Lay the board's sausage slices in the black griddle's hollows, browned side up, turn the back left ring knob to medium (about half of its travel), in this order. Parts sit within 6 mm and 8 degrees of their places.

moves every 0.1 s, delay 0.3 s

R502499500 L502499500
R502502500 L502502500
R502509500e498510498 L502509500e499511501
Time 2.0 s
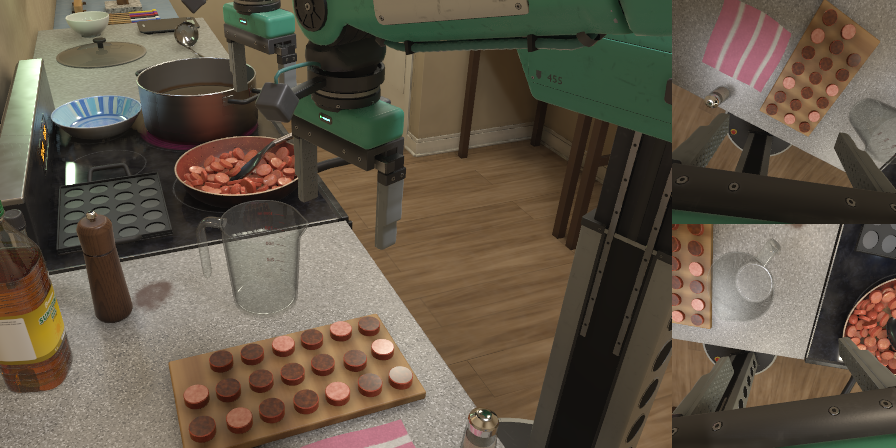C532 R473583468500600501435499576110e489480546 L503584387500600500436500577110e568508322

R502517500e499519499 L501518500e499520501
R501523500e498525499 L501523500e499525501
R501524500e497525498 L501524500e499525500
R502523500e497524498 L502524500e499525500
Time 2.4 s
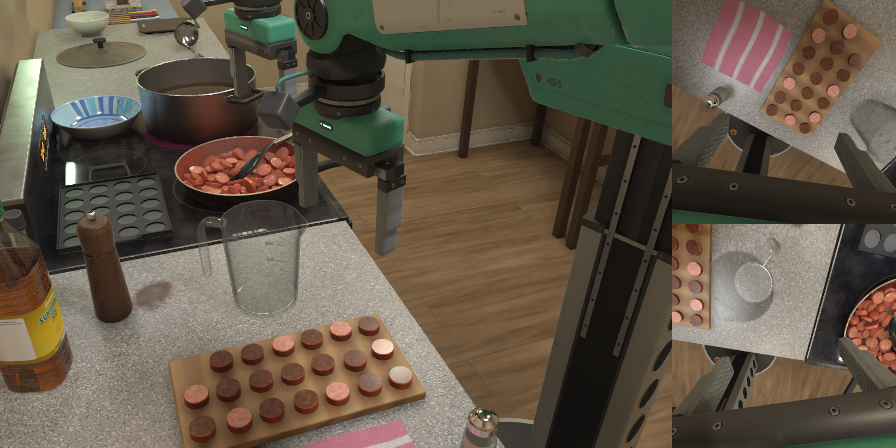C532 R473588468500600501435499576110e489484546 L503589387500600500436500577110e567512323

R502517500e500521499 L502518500e500521500
R502509500e501515500 L502509500e500514500
L502502500
hold
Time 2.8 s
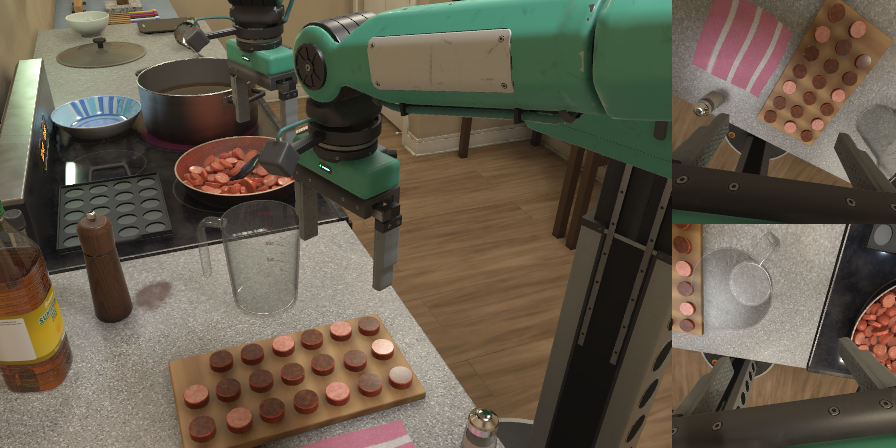C532 R473597468500600501435500576110e489494546 L503599387501600501436500577110e567522323

hold
hold
hold
B500496495
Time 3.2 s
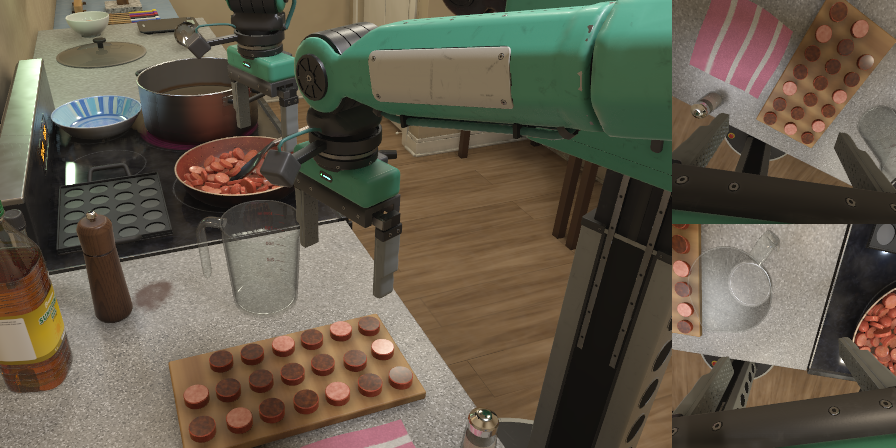C532 R473598468500600501435499576110e489495546 L503599387500600500436500577110e567523323

B500486481
B499473464
B498462449
B497456439
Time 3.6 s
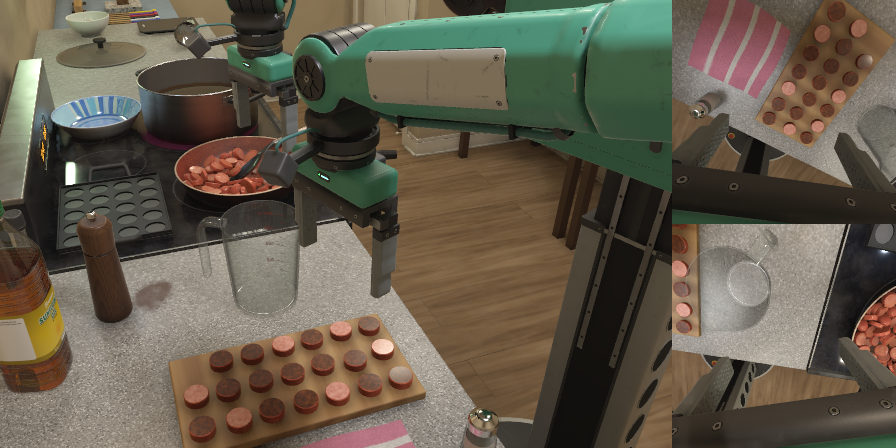C532 R473598471500600501437499578110e490495551 L501599390500600501437499578110e563523325

B496453435
B497455439
B498462449
B498474463
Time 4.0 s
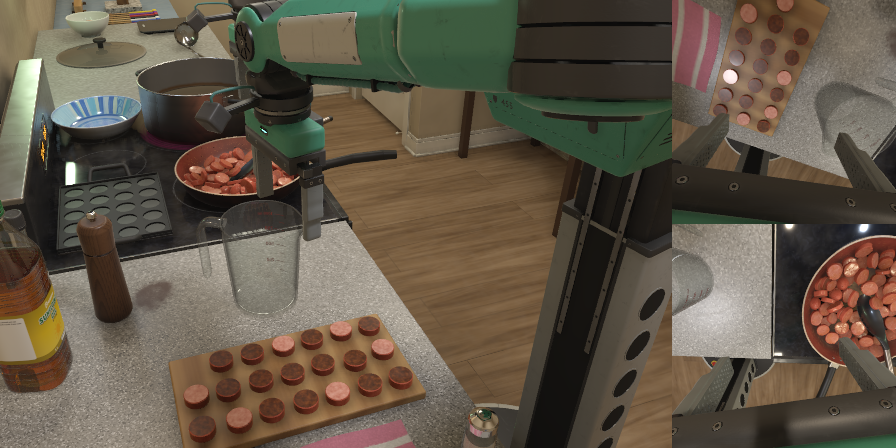C532 R467599511500600500451500587110e498495584 L481600426501600500452500587110e532523350

B499487480
hold
hold
hold
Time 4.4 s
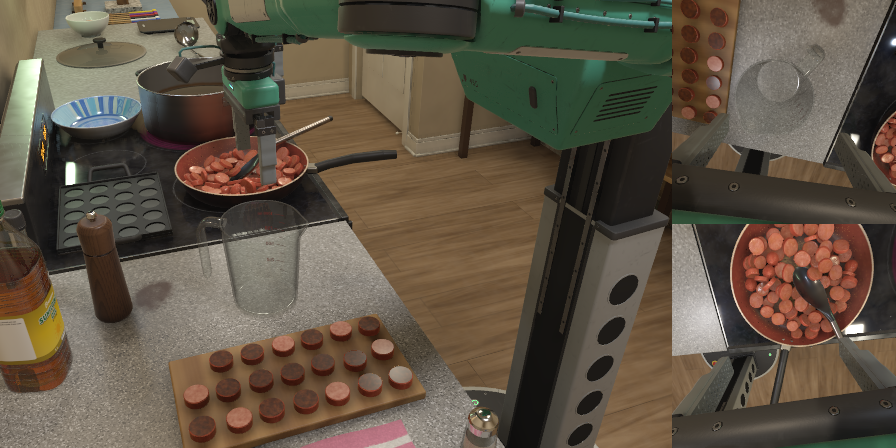C532 R468598537500600500461500592110e507495605 L472599451501600500462501592110e515523368

hold
hold
hold
hold
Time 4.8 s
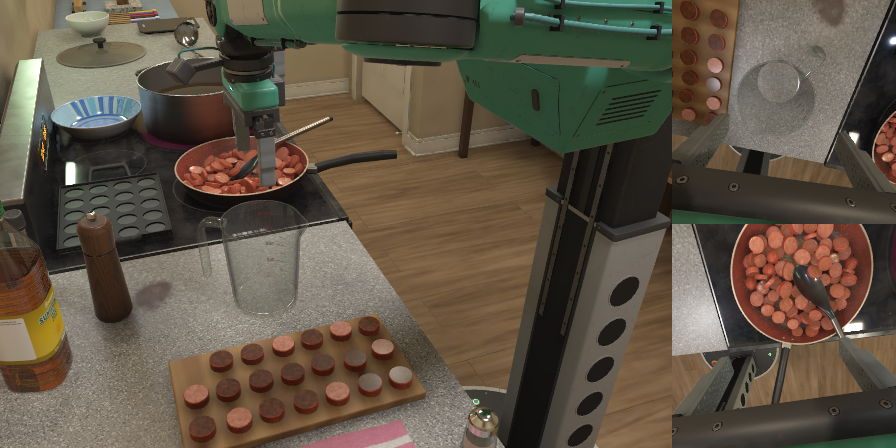C532 R468598535500600501461499592110e507495605 L472600449501600501462500592110e514523368

hold
L502499497
hold
hold
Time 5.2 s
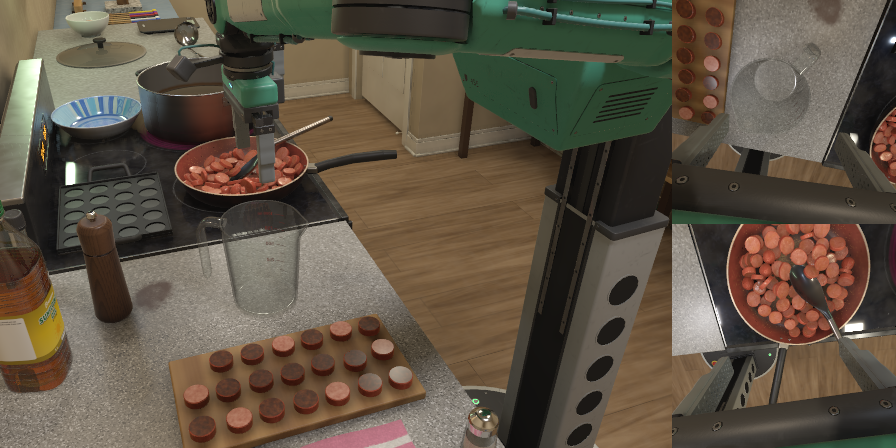C532 R468598536500600501462500592110e507495605 L472600450501600500462500592110e514523369

R501499501
R500499500498501501500
R499498498497503501500
R497498498496504502500
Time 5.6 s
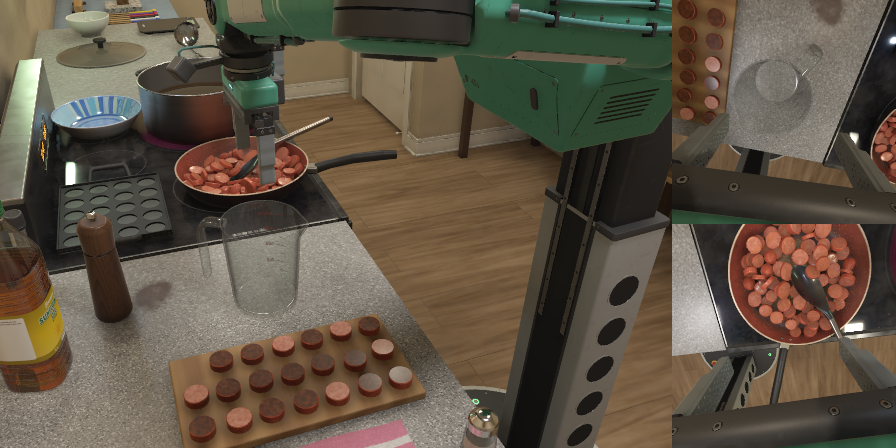C532 R468598536500600501461500592110e507495605 L472599450501600500462500592110e514523369

R495498497494505502500
R494498497493505502500
R492498496492506503500
R491498495490507503500e508519513
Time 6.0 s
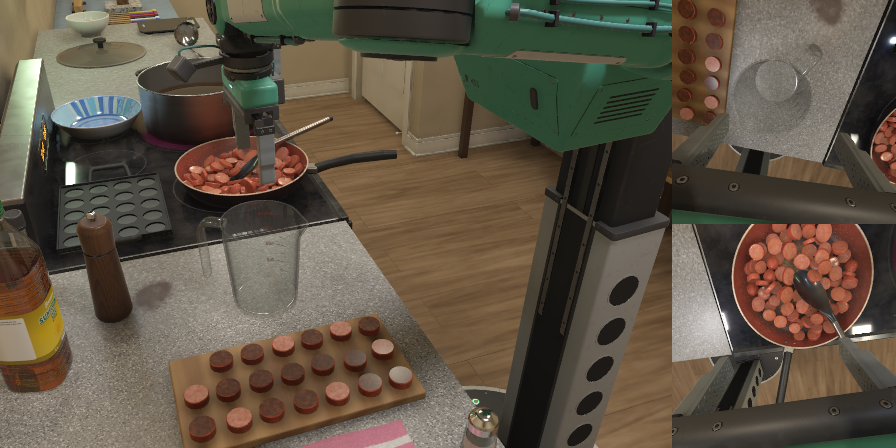C532 R466598535498600494466505594110e509498609 L472599450501600500462500592110e514523369

R490498493488508503500e509524515
R489497491487508503500e509526515
R488497489487508503500e507528514
R487497486486507504500e505532513
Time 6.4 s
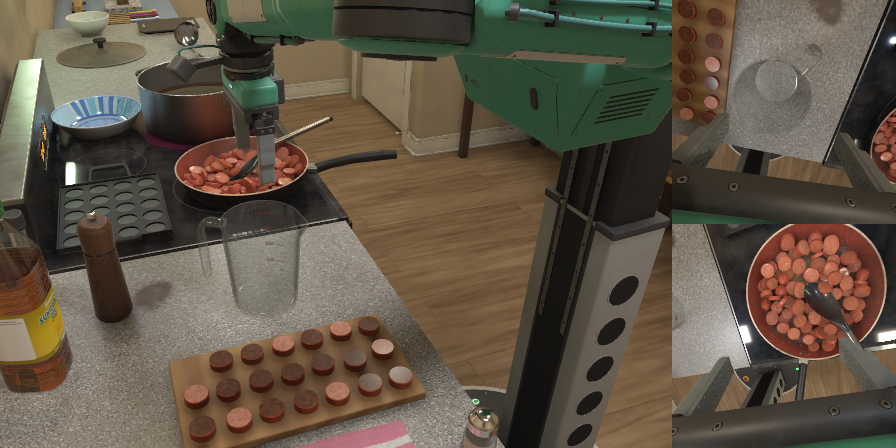C532 R462598533493598480476518595110e514505614 L472599450501600500462500592110e514523369

R485496483484507504500e503534511
R484495480483507503500e500537509
R484494477483507503500e498539508
R484493473483506503500e495539506
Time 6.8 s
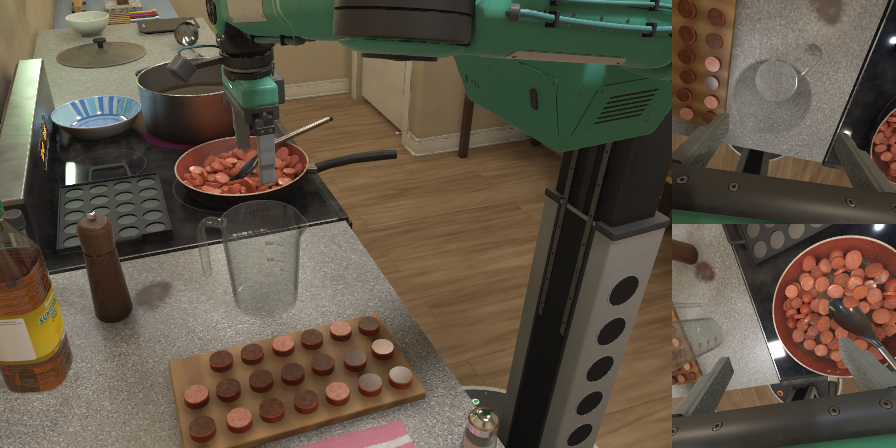C532 R455597528485591461485537592110e517517620 L472599450501600500462500592110e514523368

R484491469483505503500e489539500
R485489466483503502500e486537498
R485487464482502502500e484535495
R486484462483502503500e481534492
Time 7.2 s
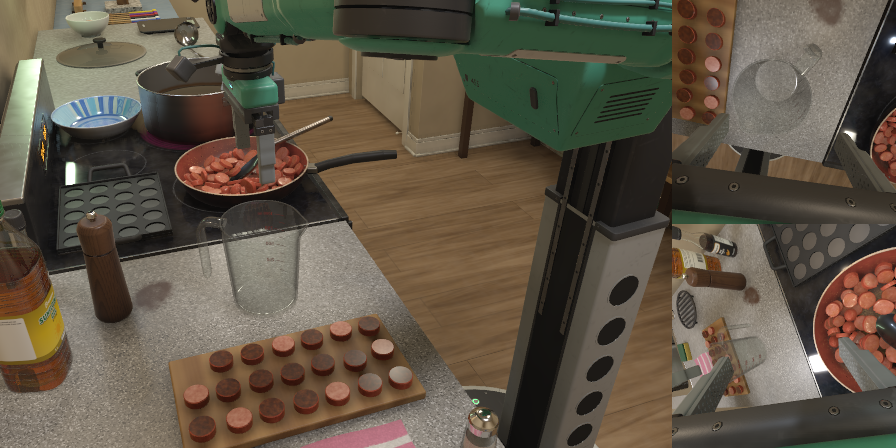C532 R448594517477578441491558581110e515532622 L472600450501600500462500592110e514523368

R488483459484501502500e478531488 Le500500501
R489480457485499502500e474525486
R490476452484498503500e470524481
R491475450485498503500e469520480
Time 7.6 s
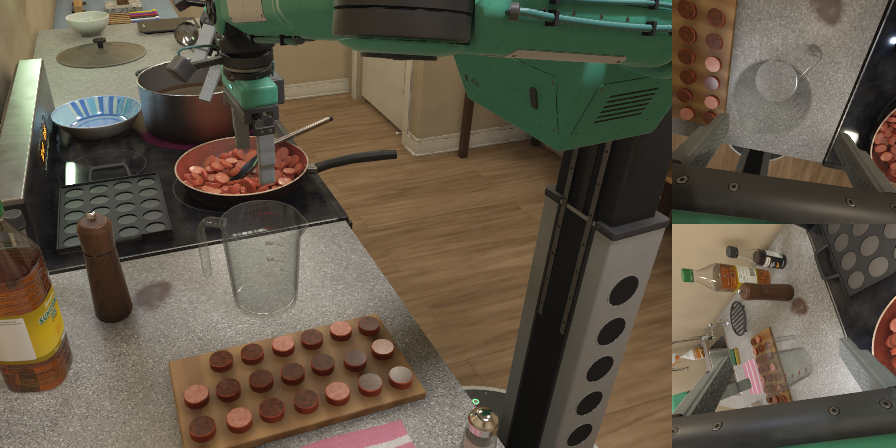C532 R441589501474561426491575565110e508545619 L472599450501600500462500592110e514523369

R495477455488498502500e470513478
R497475458489497502500e471509477
R500475460490496503500e473503479
R502476462491496503500e474501478
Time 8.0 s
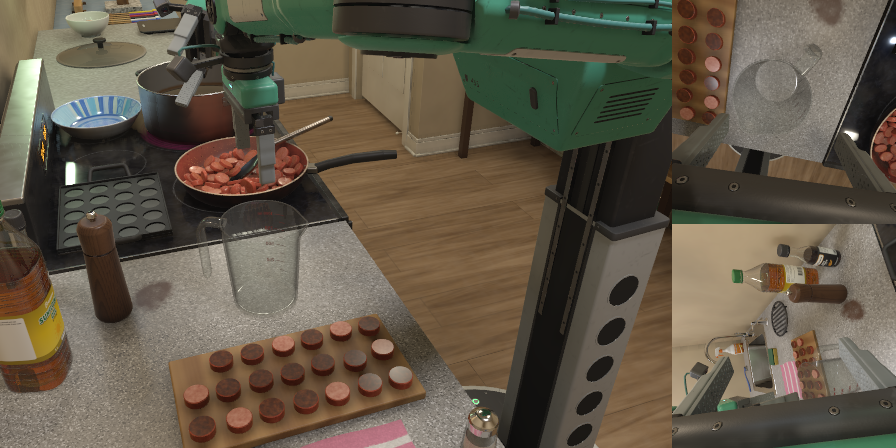C532 R437580482474544414487587548110e496553611 L472600450501600500462500592110e514523369

R503477464493496503500e475498478
R504479466494497502500e476495477
R504480470495497502500e479494479
R505481473496497503500e482493482
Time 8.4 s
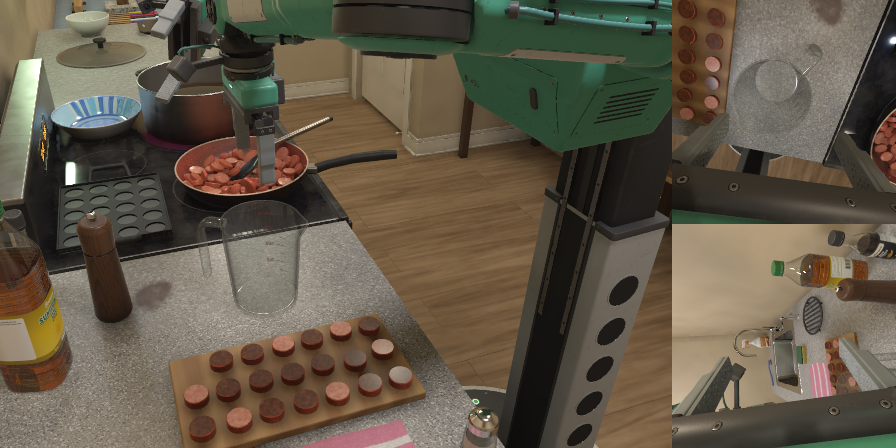C532 R437571465479531407481592535110e485553602 L472599450501600500462500592110e514522369

R506483476496497503500e484492483
R506485480497497502500e487493486
R505488483498498502500e489493488
R505490486e491494490
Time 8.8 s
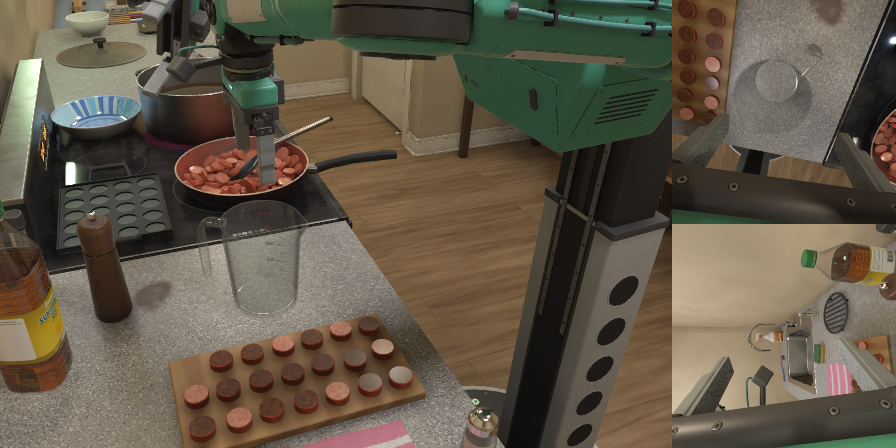C532 R438563453482524405476593528110e477550594 L472599450501600500462500592110e514522369

R504493490499499501500e493496491
R504495494
R503497497
hold
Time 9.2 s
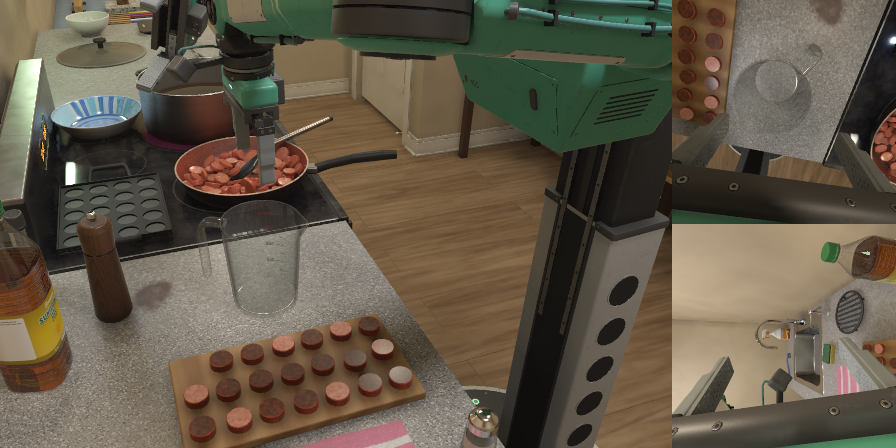C532 R439559448484522404474593525110e473547590 L472600450501600500462500592110e514523369

hold
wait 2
R503499498
R504498498
hold
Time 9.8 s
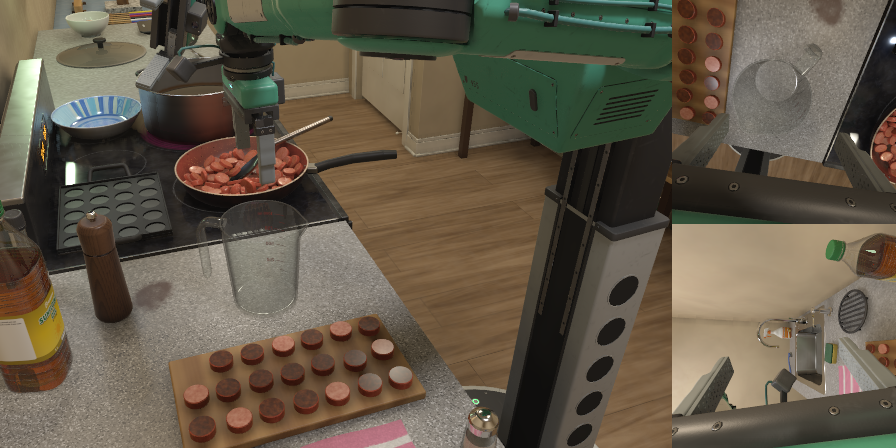C532 R439559447484521404473593525110e473546590 L472599450501600500462500592110e514523369

hold
R503499499
hold
R502503497498500500460 L506502495500499500460
R500510494494500500460 L515508487500496500460
R499515490491500500460 L522513479500493500460
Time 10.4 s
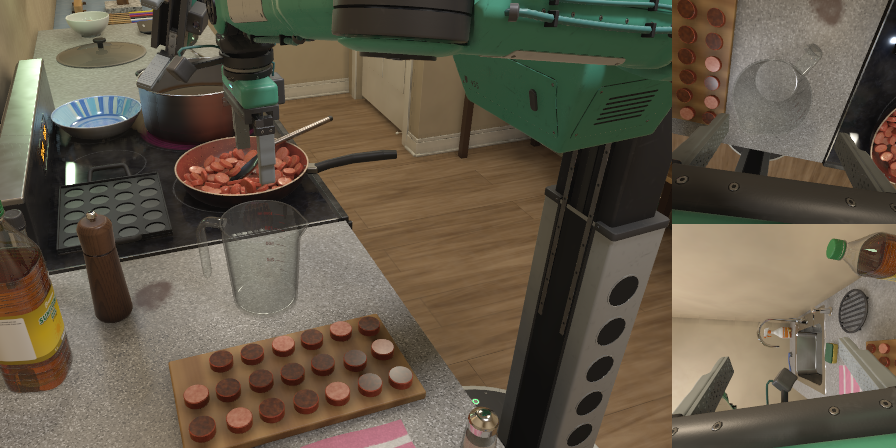C532 R439558447484521404473593525110e473546590 L472599450501600500462500592110e514523369

R498515487489501500460 L525516476500492500465
R499513487488501500473 L526517477500491500500
R499510489489501500500 L529520476500490500500
R499508491490501500500 L532523474500489500500
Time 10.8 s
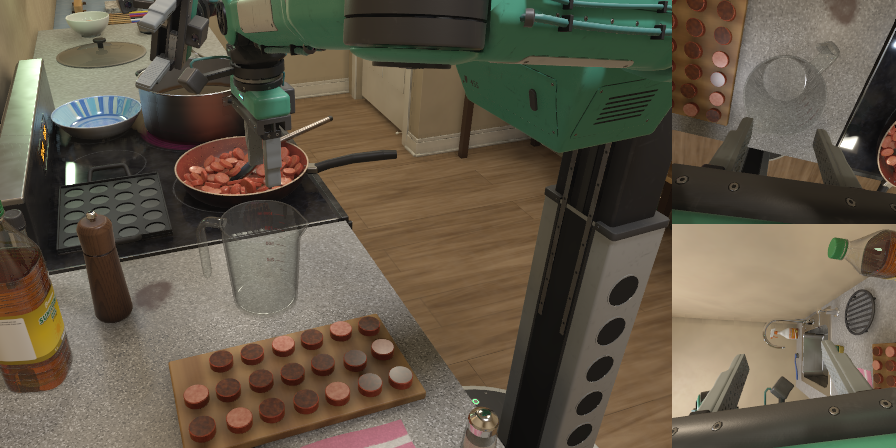C532 R438563445484512402473595516058e472557587 L478604444501600500455500589045e518524361

R499504494492502500500 L534525472500488500500
L535526471500488500500e520510475
L535528471500488500500
L534529472500488500500
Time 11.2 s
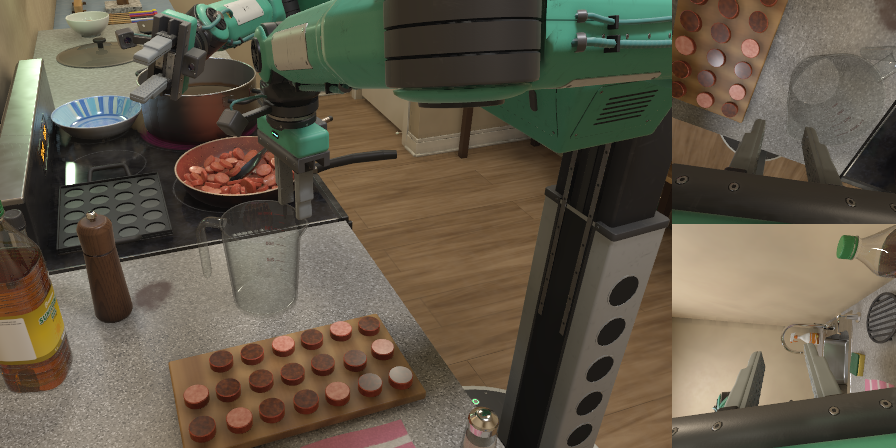C532 R437568440483497402474597502041e476579582 L490613433500600500442500582039e526528350

L533530473500488500500
L532531474500488500500
L530531476500488500500
L526529480500488500500
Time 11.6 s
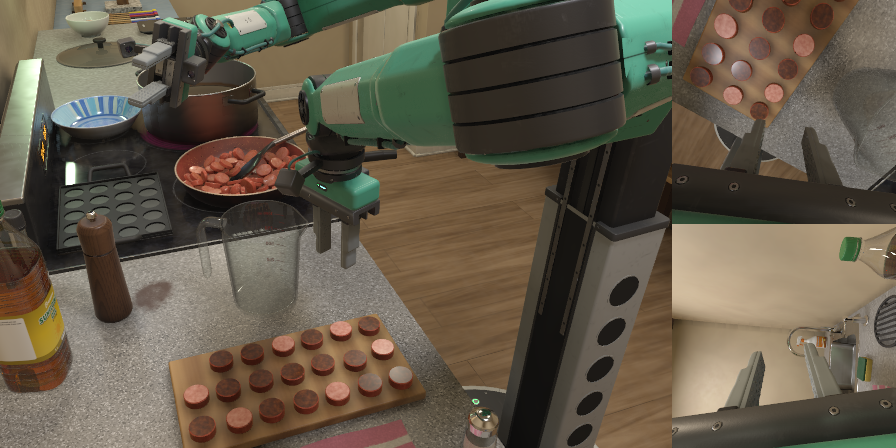C532 R437568440482495402474597500041e477580582 L504625421500600500429500570039e536534339

L519525486500490500500e513515491
L512520491499492500500
L506513495499495500500
hold
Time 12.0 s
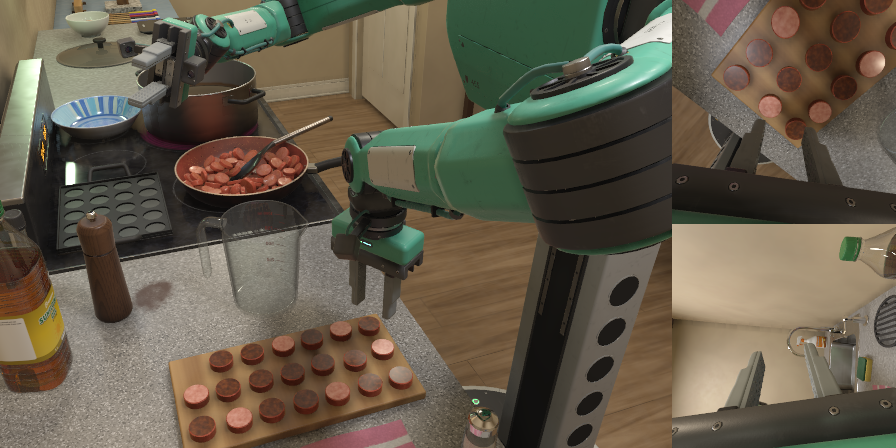C532 R437568440482495402474597500041e477580582 L516638412500600501417499556039e544542332

L501500500
hold
hold
hold
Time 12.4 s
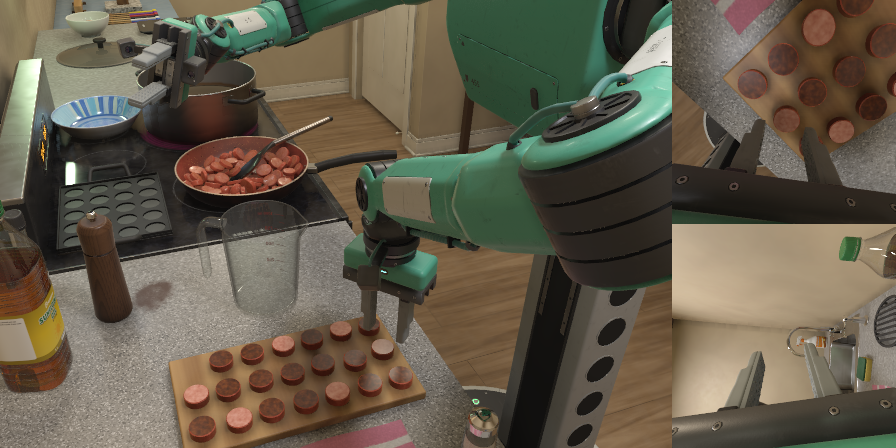C532 R437568440482495402474597500041e477580582 L518643410500600500414500551039e545545332

hold
R501498500 L502499500
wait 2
L501501500
L500511501
L499521501500499500500
L499521501
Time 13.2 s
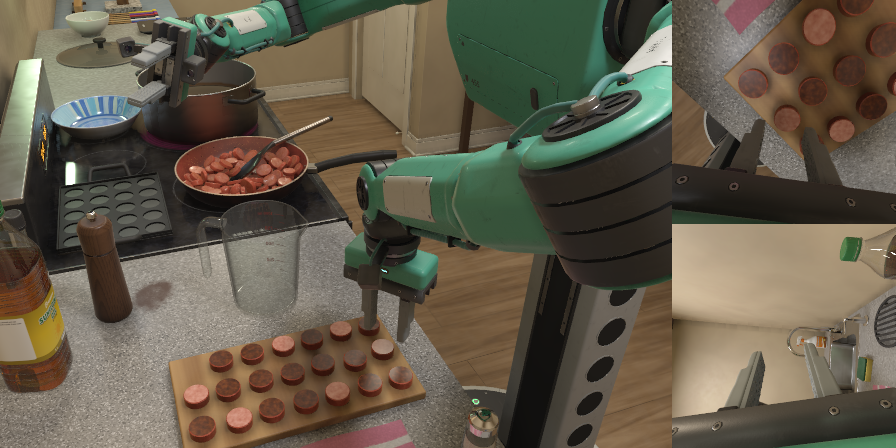C532 R437568440482495402474597500041e477580582 L518643410500600500414500551039e545545332

L500513501
R502499500 L501506501
L501502500
hold
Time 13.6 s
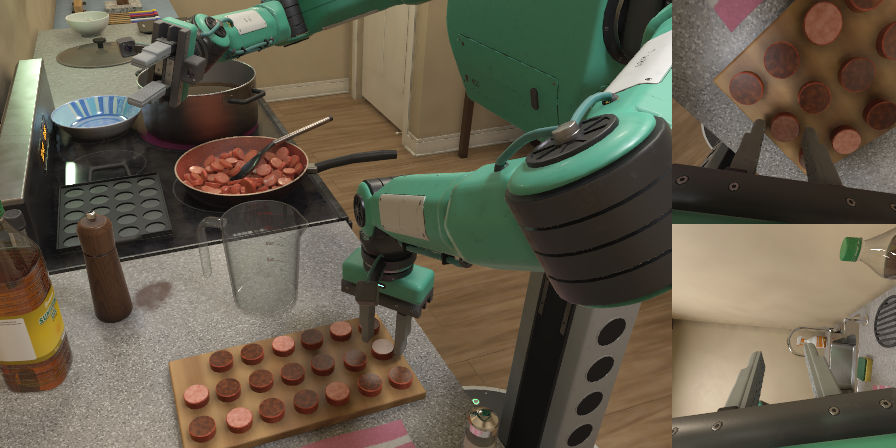C532 R437568440482495402474597500041e477580582 L517650411500600500414500551039e543550333

hold
L501500500500500500497
L501500500500500500496
hold
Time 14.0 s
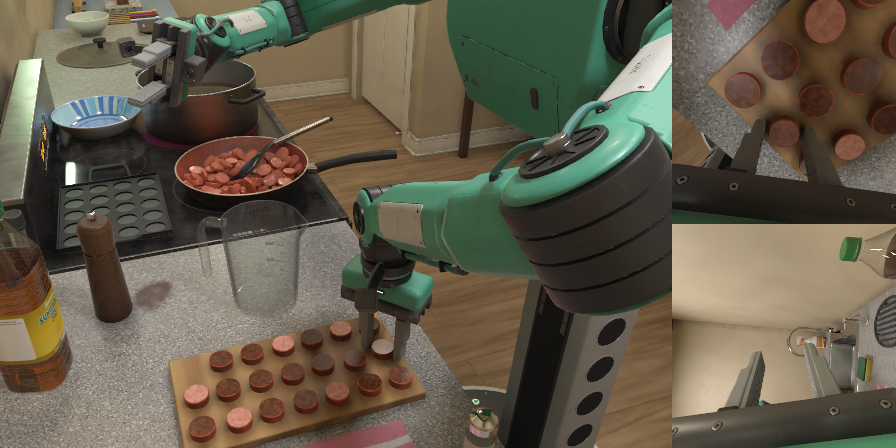C532 R437568440482495402474597500041e477580582 L517651411500600500414500551039e543551333

L501499500500500500497
hold
L501499500500500501497
hold
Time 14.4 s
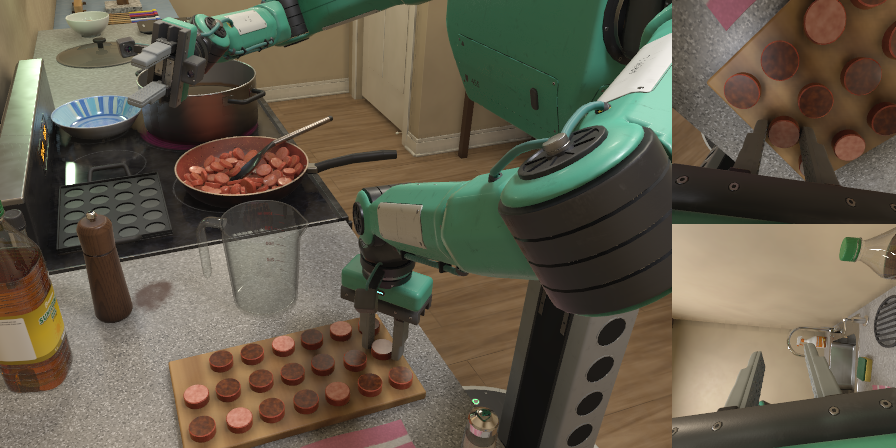C532 R437568440482495402474597500041e477580582 L517652411500600500414500551032e543551333

hold
L501496500
L501489500
L498481501503500499500
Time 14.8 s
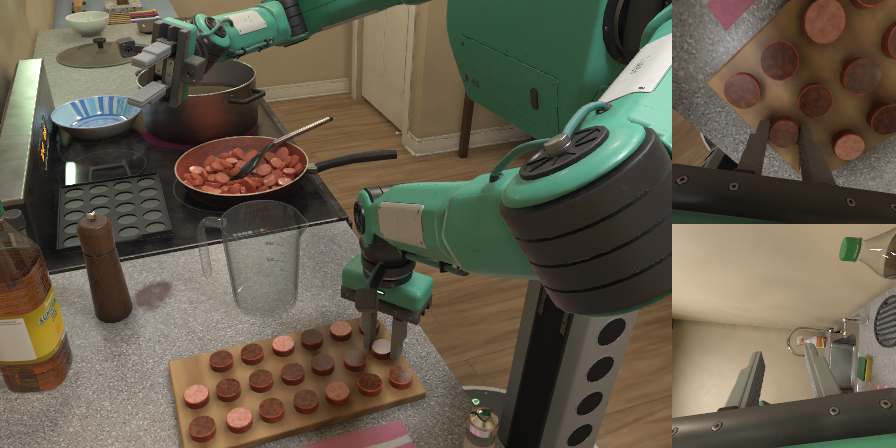C532 R437568440482495402474597500041e477580582 L517652411500600500414500551030e543551333

L493475503507499499500
L485470505512499498500
L477466507516498498500
L471464508518498497500e513488491
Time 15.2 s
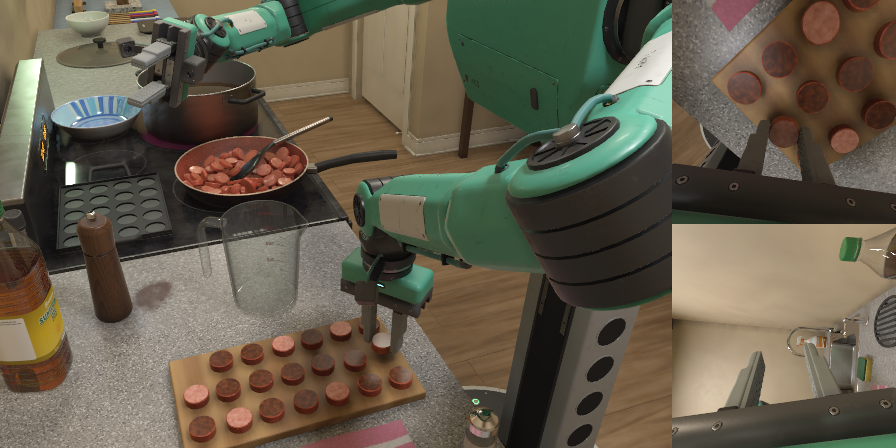C532 R437568440482495402474597500041e477580582 L516646411500600503414499551030e546547331

L468464509519498497500e509493494
L466465509519498497500
L466466509519498497500
L467467509519498497500
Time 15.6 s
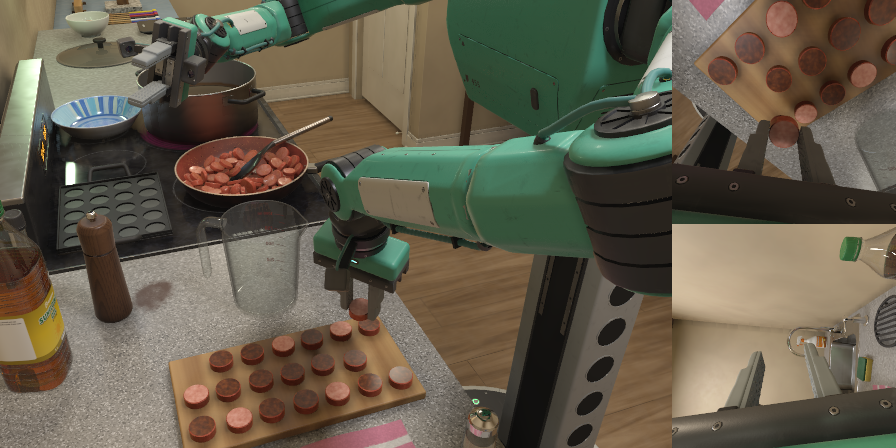C532 R437568440482495402474597500041e477580582 L506632414504597526412491547030e551542328

L466466509519498498500
L465466509519497498500
L466467509519497497500
L465467509519498497500
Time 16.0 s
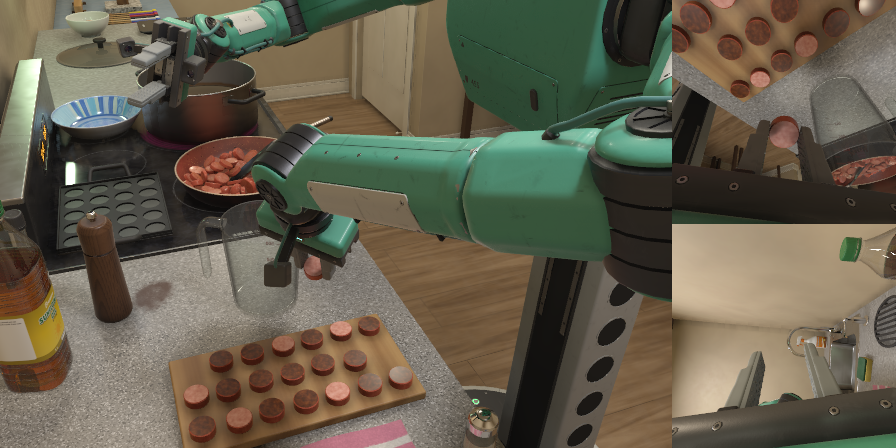C532 R437568440482495402474597500041e477580582 L490617418507585552410483541030e552545327

L465466509519498497500
L465466509518498498500e483513513
L465466509518498498500e480513516
L464466509519498497500e478515519
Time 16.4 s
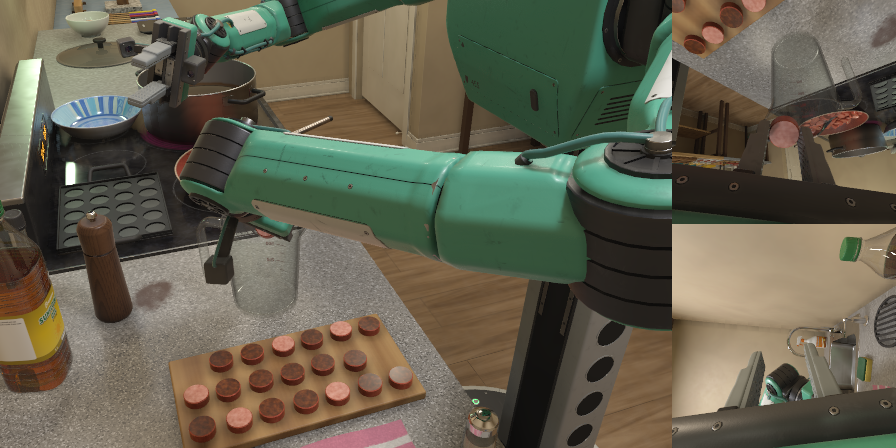C532 R437568440482495402474597500041e477580582 L475603421508567573408477532030e547552331

L464467509519497497500e477516521
L464466508519497498500e476515523
L464466508519498498500
L466467509519498497500
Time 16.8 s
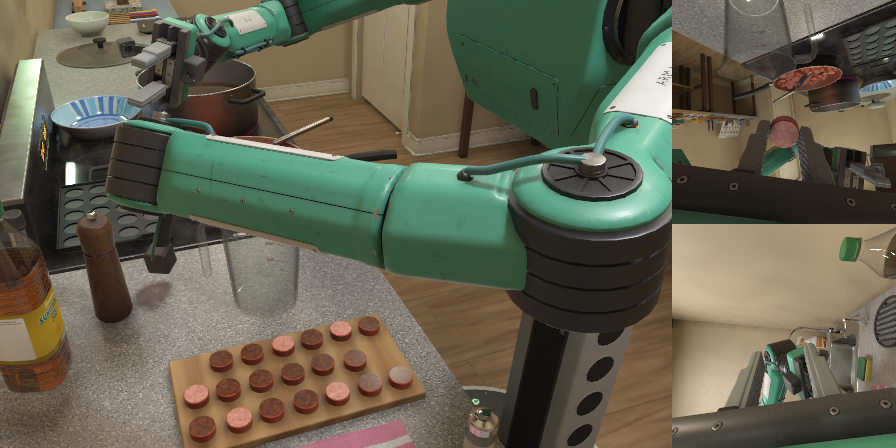C532 R437568440482495402474597500041e477580582 L459589425508545589406474522030e539557338

L470469509519497497500
L476474508517497498500
L483481507513498498500
L491489505509499499500
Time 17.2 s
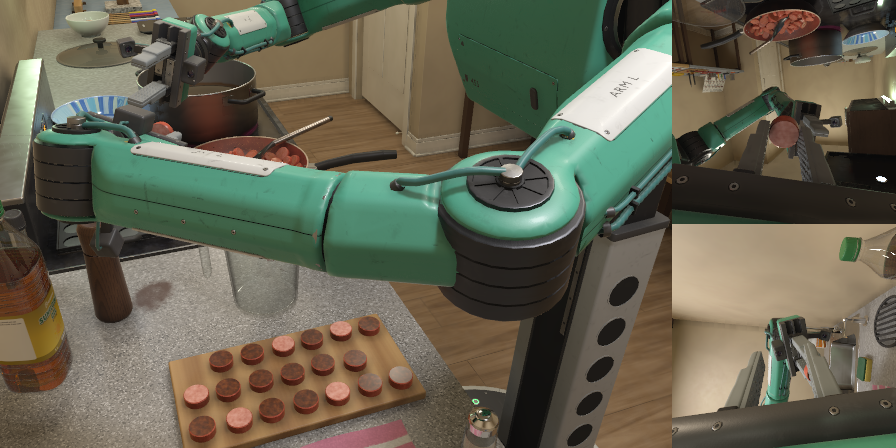C532 R437568440482495402474597500041e477580582 L443575429507518598404473512030e529563349

L497495502
hold
hold
hold
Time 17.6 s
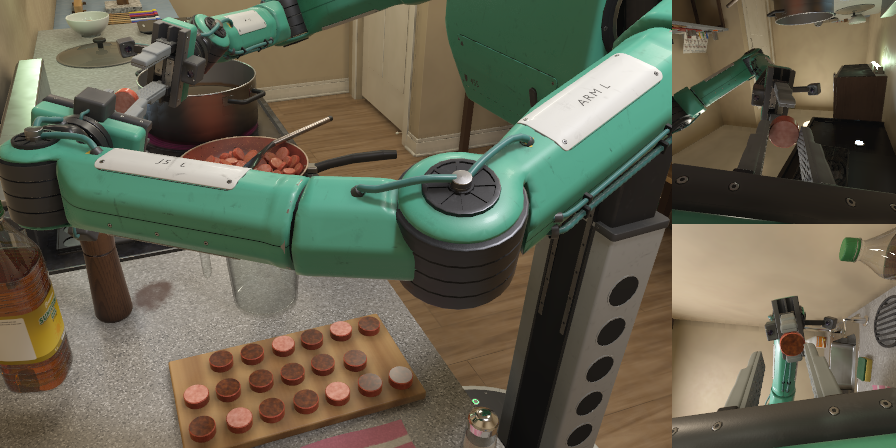C532 R437568440482495402474597500041e477580582 L436568431505501600404474505030e525567354

hold
hold
L503499500
hold
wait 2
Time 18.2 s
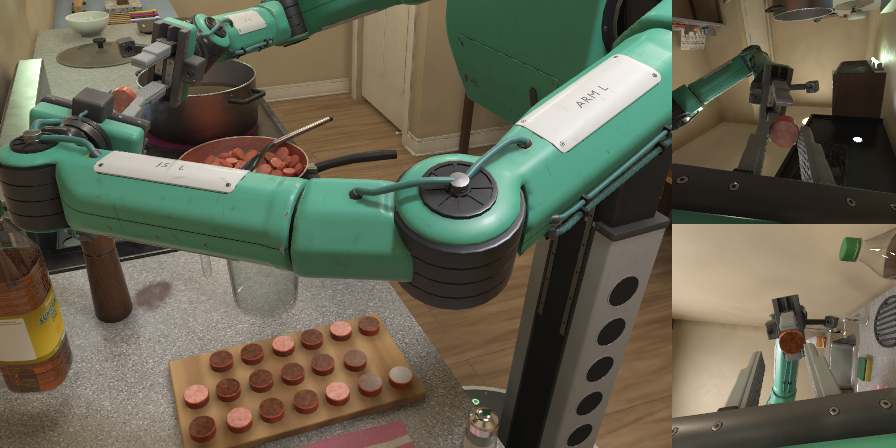C532 R437568440482495402474597500041e477580582 L436568431504501600404474504030e525567354

R500502485
R498504472501499500500
R498504473
R500502484
R502500494
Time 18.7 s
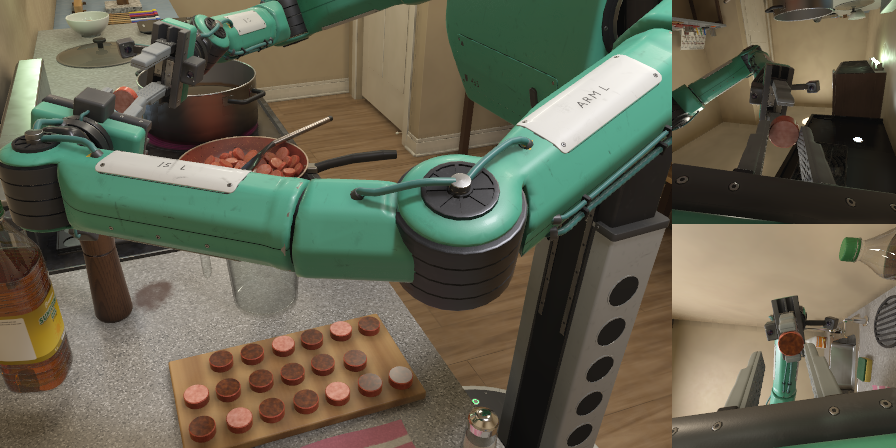C532 R436569436482495402474597500041e474579577 L437568432504501600404474504030e526567354

R503498498
hold
hold
R501499499500500500497
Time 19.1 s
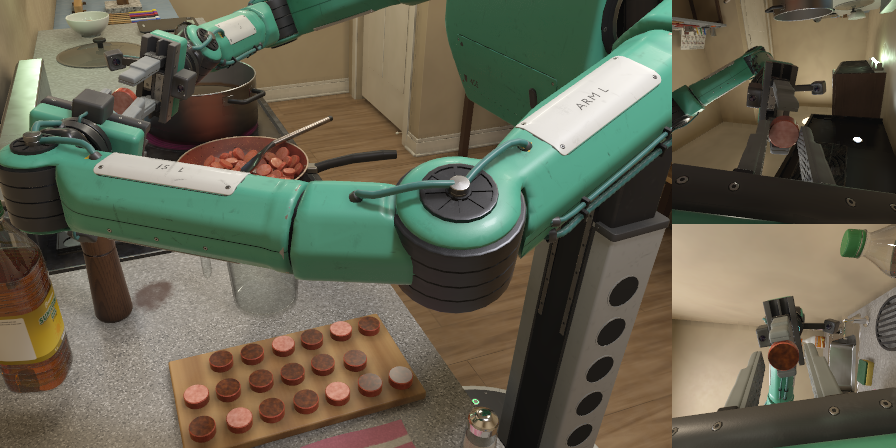C532 R435570430483496402474597501041e471578574 L436568431504501600404474504030e526567354

hold
R502499499500500500497
hold
R502498499500500500497
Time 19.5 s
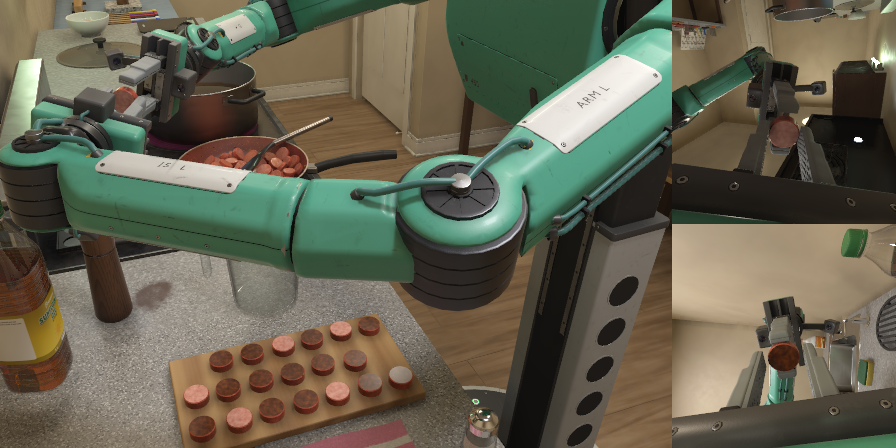C532 R435570430483496402474597501038e471578574 L436568431504501600404474504030e526567354

hold
R502499500500500500497
hold
L502499499500500500509
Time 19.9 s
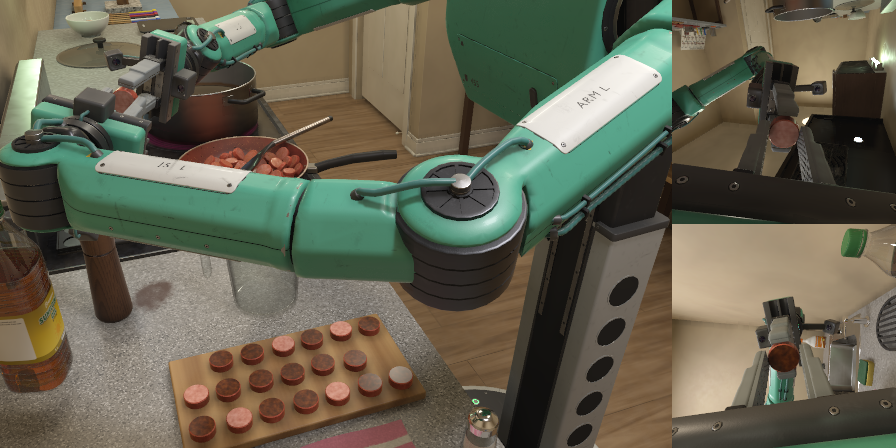C532 R435570430483496402474597501032e471578573 L436568431504501600404474504030e526567354

hold
hold
hold
R502498500 L501499499
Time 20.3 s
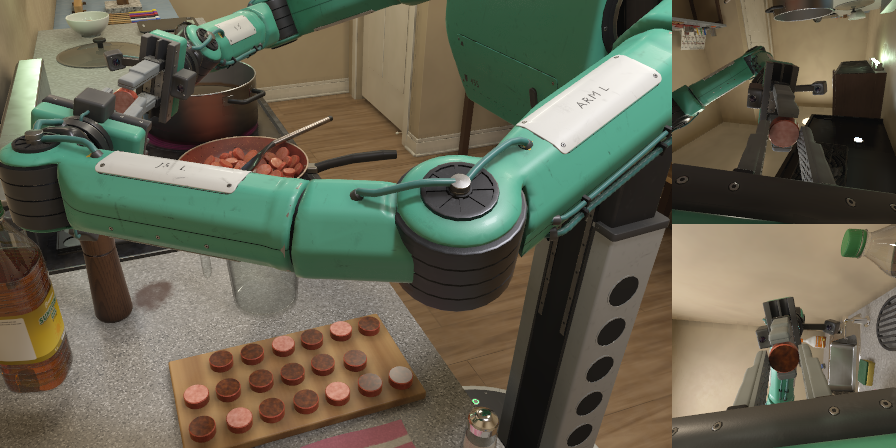C532 R435570430483496402474597501030e471579573 L436568431505501600404474505039e526567354

R503498506 L501499494
R502500513501500501500 L503500488499500500500
R500506521505500501500 L509508486495501501500
R496513526510500500500 L517518488491502502500
R492521532514499500500 L524527491486502503500e512492483
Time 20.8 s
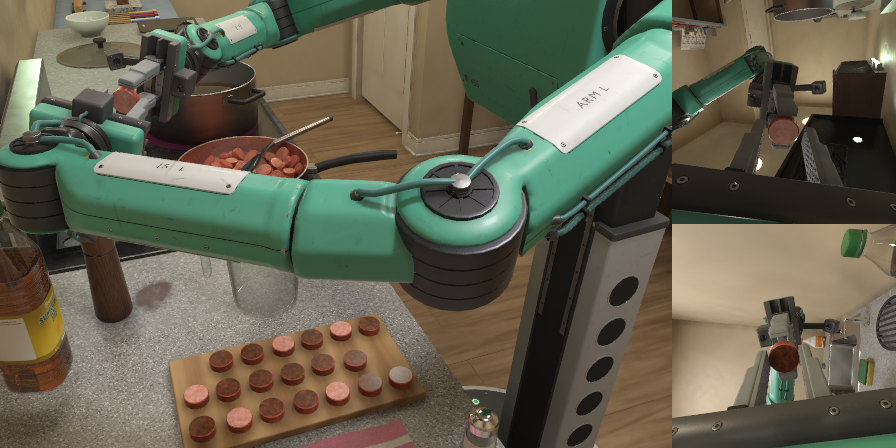C532 R435570432483496402474597501030e473580576 L436568429505501600404474505039e526566353

R490527536517499501500e507479524 L529532493483502503500
R489529539519499501500 L531533493481503504500
R488529539520499501500 L532533494481504504500
R488530539520499500500 L531533495481504504500
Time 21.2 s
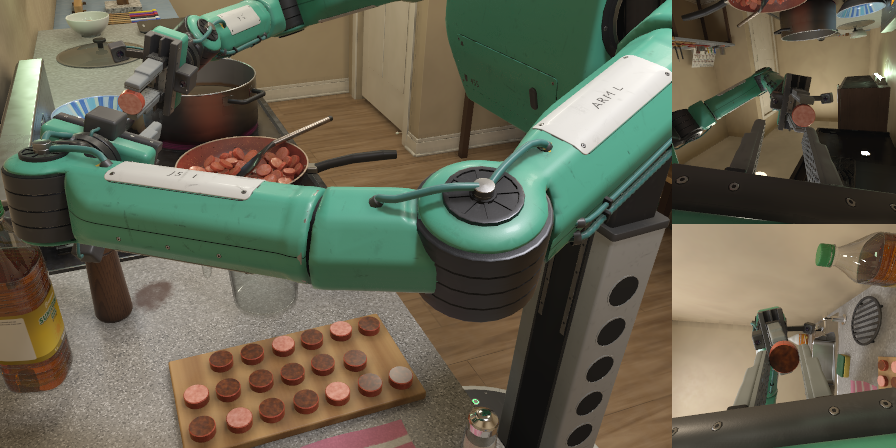C532 R433578444483512402474595516030e477572586 L443577425507516598405472511039e532563345

R488530539519499500500 L531533495481503504500
R487530539519499500500 L532533496481503504500e512486487
R488531539519499501500 L532532496482503503500e510484489
R488530540520499501500 L531531496482503503500
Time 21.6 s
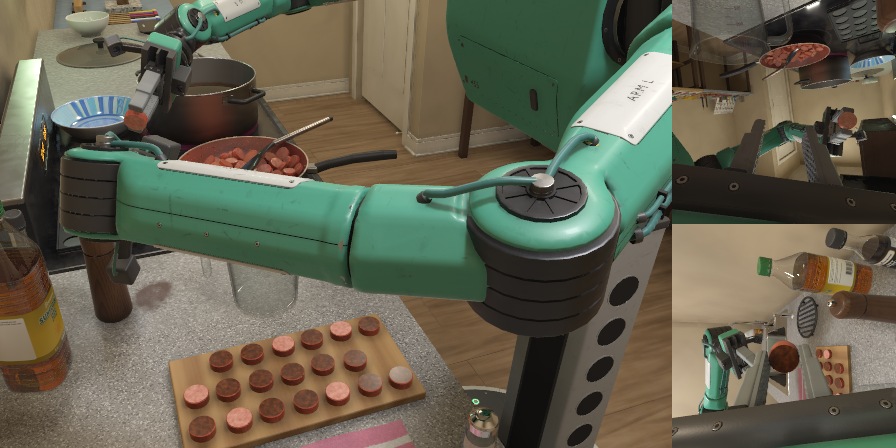C532 R427590462485539409473587542030e480564595 L456592423509543590407471523039e539559338

R487530540520499501500 L531531497481503504500
R487530539519499500500 L532531497481503504500
R488530539519499500500 L532531497481504504500
R488530540519499501500 L532530498481503503500
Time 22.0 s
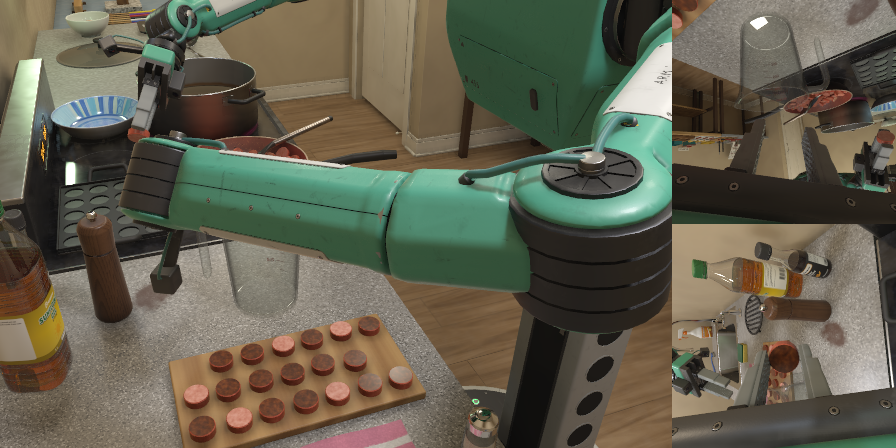C532 R421604479486562423471572564030e482560598 L469606421510566574410474534039e544553333

R487530541520499501500 L531529499482503503500
R487530540520499501500e495497495 L531529499482503504500e492485503
R488531539519499501500e493498493 L531530499481503504500
R488531539519499500500 L531529499481503504500
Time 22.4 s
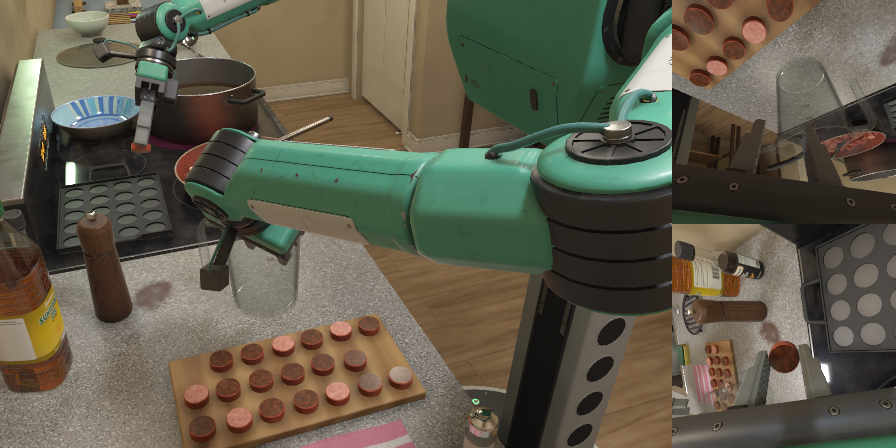C532 R416617496486581443470551580030e482559599 L482620421508585553413481545039e545547331

R488531538519499500500 L530529499481503503500
R490530534520499501500 L526528499481503504500
R492528529519499501500 L521525499482503504500
R495522520516500501500 L514519499485503503500
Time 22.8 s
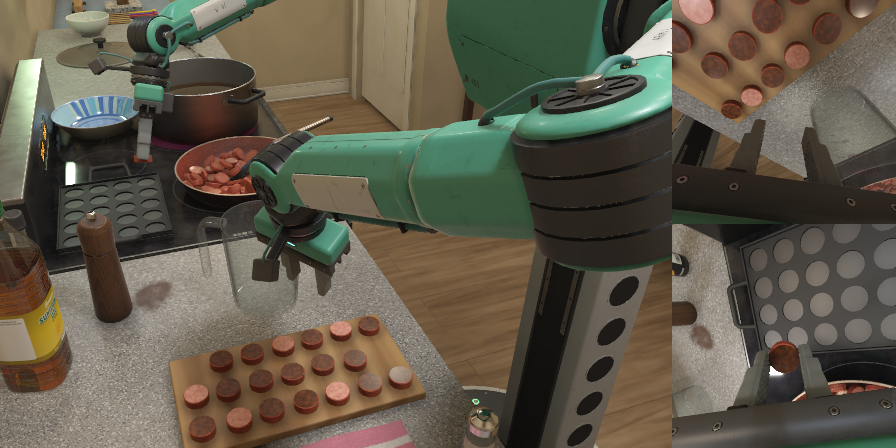C532 R410631514487594468468527591030e480559596 L495633420505596528416489553039e540542335

R498516511512500501500 L509514498489502502500
R500508505507500500500 L504508498494501501500
hold
hold
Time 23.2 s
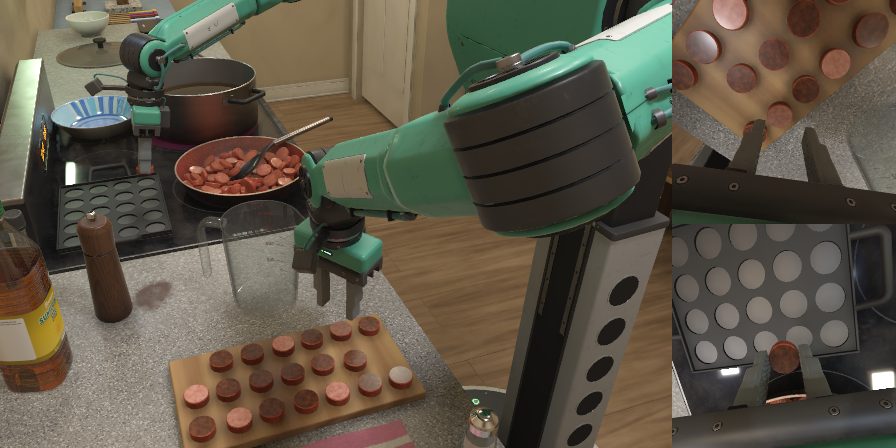C532 R406642525487599492467503594030e477561592 L502643420501600504419498558039e532542342

L502499500
R501501500 L502500500
R499514502 L502509500
R498527503 L501517501499500500500
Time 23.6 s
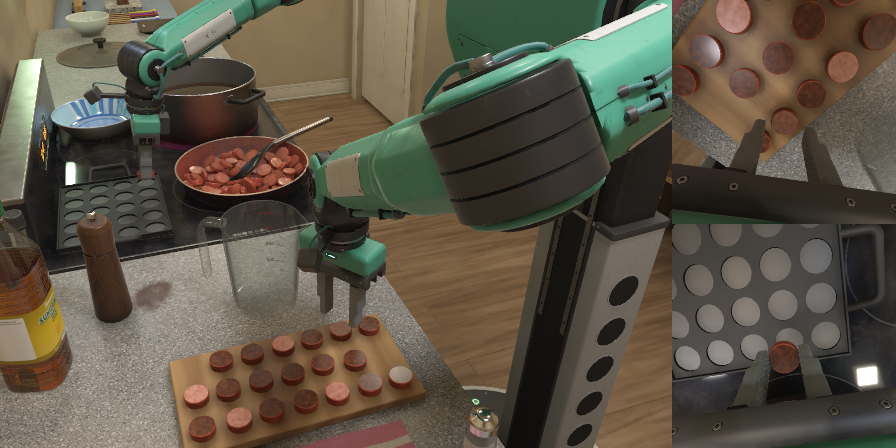C532 R406643526487599496467500594030e477561591 L503644420500600500419500558039e531542343

R499525502 L501517501
R500514501500499501500 L501512500
R501504500 L502506499
R502500500 L502502499e499501501
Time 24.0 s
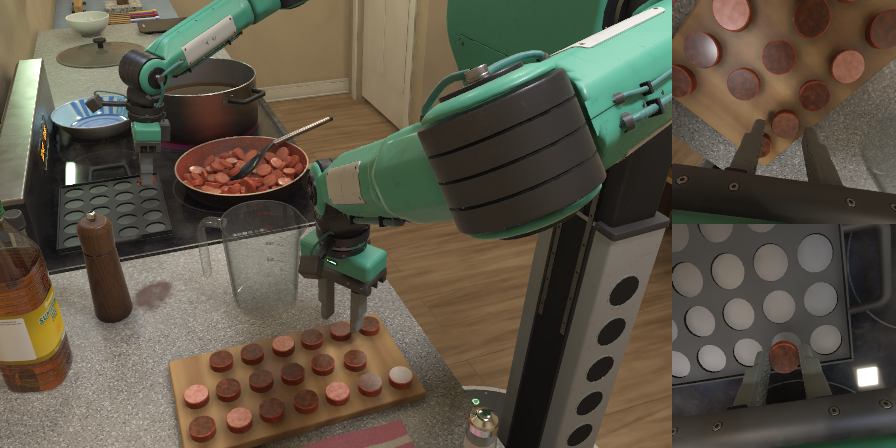C532 R405651527487599496467500594030e476564589 L503649420500600499419501559039e530546345

R501499499 Le498498502
L501500500
hold
R502499500500500500504 L501500500500500501497
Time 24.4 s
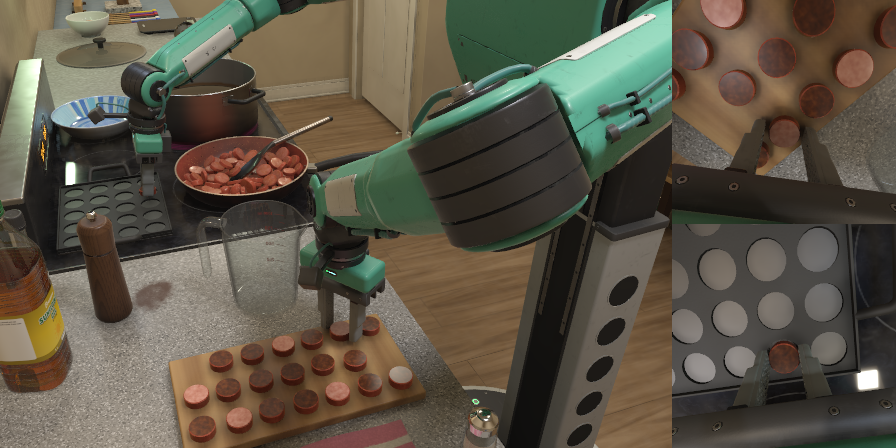C532 R405654527486599495466500594030e476565589 L503651420500600499419501558039e529547345

R502499500 L502499499500500501496
L502499499
L502499500500500500497
L501499500
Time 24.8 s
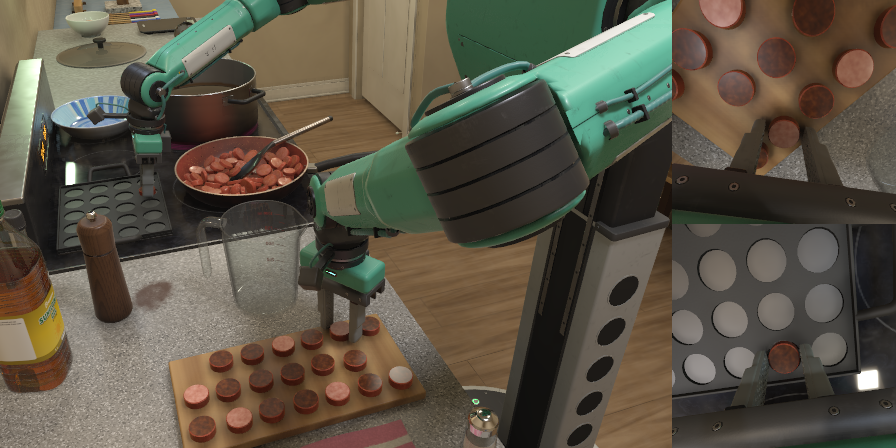C532 R405654527487599495466500594034e476565589 L503652420500600499419500558035e529547345

L501499500500500500497
hold
hold
R501497499
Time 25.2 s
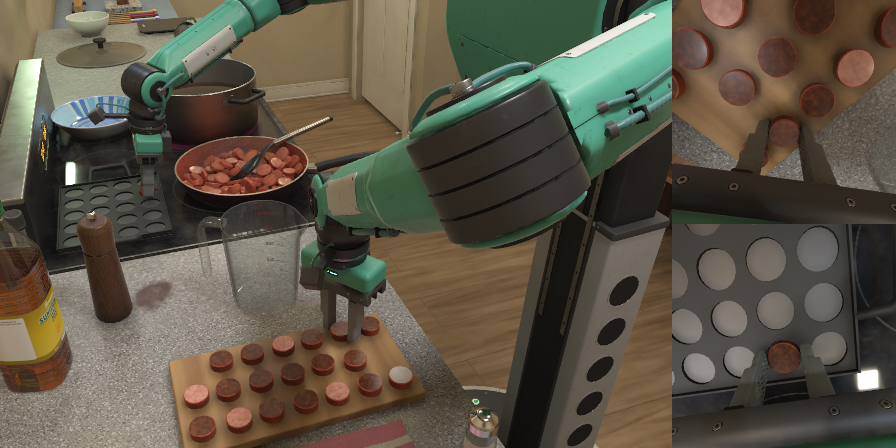C532 R405654527487599495466500594034e476565589 L503652420500600499419500558031e529547345

R501492499 L502493499
R502485498499500500507 L501485499501500500500
R504476493495501500500 L497478500505500499500
R507470485490501500500 L492474500510499498500
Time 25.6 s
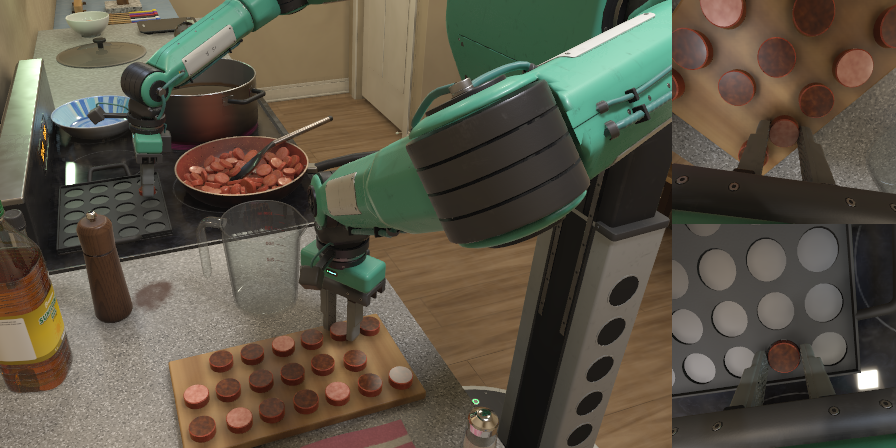C532 R405653527487599495466500594034e476565589 L503651420500600499419500558030e529546345

R511465475486501500500 L484470498514497497500
R514463467483501499500 L478468498517497497500
R514463462481501499500e504492507 L473467499519497497500
R515464461480501500500 L472467500519497496500
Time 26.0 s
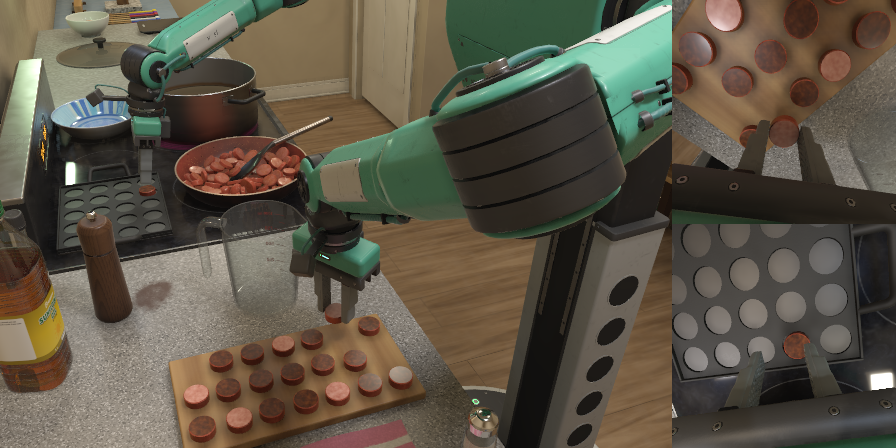C532 R407641521486598483467512594041e479562594 L499640420503599512418495556030e535542339

R515464461481501500500 L472467501519497496500
R516465461481501499500 L472467502519497496500
R516465460480501499500 L471468502519497496500
R516465460480501500500 L471467503519497497500
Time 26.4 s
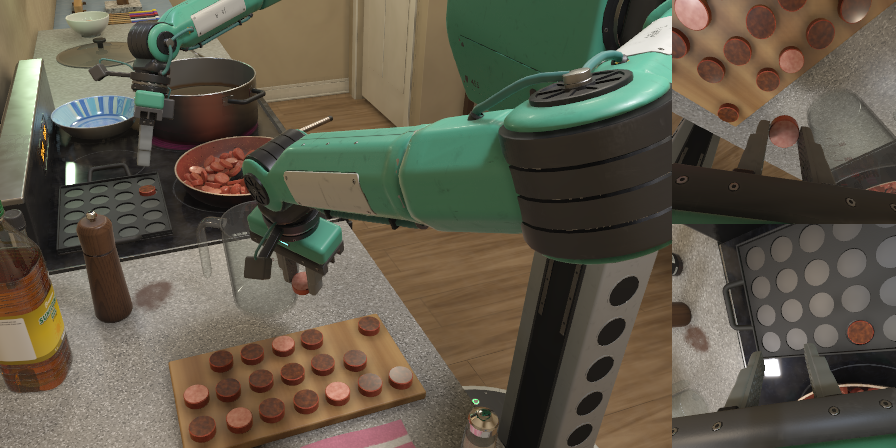C532 R413626505486589457469537587041e481559597 L487626420507592539415485550030e542543333

R516465460481501500500 L471467503519497497500e496513504
R516465460481500500500 L472467504518497496500
R516465460481500499500 L471466505518497496500
R516466461481501499500 L472466506518497497500
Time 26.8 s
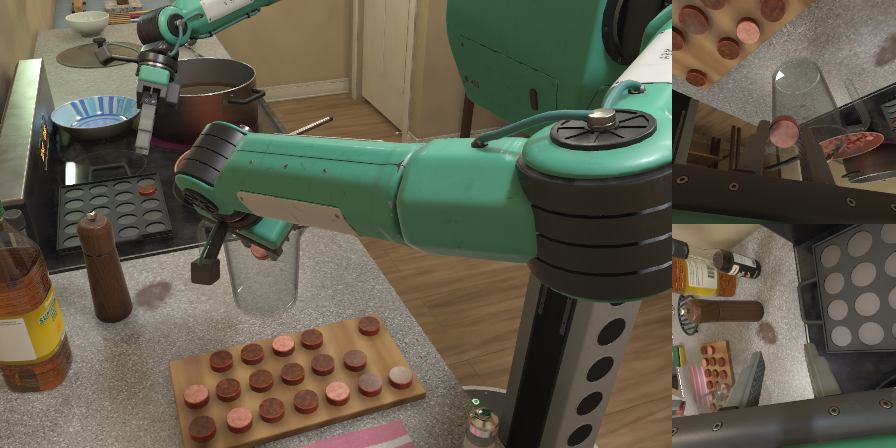C532 R419612488486574434471561574041e482559598 L474612421509577563412477541030e543549333

R516464460480501500500 L471465506519497497500
R517465461480501500500 L472465507519497496500
R516465461481501500500 L472464507519497496500
R516466461481501499500e490512485 L472464507518497497500e482510519
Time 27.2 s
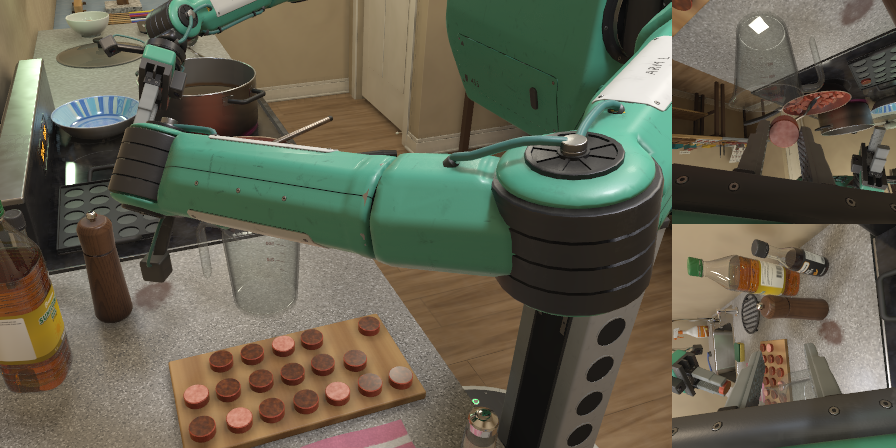C532 R425598470485552416472579554041e481562596 L461598424510557581409473531030e539555337

R516466461481501499500 L472464508518497497500e482509520
R516465461480501500500 L472464509519496497500e480510522
R515468464480501500500 L475466510519496496500
R513472469481501500500 L479470509518497496500
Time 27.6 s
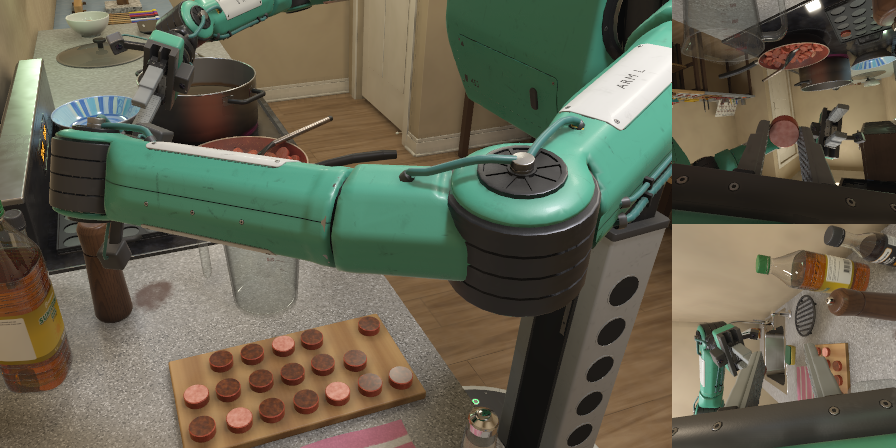C532 R431583454484527405474591531041e478567591 L448582427509533594406472519030e532559345

R510479476485501500500 L485477508515498497500
R507485483488501500500 L491484507512498498500
R504491491493501500500 L497491505
L500496502502499500500
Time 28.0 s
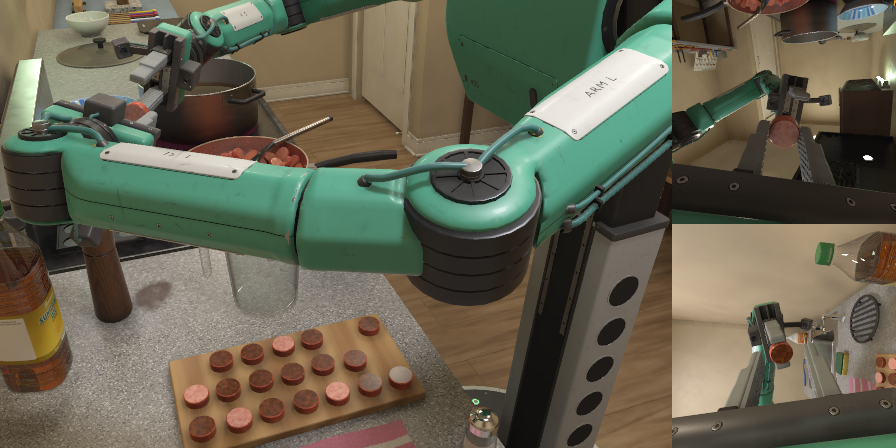C532 R436572440483502402474596506041e476578582 L438570431507507600404474508030e526564353

R502498499 L502498500
hold
R502499499
hold
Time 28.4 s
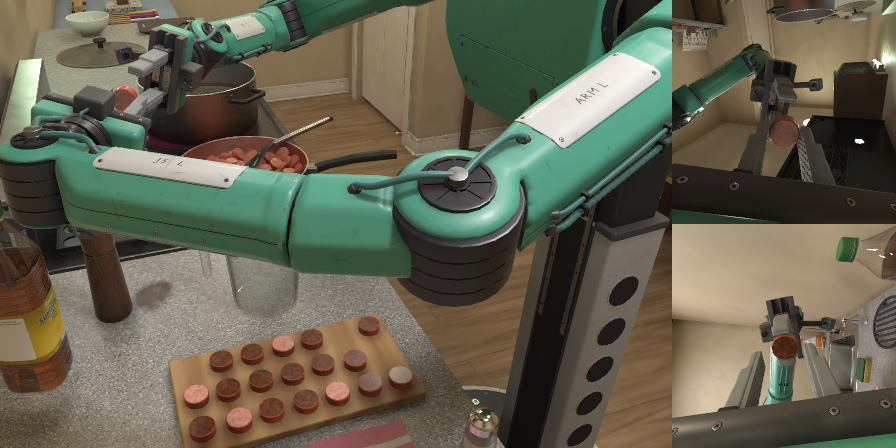C532 R436570438482495402474597500041e477582580 L437568432505501600404474505030e525565354

R502499495
R502499487
R501499482
R501499484
R502499490
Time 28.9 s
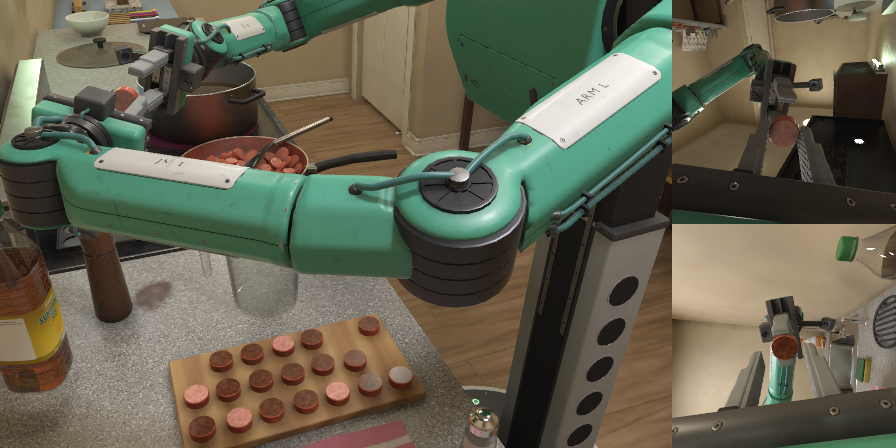C532 R436570437482495402474597500041e475581578 L437568432505501600404474505030e525566354

R502498496
R502498498
hold
hold
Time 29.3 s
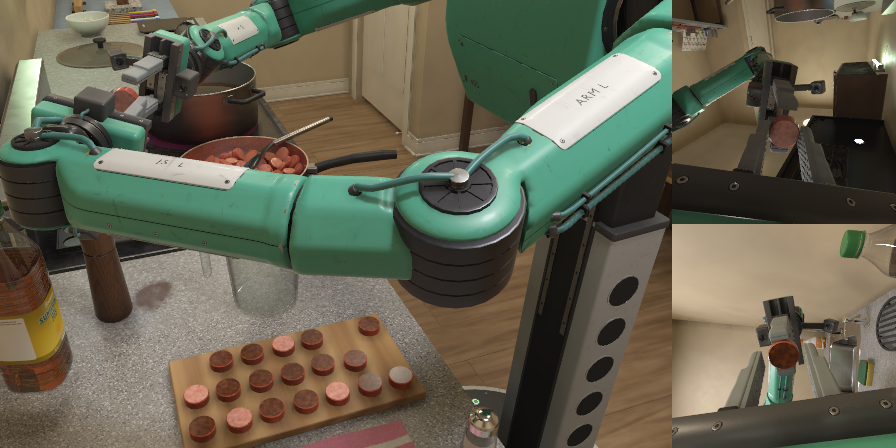C532 R436571431482495402474597500041e472578575 L436568432505501600404474505030e525566354

R502499499500500500497
hold
hold
R503499500500500500497
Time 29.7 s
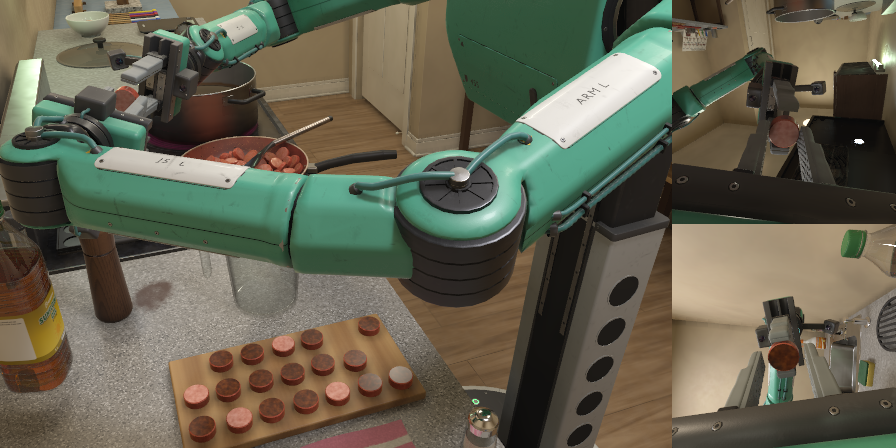C532 R436570431482495402474597500041e471578574 L437568432505501600404474505030e525565354

hold
R502498499500500500497
R502498499
R502499499500500500497
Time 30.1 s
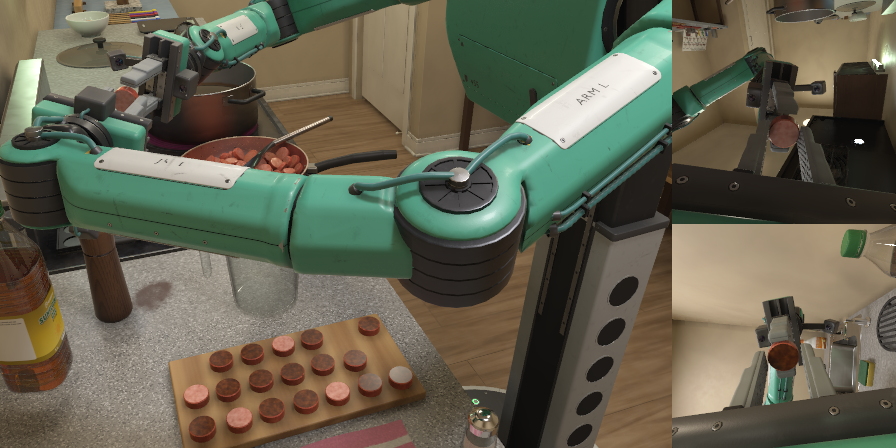C532 R436570431482495402474597500035e472579574 L437568432505501600404474505030e525565354

hold
hold
L502499500501500500508
hold
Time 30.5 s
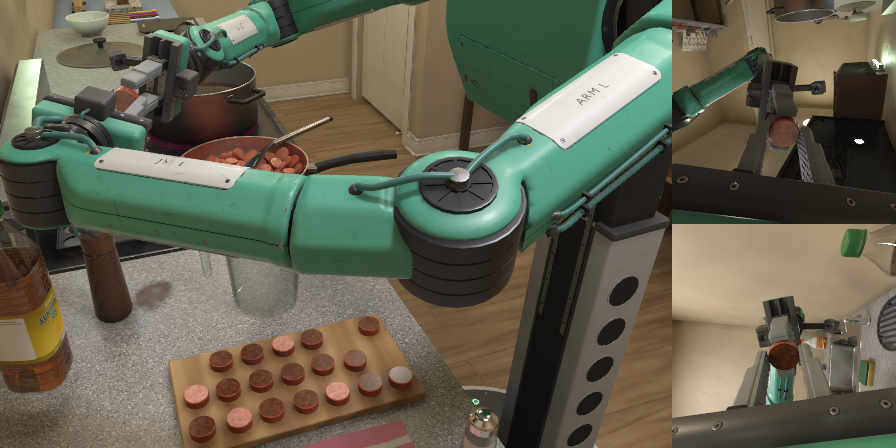C532 R436570431482495402474597500030e472579574 L437568432505502600404474505030e525566354

L502499500500500500500
hold
R502498501 L502499498
R502498507 L501499493
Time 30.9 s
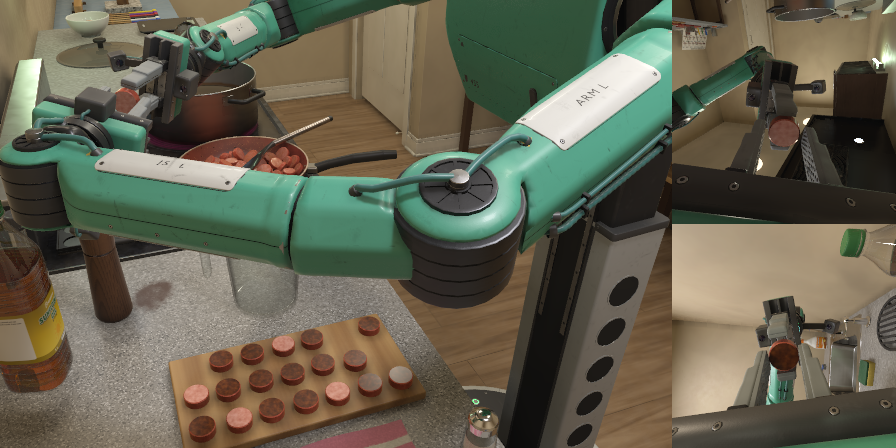C532 R436571431482495402474597500030e472579574 L437568432505501600404474505038e525566354

R502500513501500501500 L502500487499500500500
R500507519505500501500 L509507484495501501500
R497514524510500500500 L518516484491502502500
R493522529514499500500 L526523483486502503500
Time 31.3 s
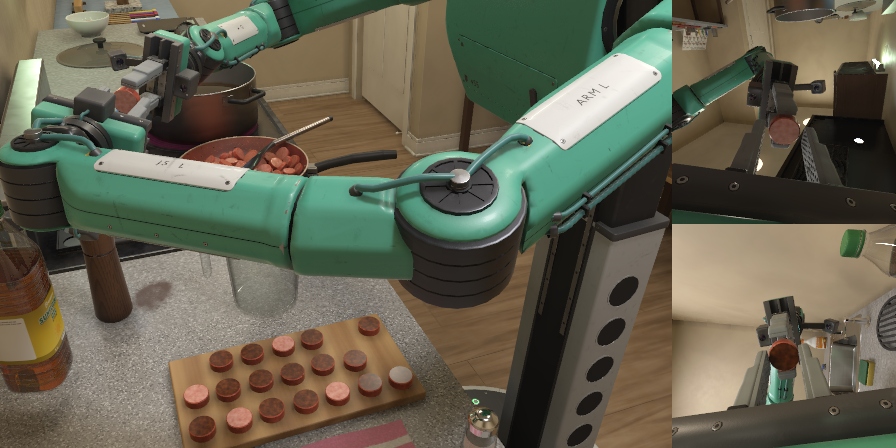C532 R436570433482495402474597500030e474580577 L436568430505501600404474505038e526565353

R491527532518499501500 L531528483483502504500
R491531533519499501500 L532531483482503504500e518487478
R489530534519499500500 L532532484482504504500
R488532535519499500500e504482513 L532532484481504504500
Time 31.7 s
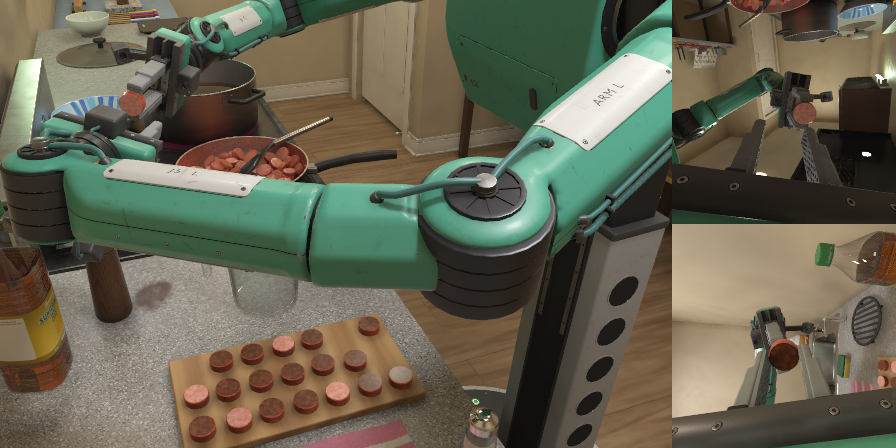C532 R433578444483511402474595515030e477572586 L444576423507517598405472512038e533563344

R488531535520499501500 L531532484481503504500
R489531535520499501500 L532531483481503504500
R489531535519499500500 L532531483481503503500
R489532535519499500500 L532532483482503503500
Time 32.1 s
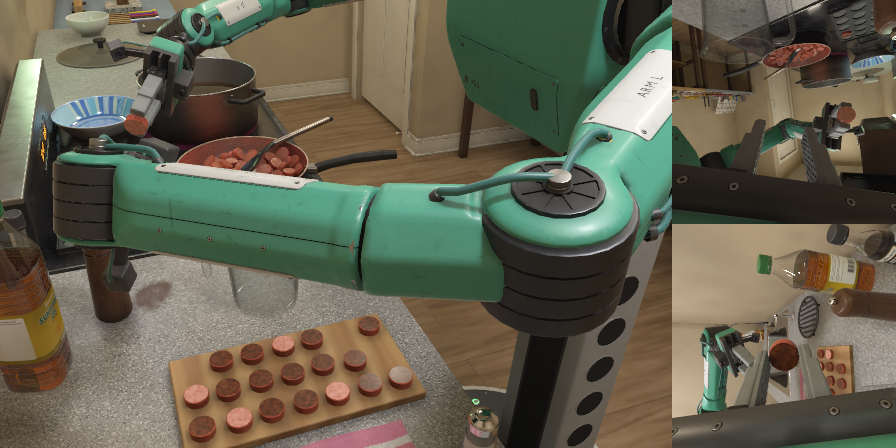C532 R428592459484538409473587541030e479564593 L457590417510543590407471524038e542557335

R489532535520499500500 L531532484482503504500e514486489
R489532535520499501500 L531532484481503504500e514486490
R488531536519499501500 L531530483481503504500e514489491
R488531535519499501500 L530531483481503503500e511489493
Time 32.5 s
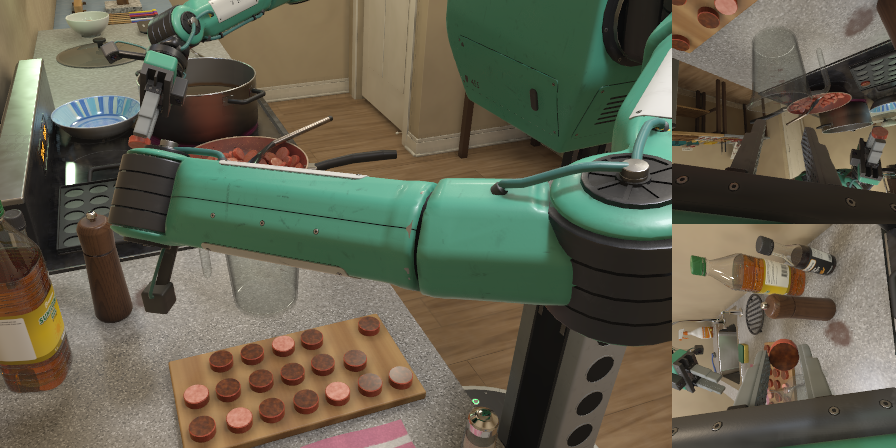C532 R423606475485562423472572563030e480561596 L470604410510566574410474535038e550552329

R489532535520499500500 L530531483481503503500
R489532535520499500500 L530531484482503504500
R489531535519499500500 L529531484482503504500
R489532534519499501500 L529532484481503503500
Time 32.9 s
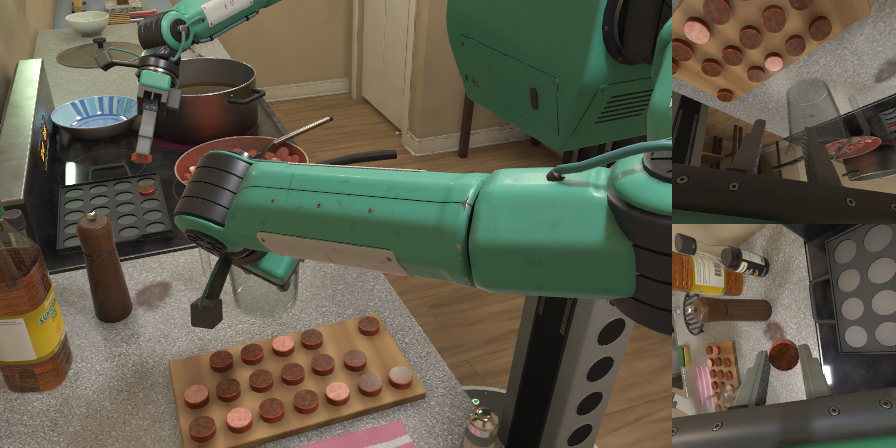C532 R418620490486581443470551580030e480559596 L483618403508585553413481545038e556547325

R489532533519499501500 L527532484481503503500
R491531531520499501500 L523530485481503504500
R493528526519499500500 L519527487482503504500
R496522517516499500500 L513522491485503503500e487499506
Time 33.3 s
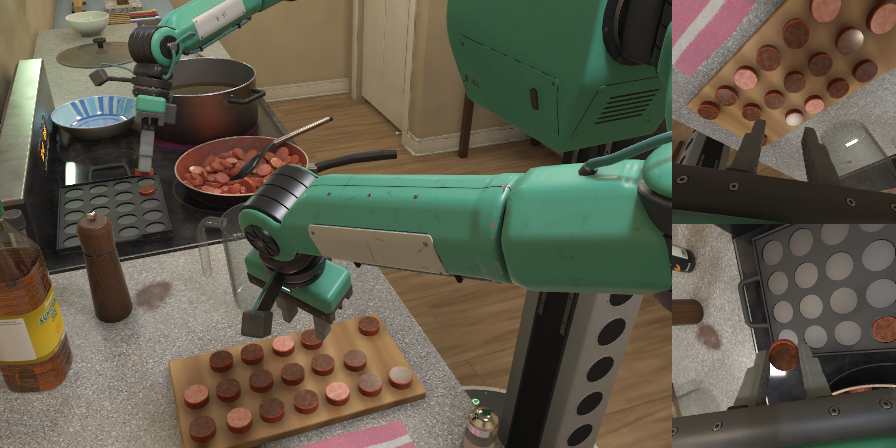C532 R413634505487594468468527591030e478560593 L495632396505596528416489553038e559546324

R498516510512499501500e489501485 L508516494489502502500
R499508505507499501500e493499490 L504508497494501501500
hold
hold
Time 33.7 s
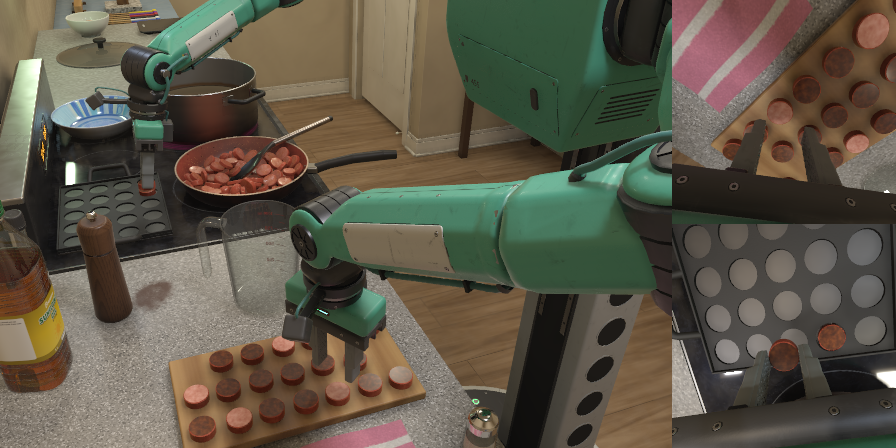C532 R410645515487599492467504594030e474562587 L501643391501600504419498558038e555546326

hold
R502508499500501500500 L500508500499500500500
R502517498 L499517500
R502518498 L500517500
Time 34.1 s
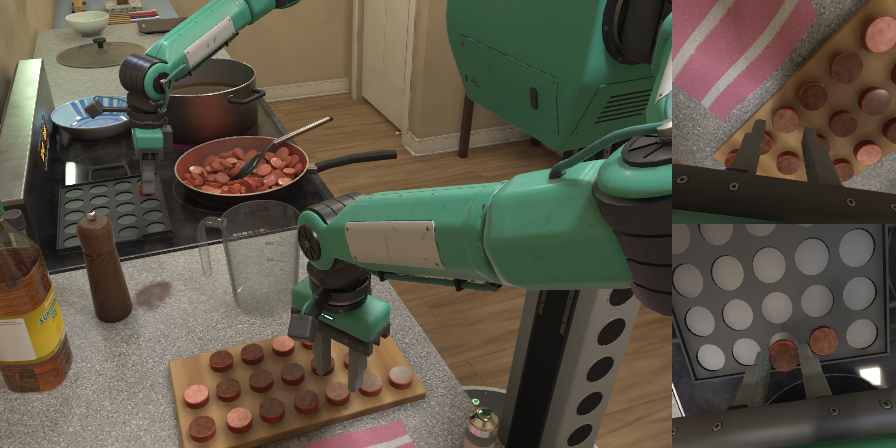C532 R409646516487599496466499594030e473562587 L502644390500600501419500558038e555546326

R501511499499500500500 L500511500500500501500
R502505500 L501506500
R502501500 L502502500
hold
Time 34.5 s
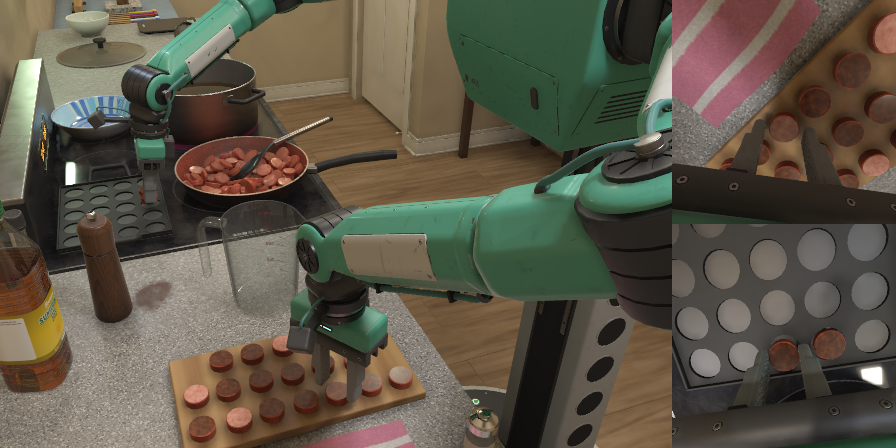C532 R409653516487599496467500594030e473564585 L501650390500600500419500558038e553549327

R501499500500500500504 L501500500500500500497
L501500500500500500496
hold
L502499500500500500497
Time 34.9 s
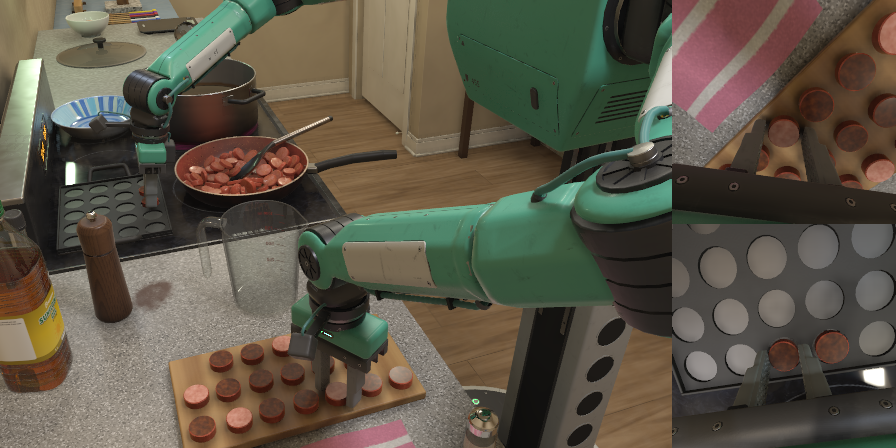C532 R410654516487599495467500594031e473565585 L501652391500600500419500558038e553550327

hold
L501499499500500500497
hold
hold
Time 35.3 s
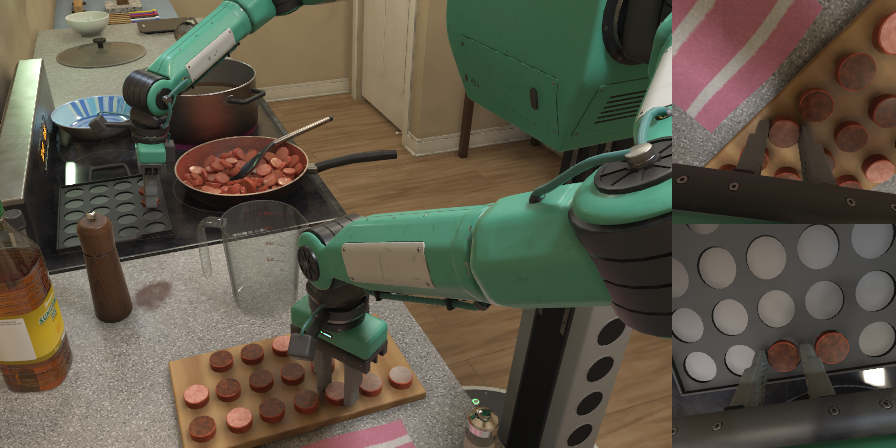C532 R410654516487599495467500594034e473565585 L501652391500600500419500558031e553550327

R501498499 L501498500
R501492499 L501492500
R502485499499500500507 L501485501501500500500
R504477495495501500500 L497478504505499499500
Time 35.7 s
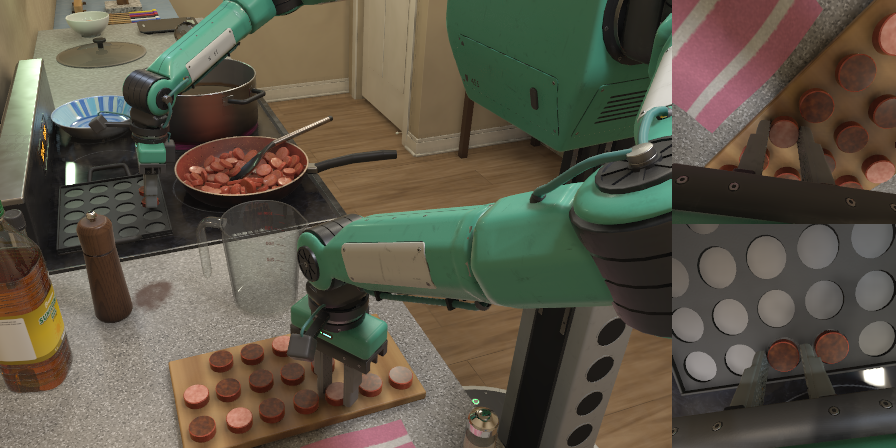C532 R410654516487599495467500594034e473565585 L501652390500600500419500558030e553550327

R506472488491501500500 L492473507509498498500
R508467479486501500500 L485468511514498498500
R510464472482501500500 L479465515517498497500
R512463468481501500500 L476465517519497496500
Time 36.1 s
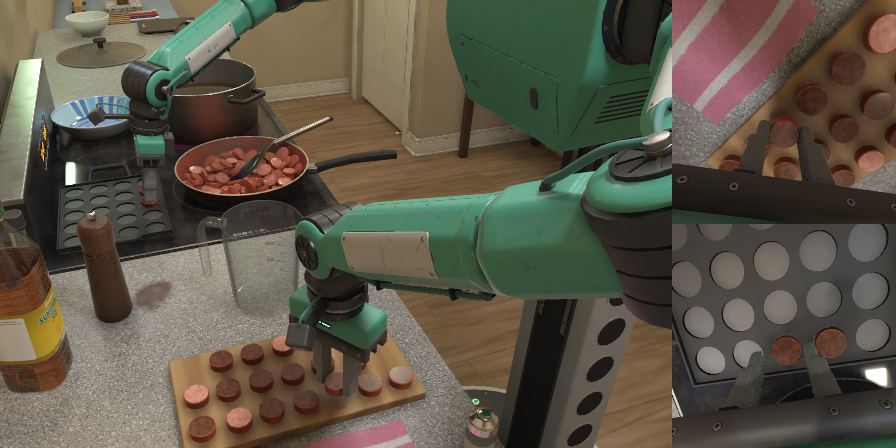C532 R410647514487599490468505594041e475562588 L500645392501600504418498558030e555546326

R513464467481501499500 L475465518519497496500
R513464466481501499500 L474466518519497497500
R513465465481501500500 L473466518519497497500
R514465465480501500500 L473466518519497496500
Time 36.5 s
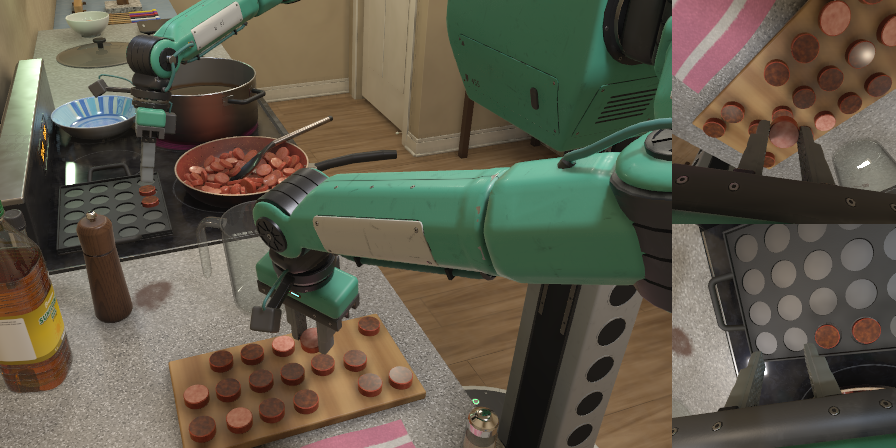C532 R414632502486593466469528591041e478560593 L491630398505596529416489553030e555546326

R514464465480501500500 L472466518519497496500e485507509
R514465466481501500500e500500500 L472466518518497497500
R514465465481501499500 L472465518518497497500
R514465465481501499500 L472466518519497496500
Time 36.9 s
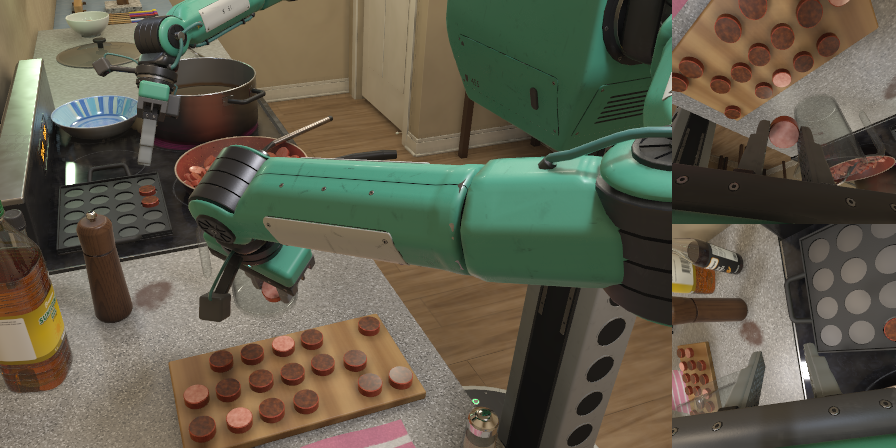C532 R419618487486580442471553580041e480560595 L479616406509584554413480545030e551548328

R514465465480501500500 L471466518519497496500
R514465465480501500500 L471466518519497497500
R514465466481501500500 L472466518519497497500
R514464466481501500500 L472466518519497497500
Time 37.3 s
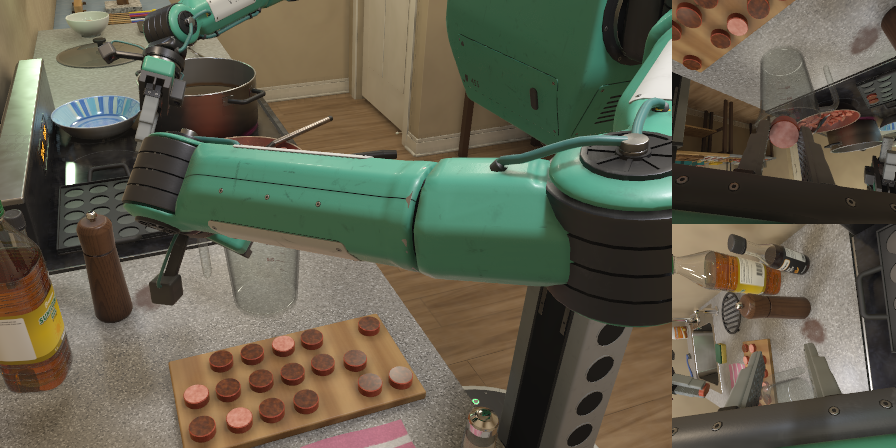C532 R424603472485561422472573562041e480561595 L466601413510565575410475534030e544553333

R514465466481501500500 L471466517518497497500
R514465465480501500500e491514483 L471466518518496496500
R513466466480501500500 L472466518519496496500e477508524
R512468469481501500500 L474468517519497497500e479510525
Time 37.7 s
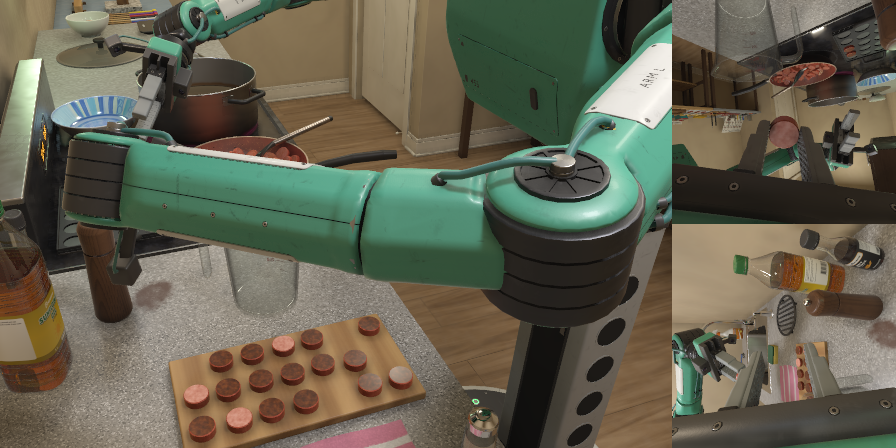C532 R429588457484537408473588540041e478566591 L453587421510542590407471523030e535559341

R512472472481501500500 L477471515518497497500
R509478478484501500500 L484479512515497497500
R506485485488501500500 L490485509512498498500
R504491492494501500500 L497492505
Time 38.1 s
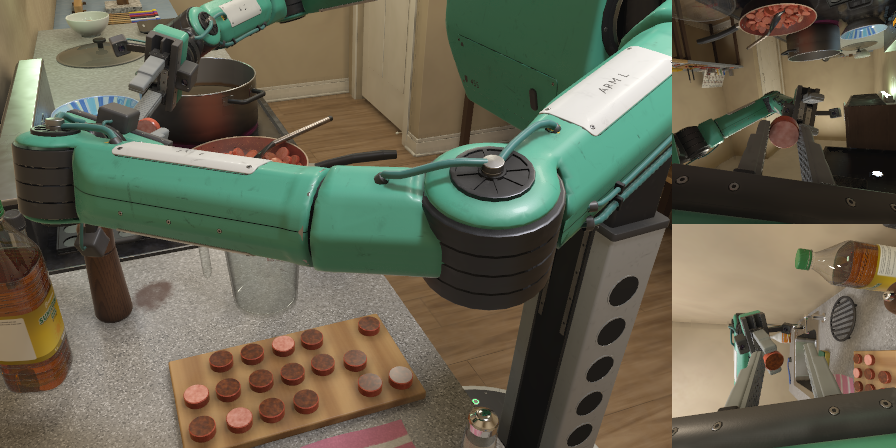C532 R434575443483510402474596514041e475574584 L441573428507515599405472511030e527563351

L501496502502499500500
hold
R503500499
R502500497
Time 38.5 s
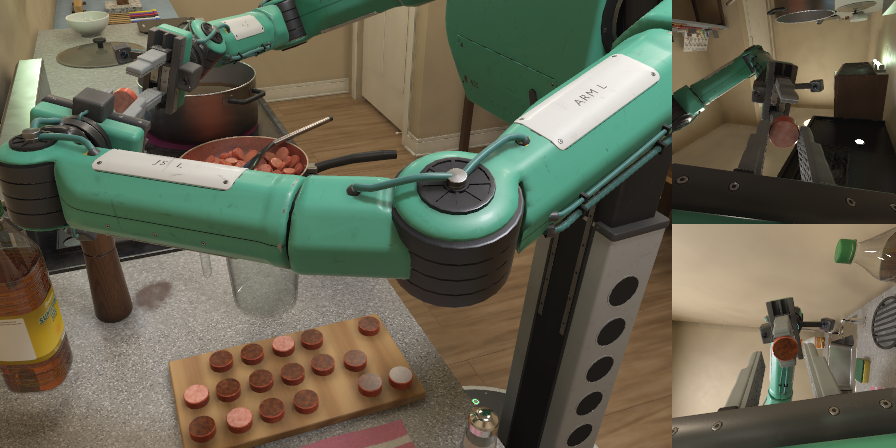C532 R435570438481496402474597501041e476581580 L436568432505501600404474506030e525566354

R502500489
R502500482499499500500
R502499482
R502500487
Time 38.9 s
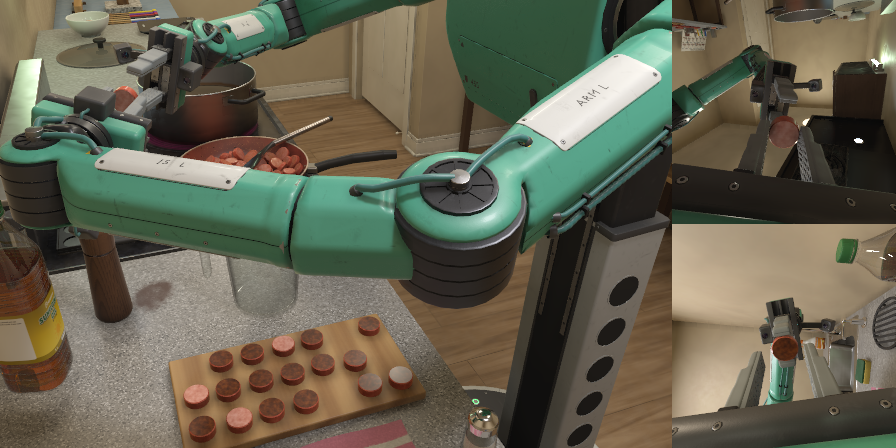C532 R436570437481496402474597501041e475580578 L436568432505501600404474505030e525566354

R502497493
R503498496
hold
hold
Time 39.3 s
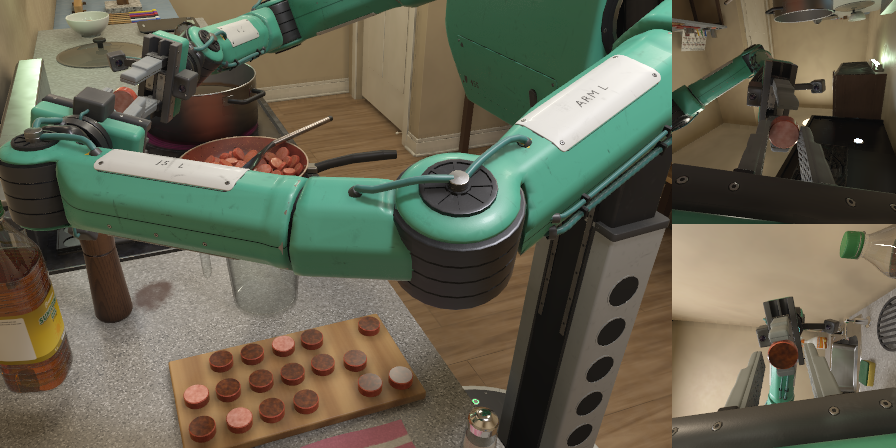C532 R435571431482495402474597500041e472581574 L436568432505501600404474505030e525566354

hold
R502499500500500500497
R502499500500500500496
hold
R502498499500500500497
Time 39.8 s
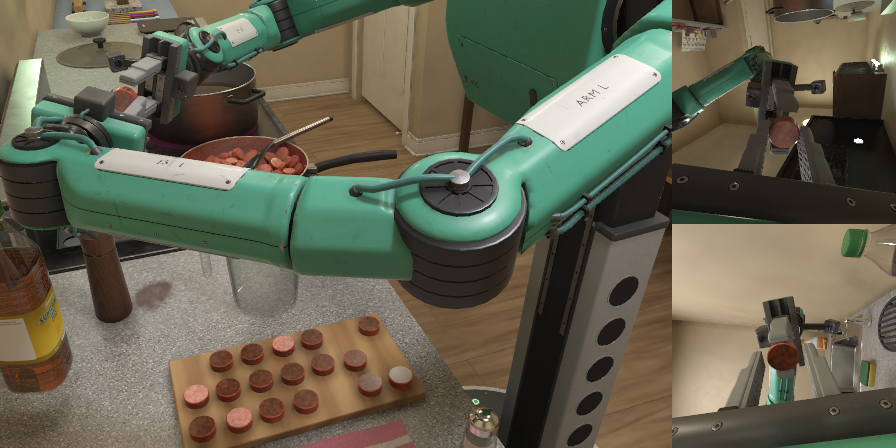C532 R436570430482495402474597500041e472580574 L436568432505501600404474505030e525566354

hold
R502499499500500500497
hold
R502499500501500500497
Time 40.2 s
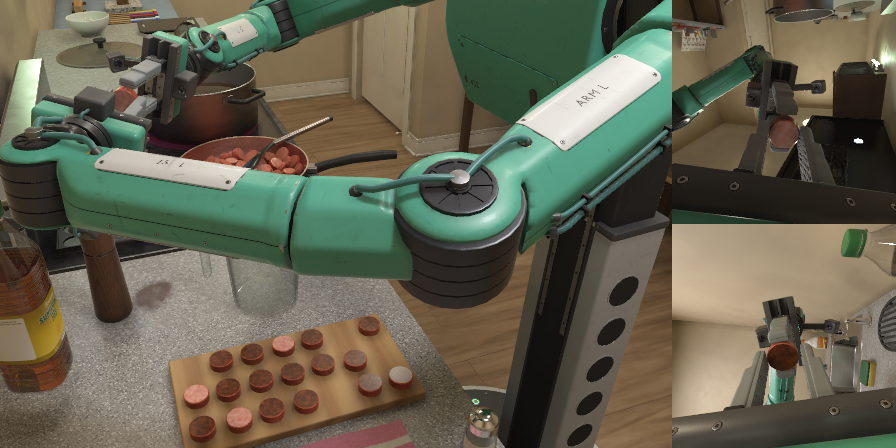C532 R436570430482495402474597499034e472580573 L436568432505501600404474505030e525566354

hold
hold
R502499499 L502499500500500500509
hold
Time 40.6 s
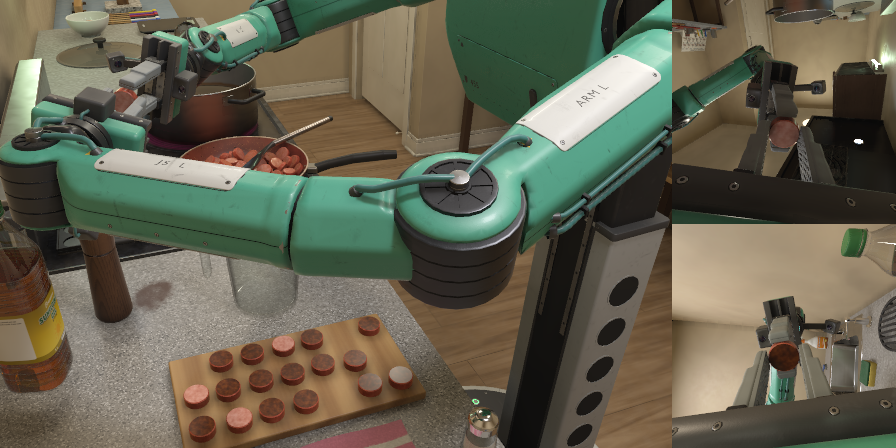C532 R436570430482495402475597500030e471579574 L436568432505502600404474505030e525566354

hold
hold
hold
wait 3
R502498503 L501499496
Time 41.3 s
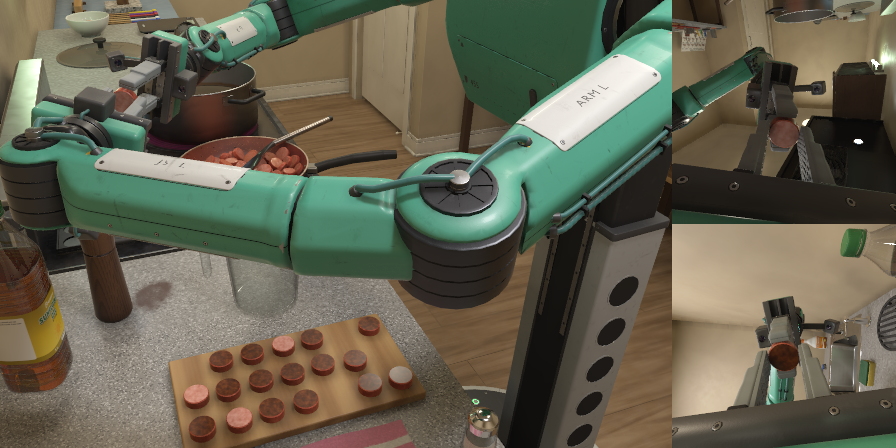C532 R436570430482495402475597500030e471579574 L436568432505502600404474505039e525566354

R503498510 L501499489
R502503516502500501500 L505503486498501501500
R499511520507500501500 L511511488493501502500
R496519523512499501500 L517521490488502502500
R494525527516499500500 L521528491484503503500
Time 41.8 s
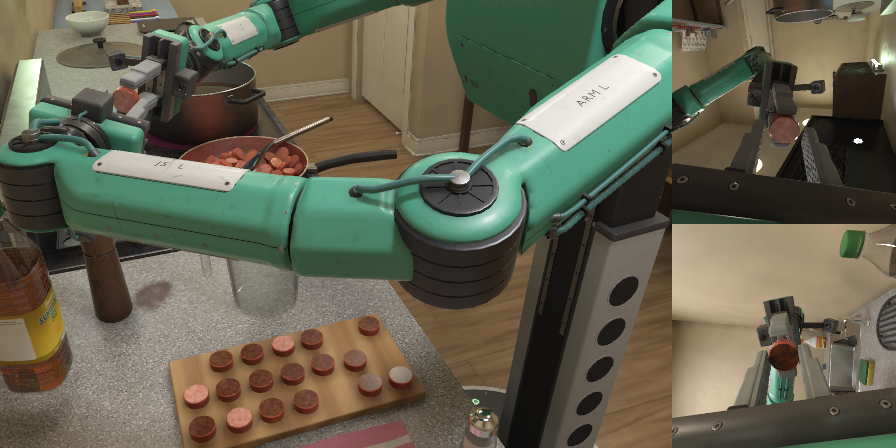C532 R436570433482496402475597500030e474581577 L436568429505502600404474505039e526566353

R492530529519499500500 L523531493482503504500
R491531530520499501500 L524532494482503504500e510487486
R491532530519499501500 L524533494482503504500
R491532530519499500500 L524532493481503504500
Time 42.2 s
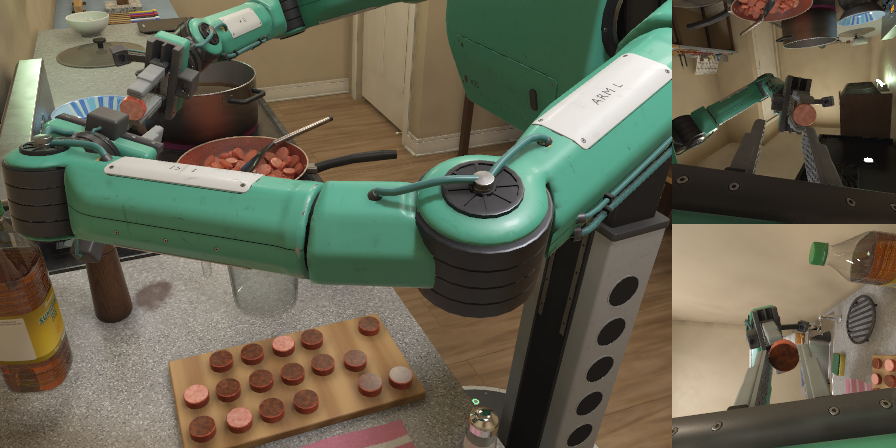C532 R433580444483514402474595518030e476572586 L443578425508521598405472513039e531563347

R491532529520499500500 L524533493481503503500
R491532529520499500500 L523531493481503503500
R491532530519498501500 L523532494481503504500
R491532531519498501500e498491501 L523531494482503504500
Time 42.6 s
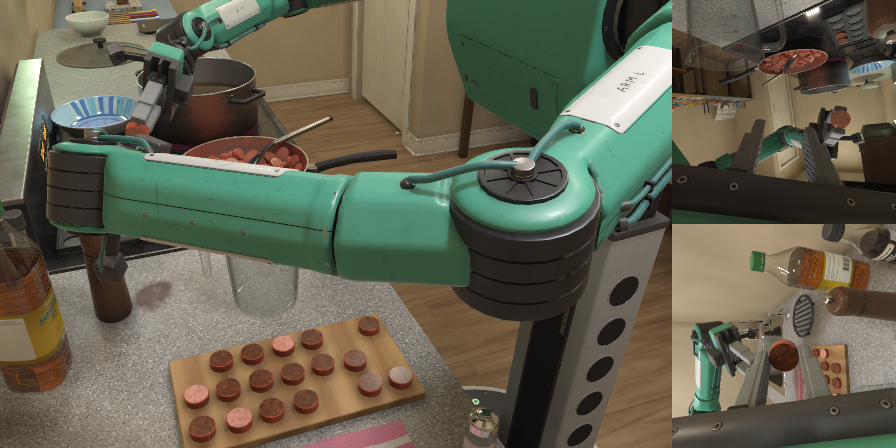C532 R429594457485541410473586544030e478565591 L453593423509546588407472525039e536557340

R490532531520499501500 L523531493482503504500e503486495
R490531530520499501500 L523532493481503504500e501484497
R491532530519499500500 L522531493481503504500
R491532530519499500500 L522531493481503503500
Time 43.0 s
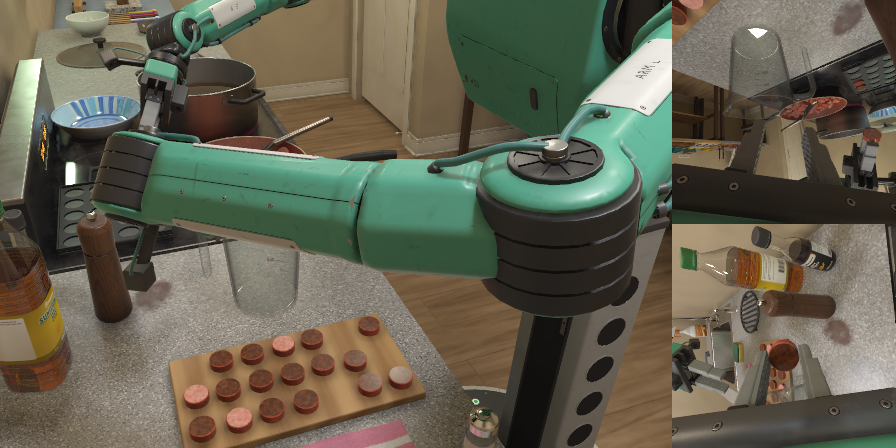C532 R424608471486564425471570565030e478561593 L462607420510569572410475536039e539552337

R491532530520499501500 L522531493481503503500
R491532531520499501500 L521531493481503504500
R491532530519499501500 L521532493482503504500
R491533529519499500500 L520531493482503504500e487488510
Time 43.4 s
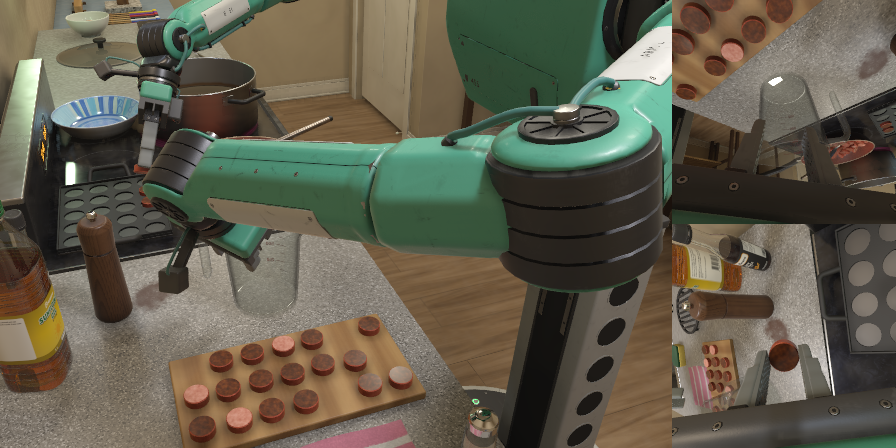C532 R420622484487583445470549582030e476560591 L471621417508586550413482546039e539546336

R492532527519499500500e489504484 L517530494481503504500e483489514
R493529524520499501500 L514527493481503504500
R496524518518499501500 L511522495483503503500
R499519511514499501500 L507517495487502502500
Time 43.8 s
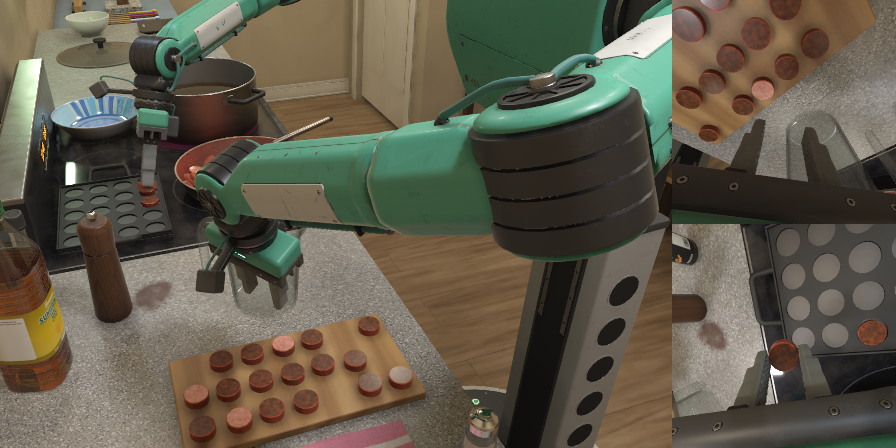C532 R416636497488595470468524592030e473561587 L479635415504597524416490554039e535542340

R500511506509500501500 L504510497491502502500
L502504498496501501500
R501499500501500500500
hold
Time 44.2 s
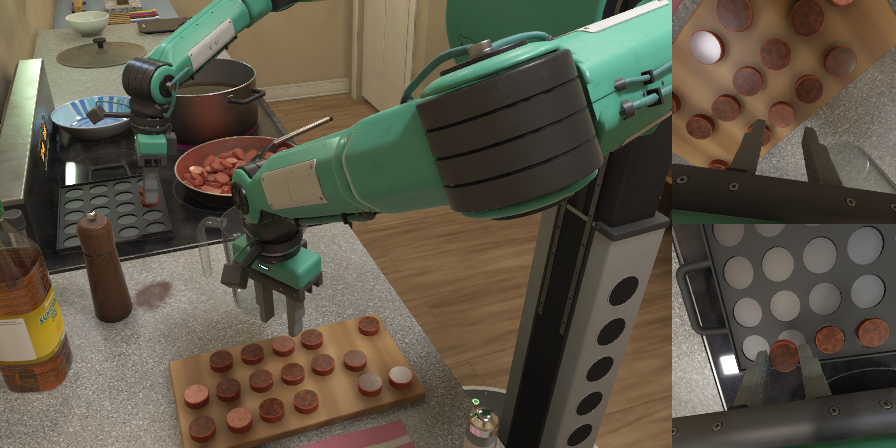C532 R413646504487599493466502594030e470563582 L482644412501600502419499558039e529541346

hold
R501507499 L502509499
R501515500501500500500 L502518499
R502515500 L502518500
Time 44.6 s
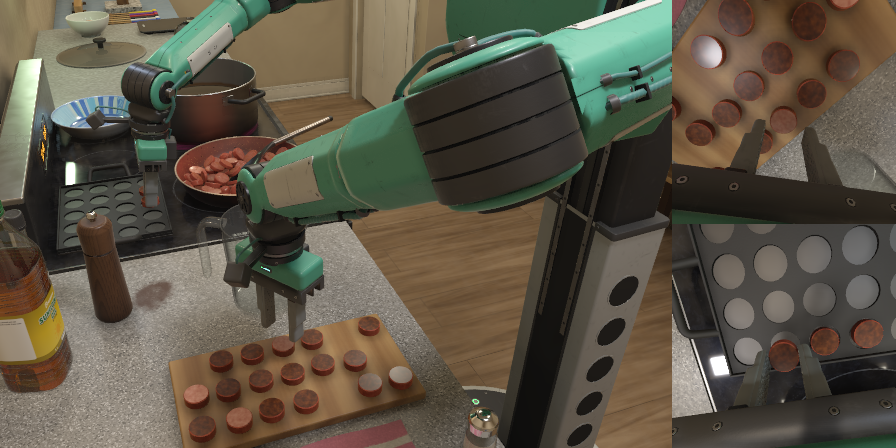C532 R413647505487599495466500594030e470563581 L483644412500600500419500559039e528541346

R501510500 L501511500
R501505500 L502505500
R502502500 L502502500
hold
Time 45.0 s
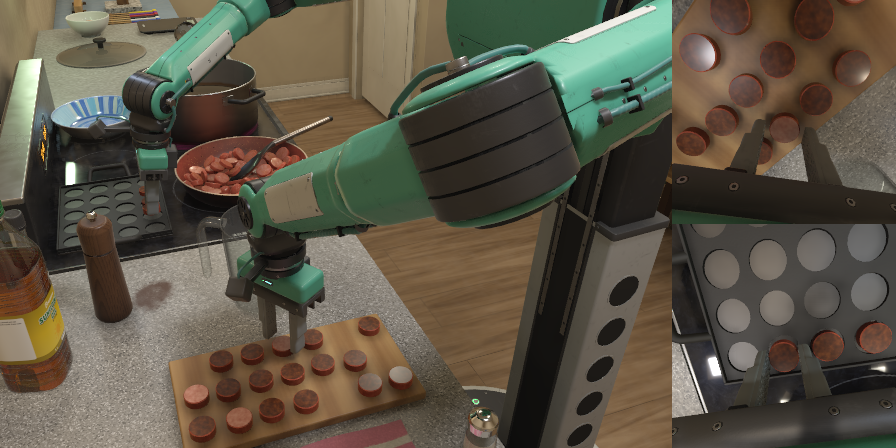C532 R413652505487599496466500594030e470565580 L483651412500600500419500559039e527545347

hold
R501498499500500500505 L501499499500499500497
L501499499500499500496
L501499499500500500500
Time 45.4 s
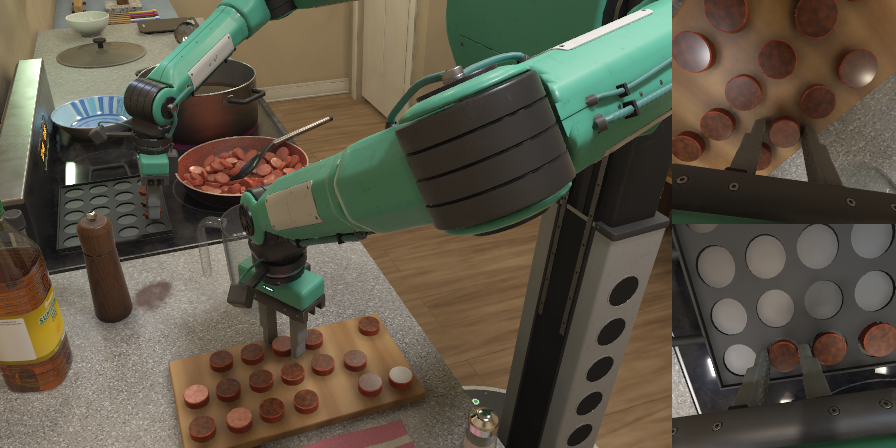C532 R413654505487599496466500594030e470565579 L483652412500600500419500559039e527546347

L501499500500500500497
hold
L502499500500500500497
hold
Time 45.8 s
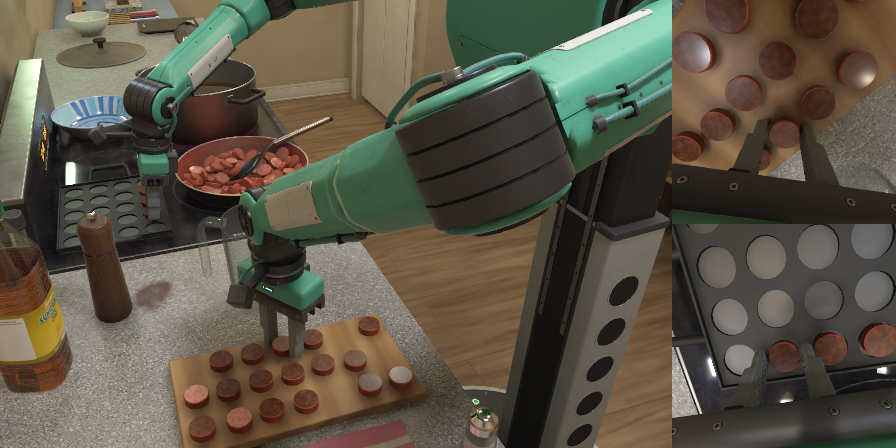C532 R413654505487599496466500594035e470565579 L483652412500600500419500558032e527546347

hold
R501498500 L501498499
R501492500 L501493499
R502485499499500500506 L501486500501500500500
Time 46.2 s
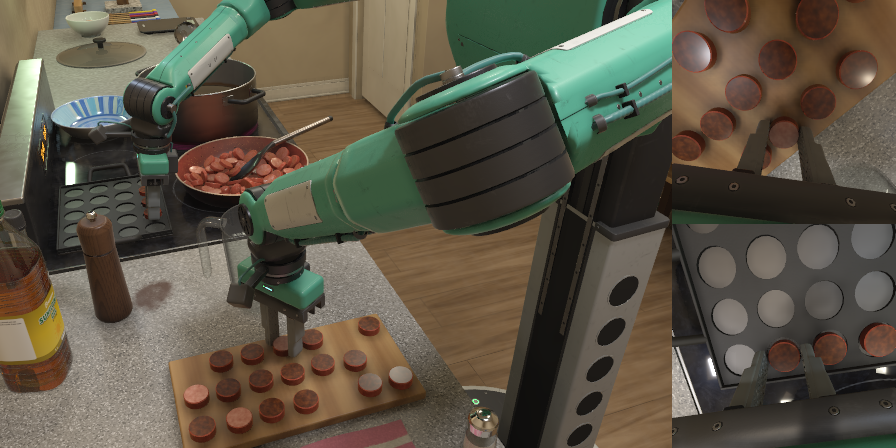C532 R413654505487599496466500594035e470565579 L483652412500600500419500558030e527546347

R503477494495500500500 L499479502505500500500e506489493
R505473489490501500500 L496474503510499499500
R508468482486501500500 L492470505514497497500
R510465476483501500500 L487467506517497496500
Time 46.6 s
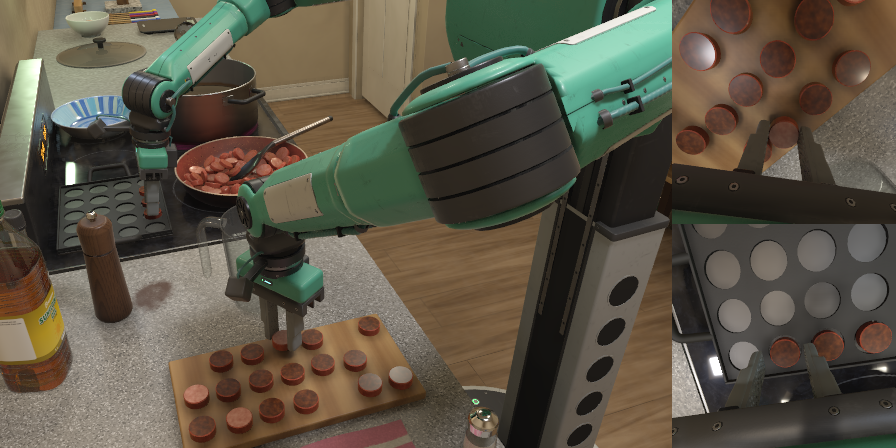C532 R413648504487599493466503594041e470563581 L482647413501600503419499558030e529543346

R511463473481501500500 L484466507519497496500
R511464472481501499500 L483466507519497497500
R512465471481501499500 L483466508518497497500
R512465470481501500500 L482466508519497496500
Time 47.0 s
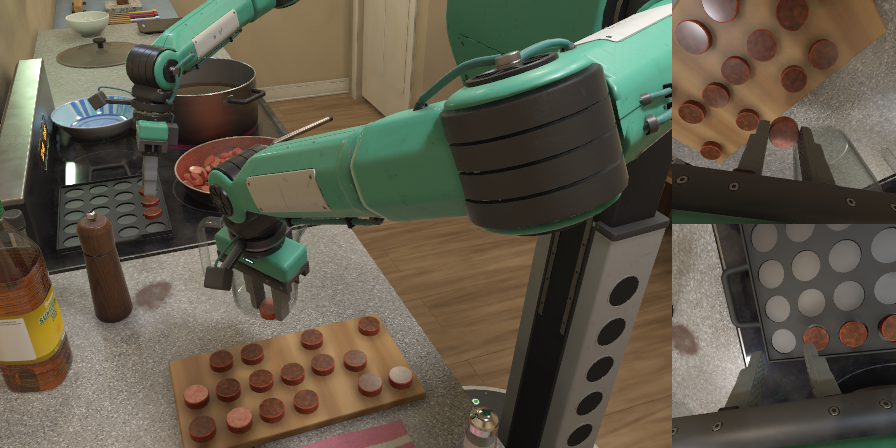C532 R417634495487594470468525591041e474561588 L477633415505596526416490553030e535542340

R512465469480501500500 L481466508519497496500
R512465469480501499500e502499503 L481466508519497497500
R512465470481501499500 L481466508518497497500
R512464470481501500500 L480466508518497496500
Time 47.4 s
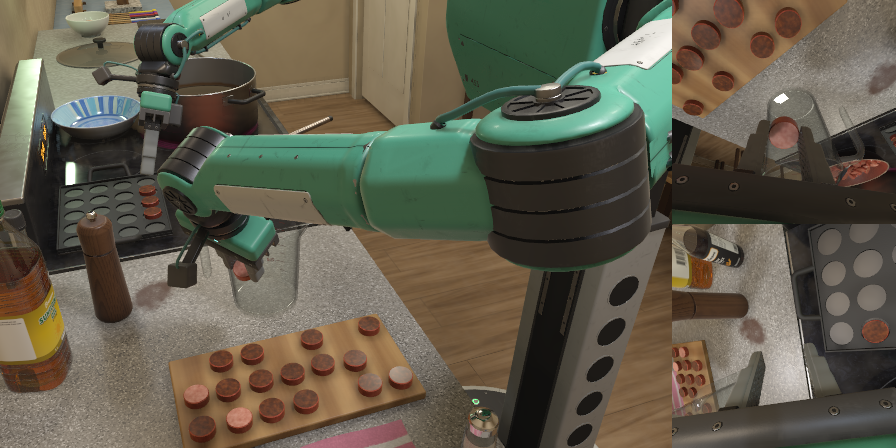C532 R421620482487582445470550581041e476561591 L468619419509585552413481545030e538547337

R513465470481501500500 L480466508519497496500e492511508
R513466470481501500500 L480465508519497497500
R513465470480501499500 L480465507519497497500
R512465470480501499500 L480465507519497496500
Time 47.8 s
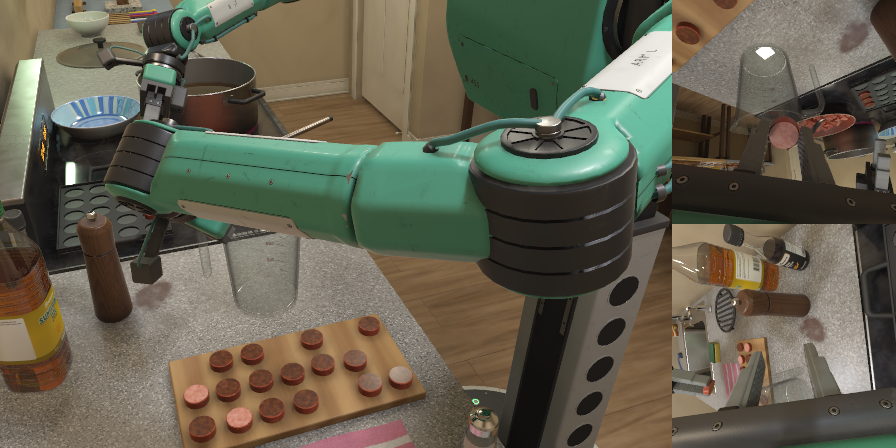C532 R425605469486564424471570565041e477561592 L459604422510568573410475536030e536552339

R512465470481502500500 L479465507519497496500
R512465470481502500500 L479465508518497497500
R513464470481501500500 L479465508518497497500
R512466471481501500500 L480465508519497497500
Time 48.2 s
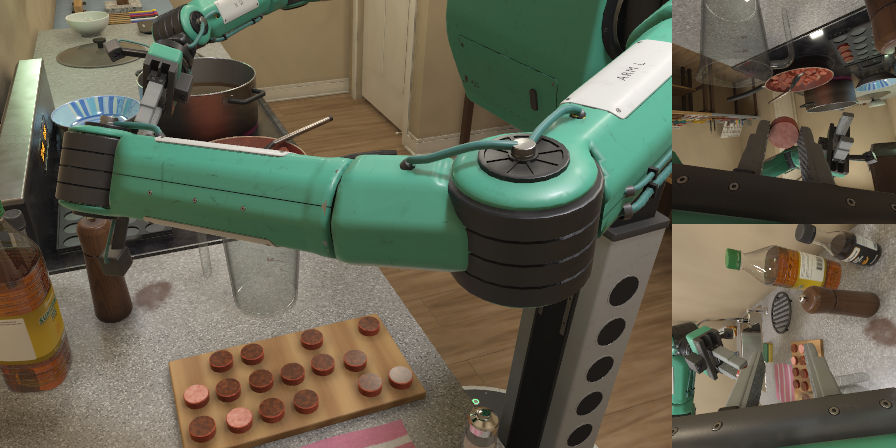C532 R430591456484540410473586543041e477565591 L450589425510544589407472524030e532557343

R511468473480501500500 L481468507519496496500
R510472475481501500500 L484472507518497496500e490511517
R508479480484501500500 L488478507515497497500e492509514
R506485486488501500500 L493484507512498498500
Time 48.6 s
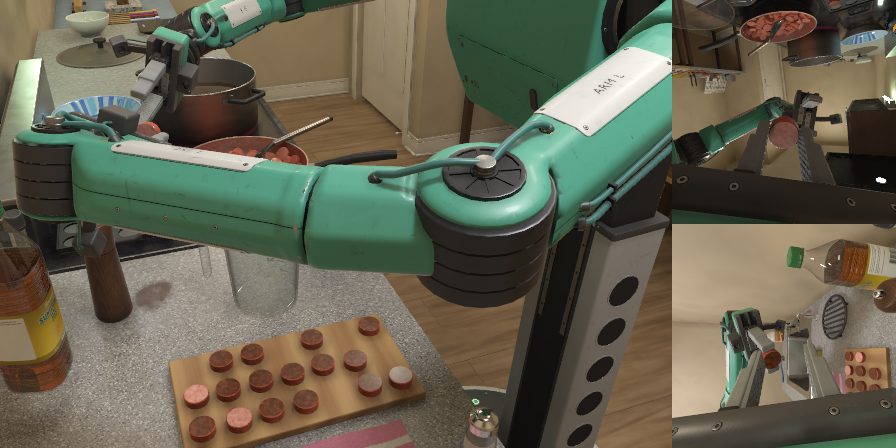C532 R434577444483513402474595518041e475572585 L441575429507518598405472512030e528563350

R504492493 L498492504
R503496497498500500500
hold
L502499499501500500500
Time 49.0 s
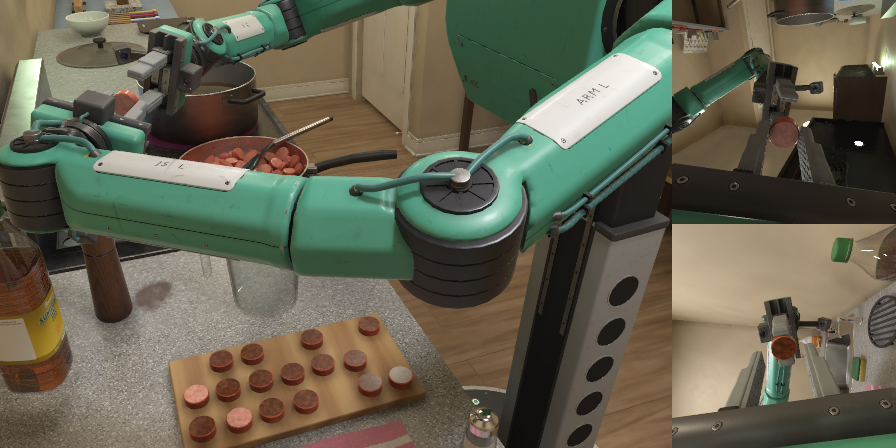C532 R436571438482497402474597501041e476582579 L436568431505501600403474505030e525566354

hold
hold
hold
hold
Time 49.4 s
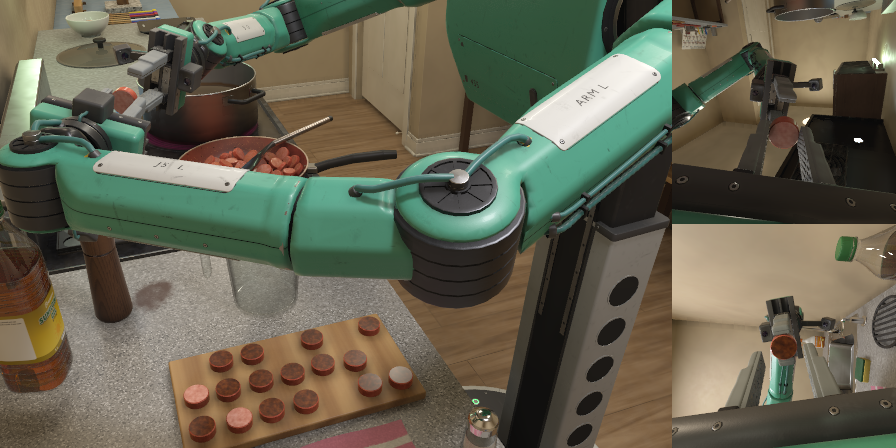C532 R436570438482496402474597501041e476583579 L436568431505500600403474505030e525566354

hold
R503499499 L502499500
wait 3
R501498490
R501497482500501500500
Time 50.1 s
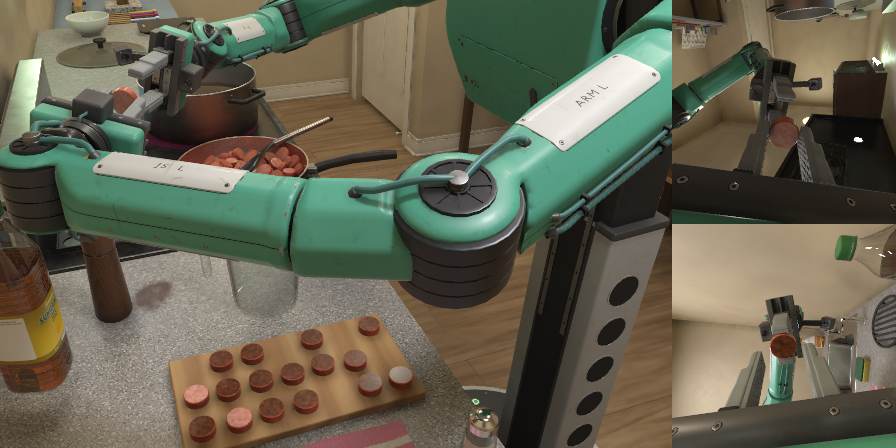C532 R436571437482496402474597501041e476583579 L436568431505500600403474505030e525566354

R501497482
R501498487
R502499492
hold
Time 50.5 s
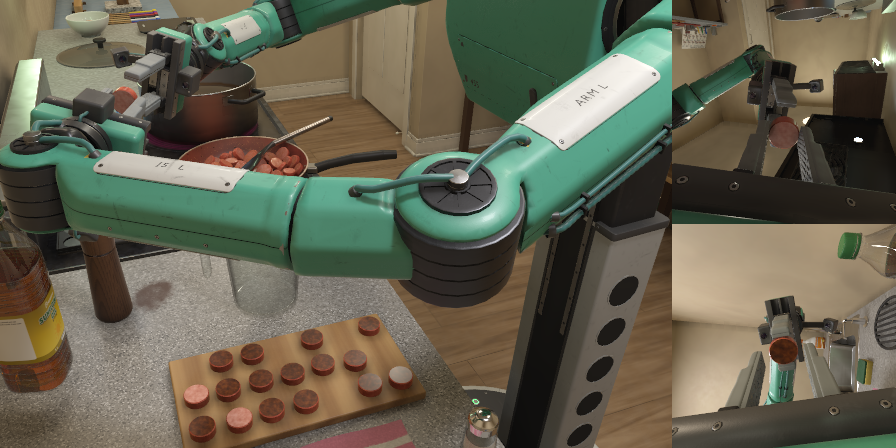C532 R436570432481496402474597501041e472577576 L436568431505500600403474505030e525566354

R503498499
hold
R502499499500500500497
R502499499500500500496
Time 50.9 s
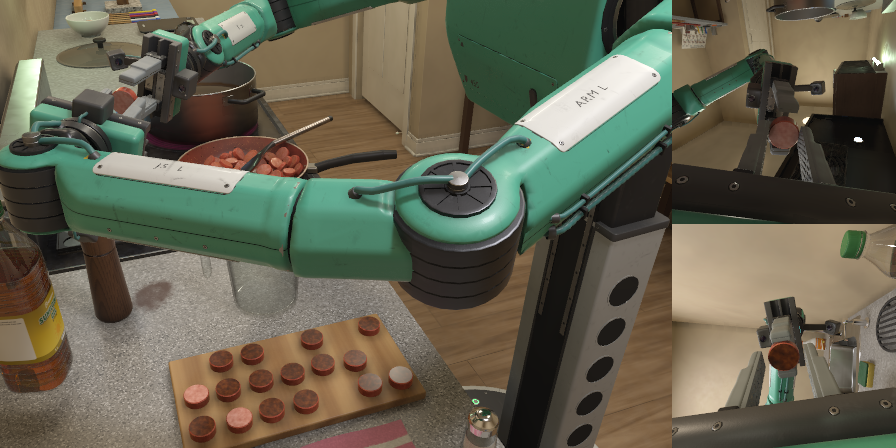C532 R436570430481496402474597501041e470575574 L436568431505500600403474505030e525566354

hold
R503498499500500500497
hold
R503498499500500500497
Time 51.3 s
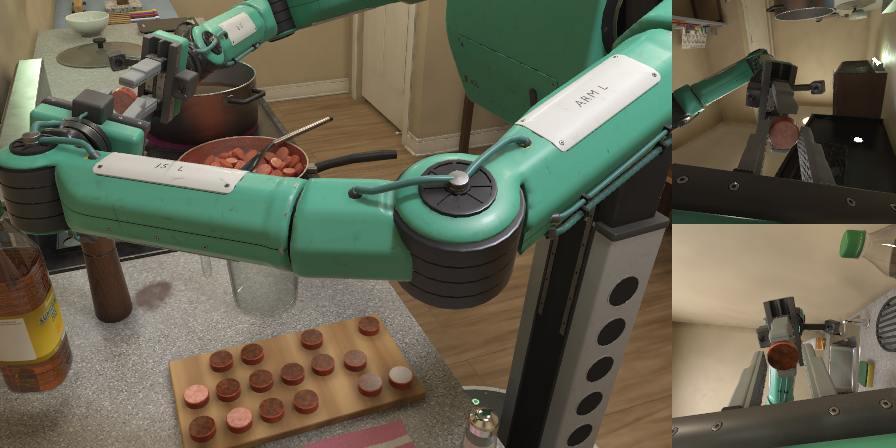C532 R436570430481496402474597501037e470575574 L436568431505500600403474505030e525566354

hold
R502498500500500501497
hold
hold
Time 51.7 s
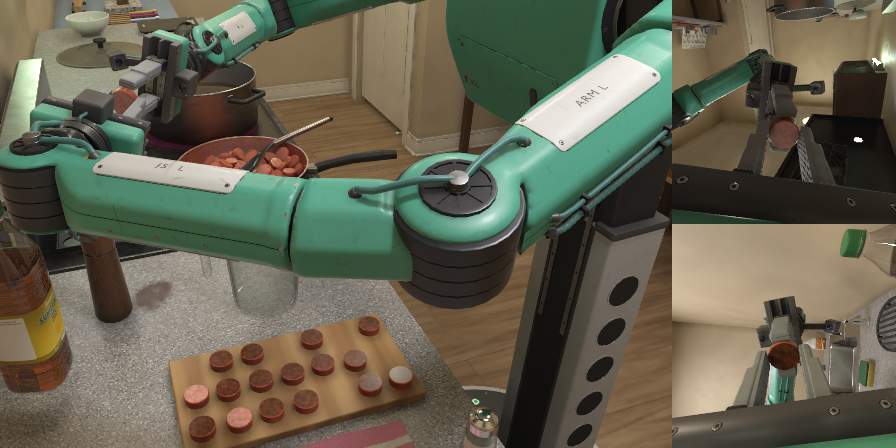C532 R436570430481496402475597501031e470575574 L436568431505500600403474505030e525566354

L502499499500500500508
hold
R503499499
hold
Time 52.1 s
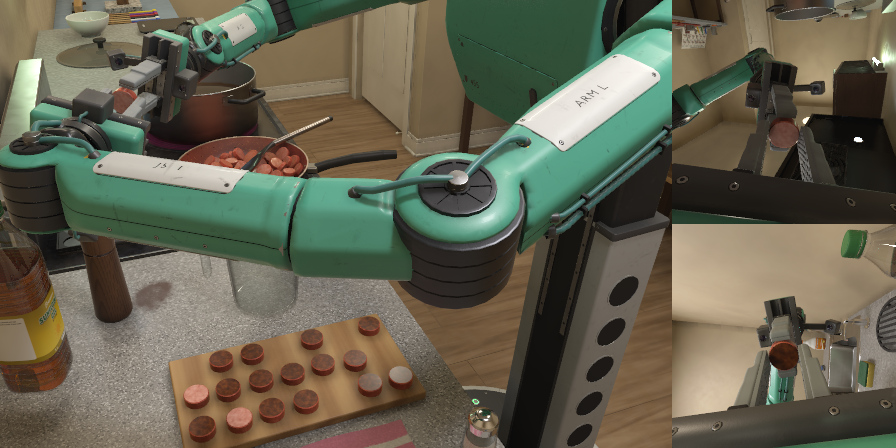C532 R436570430481496402474597501030e470576574 L436568431505500600403474505038e525566354

R503499503 L502499497
R503498509 L501499490
R500503517503500500500 L503503485497500501500
R496510523507500500500e509499516 L508510483493501502500
R491518528512499500500 L513519481488501502500
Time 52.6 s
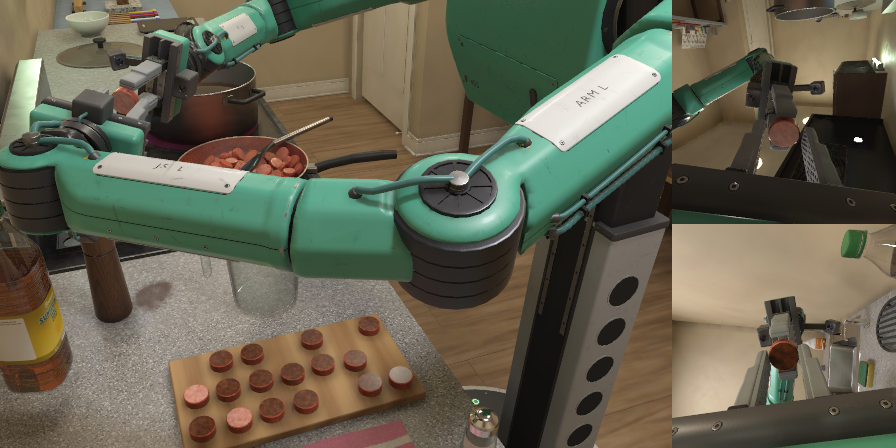C532 R436570431481496402474597501030e472578576 L436568430505500600403475505038e526566354

R487525533516499500500 L516526479484501502500
R484529536519499500500 L518530478482502503500
R483530537519499501500 L519532479481503503500
R482530538519498501500 L519532479481503503500e510485487
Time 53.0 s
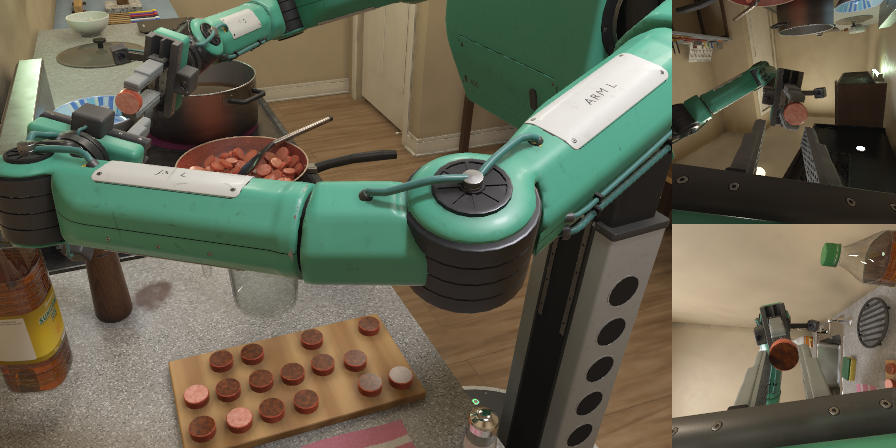C532 R433576442482508402474596513030e476575585 L439575423506513599404473509038e529563348

R482531538519498500500 L519532479481502503500
R482531538519499500500 L518532479481502503500
R482532537519499501500 L518532479481502503500
R482531538520499501500e498489502 L518532478481502503500
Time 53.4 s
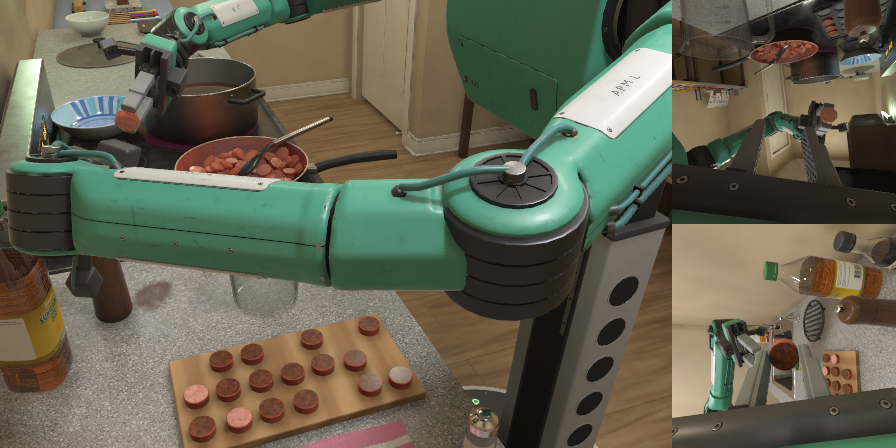C532 R425590459484535408473588538030e479568592 L447589414508540591406473520038e535558341

R482531538520499501500e497489501 L519531478481502503500
R482531538519499500500 L518531478481503503500
R482531539519499500500 L518532478481503503500
R482531539519499501500 L517531479481502503500
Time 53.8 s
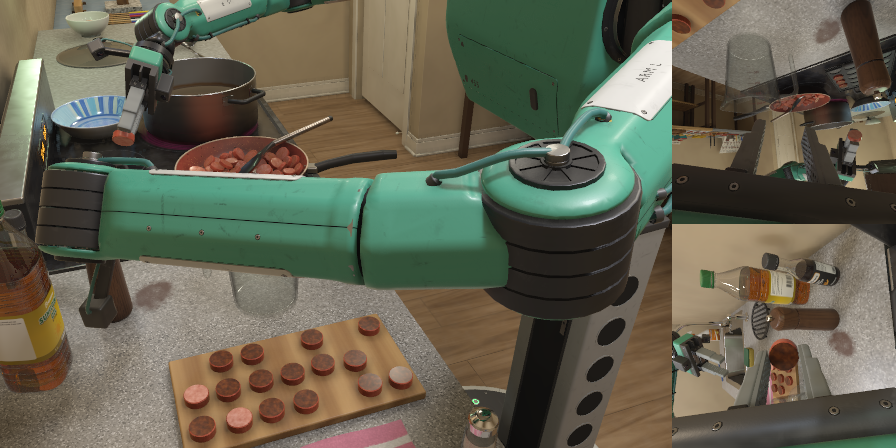C532 R417603475485559421472574561030e480564594 L454603405508564577408475530038e540554336

R482531538520499501500 L517531479481502503500e506490495
R482532538520499501500 L517531479481502503500e503490497
R482531538519499501500 L517531479481502502500e502491498
R483532538519499500500 L517532479481502502500e501493499
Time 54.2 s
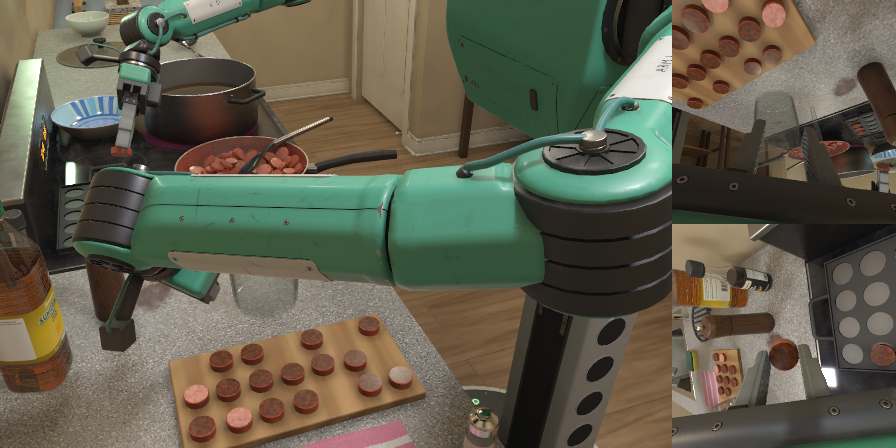C532 R408617493486579440470554578030e479562593 L461617396506583556410481539038e544550333

R483532537519499500500 L515531480481502503500e498495501
R484531535519499501500 L514530481481502503500e497495502
R487531531520499501500 L512528483481502503500e491496506
R490526524518499501500 L509523487483502503500
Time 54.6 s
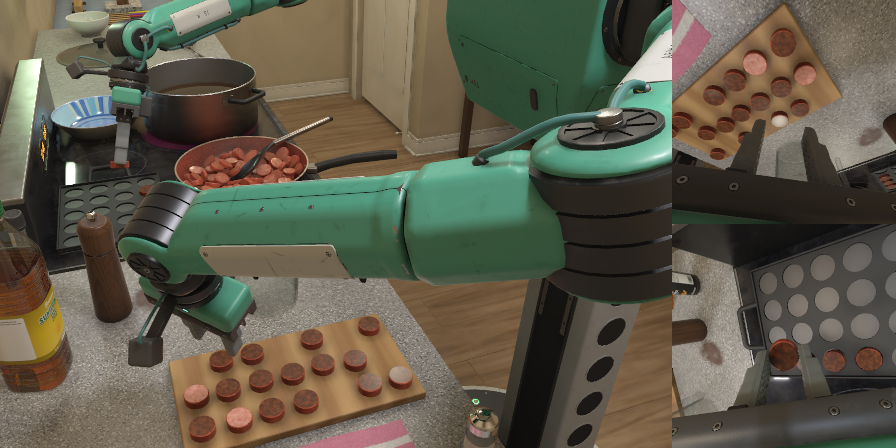C532 R400631509487592464468531590030e476562590 L467631387504595531412489546038e545546332

R494520515514499501500 L506517492487502502500
R498512508509500501500 L504511496491501501500
R500504503 L502504498
R501499500501500500500 L501500499499500501500
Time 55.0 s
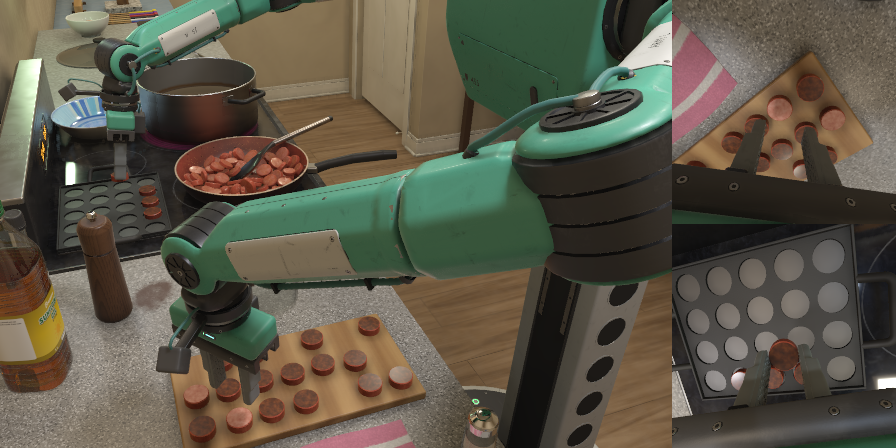C532 R395644522487599489467506594030e472564583 L471642380501600505413498550038e542545334

hold
hold
hold
hold
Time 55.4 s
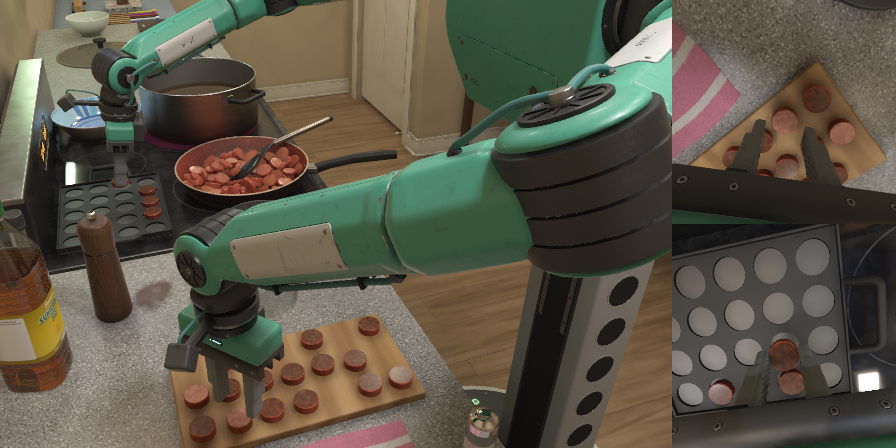C532 R394646523487599495466501594030e471564582 L471644380499600499414500551038e541545334

R501499500
hold
R501499499
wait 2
R502508500 L501509500500500499500
R503517501 L501518500
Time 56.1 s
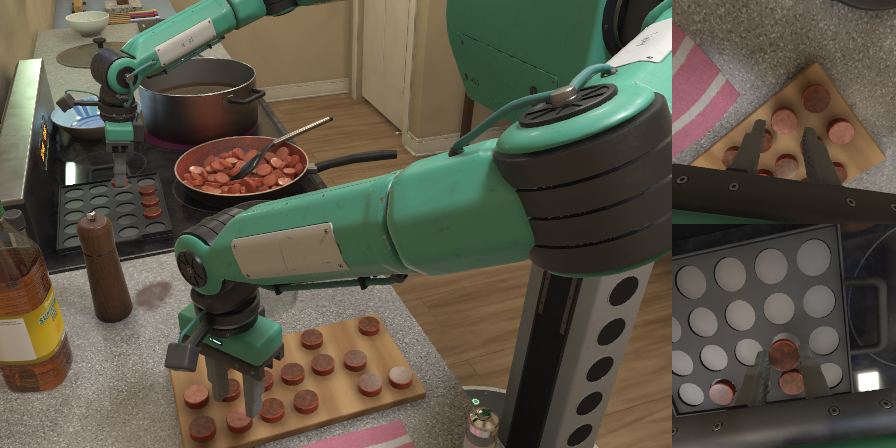C532 R394646523487599495466501594030e471564582 L471644380499600500414500551038e541545334

R503517501501500500500 L501519500
R501510500 L501512500500501500500
R502505500 L502506500
R502502500
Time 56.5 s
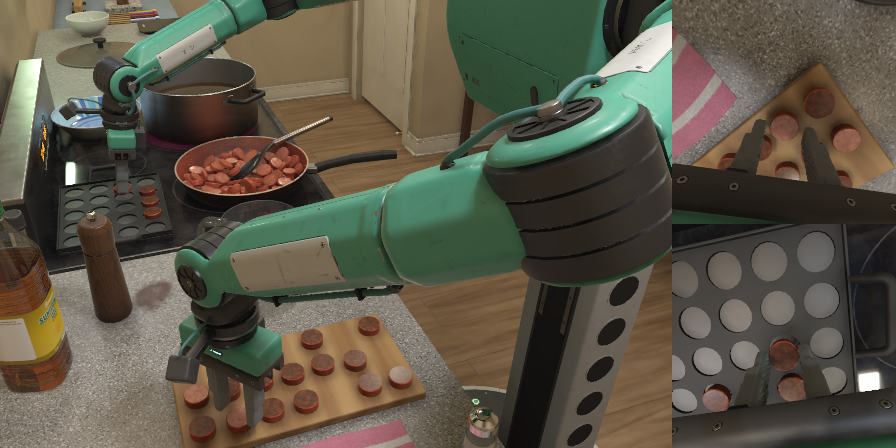C532 R394652523487599495466500594030e471567581 L471650380501600500414501551038e540548336

hold
R501499500500500501505 L501499500500500500497
L501500499500500500496
hold
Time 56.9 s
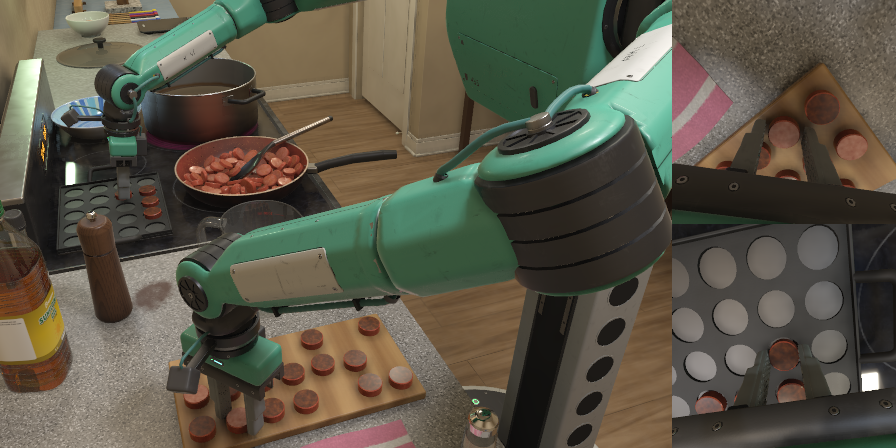C532 R395653523487599496466500594030e471567580 L471652380501600500414501551038e539549336

L501499500501500501497
hold
L502499500500500500497
hold
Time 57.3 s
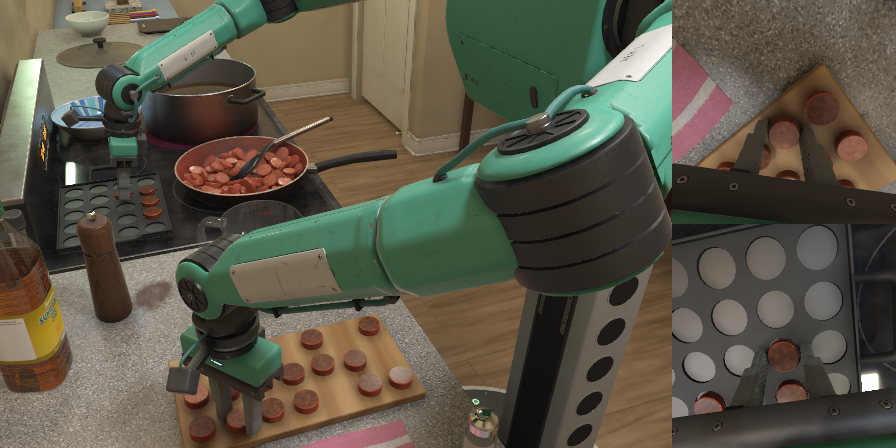C532 R395654523486599496466500594035e471567581 L471652380500600500414500551032e540549336

hold
R501498499 L501498499
R501492499 L501492499
R502484498499500500506 L501485500501500500500
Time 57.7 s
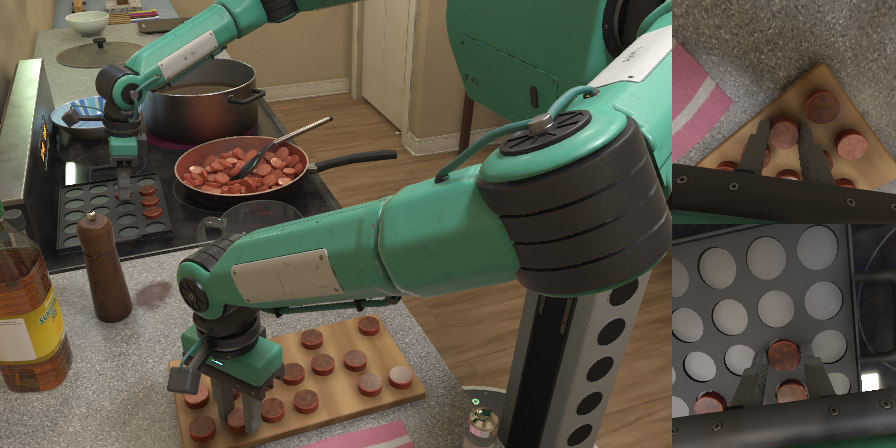C532 R395654523486599496466500594035e471567581 L471652380501600500414500551030e540549336

R505476493495501500500 L499478504505499500500
R510471486491501499500 L498474508509499499500
R514466476486501499500 L494470513514498498500
R517462469482501500500 L490466517517498497500
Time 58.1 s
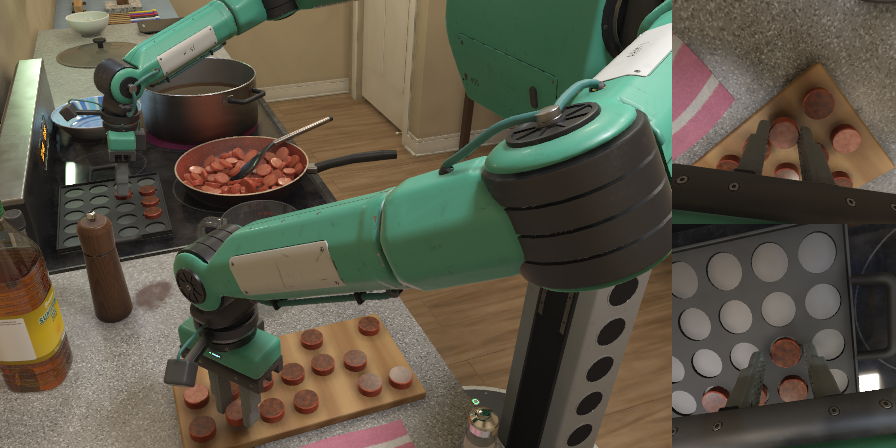C532 R395648522486599493467502594041e472565583 L471646381501600503414499551030e541547335

R519463464481501500500 L488465520519498497500
R520464463481501499500 L487465522519498497500
R520465462481501499500 L486466522519498497500e495504504
R520464462480501500500 L486466523519498497500
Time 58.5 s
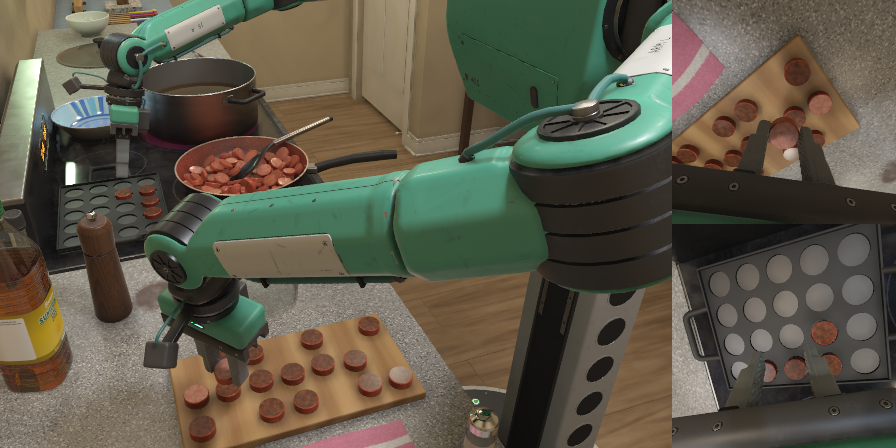C532 R401633510486594470469525592041e475563589 L467633388504597526412491548030e543547333

R520465462480501500500e504499506 L486466523519498497500
R521465462480501500500 L486466523519497497500
R521466462481500500500 L485466522519497497500
R521465462481501499500 L485465522519498497500
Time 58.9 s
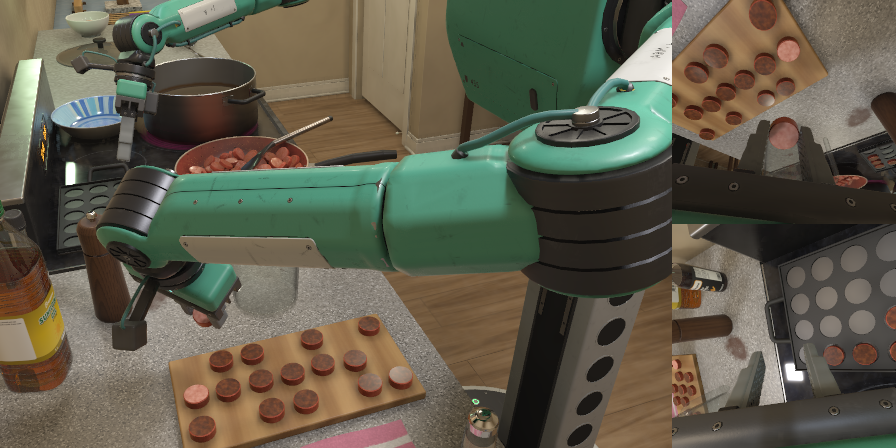C532 R409619493486582445470550582041e478562593 L460618397507585552410483541030e541549335

R521465461480501499500 L485465523519498497500
R521465462480501500500 L485465523519498498500
R521466463481501500500 L485466523519497498500
R521465462481501500500 L485465523519497497500e485508515
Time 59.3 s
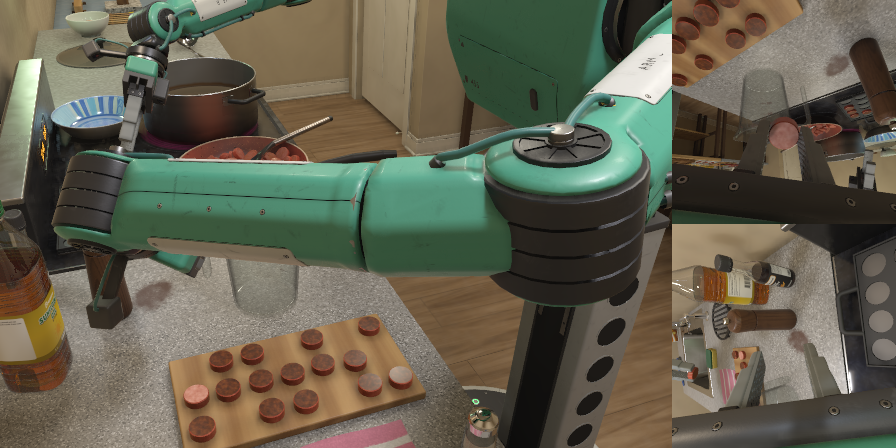C532 R417605477485564424472571565041e480563594 L453604407509567573408477532030e537553338

R521465462481501500500 L485466523519498497500
R521466462480501500500 L484465523519498497500
R520466463480501500500e493515485 L484466522518498497500
R520466463481501499500e491515482 L485466522518497497500
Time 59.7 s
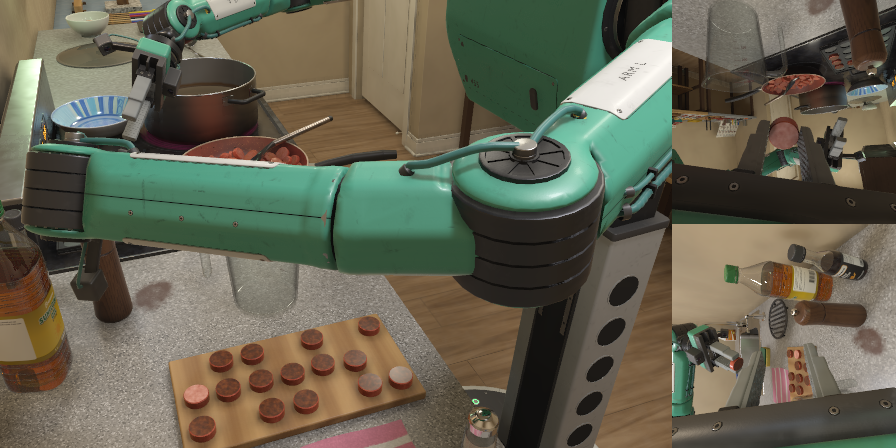C532 R425590461484540410473586543041e479567592 L446589417509544589406474522030e532557344

R519469466481501499500e492519479 L487468521519497498500
R517473469481501500500 L489471519519498498500
R513478476484501500500 L492478515516498498500
R509485483488501500500 L496485512512498498500
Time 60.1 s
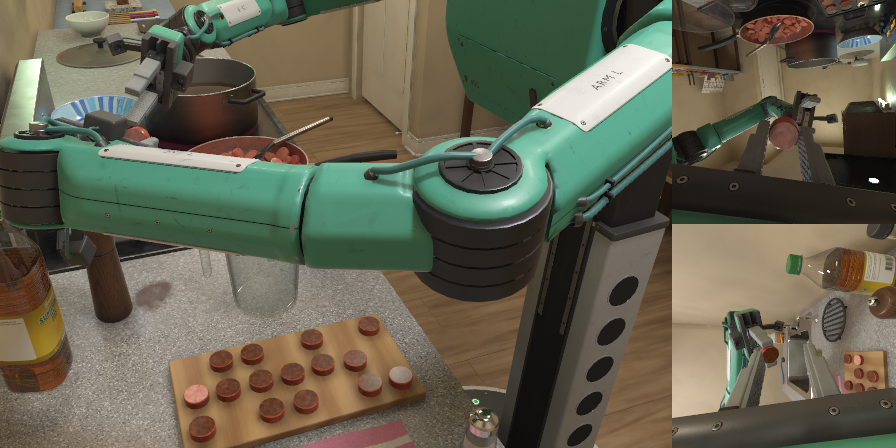C532 R433577445482513402474595518041e476573586 L439575426507519598404473512030e527562350

R505492491 L499493506
R503496496498500501500 L501497502502500500500
hold
hold
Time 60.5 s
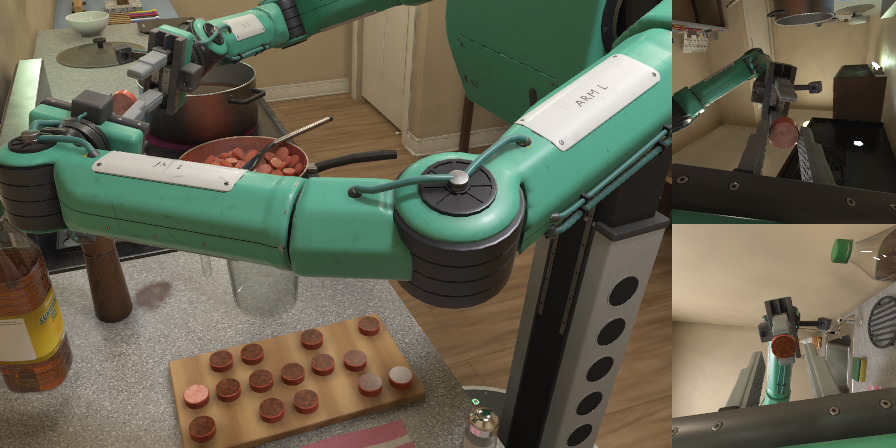C532 R436571438481496402474597501041e476582579 L436569431505501600403475505030e525566354

hold
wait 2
L503499500
hold
hold
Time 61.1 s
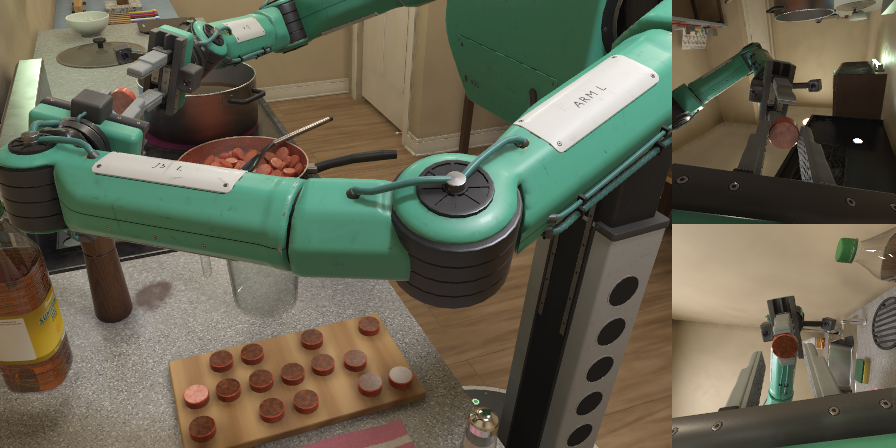C532 R436570438481496402474596501041e476583579 L436569431505501600403475505030e525567355

hold
R502499490
R501499481500500499500
R501498481
R501499487
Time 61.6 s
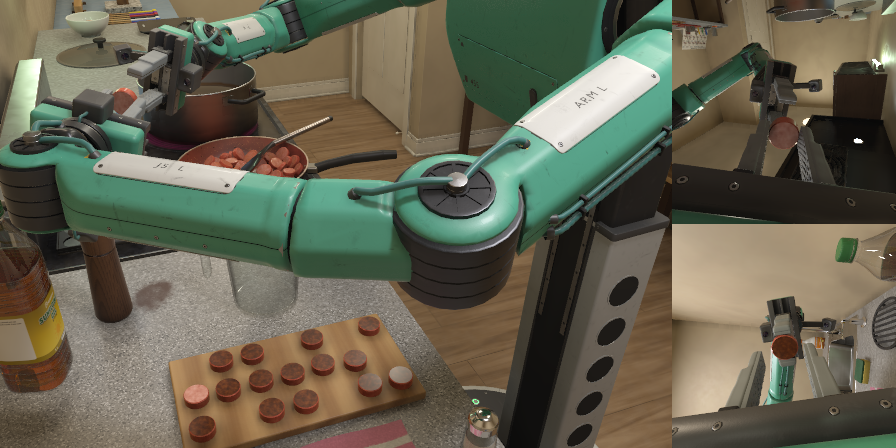C532 R436571437481496402474596501041e475582578 L436569431505501600403475505030e525567354

R502498493
R503498497
L502498500
R502498499
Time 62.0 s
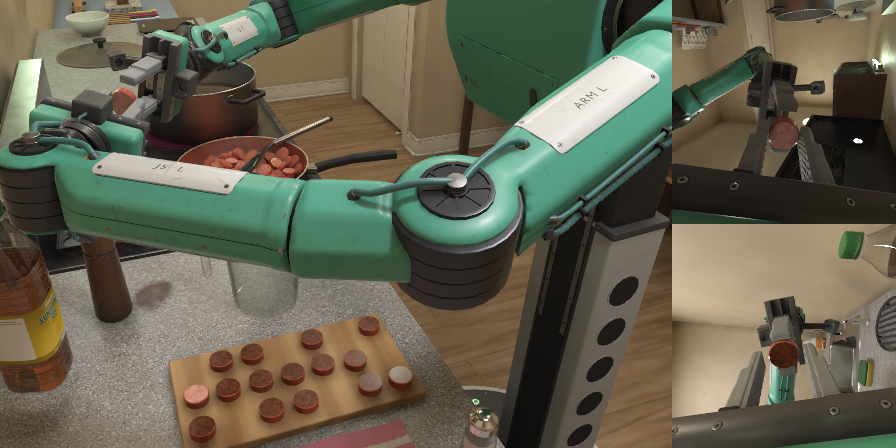C532 R435571431481496402475597501041e471578574 L436569431505501600403475505030e525567354

R502498499500500500497
R502499499500500500496
L502499500
R502498499500500500497
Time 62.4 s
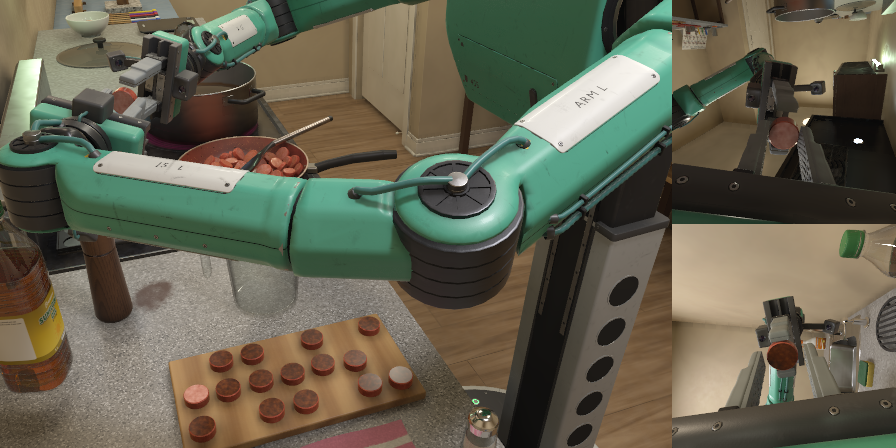C532 R435570430481496402474597501040e471577574 L436568431505501600403475505030e525567354

hold
R503498499500500500497
hold
R503499499500500500497
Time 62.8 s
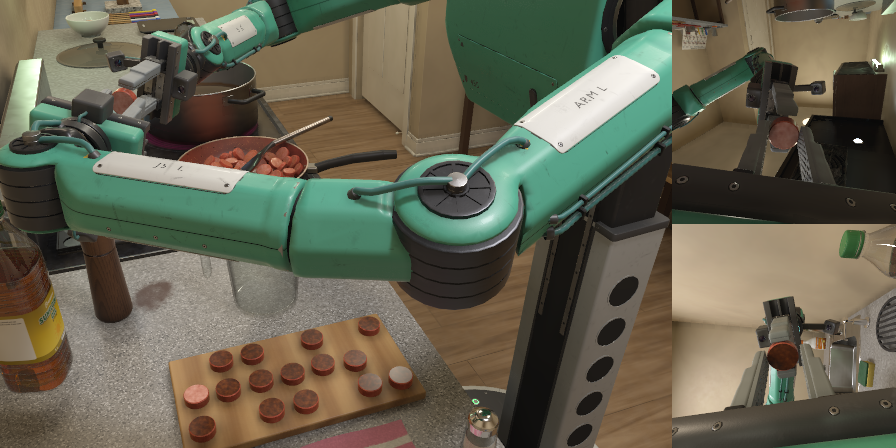C532 R435571430482496402475597501034e471578574 L436569431505501600403475505030e525567354

hold
hold
L502498500500500500508
hold
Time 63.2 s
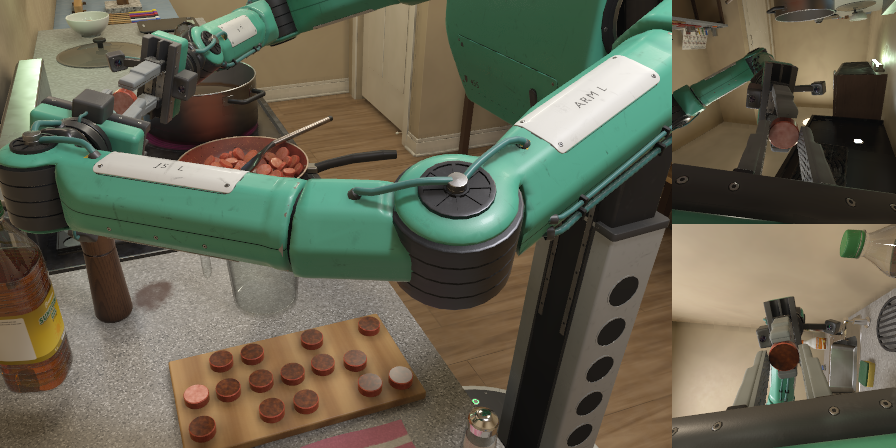C532 R435570430481496402475597500030e471578574 L436569431505501600403475505030e525567354

hold
hold
R502498500 L501500498
R502498506 L501500493
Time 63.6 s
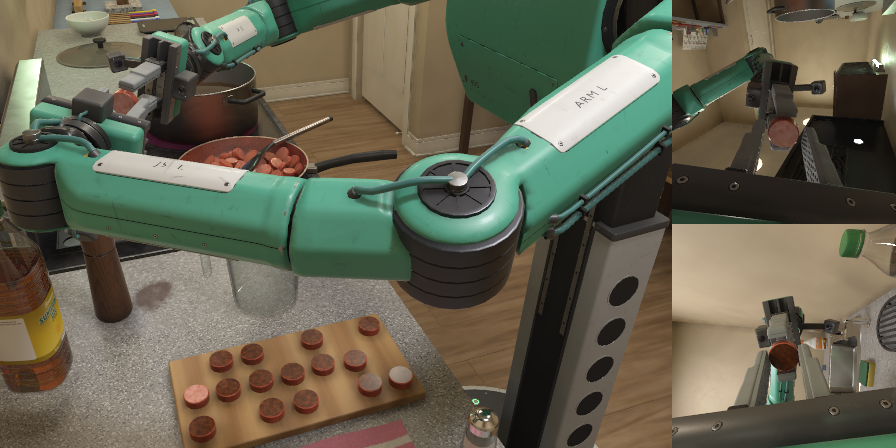C532 R436571430482496402475597500029e471578574 L436568431505501600403475505038e525566354

R502500513501500501500 L502500487
R499507520505500501500 L505506484496501501500
R494514524510500500500 L507515484490502503500
R490522527514499500500 L509523484486503504500
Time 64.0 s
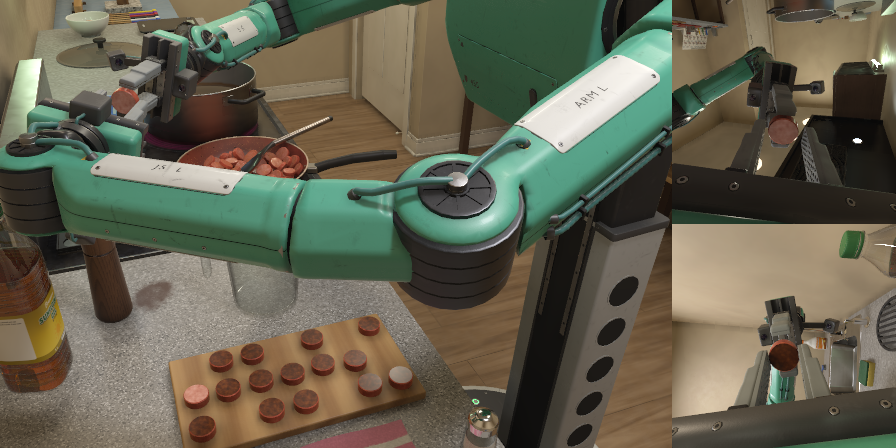C532 R435571433482496402475597501029e473580576 L436569429505501600403475505038e526566354

R487528530517498501500 L511529483483503504500e502487493
R485531532519498501500e504483516 L512532483482504505500e502486493
R484531533519499501500 L513532482481504505500
R484531533519499500500 L513532483481504504500
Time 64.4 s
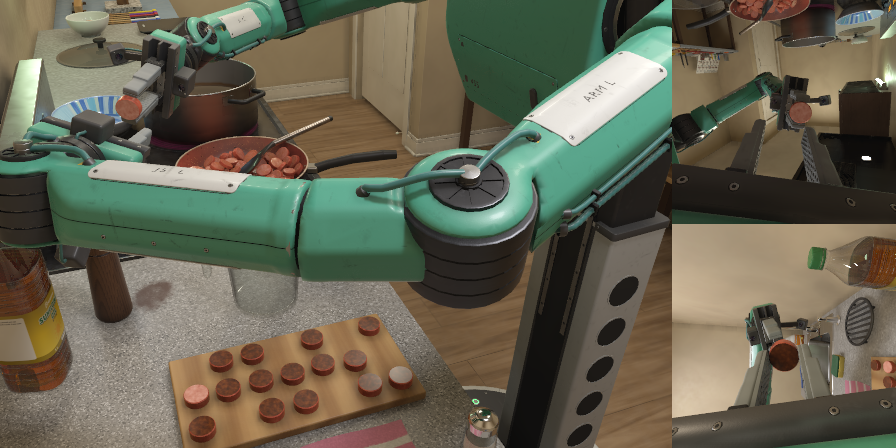C532 R431580445483515403474595519029e476576584 L439578422508520598405472514038e527563350

R485532533520499500500 L513533483481504504500
R484531533520499501500 L512532483481504505500
R484532534520499501500 L512532482481504505500
R484531533519499500500 L511532483482504505500
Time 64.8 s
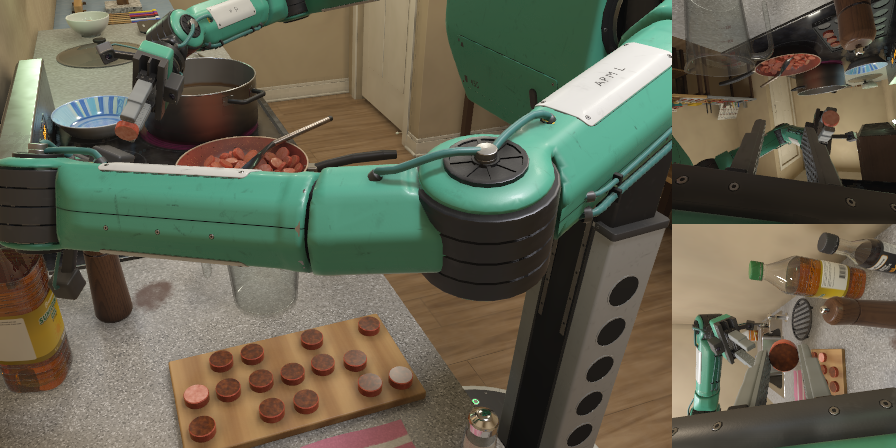C532 R424594459485541410473586544029e478568590 L444592415511546588408471527038e529558347

R484532533519499500500 L511532483482504505500
R484532533519499501500 L512532483481504504500e502490497
R484532534520499501500 L511532483481504504500e501488498
R484531534520499500500 L511531482481504505500e501492498
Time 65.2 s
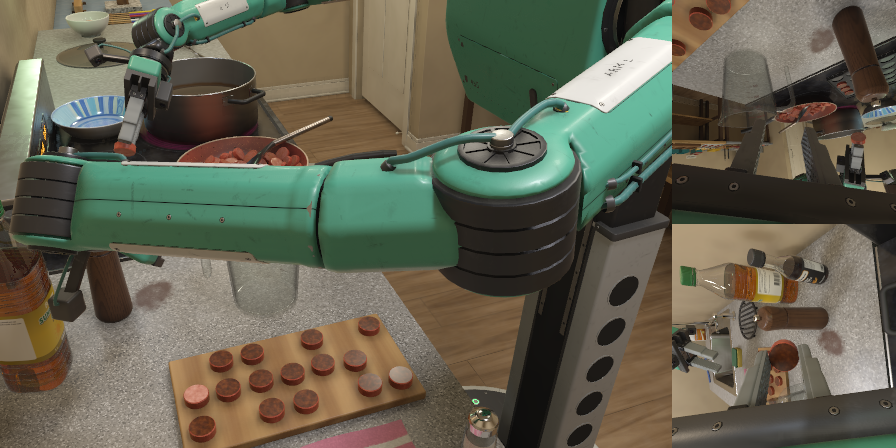C532 R416608474486565425472570565029e478565592 L448607408512569572412473540038e532555344

R485531533519499500500 L511531482482504505500e502495498
R485531533519499501500 L510531483482503505500
R485532533519498501500 L509531483481503505500
R485532533519499501500 L509531484481504505500
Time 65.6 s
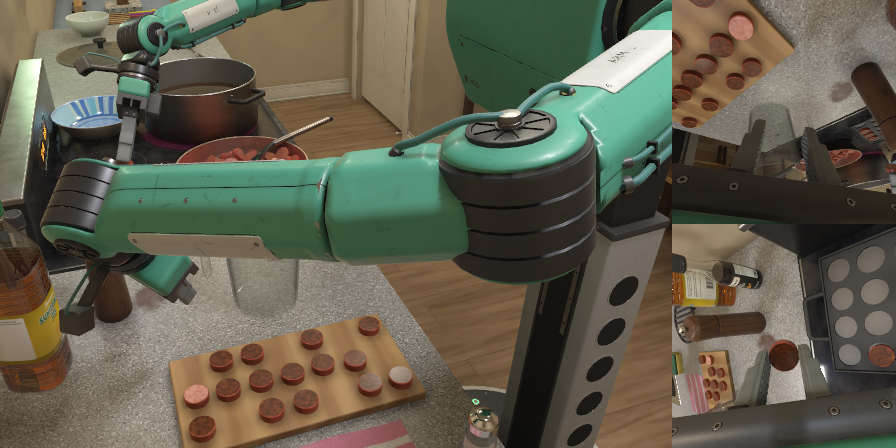C532 R409622489487583446470549582029e476563590 L452621400510586550417480551038e533551342

R485532532520499501500 L509530485482504504500
R487530528520499500500 L508528486482504504500
R490528524519499500500e487503479 L506525487482504505500
R494522516516499501500e489500482 L504519491485503504500
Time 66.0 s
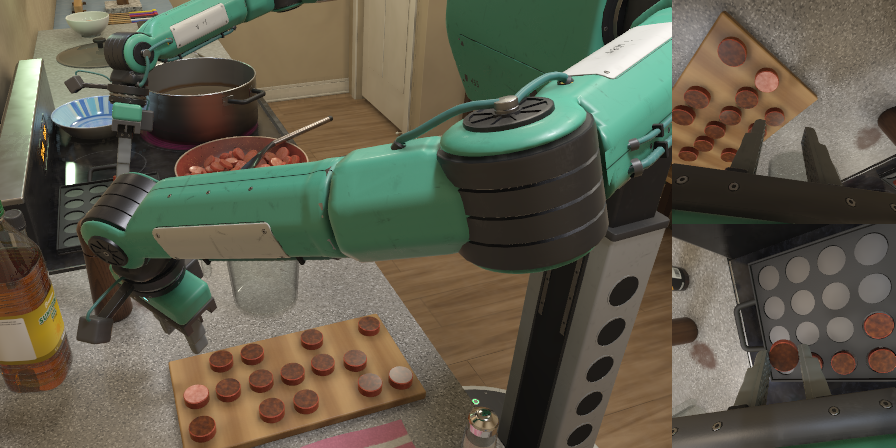C532 R402636503487595471468524592029e473564585 L455635394505597524421490560038e532549342

R497516510512499501500e491502484 L503513495488502503500
R499508504 L501506497
R502502501502500500500 L501501499
R502498500 L502499500500500500500
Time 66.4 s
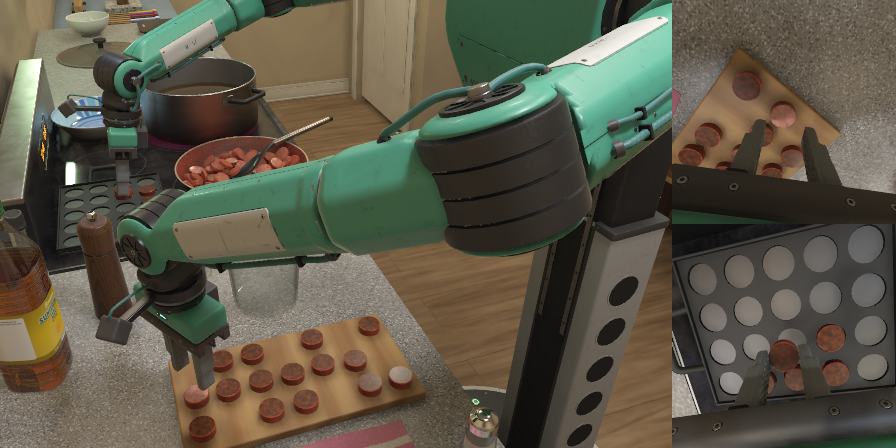C532 R399646511487599493466502594029e469564579 L457644390500600502424499565038e529547345

hold
hold
hold
R500507499 L501509499e497504504
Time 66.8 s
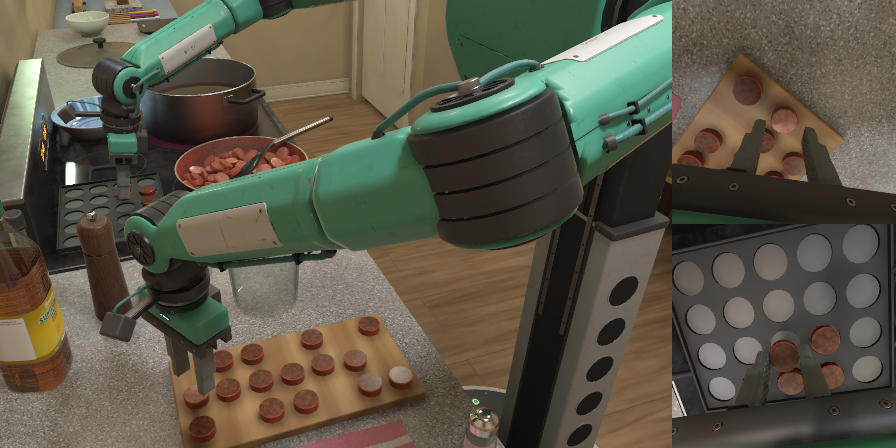C532 R399647512487599495466501594029e469565578 L457644390500600500424500565038e529547345

R499514499501501501500 L501517499
R500514500 L501517500
R501509499 L501512500
R502505500 L502506499
R502502500 L502502499
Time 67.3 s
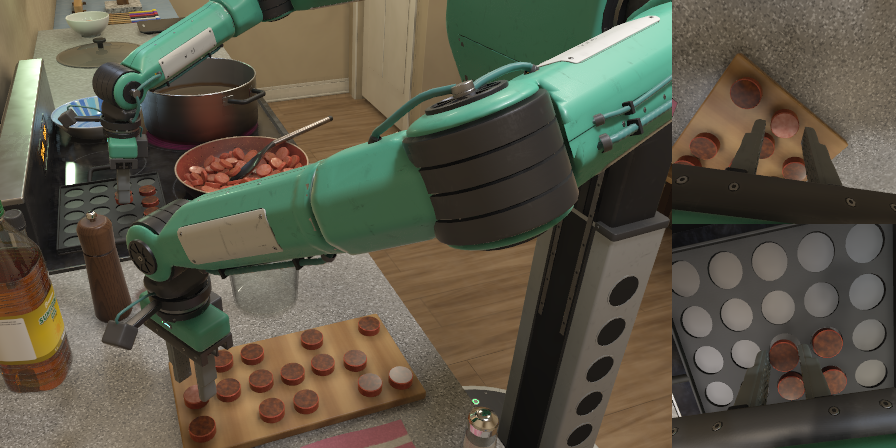C532 R398651512487599496467500594029e468567577 L456649390500600500424500565038e528550347

hold
hold
R501499499500500500505 L501499500500500500497
L502499500500500500496
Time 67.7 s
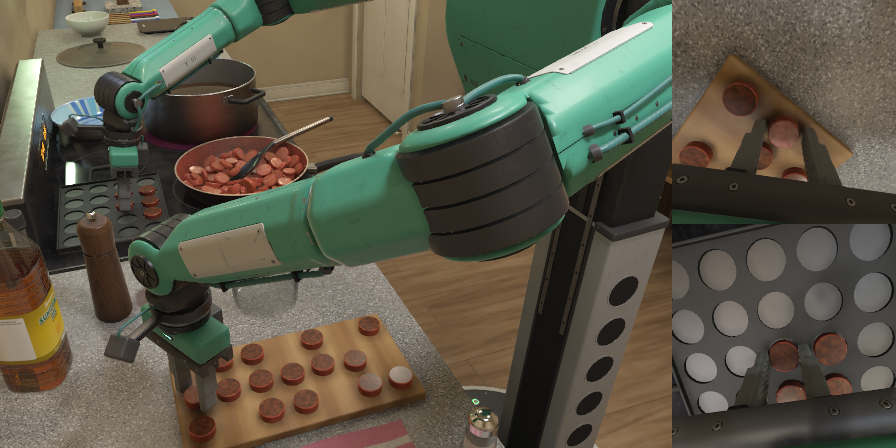C532 R398653512487599496467500594029e468568576 L456652390500600500424500565038e528551347

hold
L502499499500500500497
L501499499
L501499499500500500497
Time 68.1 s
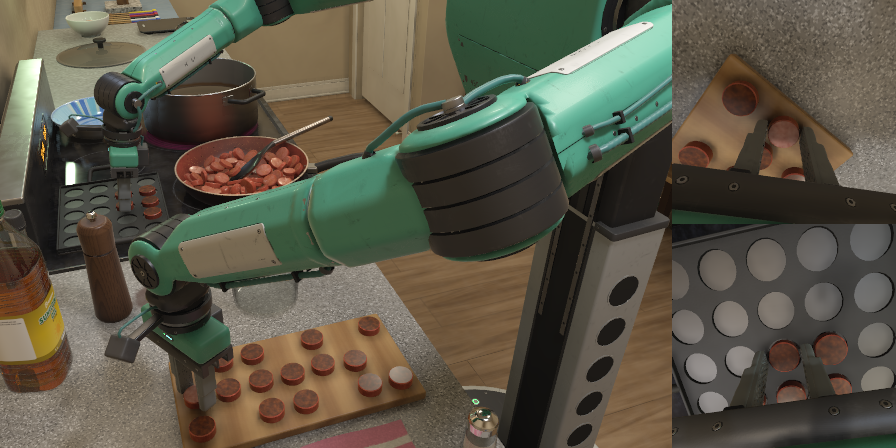C532 R398654512487599496467500594034e468568576 L457652390500600500424500565034e528551347

hold
hold
R501497500 L502498500
R502492500 L502492500
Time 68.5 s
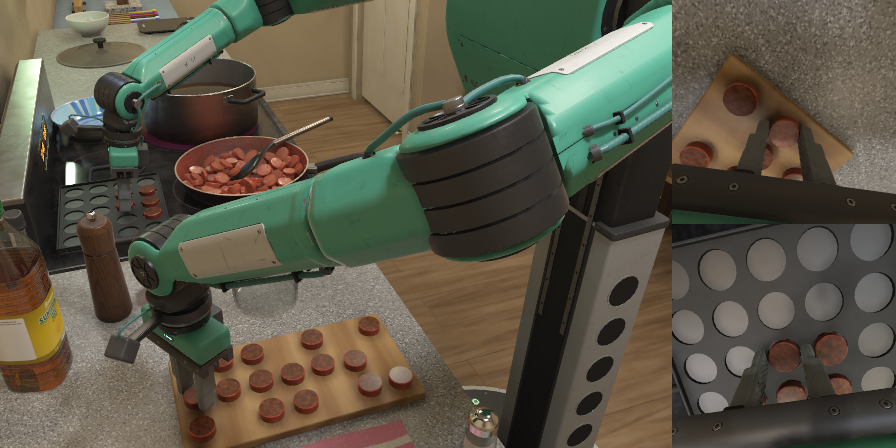C532 R398654512487599496467500594034e468568576 L456652389500600500424500565030e528551347

R502484499499500500507 L501485500
R504477494495500500500 L500479502504499499500
R508471487490500500500 L500476506510498498500
R512466479486501500500 L498471510514497497500
R515463472483501500500 L496467514517497496500
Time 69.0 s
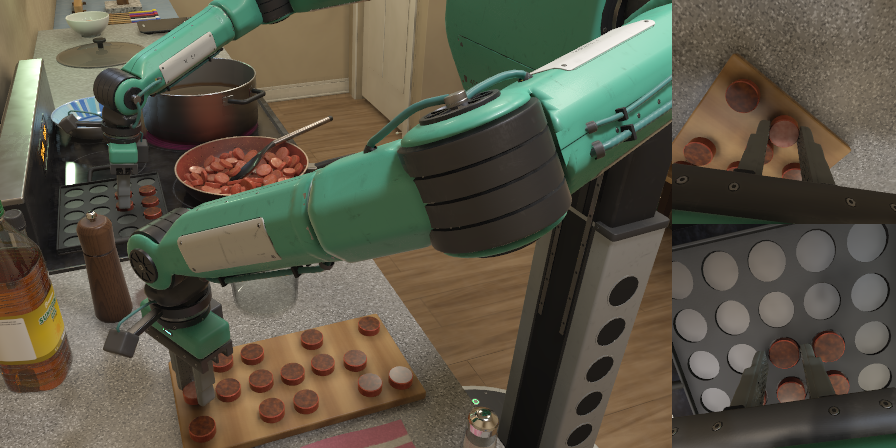C532 R398649512487599494467501594041e469566578 L456648390500600501424500565030e528548346

R517463469481501500500 L494466516519497496500
R518464468480501500500 L494466517519496495500
R519465467480501499500 L494466518518496495500
R519465468481501499500 L493465519519496496500
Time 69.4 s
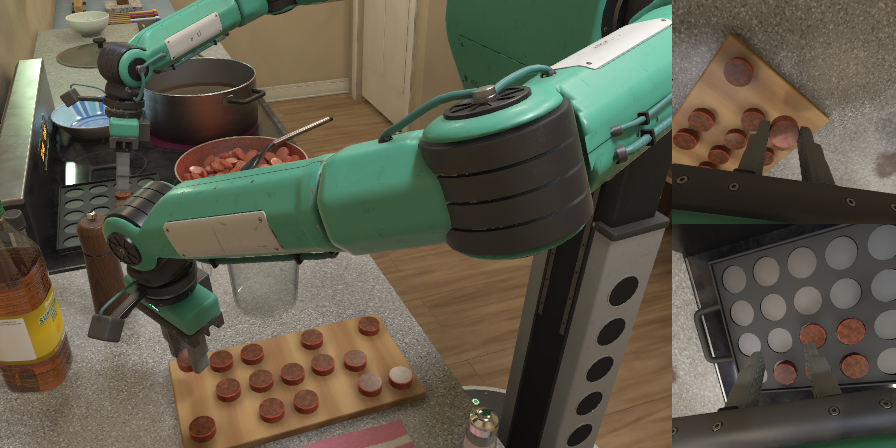C532 R403635502486595473468521592041e473563585 L455635395505597522421490561030e531549343

R519465467481501500500 L493466519519496496500
R519466467481501500500 L492466518519496496500e494504506
R519466466481501499500 L492465518518496495500e493505508
R519465466481501499500 L492464518518497495500e493509509
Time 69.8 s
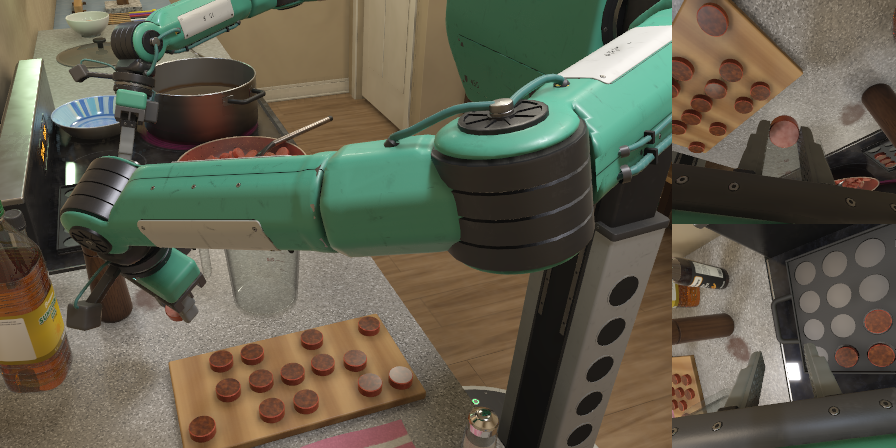C532 R410621488486584448470547583041e476563590 L451621403509587548417480552030e532551343

R519466467480501500500 L492466519519497496500e493511509
R519466467480501500500 L492466519519496496500e492509509
R519465467481501500500 L492465519518496496500
R520465467481501500500e497507493 L492464519518496496500
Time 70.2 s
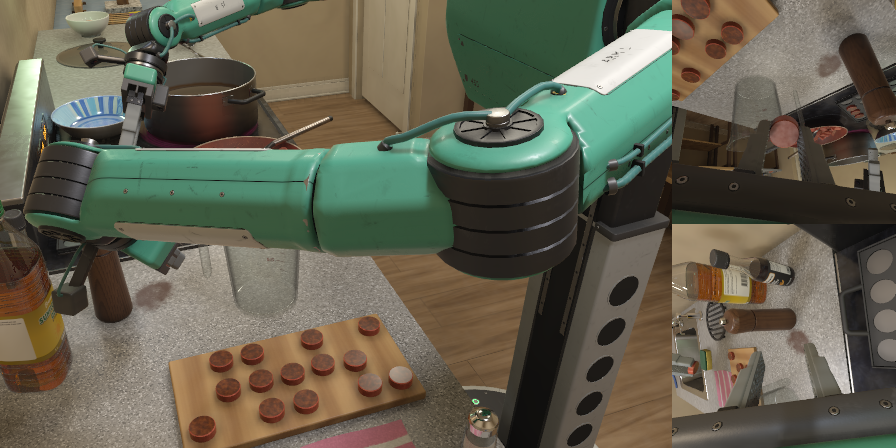C532 R418607474485567427472568568041e478564592 L447606410512570570413474541030e530554345

R520465467481501500500 L492464518519496495500
R520465467481501500500 L491465518519496495500
R519466467480500500500 L491465519519496496500
R518466468480501500500 L491465518519496496500
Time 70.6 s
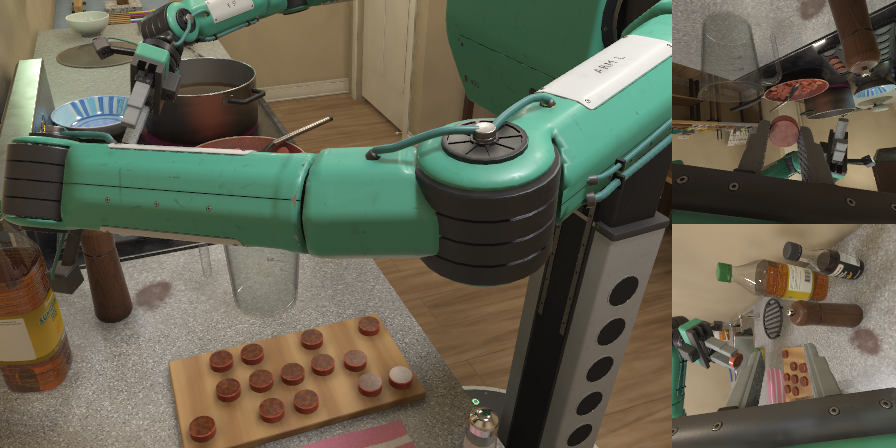C532 R425592460484543411473584546041e478567590 L443591419512548587409471528030e528557348

R517469470481501499500 L492467517519496496500
R516472473482501500500 L494471516518496496500
R512479478484501500500 L496479513515497496500
R509485484488501500500 L498485510511497497500
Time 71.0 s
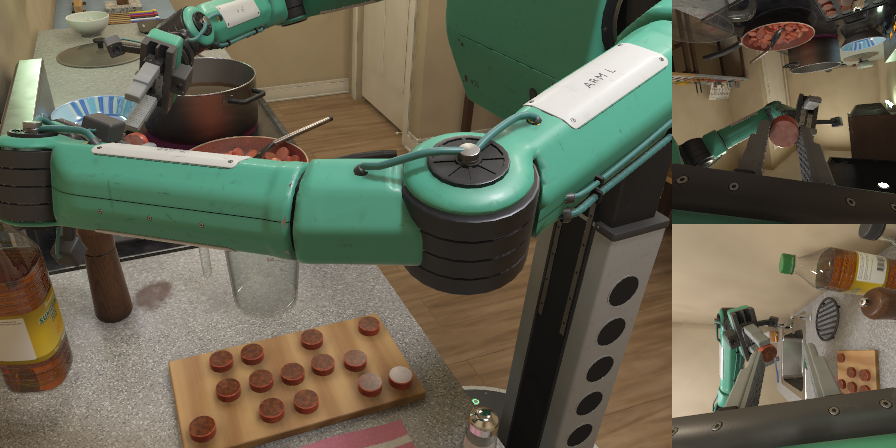C532 R432578446483517403473594521041e476574585 L438576426509522597405471515030e525562353

R505492492493500500500 L500492505506498499500
hold
L502499500501500500500
hold
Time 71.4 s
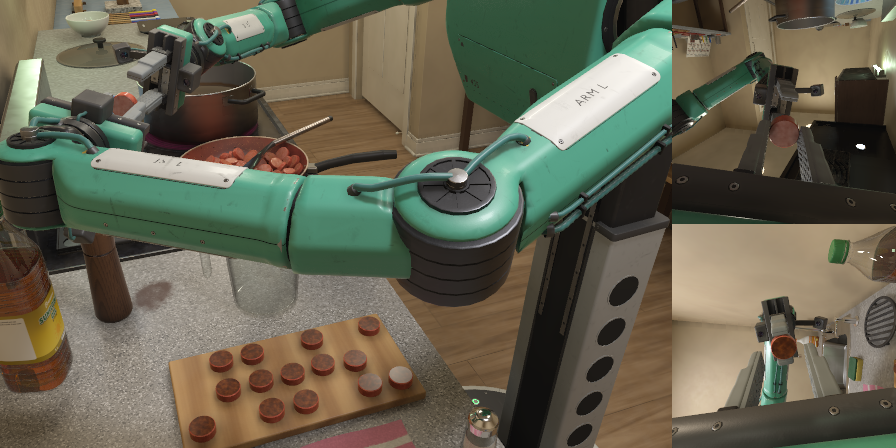C532 R436571438482497402474597502041e477584579 L436568432505502600403474505030e525567354

hold
hold
R501499490
R501498482
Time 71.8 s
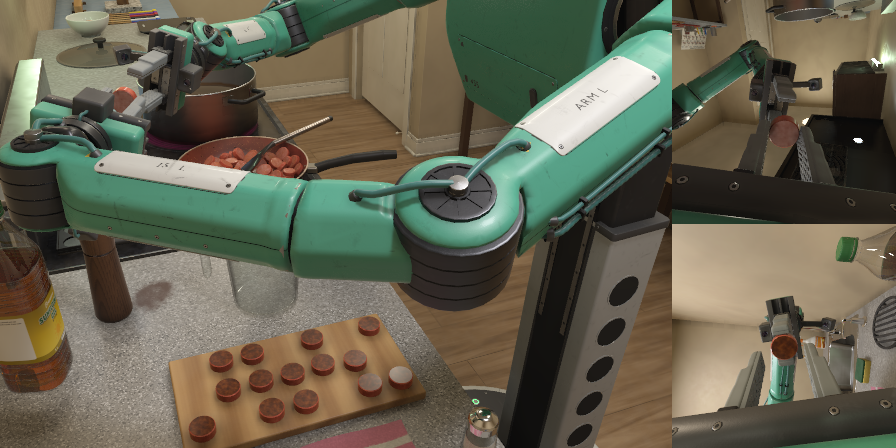C532 R436571438482495402474597500041e477585578 L436568432505501600403474505030e525567355

R501498482
R501499487501501500500
R502498493
R502497497500500500500
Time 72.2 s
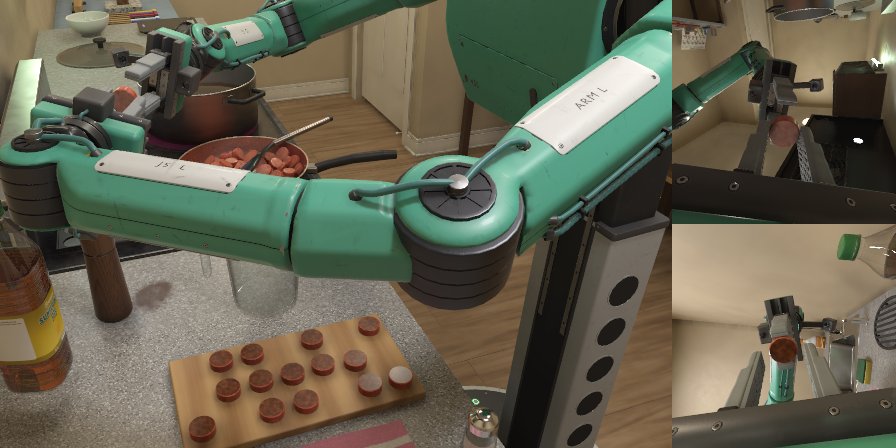C532 R436570433482495402474596500041e473582575 L436568432505501600403474505030e525567355

hold
hold
hold
R502499499500500500497
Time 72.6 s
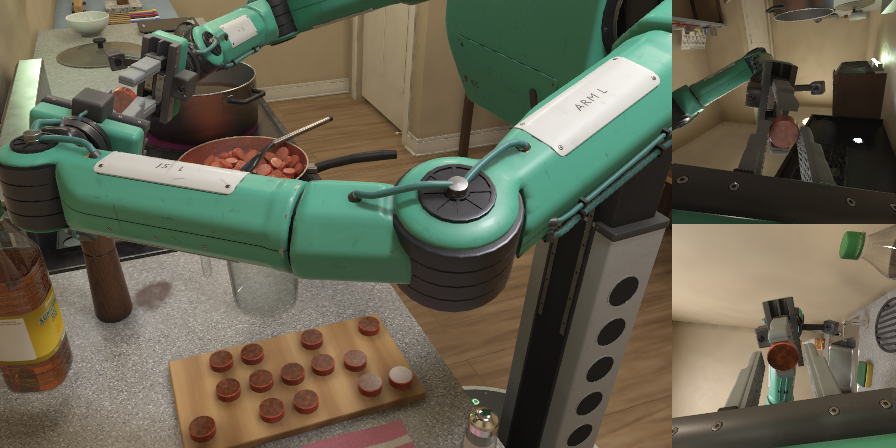C532 R435570430482496402474597501041e471579574 L436568432505501600403474505030e525567355

R502499499500500500496
hold
hold
R503498499
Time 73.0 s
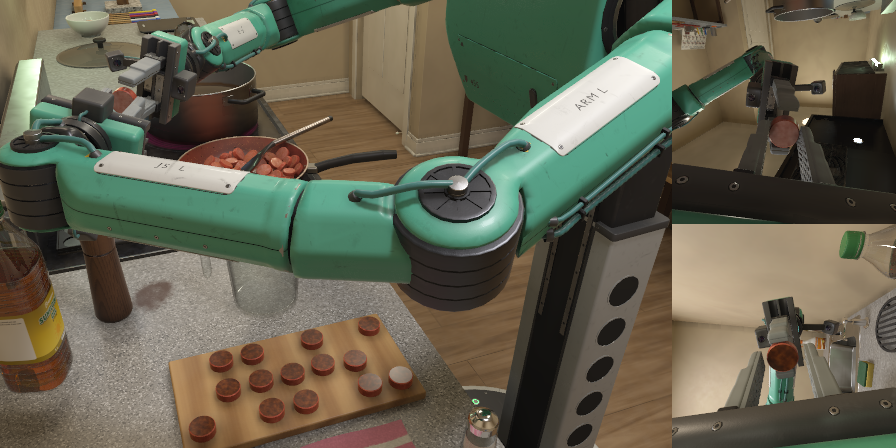C532 R435571430482496402474597501041e472580573 L436568432505501600403474505030e525567355

R503498499500500500497
hold
R502498500500500500497
hold
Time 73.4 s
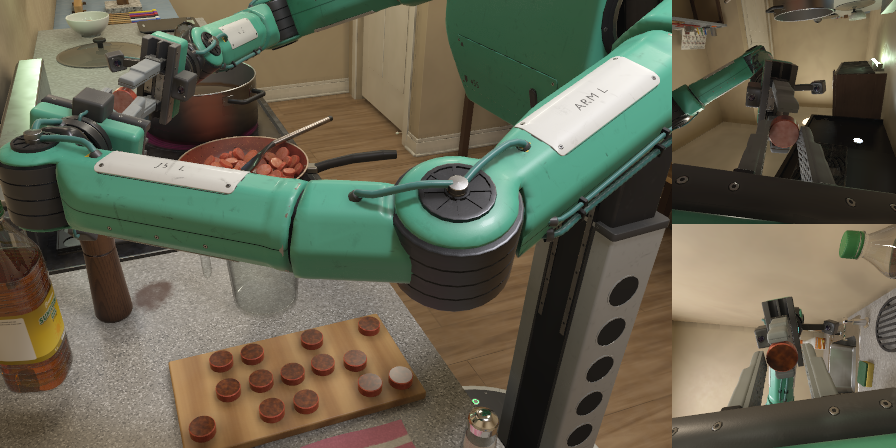C532 R435571430482496402474597501034e471579574 L436568432505501600403474505030e525567355

R502499499500500500497
hold
hold
L502499500500500500509
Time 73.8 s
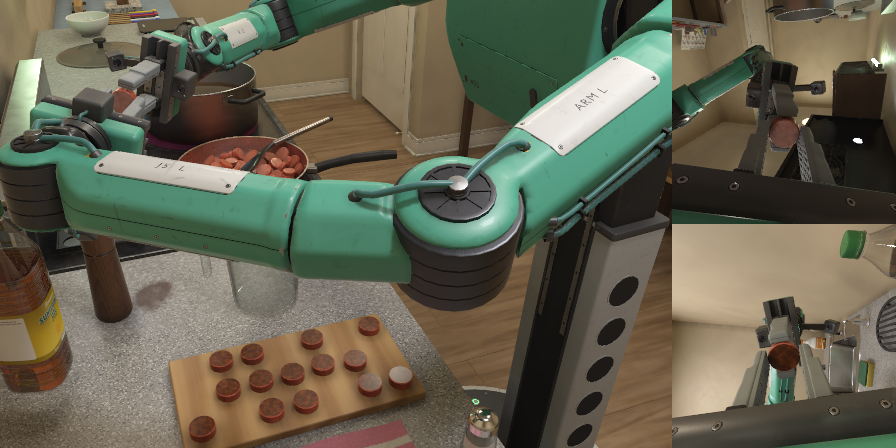C532 R435570430482496402474597500031e472580573 L436568432505501600403474505030e525567355

hold
hold
hold
R503498503 L502499496
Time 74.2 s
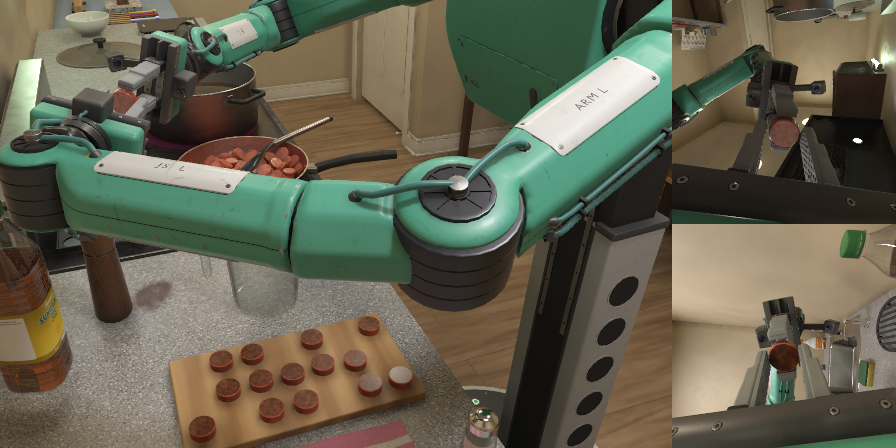C532 R435571430482496402474597500030e472580573 L436568432505501600403475505039e525567355

R503498510 L501499490
R501502515503500500500e506500511 L503500486498501502500
R499508518507500500500 L507501487494503504500e497488498
R495514520510500501500 L511504489490504505500
R492522522513499501500 L514506489486505507500
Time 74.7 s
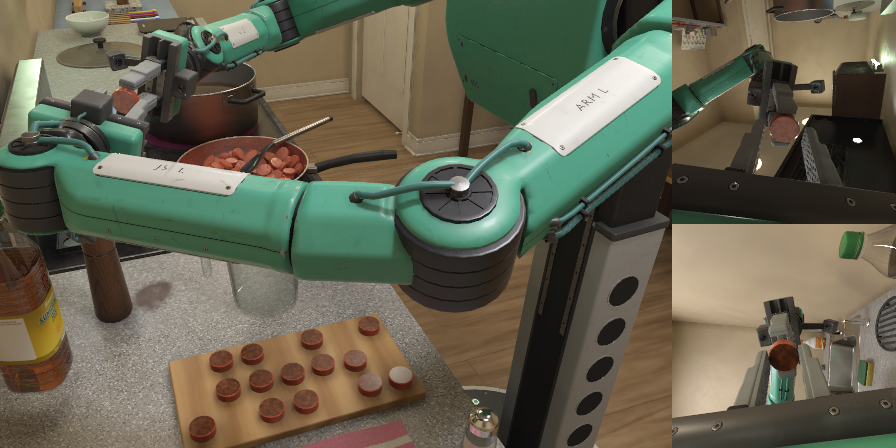C532 R435571433482496402475597501030e474580577 L436568429505501600403474505039e526567354

R490525523516499500500 L516507488485506508500
R489526523517499500500 L516506488484507508500
R488526523516499501500 L517508488484507508500
R489527523516499501500 L517507488484506509500
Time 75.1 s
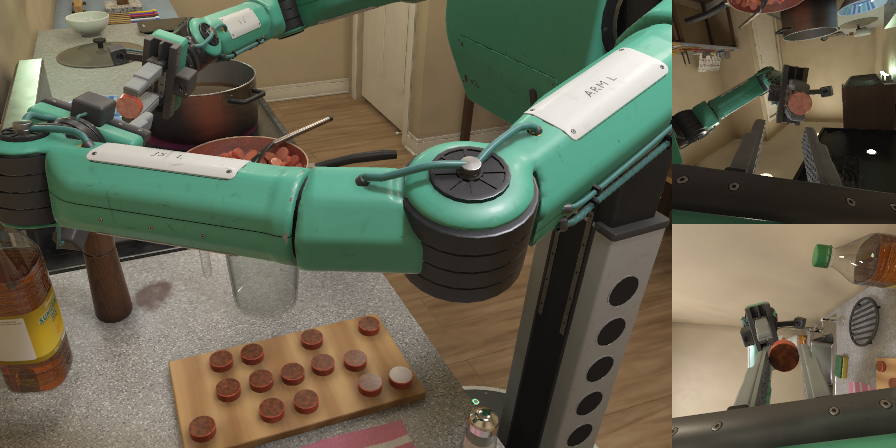C532 R432579442483512402474595517030e475574584 L440571424510518598407467516039e527559350

R489526524517499500500 L517507488484506509500
R489525524517499500500 L517507487484507508500
R488526524516499500500 L517507488484507508500
R488527524516499501500 L516507488485506509500
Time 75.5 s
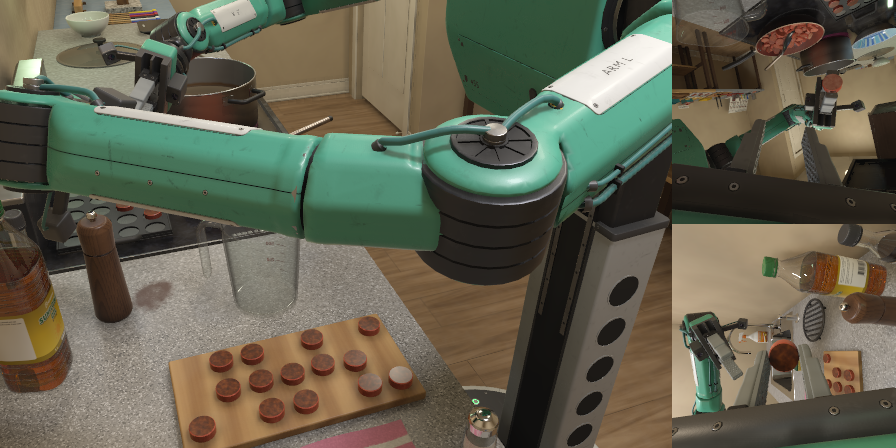C532 R427590453484535408473588538030e476568588 L446574419515542590413462532039e530552345

R488527524516499501500 L516507488485506509500e507482492
R488526524517499500500 L516506487484507508500
R489526524517499500500 L517506488484507508500
R488527524516499501500 L516507487484506508500
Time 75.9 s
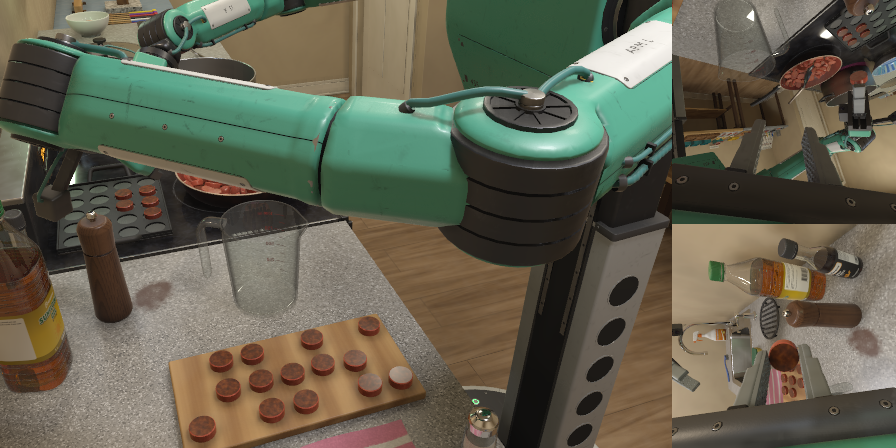C532 R421602463485556418472577558030e476565589 L453578414516563576422460549039e534545341

R488527524516499501500 L516506487484506508500
R488526524517499500500 L516506487484506508500
R489525524517499500500 L515505487485507509500
R489526524516499501500 L515505487485507509500
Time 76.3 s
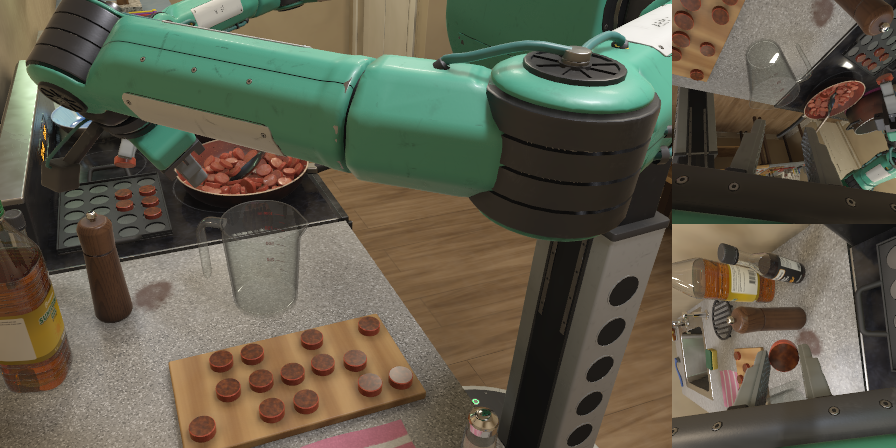C532 R416614474486574434471561574030e475563588 L459581409514581558432465565039e538538337

R489527524516499501500 L515505487484506508500
R489526524516500501500e490498487 L515505488484506508500e508484497
R489527524517500500500 L515504487484506508500
R489527524517499500500 L515504487484506508500
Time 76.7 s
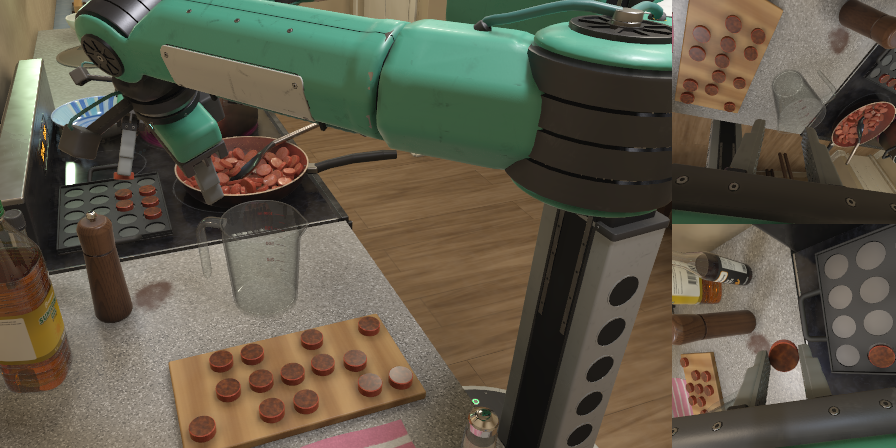C532 R410625485487587453469542586030e472563585 L465584403507593537443473578039e542532334

R490526521516499501500 L514503488485506508500
R492525518516499501500 L512503488485507508500
R495521514515499500500 L510502490486506508500
R497515509512499500500 L508502493488504506500
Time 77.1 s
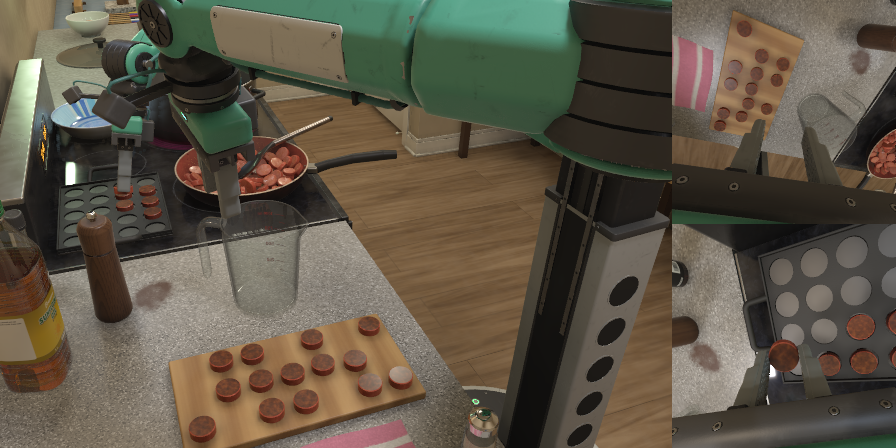C532 R405637495488596475468520593030e469563579 L471586398498599514453487587039e547526332

R499509505508500501500 L506501495493503504500
R501503502
R502500500 L502499499499500500500
hold
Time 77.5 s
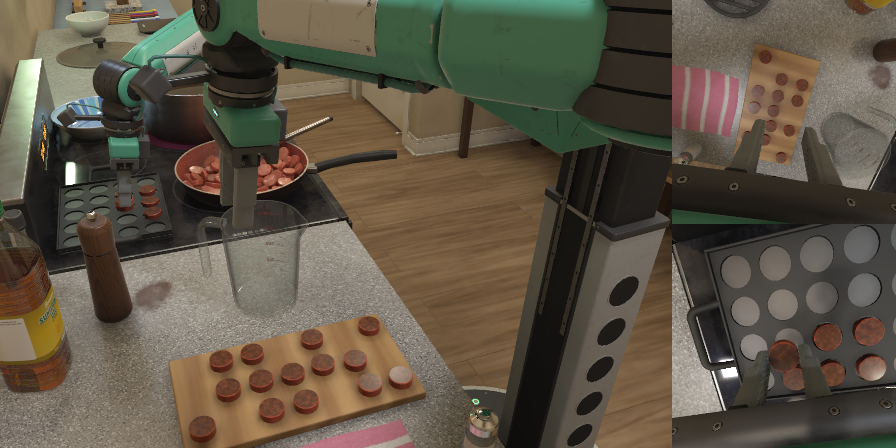C532 R402646501487599494467501594030e466564574 L474588394488599496461499592039e548523332

L501499500500500500500
hold
R501500499
R501508499
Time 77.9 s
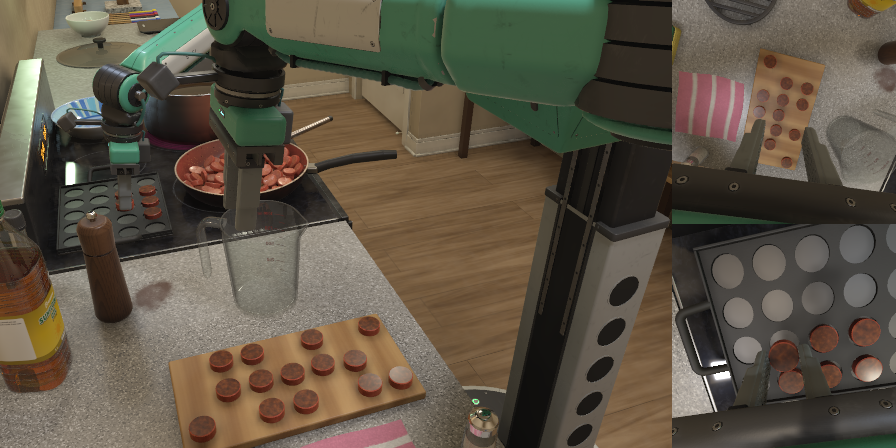C532 R403646501487599496467500594030e466564573 L474588394487599494461500592039e548523332

R501517499500499500500
R500517500 L501499500
R500511500
R501505500
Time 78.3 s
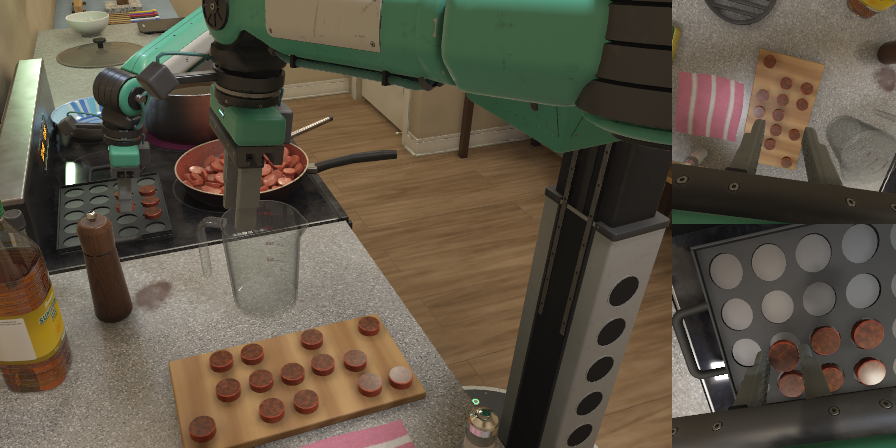C532 R403650501487599496466500594030e466566572 L474588394487599494462500592039e548523332

R502502500500500500505
hold
R501498500
R501492500
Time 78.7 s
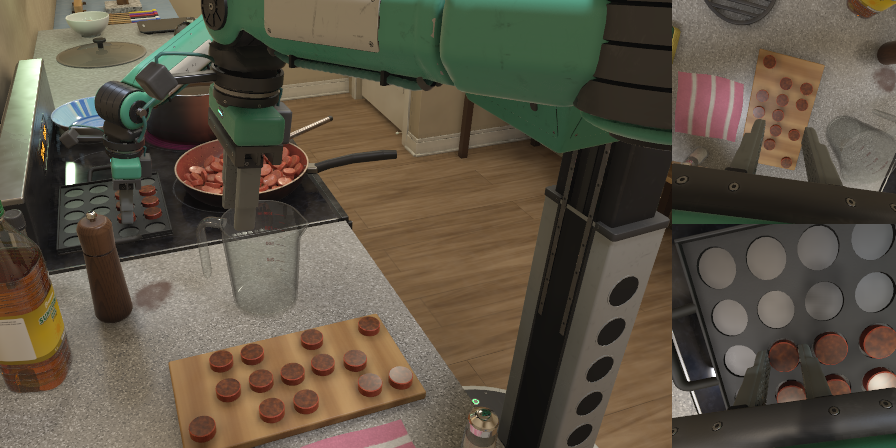C532 R402654501487599495466500594035e466568571 L474588394487599494462500592039e548523332

R501484500500500500504
R503476500
R506469502
R510462504
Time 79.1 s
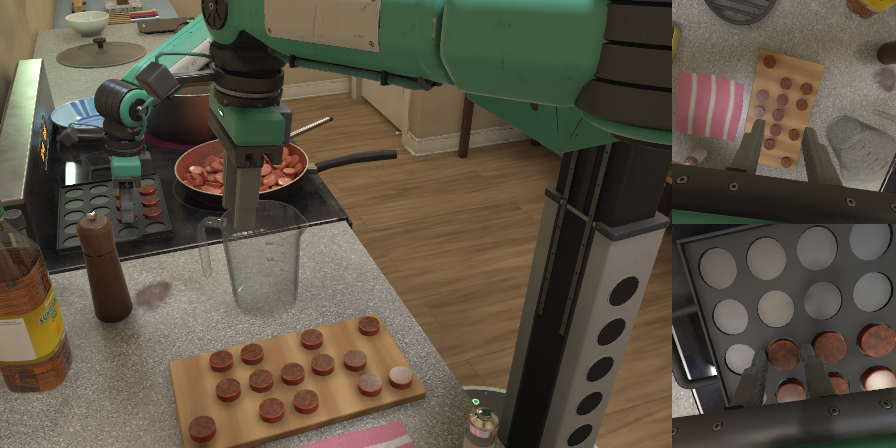C532 R402651501487599495466500594039e466566572 L474588394487599494462500592039e548523332

R514459505
R517457506
R518457507
R519457508
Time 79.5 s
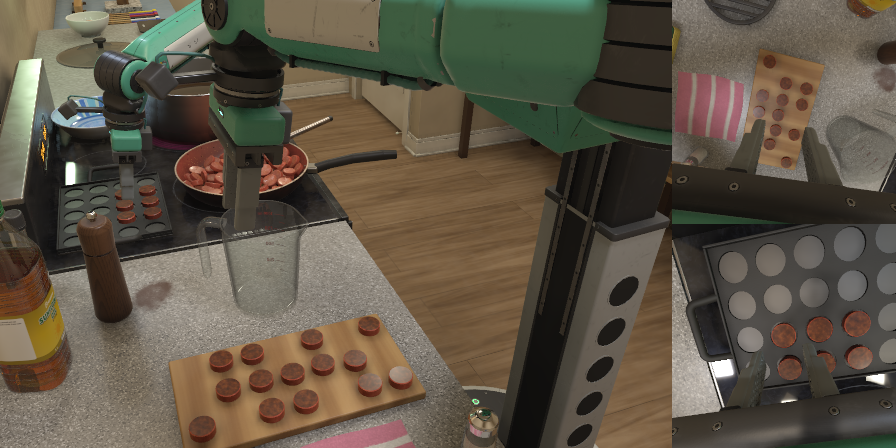C532 R405636502487599495466500594039e467560578 L474588394487599494462500592039e548523332

R520459508
R519463507
R517467506e505487509
R513474505e503487506
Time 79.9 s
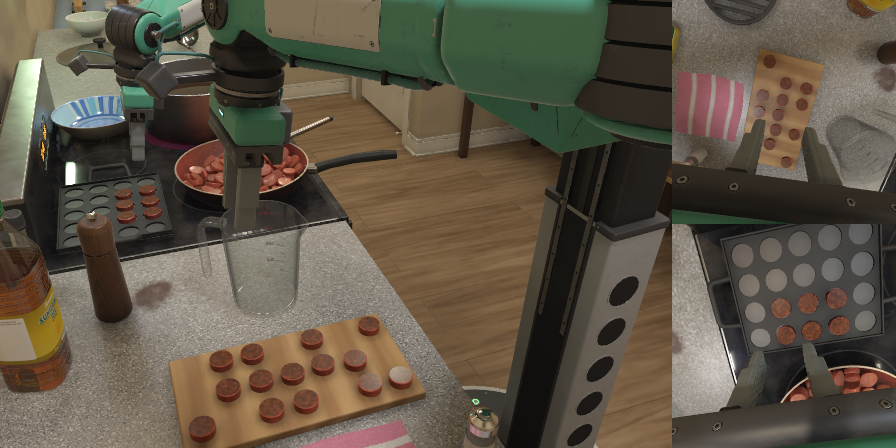C532 R413619505487599495467500594039e471553586 L474588394487599494462500592039e548523332

R510482503e502491504
R506491502e500499500
hold
hold
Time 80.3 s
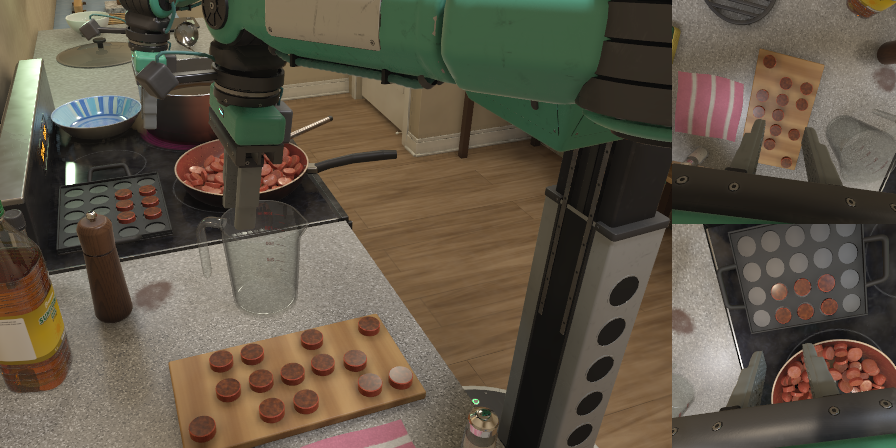C532 R418608508487599495467500594039e474548590 L474588394487599494462500592039e548523332

R501499499
hold
B498496507
B494491520
B489484535
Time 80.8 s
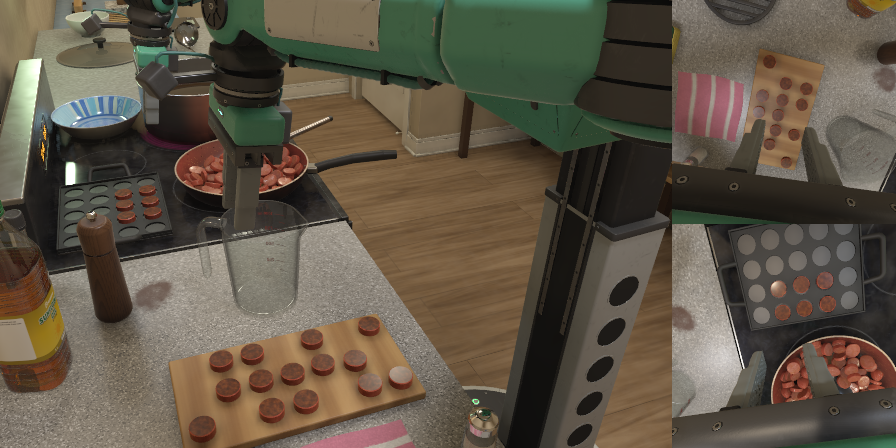C532 R419607508487599495467500594039e474549590 L474588394487599494462500592039e548523332

B485478548
B482473559
B480469567
B479467572
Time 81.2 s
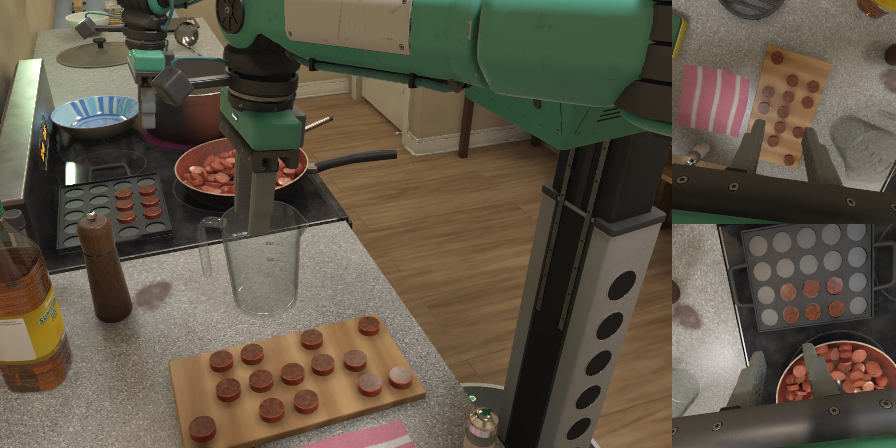C532 R418607500488599494460500592039e465549586 L482588391488599494455500589039e563522335

B479465575
B479466574
B480468571
B482471564
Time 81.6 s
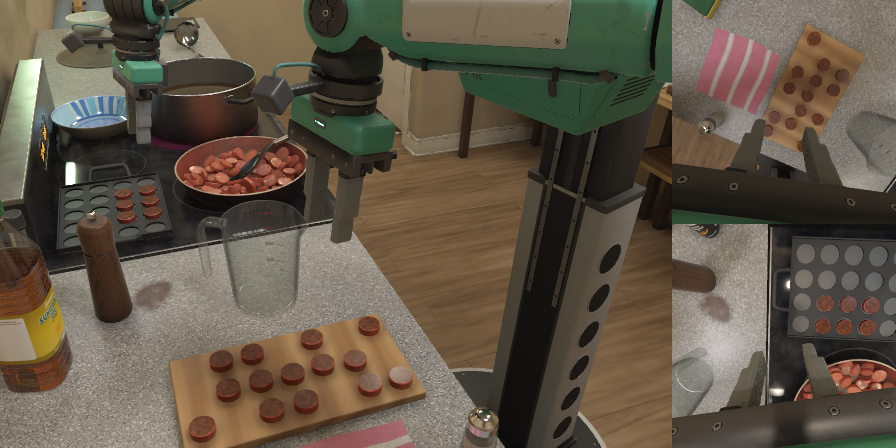C532 R420607481489599492442500582039e448549573 L504587386489599491438500578039e596523348

B484475555
B487481543
B491487529
B496493514
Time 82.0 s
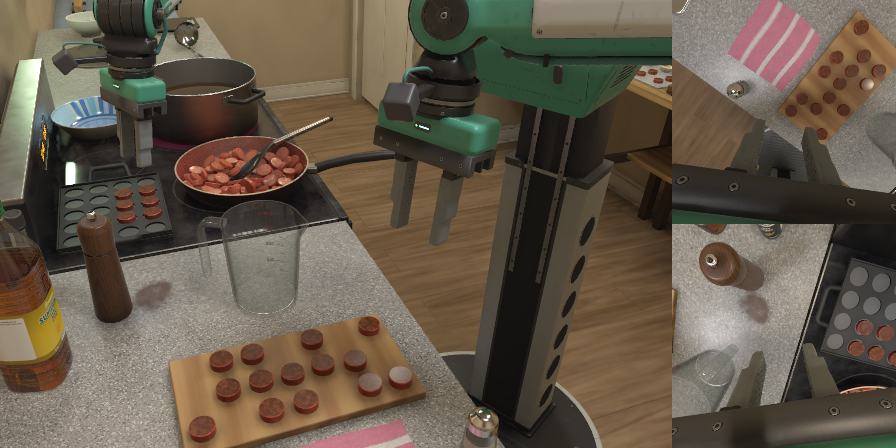C532 R425607461491599490427500568039e434549558 L526587386491599489423500564039e623523366

hold
hold
hold
hold
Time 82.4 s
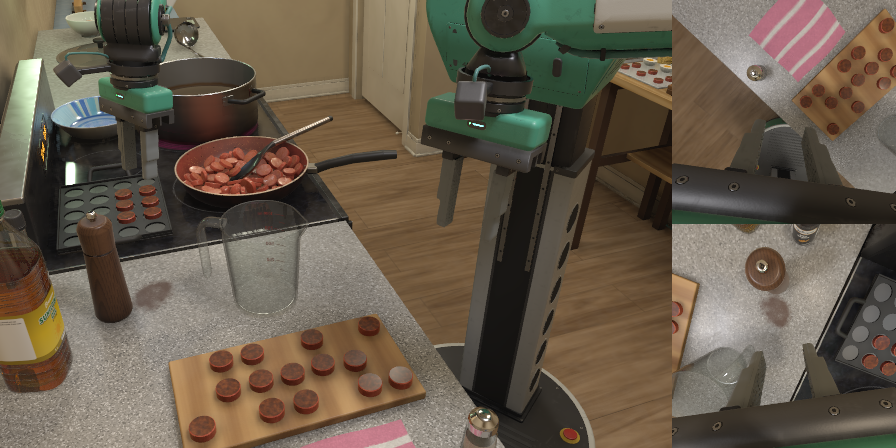C532 R427607455492599489422500563039e431549553 L534587387492599488419500559039e630523372

hold
hold
hold
hold
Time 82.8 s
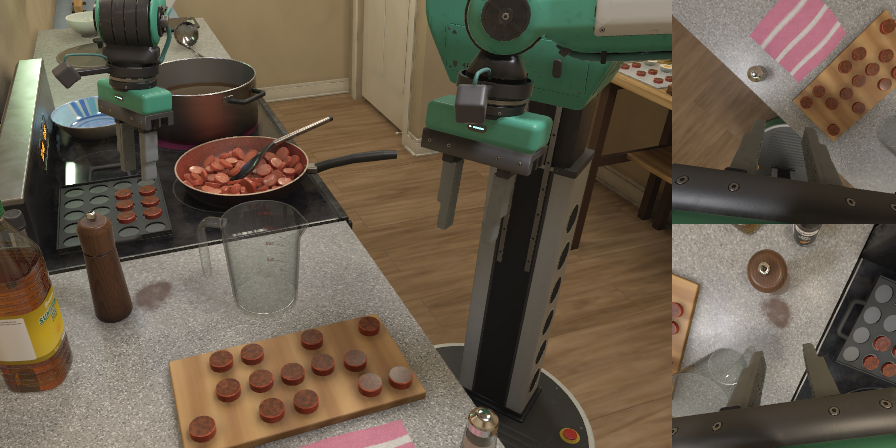C532 R427607454492599489422500563039e431549554 L534588386492599489419500559039e630523372

hold
hold
R515500495500502500500
R530502489500504500500
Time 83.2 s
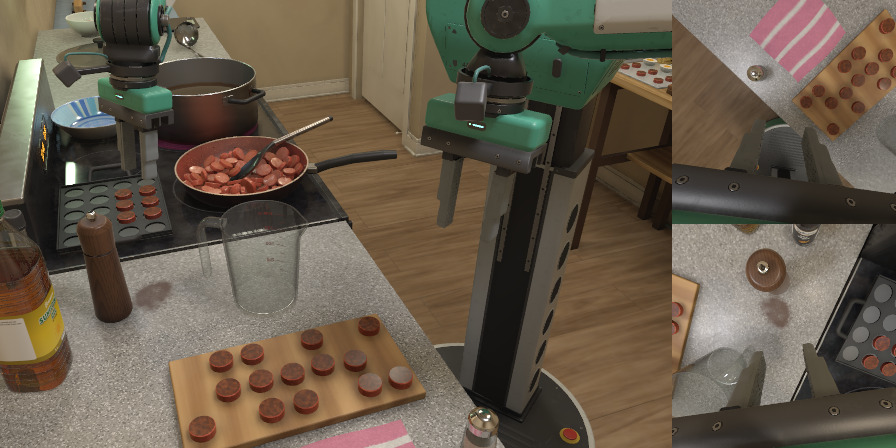C532 R427607454492599489422500563039e431549554 L534588386492599488419500559039e629523372

R541503483500505500500
R547503481500506500500
R550502480500507500500
R550502481500508500500
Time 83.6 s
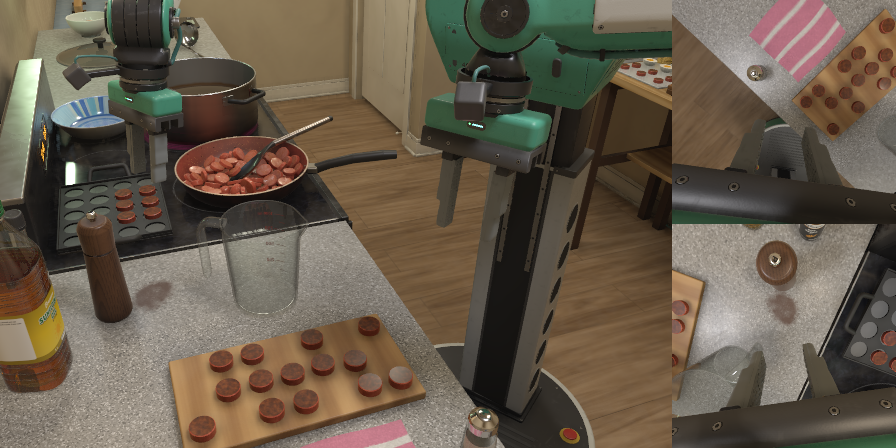C532 R435608451491599490425500566039e431550548 L534587387492599488419500559039e629523372

R550503482500508500500
R549503483500507500500
R550504483500507500500e507504458
R550505483500507500500
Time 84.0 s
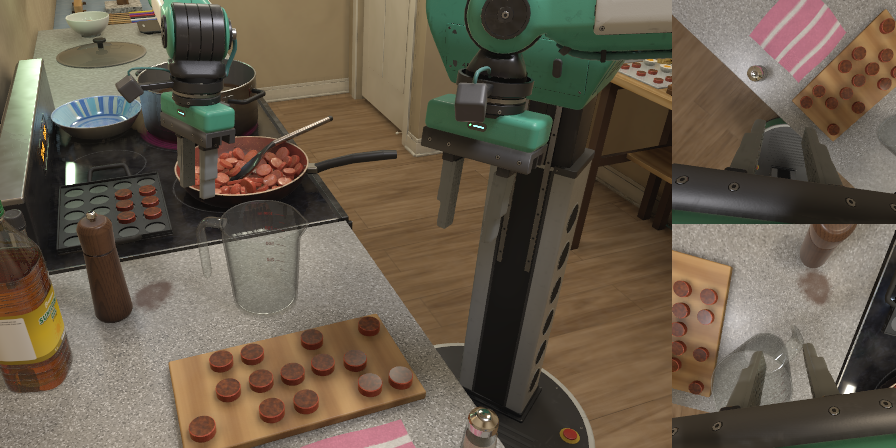C532 R455609442490599490432500574039e431553534 L534588386492599488419500559039e629523372

R549506483500507500500
R549508484500507500500
R549512485500507500500
R548515486500507500500
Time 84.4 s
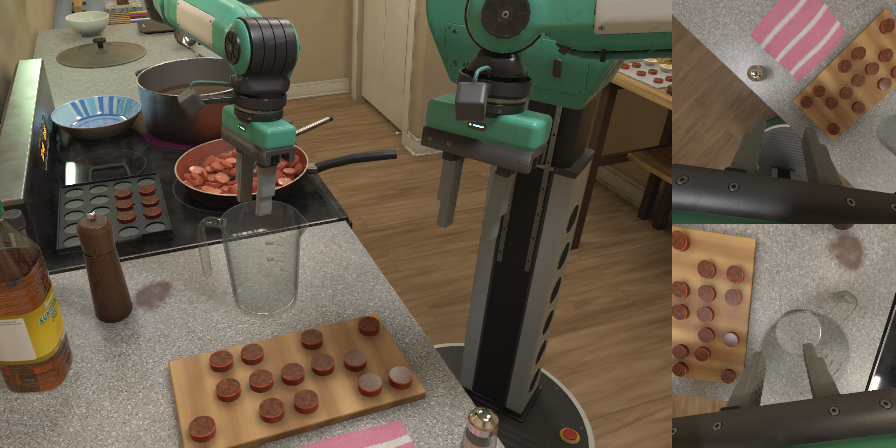C532 R476611435489599492441500580039e435555517 L534588386492599488419500559039e629522372

R545520487500507499500
R541526488500507499500
R535534490500507500500
R528540492500507500500
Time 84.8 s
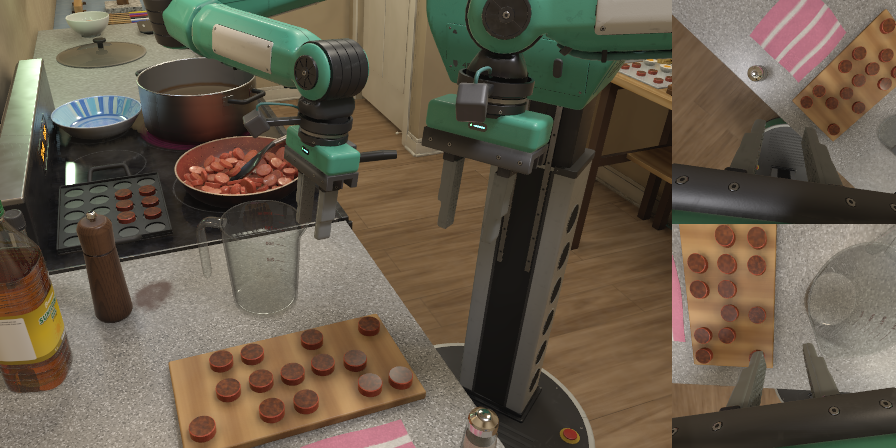C532 R497617428487599493449500586039e443561499 L534588386492599489419500559039e629522372

R519541495499507500500
R512538498499507500500
R505530500500506500500
R502521501500504500500
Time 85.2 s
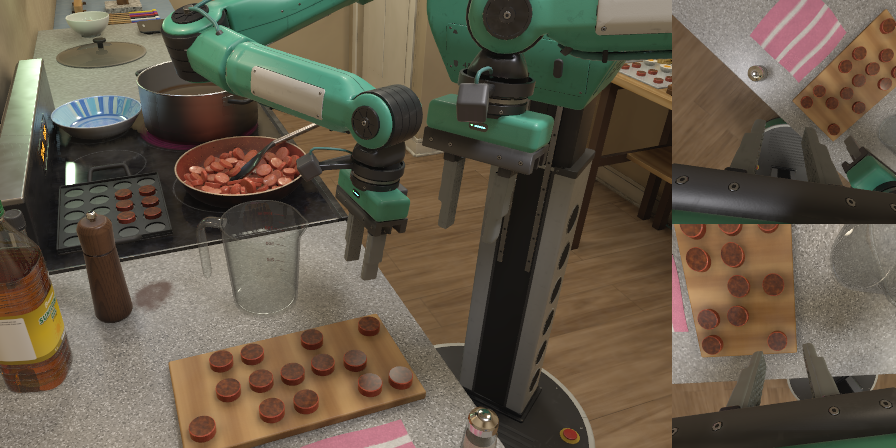C532 R511633423487599495459499591039e452572490 L534588386492599489419500559039e629522372

R500510501
R500503502499501500500
hold
R500499501
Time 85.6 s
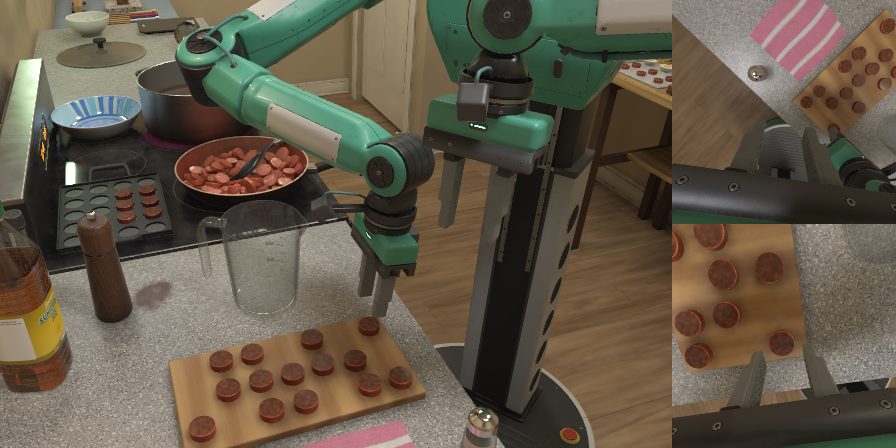C532 R513645423486599496466499594039e454577489 L534588386492599489419500559039e629522372

hold
hold
R499499501
hold
hold
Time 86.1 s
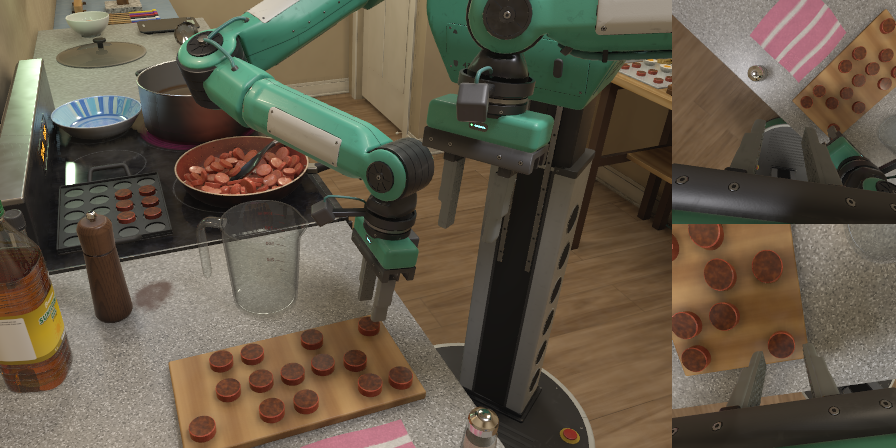C532 R513645423486599495466500594039e454577490 L534588386492599489419500559039e630522372

hold
R499508500
R498516498500500499500
R499516499
R500510500
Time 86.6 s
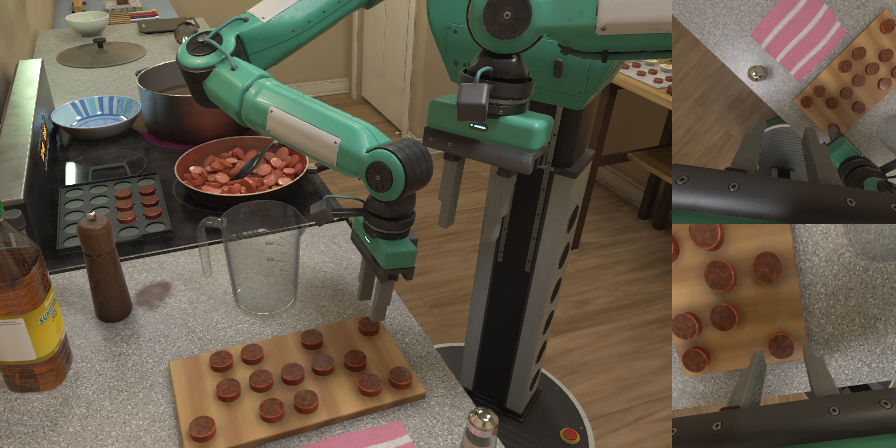C532 R512645423486599495466500594039e454578490 L534588386492599489419500559039e629522372

R501506501
hold
R500500501
R500499501500500500497
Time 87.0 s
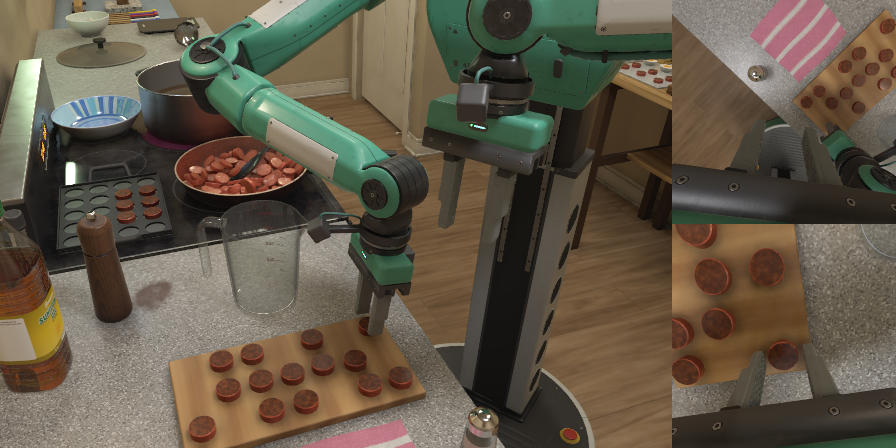C532 R512651422487599495466500594039e455580490 L534588386492599489419500559039e629522372

hold
R500499501500500500497
hold
R500499501500500500497
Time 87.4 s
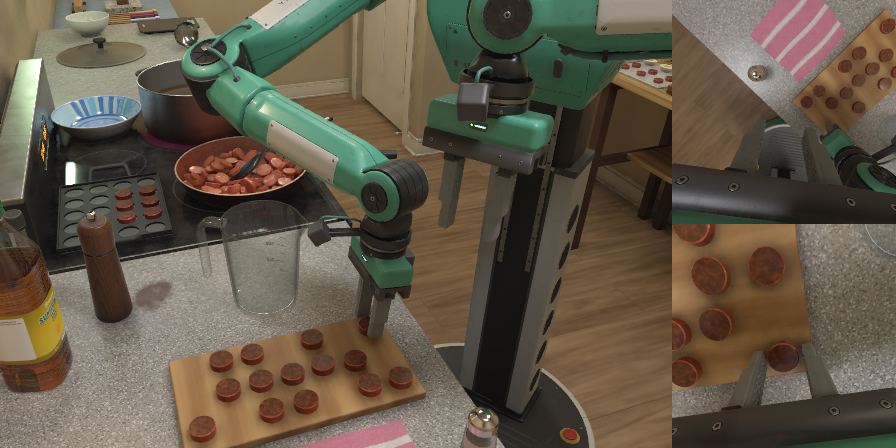C532 R512652422487599495466500594036e455580490 L534588386492599489419500559039e629522372

hold
R501498501
R501493501500500500497
R500486503
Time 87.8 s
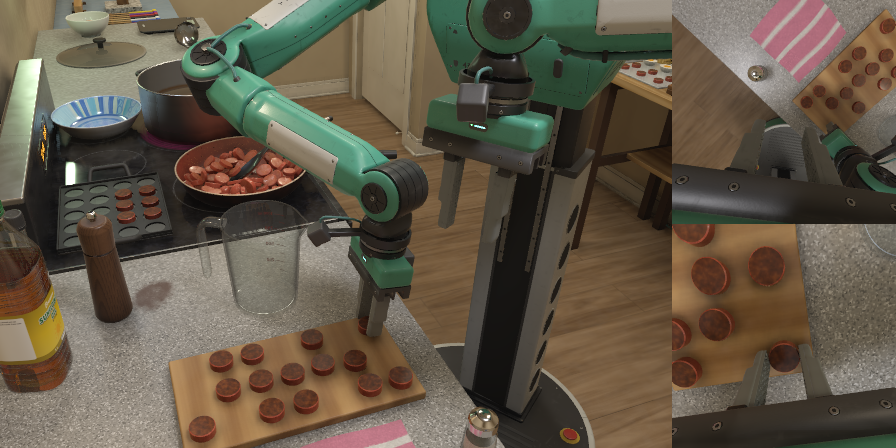C532 R512652422487599496466500594031e455580490 L534588386492599489419500559039e629522372

R496481513500500500496
R491480527500500500509
R484483540501500501500
R479487548501500501497
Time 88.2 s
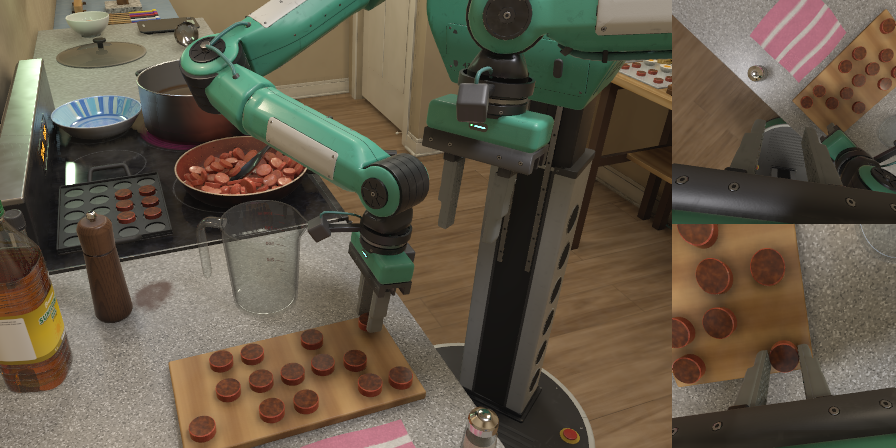C532 R512648423487599495466500594029e453578491 L534588386492599489419500559039e629522372

R476490551501500500509
R473492551502500500500
R471494550
R470495549
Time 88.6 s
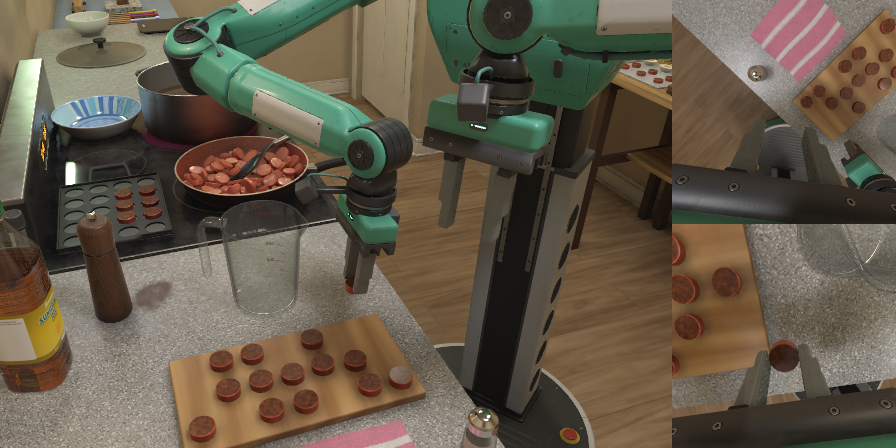C532 R505642439487599496466499594029e443574507 L534588386492599489419500559039e630522372

R469496547501500501500
R467497546
R465497545502500501500
R464497544
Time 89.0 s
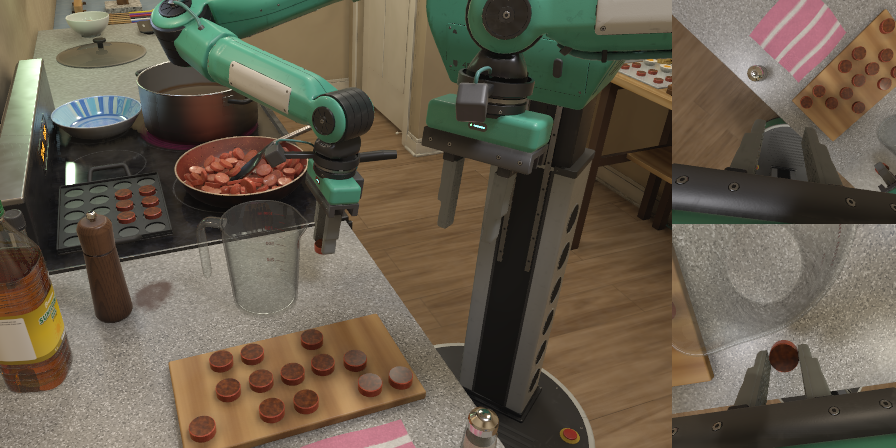C532 R492639460487599497466498594029e435568531 L534588386492599489419500559039e630523372

R464497542
R463498541
R461498540501500501500
R460498539
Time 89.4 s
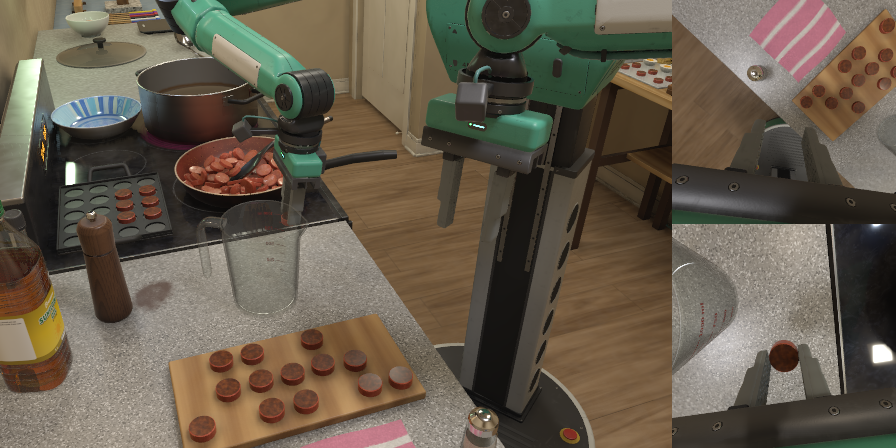C532 R477638479486599499466496594029e433560558 L534588386492599489419500559039e629523372

R459498538501501501500
R458499537
R457499536502500501500
R457500535
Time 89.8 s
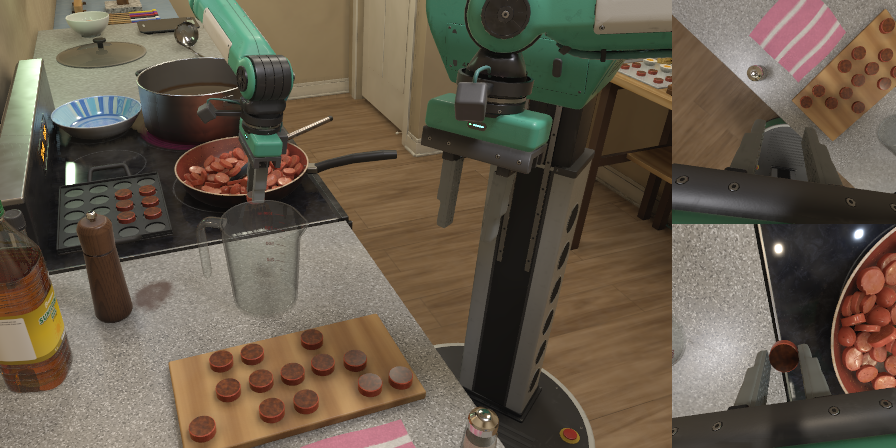C532 R460638496485599500466495594029e438552582 L534587387492599488419500559039e629523372

R457500533
R456500532
R454500531501500501500
R453501531
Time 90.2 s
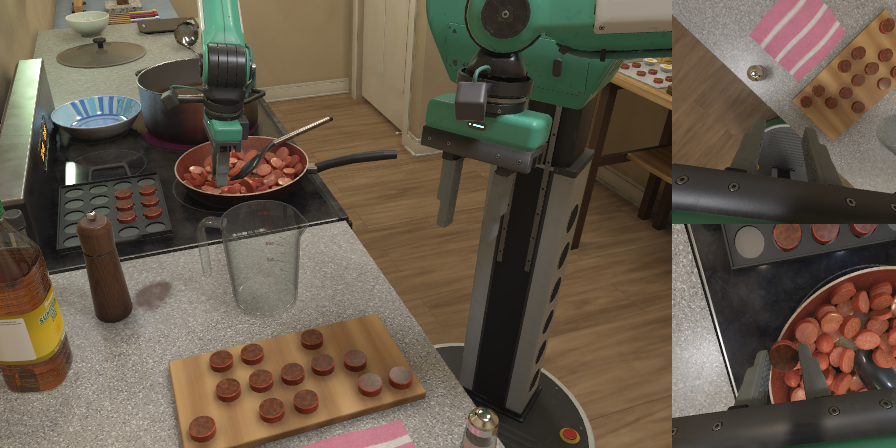C532 R441638512485599502466493594029e446545597 L534588387492599488419500559039e629523372

R453503529501500501500
R453504528
R457505524501500501500
R462506520
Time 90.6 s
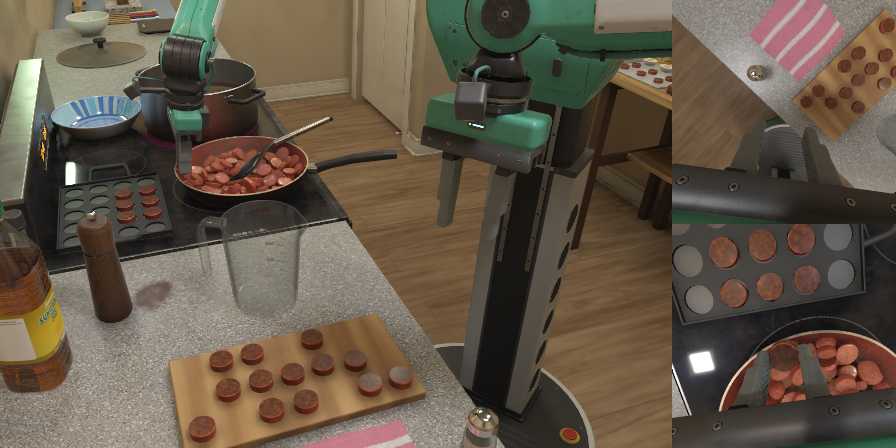C532 R420639526485599503466491594029e451541604 L534588387492599488419500559039e629523372

R473508514501500501500
R483508509
R493505504
hold
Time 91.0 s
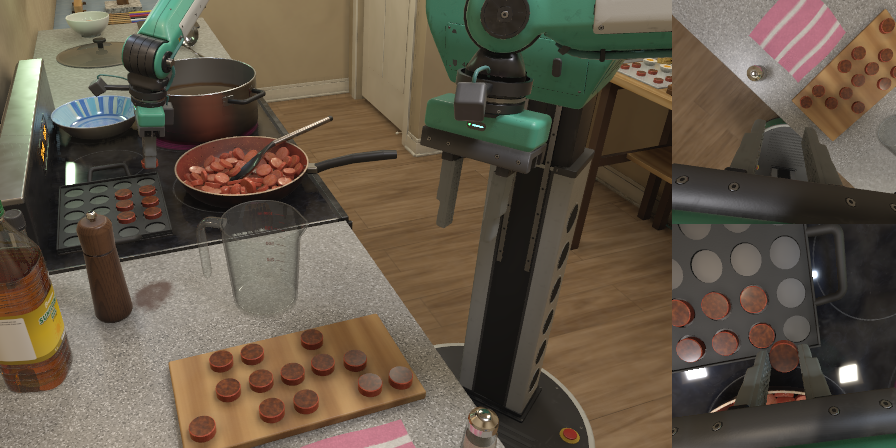C532 R402642535484599505466490594029e450541604 L534588387492599488419500559039e629523372

hold
R502498500
hold
hold
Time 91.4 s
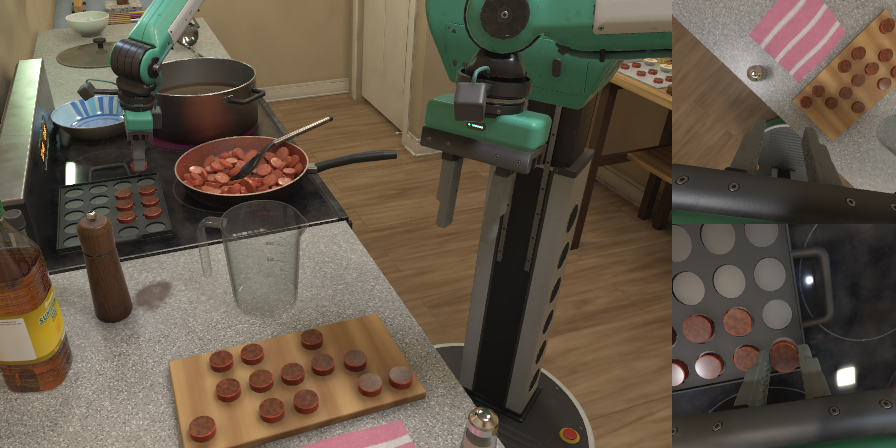C532 R399644537484599505466490593029e450541603 L534588387492599488419500559039e630523372

hold
R503498499
hold
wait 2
R503511502500501500500
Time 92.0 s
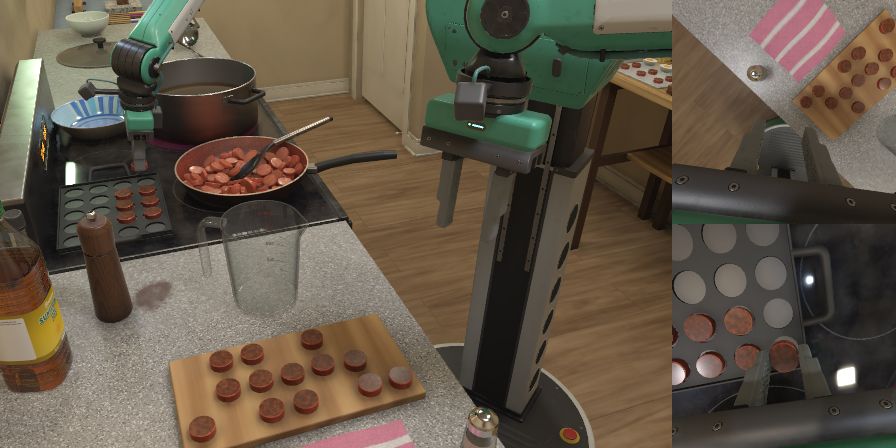C532 R400644537484599505466490593029e450541603 L534588387492599488419500559039e629523372

R505523504
R505522504
R503512502
R502505501
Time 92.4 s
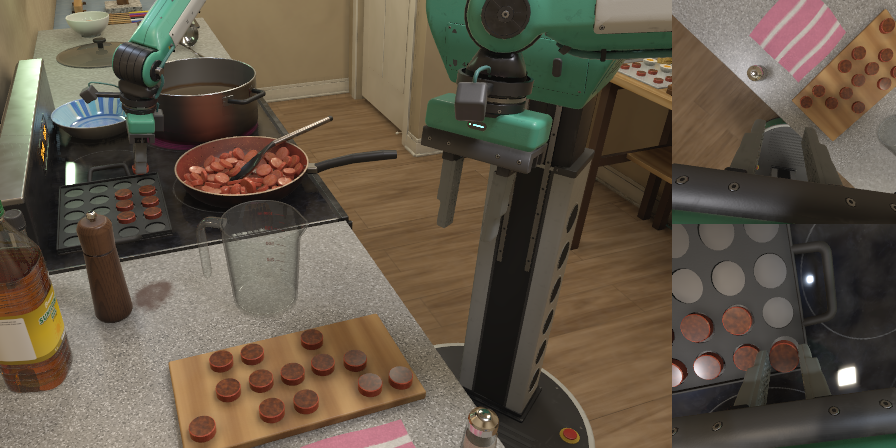C532 R400649537484599505467490594029e449542602 L534588387492599488419500559039e629523372

R502502500500500500510
R502500500500500500505
hold
hold
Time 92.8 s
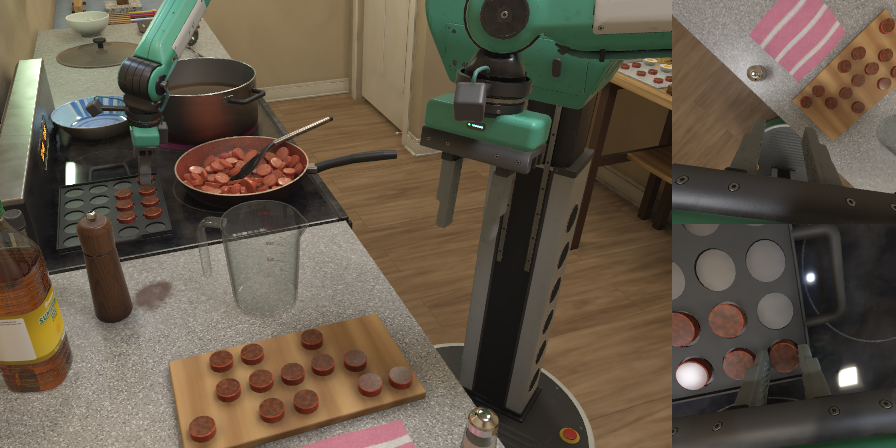C532 R401653538484599505467490594029e448543600 L534588387492599488419500559039e630523372

hold
hold
R501497501 L503499500
R501492501 L509499496
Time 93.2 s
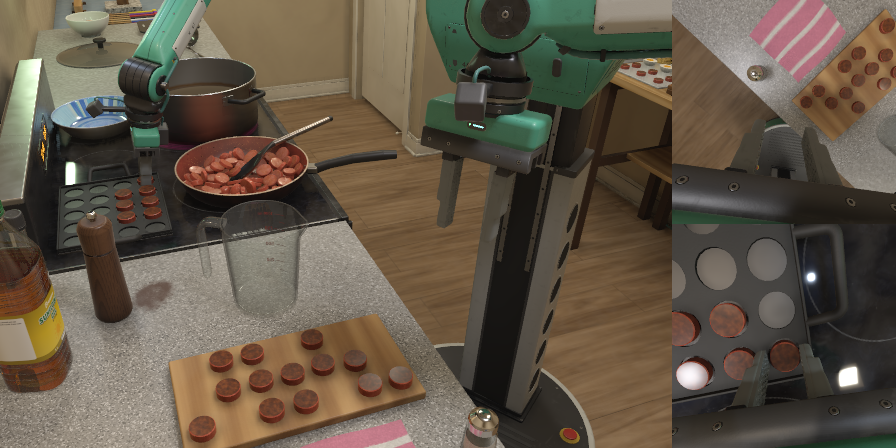C532 R401653538484599505467490594034e448543600 L534588387492599488419500559039e629523372

R503485500500500501504 L516499491
R511478496 L522499487
R521474490499500500500 L525499485
R533475483 L526499484
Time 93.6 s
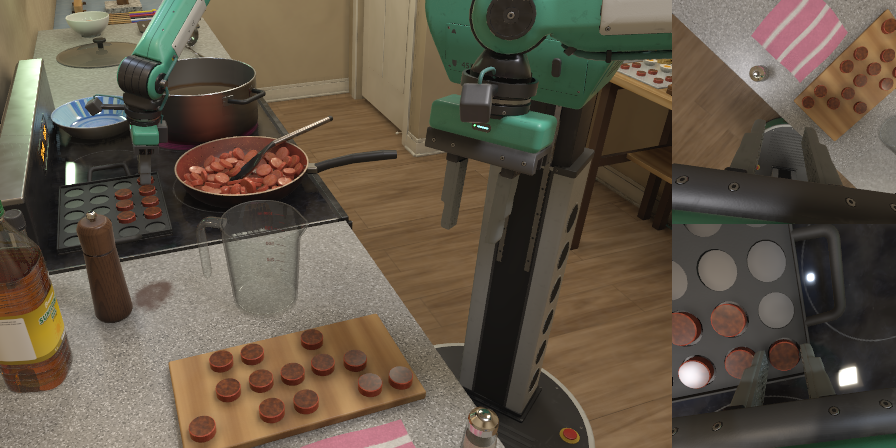C532 R401650538484599505467490594038e449542602 L537588385492599488419500559039e633523372

R542479477 L526500484
R545483474 L526500484
R546486472499500499500 L526500484
R546488471 L525499485e524502504
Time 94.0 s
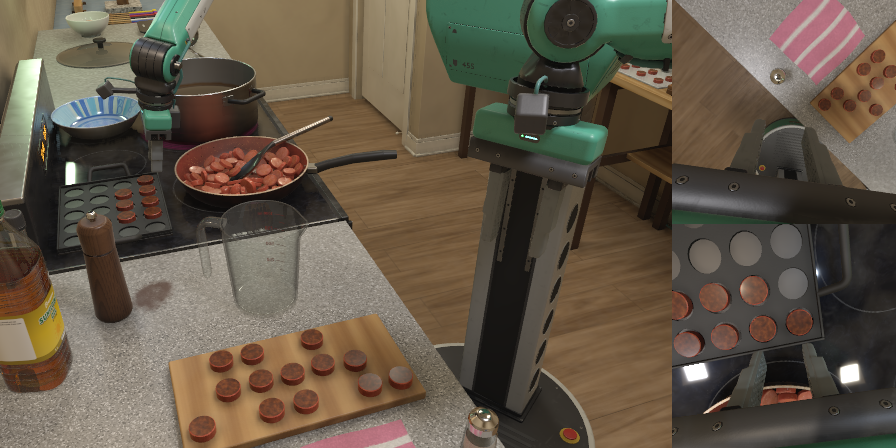C532 R413640531483599504467490594038e451540605 L547587378492599488419500559039e644525372

R546489470 L525499485e523500505
R546491469 L524499486
R545492468 L521500488
R543493467499500499500 L516500491
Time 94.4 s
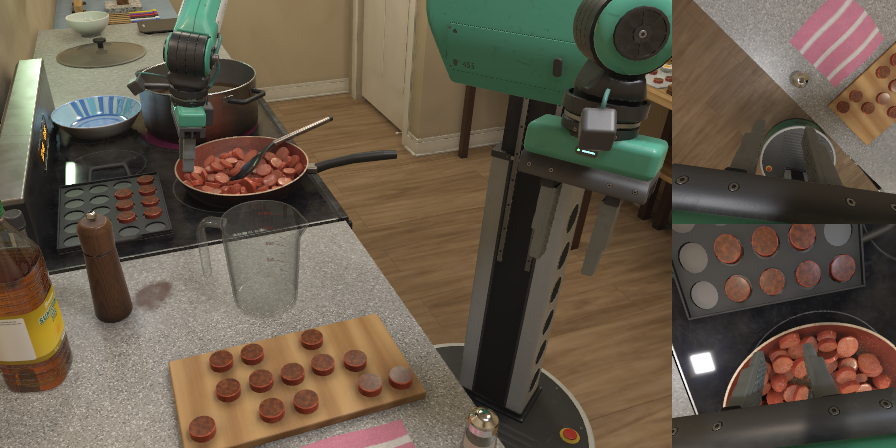C532 R432635518484599503467492594038e449542601 L557587371492599488419500559039e655526374

R543494466 L511500493
R542495465e481520458 L506499497
R541495464e481520452 L503499500
R540496464499500500500e484521449
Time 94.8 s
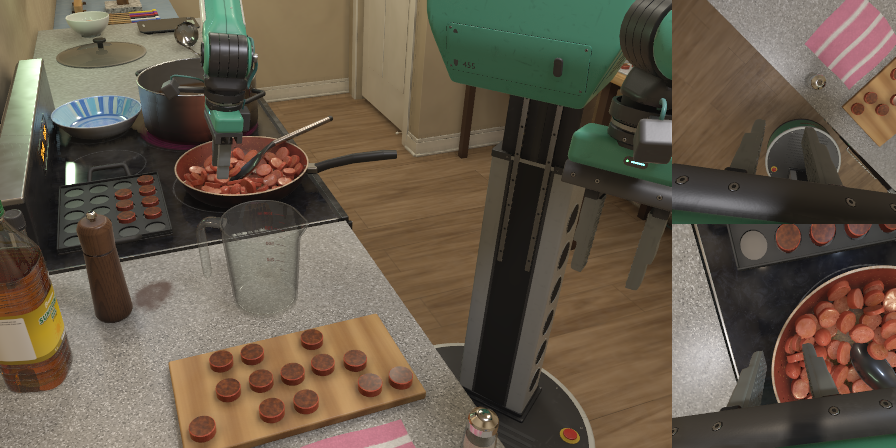C532 R451632504485599502467493594038e442549590 L564588366492599488419500559039e662527376

R541497463e486522446
R540497462499499499500e490522442
R538498461e493521440
R537499460499500500500
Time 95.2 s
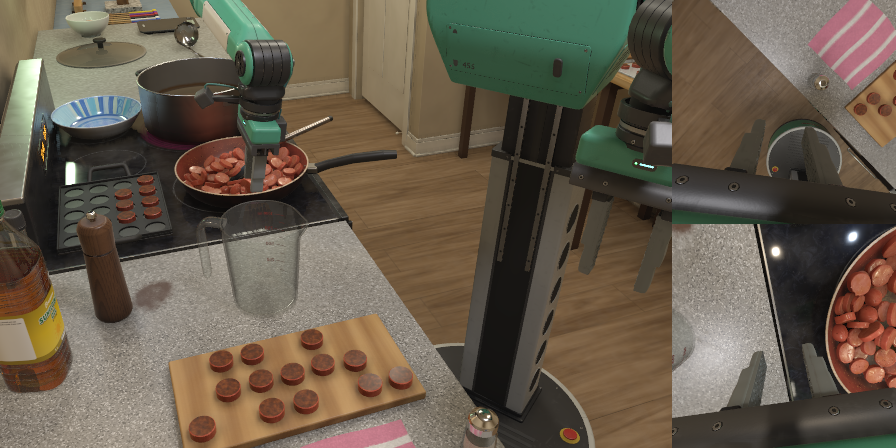C532 R468631488485599501467494594038e435558568 L564587366492599488419500559039e663527376

R537499460499500500500
R535500459
R534501458499500499500
R533501456
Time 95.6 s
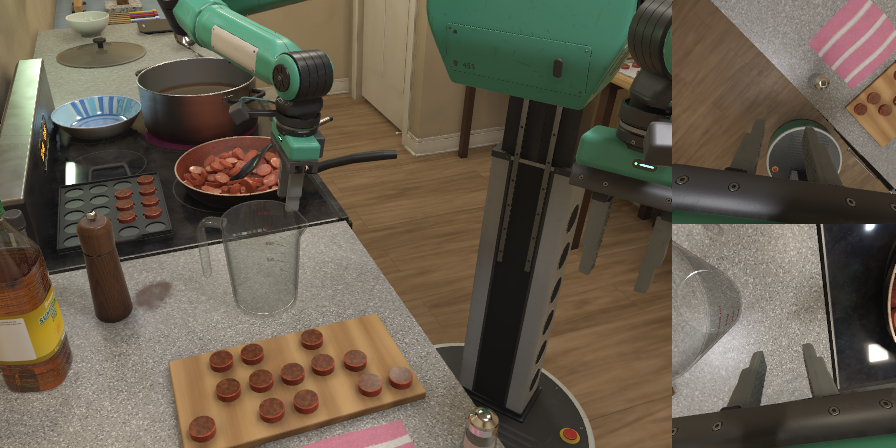C532 R484631470485599500467495594038e434567542 L564588366492599488419500559039e663527376

R531501456
R530502455498500500500
R529504454
R527505454
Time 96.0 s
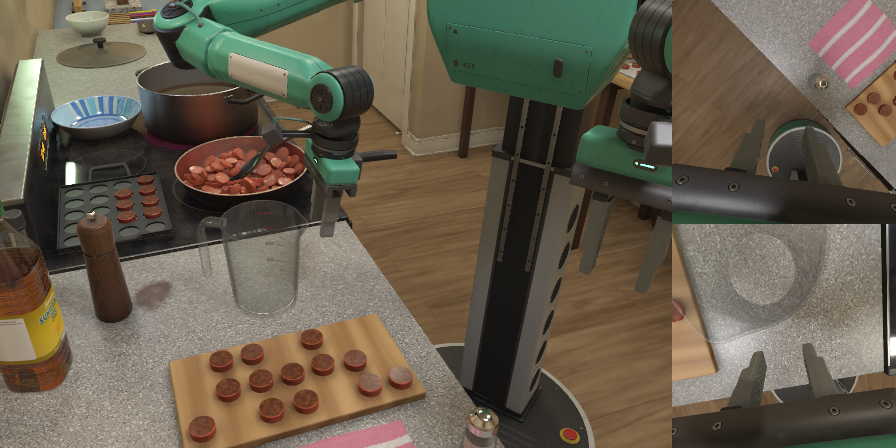C532 R498631451486599500467496594038e440574517 L564588366492599488419500559039e663527376

R525505453499500499500
R524506452498500499500
R522507451
R519509451
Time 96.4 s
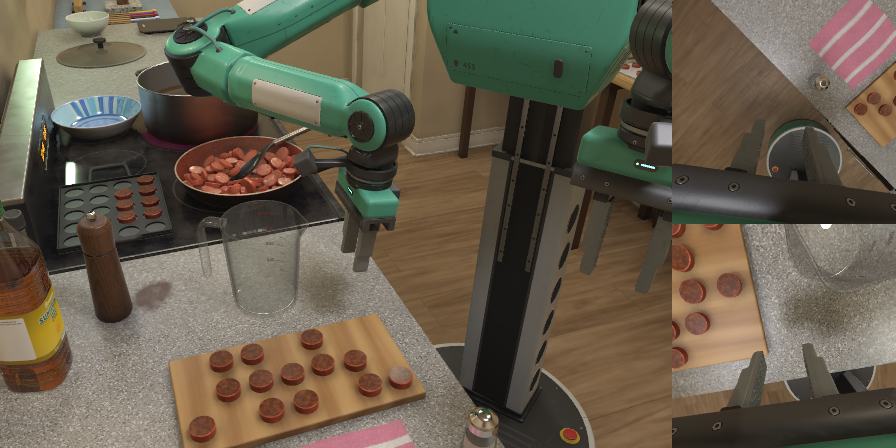C532 R509634431486599499467497594038e450577496 L565588366492599488419500559039e663527376

R516511452
R513512455498500499500
R509513461
R505513473
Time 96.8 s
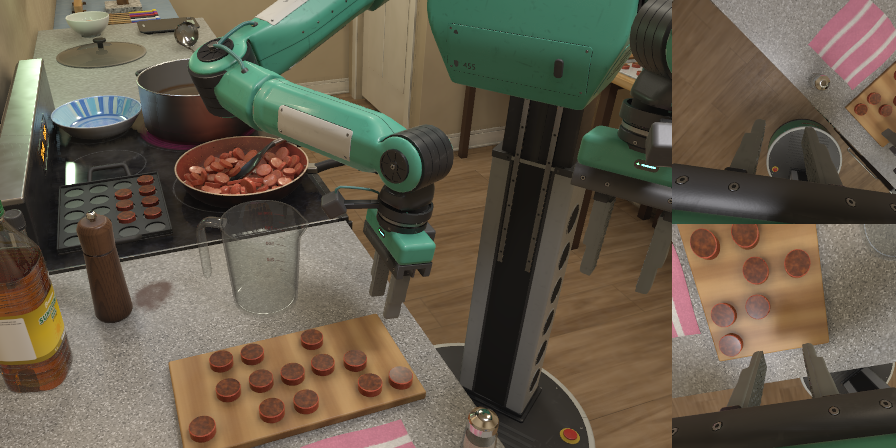C532 R518638409486599498467498594038e463578480 L565588366492599488419500559039e663527376

R501512484498499500500
R499507493
hold
hold
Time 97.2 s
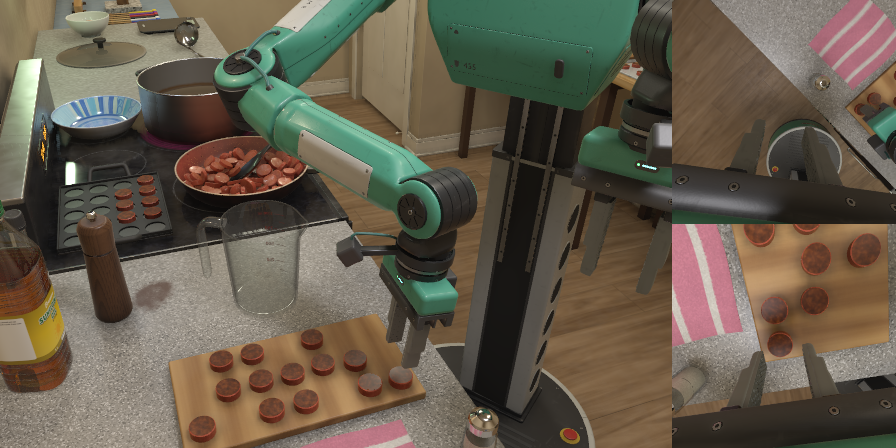C532 R521644396487599496467499594038e472580472 L565588366492599488419500559039e663527376

hold
hold
hold
R499500502 L499499502
R498500503 L498499502
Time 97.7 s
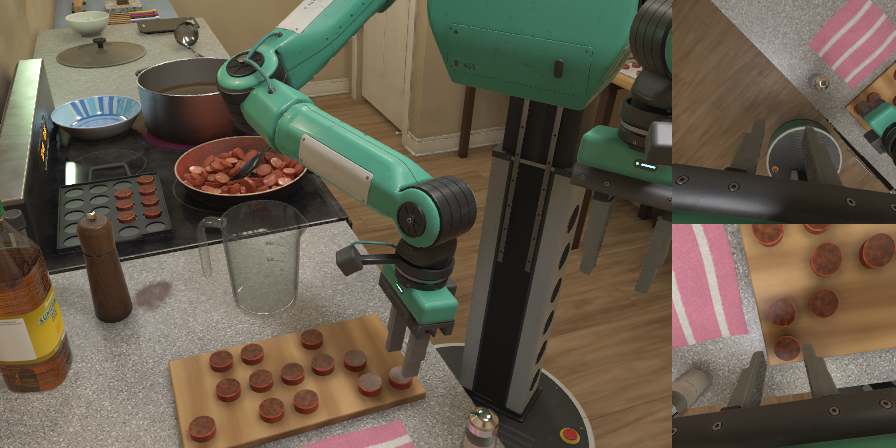C532 R521644396487599495466500594038e472580472 L565588366492599488419500559039e663527376

hold
hold
hold
R501508502
R503517503
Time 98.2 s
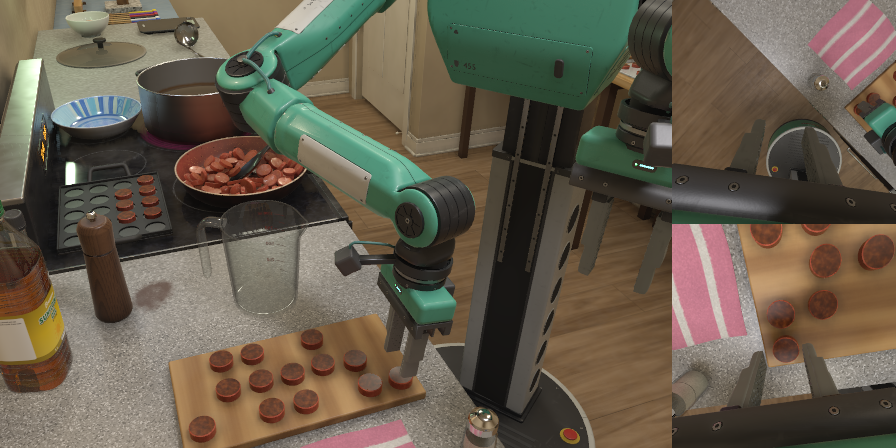C532 R520645396487599495466500594038e471580473 L564588366492599488419500559039e662527376

R502517503
R501511502
R500505502
R500502502
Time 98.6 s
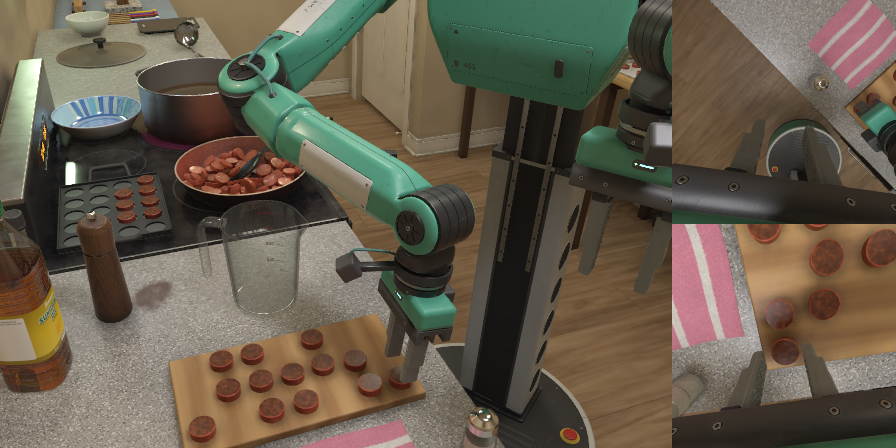C532 R521649396487599496466500594038e473582473 L564588366492599488419500559039e662527376

hold
R500500501500500500497
R500499501500500500496
hold
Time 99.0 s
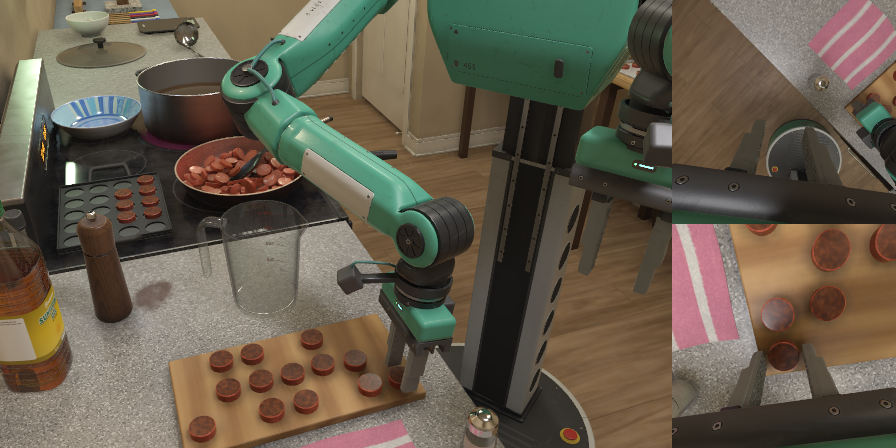C532 R521652397487599495466500594038e473583473 L564588366492599488419500559039e662527376

R500499502500500500497
hold
R500499502500500500497
hold
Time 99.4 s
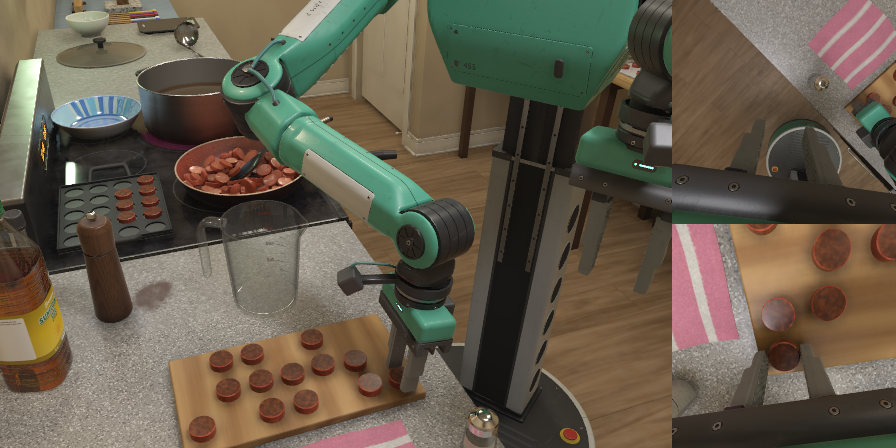C532 R521652396487599496466500594032e473583473 L564588366492599488419500559039e662527376

hold
R500498501
R500492501
R500486504
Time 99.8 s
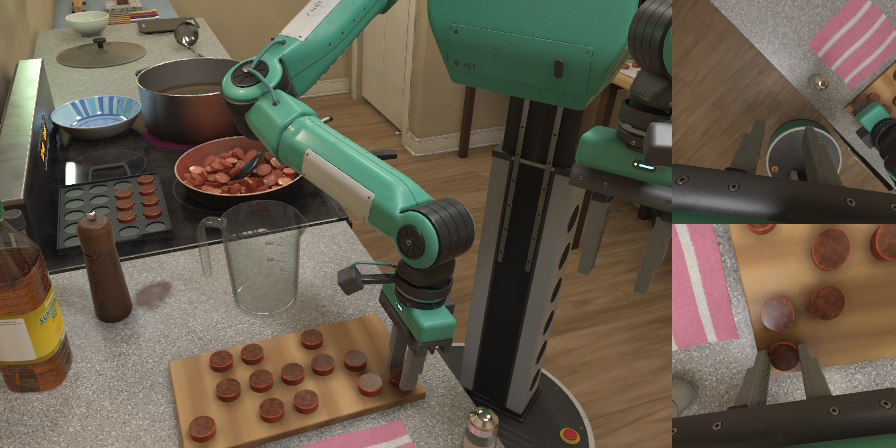C532 R521652397487599496466500594030e473583473 L564588366492599488419500559039e662527376

R499482515
R498482527499500500500
R494485541
R491489550499500500500e472503531
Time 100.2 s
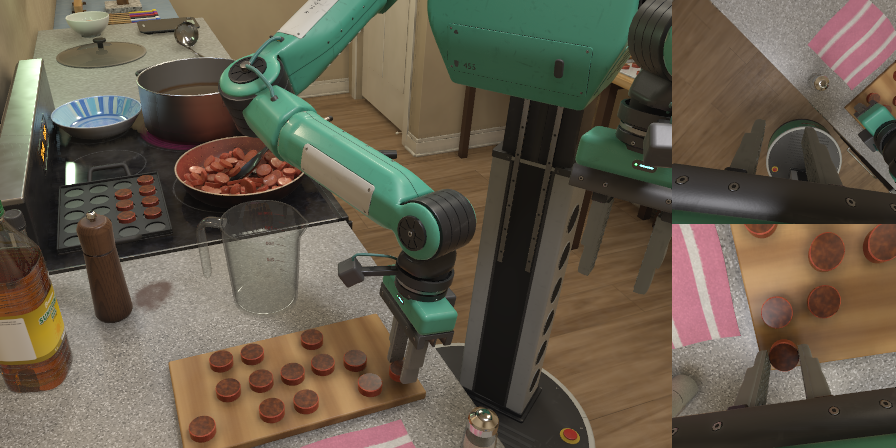C532 R521647399487599496466500594030e471581474 L564588366492599489419500559039e662527376

R488492554 L499498502
R486494554499500499500
R483495552
R480497552
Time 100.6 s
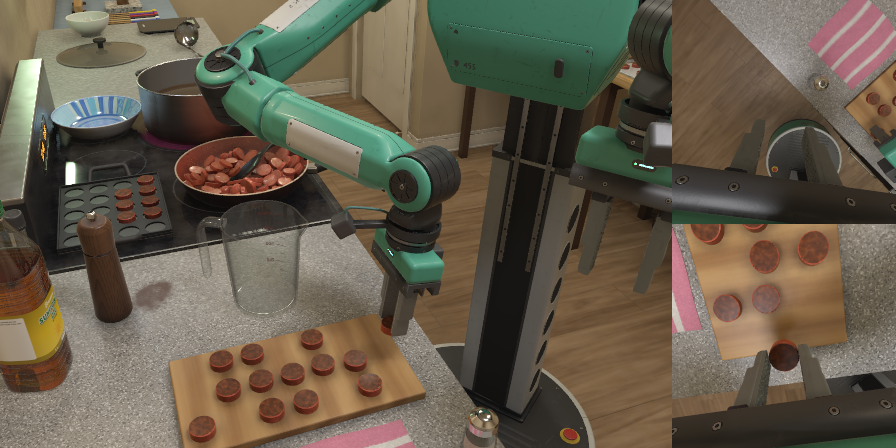C532 R518642418487599494466502594030e459581486 L564587366492599488419500559039e662527376

R476498550500501500500
R474498549
R471498547499500500500 L500499502
R469498545
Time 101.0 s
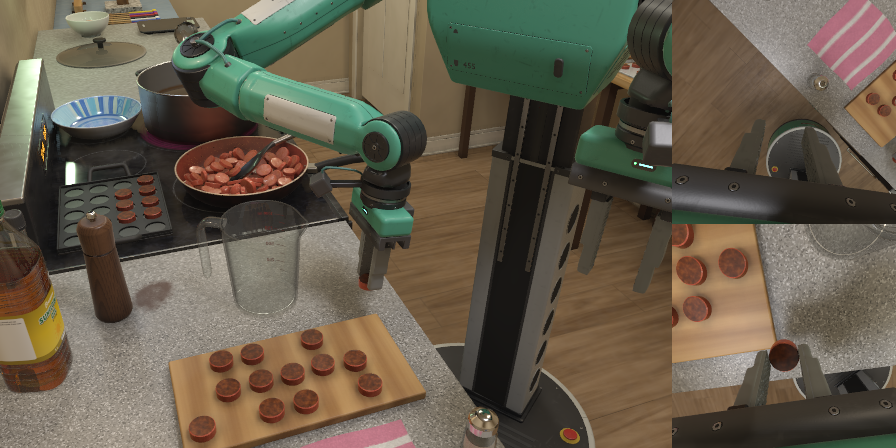C532 R510641439488599492467503594030e447580505 L564588366492599489419500559039e662527376

R466498543
R464498541500500499500
R462499539499500499500
R460499537
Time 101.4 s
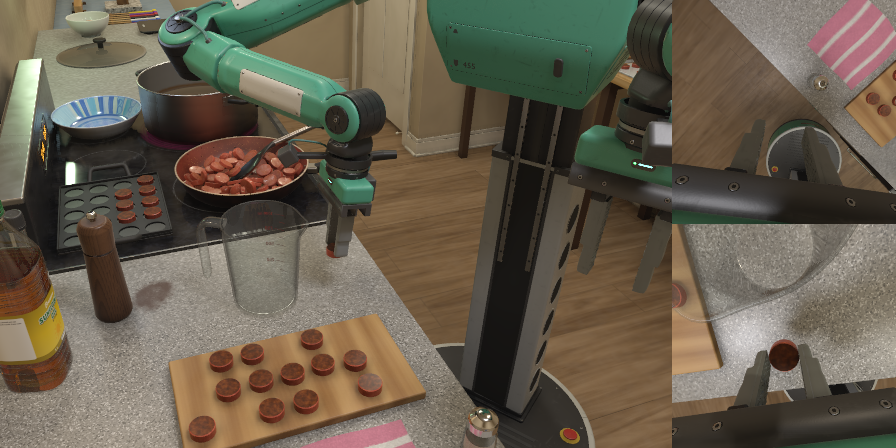C532 R497640458488599491466504594030e438575528 L564587366492599488419500559039e662527376

R458499534499500500500
R456500531
R455500528
R454500526499501500500
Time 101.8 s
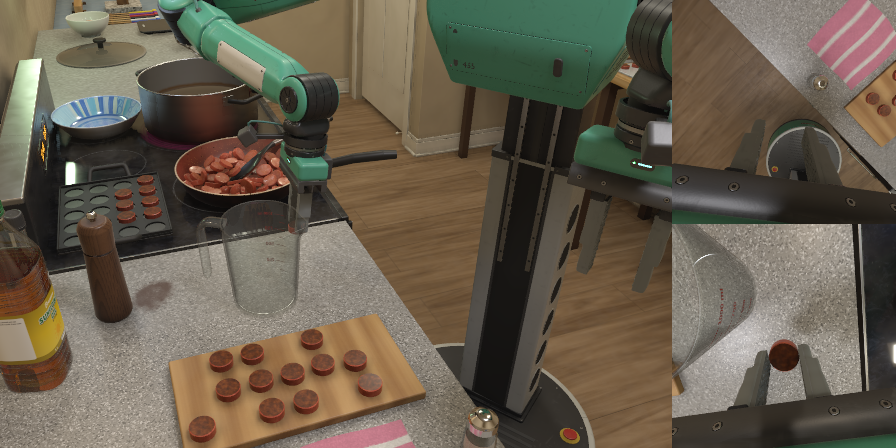C532 R479640474489599490466506594030e434566555 L564587366492599488419500559039e662527376

R452500523
R451501521499500500500
R450501518499500500500
R449502516499500500500
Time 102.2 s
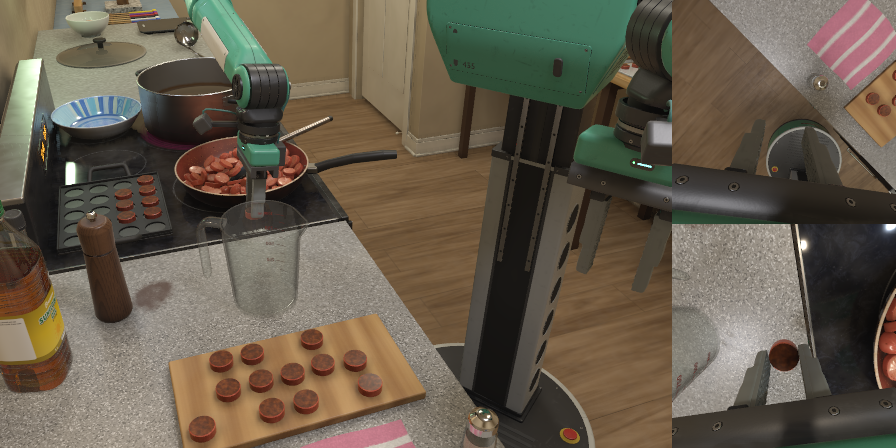C532 R459640485489599489467507594030e437557575 L564587366492599488419500559039e662527376

R449503513499500500500
R449504511499500500500
R453504508499500500500
R459505505499500500500
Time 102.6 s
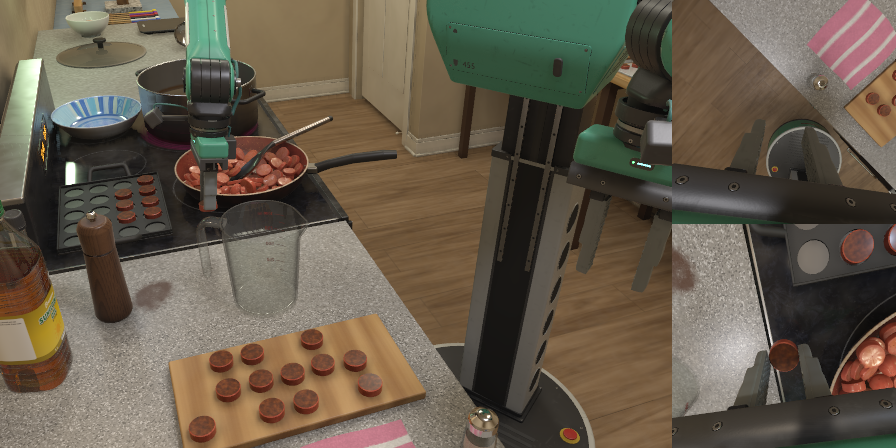C532 R437641492490599487467509594030e440552585 L564587366492599488419500559039e662527376

R470507502
R482508501499500501500
R492505500
hold
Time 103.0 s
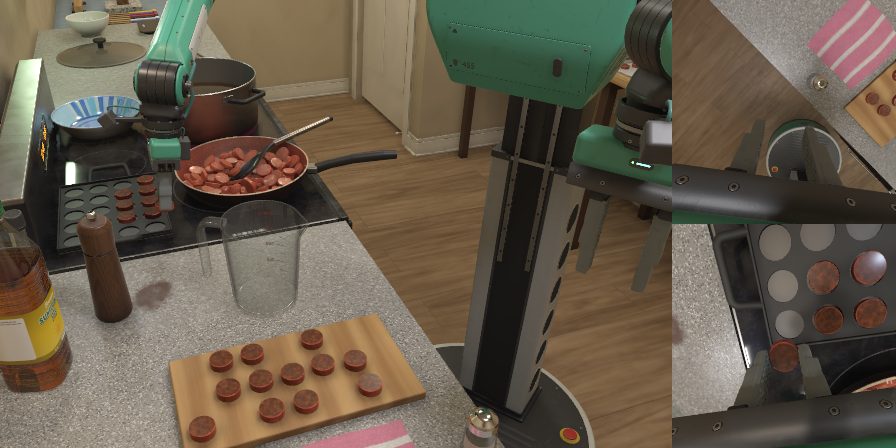C532 R419644495491599486467510594030e440551586 L564587366492599488419500559039e662527376

hold
hold
R501499501
hold
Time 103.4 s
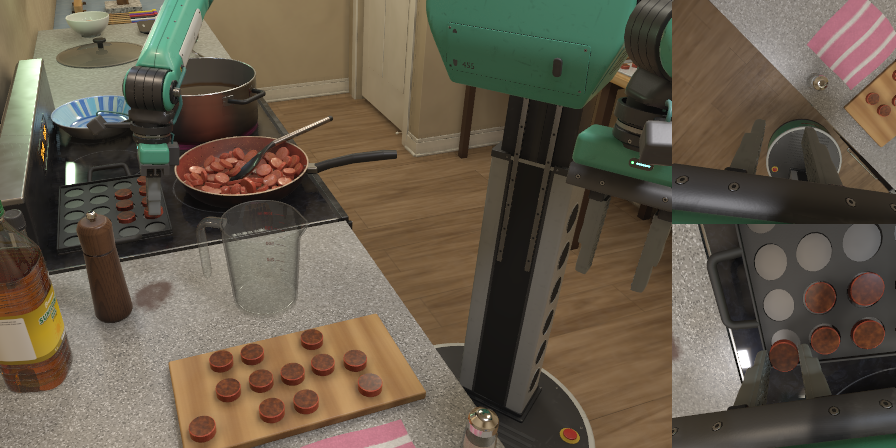C532 R417646495490598486467510594030e440552585 L564587366492599488419500559039e662527376

R502499500
hold
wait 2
R500508499500500499500
R499516498e496505490
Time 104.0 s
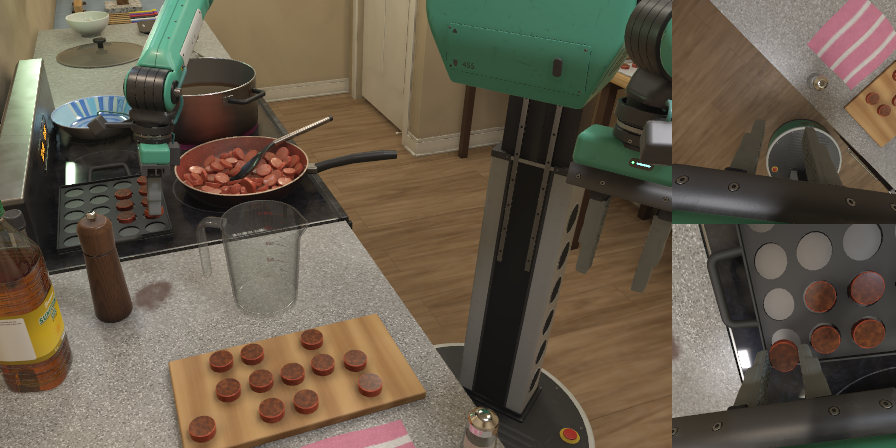C532 R417646494490598486467510594030e440552585 L564587366492599488419500559039e662527376

R499516498e496504490
R500510499
R501506501
R502502501500500500505
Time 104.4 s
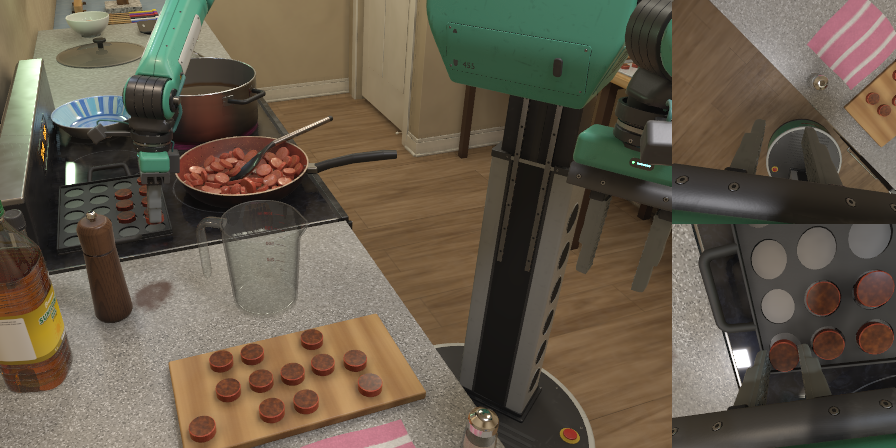C532 R417651494491599486467511594030e439553583 L564588366492599488419500559039e662527376

hold
hold
hold
R501498500
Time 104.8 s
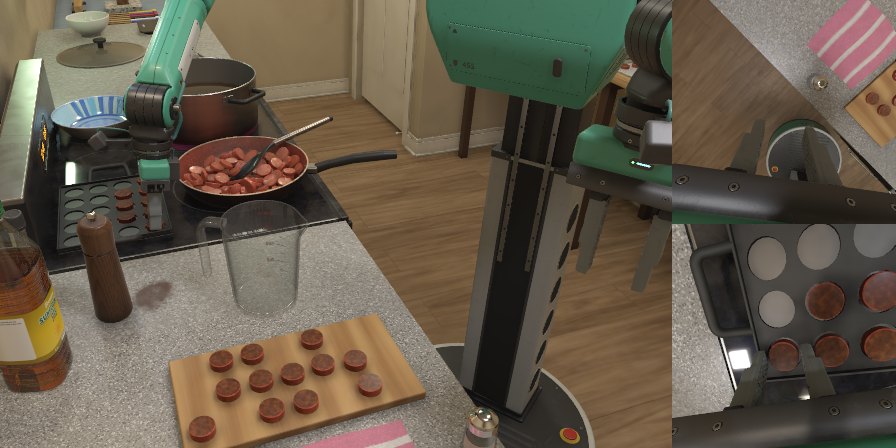C532 R417653494491599486467510594035e439554582 L564587366492599488419500559039e662527376

R501492501
R502485501500500500503
R511479502
R523477502
R538480502501500501500
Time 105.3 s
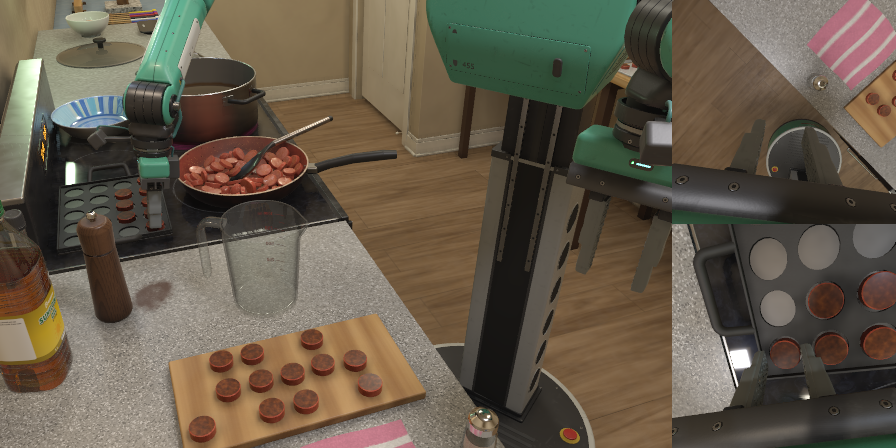C532 R417650494491599486467510594036e439553583 L564587366492599488419500559039e662527376

R549485500
R555490496501500500500
R555493493501500500500
R553495490
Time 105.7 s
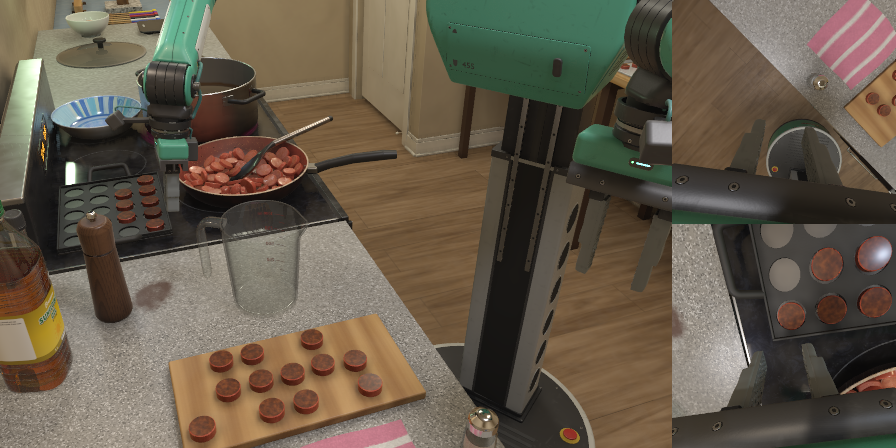C532 R431642494490599486467510594038e441550587 L564587366492599488419500559039e662527376

R553496487501500500500
R552497483502500500500e489516468
R550498479e489519459
R548498474501499500500e490521452
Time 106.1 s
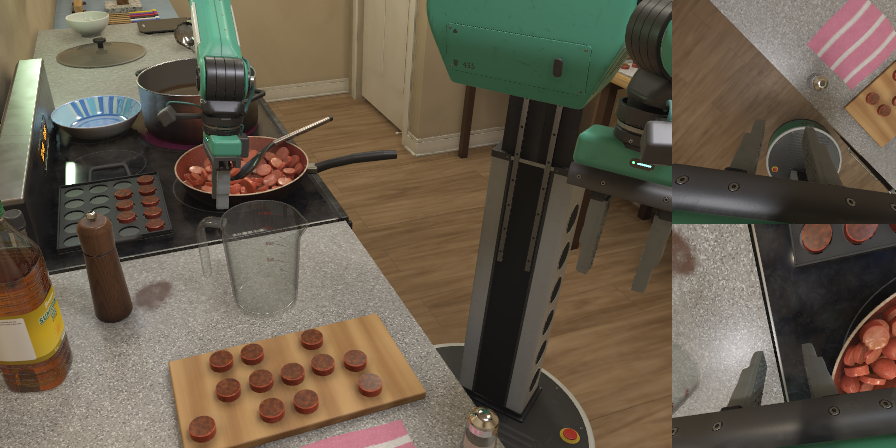C532 R454640489490599488467508594038e439554582 L564587366492599488419500559039e662527376

R546499472501499500500e492523448
R544499468501500500500
R541499465501500500500
R538499462501500500500
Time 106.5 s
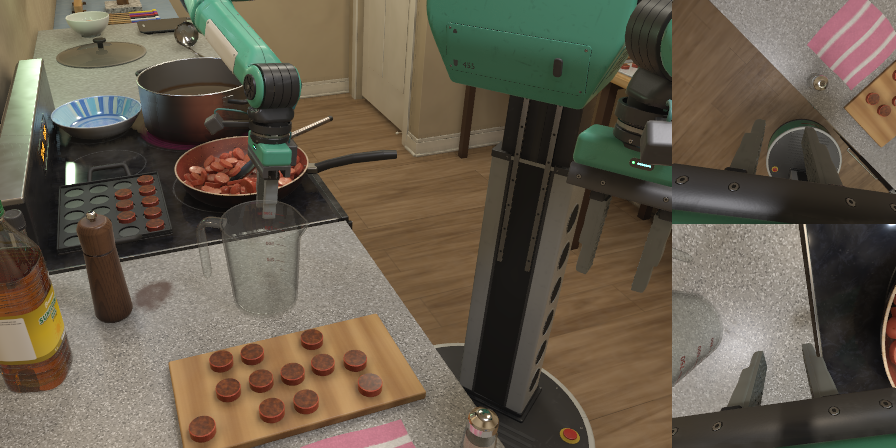C532 R474639478489599489466506594038e435563562 L564587366492599488419500559039e662527376

R535499459501500500500
R532499456501500501500
R528499455
R525500453501500500500
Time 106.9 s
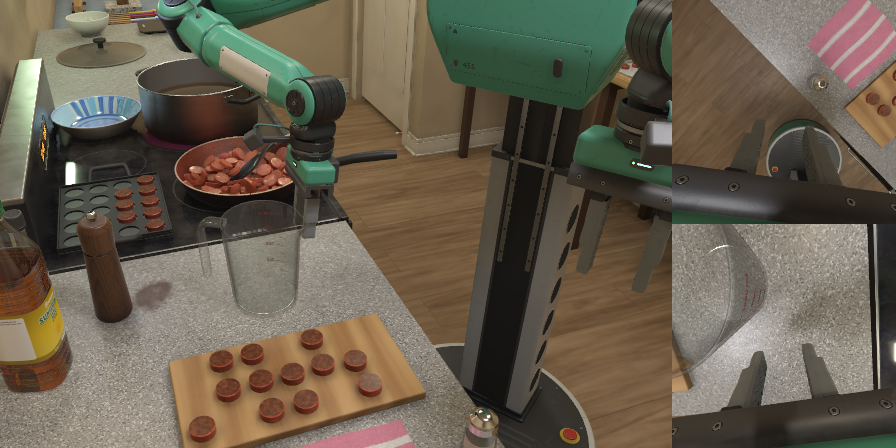C532 R490639462489599491467505594038e436573536 L564587366492599488419500559039e662527376

R521500452501500500500
R518500450
R515500449500500500500
R511501448
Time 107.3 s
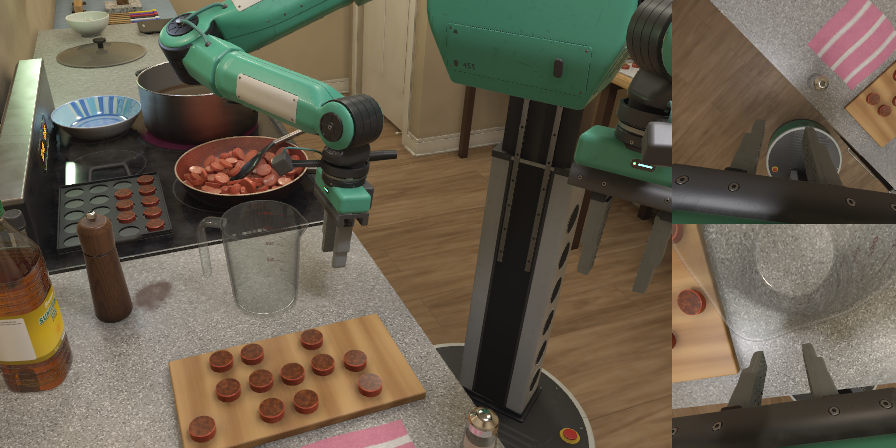C532 R501640441488599493467503594038e443578512 L564588366492599488419500559039e662527376

R508501448500499500500
R505503453501500501500
R502504459
R500507470
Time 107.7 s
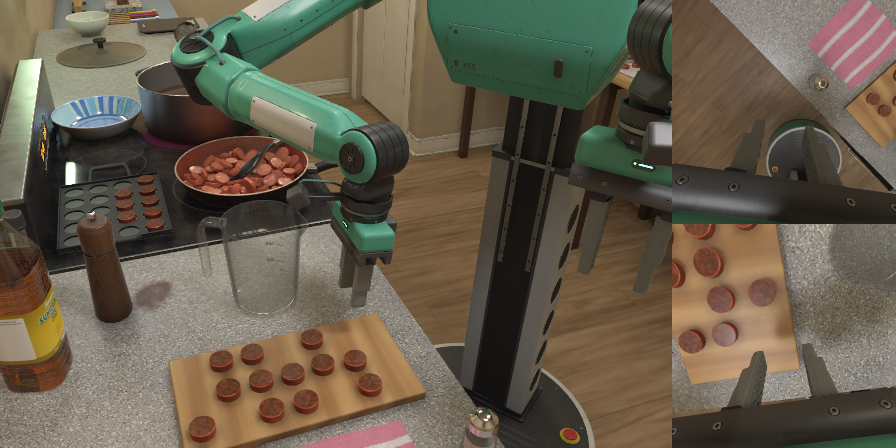C532 R506640419488599494466502594038e453579493 L564588366492599488419500559039e662527376

R499507482
R499505493
R498501499500499500500
hold
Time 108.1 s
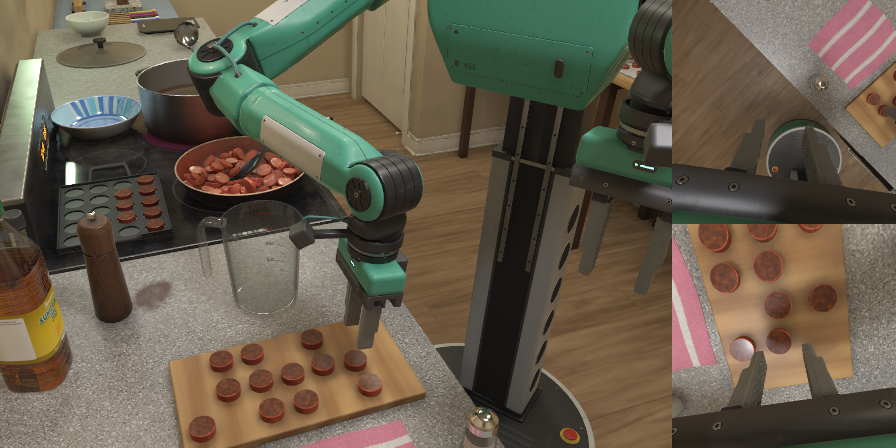C532 R507643405487599495467500594038e460579483 L564588366492599488419500559039e662527376

hold
hold
hold
hold
R499499503
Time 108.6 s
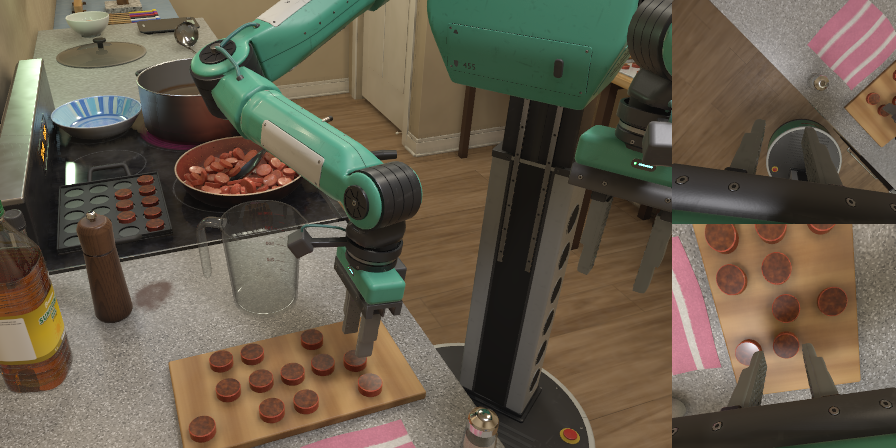C532 R507644404487599496466500594038e460579482 L564588366492599488419500559039e662527376

hold
hold
hold
R500510501
R499520502499501500500
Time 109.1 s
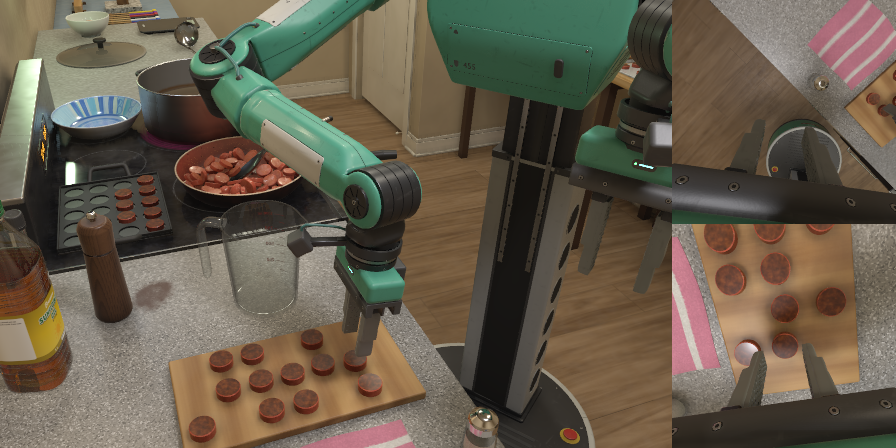C532 R507644404487599495466500594038e460579483 L564588366492599488419500559039e662527376

R499519502
R499512502
R500506501
hold
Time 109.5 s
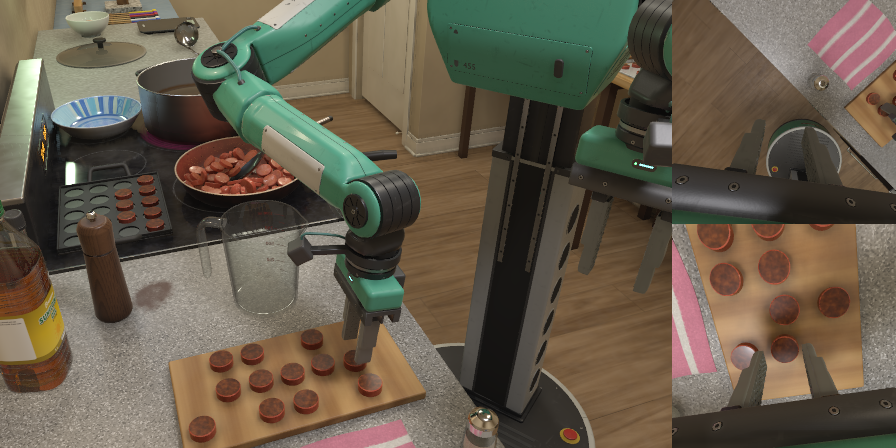C532 R506649405487599495467500594038e461581483 L564588366492599488419500559039e662527376

hold
R500499501500500500497
hold
R500499502500500500497
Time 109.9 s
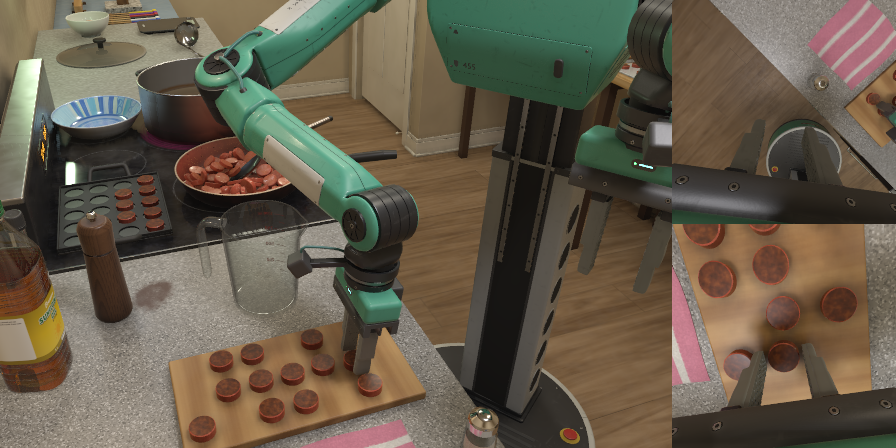C532 R506652404487599495467501594038e461582483 L564588366492599488419500559039e662527376

hold
R500499502500500500497
hold
R500498501
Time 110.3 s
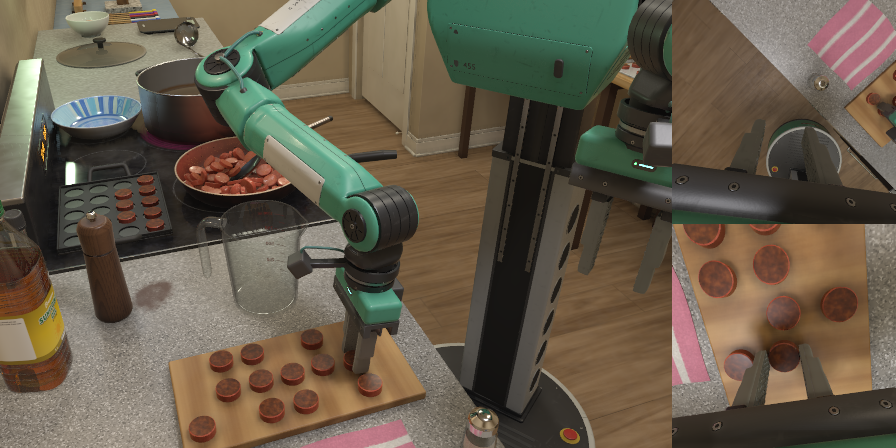C532 R506652404487599495467500594032e462582483 L564588366492599488419500559039e662527376

R500492501
R500486503
R500482515
R500481529500500501500
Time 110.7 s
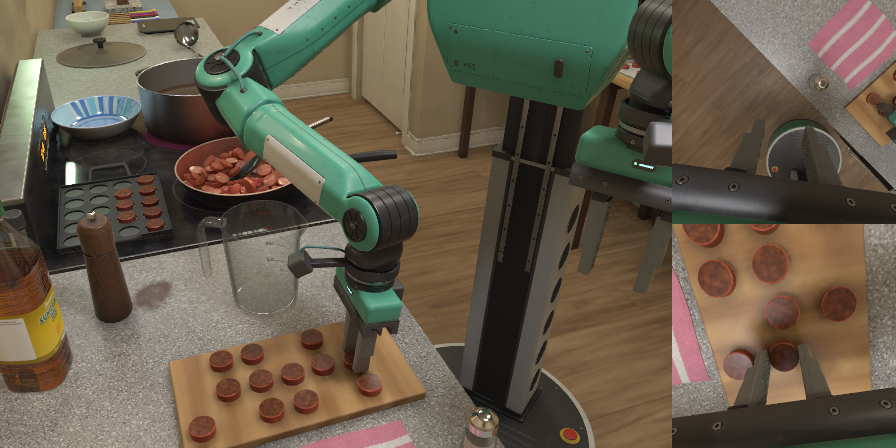C532 R506652404487599495467500594030e461582483 L564588366492599488419500559039e662527376

R498484543501500501500
R495488552
R491491557
R489493557501500500500
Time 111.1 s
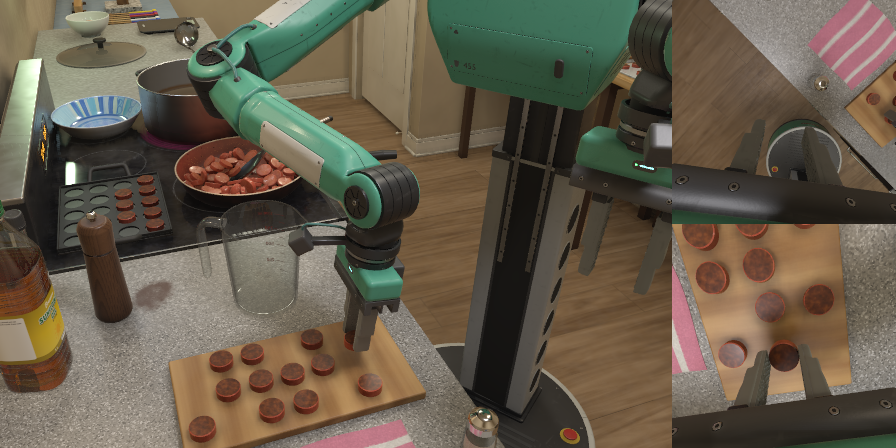C532 R507644412486599495467500594030e455579489 L564588366492599489419500559039e662527376

R485494557502500500500
R482495555
R479496554
R477497553502500501500
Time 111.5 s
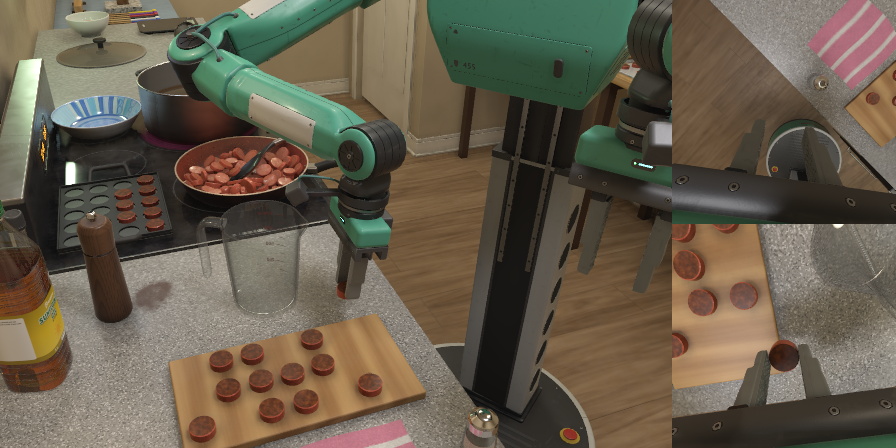C532 R503641435486599496467499594030e445577506 L564587366492599488419500559039e662527376

R474497552
R472498550
R469498548501500500500
R468498546
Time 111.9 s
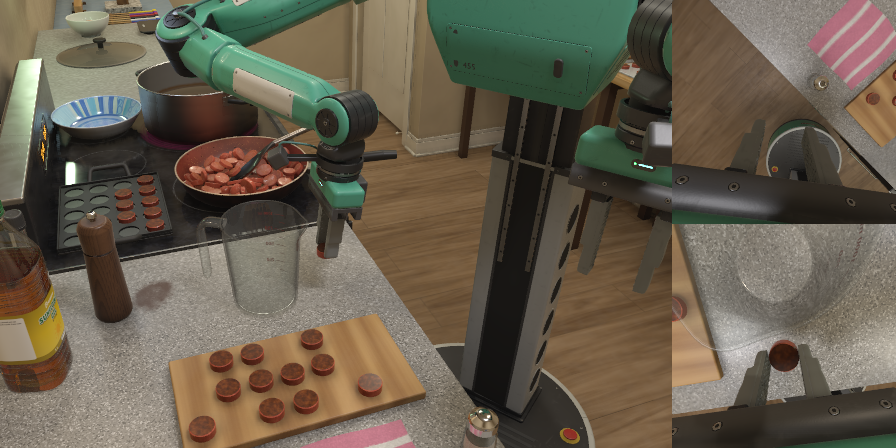C532 R494639457486599498467497594030e437573528 L564587366492599488419500559039e662527376

R466499545501500500500
R464499543
R462499541501500501500
R461499540
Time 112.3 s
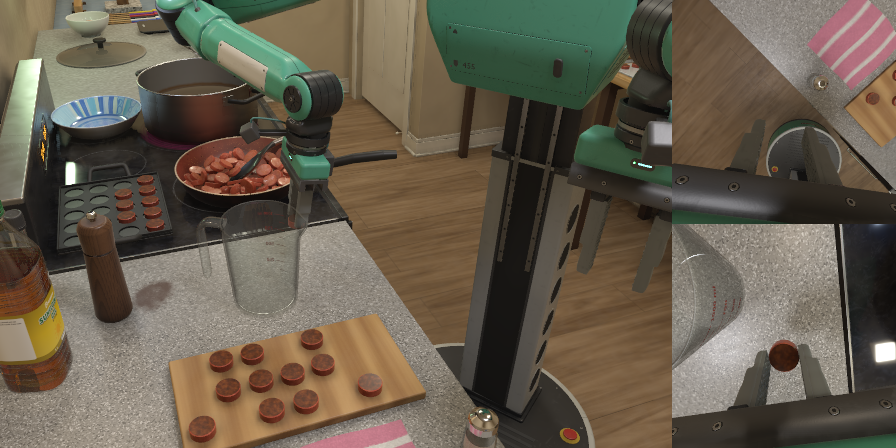C532 R480638478486599498466497594030e434565555 L564587366492599488419500559039e662527376

R460500538502500501500
R458500536
R456500534
R455500533
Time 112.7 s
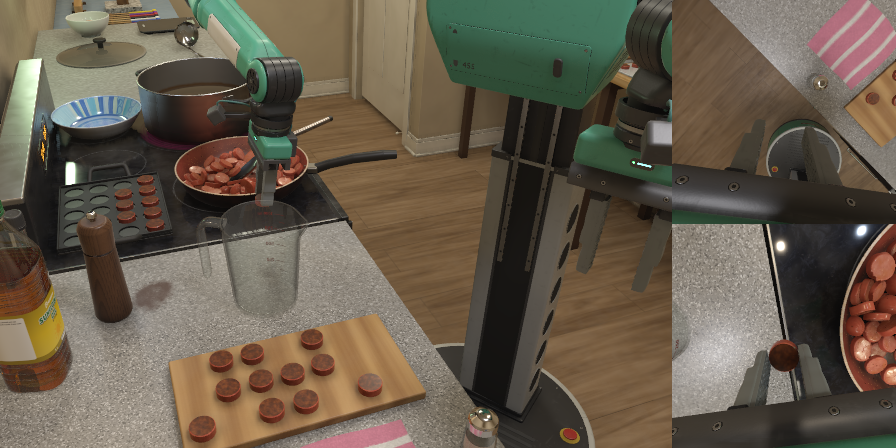C532 R463638495485599500466495594030e438555580 L564587366492599488419500559039e662527376

R454500531501501501500
R454501529
R452502528
R451502527501500501500
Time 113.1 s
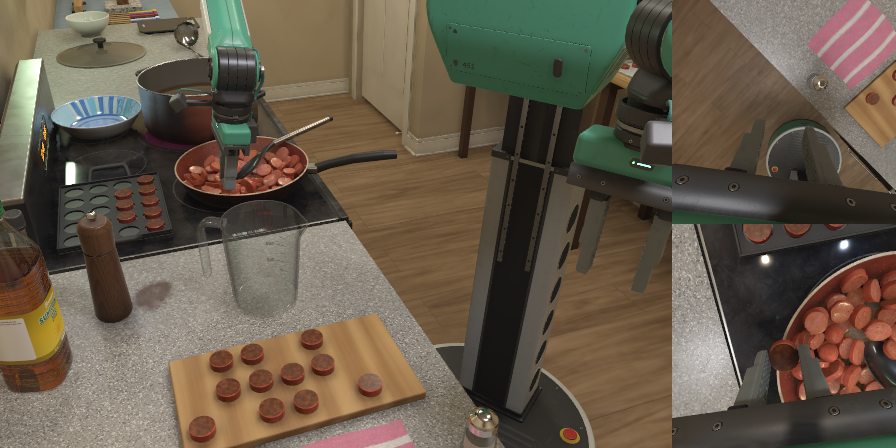C532 R444639510485599501466494594030e445546595 L564587366492599488419500559039e662527376

R451502525
R450502524
R449503522501500501500
R450504520
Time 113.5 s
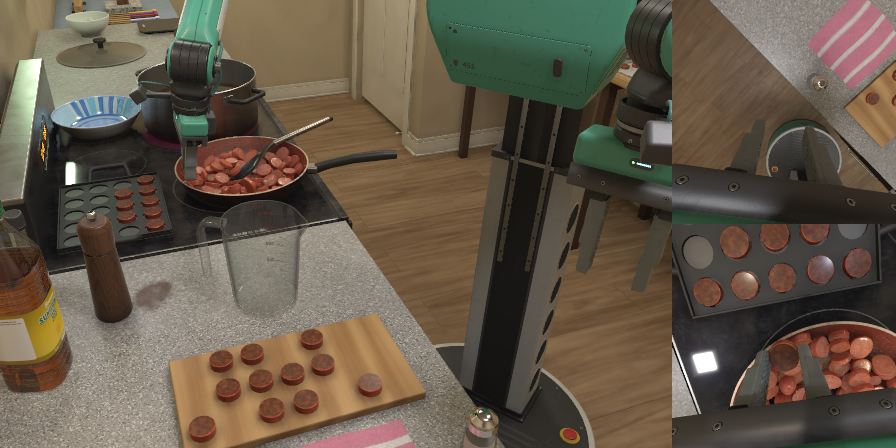C532 R423640522484599503467492594030e449542602 L564587366492599488419500559039e662527376

R454506517
R460507513
R470508509501500501500
R481507506
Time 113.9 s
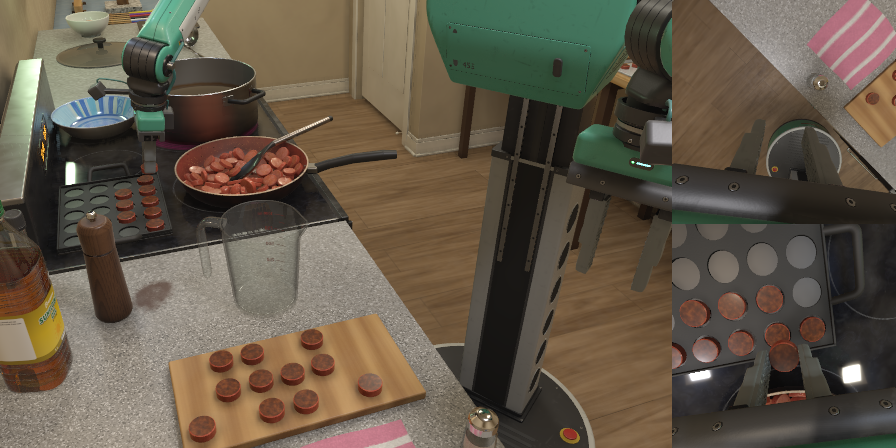C532 R402642531484599504467491594030e448542601 L564587366492599488419500559039e662527376

R492504502
hold
hold
hold
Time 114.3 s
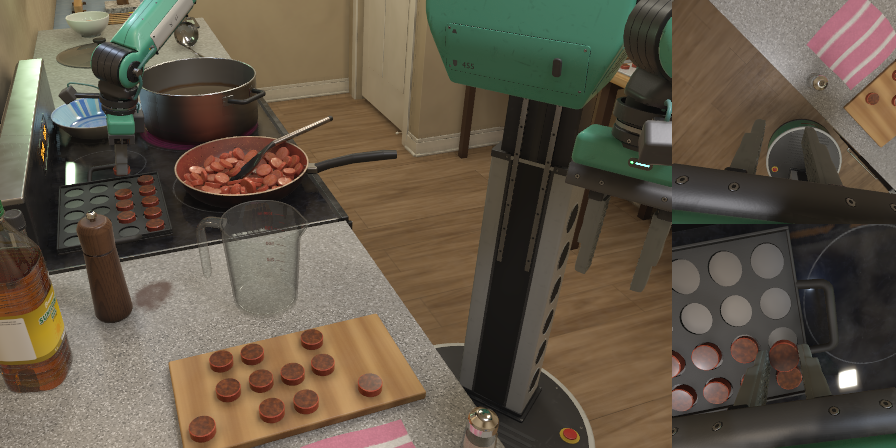C532 R390645535484599505467490594030e446545598 L563587366492599488419500559039e662527376

R501499501
hold
R501503500
R501512500500499500500
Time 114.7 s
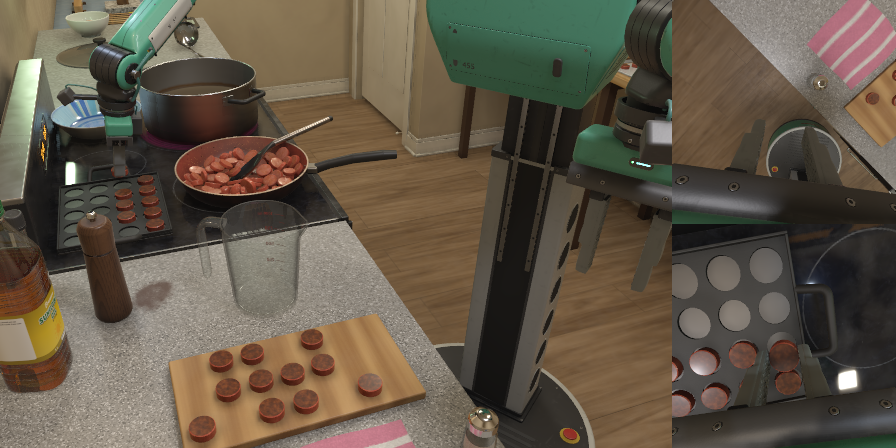C532 R390646535484599505467490594030e446545598 L564587366492599488419500559039e662527376

R501516500
R501513499
R501507500
R501503501
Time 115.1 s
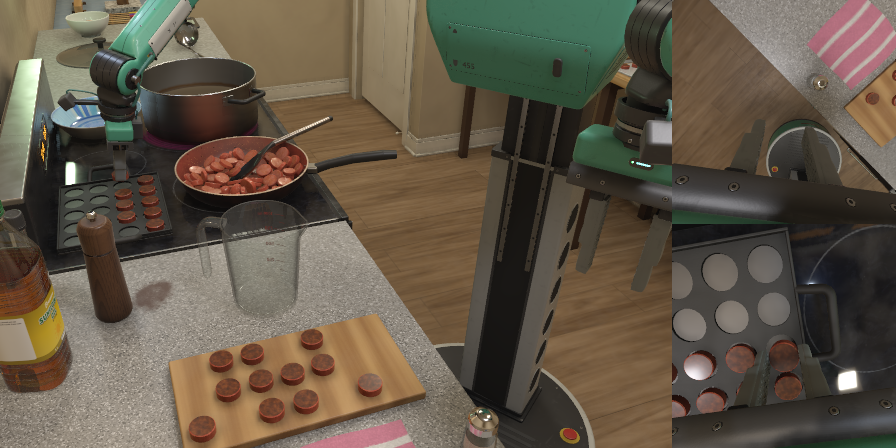C532 R390650535484599505466490593030e445546596 L564587366492599488419500559039e662527376

R502501500500500500505
hold
hold
hold
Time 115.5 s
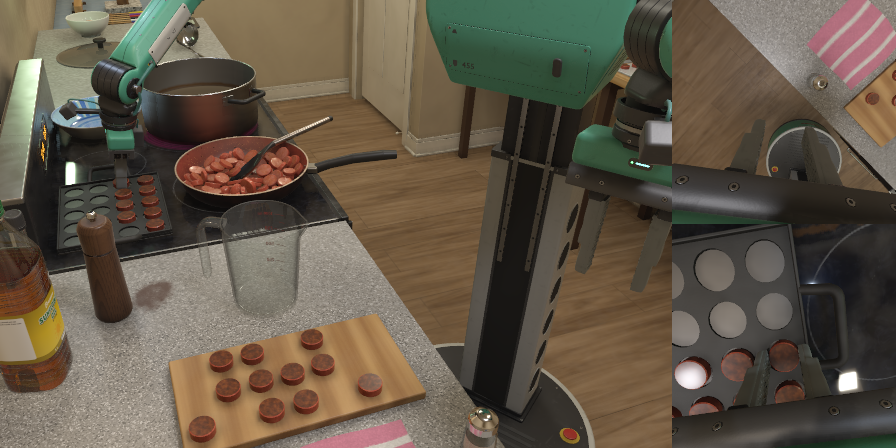C532 R390653534484599505466490593035e445547595 L564587366492599488419500559039e662527376

R501496500
R501489501
R507481499499500501504
R517476495
R531476490500500500500
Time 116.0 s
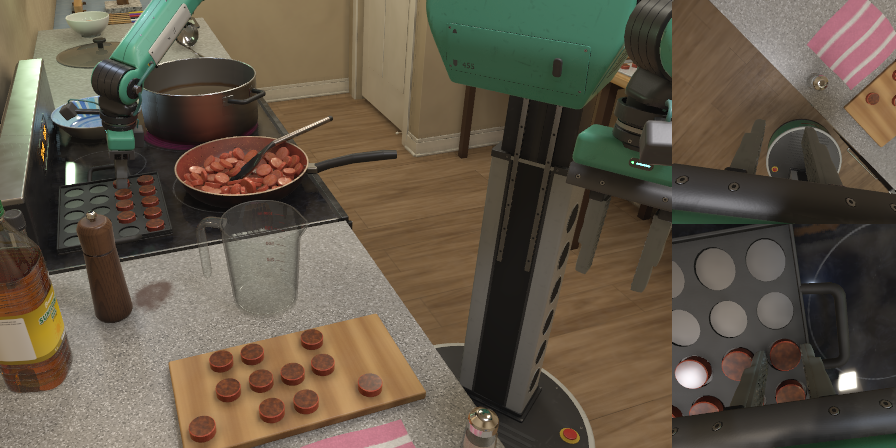C532 R390652534484599505466490593035e445547596 L564587366492599488419500559039e662527376

R543480485500500499500
R550485480
R552489478499500500500
R552492476
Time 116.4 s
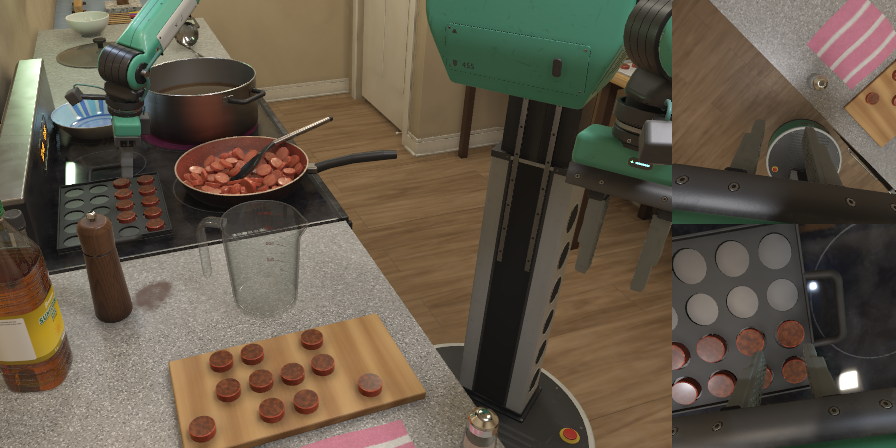C532 R398643531483599504466490594039e448543600 L564587366492599488419500559039e662527376

R552494476499500499500
R551496474
R550496473
R549497472499500499500e487513479
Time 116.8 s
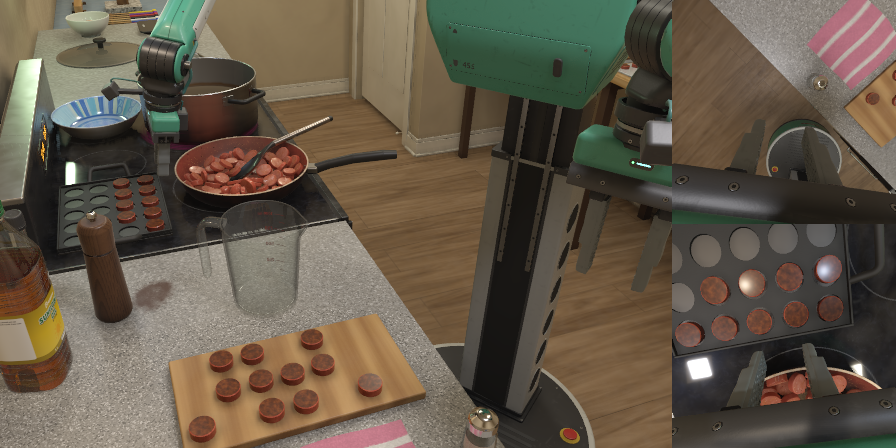C532 R420639521483599503466491594039e448543600 L564587366492599488419500559039e662527376

R549497471e485513473
R547497469e483515467
R547498468
R546498467499500499500
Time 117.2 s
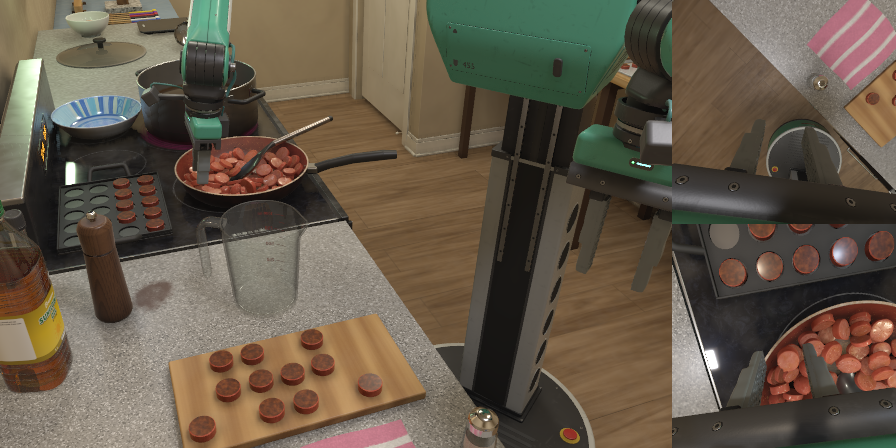C532 R441638509484599502466493594039e443547592 L564587366492599488419500559039e662527376

R545499465
R544499464
R542499463
R541500462499500500500
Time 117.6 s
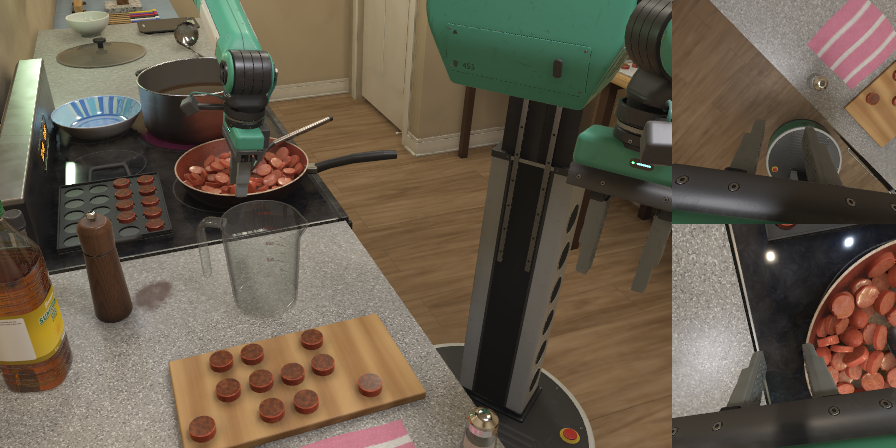C532 R460637495485599501466494594039e436556575 L564587366492599488419500559039e662527376

R540500460
R538500459499500499500e502518437
R536500457499499499500
R534500456
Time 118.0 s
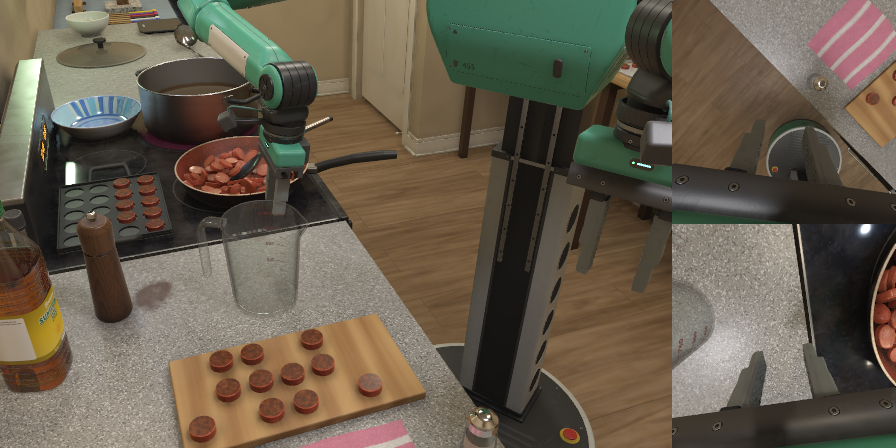C532 R478637478485599500466495594039e434567549 L564587366492599488419500559039e662527376

R533500455499500500500
R530500453
R528501452498500499500
R526501451
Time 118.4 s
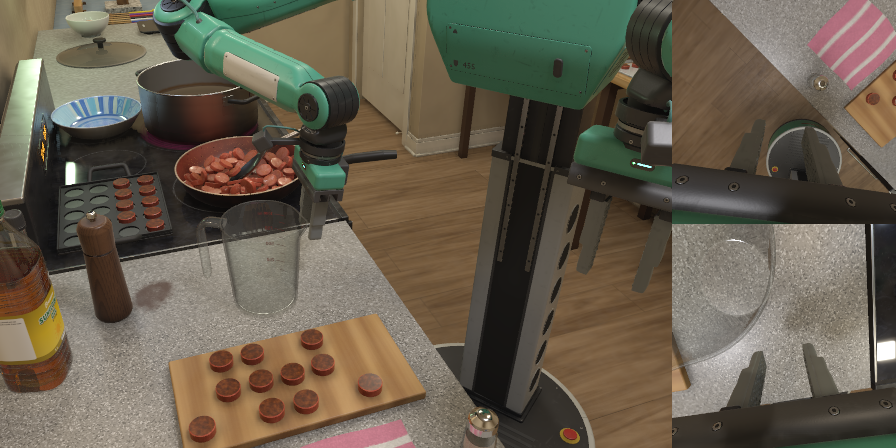C532 R493638459485599499466495594039e438574523 L564588366492599488419500559039e662527376

R523501450
R520501449
R517502448498500500500
R513502447
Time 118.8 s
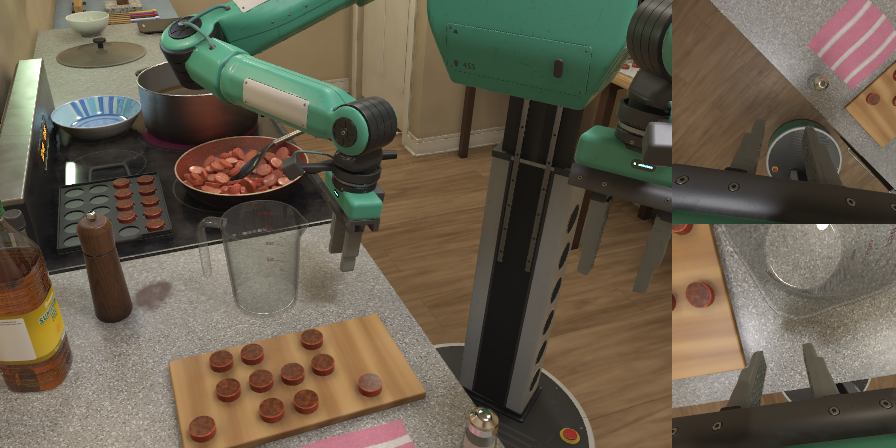C532 R504638438486599498466497594039e447577501 L564588366492599488419500559039e662527376

R510503446
R506504448498500499500
R502505453
R498507463
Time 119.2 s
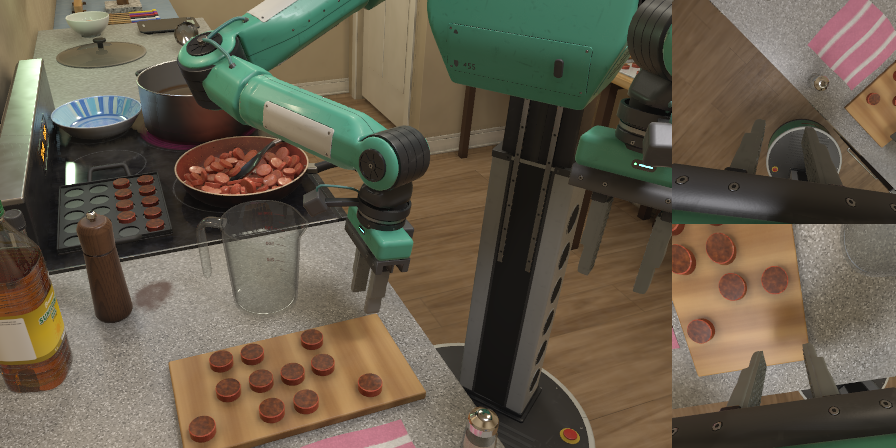C532 R511640415486599497466498594039e459577484 L564588366492599488419500559039e662527376

R497509475
R497508487
hold
R498500501
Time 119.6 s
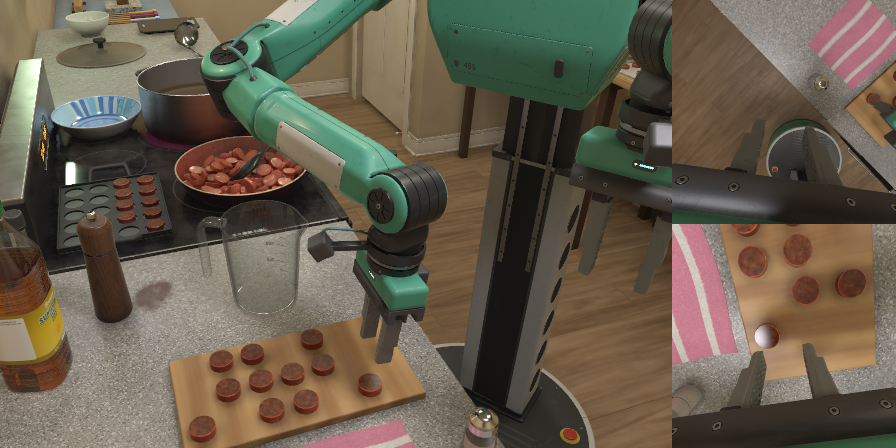C532 R512643396487599496466499594039e468577474 L564588366492599488419500559039e662527376

R499499502499500500500
hold
R499505501
R497514500499500500500
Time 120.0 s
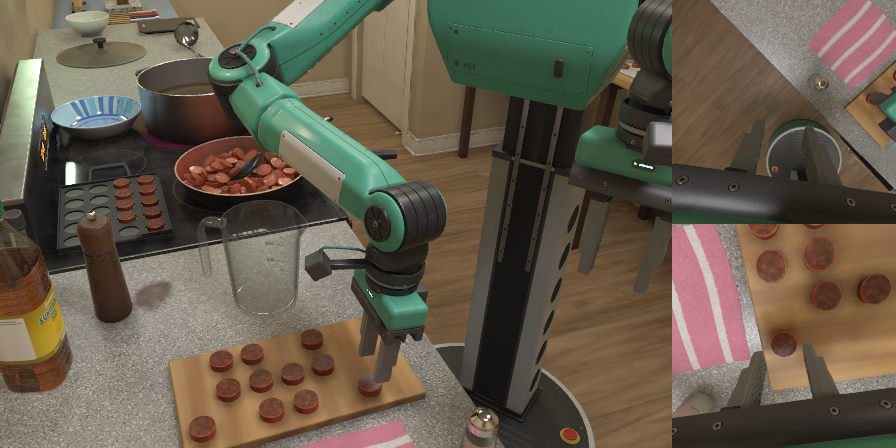C532 R512644394487599496466499594039e468577474 L564588366492599488419500559039e662527376

R497517501
R498513501
R498508501
R499504501
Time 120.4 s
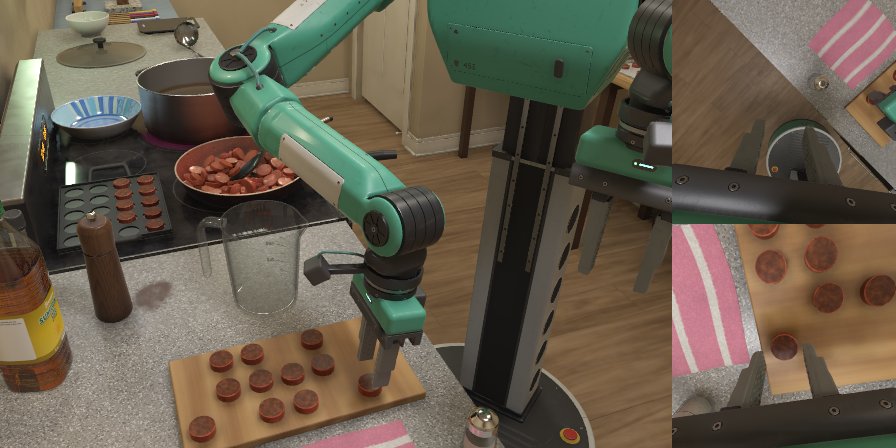C532 R511648393487599495466500594039e469580474 L564588366492599488419500559039e662527376

R500501501
hold
R500499502500500499497
R500499502500500499496
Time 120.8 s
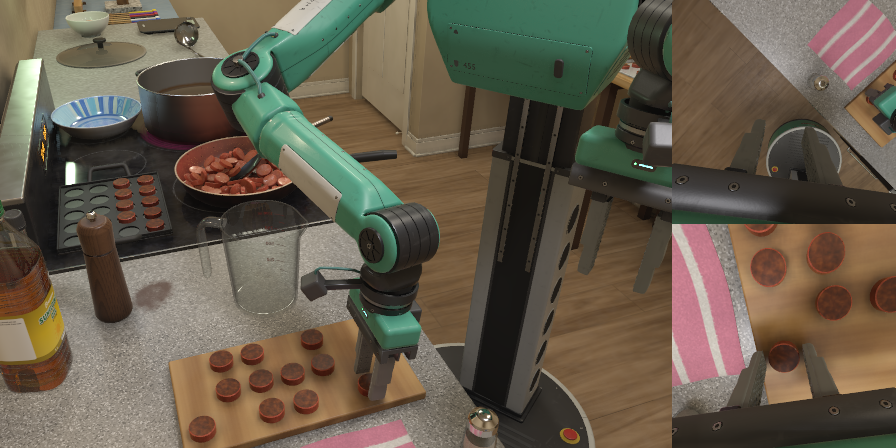C532 R511652393487599495466500594039e470581474 L564588366492599488419500559039e662527376

hold
R500499501499500500497
hold
R500499502500500500497
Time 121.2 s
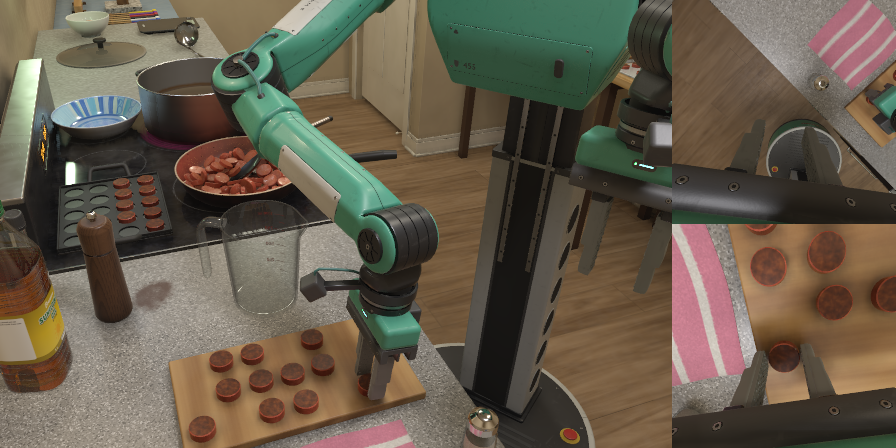C532 R511652393487599495466501594035e469581475 L564588366492599488419500559039e662527376

hold
hold
R500498501
R500492501
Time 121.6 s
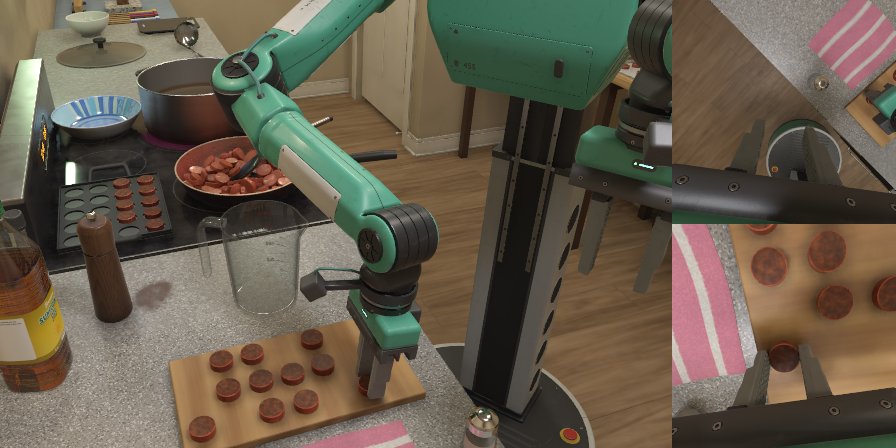C532 R511652393487599494466501594030e469581475 L564588366492599488419500559039e662527376

R499485502
R493476504
R485470505
R471470509499500500500e480488513
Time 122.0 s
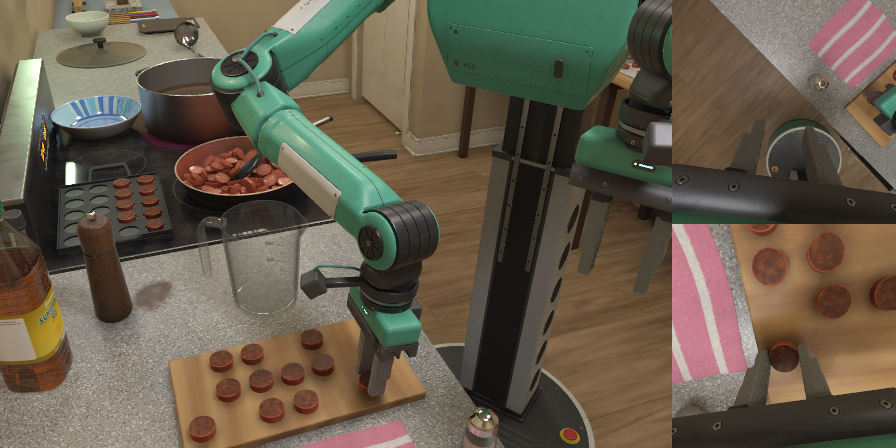C532 R511649393487599494466501594030e469579475 L564588366492599488419500559039e662527376

R459475513
R453481517499500500500
R452486519
R452490522499500499500
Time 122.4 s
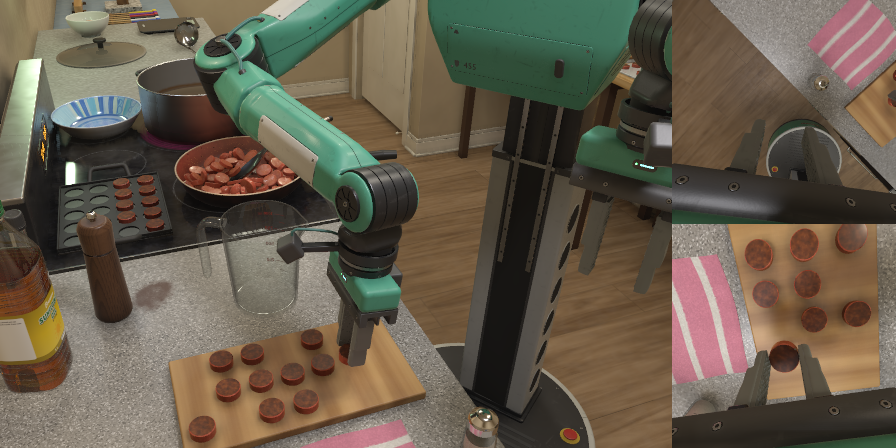C532 R499638396487599494466502594030e460574481 L564588366492599489419500559039e662527376

R452492523
R452495526499500500500
R453497527499500500500
R454498529499500500500
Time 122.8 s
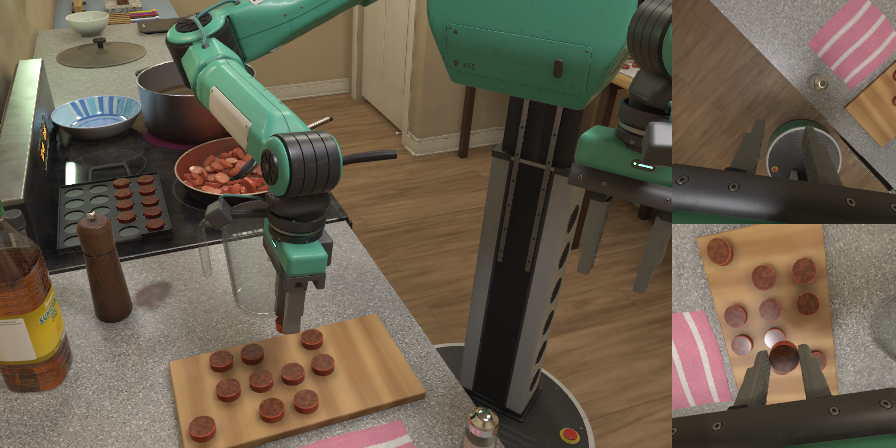C532 R479633405488599492466503594030e448570494 L564588366492599488419500559039e662527376

R456499530499500500500
R457500532
R458501534499500500500
R460501535
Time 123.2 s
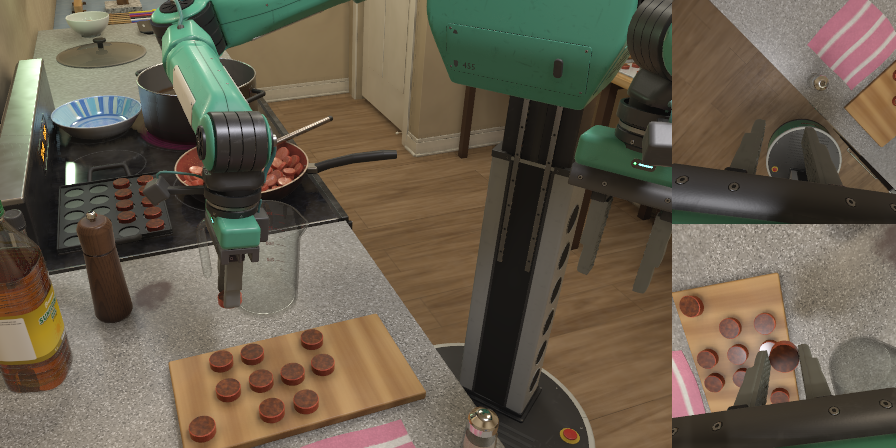C532 R459632417488599491466505594030e439567511 L564588366492599488419500559039e662527376

R461502536499501500500
R462503537499501499500
R463504539499500499500
R465505541499500500500
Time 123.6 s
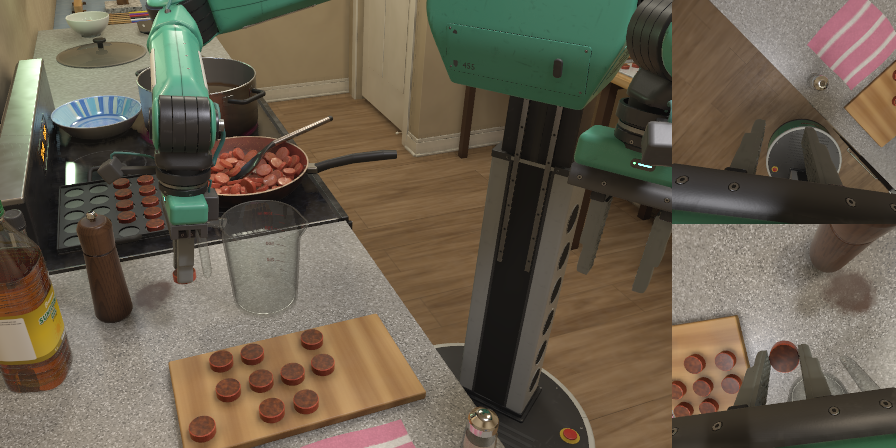C532 R442633431489599489466506594030e434565529 L564587366492599488419500559039e662527376

R467505542499500500500
R470505543499500500500
R471505543499500500500
R473507544499500500500
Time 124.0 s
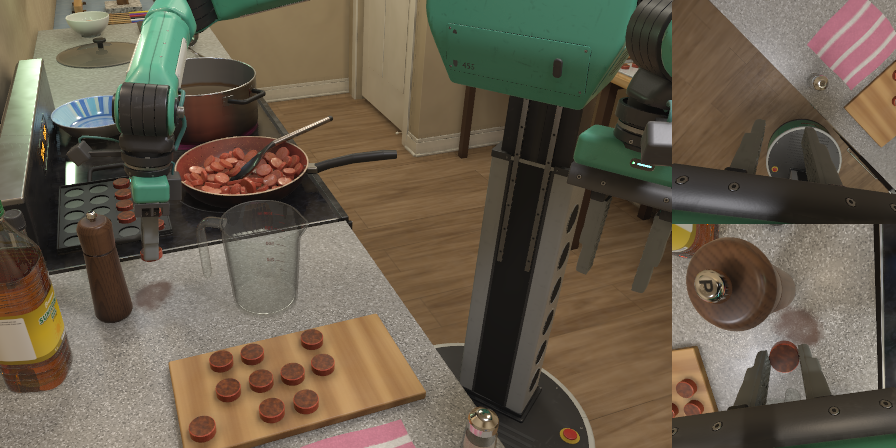C532 R426636448490599488466508594030e433563547 L564587366492599488419500559039e662527376

R474508546
R477509547499500500500
R479510547
R484511543499500500500
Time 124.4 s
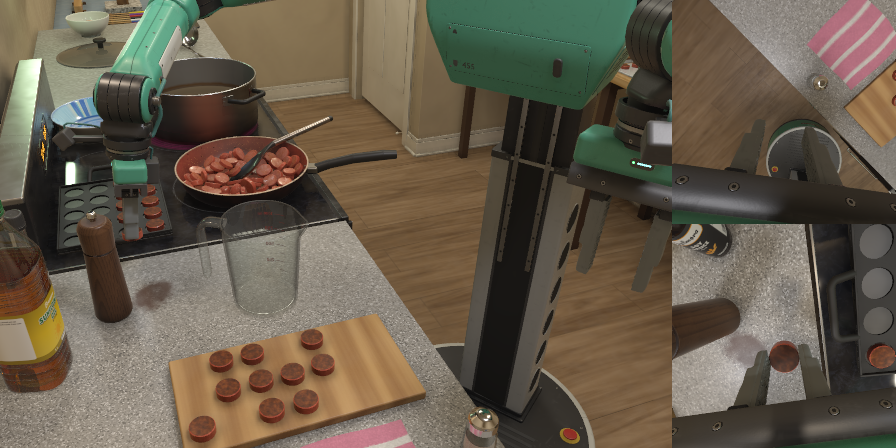C532 R414639467490599487466509594030e434560564 L564587366492599488419500559039e662527376

R487511538
R492512528499500499500
R496511517
R500507508
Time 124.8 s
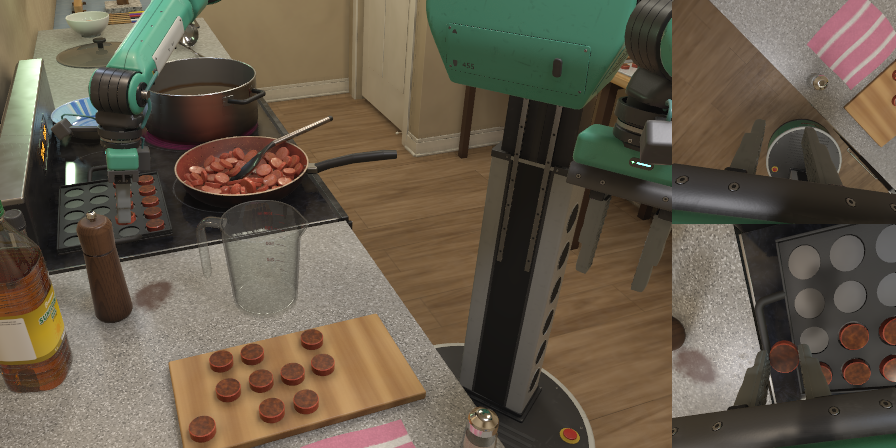C532 R406644486490598485466510593030e437556577 L564587366492599488419500559039e662527376

R501501502
hold
hold
hold
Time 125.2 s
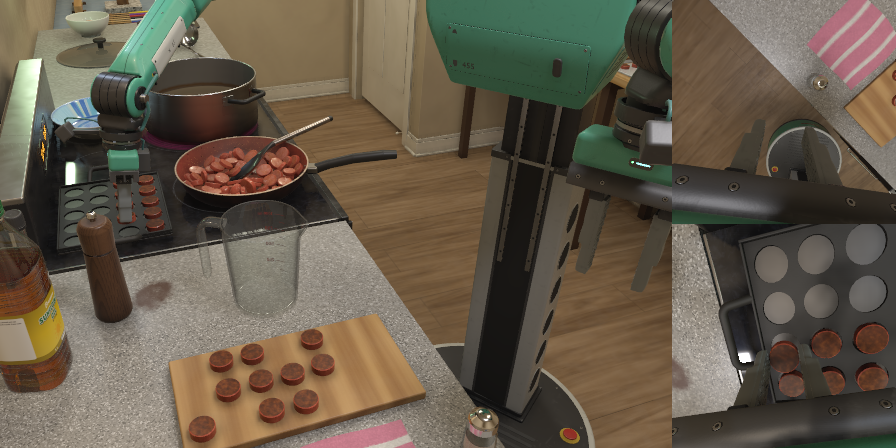C532 R405647490491598485466511593030e438556580 L564587366492599488419500559039e662527376

hold
R502498499
R503498499
hold
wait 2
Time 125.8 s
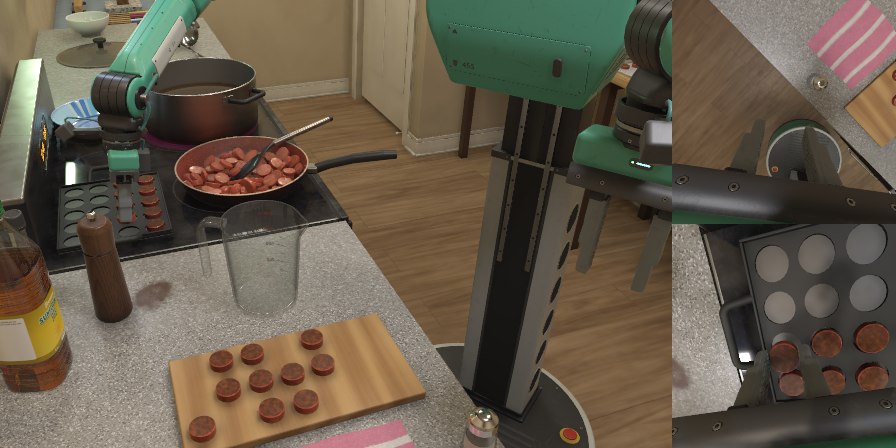C532 R405647490491598485466511593030e438556580 L564587366492599488419500559039e662527376

R500506501500501501500
R499513500
R499514500
R500510500
R501505500
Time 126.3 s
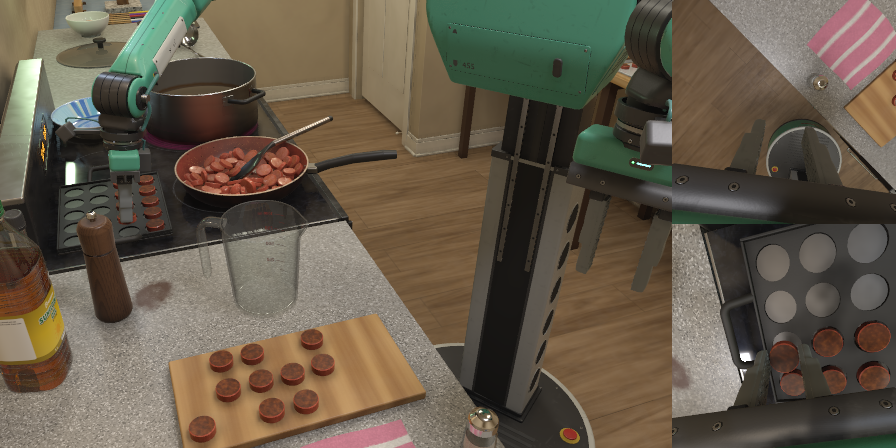C532 R405649490490598485467511594030e438557579 L564587366492599488419500559039e662527376

R501502500501500500505
hold
hold
hold
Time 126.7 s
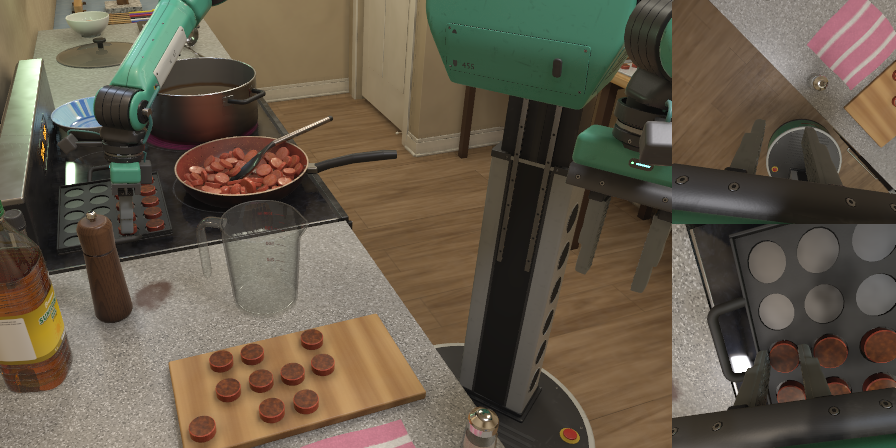C532 R405653490490598485466511594030e438558578 L564587366492599488419500559039e662527376

R501498501
R501492501
R502485499500500500504
R506478491500501500500
R511475481
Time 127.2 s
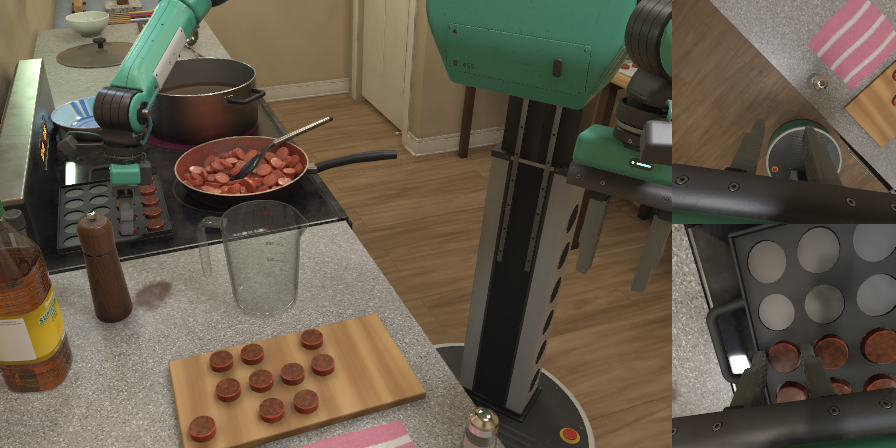C532 R405653490490599486466510594035e438558578 L564587366492599488419500559039e662527376

R517475469501502501500e493499480
R522475461501503501500e492503473
R525476458501503500500e492506468
R527478459501502500500
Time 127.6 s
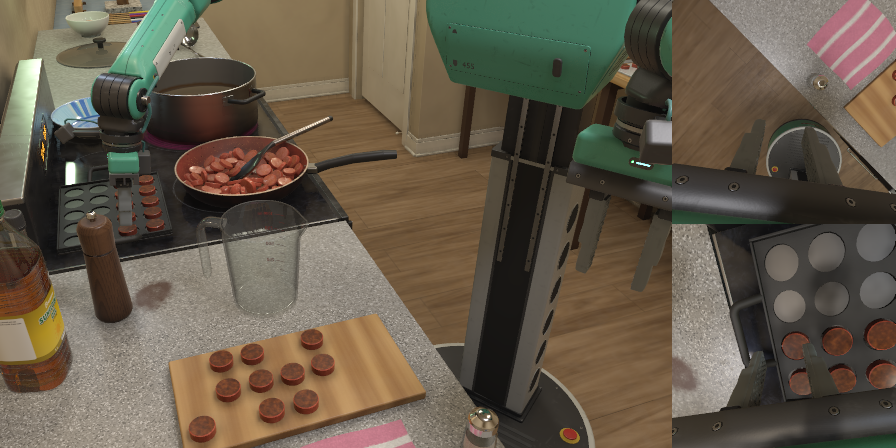C532 R408644484490599486468510594039e437557575 L564587366492599488419500559039e662527376

R527479460501502500500
R529479460501503500500
R531480461501503500500
R532481461501502501500
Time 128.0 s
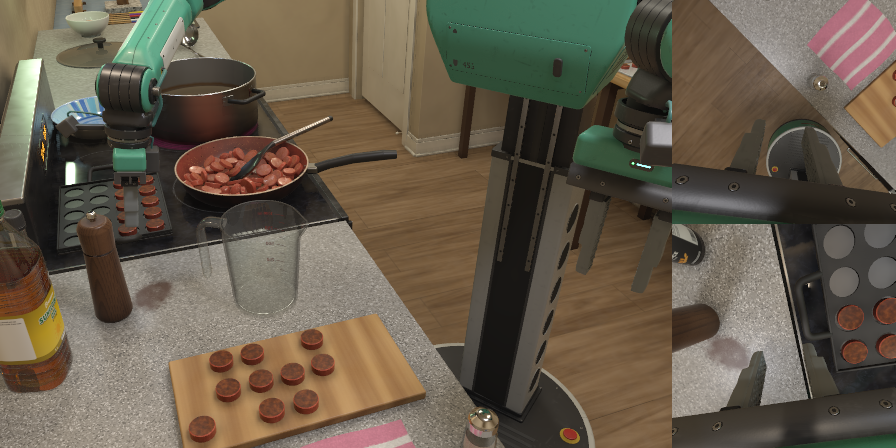C532 R418634466489599488471508595039e434559562 L564588366492599488419500559039e662527376

R532481462501502501500
R534482463501503500500
R536483465501503500500e502500454
R538484466501502500500e504500455
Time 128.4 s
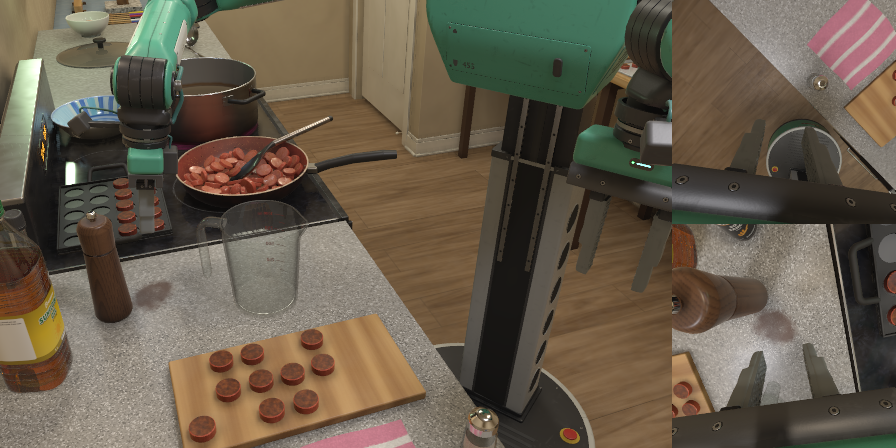C532 R430627449488599490475507597039e432561545 L564587366492599488419500559039e662527376

R539485467501502500500e506500455
R541487469501503500500
R543489471501503500500
R545492474501502500500
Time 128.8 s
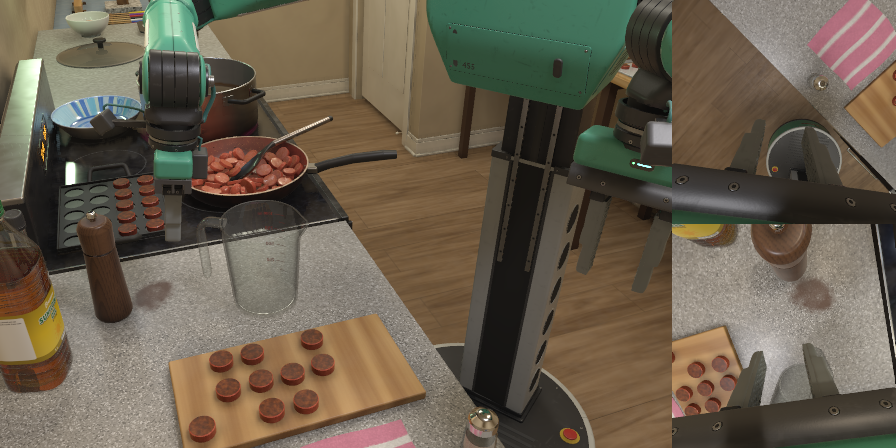C532 R446620433487599492479505598039e434561527 L564587366492599488419500559039e662527376

R547497477501502500500
R548503480501503500500
R548512485501503500500
R545522490500503500500
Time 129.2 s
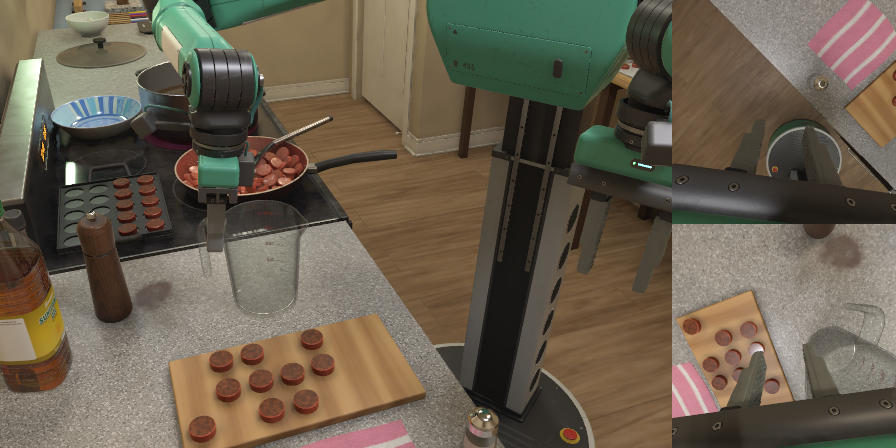C532 R464616421487599494483503598039e439562509 L564588366492599488419500559039e662527376

R537532496500502500500
R529540500501502500500
R518543502501503500500
R510540502501503500500
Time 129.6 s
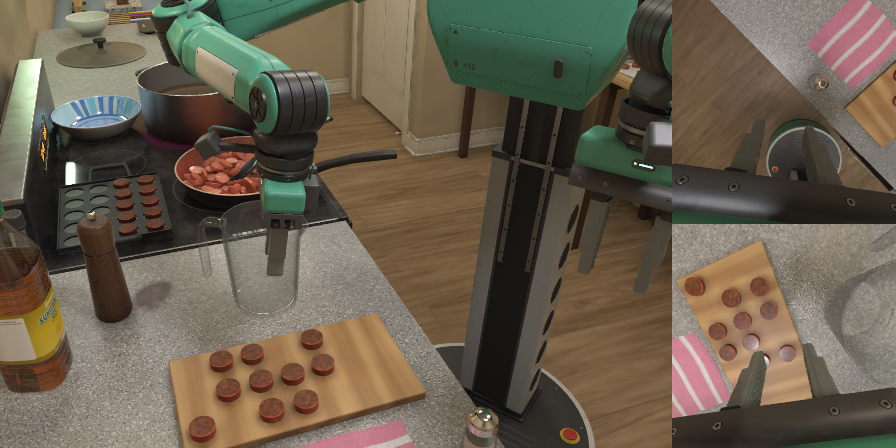C532 R484623414486599496487502599039e446568497 L564588366492599488419500559039e662527376

R504531502500502500500
R502521502500501500500
R500511502500501500500
hold
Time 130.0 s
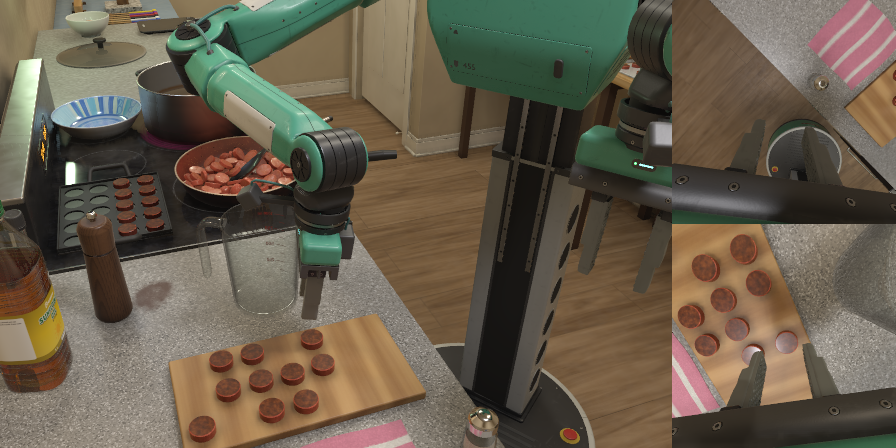C532 R491640414486599499491500600039e451576494 L564588366492599488419500559039e662527376

hold
hold
hold
hold
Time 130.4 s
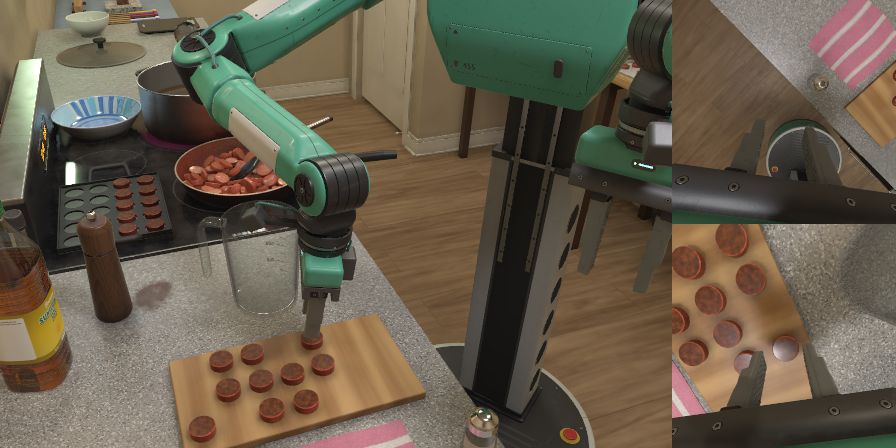C532 R491645415486599499492500600039e451578494 L564588366492599488419500559039e662527376

R499499502
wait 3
R501508502
R501516502
R501516502500499499500
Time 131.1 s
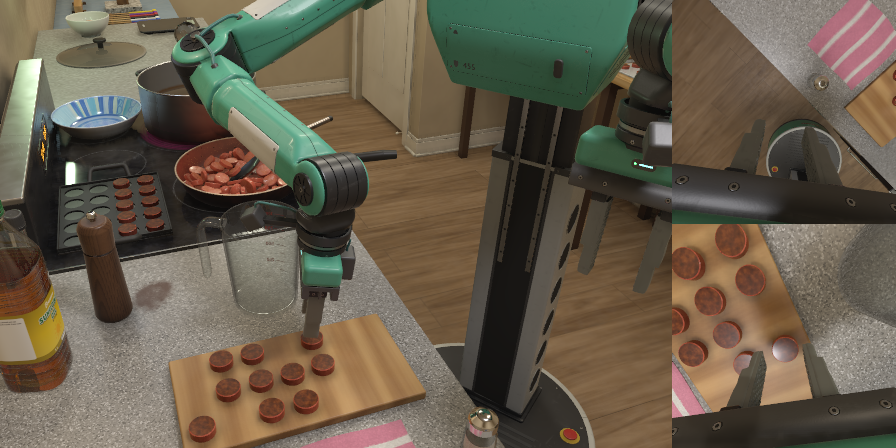C532 R491645415486599499492500600039e451578495 L564588366492599488419500559039e662527376

R501511501
R500506501
hold
R500500501
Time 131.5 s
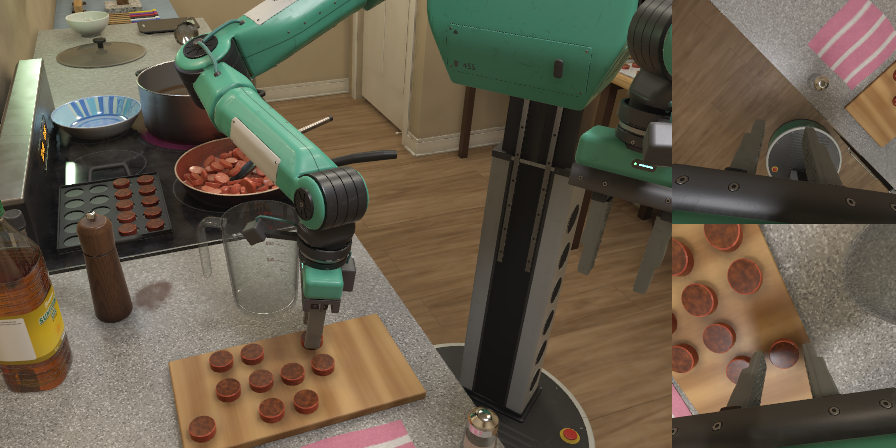C532 R491651415486599499491500600039e452580495 L564588366492599488419500559039e662527376

R500500502500500500497
hold
R500499501500500500497
hold
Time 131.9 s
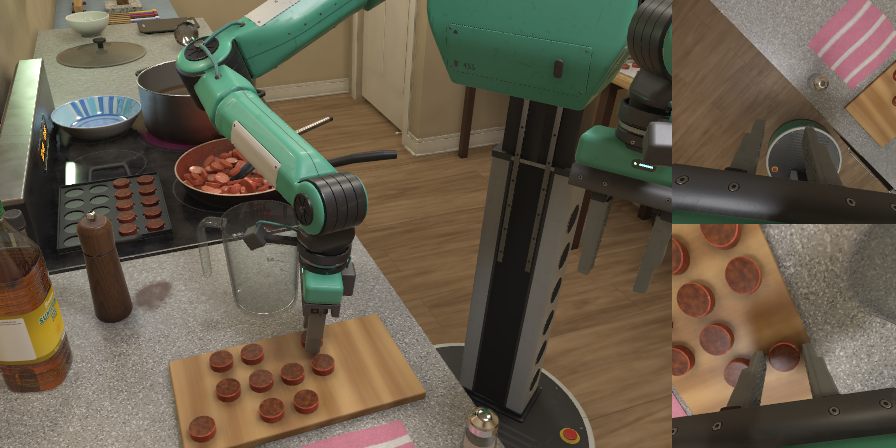C532 R491652415486599499491500600036e452581495 L564588366492599488419500559039e662527376

R500499501500500500497
hold
R500498502
R500492502
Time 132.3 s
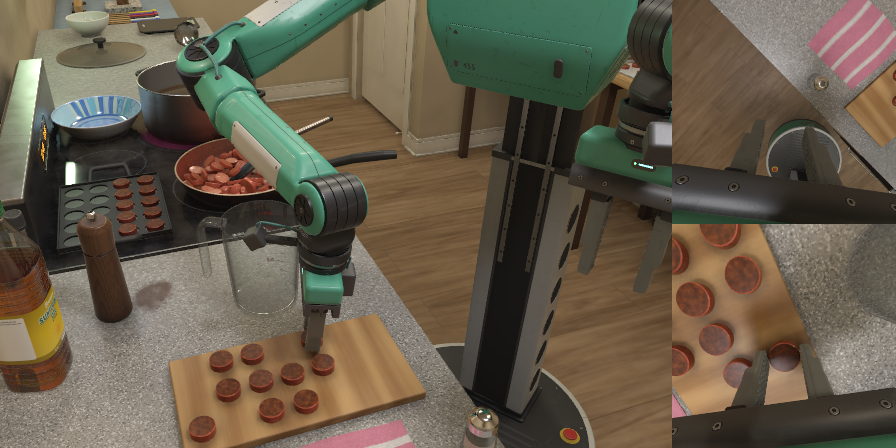C532 R491652415486599499491500600031e452581495 L564588366492599488419500559039e662527376

R500484501
R498474499
R494465496500499500500
R483459492500498500500
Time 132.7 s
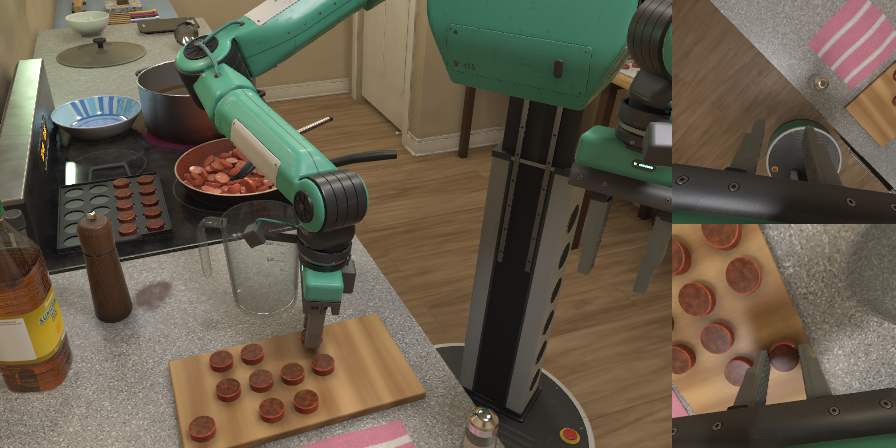C532 R491649415486599499491500600030e452579495 L564588366492599488419500559039e662527376

R472458489501498500500
R460465494501498501500
R452473502501498501500
R449481514501498500500
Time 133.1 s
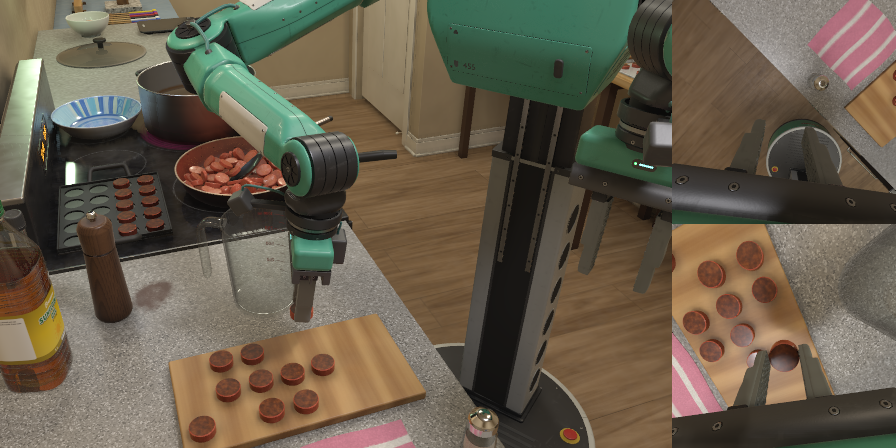C532 R485633411486599499489499599030e449571494 L564588366492599488419500559039e662527376

R449486523500498500500
R451491530500498500500
R453493534501498501500
R456495537501497501500
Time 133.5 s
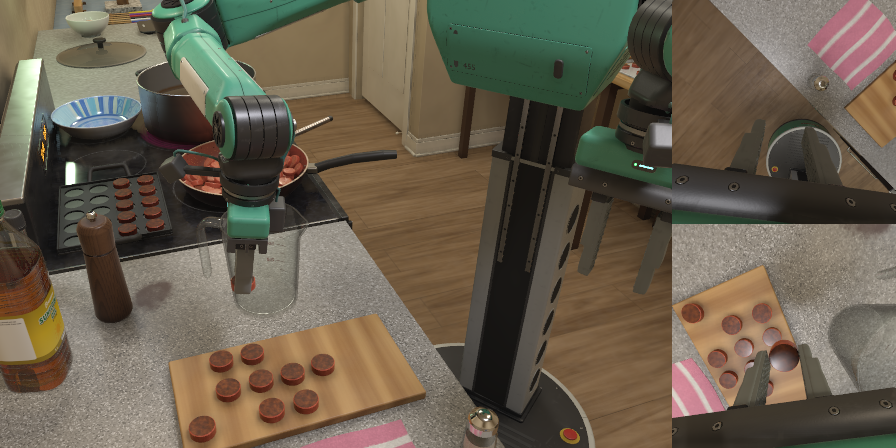C532 R464624415486599500486498599030e441564504 L564588366492599489419500559039e662527376

R458497539
R460498541501498500500
R461499543501498500500
R463499544501498500500
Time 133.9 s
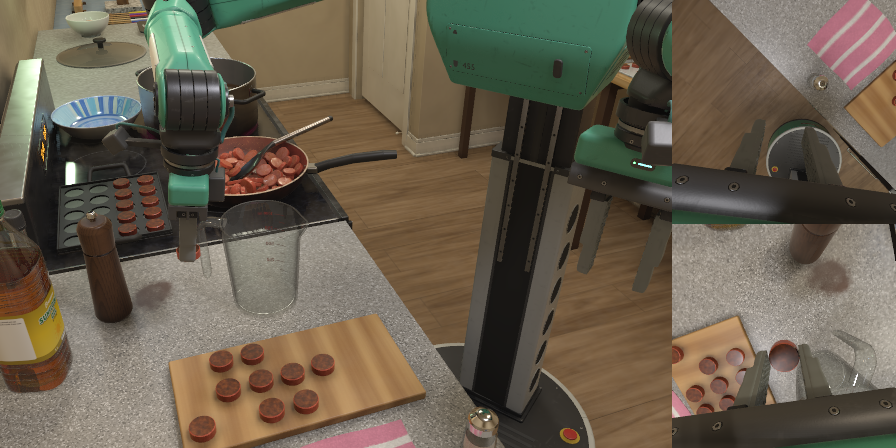C532 R444622431485599501483497598030e435561522 L564588366492599488419500559039e662527376

R464500545501498501500
R465501545501498501500
R466501546501498500500
R467502547501498500500
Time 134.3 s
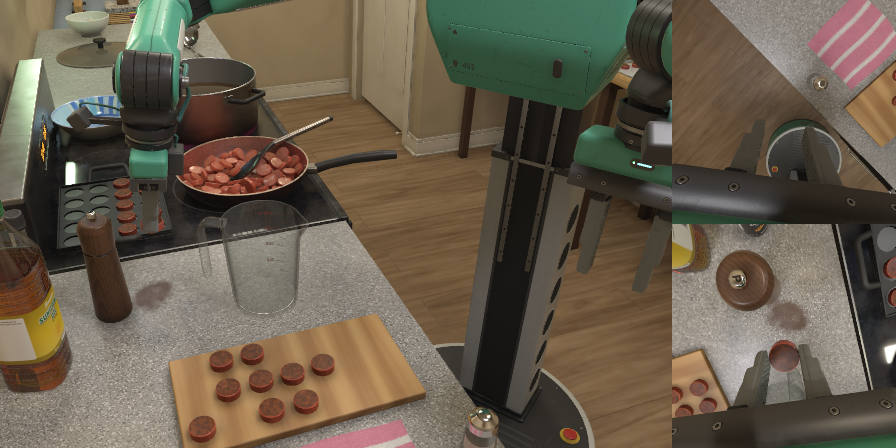C532 R428622449485599502480495598030e432558541 L564587366492599488419500559039e662527376

R468502547501498500500
R469503547501498501500
R469503547501498501500
R470504548501498500500
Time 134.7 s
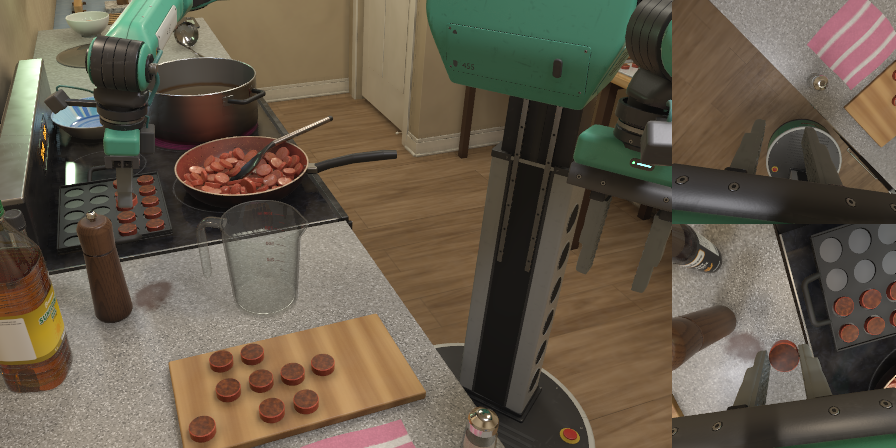C532 R413623469485599503476494597030e433555560 L564587366492599488419500559039e662527376

R471505548501498500500
R472507549501498501500
R472508549501498501500
R473509548501498501500
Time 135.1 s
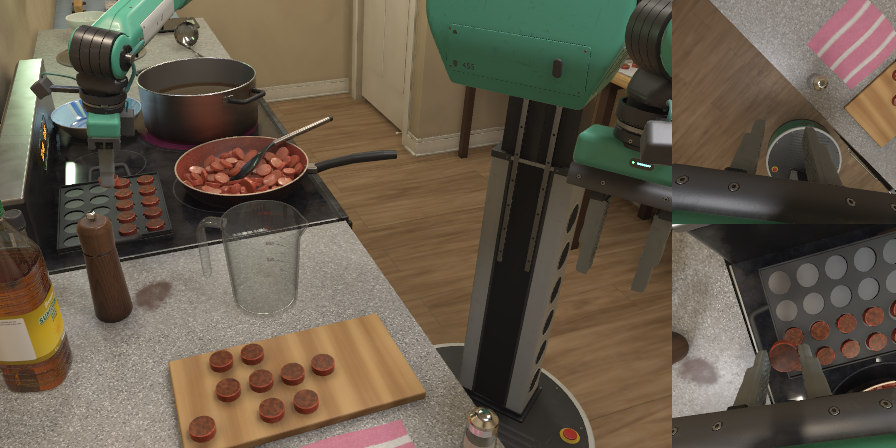C532 R400626489485599503473493596030e436552575 L564587366492599488419500559039e662527376

R473511548501498500500
R475515547501498500500
R476519546501498501500
R480523540500498501500
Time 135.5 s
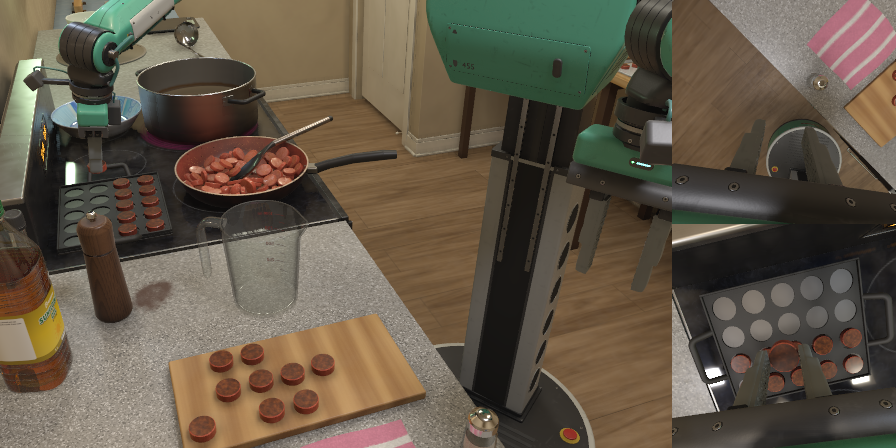C532 R388630510484599504470491595030e440549586 L564587366492599488419500559039e662527376

R484524532500498501500
R491523520501498500500
R497519509
R500510503
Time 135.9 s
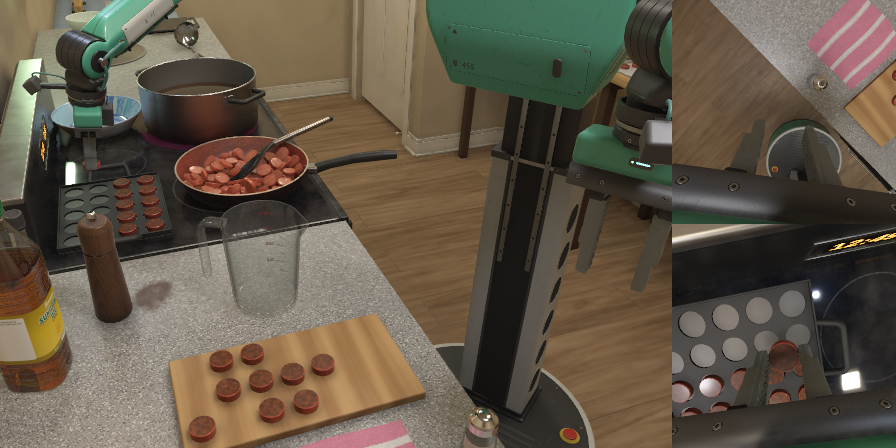C532 R379640528484599504467490594030e443548591 L564587366492599488419500559039e662527376

R502502501
R502498501500500501500
hold
R501500500
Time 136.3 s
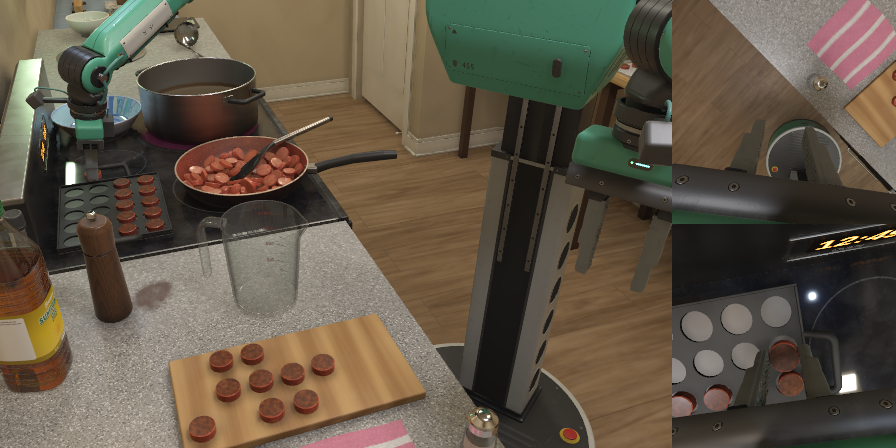C532 R378645530484599505466490594030e442549590 L563588366492599488419500559039e662527376

R502508500
R503516501
R503516501
R503511501
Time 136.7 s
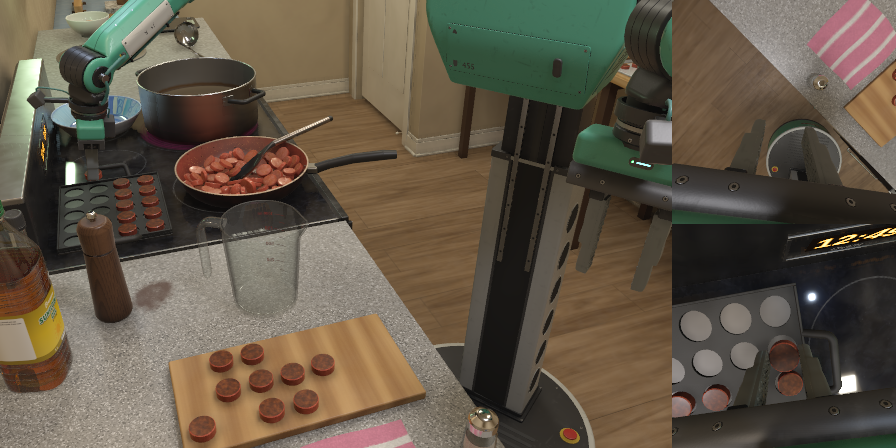C532 R378647530483598505466490594030e442550590 L564587366492599488419500559039e662527376

R502505500
R502501500500500501504
hold
hold
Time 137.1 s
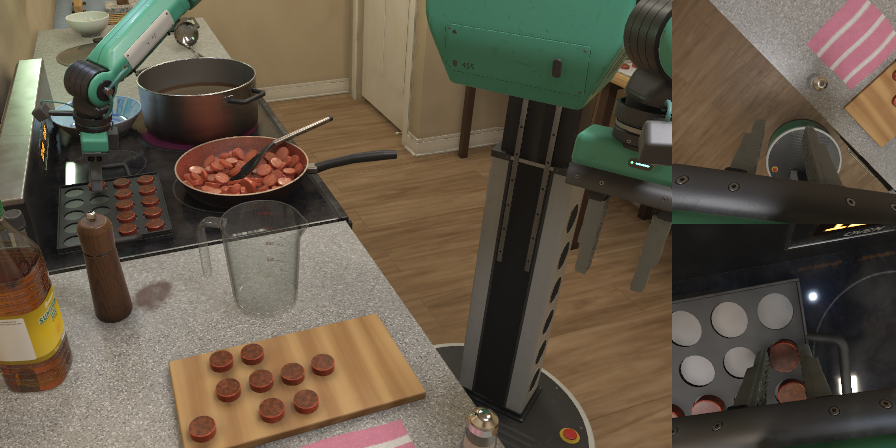C532 R378652531483598505466489594030e442552589 L564587366492599488419500559039e662527376

hold
hold
R501492500
R502484499500500500504
R506476493
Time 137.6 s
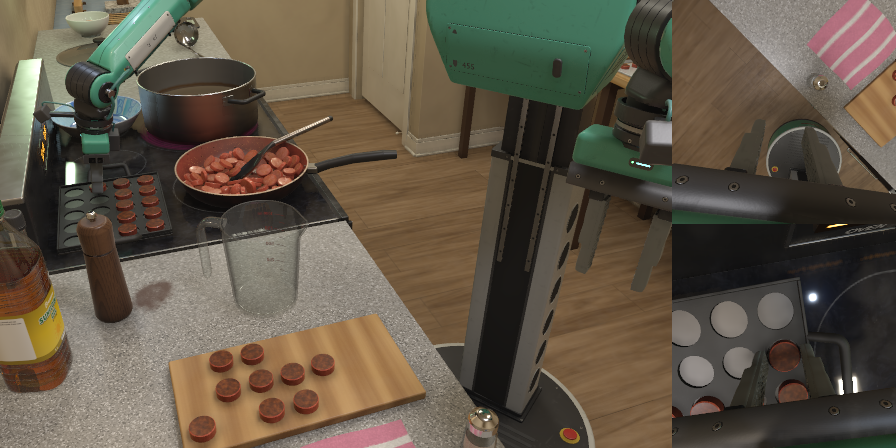C532 R379653530483598505466489594034e442552589 L564587366492599488419500559039e662527376

R510472483499500500500
R517473470
R522477460e493500487
R526482453499499499500
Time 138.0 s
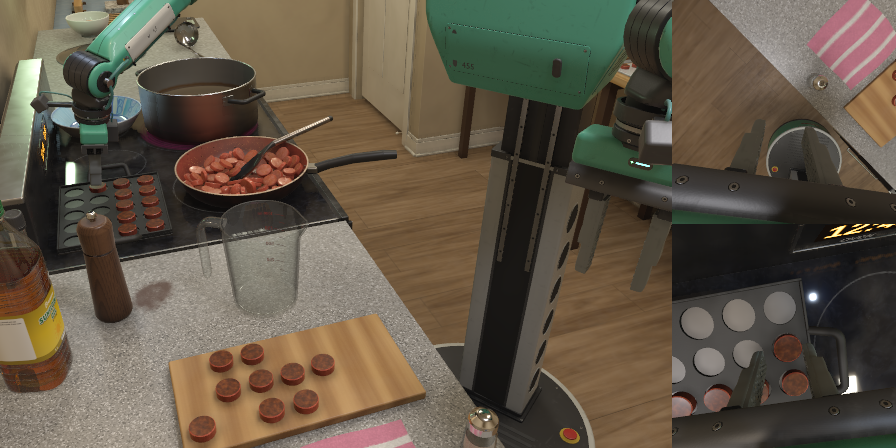C532 R380644527483598504466490594038e442549590 L564587366492599488419500559039e662527376

R526485452
R528489453
R529489453
R530491453499500500500
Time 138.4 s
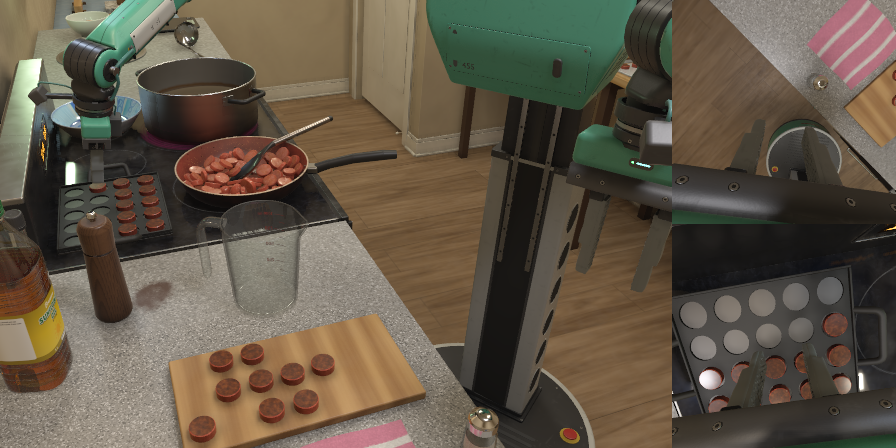C532 R390637508483599503466491594038e439550584 L564588366492599488419500559039e662527376

R530493453
R530494453499500499500
R530495453499500499500e492508464
R531496454e493508461
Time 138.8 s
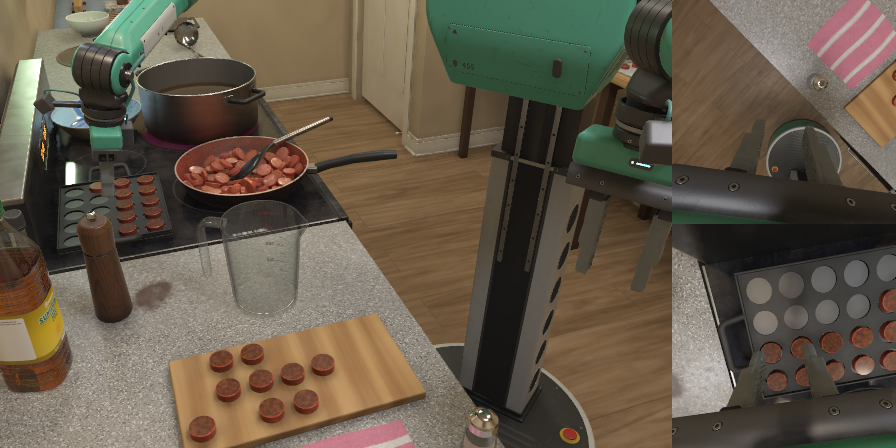C532 R402633488483599502466492594038e436554573 L564587366492599488419500559039e662527376

R532496455499500500500e494507459
R533497455
R533497456499500500500
R534498456499500499500
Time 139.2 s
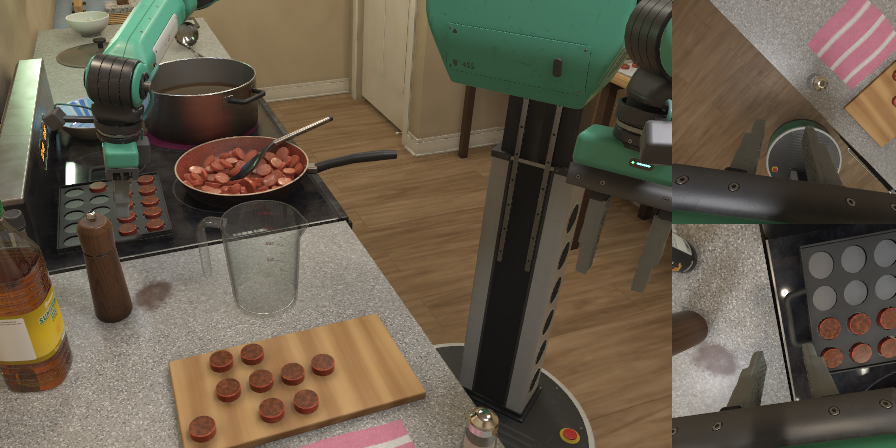C532 R414632467484599501466493594038e433557558 L564588366492599488419500559039e662527376

R535499457
R536500457499500500500
R537500458499500500500
R537500459
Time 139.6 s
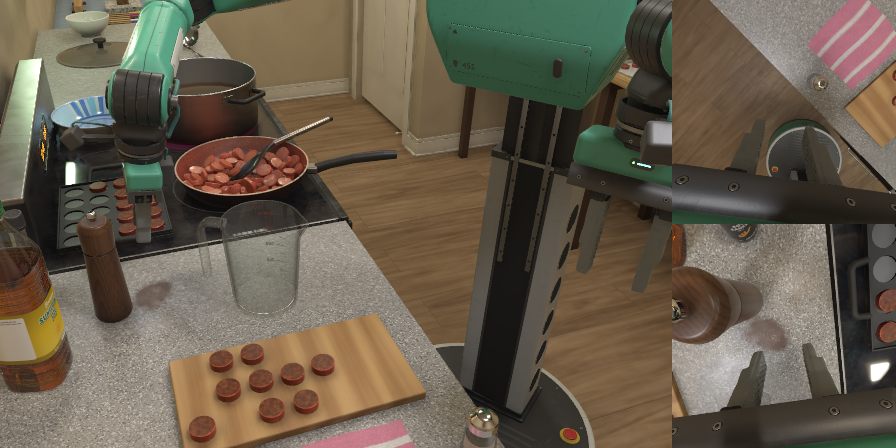C532 R428631448485599500466495594038e432561540 L564587366492599488419500559039e662527376

R538500460499500499500
R540502462
R541503463498500500500
R542503465
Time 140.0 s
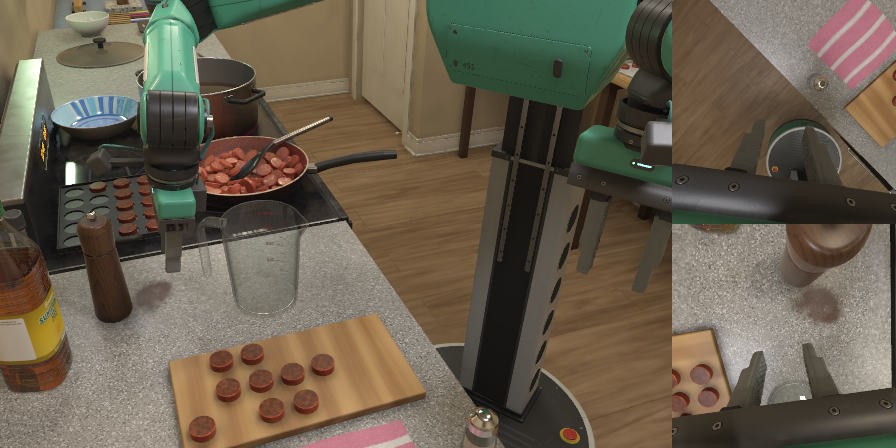C532 R444632430485599499466496594038e436565521 L564588366492599488419500559039e662527376

R544504467
R545505470499500499500
R547507472
R549508477
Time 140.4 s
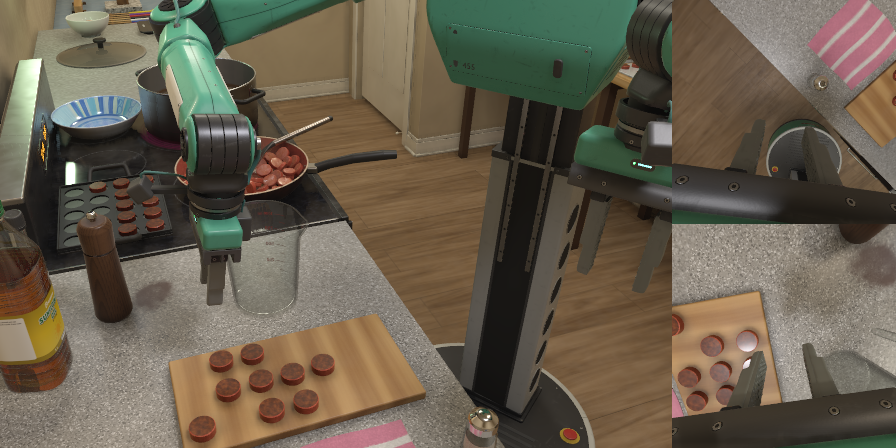C532 R462634414485599498466497594038e443568504 L564588366492599488419500559039e662527376

R550510482498499500500
R546512490
R540514497
R528515503
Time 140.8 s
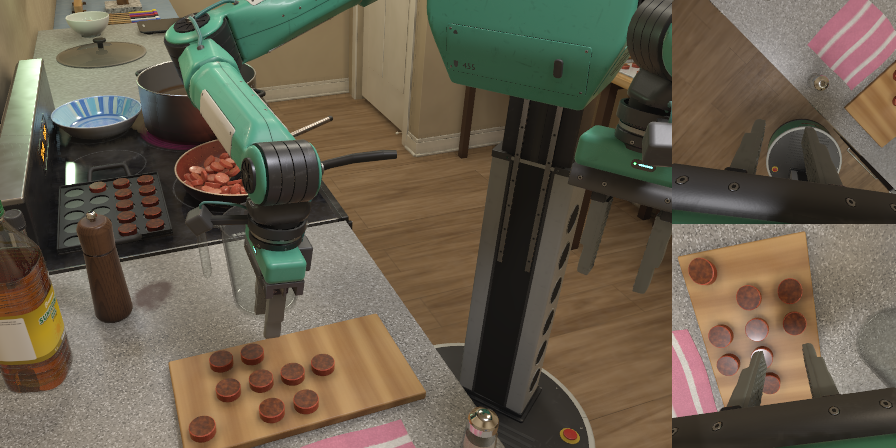C532 R483638403486599497466498594038e452572490 L564588366492599488419500559039e662527376

R516514504499501499500
R507508503
hold
R500499502
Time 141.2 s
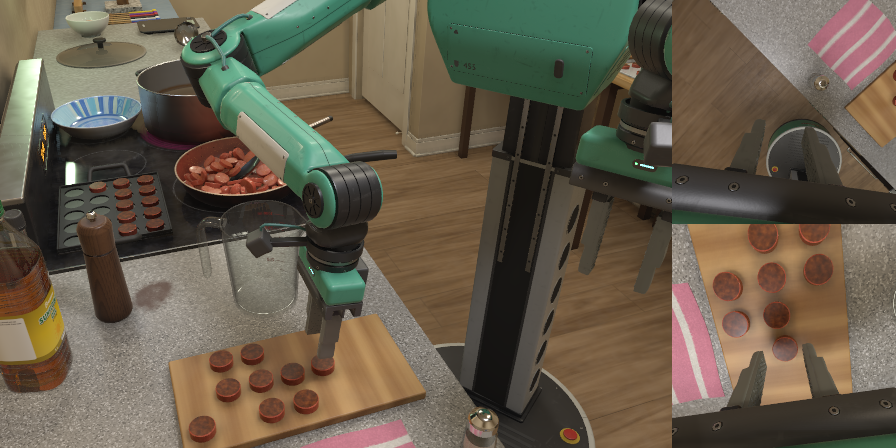C532 R496644402486599495466500594038e457577485 L564588366492599488419500559039e662527376

hold
R499500502
R498508501500499500500
R498516501
R499516502
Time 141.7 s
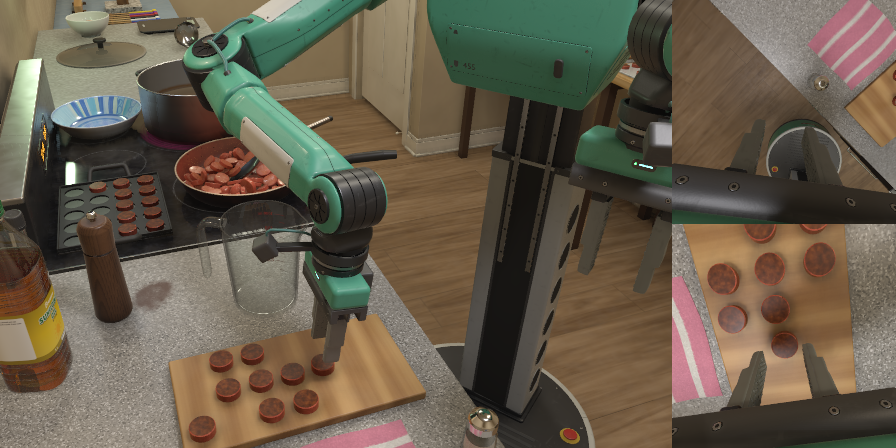C532 R496645403487599495466500594038e457577485 L564588366492599488419500559039e662527376

R499511502
R499506501
hold
R500500501
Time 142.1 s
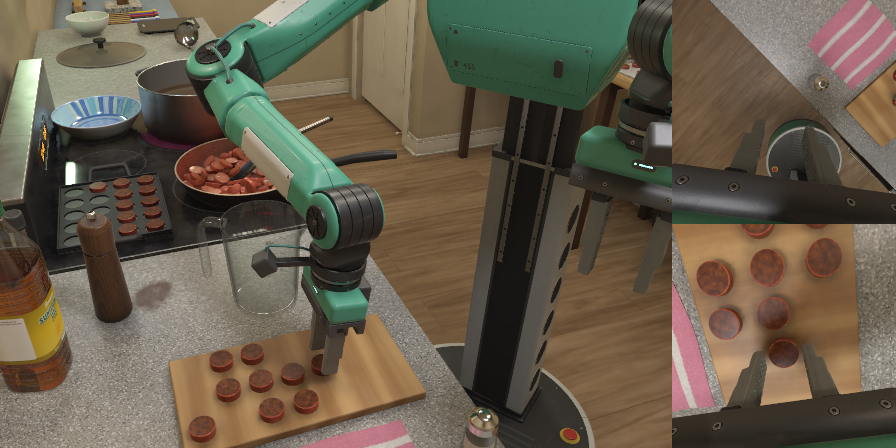C532 R495651403487599495465500594038e458580486 L564588366492599488419500559039e662527376

R500500502500500500497
hold
R499499501500500500497
hold
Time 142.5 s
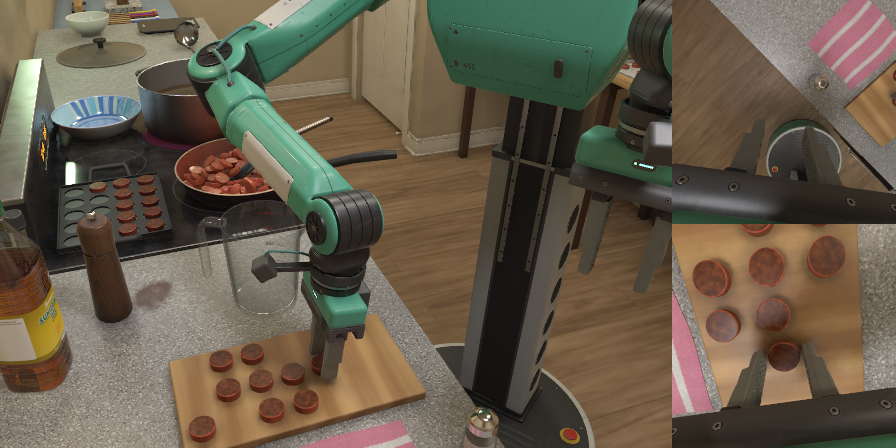C532 R495652403487599495465500594035e459580486 L564588366492599488419500559039e662527376

R500498501499500500497
hold
R500498502
R500493502
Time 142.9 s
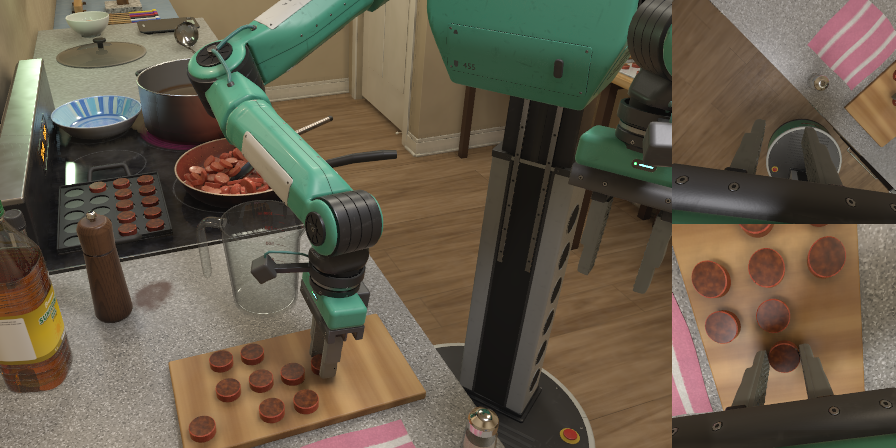C532 R495652402487599495465500594031e458580486 L564588366492599488419500559039e662527376

R498485501
R490478500
R479474499
R465475503
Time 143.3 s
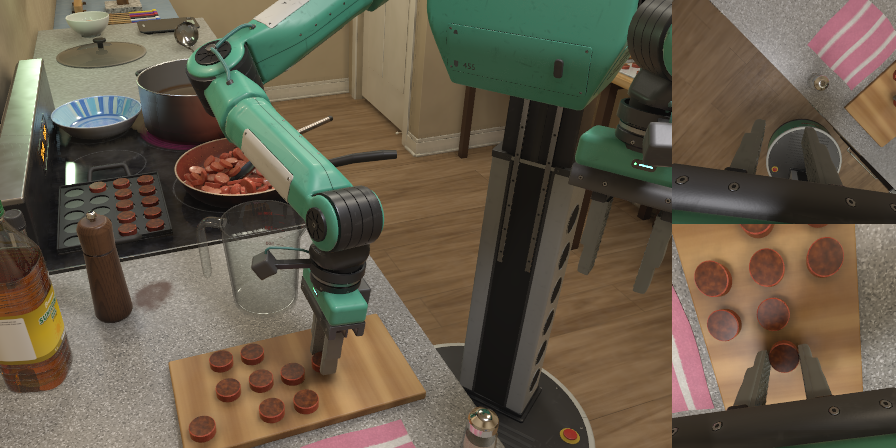C532 R495649403486599495465500594030e458579486 L564588366492599488419500559039e662527376

R455478508
R450482516
R450487522
R452490527
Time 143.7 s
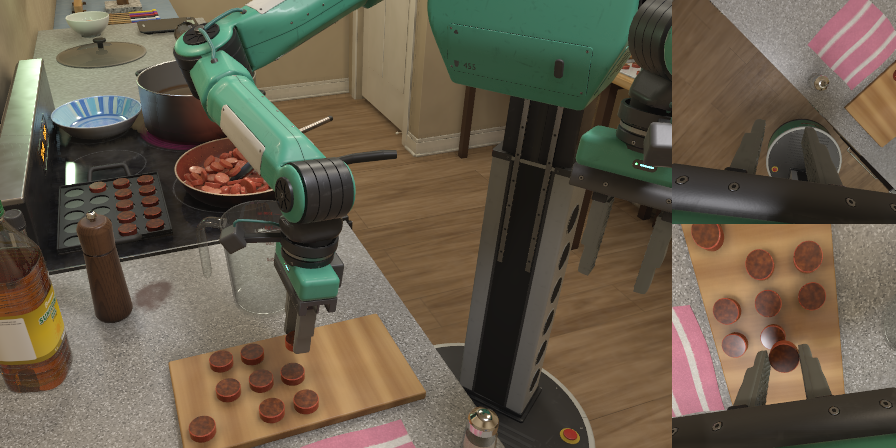C532 R482639403487599495466500594030e451572491 L564588366492599489419500559039e662527376

R455492530
R456494534
R458496536
R459497538
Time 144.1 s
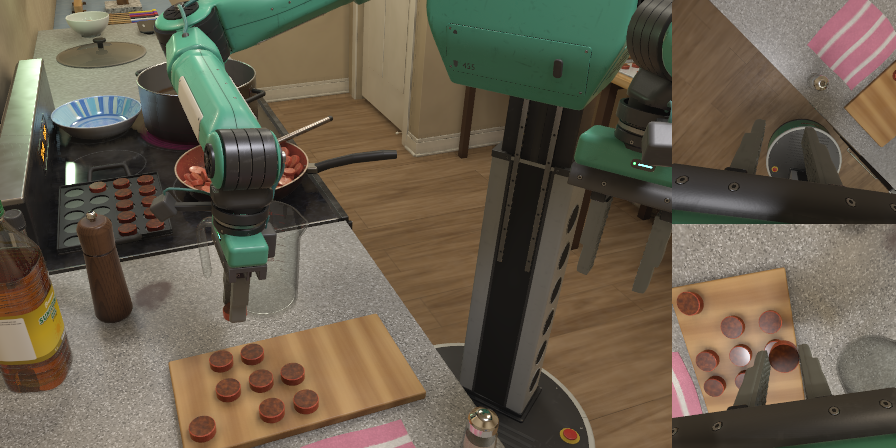C532 R461635414487599495465500594030e442568505 L564588366492599488419500559039e662527376

R460498539
R462498540
R463499541
R464500543
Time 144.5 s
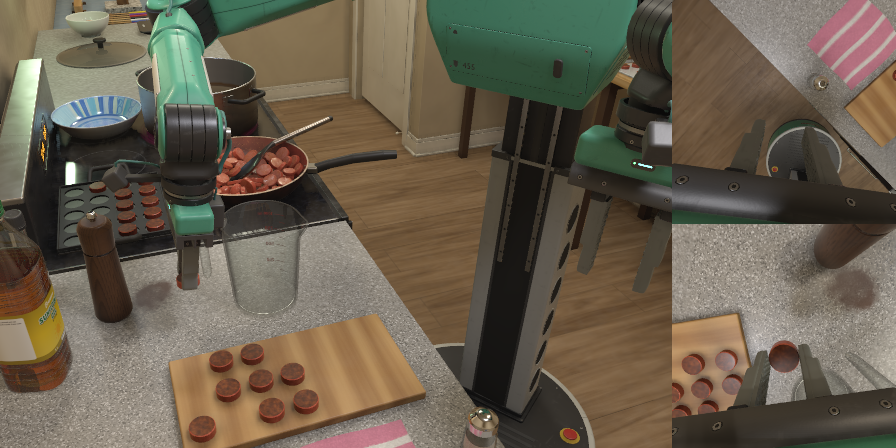C532 R443634429487599495465500594030e435565523 L564587366492599488419500559039e662527376

R465501543
R466502544
R467502544
R468502544
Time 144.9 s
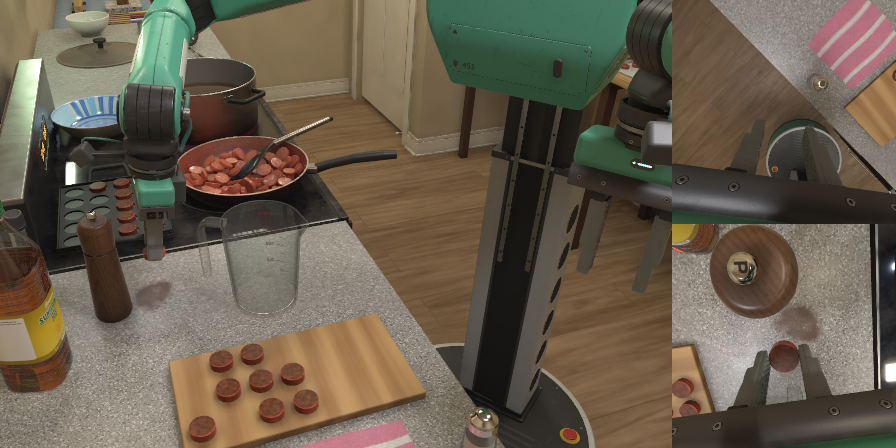C532 R427634447487599495465500594030e432562542 L564587366492599488419500559039e662527376

R469502545
R470503546
R470504546
R470505546
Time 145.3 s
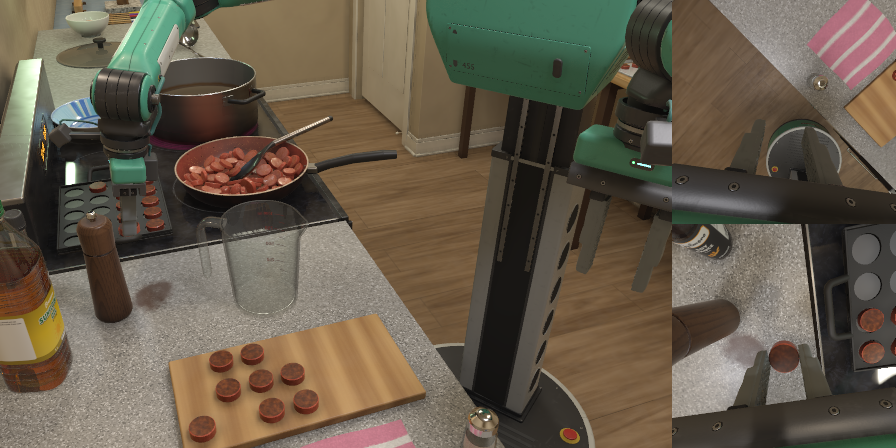C532 R413635466487599495465500594030e433559559 L564587366492599488419500559039e662527376

R472505546
R473505547
R473506547
R473507548
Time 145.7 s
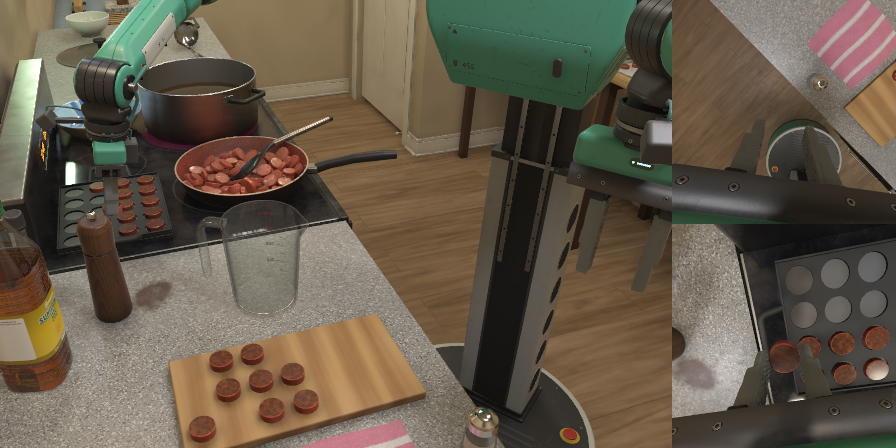C532 R401638486487599495465500594030e436555573 L564587366492599488419500559039e662527376

R475508547
R478509543
R481509537
R486509527500501501500
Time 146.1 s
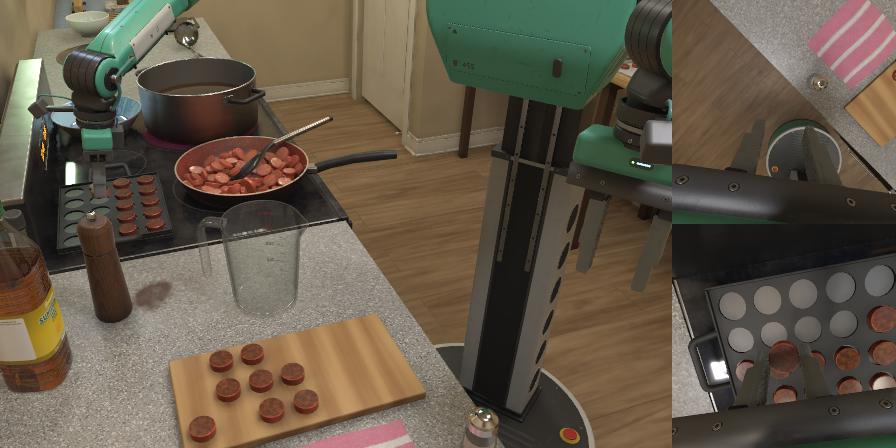C532 R389641506487599495465500594030e440552584 L564587366492599488419500559039e662527376

R492509518
R497505509
hold
hold
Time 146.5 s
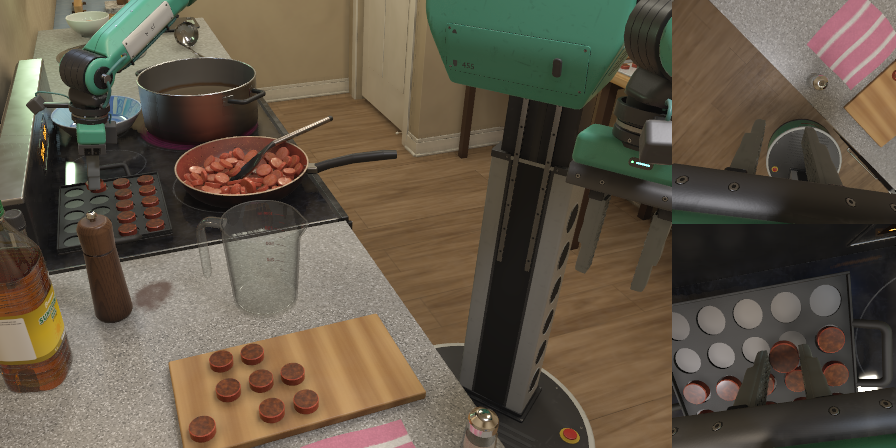C532 R382646519487599495466500594030e441551588 L564587366492599488419500559039e662527376

hold
hold
R502499500
R503499499
R503498499
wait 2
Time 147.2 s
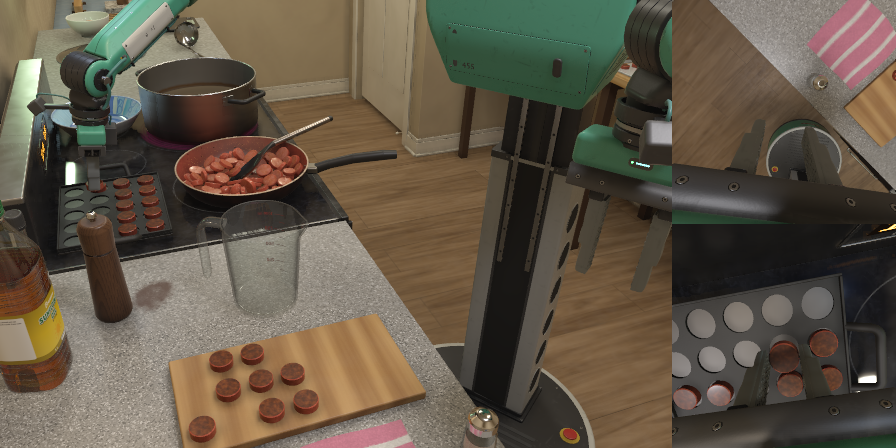C532 R382646519487599496466500594030e441551588 L564587366492599488419500559039e662527376

hold
R502508501499500500500
R502517501
R501518501
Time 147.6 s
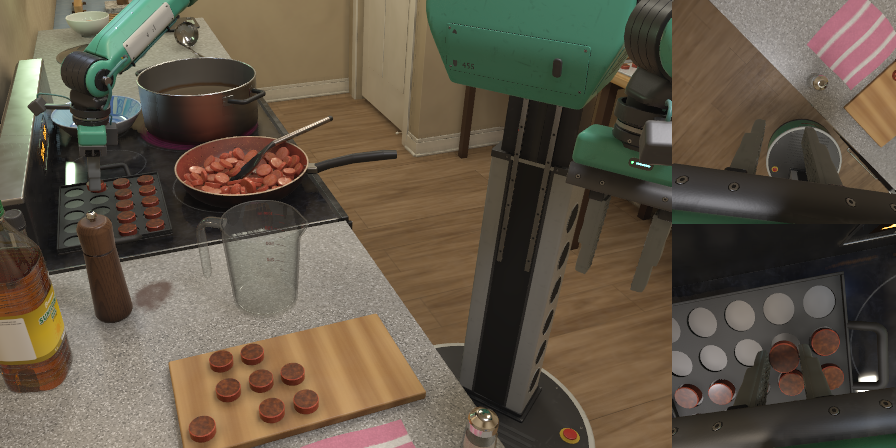C532 R382646519487599496466500594030e441551588 L564587366492599488419500559039e662527376

R501511500
R502505500
R501501500500500500504
hold
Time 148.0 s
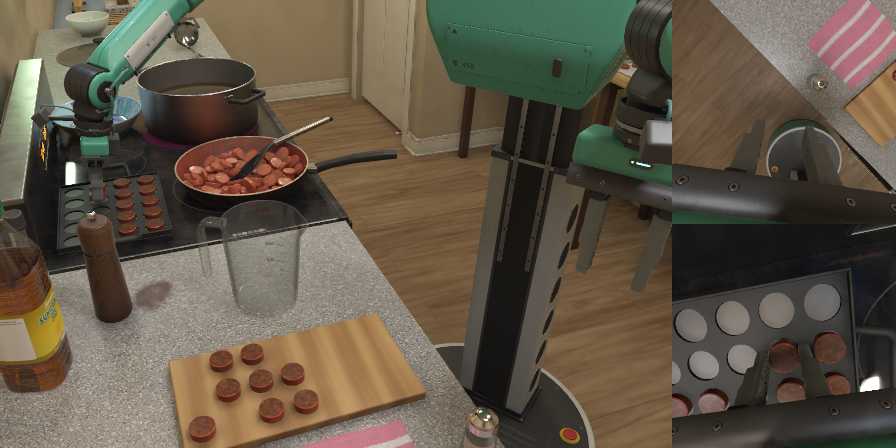C532 R383653519487599495466500594030e441553587 L564587366492599488419500559039e662527376

hold
hold
R501498500
R502492501
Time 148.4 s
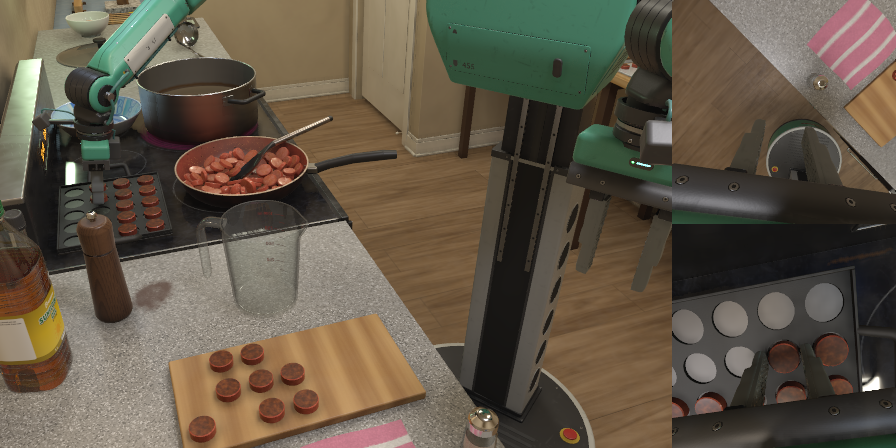C532 R382653519487599495466500594034e441553586 L564587366492599488419500559039e662527376

R503484499500499500504
R506477492
R511475482500500500500
R517476470
R523479461e493500485
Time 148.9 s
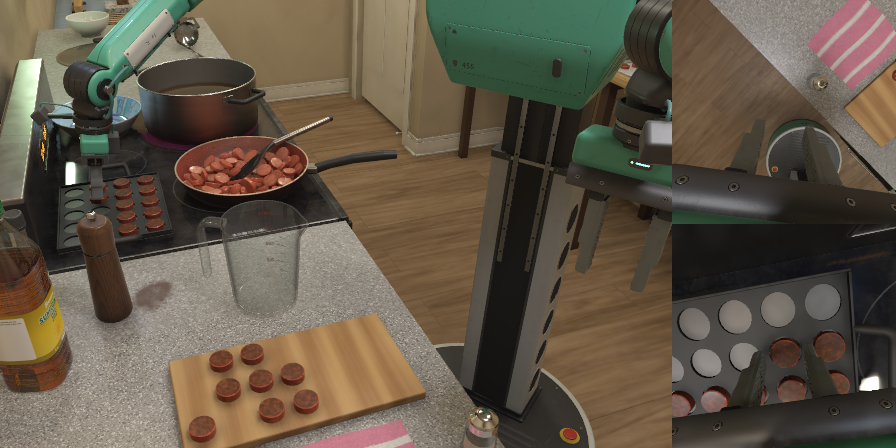C532 R383648518487599495465500594038e441552588 L564587366492599488419500559039e662527376

R527483456
R528485455
R529489456
R529489456
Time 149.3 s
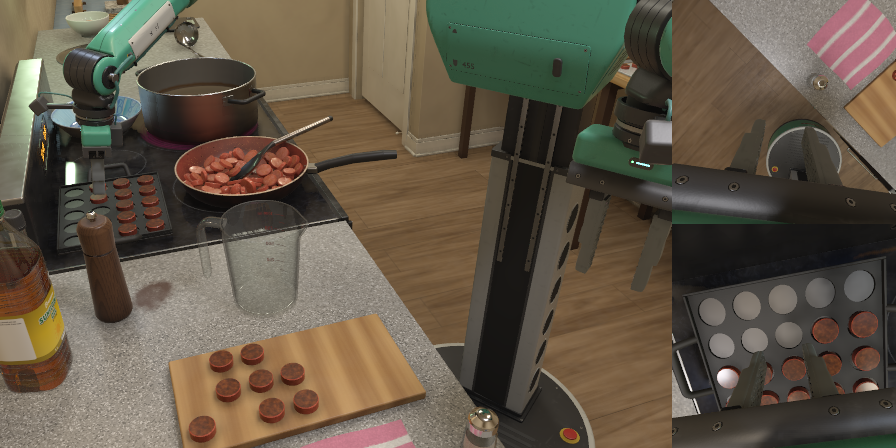C532 R391639502487599495466501594038e439551583 L564587366492599488419500559039e662527376

R530491457
R531492457
R531492457
R532492457
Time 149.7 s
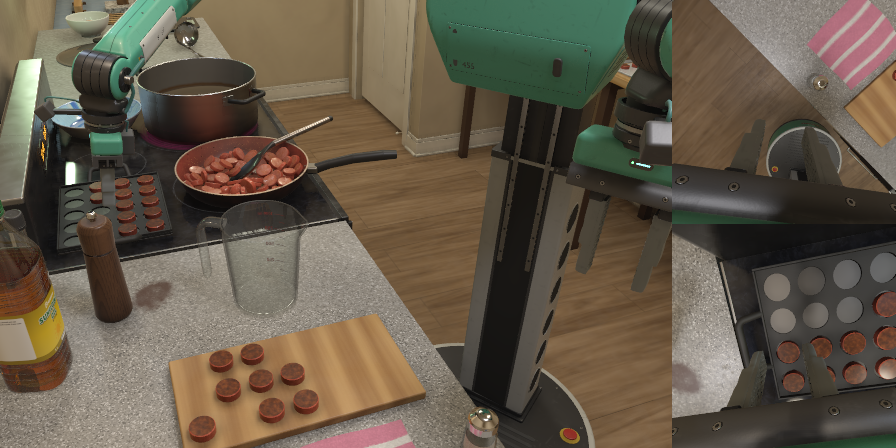C532 R403636483487599495466501594038e436555573 L564587366492599488419500559039e662527376

R533494458e494506462
R534495459
R534494459
R535495460
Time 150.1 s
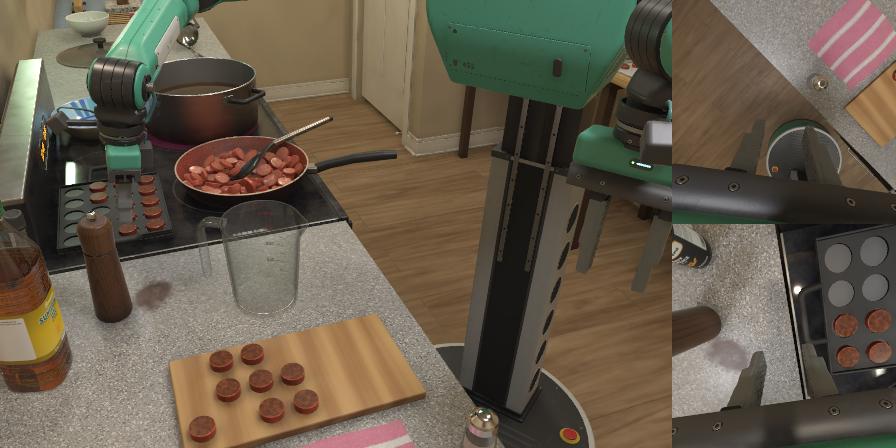C532 R417633465487599495466501594038e433559559 L564587366492599488419500559039e662527376

R535496460
R536497461
R536498461
R537498462
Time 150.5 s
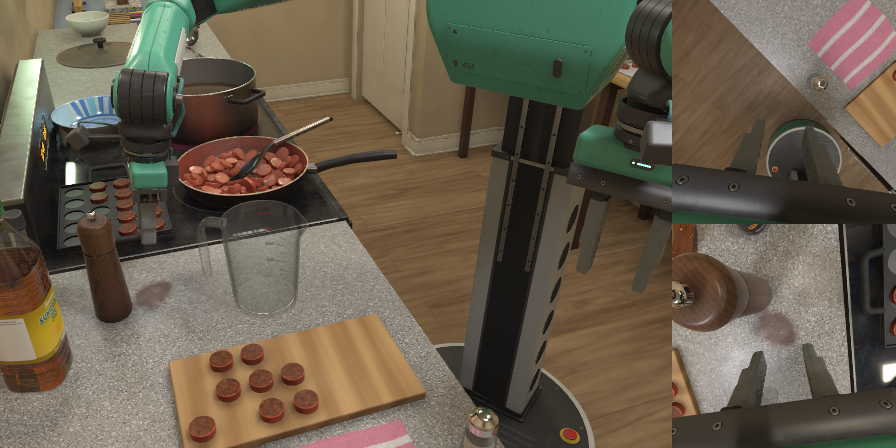C532 R431631447487599494466501594038e432562542 L564587366492599488419500559039e662527376

R538499463
R539499464
R539500464
R540501465500500500500
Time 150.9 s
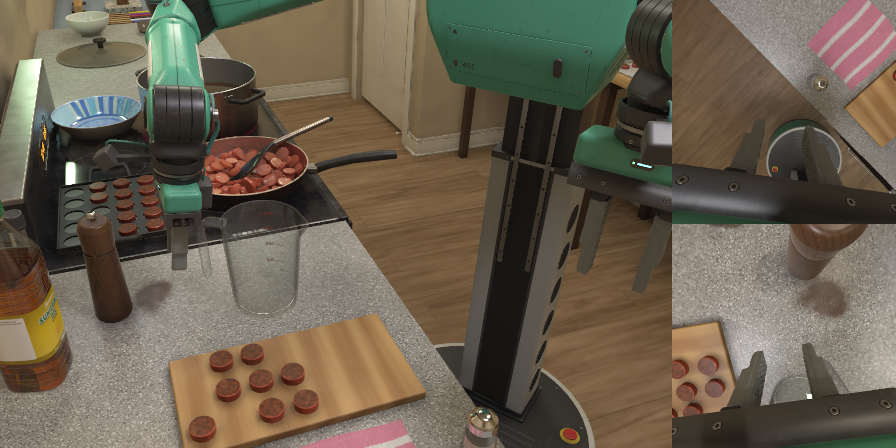C532 R446631430487599494466501594038e435565524 L564588366492599488419500559039e662527376

R541503467
R542504468
R542507470
R542510472
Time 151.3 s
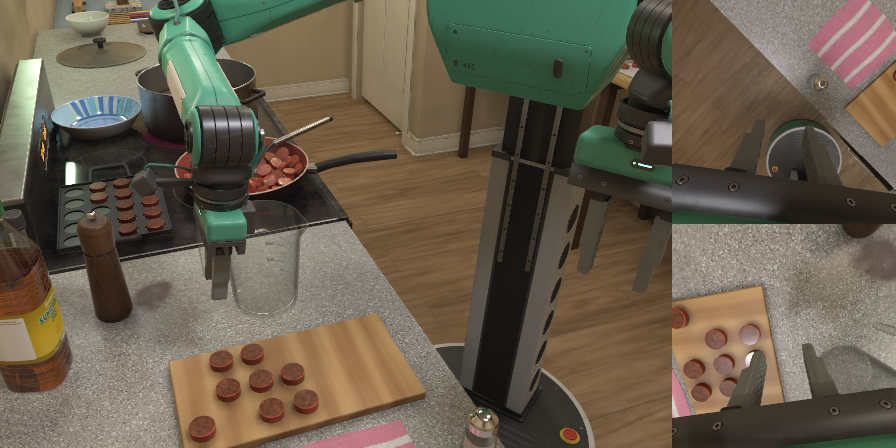C532 R463632414487599495466500594038e442568506 L564588366492599488419500559039e662527376

R538515477
R532518483
R520519490
R510516496
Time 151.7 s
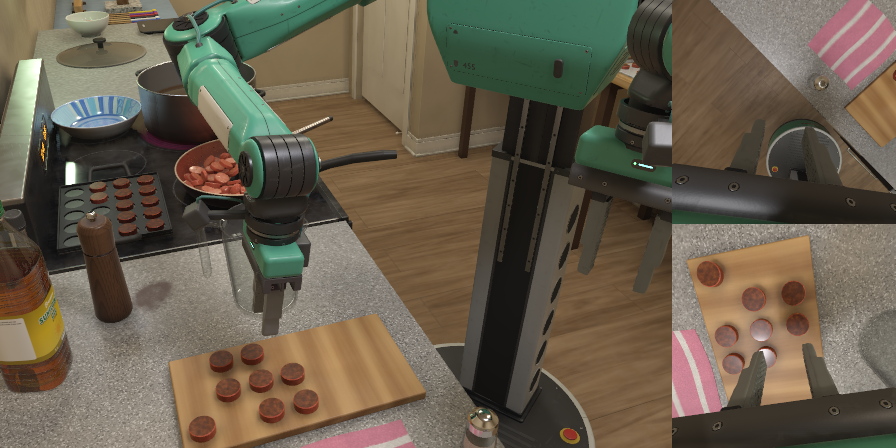C532 R481637402487599495466500594038e452572490 L564588366492599488419500559039e662527376

R503510500
hold
R500499502
hold
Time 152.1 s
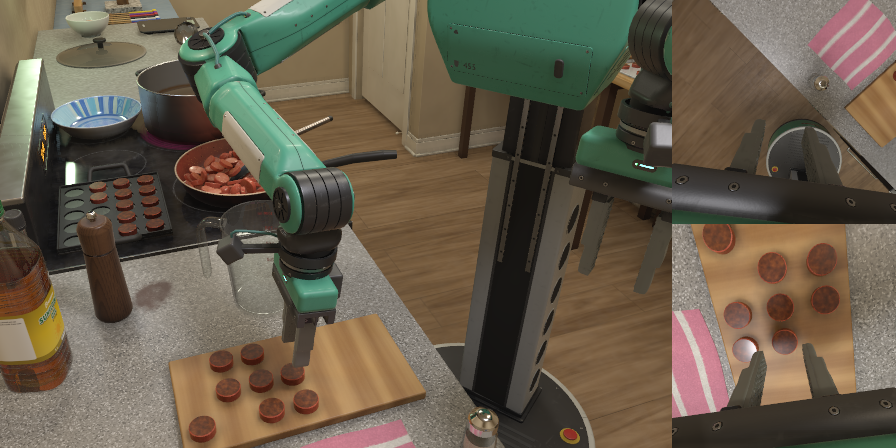C532 R487644398486599495466500594038e456575486 L564588366492599488419500559039e662527376

hold
hold
R499499502
R498499502
hold
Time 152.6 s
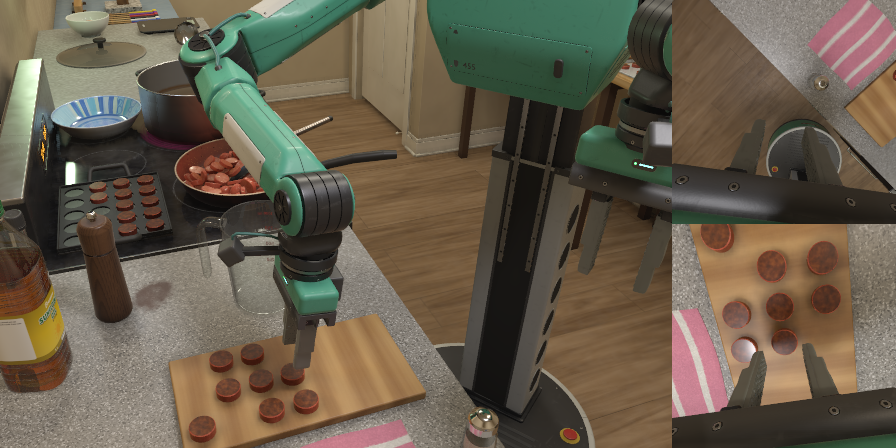C532 R487644399487599494466501594038e456575486 L564588366492599488419500559039e662527376

R499499502
hold
hold
R499511501501500499500
R498521500
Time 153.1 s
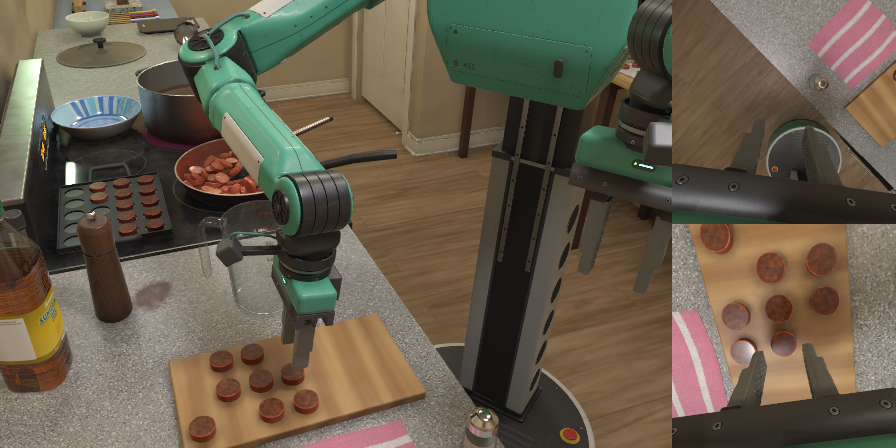C532 R486644399487599494466501594038e456575486 L564588366492599488419500559039e662527376

R498521500
R499512500
R499505501
R500502502
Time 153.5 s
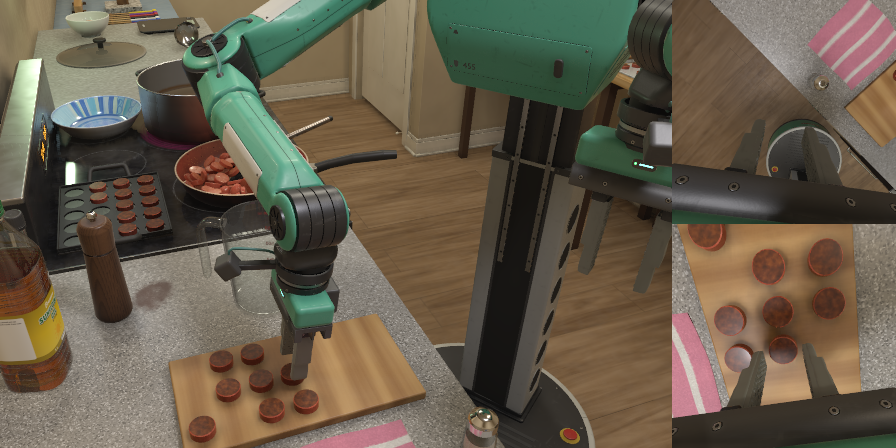C532 R486650399488599496466500594038e457578486 L564588366492599488419500559039e662527376

hold
hold
R500499501500500500497
R500499501500500500496
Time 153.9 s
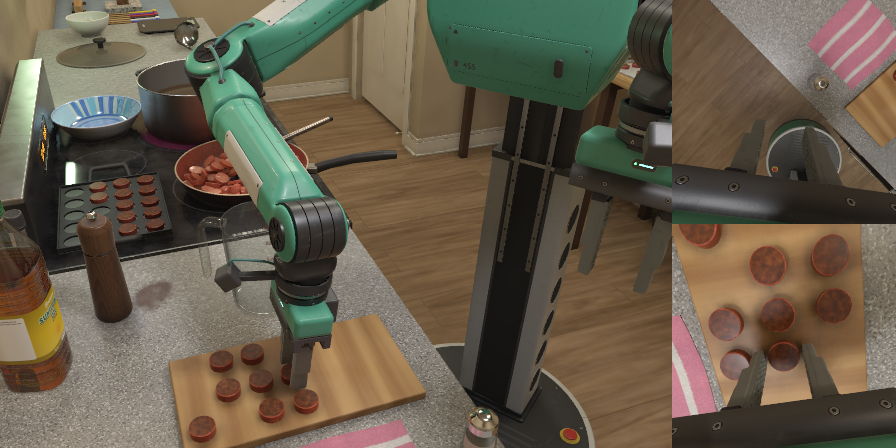C532 R486652398487599495466500594038e458579486 L564588366492599488419500559039e662527376

hold
R500499502500500500497
hold
R499499502500500500497
hold
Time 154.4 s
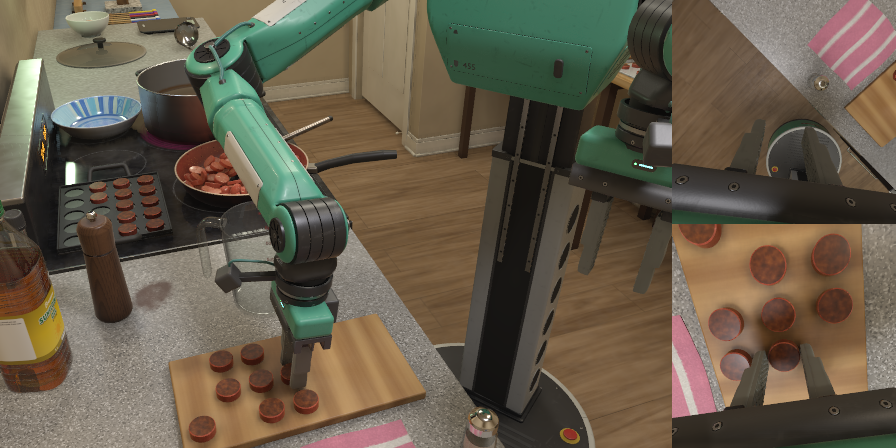C532 R486652398487599496466500594031e458579486 L564588366492599488419500559039e662527376

R500499501
R500498501
R500492501
R499485502
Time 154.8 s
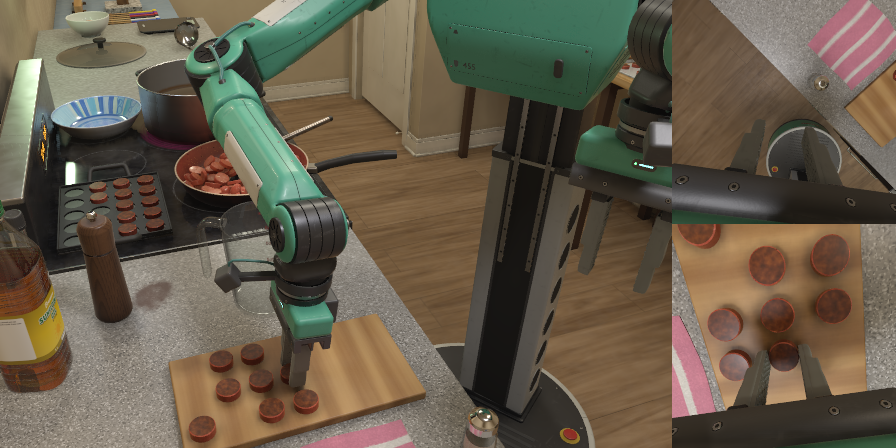C532 R485652398487599496466500594030e458579486 L564588366492599488419500559039e662527376

R495475504
R488469508
R476469516
R465473524
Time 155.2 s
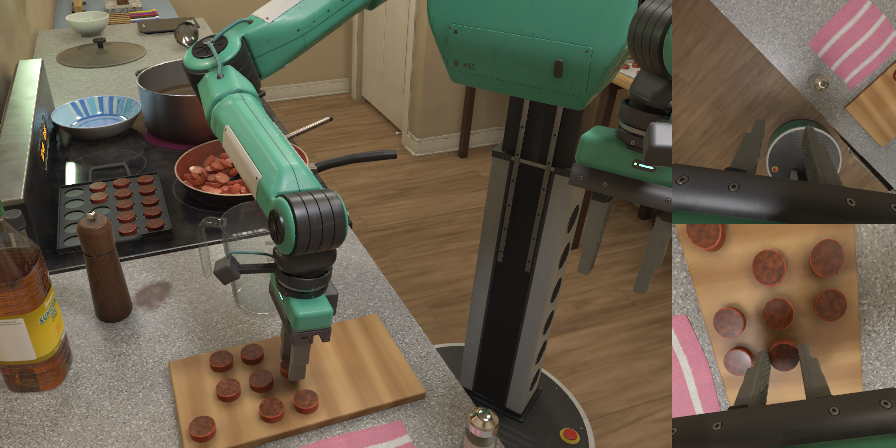C532 R485647399487599496466500594030e456576486 L564588366492599489419500559039e662527376

R460479530
R458485532
R459490533
R460493534
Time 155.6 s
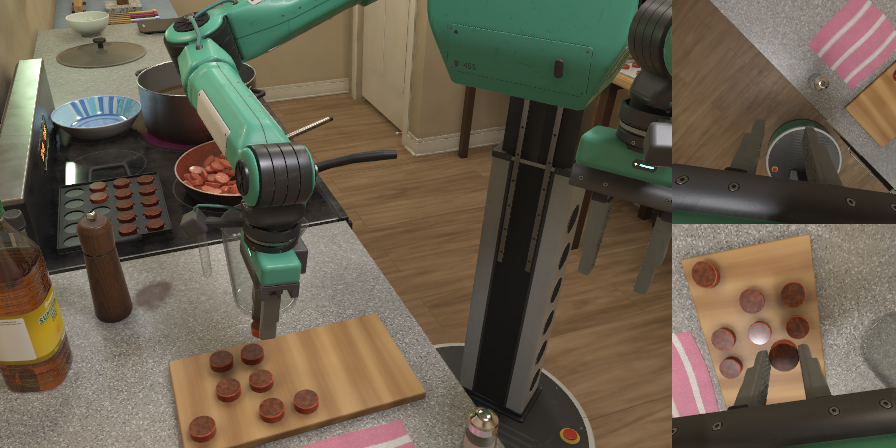C532 R472635407487599496466500594030e446570497 L564588366492599488419500559039e662527376

R460495536
R460497537
R461498538500500500500
R462499539
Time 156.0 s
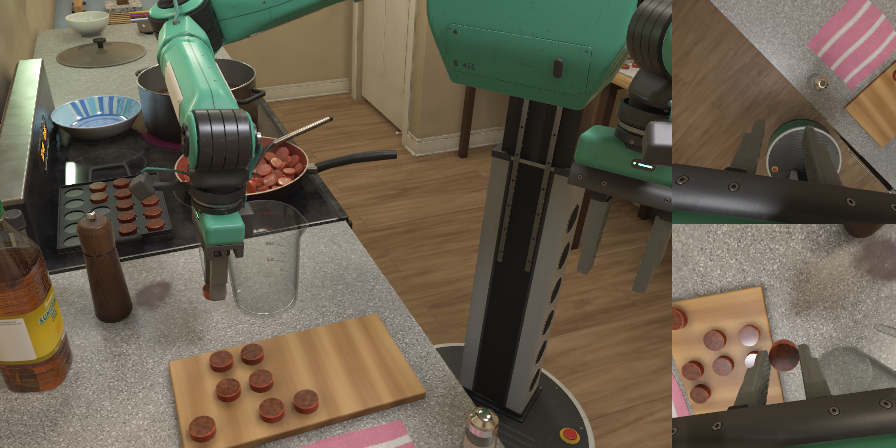C532 R454632422488599495466500594030e438566514 L564588366492599488419500559039e662527376

R463500539
R464501539
R465502540
R466502541
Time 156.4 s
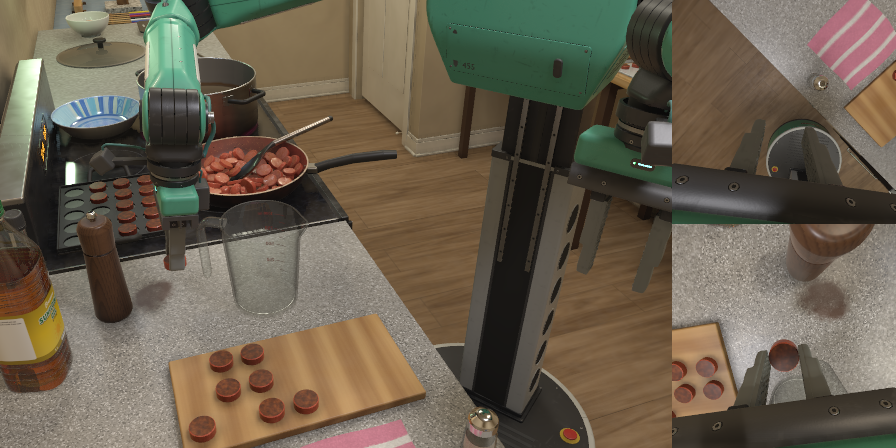C532 R438632438488599496466500594030e433563532 L564587366492599488419500559039e662527376

R466503541
R466504542
R467504542
R469505542
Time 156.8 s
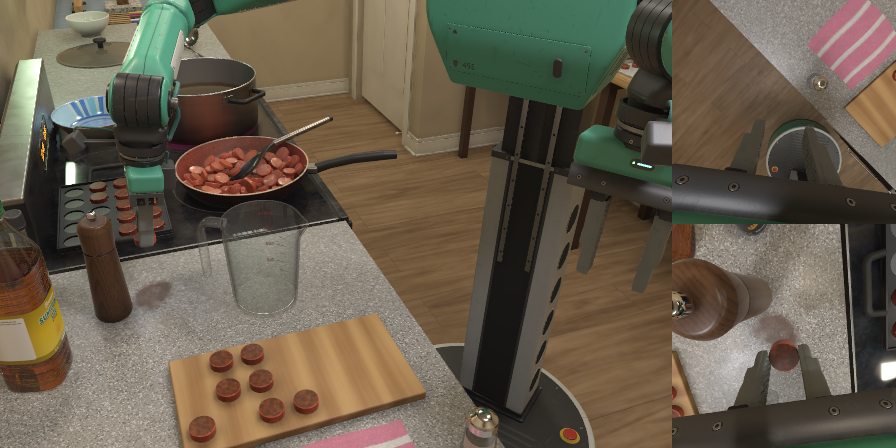C532 R423633455488599496466500594030e432561549 L564587366492599488419500559039e662527376

R470506543
R469506543
R470506543
R471507543
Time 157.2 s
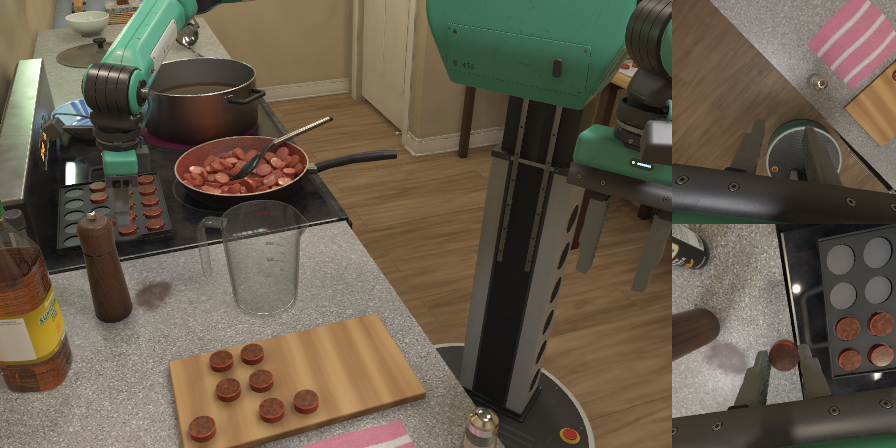C532 R409636473488599496466500594030e434558564 L564587366492599488419500559039e662527376

R472509544
R474510544
R477511540
R481512534499500501500
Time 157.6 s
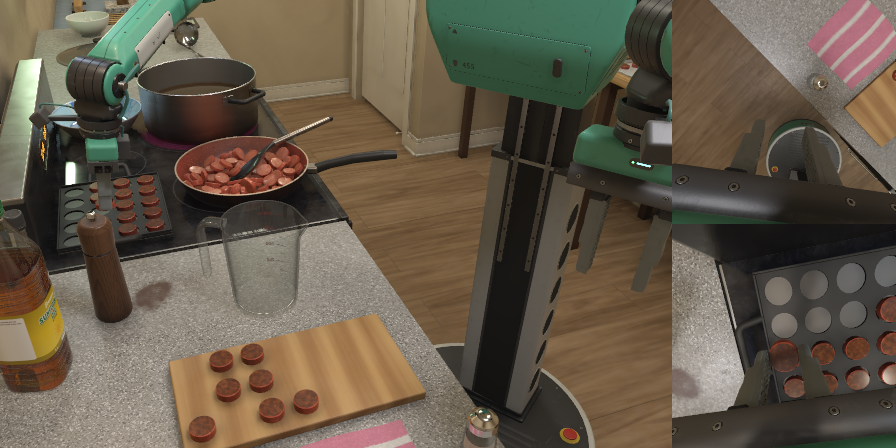C532 R396639492488599496466500594030e437555576 L564587366492599488419500559039e662527376

R486512525
R492510516
R497505508
R500501503
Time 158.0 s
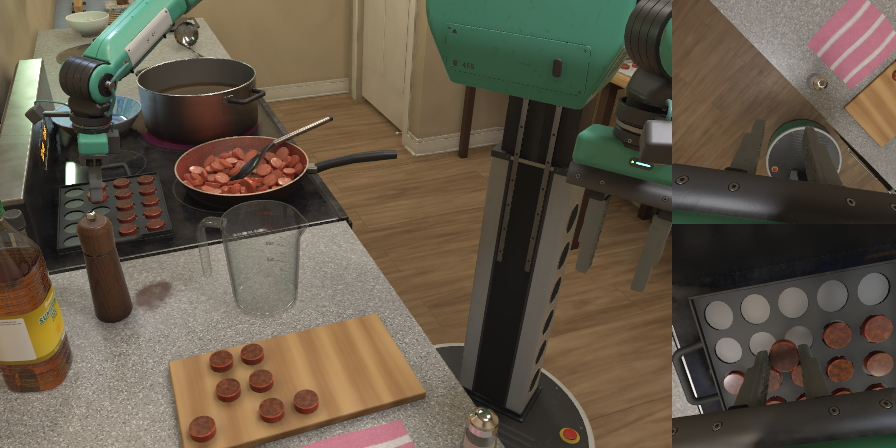C532 R387645507488599495465500594030e439554583 L564587366492599488419500559039e662527376

hold
hold
hold
R502498499
R503498498
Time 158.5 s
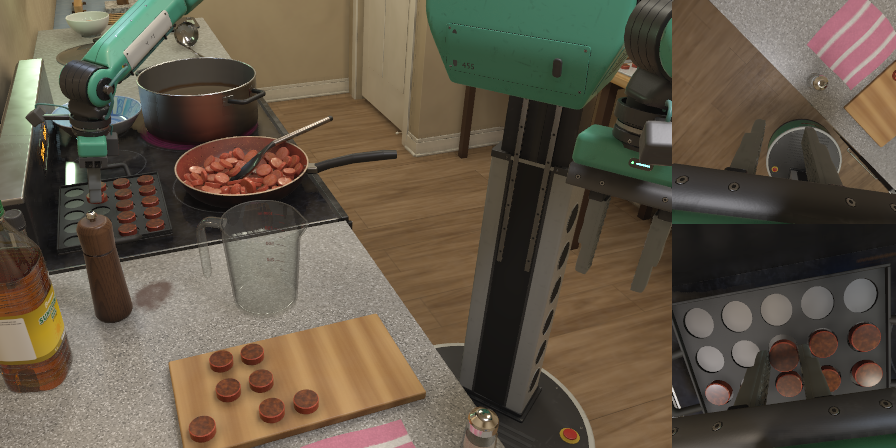C532 R386647509487599495466500594030e439554583 L564587366492599488419500559039e662527376

hold
hold
hold
R502507501500501500500
R502515501
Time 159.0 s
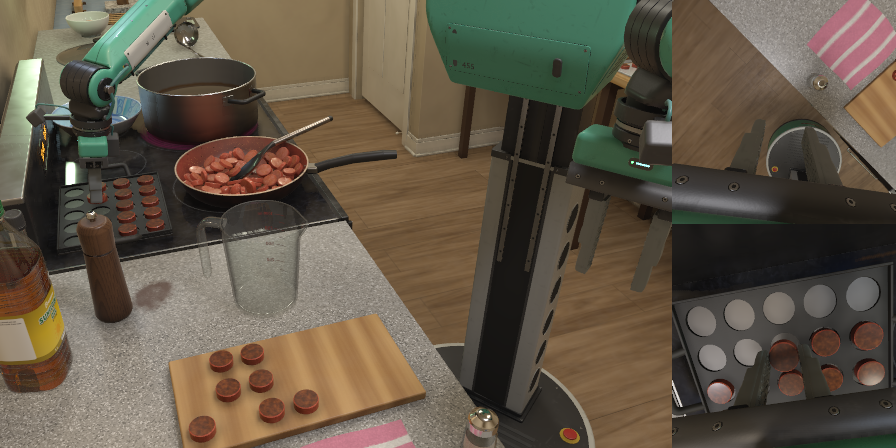C532 R386647508487599495465500594030e439554583 L564587366492599488419500559039e662527376

R502516501
R502511501
R501505501
R501501501500500500505
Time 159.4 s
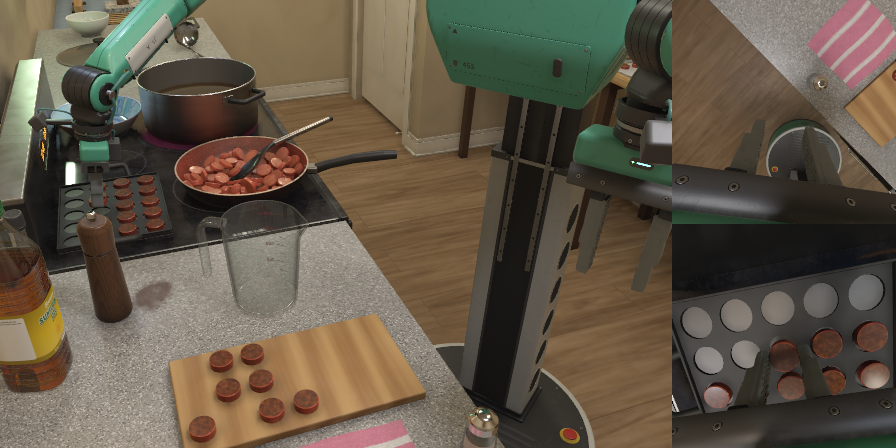C532 R387651508487599495466500594030e439556582 L564587366492599488419500559039e662527376

hold
R502499500
hold
R501498500
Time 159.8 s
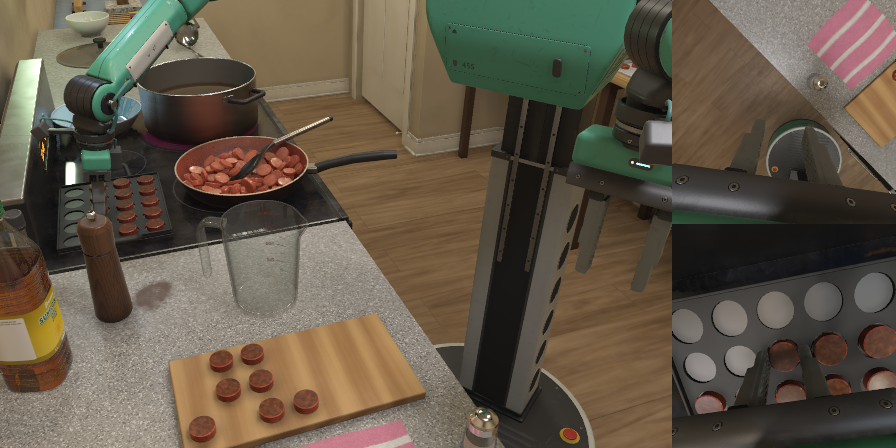C532 R387653508488599495466500594035e439556581 L564587366492599488419500559039e662527376

R501492501
R502485499500500501504
R506478490e498492498
R511474479e496495492
R518474467
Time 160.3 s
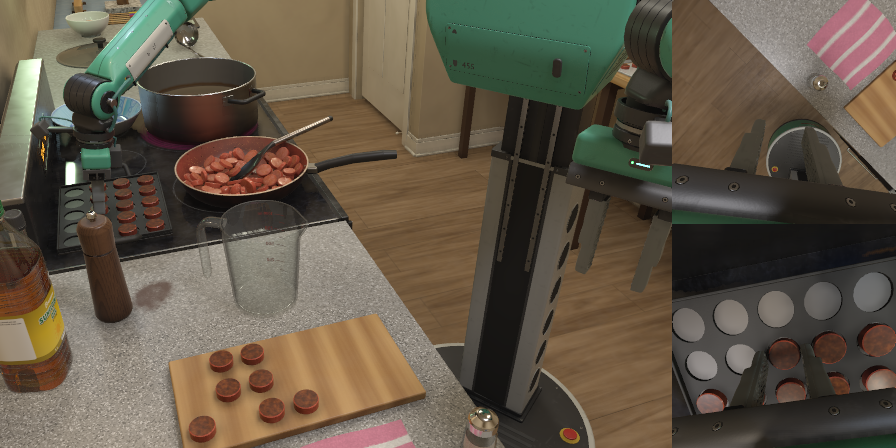C532 R387651508487599495466500594039e439555582 L564587366492599488419500559039e662527376

R524479458
R528483453
R531486454
R533487455
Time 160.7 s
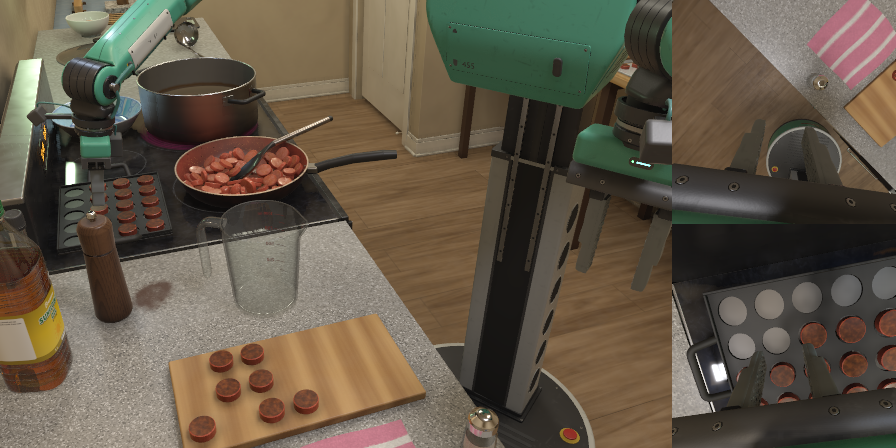C532 R393641495487599495466500594039e437554578 L564587366492599488419500559039e662527376

R534488455
R535491455
R536492456e494506461
R536493457
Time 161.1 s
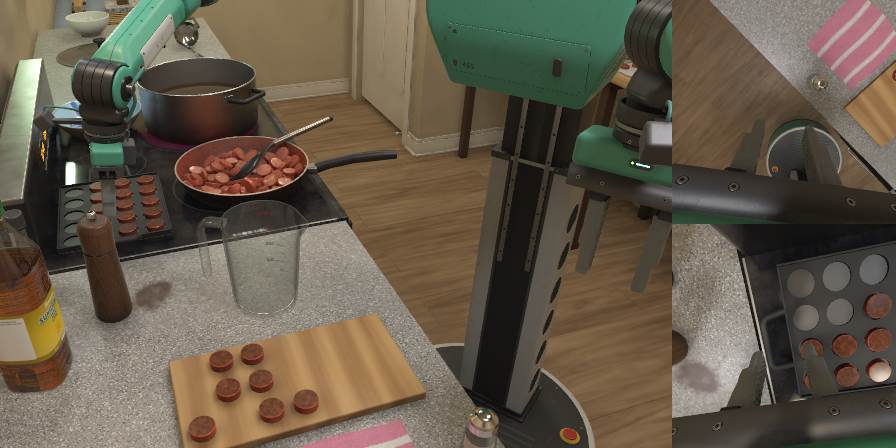C532 R406636475487599495466500594039e434558566 L564587366492599488419500559039e662527376

R537493457500500499500
R538495458
R538495458
R539496459
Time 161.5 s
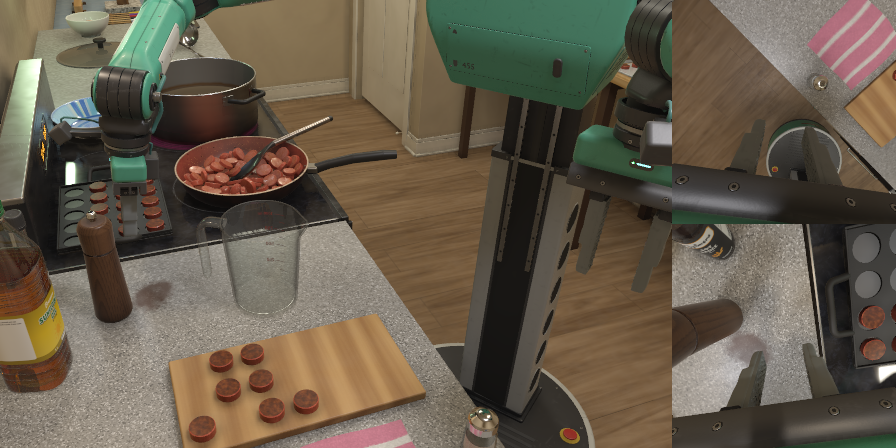C532 R421633456487599495467500594039e432560550 L564587366492599488419500559039e662527376

R539497459
R539498460
R540499460
R541500460
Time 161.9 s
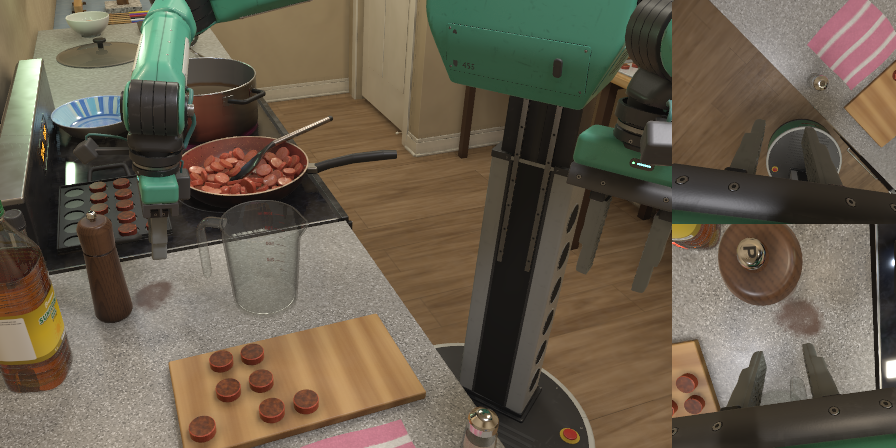C532 R437632438487599495467500594039e434564532 L564587366492599488419500559039e662527376

R541500460
R540501461
R540502462
R541503462500500500500
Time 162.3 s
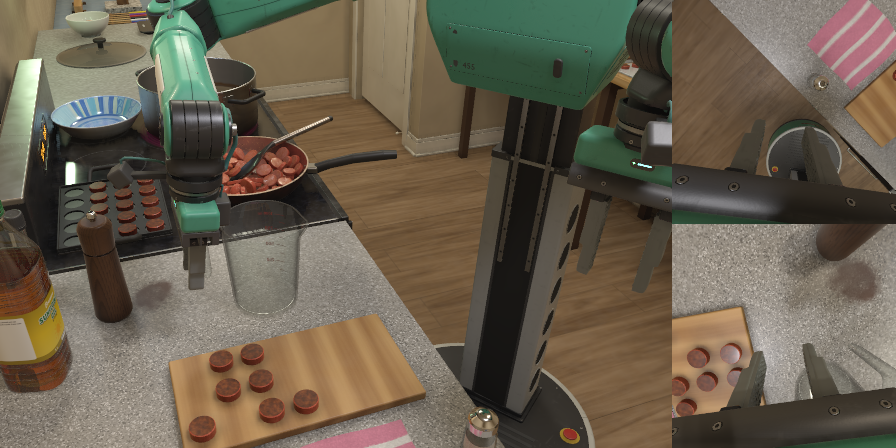C532 R454632420487599495467500594039e439567512 L564588366492599488419500559039e662527376

R542505462
R542508463
R541510465
R536513469
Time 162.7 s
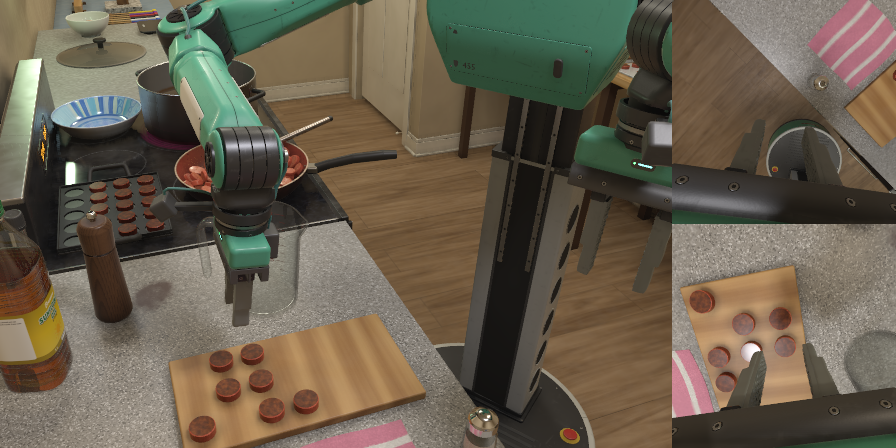C532 R472634403487599496467500594039e449570493 L564588366492599488419500559039e662527376

R530515475
R520516484
R511515492
R504510498
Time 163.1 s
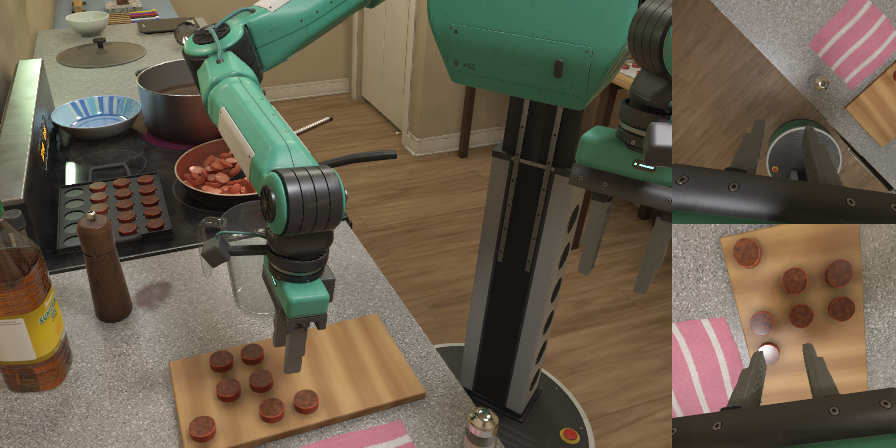C532 R487640389487599496467499594039e462573478 L564588366492599488419500559039e662527376

hold
hold
hold
hold
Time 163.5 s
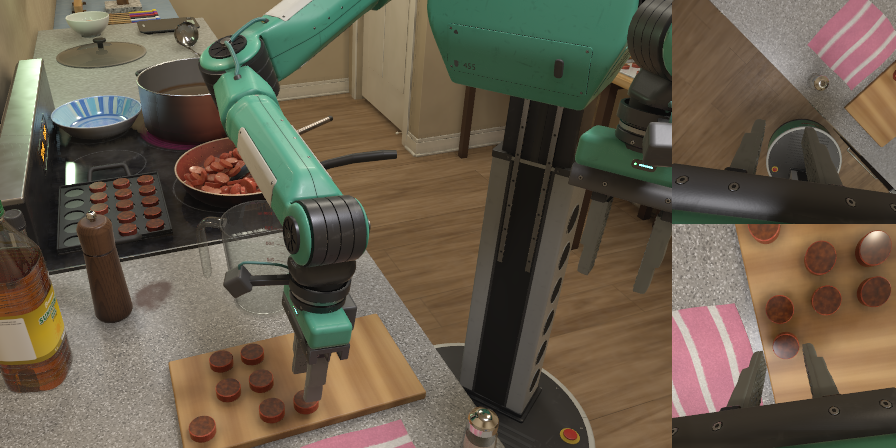C532 R491645386487599496467500594039e465575475 L564588366492599488419500559039e662527376

hold
R498499503
hold
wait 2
R501509502
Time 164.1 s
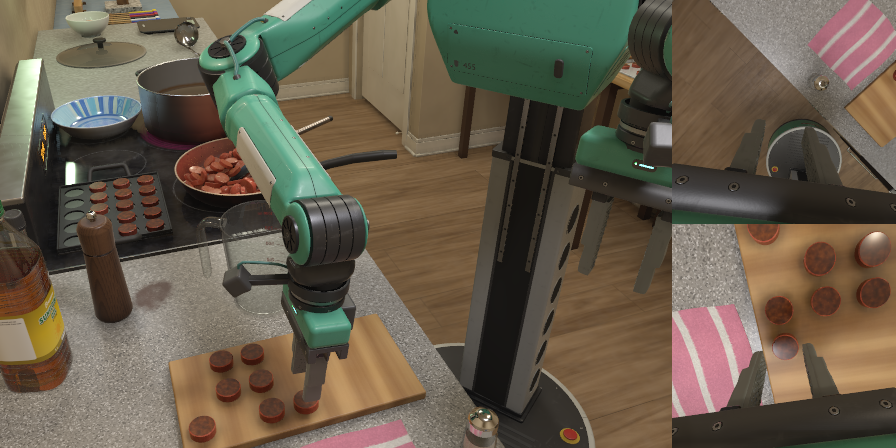C532 R490645386487599495467500594039e465575476 L564588366492599488419500559039e662527376

R501518502500499500500
R501518502
R501511501
R500506501
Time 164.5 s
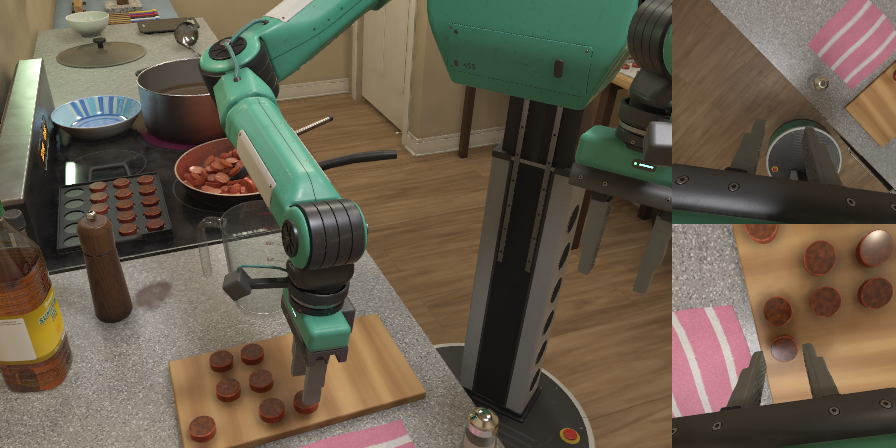C532 R490649387487599496466500594039e466577476 L564588366492599488419500559039e662527376

hold
R500500502
R500499502500500500497
hold
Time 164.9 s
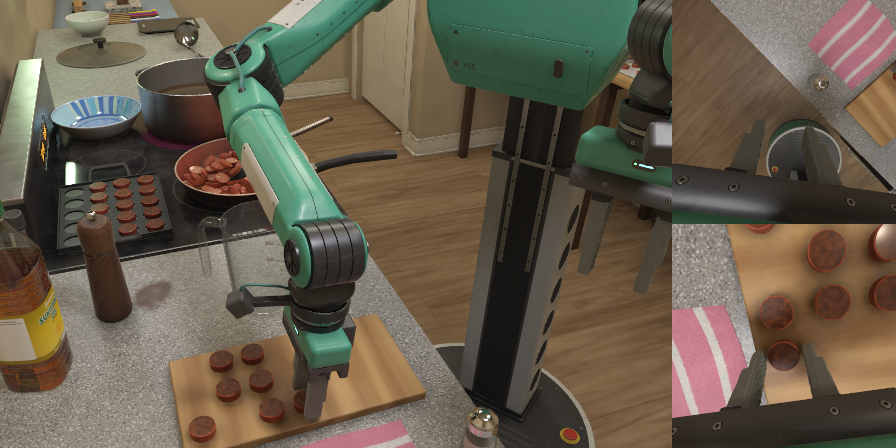C532 R490652387487599496466500594039e467578475 L564588366492599488419500559039e662527376

R500498501500500500497
hold
R500499501500500500497
hold
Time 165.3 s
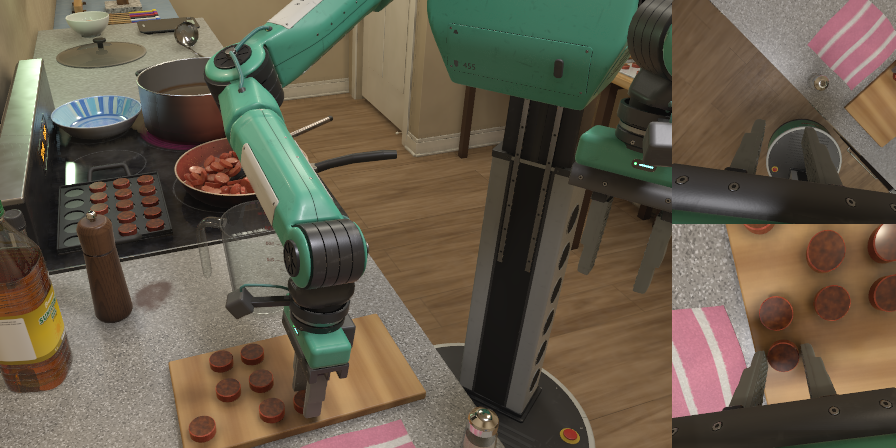C532 R490652387487599496466500594033e467578475 L564588366492599488419500559039e662527376

R500498502
R500493502
R498486503499500500497
R490480510499500500496
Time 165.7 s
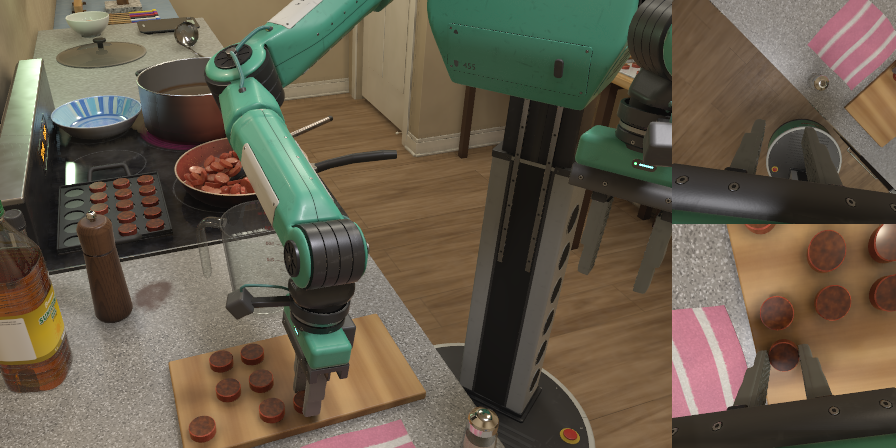C532 R490652387487599496466499594030e467578475 L564588366492599488419500559039e662527376

R480477518500500500509
R469478527
R462482534
R459487538
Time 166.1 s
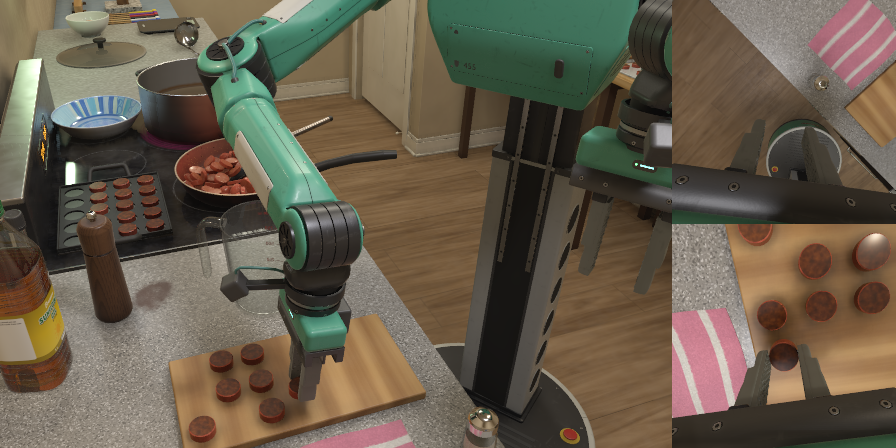C532 R486645390487599495466500594029e461575479 L564588366492599489419500559039e662527376

R459488539
R460490539
R460491539
R460493540
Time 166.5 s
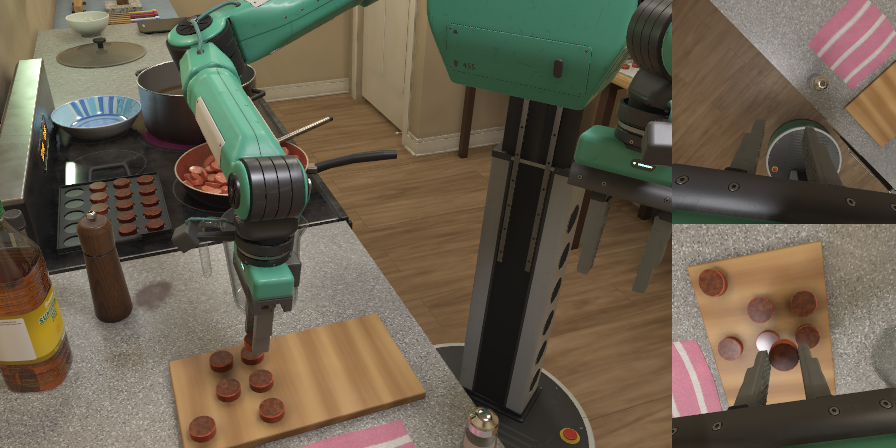C532 R470639405487599495466500594029e448570495 L564588366492599488419500559039e662527376

R460494540
R461495541
R461495541
R461496542
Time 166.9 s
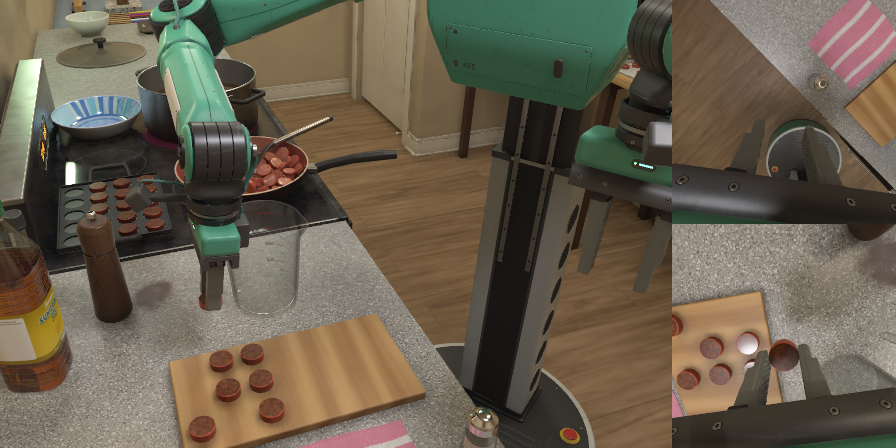C532 R453636421487599495466500594029e438567514 L564588366492599488419500559039e662527376

R462498542
R463499542500500501500
R463499542
R463500543
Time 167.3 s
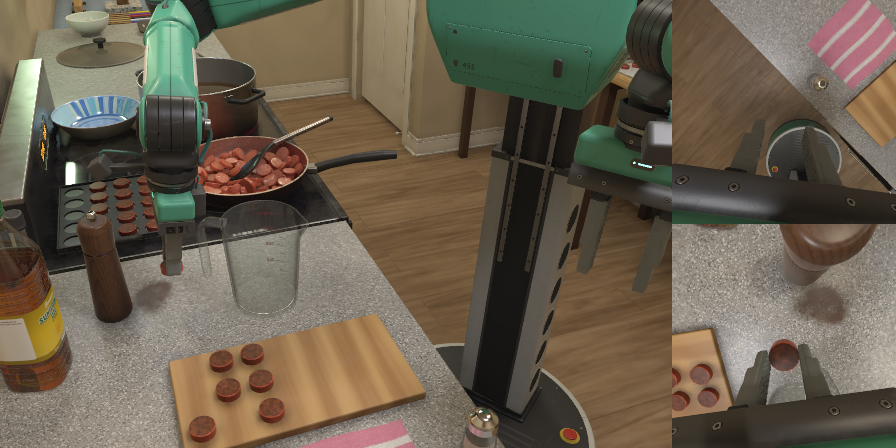C532 R436634439487599496466500594029e433563533 L564587366492599488419500559039e662527376

R464502543
R465503544
R465503544
R465504544
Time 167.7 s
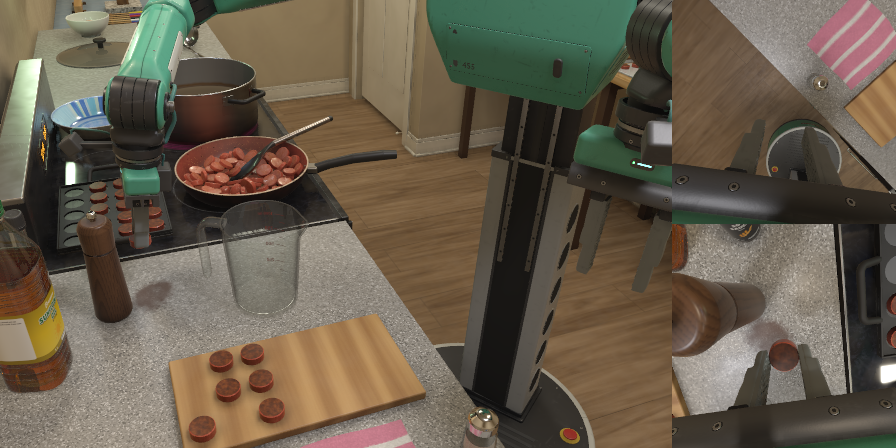C532 R420635457487599496466500594029e432560551 L564587366492599488419500559039e662527376

R466506544
R468508544
R469510544
R472511541
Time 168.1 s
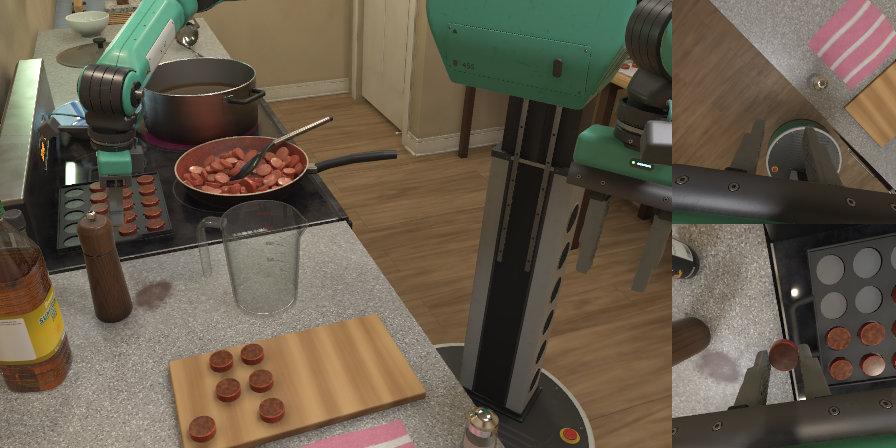C532 R405637476487599496466500594029e434557566 L564587366492599488419500559039e662527376

R477512535
R485513525
R492513515
R497508507
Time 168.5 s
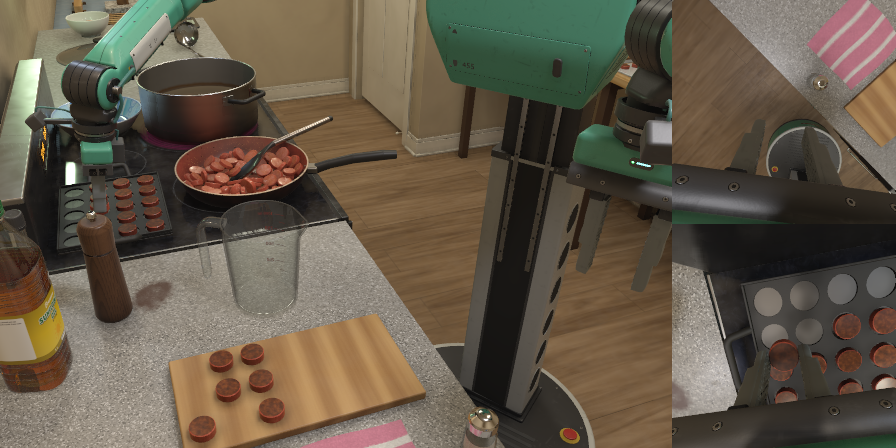C532 R393642493487599496466499594029e437556575 L564587366492599488419500559039e662527376

hold
hold
hold
hold
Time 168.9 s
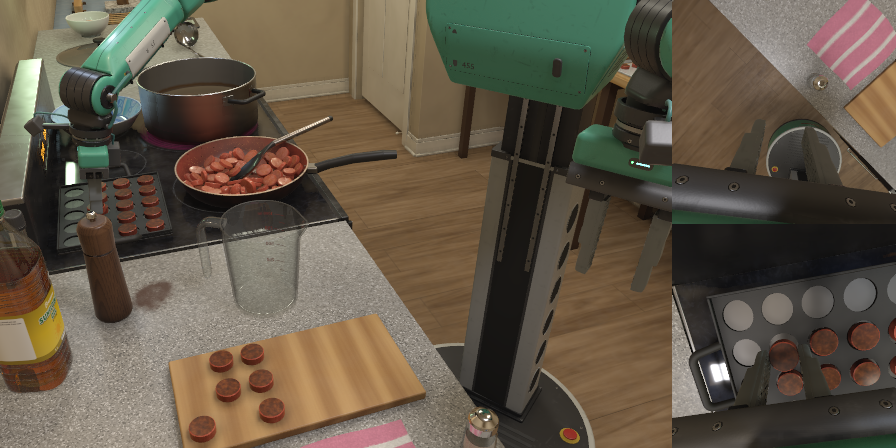C532 R390646497487599496466499594029e437556577 L564587366492599488419500559039e662527376

hold
R502498500
R502498499
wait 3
R502509501499501500500
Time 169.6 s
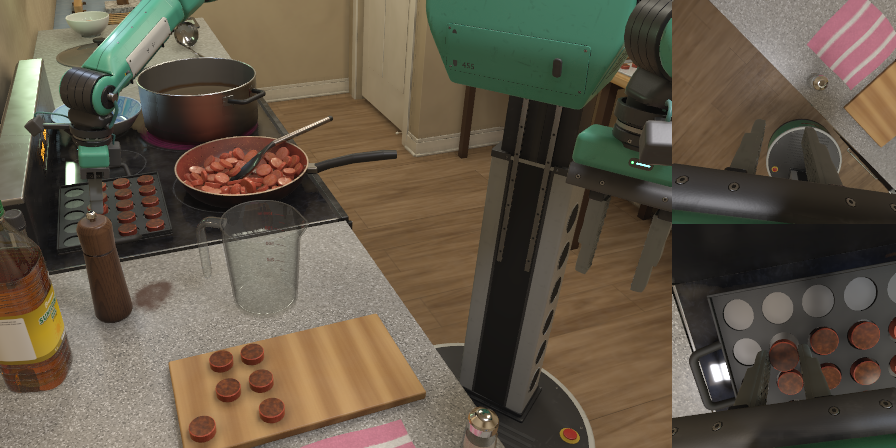C532 R390646497487599496466499594029e437556576 L564587366492599488419500559039e662527376

R502517501
R502517501499501500500
R501511500
R501506500
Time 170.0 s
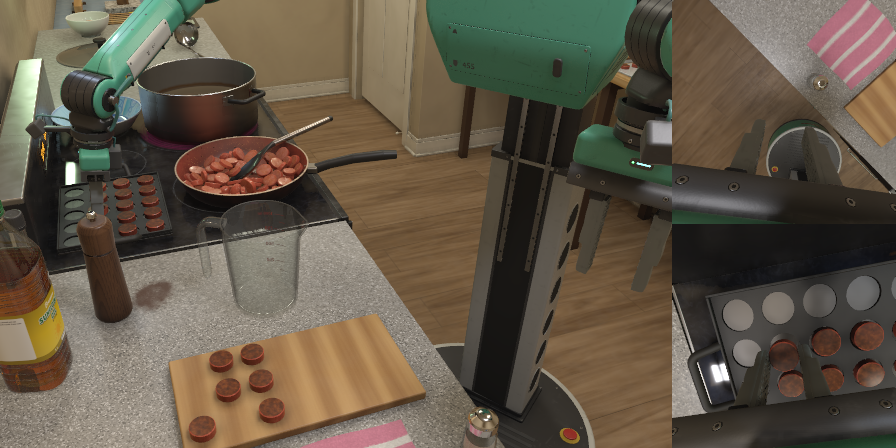C532 R391650497487599495466500594029e437557576 L564587366492599488419500559039e662527376

R501502500500500500510
R501499500500500500505
hold
hold
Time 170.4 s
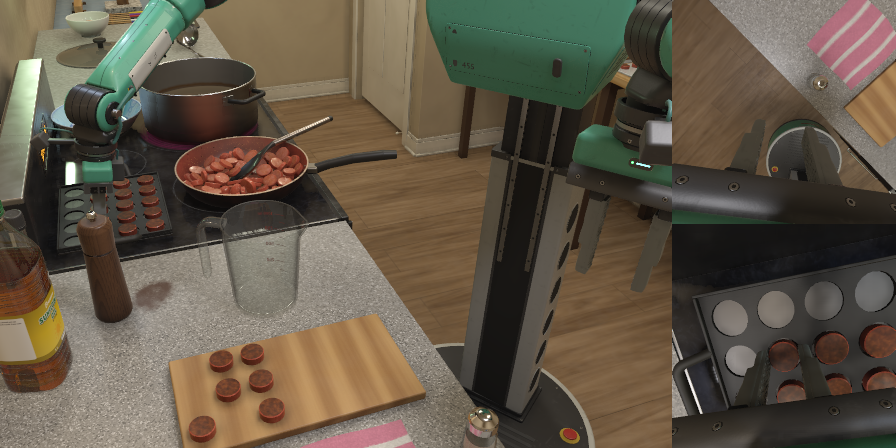C532 R391653497487599495467500594031e437559575 L564587366492599488419500559039e662527376

R501498501
R501492501
R502485499500500500504
R508478492
R516475483
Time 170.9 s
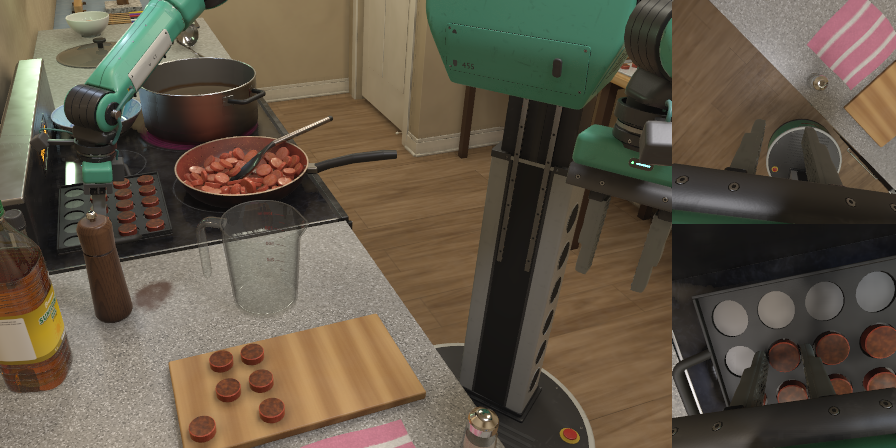C532 R391653497487599495467500594035e437558575 L564587366492599488419500559039e662527376

R524476472e496497489
R530478463e494499481
R533482460
R534485459
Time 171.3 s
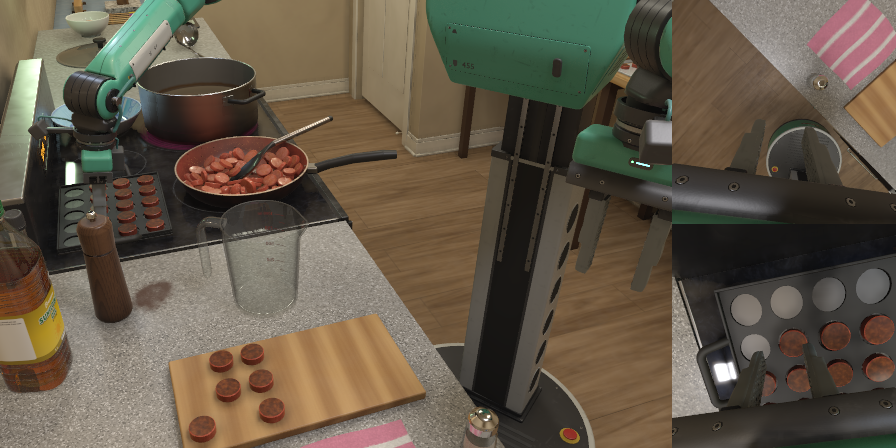C532 R395644492487599495467501594039e436556574 L564587366492599488419500559039e662527376

R535487459
R535488459
R535491459
R536493459
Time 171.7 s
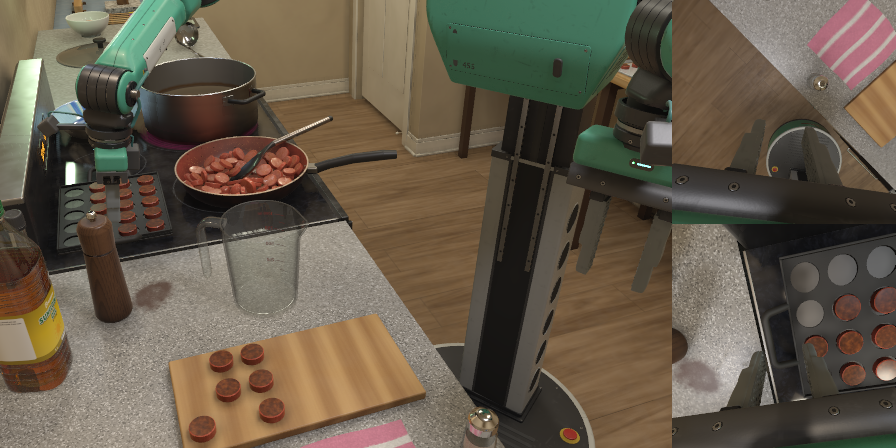C532 R408638475487599495467501594039e434558564 L564588366492599488419500559039e662527376

R536494458
R535495459
R536496459e501505456
R536497459
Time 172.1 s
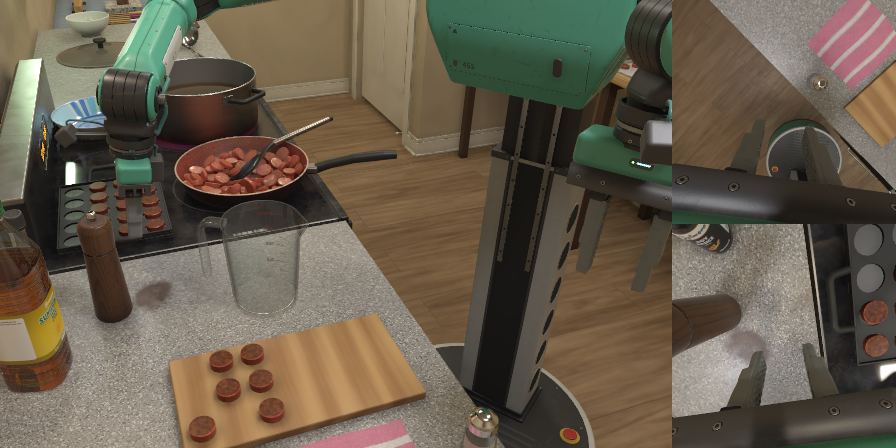C532 R423634457487599495467501594039e433562549 L564587366492599488419500559039e662527376

R536498459
R536500460
R536501460
R536502460
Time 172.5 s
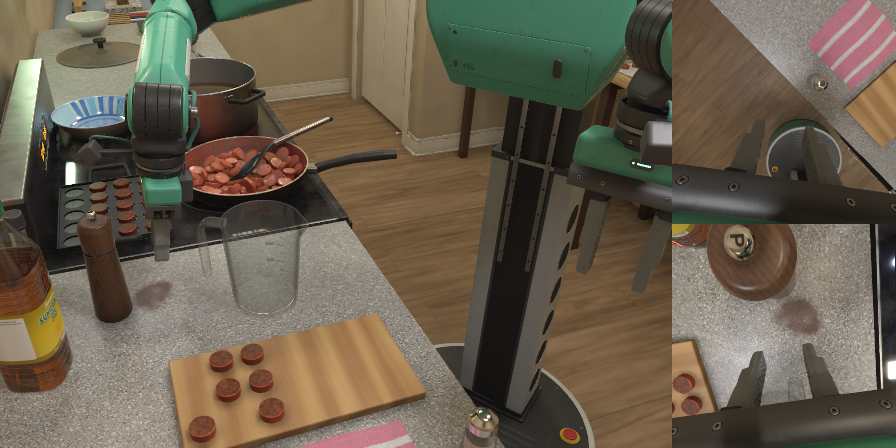C532 R438633438487599495467501594039e434564530 L564587366492599488419500559039e662527376

R536504459
R536505460
R537507461
R536508462500499500500
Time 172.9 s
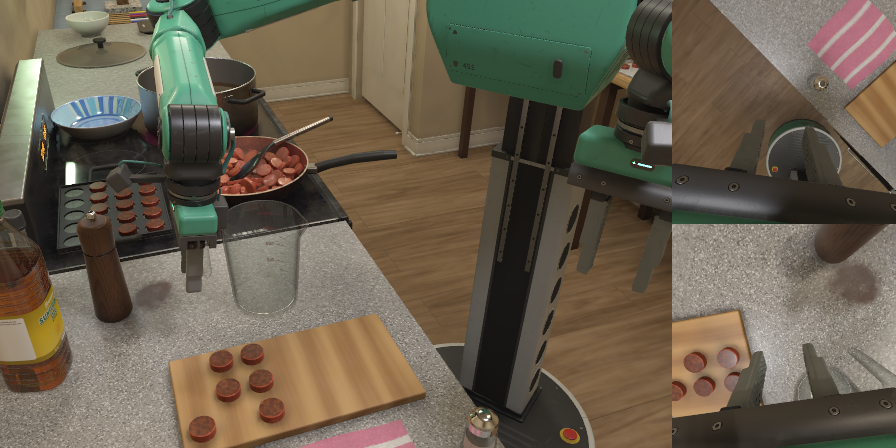C532 R453634420487599495467501594039e439568511 L564587366492599488419500559039e662527376

R532511466
R527512471
R519513480
R512512488
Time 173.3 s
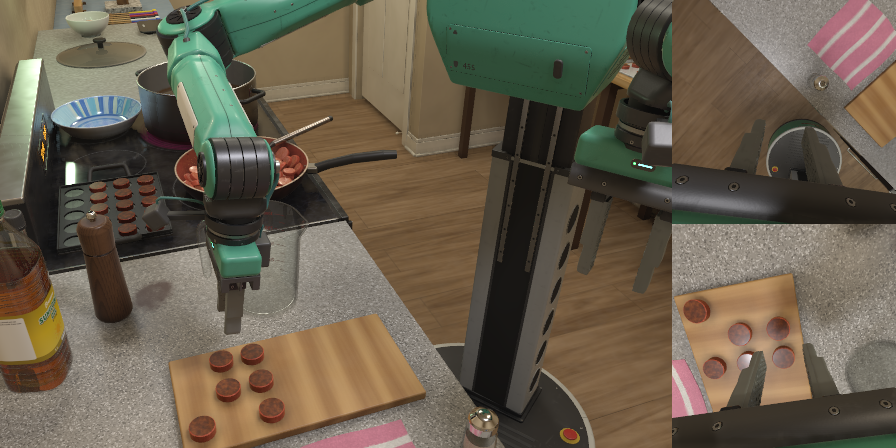C532 R468638403487599495466500594039e449571493 L564588366492599488419500559039e662527376

R505507496
hold
hold
hold
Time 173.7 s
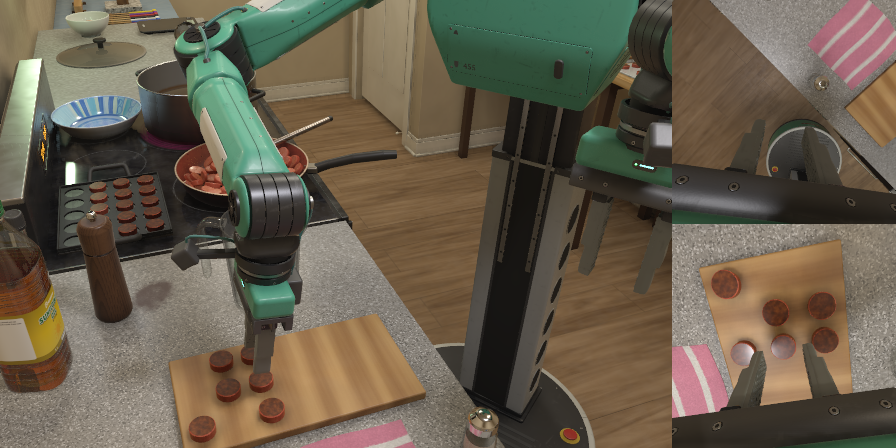C532 R476644395487599495466500594039e455574486 L564588366492599488419500559039e662527376

hold
hold
R499500502
R498500502
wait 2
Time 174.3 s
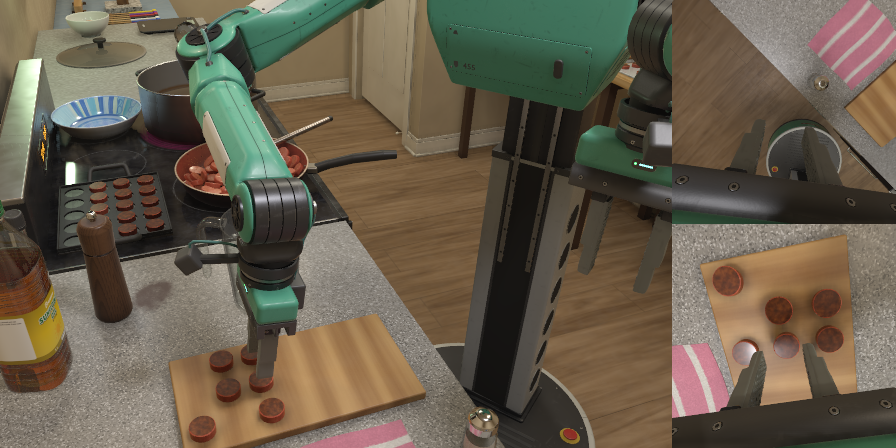C532 R475644395487599495466500594039e455574486 L564588366492599488419500559039e662527376

hold
R501509502
R501518503
R501519503
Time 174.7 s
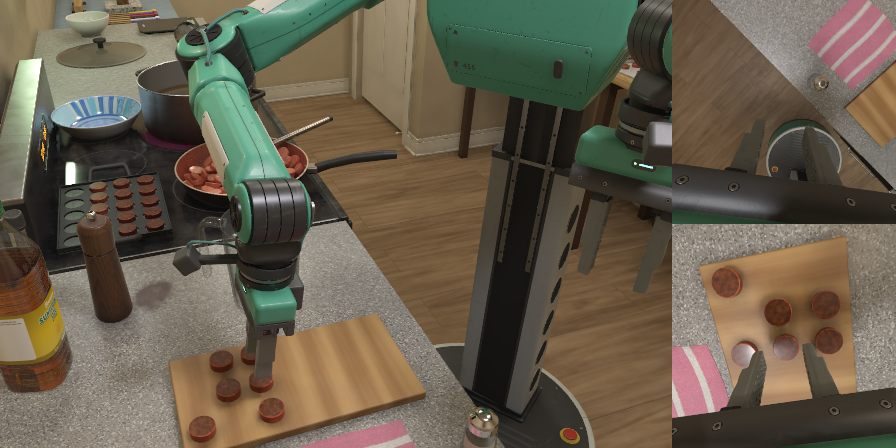C532 R475644395487599495466500594039e455574486 L564588366492599488419500559039e662527376

R500511501500500500500
R500506501
hold
R501500502
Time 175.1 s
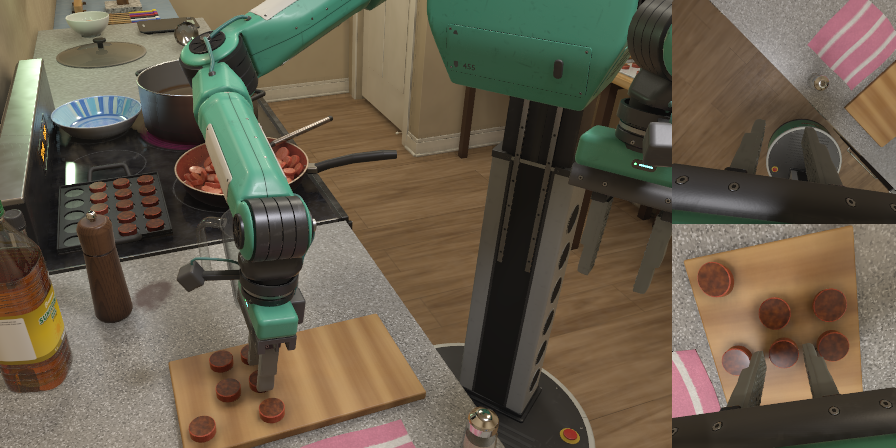C532 R475651395487599495466500594039e457577486 L564588366492599488419500559039e662527376

R500499502500500500497
R500499502
R500499501500500500497
hold
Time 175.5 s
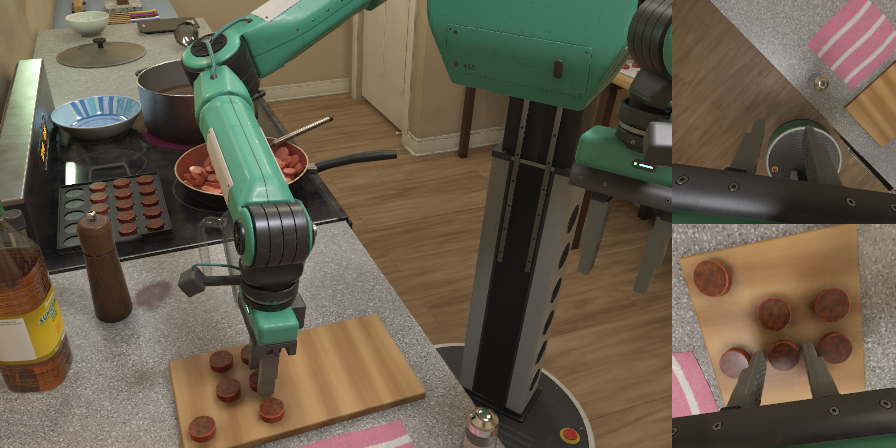C532 R475652395487599495466500594036e457577486 L564588366492599488419500559039e662527376

R500499501500500500497
hold
R500498502
R500492502
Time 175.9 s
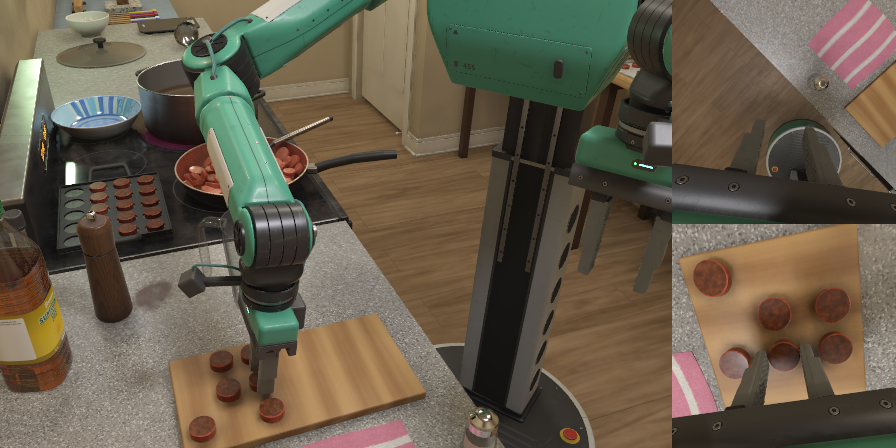C532 R475652395487599495466500594031e457577486 L564588366492599488419500559039e662527376

R499484503500500500497
R494476507499500500496
R488472515499500500509
R477474527499500499497
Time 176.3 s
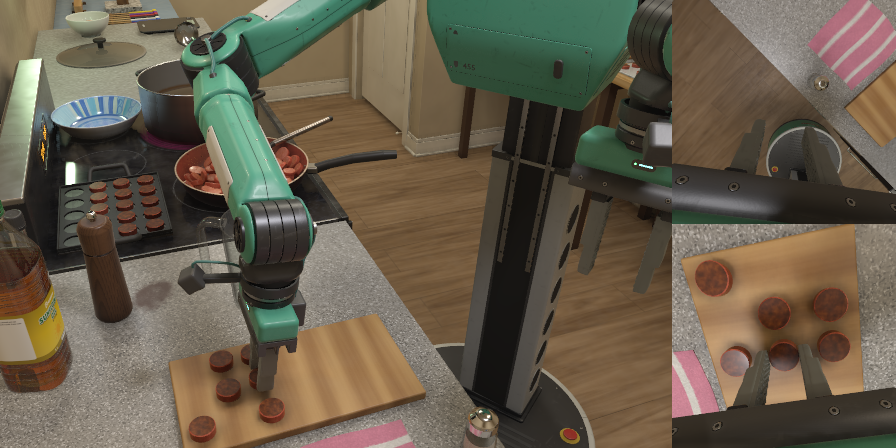C532 R475649396487599496466500594030e456576486 L564588366492599488419500559039e662527376

R469480536499500499496
R464486541499500500509
R464491542499500500497
R463494542
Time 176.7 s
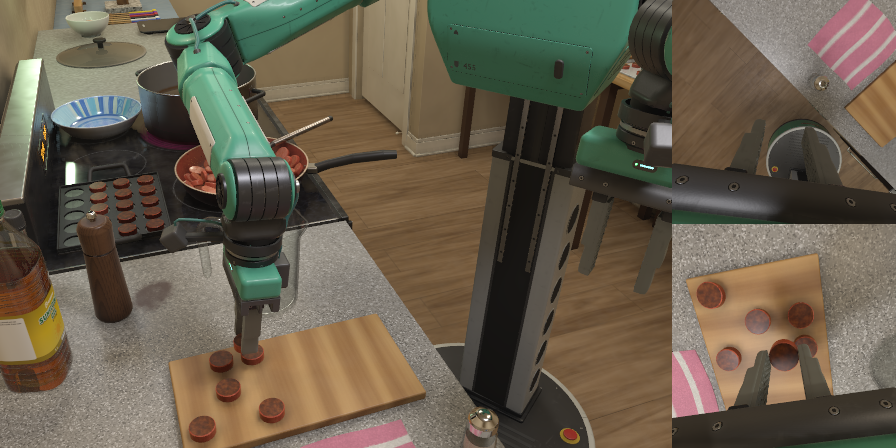C532 R467639405487599494466502594028e446570497 L564588366492599489419500559039e662527376

R463496542499500499509
R464498542
R464499542499501500500
R463500542499501500500
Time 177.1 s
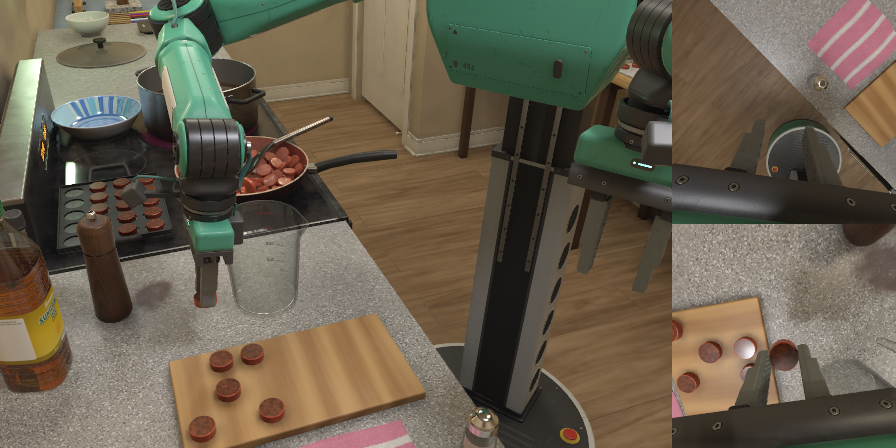C532 R451636423488599492466503594028e437567517 L564588366492599488419500559039e662527376

R464501542499500499500
R464501542499500499500
R464501541499500500500
R463502542499500500500
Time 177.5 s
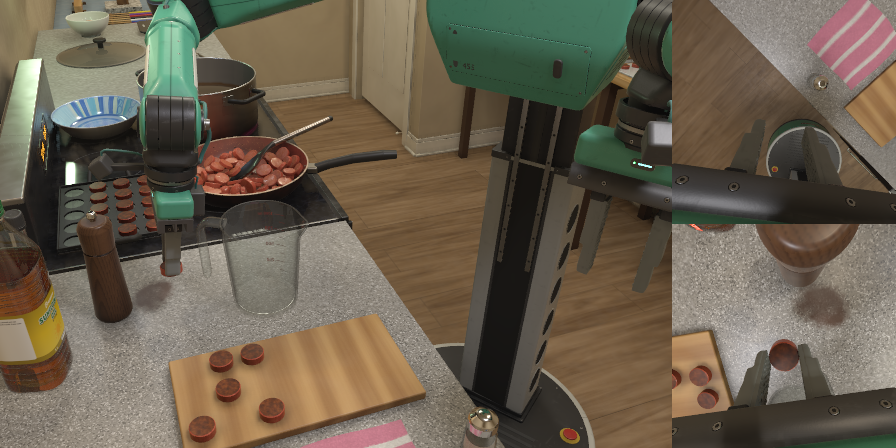C532 R435636441489599491467505594029e433564537 L564587366492599488419500559039e662527376

R464504541499500500500
R464504541499500500500
R465505541499500500500
R465506541498500500500
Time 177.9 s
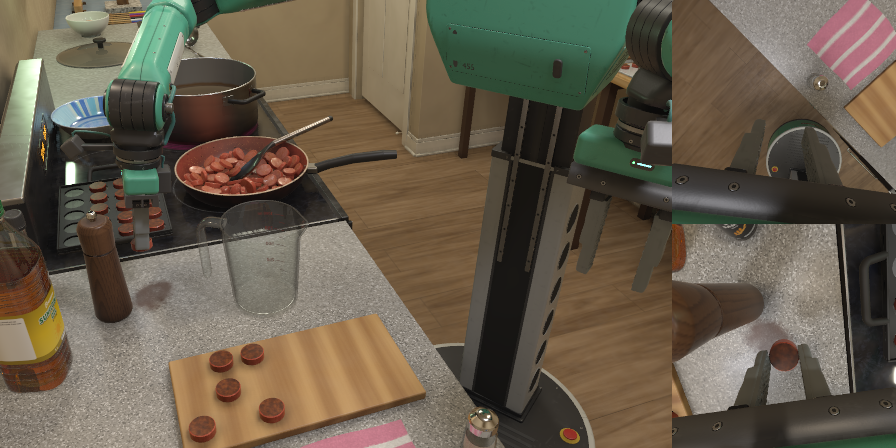C532 R419637458489599489467507594029e433561555 L564587366492599488419500559039e662527376

R465506541
R468508537499500500500
R472509532499500500500
R481511523499500500500
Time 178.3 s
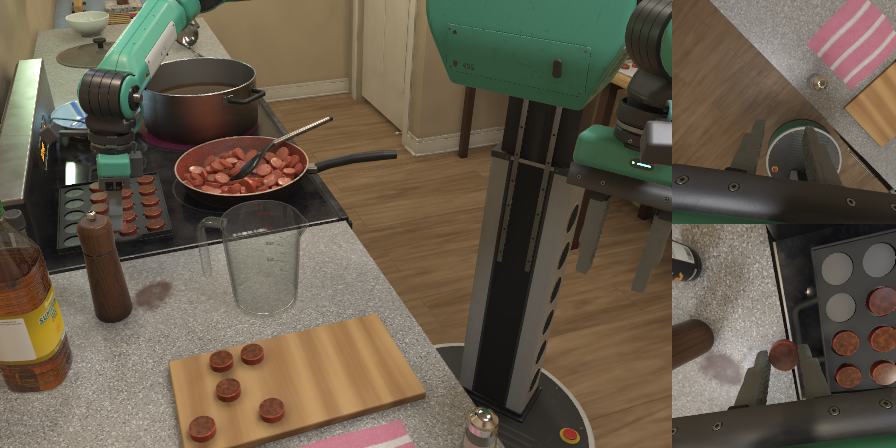C532 R404640476490599487466509594029e435558569 L564587366492599488419500559039e662527376

R489510514
R496507506
R499502502500501500500
hold
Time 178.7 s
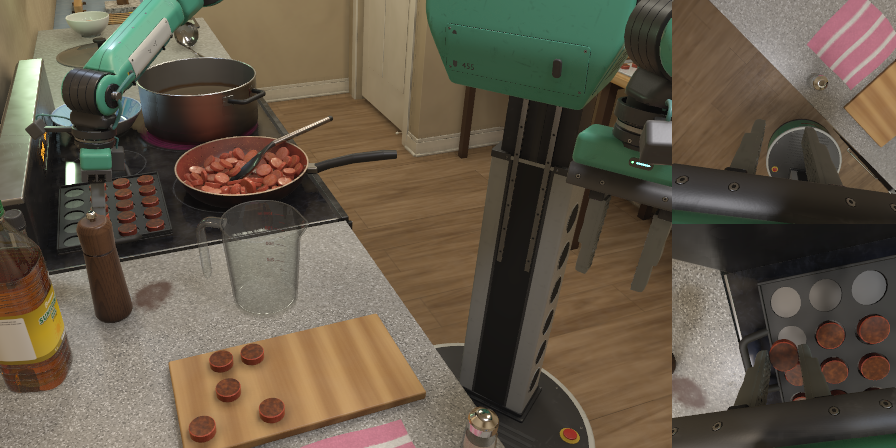C532 R395645486490598486466510594029e436558574 L564587366492599488419500559039e662527376

hold
hold
hold
R502498500
R503498499
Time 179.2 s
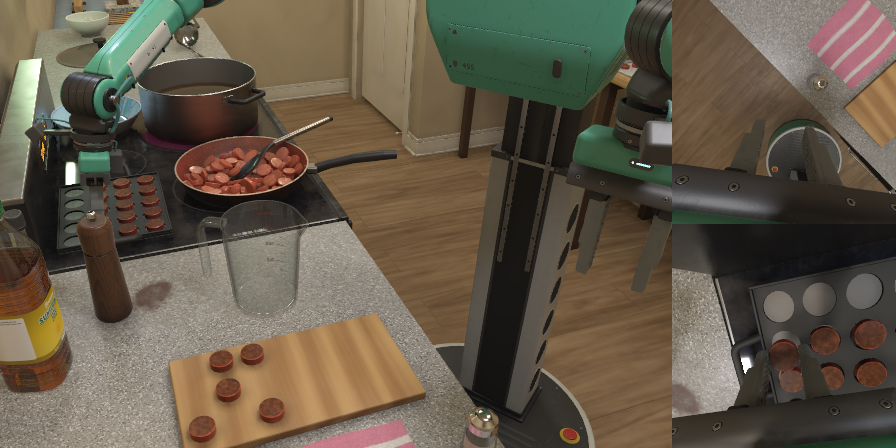C532 R394646487490599486467510594029e436558574 L564587366492599488419500559039e662527376

hold
hold
hold
R500508500499499500500
R499516500
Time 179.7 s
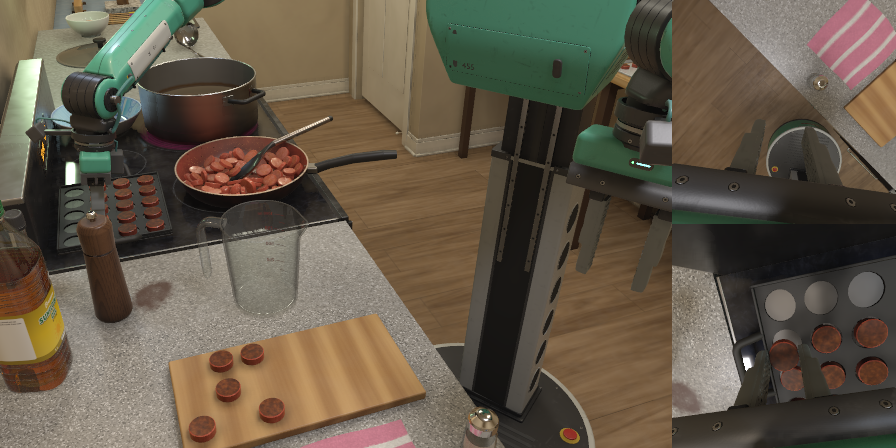C532 R395646486490599486467510594029e436558574 L564587366492599488419500559039e662527376

R500517500
R500511500
R501505500
R501501500500500500510
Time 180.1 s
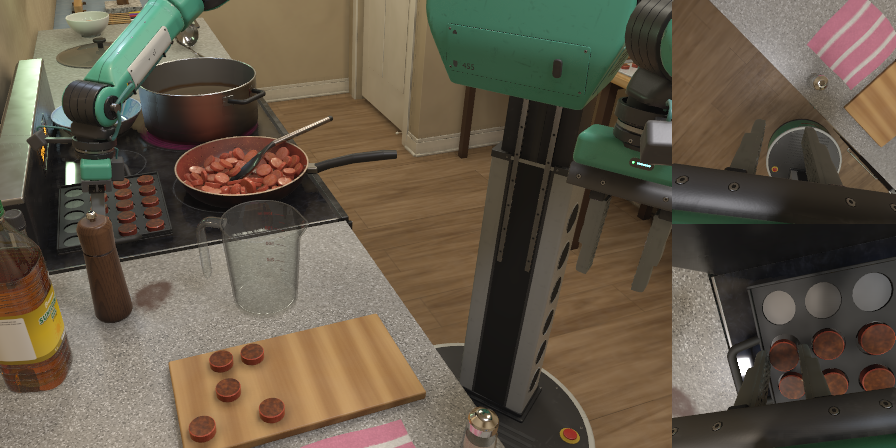C532 R394651486491598485466511593029e436560572 L564587366492599488419500559039e662527376

R501500501500500500505
R501499501
hold
R501497500
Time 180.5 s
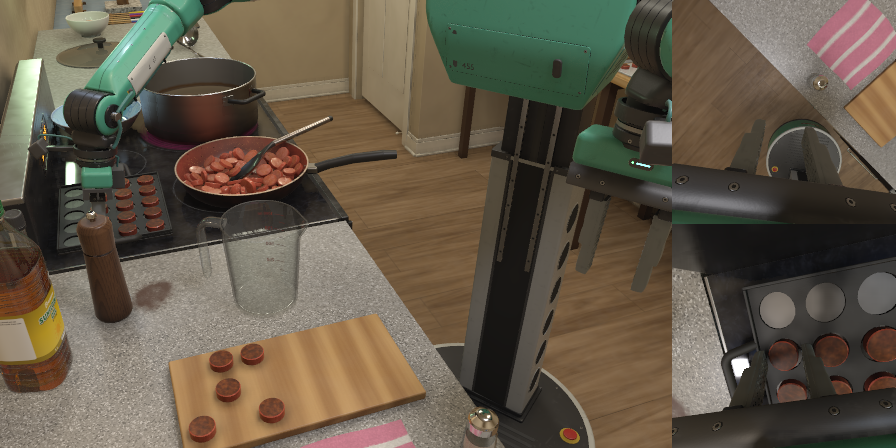C532 R394653486491598485466511593036e436561572 L564587366492599488419500559039e662527376

R501492500
R502485499500500500504
R508478493500502500500
R516473484501504500500e497493493
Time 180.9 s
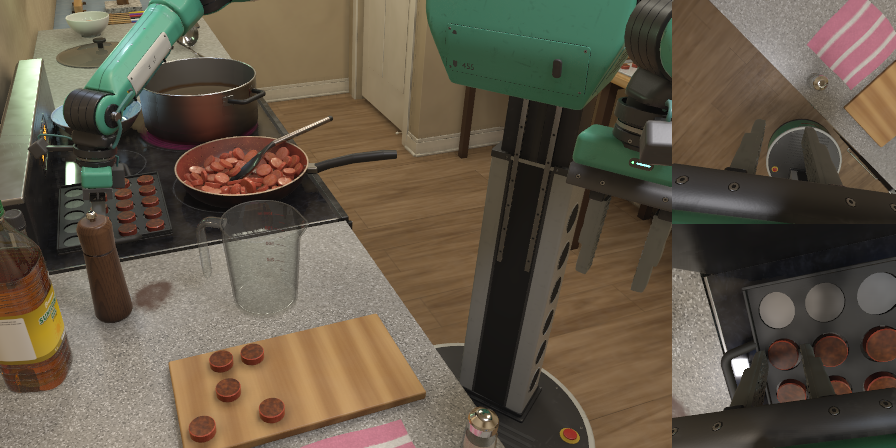C532 R394652486491598485466511593034e436560572 L564587366492599488419500559039e662527376

R525472474502507500500e495495485
R532473466502508500500
R536476462501508500500
R536478461501508500500
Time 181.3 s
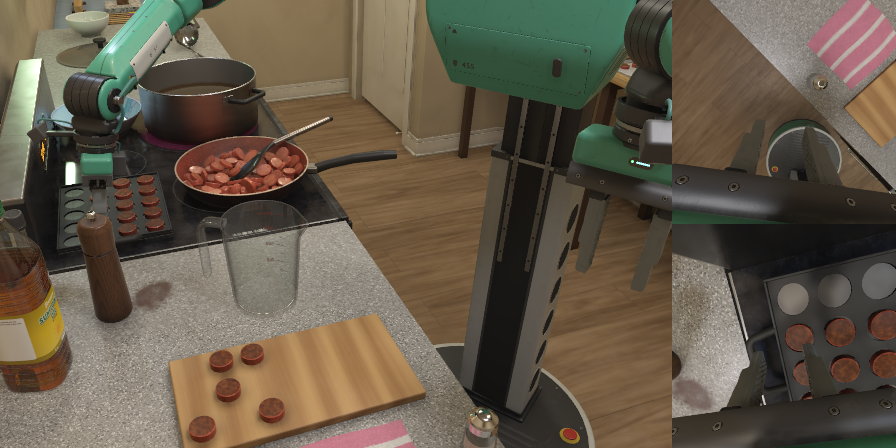C532 R400642479490599487472510595038e435558570 L564587366492599488419500559039e662527376

R537480462501508500500
R538480463502508500500
R538481462502508499500
R538482461501508499500
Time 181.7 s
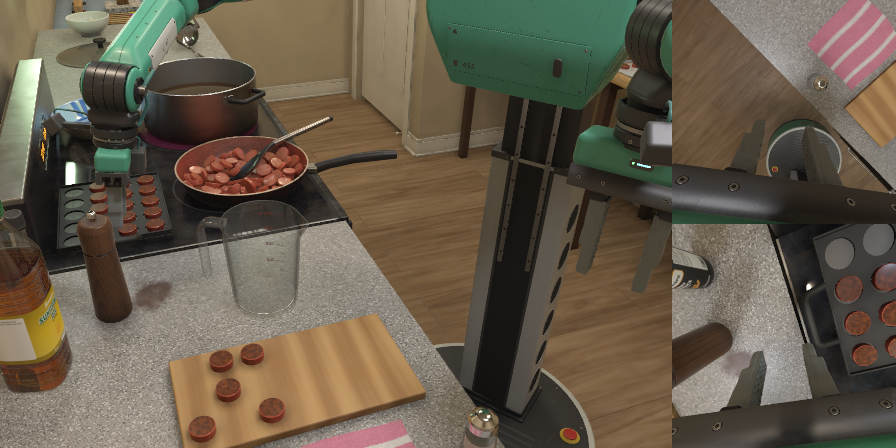C532 R415633463488599490484508598038e433559559 L564587366492599488419500559039e662527376

R539484462501508500500e499501457
R540485463501508500500
R540487463501509500500
R540489463501509500500
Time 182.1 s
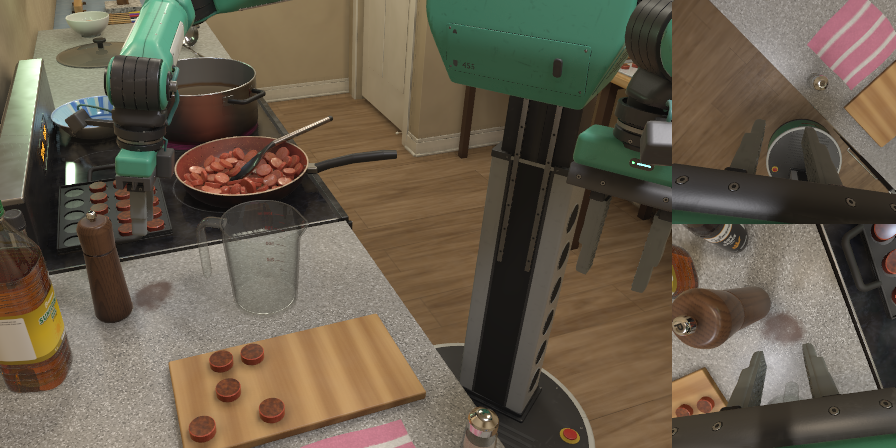C532 R431625446487599493496506600038e432561542 L564588366492599488419500559039e662527376

R541492462501508500500
R541495462502508500500
R541502463502508500500
R541508465501508500500
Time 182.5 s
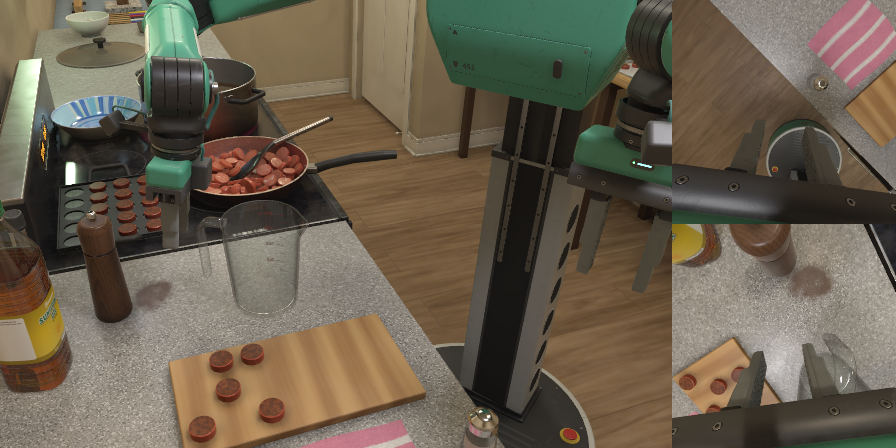C532 R448621429487599497509505600038e435562522 L564587366492599488419500559039e662527376

R538520468501508499500
R532530473501508499500
R522538482501509500500
R513539490500508500500
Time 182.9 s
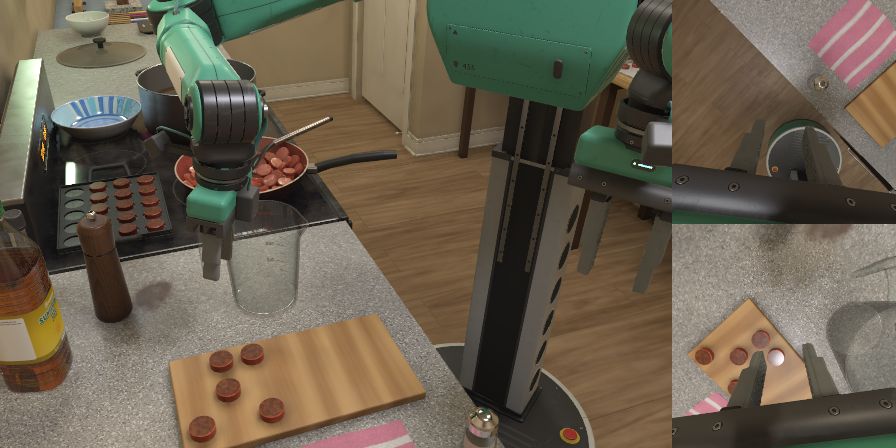C532 R465625413487599501521502598038e443566502 L564588366492599488419500559039e662527376

R506533497500507500500
R502522500500505500500
R500511501
hold
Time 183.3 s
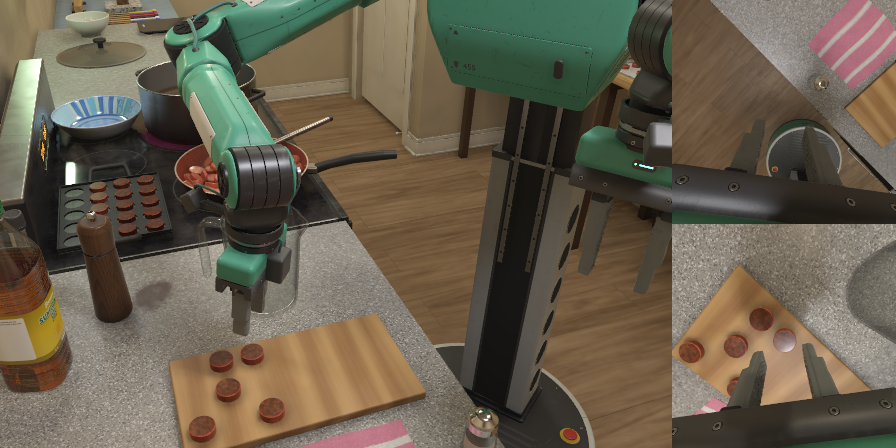C532 R471641408487599504532500595038e450574494 L564588366492599488419500559039e662527376

R500500502
hold
hold
hold
R499499502
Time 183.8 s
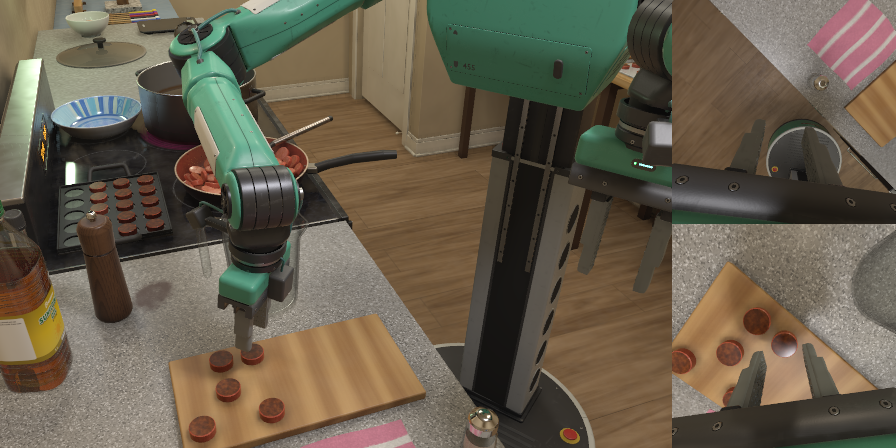C532 R472644408487599504534500594038e451575493 L564588366492599488419500559039e662527376

hold
R499499502
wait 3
R500509501500501500500
R500519501
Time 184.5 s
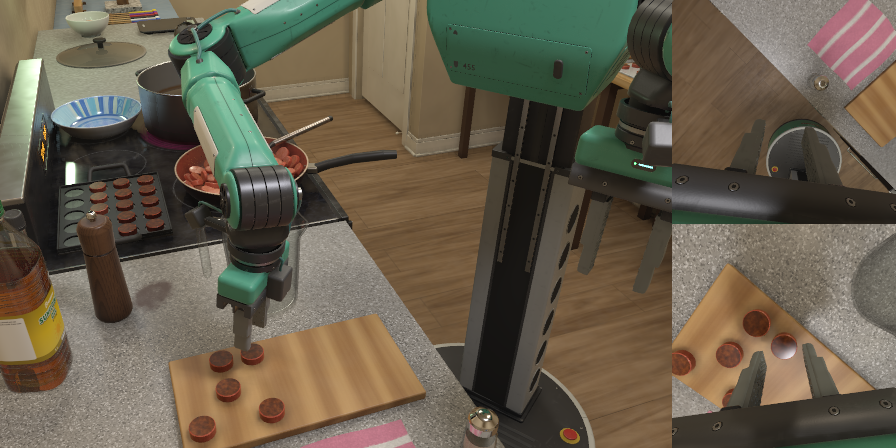C532 R471644408487599504534500594038e450575494 L564588366492599488419500559039e662527376

R500519501
R500511500500500500500
R500505501
R500502502
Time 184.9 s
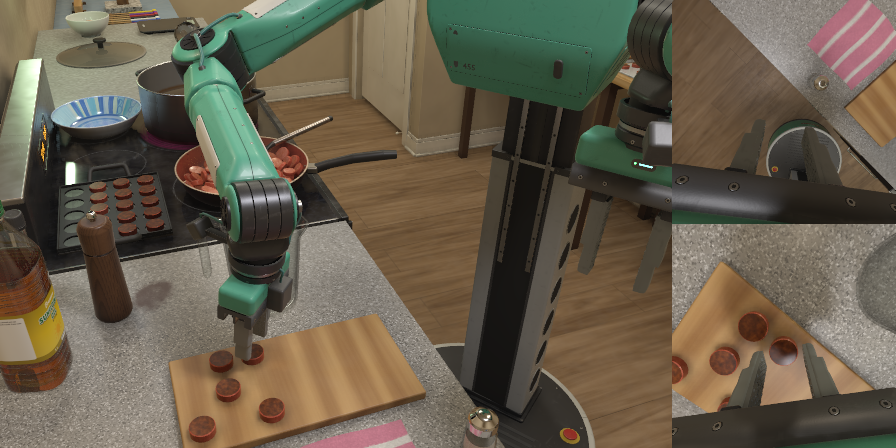C532 R471650408487599505535500594038e452578493 L564588366492599488419500559039e662527376

R500500502
hold
R500499501500500500497
R500499501500500500496
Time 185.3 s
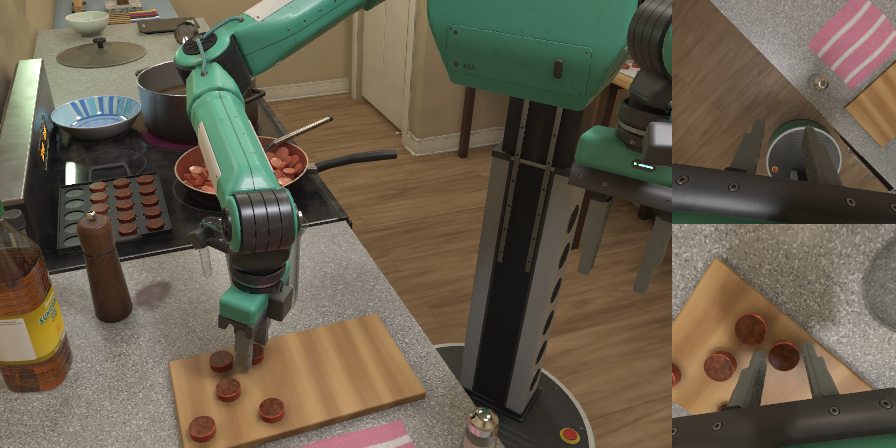C532 R471652408487599505535500594038e452579493 L564588366492599488419500559039e662527376

hold
R500499501500500500497
hold
R500499501500500500497
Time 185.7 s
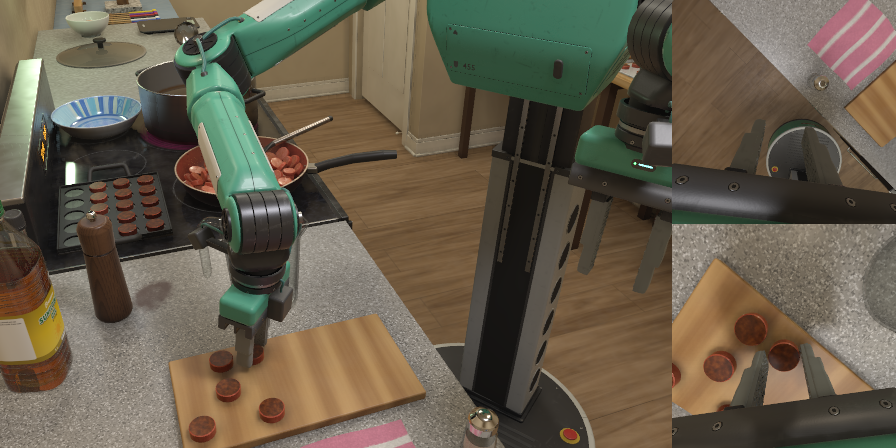C532 R471652408487599505535500594034e452579493 L564588366492599488419500559039e662527376

hold
hold
R500495502
R500489502
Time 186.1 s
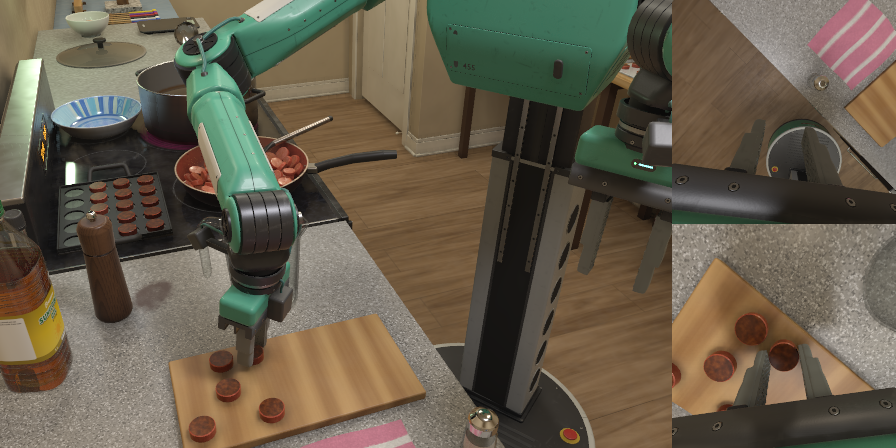C532 R471652408487599505535499594030e452579493 L564588366492599488419500559039e662527376

R499479502500499500500
R497469503500498500500
R491461506500496500500
R483457513501495500500
R474459521501494500500
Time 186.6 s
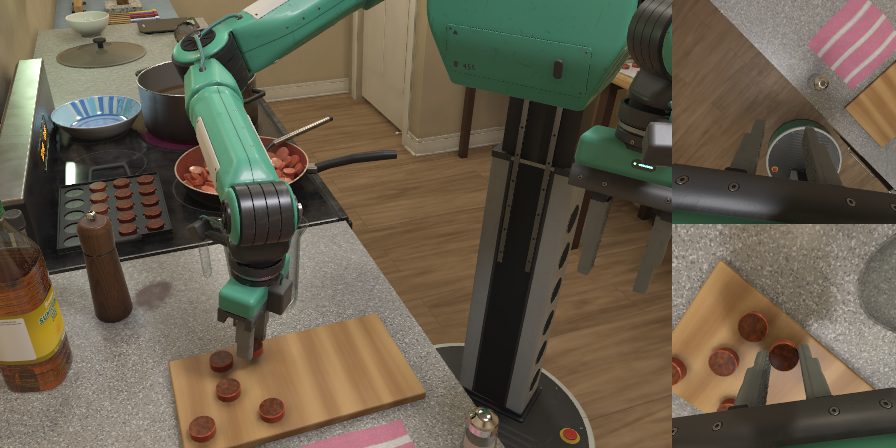C532 R471646408487599505534499594030e450575494 L564588366492599488419500559039e662527376

R466466528501494500500
R462476533501494500500
R461483537501494500500
R462489539501494500500
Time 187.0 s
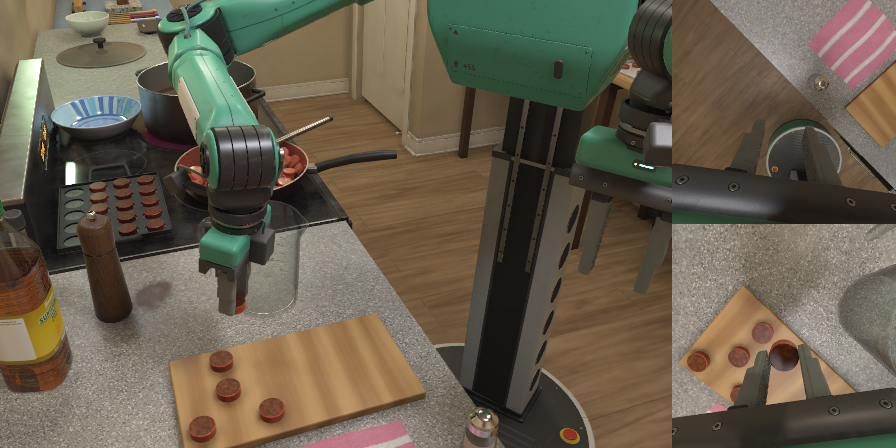C532 R462629414487599505527499596030e442566503 L564588366492599489419500559039e662527376

R462493540501494500500
R462496540501494500500
R463498541501493500500
R464500542501494500500
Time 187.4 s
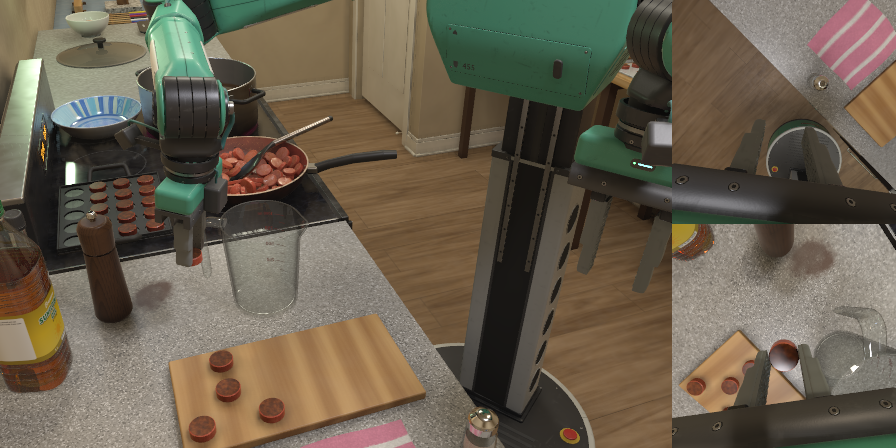C532 R446623429486599505518498598030e435561521 L564587366492599488419500559039e662527376

R465501542501494500500
R464503543502494501500
R465504543502494501500
R466505542501494500500
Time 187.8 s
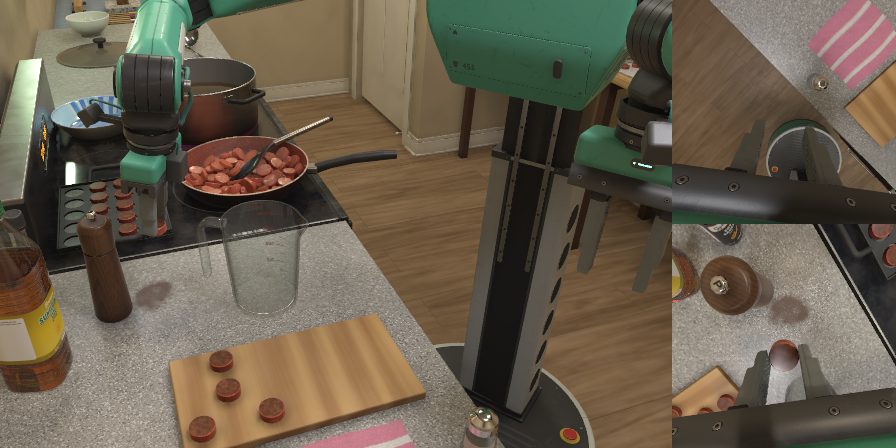C532 R430622447486599505509496600030e432559539 L564587366492599488419500559039e662527376

R466506542501494500500
R466507543501494500500
R466508543501494500500
R467508543501494501500
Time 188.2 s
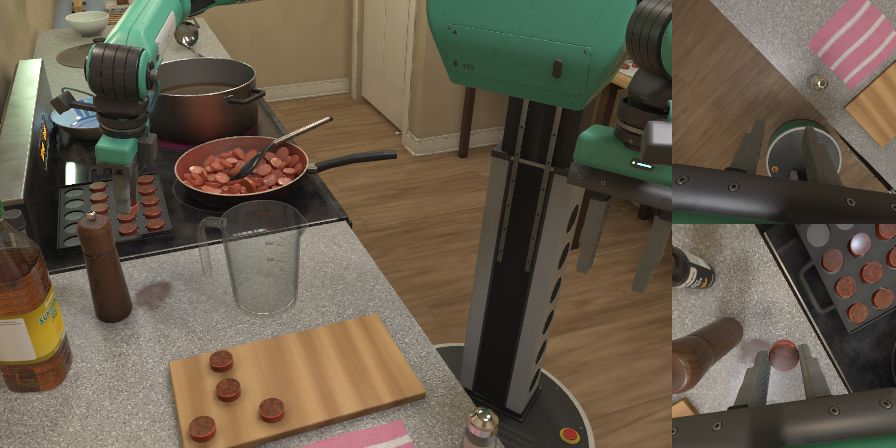C532 R415624465485599506499494600030e432556556 L564587366492599488419500559039e662527376

R467508543501494501500
R468509543501494500500
R468510542500494500500
R469512542500494501500
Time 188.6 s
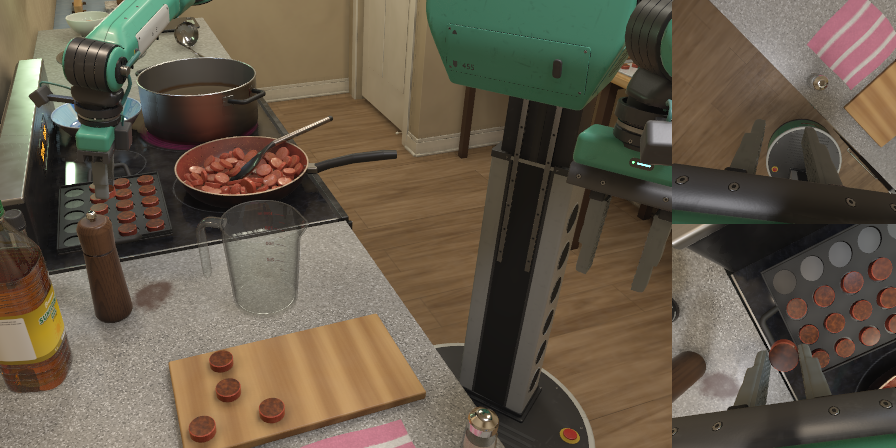C532 R400628483485599506490492599030e435554569 L564587366492599488419500559039e662527376

R469512543501494501500
R469512543501494500500
R469513542501494500500e504496510
R472515540501494501500e502496506
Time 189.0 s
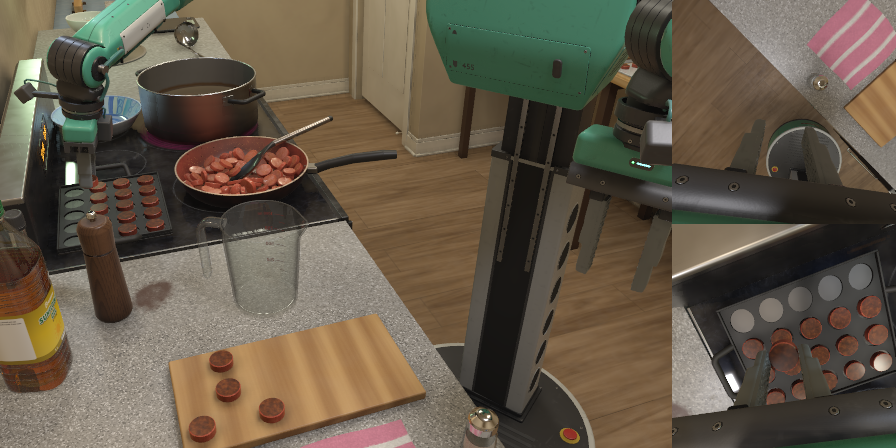C532 R386633502484599505481492598030e437553579 L564587366492599488419500559039e662527376

R475515536501494501500e502500504
R481514529501495500500
R487512520501496500500
R493508511500497501500
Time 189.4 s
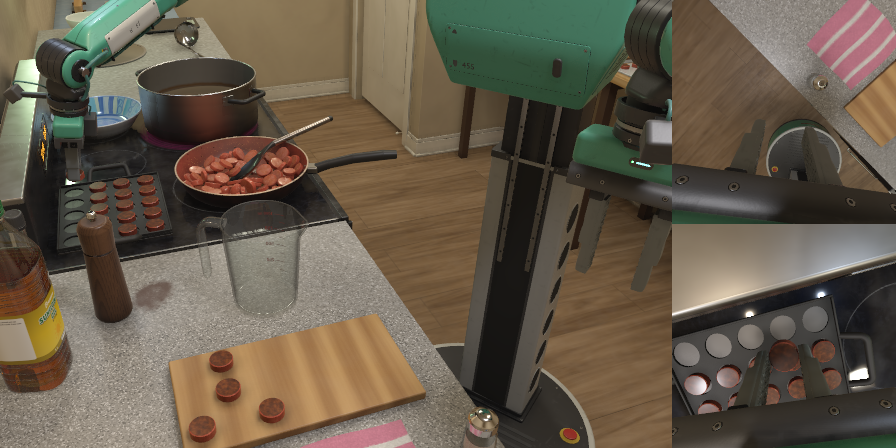C532 R373640519484599505472490596030e439551583 L564587366492599488419500559039e662527376

hold
hold
R502498499
hold
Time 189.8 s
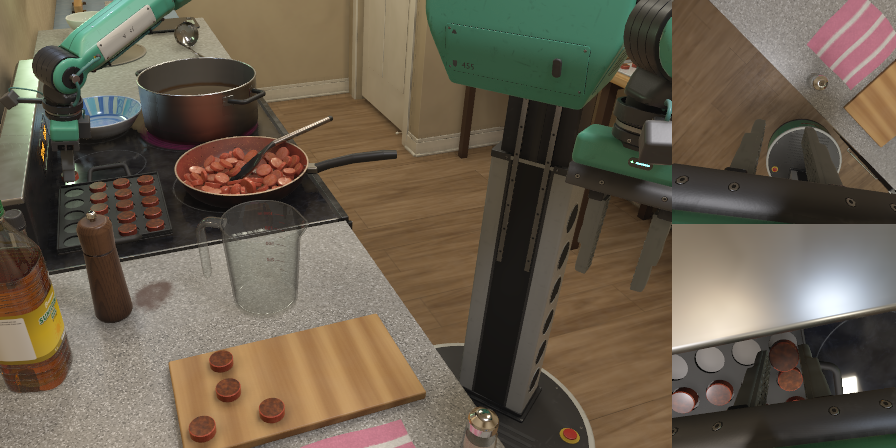C532 R368645527484598505467489594030e439552583 L563587366492599488419500559039e662527376

hold
hold
R503498499
hold
hold
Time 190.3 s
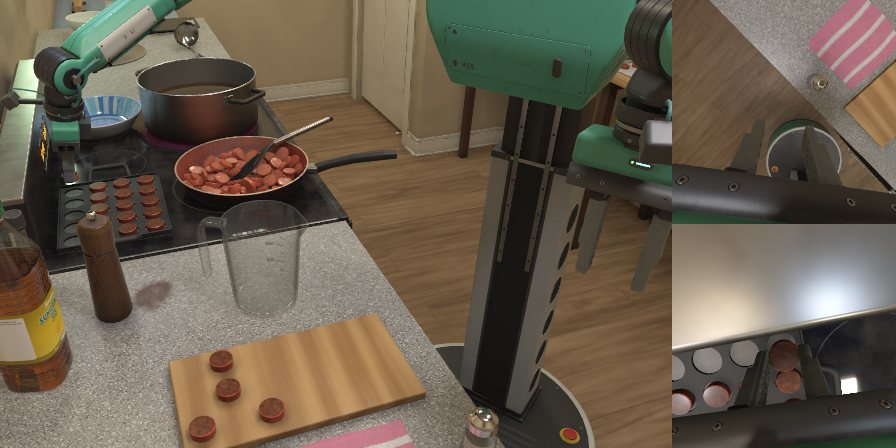C532 R368645527483598505467489594030e439552583 L564587366492599488419500559039e662527376

hold
R500509500
R500519501500499500500
R500519501
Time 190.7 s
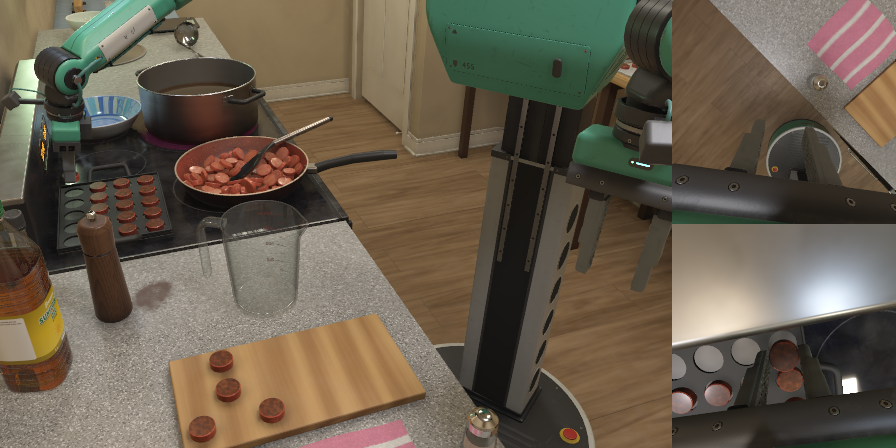C532 R368645526483598505467489594030e439552583 L564587366492599488419500559039e662527376

R500511501
R502505500
R502501500500500500505
hold
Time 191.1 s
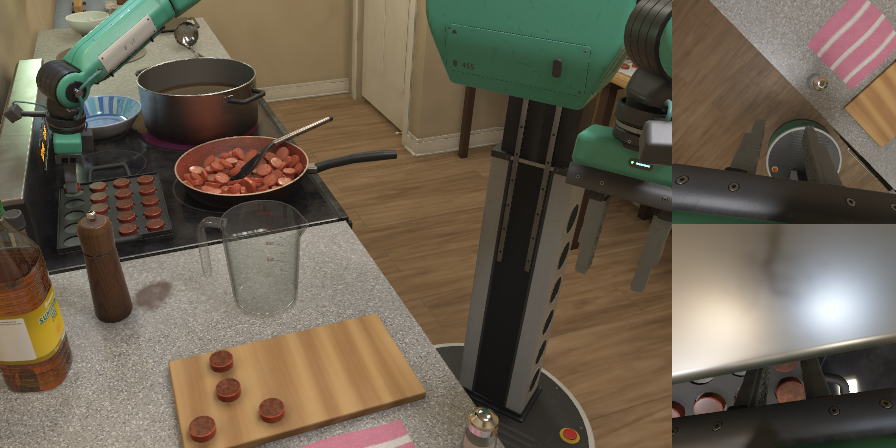C532 R367652527483598505466489594030e438555580 L563587366492599488419500559039e662527376

hold
hold
R501498501
R502492501
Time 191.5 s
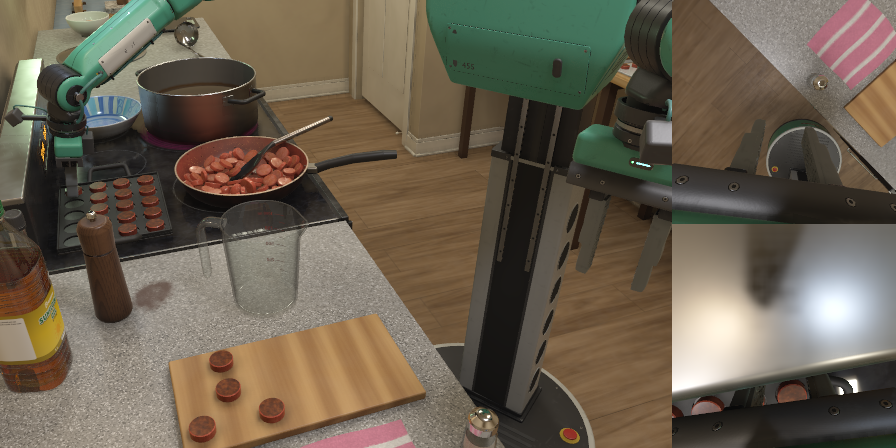C532 R368653526484599505466490593035e438556580 L564587366492599488419500559039e662527376

R503485499500500500504
R510480491
R518479480
R526482469
R532486462499500500500
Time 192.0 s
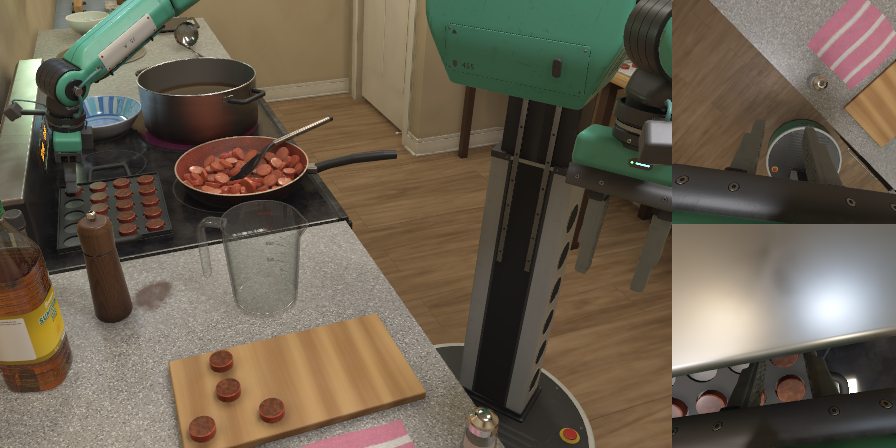C532 R369648525484599505466490594039e439554582 L564587366492599488419500559039e662527376

R535489458
R536491458499500499500
R536492458
R535493459e493504478
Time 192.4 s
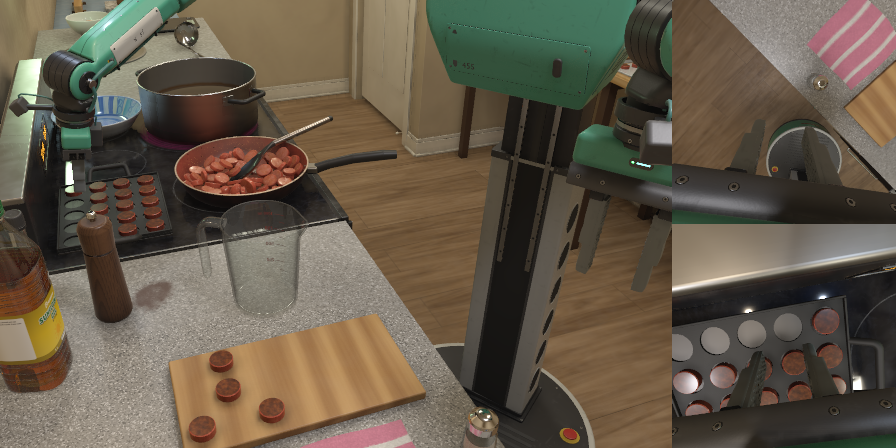C532 R381642510483599504466490594039e438553580 L564587366492599488419500559039e662527376

R535494458499500500500
R536494458
R536495458499500499500
R535495458
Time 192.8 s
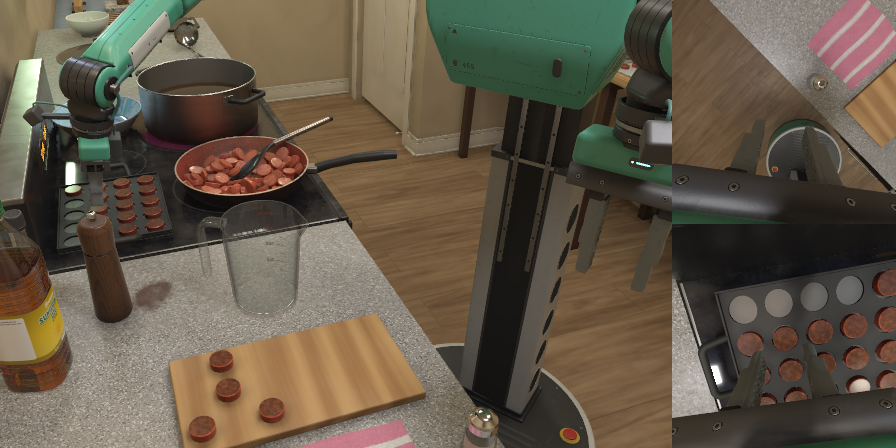C532 R395639492484599503466492594039e436555573 L564587366492599488419500559039e662527376

R535496458
R536497458499499500500
R536497458
R535497459499500499500e498507462
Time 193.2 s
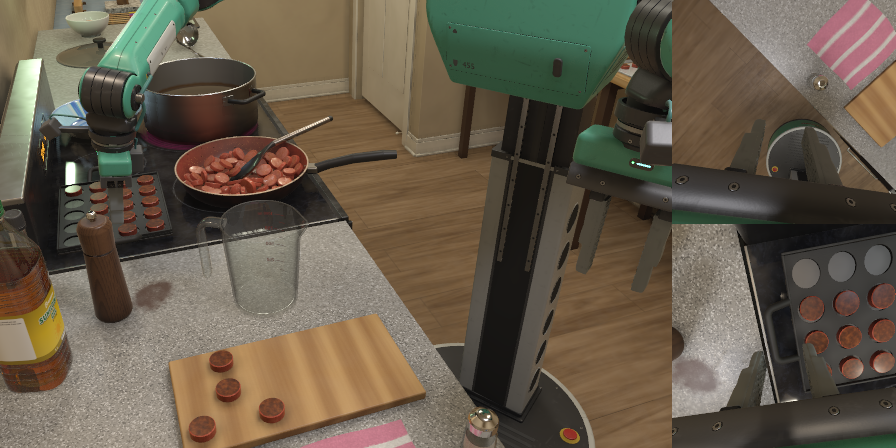C532 R410638473485599502466493594039e433559561 L564587366492599488419500559039e662527376

R535497458e499506460
R534498458499500500500
R535499458499500500500
R535498458
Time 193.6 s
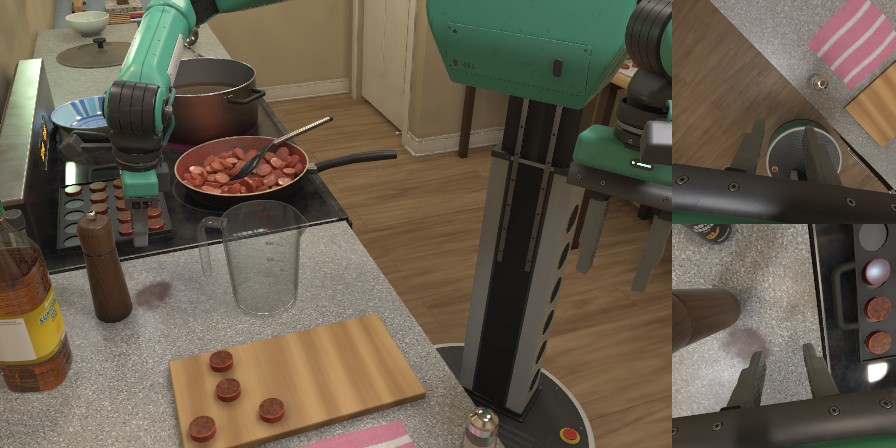C532 R425637455485599501466494594039e433562545 L564587366492599488419500559039e662527376

R535499459499500500500
R535499458
R534500459499500499500
R534500458498500499500
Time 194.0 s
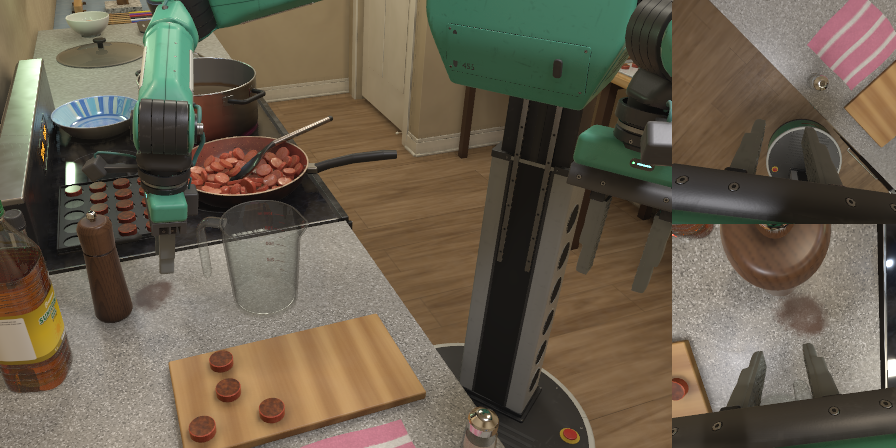C532 R439637436485599500466495594039e435566527 L564587366492599488419500559039e662527376

R534501458
R534501458
R534502459499500500500
R535502459
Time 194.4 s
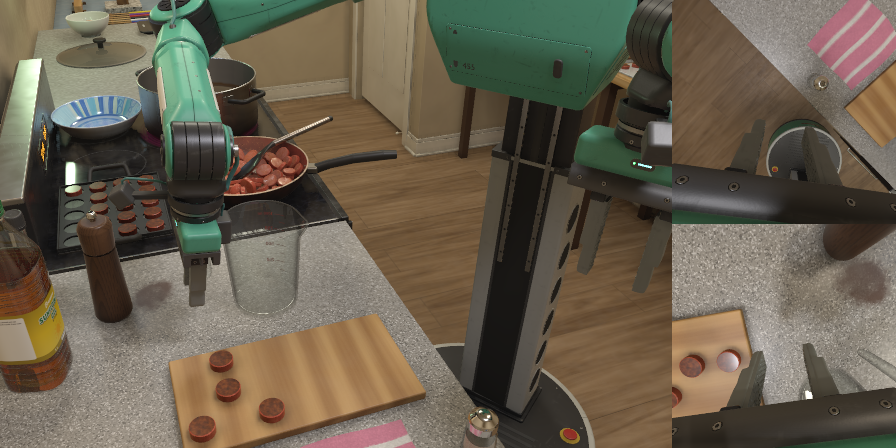C532 R454638418486599498466497594039e441569509 L564588366492599488419500559039e662527376

R534504459
R533505459498500500500
R530506463
R526507468
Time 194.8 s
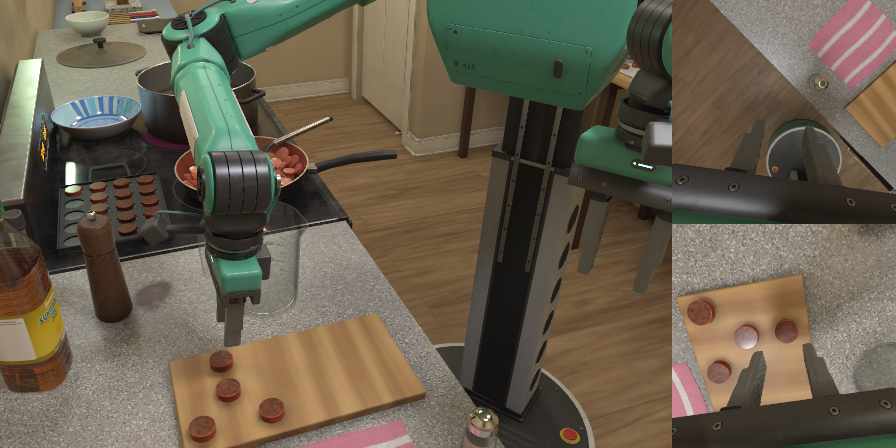C532 R468639399486599498466497594039e451571490 L564588366492599488419500559039e662527376

R519509477499500499500
R512510486
R504506495
R501501500
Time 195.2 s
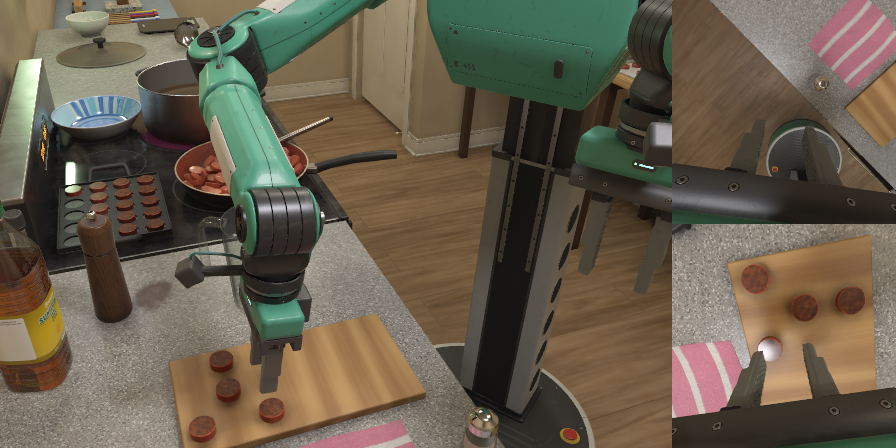C532 R479643385487599497466499594039e463573476 L564588366492599488419500559039e662527376

hold
hold
hold
hold
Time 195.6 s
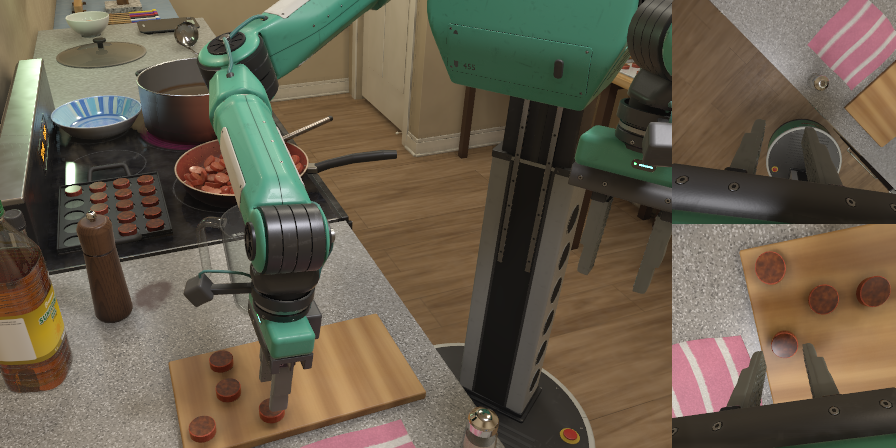C532 R481645383487599496466499594039e465574475 L564588366492599488419500559039e662527376

R499499502
R498499503
hold
hold
hold
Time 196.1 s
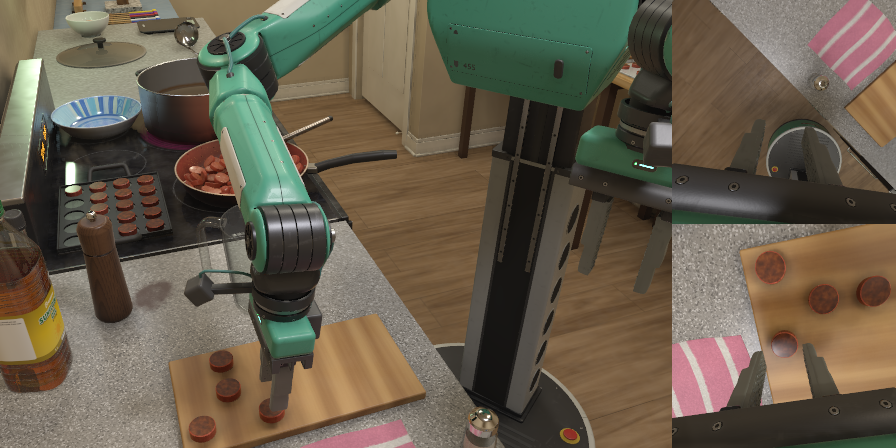C532 R480645383487599496466499594039e465574475 L564588366492599488419500559039e662527376

R500509501499500500500
R500517500
R500517501499500500500
R499511501
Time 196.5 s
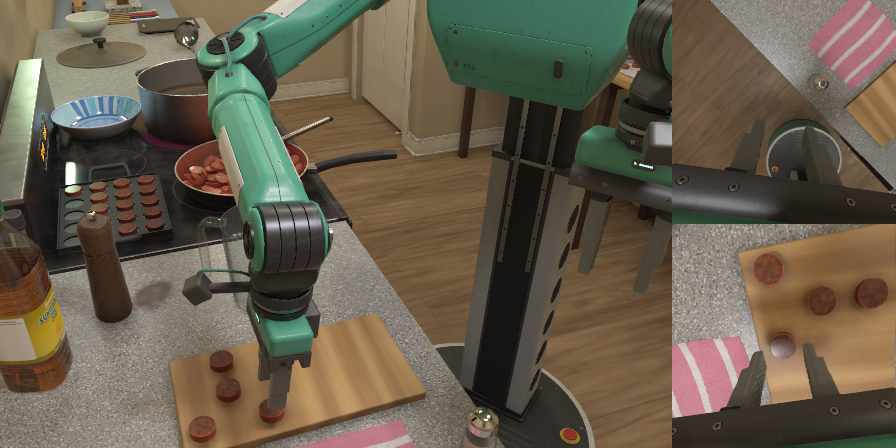C532 R480645383487599496466500594039e465574475 L564588366492599488419500559039e662527376

R499506502
hold
hold
R500499501500499500497
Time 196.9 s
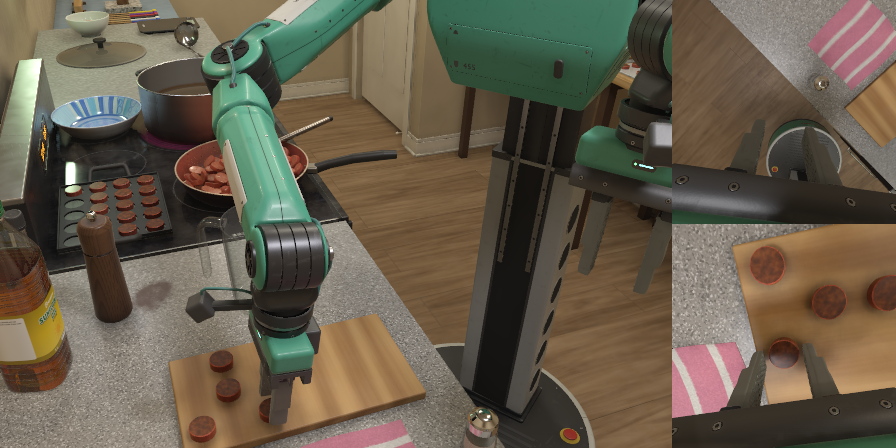C532 R480652383487599495466500594039e466577475 L564588366492599488419500559039e662527376

R500499501500500500496
hold
R500499502500500500497
hold
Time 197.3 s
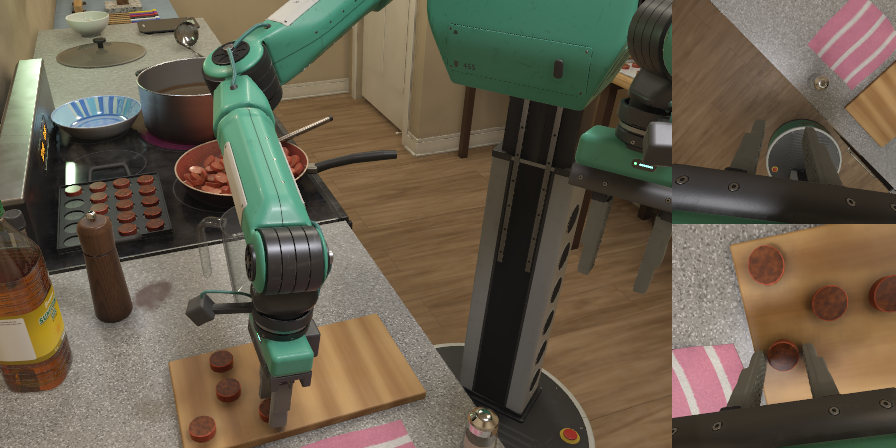C532 R480652383487599495466500594035e467577475 L564588366492599488419500559039e662527376

R500499502499500500497
hold
R500499501500500500500
R500498501
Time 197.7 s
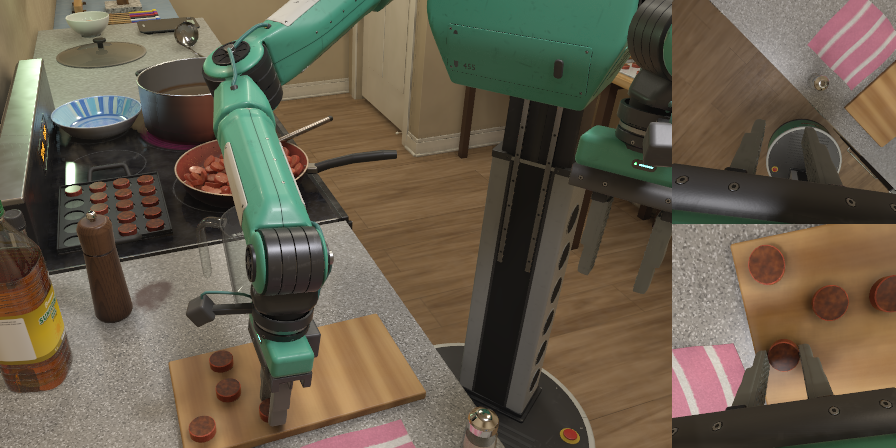C532 R480652383487599495466500594031e466577475 L564588366492599488419500559039e662527376

R500492501
R498485504
R492480512
R485478522
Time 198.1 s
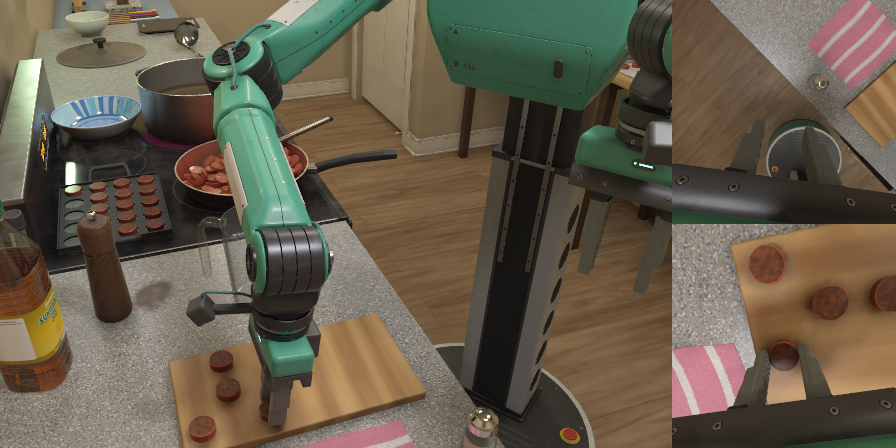C532 R480652383487599495466500594030e466577475 L564588366492599488419500559039e662527376

R477480533
R470483541
R467485545
R467487545
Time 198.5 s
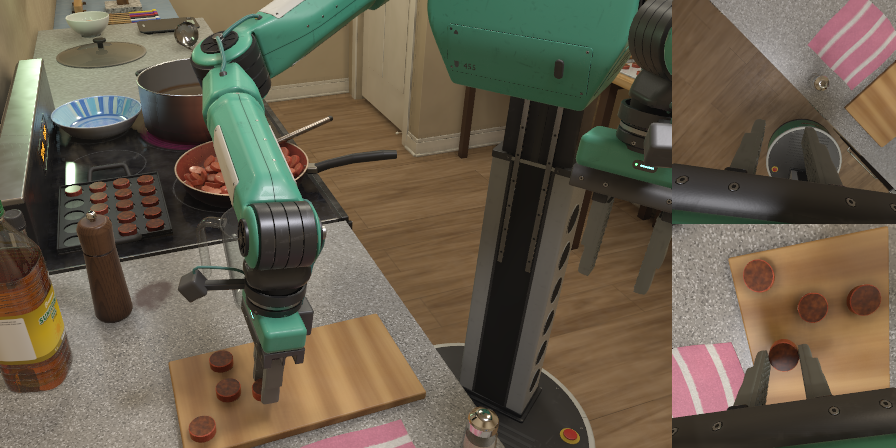C532 R476644389487599494466501594030e457573483 L564588366492599489419500559039e662527376

R467490544
R466492544
R466493545
R466494545
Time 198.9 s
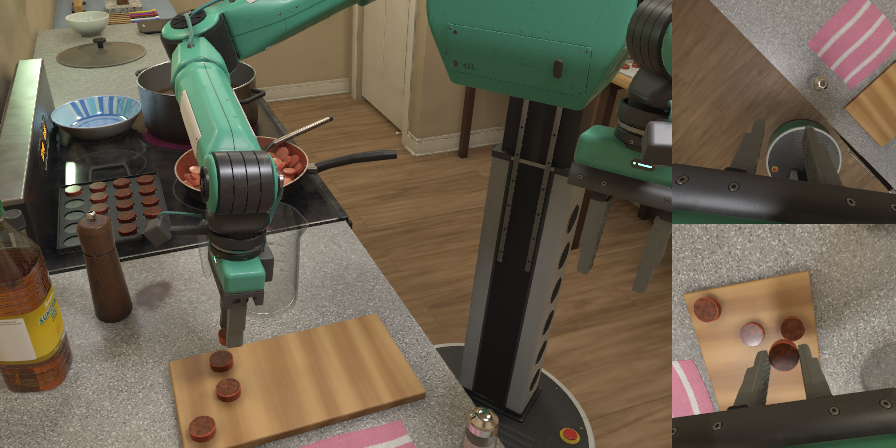C532 R462638407487599494466501594030e444569502 L564587366492599488419500559039e662527376

R466495544
R466496544
R465497544
R465497544
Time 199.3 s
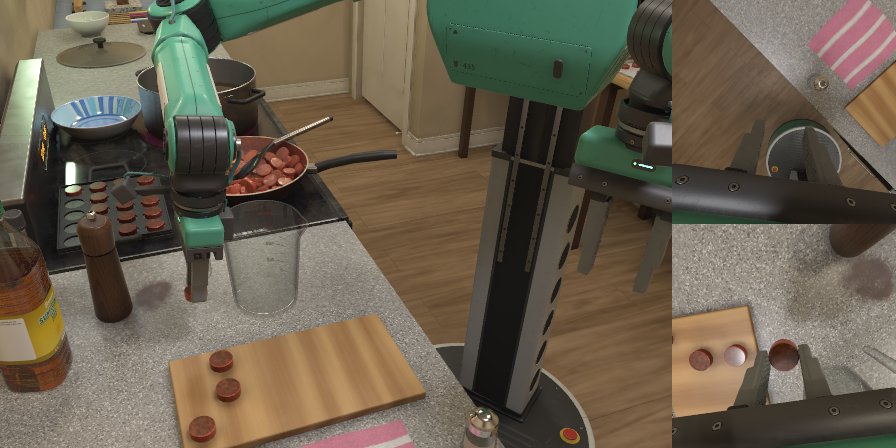C532 R448636426487599494466501594030e436566522 L564588366492599488419500559039e662527376

R465498544
R466499543
R466499543
R465500543500500501500
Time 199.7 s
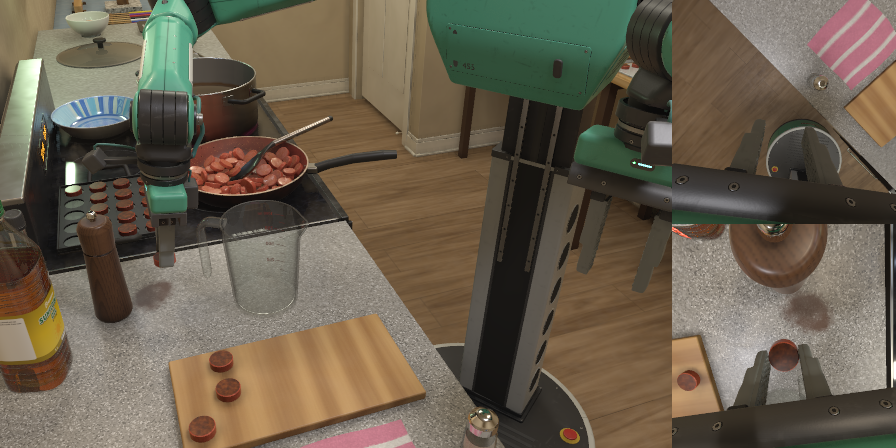C532 R432634444487599495466501594030e433562542 L564587366492599488419500559039e662527376

R465500543
R465501542
R465502542
R465503542
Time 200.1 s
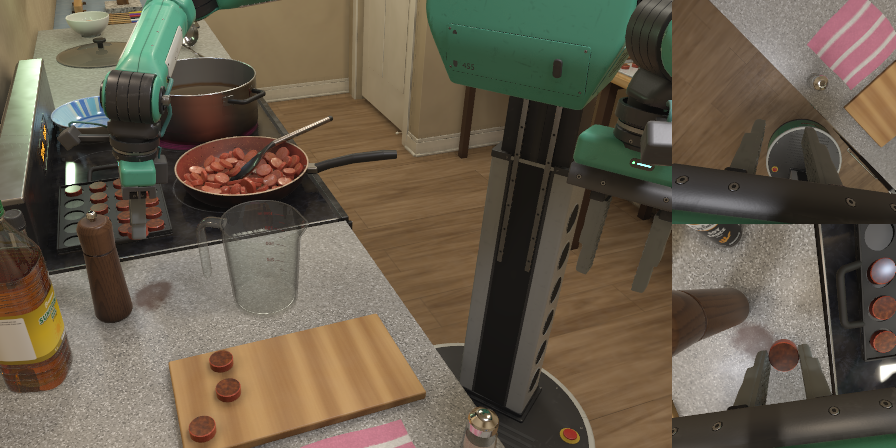C532 R417635463487599495466500594030e433559559 L564587366492599488419500559039e662527376

R465503542
R465504542
R464505542
R464507541
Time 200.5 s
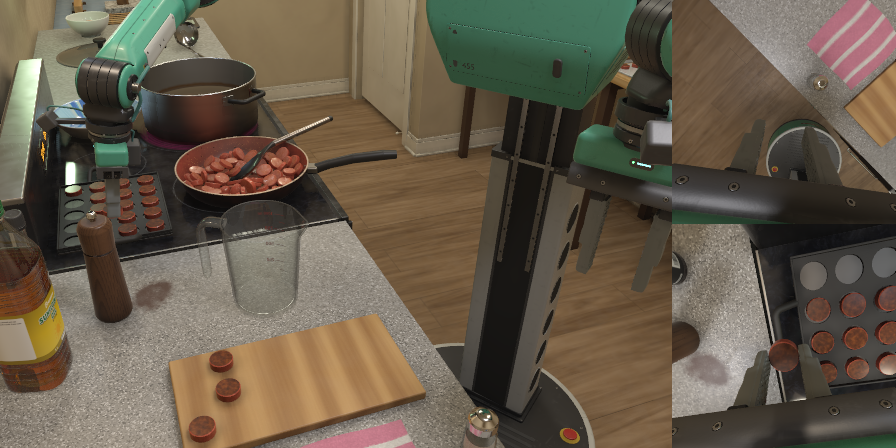C532 R402636481487599495466500594030e435556571 L564587366492599488419500559039e662527376

R465508540
R465509539
R468511536
R473512531
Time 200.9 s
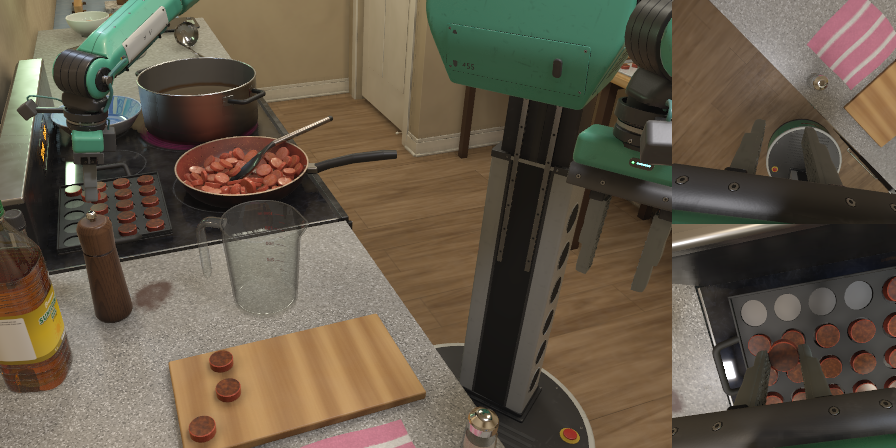C532 R386639499487599495466500594030e438554579 L564587366492599488419500559039e662527376

R482512522
R489511514
R495506507
R499501502
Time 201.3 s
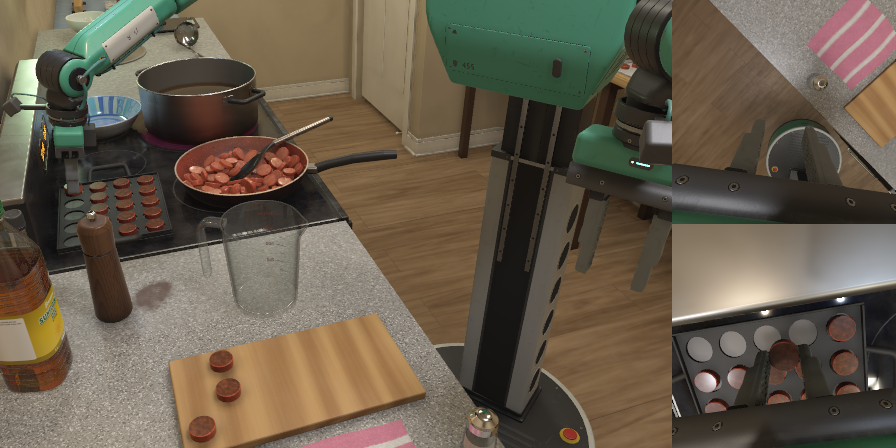C532 R373644513487599495466500594030e438555581 L564587366492599488419500559039e662527376

hold
hold
hold
R502499501499500500500
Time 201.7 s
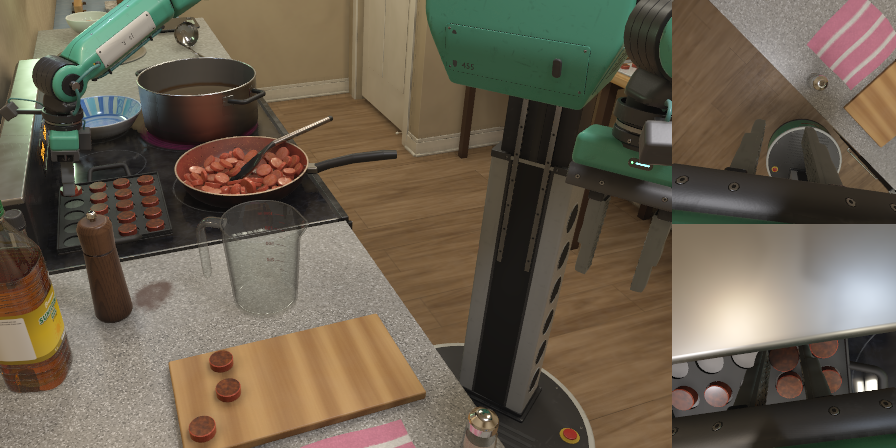C532 R371647516487599495466500594030e438555580 L564587366492599488419500559039e662527376

R502503500
R504510500e498502494
R504514500
R503511500
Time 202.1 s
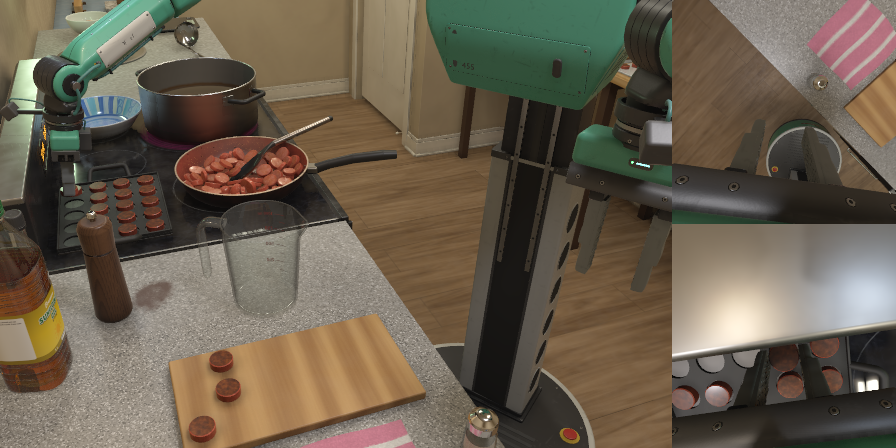C532 R371648516487599494466501594030e438556580 L564587366492599488419500559039e662527376

R502508500500501500500
R501503500
R501500500500500500505
hold
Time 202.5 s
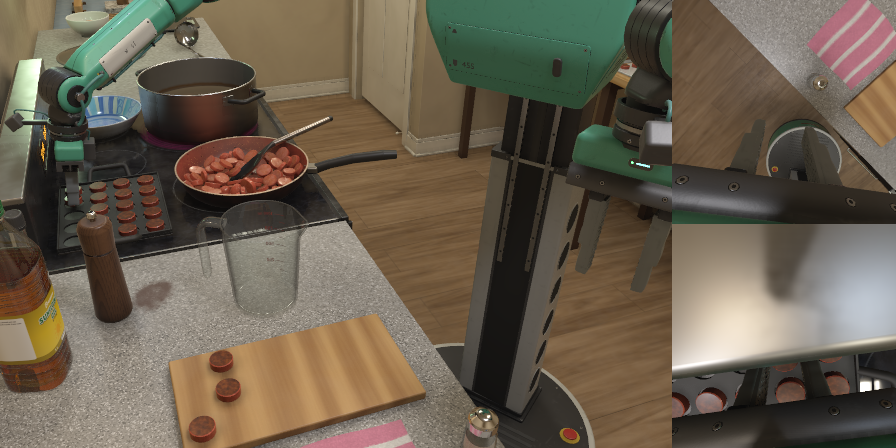C532 R372653516487599495466501594030e438557579 L564587366492599488419500559039e662527376

R502499500
hold
R501495501
R501488501
R506482496500500501504
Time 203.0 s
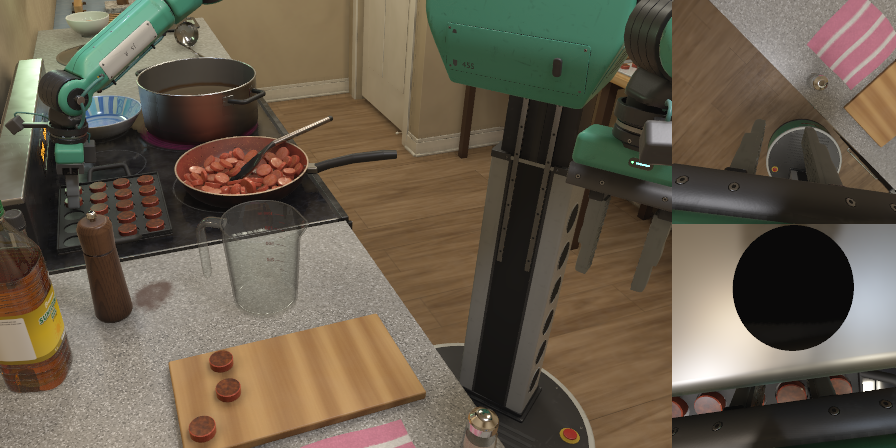C532 R372654516487599495466501594035e438557578 L564587366492599488419500559039e662527376

R514478487
R523478477
R531480469
R535484464
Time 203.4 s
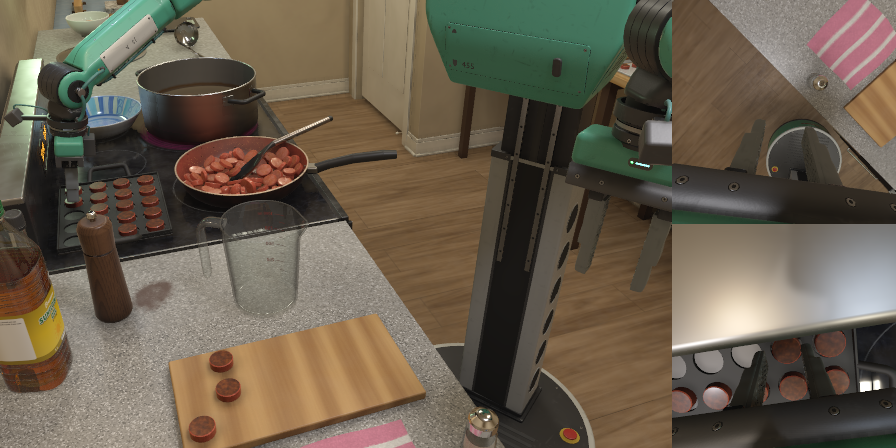C532 R374648513487599495466501594039e438555580 L564587366492599488419500559039e662527376

R536487462
R536488461
R537489460500500499500
R537491460e493503477
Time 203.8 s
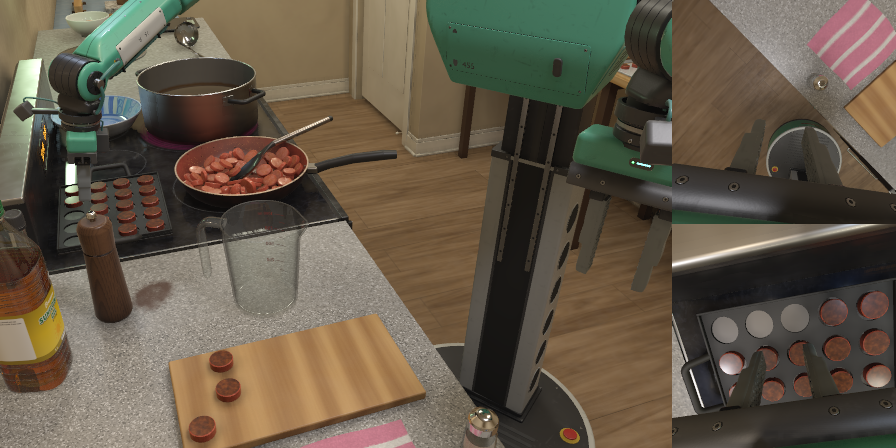C532 R388641499486599495466500594039e438554579 L564587366492599488419500559039e662527376

R536493461
R536493460
R536494460
R536494460
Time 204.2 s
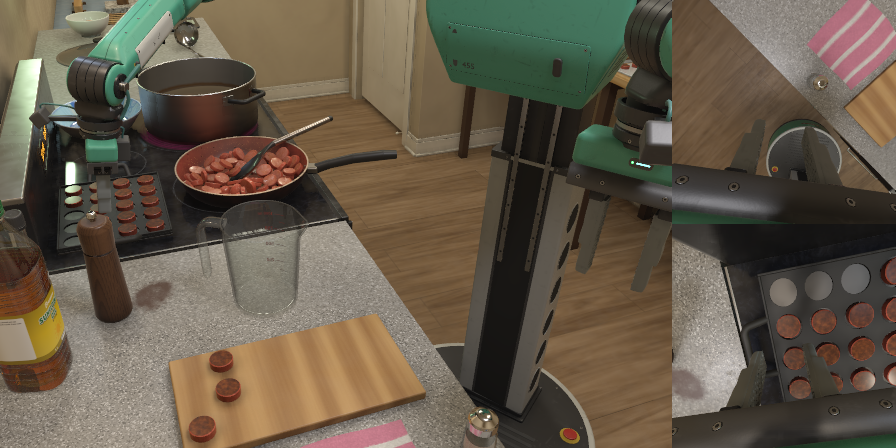C532 R402637481487599495466501594039e435556570 L564587366492599488419500559039e662527376

R535495459
R535496459
R534497459
R534498459
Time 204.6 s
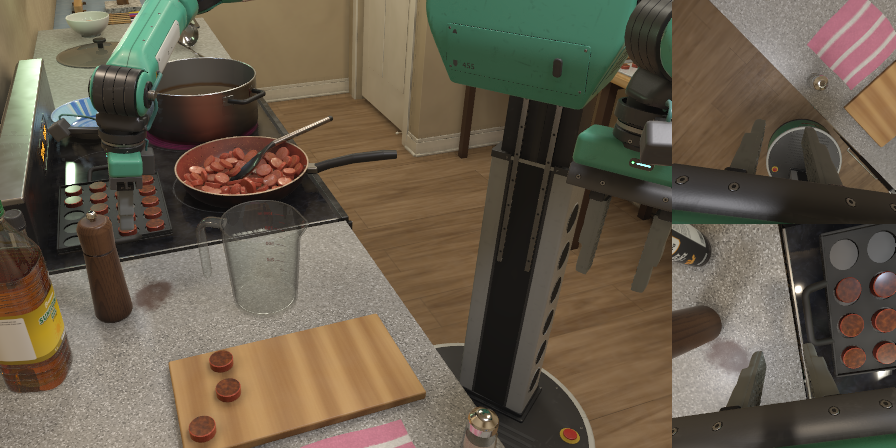C532 R417635463487599495467501594039e433560557 L564587366492599488419500559039e662527376

R534499459
R534499459
R534500459
R533501458
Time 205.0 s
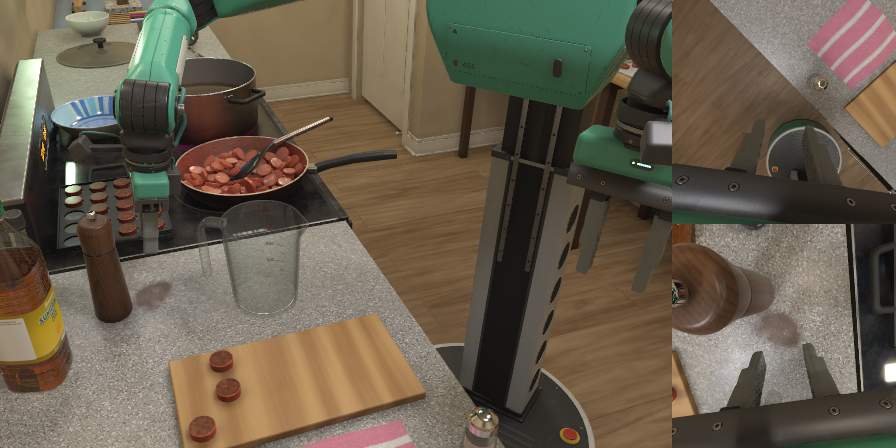C532 R431635445487599494466501594039e433564540 L564587366492599488419500559039e662527376

R532503458500500500500e511505451
R532504458e514505450
R532506457
R530509460
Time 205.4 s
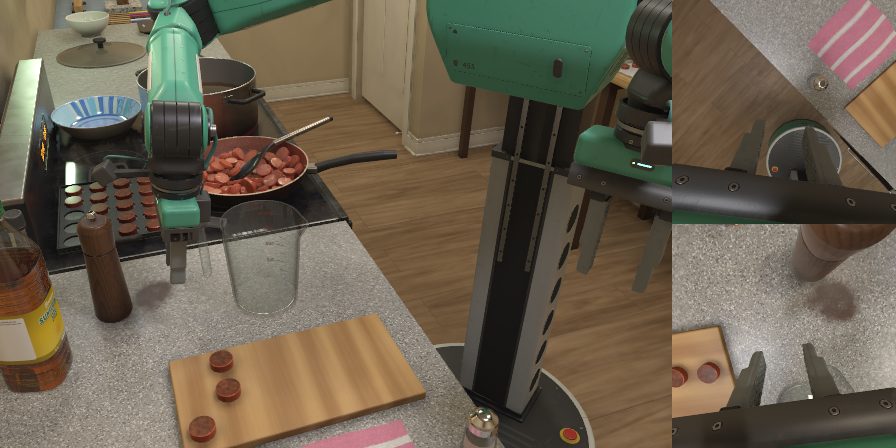C532 R445636427487599495467501594039e436567521 L564587366492599488419500559039e662527376

R526510465
R519511473
R513513482
R506510492
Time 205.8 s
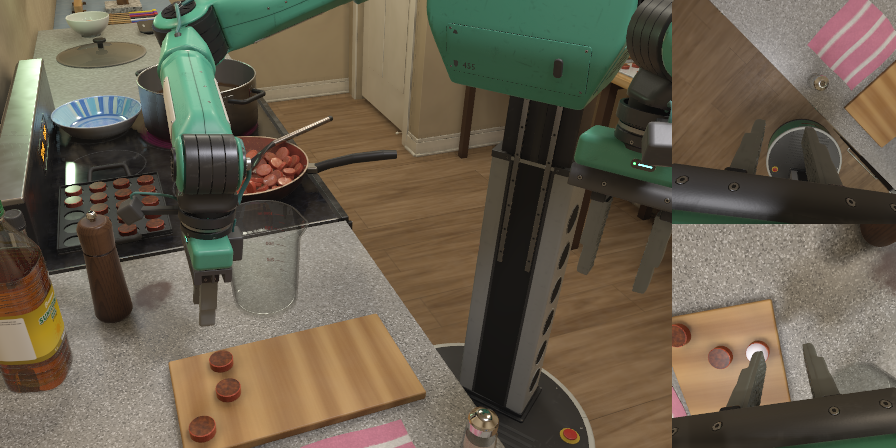C532 R458640409487599495467500594039e444570502 L564588366492599488419500559039e662527376

R502504498
hold
hold
hold
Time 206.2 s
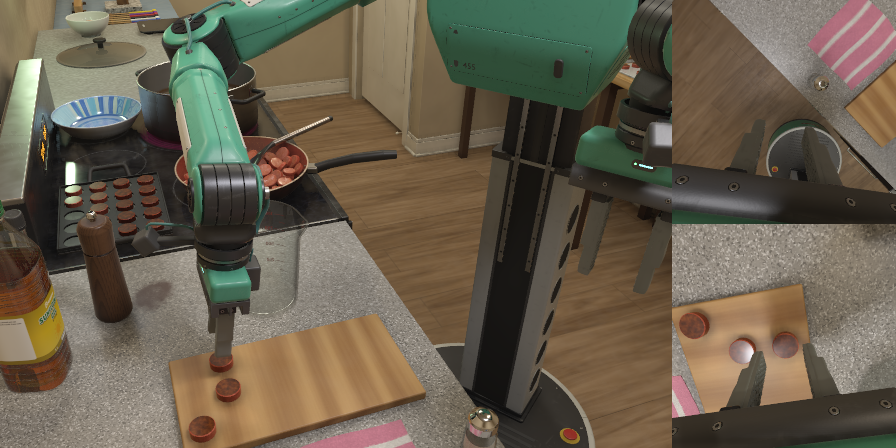C532 R461644404487599495466501594039e448573497 L564588366492599488419500559039e662527376

R500510502
R500520503501500500500
R500520503
R499513501
R500506501
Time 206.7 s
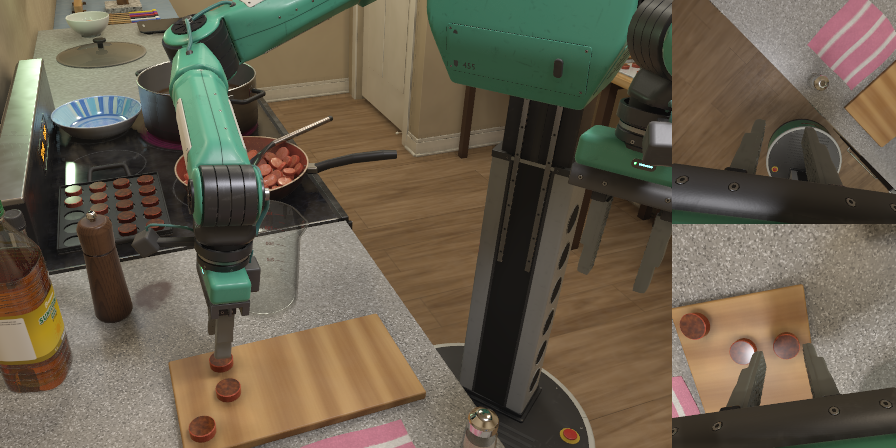C532 R461647404487599495466501594039e449574497 L564588366492599488419500559039e662527376

R501502501
hold
hold
R500499501500500500497
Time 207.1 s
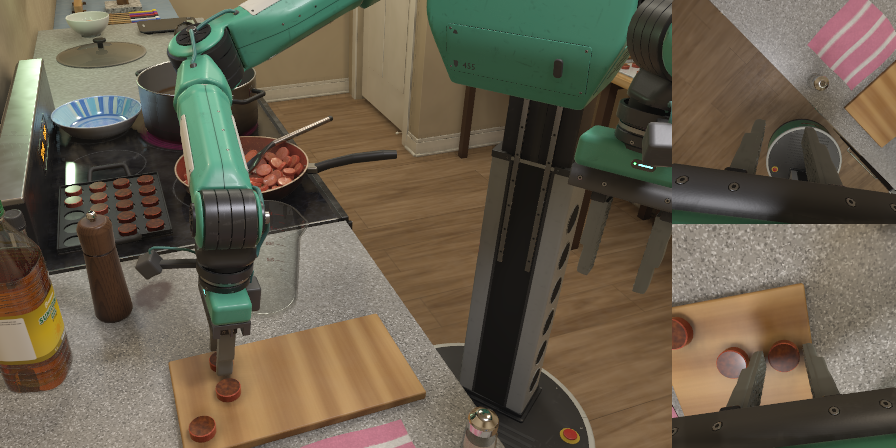C532 R461652404487599496466500594039e449576496 L564588366492599488419500559039e662527376

R500499502500500500496
hold
R500499501500500500497
R500499501
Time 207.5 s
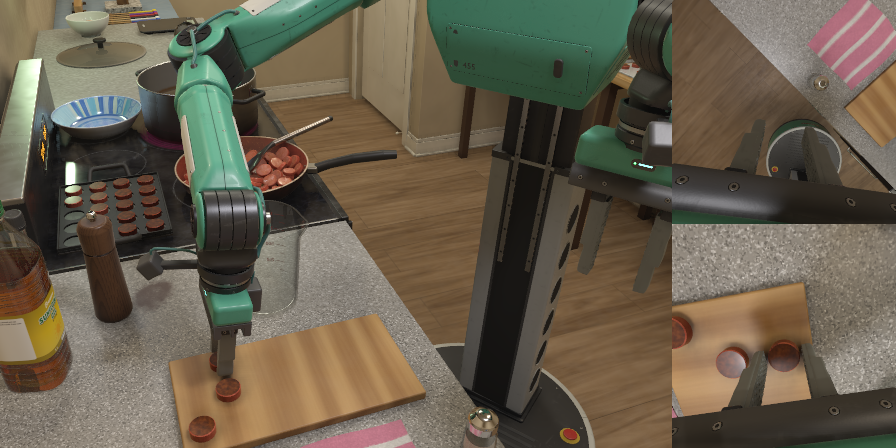C532 R461652404487599496466500594035e450576496 L564588366492599488419500559039e662527376

R500498501500500500497
hold
R500499501
R500498501
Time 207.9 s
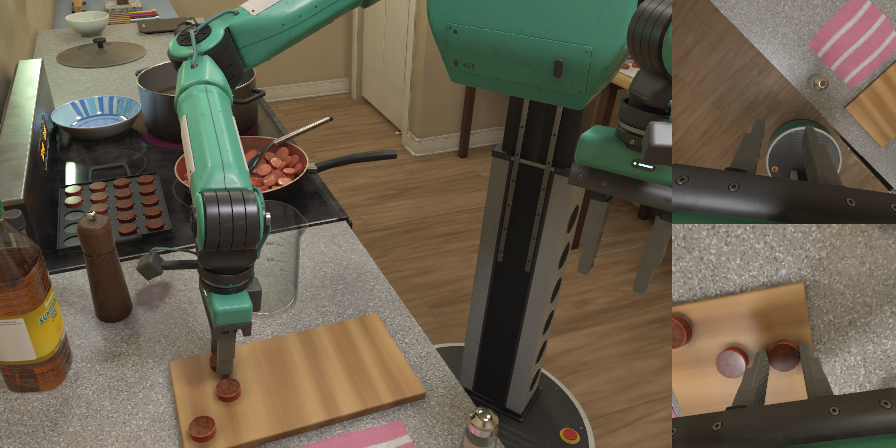C532 R461652404487599496466500594031e449576496 L564588366492599488419500559039e662527376

R500493502
R499485503
R496478510
R491473519
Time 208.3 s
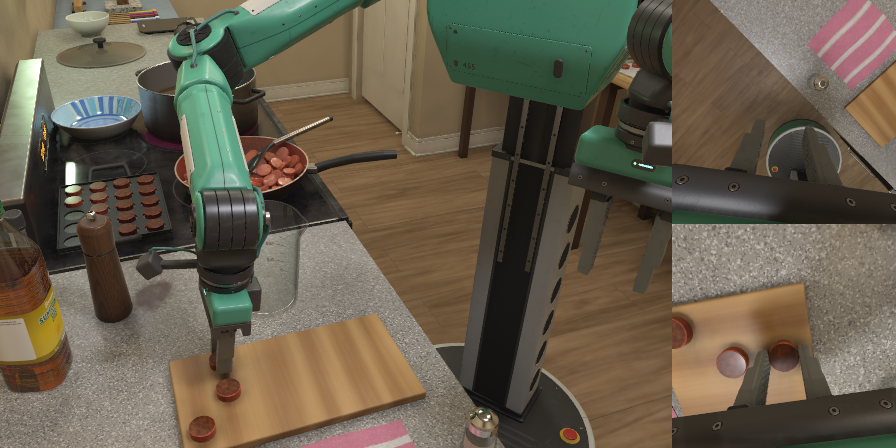C532 R461651404487599496466499594030e449576496 L564588366492599488419500559039e662527376

R481474530
R474477539
R470483544
R469486545
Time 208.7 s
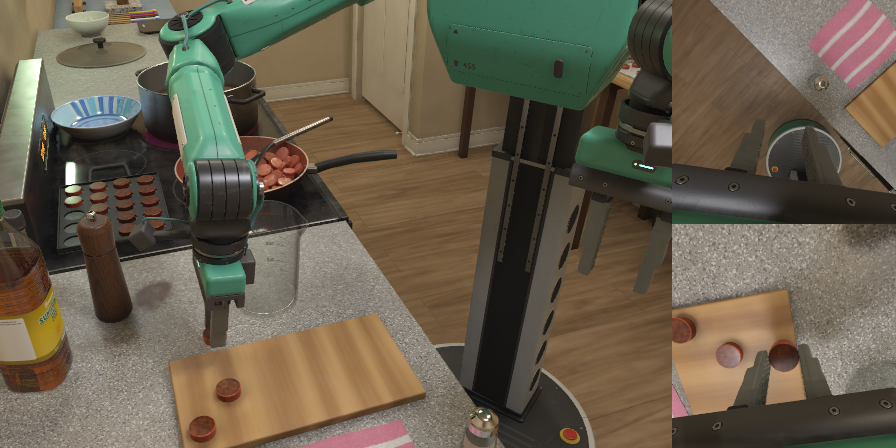C532 R457641411487599496466500594030e443570504 L564588366492599489419500559039e662527376

R468490544500499500500
R467492543
R466495543500500500500
R466496543
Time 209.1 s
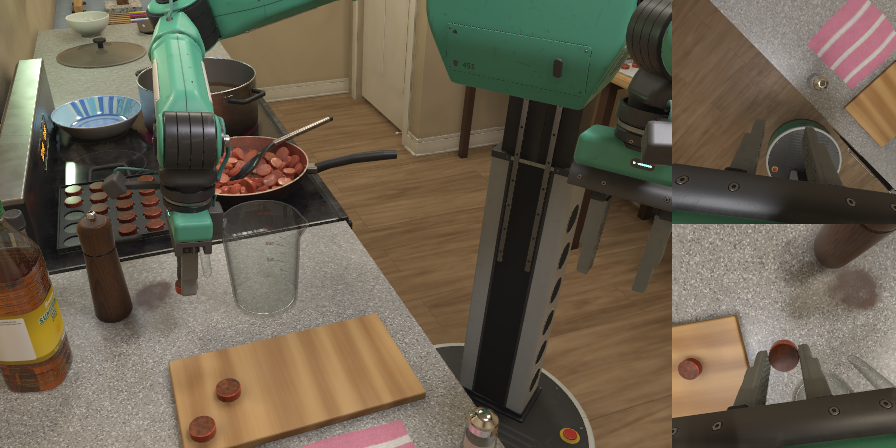C532 R443635430487599495466500594030e435566523 L564587366492599488419500559039e662527376

R465498543
R465498542
R464500541
R464501541
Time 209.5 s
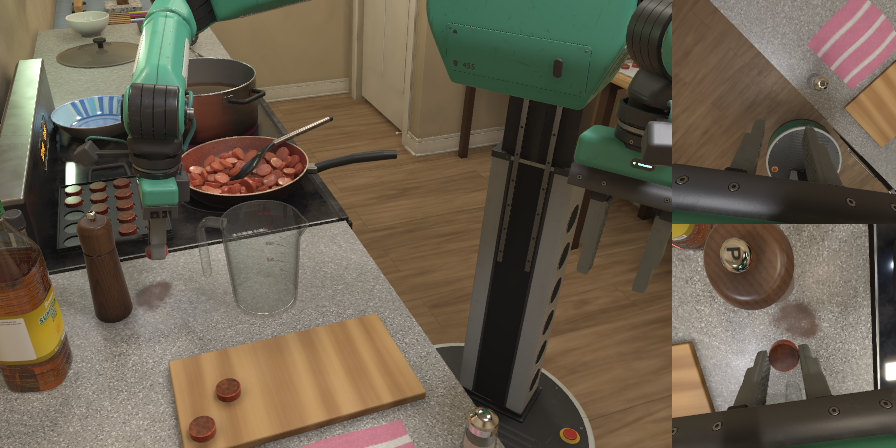C532 R429634448487599495466500594030e432562542 L564587366492599488419500559039e662527376

R464502541
R464503541
R464504540
R463504540
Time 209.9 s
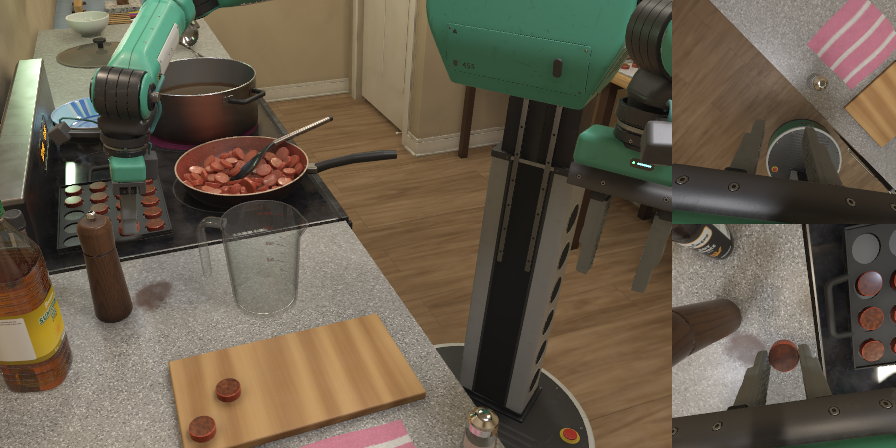C532 R413634465487599495466500594030e433559558 L564587366492599488419500559039e662527376

R463506539
R464507539
R464508538
R464510537
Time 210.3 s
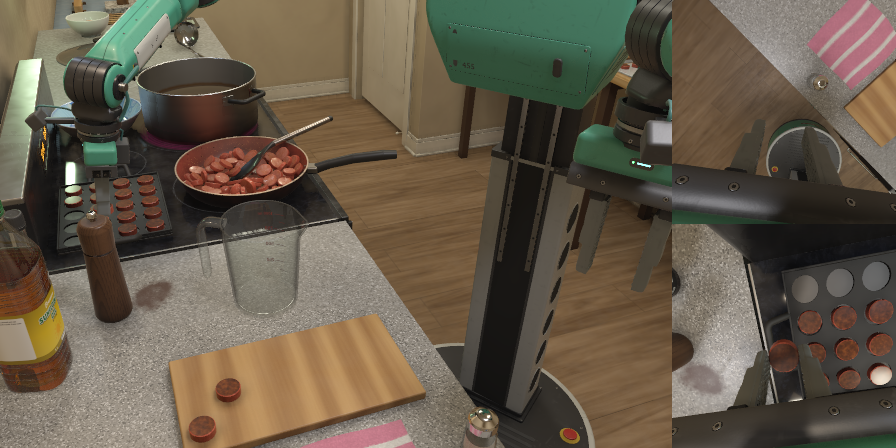C532 R397637483487599496466500594030e435556570 L564587366492599488419500559039e662527376

R467512534
R472512529
R480512520
R488511513
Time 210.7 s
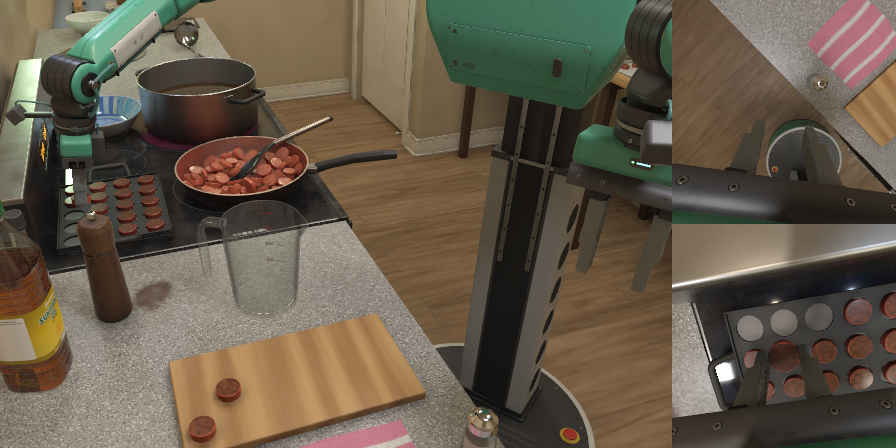C532 R382641498488599496466500594030e437556575 L564587366492599488419500559039e662527376

R495506506
hold
hold
hold
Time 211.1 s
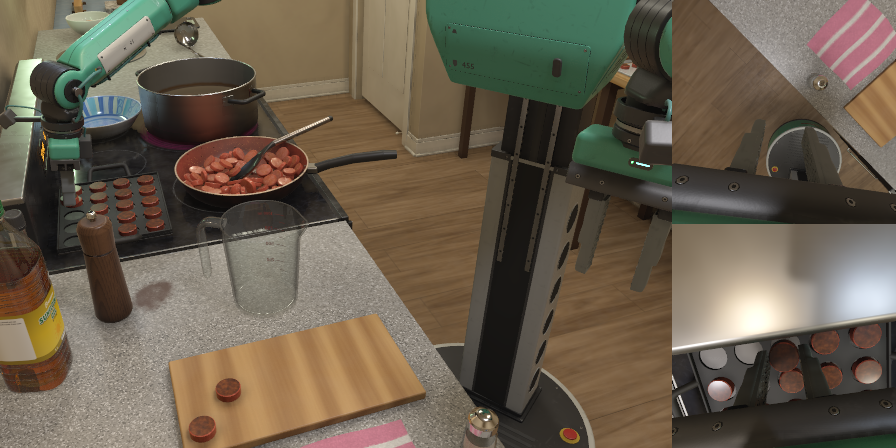C532 R375646505488599496466500594030e437557575 L564587366492599488419500559039e662527376

hold
hold
R502499500
R503498499
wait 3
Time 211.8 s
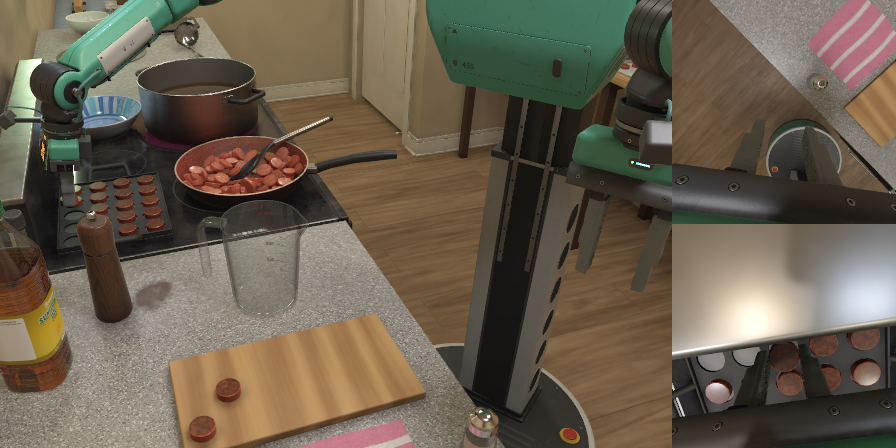C532 R375646505487599496466500594030e437557575 L564587366492599488419500559039e662527376

R501508501499501500500e498502494
R501517501e498504492
R502517500499500501500
R502511500
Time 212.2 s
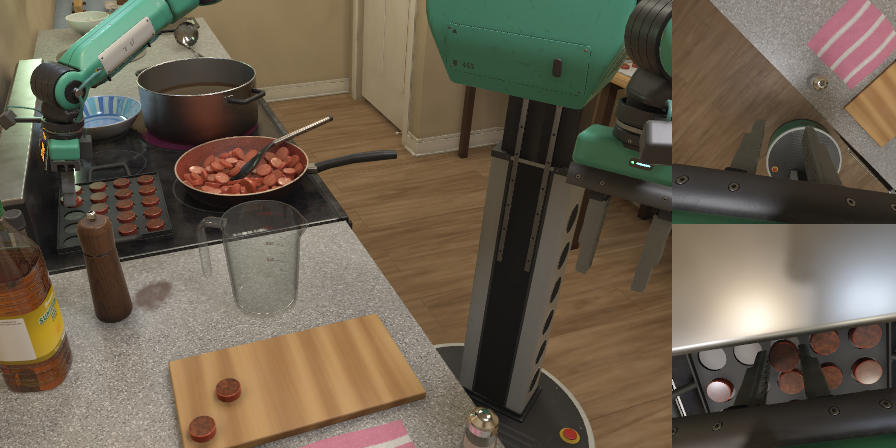C532 R376647505487599496466500594030e437557575 L564587366492599488419500559039e662527376

R502506501
R501502500500500500504
hold
hold
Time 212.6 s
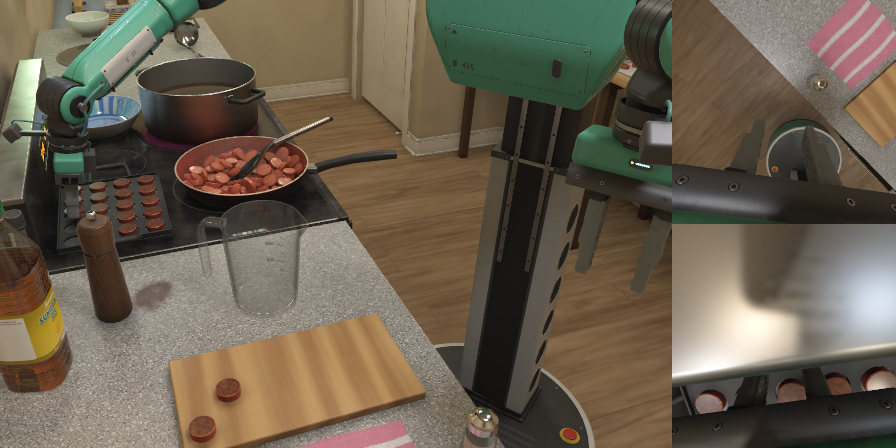C532 R376653505487599495466500594030e436559573 L564587366492599488419500559039e662527376

hold
R501497500
R501492501
R503485500500500500504
R509478494
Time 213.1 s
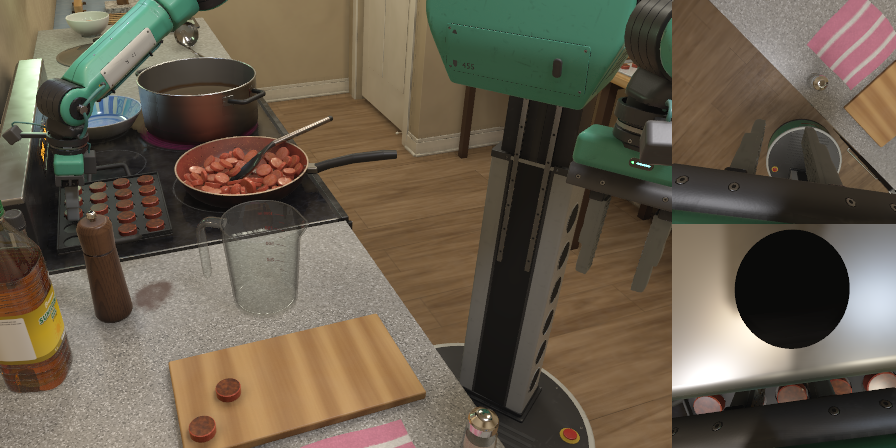C532 R376653504487599495466500594034e436559573 L564587366492599488419500559039e662527376

R517474487
R528476478
R536482469
R541488465
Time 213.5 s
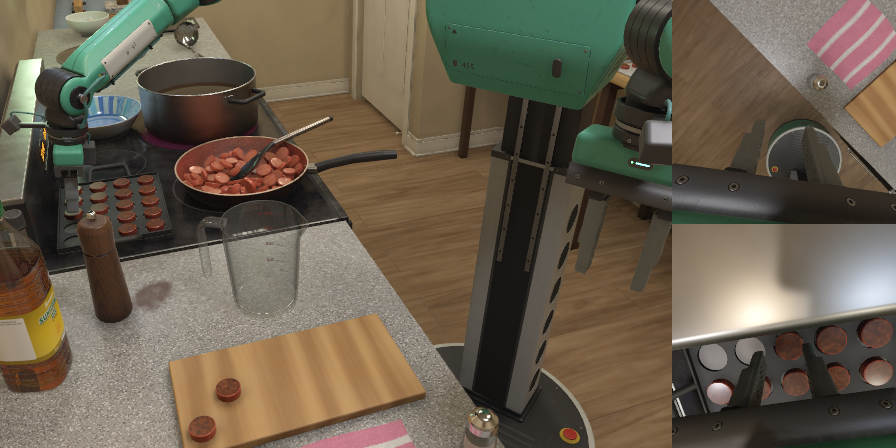C532 R379646502487599495466500594038e437556575 L564587366492599488419500559039e662527376

R541491463
R540493462
R539495462
R539496462
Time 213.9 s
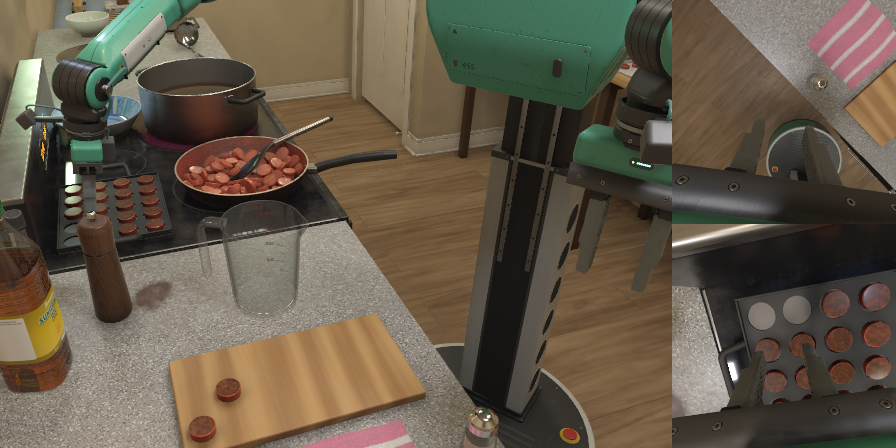C532 R395640487487599495466500594038e436556572 L564587366492599488419500559039e662527376

R539496461e495507469
R538497460e495506465
R537498459
R537499459
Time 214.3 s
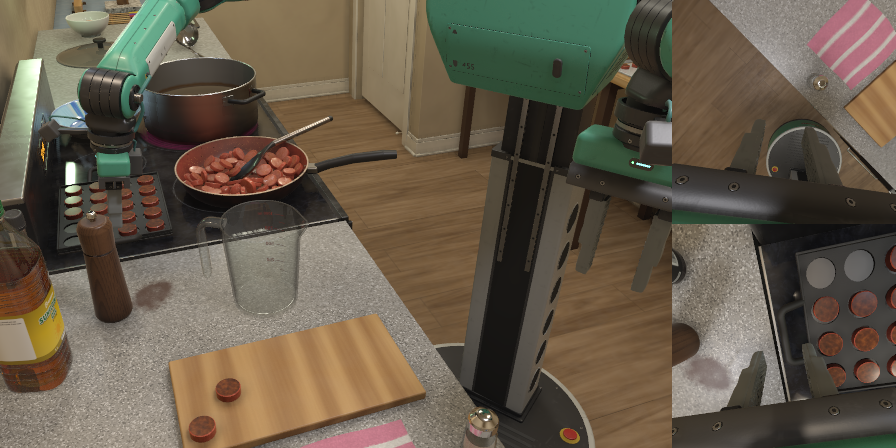C532 R411639470487599495466500594038e434559562 L564587366492599488419500559039e662527376

R536498459
R535498459500500500500
R534498459
R534499458
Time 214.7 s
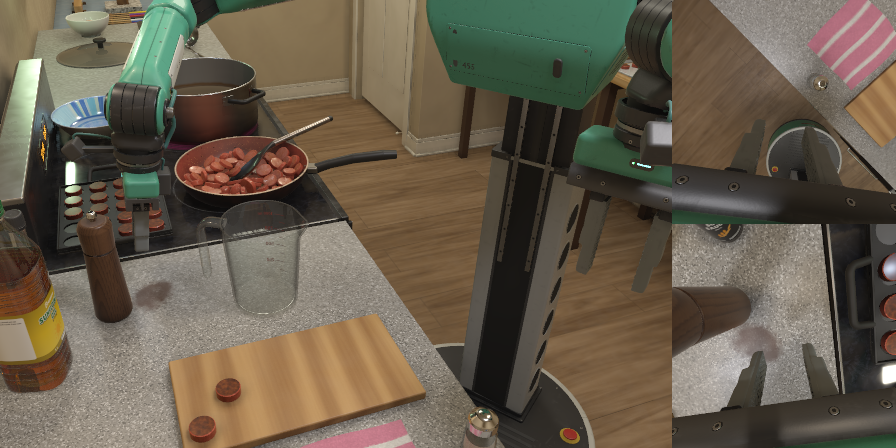C532 R426638452487599495466501594038e433563546 L564587366492599488419500559039e662527376

R533500457
R533500457
R532500456
R531500456
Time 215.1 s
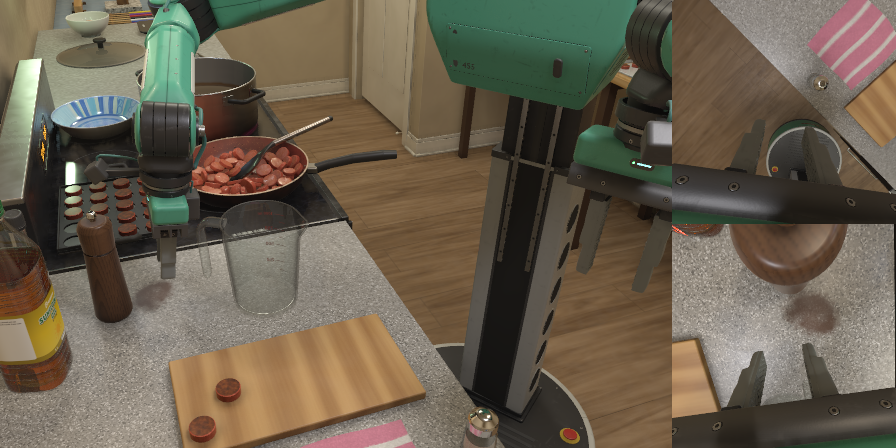C532 R440638434487599495467500594038e435567528 L564587366492599488419500559039e662527376

R530501455
R529502454
R527503455
R524505459
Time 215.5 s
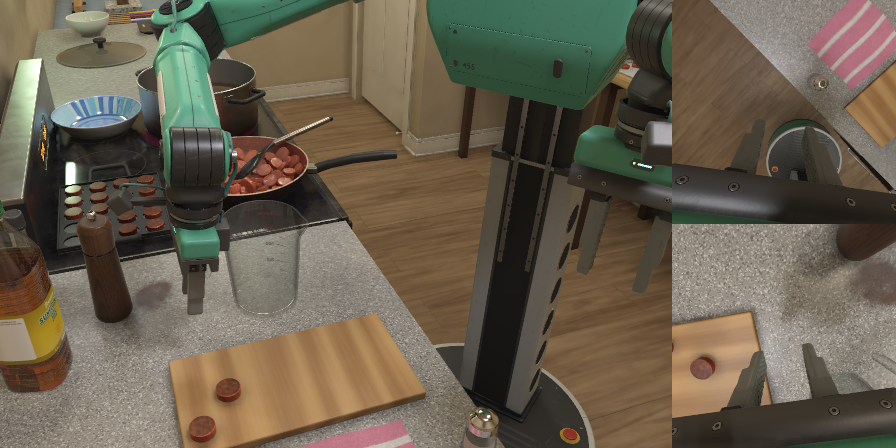C532 R453639414487599495467500594038e442570507 L564588366492599488419500559039e662527376

R520506464
R514508474
R508509484
R503506494
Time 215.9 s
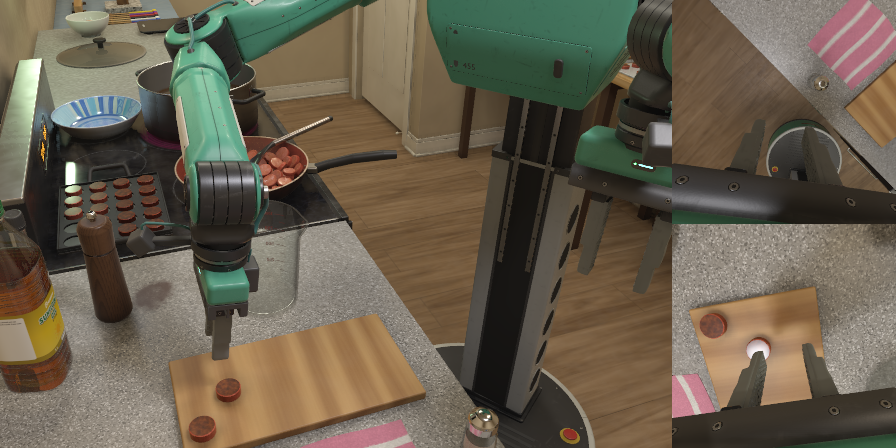C532 R463642396487599495467500594038e452572489 L564588366492599488419500559039e662527376

hold
hold
hold
hold
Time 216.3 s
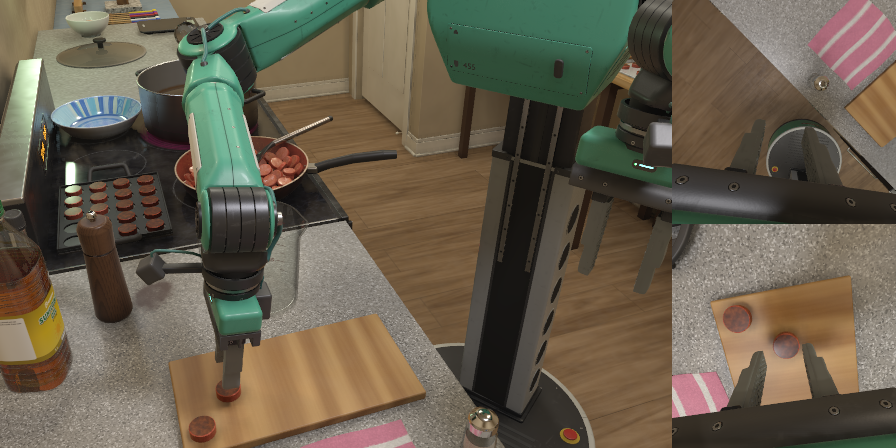C532 R465644391486599495467500594038e456573485 L564588366492599488419500559039e662527376

hold
R499500502
R498500502
hold
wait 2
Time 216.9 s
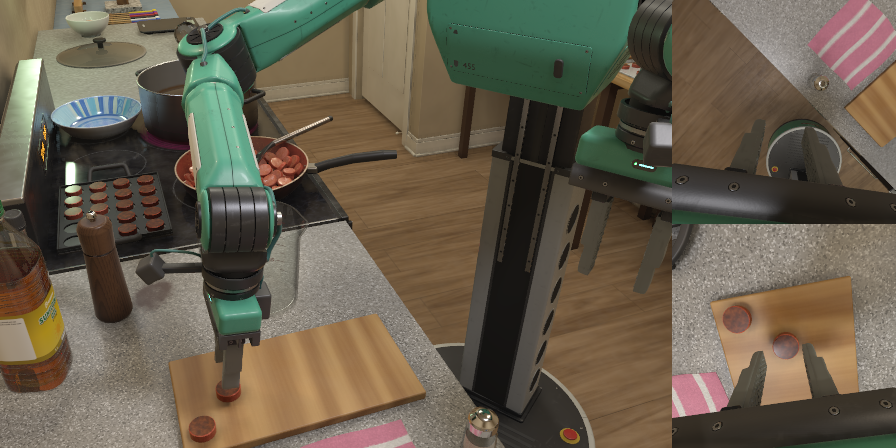C532 R465645391486599495466500594038e456573485 L564588366492599488419500559039e662527376

R500509502
R500518503501500499500
R501518503
R500511501
R500505501
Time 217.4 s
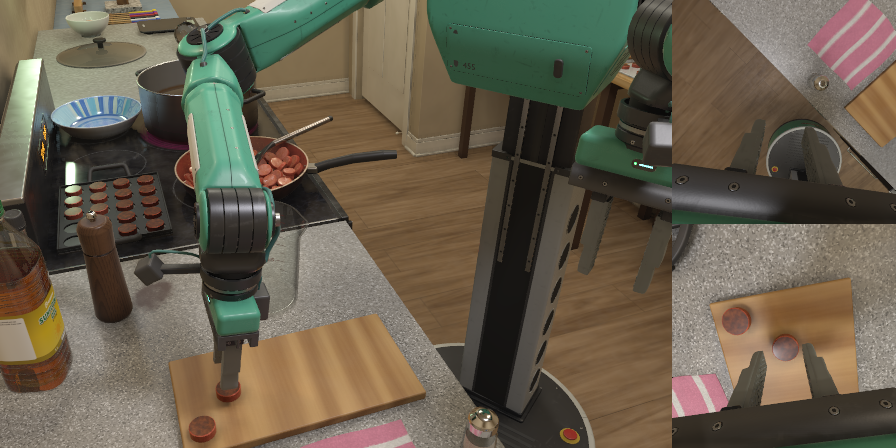C532 R465647392487599495466500594038e457575485 L564588366492599488419500559039e662527376

R500502502
hold
R500500502500500500497
R500499501500500500496
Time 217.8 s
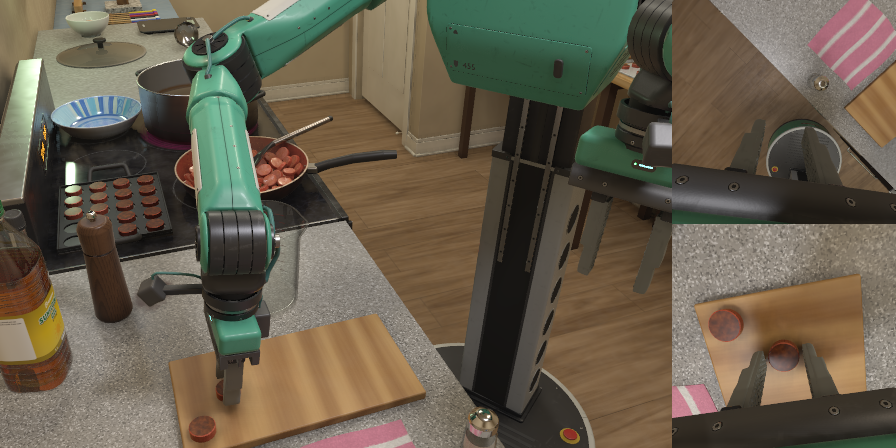C532 R465652392487599496466500594038e458576484 L564588366492599488419500559039e662527376

hold
R500499502500500500497
R500499502
R500499502500500500497
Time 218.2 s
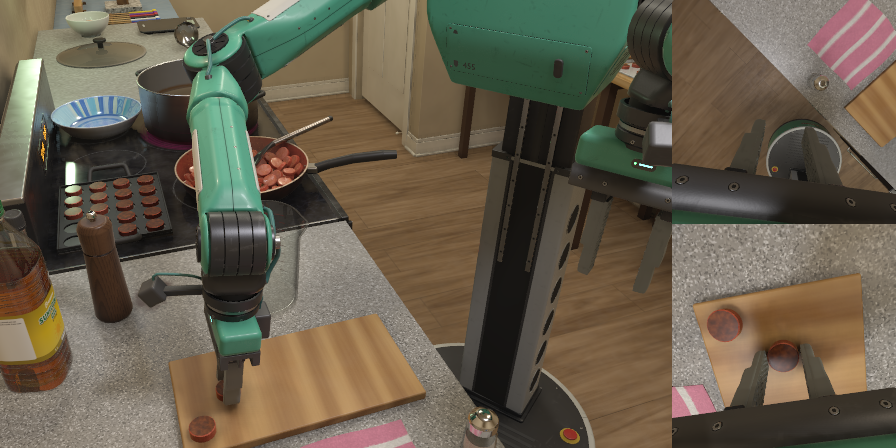C532 R465652392487599496466500594034e458576484 L564588366492599488419500559039e662527376

hold
hold
R500495501
R500489501
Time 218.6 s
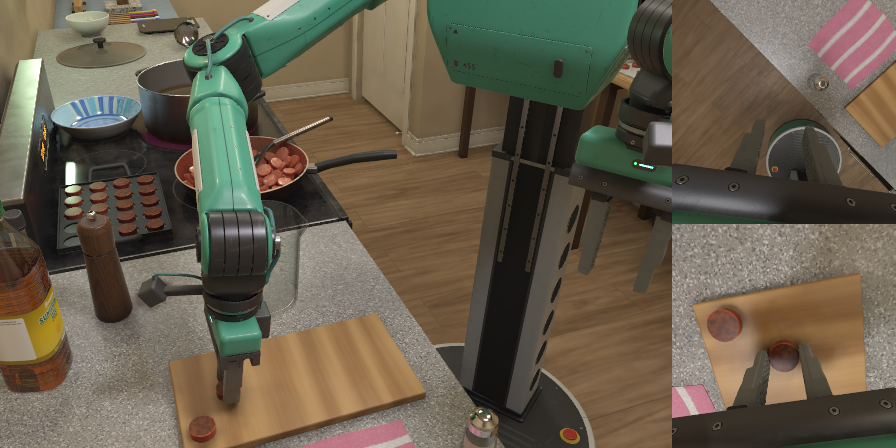C532 R465652392487599496466499594030e458576484 L564588366492599488419500559039e662527376

R497483508
R492479519
R485480531
R479484541
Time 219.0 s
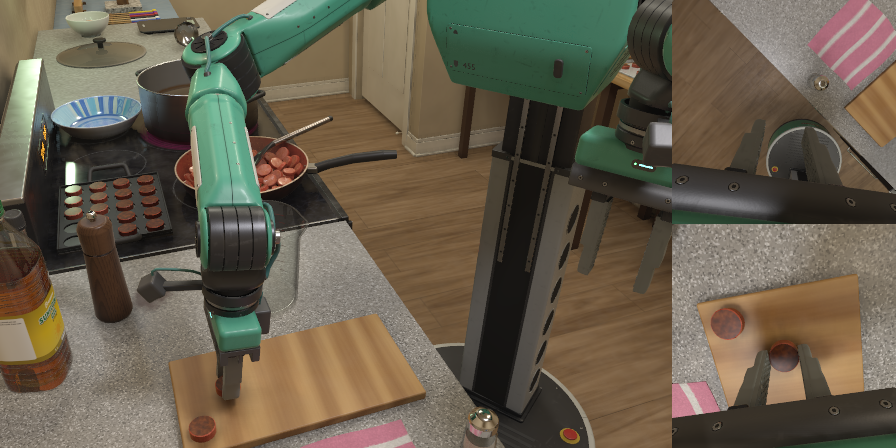C532 R465649392487599496466499594030e456575485 L564588366492599489419500559039e662527376

R475489548
R473491549
R472494548500500500500
R471495547
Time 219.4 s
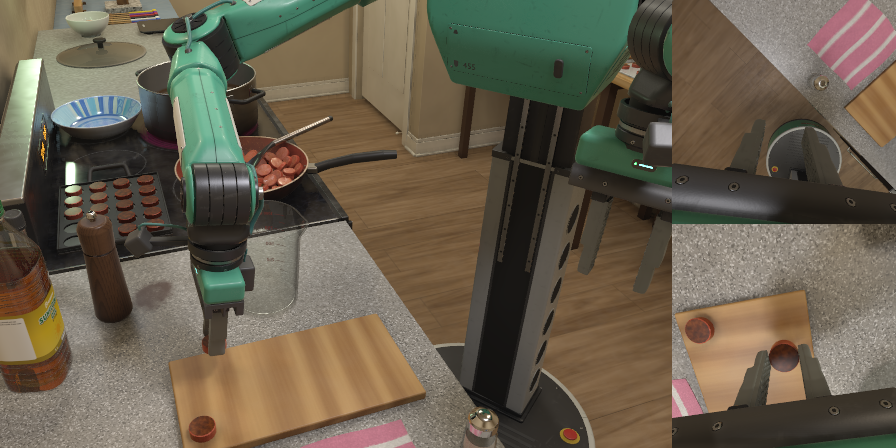C532 R457642408487599496466500594030e445571501 L564588366492599488419500559039e662527376

R470496546
R469496545
R468496545
R467497544
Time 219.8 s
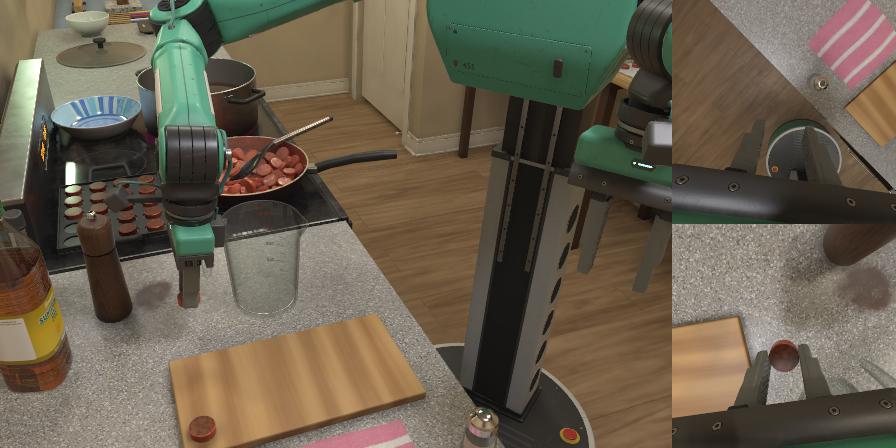C532 R444640428487599495466500594030e437568521 L564588366492599488419500559039e662527376

R466498543
R466499542
R465499542
R464499541
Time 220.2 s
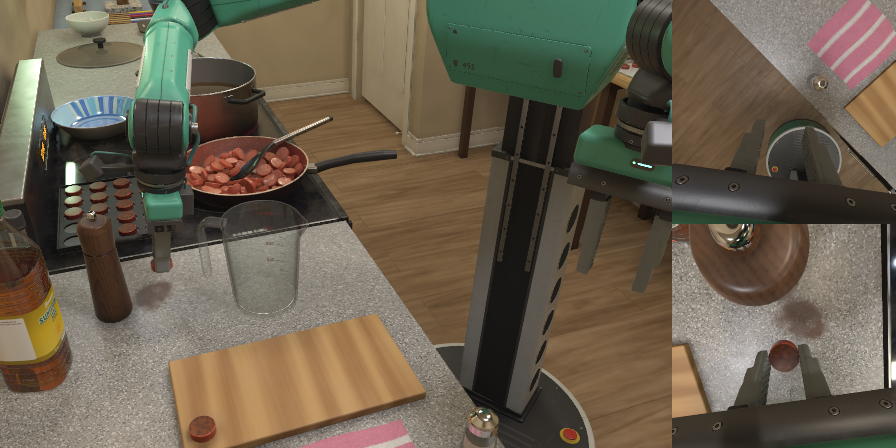C532 R430639446487599495466500594030e433564540 L564587366492599488419500559039e662527376

R463499540
R462500539
R462502538
R461503537
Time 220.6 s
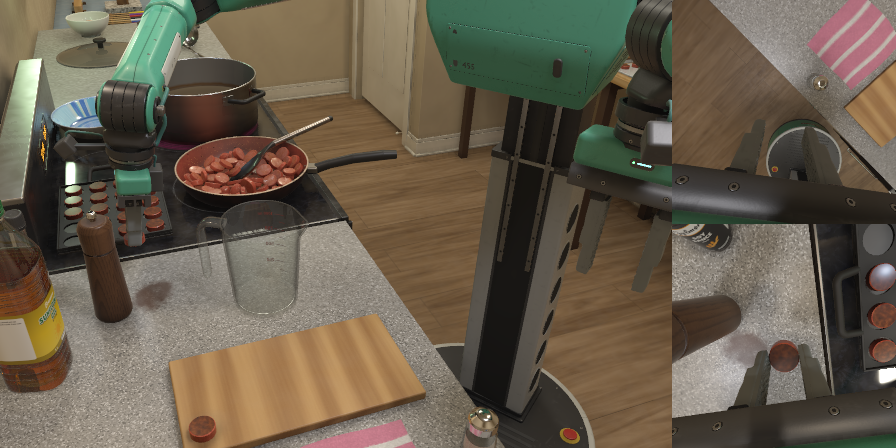C532 R415639464487599496466500594030e433561556 L564587366492599488419500559039e662527376

R459503536500500501500
R459503534
R461505532
R464508528
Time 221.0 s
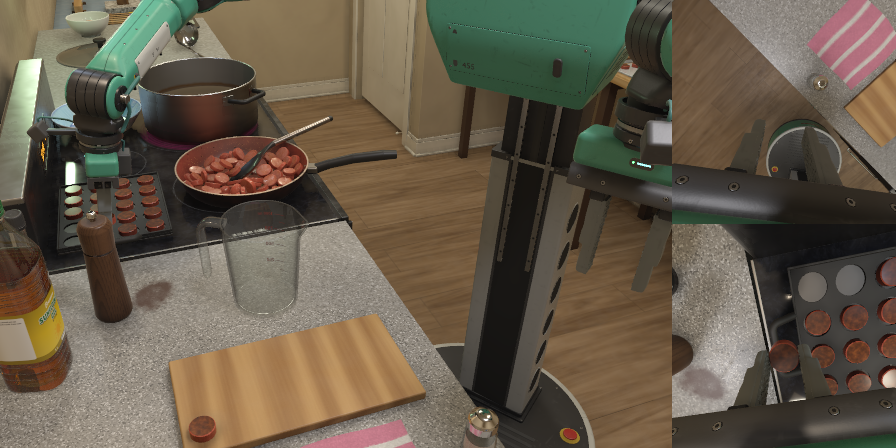C532 R397640480487599496466500594030e435558567 L564587366492599488419500559039e662527376

R472509521
R481511513e500501496
R490509507
hold
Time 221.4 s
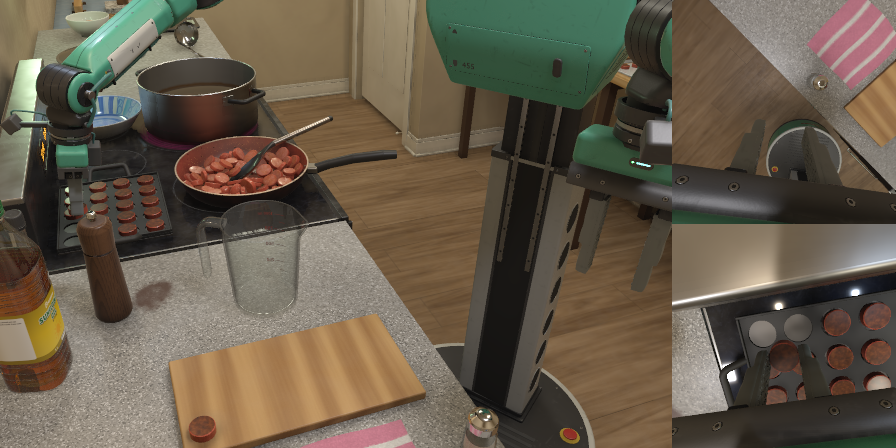C532 R382644492487599496466500594030e435558570 L564587366492599488419500559039e662527376

hold
hold
hold
hold
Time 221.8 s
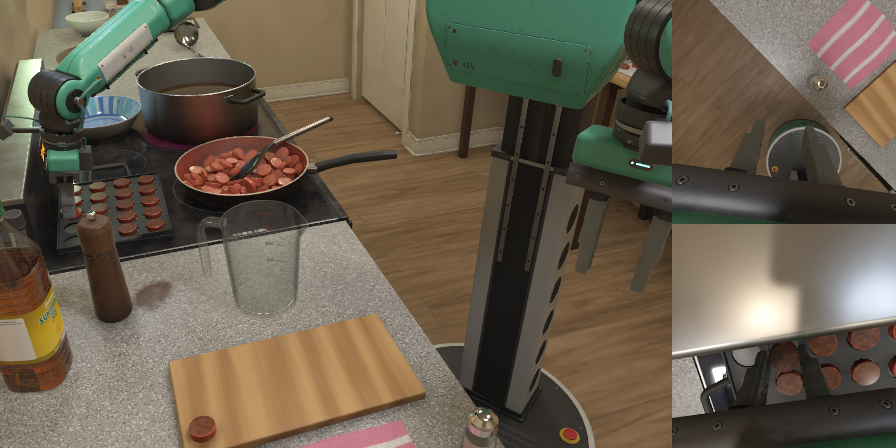C532 R379646494487599496466499594030e435558569 L564587366492599488419500559039e662527376

hold
R502498499
hold
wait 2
R502509500499500500500
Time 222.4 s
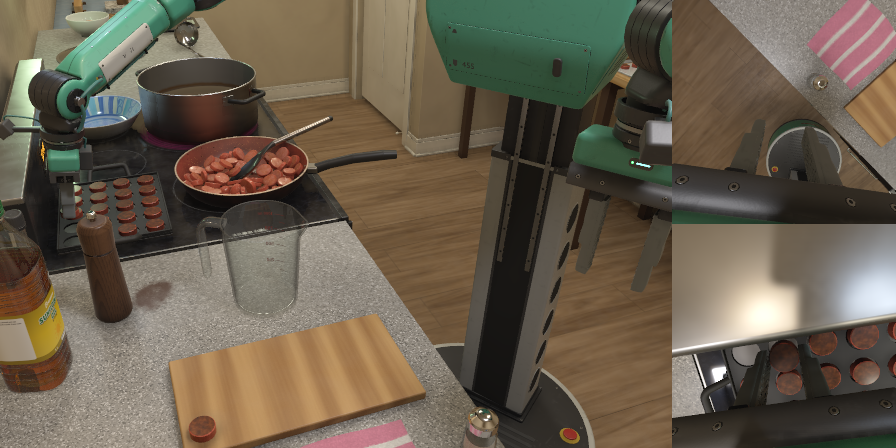C532 R379646493487599496466499594030e435558569 L564587366492599488419500559039e662527376

R502518499
R502518499
R501510499
R502505500
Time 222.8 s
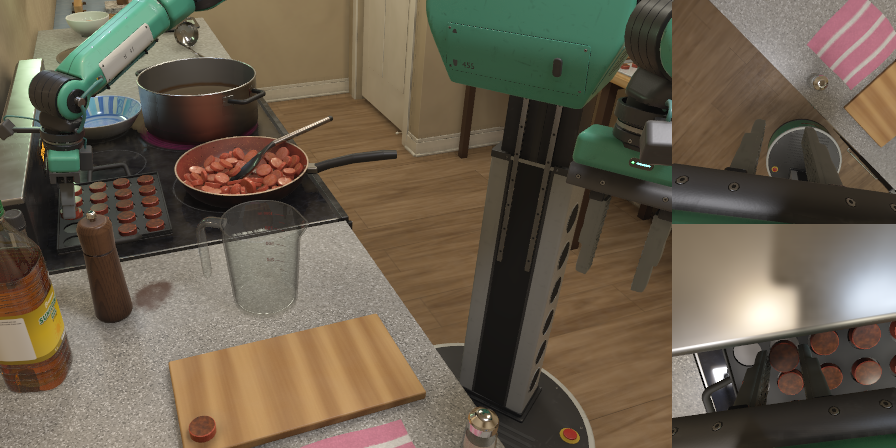C532 R380649493487599495466500594030e435560568 L564587366492599488419500559039e662527376

R502502501499500500505
hold
R501497501
R500492500
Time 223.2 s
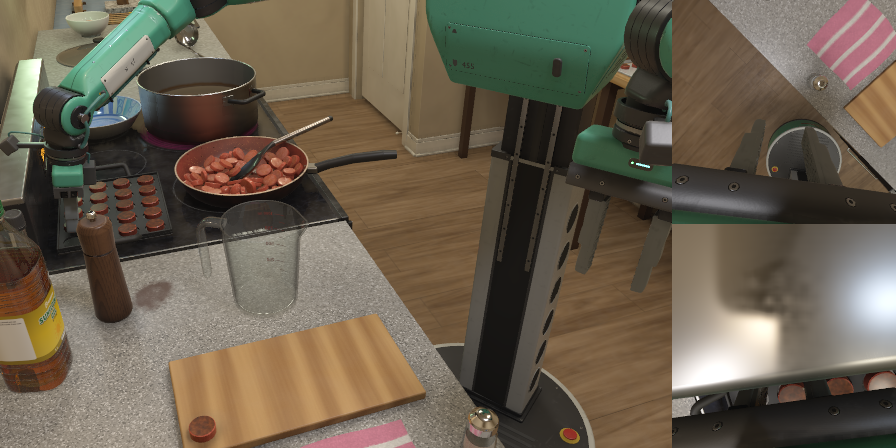C532 R380654493487599495466500594031e435561567 L564587366492599488419500559039e662527376

R502485499500500500504
R513481495
R526481490
R537484483
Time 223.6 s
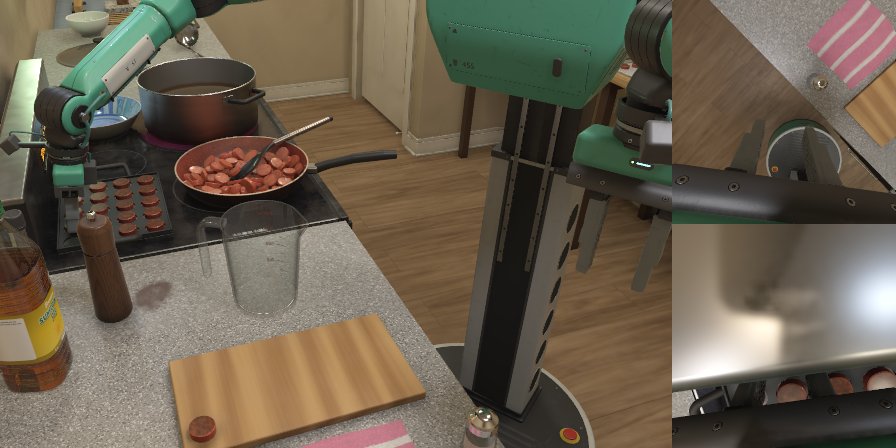C532 R379652493487599494466501594039e435560568 L564587366492599488419500559039e662527376

R544487476
R546491470
R545494468501499500500
R543495466
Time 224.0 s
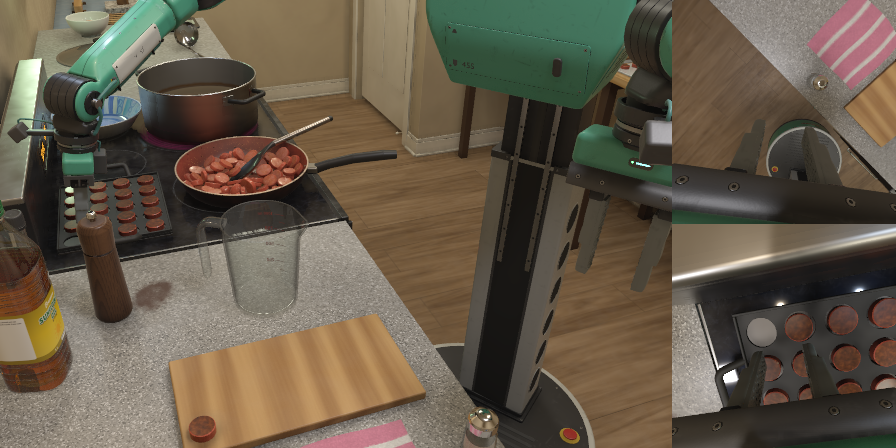C532 R391645487487599494466501594039e435558570 L564587366492599488419500559039e662527376

R542495465500500500500e495504472
R540495463e496506470
R538495462e497509466
R537497460
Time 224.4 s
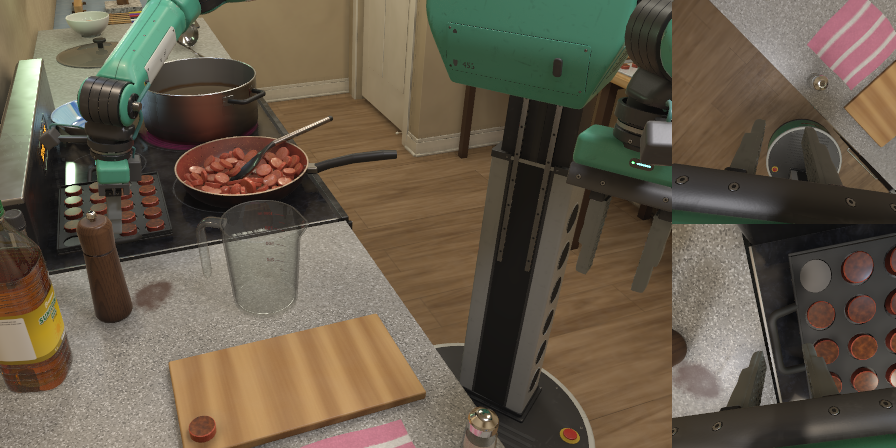C532 R409643473487599495466500594039e434560562 L564588366492599488419500559039e662527376

R535497458
R534497457
R532497457
R531497456
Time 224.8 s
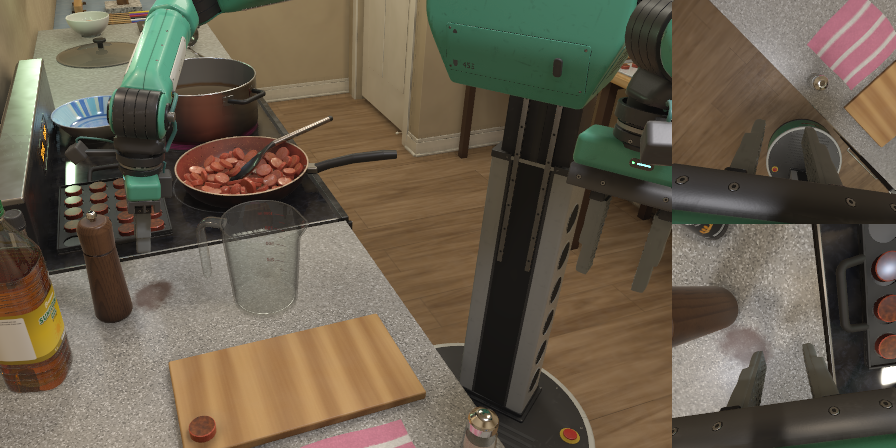C532 R425641456487599495466500594039e433564547 L564587366492599488419500559039e662527376

R529497455
R527497453
R526497452
R525497452
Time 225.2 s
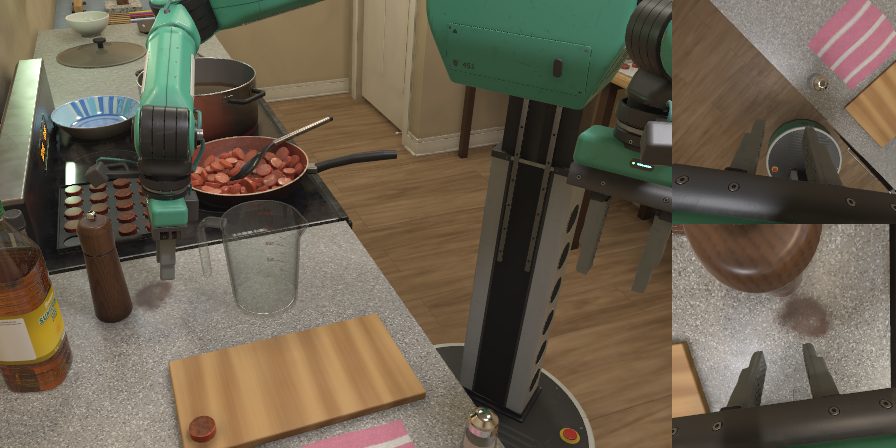C532 R438641436487599495466500594039e435568528 L564587366492599488419500559039e662527376

R523498452
R521498451
R519499450
R518500449
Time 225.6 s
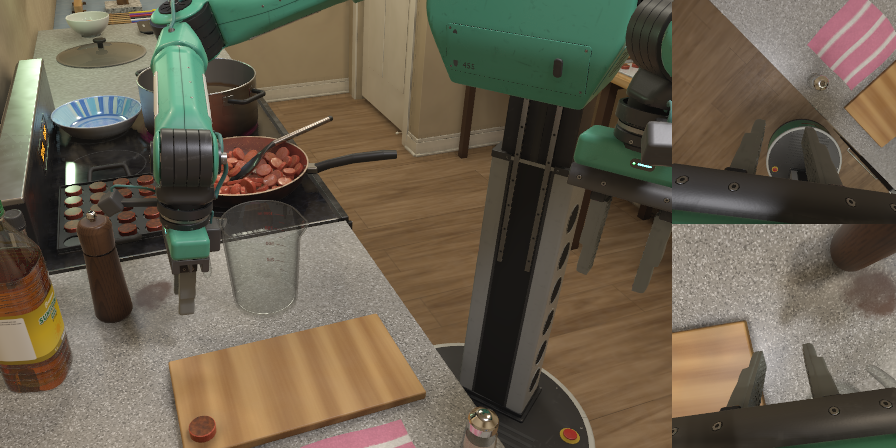C532 R449640415487599495466500594039e442570507 L564588366492599488419500559039e662527376

R516501450
R513502454
R509504460
R506507471
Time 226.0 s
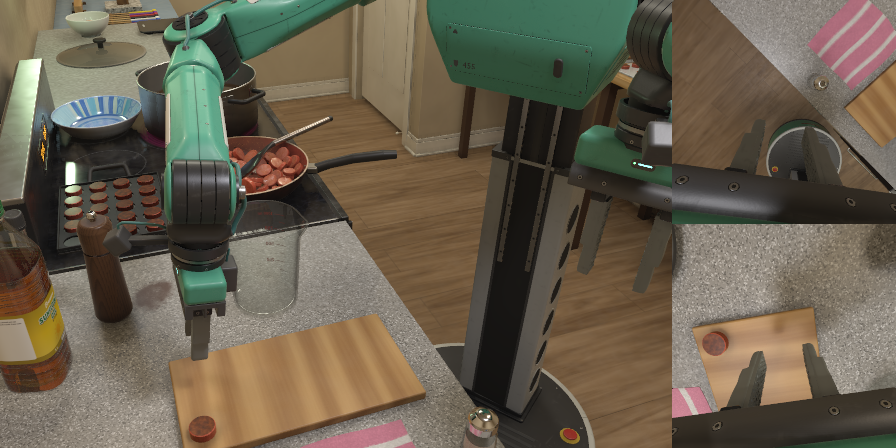C532 R457640393487599495466500594039e454571485 L564588366492599488419500559039e662527376

R503508482
R500505493
hold
hold
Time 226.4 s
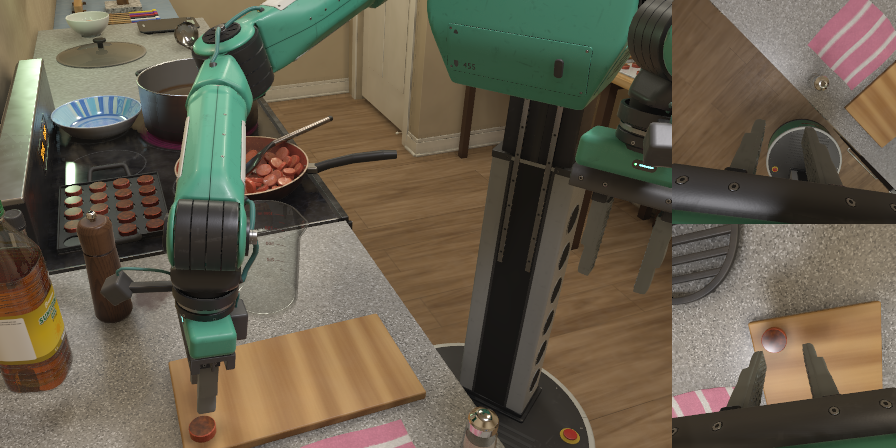C532 R461643378487599495466500594039e467571472 L564588366492599488419500559039e662527376

hold
hold
hold
R499499502
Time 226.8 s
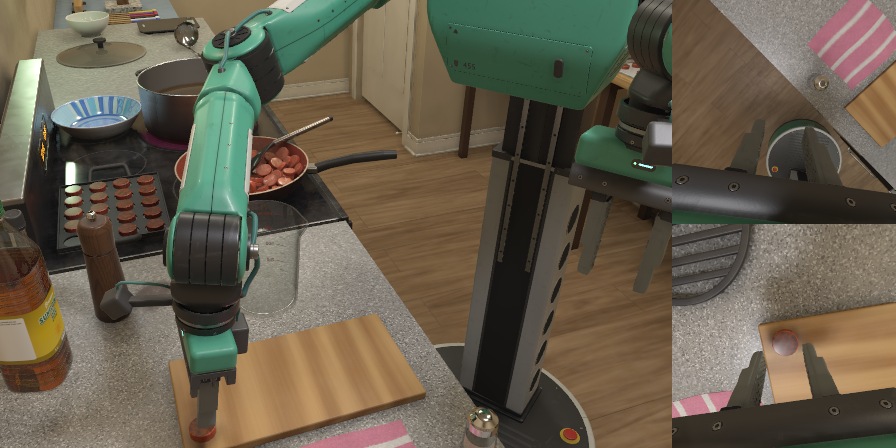C532 R461644376487599495466500594039e468571471 L564587366492599488419500559039e662527376

hold
R499499503
hold
hold
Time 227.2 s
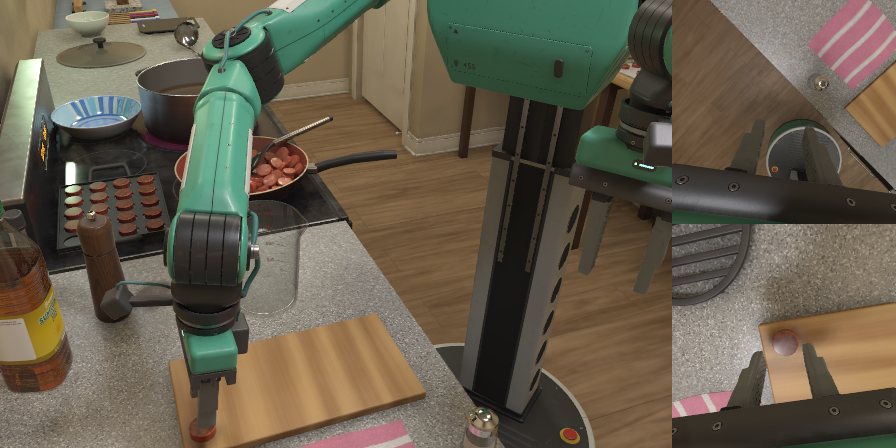C532 R460644376486599495466500594039e468571471 L564588366492599488419500559039e662527376

hold
R499510501500500499500
R498519501501500499500
R498519501
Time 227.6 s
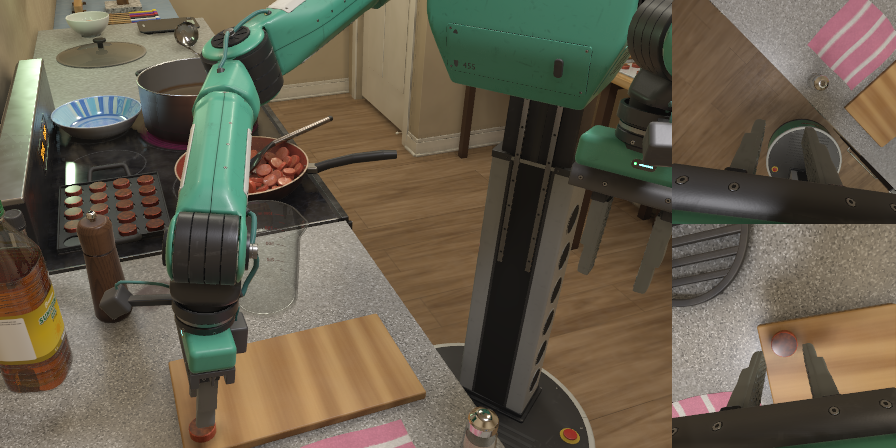C532 R460644376486599495466501594039e467571472 L564588366492599488419500559039e662527376

R499511501
R499505502
R500502502
hold
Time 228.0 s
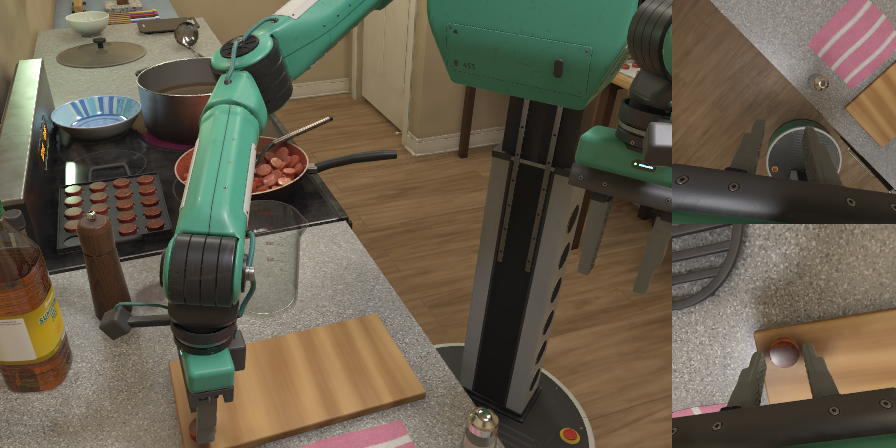C532 R459651376487599496466500594039e471574470 L564588366492599489419500559039e662527376

hold
R500499502500500500497
R500499502500500500496
hold
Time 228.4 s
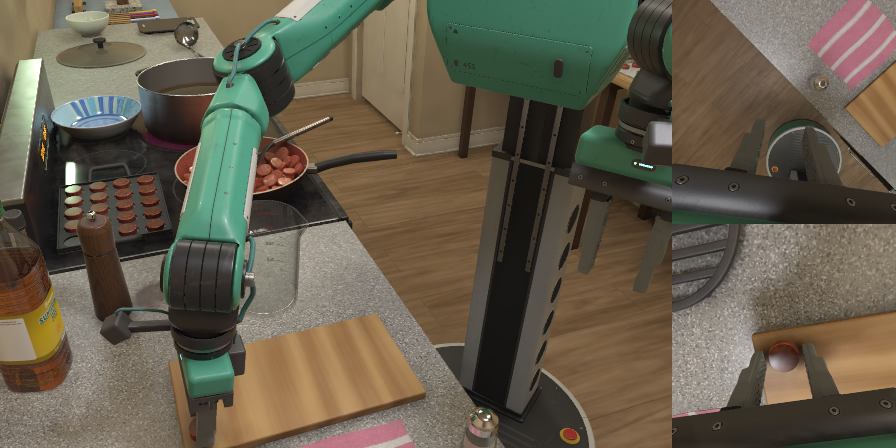C532 R459652376487599496466500594039e472574470 L564588366492599488419500559039e662527376

R501498502500500500497
hold
R500499502499500500497
hold
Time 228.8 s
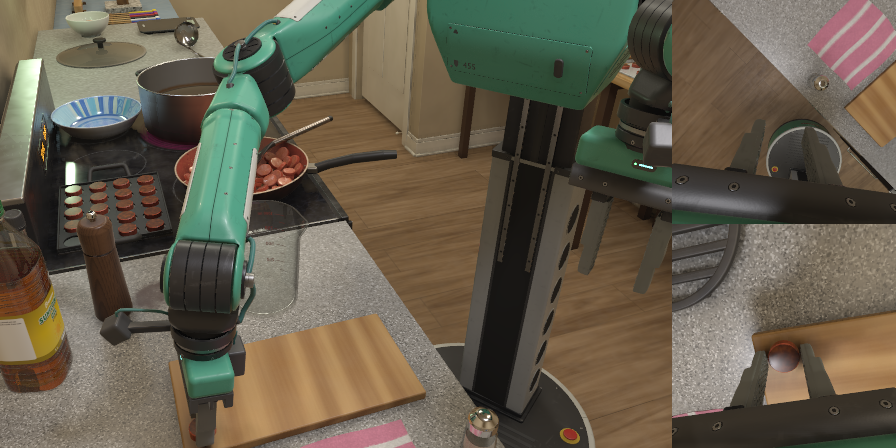C532 R460652376487599496466500594032e472574469 L564588366492599488419500559039e662527376

hold
R500497502
R500492502
R500485504
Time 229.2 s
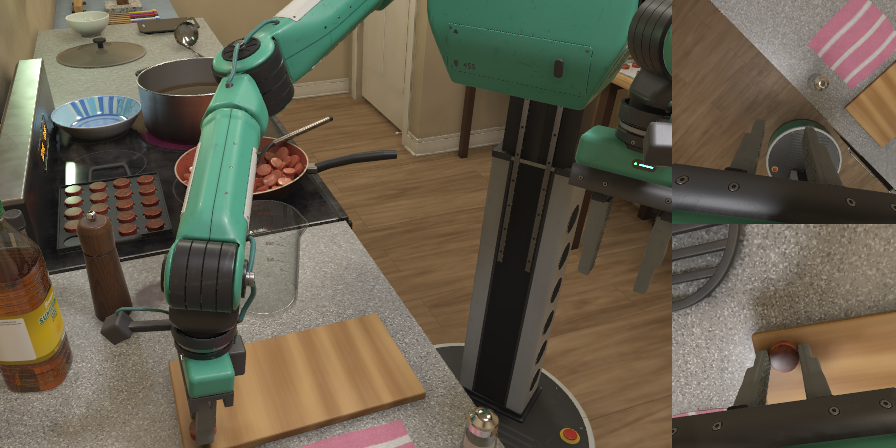C532 R459652376487599495466500594030e471574470 L564588366492599488419500559039e662527376

R499480514
R496477527
R492478541
R489481551499500499500
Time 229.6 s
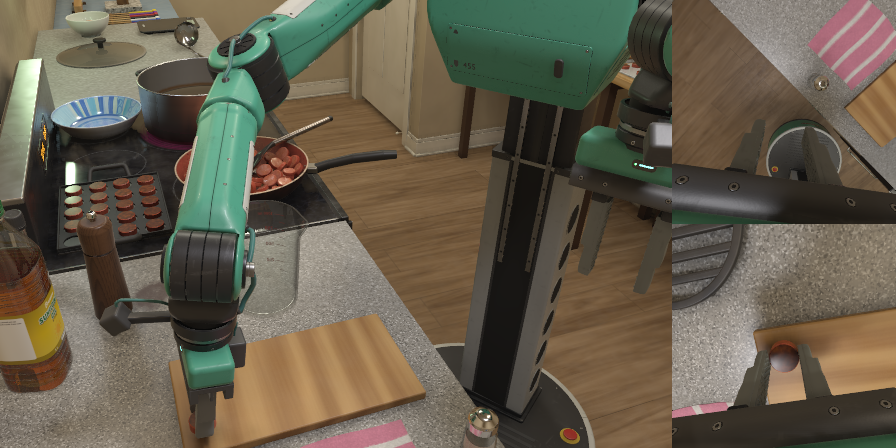C532 R460647378487599495466500594030e467572473 L564588366492599489419500559039e662527376

R486485555
R484488555499500499500
R481490555
R479491554
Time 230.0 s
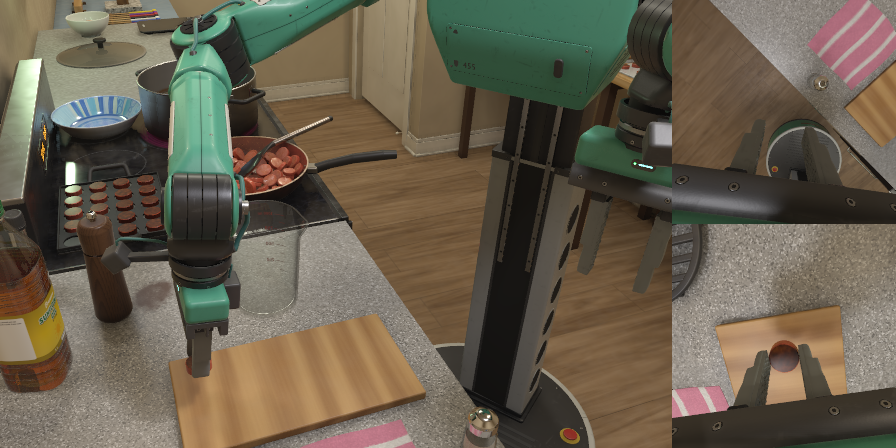C532 R455639397487599494466502594030e449570492 L564587366492599488419500559039e662527376

R477492553499500499500
R475494552
R473496550
R471496549499500499500
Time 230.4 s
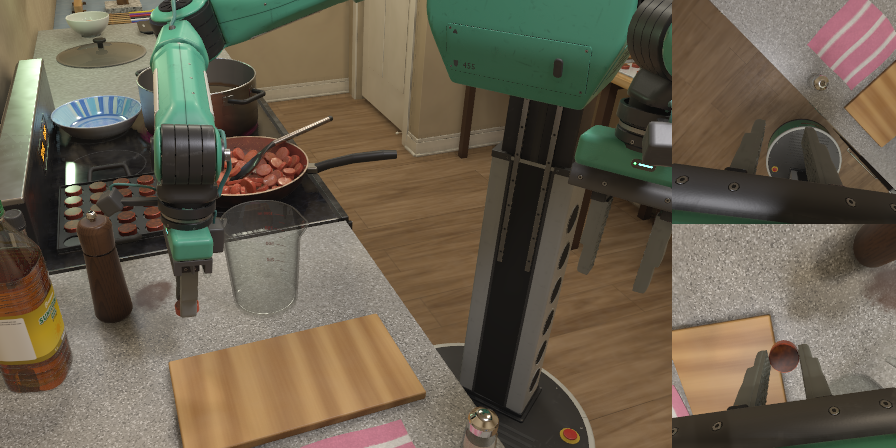C532 R447635419488599492466504594030e438567515 L564588366492599489419500559039e662527376

R469497548
R467499546
R466500544499501500500
R465501542
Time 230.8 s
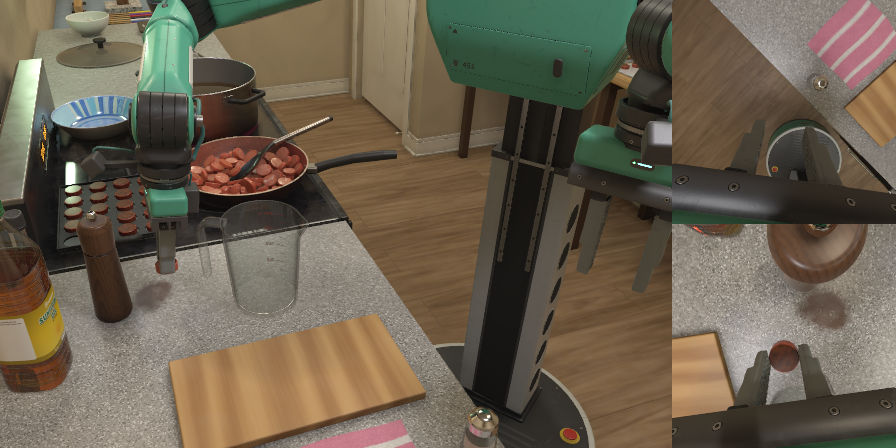C532 R434634440489599490466505594030e433564537 L564587366492599488419500559039e662527376

R462502541499500499500
R460502539
R459504537499500500500
R458507535499500500500
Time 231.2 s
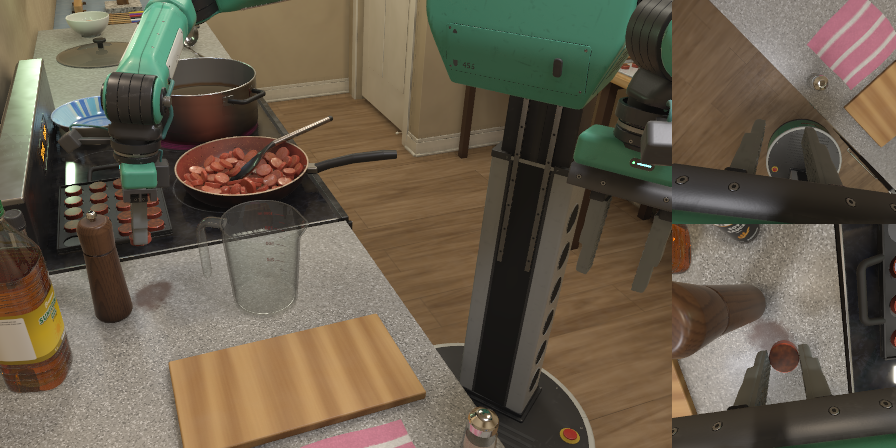C532 R419635458490599489466507594030e433561555 L564587366492599488419500559039e662527376

R456508532499500500500
R455510529499500500500
R458512525499500500500
R465513519499500500500
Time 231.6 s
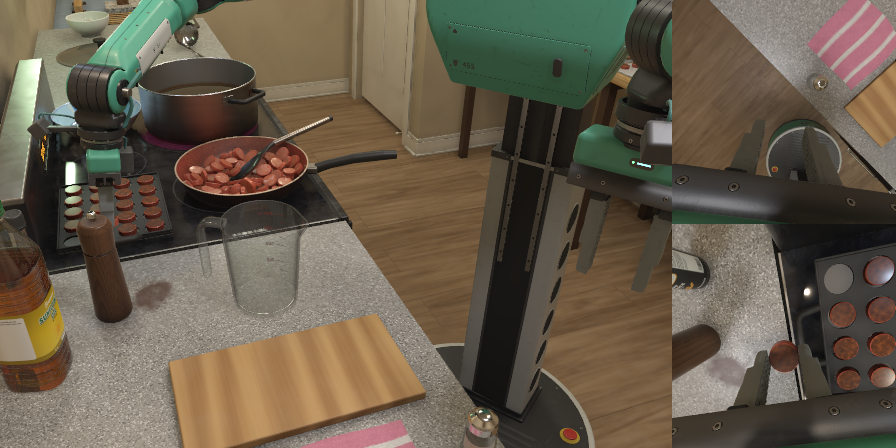C532 R400638473491599488466508594030e434559565 L564587366492599488419500559039e662527376

R475514512
R485513507499501501500
R494507503
hold
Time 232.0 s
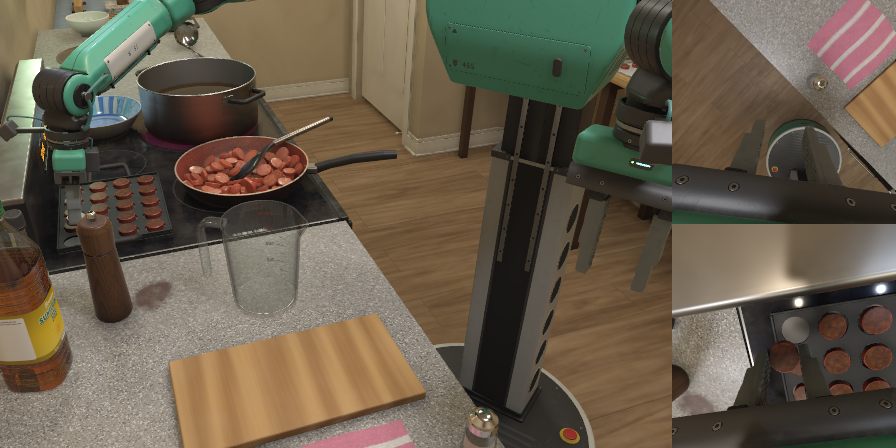C532 R385644482491599487466510594030e435560566 L564587366492599488419500559039e662527376

hold
hold
R501499500
R501504500
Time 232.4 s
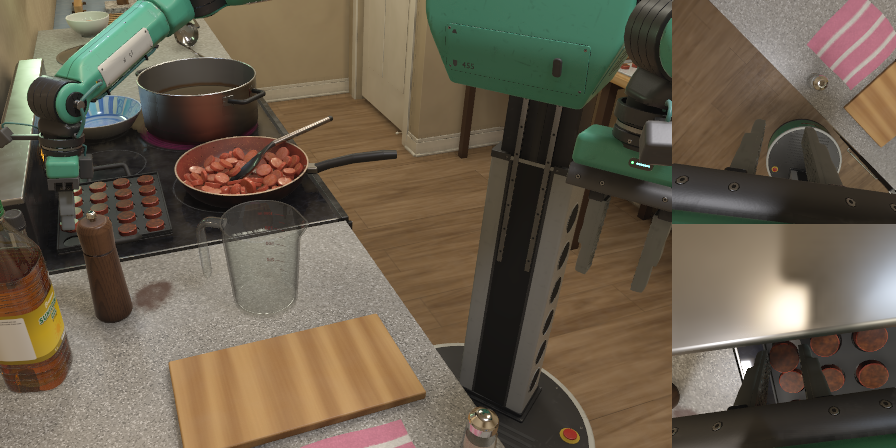C532 R383646482491599486467510594030e435561566 L564587366492599488419500559039e662527376

R501512499
R501516499
R502514500499499500500
R502508500
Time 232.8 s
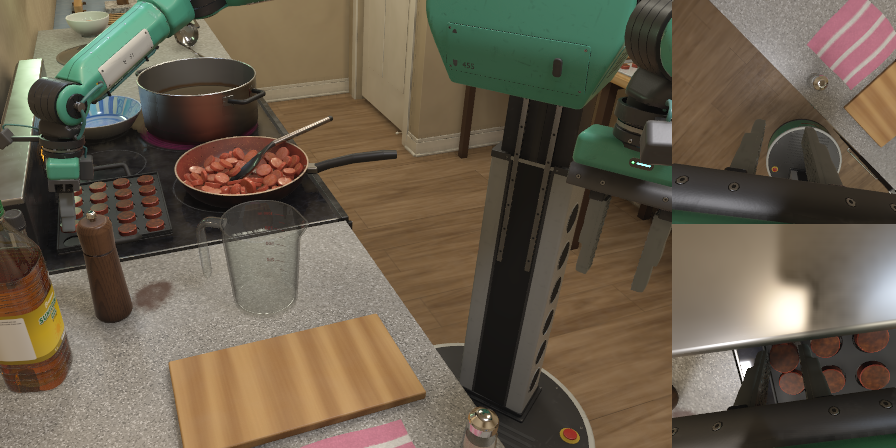C532 R383649482491599486467510594030e435562565 L564587366492599488419500559039e662527376

R501503501500500500500
R501500500500500500505
hold
hold
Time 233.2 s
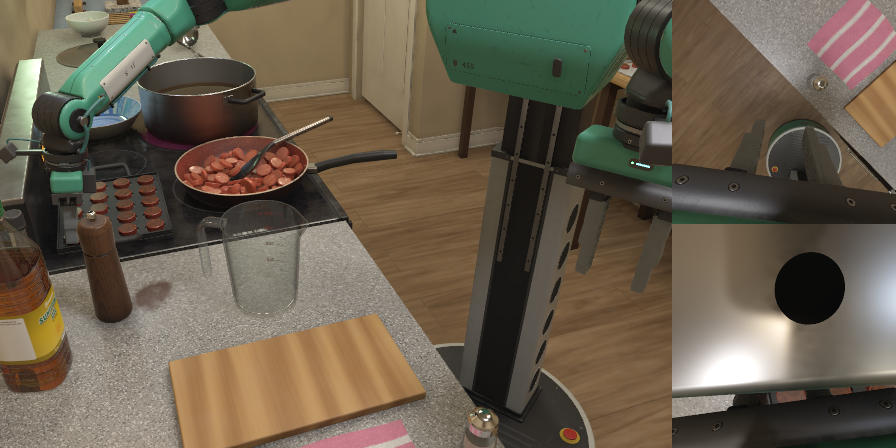C532 R383653482491598485466511593030e435564564 L564587366492599488419500559039e662527376

R501499501
R501496501
R501489501
R501479501500500500504
R501469501
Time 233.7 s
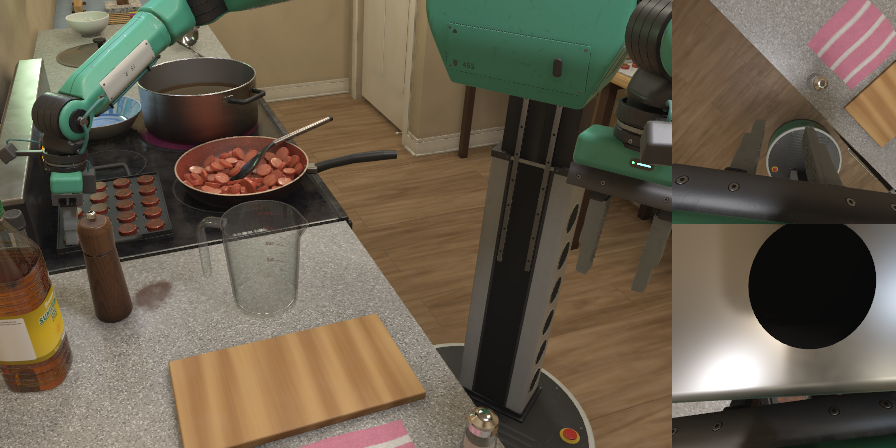C532 R383653482491599485466511593035e435564564 L564587366492599488419500559039e662527376

R502462501e498485505
R501459501
R501463501
R501472501
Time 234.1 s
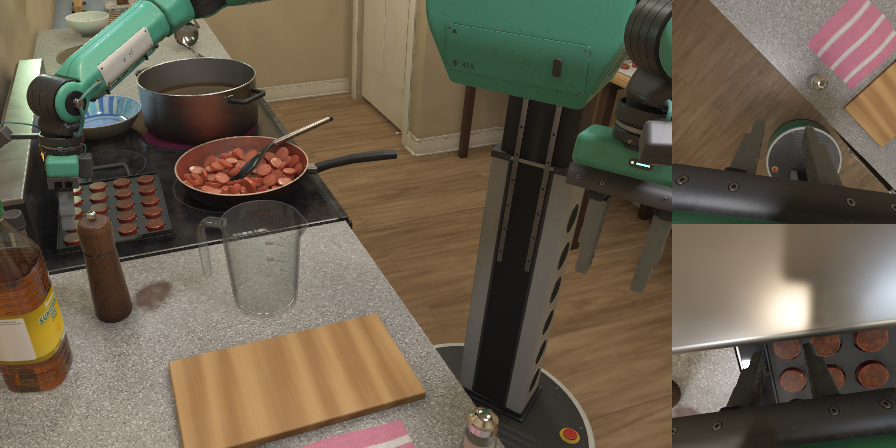C532 R383641482491598485466511593039e435559567 L564587366492599488419500559039e662527376

R501482501
hold
hold
hold
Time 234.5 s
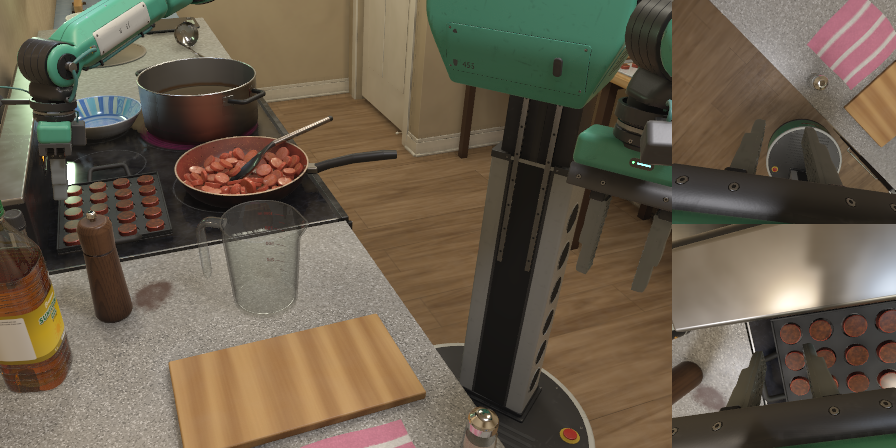C532 R383629482491598485466511593039e435555569 L564587366492599488419500559039e662527376

hold
hold
R503498499
hold
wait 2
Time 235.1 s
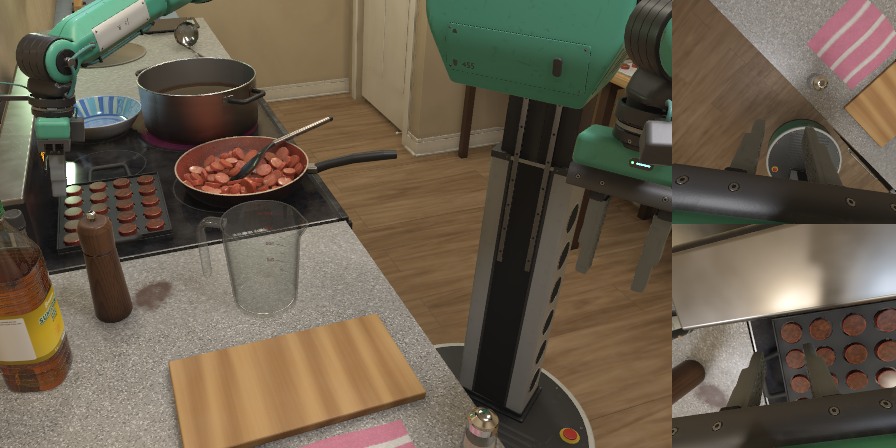C532 R383629482491599485466511593039e435555569 L564587366492599488419500559039e662527376

B498499501
B493494505
B485488510
B477482515
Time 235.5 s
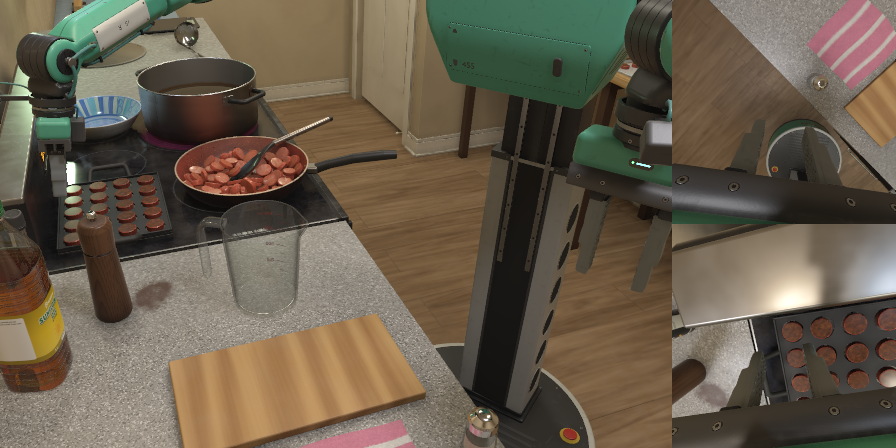C532 R383629482491599485466511593039e435555569 L564588366492599488419500559039e662527376

B470476519
B464470524
B458465528
B453462531
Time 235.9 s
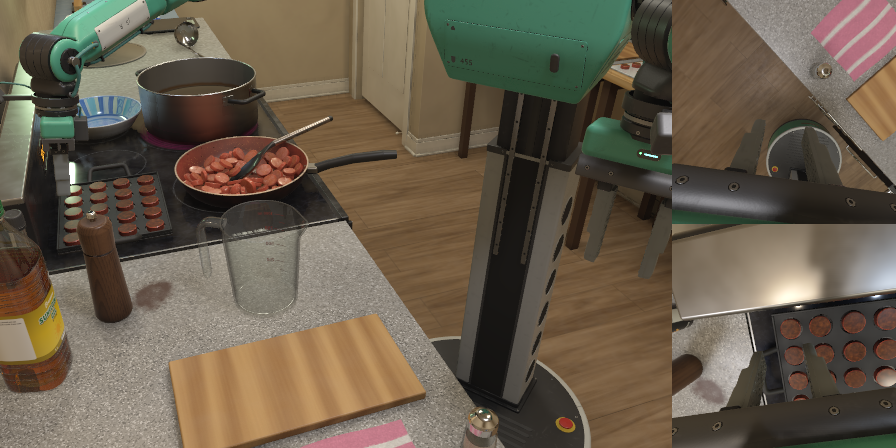C532 R385629485492599485462511592039e432555575 L570588376492599488417500555039e668527391

R500500501 B450459533
B448457535
B447455536
B447455536
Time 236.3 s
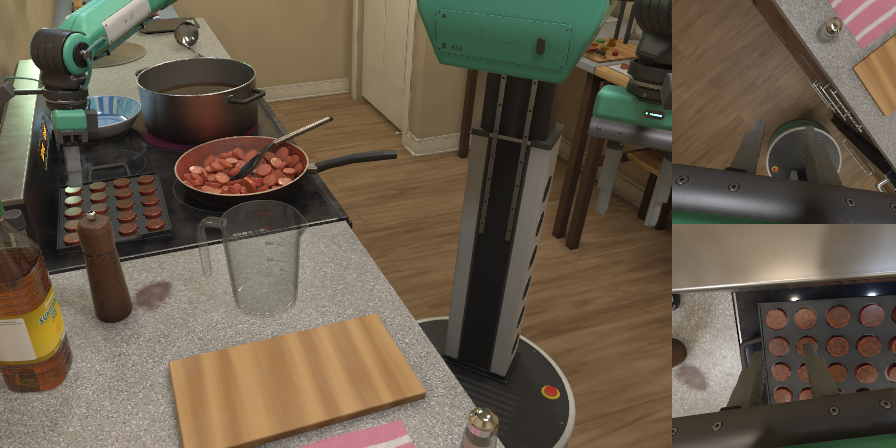C532 R387629492493599484454511588039e426555585 L581587400493599487412500548039e677527423

B448456535
B450458534
B453461531
B457465528
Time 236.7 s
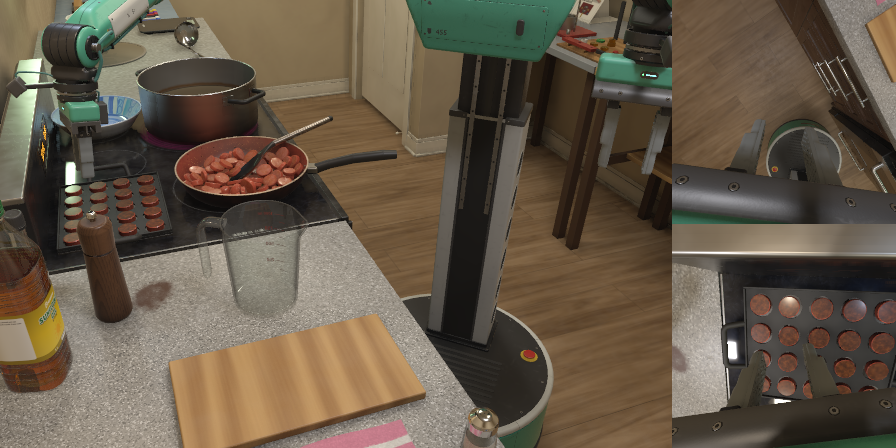C532 R388629500495599484445511583039e418555596 L591587430495599487407500538039e684527462

B463470525
B469475521
B476481516
B484487511
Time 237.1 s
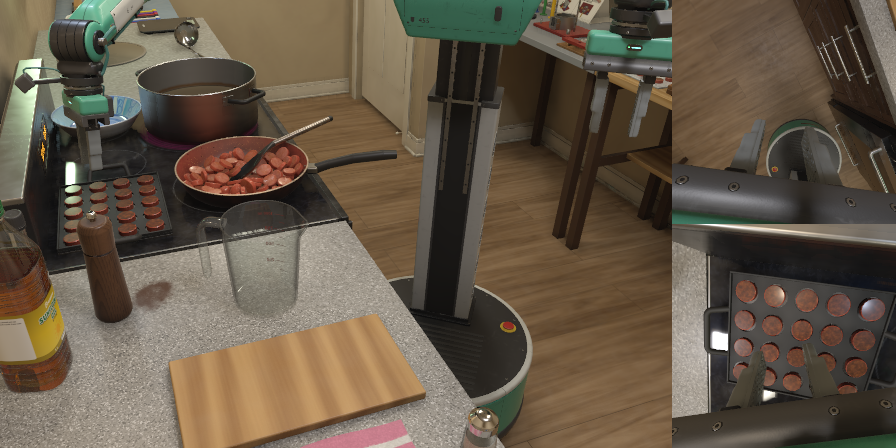C532 R389629506496598483438511578039e410555605 L596587454496599486405500530039e687527494

B492493506
hold
hold
hold
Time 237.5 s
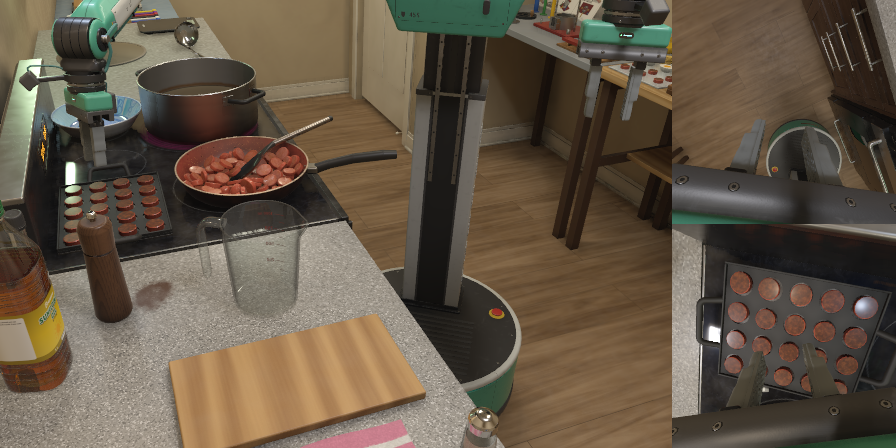C532 R389629509497598483435511576039e407555608 L598587464496599486404500526039e687527507

hold
hold
hold
hold
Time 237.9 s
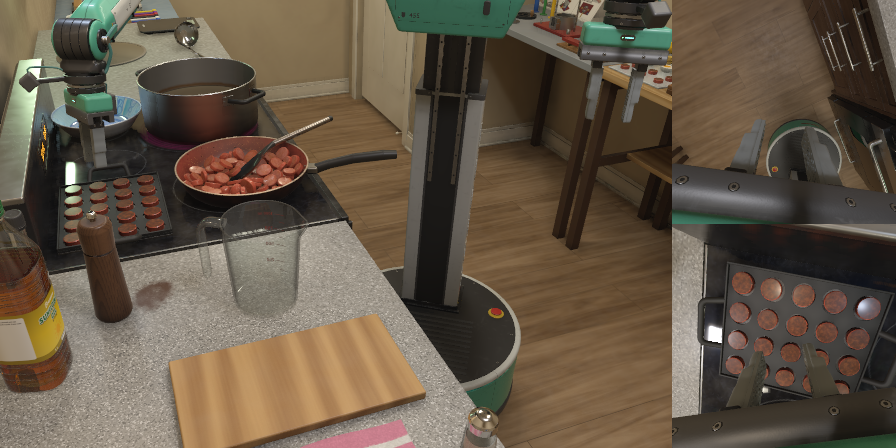C532 R389629508497599483435511576039e407555608 L599588463496599486404500526039e687527507

hold
hold
hold
hold
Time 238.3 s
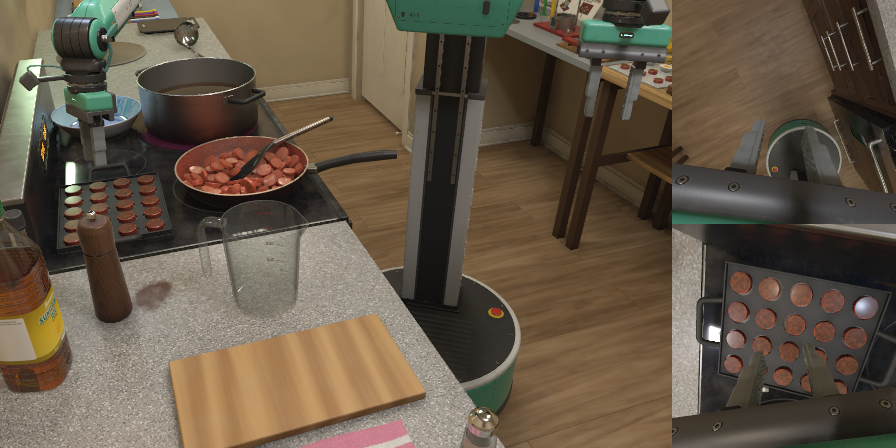C532 R389629508497599483435511576039e406555608 L599587463496599486404500526039e687527507

L500501503501500501500
L497504506503499502500
L492509510506497503500
L487514515509495505500
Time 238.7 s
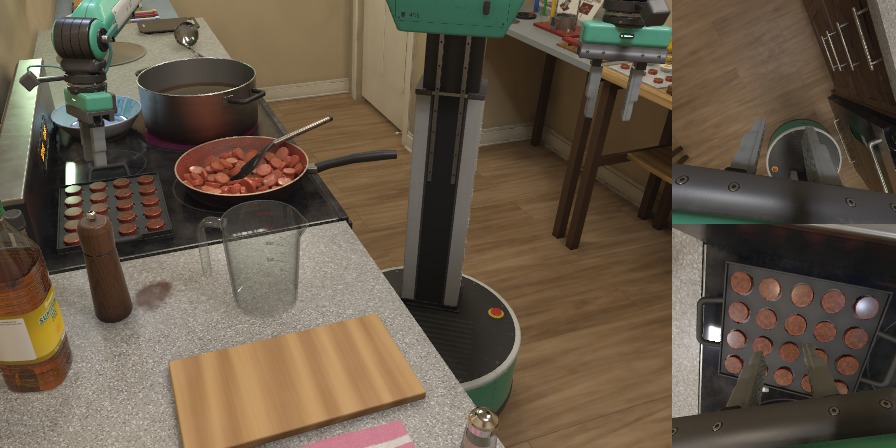C532 R389629508497599483435511576039e406555608 L598588464496599487404500526039e687527507

L483518520513493506500
L479521526516492507500
L475522531519490508500
L471523535523487509500
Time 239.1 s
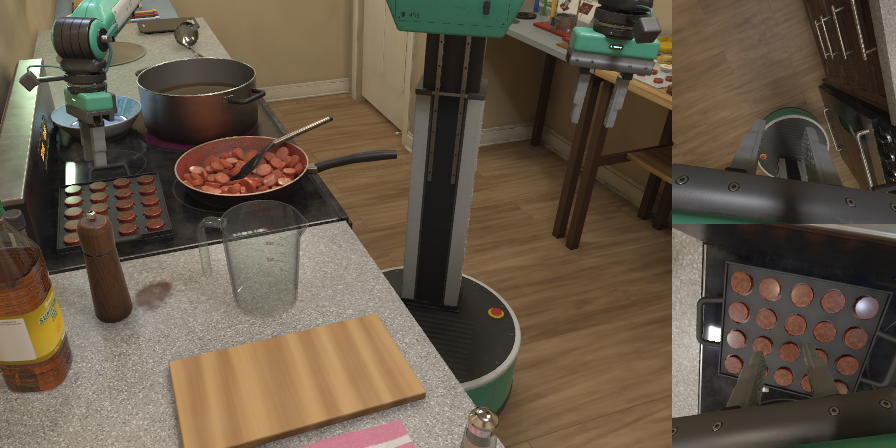C532 R389629508497599483435511576039e406555608 L593594470490600500402491519039e685530505

L467522539527485509500
L464520543530483509500
L461517545533481508500
L459513545536480506500
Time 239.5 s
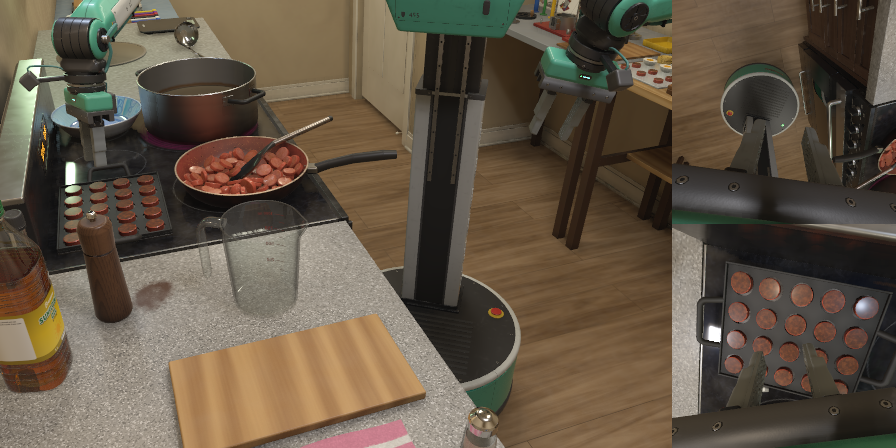C532 R389629508497599483435511576039e406555608 L580603484476593529403477495039e681539501

L458508544539478504500
L457505541543477502500
L457502535545476499500
L457499529548476497500
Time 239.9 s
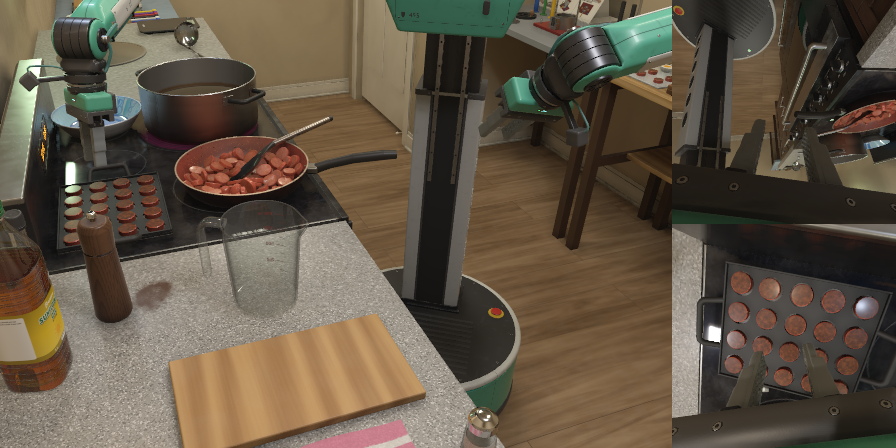C532 R389629508497599483435511576039e406555608 L563609503456566561412482456039e674553498

L458499522551476495500
L461501514553477493500
L463504507555479492500
L466510500556481490500
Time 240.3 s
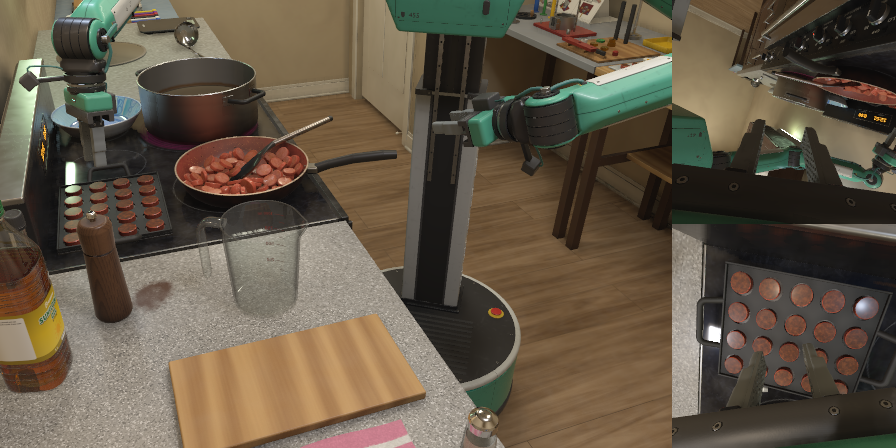C532 R389629508497599483435511576039e406555608 L544609515434520572433529431039e668573499

L470517495556482489500e487547523
L474524493556484489500e489545527
L479532492556486490500e489544530
L483539493556487491500e490543533
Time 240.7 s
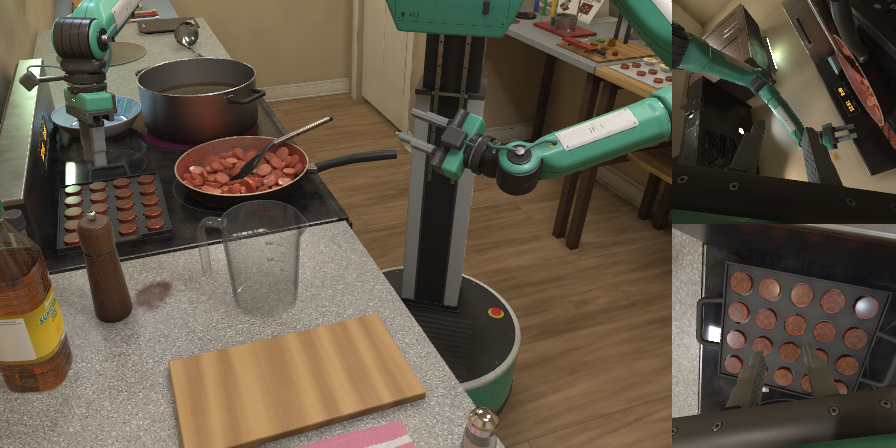C532 R389629508497599483435511576039e406555608 L529614515415480549459584464039e662594508

L487544494554489491500
L490549498552491492500
L493550503549491493500
L496551508546492494500e494527535
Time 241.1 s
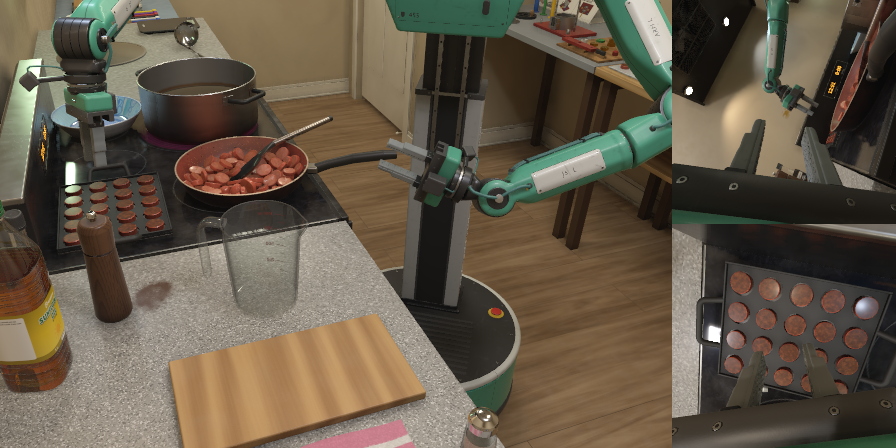C532 R389629508497599483435511576039e406555608 L521630512406468510473590533039e658611521

L499549511542493496500e494522531
L500546513538494497500
L501541515534495497500
L502535516529495497500
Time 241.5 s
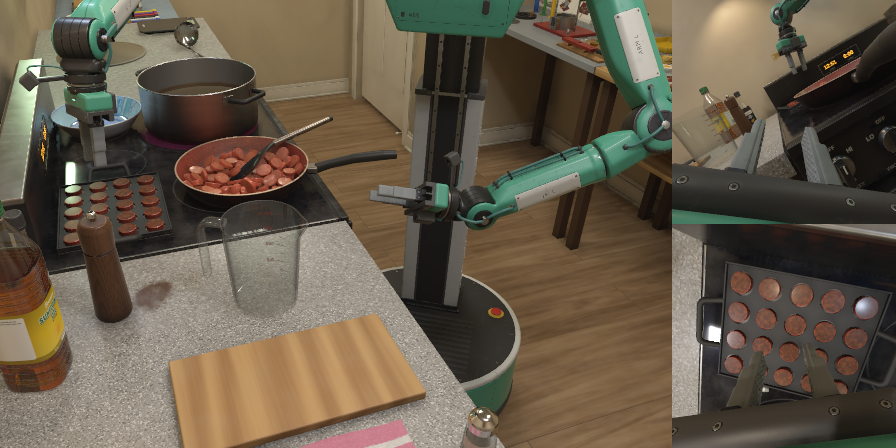C532 R389629508497599483435511576039e406555608 L518651515404480481473552581039e656623535

L503530515524496498500
L502523513519497499500
L502516510513498499500e497504508
L502509507508499499500
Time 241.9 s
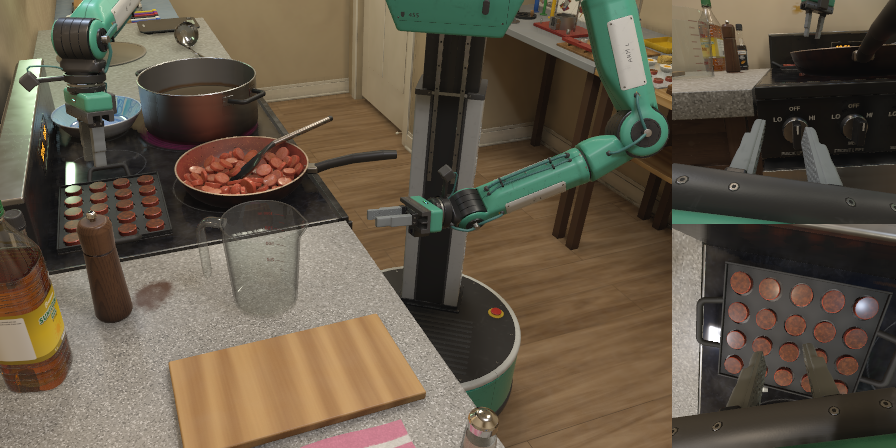C532 R389629508497599483435511576039e407555608 L518667521405495469468513594039e655629547

L501504503503499500500
hold
L501499500
hold
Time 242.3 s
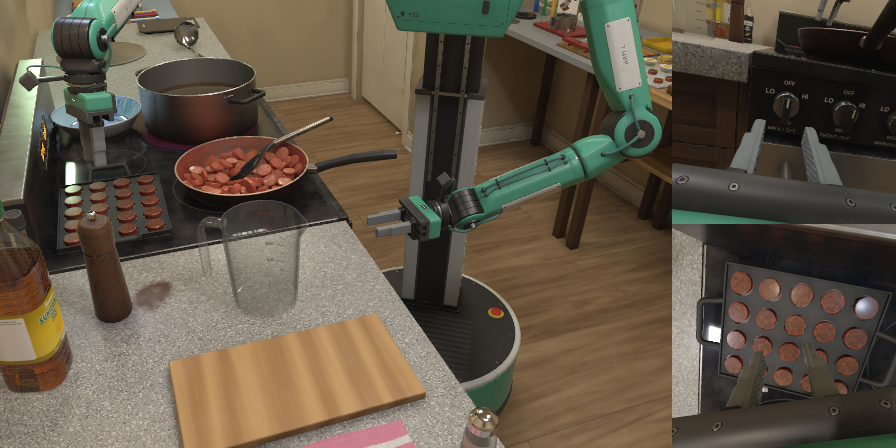C532 R389629508497599483435511576039e407555608 L518672524406500466466500594039e654631550

hold
hold
L502499501
L503499500
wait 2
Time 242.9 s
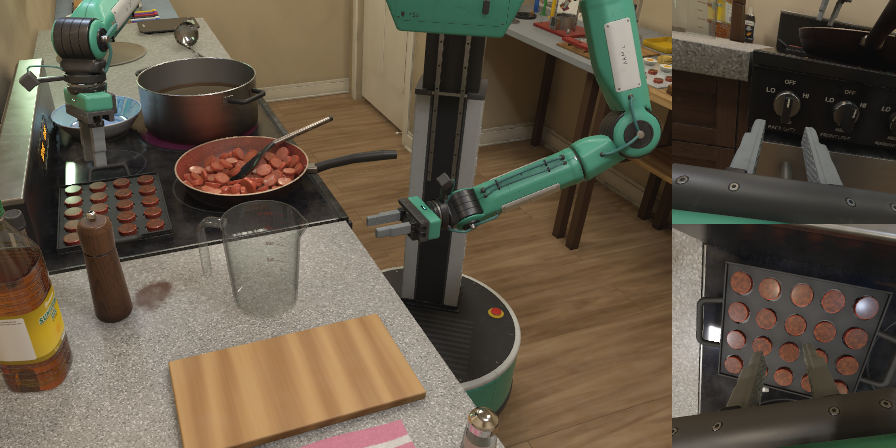C532 R389629508497599483435511576039e407555608 L519672524406500466466500594039e654631550

hold
L490497498500500500489
L479496495
L473495493
L474497493
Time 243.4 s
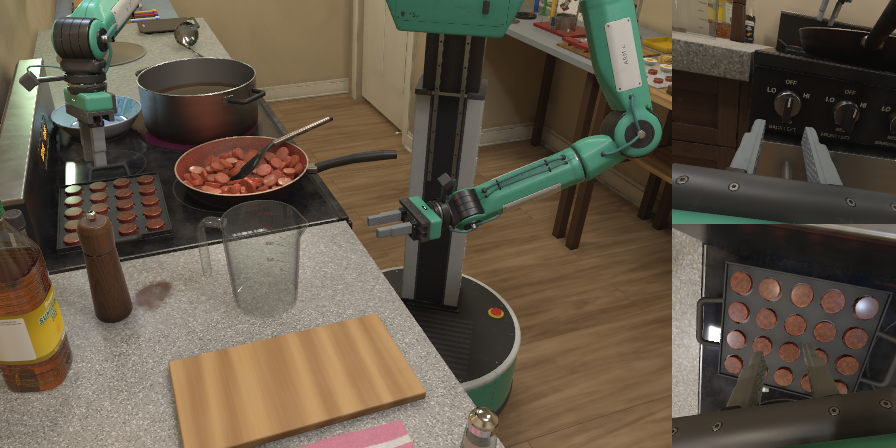C532 R389629508497599483435511576039e407555608 L519672523406500466466500594037e653631550

L480498494
L487499496
L494498498
L498499500
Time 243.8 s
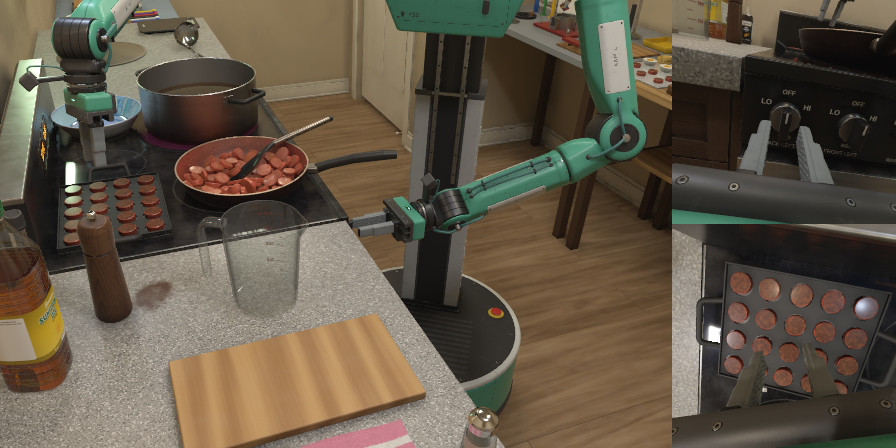C532 R389629508497599483435511576039e407555608 L507671520406500466466500594028e644633549

hold
hold
L501499500500501500472
hold
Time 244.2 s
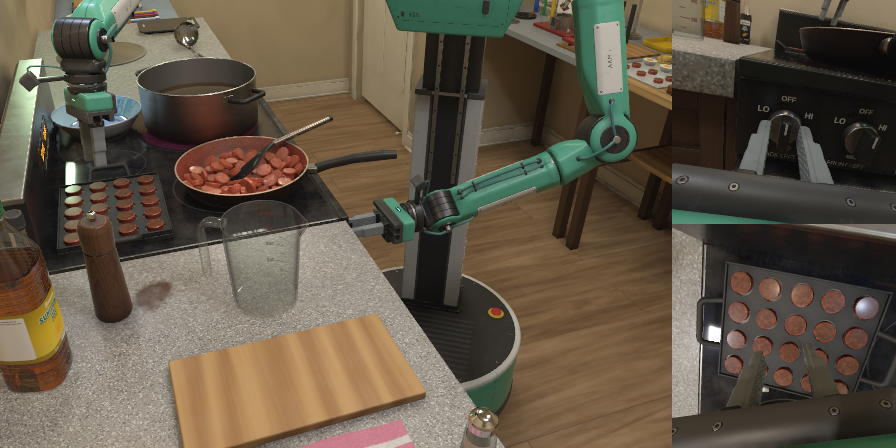C532 R389629508497599483435511576039e407555608 L505671519406500466466500594028e642633549

hold
hold
L501499500
L498499499
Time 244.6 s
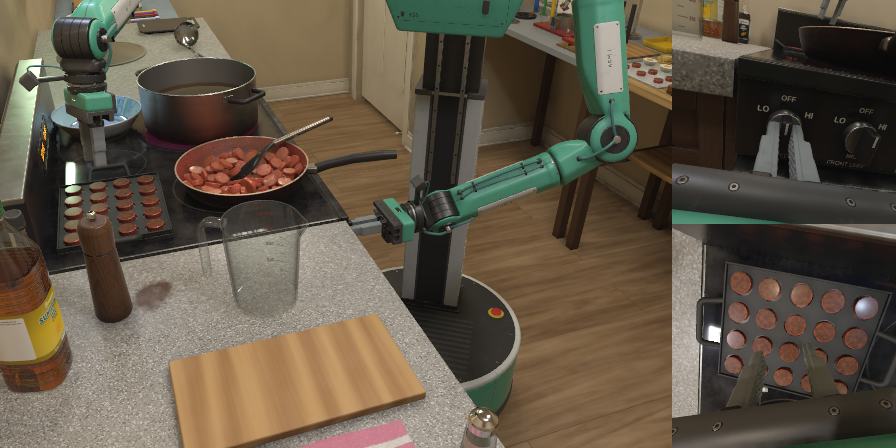C532 R389629508497599483435511576039e407555608 L504671519406500467467500594011e642633548

L494499498
L492499497
L491499497499500500500
L491499497496500499500
L491499497491500497500
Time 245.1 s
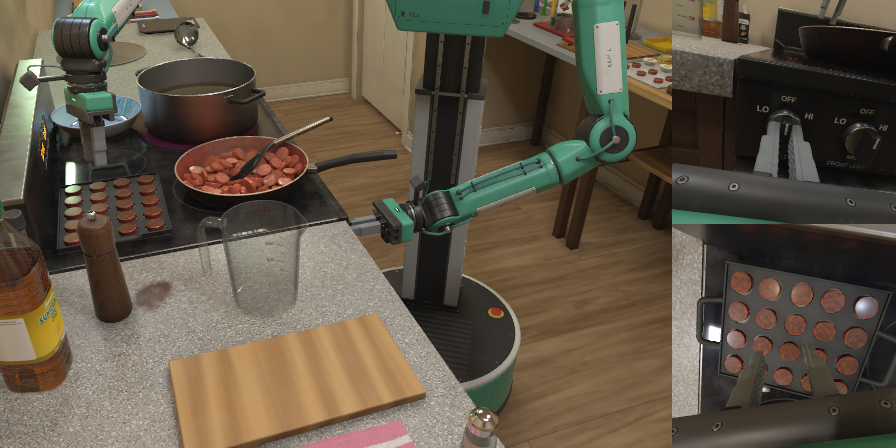C532 R389629509497599483435511576039e407555608 L504671519406500467467500594011e640633548

L491499497487500495500
L491499497485500495500e492502501
L491499497489500496500e491501499
Le491501497
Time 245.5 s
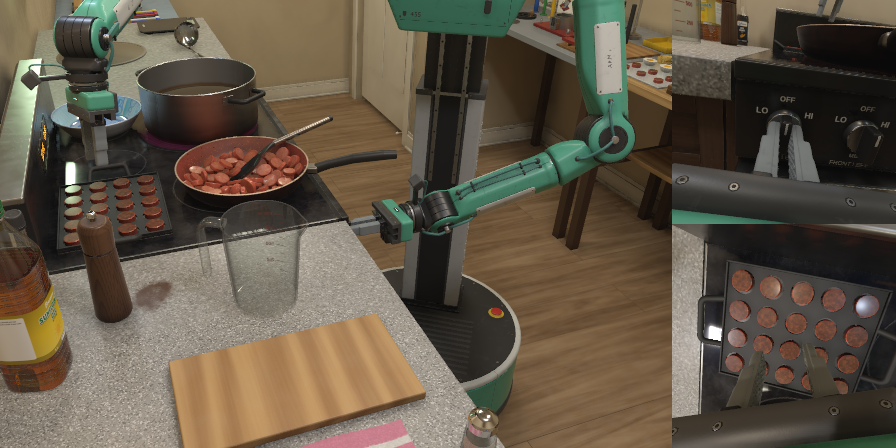C532 R390629508497598483435511576039e407555607 L504671519406500467467509594010e640633549

hold
hold
L495499499492500497500
L499499500483500494500
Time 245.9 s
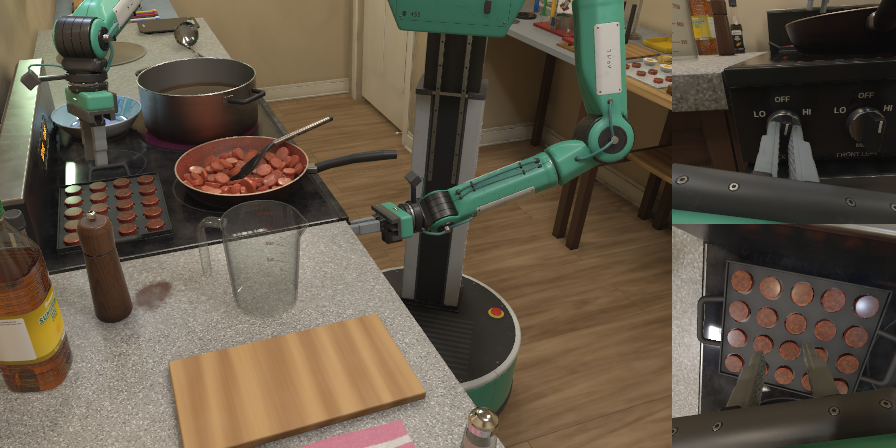C532 R390629509497599483435511576039e407555607 L504671519406500467468522592010e640634549

L500499501473500490500
L499499501463500487500
L499499501455500484500
L499499501450500483500
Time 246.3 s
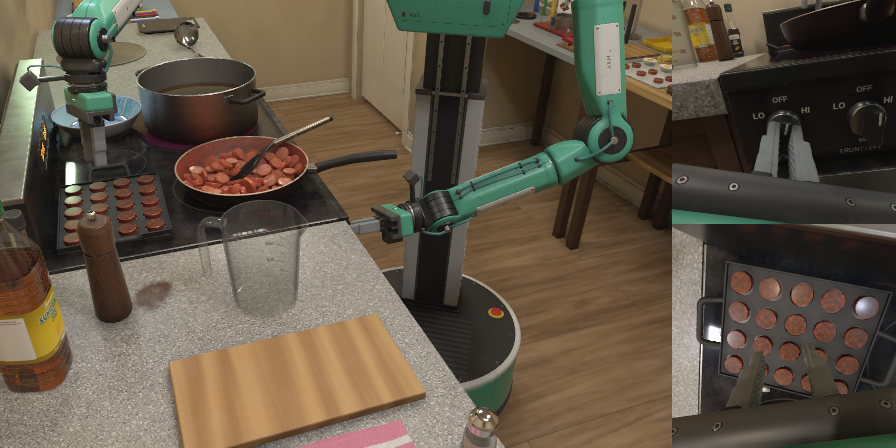C532 R389629508497599483435511576039e406555608 L504671519406500467469538587010e641635552

L498499501448500482500
L498499501448500482500e494504514
L498499501447500481500
L498499501448500482500
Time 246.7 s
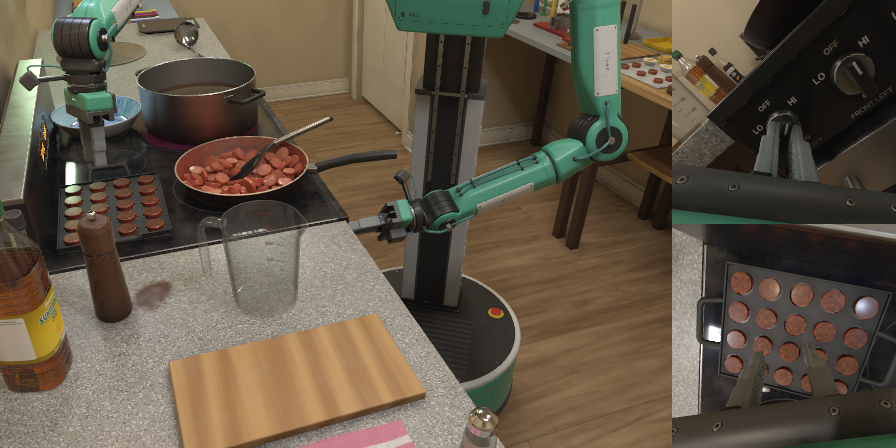C532 R389629508497599483435511576039e406555608 L504671519406500467485589543010e640637560

L498499501448500482500
L498499501448500482500
L498500501451500483500
L498500501457500485500
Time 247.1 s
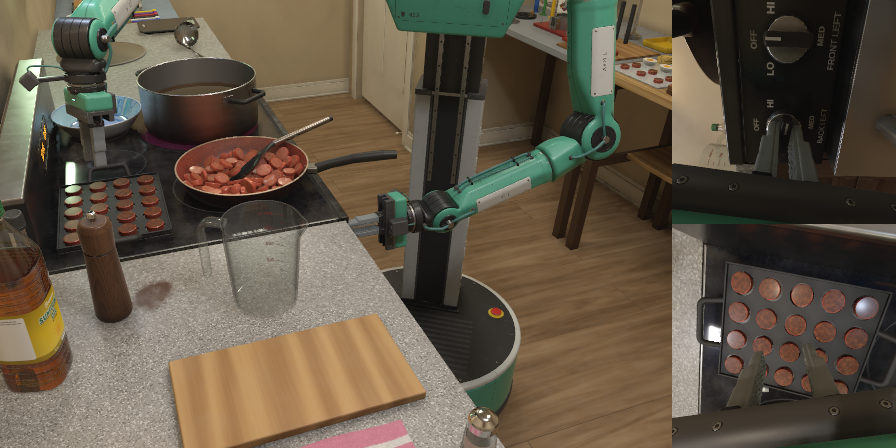C532 R389629508497599483435511576039e407555608 L504671519406500467511595470010e639639566

L499500501468500489500
L499500501478500492500
L499500501488500496500
L500500502495500499520
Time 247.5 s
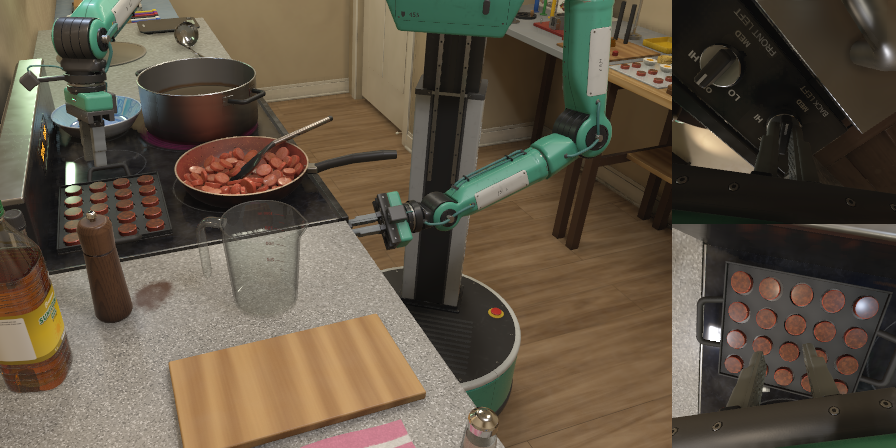C532 R389629508497599483435511576039e407555608 L504671519406500467528552419010e637640572

hold
hold
hold
L502498501
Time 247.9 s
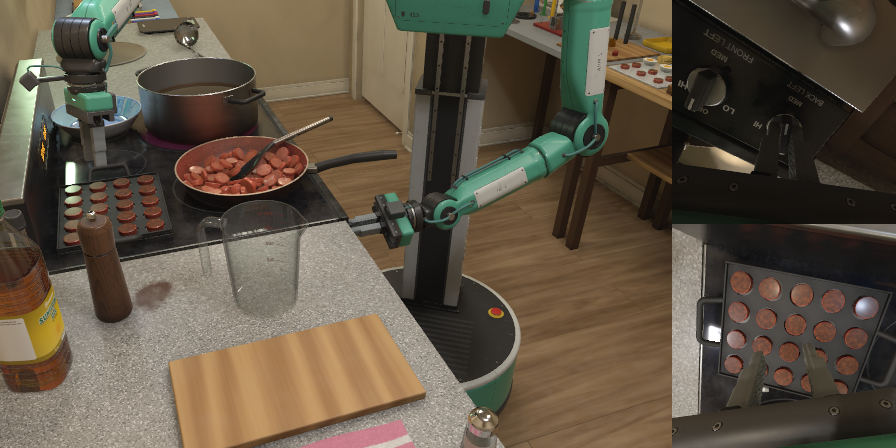C532 R389629508497599483435511576039e407555608 L504671519406500467531538413027e637640573

L508499503
L517499506
L528499510e526497506
L536499513e533495508
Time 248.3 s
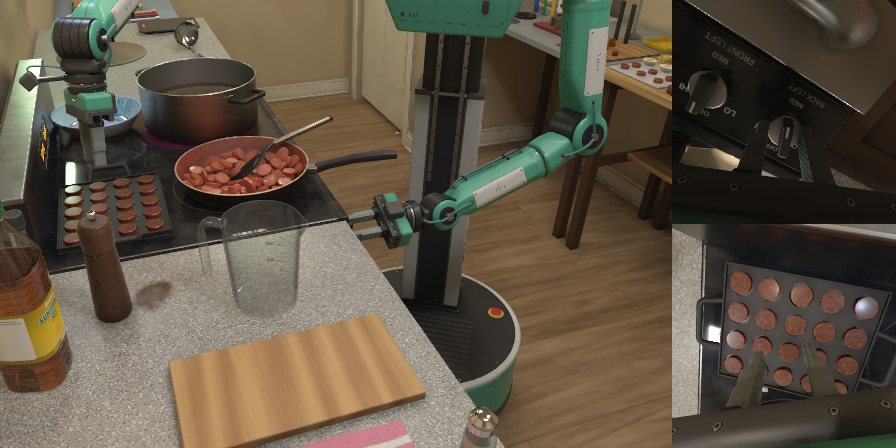C532 R389629508497599483435511576039e406555608 L504671519406500467531537412030e638640574

L536499513
L530499511
L517499507
hold
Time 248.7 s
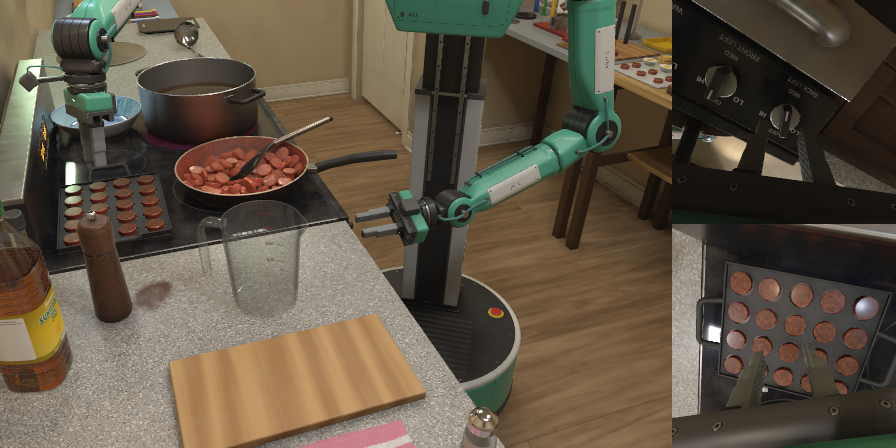C532 R389629508497599483435511576039e406555608 L516671523406500467531537413030e650638578

hold
hold
hold
L502499501
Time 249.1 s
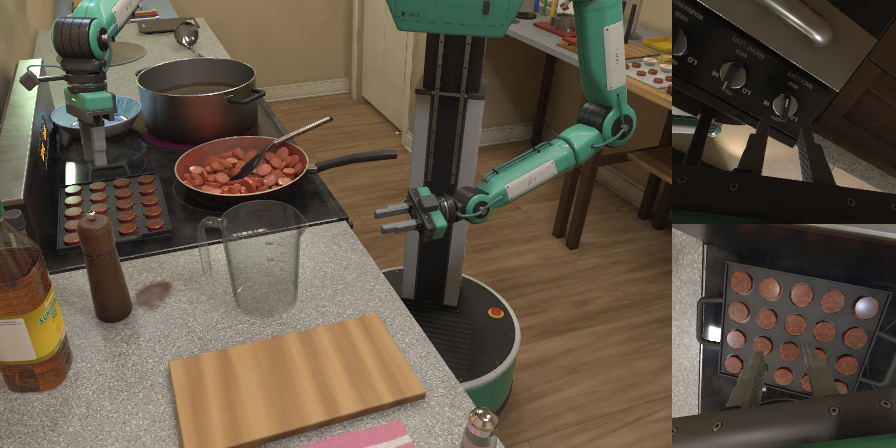C532 R389629508497599483435511576039e407555608 L522671526406500467531537412030e654637579

hold
hold
hold
hold
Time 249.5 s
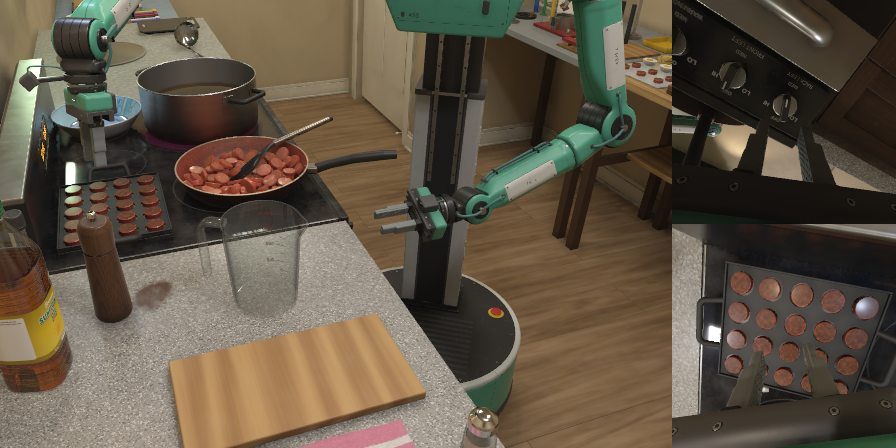C532 R389629508497599483435511576039e407555608 L522671526406500467531537412030e654637579

hold
hold
hold
hold
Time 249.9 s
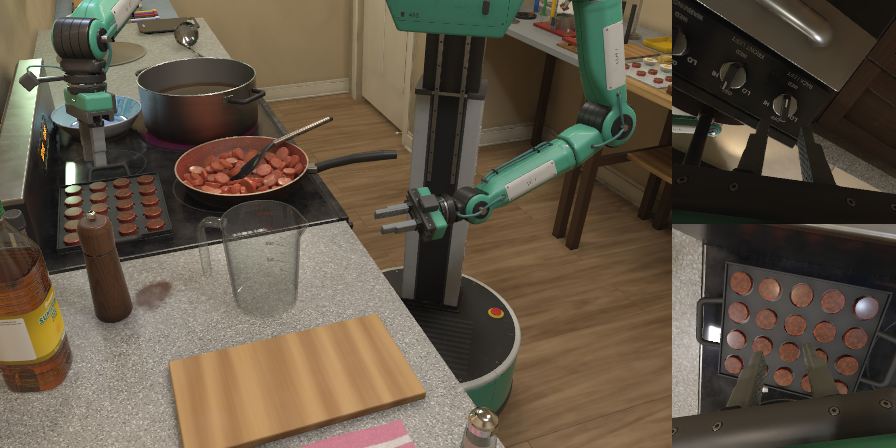C532 R389629508497599483435511576039e407555608 L522671526406500467531537412030e654637579

hold
hold
hold
hold
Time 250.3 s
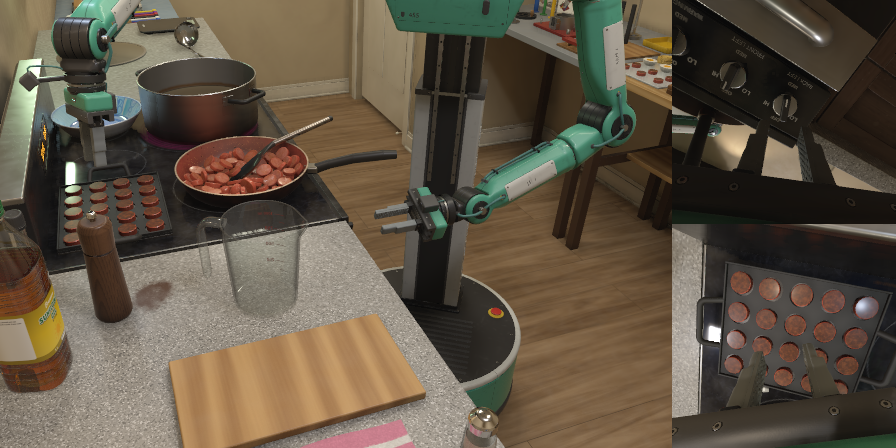C532 R389629508497599483435511576039e407555608 L522671526406500467531537412030e654637579

done
